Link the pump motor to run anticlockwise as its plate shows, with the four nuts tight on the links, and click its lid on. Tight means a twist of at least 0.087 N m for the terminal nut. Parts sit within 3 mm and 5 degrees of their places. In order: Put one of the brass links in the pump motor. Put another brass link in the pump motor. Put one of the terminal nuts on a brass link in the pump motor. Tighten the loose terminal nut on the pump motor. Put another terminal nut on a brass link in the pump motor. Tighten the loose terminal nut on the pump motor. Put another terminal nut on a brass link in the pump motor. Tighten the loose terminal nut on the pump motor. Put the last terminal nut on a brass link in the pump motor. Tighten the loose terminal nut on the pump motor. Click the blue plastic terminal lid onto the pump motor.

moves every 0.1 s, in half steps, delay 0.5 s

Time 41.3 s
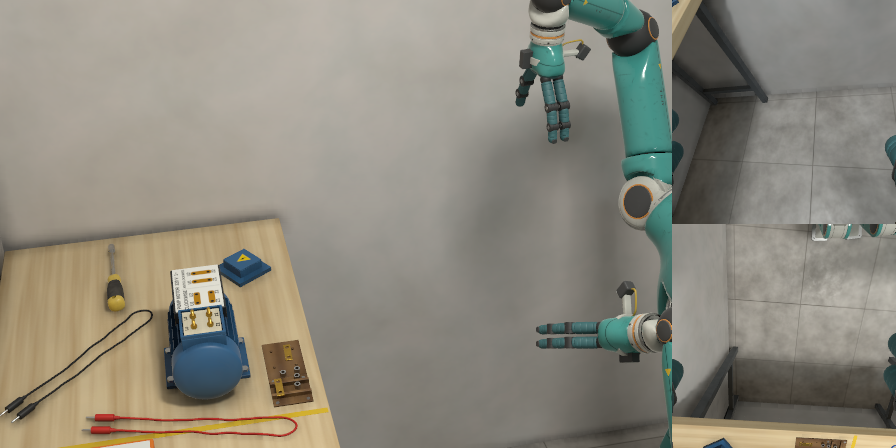C533 R584714665500600500532500405126t500425646i512574647m488574647e633692708 L594771579458562567591533526126t500575645i512426647m488426647e629792492

hold
R502494499 L500494500e504486492
R503480501e508480499 L500480500e513460481
R505464503499500503500e513462500 L502462499499500503500e521436474
R504450501e516450497 L502450499e524422476
R506440500501500502500e514444491 L502442499499500503500e520416479
R504448501e513446494 L500448500e522426484
R503456501e513448500 L500454500e526436489
R501458502498500501500e513446500 L502456499e529440493
R500458500e515446499 L502458499e532442494
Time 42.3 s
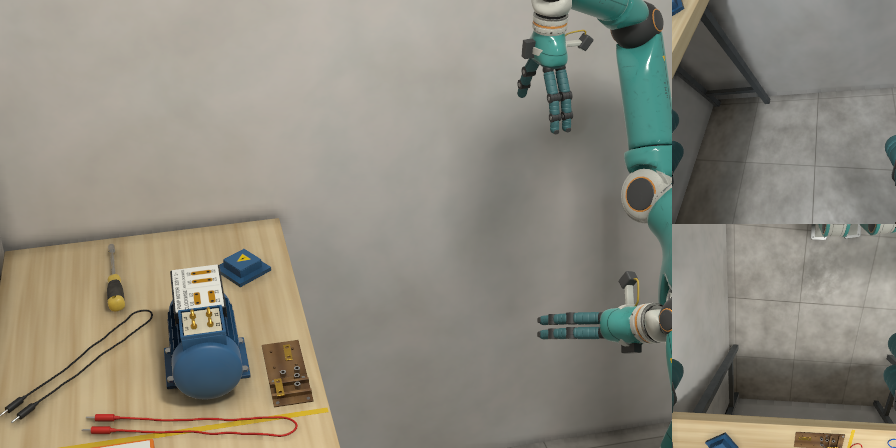C533 R584708666499600499532500405126t500425646i512574647m488574647e635688708 L594765579458562566590535525126t500575645i512426647m488426647e631783488

R499462498e512446498 L500464500e537444497
R495468497e508446498 L498470501e541446497
R491480497501500497500e505448496 L497482499501500497500e546454500
R489496497e496470495 L497500497e533476498
R491506497501500497500 L497508497501500497500
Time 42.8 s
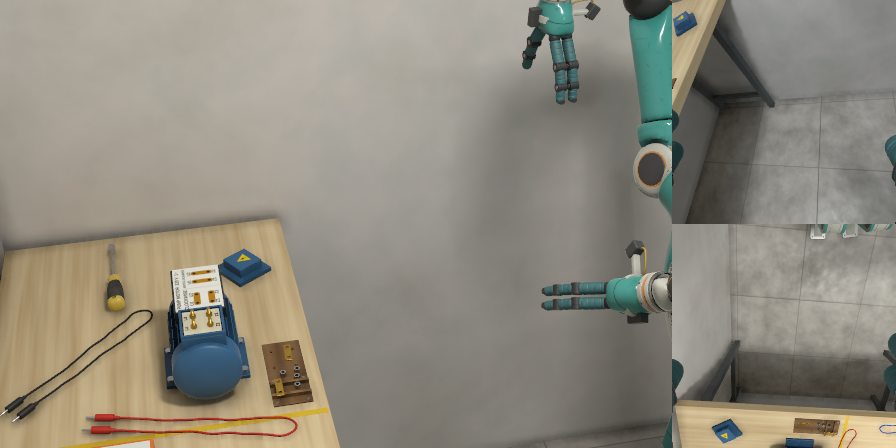C533 R585694666498600499531500405126t500425646i512574647m488574647e638673706 L594751579457562566590536525126t500575645i512426647m488426647e637763485

hold
hold
L501494502
R503496501
hold
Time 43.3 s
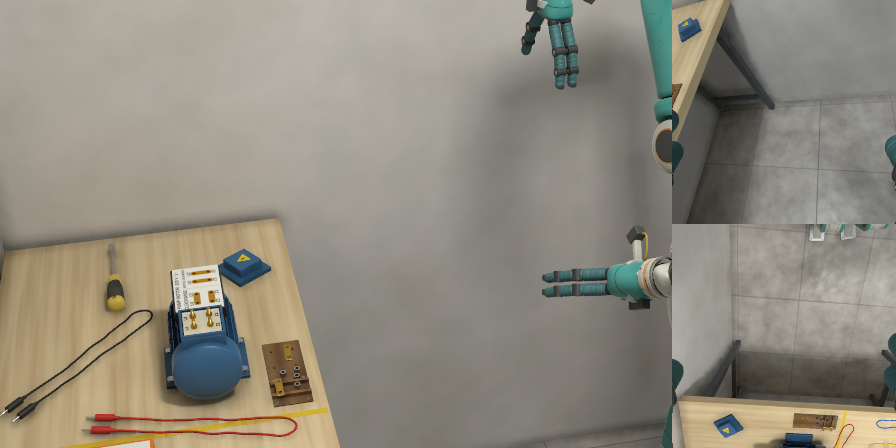C533 R584689666500600500531500405126t500425646i512574647m488574647e641660705 L594746579458562567591534525126t500575645i512426647m488426647e647750484

hold
hold
hold
hold
hold
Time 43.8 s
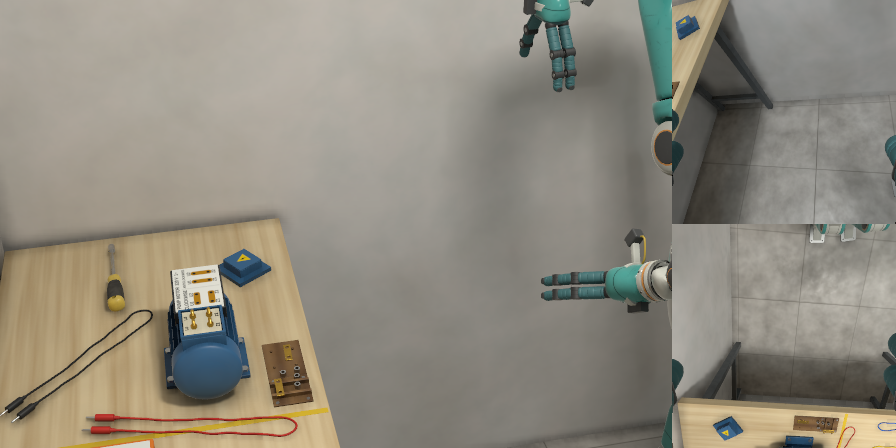C533 R584689665500600500531500405126t500425646i512574647m488574647e639660705 L594746579458562567591534526126t500575645i512426647m488426647e647751484

B504501499
B511502498
B520504497
B530507495
B539509493
B547510492
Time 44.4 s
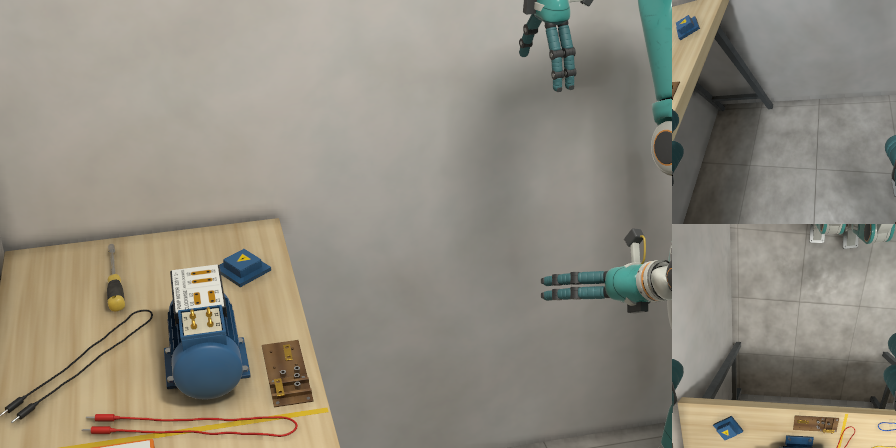C533 R583689665500600500531500405126t500425646i512574647m488574647e639660705 L594746579458562567591534526126t500575645i512426647m488426647e647751484

B553511491
B558512489
B563512488
B566513488
B568514489
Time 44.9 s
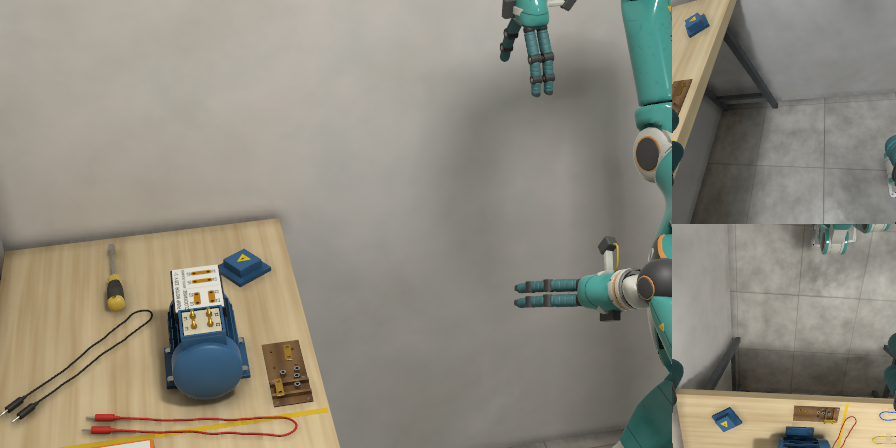C533 R574689661500600500530500405126t500425646i512574647m488574647e630660699 L583746574459562567591534524126t500575645i512426647m488426647e634751478

B568514488
B567514488
B564513489
B560512490
B556511490
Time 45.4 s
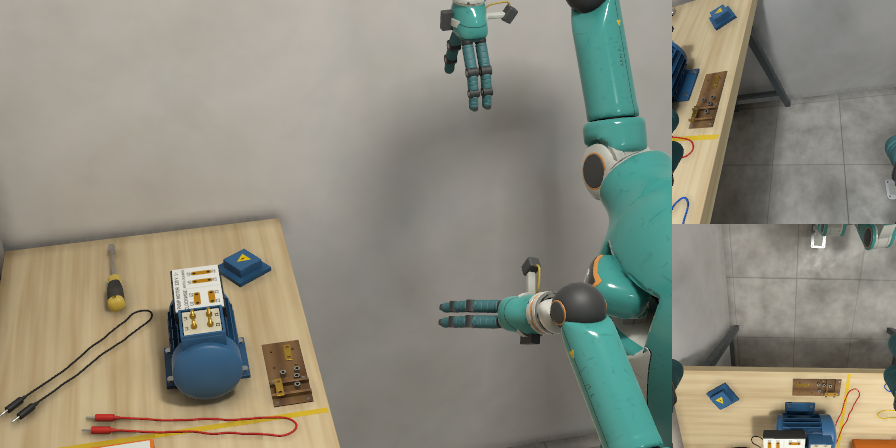C533 R544689647500600500526500403126t500425646i512574647m488574647e605660685 L549746560462562569592534520126t500575645i512426647m488426647e600751464

B550511491
B543509492
B535507494
L505498503 B526506495
B517504497
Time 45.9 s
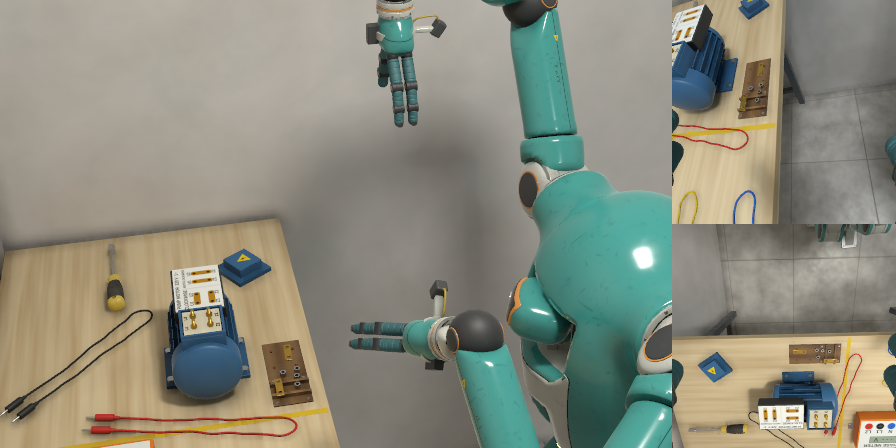C533 R514689636500600500522500402126t500425646i512574647m488574647e577660671 L516746548465562571593533516126t500575645i512426647m488426647e562751450

hold
hold
hold
hold
hold
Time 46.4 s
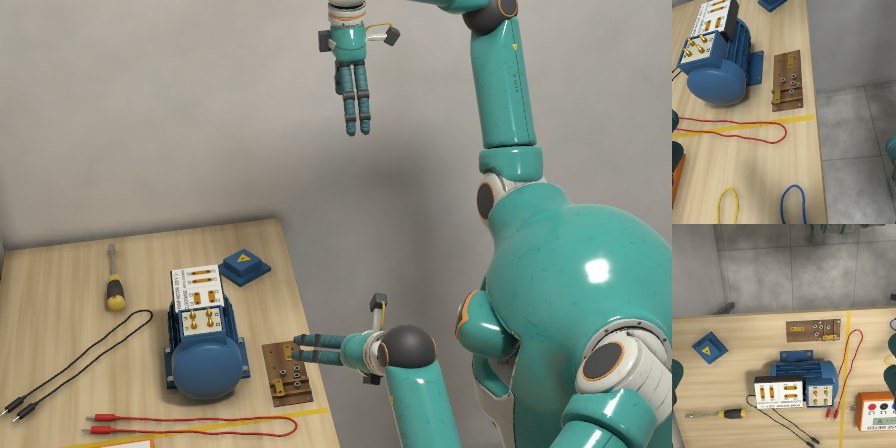C533 R497689630500600500519500402126t500425646i512574647m488574647e559660662 L496746542467562571593533514126t500575645i512426647m488426647e539751442

hold
hold
hold
hold
hold
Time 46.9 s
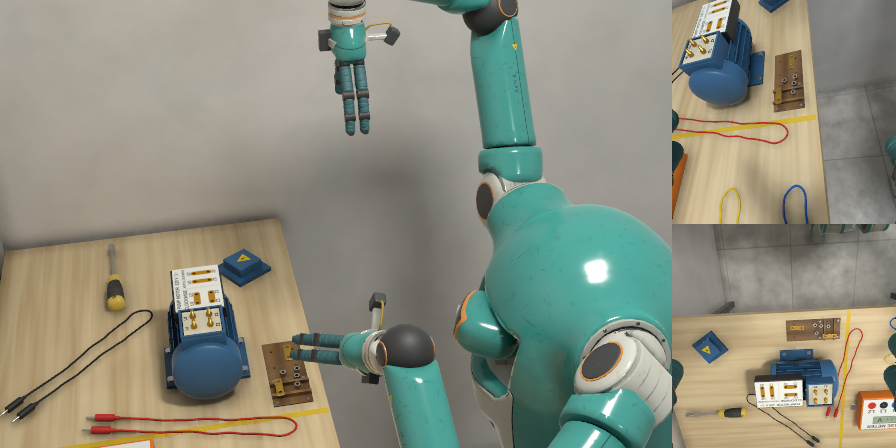C533 R498689630500600500519500402126t500425646i512574647m488574647e558660662 L497746542467562571593534514126t500575645i512426647m488426647e537751442

hold
hold
hold
hold
hold
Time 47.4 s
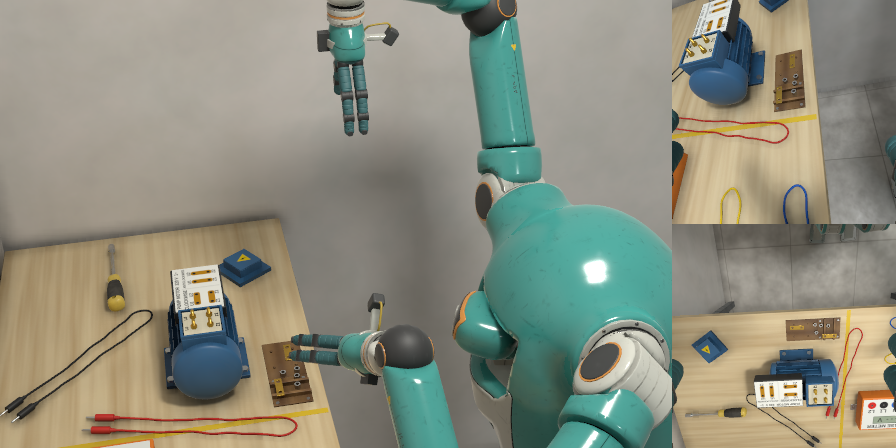C533 R497689629500600500519500402126t500425646i512574647m488574647e558660662 L496746542467562571593534514126t500575645i512426647m488426647e537751442

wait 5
R499502503
R497504509500496500500
R494510519501490502500
R489518531501484504500
R486526542503478503500e497520530
R481534550503472503500e497526535
R477542554503466503500e493534542
R473552559505460503500e486544549
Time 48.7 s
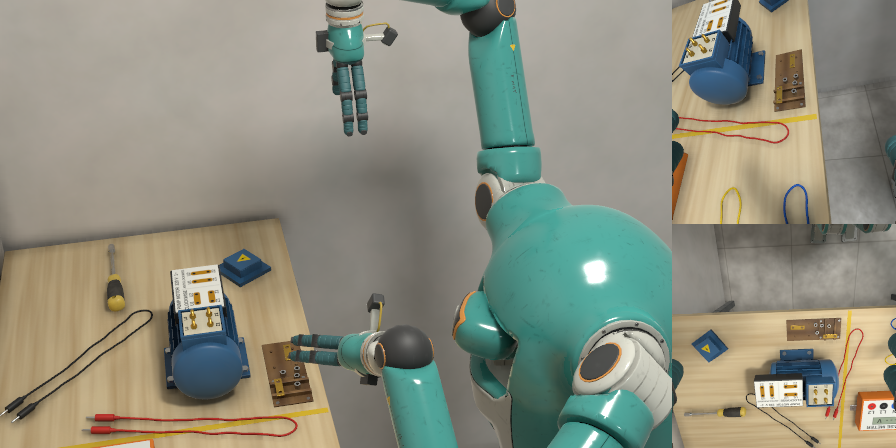C533 R497689631500600500521500402126t500425646i512574647m488574647e558661662 L496746542467562571593534514126t500575645i512426647m488426647e537751442

R469560560508454504500e483550552
R466570557509446503500e479558553
R462576550510440505500e474564550
R457584541512434505500e469572548
R452588528514428504500
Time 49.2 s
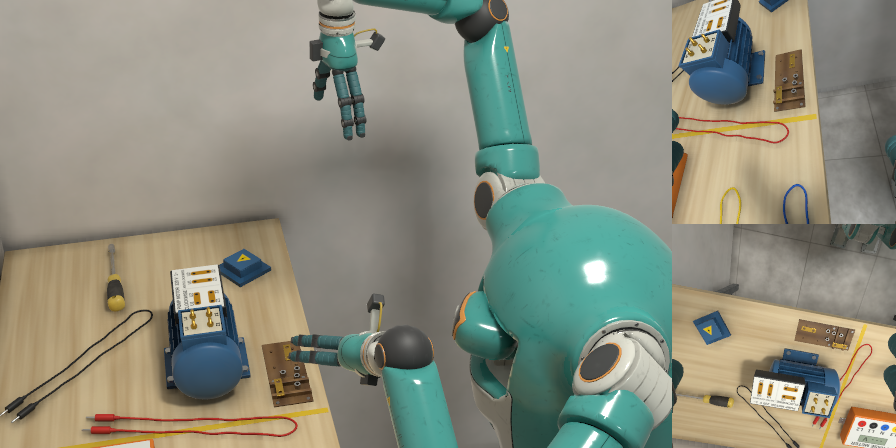C533 R492698643496600502545503411126t500425646i512574647m488574647e556667671 L496746542467562571593534514126t500575645i512426647m488426647e537751442

R448590515514422506500
R445590499516418505500e452586532
R443588481519414506500e445584520
R442582464520412510500
R444574449523410512500
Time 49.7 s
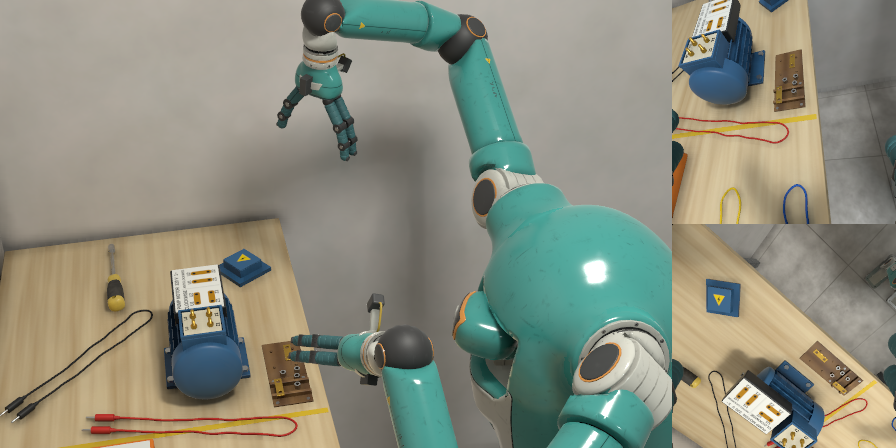C533 R481719657490599507585512449126t500425646i512574647m488574647e550684685 L496746542467562571593534514126t500575645i512426647m488426647e537751442

R445564434523410513500
R447554420524412515500
R455544412525416517500e440568477
R461532405523420520500e442564470
R469522405523424520500e448556469
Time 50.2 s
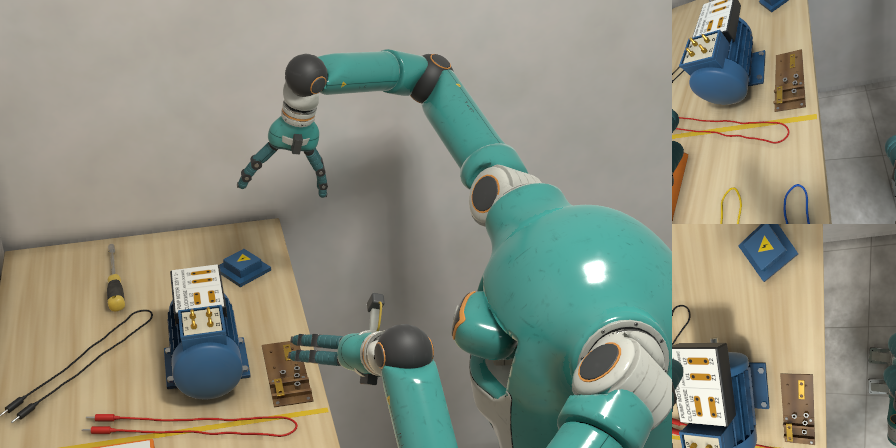C533 R466742652476596510594521527126t500425646i512574647m488574647e536706692 L496746542467562571593534514126t500575645i512426647m488426647e537751442

R476512407522432522500e453546467
R481510409519440521500e457540465
R488502418517448520500e464532467
R494498430514456518500e472526471
R497498444511464515500e477520476
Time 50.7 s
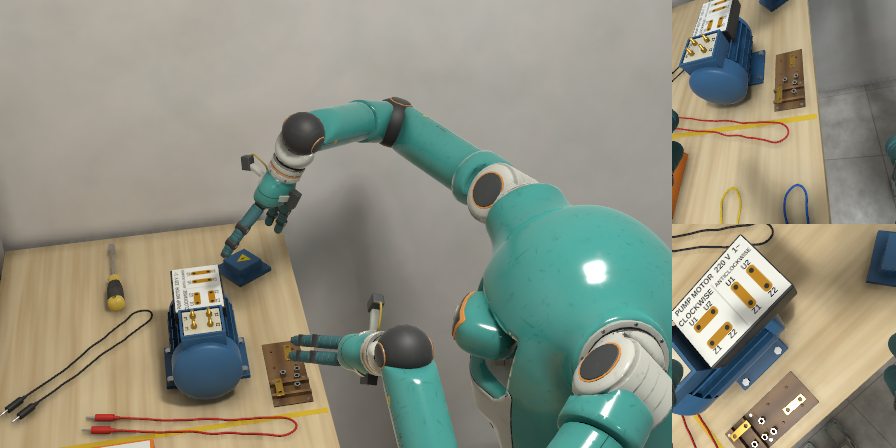C533 R453754629455589504542518589126t500425646i512574647m488574647e519726687 L496746542467562571593534514126t500575645i512426647m488426647e537751442

R498496456510474511500e482514483
R500496473507484508500e489508487
R502498487
R501500497501498502500
R500502500
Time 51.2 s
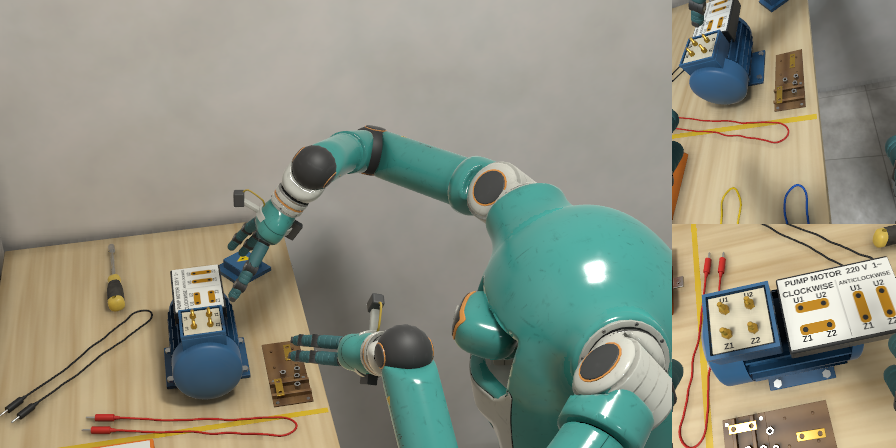C533 R450755607440579491491505600126t500425646i512574647m488574647e508736678 L496746542467562571593534514126t500575645i512426647m488426647e537751442

hold
hold
R507500502501496497500t500508500i500492500m500492500
R514502506505494496500t500512500i500488500m500488500
R517502507507494496500t500511500i500489500m500489500
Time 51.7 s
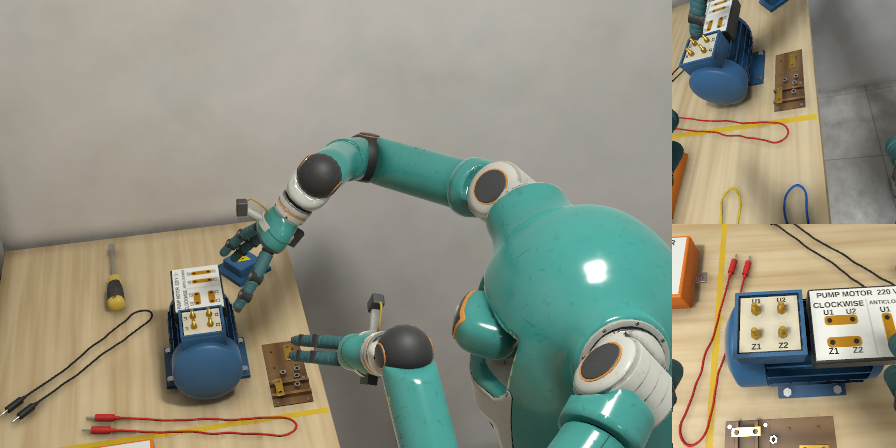C533 R450754601437576488481499598126t500425646i512574647m488574647e506738674 L496746542467562571593534514126t500575645i512426647m488426647e537751442

R518502509507492496500t500508499i500490499m500490499
R520500510509490495500t500507500i500489500m500489500
R526502510511488494500t500506500i500489500m500489500
R532502513511484494500t500506500i500488500m500488500
R534504514513482494500t500507500i500489496m500489496
R536504514515482493500t500508499i500489491m500489491
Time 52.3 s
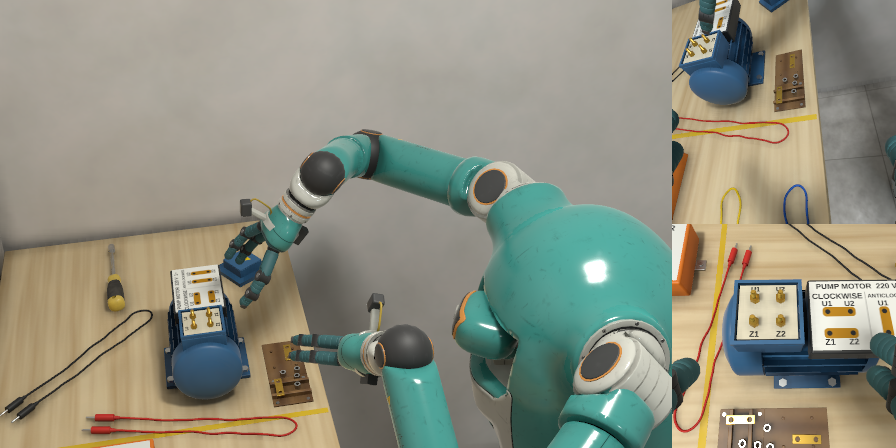C533 R452754602439578488477496597107t500437646i512561647m488561647e507737676 L496746542467562571593534514126t500575645i512426647m488426647e537751442

R536504514514482491500t500508500i500487485m500487485
R537506515515478489500t500509497i500488488m500488488
R537510517515476489500t500509493i500489493m500489493
R537512515516476491500t500509489i500490497m500490497
R535512516516476491500t500512487i500489499m500489499
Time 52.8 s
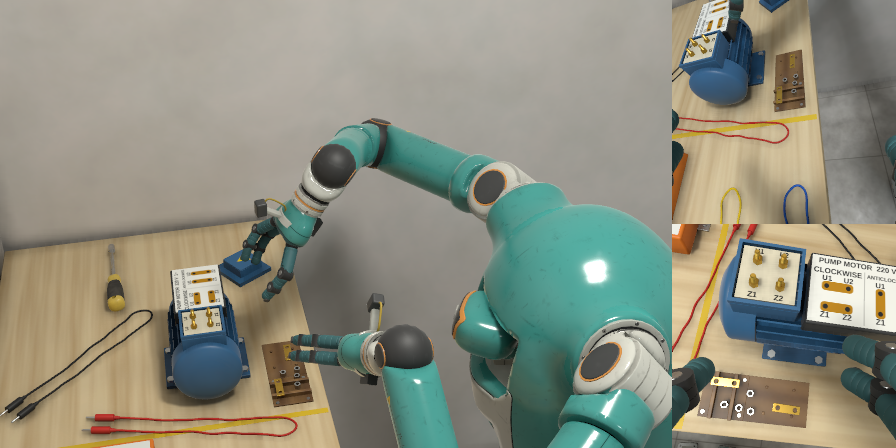C533 R460755606445582489463488592078t500447646i512543645m488543645e511733680 L496746542467562571593534514126t500575645i512426647m488426647e537751442

R528522514517472488500t500511491i500495500m500495500
R520530510517470486500t500508495i500495500m500495500
R516536510517468486500t500506499i500496500m500496500
R511538509515468487500t500505500
R509540508513470487500t500508500
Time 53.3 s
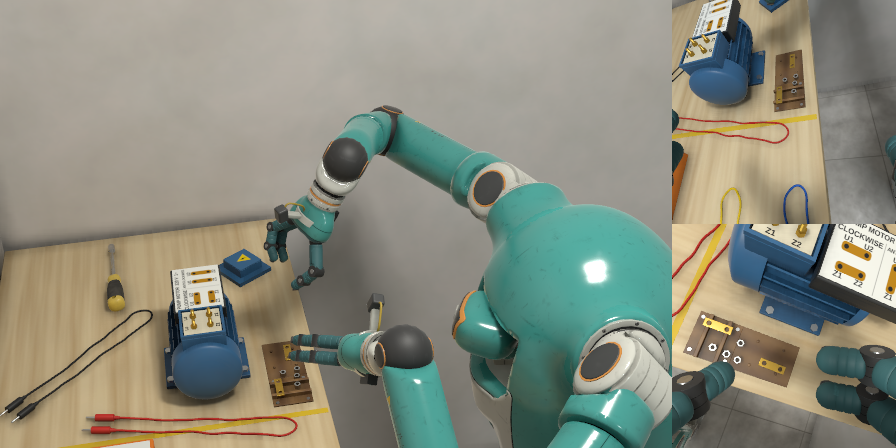C533 R471757610454588491444479580045t500463637i512524631m488524631e516729684 L496746542467562571593534514126t500575645i512426647m488426647e537751442

R504540507513472487500
R499540504511472488500t500505500
R494542502509472489500t500500499i500499500m500499500
R492544501509474489500t500503498i500496499m500496499
R492544501509474489500t500501500i500499500m500499500
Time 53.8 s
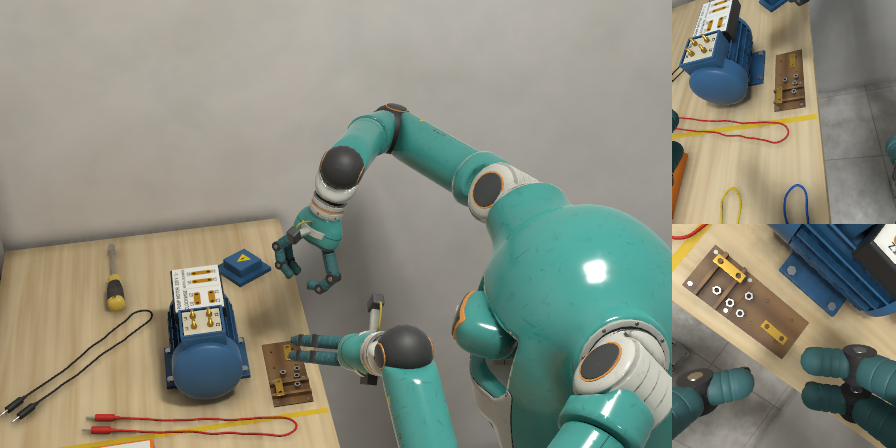C533 R476766613467594493421476557025t500475630i512517631m488517631e518729686 L496746542467562571593534514126t500575645i512426647m488426647e537751442

R489542499507476489500t500504499i500498499m500498499
R487542500505476490500t500501501i500502501m500502501
R487542500506476492500
R487542500506478492500
R487540500505478490500i500501500m500501500
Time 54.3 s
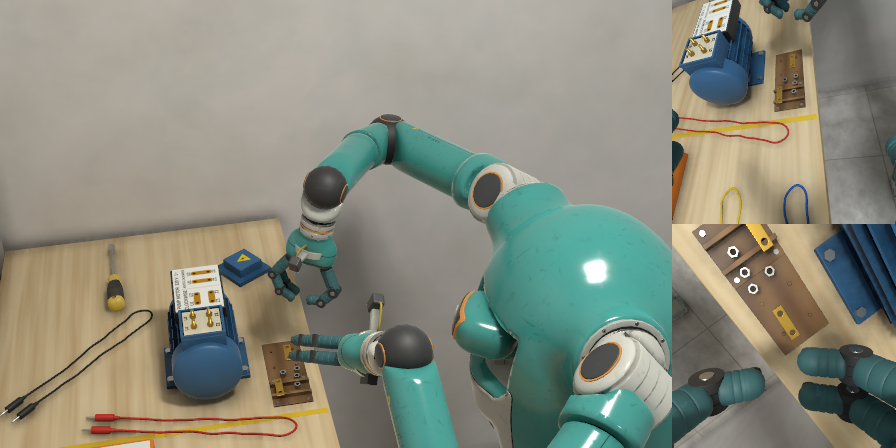C533 R475778614479598495407481532017t500481628i512515630m488515630e517734685 L496746542467562571593534514126t500575645i512426647m488426647e537751442

R489538499503478491500
R489536499504480492500
R489534499504482492500
R489530499502482493500
R491528499502484493500
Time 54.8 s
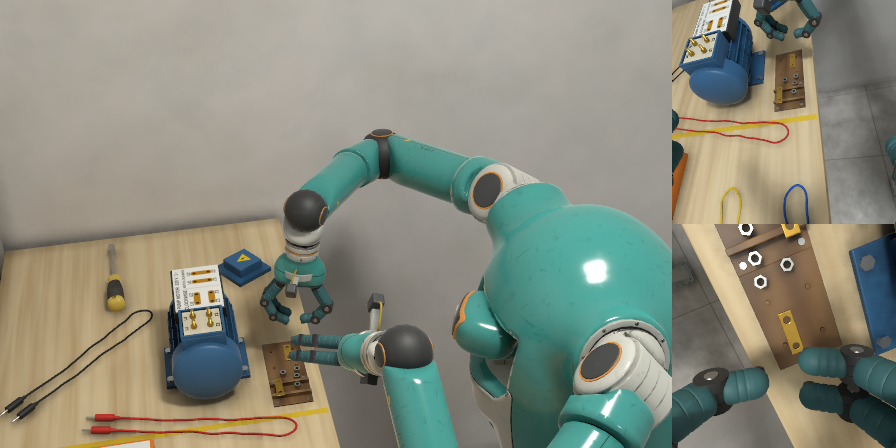C533 R472788614487599497401488512016t500483629i512516631m488516631e514740682 L496746542467562571593534514126t500575645i512426647m488426647e537751442

R494522500501488496500
R496516499501490496500
R496514499501492496500
R496514499501494497500
R498508501500496500500
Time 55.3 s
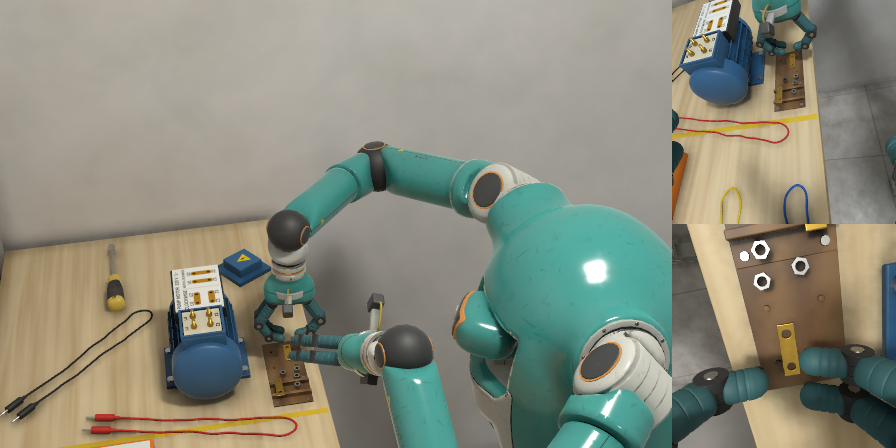C533 R469799614497600499400497492017t500483629i512517631m488517631e511745678 L496746542467562571593534514126t500575645i512426647m488426647e537751442

R500502500500498500500
hold
hold
R500508500
R501516502
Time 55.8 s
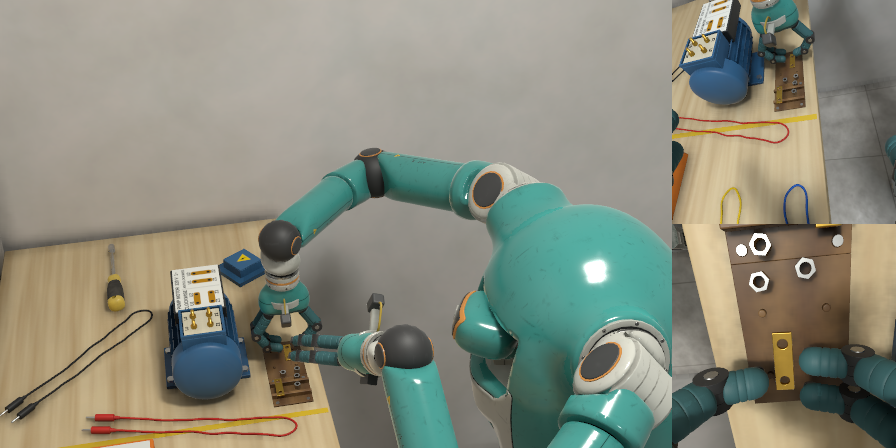C533 R468803614500600500401500484017t500483629i512517631m488517631e510747676 L496746542467562571593534514126t500575645i512426647m488426647e537751442

R501518502
R501516502
R500512500
R500510500
hold
hold
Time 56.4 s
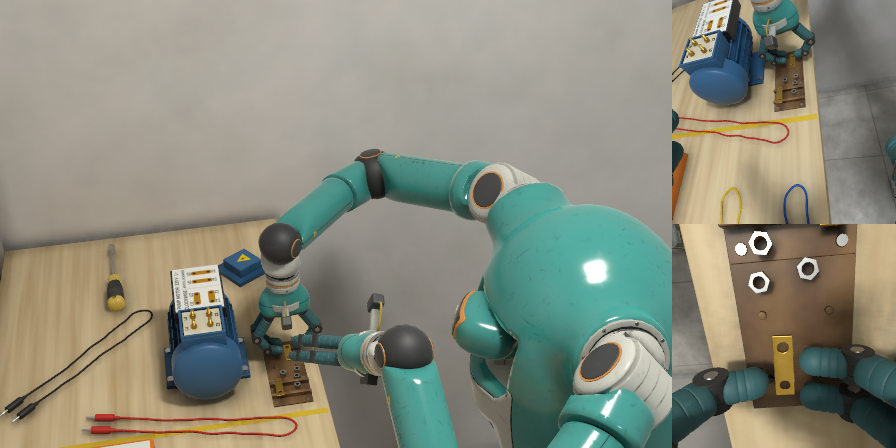C533 R468805614500600500401500483017t500483629i512517631m488517631e510748676 L496746542467562571593534514126t500575645i512426647m488426647e537751442

Rt500504500i500496500m500496500
Rt500505500i500495500m500495500
Rm500495500
R500500500t500503500i500495500m500495500
Rt500503500i500495500m500495500
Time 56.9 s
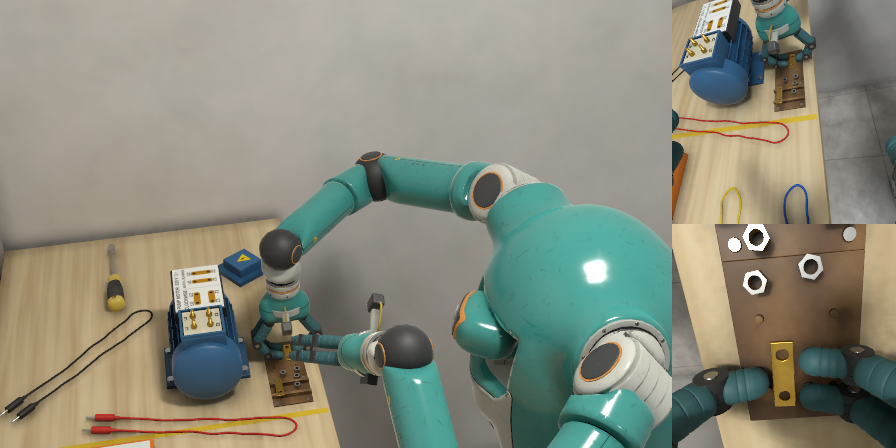C533 R468808614500600500401500483017t500483629i512516630m488516630e511749676 L496746542467562571593534514126t500575645i512426647m488426647e537751442

Rt500500499i500500499m500499500
Rt500502497i500498498m500498498
Rt500503497
Rt500505497i500497499m500496498
Ri500496499
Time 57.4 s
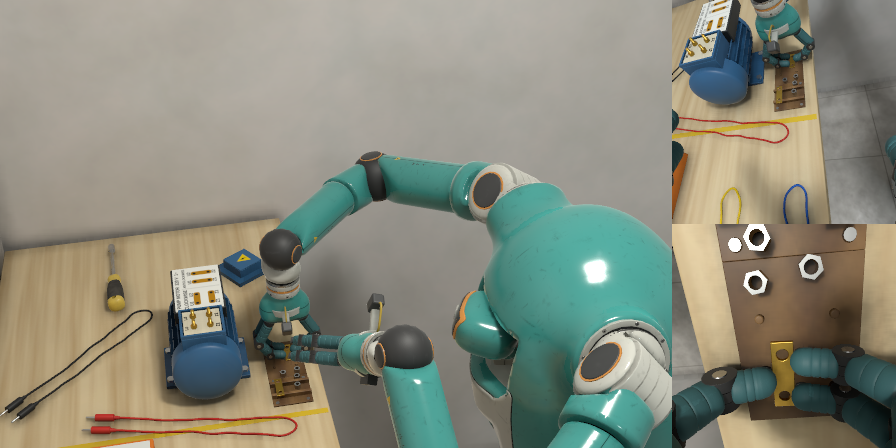C533 R468807614500600500401500483007t500487630i512511631m488511631e510749676 L496746542467562571593534514126t500575645i512426647m488426647e537751442

Rt500506497
Rm500495498
hold
Rt500507497i500495498
hold
R500498500
R500484500500504500500
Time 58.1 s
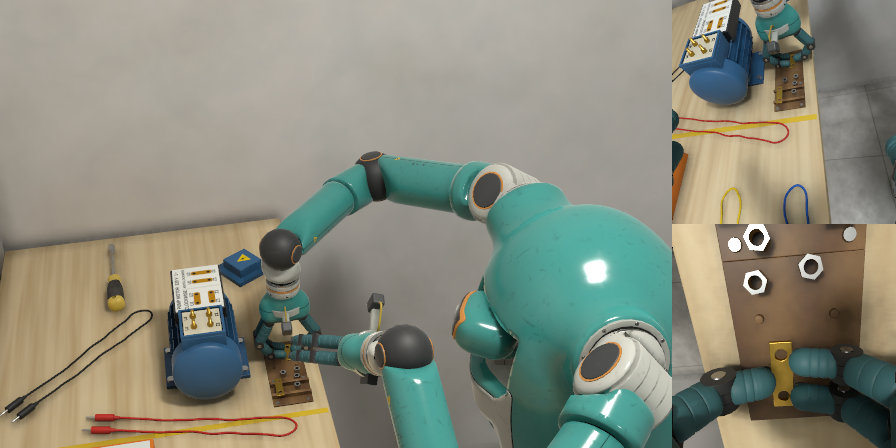C533 R468807614500600500401500483007t500487629i512511630m488511630e510749676 L496746542467562571593534514126t500575645i512426647m488426647e537751442

R499462498500510500500
R497436497500528500500
R496416495498544501500
R496402495497554499500
R494398494497560497500e482446495
R484398490497566497500e478432490
R472402486497570497500e474430483
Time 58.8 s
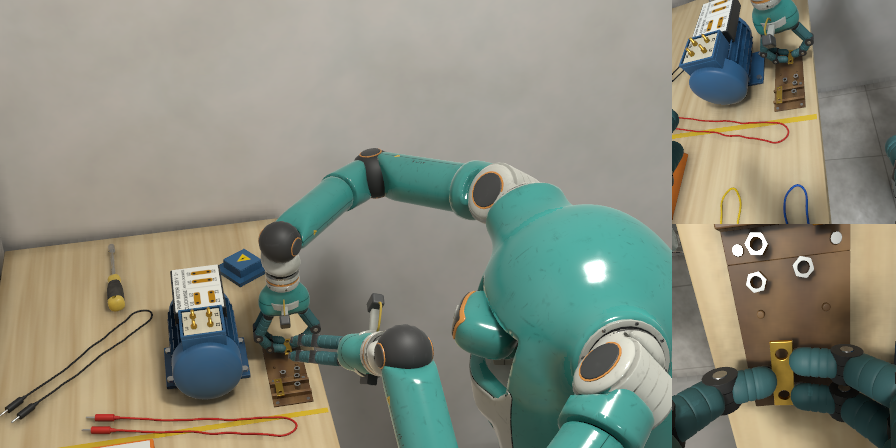C533 R468802614500600500401500489007t500487630i512511631m488511631e510747676 L496746542467562571593534514126t500575645i512426647m488426647e537751442

R451418478497576497500e466438467
R431442470499580496500e457450453
R415466464499576496500e454466441
R406494463499568496500e451490434
R409504464497558499500
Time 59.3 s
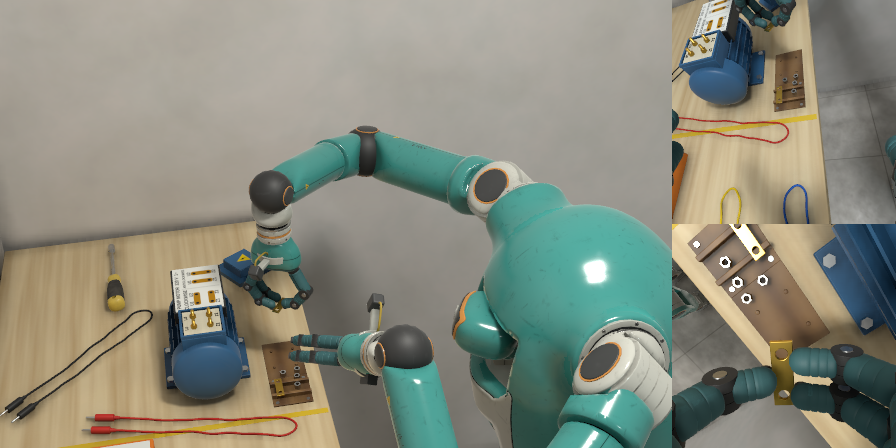C533 R466778612501600497407502537007t500487630i512511631m488511631e506735675 L496746542467562571593534514126t500575645i512426647m488426647e537751442

R418508468497550499500
R438506476499538498500
R460506486500524500500
R481504494501512502500
hold
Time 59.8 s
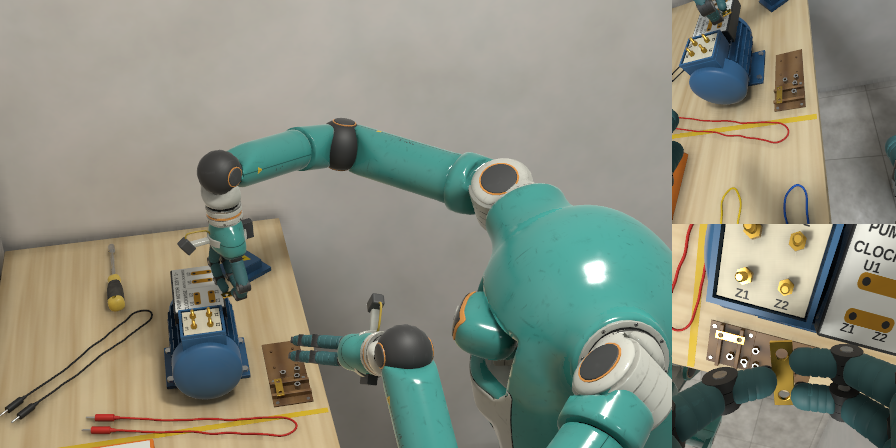C533 R445765603502600494457506590007t500487630i512511631m488511631e495723662 L496746542467562571593534514126t500575645i512426647m488426647e537751442

hold
R500502500
hold
R497508499499498496500
R497514499499498492500
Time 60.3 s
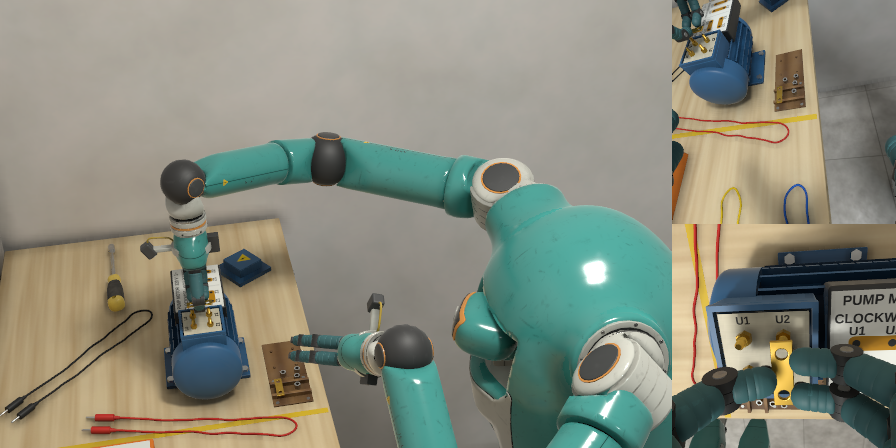C533 R433766598502600493481507598007t500487630i512511631m488511631e488724649 L496746542467562571593534514126t500575645i512426647m488426647e537751442

R499512498
R502506499
hold
R503504501
R500504500
R500504500
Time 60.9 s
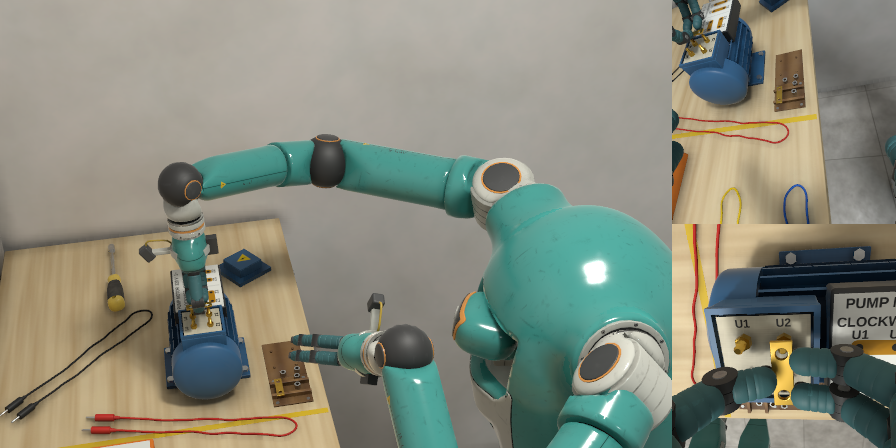C533 R433768598504600493480508598007t500487630i512511631m488511631e487725648 L496746542467562571593534514126t500575645i512426647m488426647e537751442

hold
hold
hold
R498504501503500501500
R498510501
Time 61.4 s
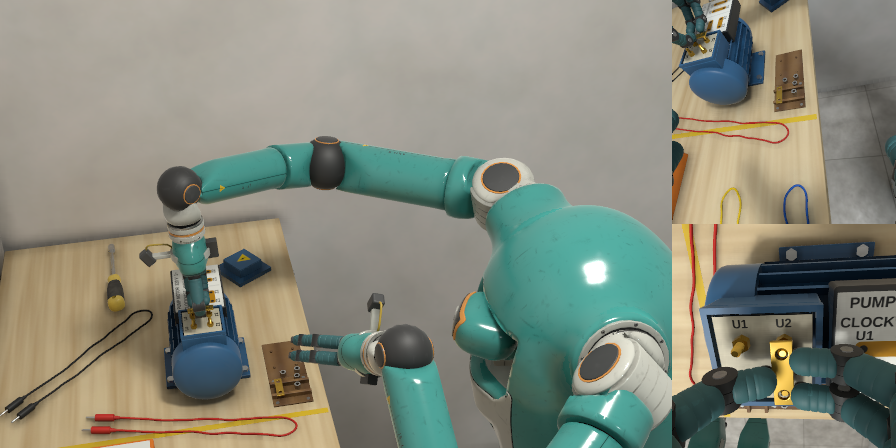C533 R433769598505600493480508598007t500487630i512511631m488511631e487725648 L496746542467562571593534514126t500575645i512426647m488426647e537751442

R499512498505500503500
R500510500505500503500
hold
R500504500
hold
hold
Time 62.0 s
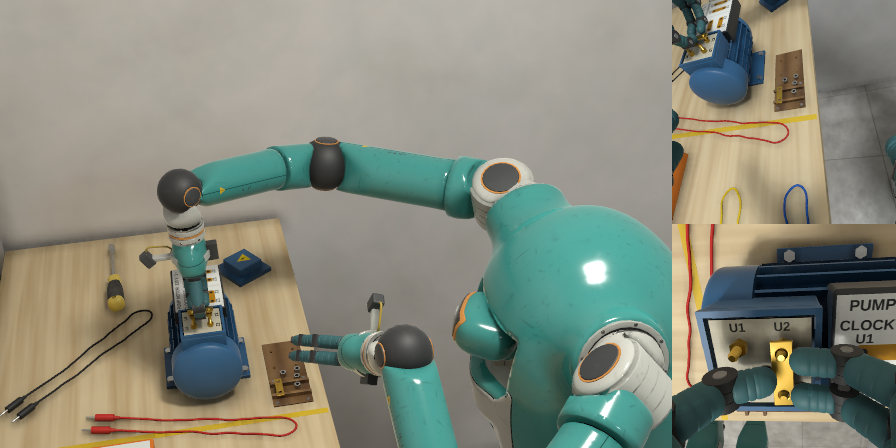C533 R433770598505600494480507598007t500487630i512511631m488511631e487726648 L496746542467562571593534514126t500575645i512426647m488426647e537751442

R500502500t500503498i500497499m500497499
R502498499t500500501i500499500m500499500
R508488498502508499500t500498500i500502500m500502500
R518476496502524499500t500497500i500503500m500503500
R539476491502554499500t500495500i500505500m500505500
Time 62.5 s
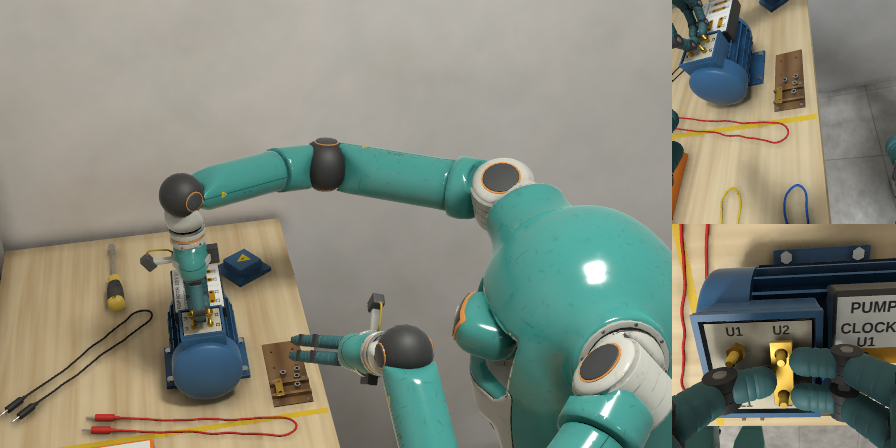C533 R433771598503600496480504598007t500487630i512511631m488511631e487726648 L496746542467562571593534514126t500575645i512426647m488426647e537751442

R562486490504580499500t500489500i500511500m500511500
R572492487503594497500t500484499i500517500m500517500e521484537
R572494487503598497500e520476536
R567498487503598497500
R563510486503598497500
R551514488504598499500
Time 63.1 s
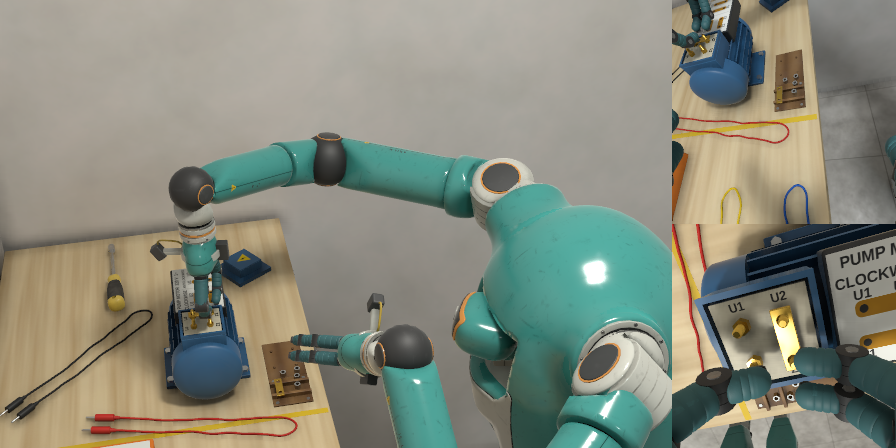C533 R437768597503600497500503600013t500484630i512514631m488514631e488725650 L496746542467562571593534514126t500575645i512426647m488426647e537751442

R542524488503598497500
R534536489501600497500
R526542489502598499500
R516552491502598499500
R510562491502598499500
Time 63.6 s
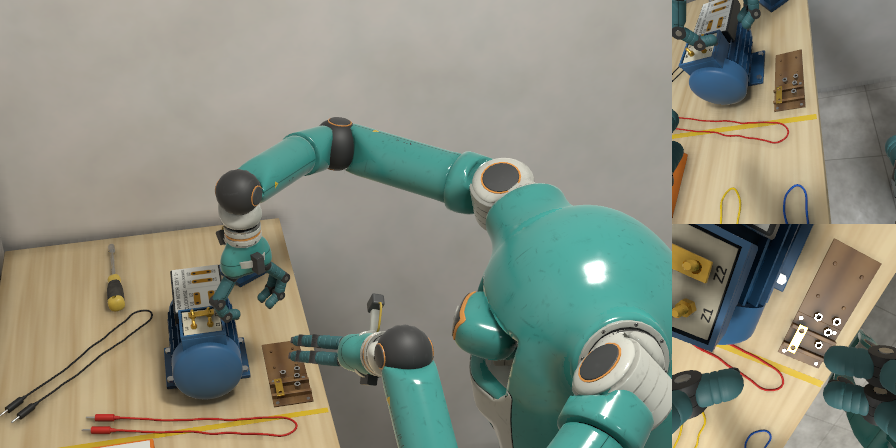C533 R457767593501600498583500556045t500468629i512530631m488531631e493721658 L496746542467562571593534514126t500575645i512426647m488426647e537751442

R503568491502598499500
R499572490502598499500
R497574490502598499500
R498570492503592501500
R498556494501574502500
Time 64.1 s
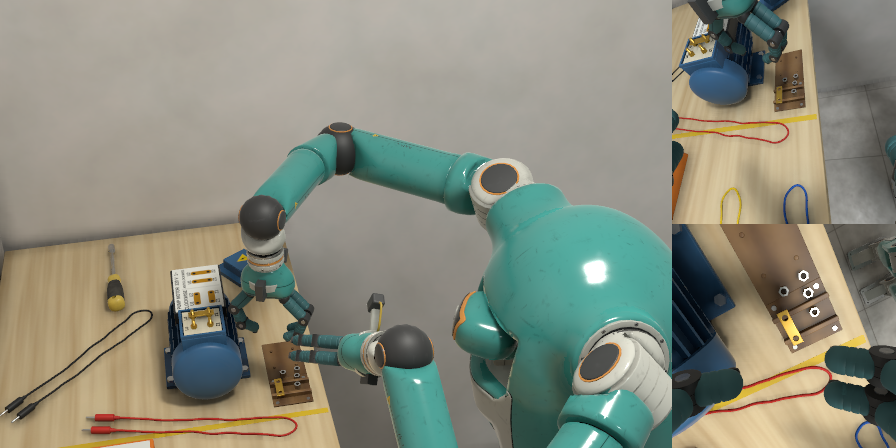C533 R465779591501600498595498469046t500468629i512531631m488531631e494725660 L496746542467562571593534514126t500575645i512426647m488426647e537751442

R499540496501554502500
R501522497500530500500
hold
hold
hold
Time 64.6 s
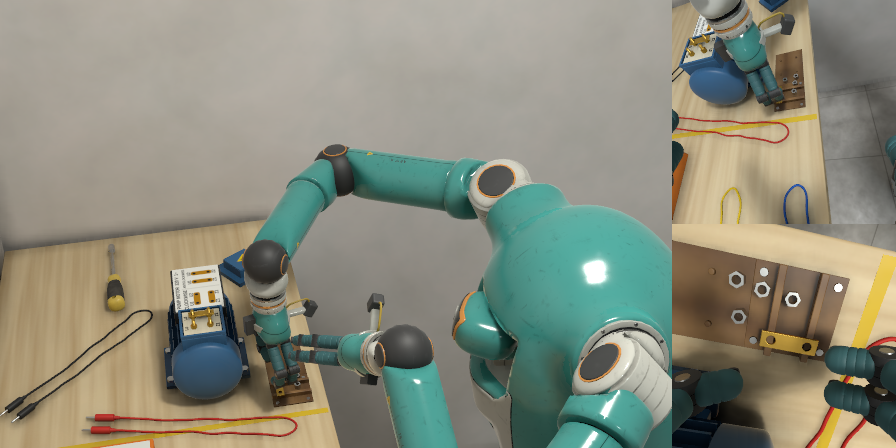C533 R465798588501600500537499407046t500468629i512531631m488531631e493735658 L496746542467562571593534514126t500575645i512426647m488426647e537751442

R498510501
R497518499501500502500
R499520498
R502514499
R500508500
hold
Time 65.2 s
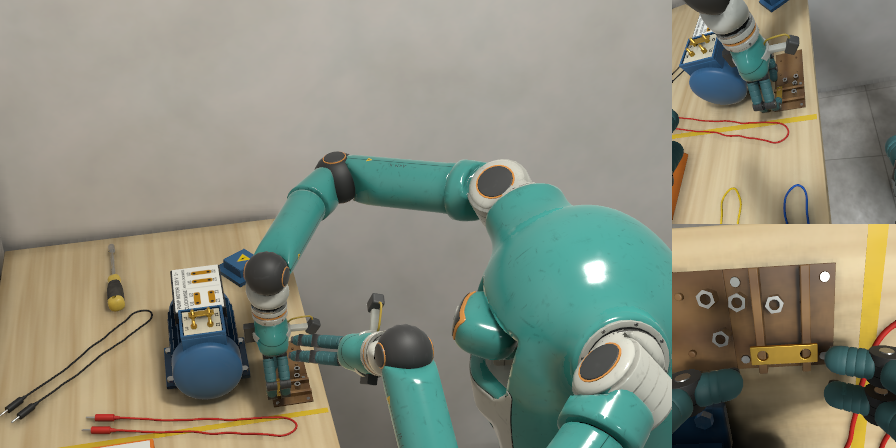C533 R465802588501600499519499402046t500468629i512531631m488531631e493738657 L496746542467562571593534514126t500575645i512426647m488426647e537751442

hold
R500500500
Rt500502500i500496500m500495499
Rt500509500i500495500
Rt500507500i500495500m500495500
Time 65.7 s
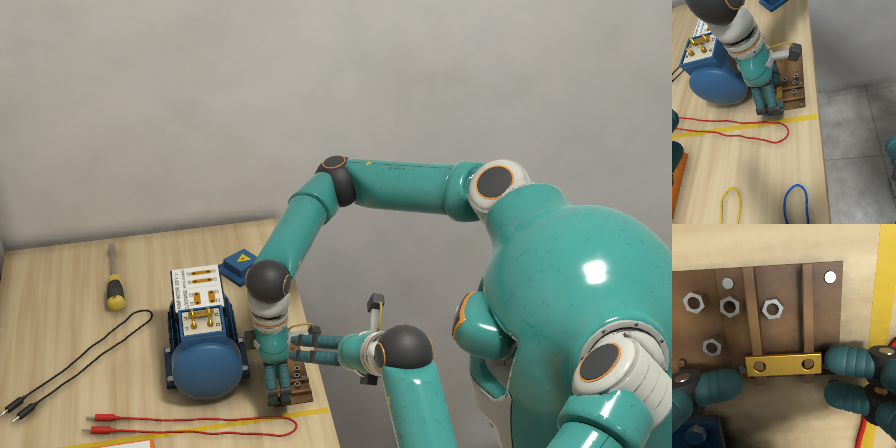C533 R465805588500600500519500402046t500468629i512531631m488531631e493740657 L496746542467562571593534514126t500575645i512426647m488426647e537751442

Ri500495500m500495500
Rt500499499i500498499m500499500
Rt500501498i500496498m500499499
hold
Rt500504499i500497499m500499499
Rm500498500
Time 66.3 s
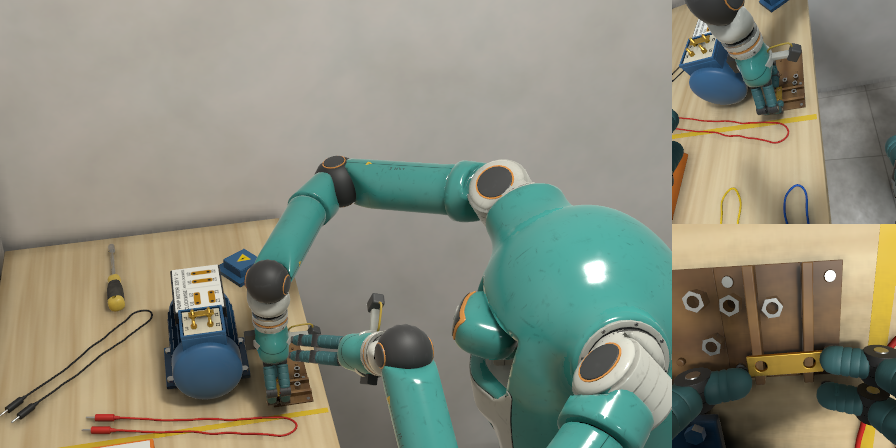C533 R464805588500600500519500402037t500473630i512528631m488526631e493740657 L496746542467562571593534514126t500575645i512426647m488426647e537751442

Rt500505499i500496500m500498500
Ri500495499
R500498500502498499500t500506498i500494499m500498499
R500482500502494499500i500493498m500498499
R500460500500488500500
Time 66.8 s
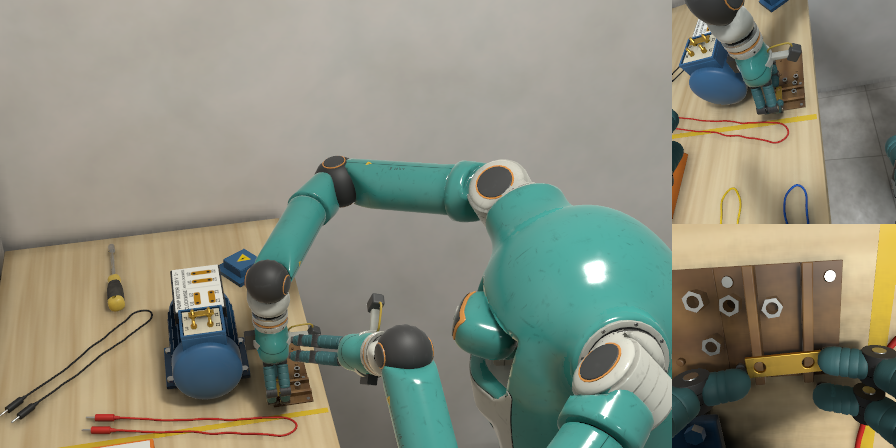C533 R464805588500600500519500402036t500472629i512527630m488524630e493740657 L496746542467562571593534514126t500575645i512426647m488426647e537751442

R501432504498468501500t500506497i500491497m500498499
R506410504498448501500
R504396507498436501500
R500394506500430500500
R481398506500420500500
R459408505498412501500
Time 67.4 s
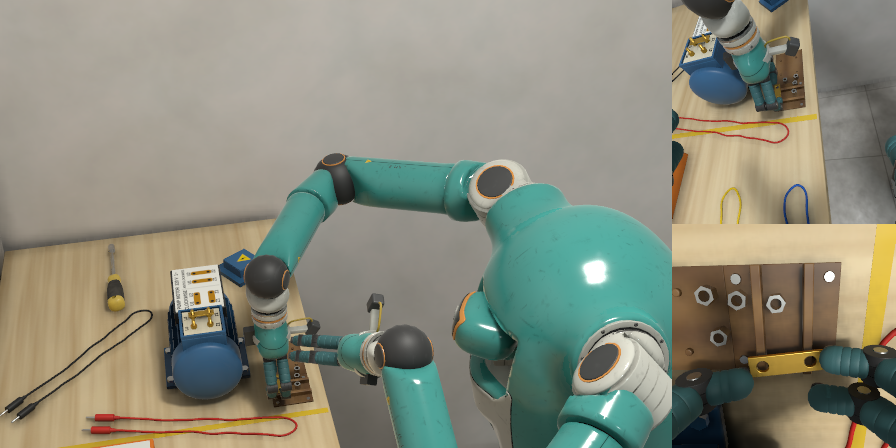C533 R464801588500600500524500403033t500474629i512528631m488521629e493738657 L496746542467562571593534514126t500575645i512426647m488426647e537751442

R432438503498412501500
R408470502499416503500
R399496501499424503500
R408506500499436503500
R429510500501454502500
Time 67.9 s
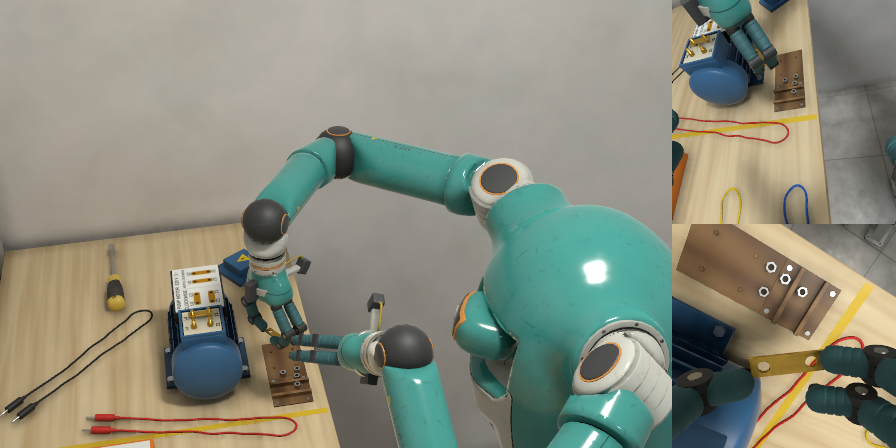C533 R463775589499600499575500434032t500474629i512528632m488520628e493725659 L496746542467562571593534514126t500575645i512426647m488426647e537751442

R452506501501470504500
R477504501499486504500
R494502500499496503500
hold
hold
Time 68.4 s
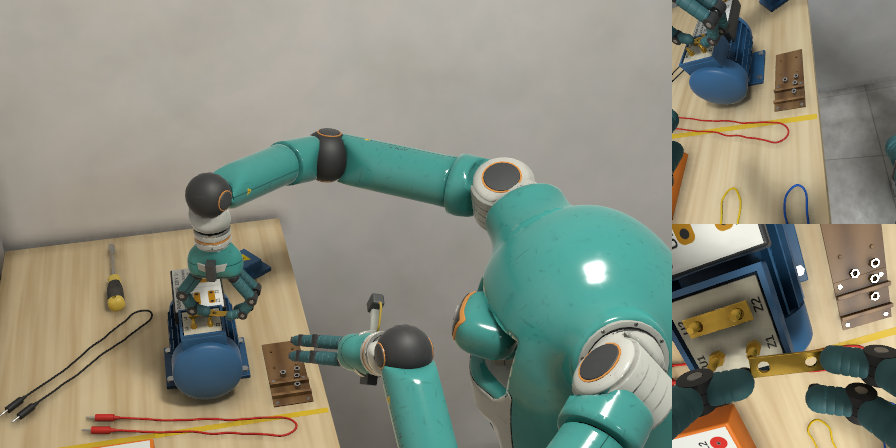C533 R441767590500600496600500500032t500474629i512528632m488520628e488723649 L496746542467562571593534514126t500575645i512426647m488426647e537751442

R497504499499504503500
R497506499497506503500
R500506500499504503500
R499504498
R499504496t500505499i500489496m500499501
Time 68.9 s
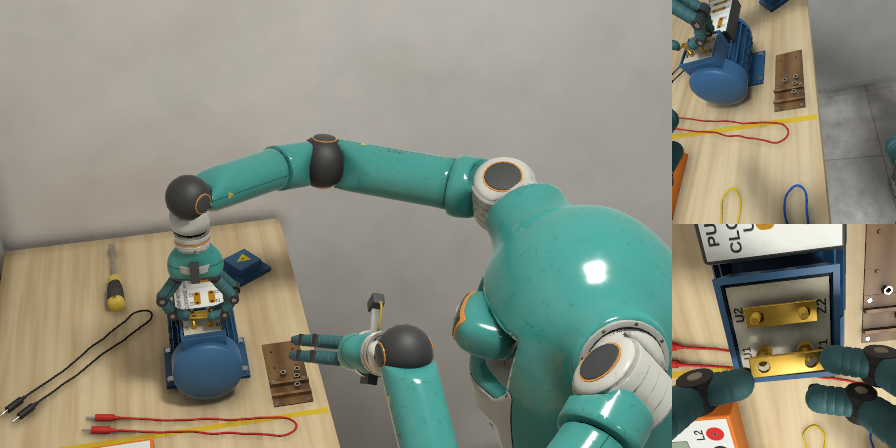C533 R435768590499600496599502514032t500474629i512528632m488519628e486723645 L496746542467562571593534514126t500575645i512426647m488426647e537751442

hold
R501504497
hold
R500504500t500507498i500489496m500499500
hold
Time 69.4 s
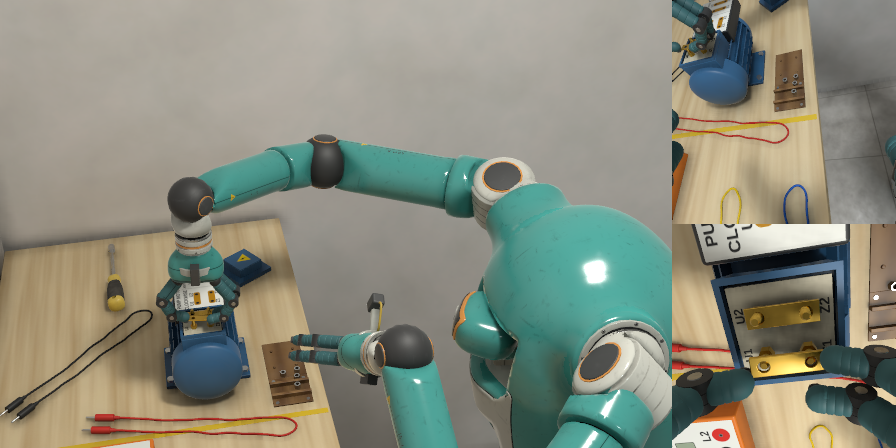C533 R434769590497600495599503511032t500474629i512528632m488519628e487723646 L496746542467562571593534514126t500575645i512426647m488426647e537751442

hold
hold
R500504500505502503500
R500508500508504506500
R499510498510502505500i500490496
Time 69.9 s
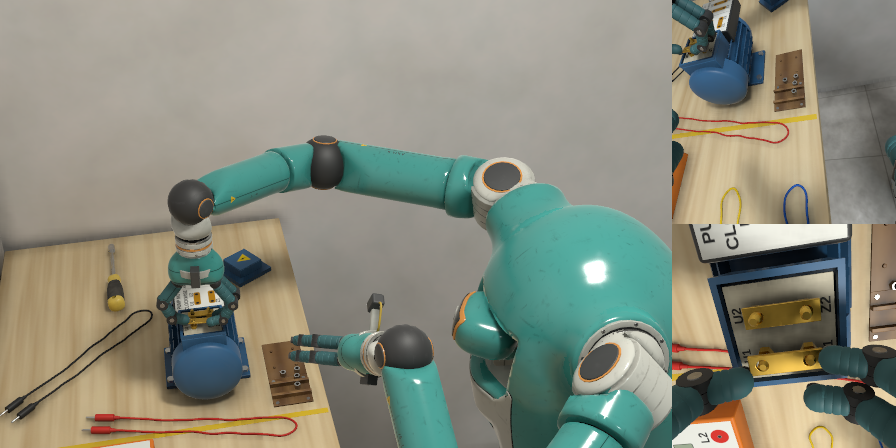C533 R434770589497600495599503511032t500474630i512528631m488518629e487724646 L496746542467562571593534514126t500575645i512426647m488426647e537751442

R499508498510502505500
Rt500506497m500501500
R500506500i500491497
hold
hold
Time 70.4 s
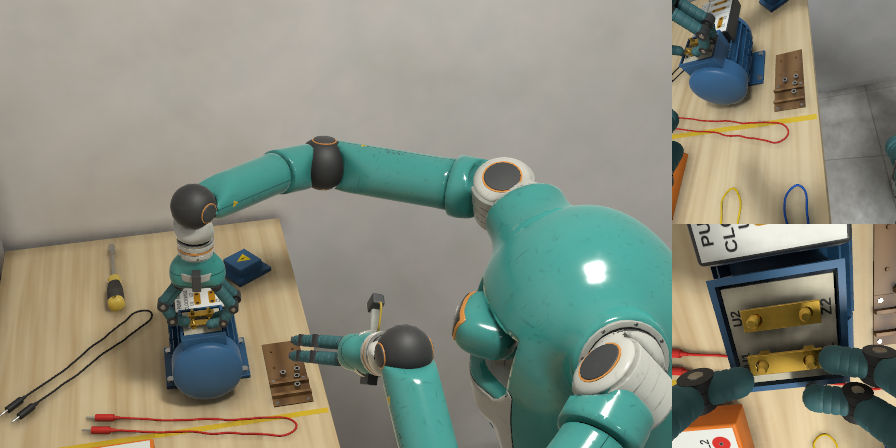C533 R434771589494600499599506510032t500474631i512528631m488518629e487724646 L496746542467562571593534514126t500575645i512426647m488426647e537751442

Rt500504498i500495499
Rt500501500i500500501
Rt500498500i500501500m500501500
Rt500497500i500503500m500503500
Rt500495500i500504500m500504500
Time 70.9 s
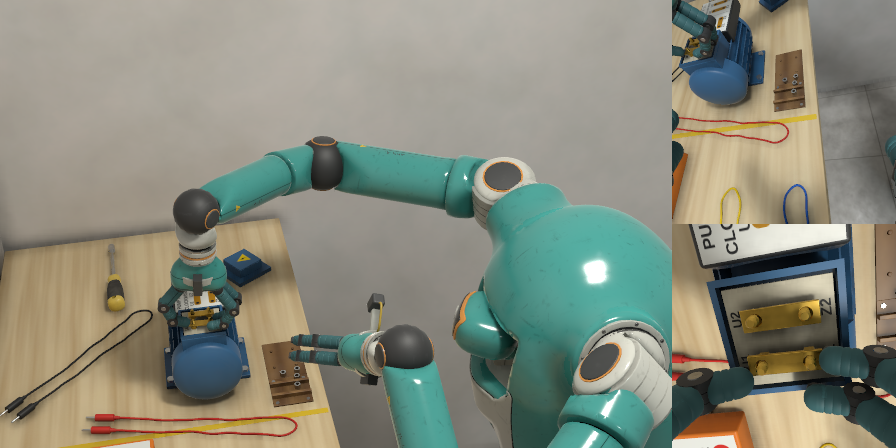C533 R434771589493600503599507509032t500474631i512528631m488519629e486723644 L496746542467562571593534514126t500575645i512426647m488426647e537751442

Ri500505502m500508501
Rt500498499i500503501m500508501
Ri500499500
Ri500497499
R500498500
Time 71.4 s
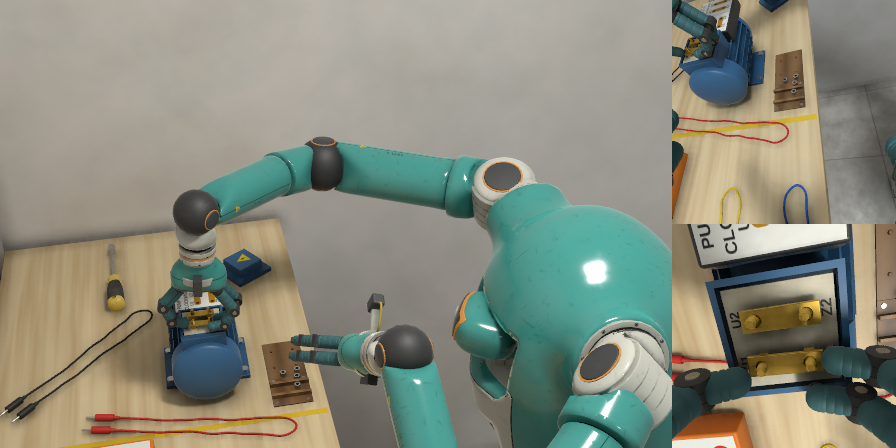C533 R434772589493600503599507509036t500472631i512529631m488520629e486724644 L496746542467562571593534514126t500575645i512426647m488426647e537751442

R500496500
R500490500
R500486500
R500480500
R500482500
hold
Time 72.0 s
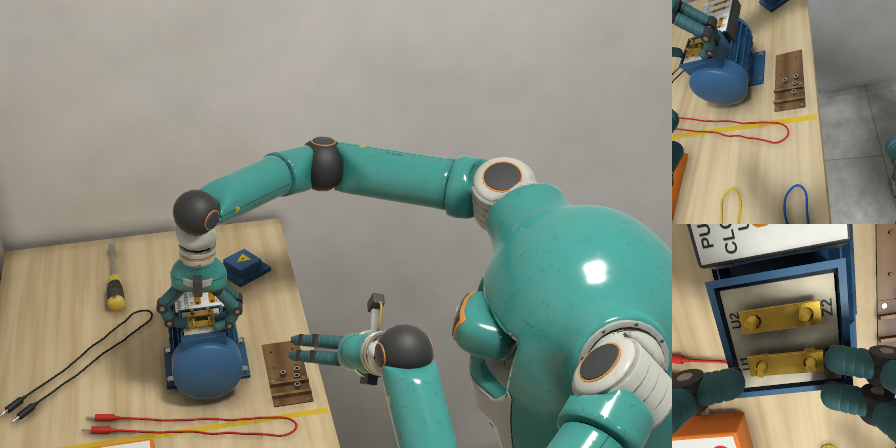C533 R434772589493600503599507509043t500469630i512530631m488529630e486724645 L496746542467562571593534514126t500575645i512426647m488426647e537751442

hold
hold
R519500506501482497500t500509500i500491500m500492501
R542496512503462497500t500513500i500488500m500489501
R566494521505438496500i500488500m500489500
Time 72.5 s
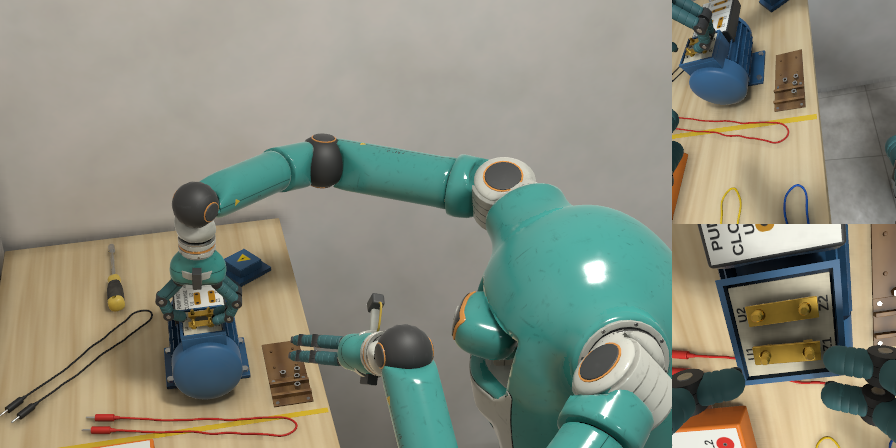C533 R434768589493600503599507509043t500469630i512530631m488529630e486722644 L496746542467562571593534514126t500575645i512426647m488426647e537751442

R586492525506418494500t500499499i500499499m500499499
R595496528505406490500t500502497i500496497m500496497
R595500528505400490500t500499500i500497500m500497500
R586514527505398490500t500502501
R573530523503400491500t500500501i500501501m500501501
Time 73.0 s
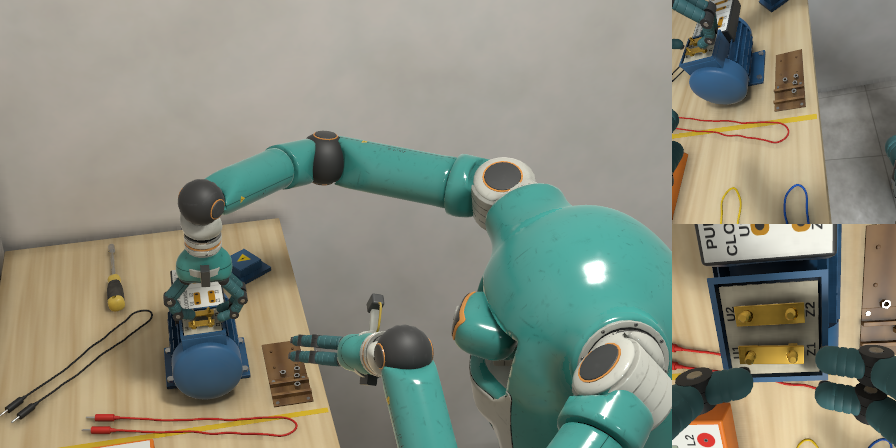C533 R438767590493600503597506522030t500476630i512523631m488523631e487722647 L496746542467562571593534514126t500575645i512426647m488426647e537751442

R556550518503400489500t500507497i500495498m500495498
R542566514503400489500t500503500i500499500m500499500
R526584508501398489500t500503499i500497499m500497499
R515596508499400490500t500499502i500502501m500502501e507538508
R508600506499404490500e505538503
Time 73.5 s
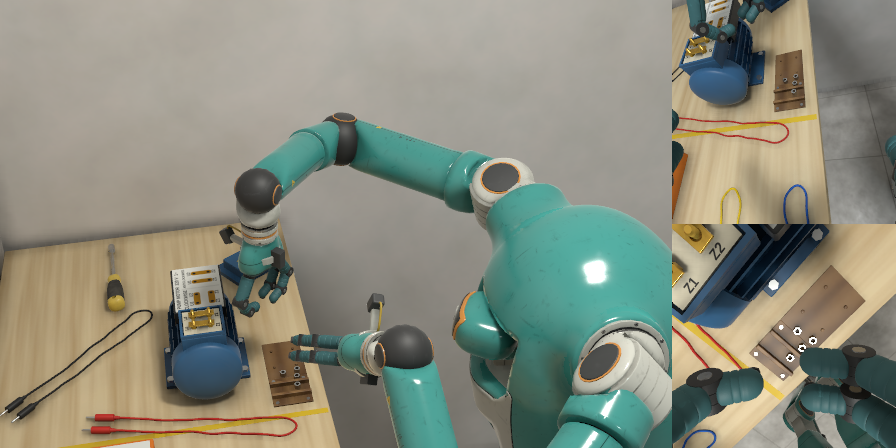C533 R462767598497600504546498589020t500480629i512517630m488517630e495721663 L496746542467562571593534514126t500575645i512426647m488426647e537751442

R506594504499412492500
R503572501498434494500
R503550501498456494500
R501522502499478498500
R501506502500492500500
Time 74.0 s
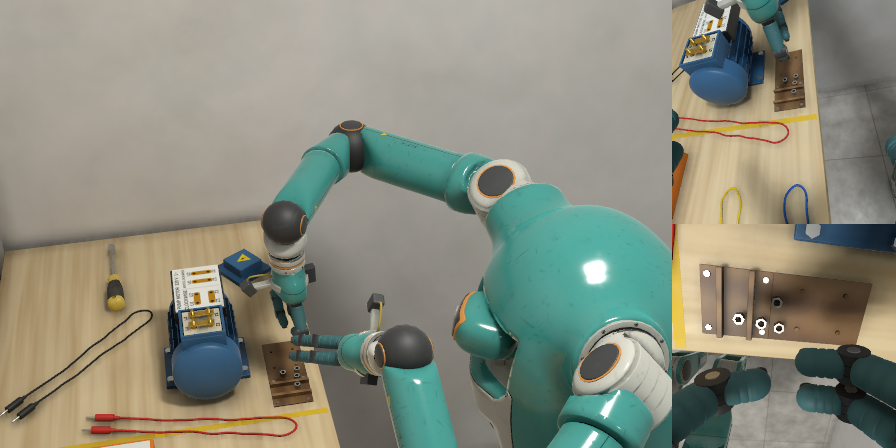C533 R473786601502600505456497590014t500484628i512514630m488514629e499729668 L496746542467562571593534514126t500575645i512426647m488426647e537751442

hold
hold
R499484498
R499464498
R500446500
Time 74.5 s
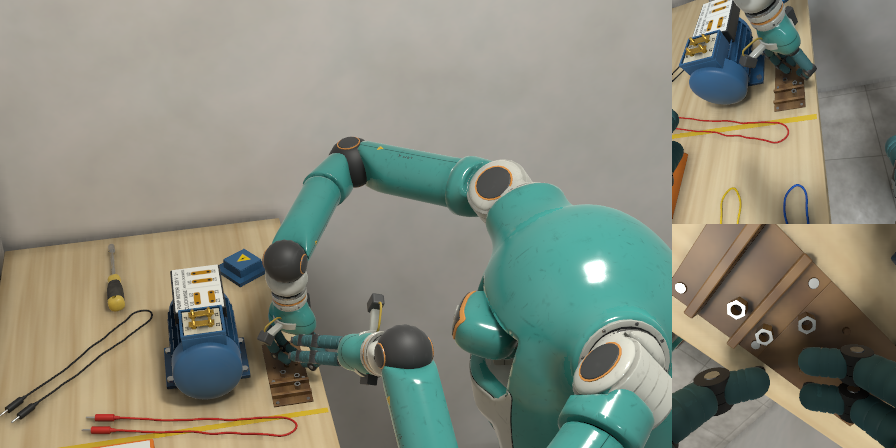C533 R474803602504600505416501555016t500483630i512516630m488516630e500736668 L496746542467562571593534514126t500575645i512426647m488426647e537751442

R501440502
R500448500
R500464500
R500482500
hold
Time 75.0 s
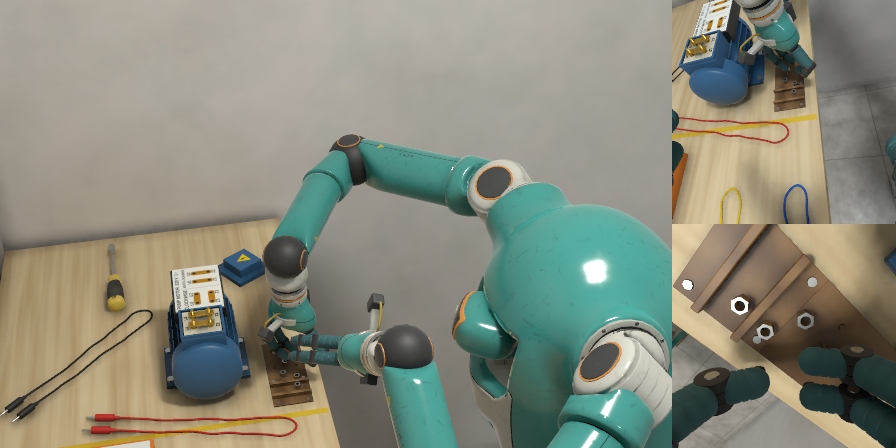C533 R474799602504600505416501554016t500483630i512516630m488516630e500735668 L496746542467562571593534514126t500575645i512426647m488426647e537751442

hold
hold
R493508504498468501500
R486518509498432501500
R483528514498412501500
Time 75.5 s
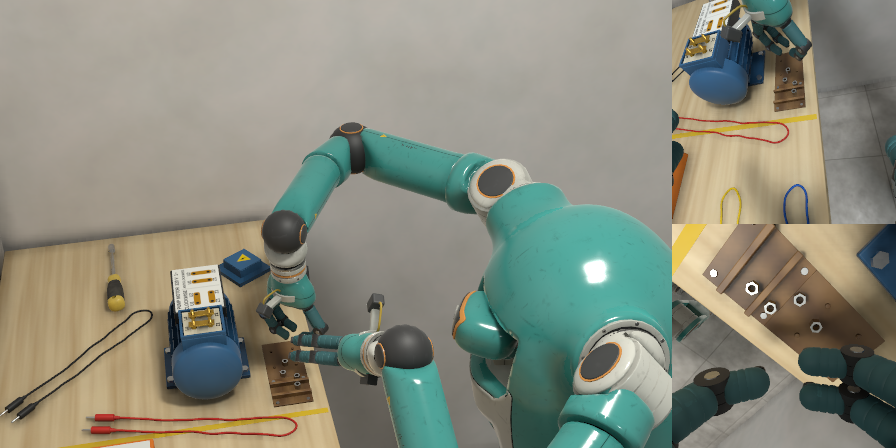C533 R474788602504600505416500554016t500483630i512516630m488516630e500729668 L496746542467562571593534514126t500575645i512426647m488426647e537751442

R483534514498404501500
R482542514500402500500
R482546514500404500500
R485542511500416500500e504506505
R487534511501432502500
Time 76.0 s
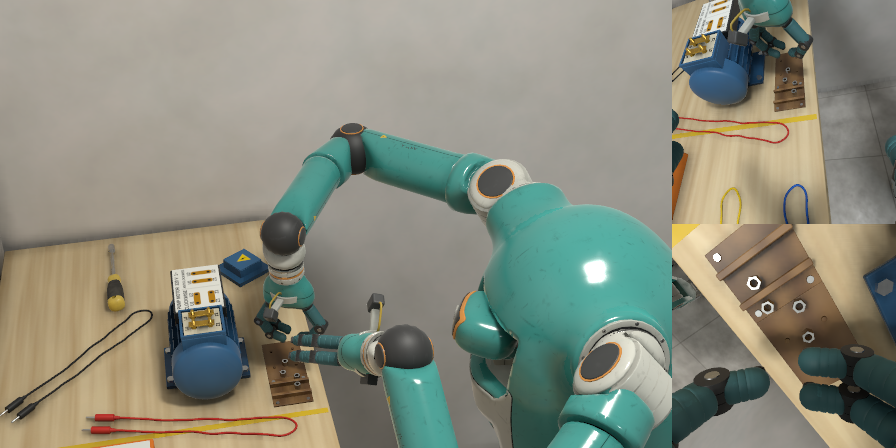C533 R472790603502600505403500524016t500483630i512516630m488516630e500730669 L496746542467562571593534514126t500575645i512426647m488426647e537751442

R491520505501460502500
hold
hold
R502500499
hold
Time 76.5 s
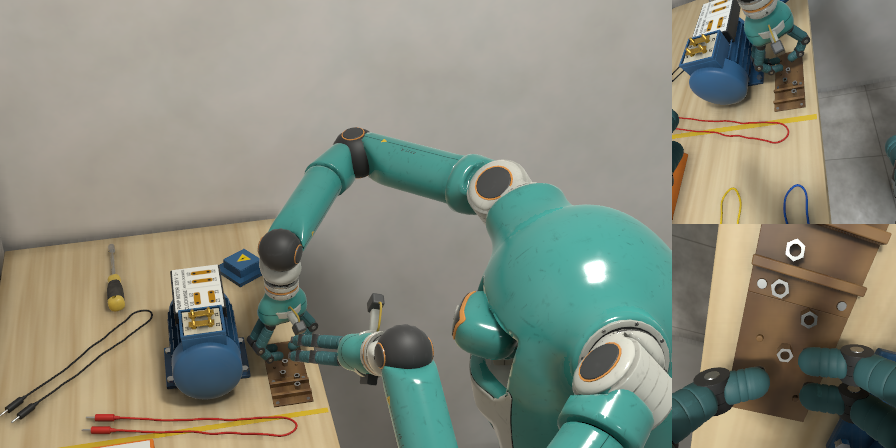C533 R467801607497600505417500445016t500483630i512516630m488516630e501733671 L496746542467562571593534514126t500575645i512426647m488426647e537751442

hold
R501510502502502499500
R501518502502504499500
R501520502
R498514501
R500512500501500502500
R500510500
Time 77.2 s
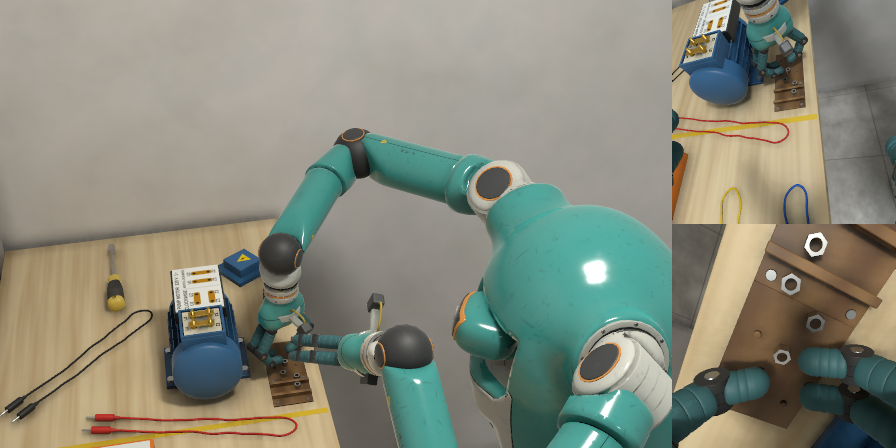C533 R467803607496600504424500436016t500483630i512516630m488516630e502733671 L496746542467562571593534514126t500575645i512426647m488426647e537751442

hold
Ri500500501
hold
hold
R500500500t500505500i500496501m500496500
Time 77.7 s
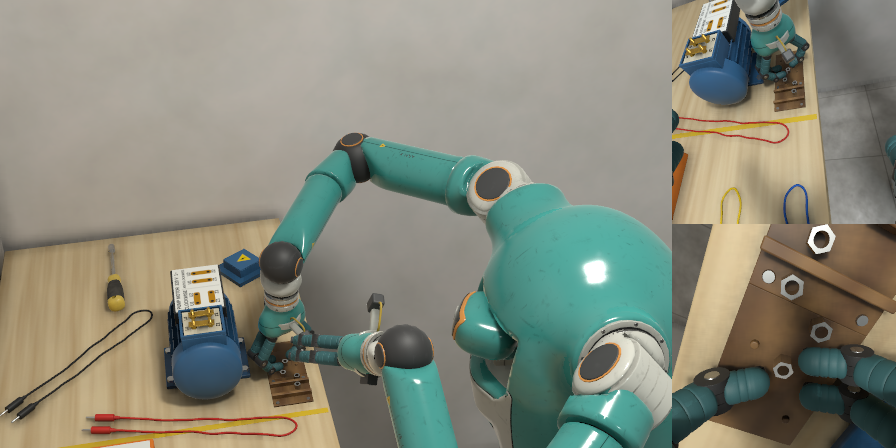C533 R467807607495600506422500437016t500483630i512516630m488516630e502736670 L496746542467562571593534514126t500575645i512426647m488426647e537751442

R500498500
Ri500496501m500495501
Rt500504500i500495500m500495500
Ri500495500m500495500
Rt500498500i500499500m500495500
Rm500495500
Rt500501499i500498499m500500499
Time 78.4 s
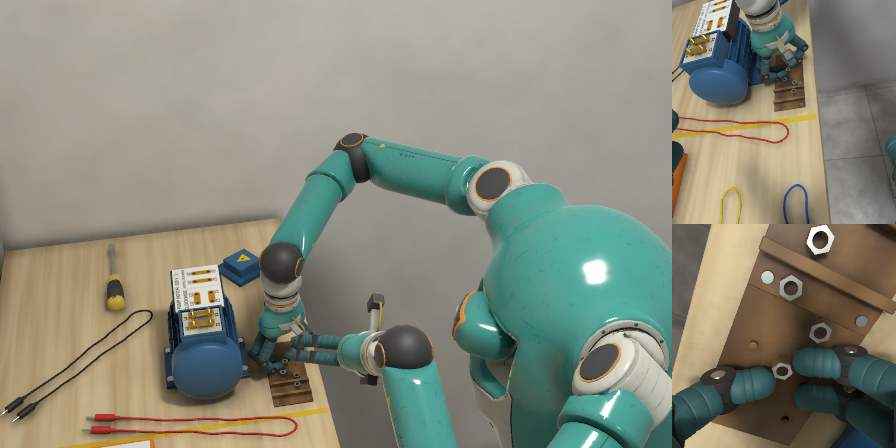C533 R467807607496600505422500437010t500486629i512513630m488514630e502736670 L496746542467562571593534514126t500575645i512426647m488426647e537751442

R500496500t500504498i500497498m500500498
R500480500t500505498m500500499
R499458498500502500500i500497499
R497430497i500496498
R494408496500504500500
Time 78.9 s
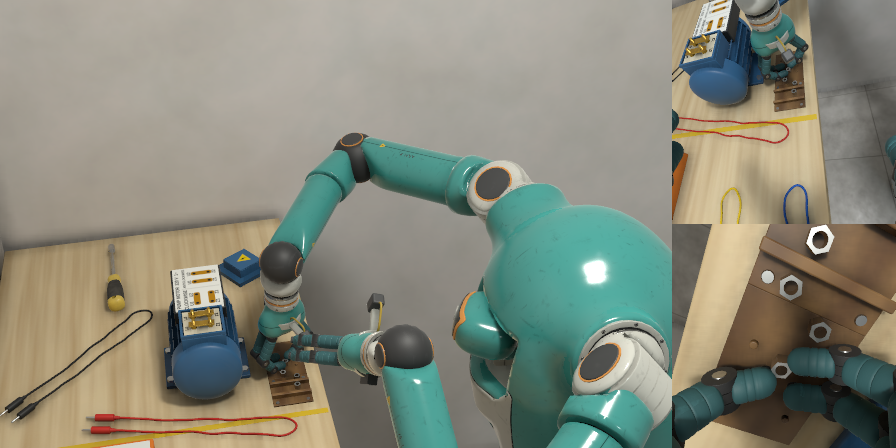C533 R467807607495600505422500437004t500487630i512510631m488506631e502736670 L496746542467562571593534514126t500575645i512426647m488426647e537751442

R494396494500506500500i500495498
R491392490499506498500
R479394486499506498500
R464404480500506500500
R440432469500506500500
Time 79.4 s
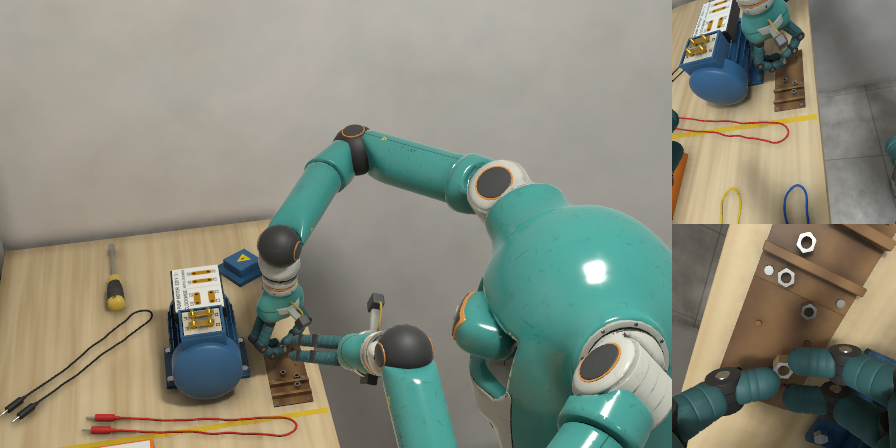C533 R466799607495600506422500437002t500489629i512511631m488506629e501732671 L496746542467562571593534514126t500575645i512426647m488426647e537751442

R418460461500506500500
R409488460500504500500
R412504463500504500500
R432510472
R456508481499502503500
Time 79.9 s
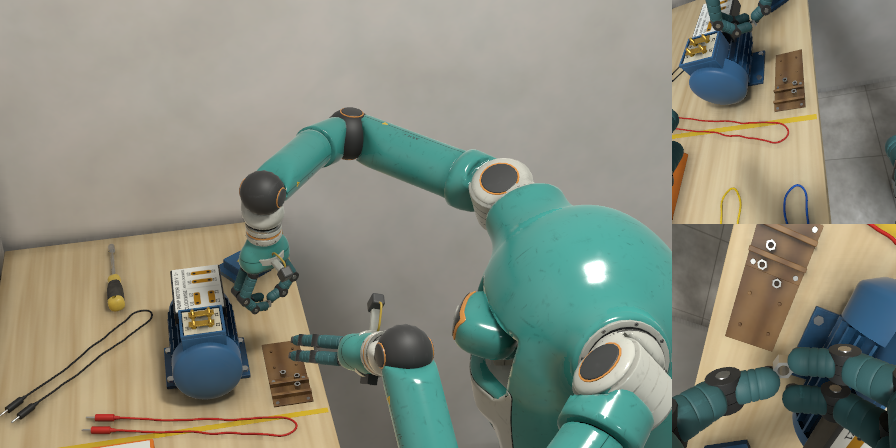C533 R461771604496600506419500442002t500489629i512510631m488506629e498721667 L496746542467562571593534514126t500575645i512426647m488426647e537751442

R479504492
hold
R498500501501500502500
R500502500
hold
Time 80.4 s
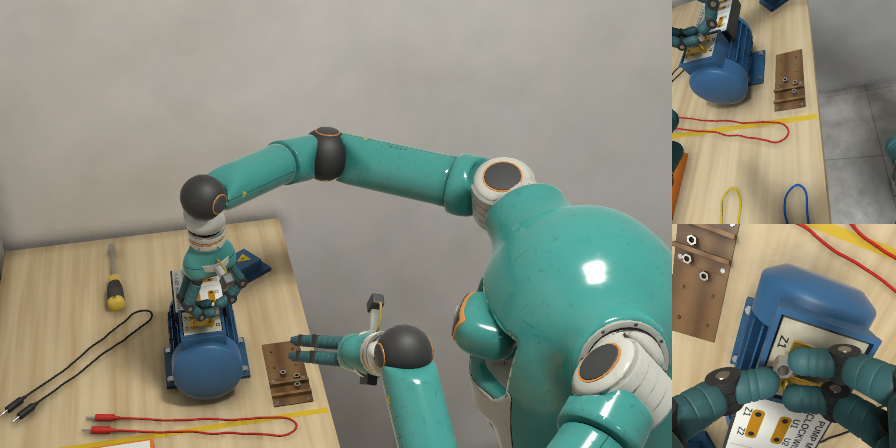C533 R439767594497600506416501445002t500489629i512510631m488506629e488721648 L496746542467562571593534514126t500575645i512426647m488426647e537751442

R501504502499500503500
R501508502497500505500
R500508500
R500506500498500501500
R500504500498500501500
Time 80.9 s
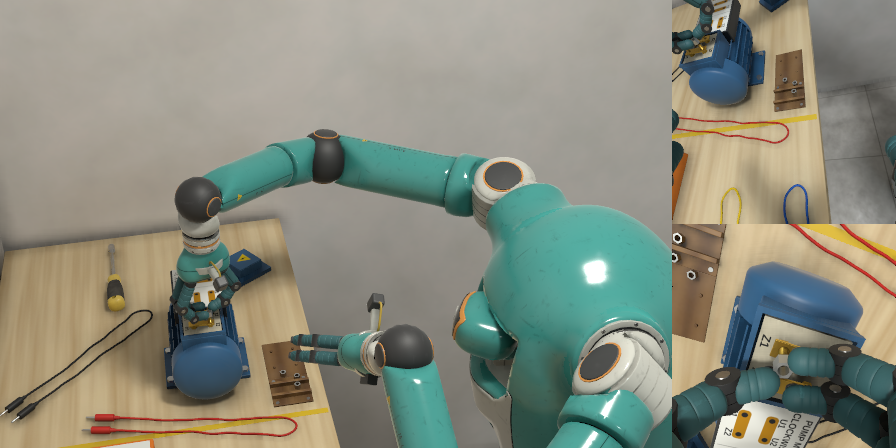C533 R437767593496600505416500446002t500489629i512510631m488506629e487721646 L496746542467562571593534514126t500575645i512426647m488426647e537751442

hold
hold
R500502500499500503500
R500504500497500503500
R502506499497500503500
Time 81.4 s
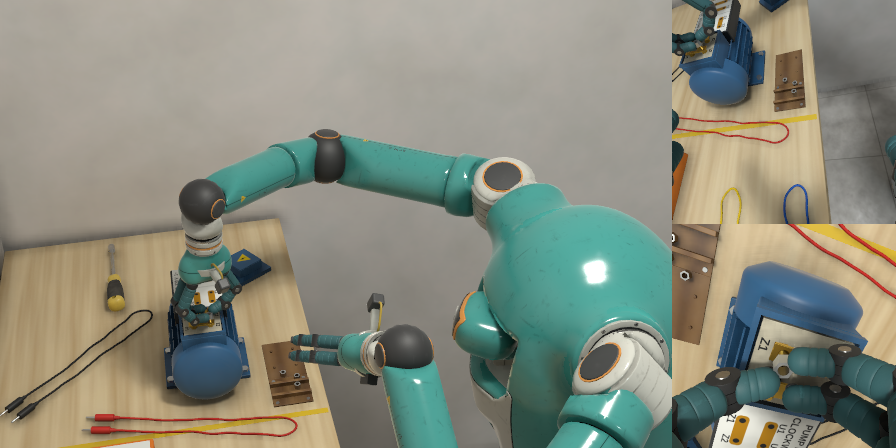C533 R437769593494600504416497446002t500489629i512510631m488506629e488722648 L496746542467562571593534514126t500575645i512426647m488426647e537751442

R502504499497500505500
R500502500
hold
hold
R502502499500520500500t500505498i500493496m500498499
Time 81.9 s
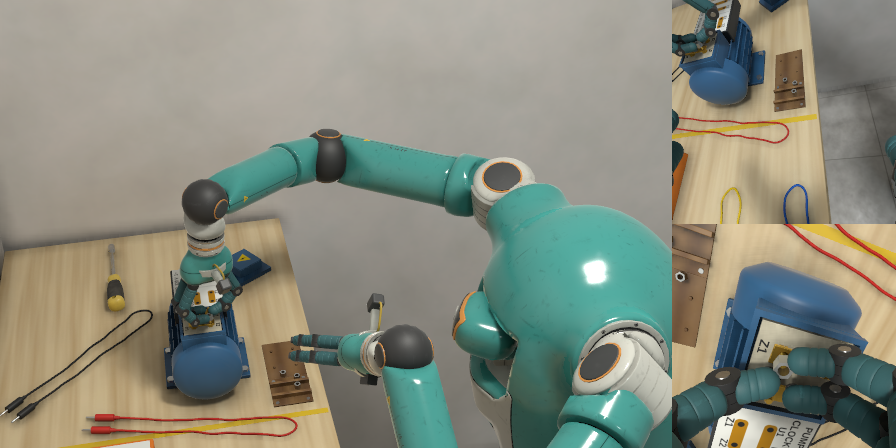C533 R437769593492600502416495446002t500489629i512510631m488506629e488722649 L496746542467562571593534514126t500575645i512426647m488426647e537751442

R502502499502542499500t500508496i500490494m500495497
R504502499501572497500
R504502499502598499500t500508495i500488493m500496498
R503502497502610499500
R503502497500612500500
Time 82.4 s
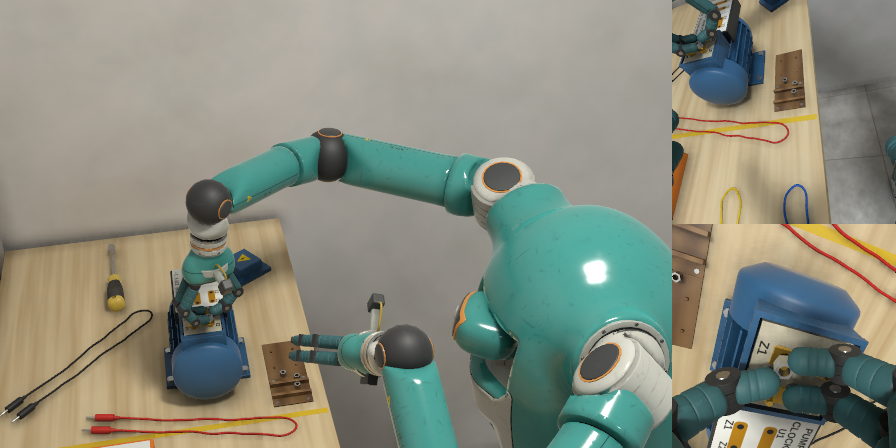C533 R437770593490599501415492447002t500489629i512510631m488506629e489723651 L496746542467562571593534514126t500575645i512426647m488426647e537751442

R503502495500612500500e494494483
R503502495500612500500e495480485
R500502494500614500500
R500502494500614500500
R498502494500612500500
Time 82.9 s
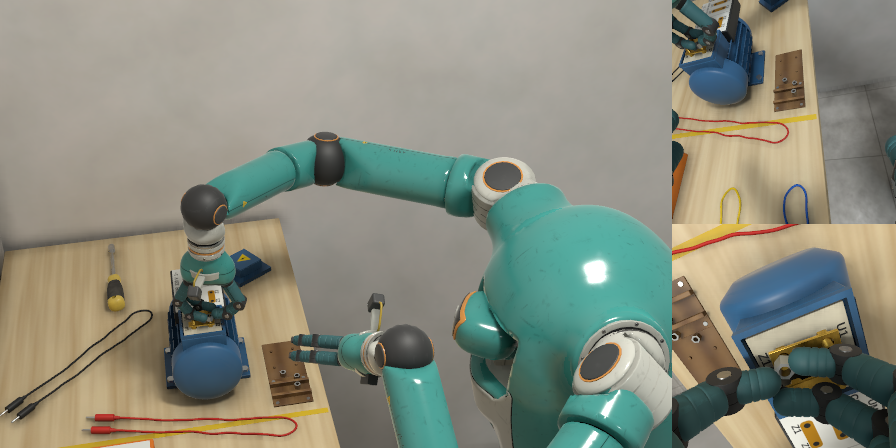C533 R439770593495600508403494523000t500490629i512511631m488501627e487723647 L496746542467562571593534514126t500575645i512426647m488426647e537751442

R496502495500612500500
R496502495500612500500
R494502496500614500500
R494502496500614500500
R493502498502612499500
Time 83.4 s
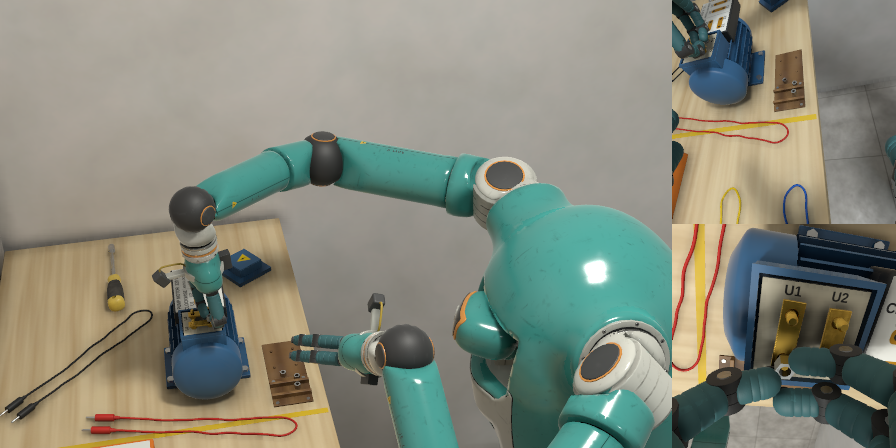C533 R440770592505600508470494595000t500490629i512511631m488501627e486721643 L496746542467562571593534514126t500575645i512426647m488426647e537751442

R494502500500612500500
R494502500500612500500
R494502502500612500500
R494502502499612498500e508492518
R495504504499612498500
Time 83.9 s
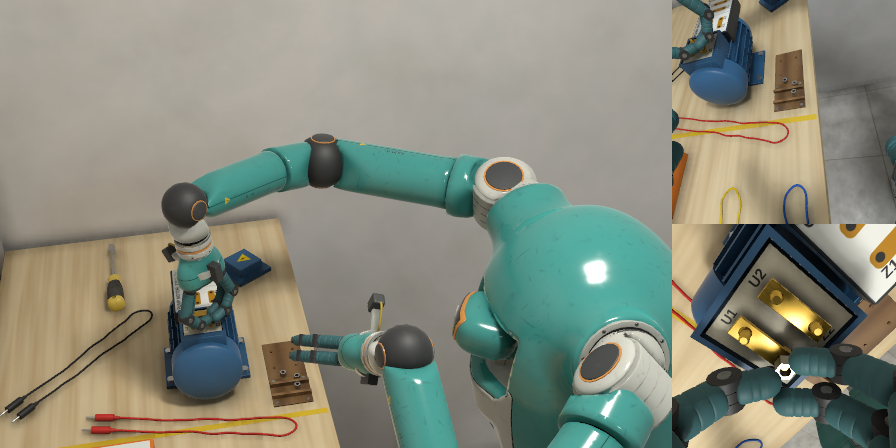C533 R439770591510600501559494580000t500490629i512511631m488501627e486722643 L496746542467562571593534514126t500575645i512426647m488426647e537751442

R496504506501612497500
R496504506501612497500t500507497i500487492
R498504507500612500500
R500504506500612500500
R500504506499608498500
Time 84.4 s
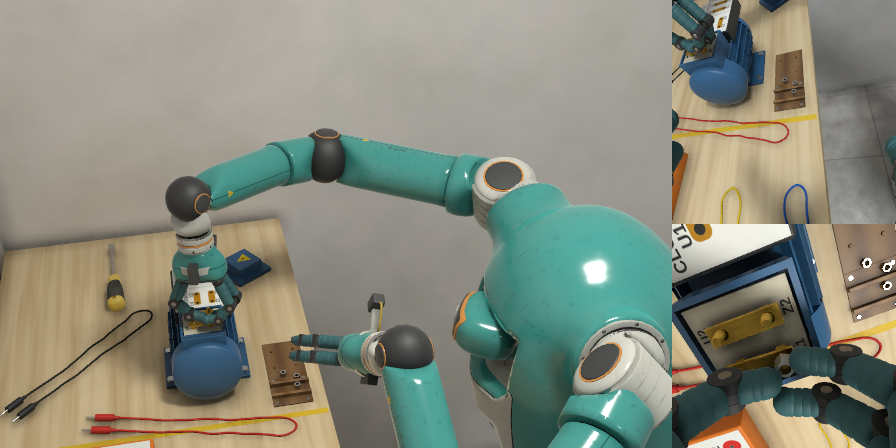C533 R438770590505599491599494490000t500490629i512511632m488501627e487721647 L496746542467562571593534514126t500575645i512426647m488426647e537751442

R502504506501586497500
R501504504502558499500
R503504501500530500500
hold
hold
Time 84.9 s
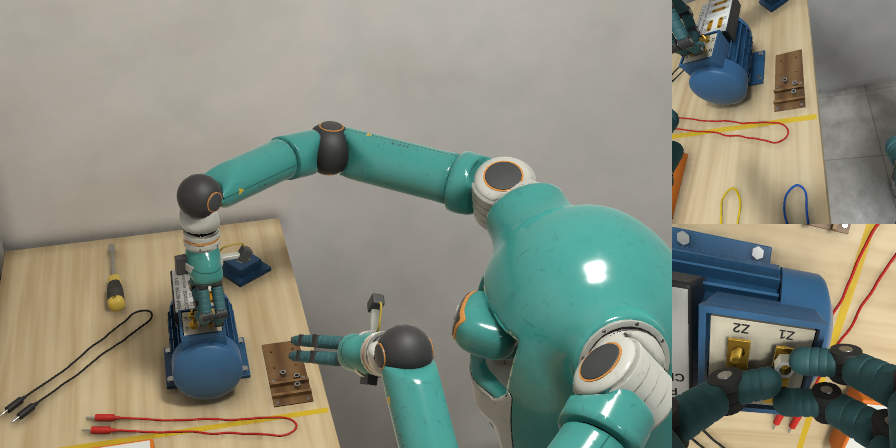C533 R436770591496599490542493410000t500490629i512511632m488501627e489720652 L496746542467562571593534514126t500575645i512426647m488426647e537751442

hold
R502502499t500503498i500493496
R502498499t500501500i500499500
R502494499t500498500i500502500m500502500
R502490499499496498500t500497500i500503500m500503500
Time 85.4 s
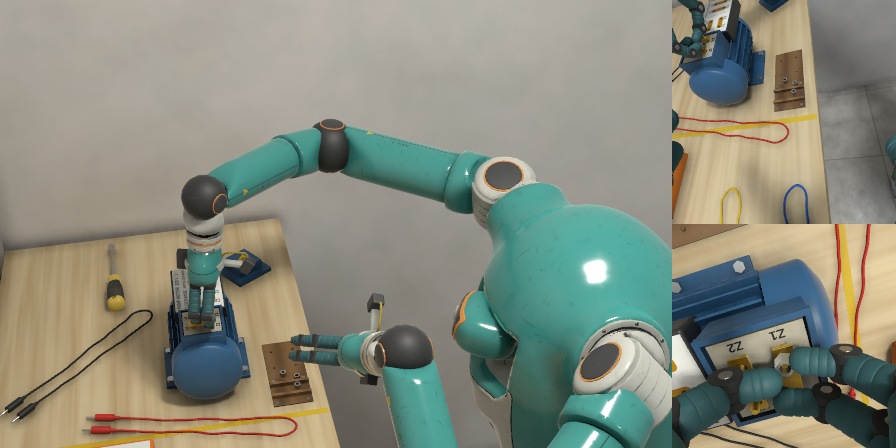C533 R436770592492599494497493400000t500490630i512511632m488501627e490719652 L496746542467562571593534514126t500575645i512426647m488426647e537751442

R500490500504474499500t500496499i500504499m500505500
R499494498508444498500t500495500m500509502
R498498494508414498500t500497500i500501499m500509503
R500498494508394498500m500507503
R502498493508384498500m500505502
R503498495508382498500
R505500496506382498500
R506502498502382499500
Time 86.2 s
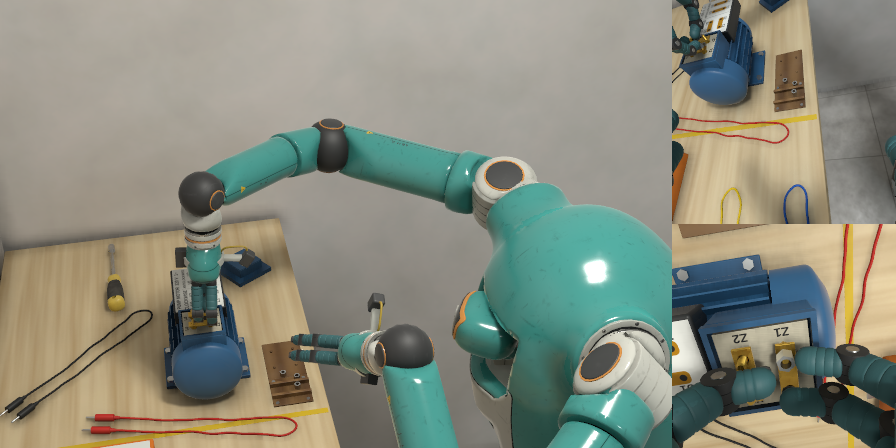C533 R437768592495600495517496402008t500486629i512515632m488506627e489718650 L496746542467562571593534514126t500575645i512426647m488426647e537751442

R506500500500382500500
R505500503500382500500
R505500503498382501500
R505502503498382501500
R505502503500382500500
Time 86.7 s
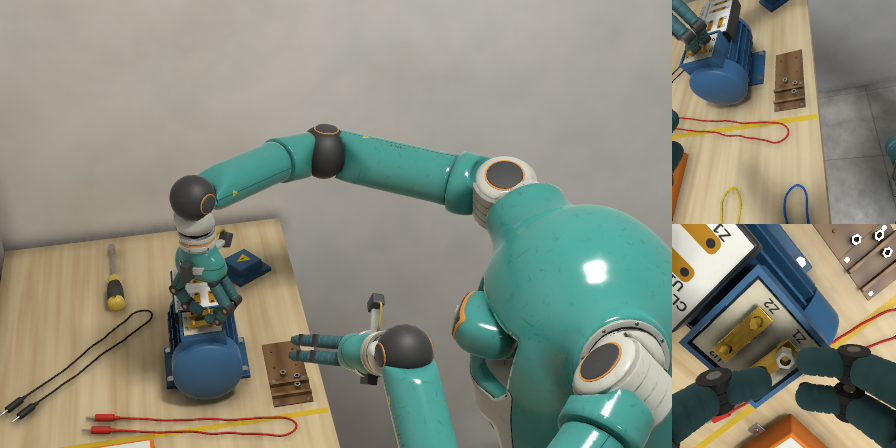C533 R437767590500600499589500455013t500484629i512515631m488514630e487718646 L496746542467562571593534514126t500575645i512426647m488426647e537751442

R503500503500382500500
R502500506500382500500
R502500506498384501500
R500500506498384501500
R500500506498382501500
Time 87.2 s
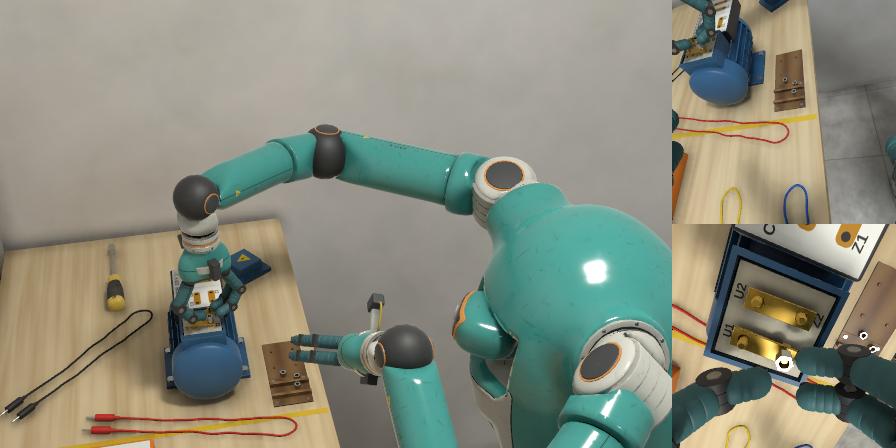C533 R439767591500600499574500567013t500484629i512515631m488514630e488719647 L496746542467562571593534514126t500575645i512426647m488426647e537751442

R500500506500382500500
R501502504500382500500
R501500504500382500500
R499500504498382501500
R498500507498382501500
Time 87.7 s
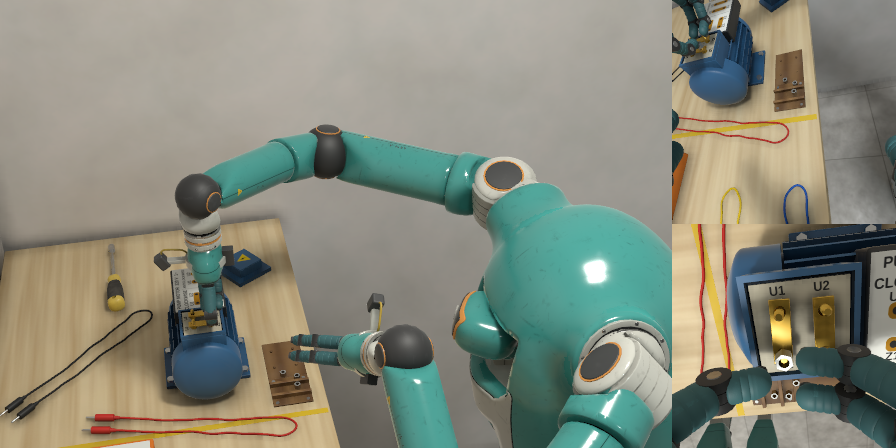C533 R439767592500600499475501597013t500484629i512515631m488514630e488720648 L496746542467562571593534514126t500575645i512426647m488426647e537751442

R498500507498386501500
R498500507500408500500e502494506
R497500505500434500500
R499504503500464500500
R501506502
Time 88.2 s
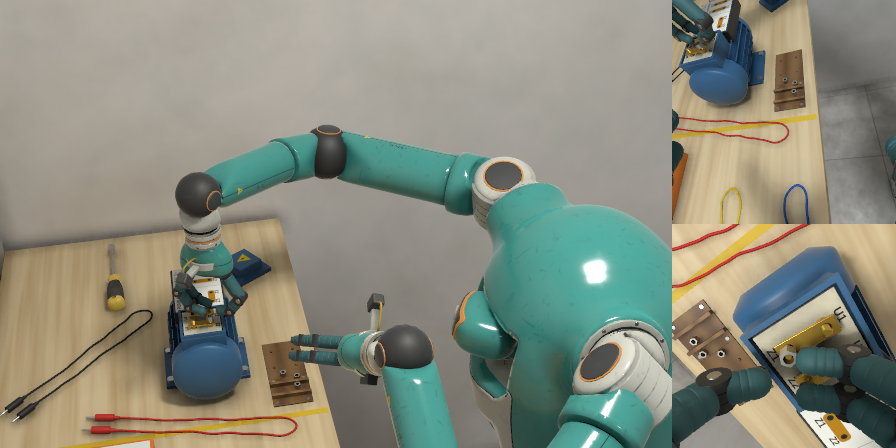C533 R439767593501600499403501523013t500484629i512515631m488514630e488720649 L496746542467562571593534514126t500575645i512426647m488426647e537751442

R501508502
R500508500500500500500
hold
hold
hold
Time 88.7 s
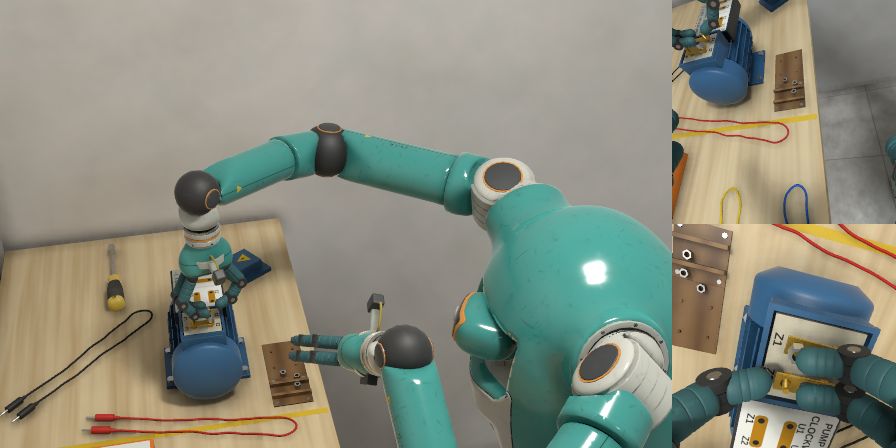C533 R439768595501600499413500452013t500484629i512515631m488514630e488720650 L496746542467562571593534514126t500575645i512426647m488426647e537751442

R503502501
R500498500
R496498493i500500502
R492500488503500501500
R493504492
R497508497i500501501
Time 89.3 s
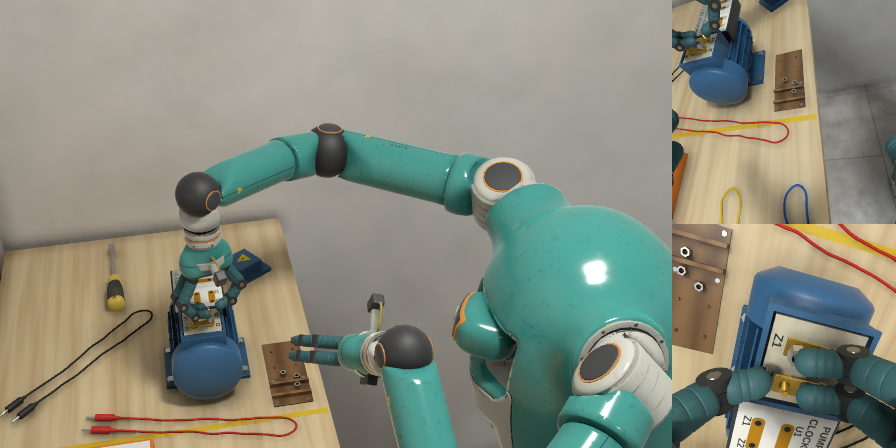C533 R439768595500600499413500451013t500484629i512514629m488514630e489720650 L496746542467562571593534514126t500575645i512426647m488426647e537751442

hold
R500502500i500500499
hold
hold
R500502500500504500500t500505500i500495500m500496501
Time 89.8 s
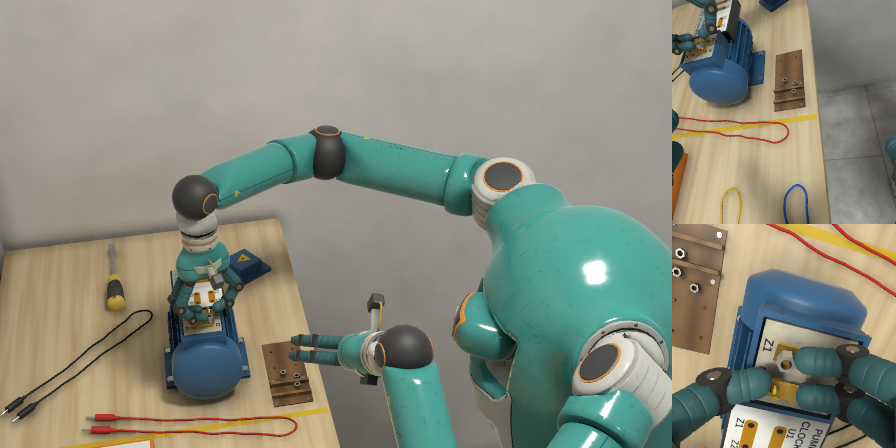C533 R438769593500600500413500451013t500484629i512514631m488514630e488720648 L496746542467562571593534514126t500575645i512426647m488426647e537751442

R500504500500506500500
R499504498t500505500i500495500m500495500
Rt500504500i500500499m500494500
Rt500499500m500494500
R500500500500504500500i500499499m500500499
R500502500500520500500t500505496i500493497m500497497
R500500500500542500500t500511493i500489495m500493495
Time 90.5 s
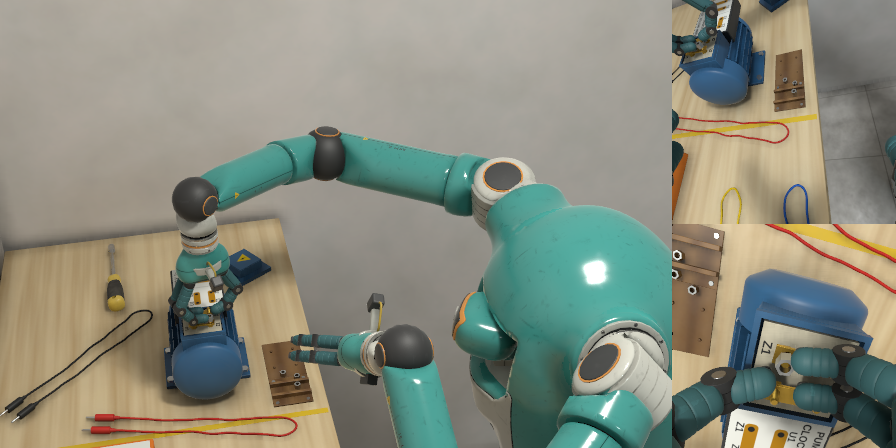C533 R438769593500600500412500452009t500487630i512512631m488513631e488721648 L496746542467562571593534514126t500575645i512426647m488426647e537751442

R503500501500572500500t500509494i500491496m500494496
R504500501500596500500t500510494
R504500499500608500500t500511492i500489494m500498499
R504502499500612500500t500512491i500487493m500497498
R503502497500612500500t500514490i500486492m500496498
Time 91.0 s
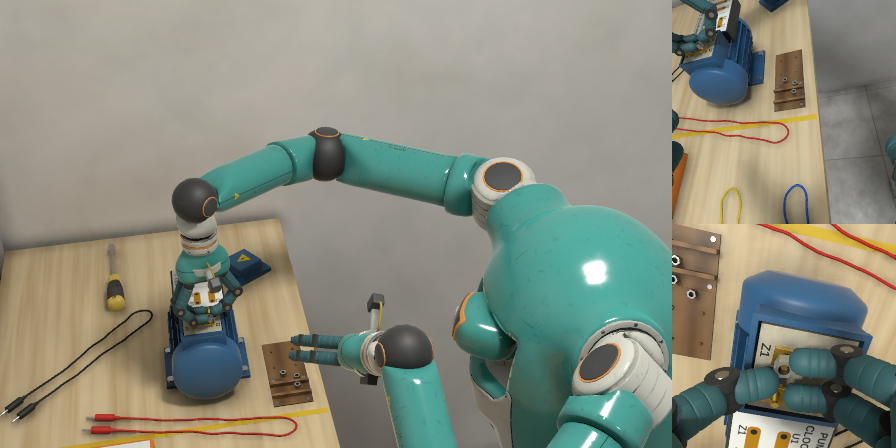C533 R437770593500600500409500459003t500489629i512511630m488507630e487721648 L496746542467562571593534514126t500575645i512426647m488426647e537751442

R503502497500612500500
R503502495500612500500t500516489i500484492m500495498
R501502496500612500500i500483491
R499502496500612500500
R499502496500612500500
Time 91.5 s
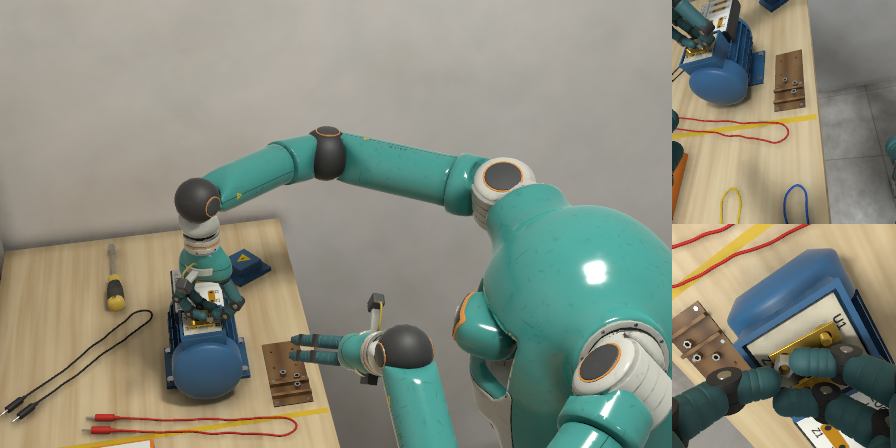C533 R439770593500600500409500541000t500490629i512511631m488500626e488721649 L496746542467562571593534514126t500575645i512426647m488426647e537751442

R497502497500612500500
R497502497501612497500
R495502497499612498500t500516488i500482490m500495497
R495502497500612500500
R496502499500612500500
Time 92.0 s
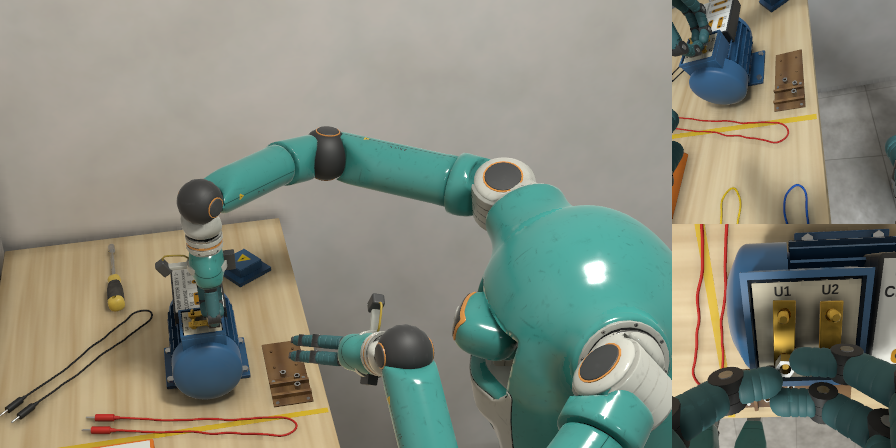C533 R440770592500600500489500599000t500490630i512511631m488499627e488721649 L496746542467562571593534514126t500575645i512426647m488426647e537751442

R496502499502610499500
R494502500502610499500
R494502502500612500500
R494502502500612500500e502494499
R495502504500612500500
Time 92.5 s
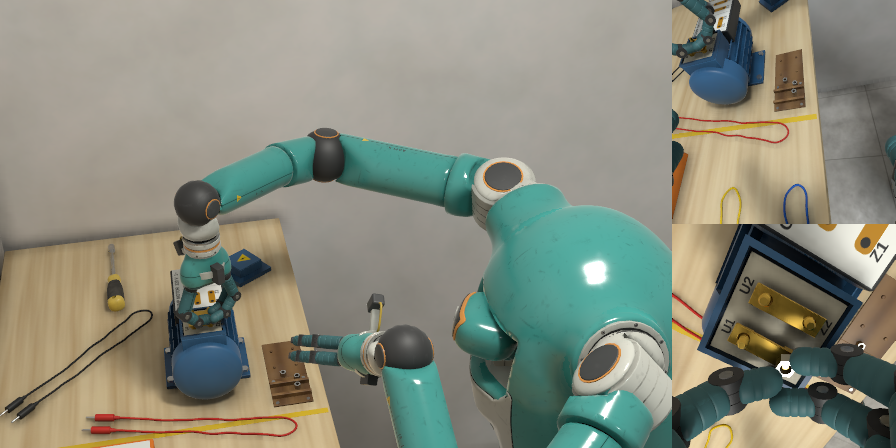C533 R439770590500600499573500568000t500490630i512511631m488499627e487721647 L496746542467562571593534514126t500575645i512426647m488426647e537751442

R497502503500612500500
R497502505500612500500
R497502505500610500500
R499502504500606500500
R499502503500584500500
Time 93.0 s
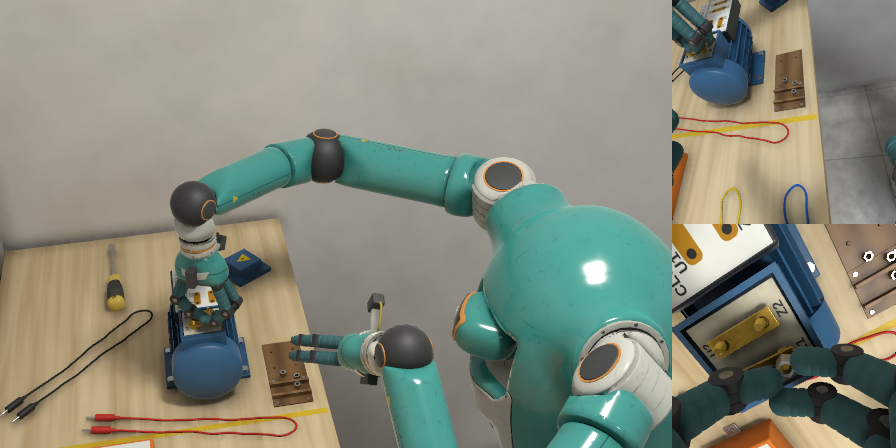C533 R437770591500600500593499462000t500491630i512512631m488499627e487720646 L496746542467562571593534514126t500575645i512426647m488426647e537751442

R499502503500558500500
R498502501500530500500
hold
hold
Rt500513491i500485492m500496497
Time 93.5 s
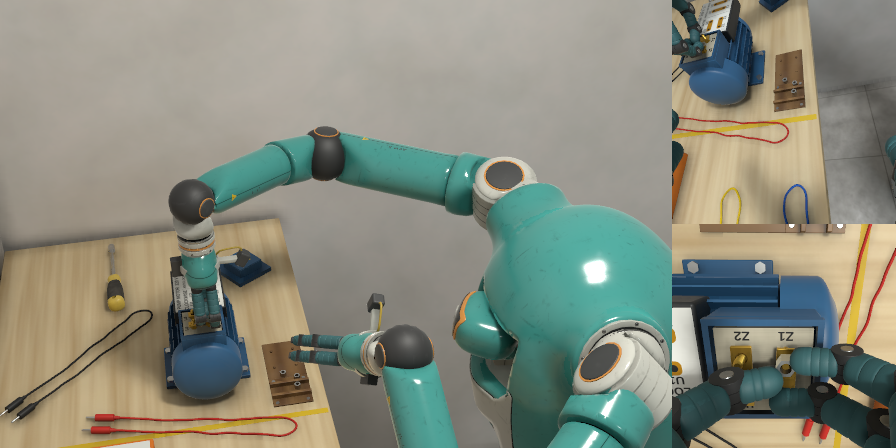C533 R437770592500600499526499403000t500491630i512512631m488499627e487720647 L496746542467562571593534514126t500575645i512426647m488426647e537751442

R499498498t500504498i500495498m500499499
R499496498t500499500i500501500m500501500
R497494499500494500500t500498500i500502500m500502500
R499494498500472500500t500496500i500504500m500503500
R501496496500444500500t500495500i500505500m500506500
R501498496500416500500m500512502
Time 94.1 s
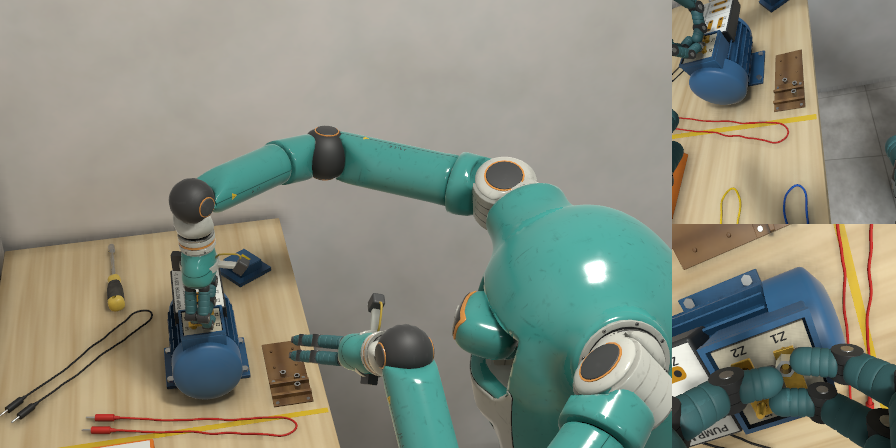C533 R437770592500600499489499401000t500490630i512511631m488499627e487720647 L496746542467562571593534514126t500575645i512426647m488426647e537751442

R501498496501394502500i500500499m500511503
R503500495499384503500m500508503
R503500495498382501500m500504502
R505500496500382500500
R505500496500382500500
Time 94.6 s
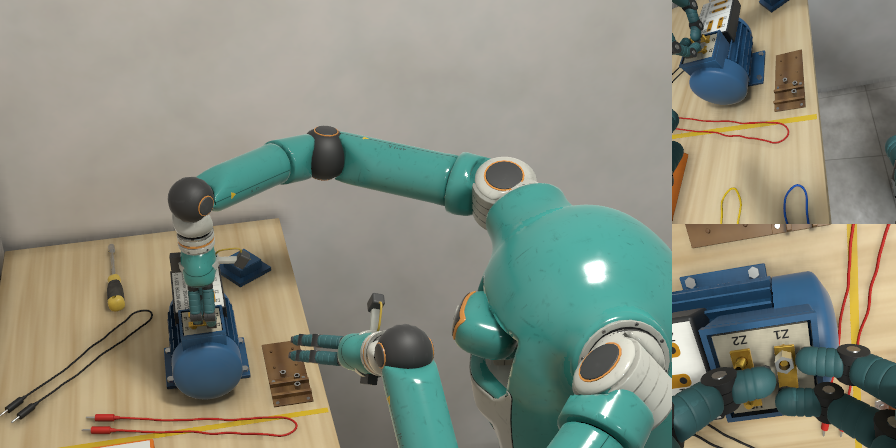C533 R437769592501600499518499402007t500486630i512516631m488504627e487719646 L496746542467562571593534514126t500575645i512426647m488426647e537751442

R506500498500382500500m500501500
R506500500500380500500
R505500503500380500500
R505502503500382500500
R506502504498382501500
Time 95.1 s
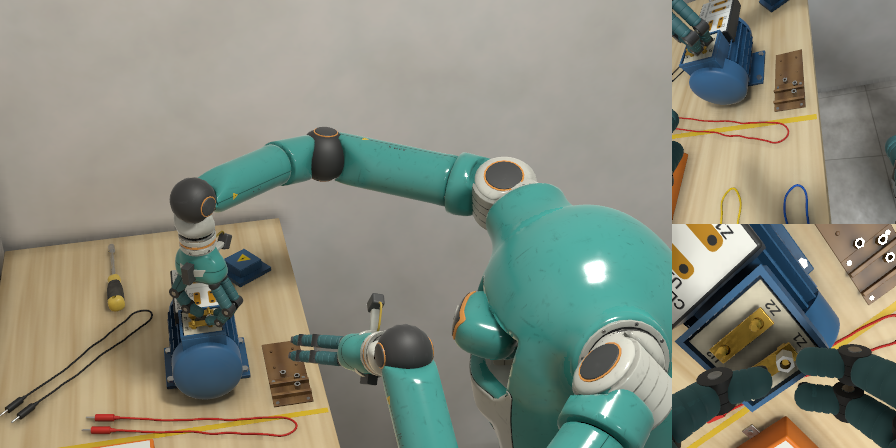C533 R437768590500600499595500469013t500484630i512515631m488513630e487720646 L496746542467562571593534514126t500575645i512426647m488426647e537751442

R504500505498382501500
R502500506500382500500
R502500506500382500500
R502500506500380500500
R499500504498380501500
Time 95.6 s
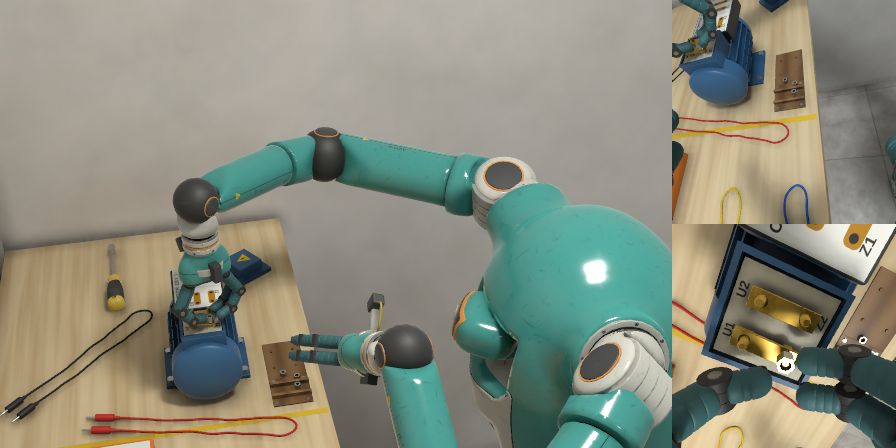C533 R439768591500600500578500562013t500484630i512515631m488514630e487720647 L496746542467562571593534514126t500575645i512426647m488426647e537751442

R497502505498382501500
R496502506500382500500
R495502504500382500500
R494502502498380501500
R494502502498382501500
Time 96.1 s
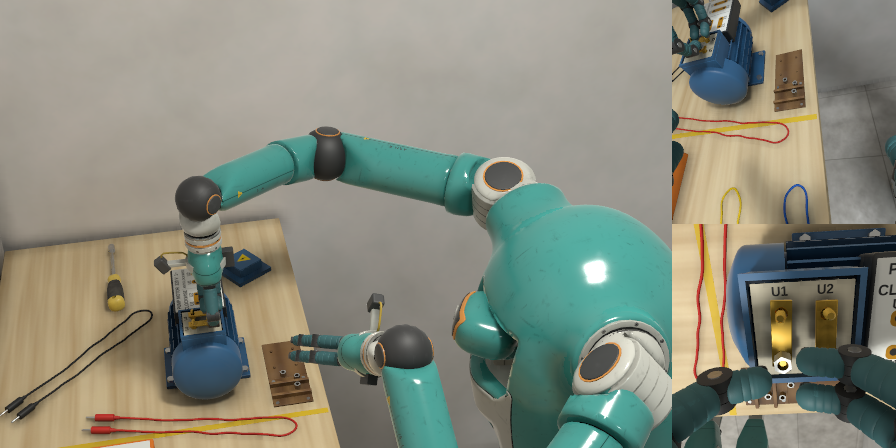C533 R439768592501600500469500595013t500484630i512515631m488514630e488721648 L496746542467562571593534514126t500575645i512426647m488426647e537751442

R494504502498386501500
R496504499500406500500
R497504499501434502500
R497500499501464502500
R500500500
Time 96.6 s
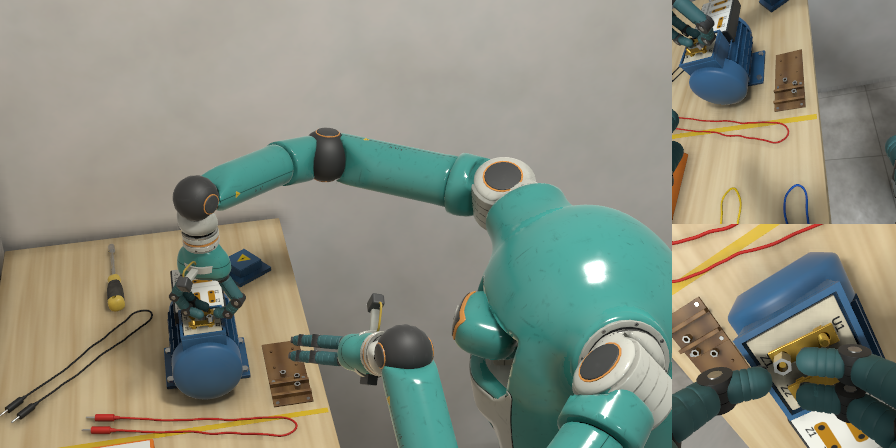C533 R438769593501600499401501516013t500484630i512515631m488514630e488721648 L496746542467562571593534514126t500575645i512426647m488426647e537751442

hold
hold
R500502500500502500500t500505499i500496500m500496500
Ri500495500m500495500
R501502502500502500500t500505500i500495500
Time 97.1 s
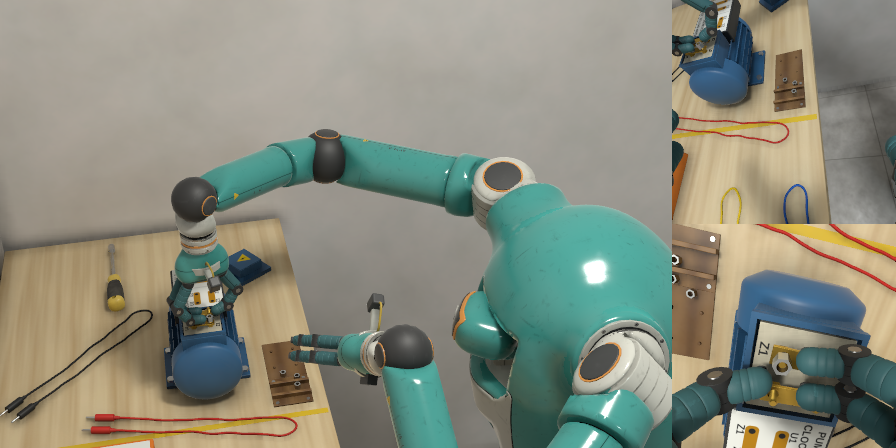C533 R437769593500600500411500455013t500484630i512515631m488514630e488722648 L496746542467562571593534514126t500575645i512426647m488426647e537751442

Rt500503500i500495500m500495500
R500500500t500498500i500499500m500495500
R500500500500504500500i500500499m500495500
R502500499500520500500t500503498i500496498m500499499e500492500
R503500501500542500500t500510494i500492495m500496496
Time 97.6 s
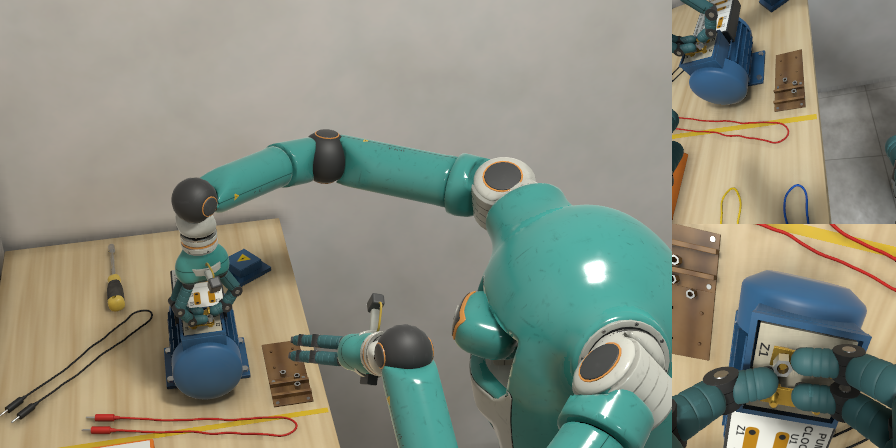C533 R437770593500600500411500455007t500488629i512512631m488512630e488722648 L496746542467562571593534514126t500575645i512426647m488426647e537751442

R504500501500572500500t500513492i500489494m500494494
R504500501500596500500t500509494i500491495m500496497
R504500499500608500500t500509494i500489494
R504500499502612499500m500499501
R503500497500614500500t500511493i500487494m500498500
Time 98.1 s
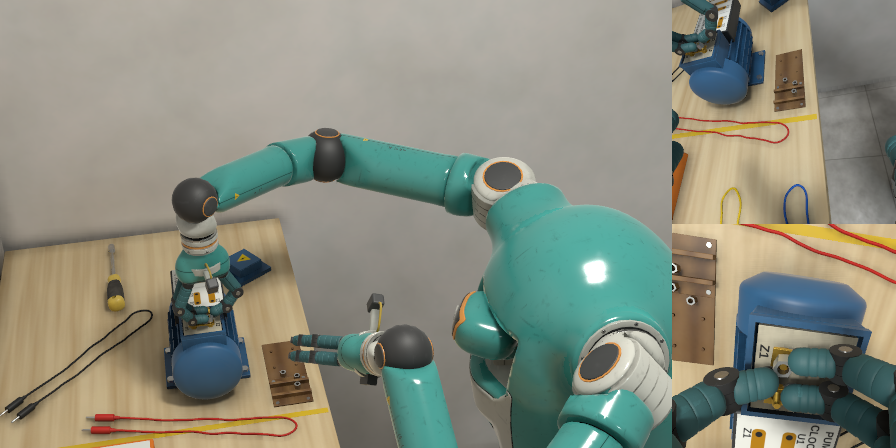C533 R438770593500600500406500465002t500489629i512511631m488505630e488721648 L496746542467562571593534514126t500575645i512426647m488426647e537751442

R503502497500612500500t500513492i500486493m500497499
R501502496500612500500t500514490i500485491m500496497
R501502496499612498500t500515489i500483490m500495497
R499502496500612500500
R499502496502612499500t500516489i500482490m500495497
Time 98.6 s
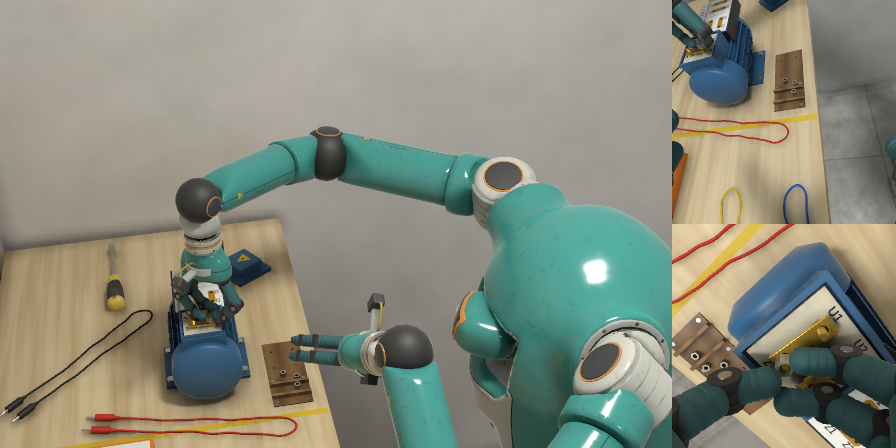C533 R439770593500600500415500553000t500490629i512511631m488501627e488721649 L496746542467562571593534514126t500575645i512426647m488426647e537751442

R497502497502612499500m500495497
R497502497500612500500
R495502497500612500500
R496502499500612500500
R496502499500612500500
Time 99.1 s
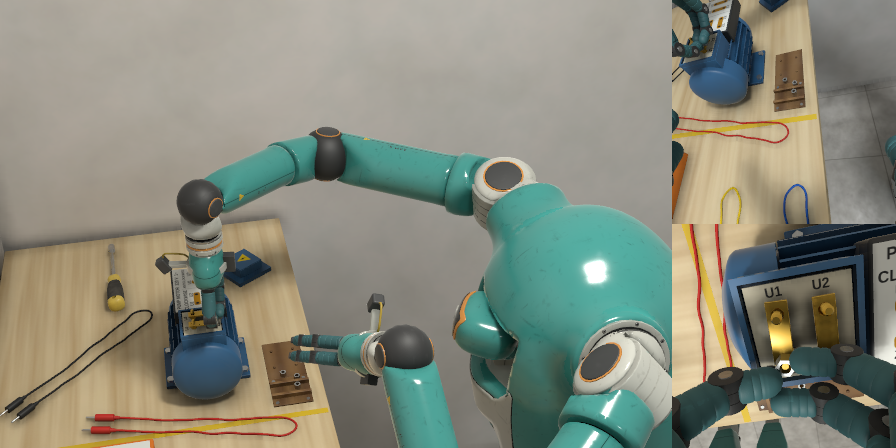C533 R440770591500600500503500600000t500490630i512511632m488499626e488721648 L496746542467562571593534514126t500575645i512426647m488426647e537751442

R494502500500612500500
R494502502500612500500
R494502502500612500500
R495504504499612498500t500516488i500481489m500494497
R497502503500612500500
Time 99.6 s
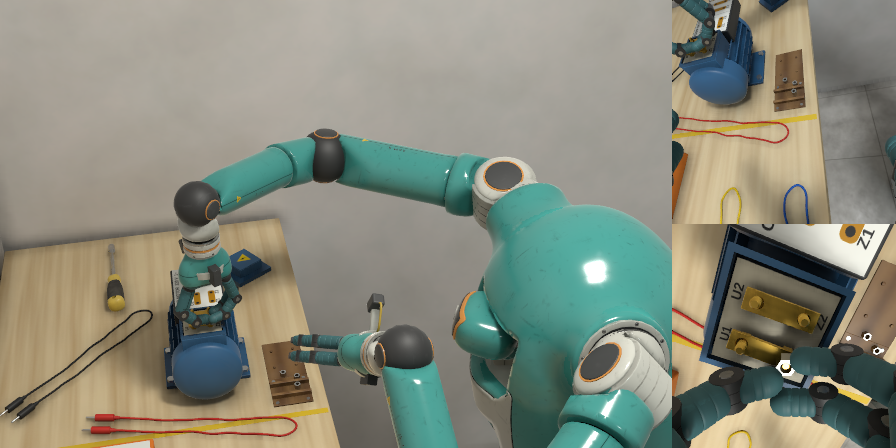C533 R439770590500600500587500549000t500491630i512512632m488499627e487721647 L496746542467562571593534514126t500575645i512426647m488426647e537751442

R497502503502612499500
R497504505500612500500e501494502
R499504504500612500500
R499504504500606500500
R499504504500584500500
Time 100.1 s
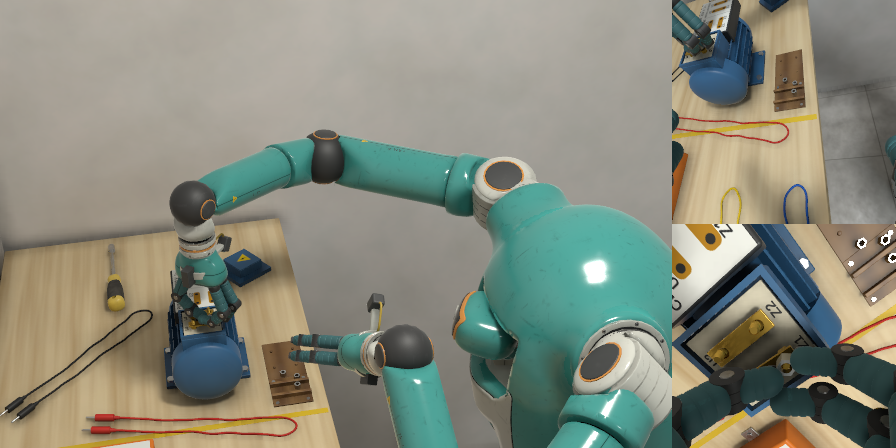C533 R437770591500600499586499450000t500491630i512512632m488499627e487721646 L496746542467562571593534514126t500575645i512426647m488426647e537751442

R501502502500558500500
R500502500500530500500
hold
hold
R499502498500500500500t500513492i500485492m500496497
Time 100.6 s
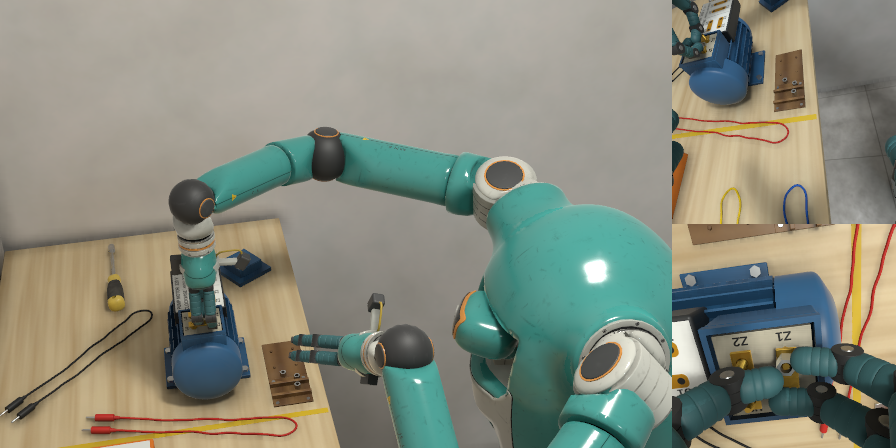C533 R437770592500600500504500400000t500491630i512512632m488498627e487720646 L496746542467562571593534514126t500575645i512426647m488426647e537751442

R499500498t500505498i500494498m500499499
R499496498t500499500i500501500m500501500
R499494498500494500500t500498500i500502500m500502500
R499494496500472500500t500496500i500504500m500503500
R499496496500444500500t500494500i500506500m500509501
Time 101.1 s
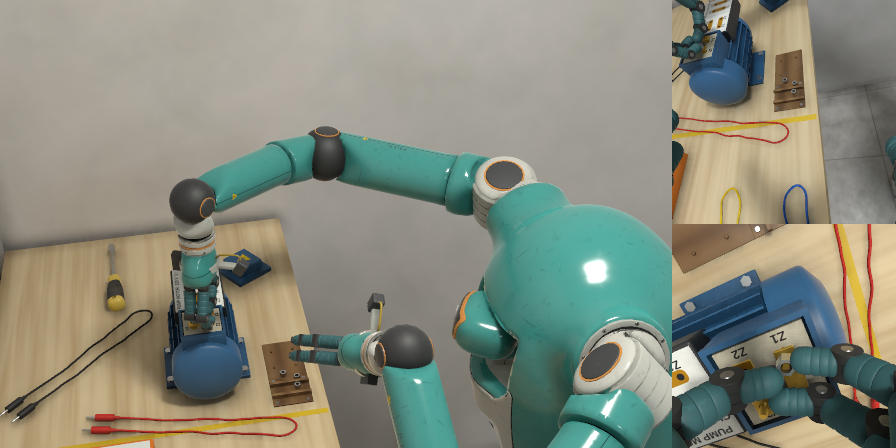C533 R437770592500600500485500401000t500491630i512512632m488498627e487720647 L496746542467562571593534514126t500575645i512426647m488426647e537751442

R501498496500414500500t500495499i500503499m500512502
R501500496498394501500i500500499m500511502
R502500493498384501500i500498499m500507502
R503500495500380500500
R505500496500380500500m500502501
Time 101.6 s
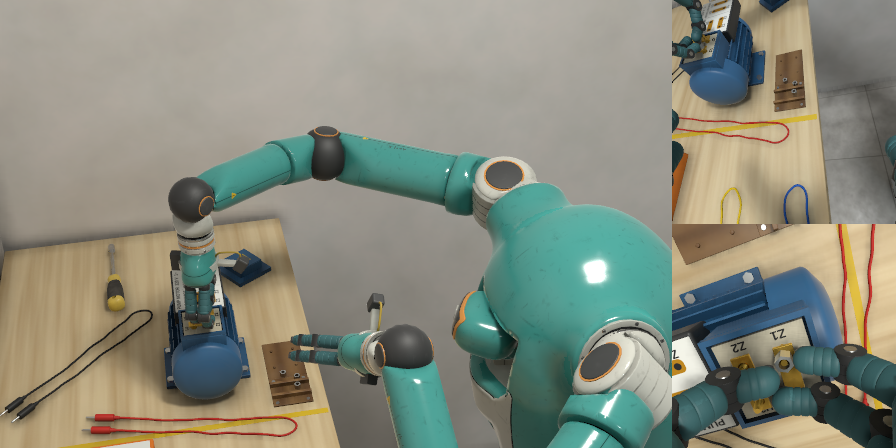C533 R436769592500600500499500400003t500488631i512514632m488501628e487720646 L496746542467562571593534514126t500575645i512426647m488426647e537751442

R505500496500382500500
R506500498500382500500t500501500
R506500500498382501500
R505500503498380501500
R505500503500380500500
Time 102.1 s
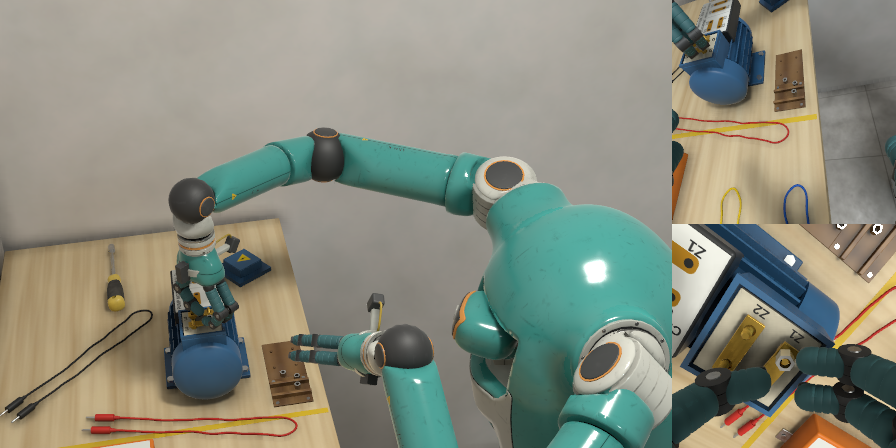C533 R437768591500600499584499446013t500484629i512515631m488513630e487720646 L496746542467562571593534514126t500575645i512426647m488426647e537751442

R505502503500382500500
R504502505500382500500
R502500506498382501500
R502500506498380501500
R502500506498380501500
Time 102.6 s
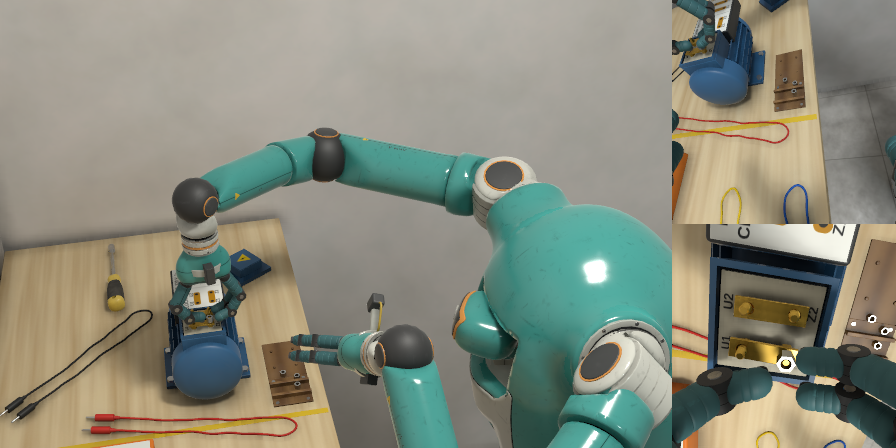C533 R438768590500600499587500550013t500485629i512515631m488514631e487720647 L496746542467562571593534514126t500575645i512426647m488426647e537751442

R500500506501382502500
R497500505501382502500
R497500505500380500500
R495502504500382500500
R494502502498382501500
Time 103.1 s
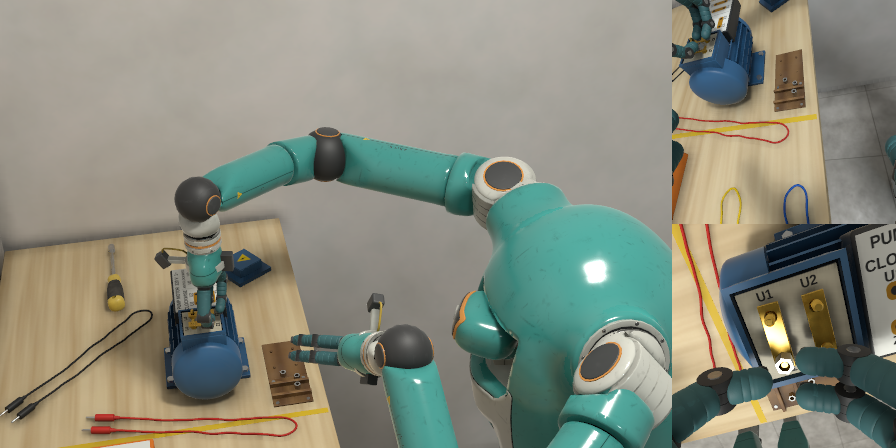C533 R439769592501600499494501600013t500485629i512515631m488514631e488721648 L496746542467562571593534514126t500575645i512426647m488426647e537751442

R494502502498380501500
R494502502500384500500
R496504499500408500500
R497504499500434500500
R498502501500464500500
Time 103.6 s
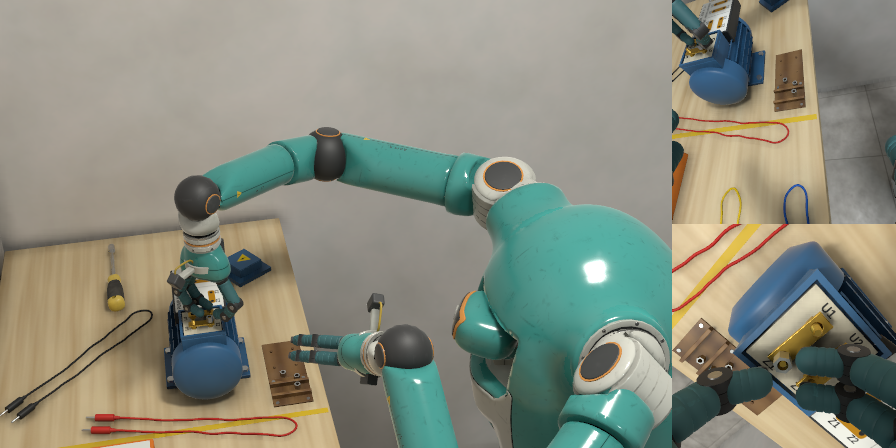C533 R438769593500600500409500541013t500485629i512515631m488514631e488721648 L496746542467562571593534514126t500575645i512426647m488426647e537751442

hold
hold
hold
Rt500505500i500494499m500495500
R502502499
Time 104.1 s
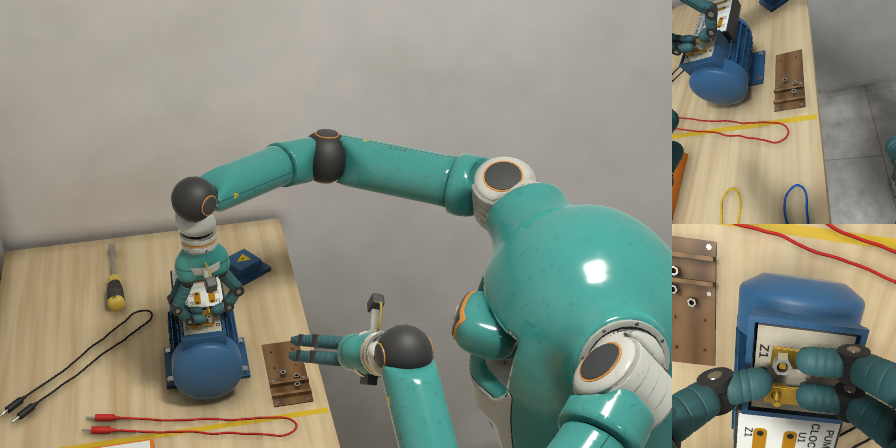C533 R437769593500600499409500460013t500485629i512515631m488514631e488722648 L496746542467562571593534514126t500575645i512426647m488426647e537751442

R502502499501502502500i500495500m500495500
Rt500503500i500495500m500495500
Rt500499500i500500499m500495500
R500502500502504499500t500502498i500497498m500498499
R500502500502520499500t500508494i500492495m500495496
R503500501500540500500t500511493i500490495m500493495
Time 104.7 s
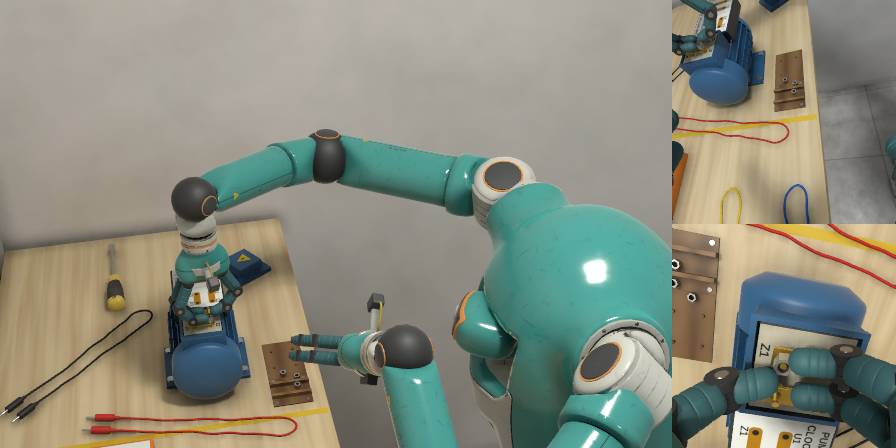C533 R437770593500600499409500458005t500489629i512510631m488510631e488722648 L496746542467562571593534514126t500575645i512426647m488426647e537751442

R504500501498572501500
R504500501500598500500t500512492i500488494m500496498
R504502499500610500500t500513491i500486493m500497498
R503502497500612500500t500514490i500485492m500496498e501494502
R503502497500612500500t500516489i500484491m500495497
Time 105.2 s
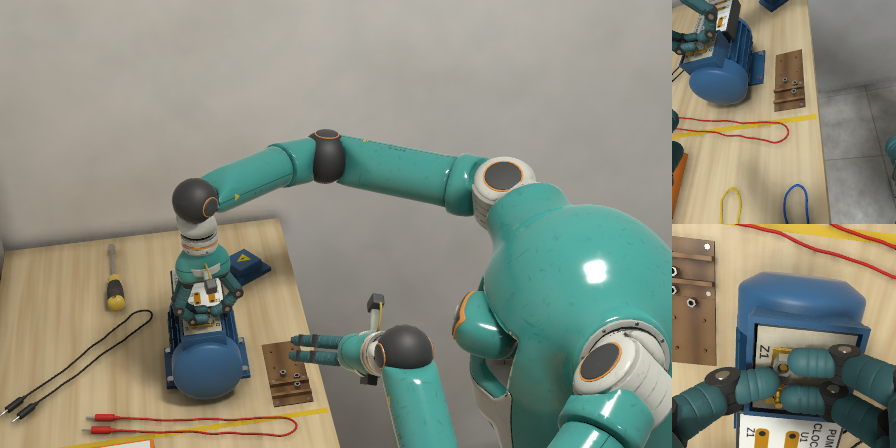C533 R438770593500600501405500468001t500489629i512510631m488504628e488722648 L496746542467562571593534514126t500575645i512426647m488426647e537751442

R503502497500612500500
R501502496500612500500t500516488i500482490m500495497
R501502496500612500500
R498502494500614500500
R498502494500614500500
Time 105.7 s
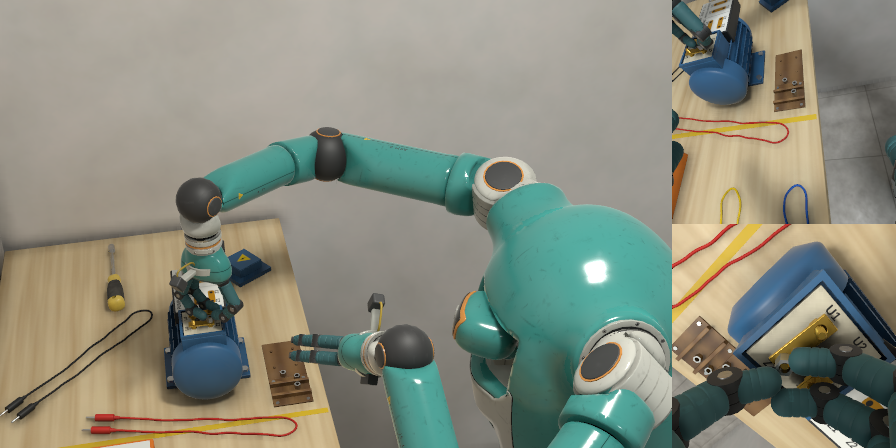C533 R439769593500600500417500556000t500490630i512511631m488500626e488721649 L496746542467562571593534514126t500575645i512426647m488426647e537751442

R496502495500612500500
R496502495500612500500
R497502497500612500500
R495502497500612500500
R495502497500612500500
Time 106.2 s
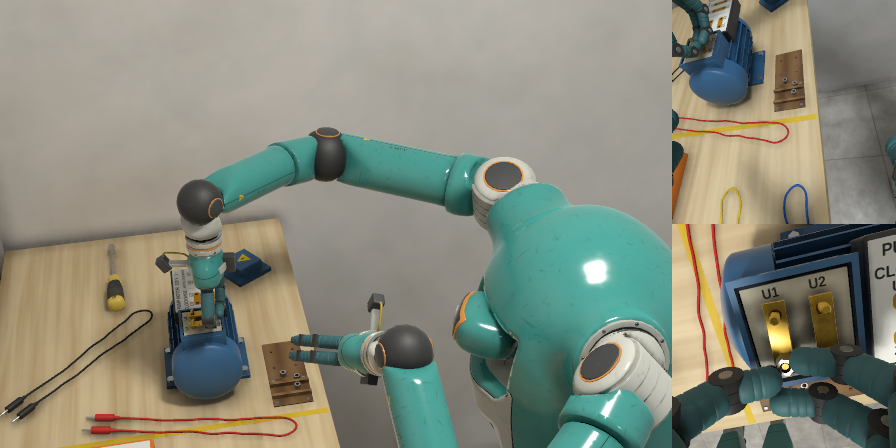C533 R440769591500600500507500600000t500490630i512511631m488499627e488721648 L496746542467562571593534514126t500575645i512426647m488426647e537751442

R496502499500612500500
R494502500500612500500
R494502500500614500500
R494502502500614500500
R494502502500612500500
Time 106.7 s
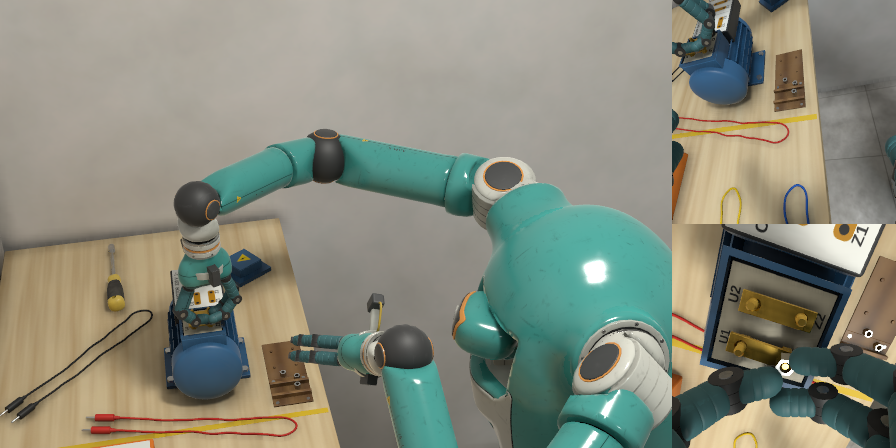C533 R438770590500600500589500545000t500490630i512511631m488499626e487721647 L496746542467562571593534514126t500575645i512426647m488426647e537751442

R497502503500612500500
R497502503500612500500
R497502505500612500500
R499502504500608500500
R499502503500586500500
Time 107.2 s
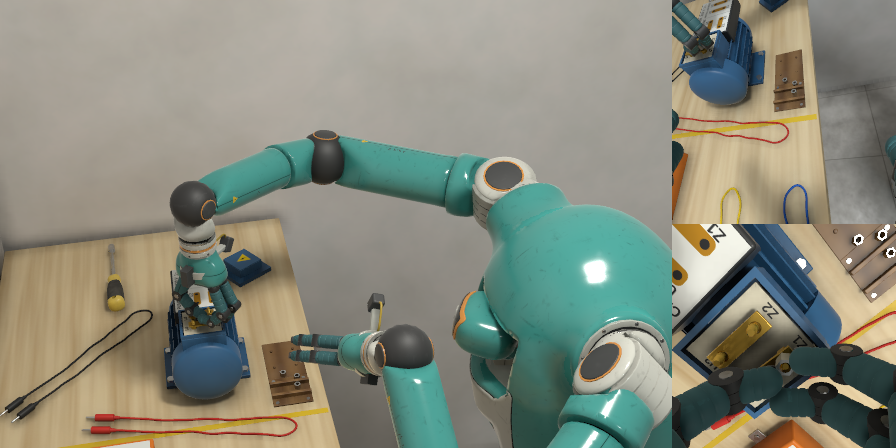C533 R437770591500600500584500445000t500490630i512511631m488499626e487721646 L496746542467562571593534514126t500575645i512426647m488426647e537751442

R499502503500558500500
R500502500500530500500
hold
hold
Rt500513492i500486493m500496498
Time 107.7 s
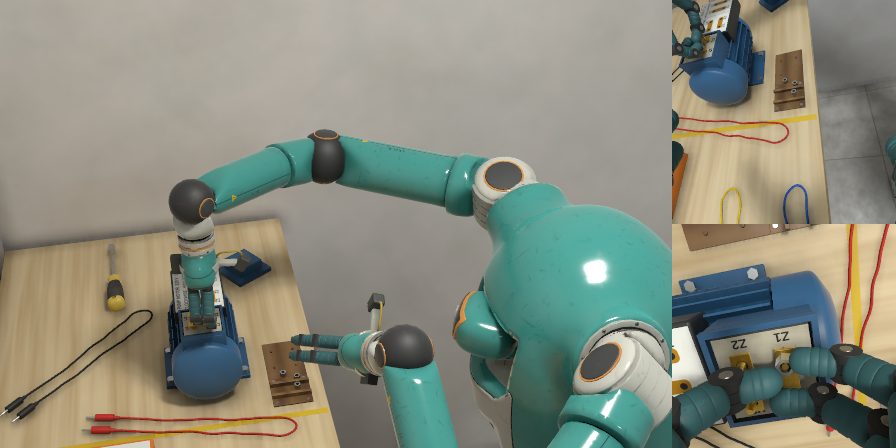C533 R437770592500600500507500400000t500490630i512511631m488499626e487721646 L496746542467562571593534514126t500575645i512426647m488426647e537751442

R499500498t500504497i500495498m500499499
R499496498t500499500i500501500m500501500
R499496498500494500500t500498500i500502500m500502500
R499494498501472502500t500496500i500504500m500503500
R499496496500446500500t500495500i500506500m500507501
R499498496500416500500i500503499m500511502
R501500496500394500500t500498499i500500499m500511502
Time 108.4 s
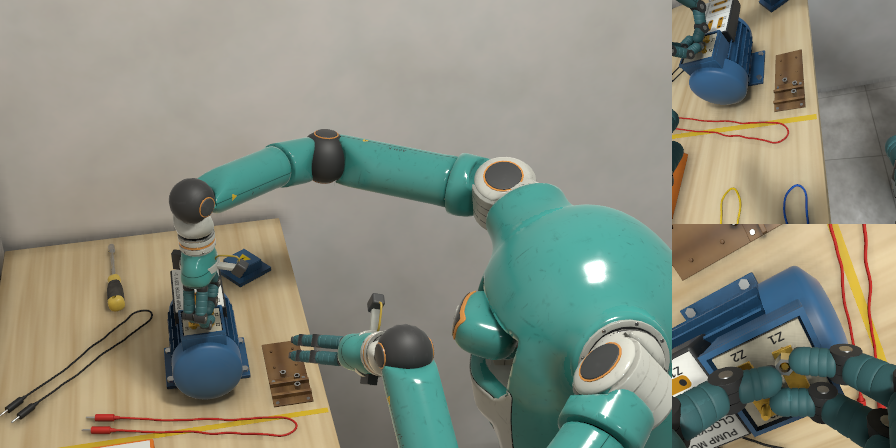C533 R437770592501600499479500402000t500490630i512511632m488499627e487721647 L496746542467562571593534514126t500575645i512426647m488426647e537751442

R503500495500384500500m500508502
R503500495498382501500m500504502
R503500495498382501500
R505502496500382500500m500501501
R506500498500382500500
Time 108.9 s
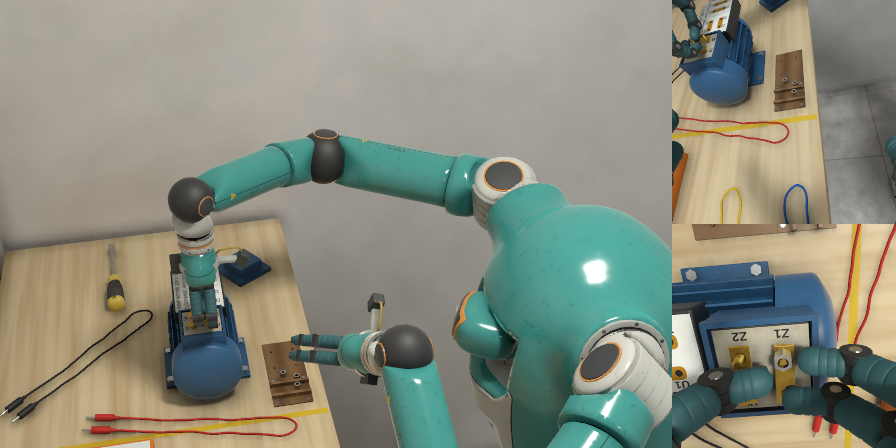C533 R436769591500600500527499404010t500485630i512516631m488508628e487721646 L496746542467562571593534514126t500575645i512426647m488426647e537751442

R506500500500382500500
R506500500498382501500
R504500501498382501500
R503500503498382501500
R504500505501382502500
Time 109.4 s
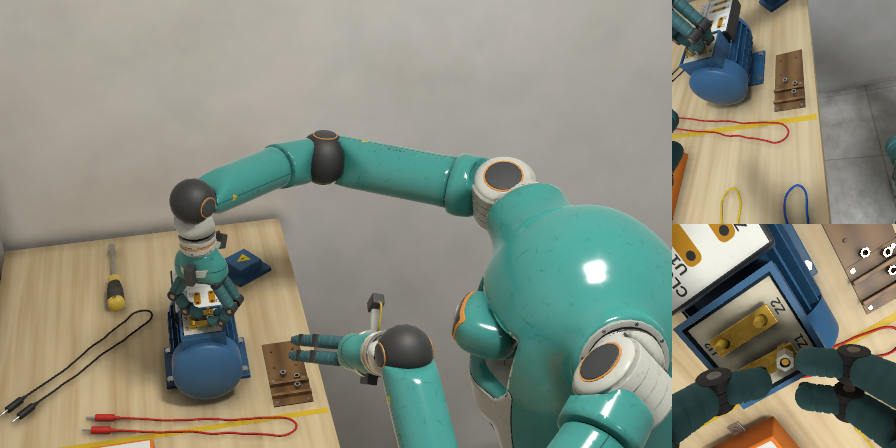C533 R438769590501600499598499480013t500484629i512515631m488514630e487721646 L496746542467562571593534514126t500575645i512426647m488426647e537751442

R504500505501382502500
R502500506500382500500
R502500506500382500500
R500500506498382501500
R497500505498382501500
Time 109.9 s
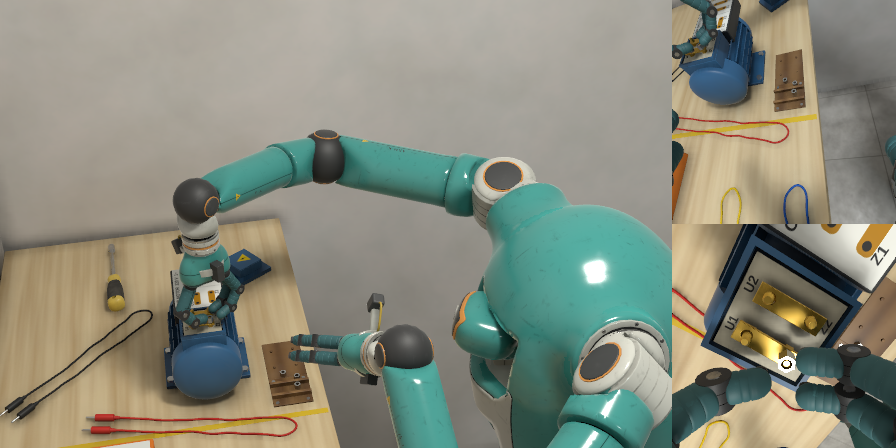C533 R439769591501600499563500578013t500484629i512515631m488514630e487721647 L496746542467562571593534514126t500575645i512426647m488426647e537751442

R497502505500382500500
R497502505500382500500
R495502504500382500500
R494502502500382500500
R494502502500386500500
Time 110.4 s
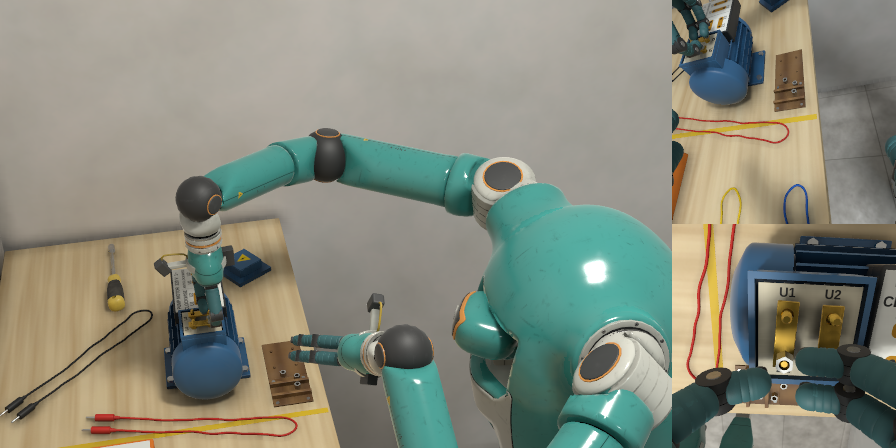C533 R439768592500600499460501592013t500484629i512515631m488514630e488722648 L496746542467562571593534514126t500575645i512426647m488426647e537751442

R496502499498406501500
R497502499498434501500
R498502501500464500500
R498502501
hold
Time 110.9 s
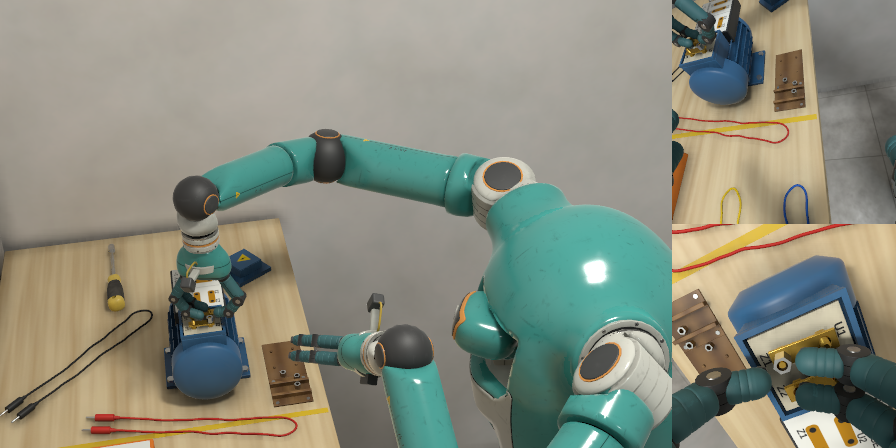C533 R438769593500600500400500507013t500484629i512515631m488514630e488722648 L496746542467562571593534514126t500575645i512426647m488426647e537751442

hold
R503500501500504500500t500504500i500496500m500496500
R503502501501506502500t500505500i500495500m500495500
R503502501501506502500i500495500m500495500
Rt500504500i500495500m500495500
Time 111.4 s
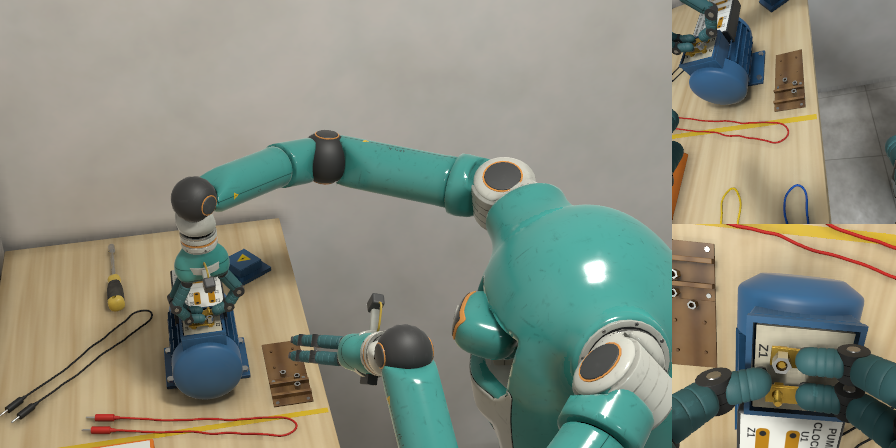C533 R437769593500600499406500466013t500484629i512515631m488514630e487722648 L496746542467562571593534514126t500575645i512426647m488426647e537751442

Rt500503500i500499500m500495500
R500502500501504497500t500499500m500500499
R500502500502520499500t500504496i500494496m500497497
R502502499500542500500t500510492i500489493m500493495e501492504
R504500501498572501500t500514489i500486491m500490493
R506500500500598500500t500514490
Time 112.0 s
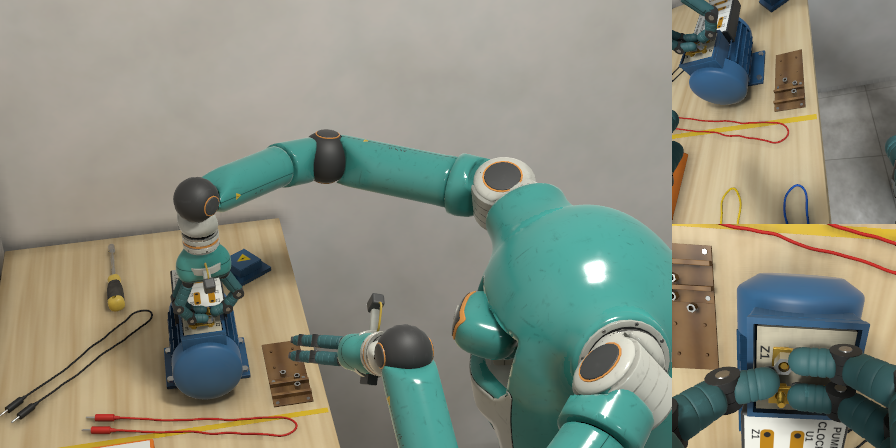C533 R438769593499600500405499469004t500489629i512511631m488509631e488722648 L496746542467562571593534514126t500575645i512426647m488426647e537751442

R504500499500608500500t500515490i500484491m500494498
R503500497500612500500
R503500497500612500500
R501500496500612500500t500516489i500482490m500495497
R501500496500612500500
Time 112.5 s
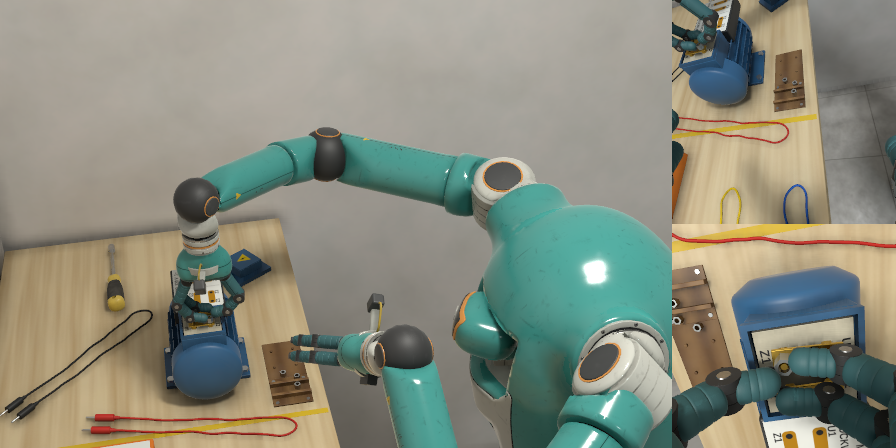C533 R438770593500600500400500500000t500490629i512511631m488501626e488721649 L496746542467562571593534514126t500575645i512426647m488426647e537751442

R499502496500612500500
R499502496500612500500
R497502497500614500500
R497502497499614498500
R497502497499612498500
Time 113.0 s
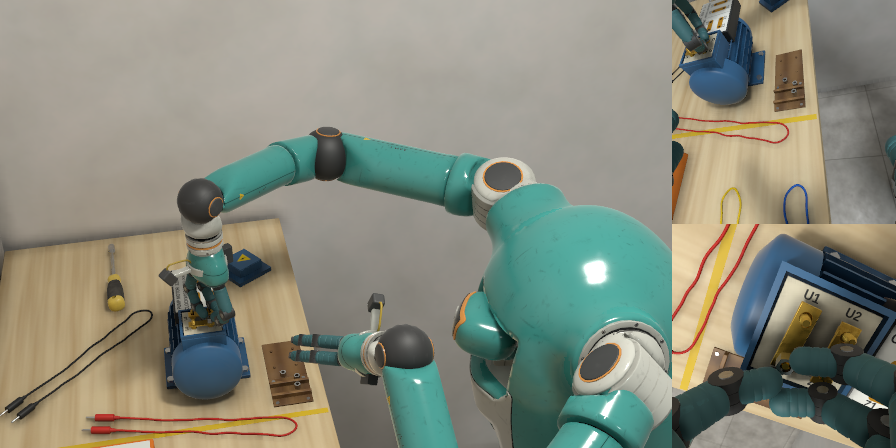C533 R440770592500600500448500585000t500490629i512511632m488499626e488721649 L496746542467562571593534514126t500575645i512426647m488426647e537751442

R495502497500612500500
R496502499500612500500
R496502499500612500500
R496502501500612500500
R496502501500612500500
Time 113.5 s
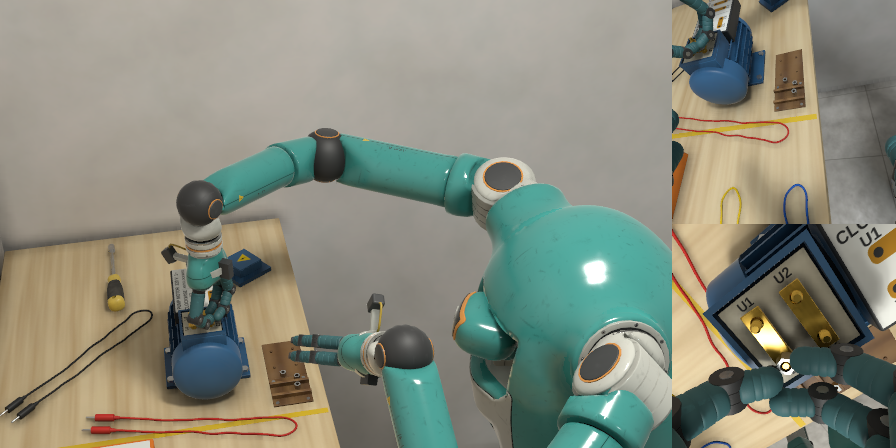C533 R439770591500600500547500588000t500491630i512512632m488499627e487721648 L496746542467562571593534514126t500575645i512426647m488426647e537751442

R496502501500608500500
R497502503500586500500
R499502503499558498500
R500502500499530498500
hold
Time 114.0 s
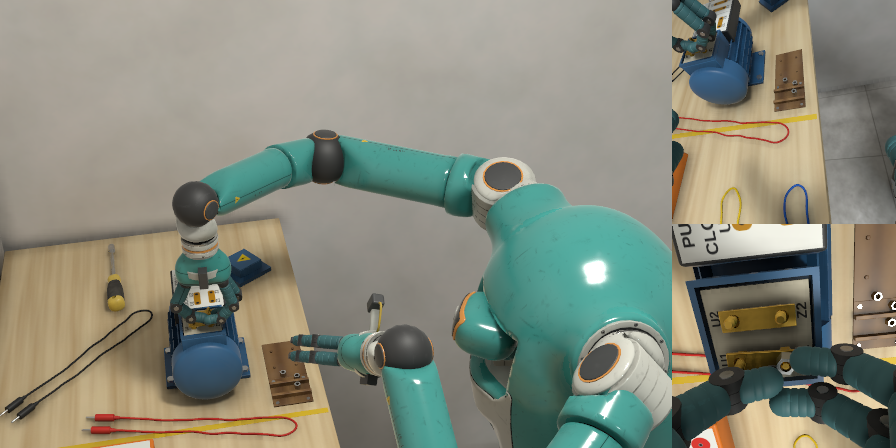C533 R438770590500600500600500504000t500491630i512512632m488499627e487721646 L496746542467562571593534514126t500575645i512426647m488426647e537751442

hold
R500502500501520502500
R501502502501544502500i500481489m500494497
R499502503500564500500
R499502503499574498500
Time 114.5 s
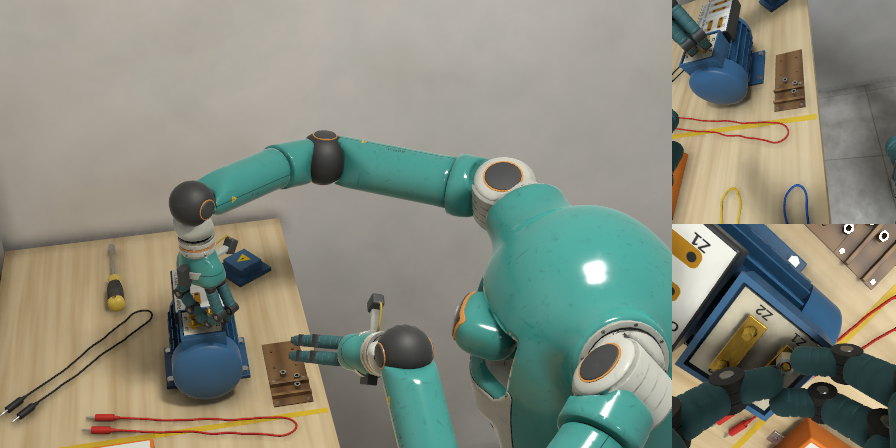C533 R437770591501600500581499441000t500491630i512512632m488499627e487721646 L496746542467562571593534514126t500575645i512426647m488426647e537751442

R499502503500578500500
R501502502500578500500
R501502502500574500500
R501502502500566500500
R501502502500556500500
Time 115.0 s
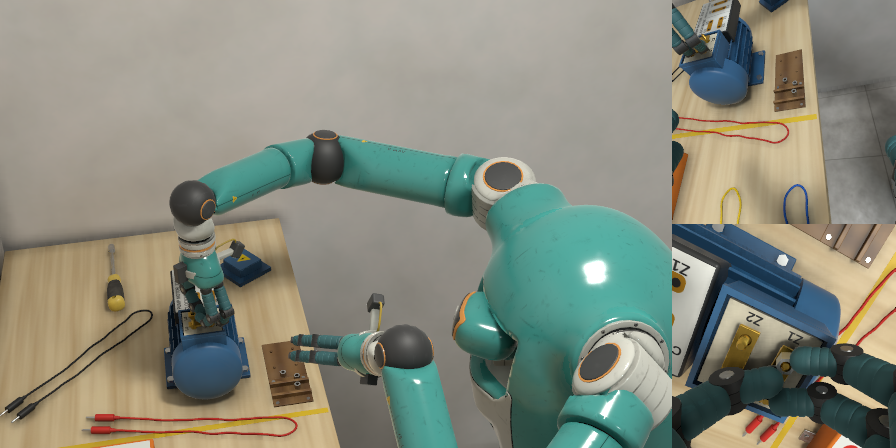C533 R437770591500600500560500420000t500491630i512512632m488498627e487721646 L496746542467562571593534514126t500575645i512426647m488426647e537751442

R501502502500550500500
R500502500500542500500
R502502499500534500500
R502502499500520500500
hold
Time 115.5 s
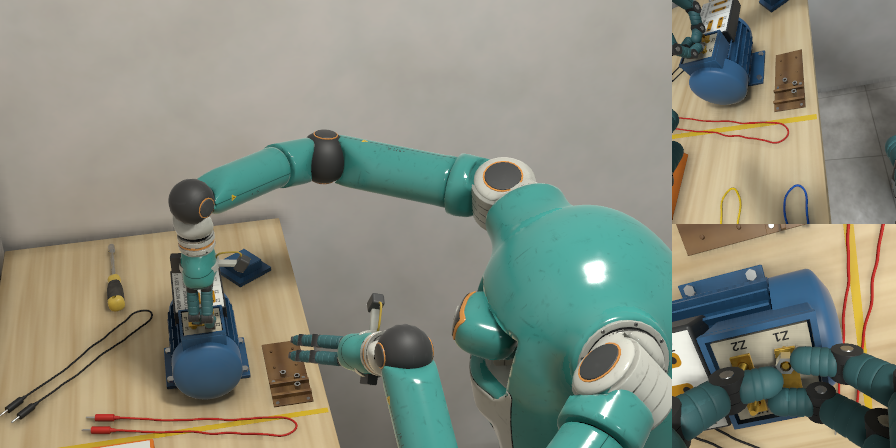C533 R436770592500600499496500400000t500491630i512512632m488498627e487721647 L496746542467562571593534514126t500575645i512426647m488426647e537751442

hold
Rt500512492i500484491m500496497
Rt500504497i500494497m500499499
Rt500499500i500501500m500501500
Rt500498500i500502500m500502500
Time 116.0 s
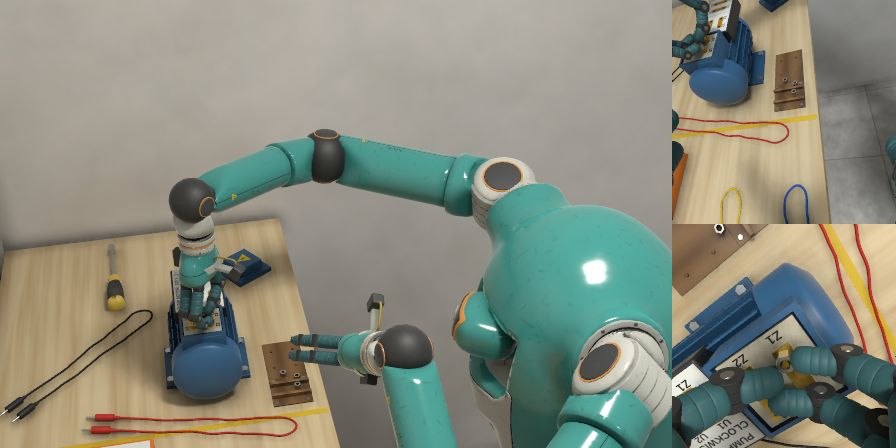C533 R436770593500600499463499407000t500491630i512512632m488498627e487721647 L496746542467562571593534514126t500575645i512426647m488426647e537751442

Rt500496500i500504500m500504500
Rt500495500i500505500m500505500
Rt500494500i500505499m500514502
Ri500502499m500513503
Ri500500499m500510503
Ri500499499m500506502
Rm500506502
R499498498m500506503
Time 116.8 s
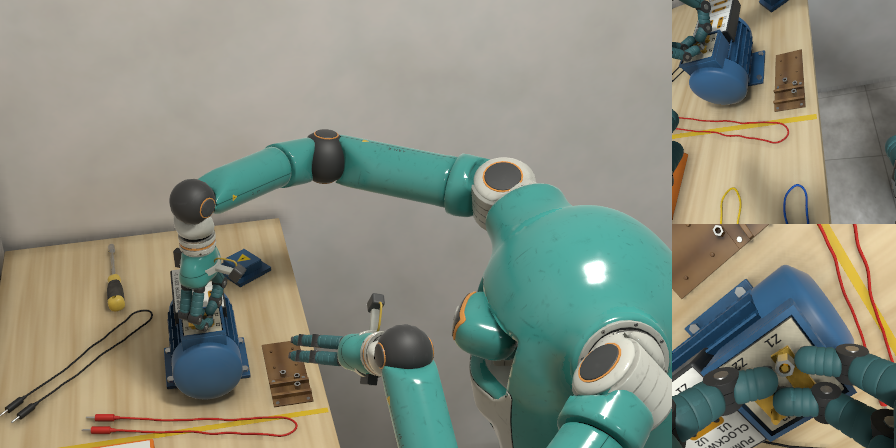C533 R437770592500600499462500407004t500487630i512515632m488502627e487722647 L496746542467562571593534514126t500575645i512426647m488426647e537751442

R499494498500496500500m500507503
R506484500500482500500m500507503
R513476502501464502500m500507503
R527480506502434499500m500501501
R539490509502410499500m500498499
R544496511502400499500
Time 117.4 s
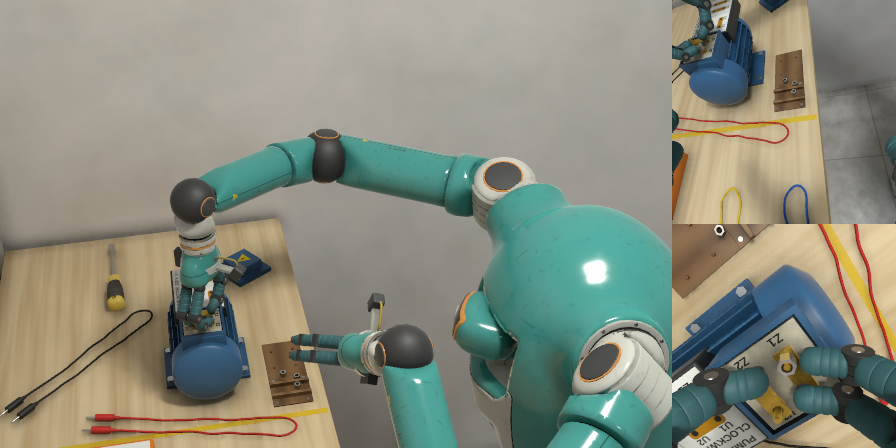C533 R437770593500600499462500407015t500483630i512517631m488513629e487721647 L496746542467562571593534514126t500575645i512426647m488426647e537751442

R544496511502398499500m500498499
R543496509501398497500
R543496509501398497500
R539500509501398497500
R536504507501398497500
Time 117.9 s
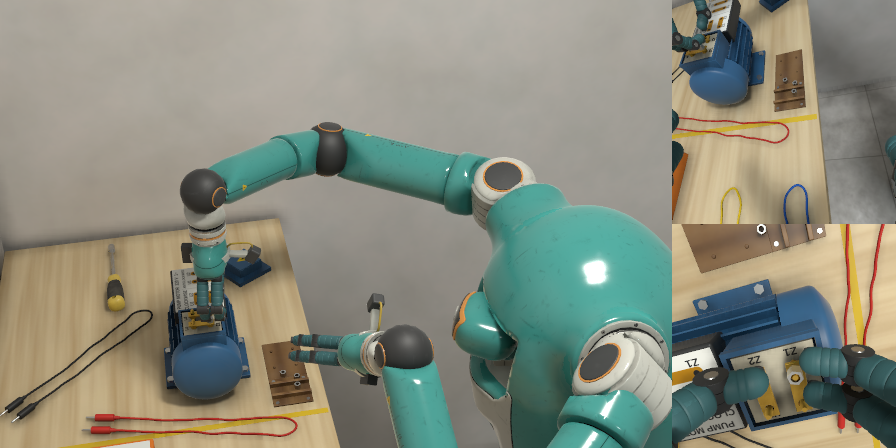C533 R441766594500600500499500400018t500483630i512517631m488519632e489719651 L496746542467562571593534514126t500575645i512426647m488426647e537751442

R532510509501398497500
R528514508501398497500
R523518505501398497500e509502514
R522522503501398497500
R520524504503396497500
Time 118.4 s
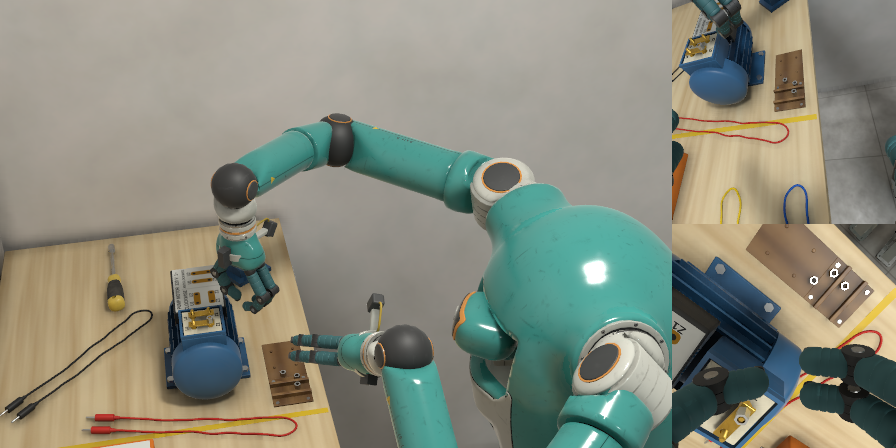C533 R454765597499600502586501448017t500483630i512517631m488516631e493719659 L496746542467562571593534514126t500575645i512426647m488426647e537751442

R516528503503396497500
R512532505501398496500
R511534503501398496500
R509536503503398497500
R507540502503398497500
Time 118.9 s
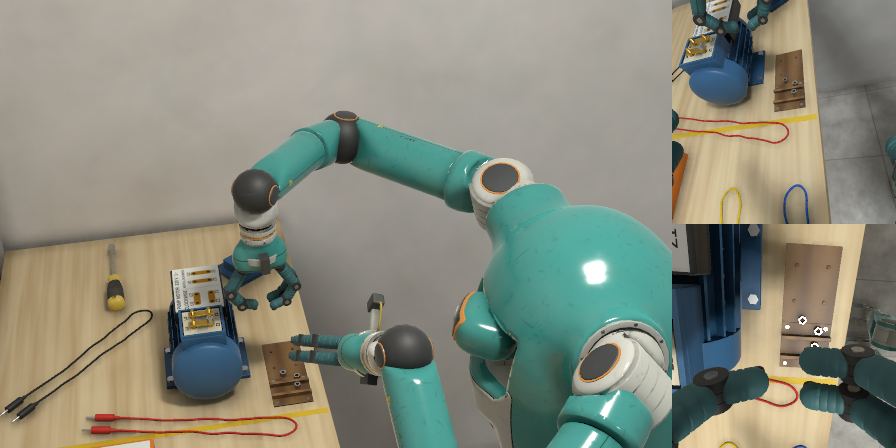C533 R461768598499600502595500531017t500483630i512517631m488516631e496721663 L496746542467562571593534514126t500575645i512426647m488426647e537751442

R504542501503398495500
R504544501501398496500e503512501
R503546501501398496500
R503544501503396495500
R503546501503396495500
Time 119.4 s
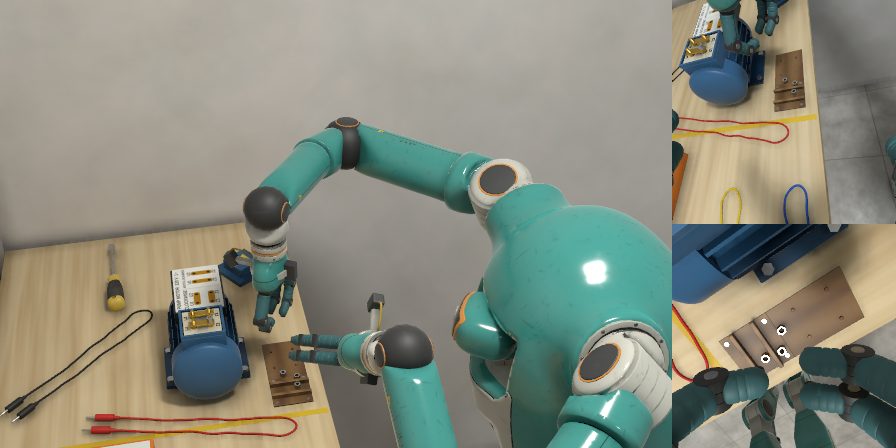C533 R465777599499600504521496598017t500483630i512517631m488516631e497725665 L496746542467562571593534514126t500575645i512426647m488426647e537751442

R502544499503398495500
R503544501503398495500
R503544501503400495500
R503540501503410495500
R502534499503424495500
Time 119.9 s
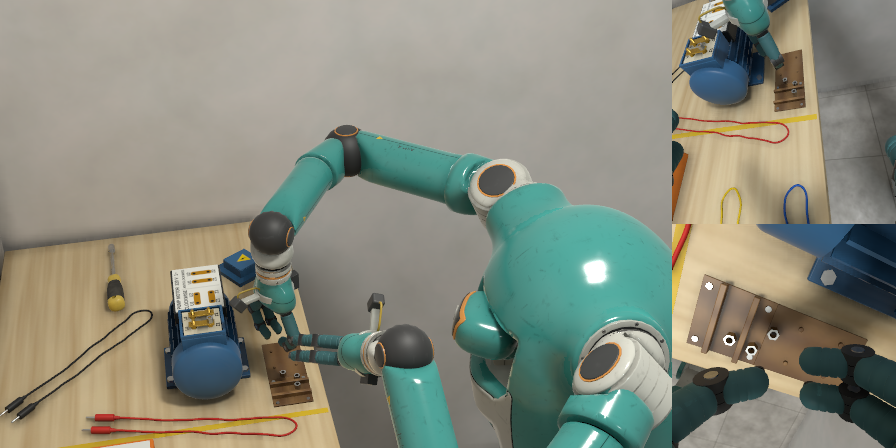C533 R466789600499600505432496573017t500483630i512517631m488516631e497730665 L496746542467562571593534514126t500575645i512426647m488426647e537751442

R502520499501454496500
hold
hold
hold
R499508503501504502500
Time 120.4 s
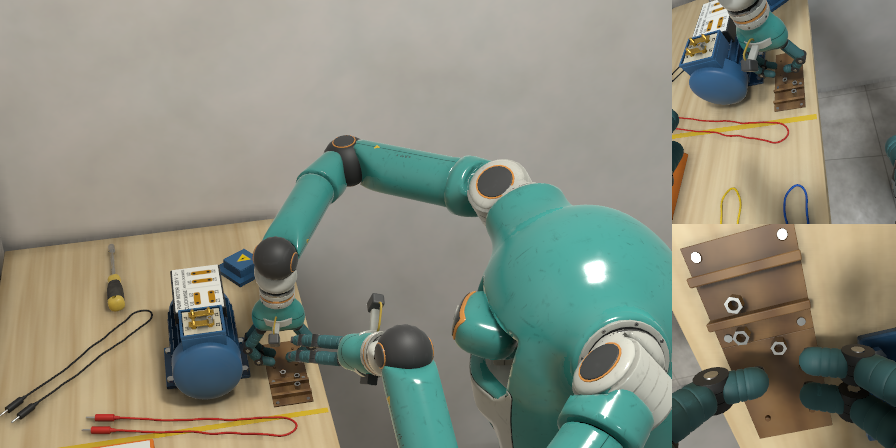C533 R467801600498600506400499491017t500483630i512517631m488516631e497734665 L496746542467562571593534514126t500575645i512426647m488426647e537751442

R497516503501508502500
R499518503
R500514500500504500500
R500512500
R500510500
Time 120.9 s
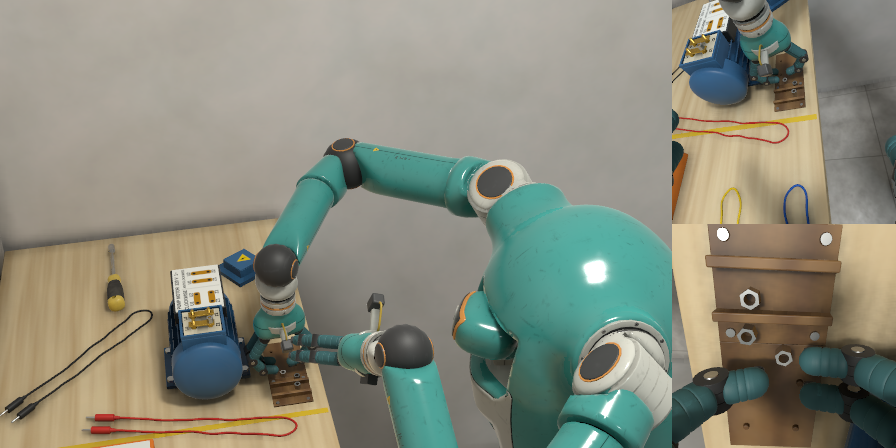C533 R467803600499600506404500471017t500483630i512517631m488516631e497735665 L496746542467562571593534514126t500575645i512426647m488426647e537751442

hold
hold
R503500501t500504500i500496501m500496501
R504496501t500505500
Ri500495500m500495500
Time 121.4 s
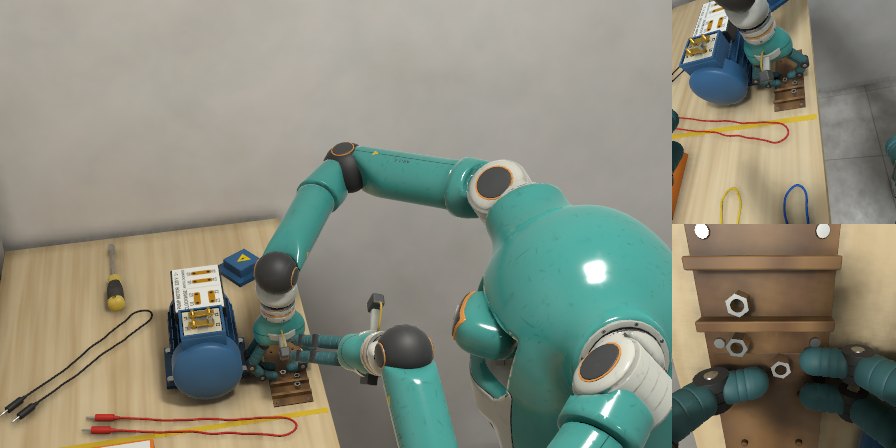C533 R466807600498600506403500475017t500483630i512517631m488516631e497737664 L496746542467562571593534514126t500575645i512426647m488426647e537751442

R501498502t500504500i500494500m500495500
Rt500504500i500494500m500495500
Ri500494500m500495500
Rt500498499i500500499m500495500
Rt500501498i500497497m500499499
R500498500t500503497i500496497m500500498
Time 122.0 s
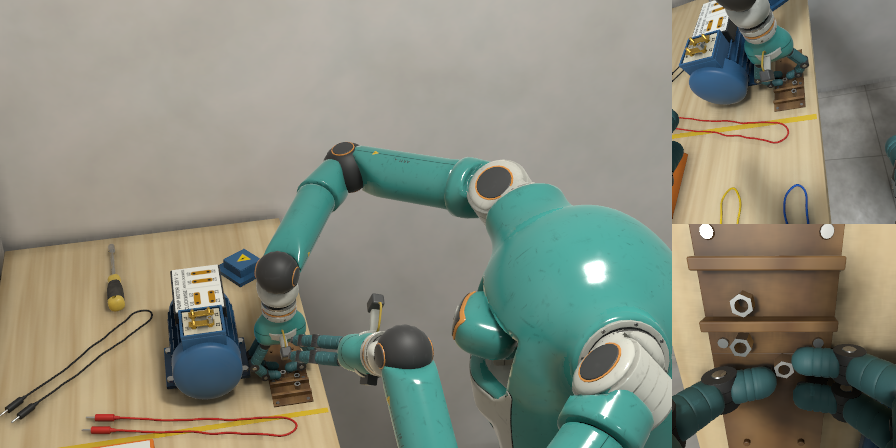C533 R467807600498600506403500475008t500487630i512512631m488512631e497737665 L496746542467562571593534514126t500575645i512426647m488426647e537751442

R500482500501498502500t500504498
R498458501501496502500m500500499
R496430501500492500500
R496410501499488498500
R494398502499484498500e501444504
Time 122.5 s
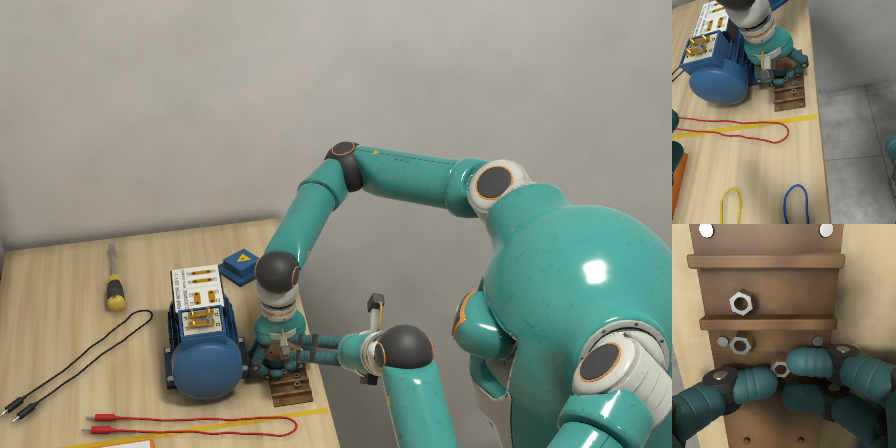C533 R467807600498600506403500475003t500488630i512509631m488506631e497737665 L496746542467562571593534514126t500575645i512426647m488426647e537751442

R490394501499482498500
R477394501498482501500
R463404502498480501500
R435428500500478500500
R413458497499478498500
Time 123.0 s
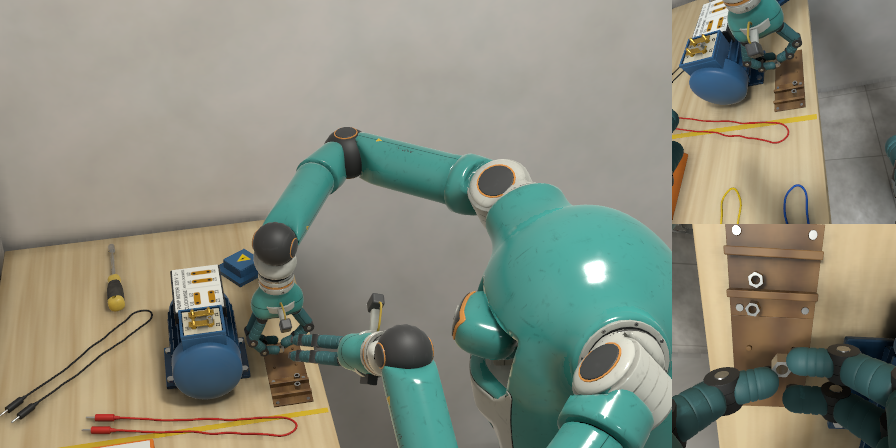C533 R466790601497600506405499468003t500488629i512510631m488506629e497730666 L496746542467562571593534514126t500575645i512426647m488426647e537751442

R404488495500482500500
R408504496501484502500
R430508497501488502500
R453506498501494502500
R477504499501498502500
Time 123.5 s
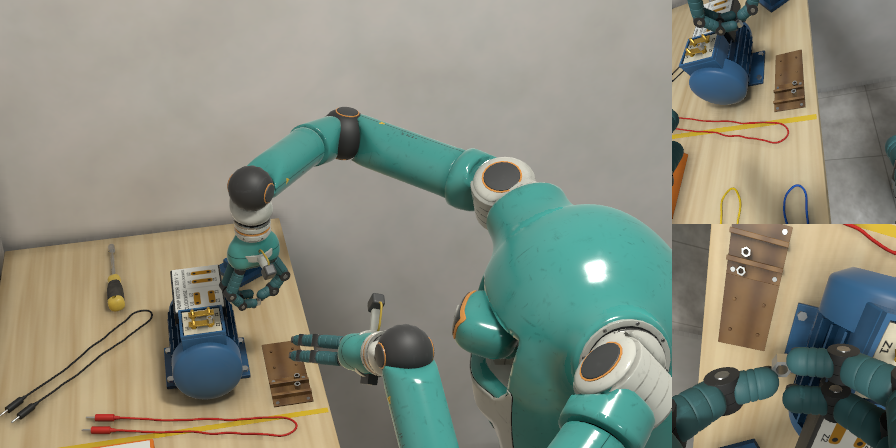C533 R455766601496600505413499451003t500488629i512510631m488506629e496719663 L496746542467562571593534514126t500575645i512426647m488426647e537751442

hold
hold
hold
R500504500500498506500
R502508499499498511500
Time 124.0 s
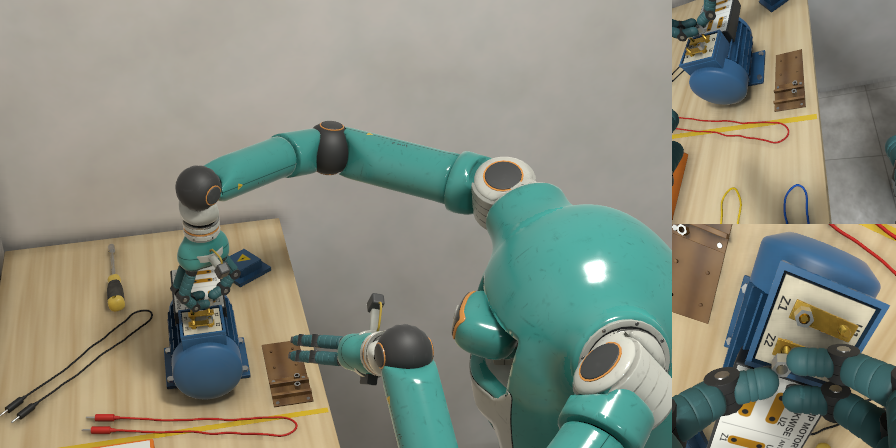C533 R436767600496600504418499442003t500488629i512510631m488506629e489720652 L496746542467562571593534514126t500575645i512426647m488426647e537751442

R502508499
R500506500499500503500
hold
hold
hold
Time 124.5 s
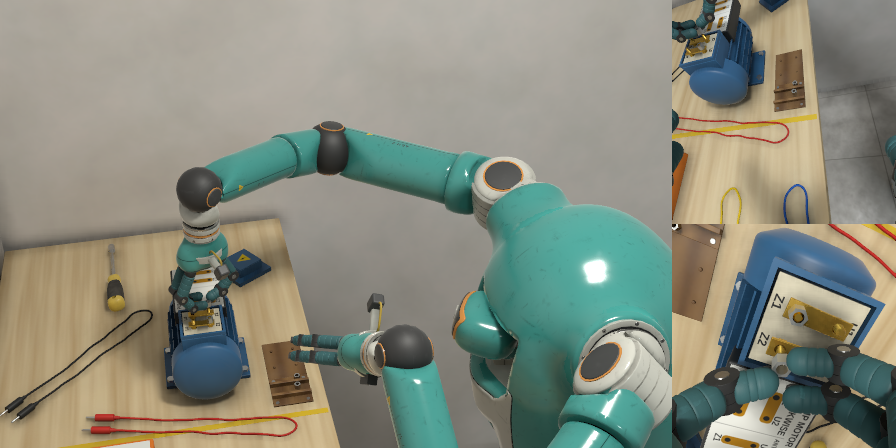C533 R435767600493600504419497441003t500488629i512510631m488506629e489720652 L496746542467562571593534514126t500575645i512426647m488426647e537751442

R502502499501500502500
R502504499
hold
R500504500
hold
hold
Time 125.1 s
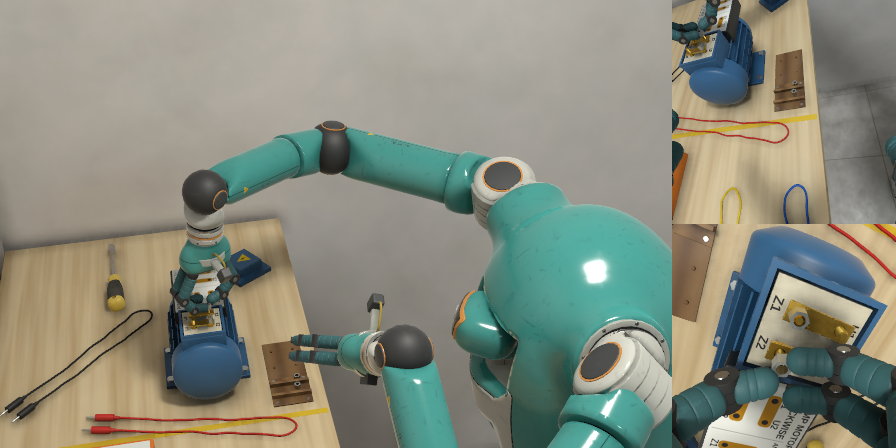C533 R435768600490599503419494441003t500488629i512510631m488506629e490720653 L496746542467562571593534514126t500575645i512426647m488426647e537751442

hold
R500500500500520500500t500505497i500493496m500498499
R503500501501544497500t500509496i500491495m500495498
R503500501501574497500t500509495i500490494
R502500499500598500500t500509495i500489494m500496498
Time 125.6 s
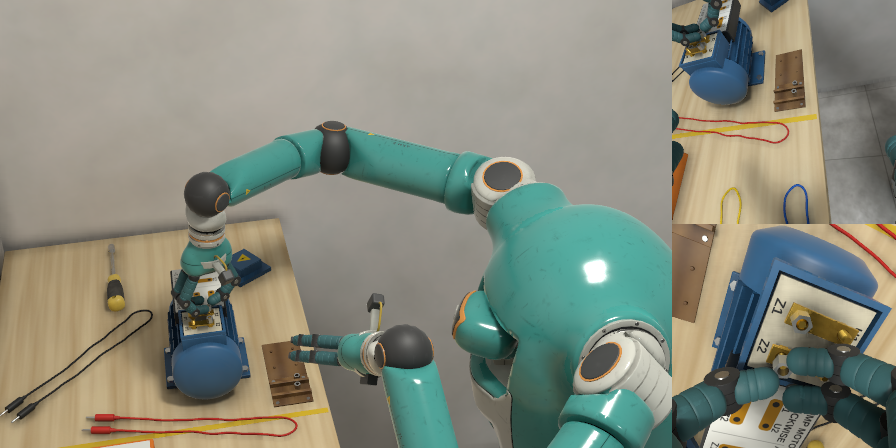C533 R436769600490599504419494441003t500488629i512510631m488506629e490721654 L496746542467562571593534514126t500575645i512426647m488426647e537751442

R502500499500608500500
R502500499500612500500t500509494
R501502497500612500500i500488493m500499500
R501502497500612500500
R501500496500612500500e497484490
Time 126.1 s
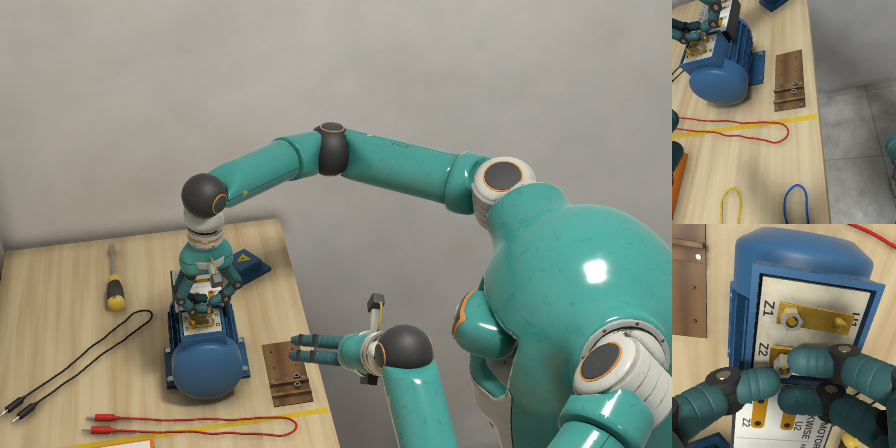C533 R436769600493599507405495469000t500489630i512510632m488503628e489721652 L496746542467562571593534514126t500575645i512426647m488426647e537751442

R499500496500612500500
R499500496500612500500
R497500497500612500500
R497500497500612500500
R497500497501612502500
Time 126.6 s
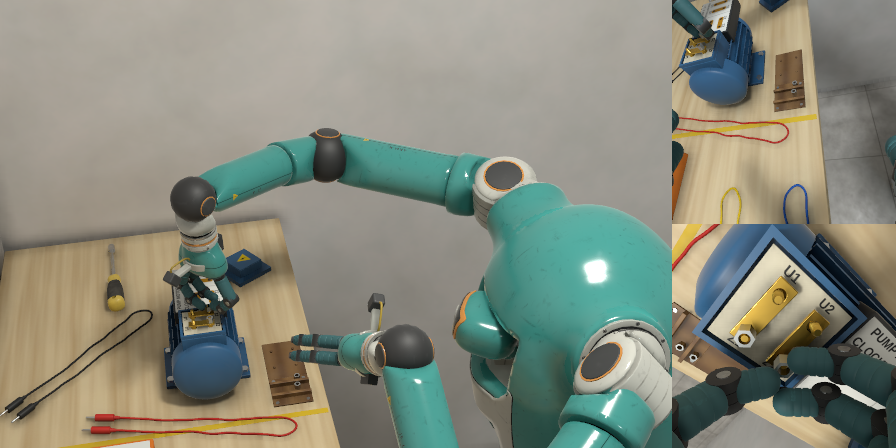C533 R438769600502599510424496565000t500489630i512510632m488501627e488721648 L496746542467562571593534514126t500575645i512426647m488426647e537751442

R495500497501612502500e506494513
R495500497500612500500
R494500500498612501500
R494500500498612501500
R494500500500612500500
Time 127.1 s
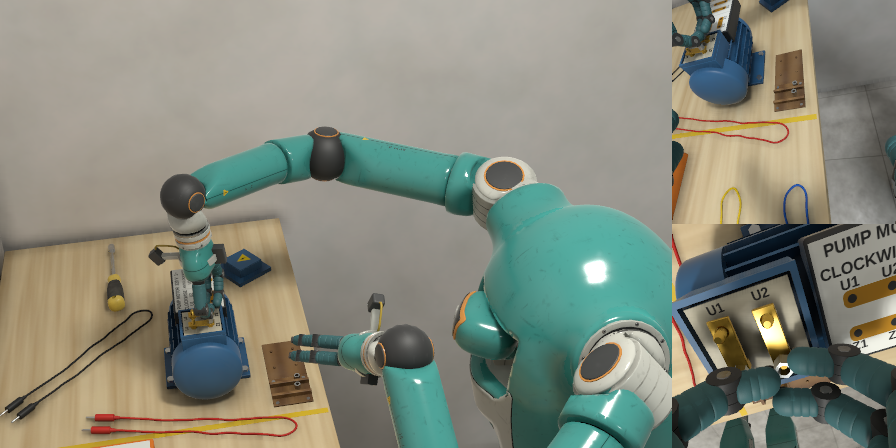C533 R438769599510599504506495600000t500489630i512510632m488501627e487720647 L496746542467562571593534514126t500575645i512426647m488426647e537751442

R494500502500612500500
R494500502500612500500
R495500504500612500500
R495500504500612500500
R495500504499612498500
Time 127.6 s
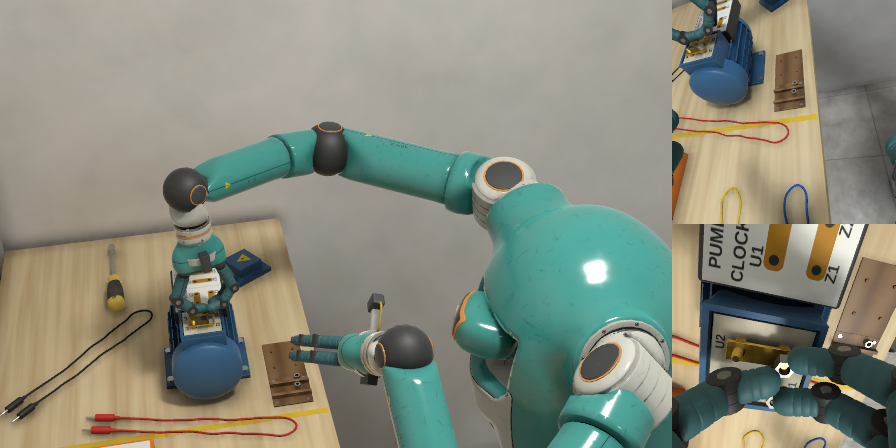C533 R437769597507599493593496536000t500489630i512510632m488501627e489719651 L496746542467562571593534514126t500575645i512426647m488426647e537751442

R497500505499612498500
R497500505500608500500
R497500505500586500500
R499500503500558500500
R498500501500530500500
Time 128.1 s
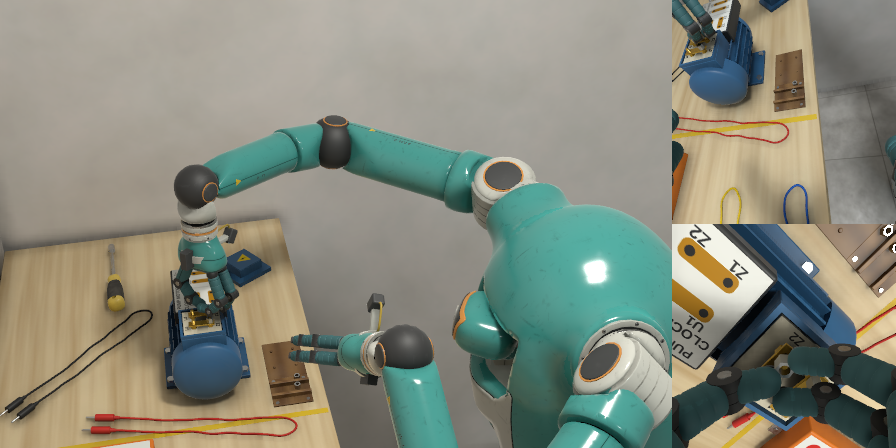C533 R436769598498599490578496438000t500490630i512510632m488501627e491718655 L496746542467562571593534514126t500575645i512426647m488426647e537751442

hold
hold
R498500501t500507496i500491495
R498496501t500502499i500497498
R498494501t500499500i500501500m500501500
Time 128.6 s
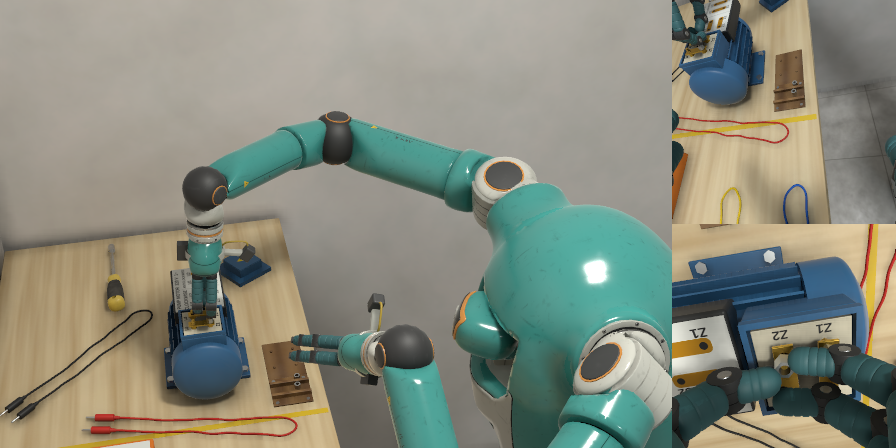C533 R435769599491599494506495400000t500490630i512510632m488501627e492717656 L496746542467562571593534514126t500575645i512426647m488426647e537751442

R498492501502496499500t500497500i500502500m500502500
R499494498503472497500t500496500i500504500m500504500
R501498496507444496500t500495500i500505500m500505500
R500498494509416495500i500503499m500510502
R503498495509394495500i500501499m500509503
R503498495506384494500m500507503e492494482
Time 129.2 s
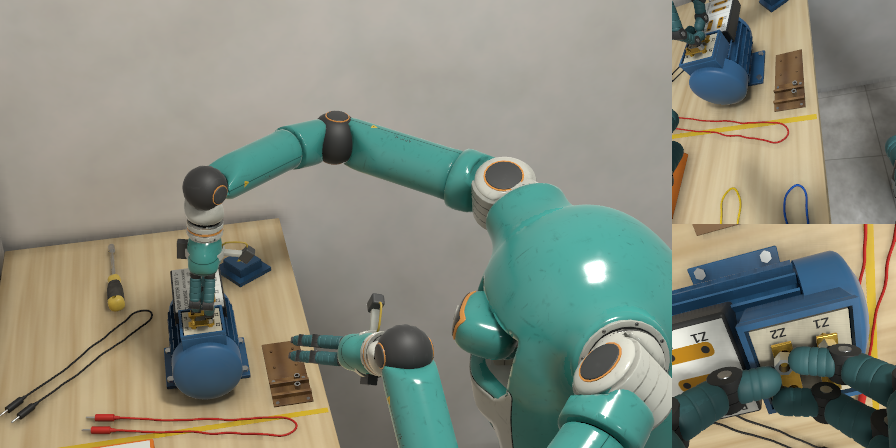C533 R435769599491599495502495400000t500490630i512511632m488501627e492717656 L496746542467562571593534514126t500575645i512426647m488426647e537751442

R503500495506382494500i500499499m500504502
R505500496503382497500
R506500498502382499500t500501500
R506500500501382502500
R506500500498382501500
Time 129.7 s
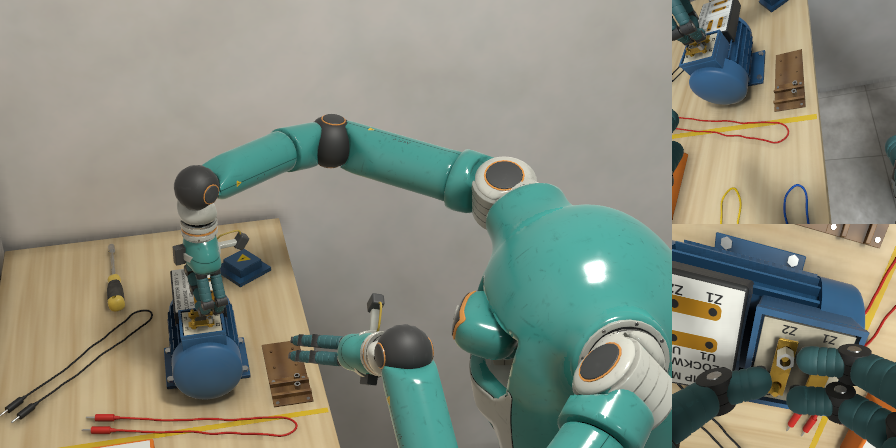C533 R435768598496600497557500418012t500484630i512515631m488510628e490717652 L496746542467562571593534514126t500575645i512426647m488426647e537751442

R505500503500382500500
R505500503500382500500
R504500505498382501500
R504500505498382501500
R502500506501382502500
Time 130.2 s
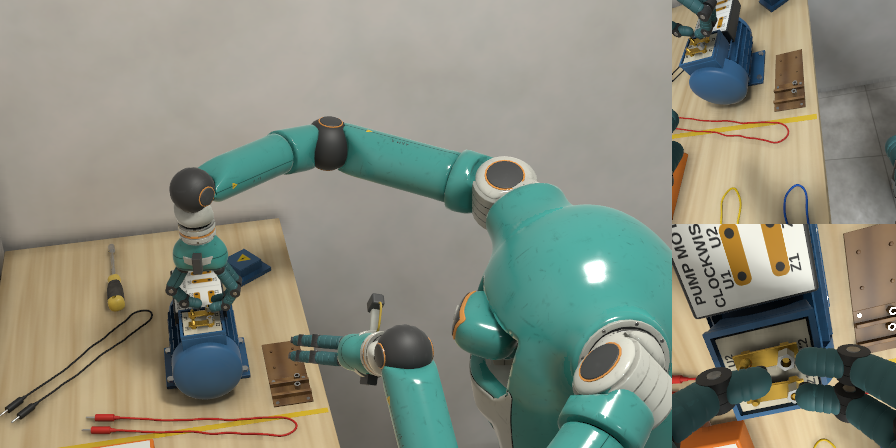C533 R437768597500600500599500513013t500484630i512515631m488514630e489717650 L496746542467562571593534514126t500575645i512426647m488426647e537751442

R502500506501382502500
R500500506500382500500
R497502505500382500500
R497502505498382501500
R497502503498382501500
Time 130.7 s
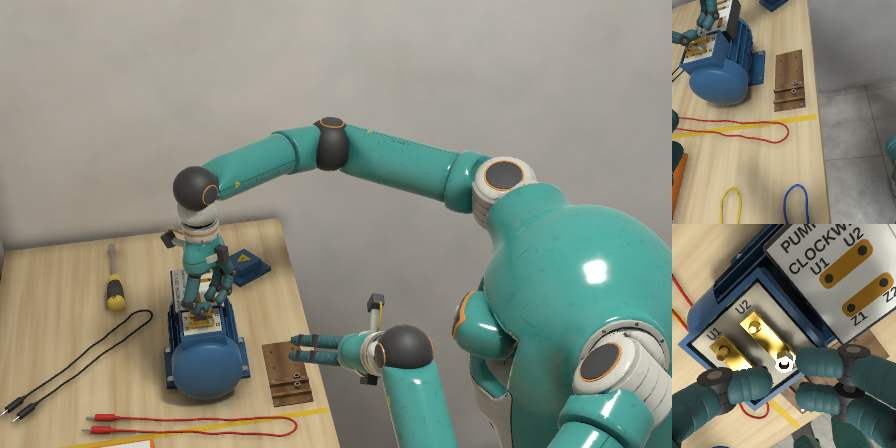C533 R438768598501600499534501594012t500485630i512515631m488514630e490718652 L496746542467562571593534514126t500575645i512426647m488426647e537751442

R495502504500382500500e500496500
R494502502500382500500
R494502502500382500500
R494502500498386501500
R496504499498406501500
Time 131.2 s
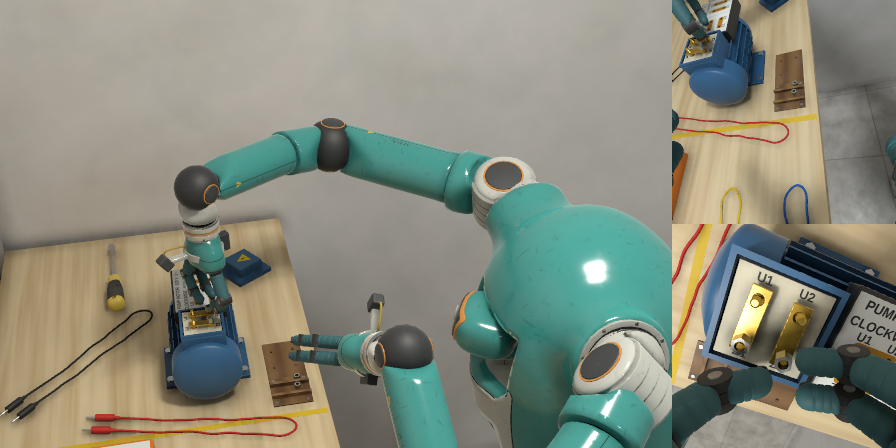C533 R438768600500600499432501574012t500485630i512515631m488514630e490719653 L496746542467562571593534514126t500575645i512426647m488426647e537751442

R497504499500432500500
R497502499500464500500
hold
hold
hold
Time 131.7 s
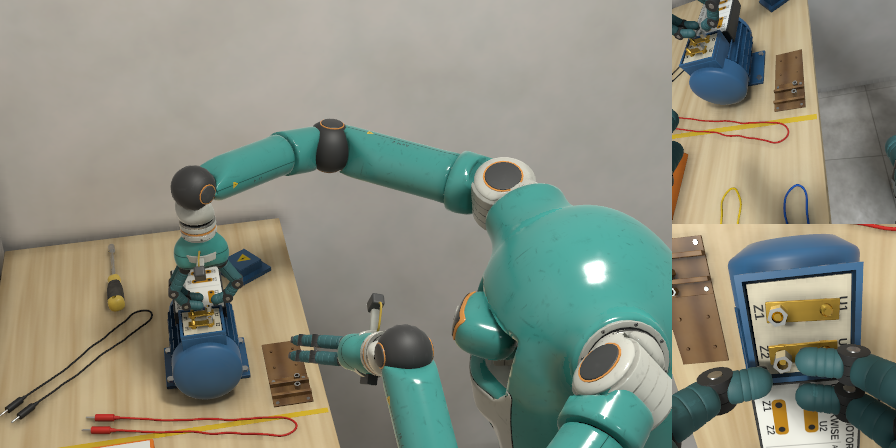C533 R436768600500600500401500485012t500485630i512515631m488514630e490719652 L496746542467562571593534514126t500575645i512426647m488426647e537751442

R503500501501504502500t500505500i500495500m500495500
R503502501503508501500
Rt500505500i500495500m500495500
R500502500500504500500t500504500i500498500m500495500
Rt500499499i500500499m500495500
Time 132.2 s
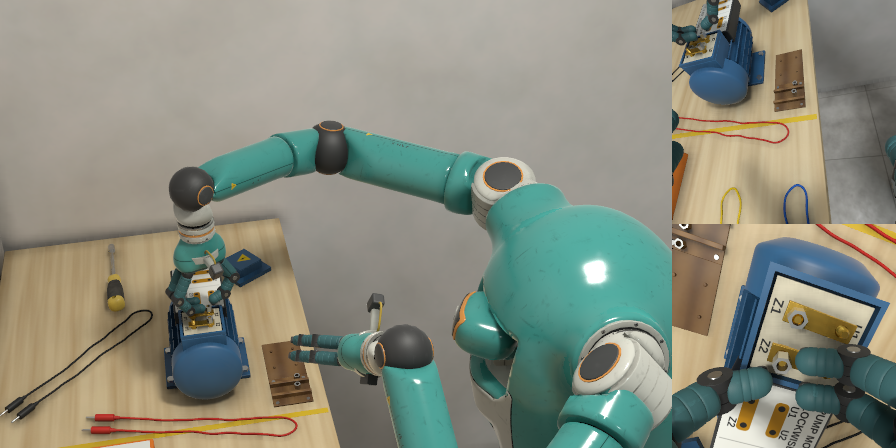C533 R436769600501600499416500446012t500485630i512515631m488514630e489720652 L496746542467562571593534514126t500575645i512426647m488426647e537751442

R500502500500504500500t500502498i500497498m500499499
R502502499500520500500t500508494i500492495m500495496
R503500501500540500500t500511493i500490495m500494495
R504500501500570500500i500489495
R504500501500598500500t500511492i500488494m500496498
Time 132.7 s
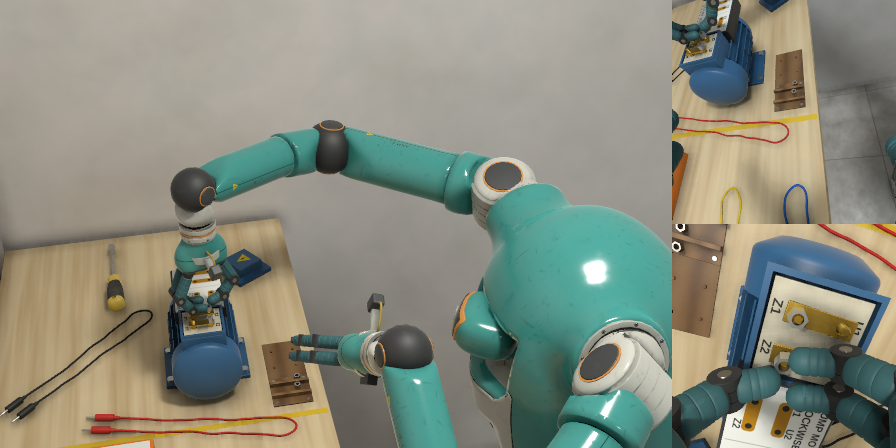C533 R436769600500600500413500450003t500490630i512511631m488507631e489720652 L496746542467562571593534514126t500575645i512426647m488426647e537751442

R504500499500610500500t500512492i500486493m500496499
R504500499500612500500t500514490i500485492m500496498
R503500497500612500500t500515489i500484491m500495497
R503502497500610500500
R501502496500612500500t500516488i500483491m500495497
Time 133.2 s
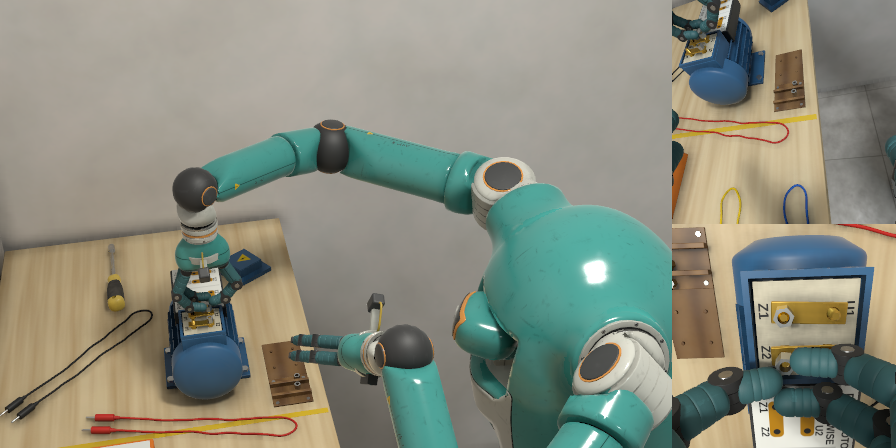C533 R437769600500600500401500488000t500490629i512512631m488501626e490720653 L496746542467562571593534514126t500575645i512426647m488426647e537751442

R501502496500612500500m500495497e499492498
R499502496500612500500
R497502497500612500500
R497502497499612498500
R495502497499612498500
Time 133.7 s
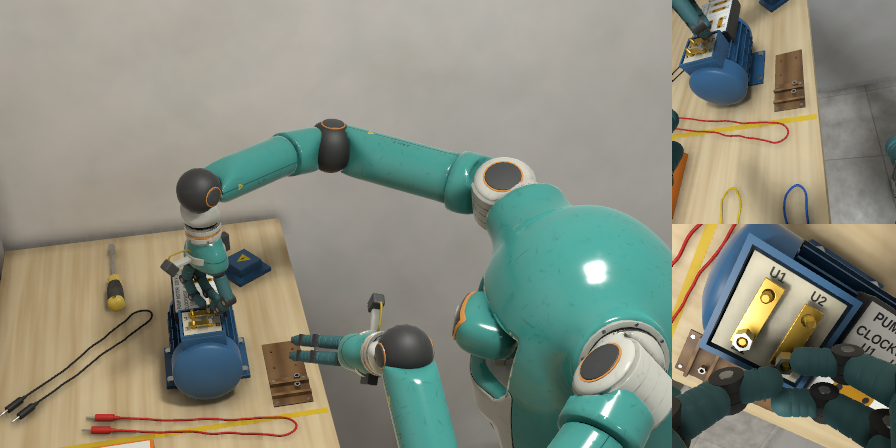C533 R438769600500600500430500572000t500491630i512512631m488500626e490720653 L496746542467562571593534514126t500575645i512426647m488426647e537751442

R495502497500612500500t500516488i500482490m500495497
R496502499500612500500
R494502500500612500500
R494502500500612500500
R494502502500612500500
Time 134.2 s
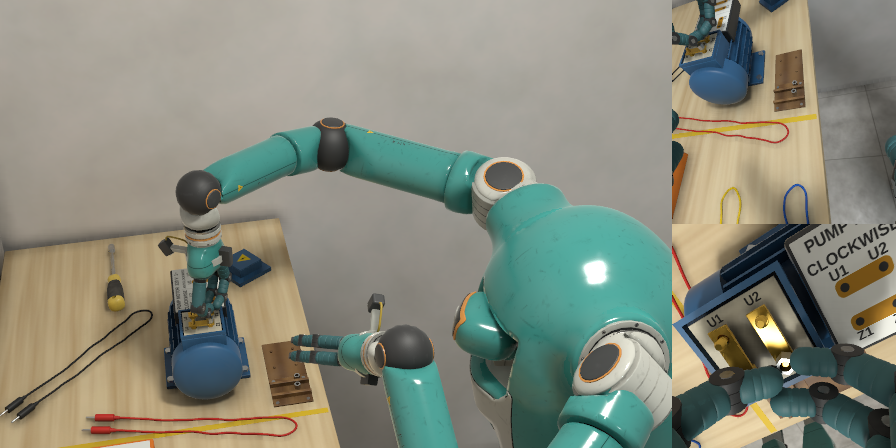C533 R438769598500600500536500593000t500491630i512512631m488499627e490718652 L496746542467562571593534514126t500575645i512426647m488426647e537751442

R495502504499612498500
R495502504499612498500
R495502504500610500500
R497502505500610500500
R497502505500612500500
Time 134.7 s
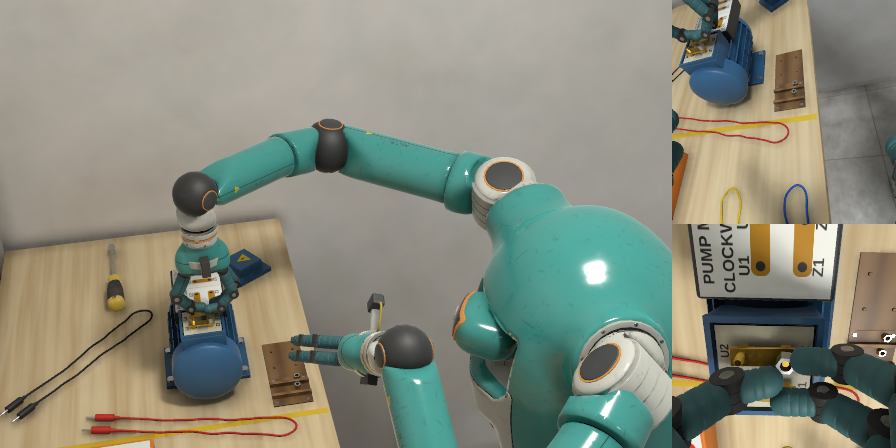C533 R437769597499600500599501517000t500491630i512512632m488499627e489718651 L496746542467562571593534514126t500575645i512426647m488426647e537751442

R498502507500612500500
R500502506500608500500e503492503
R499502504500586500500
R501502502500558500500
R500502500500530500500
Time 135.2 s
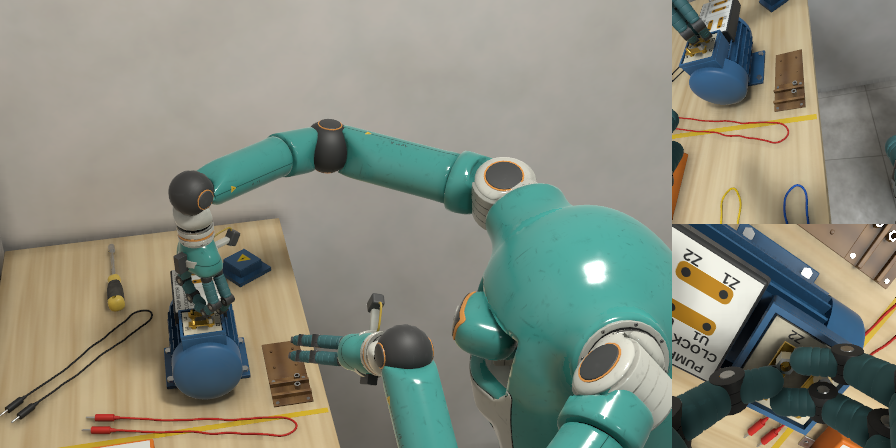C533 R435769598500600500565500424000t500491630i512512632m488499627e489718650 L496746542467562571593534514126t500575645i512426647m488426647e537751442

R500502500
hold
hold
Rt500509494i500490495m500497498
R499498498t500501500i500499500m500499500
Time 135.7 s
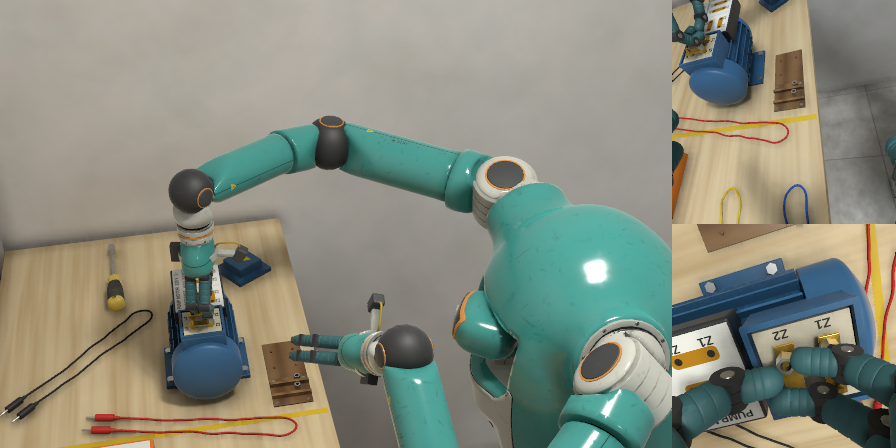C533 R435769599500600500497500400000t500491630i512512632m488499627e489717651 L496746542467562571593534514126t500575645i512426647m488426647e537751442

R499496498t500498500i500501500m500502500
R500494500500494500500t500497500i500503500m500503500
R499494498500472500500t500496500i500505500m500504500
R501496497500444500500t500494500i500505500m500511502
R501498496500414500500t500496499i500501499m500511502
R501500496500394500500i500499499m500509502
R502500493500384500500
R503500495500382500500m500503501
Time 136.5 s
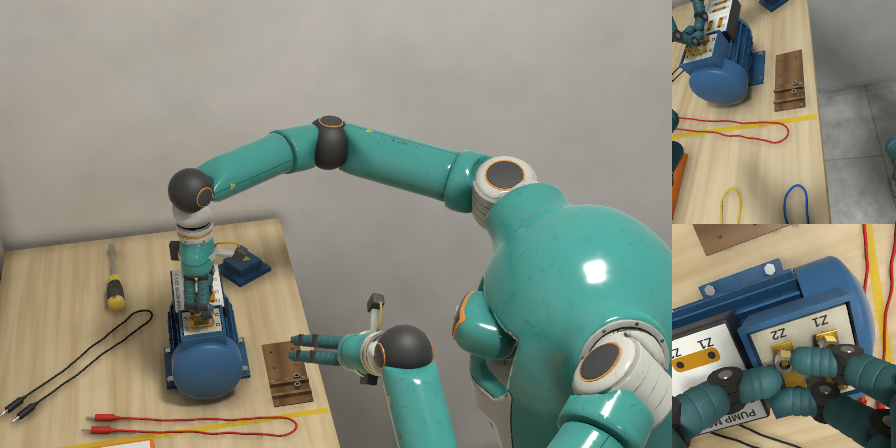C533 R435769599500600500494500400000t500489630i512512632m488501627e489717651 L496746542467562571593534514126t500575645i512426647m488426647e537751442

R505500496500382500500
R506500498498382501500m500501501
R506500500498382501500
R506500500500382500500
R505500503500382500500
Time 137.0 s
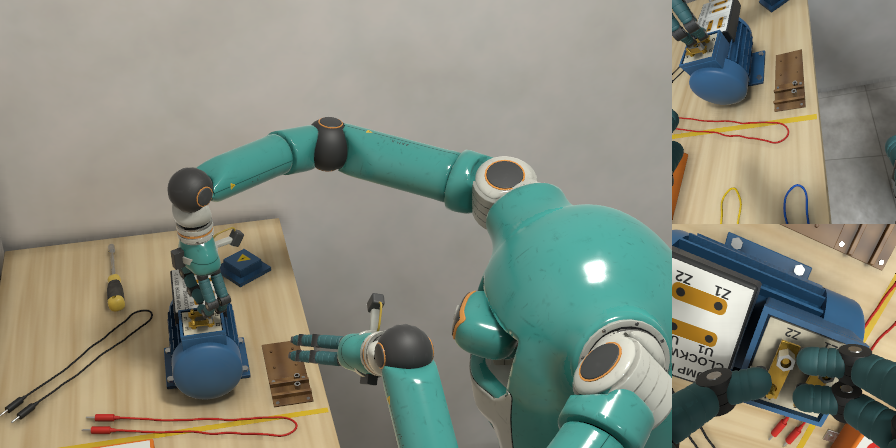C533 R435768598500600500559500419013t500484630i512515631m488512629e489717650 L496746542467562571593534514126t500575645i512426647m488426647e537751442

R505500503500382500500
R506500504498382501500
R503500503498382501500
R502500506500382500500
R502502506501382502500
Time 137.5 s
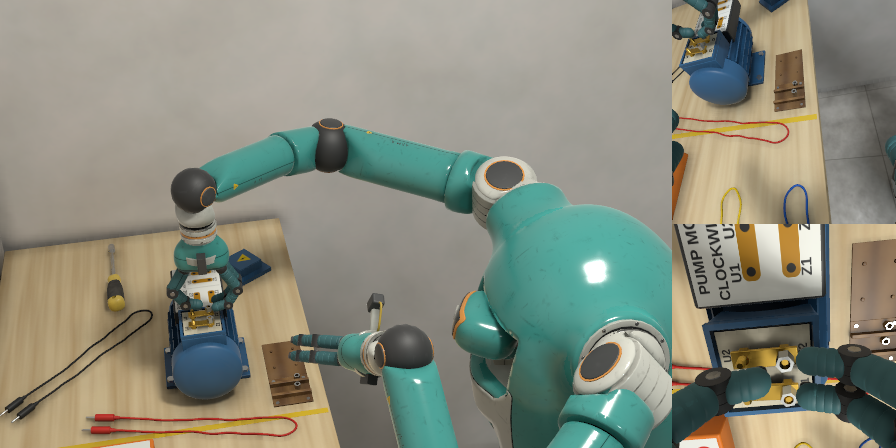C533 R437768597500600499596500527014t500484629i512515631m488514631e489718651 L496746542467562571593534514126t500575645i512426647m488426647e537751442

R500500506498382501500e502496508
R499500504498382501500
R497500505500382500500
R496500506501382502500
R495504504498382501500
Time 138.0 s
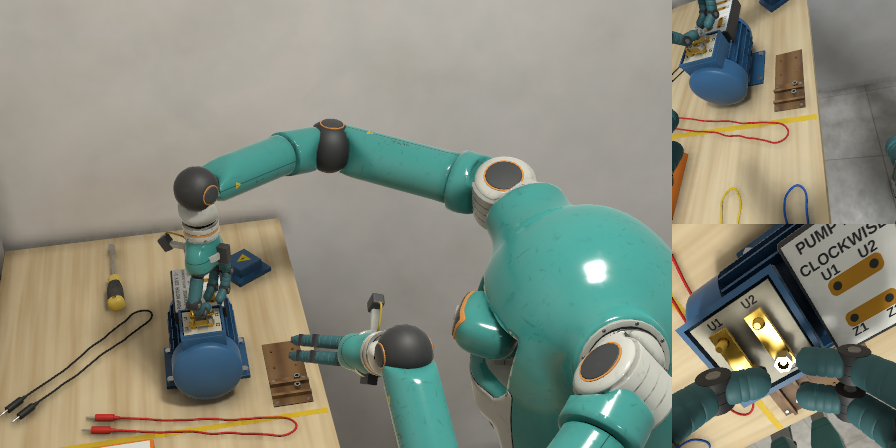C533 R438768598501600499521500598014t500484629i512515631m488514631e490719652 L496746542467562571593534514126t500575645i512426647m488426647e537751442

R495504504498382501500
R494502502500380500500
R494502500501386502500
R495502497500408500500
R497502499500434500500
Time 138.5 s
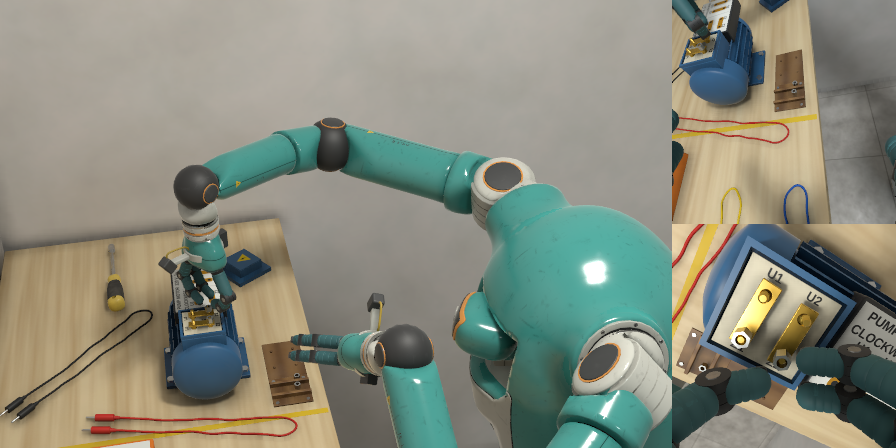C533 R437768600500600500423500563014t500484629i512515631m488514631e490719653 L496746542467562571593534514126t500575645i512426647m488426647e537751442

R499502498500464500500
hold
R500500500500498500500
hold
hold
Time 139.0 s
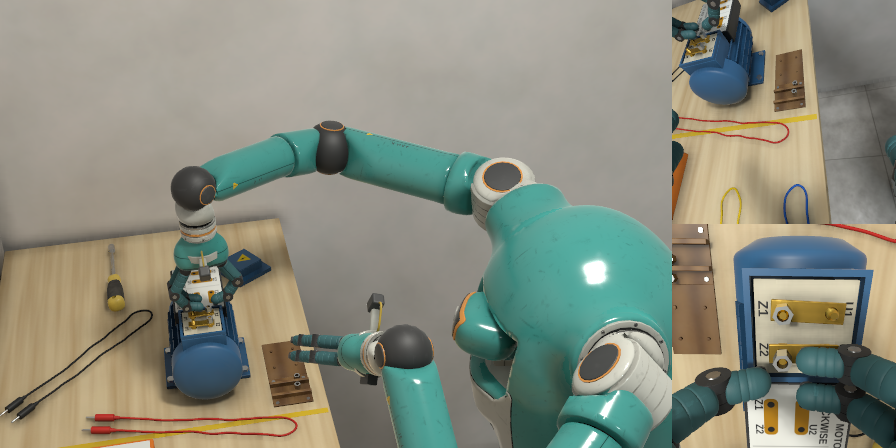C533 R436769600500600500405500467014t500484629i512515631m488514631e489720652 L496746542467562571593534514126t500575645i512426647m488426647e537751442

R500502500500504500500t500504500i500495500m500496500
R500504500500506500500t500505500m500495500
R500504500500506500500t500505500i500495500m500495500
Rt500504500i500494500m500495500
Rt500503500i500499500m500495500
R502500499500504500500t500499500i500499499m500499500
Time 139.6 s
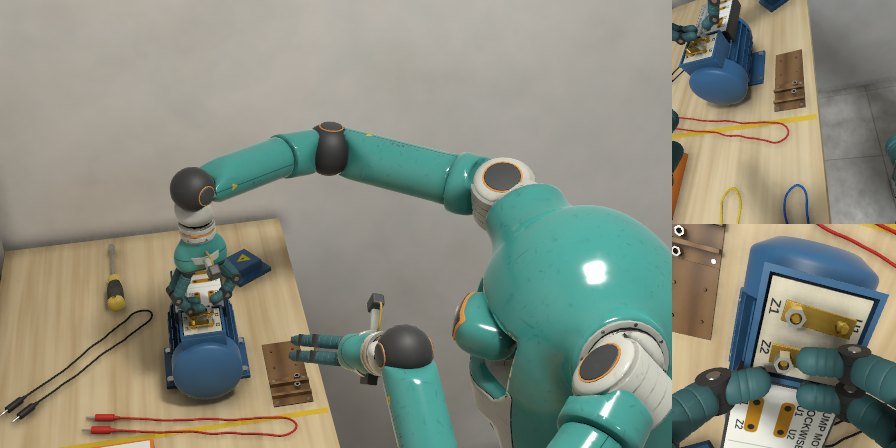C533 R436769600500600500412500452014t500484629i512515631m488514631e489720652 L496746542467562571593534514126t500575645i512426647m488426647e537751442

R503502501500520500500t500505496i500494496m500497497
R503502501500540500500t500510492i500489493m500493494
R504500501500572500500t500511492i500488493m500492495
R504500501500598500500t500511493
R504500499500608500500t500512492i500487493e503492501
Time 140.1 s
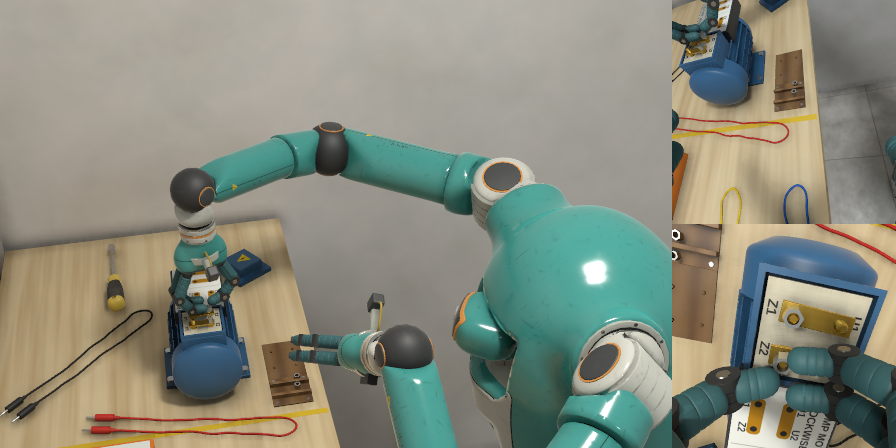C533 R436769600500600500410500456003t500489630i512510632m488507631e489720652 L496746542467562571593534514126t500575645i512426647m488426647e537751442

R504500499502610499500t500513491i500485492m500497499
R503502497502612499500t500515489i500484491m500496498
R503502497500612500500m500495497
R501502496500612500500t500516488i500482490m500495497
R499502496500612500500
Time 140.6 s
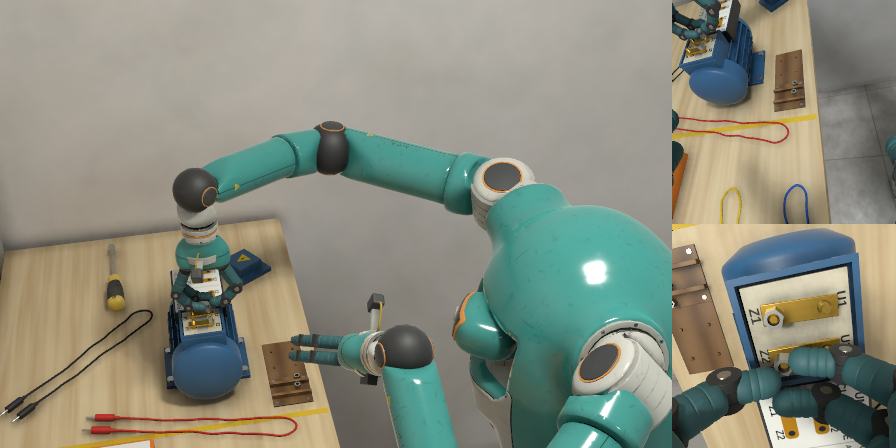C533 R437769600500600499400500495000t500490629i512511631m488501626e490720653 L496746542467562571593534514126t500575645i512426647m488426647e537751442

R499502496500612500500
R497502497500610500500
R496502495500612500500
R495502497500612500500
R493502498499612498500
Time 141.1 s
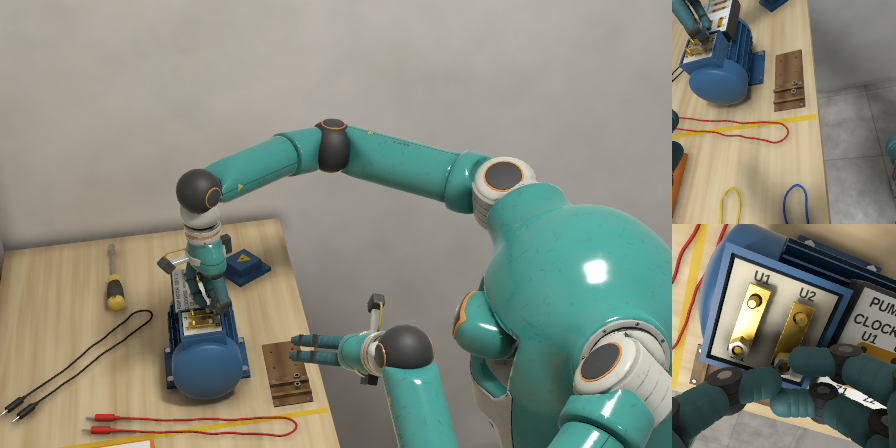C533 R438769599500600500452500588000t500490630i512511632m488499626e490719653 L496746542467562571593534514126t500575645i512426647m488426647e537751442

R493502498499612498500
R494502500502612499500
R492502501502612499500
R492502502500612500500
R492502502500610500500e500492500
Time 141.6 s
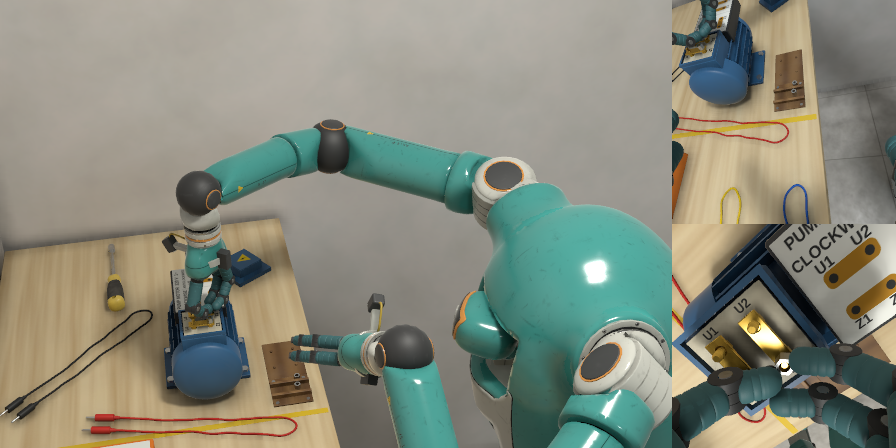C533 R438769598499600499551501586000t500490630i512511632m488499626e490719652 L496746542467562571593534514126t500575645i512426647m488426647e537751442

R493502504500610500500
R496502506500612500500
R496502506500612500500
R496502506500612500500
R498502507500612500500
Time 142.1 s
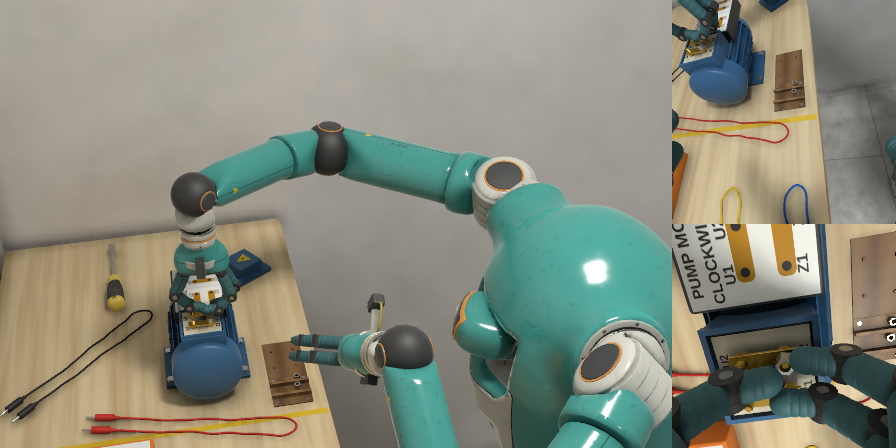C533 R436769597500600500600500500000t500490630i512511632m488499626e489719650 L496746542467562571593534514126t500575645i512426647m488426647e537751442

R498502507500606500500t500516489i500481489m500495497
R499502504500584500500
R499504504500558500500
R499504503502530499500
R498504501502510499500
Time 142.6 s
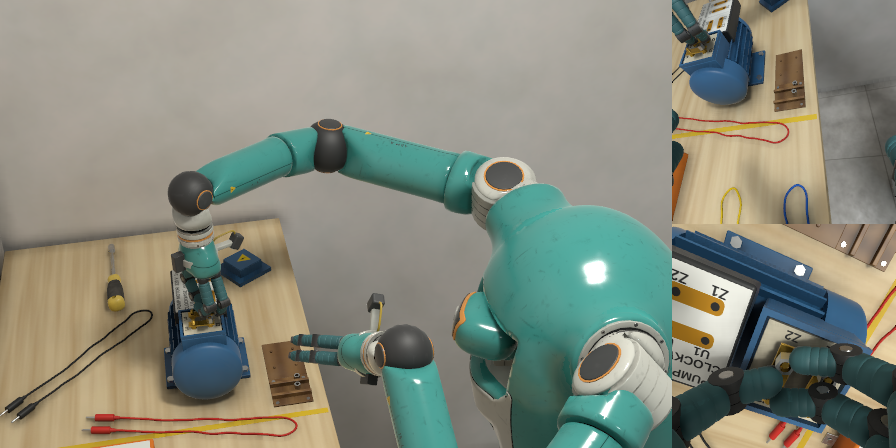C533 R435769598500600500552500414000t500490630i512511632m488499626e489718650 L496746542467562571593534514126t500575645i512426647m488426647e537751442

hold
hold
R498502501t500508494i500490494m500497498
R498500501t500499500i500499500m500499500
R498498501t500498500i500502500m500501500
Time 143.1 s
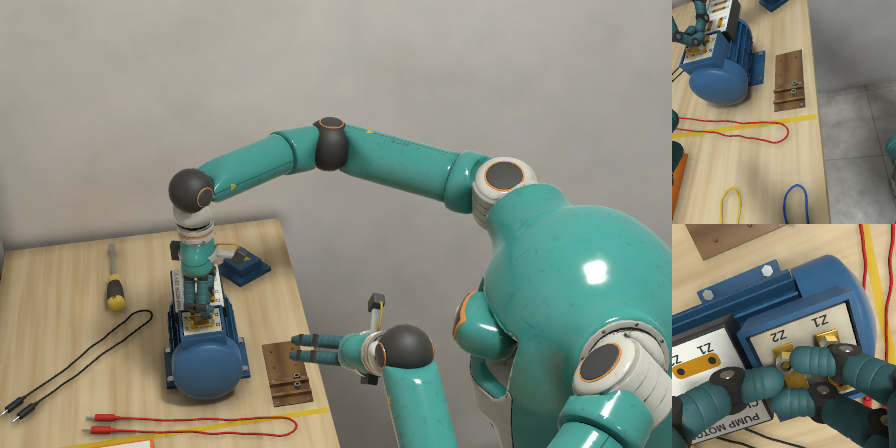C533 R435769599500600499488499401000t500491630i512511633m488499627e489718651 L496746542467562571593534514126t500575645i512426647m488426647e537751442

R498494501502496499500t500497500i500503500m500503500
R499494498500472500500t500496500i500504500m500505500
R500498494500444500500t500494500i500506499m500511501
R502500493500414500500t500496499i500502498m500511502
R502500493498392501500t500498499i500499498m500509502
R503498495498384501500m500505502
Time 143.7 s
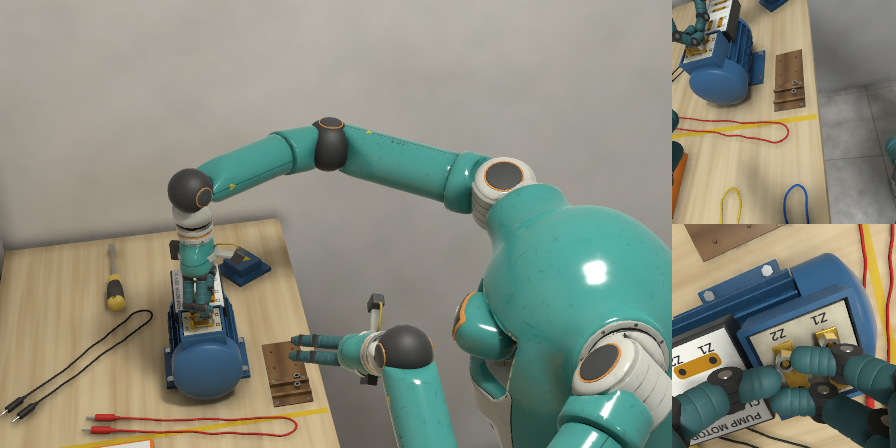C533 R435769599500600499487499401000t500489630i512512633m488500627e489718651 L496746542467562571593534514126t500575645i512426647m488426647e537751442

R503498495500382500500m500503502
R505500496501382502500
R505502496498380501500
R506500498498380501500
R506500500500382500500
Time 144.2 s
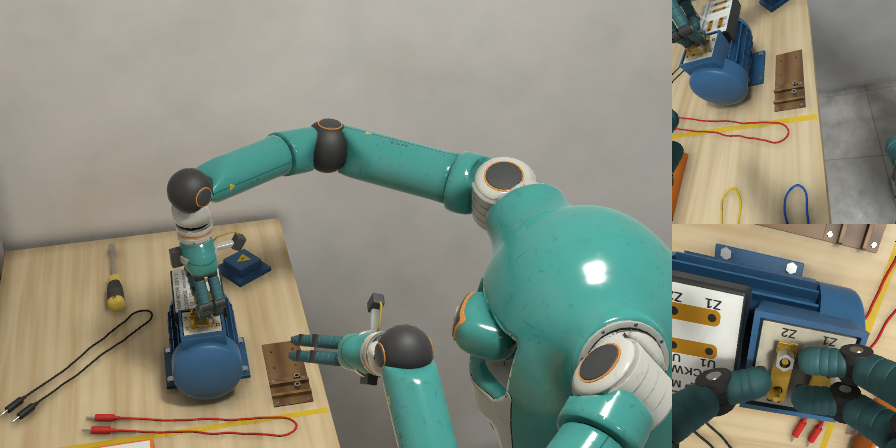C533 R435768598500600499554499416013t500484630i512516631m488512629e489718650 L496746542467562571593534514126t500575645i512426647m488426647e537751442

R505500503501382502500
R505500503500382500500
R505500503500382500500e504494505
R504500505498380501500
R502500506498380501500
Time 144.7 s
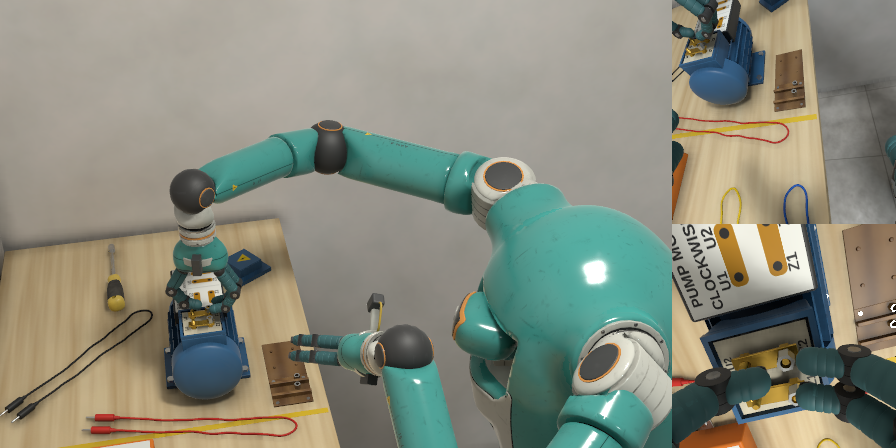C533 R437768597500600499599500510014t500484629i512515631m488514631e489719650 L496746542467562571593534514126t500575645i512426647m488426647e537751442

R502502506500382500500
R502500506500382500500
R500500506500382500500
R497500505498380501500
R495500504498380501500
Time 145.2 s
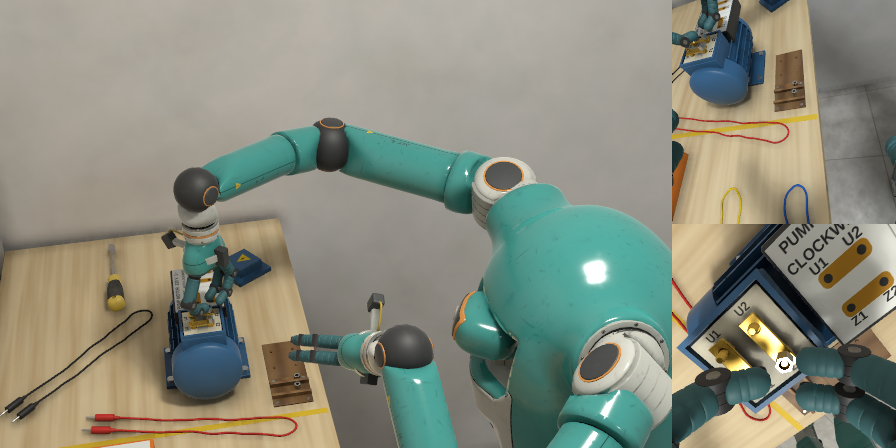C533 R438768598500600499536501593014t500484629i512515631m488514631e489718652 L496746542467562571593534514126t500575645i512426647m488426647e537751442

R495502504498382501500
R495502504501382502500
R494502502501380502500
R496502499500384500500
R496504499500408500500
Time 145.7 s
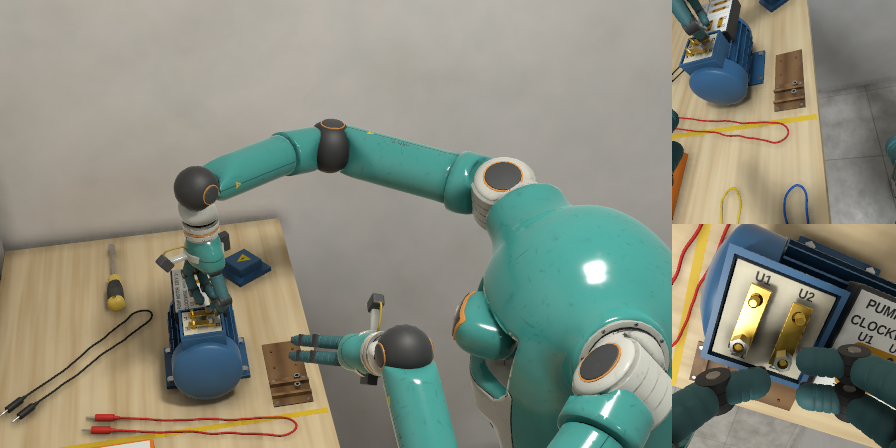C533 R438768600501600499442501581014t500484629i512515631m488514631e490719653 L496746542467562571593534514126t500575645i512426647m488426647e537751442

R496504499500434500500
R498502501500464500500
hold
hold
hold
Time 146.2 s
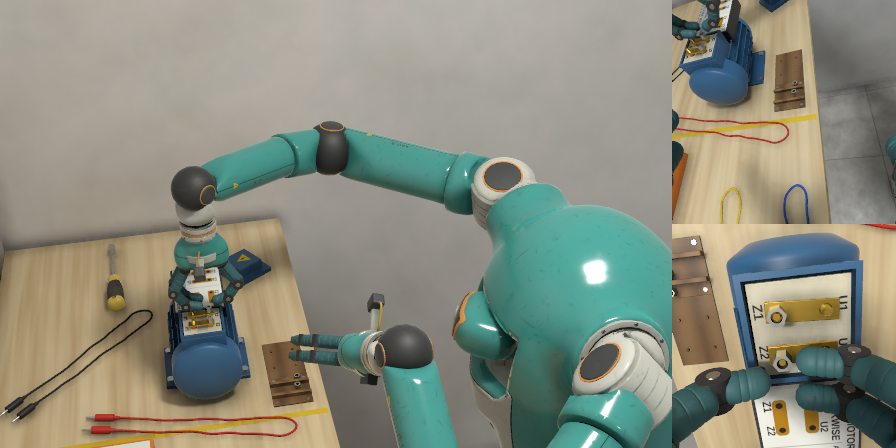C533 R436769600500600500403500477014t500484629i512515631m488514631e489720652 L496746542467562571593534514126t500575645i512426647m488426647e537751442

R502502499500506500500t500505500i500495500m500495500
R502504499500510500500
R502502499500508500500t500505500i500495500m500495500
R500502500500504500500t500504500i500495500m500495500
R500500500t500504500i500499500m500495500
R500502500500504500500t500502498i500497498m500498499
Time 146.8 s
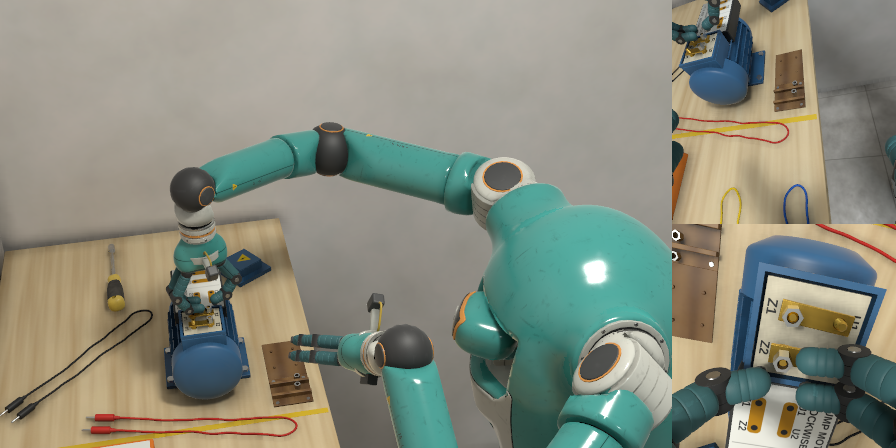C533 R436769600500600500410500456014t500484629i512515631m488514631e489721652 L496746542467562571593534514126t500575645i512426647m488426647e537751442

R502502499500520500500t500507494i500492495m500495496
R502502499500540500500t500512490i500487492m500491493
R504500499500572500500t500514489i500486491m500491493
R504500499500598500500t500515489i500484491m500493496
R504500499500608500500t500516489m500495498e503492501
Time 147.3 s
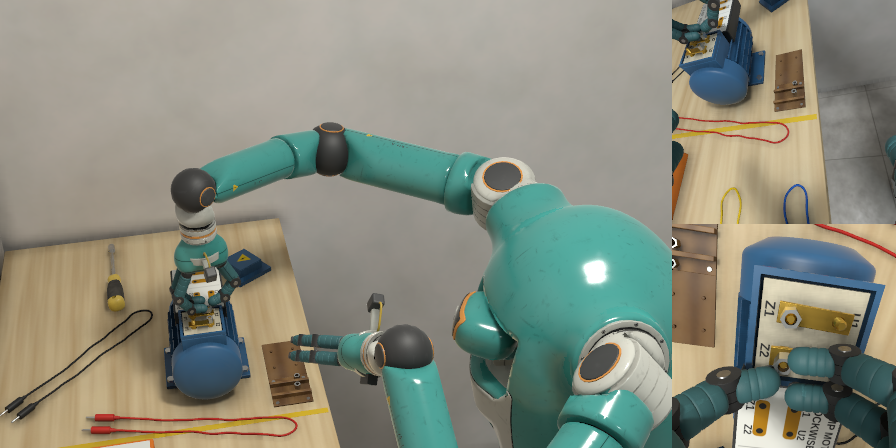C533 R436769600500600500408500461003t500489630i512510632m488508631e489721652 L496746542467562571593534514126t500575645i512426647m488426647e537751442

R503500497500610500500i500483491
R503500497500612500500m500495497
R501502496500612500500t500516488i500482490m500494497
R501502496501612497500
R499502496499612498500
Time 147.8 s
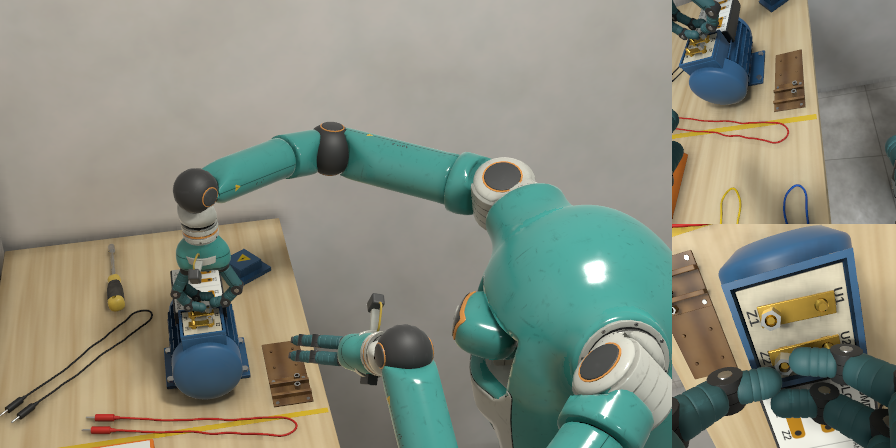C533 R437770600500600500401500511000t500490629i512511631m488499626e490721653 L496746542467562571593534514126t500575645i512426647m488426647e537751442

R499502496500612500500
R497502497500612500500
R497502497502612499500
R495502497502612499500
R495502497500612500500
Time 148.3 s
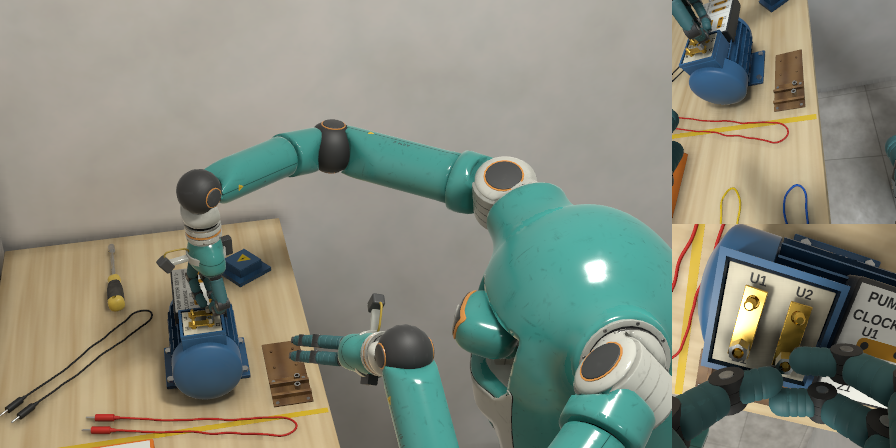C533 R438769599500600500458500591000t500490630i512511632m488498627e490720653 L496746542467562571593534514126t500575645i512426647m488426647e537751442

R493502498500612500500
R494502500499612498500
R494502500500612500500
R494502502500612500500
R494502502500610500500t500516488i500481489e499492498
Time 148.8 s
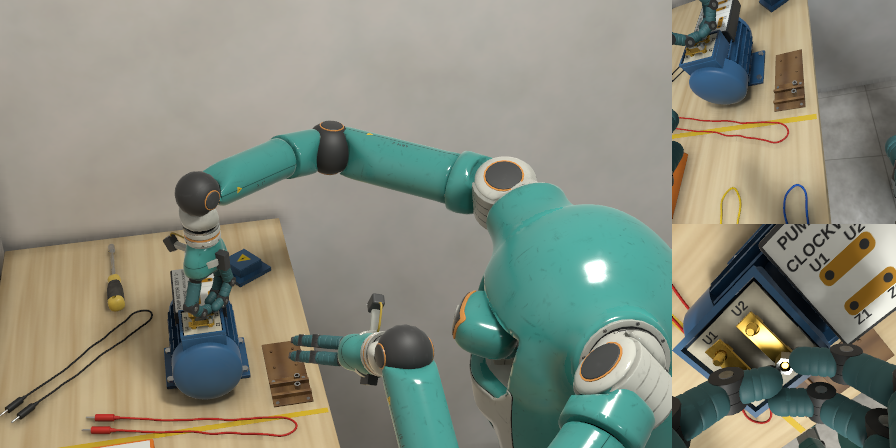C533 R438769598500600500548500588000t500490630i512511632m488498627e489720651 L496746542467562571593534514126t500575645i512426647m488426647e537751442

R495502504500610500500
R495502504500612500500
R496502506499612498500
R497502505500612500500
R497502505500612500500
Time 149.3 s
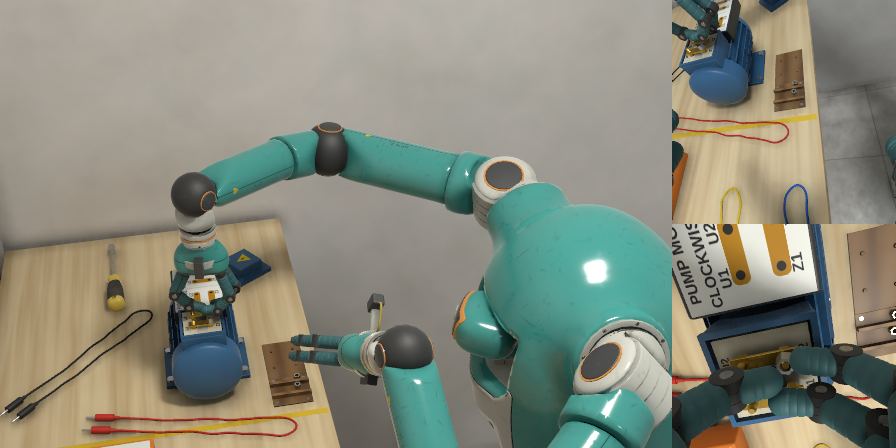C533 R436769597500600500600500494000t500491630i512511632m488498627e489720650 L496746542467562571593534514126t500575645i512426647m488426647e537751442

R499502504500606500500
R499502504500584500500
R499504503500558500500
R500504500502532499500
hold
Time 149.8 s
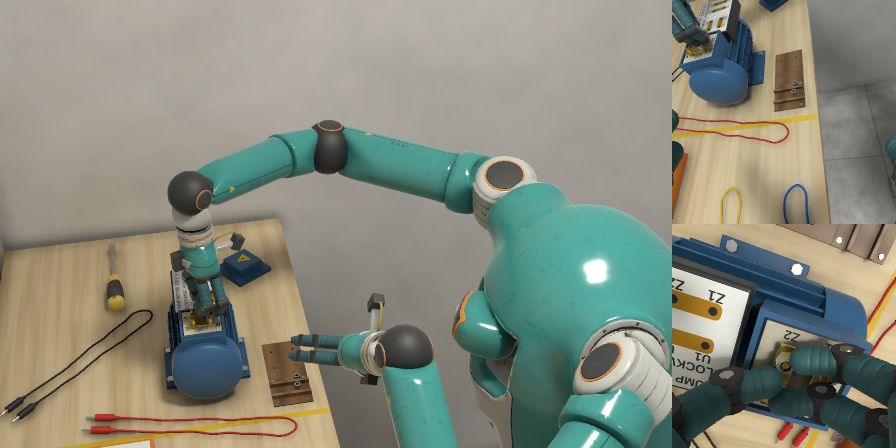C533 R435770598500600500546499411000t500491630i512511632m488498627e489718650 L496746542467562571593534514126t500575645i512426647m488426647e537751442

hold
hold
R500502500t500513491i500485492m500496497
R499500498t500505497i500495498m500499499
R499498498t500499500i500501500m500501500
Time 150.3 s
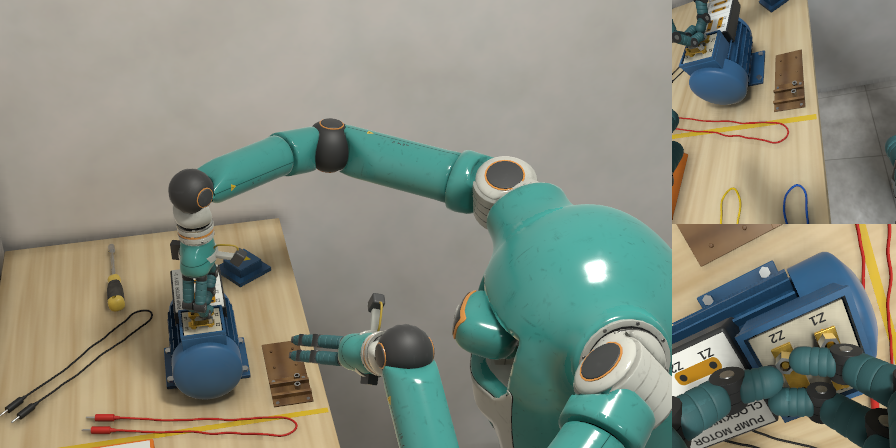C533 R435769599500600499481499402000t500491630i512511632m488498627e489718651 L496746542467562571593534514126t500575645i512426647m488426647e537751442

R499496498500494500500t500498500i500502500m500502500
R499496498500472500500t500496500i500504500m500503500
R499496496500444500500t500494500i500506500m500509501
R499498496501416502500t500495499i500504499m500512502
R500498494498394501500i500500499m500511502
R503500495498384501500t500499499m500507502
R503500495500382500500
R503500497501382502500i500499499m500502501
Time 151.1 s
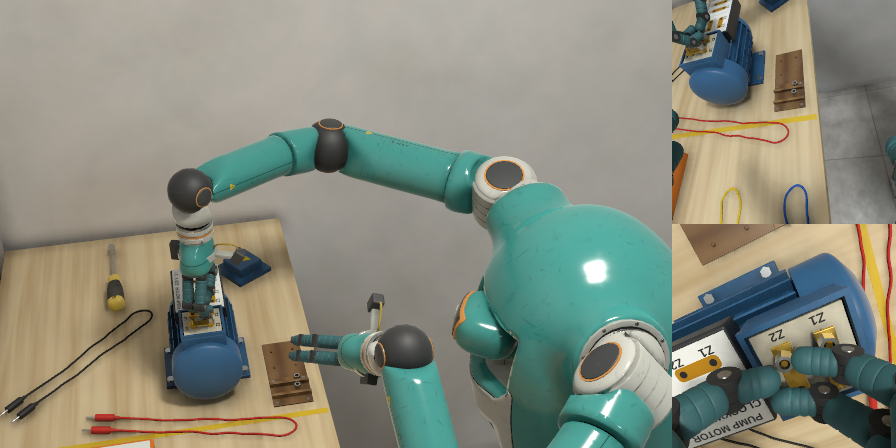C533 R435769599501600499484499401000t500489630i512512632m488500627e489718651 L496746542467562571593534514126t500575645i512426647m488426647e537751442

R505500496500382500500
R506502498500382500500
R506502498498382501500t500501500
R506500500498382501500
R505500503500382500500
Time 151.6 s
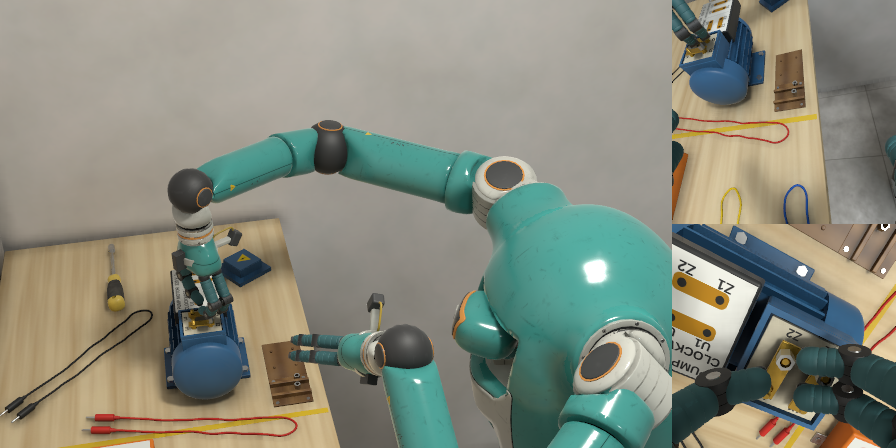C533 R435768598500600499574499433013t500484629i512515631m488513630e489719650 L496746542467562571593534514126t500575645i512426647m488426647e537751442

R506500504501382502500
R506500504499382503500
R504500505498382501500
R502500506500382500500
R500500506500382500500
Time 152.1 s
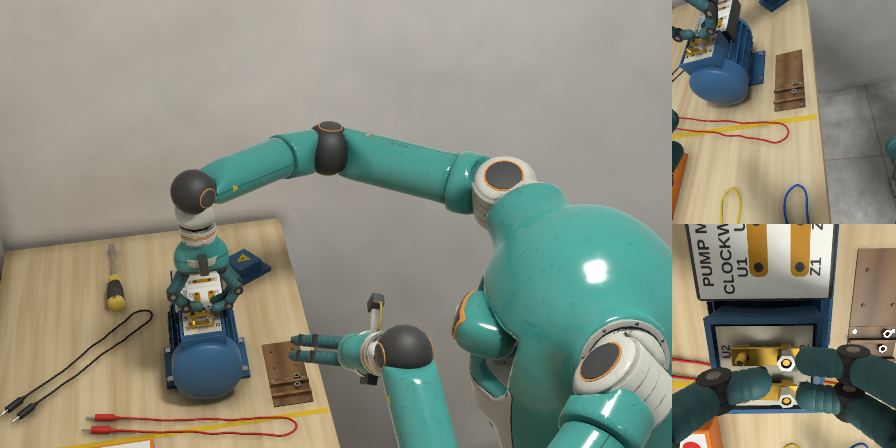C533 R437768597501600499594500535013t500484629i512514630m488514630e489719651 L496746542467562571593534514126t500575645i512426647m488426647e537751442

R500500506500384500500e501494504
R497502505500384500500
R497500503498382501500
R495500504498382501500
R496502506500382500500
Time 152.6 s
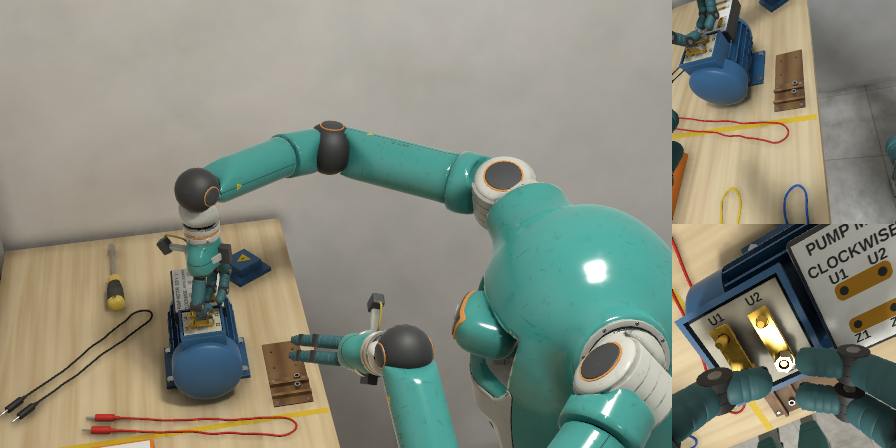C533 R438768598500600499512501599012t500485629i512514630m488514630e490720652 L496746542467562571593534514126t500575645i512426647m488426647e537751442

R494502502501382502500
R494502500498386501500
R496504499498406501500
R498504501500434500500
R498502501500464500500
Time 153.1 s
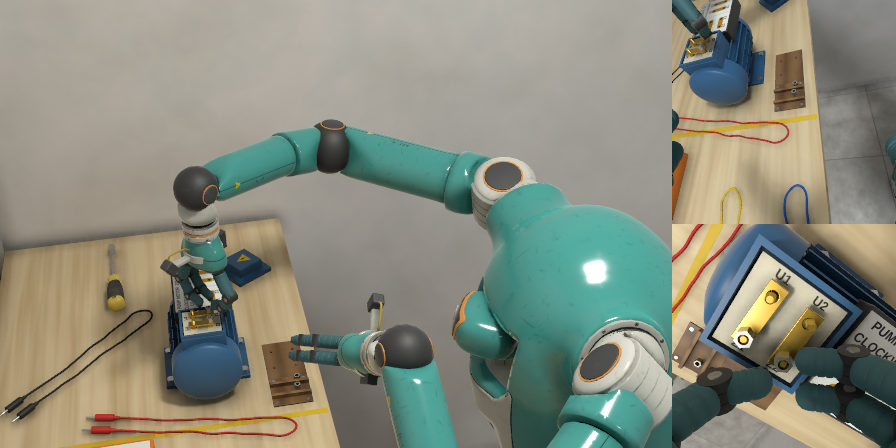C533 R437768600501600499424501566012t500485629i512514630m488514630e490720653 L496746542467562571593534514126t500575645i512426647m488426647e537751442

R500500500500488500500
hold
hold
R500502500500504500500t500504500i500496500m500496500
R500504500502506499500t500505500i500495500m500495500
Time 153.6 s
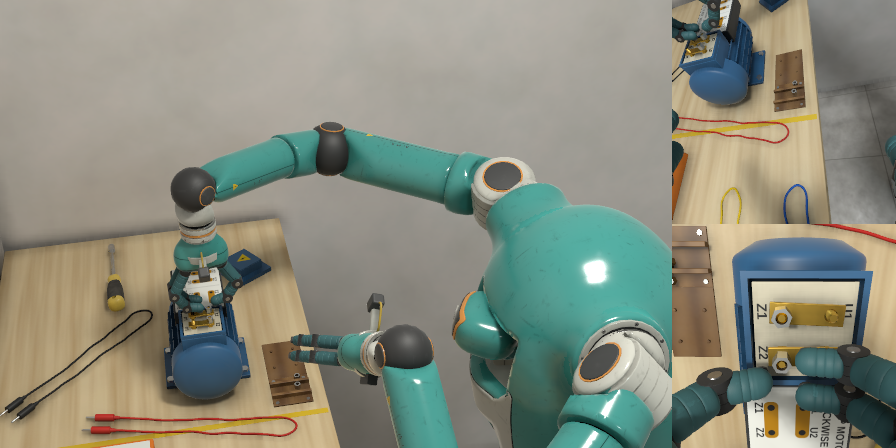C533 R436769600500600499404500471012t500485629i512514630m488514630e489721652 L496746542467562571593534514126t500575645i512426647m488426647e537751442

Ri500495500
R502500499501502502500t500504500i500495500m500495500
Rt500498500i500499500m500495500
R500500500500504500500i500500499m500495500
R501502502500520500500t500505497i500494497m500497498
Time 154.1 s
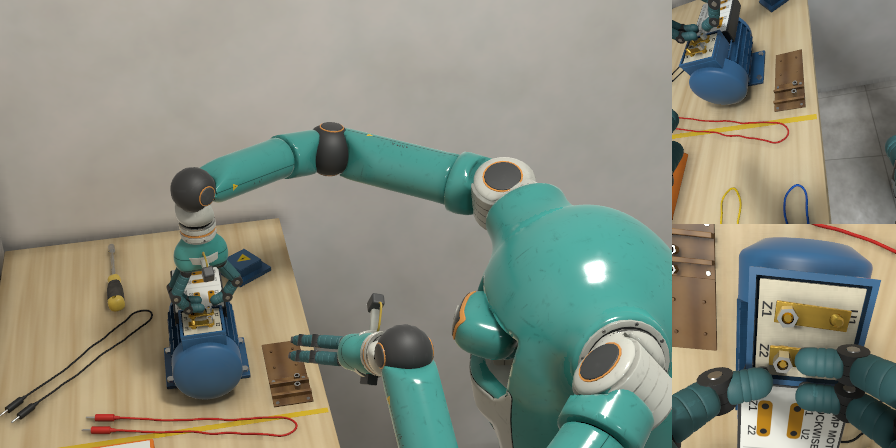C533 R436769600500600499406500466012t500485629i512514630m488514630e489721652 L496746542467562571593534514126t500575645i512426647m488426647e537751442

R503500501500540500500t500512493i500490494m500494495
R504500501500570500500t500516490i500486492m500491493
R504500501500596500500t500515489i500485491m500493495
R504500499500610500500t500516489i500483490m500494497
R503502497500612500500
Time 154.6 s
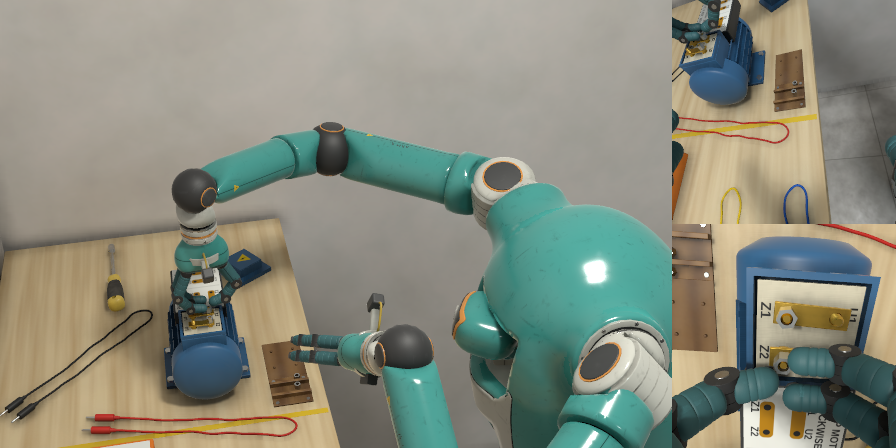C533 R436769600500600500405500469003t500488630i512510631m488506631e489721652 L496746542467562571593534514126t500575645i512426647m488426647e537751442

R503502497500612500500
R501502497500612500500i500482490
R499502496500610500500e499492498
R499502496500610500500
R499502496500612500500
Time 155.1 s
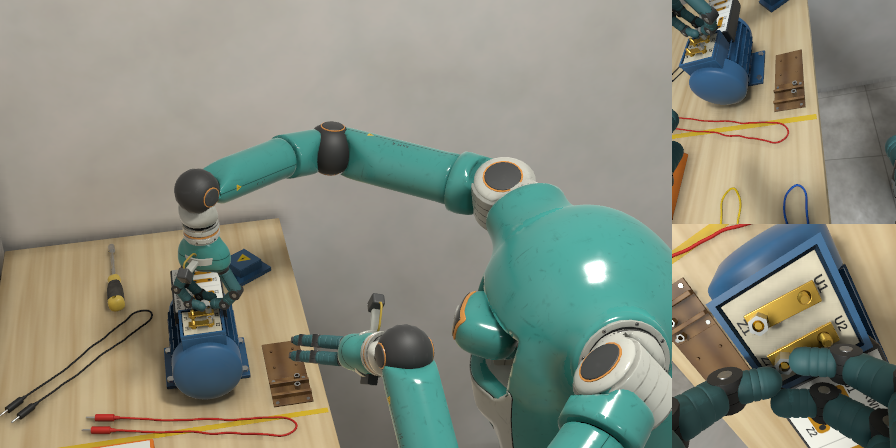C533 R437770600500600500407500537000t500490630i512511631m488499626e490721653 L496746542467562571593534514126t500575645i512426647m488426647e537751442

R497502497499612498500
R495502497500612500500
R495502497500610500500
R493502498500610500500
R494502500500612500500
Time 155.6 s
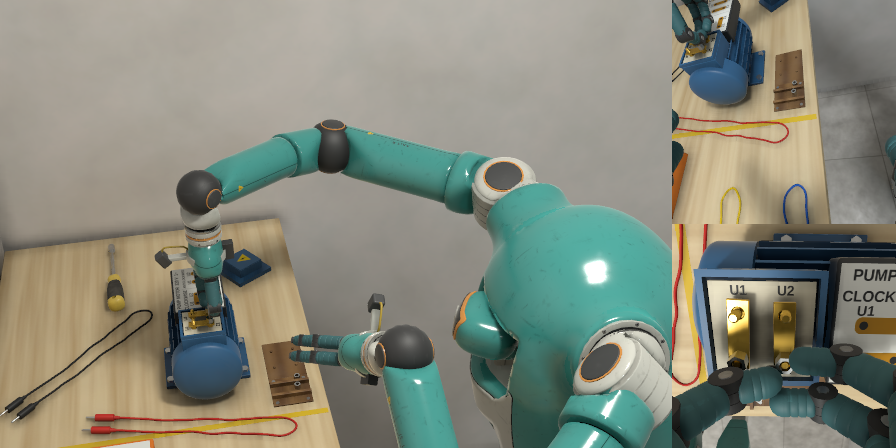C533 R438769599500600500484500599000t500490630i512511632m488499626e490720653 L496746542467562571593534514126t500575645i512426647m488426647e537751442

R494502500502612499500
R494502502500612500500
R494502502500612500500
R495502504500606500500
R495502504500584500500
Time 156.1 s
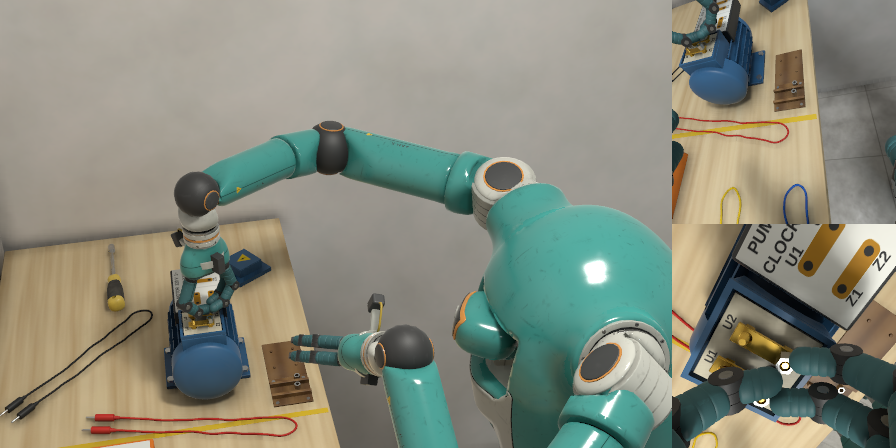C533 R438770597500600499576500565000t500490630i512511632m488499626e489720651 L496746542467562571593534514126t500575645i512426647m488426647e537751442

R497502503500558500500
R499502503500530500500
hold
hold
R499502503500522500500
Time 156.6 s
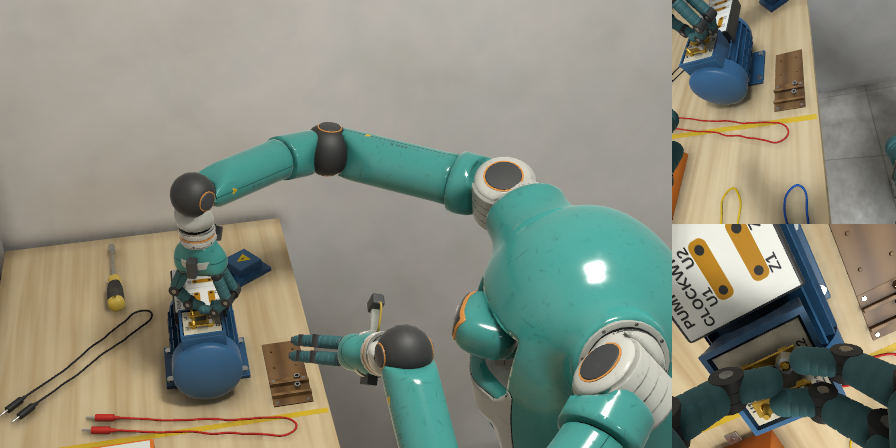C533 R436770597500600500595500469000t500490630i512511632m488499626e489719650 L496746542467562571593534514126t500575645i512426647m488426647e537751442

R499502503500546500500t500516488i500481489m500495497
R499502503500562500500
R497502503500574500500
R497502505500578500500
R499502504500576500500
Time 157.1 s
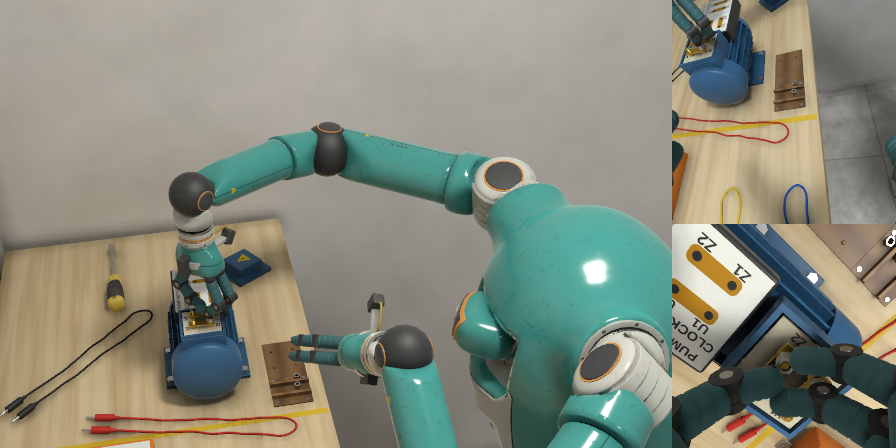C533 R436770598500600500583500445000t500491630i512511632m488499626e489719650 L496746542467562571593534514126t500575645i512426647m488426647e537751442

R499502504500572500500
R499502503500566500500
R499504503500558500500
R499504503502550499500
R498504501502542499500
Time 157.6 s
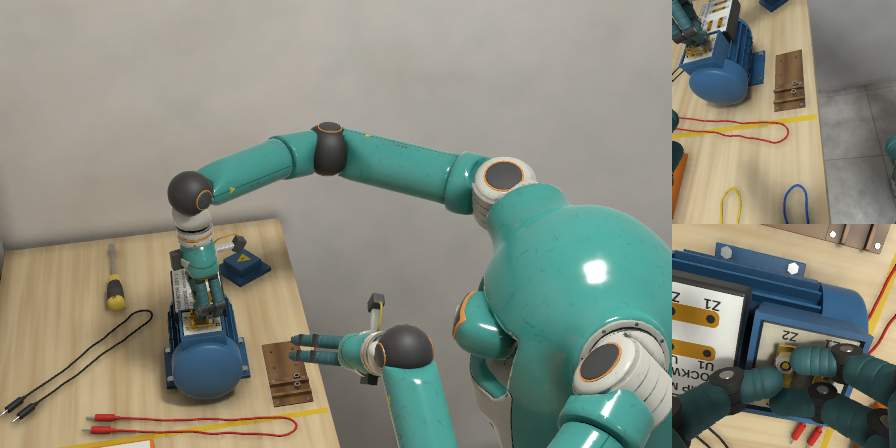C533 R435770598500600500539500408000t500491630i512512632m488499627e489719650 L496746542467562571593534514126t500575645i512426647m488426647e537751442

R498504501503534501500
R497504499501520502500
R496504499
hold
hold
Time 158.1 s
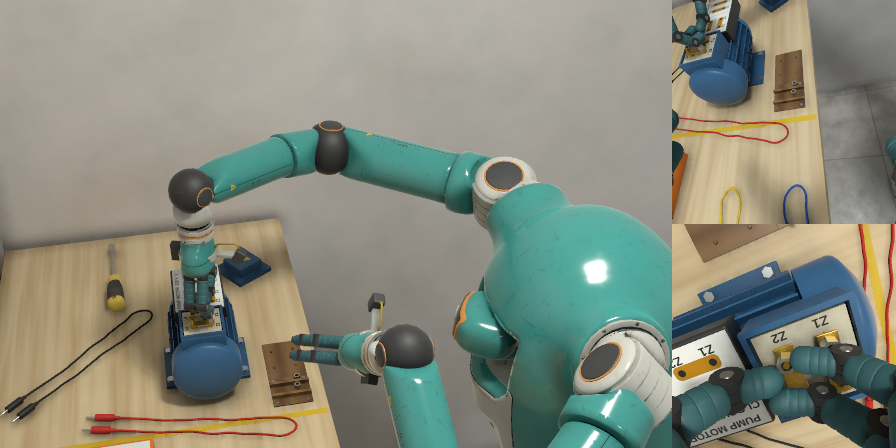C533 R435769599501600499484499401000t500491630i512512633m488499627e489719651 L496746542467562571593534514126t500575645i512426647m488426647e537751442

Rt500509494i500489494m500497498
Rt500500499i500499500m500499500
Rt500498500i500502500m500502500
Rt500497500i500503500m500503500
Rt500496500i500505500m500505500
Rt500493500i500509500m500512501
Rt500495500i500509500m500513503
Ri500507500
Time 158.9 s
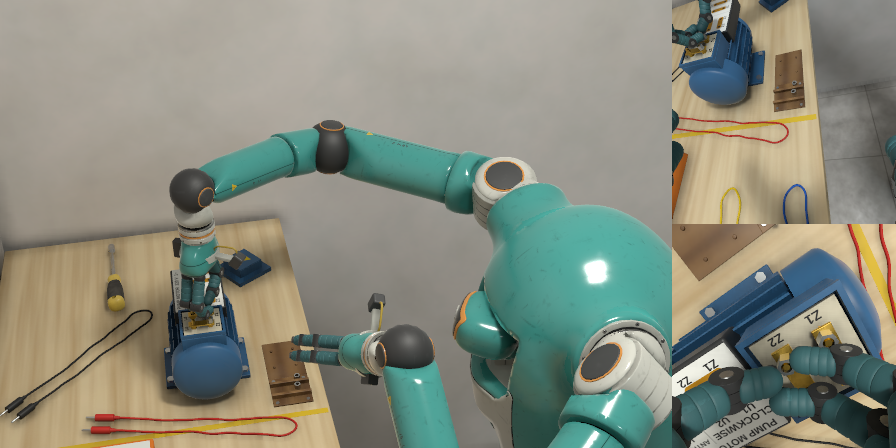C533 R436769599500600499468499405000t500490630i512511632m488499627e489719651 L497746542467562571593534514126t500575645i512426647m488426647e537751442

Ri500505499m500506502
Rm500506502
Ri500502500m500506503
R501496496m500507503
R505490496500492500500i500500501m500508504
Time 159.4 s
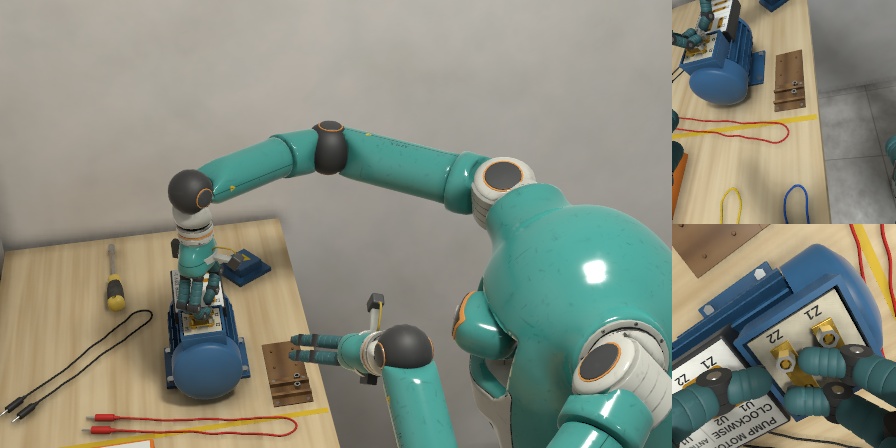C533 R435770600500600499468499405013t500483630i512517631m488509628e489719651 L496746542467562571593534514126t500575645i512426647m488426647e537751442

R514478498502478499500i500499501m500509504
R532478500503452501500i500497501m500503501e510480518
R553484502503422501500i500495500m500498499
R564490504504404499500
R568494503506398498500
R566496502506398498500
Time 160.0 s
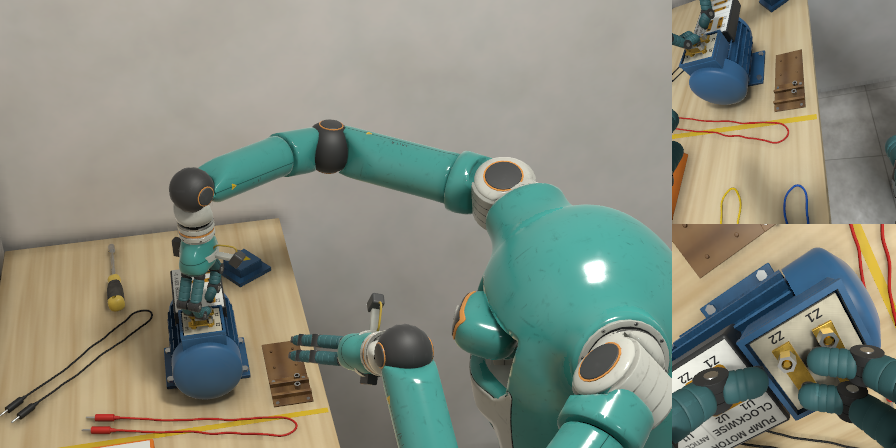C533 R436768599500600500472500404020t500482630i512521630m488517631e489719651 L496746542467562571593534514126t500575645i512426647m488426647e537751442

R564500502505398496500
R558506502506398494500
R551514502506398494500
R542522501506398494500
R535530499506400494500
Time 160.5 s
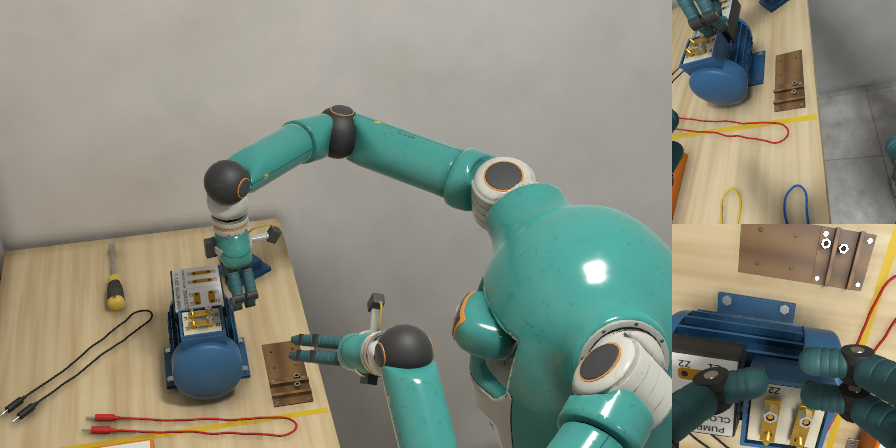C533 R451765600498600503548504412017t500482630i512516631m488517631e493716659 L496746542467562571593534514126t500575645i512426647m488426647e537751442

R531536498506400492500
R525544500508398491500e501514504
R518552498508398491500e498516501
R514558498507398489500e497522497
R510564497509398489500
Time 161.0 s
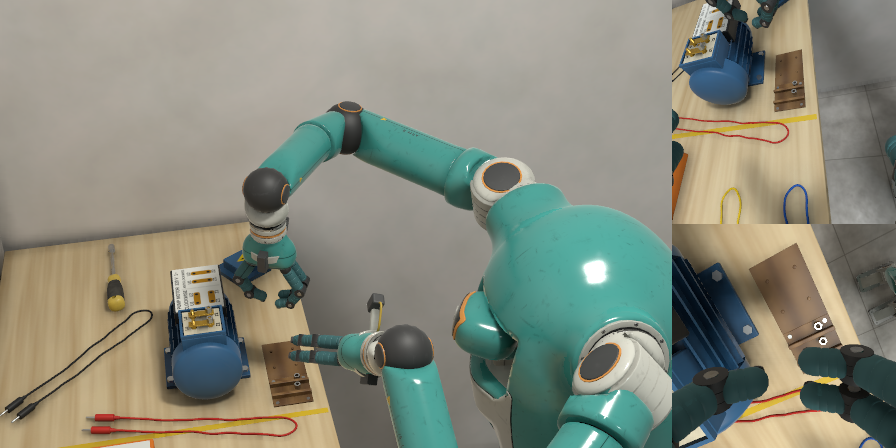C533 R465768601497600507599504488017t500482630i512516631m488517631e497717665 L496746542467562571593534514126t500575645i512426647m488426647e537751442

R506566498507398489500
R506570498508400487500
R503568497508400487500
R505562496506408487500
R504548499505426490500
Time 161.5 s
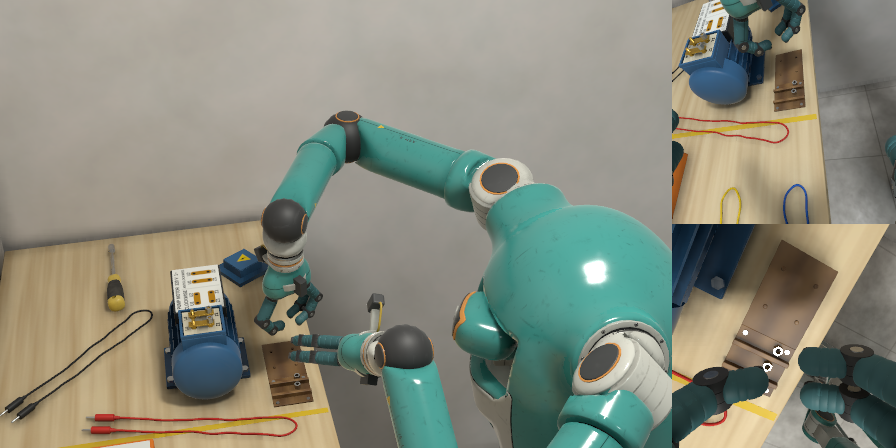C533 R471780601497599511574495567017t500482630i512516631m488517631e497722665 L496746542467562571593534514126t500575645i512426647m488426647e537751442

R502532499504450494500
R500514500503478497500
hold
R500498500500500500500
hold
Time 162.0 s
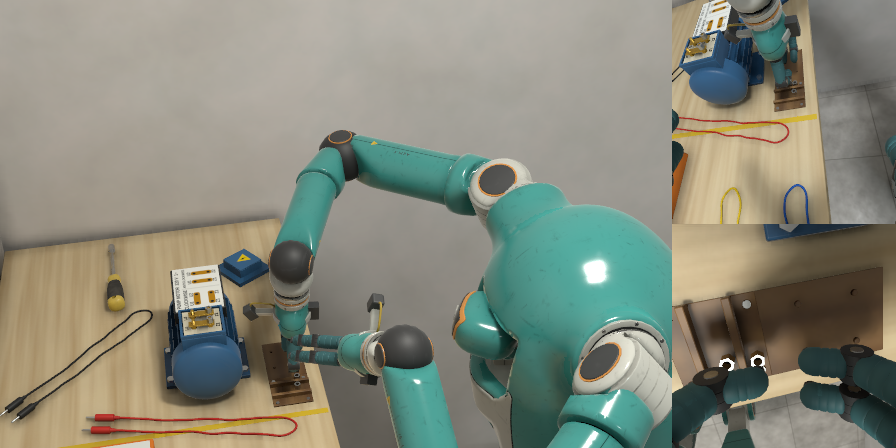C533 R472798600496599515492485598017t500482630i512516631m488517631e495730663 L496746542467562571593534514126t500575645i512426647m488426647e537751442

R500504500
R502514499
R504520499501500502500e499504498
R502516499e497502499
R501510502
R498506507
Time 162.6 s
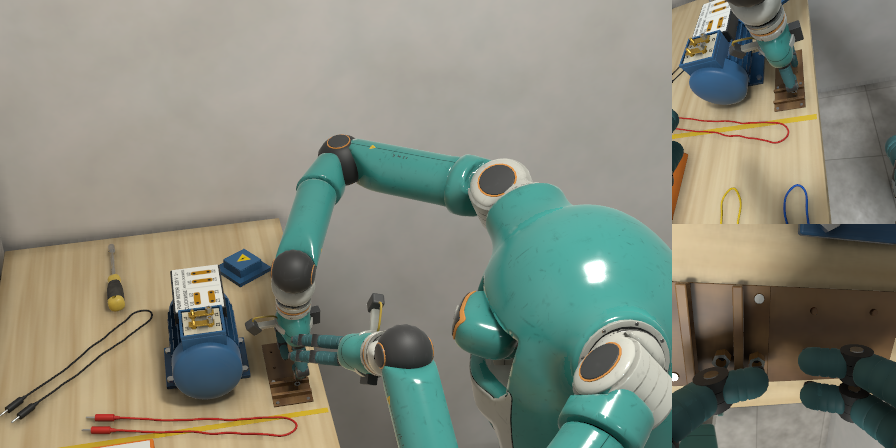C533 R472802600495599516469483594017t500482630i512516631m488517631e495732662 L496746542467562571593534514126t500575645i512426647m488426647e537751442

R497504509t500499501
R497504511
R497504511
hold
R501500502
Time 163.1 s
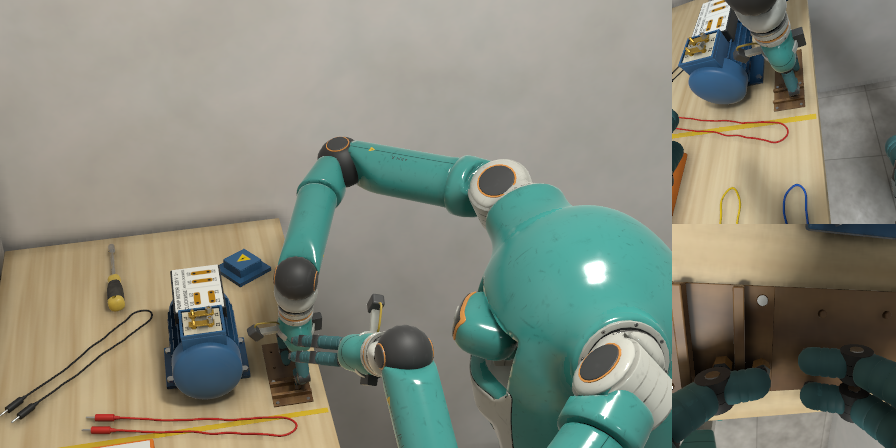C533 R473805600494599516469483594016t500484629i512516631m488517631e495733662 L496746542467562571593534514126t500575645i512426647m488426647e537752442

R501494502t500498502
R501486502
R500480500
R499482498t500500499
R500490500t500501499
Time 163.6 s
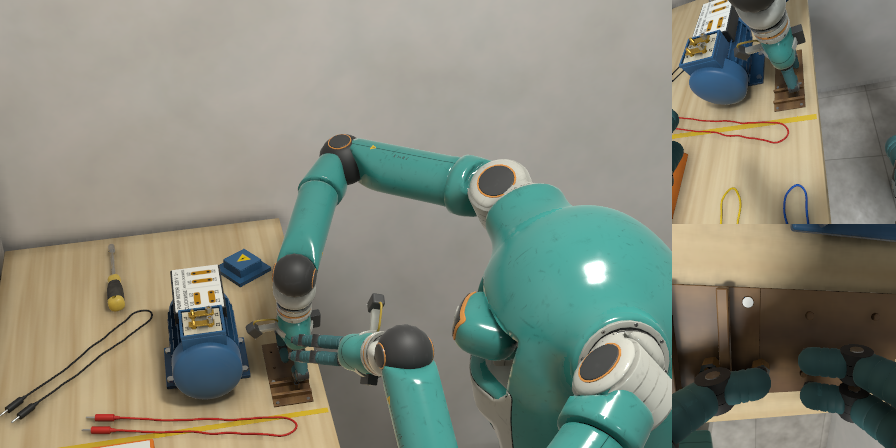C533 R472805602494599516469483594016t500484629i512516631m488517631e496732663 L496746542467562571593534514126t500575645i512426647m488426647e537751442

hold
hold
hold
R499498498500468494500
R499496496498434488500
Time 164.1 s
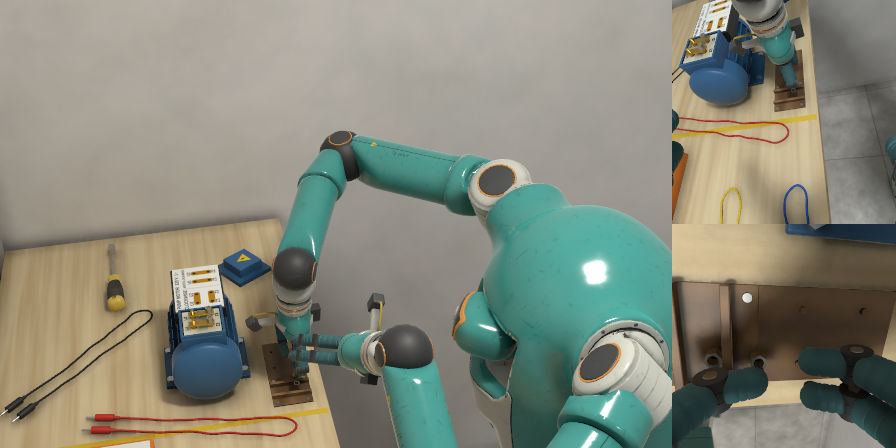C533 R472801602494598516469483594017t500482630i512516631m488517631e496731663 L496746542467562571593534514126t500575645i512426647m488426647e537751442

R501496497498416486500
R501498497499408484500
R501500496499404485500
R501504496498402486500e503490503
R501508496496402487500
R499510496496404489500
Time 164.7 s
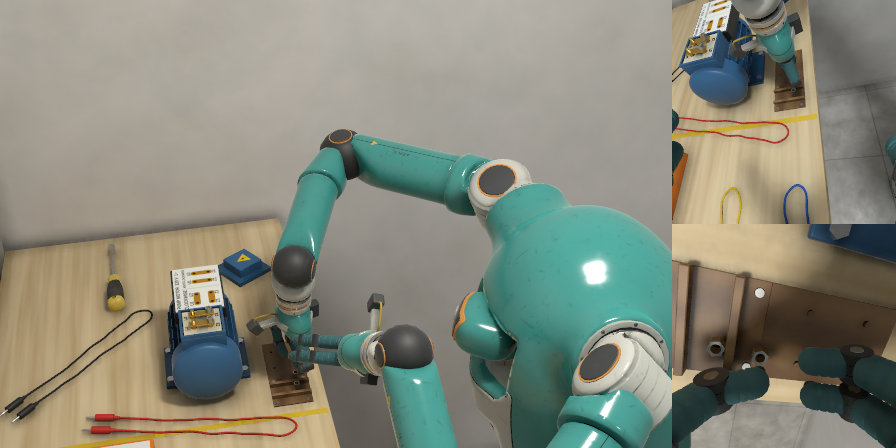C533 R472801601495599515448485584016t500483630i512516631m488517631e496730664 L496746542467562571593534514126t500575645i512426647m488426647e537751442

R501512497497414490500
R499510498498430494500
R499506498499458496500
hold
hold
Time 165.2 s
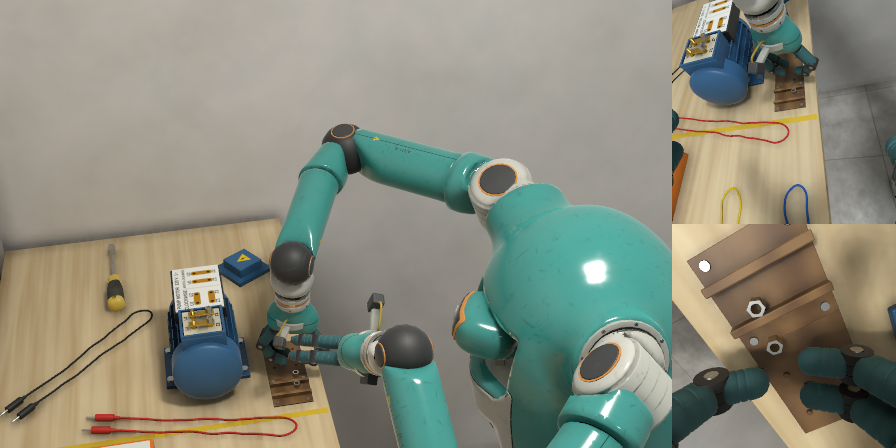C533 R472801600497600509401495512016t500483630i512516631m488517631e497728665 L496746542467562571593534514126t500575645i512426647m488426647e537751442

hold
R501510502501510502500
R501520504501518502500
R501520502500516500500
R498514501500510500500
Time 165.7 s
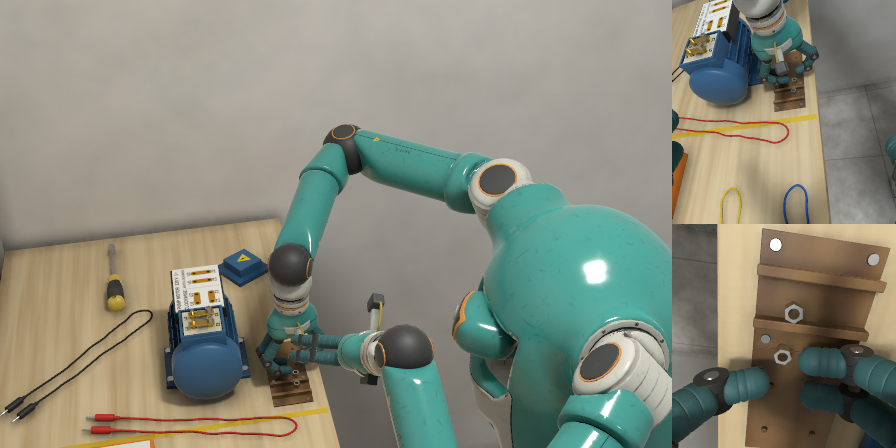C533 R472803600498600506408500462016t500483630i512516631m488517631e497728666 L496746542467562571593534514126t500575645i512426647m488426647e537751442

R500512500
R500510500
R500506500
hold
hold
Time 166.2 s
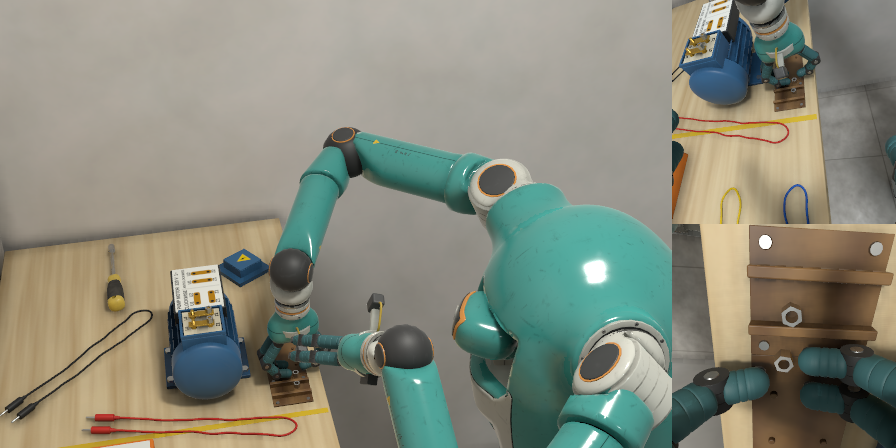C533 R472806600498600506404500471016t500483630i512516631m488517631e497730666 L496746542467562571593534514126t500575645i512426647m488426647e537751442

R503500501t500504500i500496501m500495499
R504496501m500495500
Rt500504500i500496501m500495500
Rt500503500i500495500m500495500
Rt500503500i500495500m500495500
Rt500503500i500495500m500495500
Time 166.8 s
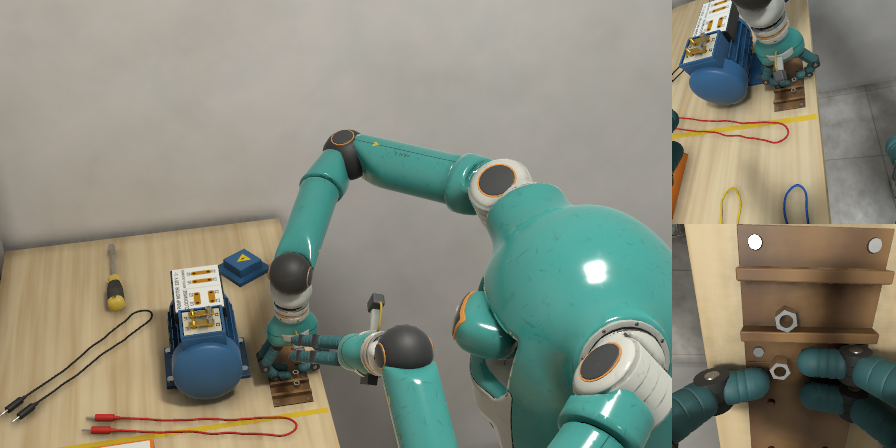C533 R472808600498600506404499472016t500483629i512515630m488516631e497731665 L496746542467562571593534514126t500575645i512426647m488426647e537751442

Rt500498500i500500499m500495500
Rt500501499i500498498m500500499
R500498500t500503498i500497498m500500499
R500482500
R498460501500498500500i500496498m500499499
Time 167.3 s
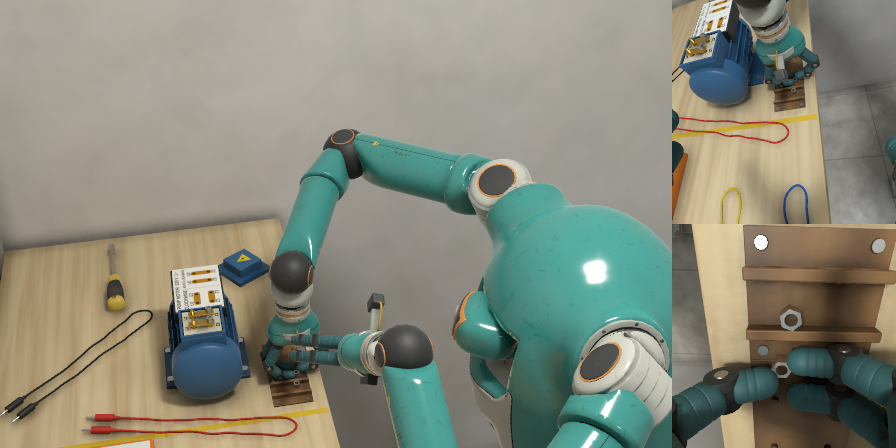C533 R473807600498600506404500472004t500488630i512510631m488509631e497731666 L496746542467562571593534514126t500575645i512426647m488426647e537751442

R496432499500496500500t500503498
R496410499500492500500e503450503
R495398497500490500500e505444503
R491394499500492500500
R475398495500490500500
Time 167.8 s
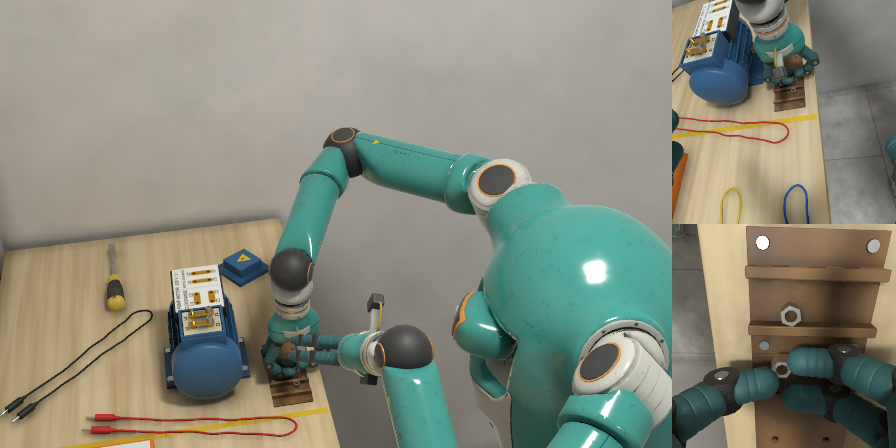C533 R473804600498600506404500472003t500488629i512510631m488506630e497730666 L496746542467562571593534514126t500575645i512426647m488426647e537751442

R458408493499488498500
R434428486499488498500
R414450482500490500500
R401478480500490500500
R396498479501490502500
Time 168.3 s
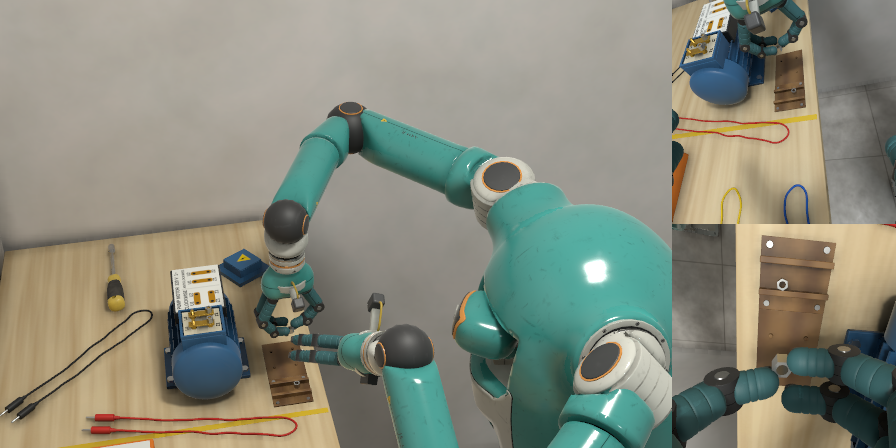C533 R471782600497600506406499466002t500488629i512510631m488506629e499718667 L496746542467562571593534514126t500575645i512426647m488426647e537751442

R400508482501492502500
R408508483501492502500
R431506487501494502500
R455506489501496502500
R477504495
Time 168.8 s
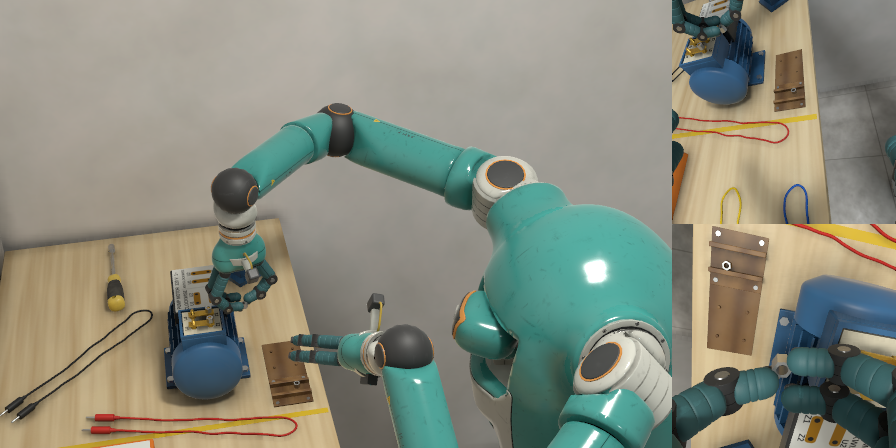C533 R449765595497600505410500456002t500488629i512510631m488506629e493713657 L496746542467562571593534514126t500575645i512426647m488426647e537751442

hold
hold
R500500500501500502500
R500502500
R500504500500500506500
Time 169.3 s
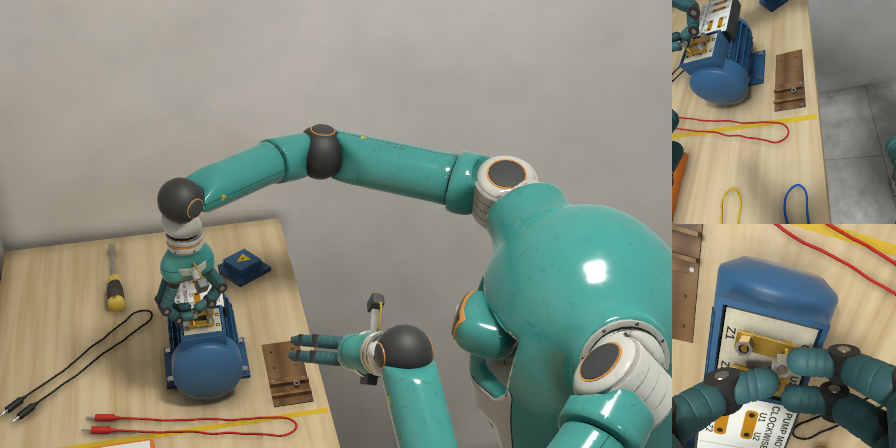C533 R431767591497600506413500451002t500488629i512510631m488506629e486716641 L496746542467562571593534514126t500575645i512426647m488426647e537751442

R501506502499500509500
R501506502500500506500
R501506502
hold
hold
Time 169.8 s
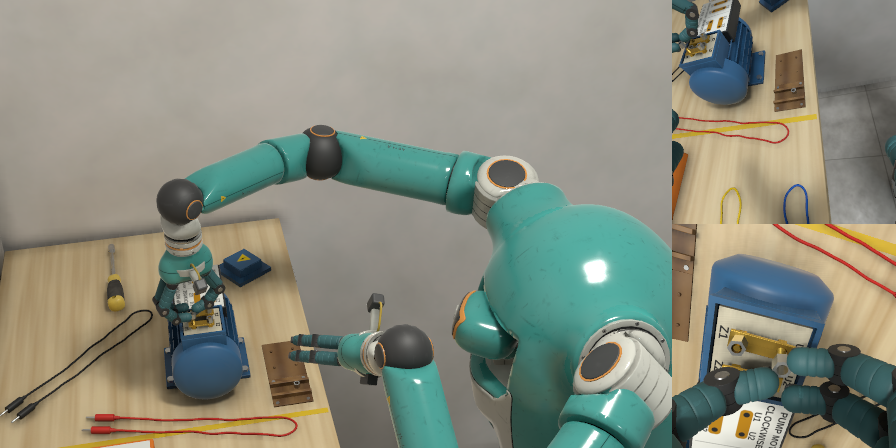C533 R430767591496600506413499451002t500488629i512510631m488506629e486716641 L496746542467562571593534514126t500575645i512426647m488426647e537751442

hold
R500502500
R499504498499500503500
R499506498
R499504498499500503500
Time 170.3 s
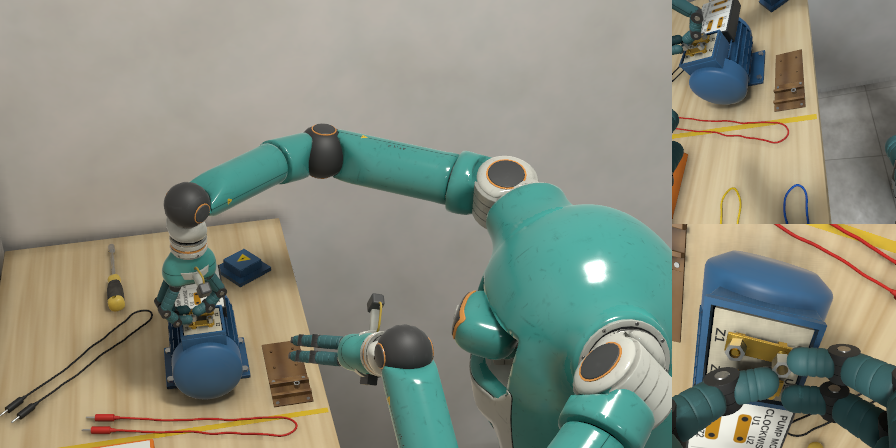C533 R430768592492599506413496451002t500488629i512510631m488506629e486716643 L496746542467562571593534514126t500575645i512426647m488426647e537751442

hold
hold
Rt500503499
hold
R499500498500502500500t500504498i500495498m500499500
R501500497500518500500t500507496i500493496m500497498
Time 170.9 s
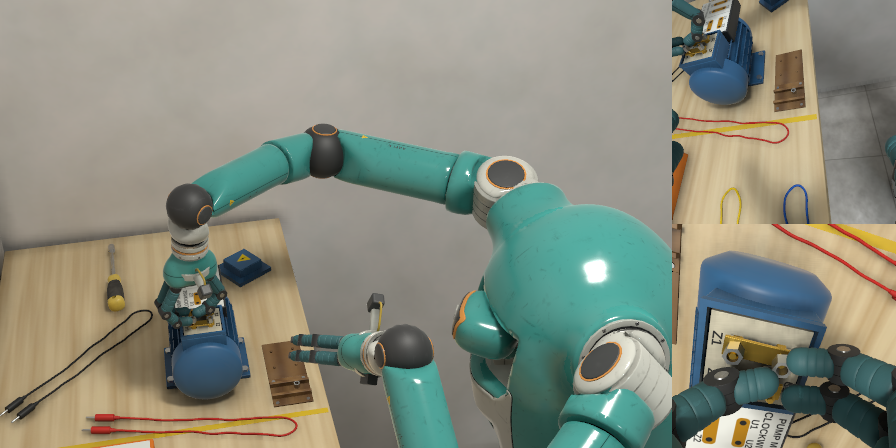C533 R430769592490599505413494451002t500488629i512510631m488506629e486717644 L496746542467562571593534514126t500575645i512426647m488426647e537751442

R502500499500540500500t500510494i500491495m500495497e498492492
R504500499500572500500
R504500499500598500500i500490495m500497499
R503500497500610500500
R503502497500612500500
R503502495500612500500i500489494
R503502495500612500500
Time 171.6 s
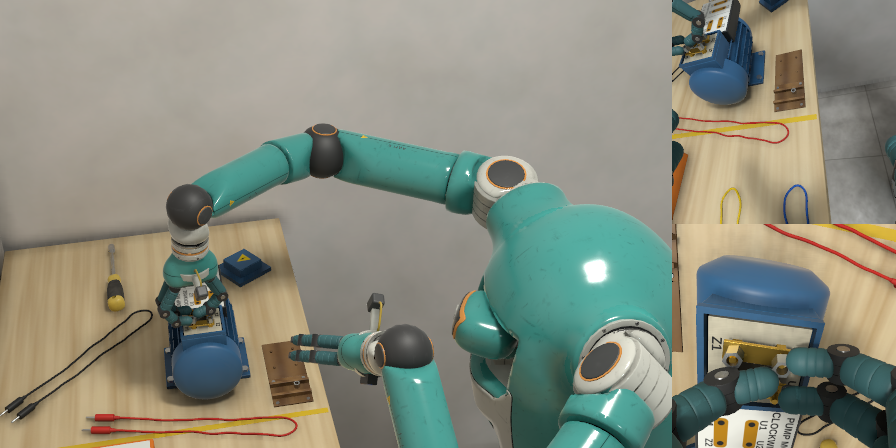C533 R430769592491599506407494463001t500488630i512510631m488503628e486716643 L496746542467562571593534514126t500575645i512426647m488426647e537751442

R501500496500614500500
R500500494500614500500
R500500494500612500500
R498500494500612500500
R498500494500614500500
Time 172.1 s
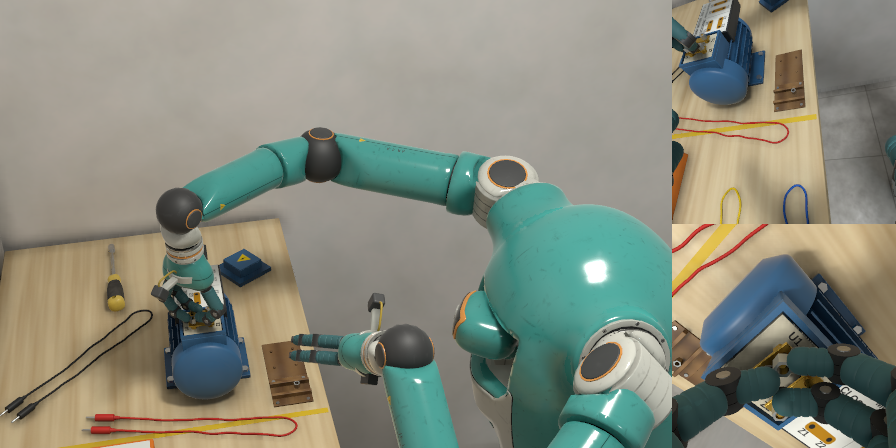C533 R432769592500599511417494556000t500489630i512510631m488500627e485716638 L496746542467562571593534514126t500575645i512426647m488426647e537751442

R496500495500612500500
R497500497499612498500
R495502497499612498500
R495502497500612500500
R496502499500612500500
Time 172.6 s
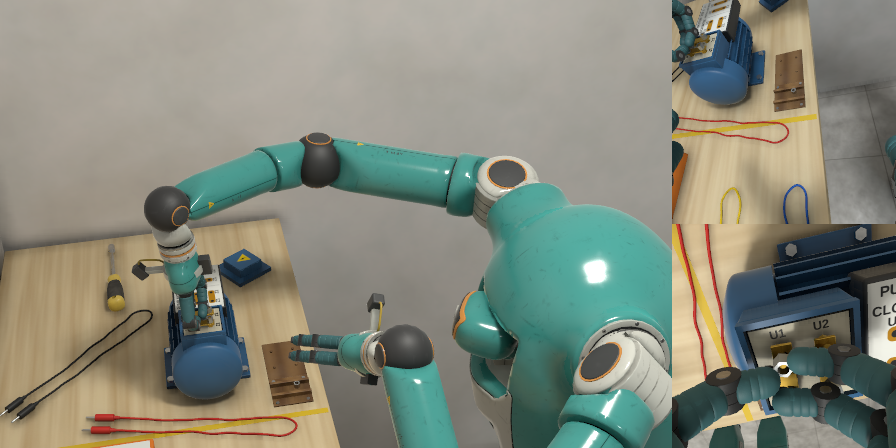C533 R433769590510599505506494600000t500489630i512510632m488500627e484717636 L496746542467562571593534514126t500575645i512426647m488426647e537751442

R496502499499612498500
R496502499501612497500e507490523
R496502501502612499500
R496502501500612500500
R497502503500612500500
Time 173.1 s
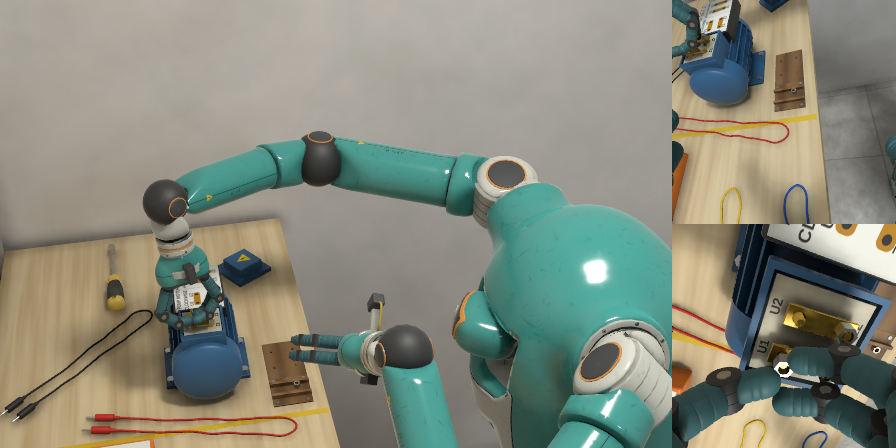C533 R432769589510599493589494545000t500489630i512510632m488500627e485718639 L496746542467562571593534514126t500575645i512426647m488426647e537751442

R497502503499612498500
R499502503499612498500
R499502503500608500500
R499502503500586500500
R500502500500558500500
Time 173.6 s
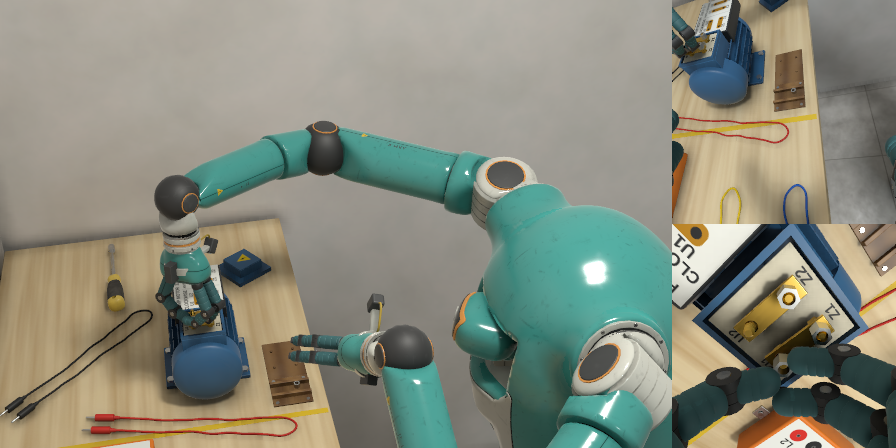C533 R430769589500599488584494447000t500489630i512510632m488500627e487716645 L496746542467562571593534514126t500575645i512426647m488426647e537752442

R500502500500530500500
hold
hold
R499500498t500507496i500491495
R499496498t500502499i500497499
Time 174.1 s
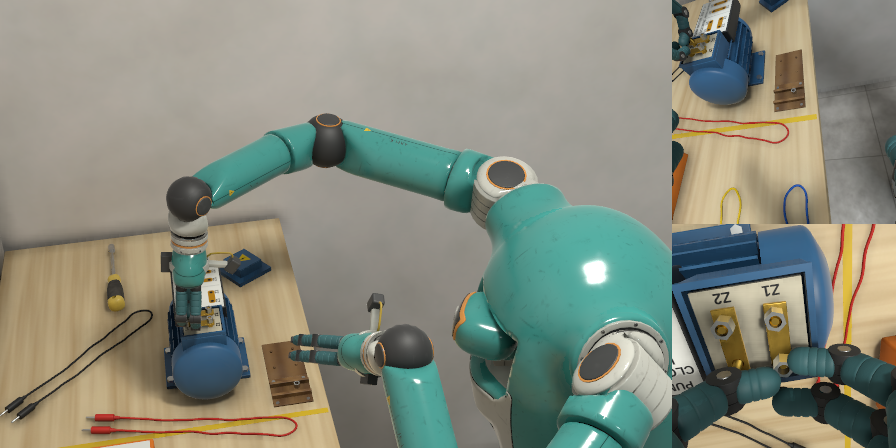C533 R430769590490599493505493400000t500489630i512510632m488500627e488714648 L496746542467562571593534514126t500575645i512426647m488426647e537751442

R499494498t500499500i500501500m500501500
R499490498500496500500t500498500i500502500m500502500
R499492498503474497500t500496500i500504500m500504500
R499498498509444495500t500495500i500506500m500508501
R501500496511414494500t500497499i500503499m500510502
R501498496511394494500m500509503
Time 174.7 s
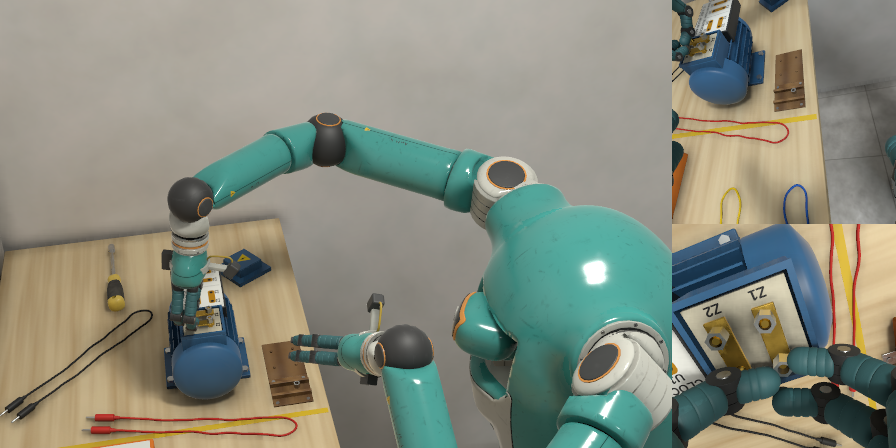C533 R430769590490599494491493401000t500489630i512510632m488500627e488713647 L496746542467562571593534514126t500575645i512426647m488426647e537752442

R503498495508386493500
R503498497506384494500m500503502
R505500496503382497500m500502501
R506500498502382499500
R506502498500382500500
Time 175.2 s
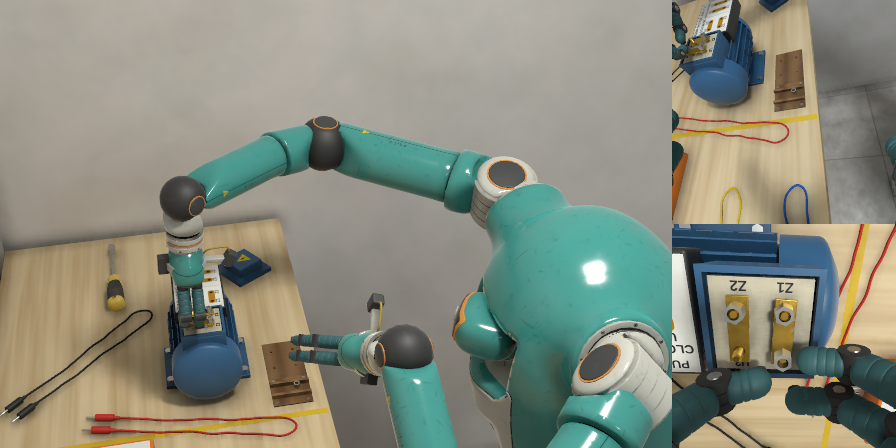C533 R430768590494600496529498404010t500484630i512515632m488508628e487713644 L496746542467562571593534514126t500575645i512426647m488426647e537751442

R504502501500382500500e503498503
R505502503501382502500
R505498503499384503500
R505502503498384501500
R504500505500382500500
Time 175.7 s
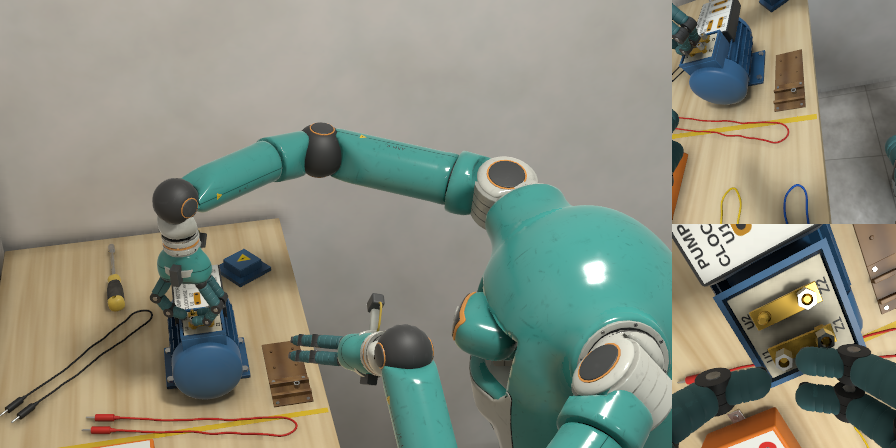C533 R431768589500600499600499491013t500484629i512515631m488514630e485714640 L496746542467562571593534514126t500575645i512426647m488426647e537751442

R502500506500382500500
R502500506500382500500
R502500506500382500500
R500500506498384501500
R497502505498384501500
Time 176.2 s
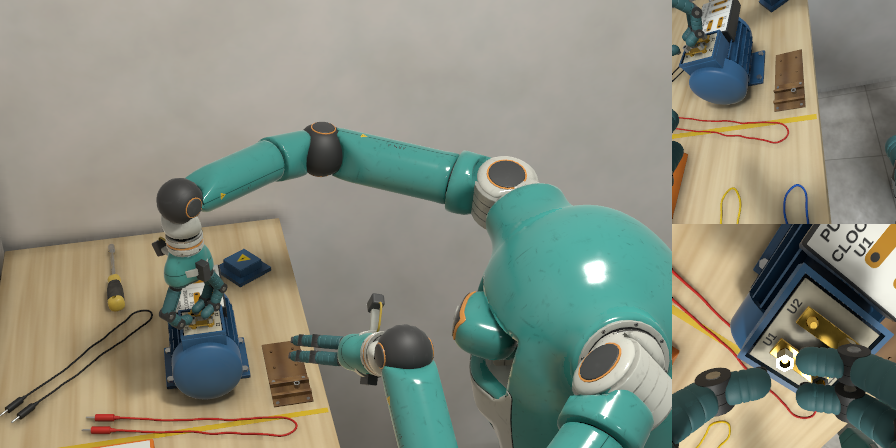C533 R432768589500600499555501584013t500484629i512515631m488514630e486715642 L496746542467562571593534514126t500575645i512426647m488426647e537751442

R497502505499382503500
R497502503501382502500
R495502504500382500500
R494504502500382500500
R494504500498386501500
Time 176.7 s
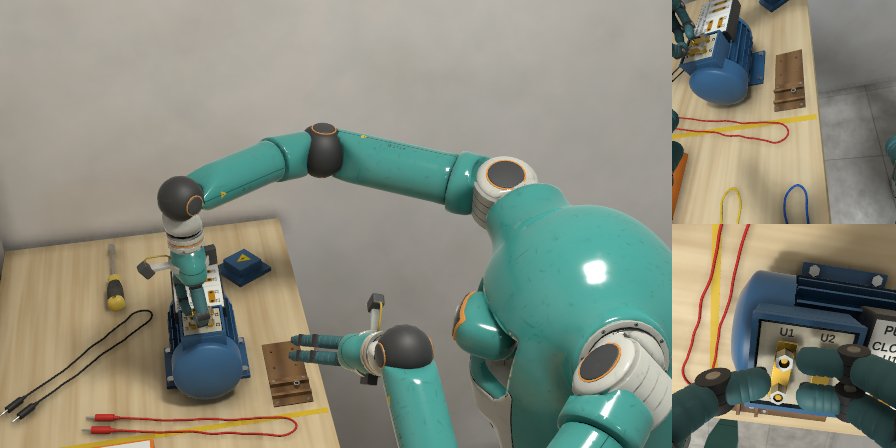C533 R433768591501600499451501587013t500484629i512515631m488514630e486716643 L496746542467562571593534514126t500575645i512426647m488426647e537751442

R496502499498408501500
R496502499500434500500
R498502501500464500500
hold
hold
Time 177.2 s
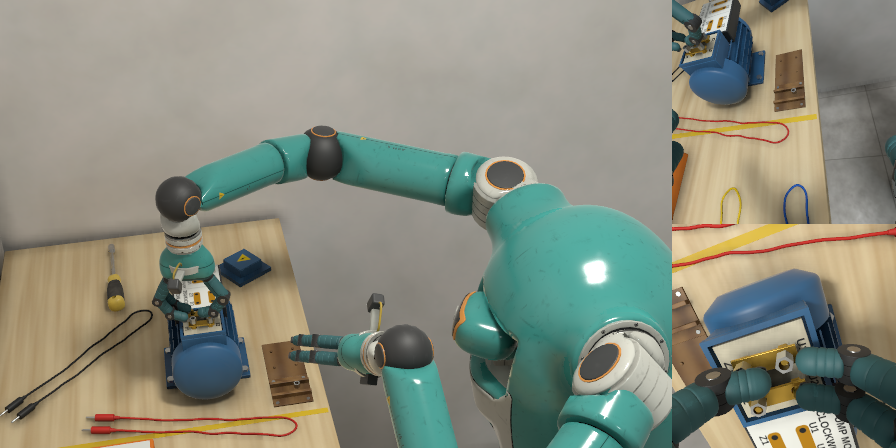C533 R431769592500600499400500497013t500484629i512515631m488514630e486717643 L496746542467562571593534514126t500575645i512426647m488426647e537751442

hold
R500502500503502501500t500505501i500495500m500495501
R500502500503504501500
R500502500t500505500i500495500m500495500
R500502500t500504500i500494500m500494500
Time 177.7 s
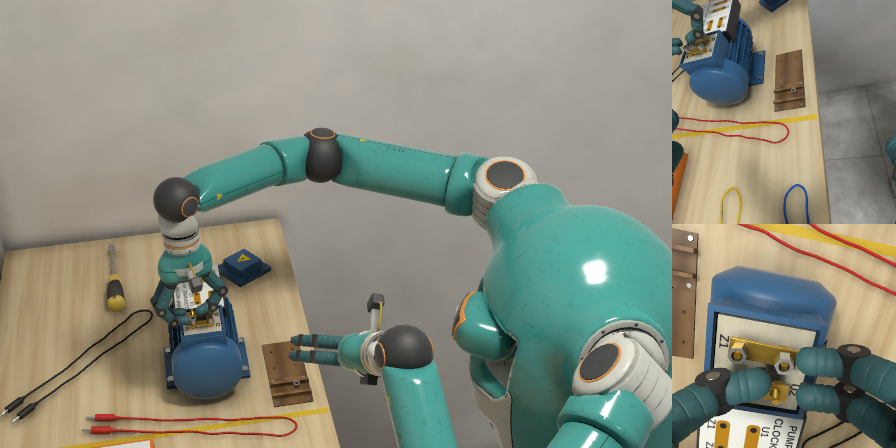C533 R431769592501600499410500457013t500484629i512515631m488514630e486718642 L496746542467562571593534514126t500575645i512426647m488426647e537751442

Rt500504500i500499500m500494500
R500502500500504500500t500502498i500497498m500498498e503492501
R500502500500520500500t500507493i500491494m500495495
R502502499500542500500t500512490i500487492m500492493
R504500501500572500500t500514489i500486491m500491494
R504500499500596500500t500515489i500484491
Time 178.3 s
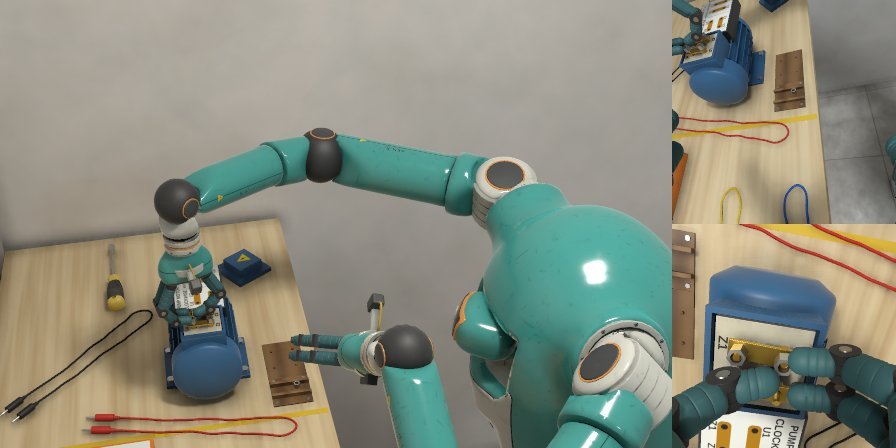C533 R431769592500600500409500459003t500489630i512510632m488508631e486718642 L496746542467562571593534514126t500575645i512426647m488426647e537751442

R504500499500608500500t500516489m500495498
R503500497500612500500i500483491
R503500497500612500500m500495498
R503500495500612500500
R501502496500612500500i500482490m500494497
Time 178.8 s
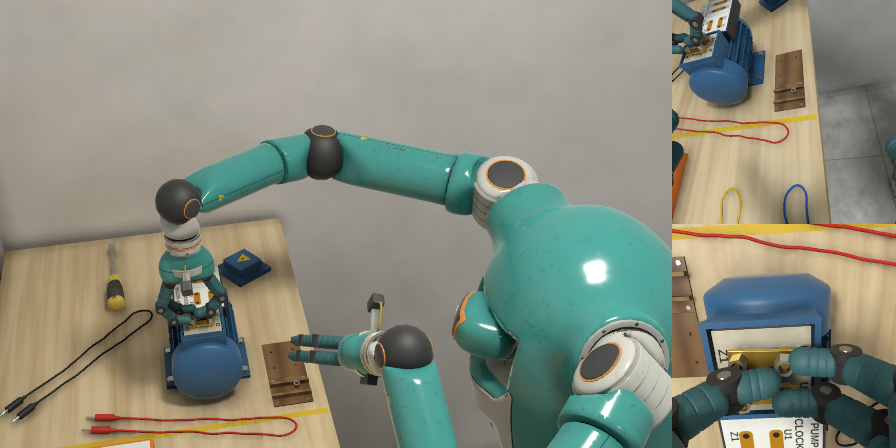C533 R431769592500600500401500489000t500490629i512511631m488500626e486717643 L496746542467562571593534514126t500575645i512426647m488426647e537751442

R501502496500612500500
R499502496500612500500
R498502494500612500500
R496502495500612500500
R497502497500610500500
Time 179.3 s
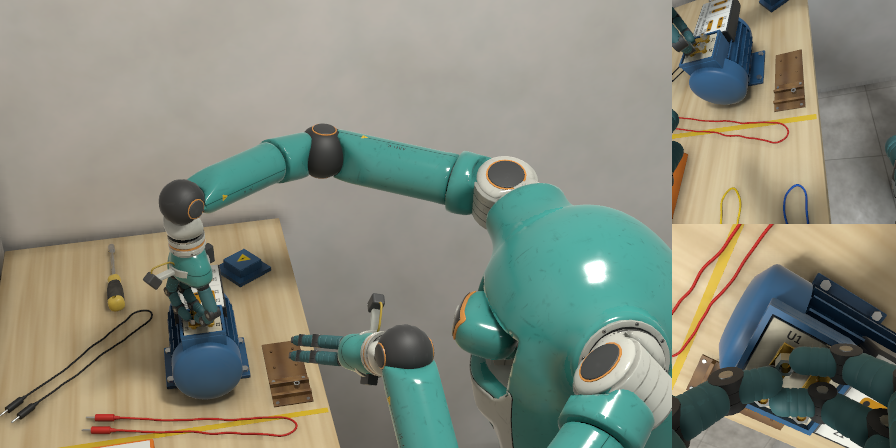C533 R433769591500600500438500579000t500490630i512511632m488499627e486717643 L496746542467562571593534514126t500575645i512426647m488426647e537751442

R495502497500610500500
R495502497499612498500
R493502498498612501500
R494502500500612500500t500517488i500481489m500495496
R494502500500612500500e501490496
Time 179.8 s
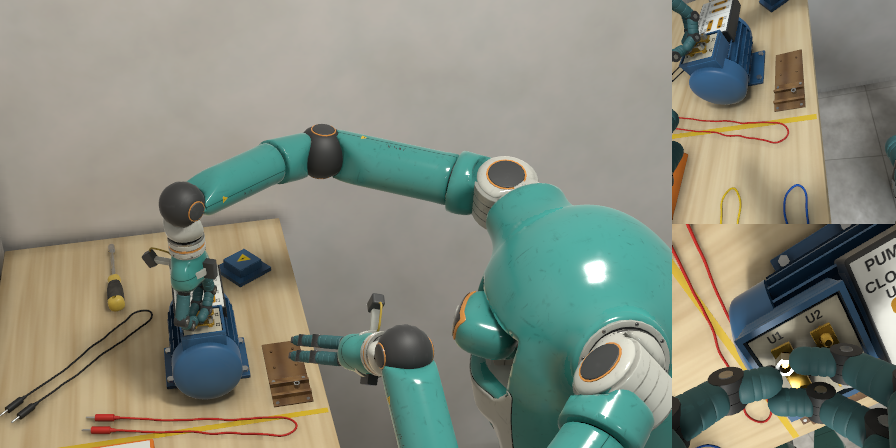C533 R433769590500600500526500596000t500490630i512511632m488498627e486716642 L496746542467562571593534514126t500575645i512426647m488426647e537751442

R494502502500610500500
R495502504500610500500
R497502503500612500500
R497502503500612500500
R497502505500610500500
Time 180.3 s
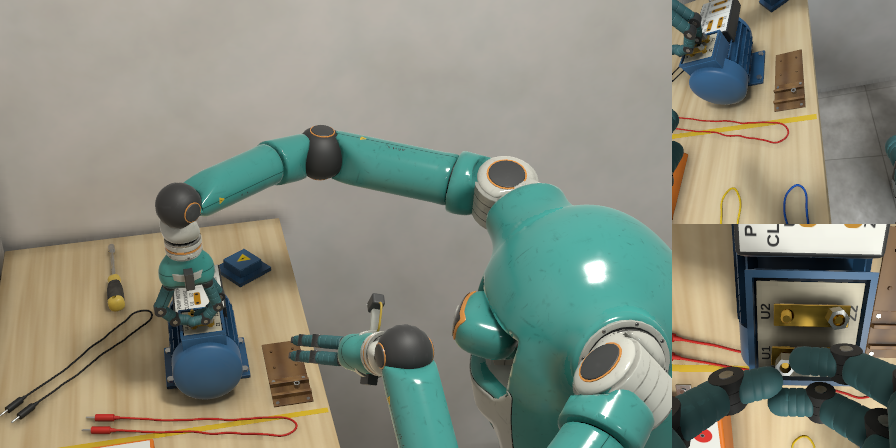C533 R431769589500600500599500517000t500490630i512511632m488498627e485716641 L496746542467562571593534514126t500575645i512426647m488426647e537751442

R499502504500610500500
R499502504500608500500
R499502503498586501500
R501502502498558501500
R500502500500530500500
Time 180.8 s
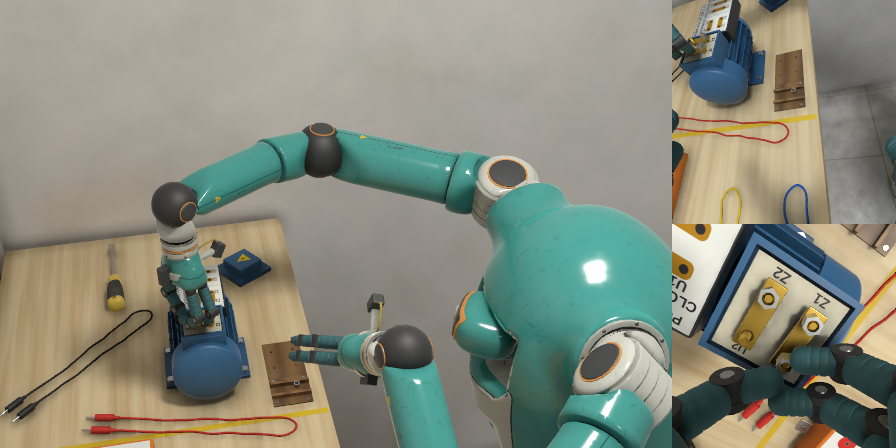C533 R430769590500600500565500424000t500491630i512512632m488498627e486714640 L496746542467562571593534514126t500575645i512426647m488426647e537751442

hold
hold
R499500498t500513491i500484491m500496497
R499498498t500505497i500494497m500498499
R499496498t500499500i500501500m500501500
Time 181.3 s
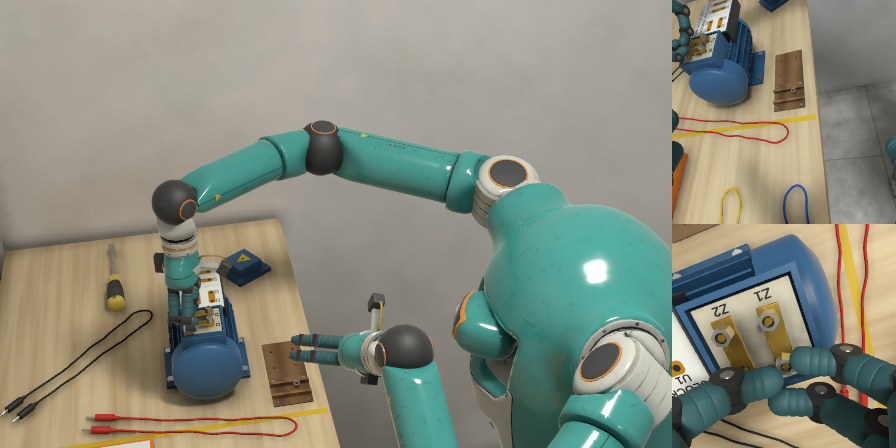C533 R430769591500600499487499401000t500491630i512511632m488498627e486714641 L496746542467562571593534514126t500575645i512426647m488426647e537751442

R499492498500494500500t500498500i500502500m500502500
R499492498500472500500t500496500i500504500m500504500
R499498496500444500500t500493500i500507500m500511501
R501500496500416500500t500495499i500503499m500513502
R501500496498394501500t500498499i500500499
R503500495498382501500i500498499m500506502
R504500494500380500500
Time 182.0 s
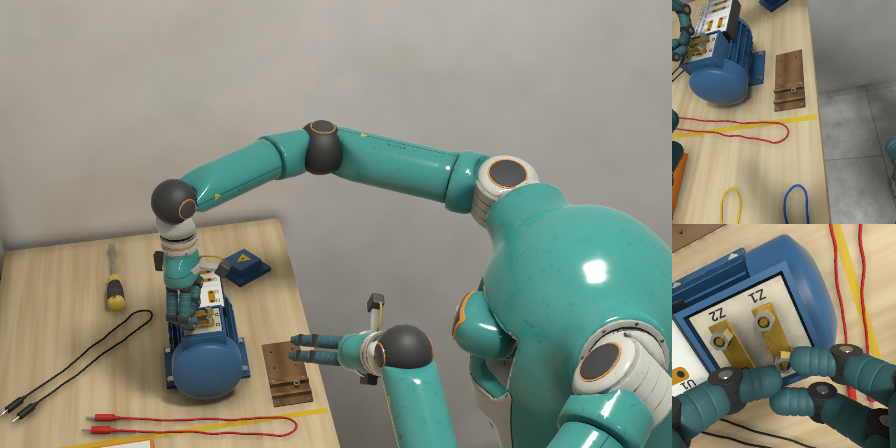C533 R430769591500600500484500401000t500490630i512512632m488499627e486713641 L496746542467562571593534514126t500575645i512426647m488426647e537751442

R504500494500382500500m500502501
R505500496500382500500
R506502498501380502500
R506500500499380503500
R505500503498382501500
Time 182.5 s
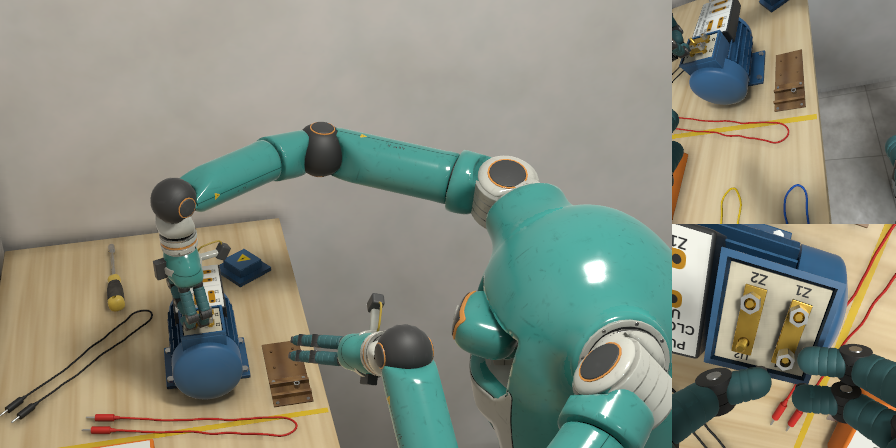C533 R430768590500600499551499414013t500484630i512516631m488512629e486714640 L496746542467562571593534514126t500575645i512426647m488426647e537751442

R505500503500382500500
R505500503500382500500
R506500504500380500500
R504500505500380500500
R502500506498382501500
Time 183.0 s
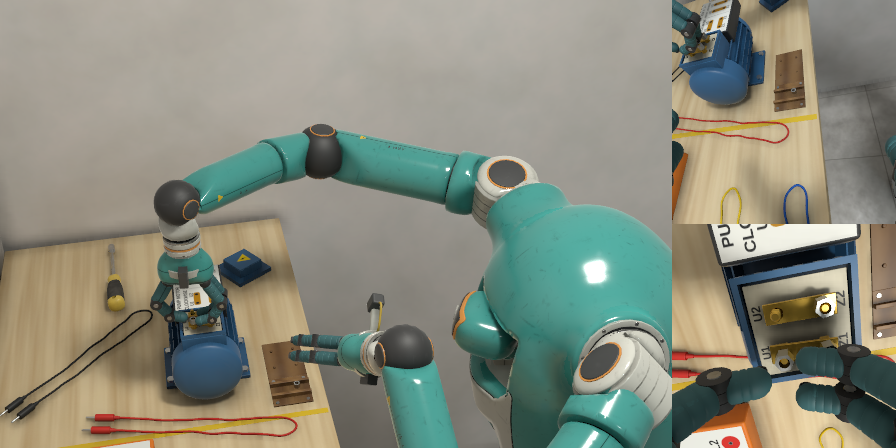C533 R431768589500600499598500518013t500484629i512515631m488514630e486715641 L496746542467562571593534514126t500575645i512426647m488426647e537751442

R500500506498382501500e502496508
R498502507499380503500
R497500505501380502500
R497500505500382500500
R497502503500382500500
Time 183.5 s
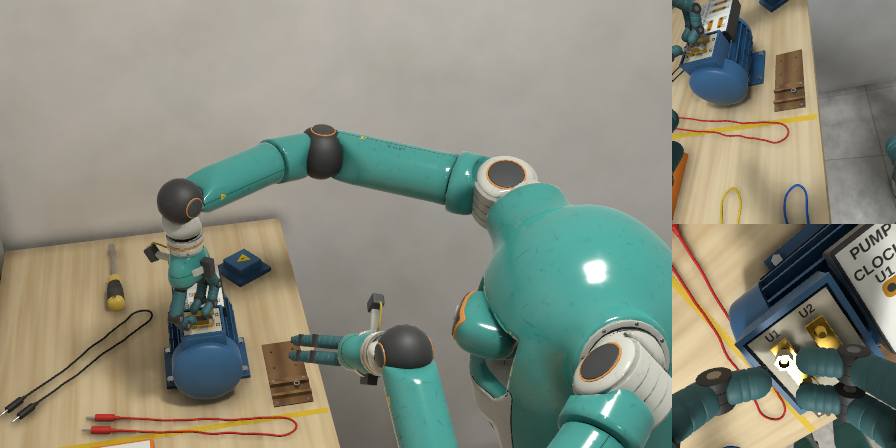C533 R433768590501600500539500592013t500484629i512515631m488514630e486716642 L496746542467562571593534514126t500575645i512426647m488426647e537751442

R495504504498380501500
R494504502498380501500
R494504500500386500500
R496504499501408502500
R496502499501434502500
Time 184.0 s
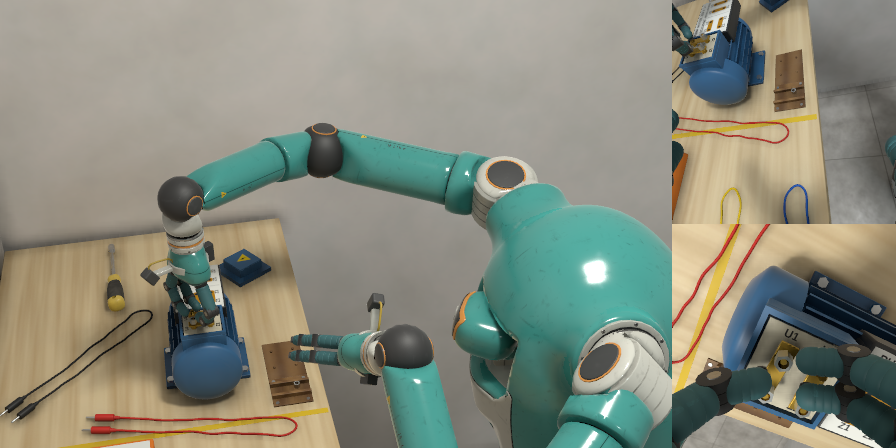C533 R432768591500600500436500577013t500484629i512515631m488514630e486716643 L496746542467562571593534514126t500575645i512426647m488426647e537751442

R498500501500464500500
hold
hold
hold
R500502500500504500500t500505500i500494499m500495500
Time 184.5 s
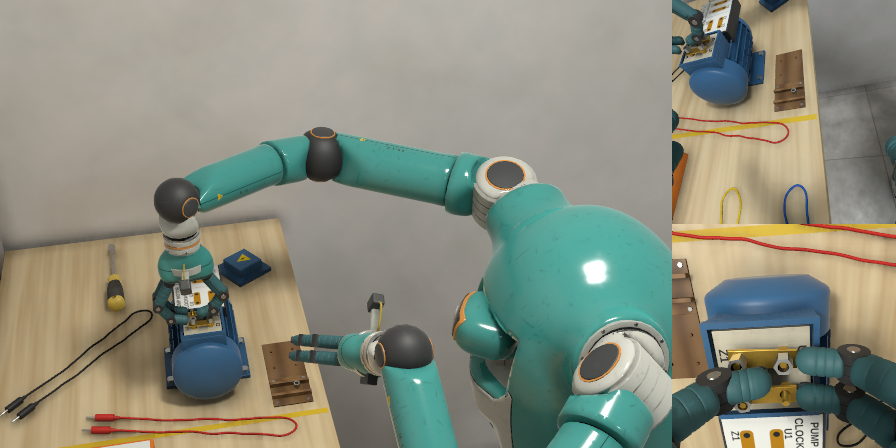C533 R431769592500600499403500474013t500484629i512515631m488514630e486718642 L496746542467562571593534514126t500575645i512426647m488426647e537751442

R500504500500510500500
Rt500505500i500495500m500495500
R500502500501504502500t500504500i500495500m500495500
Rt500499500i500501500m500495500
R500502500500504500500t500500499i500499499m500501500
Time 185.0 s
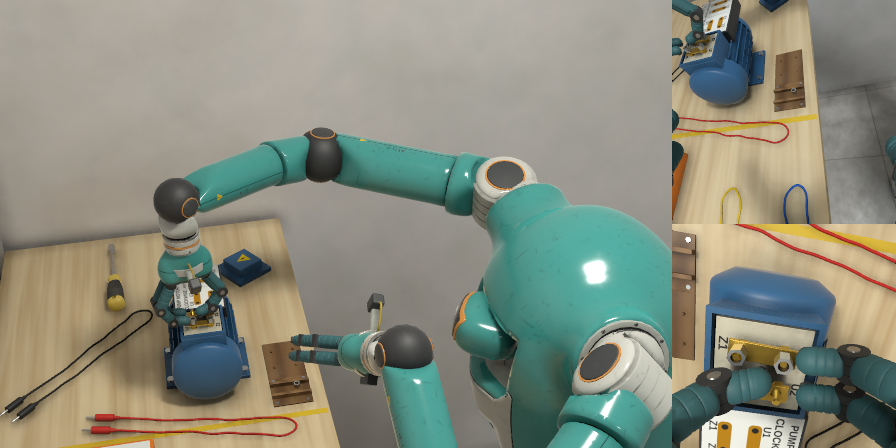C533 R431769592500600499409500460013t500484629i512515631m488514630e486718642 L496746542467562571593534514126t500575645i512426647m488426647e537751442

R501502502499520498500t500506496i500494497m500497498
R503502501500542500500t500512492i500490494m500493494
R504500501500572500500t500515489i500486492m500489493
R504500501500596500500
R504502499500608500500t500516489i500483491m500495498
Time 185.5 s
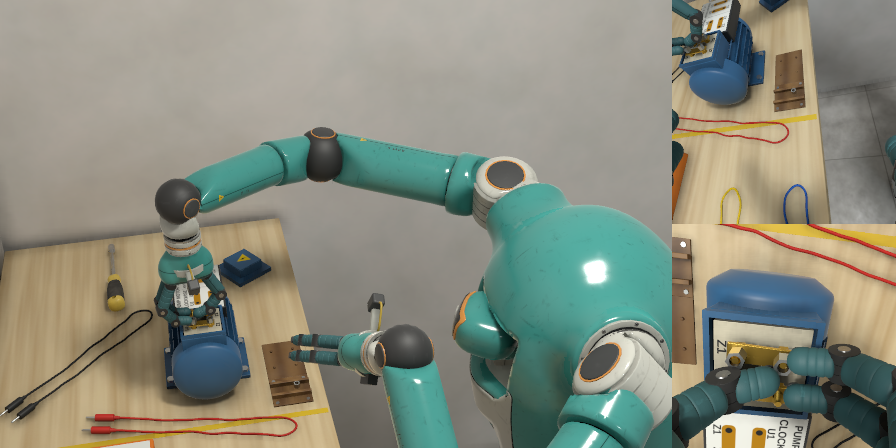C533 R431769592499600500407499464003t500489630i512510631m488506630e486718643 L496746542467562571593534514126t500575645i512426647m488426647e537751442

R503502497500612500500m500496498
R503502497500612500500m500496498
R501502496499612498500i500482490m500495497e501492497
R501502496499612498500
R501502496500612500500
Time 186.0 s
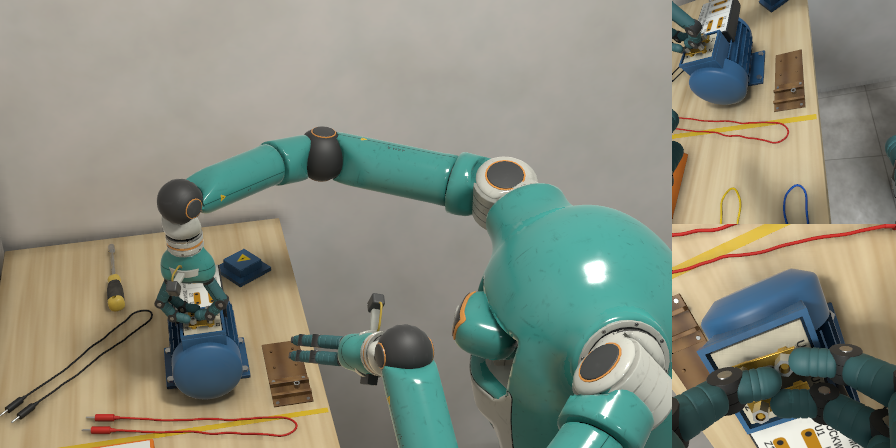C533 R432770592500600499403500523000t500490630i512511631m488499625e486718643 L496746542467562571593534514126t500575645i512426647m488426647e537751442

R499502496502612499500
R498502494499612498500
R496502495500612500500
R497502497500612500500
R495502497500612500500
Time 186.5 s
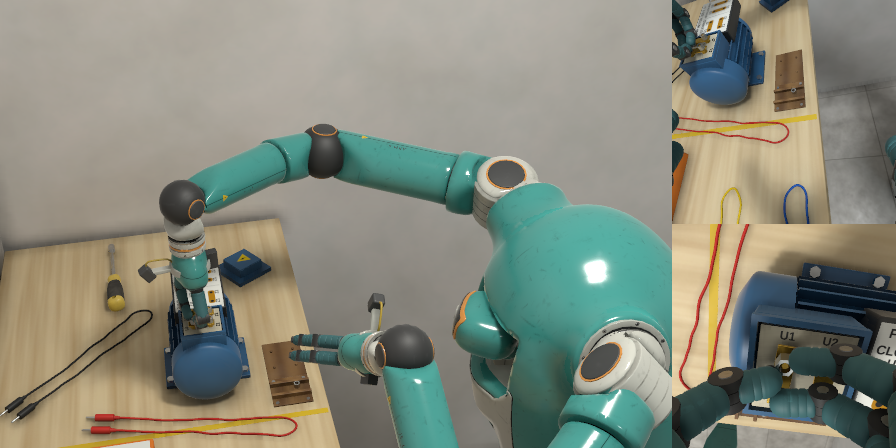C533 R433769591500600499471501596000t500490630i512511631m488499626e486717643 L496746542467562571593534514126t500575645i512426647m488426647e537751442

R495502497499612498500
R494502500499612498500
R494502500500610500500
R494502500500610500500
R494502502500612500500
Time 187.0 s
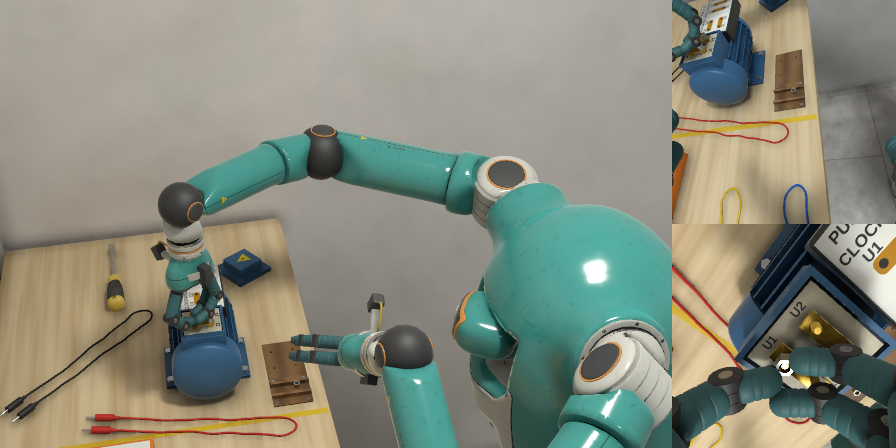C533 R432770589500600500567501574000t500490630i512511632m488499626e486716642 L496746542467562571593534514126t500575645i512426647m488426647e537751442

R494504502500612500500
R495504504500612500500
R495504504500612500500
R497504505500612500500e501492502
R497504505500612500500
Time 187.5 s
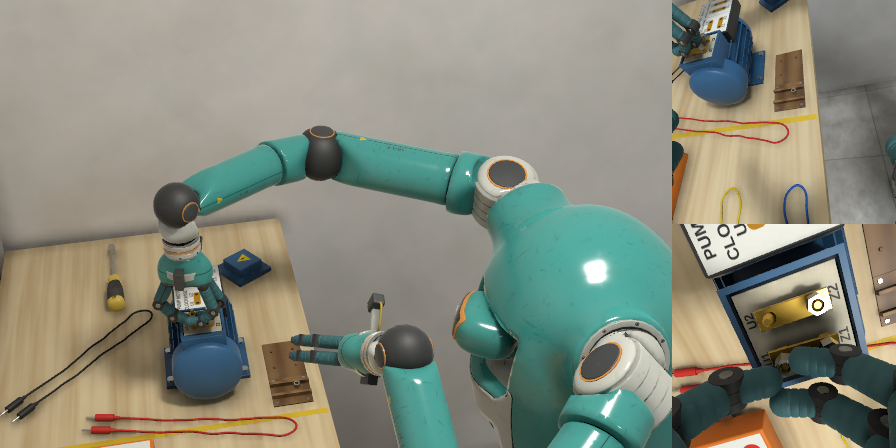C533 R431769589500600499598500481000t500490630i512511632m488499626e485716640 L496746542467562571593534514126t500575645i512426647m488426647e537751442

R499504504500606500500
R499502504500584500500
R499502503500558500500
R498502501500530500500
R498502501500510500500
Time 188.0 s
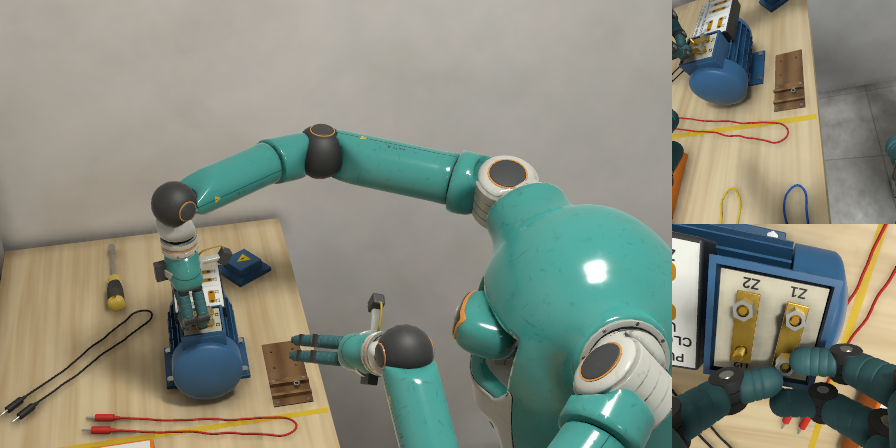C533 R430770590500600500533500406000t500490630i512511632m488499626e486715640 L496746542467562571593534514126t500575645i512426647m488426647e537751442

hold
hold
Rt500509494i500490495m500497498
R497500499t500501500i500499500m500499500
R497496499t500498500i500501500m500502500
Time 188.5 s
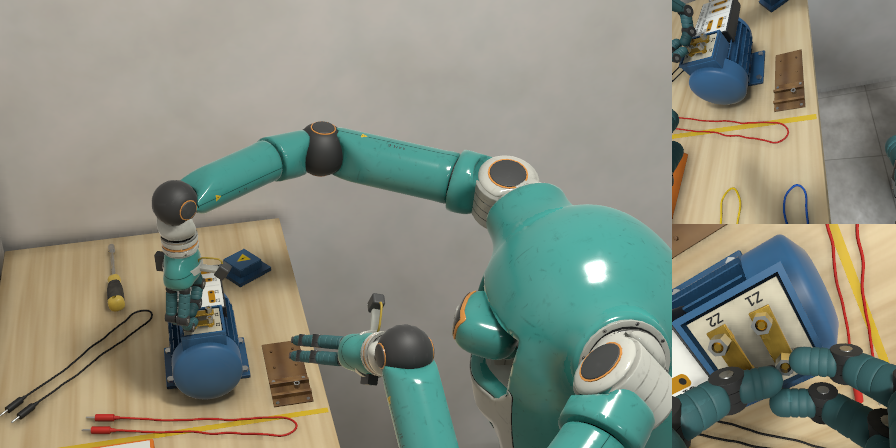C533 R430770591500600500478500403000t500490630i512511632m488499626e486714641 L496746542467562571593534514126t500575645i512426647m488426647e537751442

R497494499500494500500t500497500i500503500m500503500
R499494498500472500500t500496500i500505500m500504500
R501496496500444500500t500495500i500505500m500510502
R501498496500414500500t500496499i500502499m500511502
R501500496500394500500t500498499i500500499m500509503
R503502495498384501500i500499499m500506502
R503500495498382501500
R503500495500382500500m500502501
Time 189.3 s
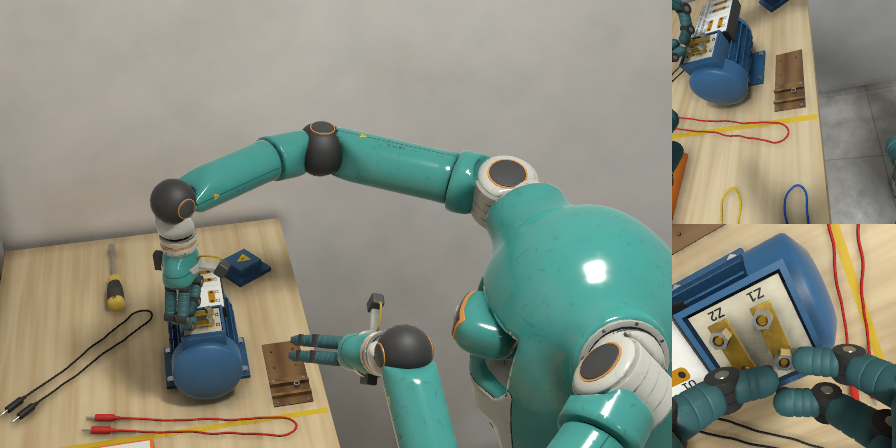C533 R429769591500600500485500401003t500487630i512514632m488502627e486714640 L496746542467562571593534514126t500575645i512426647m488426647e537751442

R505500496501382502500i500499500
R506500498501382502500
R506500500500382500500
R506500500500382500500
R506502500498382501500
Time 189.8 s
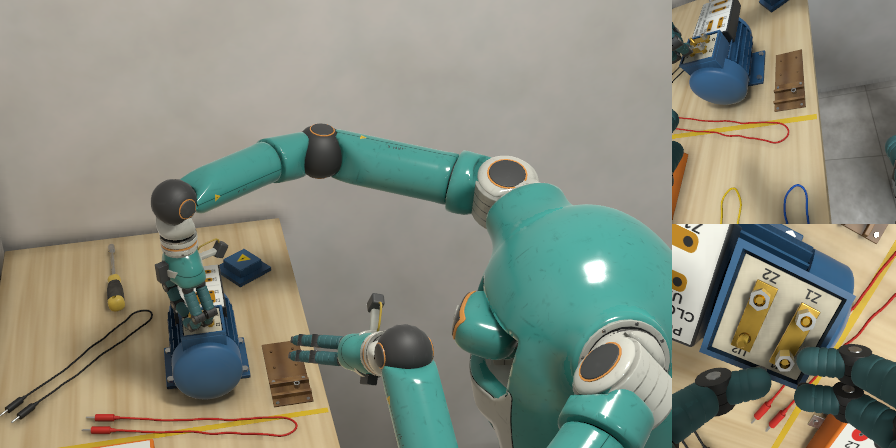C533 R430769590500600499564499423013t500484629i512515631m488513630e486715640 L496746542467562571593534514126t500575645i512426647m488426647e537751442

R505500503500382500500
R504500505500380500500
R504500505500380500500
R502502506498382501500
R500500506498382501500
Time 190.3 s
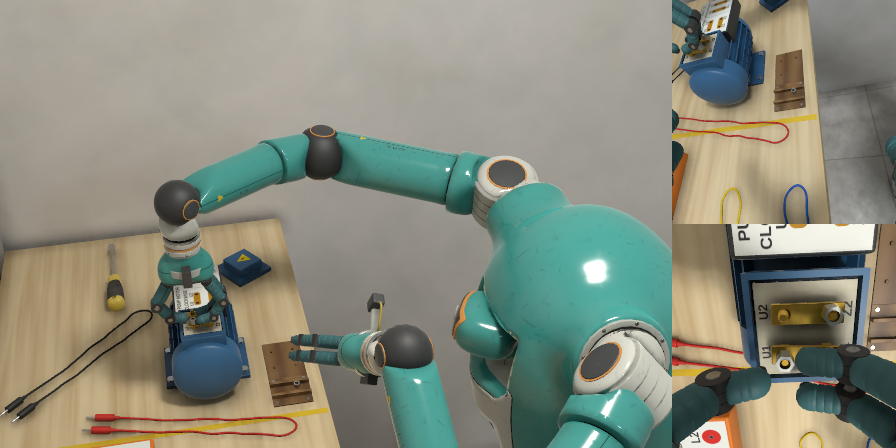C533 R431768589500600500598500521013t500484629i512514631m488514630e486716641 L496746542467562571593534514126t500575645i512426647m488426647e537751442

R500500506501382502500
R499500504501382502500
R497500505500382500500
R496502506500382500500
R495504504498382501500e500496500
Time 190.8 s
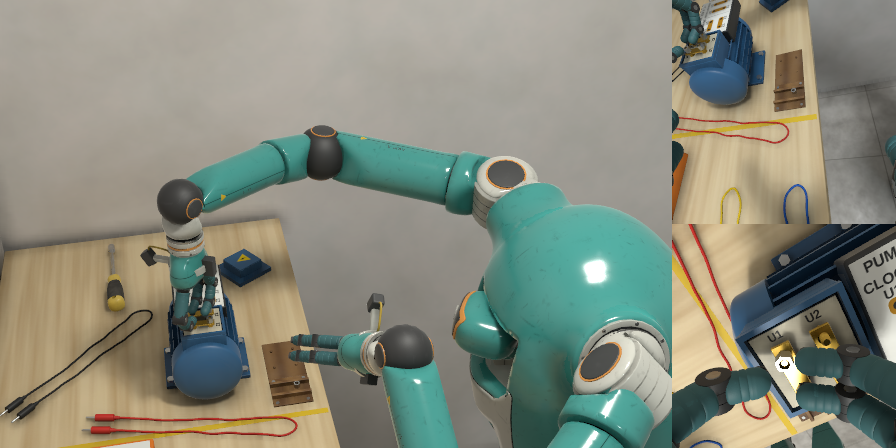C533 R432768590501600499515501599013t500484629i512514631m488514630e486717642 L496746542467562571593534514126t500575645i512426647m488426647e537751442

R494504502498382501500
R494500502500386500500
R496504501500406500500
R496502499500434500500
R497502499500464500500
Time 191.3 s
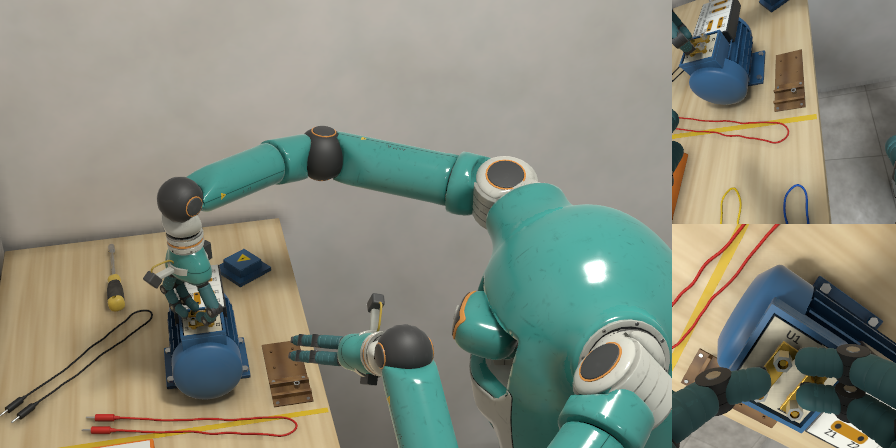C533 R432768592500600500419500559013t500484629i512514631m488514630e486718643 L496746542467562571593534514126t500575645i512426647m488426647e537751442

hold
hold
hold
R503502501501506502500t500505500i500495500m500495500
R503502501501508502500
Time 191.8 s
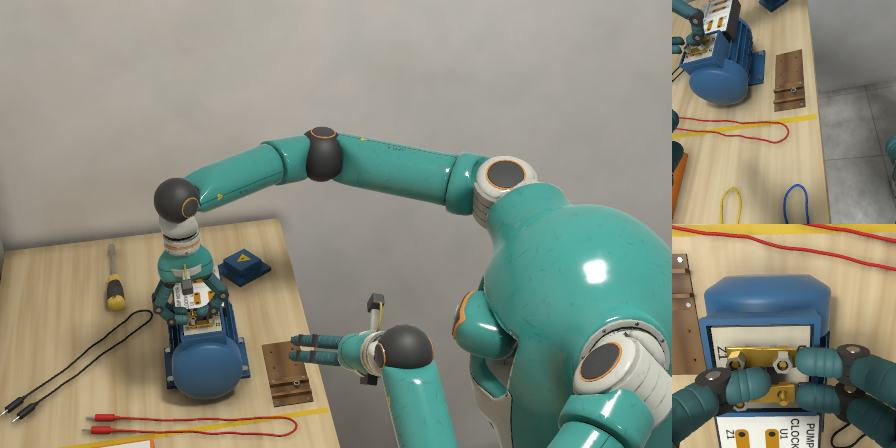C533 R431769592501600499404500473013t500484629i512514631m488514630e486718642 L496746542467562571593534514126t500575645i512426647m488426647e537751442

R501502502500508500500t500505500i500495500m500495500
Rt500504500i500495500m500495500
Rt500504500i500500499m500495500
R502502499500504500500t500499500i500499499m500498500
R502502499500520500500t500505496i500493496m500497498
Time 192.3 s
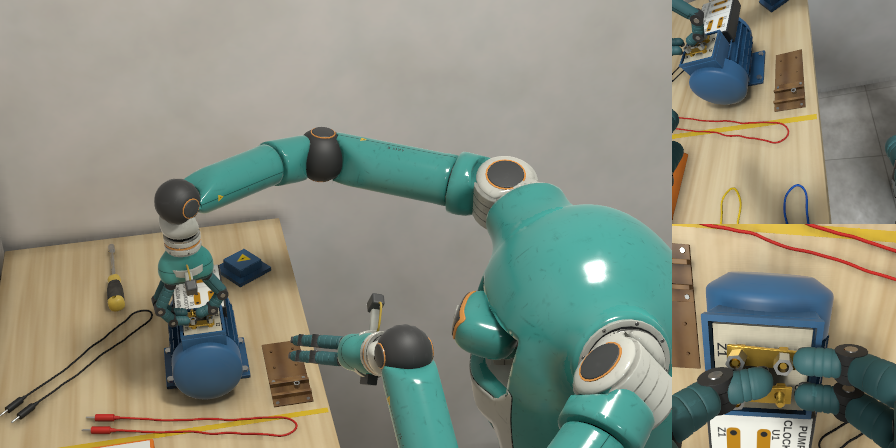C533 R431769592500600499405500468011t500485629i512513631m488513630e486718642 L496746542467562571593534514126t500575645i512426647m488426647e537751442

R502500499500540500500t500510492i500488494m500493495
R504500501500572500500t500513491i500487493m500492494
R504500499500598500500t500514490i500485492m500493495
R504500499500608500500t500514490m500495498
R503500497500610500500t500515490i500483491m500495498
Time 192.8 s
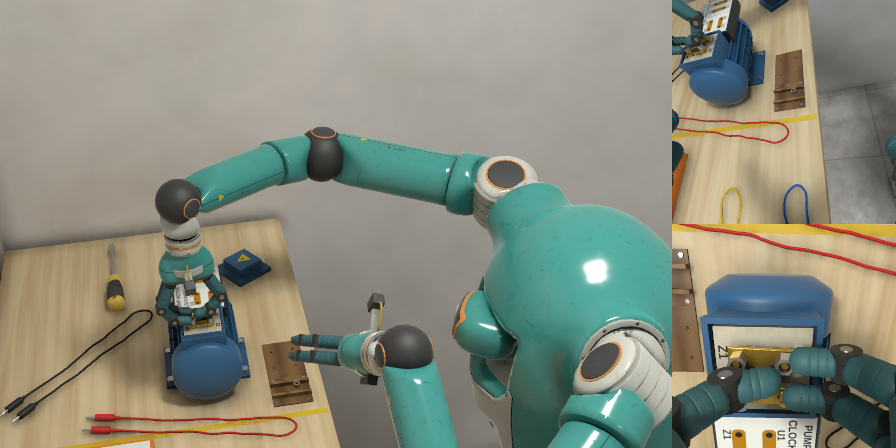C533 R431770592500600499403500475002t500489630i512511631m488506630e486718643 L496746542467562571593534514126t500575645i512426647m488426647e537751442

R503500497500612500500t500515488i500482490m500495497
R501502497500612500500t500516488m500494496
R501502496500612500500i500481489
R499502496499612498500
R499502496499612498500
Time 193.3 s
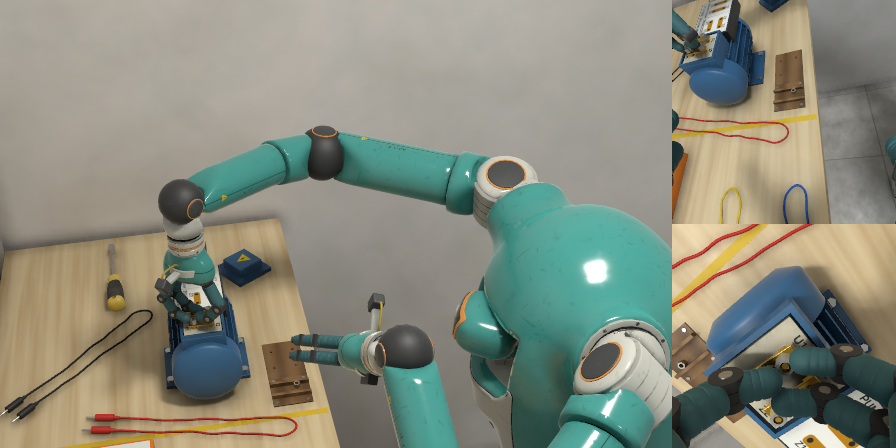C533 R432770592500600499413500550000t500490630i512511632m488500626e486718643 L496746542467562571593534514126t500575645i512426647m488426647e537751442

R497502497500612500500
R497502497500612500500
R495502497500612500500
R495502497499612498500
R496502499499612498500e498492494
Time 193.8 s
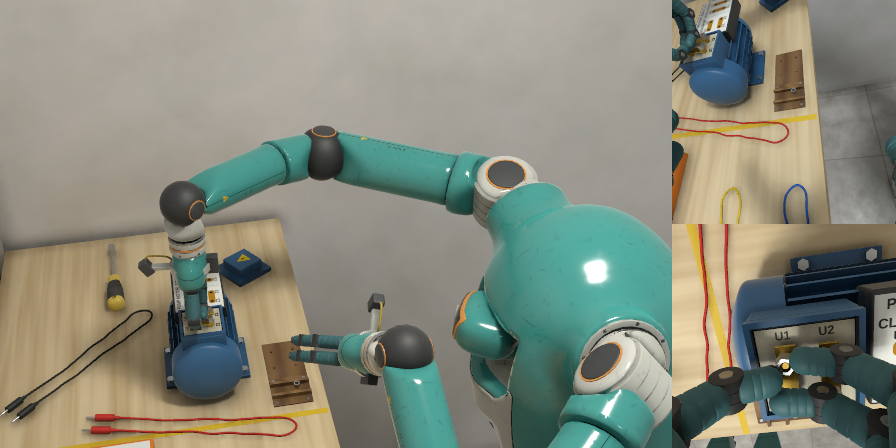C533 R433770590500600499499501600000t500490630i512511632m488499627e486717643 L496746542467562571593534514126t500575645i512426647m488426647e537751442

R494502500500610500500
R494502500500610500500
R494502502500612500500
R494502502500612500500
R495504504500612500500
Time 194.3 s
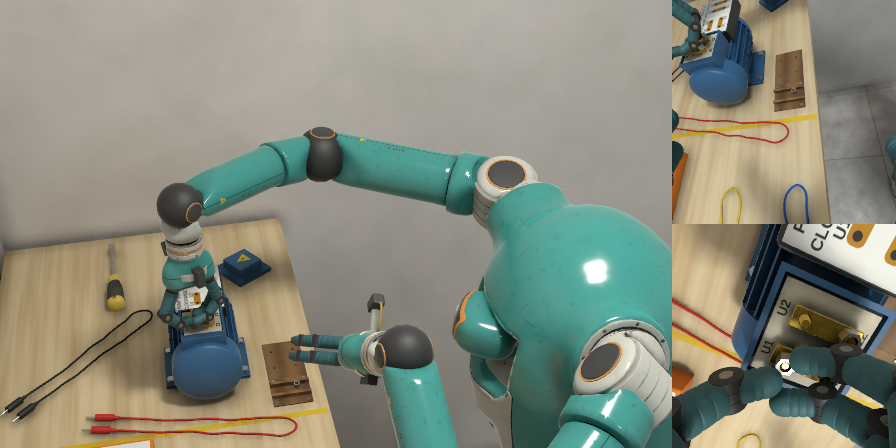C533 R432770589500600500579500561000t500490630i512511632m488499627e486717641 L496746542467562571593534514126t500575645i512426647m488426647e537751442

R497502503500612500500
R497502505500612500500
R497502505501612502500
R499502504501612502500
R499502504500606500500
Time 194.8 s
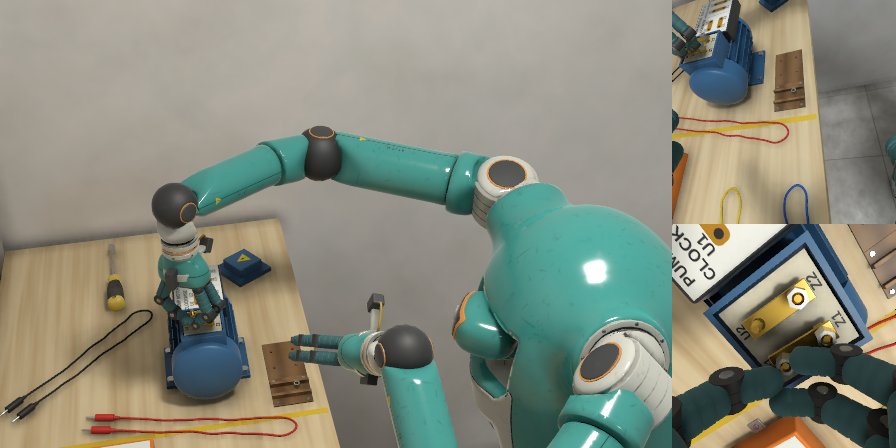C533 R430770589501600500589500454000t500491630i512511632m488499627e485716640 L496746542467562571593534514126t500575645i512426647m488426647e537751442

R499502504500584500500
R499502503500558500500
R498502501500530500500
hold
hold
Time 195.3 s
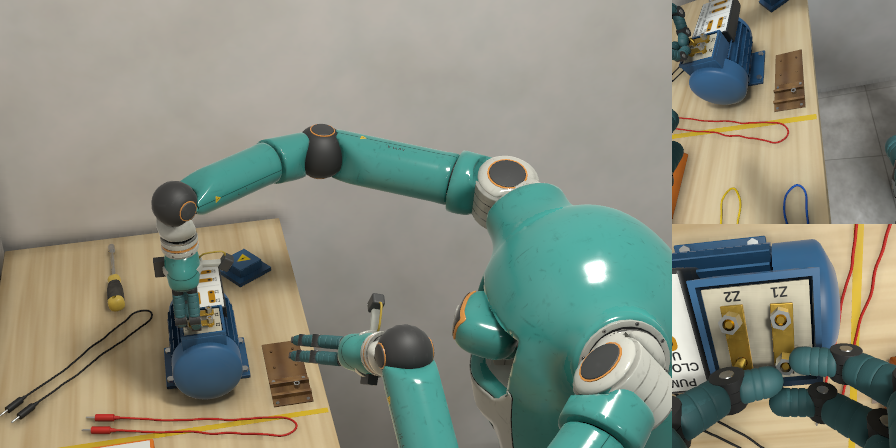C533 R430770591500600500506500400000t500491630i512511632m488499627e486715640 L496746542467562571593534514126t500575645i512426647m488426647e537751442

Rt500513491i500485492m500496497
R497500499t500505497i500494498m500499499
R497496499t500499500i500501500m500501500
R497494499500494500500t500498500i500502500m500502500
R499494498500472500500t500496500i500504500m500503500
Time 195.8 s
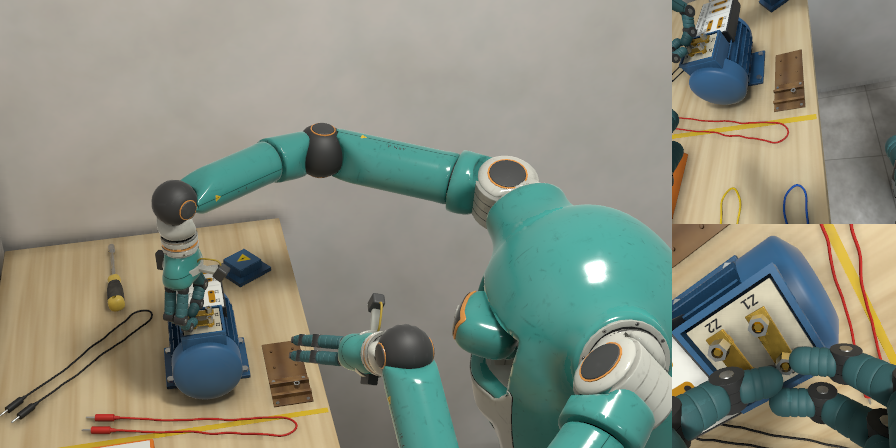C533 R430770591500600500469500405000t500491630i512511632m488499627e486715641 L496746542467562571593534514126t500575645i512426647m488426647e537751442

R501498496498444501500t500493500i500507499m500511501
R501500496498414501500t500495499i500503499m500512502
R501500496500394500500t500498499i500500499m500510503
R500500494500384500500
R502500493498382501500m500503502
R503500495499382503500
R505500496501382502500
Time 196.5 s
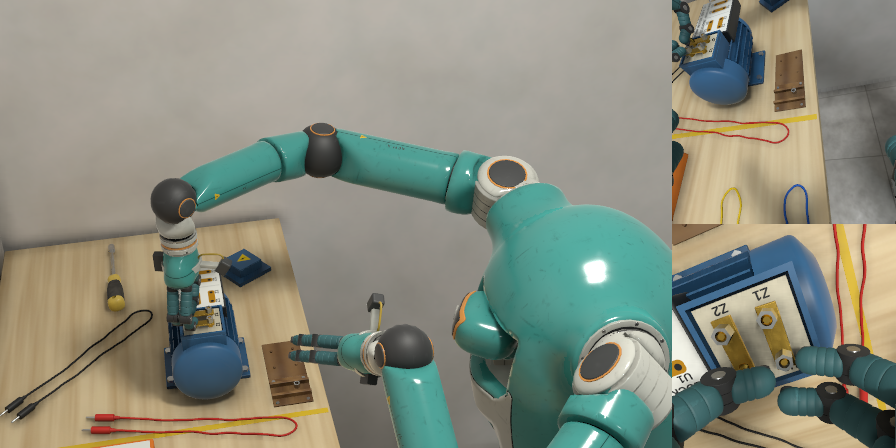C533 R430769591500600499490499401006t500486630i512515632m488503627e486715641 L496746542467562571593534514126t500575645i512426647m488426647e537751442

R506500498500382500500
R506500498500382500500
R506500500500384500500
R507500502500382500500
R506500504498382501500
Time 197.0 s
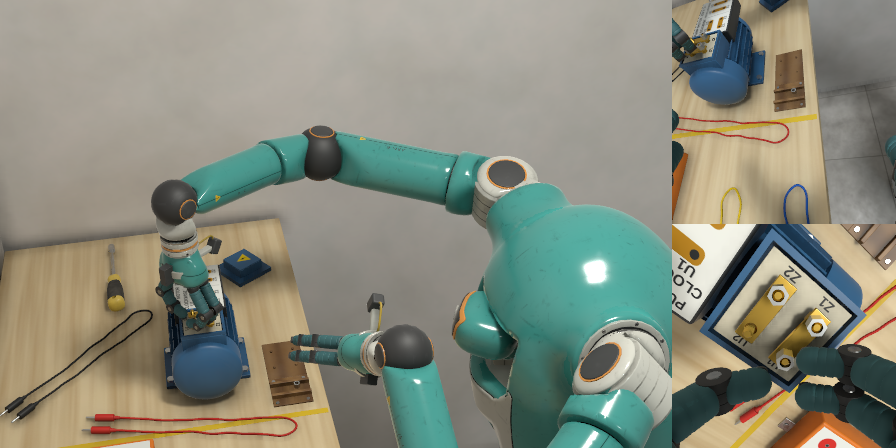C533 R430768589500600499587500450013t500484629i512515631m488514631e485716640 L496746542467562571593534514126t500575645i512426647m488426647e537751442

R504502505498382501500
R503502503499382503500e502496508
R503500503501382502500
R502498506500382500500
R500500506500382500500
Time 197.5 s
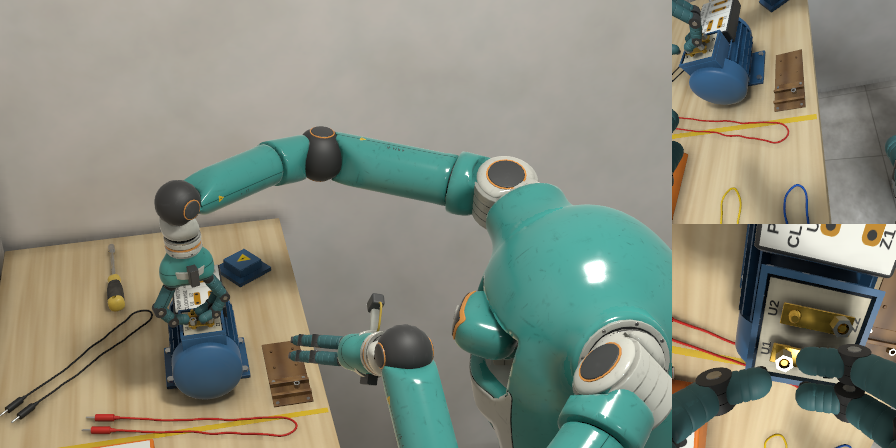C533 R432768589501600500590500544013t500484629i512515631m488514631e485717641 L496746542467562571593534514126t500575645i512426647m488426647e537751442

R498500507498382501500
R498500507498382501500
R497502505500384500500
R495502504501384502500
R494502502498382501500
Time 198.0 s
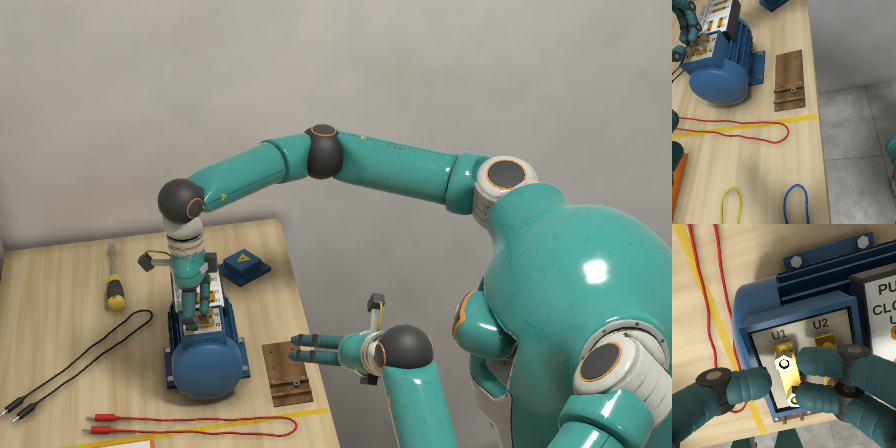C533 R433768590500600499502501600013t500484629i512515631m488514631e486717643 L496746542467562571593534514126t500575645i512426647m488426647e537751442

R494502502498386501500
R496504501500406500500
R498504501501434502500
R497502499500464500500
R498500501500488500500
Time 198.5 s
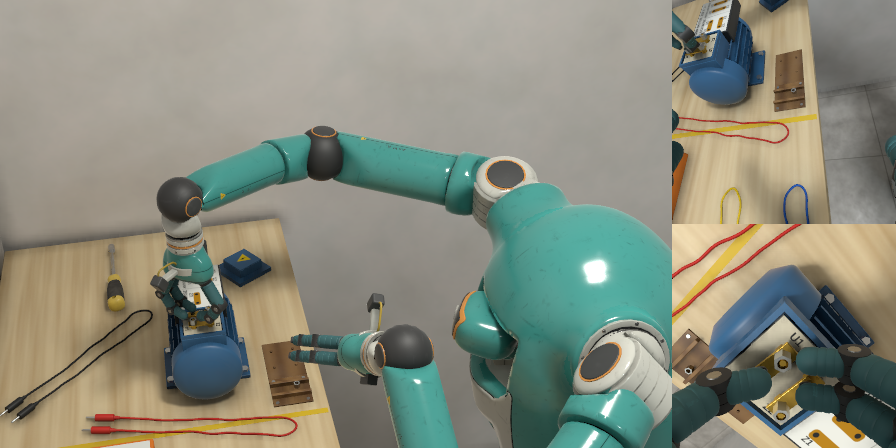C533 R432769592500600500412500548013t500484629i512515631m488514631e486718643 L496746542467562571593534514126t500575645i512426647m488426647e537751442

hold
R500500500
Rt500504500i500495499m500496500
R502500499500506500500t500505500m500495500
R502502499502510499500t500505500i500495500m500495500
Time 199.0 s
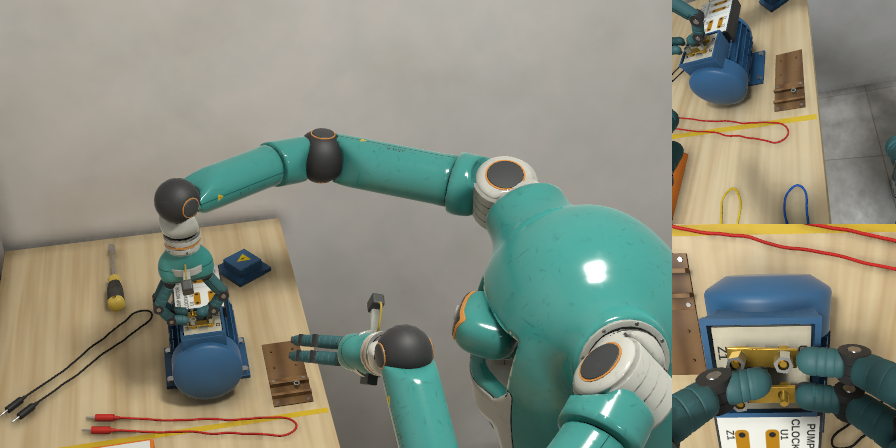C533 R431769592501600499403500476013t500484629i512515631m488514631e486719643 L496746542467562571593534514126t500575645i512426647m488426647e537751442

R502502499503508501500t500504500i500495500m500495500
R500502500501506502500t500503500i500501500m500495500
Rt500501498i500497498m500498498
R500502500499504498500t500507494i500492495m500495496
R500500500500518500500t500512491i500487493m500492494
R502500499500540500500t500514490i500486492m500491494
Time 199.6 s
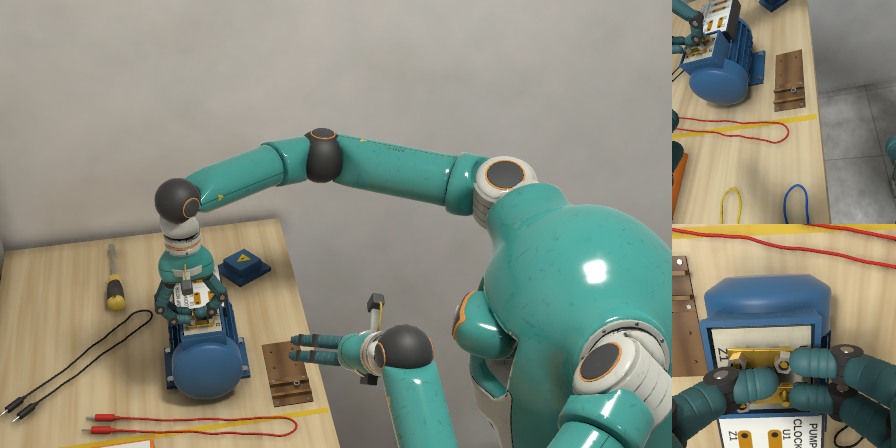C533 R431769592500600500402500480005t500489629i512511631m488510631e486718642 L496746542467562571593534514126t500575645i512426647m488426647e537751442

R504500499500572500500t500515489i500485492m500493496
R504500499500596500500t500515489i500484491m500495498
R503500497500606500500t500515489i500483491m500495498
R503500497500610500500t500516489
R503502495500610500500m500495497
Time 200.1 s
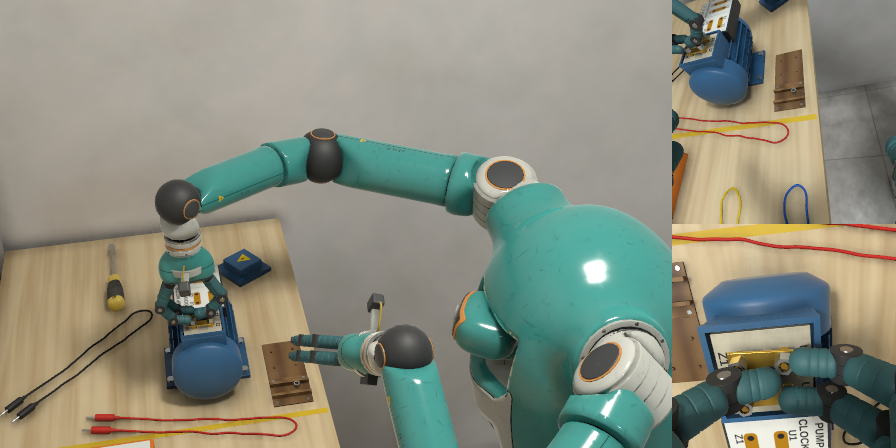C533 R431770592500600500401500488000t500490629i512511631m488502627e486719643 L496746542467562571593534514126t500575645i512426647m488426647e537751442

R501502496500610500500e499492498
R499502496500610500500t500516488i500481490m500494497
R499502496500610500500
R497502497499610498500
R497502497499610498500
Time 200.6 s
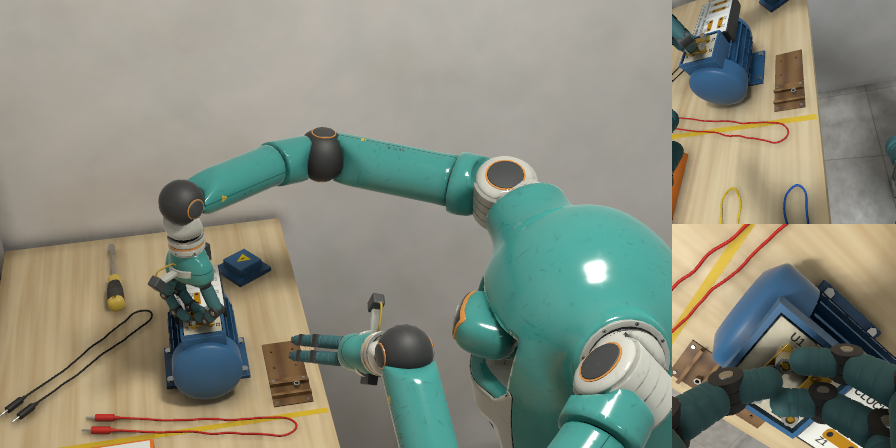C533 R432770591500600500425500566000t500491630i512511631m488499627e486718643 L496746542467562571593534514126t500575645i512426647m488426647e537751442

R497502497500610500500
R495502497500610500500
R495502497500610500500
R494502500500610500500
R494502500499610498500
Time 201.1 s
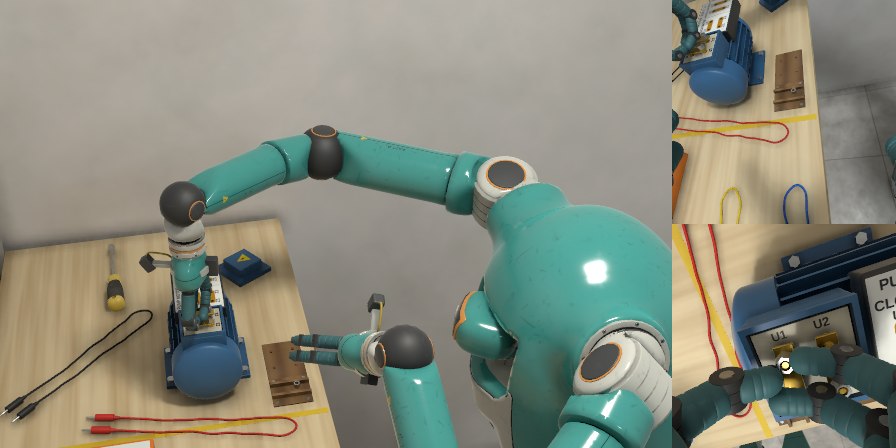C533 R433769590500600500516500599000t500491630i512511632m488498627e486717643 L496746542467562571593534514126t500575645i512426647m488426647e537751442

R494502502499610498500
R494504502500610500500
R495504504500606500500
R497504503500584500500
R499504503500558500500
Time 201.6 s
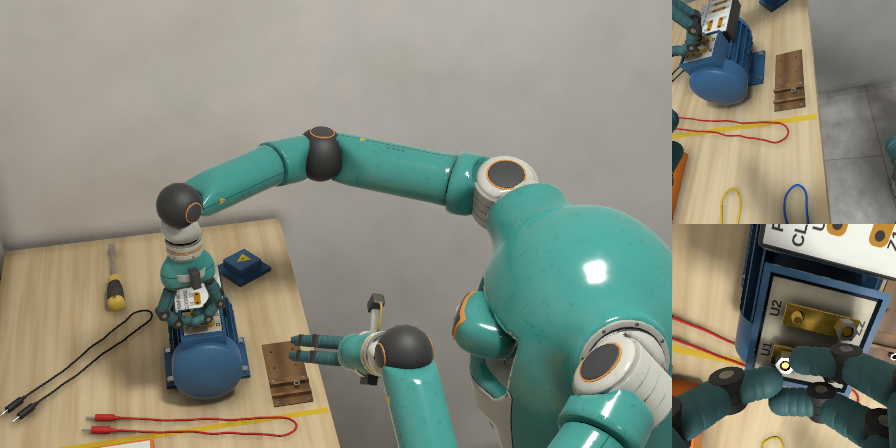C533 R432770589500600500593500538000t500491630i512511632m488498627e486717641 L496746542467562571593534514126t500575645i512426647m488426647e537751442

R500504500500530500500
R500502500500510500500
hold
hold
R500502500500520500500
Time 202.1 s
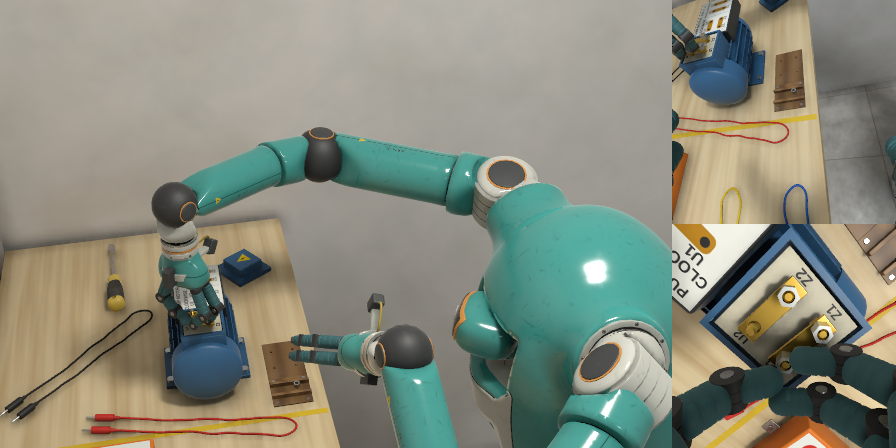C533 R430769589500600499585499447000t500491630i512511632m488498627e485717640 L496746542467562571593534514126t500575645i512426647m488426647e537751442

R499504503500544500500
R499502503500562500500
R499502503500574500500
R499502503500578500500t500517487i500480488m500494495
R499502503500576500500
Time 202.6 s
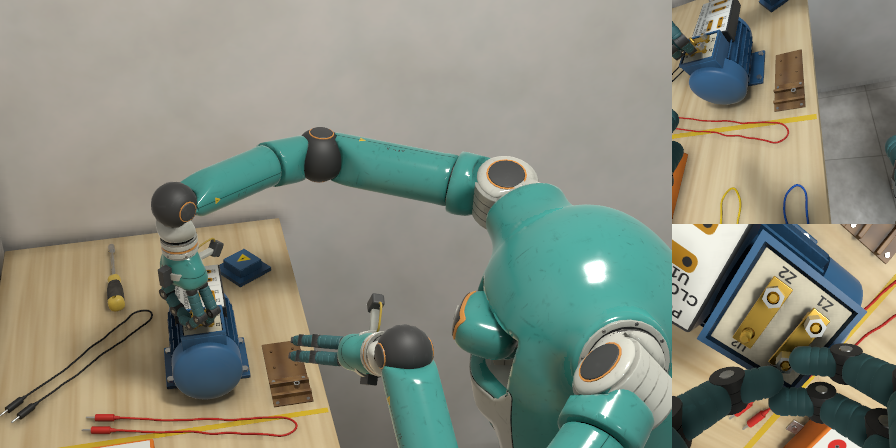C533 R430770589500600499577499436000t500491630i512511632m488498627e485717640 L496746542467562571593534514126t500575645i512426647m488426647e537751442

R501502502500570500500
R501502502500564500500
R501502502500556500500
R501502502500548500500e501492502
R500502500500540500500
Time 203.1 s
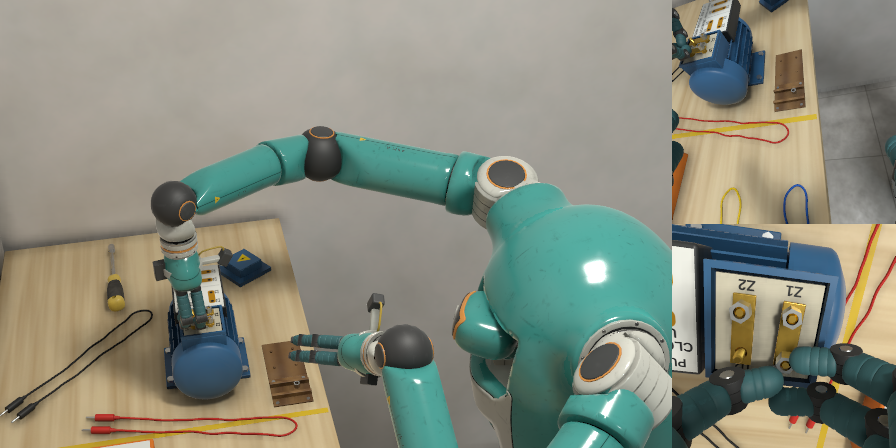C533 R430770590500600499530499405000t500491630i512511632m488498627e485716640 L496746542467562571593534514126t500575645i512426647m488426647e537751442

R500502500500532500500
R502502499500518500500
hold
hold
R501502497t500513491i500484491m500495497
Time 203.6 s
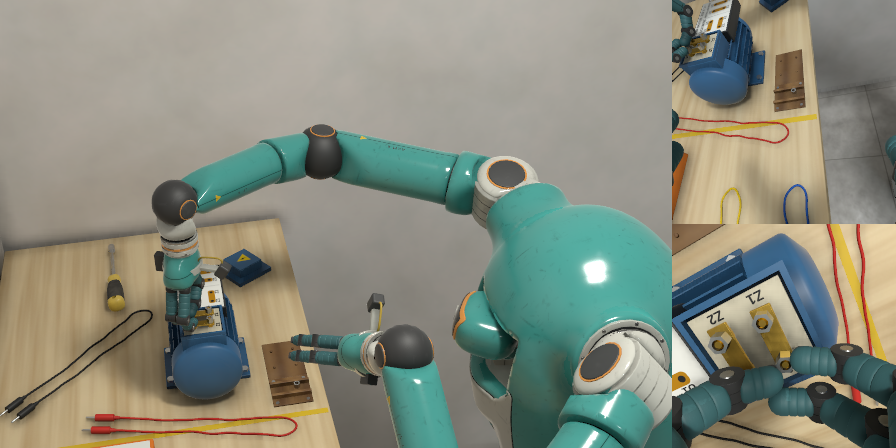C533 R430770591500600499475499403000t500491630i512512633m488498627e486715641 L496746542467562571593534514126t500575645i512426647m488426647e537751442

Rt500505497i500494497m500498499
Rt500499500i500501500m500501500
Rt500498500i500502500m500502500
Rt500496500i500504500m500504500
R500500500500500500500t500495500i500505500m500505500
Rt500493500i500506499m500513502
Rt500496499i500502498m500513502
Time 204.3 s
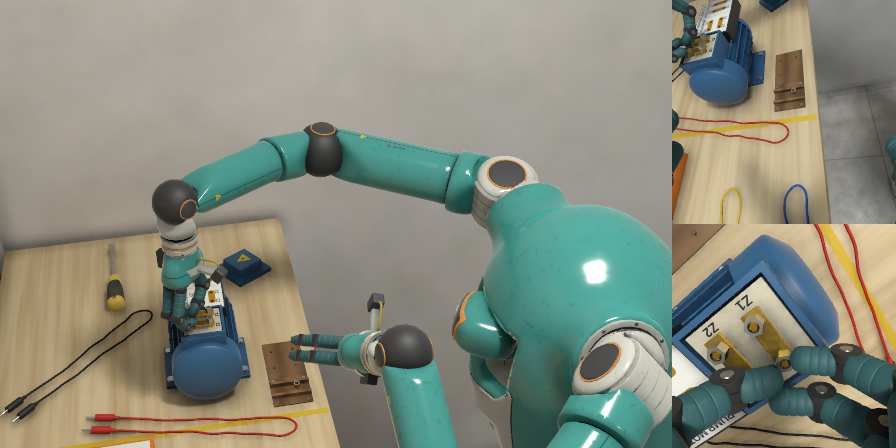C533 R430770591500600499461499408000t500491630i512512633m488498628e486715641 L496746542467562571593534514126t500575645i512426647m488426647e537751442

Rm500510502
Ri500499499
Ri500499500m500503501
R500498500i500499500
R502494499
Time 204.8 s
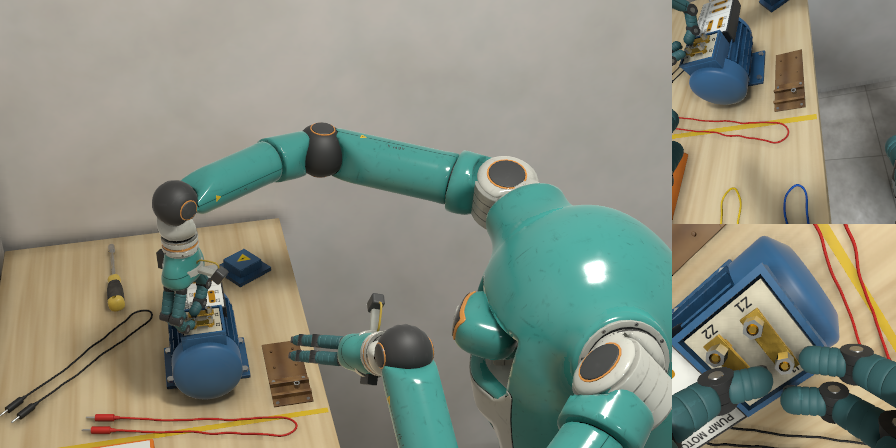C533 R430770591500600500461500408012t500484630i512517632m488508629e486715641 L496746542467562571593534514126t500575645i512426647m488426647e537751442

R510486499500498500500
R523478499499494498500
R552480500497488499500
R584488498494482500500
R601494499493480498500
R604496498493478498500
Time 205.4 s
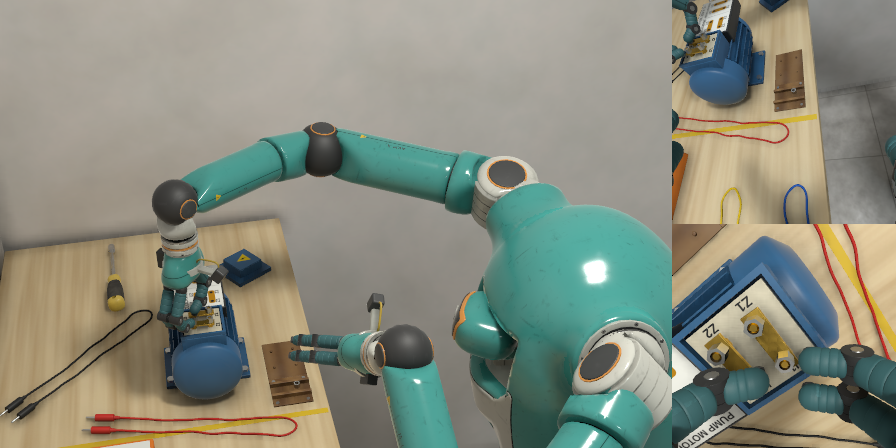C533 R430769591500600499461499408016t500483629i512516631m488516630e486715641 L496746542467562571593534514126t500575645i512426647m488426647e537751442

R604508496493474498500
R601524495491472499500
R584552494491470499500
R565576494489470499500
R540594493491472499500
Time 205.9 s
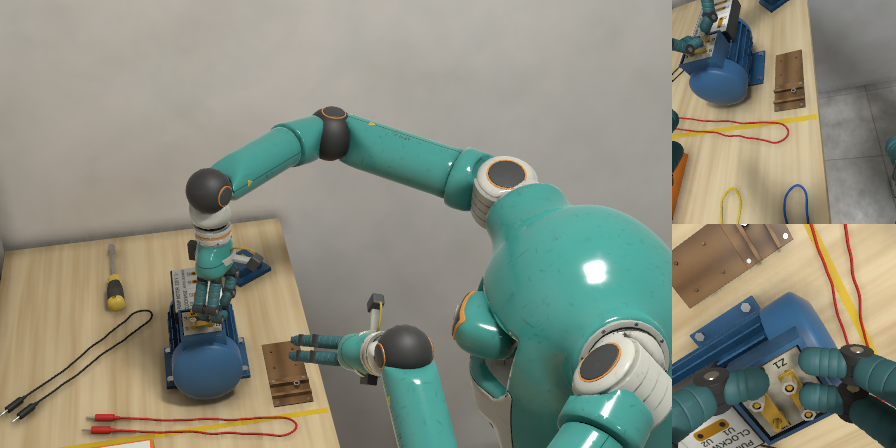C533 R446765591500600496473496404016t500483629i512516631m488516630e491712653 L496746542467562571593534514126t500575645i512426647m488426647e537751442

R521602493492474501500
R510600492492478502500e499542504
R506592494494480502500
R505568496496486501500
R504544499496490501500
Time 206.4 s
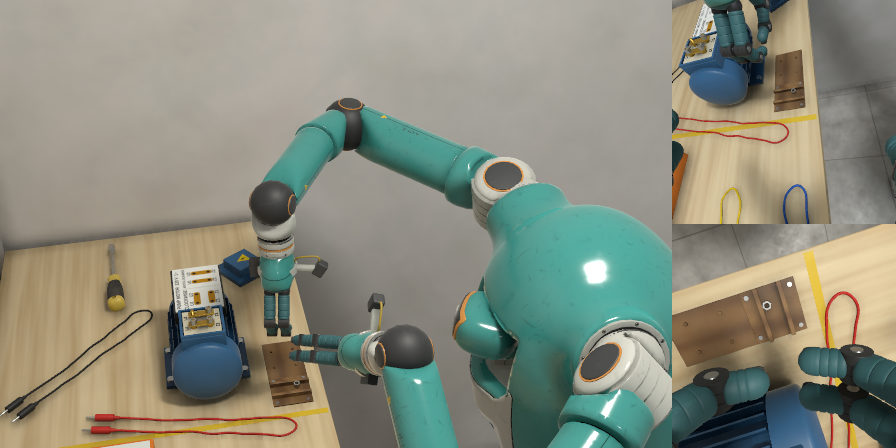C533 R470775589502599489498489401016t500483629i512516631m488516630e498716665 L496746542467562571593534514126t500575645i512426647m488426647e537751442

R502522499
hold
hold
hold
R497508499
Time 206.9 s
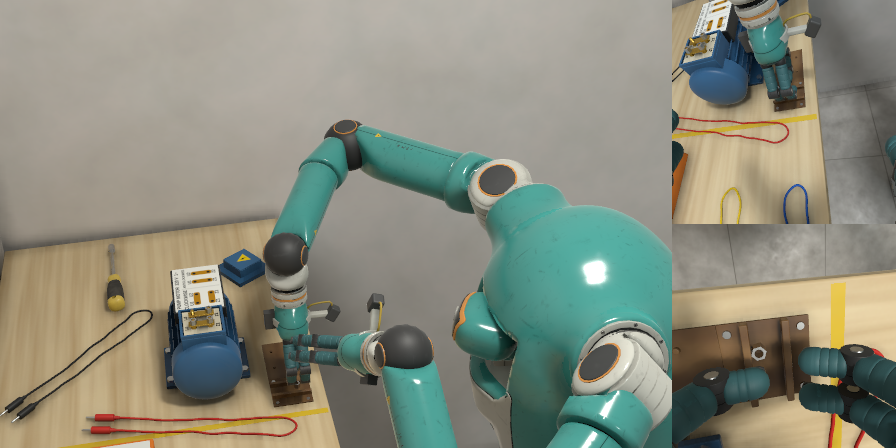C533 R474799588504599483518483403016t500483629i512516631m488516630e498727667 L496746542467562571593534514126t500575645i512426647m488426647e537751442

R497516499501502502500
R499518498
R501512497
R501506496
R501502491
R502502493
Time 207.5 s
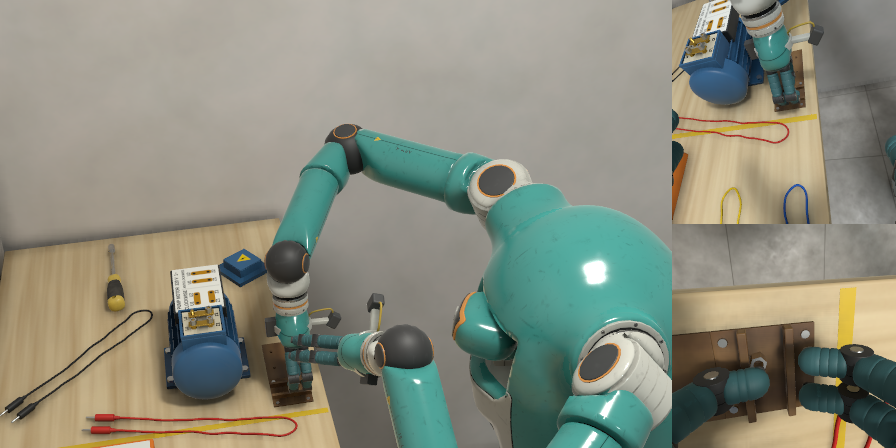C533 R474802587504598482520482404016t500483629i512516631m488516630e498729667 L496746542467562571593534514126t500575645i512426647m488426647e537751442

Rt500499501
R502496499
R500488500
R500482500
R500478500
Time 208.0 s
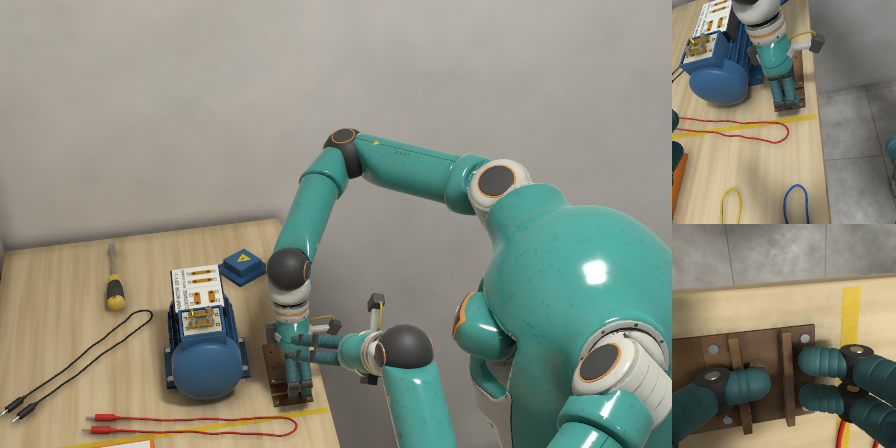C533 R474805586503598483519482403015t500484629i512516631m488516630e497731665 L496746542467562571593534514126t500575645i512426647m488426647e537751442

hold
hold
R500500500
hold
R500500500502494499500
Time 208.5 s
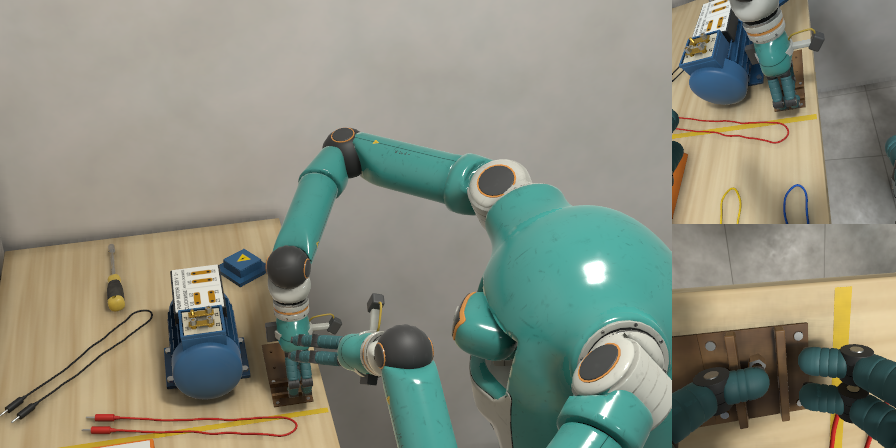C533 R475803586503598483519482403016t500483630i512516631m488516630e497730665 L496746542467562571593534514126t500575645i512426647m488426647e537751442

R500498500504468505500
R499498503506438511500
R499498503506418513500
R501498502506408513500e491490486
R501496502508404510500
R499496503509404510500
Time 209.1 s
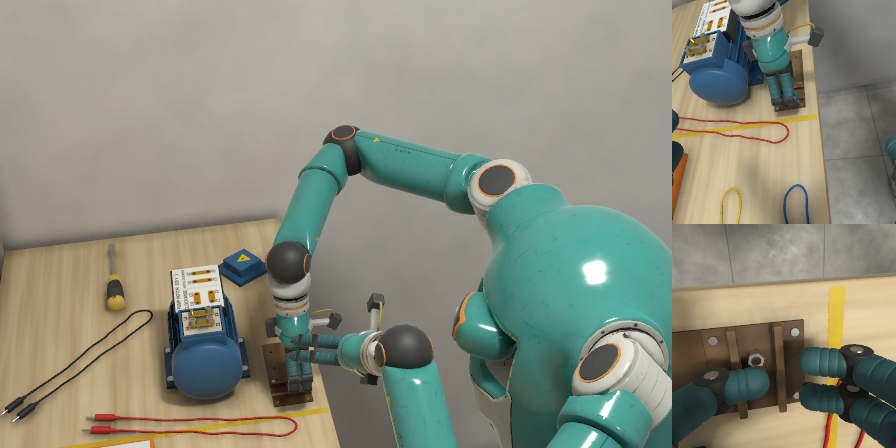C533 R475801586503598483520482404016t500483630i512516631m488516630e497729665 L496746542467562571593534514126t500575645i512426647m488426647e537751442

R499498503509404508500
R499496504508402506500
R501498504509402503500e491490486
R501498502509404501500
R499498503508404499500
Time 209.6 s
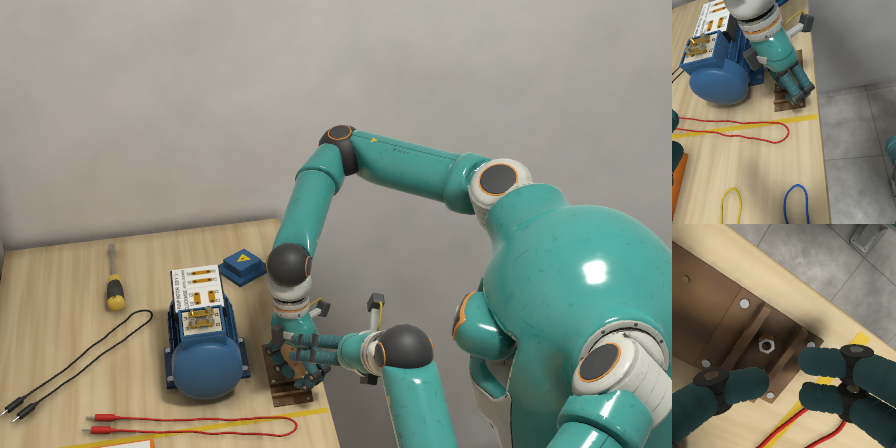C533 R475800587502600491582493443016t500483630i512516631m488516630e495727663 L496746542467562571593534514126t500575645i512426647m488426647e537751442

R499500503508404499500
R499500503510404497500
R501500504511402494500e492490482
R501502502511402494500
R499502503510404492500
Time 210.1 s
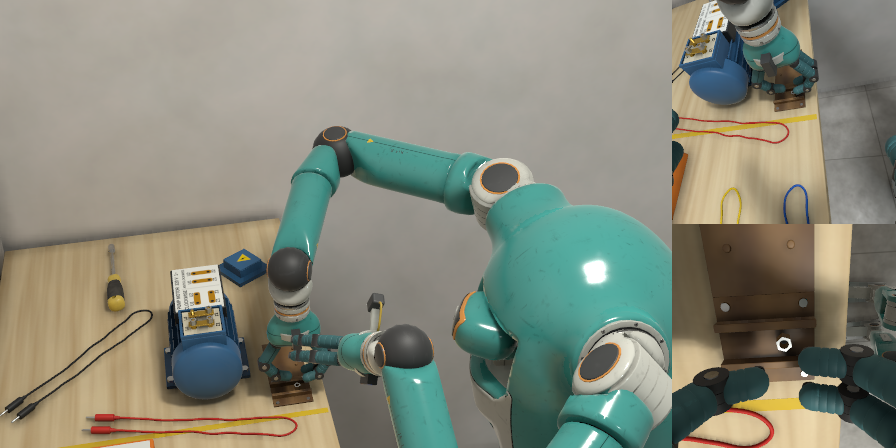C533 R474799588501600500596499528016t500483630i512516631m488516630e493726659 L496746542467562571593534514126t500575645i512426647m488426647e537751442

R499504504511404488500
R499502504511404488500
R501504502510404486500
R501504502512406484500e490492482
R499504503512406484500
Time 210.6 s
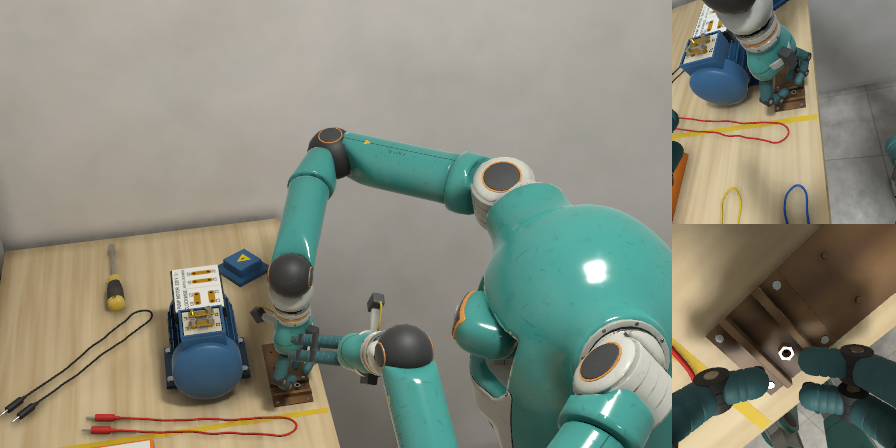C533 R474799589499600509537492592016t500483630i512516631m488516630e491724655 L496746542467562571593534514126t500575645i512426647m488426647e537751442

R499504503513406481500
R499502503512406479500
R501504502512408477500
R501504502512418477500
R499504503511432482500e495492485
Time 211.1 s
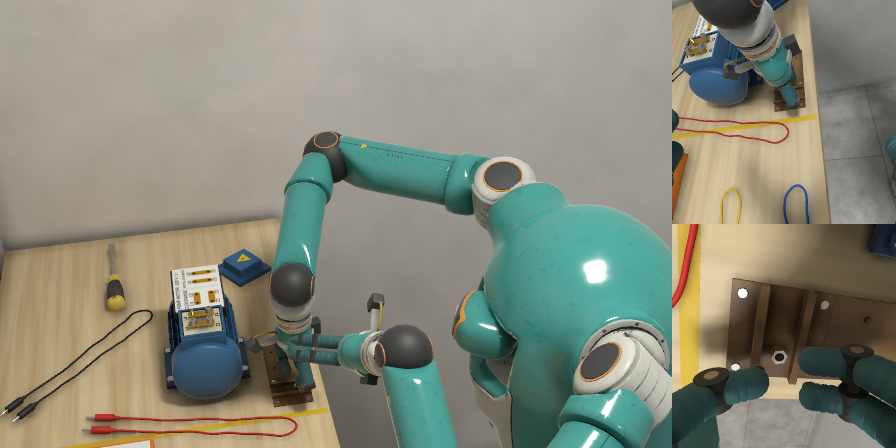C533 R474800590498598519451483585016t500483630i512516631m488516630e488724650 L496746542467562571593534514126t500575645i512426647m488426647e537751442

R499502503505460490500
R500500500501486496500
hold
hold
R501508502501492502500
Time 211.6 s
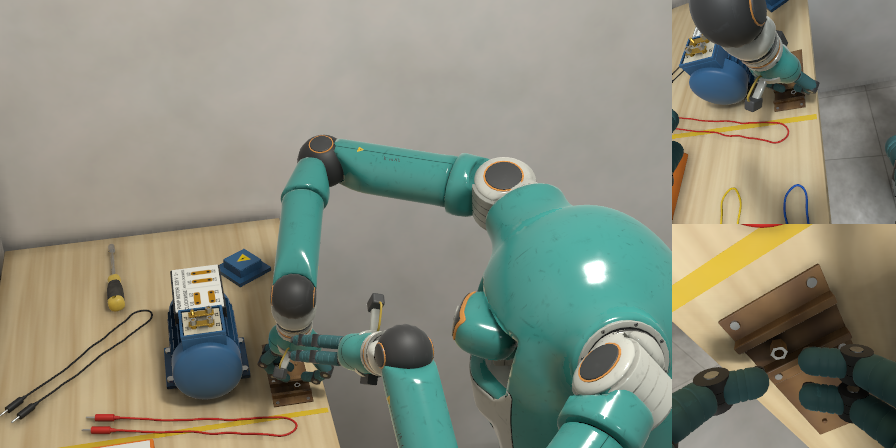C533 R474801591497596527402492518016t500483630i512516631m488516630e487723646 L496746542467562571593534514126t500575645i512426647m488426647e537751442

R501514504501484502500
R501518504500482500500
R499516504500484500500
R501514502
R500510500
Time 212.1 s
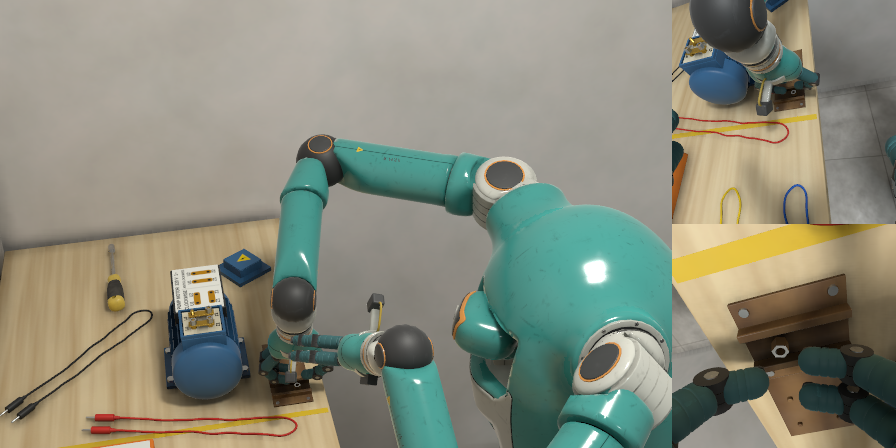C533 R474802591496596529400496500016t500483630i512516631m488516630e486722645 L496746542467562571593534514126t500575645i512426647m488426647e537751442

R500506500
hold
hold
Rt500504501i500495500m500495500
R499502503
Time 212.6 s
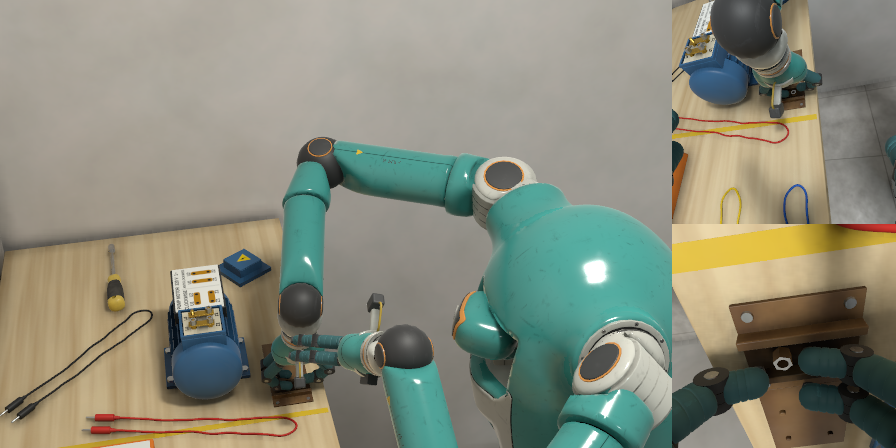C533 R474806592492596529401496487016t500483629i512516631m488516630e486724645 L496746542467562571593534514126t500575645i512426647m488426647e537751442

Ri500495500m500495500
Rt500503501i500495500m500495500
Ri500495500m500495500
Rt500503501i500495500m500495500
Rt500499500i500499499m500498500
Rt500501499i500497498m500500499
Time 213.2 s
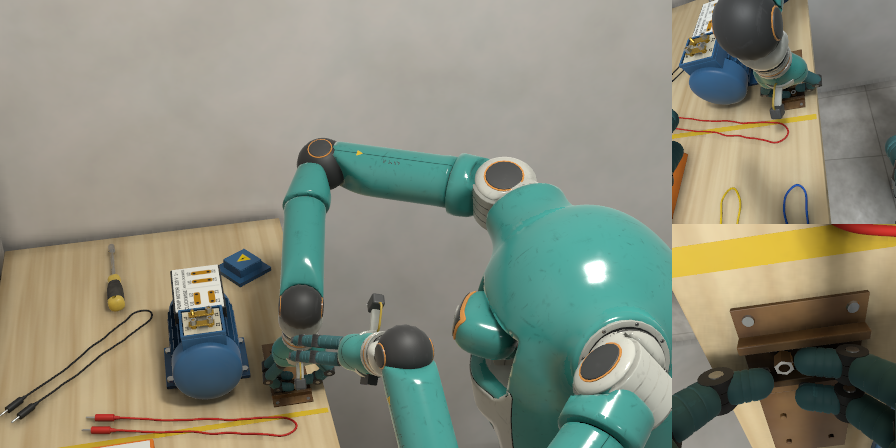C533 R474806592492596528401496487009t500486629i512513631m488513630e486724645 L496746542467562571593534514126t500575645i512426647m488426647e537751442

Rt500502498i500496497m500500499
R499498503t500502499i500497498
R500492500t500503499i500496498m500499499
R500486500
R500482500m500499500
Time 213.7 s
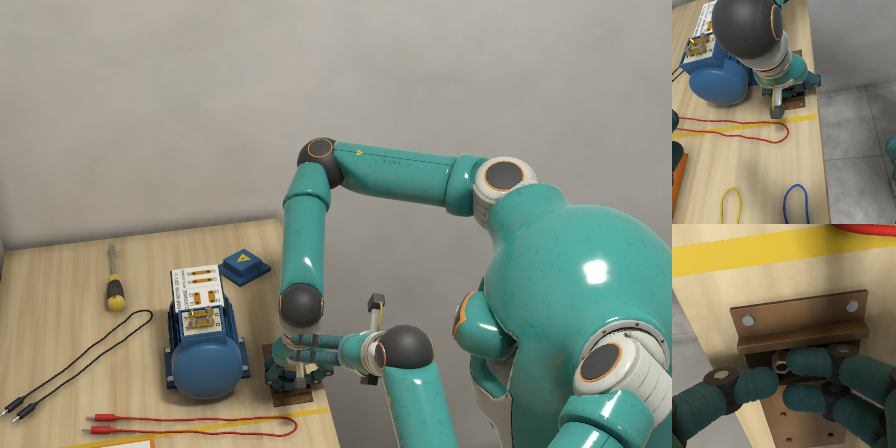C533 R474806592492596528401496487003t500488629i512509632m488506630e486724645 L496746542467562571593534514126t500575645i512426647m488426647e537751442

R500482500
R500484500
R500490500
hold
hold
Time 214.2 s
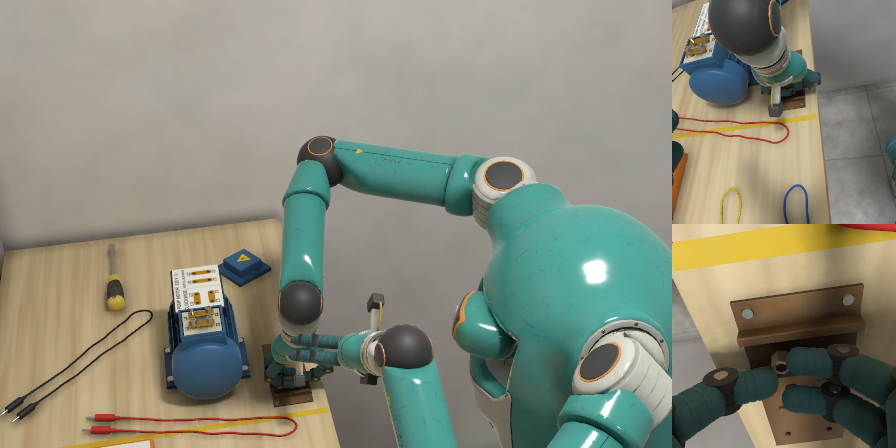C533 R474804592492596529401496487003t500488629i512509631m488506629e487723646 L496746542467562571593534514126t500575645i512426647m488426647e537751442

R498482501500498500500
R497460503500494500500
R496434506500490500500
R494416508499488498500
R490404508499486498500
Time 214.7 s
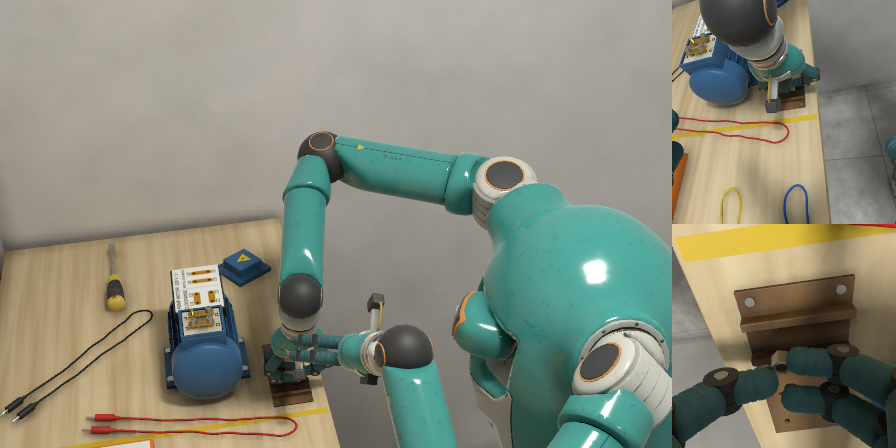C533 R474801592492596529401496487002t500488629i512509631m488505629e487722646 L496746542467562571593534514126t500575645i512426647m488426647e537751442

R484402509499484498500
R468408510500482500500e517450513
R447418511500480500500
R424442512499480498500
R407466511499482498500
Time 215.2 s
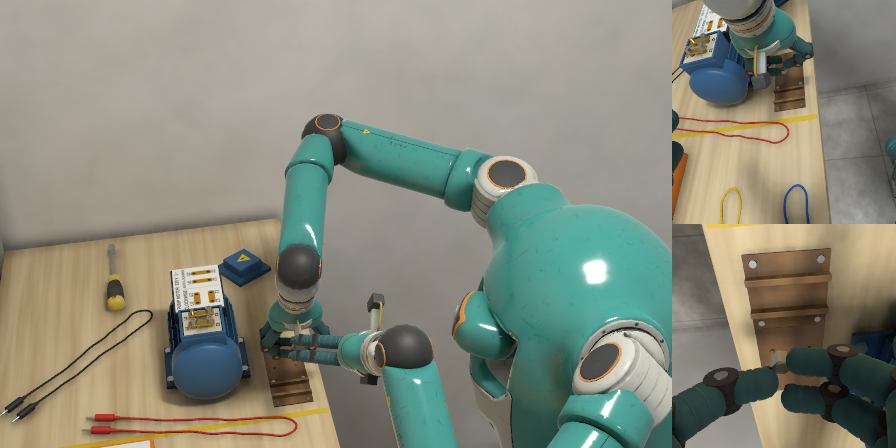C533 R473788593490596528402496480002t500488629i512509631m488505629e489714649 L496746542467562571593534514126t500575645i512426647m488426647e537751442

R398490510500482500500
R397504508501484502500
R404508508501486502500
R414508507501486502500
R435506506501488502500
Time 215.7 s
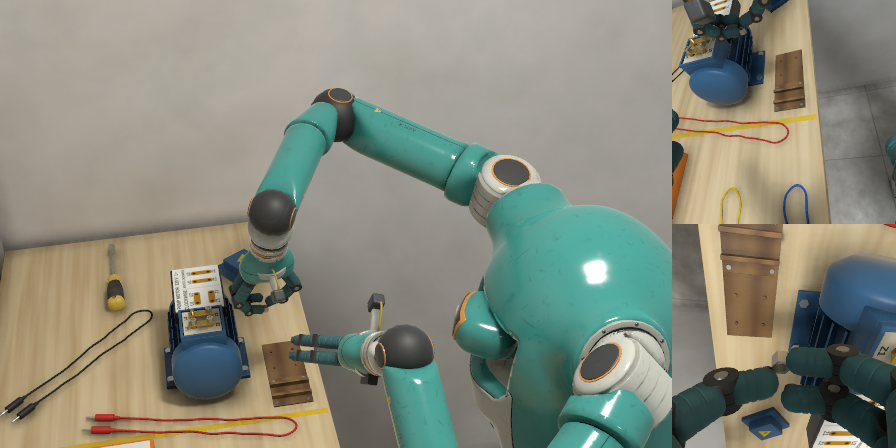C533 R458765596486596525407496462002t500488629i512509631m488505629e492704652 L496746542467562571593534514126t500575645i512426647m488426647e537751442

R457506503501492502500
R477502501
R494502500
hold
hold
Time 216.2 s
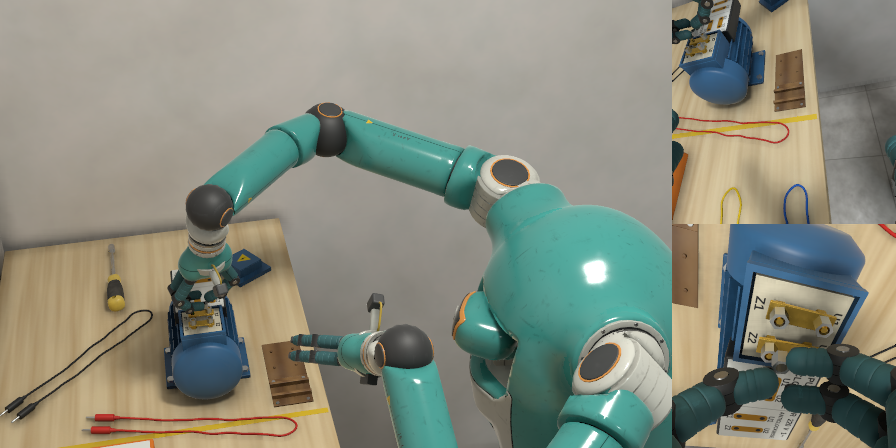C533 R433765598483596523413497450002t500488629i512509631m488505629e488707645 L496746542467562571593534514126t500575645i512426647m488426647e537751442

R500504500
R502506499
R502506499497500499500
R500504500
hold
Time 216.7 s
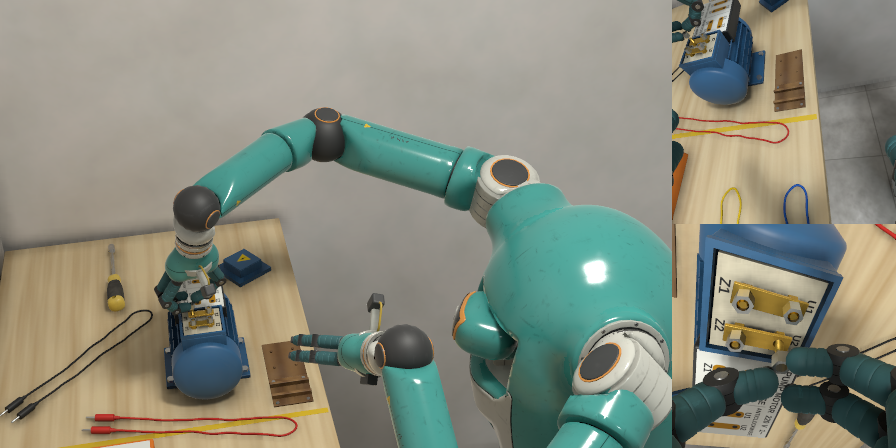C533 R429766598482596523415496448002t500488629i512509631m488505629e487708643 L496746542467562571593534514126t500575645i512426647m488426647e537751442

R500502500
hold
hold
R500502500499500498500
R500504500
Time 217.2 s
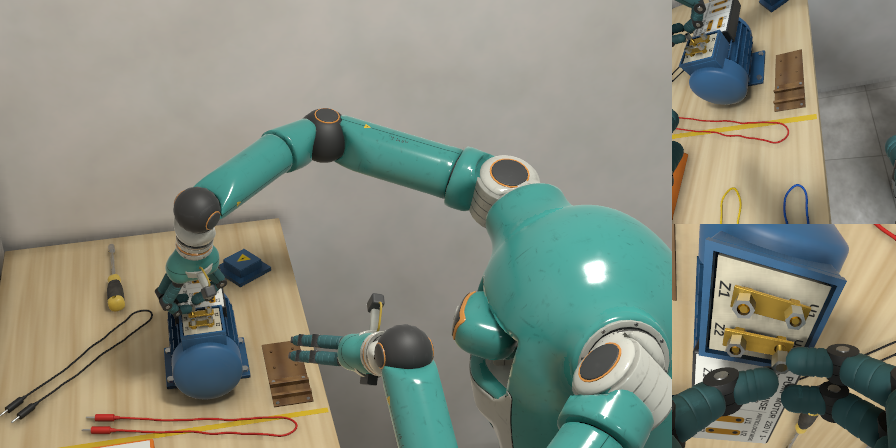C533 R429767598482596522415496448002t500488629i512509631m488505629e487709643 L496746542467562571593534514126t500575645i512426647m488426647e537751442

R500506500497500497500
R498504501497500497500
R499502503
hold
hold
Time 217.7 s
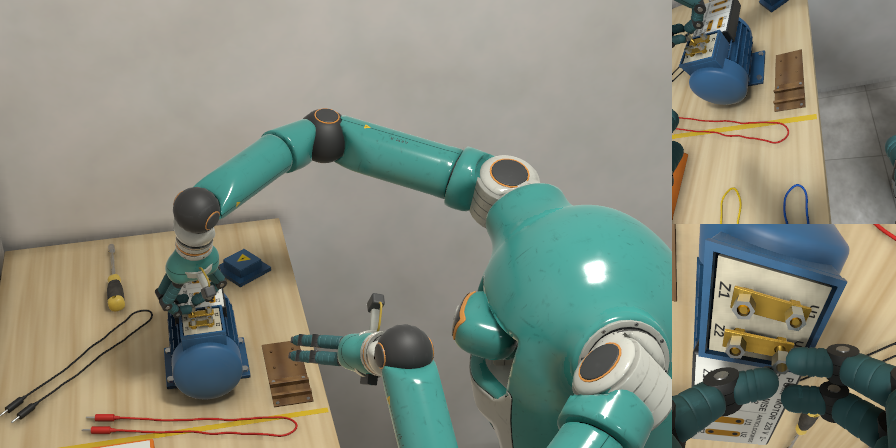C533 R429768598483596521415496448002t500488629i512509631m488505629e487709643 L496746542467562571593534514126t500575645i512426647m488426647e537751442

R500502500
hold
hold
R499502503
hold
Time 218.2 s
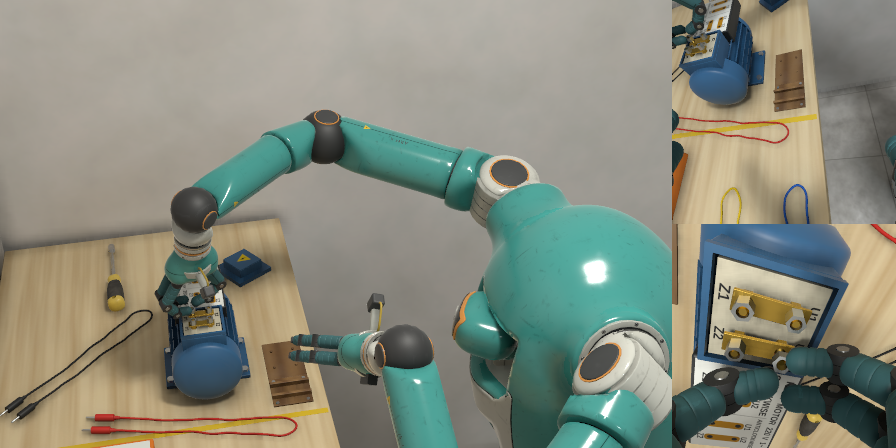C533 R429768598485597520414497448002t500488629i512509631m488505629e487710643 L496746542467562571593534514126t500575645i512426647m488426647e537751442

hold
R499502503
hold
hold
hold
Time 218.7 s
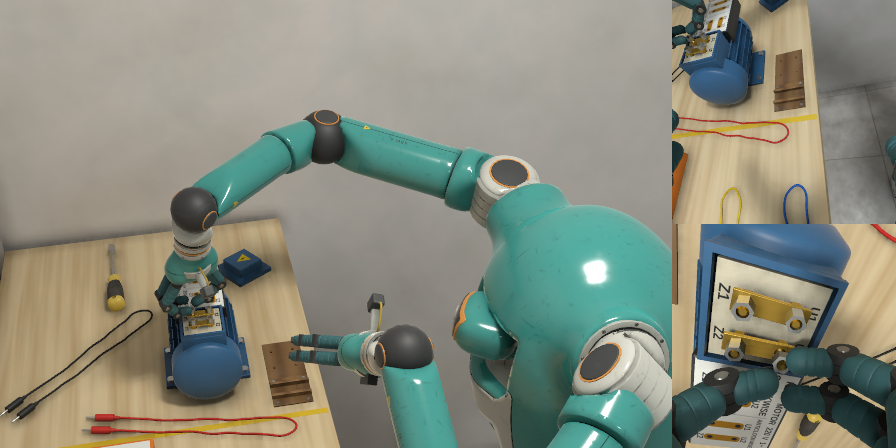C533 R429768598485597520414497448002t500488629i512509631m488505629e487710643 L496746542467562571593534514126t500575645i512426647m488426647e537751442

Rt500502499
R500500500t500501500i500499500
Rt500499500i500501500m500501500
Rt500498500i500502500m500503500
Rt500496500i500504500m500504500
Ri500504500m500504500
R500498500i500504500m500506501
Ri500502500
hold
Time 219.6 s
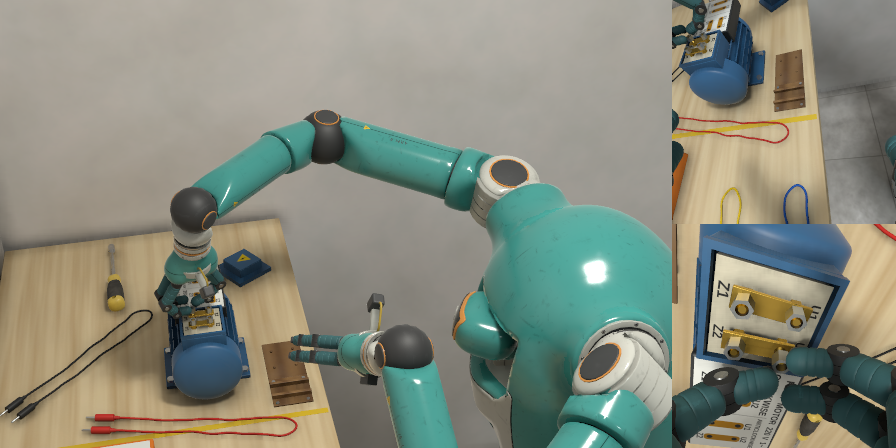C533 R429768599485597520414497448003t500488629i512510631m488506629e487710643 L496746542467562571593534514126t500575645i512426647m488426647e537751442

hold
Rm500501500
hold
R500498500497502499500
R500500500490506495500
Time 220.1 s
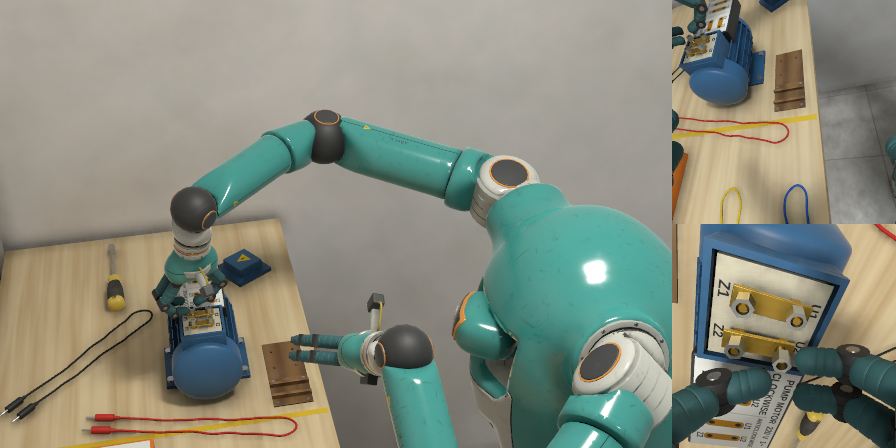C533 R429768599485597520414497448012t500484629i512514631m488513630e487710643 L496746542467562571593534514126t500575645i512426647m488426647e537751442

R501502502484508490500
R501504502481510487500
R501502502481512487500
R501502502481512487500
R499502503482510489500
R499502503489506493500
R500500500
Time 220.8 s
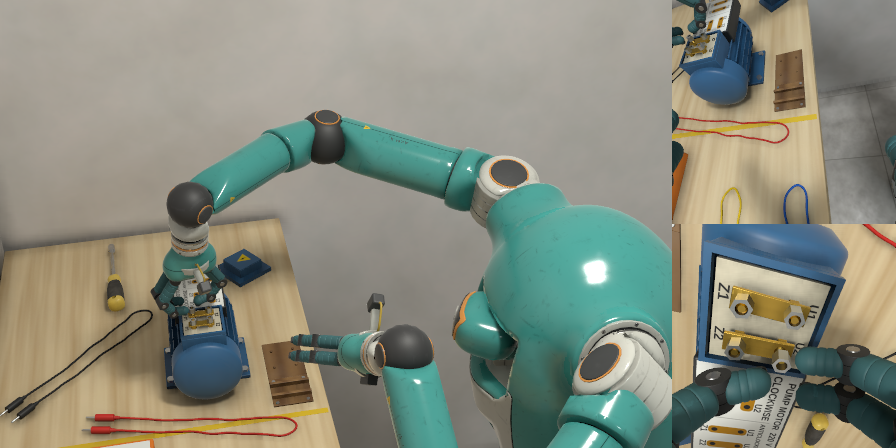C533 R429768599489598514413497452013t500484629i512514631m488514630e487710644 L496746542467562571593534514126t500575645i512426647m488426647e537751442

hold
hold
Rt500504500i500495499m500496500
R502502499t500505500i500494499m500495500
Rt500505500
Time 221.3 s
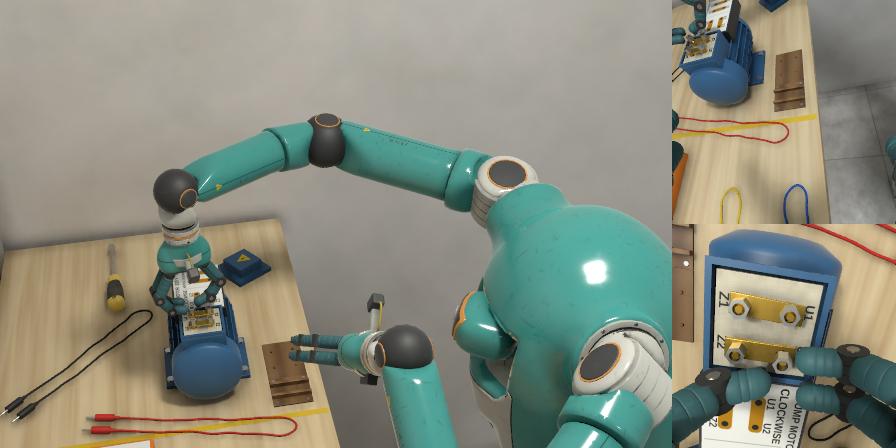C533 R429769599500600500408500460013t500484629i512514631m488514630e488713646 L496746542467562571593534514126t500575645i512426647m488426647e537751442

Rt500504500i500495500m500495500
R501502502t500499500i500501500m500495500
R501502502500502500500m500495500
R501502502500518500500t500505497i500495497m500497498e502492499
R503500501500542500500t500511494i500490495m500495496
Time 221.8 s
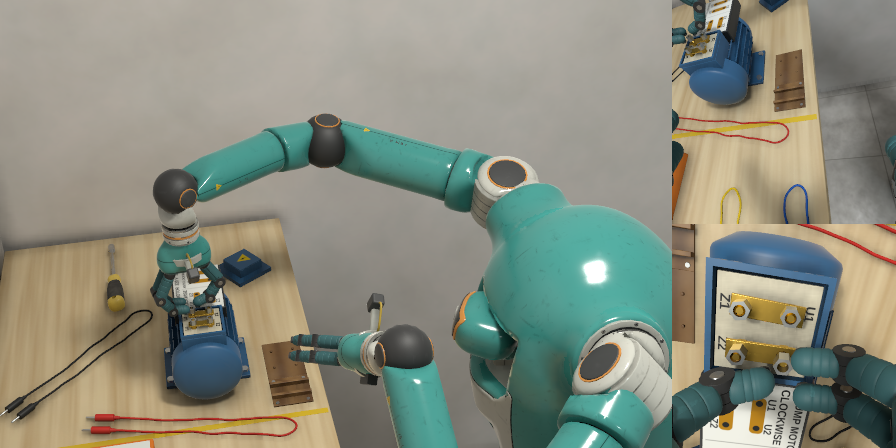C533 R429769599500600500408500460009t500486629i512512631m488512630e488713646 L496746542467562571593534514126t500575645i512426647m488426647e537751442

R504498501500572500500t500512492i500488493m500494494
R504500499500596500500t500509493i500489494m500497497
R504500499500608500500t500511493i500486493m500497499
R503500497500612500500t500512492i500485492m500497499
R503500497500612500500t500514490i500484491m500495498
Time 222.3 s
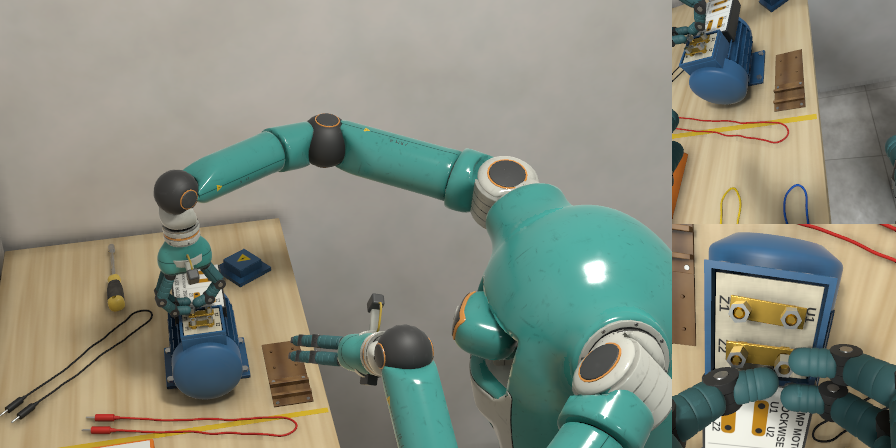C533 R429769599500600500406500465002t500489629i512511631m488505630e488712646 L496746542467562571593534514126t500575645i512426647m488426647e537751442

R503502495500612500500t500515489i500483490m500495497
R501502496499612498500e499490496
R501502496499612498500t500516489i500482490m500495497
R501502496500612500500
R498502494500612500500
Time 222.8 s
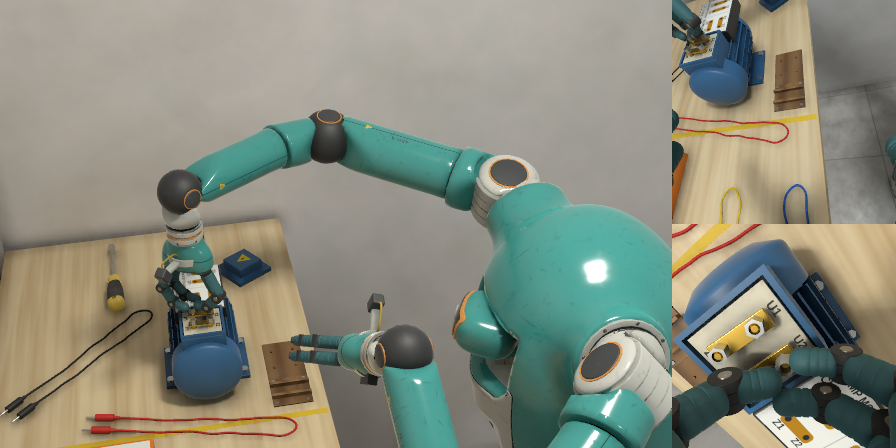C533 R431769598500600500412500548000t500490629i512511631m488500626e488711647 L496746542467562571593534514126t500575645i512426647m488426647e537751442

R499502496499612498500
R497502497499612498500
R497502497501612497500
R497502497502612499500t500516488i500481489m500494496e499490490
R495502497500612500500
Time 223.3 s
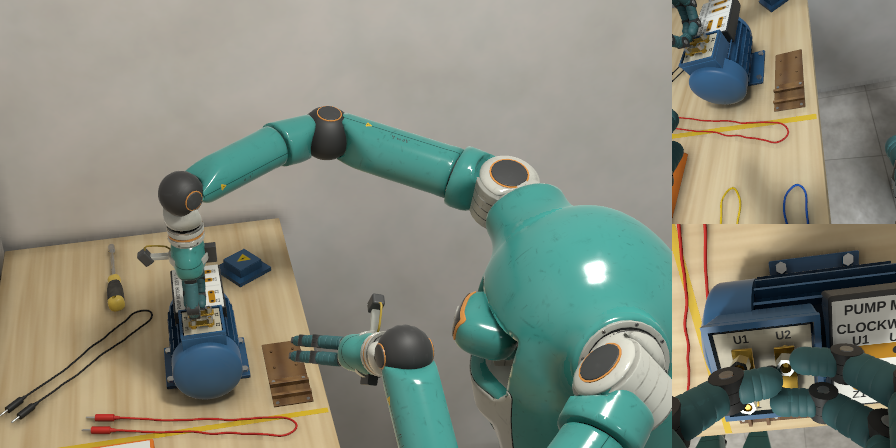C533 R431769597500600500497500600000t500491630i512512632m488499627e488709646 L496746542467562571593534514126t500575645i512426647m488426647e537751442

R496502499500612500500
R496502499500612500500
R496502499500612500500
R496502501500612500500
R496502501500612500500e501488496
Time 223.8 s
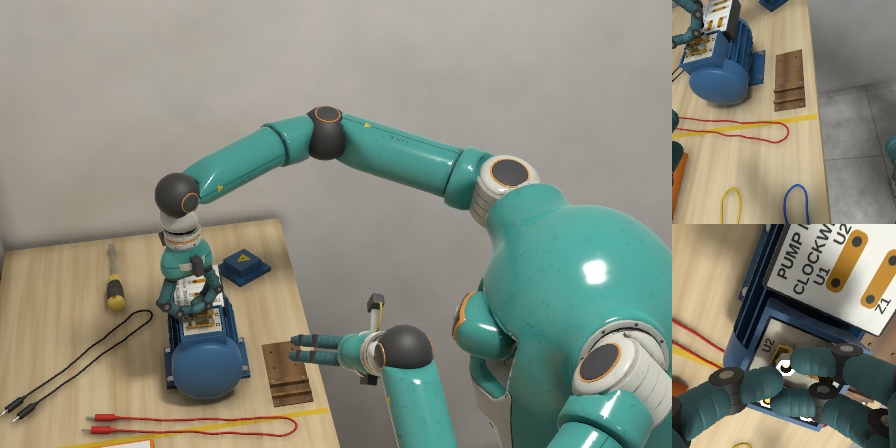C533 R430769596500600500584500554000t500491630i512511632m488499627e488708644 L496746542467562571593534514126t500575645i512426647m488426647e537751442

R497502503500612500500
R497502503500610500500
R499502503500610500500
R499502503500608500500
R499502503498586501500
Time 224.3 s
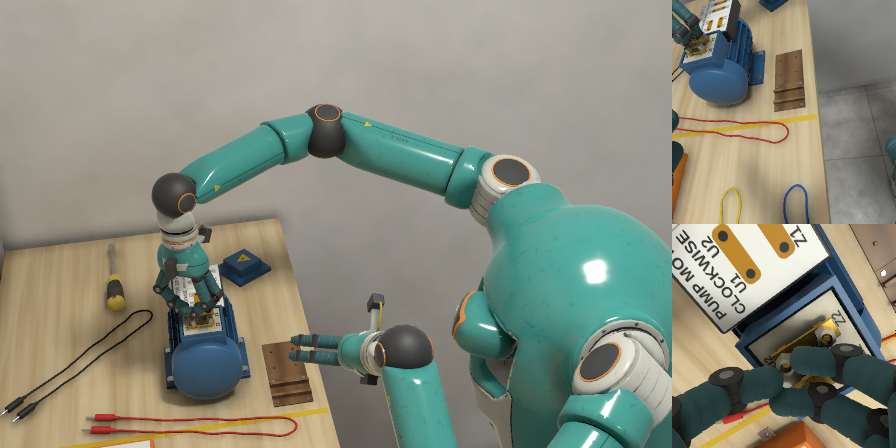C533 R429769596500600500589500455000t500491630i512511632m488499627e488706643 L496746542467562571593534514126t500575645i512426647m488426647e537751442

R500502500498558501500
R499502498500530500500
hold
hold
R499500496t500513492i500485492m500496498
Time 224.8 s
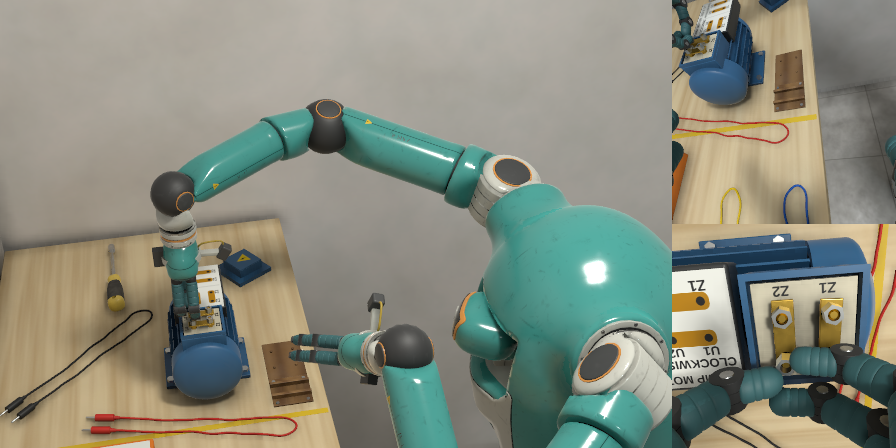C533 R428769598500600500508500400000t500491630i512511632m488499627e488704642 L496746542467562571593534514126t500575645i512426647m488426647e537751442

R499498496t500504497i500494497m500499499
R499496496t500499500i500501500m500501500
R499494496500494500500t500498500i500502500m500502500
R499492496500472500500t500497500i500504500m500504500
R499496496500444500500t500496500i500505500m500505500
R499500498500414500500t500495499i500504499m500511502
R501500496498394501500t500497499i500501499m500511502
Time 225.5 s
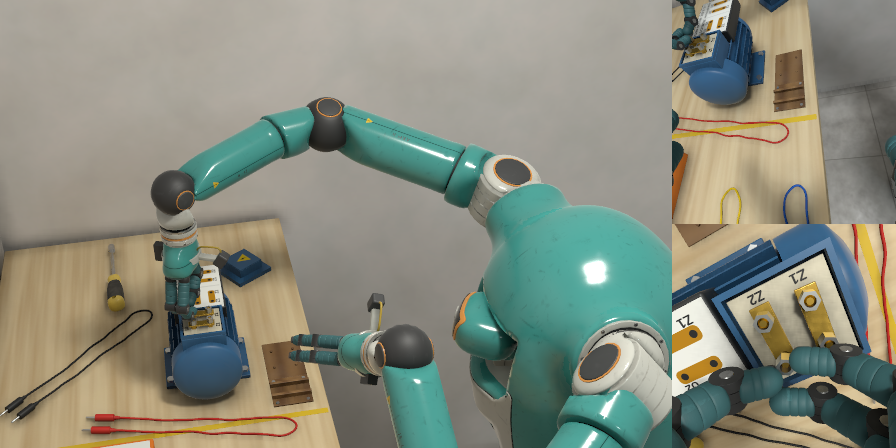C533 R429769598500600500480500402000t500490630i512511632m488499627e488703643 L496746542467562571593534514126t500575645i512426647m488426647e537752442

R503500495498384501500i500499499m500509502e500502500
R503500495501382502500m500505502
R504500494501382502500
R505502496500380500500
R506500498500380500500
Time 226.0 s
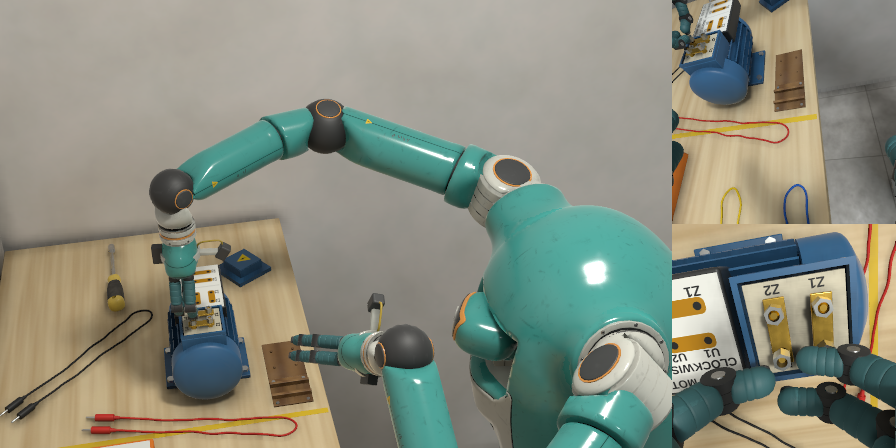C533 R428768597500600500519500402008t500485630i512516632m488505628e488704642 L496746542467562571593534514126t500575645i512426647m488426647e537751442

R506500500500382500500
R507500502498382501500
R505500503498382501500
R506500504501382502500
R506502504501382502500e502500508
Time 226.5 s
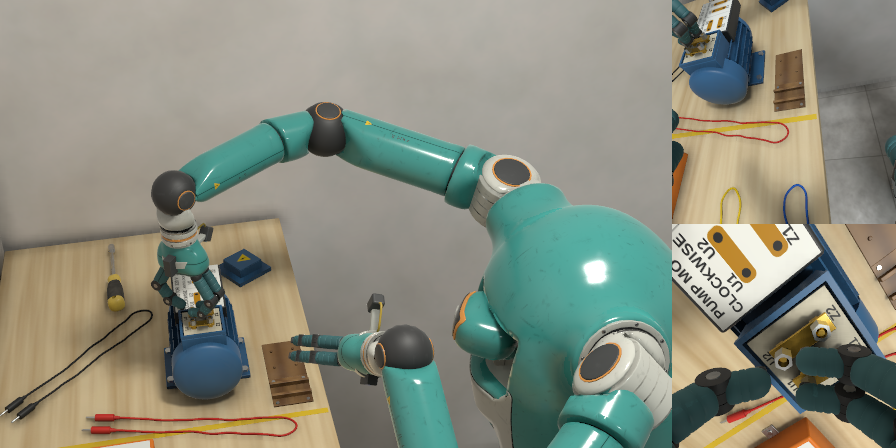C533 R429768596500600499596499471014t500484629i512515631m488514630e488706643 L496746542467562571593534514126t500575645i512426647m488426647e537751442

R504500505500380500500
R502500506500380500500
R500502506498382501500
R497500505498382501500
R497500505500382500500
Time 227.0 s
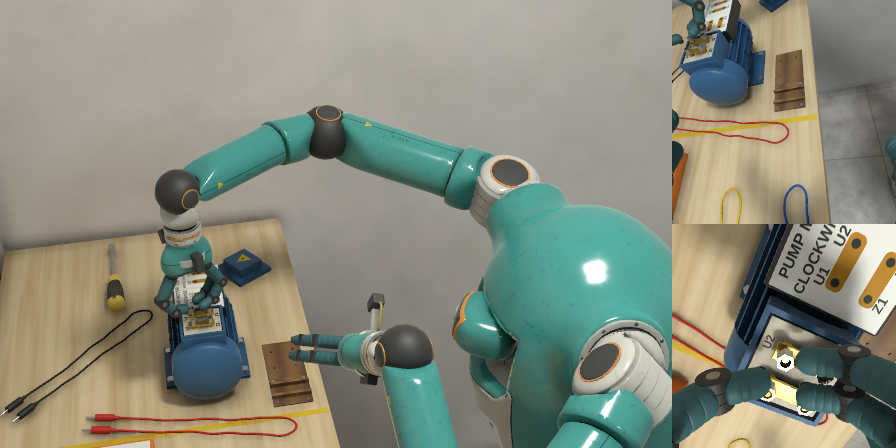C533 R431768596500600499569500572014t500484629i512515631m488514630e488708645 L496746542467562571593534514126t500575645i512426647m488426647e537751442

R497502505501382502500
R497502503499380503500
R497504503500380500500e499502498
R495504504500382500500
R494502500500386500500
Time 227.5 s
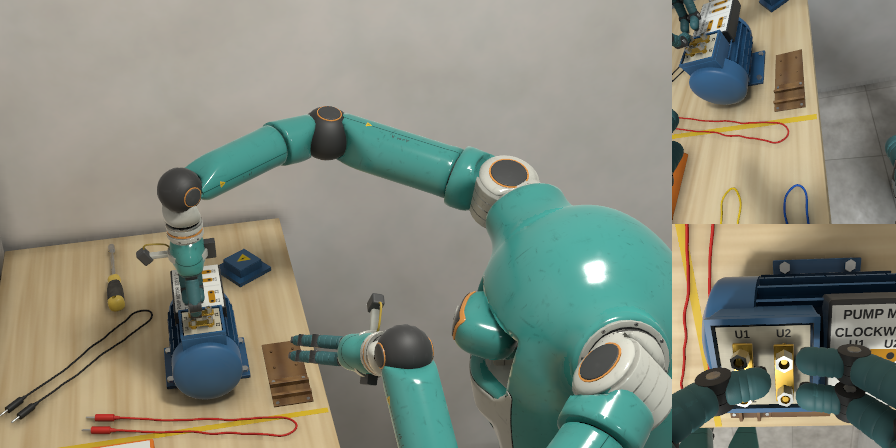C533 R431768597500600499478501598014t500484629i512515631m488514630e488710646 L496746542467562571593534514126t500575645i512426647m488426647e537751442

R496504499500406500500
R496502499500434500500
R498502501500466500500
R500502500500488500500
R500500500
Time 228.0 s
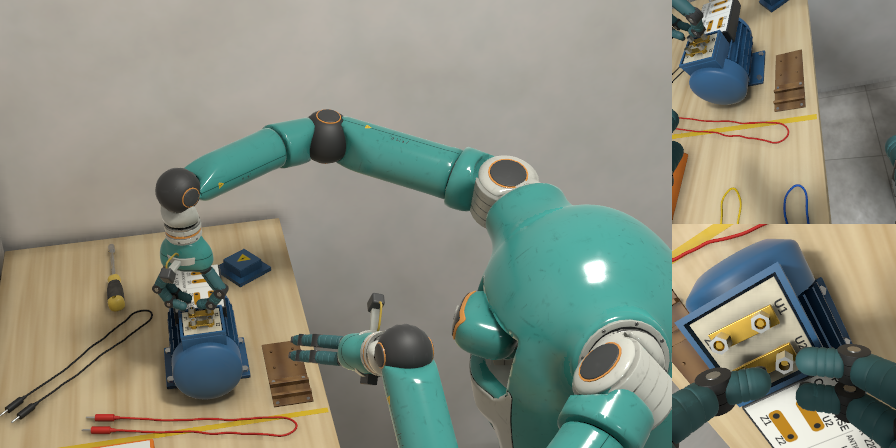C533 R430768599500600499401500514014t500484629i512515631m488514630e488711646 L496746542467562571593534514126t500575645i512426647m488426647e537751442

hold
Rt500505500i500495500m500496500
R501500502500504500500t500506500m500495500
R501502502501506502500i500495500m500495500
R501502502501506502500t500504500i500494500m500495500
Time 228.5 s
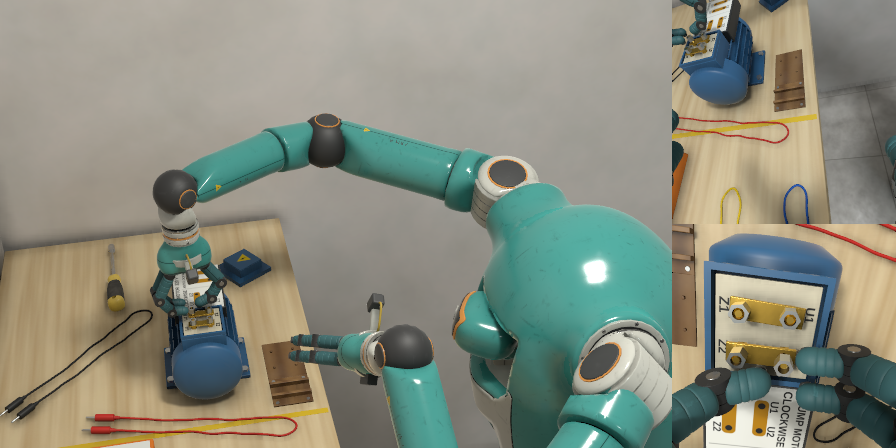C533 R429769599501600500407500463014t500484629i512515631m488514630e488713646 L496746542467562571593534514126t500575645i512426647m488426647e537751442

R501502502500504500500t500499500i500499499m500495500
Ri500498499m500500499
R500502500500504500500t500505496i500494496m500497497
R501502502500520500500t500511493i500489494m500493495
R503500501500540500500t500513492i500488493m500491495
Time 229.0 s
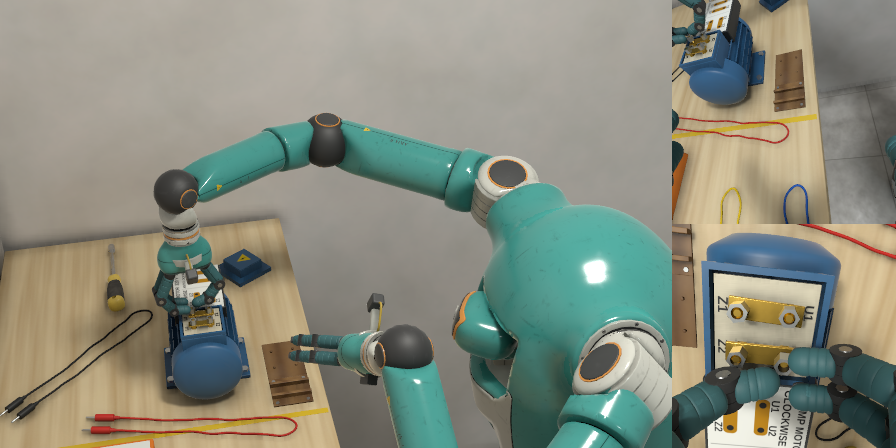C533 R429769599500600500406500465004t500489629i512511631m488509631e488713646 L496746542467562571593534514126t500575645i512426647m488426647e537751442

R504500501500572500500t500510493i500489494m500496498
R504502501500598500500t500511492i500487493m500498499
R504502499500610500500t500512491i500486492m500498499e503490501
R504502499500612500500t500513490i500485491m500497498
R503502497500612500500t500514490m500496498
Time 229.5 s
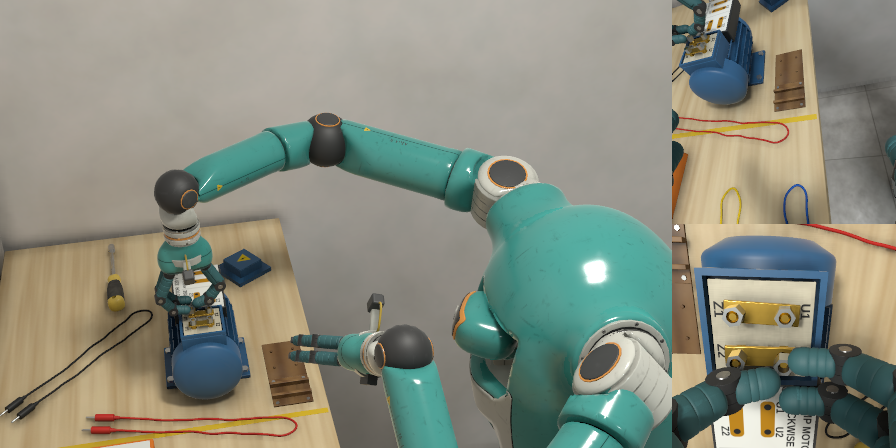C533 R429769599500600500404500472001t500489629i512510631m488504628e488713646 L496746542467562571593534514126t500575645i512426647m488426647e537751442

R501502497499612498500t500516489i500483490m500495497
R501502496499612498500
R499502496500612500500
R499502496500612500500e501490496
R497502497500612500500
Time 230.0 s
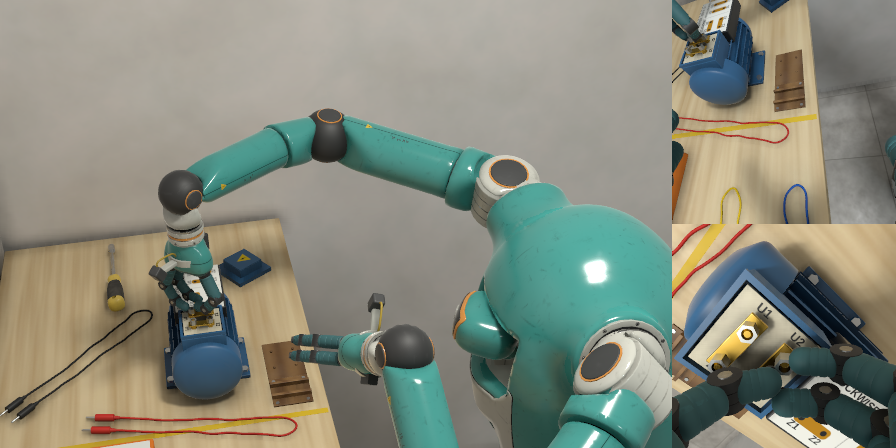C533 R431769599499600500416500554000t500490629i512511631m488500626e489711647 L496746542467562571593534514126t500575645i512426647m488426647e537751442

R495502497500612500500
R495502497500612500500
R493502498499612498500
R494502500499612498500
R494502500500612500500
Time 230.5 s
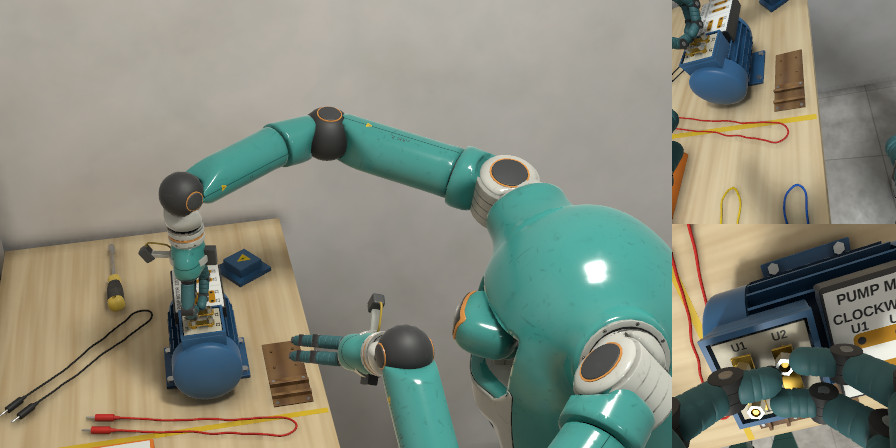C533 R431769597500600500514500599000t500490630i512511632m488499626e488710646 L496746542467562571593534514126t500575645i512426647m488426647e537751442

R494502502500612500500e501488496
R494502502500612500500
R495502504500612500500
R495502504500612500500
R496502506499612498500
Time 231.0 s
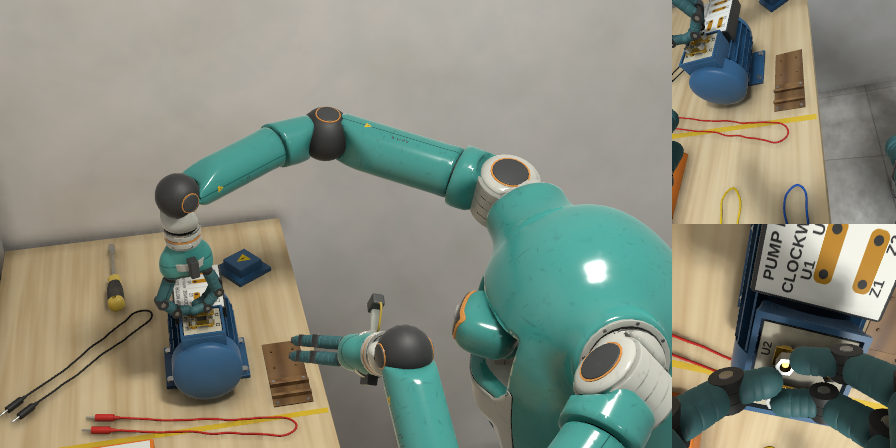C533 R430769596500600500588500548000t500491630i512511632m488499626e488709644 L496746542467562571593534514126t500575645i512426647m488426647e537751442

R496502506499612498500i500481489m500495497
R497502505500612500500
R497502505500612500500
R500502506500608500500
R499502504500586500500e502486499
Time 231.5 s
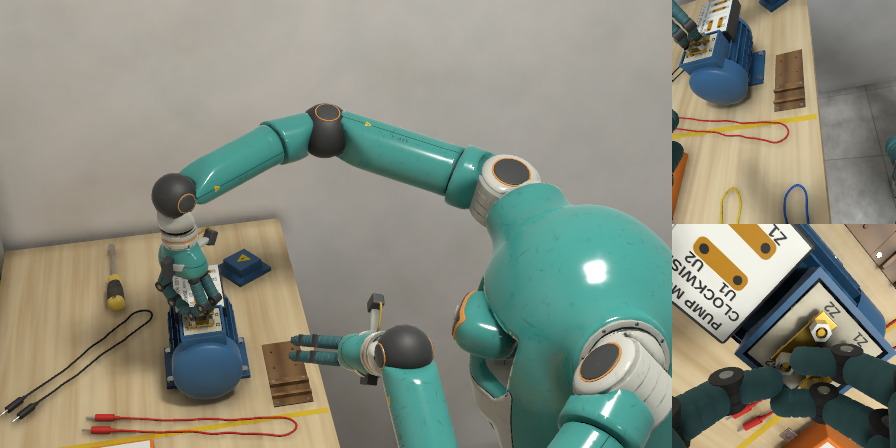C533 R429769596500600500580500440000t500491630i512512632m488499626e488706643 L496746542467562571593534514126t500575645i512426647m488426647e537751442

R501502502500558500500
R500502500500530500500
hold
hold
R497500499t500512492i500485492m500496498
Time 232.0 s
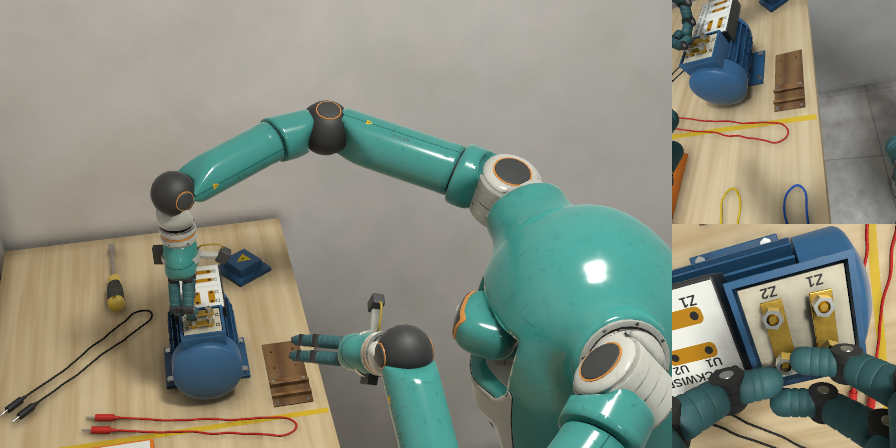C533 R428769598500600499492499400000t500491630i512512632m488499626e488705643 L496746542467562571593534514126t500575645i512426647m488426647e537751442

R497498499t500504498i500495498m500499500
R500496500t500499500i500501500m500501500
R500494500500494500500t500498500i500502500m500502500
R499494498500472500500t500496500i500504500m500503500
R499496496500444500500t500494500i500506500m500509501
R500500494500416500500i500502499m500511502
R500500494500394500500m500510503
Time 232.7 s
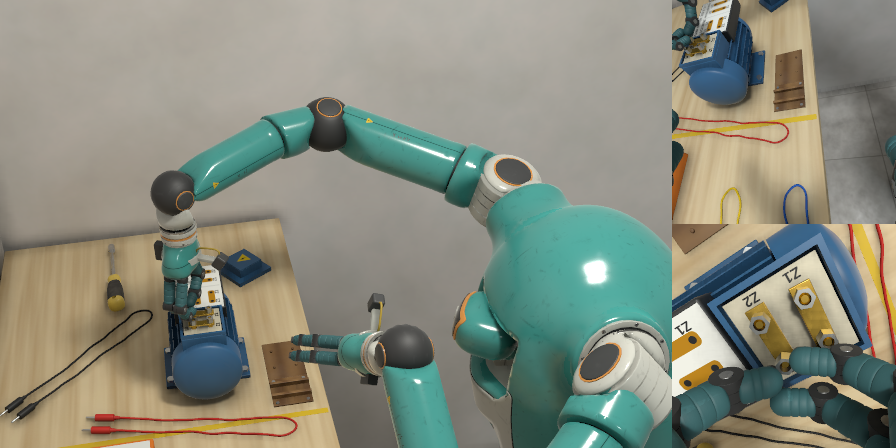C533 R428769598500600500473500404000t500490630i512511632m488499627e488703642 L496746542467562571593534514126t500575645i512426647m488426647e537751442

R502500493498384501500t500500499m500507502
R503498495498382501500m500504502
R505500496501382502500
R505500496501382502500
R506500498500382500500
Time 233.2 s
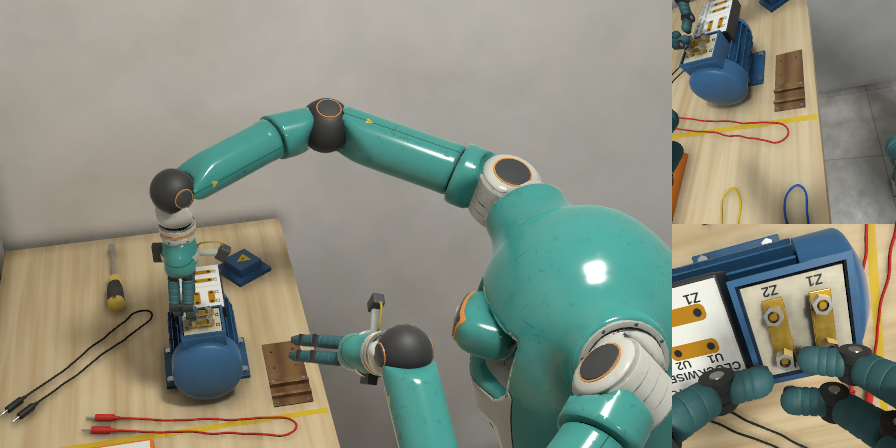C533 R428768597500600500511500401010t500485630i512516632m488507628e488704642 L496746542467562571593534514126t500575645i512426647m488426647e537751442

R506502498500382500500e501502504
R506502500498382501500
R505500503498382501500
R506500504501382502500
R505500503501382502500
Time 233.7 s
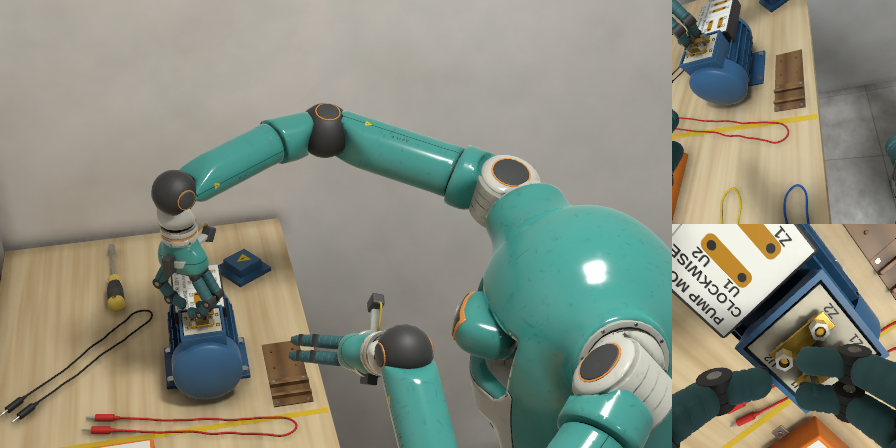C533 R429768596500600500589500454013t500485629i512515631m488514630e488707643 L496746542467562571593534514126t500575645i512426647m488426647e537751442

R504500505500382500500
R502500506500382500500
R502500506498382501500e502502506
R500502506498382501500
R497502505500380500500
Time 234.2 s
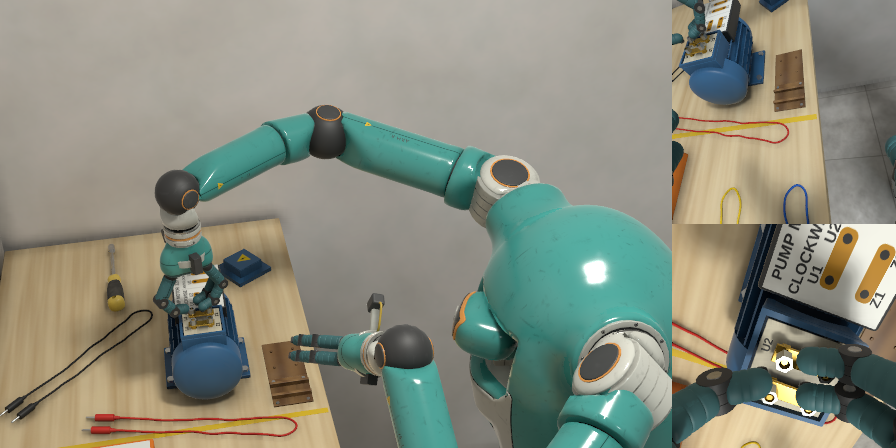C533 R431768596500600499575500566013t500485629i512515631m488514631e488708645 L496746542467562571593534514126t500575645i512426647m488426647e537751442

R497504505501382502500
R497500503499382503500
R496502506500382500500
R495504504500382500500
R494504500500386500500e499502496
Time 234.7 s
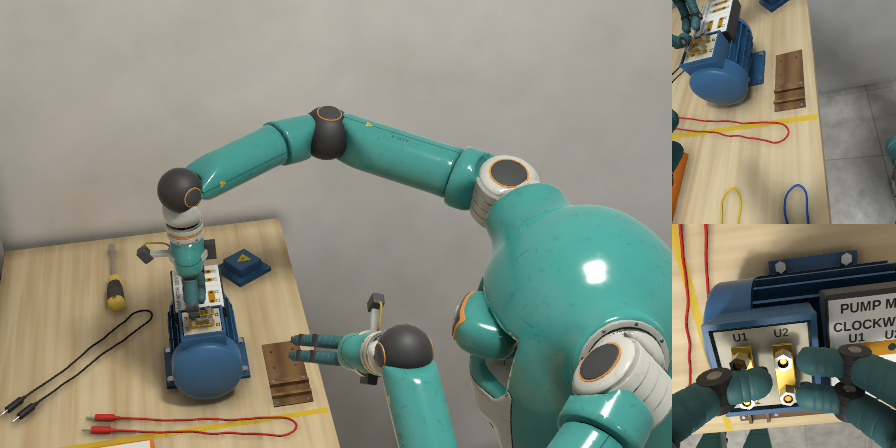C533 R431768598500600499486501599013t500485629i512515631m488514631e489710647 L496746542467562571593534514126t500575645i512426647m488426647e537751442

R496502499500406500500
R497502499500432500500
R498500501500464500500
hold
hold
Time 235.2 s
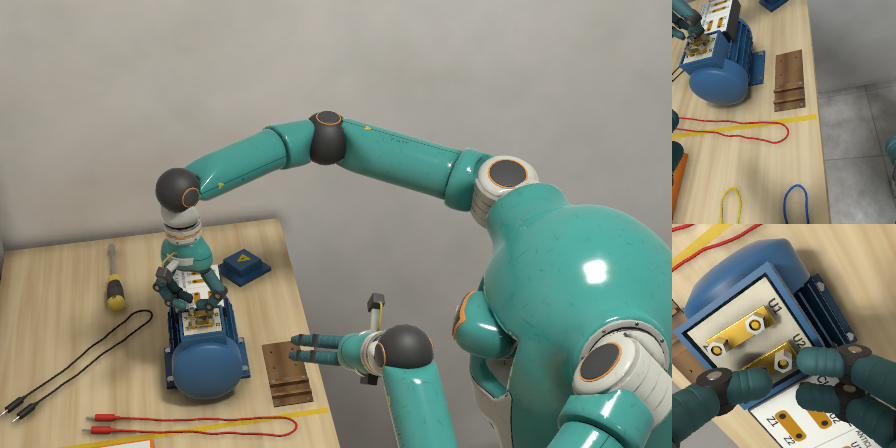C533 R430769599500600499403501523013t500485629i512515631m488514631e488712647 L496746542467562571593534514126t500575645i512426647m488426647e537751442

hold
R500502500501504502500t500505500i500494499m500495500
R500504500501508502500
Ri500495500m500495500
R500502500500504500500t500503500i500495500m500495500
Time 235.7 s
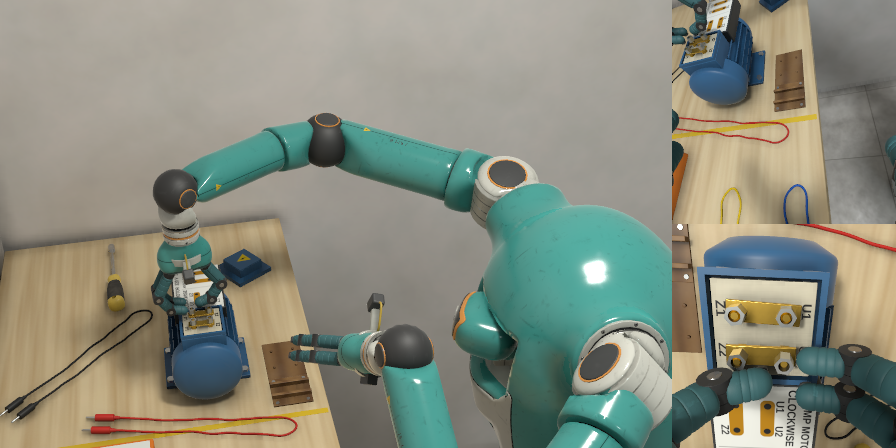C533 R429769599501600500404501471013t500485629i512515631m488514631e488713646 L496746542467562571593534514126t500575645i512426647m488426647e537751442

Rt500498500i500500499m500495500
R500502500500504500500t500501499i500497499m500498499
R502502499500520500500t500507495i500493496m500495496
R504500501500542500500t500511494i500490495m500494495
R504500501500572500500t500508495i500492496m500496497
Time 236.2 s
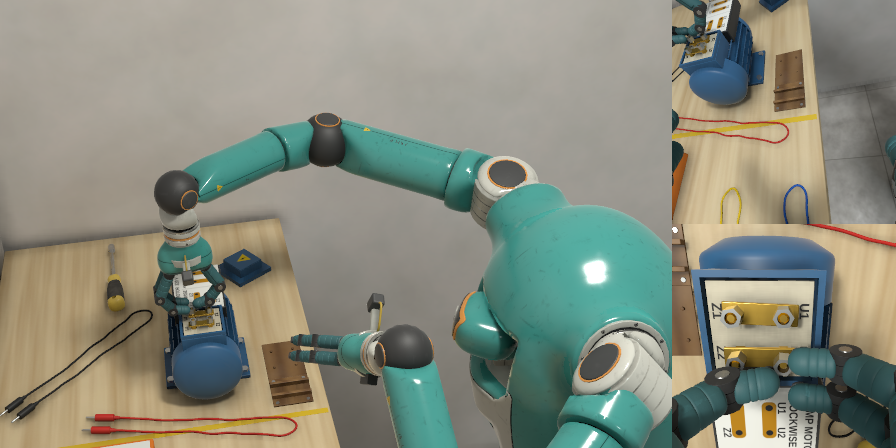C533 R429770599500600500403500474004t500489629i512511631m488510631e488713646 L496746542467562571593534514126t500575645i512426647m488426647e537751442

R504500499500596500500t500509495i500490495m500497499
R503500497500608500500t500510494i500489494
R503502497500612500500t500511492i500487493m500497499
R503502495498612501500t500513491i500486492m500496498e503490501
R503502495500612500500t500514490i500485491m500496497
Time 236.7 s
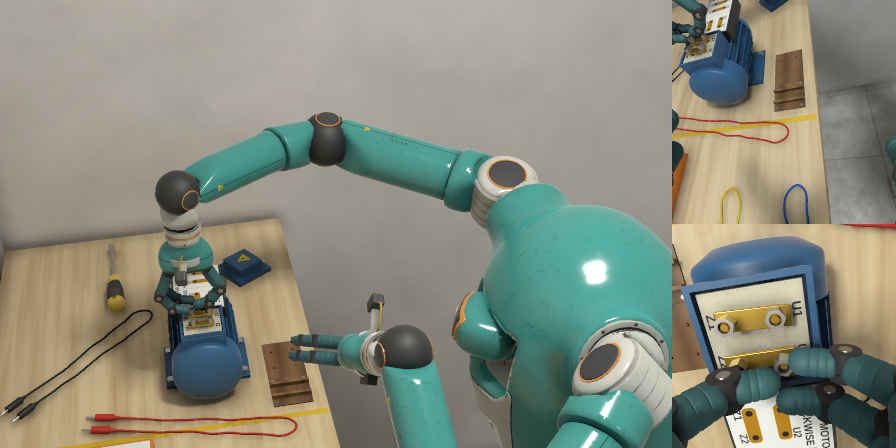C533 R430770599500600500400500497000t500490629i512511631m488502627e488713647 L496746542467562571593534514126t500575645i512426647m488426647e537751442

R501502496500612500500t500515489i500484491m500495497
R498502494499612498500t500516489i500482490m500494497
R498502494500612500500
R496502495500612500500
R495502497500612500500
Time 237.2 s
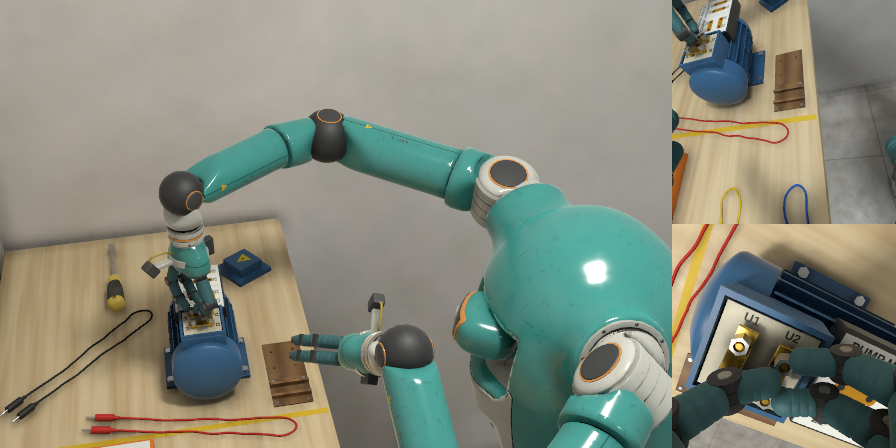C533 R431770598499600500444500583000t500490629i512511631m488500627e488711647 L496746542467562571593534514126t500575645i512426647m488426647e537751442

R495502497500612500500e500490494
R495502497500612500500
R494502500497612499500
R494502500497612499500
R494502500500612500500
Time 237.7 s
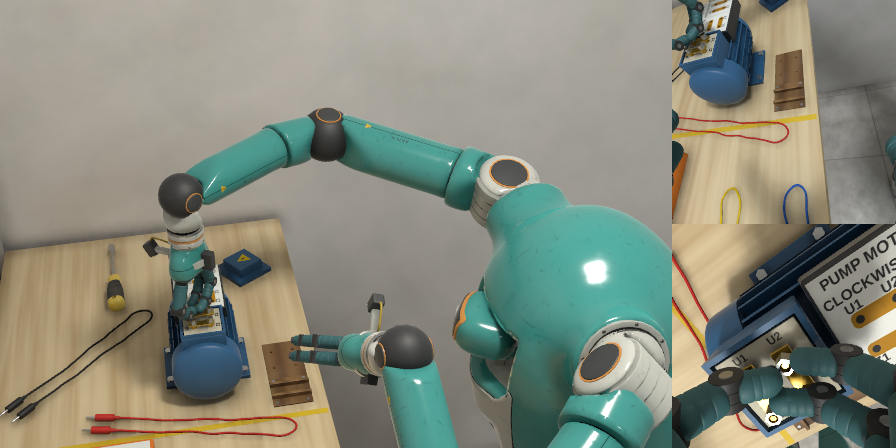C533 R431770596500600500543500590000t500490630i512511632m488499627e488710646 L496746542467562571593534514126t500575645i512426647m488426647e537751442

R494502502500612500500
R494504502500612500500
R495504504500612500500t500516488i500480489m500494496e501490496
R497502503500612500500
R497502505500612500500
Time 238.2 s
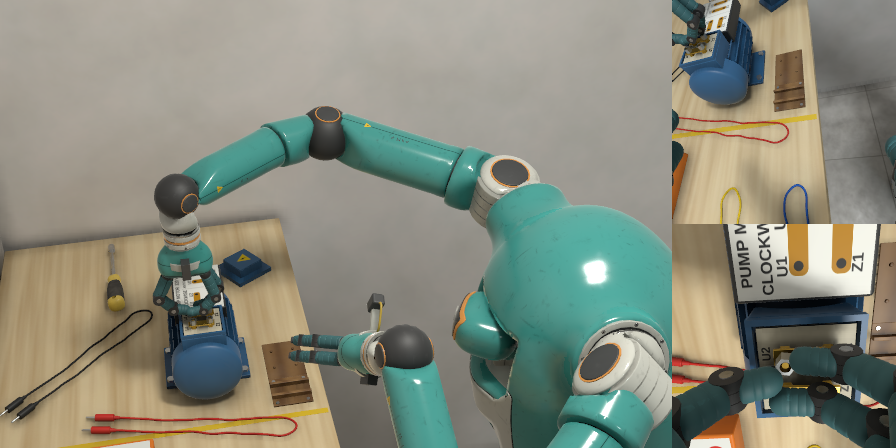C533 R430770596500600499600500509000t500490630i512511632m488499627e488708644 L496746542467562571593534514126t500575645i512426647m488426647e537751442

R497504505500612500500
R499504504500612500500
R499504504500608500500
R499504504499586498500
R501504502500558500500
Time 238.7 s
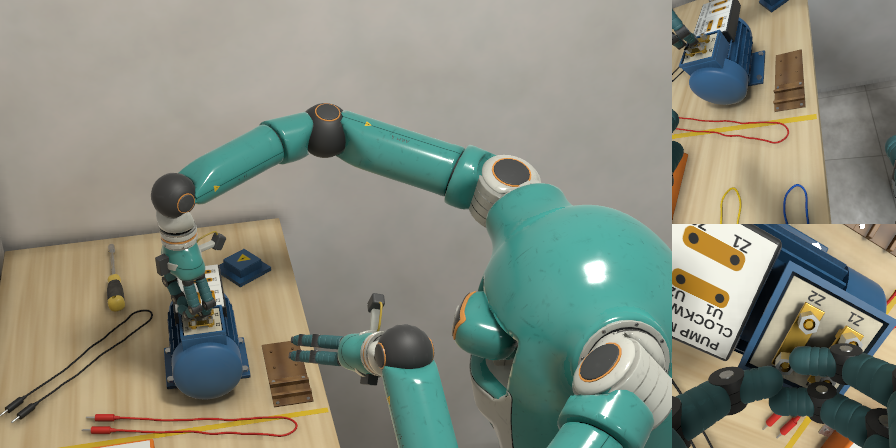C533 R429770597500600500559500419000t500491630i512511632m488498627e488706643 L496746542467562571593534514126t500575645i512426647m488426647e537751442

R500504500500530500500
hold
hold
R499502498t500513491i500485492m500496497
R499500498t500505497i500494498m500498499
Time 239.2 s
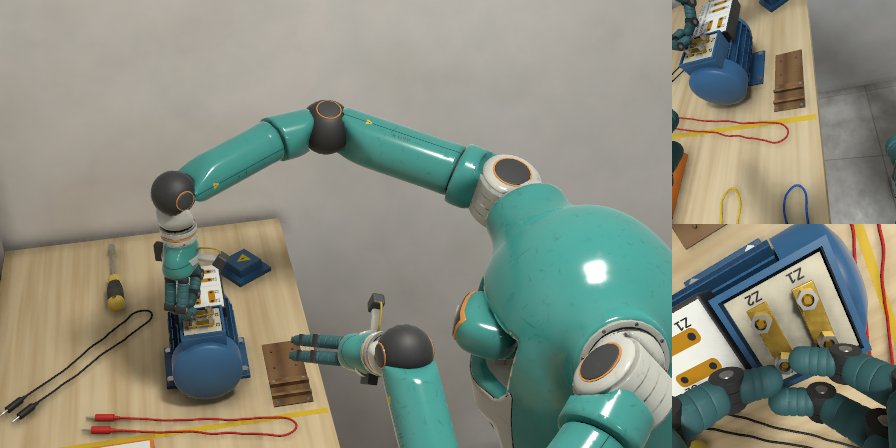C533 R428770598500600499473499404000t500490630i512511632m488498627e488705643 L496746542467562571593534514126t500575645i512426647m488426647e537751442

R499496498t500499500i500501500m500501500
R499494498500494500500t500498500i500502500m500502500
R499494498500472500500t500496500i500504500m500504500
R499498498500446500500t500493500i500507500m500512501
R499500496500416500500t500496499i500503499m500513502
R500500494501394502500e499502496
R502500493501384502500i500499498
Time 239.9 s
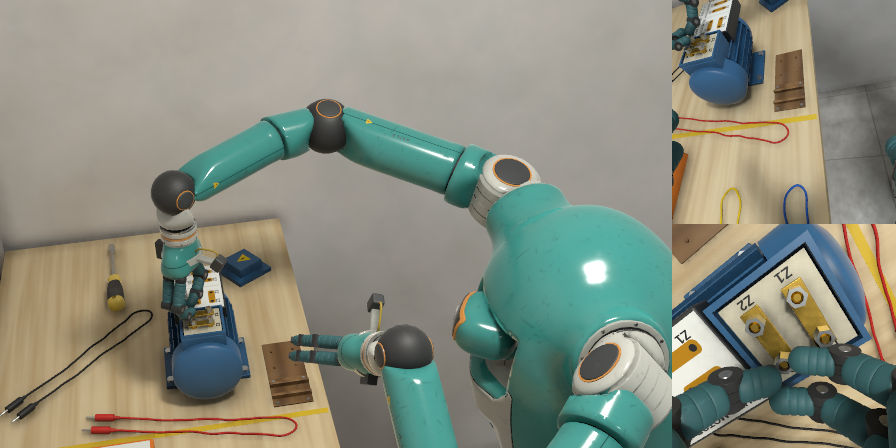C533 R428769598500600499465499406000t500490631i512511632m488499628e488704643 L496746542467562571593534514126t500575645i512426647m488426647e537751442

R503498495500382500500i500499499m500503501
R503502497500382500500
R503500497498382501500
R505500496500382500500
R508500498500382500500
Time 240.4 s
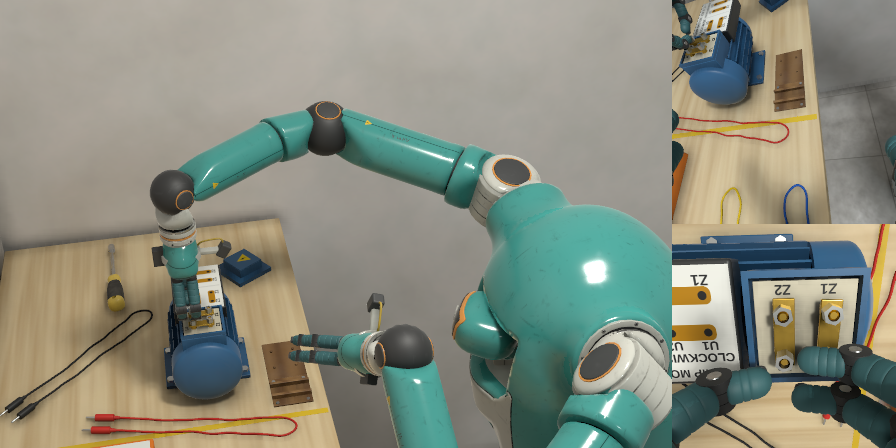C533 R428768597500600500533500406013t500484630i512516632m488512630e488705643 L496746542467562571593534514126t500575645i512426647m488426647e537751442

R506502500501382502500
R505502503499384503500e501500508
R505500503500384500500
R505498503500382500500
R506500504500382500500
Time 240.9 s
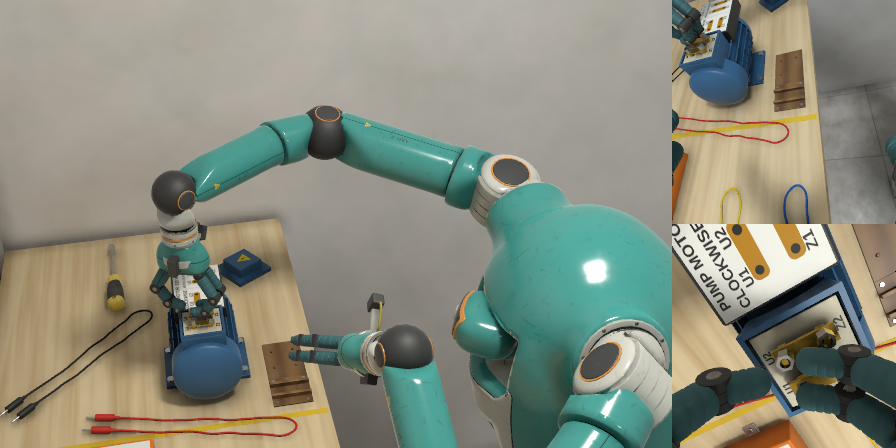C533 R429768596501600499599499486013t500484630i512515631m488514630e488707643 L496746542467562571593534514126t500575645i512426647m488426647e537751442

R504502505498382501500
R502500506498382501500
R500500506500382500500
R500500506501382502500
R497502505499382503500e501502504
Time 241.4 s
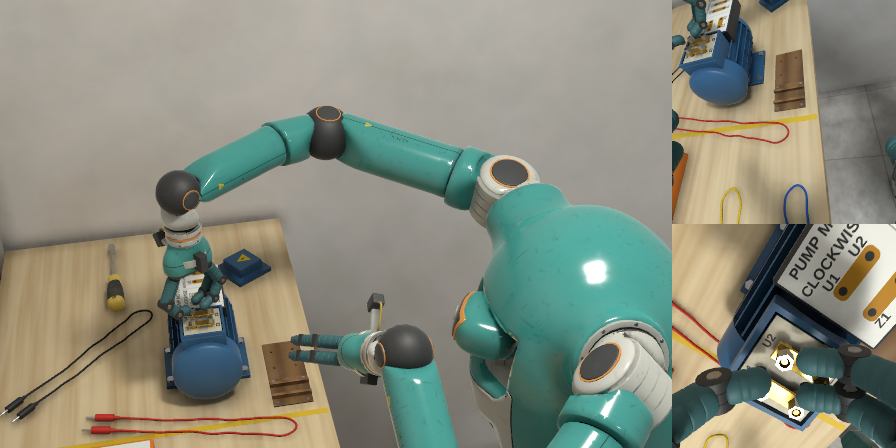C533 R431768596500600500558500581013t500484630i512515631m488514630e488708645 L496746542467562571593534514126t500575645i512426647m488426647e537751442

R497502505498382501500
R495502504500382500500
R495506504500382500500
R494502502500388500500
R496502501501408502500
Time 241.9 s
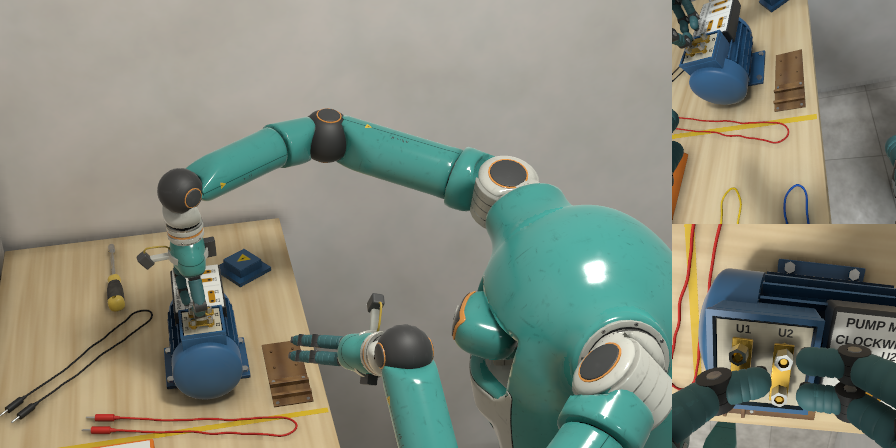C533 R431768598500600500465501594013t500484630i512515631m488514630e488711647 L496746542467562571593534514126t500575645i512426647m488426647e537751442

R497502499500434500500
R498502501500464500500
hold
hold
hold
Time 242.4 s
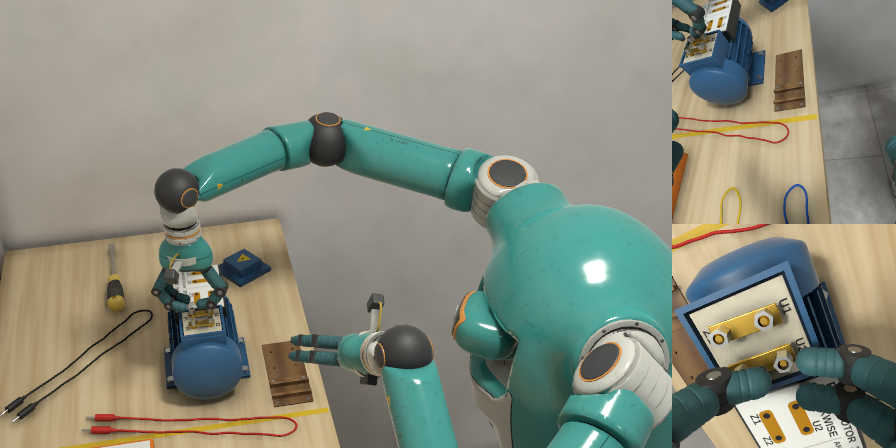C533 R430769599501600499400501505013t500484630i512515631m488514630e488713647 L496746542467562571593534514126t500575645i512426647m488426647e537751442

R500502500500500500500t500505500i500495500m500495500
R500502500500498500500
Rt500505500i500495500m500495500
Rt500504500i500495500m500495500
Rt500504500i500499500m500495500
R500502500500502500500t500499499m500498500
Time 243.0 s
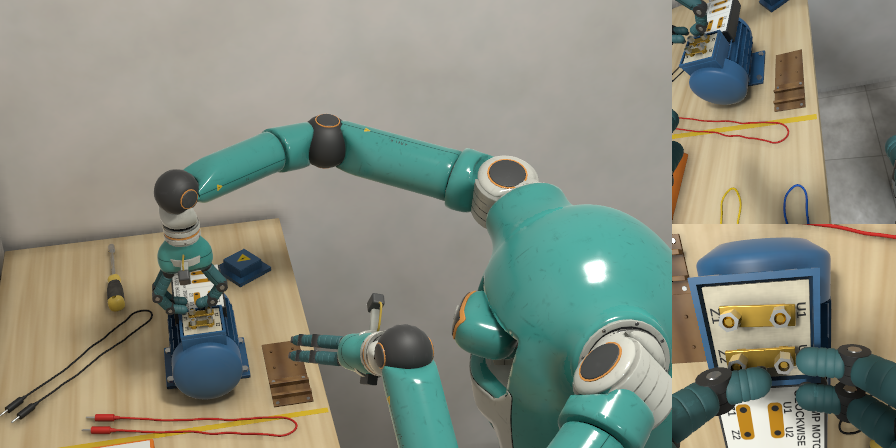C533 R430769599500600500402500482013t500484630i512515631m488514630e488713646 L496746542467562571593534514126t500575645i512426647m488426647e537751442

R500502500500518500500t500505496i500494496m500497498
R502502499500542500500t500510492i500489493m500493495
R504500501500572500500t500515489i500486491m500490493
R504500499500598500500e503488503
R504500499502610499500t500516489i500483491m500495497
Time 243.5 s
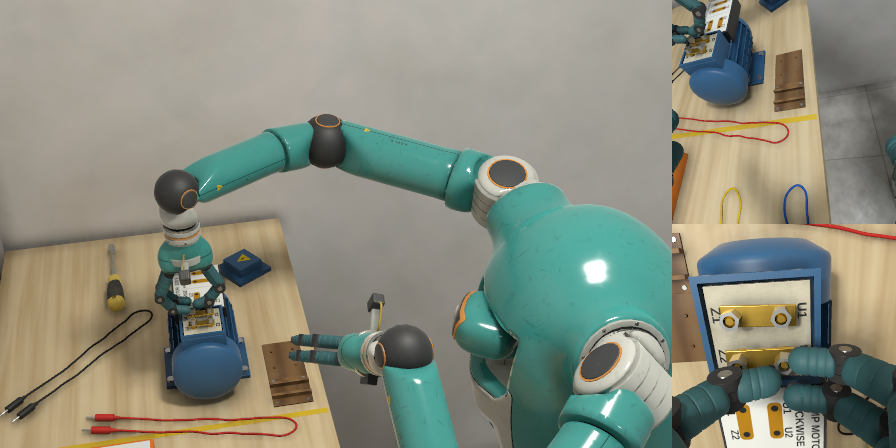C533 R430769599500600500402500481002t500490630i512511632m488506630e488713646 L496746542467562571593534514126t500575645i512426647m488426647e537751442

R503500497500612500500
R501502497500612500500m500495498
R501502496500612500500i500482490
R499502496500612500500
R499502496499612498500
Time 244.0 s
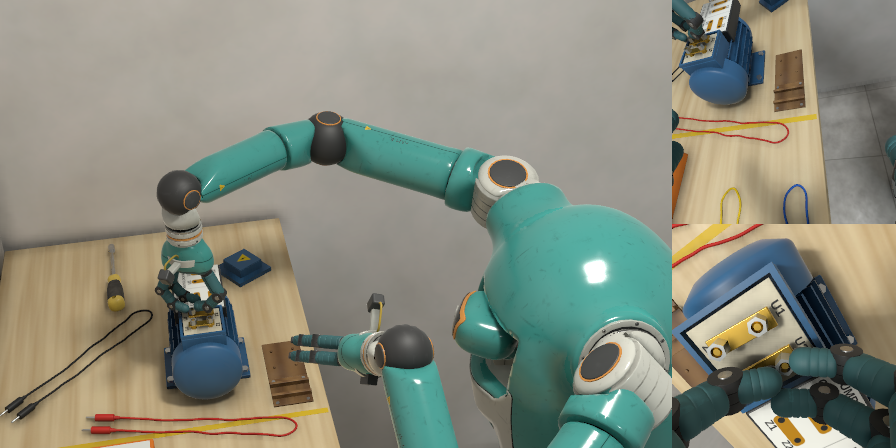C533 R431770599500600500408500540000t500490629i512511631m488500626e488712647 L496746542467562571593534514126t500575645i512426647m488426647e537751442

R499502496499612498500
R497502497500614500500t500517488i500481489m500495496e498490492
R497502497500614500500
R495502497500612500500
R496502499499612498500
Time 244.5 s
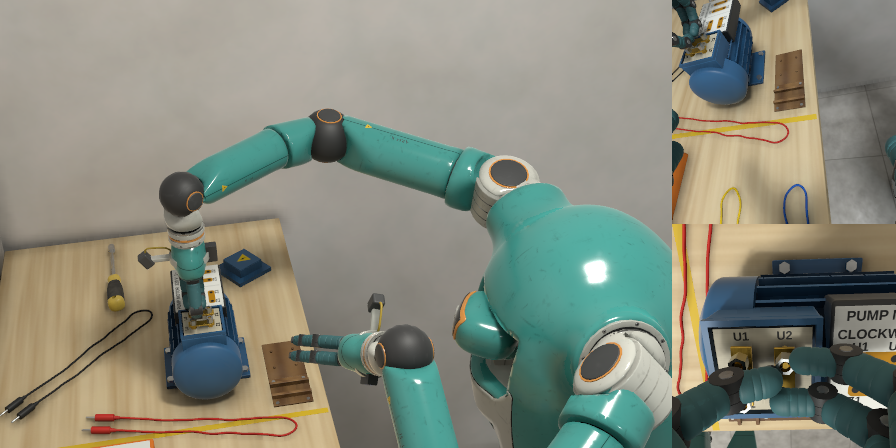C533 R431770597500600500478500597000t500490630i512511632m488499627e488711647 L496746542467562571593534514126t500575645i512426647m488426647e537751442

R494502500499612498500
R494504502499612498500
R494504502500612500500
R494504502500612500500e500490494
R495504504500614500500
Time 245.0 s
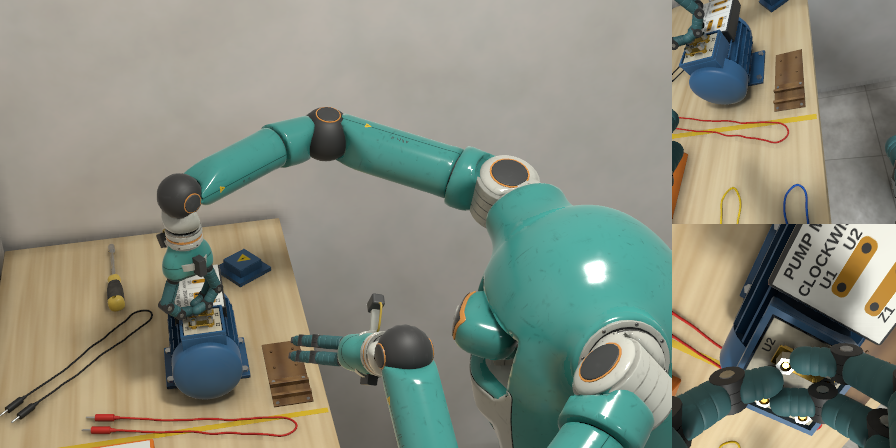C533 R431769596500600500579501561000t500491630i512511632m488499627e488709645 L496746542467562571593534514126t500575645i512426647m488426647e537751442

R497504503500612500500
R497504505500612500500
R497504505499612498500
R499504504499612498500
R499504504500612500500
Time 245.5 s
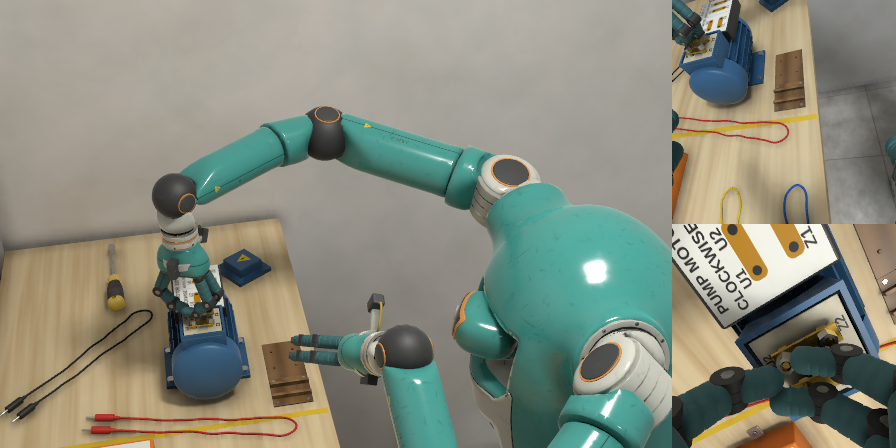C533 R429770596500600500593500462000t500491630i512512632m488499627e488708643 L496746542467562571593534514126t500575645i512426647m488426647e537751442

R499504504500608500500
R501504502500586500500
R501504502502558499500
R500504500502530499500e501490496
R497504499500510500500
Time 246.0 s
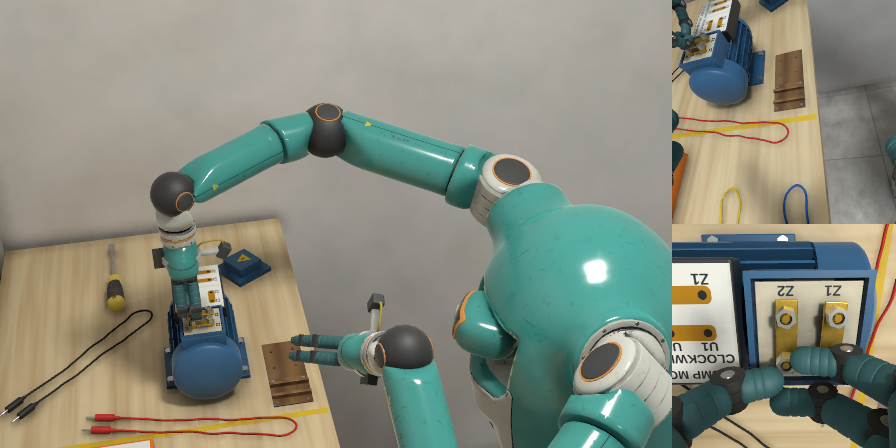C533 R428770597500600499524499403000t500491630i512512632m488499627e488706643 L496746542467562571593534514126t500575645i512426647m488426647e537751442

hold
hold
R497502499t500513491i500484491m500495497
R497500499t500505497i500494497m500498499
R497498499t500499500i500501500m500501500
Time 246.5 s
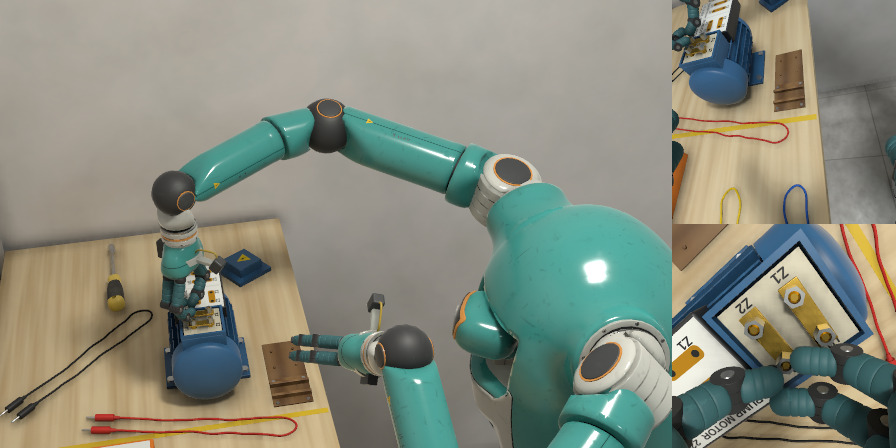C533 R429770598500600500458500409000t500491630i512512632m488499627e489704643 L496746542467562571593534514126t500575645i512426647m488426647e537751442

R497496499500494500500t500498500i500502500m500502500
R499494496500472500500t500496500i500504500m500504500
R501496496500444500500t500494500i500506500m500509501
R501500496500414500500t500495499i500503499m500511502
R500500494500394500500i500500499m500510502
R500500494498386501500m500507502
R501500496498382501500i500499499
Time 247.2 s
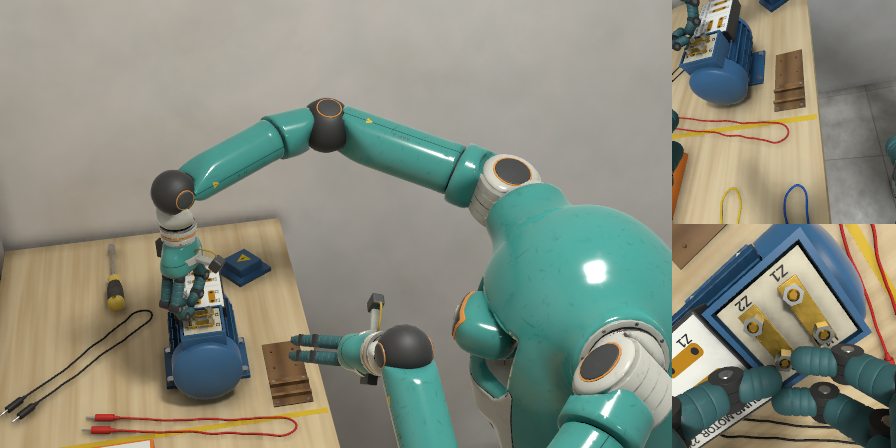C533 R428769598500600500461500408000t500490630i512512632m488500627e489704643 L496746542467562571593534514126t500575645i512426647m488426647e537751442

R503500495501382502500i500499499
R504500494501382502500
R505502496500382500500
R506502498500382500500t500501500
R506502498500382500500e504500505
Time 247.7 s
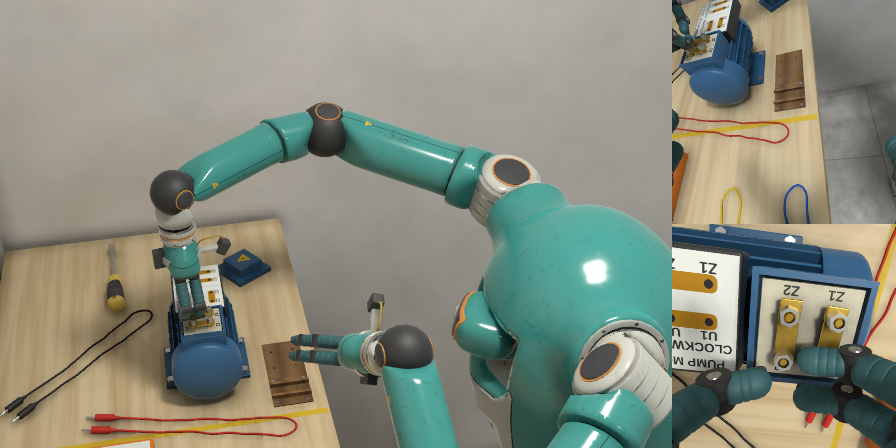C533 R428769597501600499546499411013t500484630i512515631m488513630e488706643 L496746542467562571593534514126t500575645i512426647m488426647e537751442

R506500500500384500500
R507498502498384501500
R506502504498382501500
R504502505501382502500
R504500505501382502500
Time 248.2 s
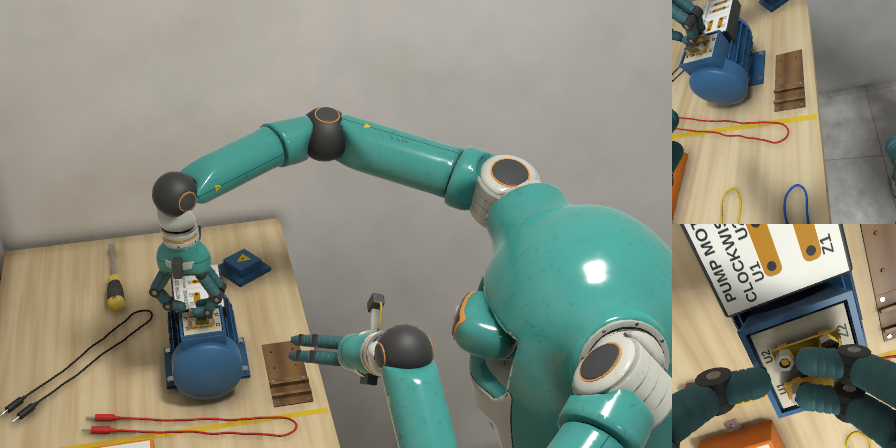C533 R430769596501600499600499501013t500484630i512515631m488514630e488708643 L496746542467562571593534514126t500575645i512426647m488426647e537751442

R504500505500382500500
R502500506500384500500
R499500504498382501500
R497500505498382501500e501500504
R497502505500382500500
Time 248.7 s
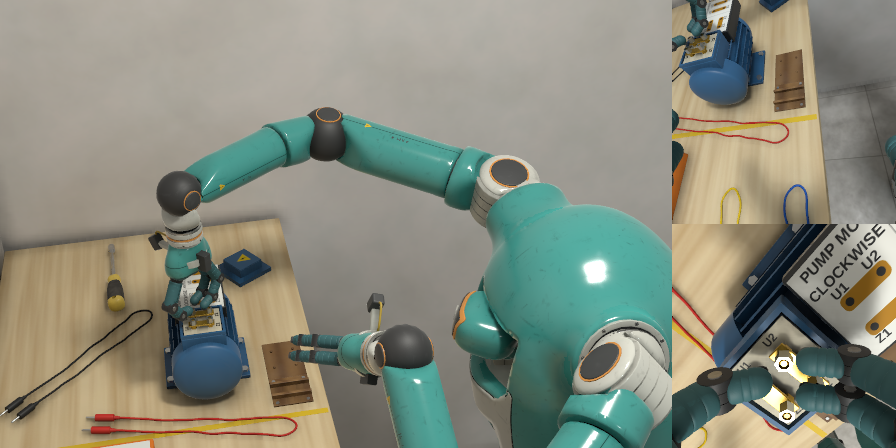C533 R431769596500600500546500589013t500485629i512515631m488514630e488709645 L496746542467562571593534514126t500575645i512426647m488426647e537751442

R497500505501382502500
R495502504500382500500
R495502504500388500500
R496504501500408500500
R496504501498434501500
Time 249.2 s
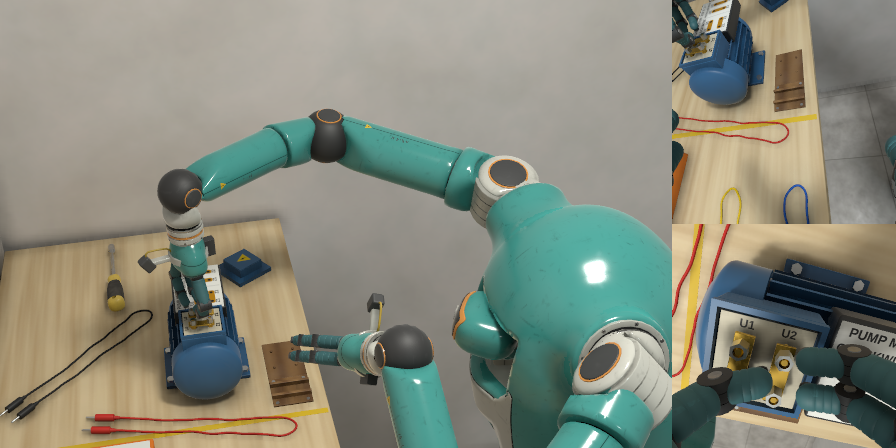C533 R431769598500600499442501582013t500485629i512515631m488514630e488711647 L496746542467562571593534514126t500575645i512426647m488426647e537751442

R498502501500464500500
R500500500500488500500
hold
hold
R498502501t500504500i500496500m500496500
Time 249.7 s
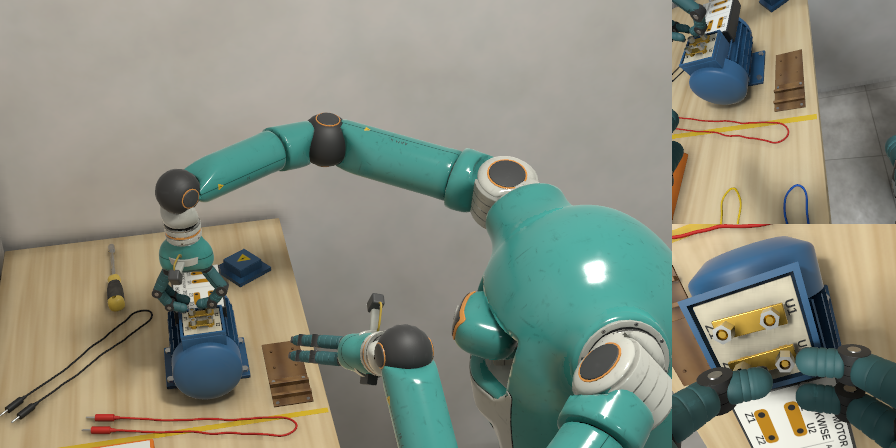C533 R430769599500600500400500499013t500485629i512515631m488514630e488713647 L496746542467562571593534514126t500575645i512426647m488426647e537751442

R498504501t500505500i500495500
R500504500503502501500i500495500m500495500
Rt500504500i500495500m500495500
Rt500498500i500499500m500495500
R500502500500502500500t500498500i500500499m500495500
R500502500500520500500t500503498i500496498m500499499
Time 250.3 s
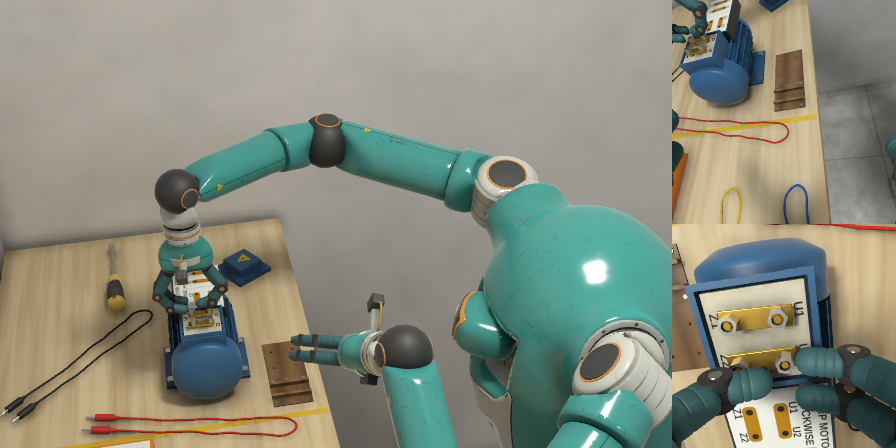C533 R430769599500600499401500489012t500485629i512515631m488514630e488713647 L496746542467562571593534514126t500575645i512426647m488426647e537751442

R503502501500542500500t500509494i500492495m500496496
R504500499500572500500t500514491i500487493m500492494
R504502499500596500500t500515489i500486491m500491494e503490501
R503502497500608500500t500516489i500484491
R503502497500612500500m500495498
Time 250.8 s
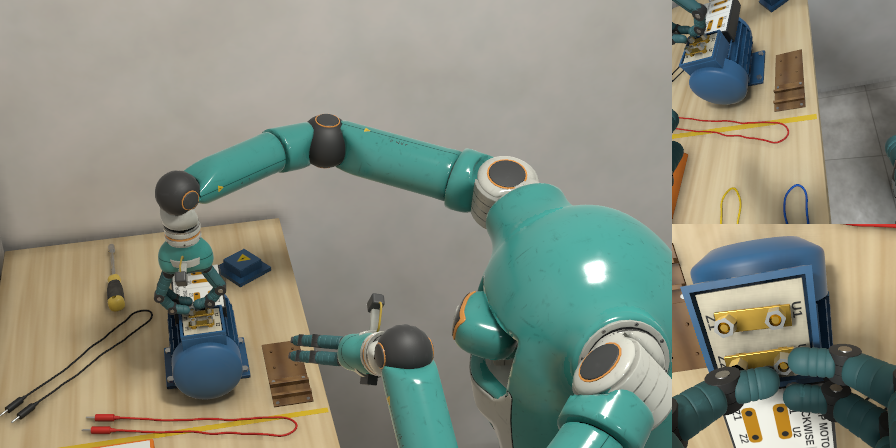C533 R430770599500600500400500491003t500488629i512510631m488506630e488713646 L496746542467562571593534514126t500575645i512426647m488426647e537751442

R501502496500614500500i500483491
R501502496500614500500t500516489
R499502496500612500500
R499502496500612500500i500482490m500495497
R497502497500612500500
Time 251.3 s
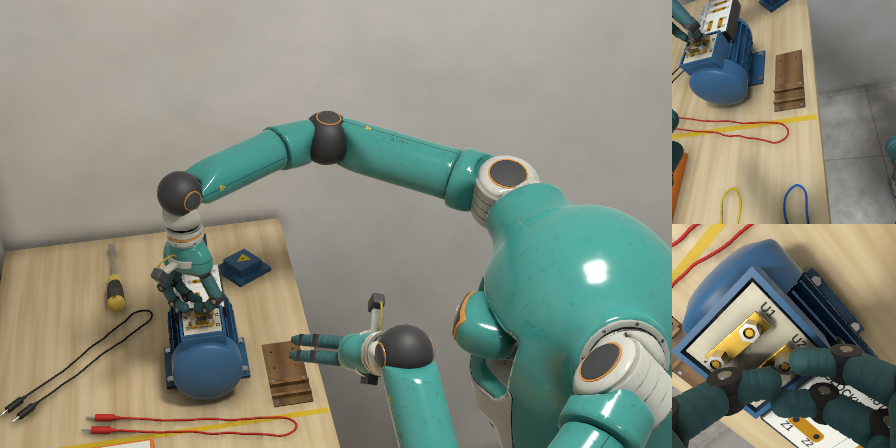C533 R431770598500600500418500557000t500490629i512511631m488499626e488712647 L496746542467562571593534514126t500575645i512426647m488426647e537751442

R497502497500612500500e500490494
R495502497500612500500
R495502497500612500500
R494504500500612500500
R494504500500612500500
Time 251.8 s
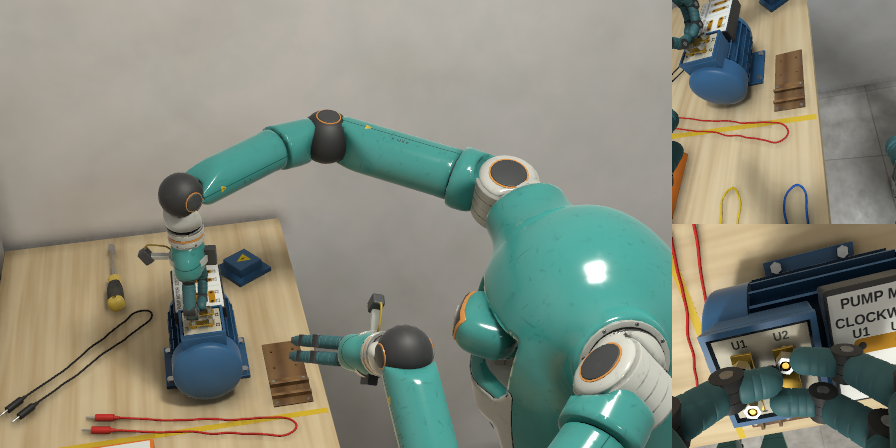C533 R431770597500600500508500600000t500491630i512511632m488499627e488711646 L496746542467562571593534514126t500575645i512426647m488426647e537751442

R494502502500612500500
R494502502497612499500
R494504502498614501500t500517487i500482489m500495496
R495504504500608500500e501488497
R497504503500586500500
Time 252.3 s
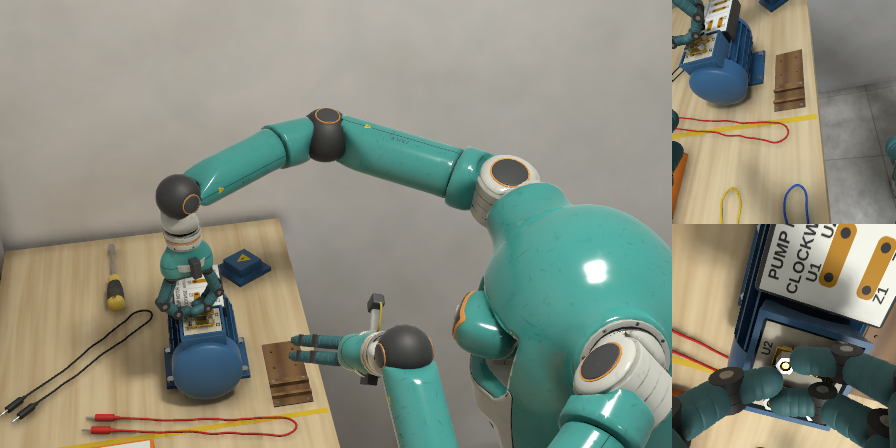C533 R430770596500600500590500544000t500491630i512512632m488499627e488709644 L496746542467562571593534514126t500575645i512426647m488426647e537751442

R499504503500558500500
R500504500500530500500t500516488i500480489
hold
hold
R500504500500520500500
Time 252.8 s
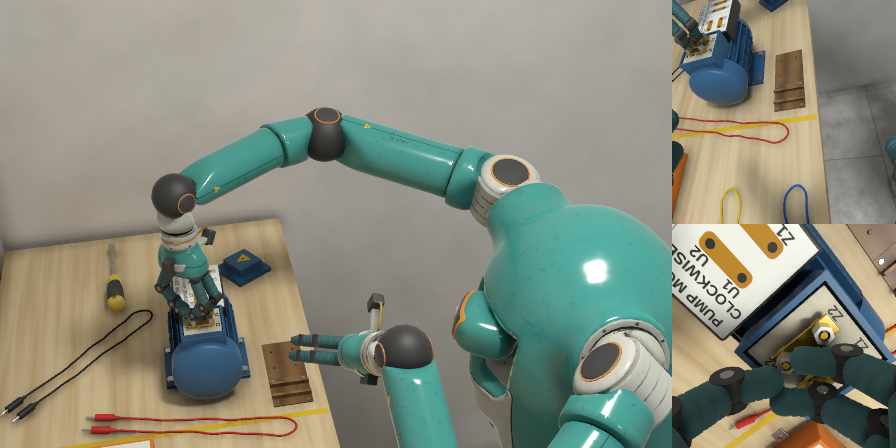C533 R429770596500600500584500446000t500491630i512512632m488499627e488708643 L496746542467562571593534514126t500575645i512426647m488426647e537751442

R498504501500544500500
R499504503500562500500
R499504503500572500500
R499504503500576500500
R499504503500574500500
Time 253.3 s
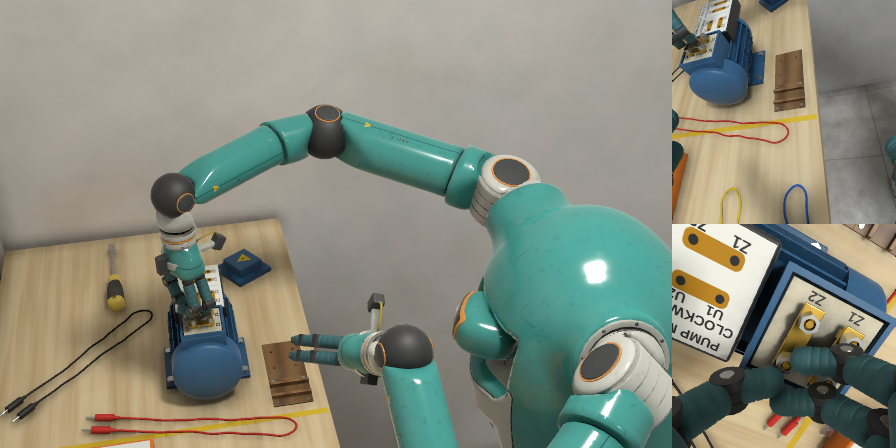C533 R429770597500600500566500425000t500491630i512512632m488499627e488707643 L496746542467562571593534514126t500575645i512426647m488426647e537751442

R501504502500570500500
R501504502500564500500
R500504500502556499500
R500504500502548499500
R500504500500540500500
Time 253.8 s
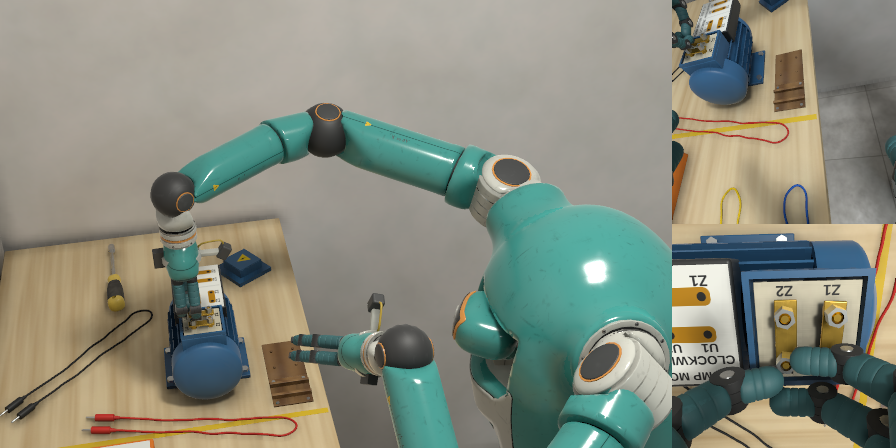C533 R428770597500600500516500401000t500491630i512511632m488499627e488706643 L496746542467562571593534514126t500575645i512426647m488426647e537751442

R500504500500532500500
R499504498500520500500
hold
hold
Rt500513491i500484490m500496497
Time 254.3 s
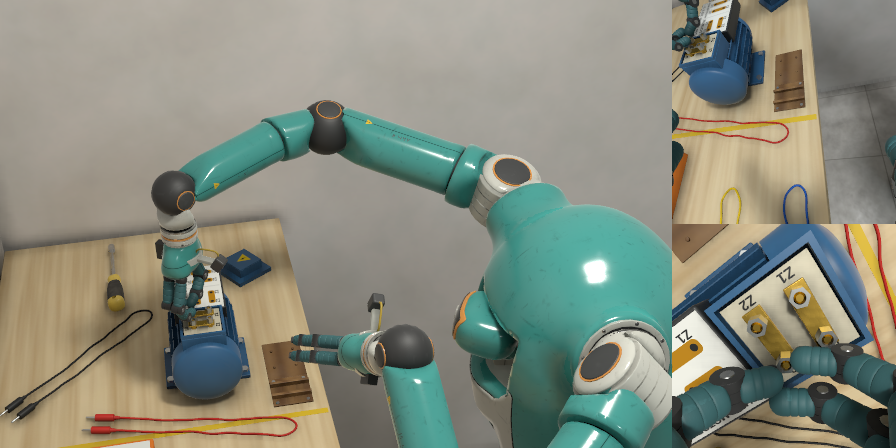C533 R429770598500600500462500408000t500491630i512512633m488499627e488705643 L496746542467562571593534514126t500575645i512426647m488426647e537751442

Rt500504497i500494497m500499499
Rt500499500i500501500m500501500
Rt500498500i500502500m500502500
R499502498t500496500i500504500m500504500
Rt500495500i500505500m500505500
Rt500489500i500510499m500517502
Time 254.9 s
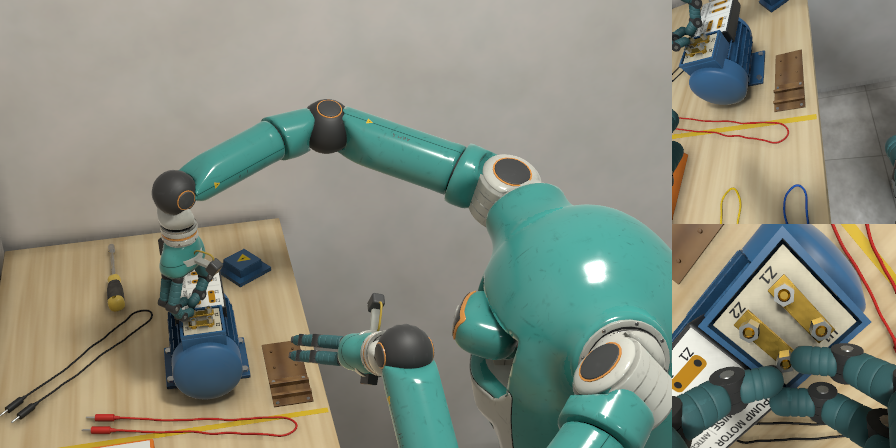C533 R429770599500600499447499415000t500491630i512512633m488499627e489705644 L496746542467562571593534514126t500575645i512426647m488426647e537751442

Rt500483501i500516499m500520503
Rt500482501i500517501m500524504
Rt500487501i500511500m500519503
hold
Rt500498500
hold
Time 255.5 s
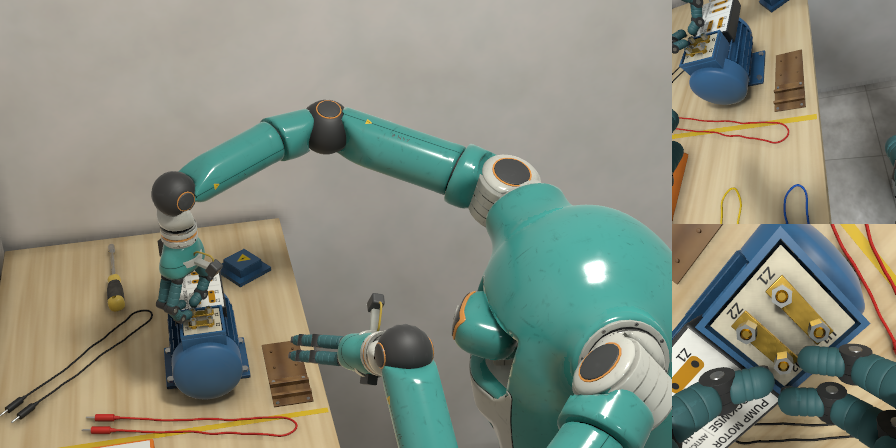C533 R429770598500600499448500415011t500484630i512518632m488506628e488705643 L496746542467562571593534514126t500575645i512426647m488426647e537751442

R500498500
R500494500500498500500
R501482502499484503500
R501472504497466505500
R502474508495436510500
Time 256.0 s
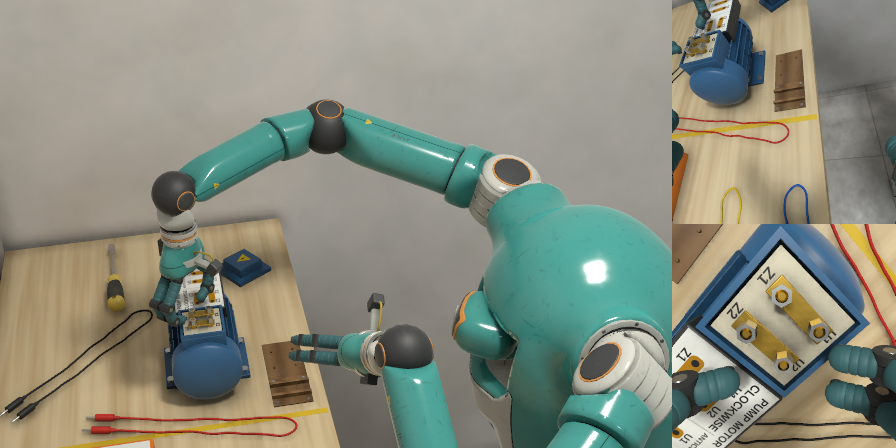C533 R429770598500600499448499415050t500466631i512533632m488532632e488705643 L496746542467562571593534514126t500575645i512426647m488426647e537751442

R503484510492410515500
R503490510494400519500
R504492511497398522500e522498543
R503492510499398523500
R503492510502400527500
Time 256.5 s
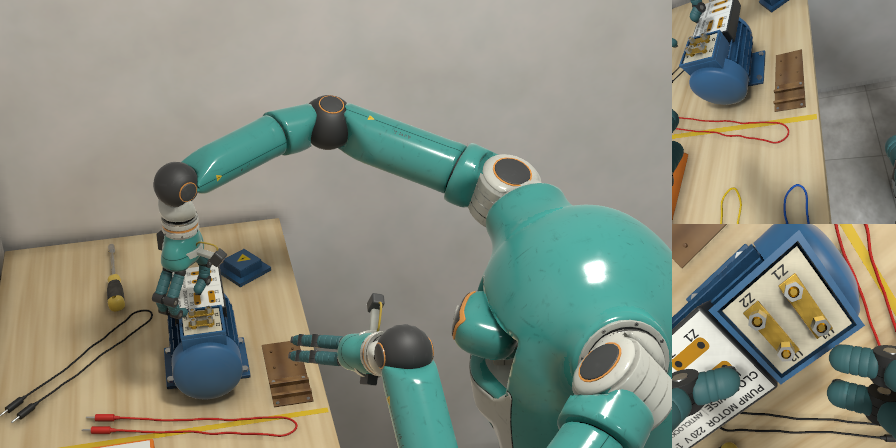C533 R429766599498600498459498409050t500466631i512533632m488533632e489703645 L496746542467562571593534514126t500575645i512426647m488426647e537751442

R503494510505400528500
R503490510506400532500
R503492510509402535500
R504492511512404536500
R504492511514404537500
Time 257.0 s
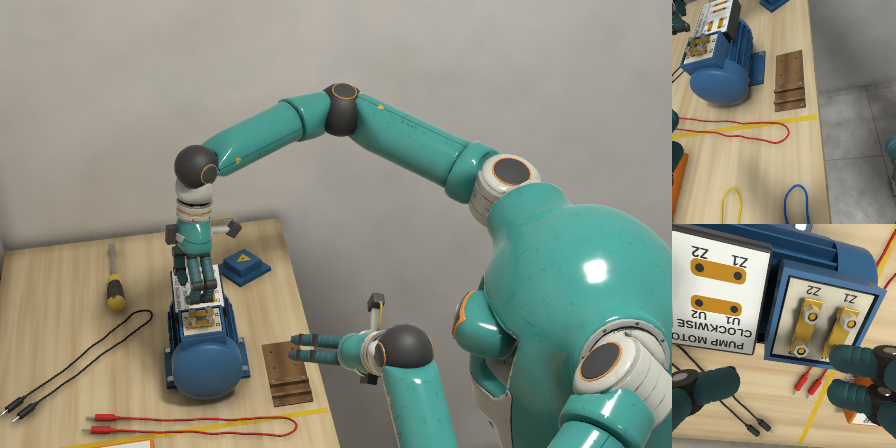C533 R429762601487598487546494411050t500466631i512533632m488533632e495703656 L496746542467562571593534514126t500575645i512426647m488426647e537751442

R501492510515404541500e528502533
R501492510518406543500
R503492510521408546500
R503492510524410547500
R503492510526412548500
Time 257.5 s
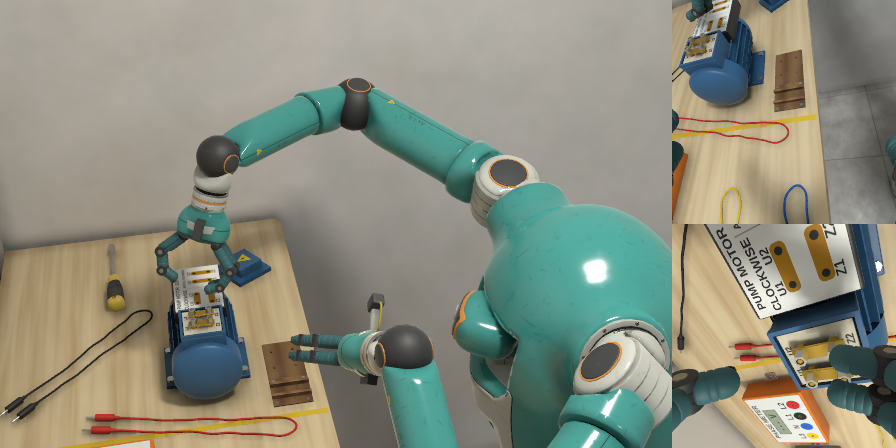C533 R430760603475594476596522483050t500466631i512533632m488533632e501706667 L496746542467562571593534514126t500575645i512426647m488426647e537751442

R503492510527414552500
R503492510530416553500
R503492510533418557500
R501494510534418558500e528498520
R502494512536420560500
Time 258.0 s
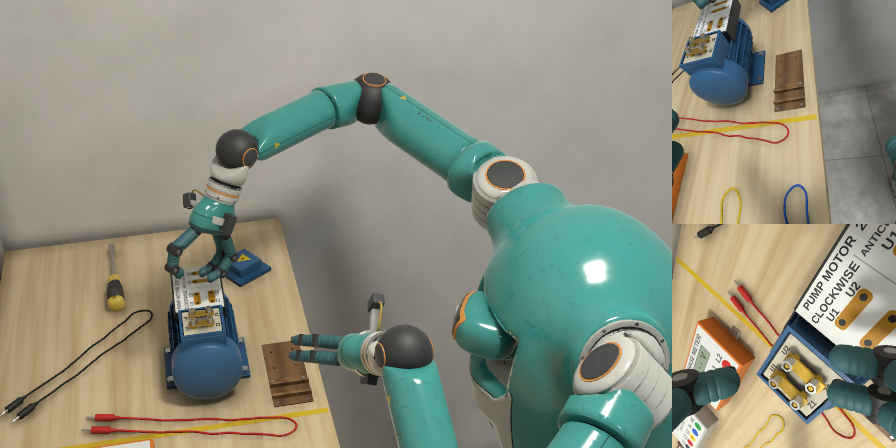C533 R430757606463585464551552569050t500466631i512533632m488533632e508707675 L496746542467562571593534514126t500575645i512426647m488426647e537751442

R503492510538426559500
R502492508535436556500
R502494508530446547500
R501498504517468528500
hold
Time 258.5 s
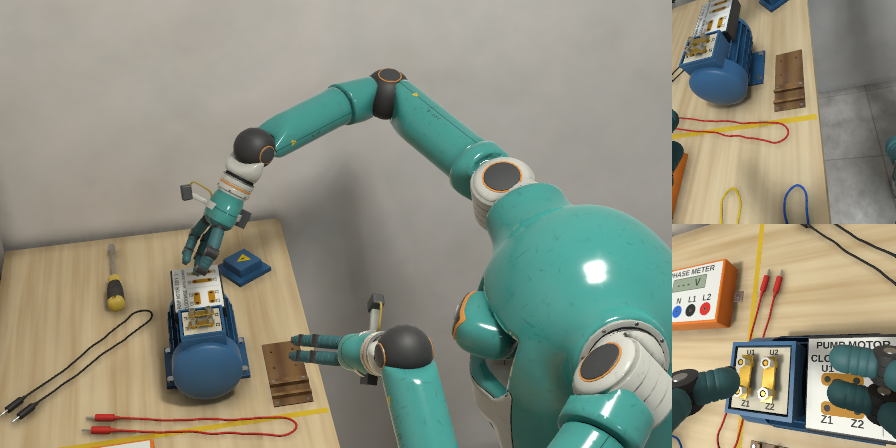C533 R431755608453575454462531587050t500466631i512533632m488533632e516708682 L496746542467562571593534514126t500575645i512426647m488426647e537751442

hold
R500500500500500500500
hold
Rt500495505i500505505m500505505
Rt500484513i500517513m500518513
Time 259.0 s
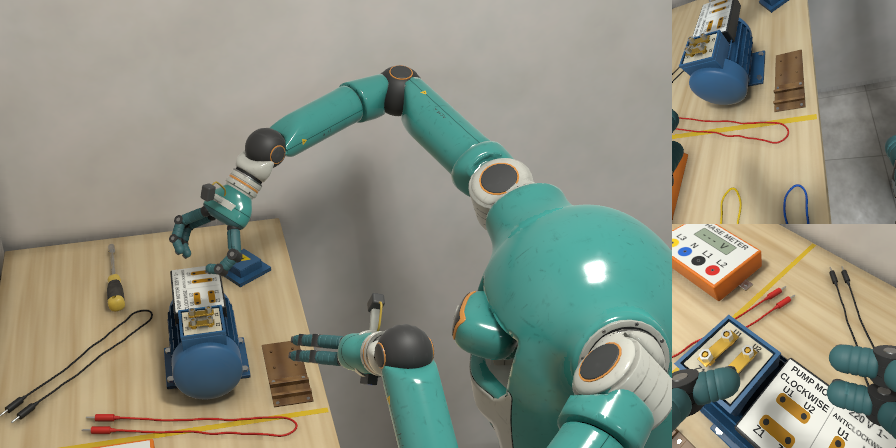C533 R431753610447567448423488563050t500466631i512533632m488533632e522709686 L496746542467562571593534514126t500575645i512426647m488426647e537751442

Rt500471514i500526514m500527514
Rt500467508i500529509m500529509
hold
Rt500488499i500511500m500510501
Ri500506499m500507499
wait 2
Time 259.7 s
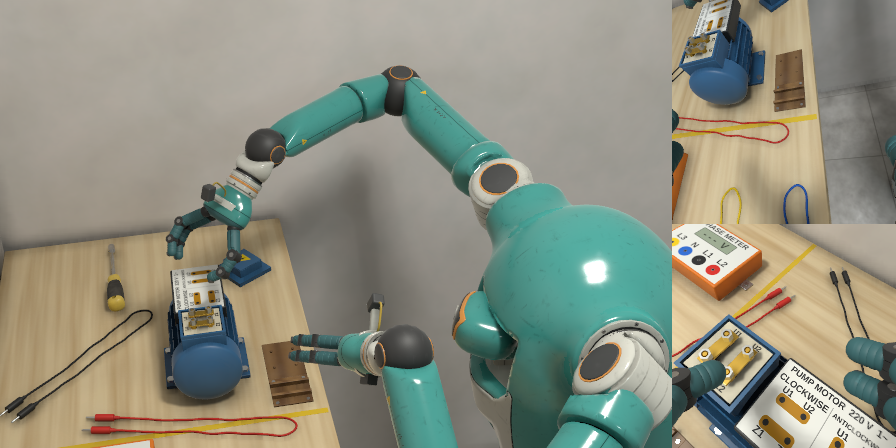C533 R431753610447567448423488563074t500455641i512546642m488545642e522709686 L496746542467562571593534514126t500575645i512426647m488426647e537751442

Rm500501500e501508502
Re496518501
Re497524503
Re497528503
R500500500e494532502
Re494538502
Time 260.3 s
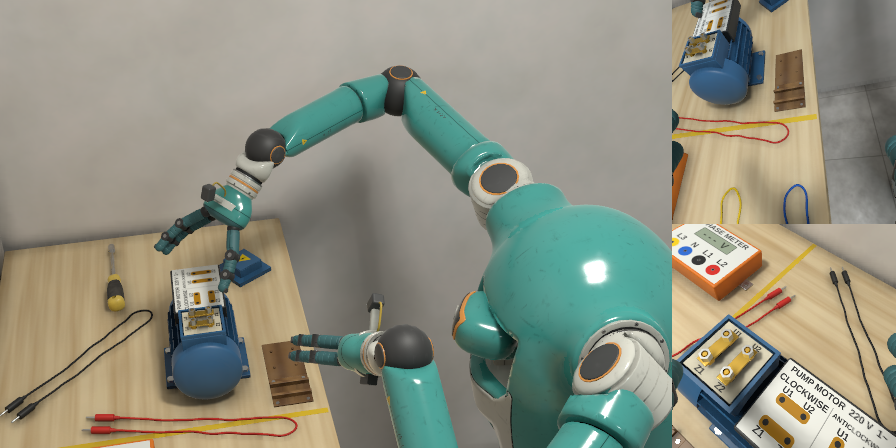C533 R431753610447567448423488563126t500425645i512573647m488574646e522709686 L496746542467562571593534514126t500575645i512426647m488426647e537751442

R499506498502500499500e492542501
R499496498e494540500
Re494546500
Re490552495
R500502500500498500500e489556493
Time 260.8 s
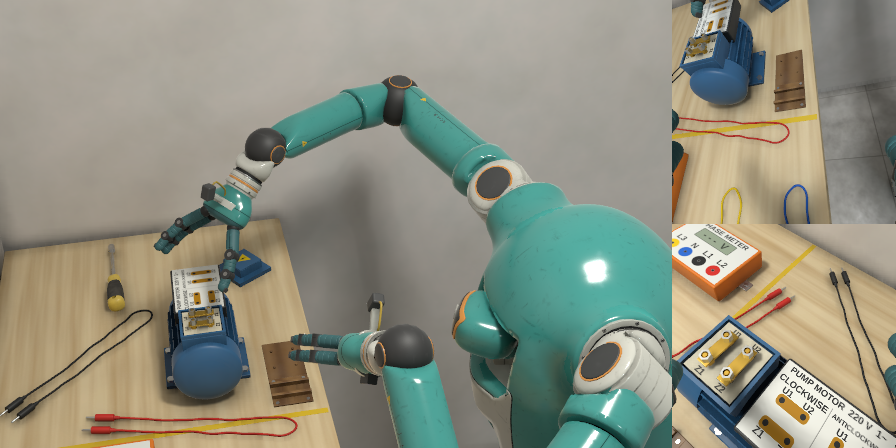C533 R431753610447566448423488563126t500425645i512573647m488574647e521715687 L496746542467562571593534514126t500575645i512426647m488426647e537751442

R500500500e491558490
Re487564485
R499498498e485566480
Re483568474
Re484564470
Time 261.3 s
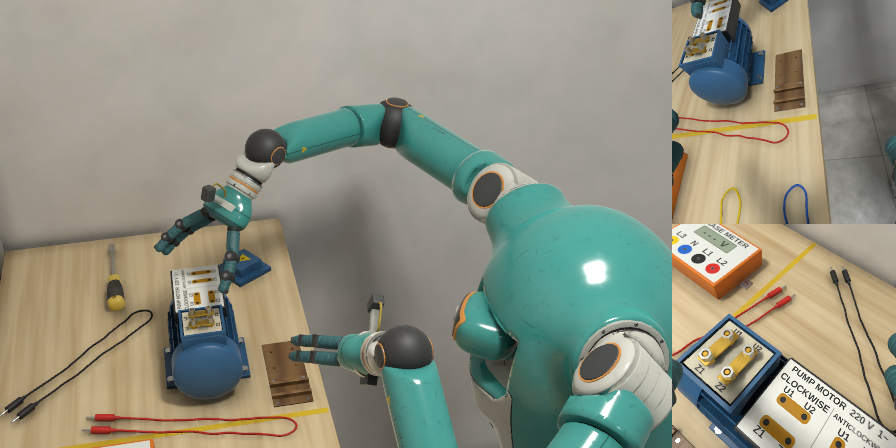C533 R431753610447567448423488563126t500425645i512573647m488574647e519728687 L496746542467562571593534514126t500575645i512426647m488426647e537751442

Re488544476
hold
hold
R502500499
hold
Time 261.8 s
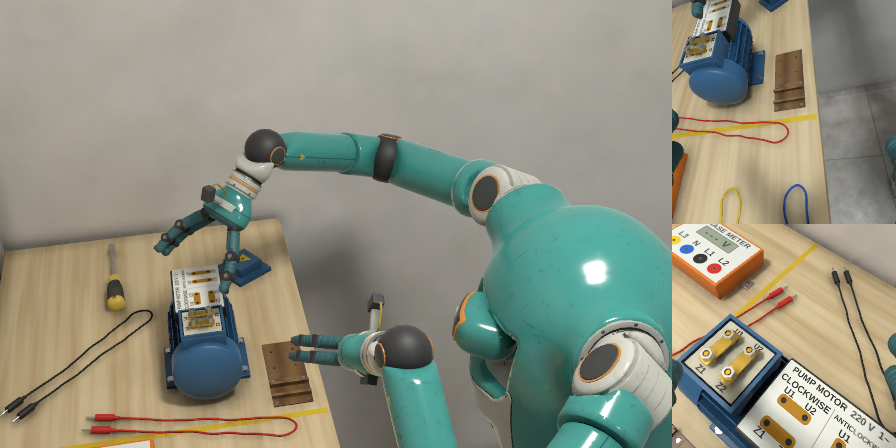C533 R431753610447567448423488563126t500425645i512573647m488574647e516745682 L496746542467562571593534514126t500575645i512426647m488426647e537751442

R501500502t500504500i500496500m500496500
R504500518t500512500i500488500m500488500
R508500537t500512500i500488500m500488500
R513500567t500510500i500489500m500489500
R519500591t500507500i500489500m500489500e549498535
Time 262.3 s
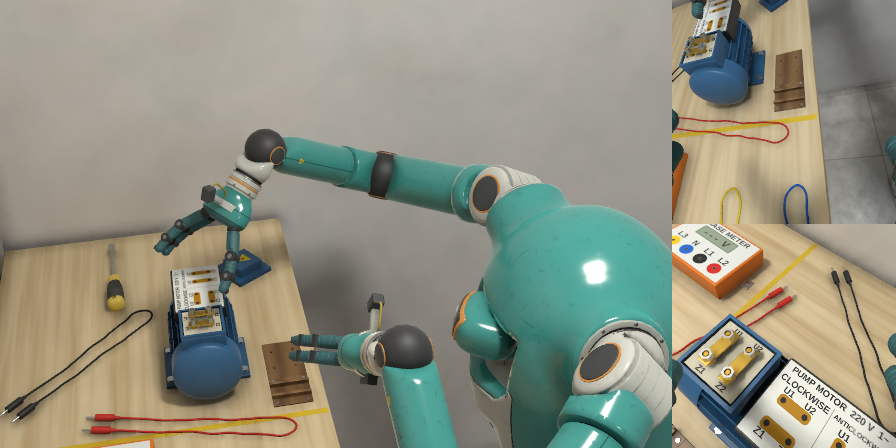C533 R431753610447567448423487563126t500425645i512573647m488574647e514750679 L496746542467562571593534514126t500575645i512426647m488426647e537751442

R521500605t500505500i500489500m500489500
R522500608t500505500i500489500m500489500
R521498609t500506500i500496500m500496500
R522500608t500508500i500496500m500496500
R522506606t500509500i500497500m500496500
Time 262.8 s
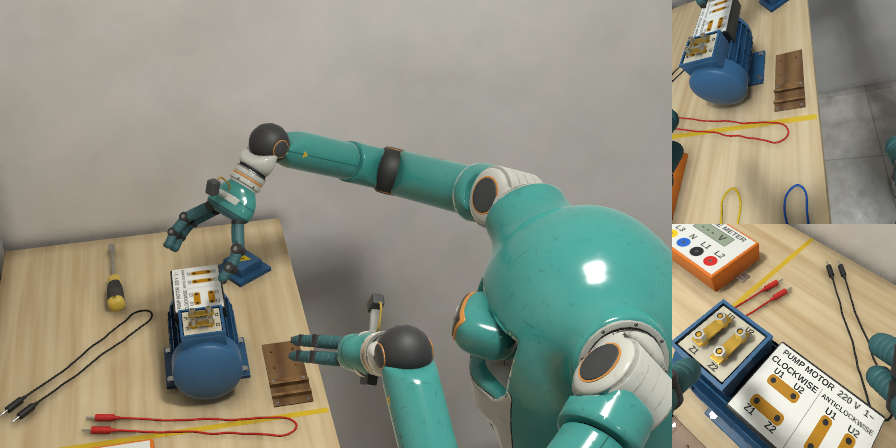C533 R432753615447567448423487563108t500437646i512561647m488562647e519750683 L496746542467562571593534514126t500575645i512426647m488426647e537751442

R521512605t500502500i500495500m500495500e528508510
R519524599i500498500m500499500
R517538591500498500500t500502500m500499500
R515556577t500506500i500496500m500495500
R511568561t500516499i500488499m500488499
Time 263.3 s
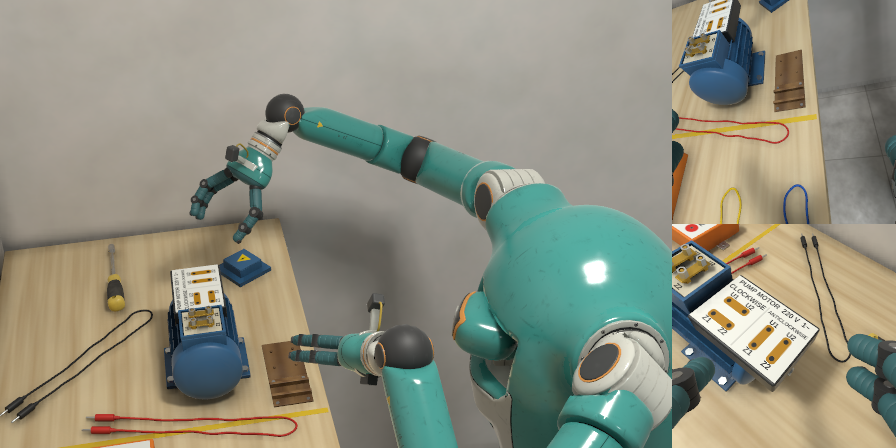C533 R438753647446567448423487563084t500447646i512548647m488549647e534749692 L496746542467562571593534514126t500575645i512426647m488426647e537751442

R509576548t500501500i500499500m500499500
R507578540i500505500m500505500
R505566530
R504546520
R501524510
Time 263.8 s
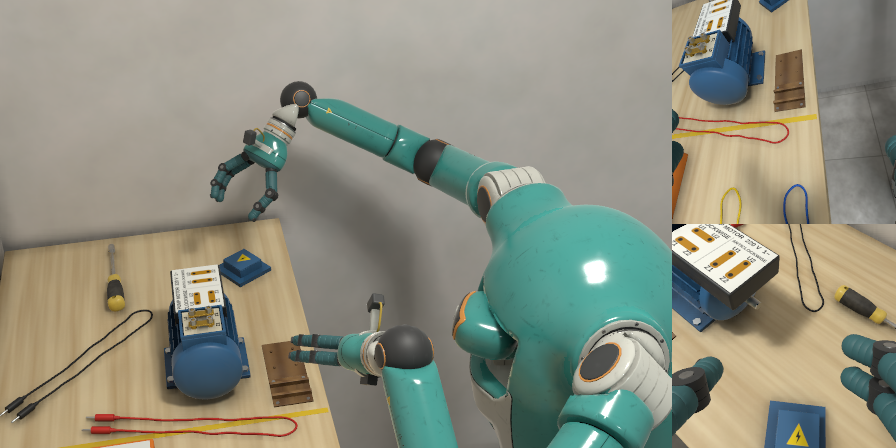C533 R443762673447567447423488562074t500453646i512544647m488544647e541753693 L496746542467562571593534514126t500575645i512426647m488426647e537751442

hold
hold
hold
hold
R500514500
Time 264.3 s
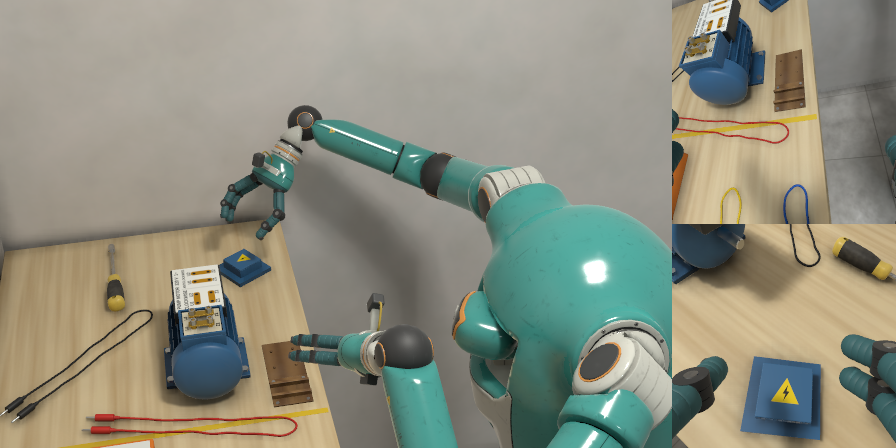C533 R445778682447567447423488562072t500455646i512544647m488544647e545760692 L496746542467562571593534514126t500575645i512426647m488426647e537751442

R501530502
R499548503500502500500
R497556503
R497560503
R496554501500502500500
R493542498e495522485
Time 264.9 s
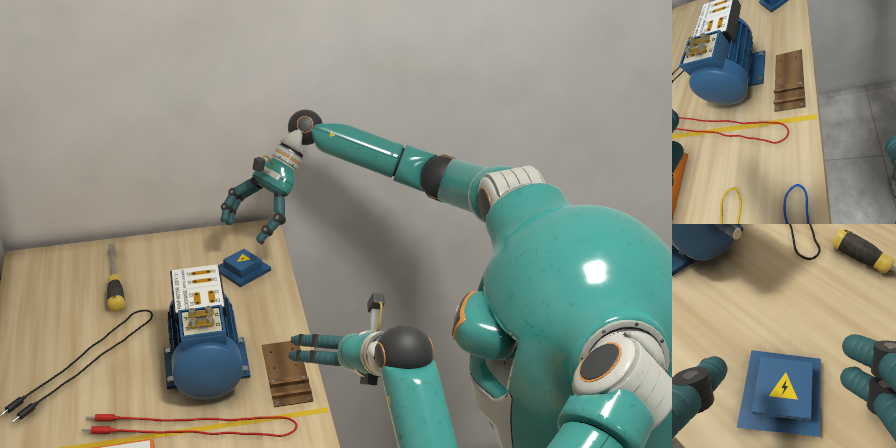C533 R445782683447567448423487562074t500454646i512545647m488545647e545760692 L496746542467562571593534514126t500575645i512426647m488426647e537751442

R489528493
R489522491
R494520494
R497508497
hold
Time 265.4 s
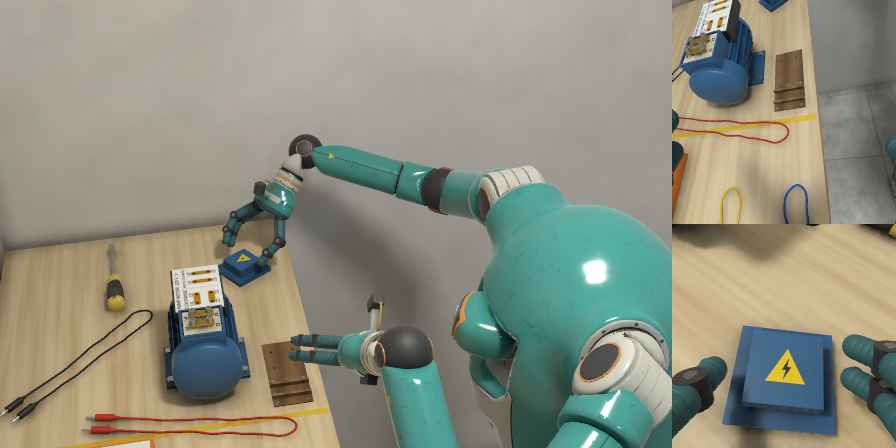C533 R445797684446567449424487563074t500454646i512545647m488545647e545766689 L496746542467562571593534514126t500575645i512426647m488426647e537751442

hold
R498500501502500499500t500507500i500492500m500492500
Rt500511500i500488500m500488500
Rt500511500i500488500m500488500
Rt500511499i500489500m500489500
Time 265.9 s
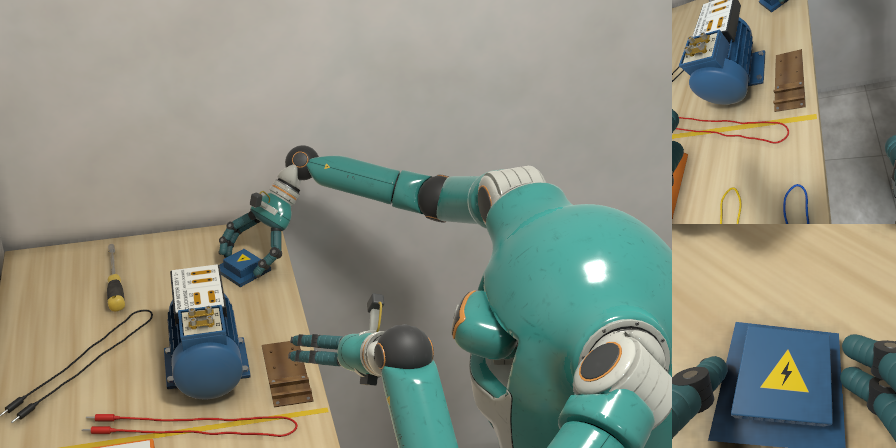C533 R443801682446567449424487563074t500454646i512545647m488545647e543769687 L496746542467562571593534514126t500575645i512426647m488426647e537751442

Rt500508498i500495499m500495499
Rt500519495i500488497m500487497
Rt500529491i500481495m500479495
Rt500529491i500480495m500478495
hold
hold
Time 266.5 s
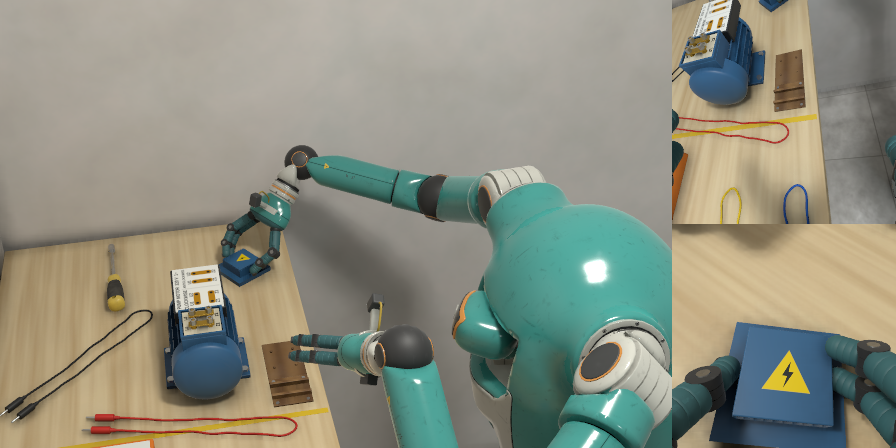C533 R442801682446567449424487563054t500463646i512533647m488535647e543769687 L496746542467562571593534514126t500575645i512426647m488426647e537751442

hold
R499480498
R499458498
R500432500
R501418502
R500408500
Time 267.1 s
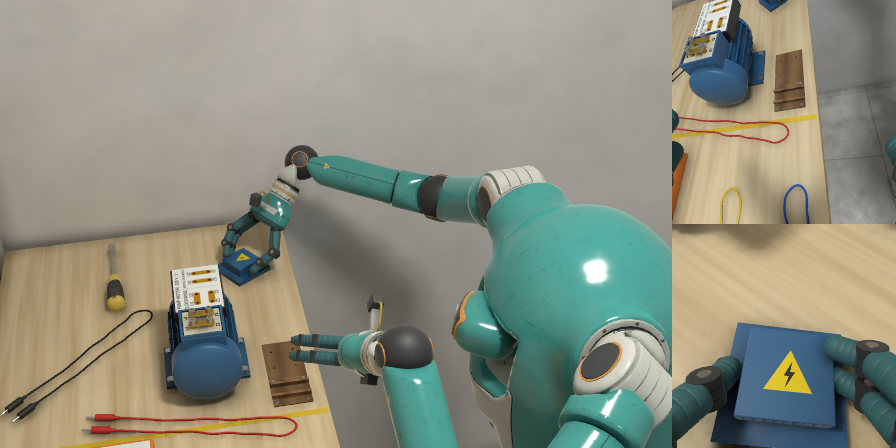C533 R442801682446567449424487563053t500464646i512533647m488535647e543769687 L496746542467562571593534514126t500575645i512426647m488426647e537751442

R501410497e492466513
R501408489500502500500
R502412474500506500500
R504422448502510499500
R505442425501516497500
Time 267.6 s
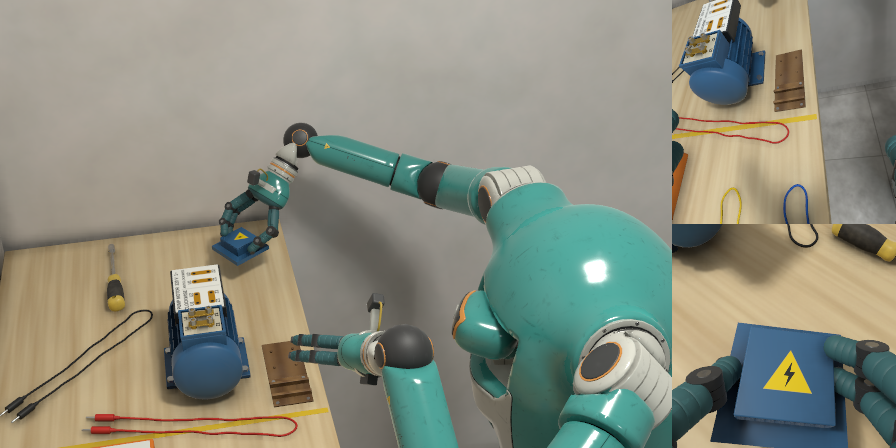C533 R442786682446568449424487563053t500464646i512533647m488535647e543763690 L496746542467562571593534514126t500575645i512426647m488426647e537751442

R505464406501520497500
R508484394501522497500e507502502
R509494390499524498500e497502499
R508496388500524500500e487494498
R509494390500524500500e473484496
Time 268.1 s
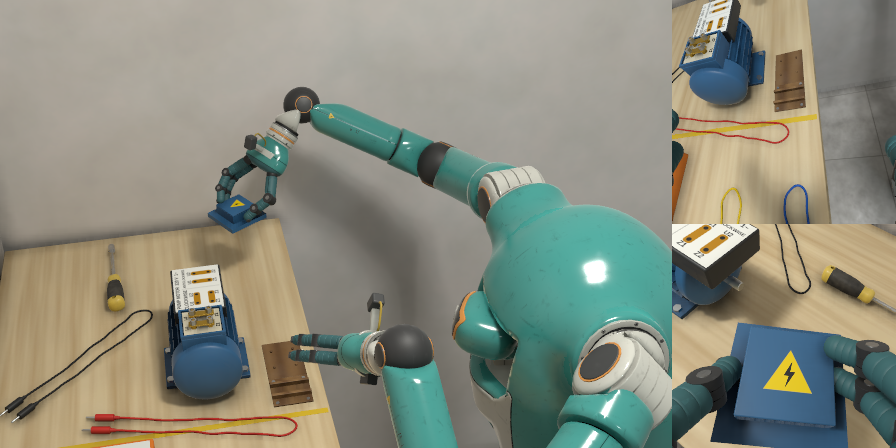C533 R443763674444568453428487568053t500464646i512533647m488535647e543754694 L496746542467562571593534514126t500575645i512426647m488426647e537751442

R508496388498524501500e459482490
R508496388499524503500e442482483
R509496390499524503500e426488472
R507498397496524501500e415500458
R505492406497522503500e413508446
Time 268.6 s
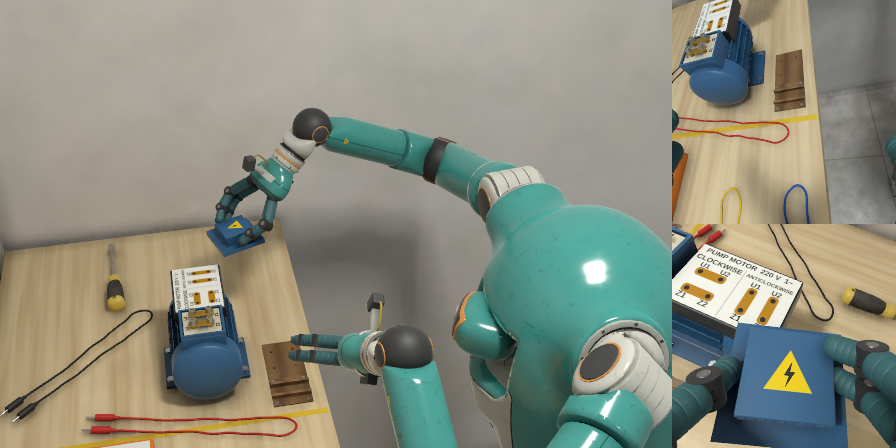C533 R445759646436569467443486581053t500464646i512533647m488535647e543752694 L496746542467562571593534514126t500575645i512426647m488426647e537751442

R506498427497516503500
R503496451499510503500
R503500476
hold
hold
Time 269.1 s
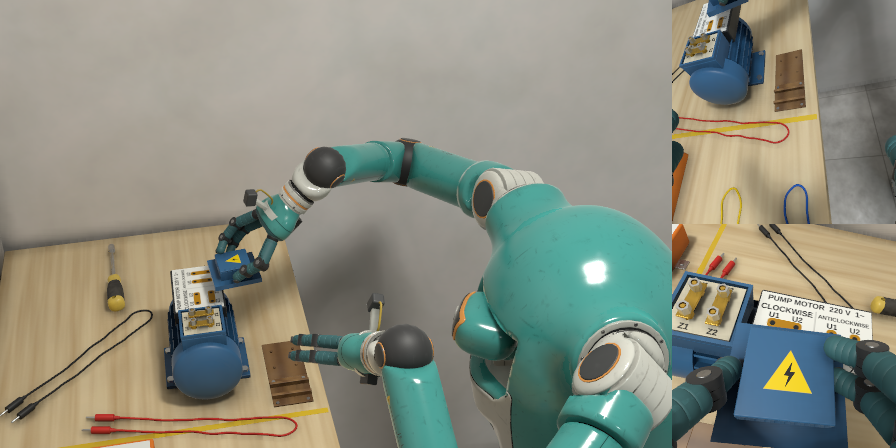C533 R447758617429568481463487592053t500464646i512533647m488535647e526748688 L496746542467562571593534514126t500575645i512426647m488426647e537751442

hold
hold
R487500487
R474502473
R462502460
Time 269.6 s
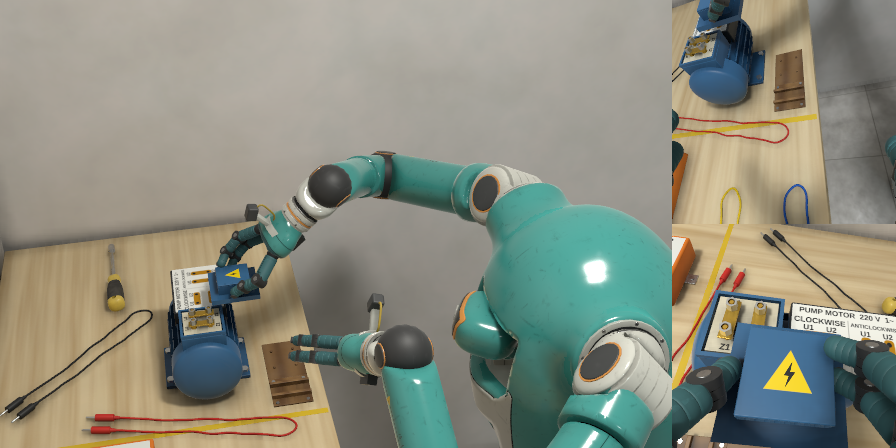C533 R448758608427566485469487594053t500464646i512533647m488535647e515750679 L496746542467562571593534514126t500575645i512426647m488426647e537751442

R455502452
R455506452
R462512460499500503500
R477524476
R491532490
R497528499
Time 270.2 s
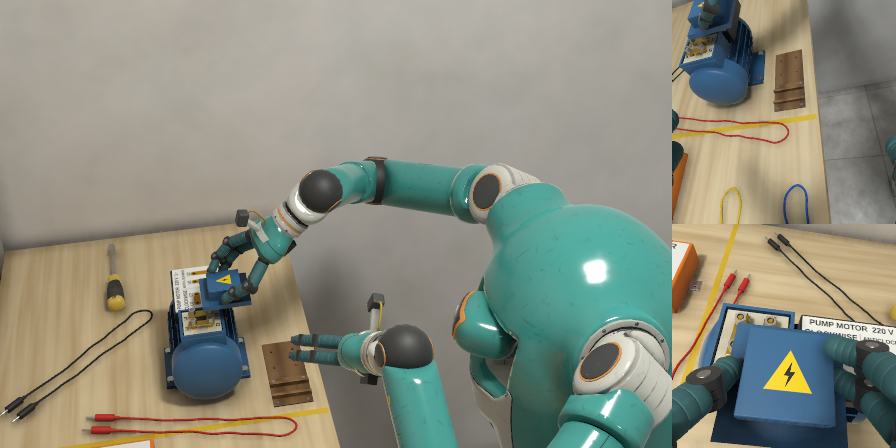C533 R443758603427567485469487594053t500464646i512533647m488535647e509751674 L496746542467562571593534514126t500575645i512426647m488426647e537751442

R500518500
R500512500
R500510500
hold
hold
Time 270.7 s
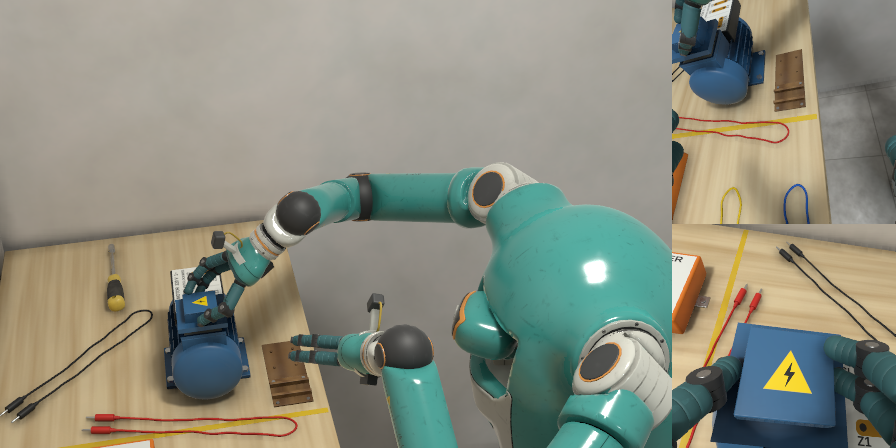C533 R435763594426566485469487594053t500464646i512533647m488535647e503755666 L496746542467562571593534514126t500575645i512426647m488426647e537751442

R500506500
R500510500
R501516502
R501522502
R501526502501502497500
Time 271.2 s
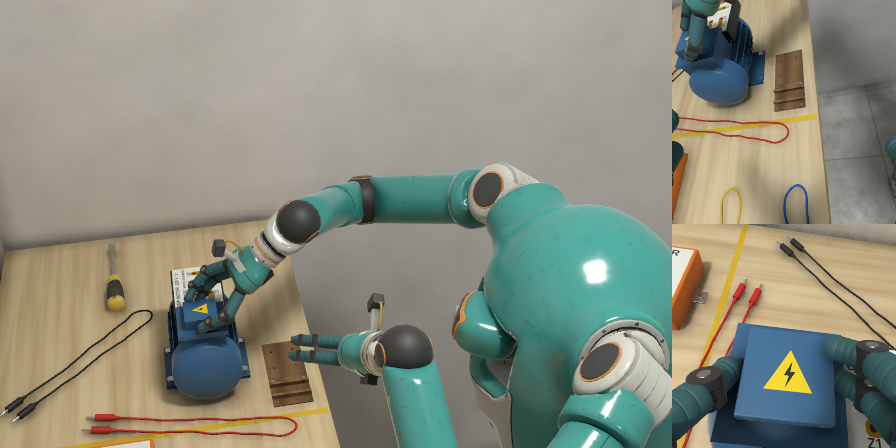C533 R434766594426566485469487594053t500464646i512533647m488535647e505756666 L496746542467562571593534514126t500575645i512426647m488426647e537751442

R500532500
R498536501
R499540503
R499540503
hold
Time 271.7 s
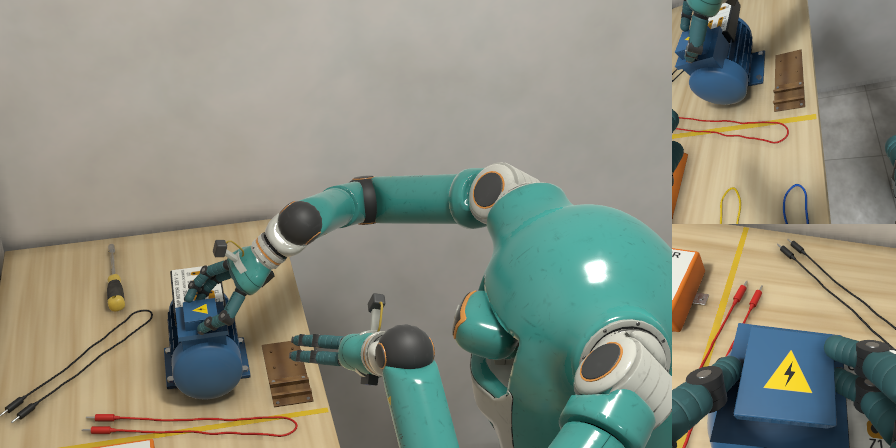C533 R434766594425564484469487594053t500464646i512533647m488535647e505757667 L497746542467562571593534514126t500575645i512426647m488426647e537751442

R499528503
R499516503
R499508503
R499502503
R499500503
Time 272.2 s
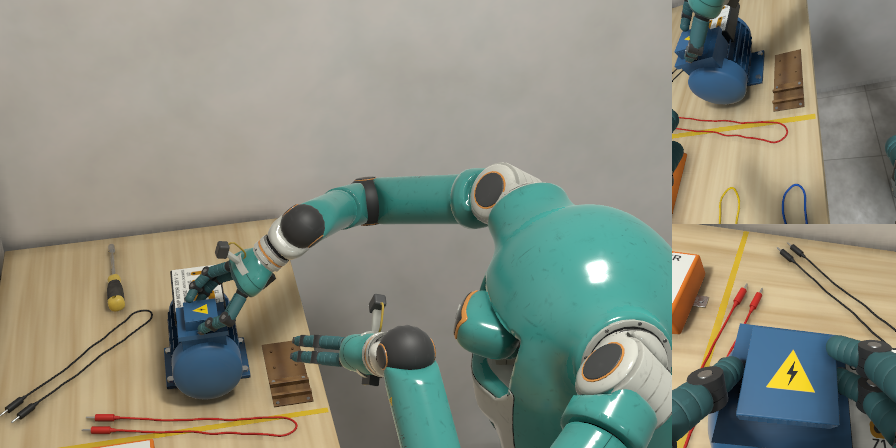C533 R435767594424563484469487594053t500465645i512535647m488536646e506757667 L497746542467562571593534514126t500575645i512426647m488426647e537752442

R499496503
hold
R501494502
hold
hold
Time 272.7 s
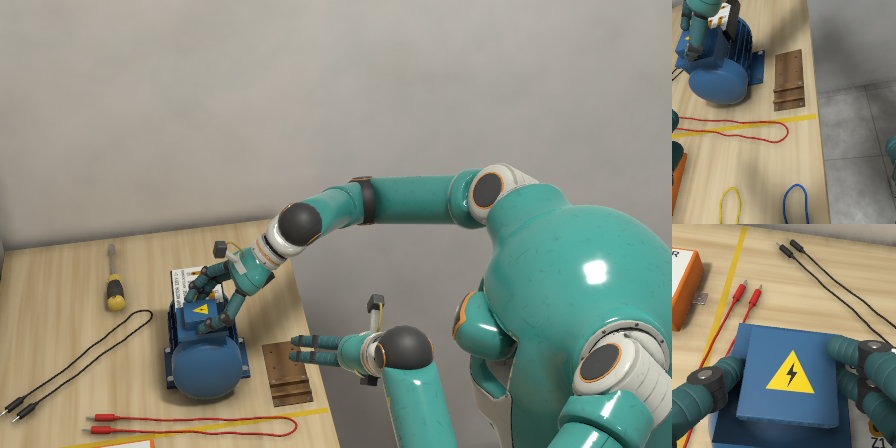C533 R435766594426565485470487594053t500465645i512534647m488536646e505757666 L496746542467562571593534514126t500575645i512426647m488426647e537752442

R500496500t500525493i500483496m500481496
R500498500t500509498i500496499m500494499
Rt500491500i500511500m500510500
R503496501t500484500i500517500m500515500
R511488501t500483500i500517500m500516500e498500501
R516474503t500491500i500509500m500509500e496494501
R523460505m500503500
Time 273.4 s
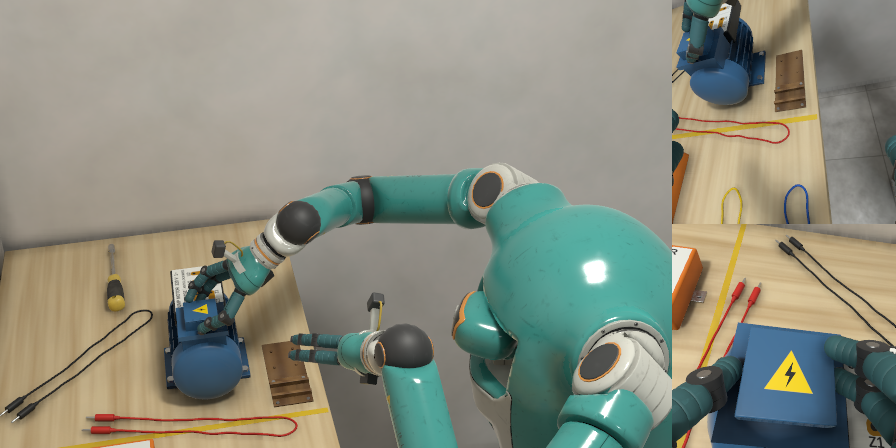C533 R434766594426566485470487594053t500464646i512534647m488535647e504756666 L496746542467562571593534514126t500575645i512426647m488426647e537751442

R525448513
R529446524
R529440537
R528438548
R527440552
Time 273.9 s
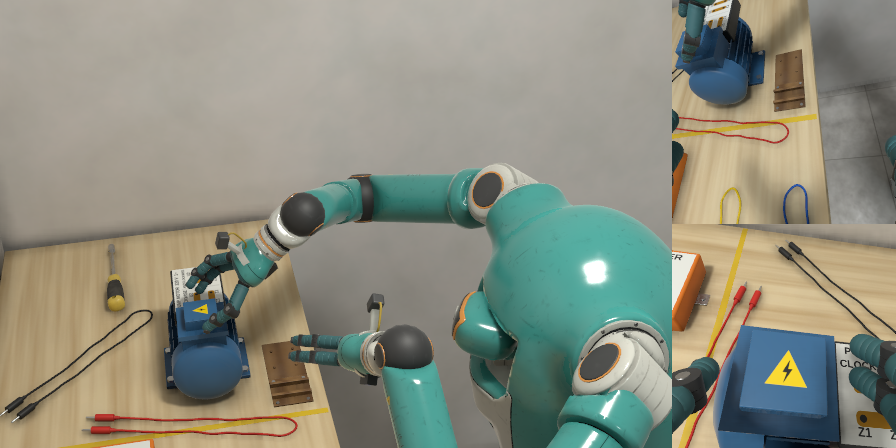C533 R436763594426566485470487594084t500449646i512550647m488550647e504755666 L496746542467562571593534514126t500575645i512426647m488426647e537751442

R520452544
R514468529e514486517
R507486515
R501496504
hold
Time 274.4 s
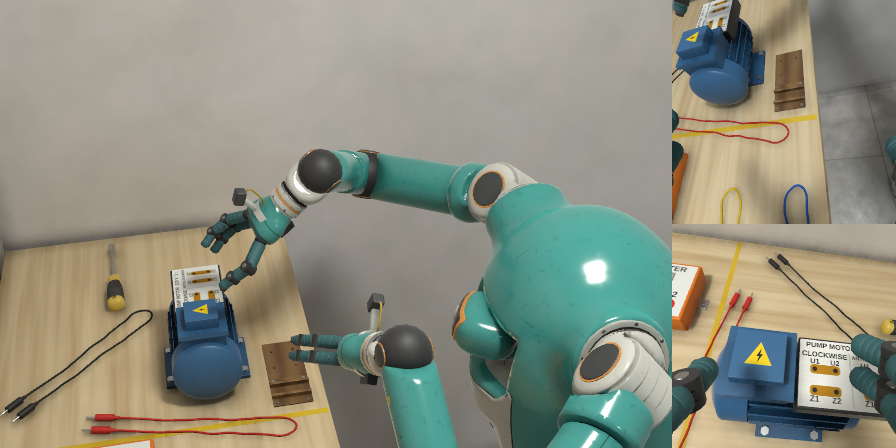C533 R444745604426565485470487594085t500449646i512550647m488551647e506746673 L496746542467562571593534514126t500575645i512426647m488426647e537751442

hold
hold
hold
hold
hold
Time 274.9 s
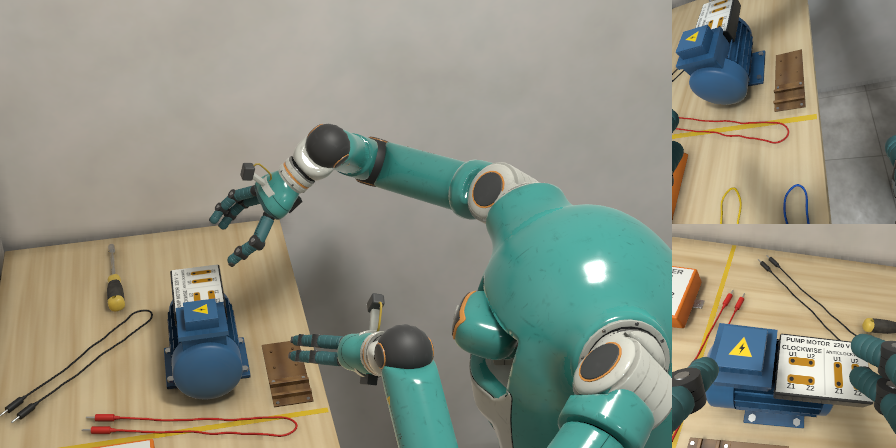C533 R447739609426566485470487594085t500449646i512550647m488551647e509742677 L496746542467562571593534514126t500575645i512426647m488426647e537751442

hold
hold
hold
hold
hold
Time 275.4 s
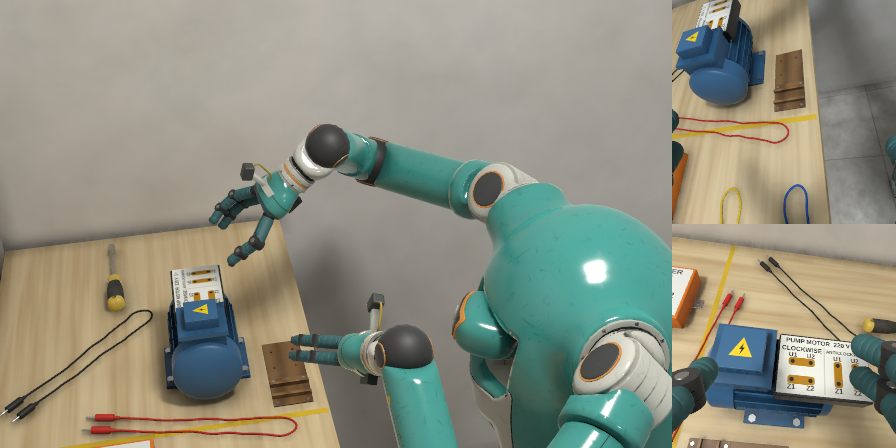C533 R447739609426566485470487594085t500449646i512550647m488551647e509742677 L496746542467562571593534514126t500575645i512426647m488426647e537751442

hold
hold
hold
hold
hold
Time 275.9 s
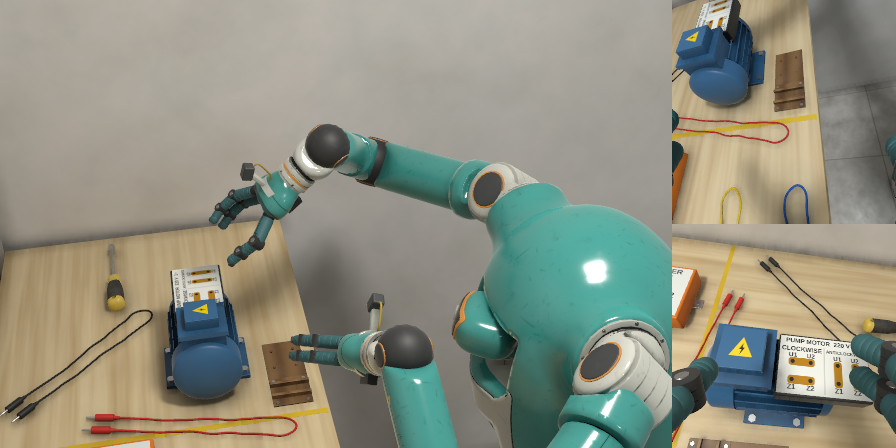C533 R447739609426566485470487594085t500449646i512550647m488551647e509742677 L496746542467562571593534514126t500575645i512426647m488426647e537751442

done
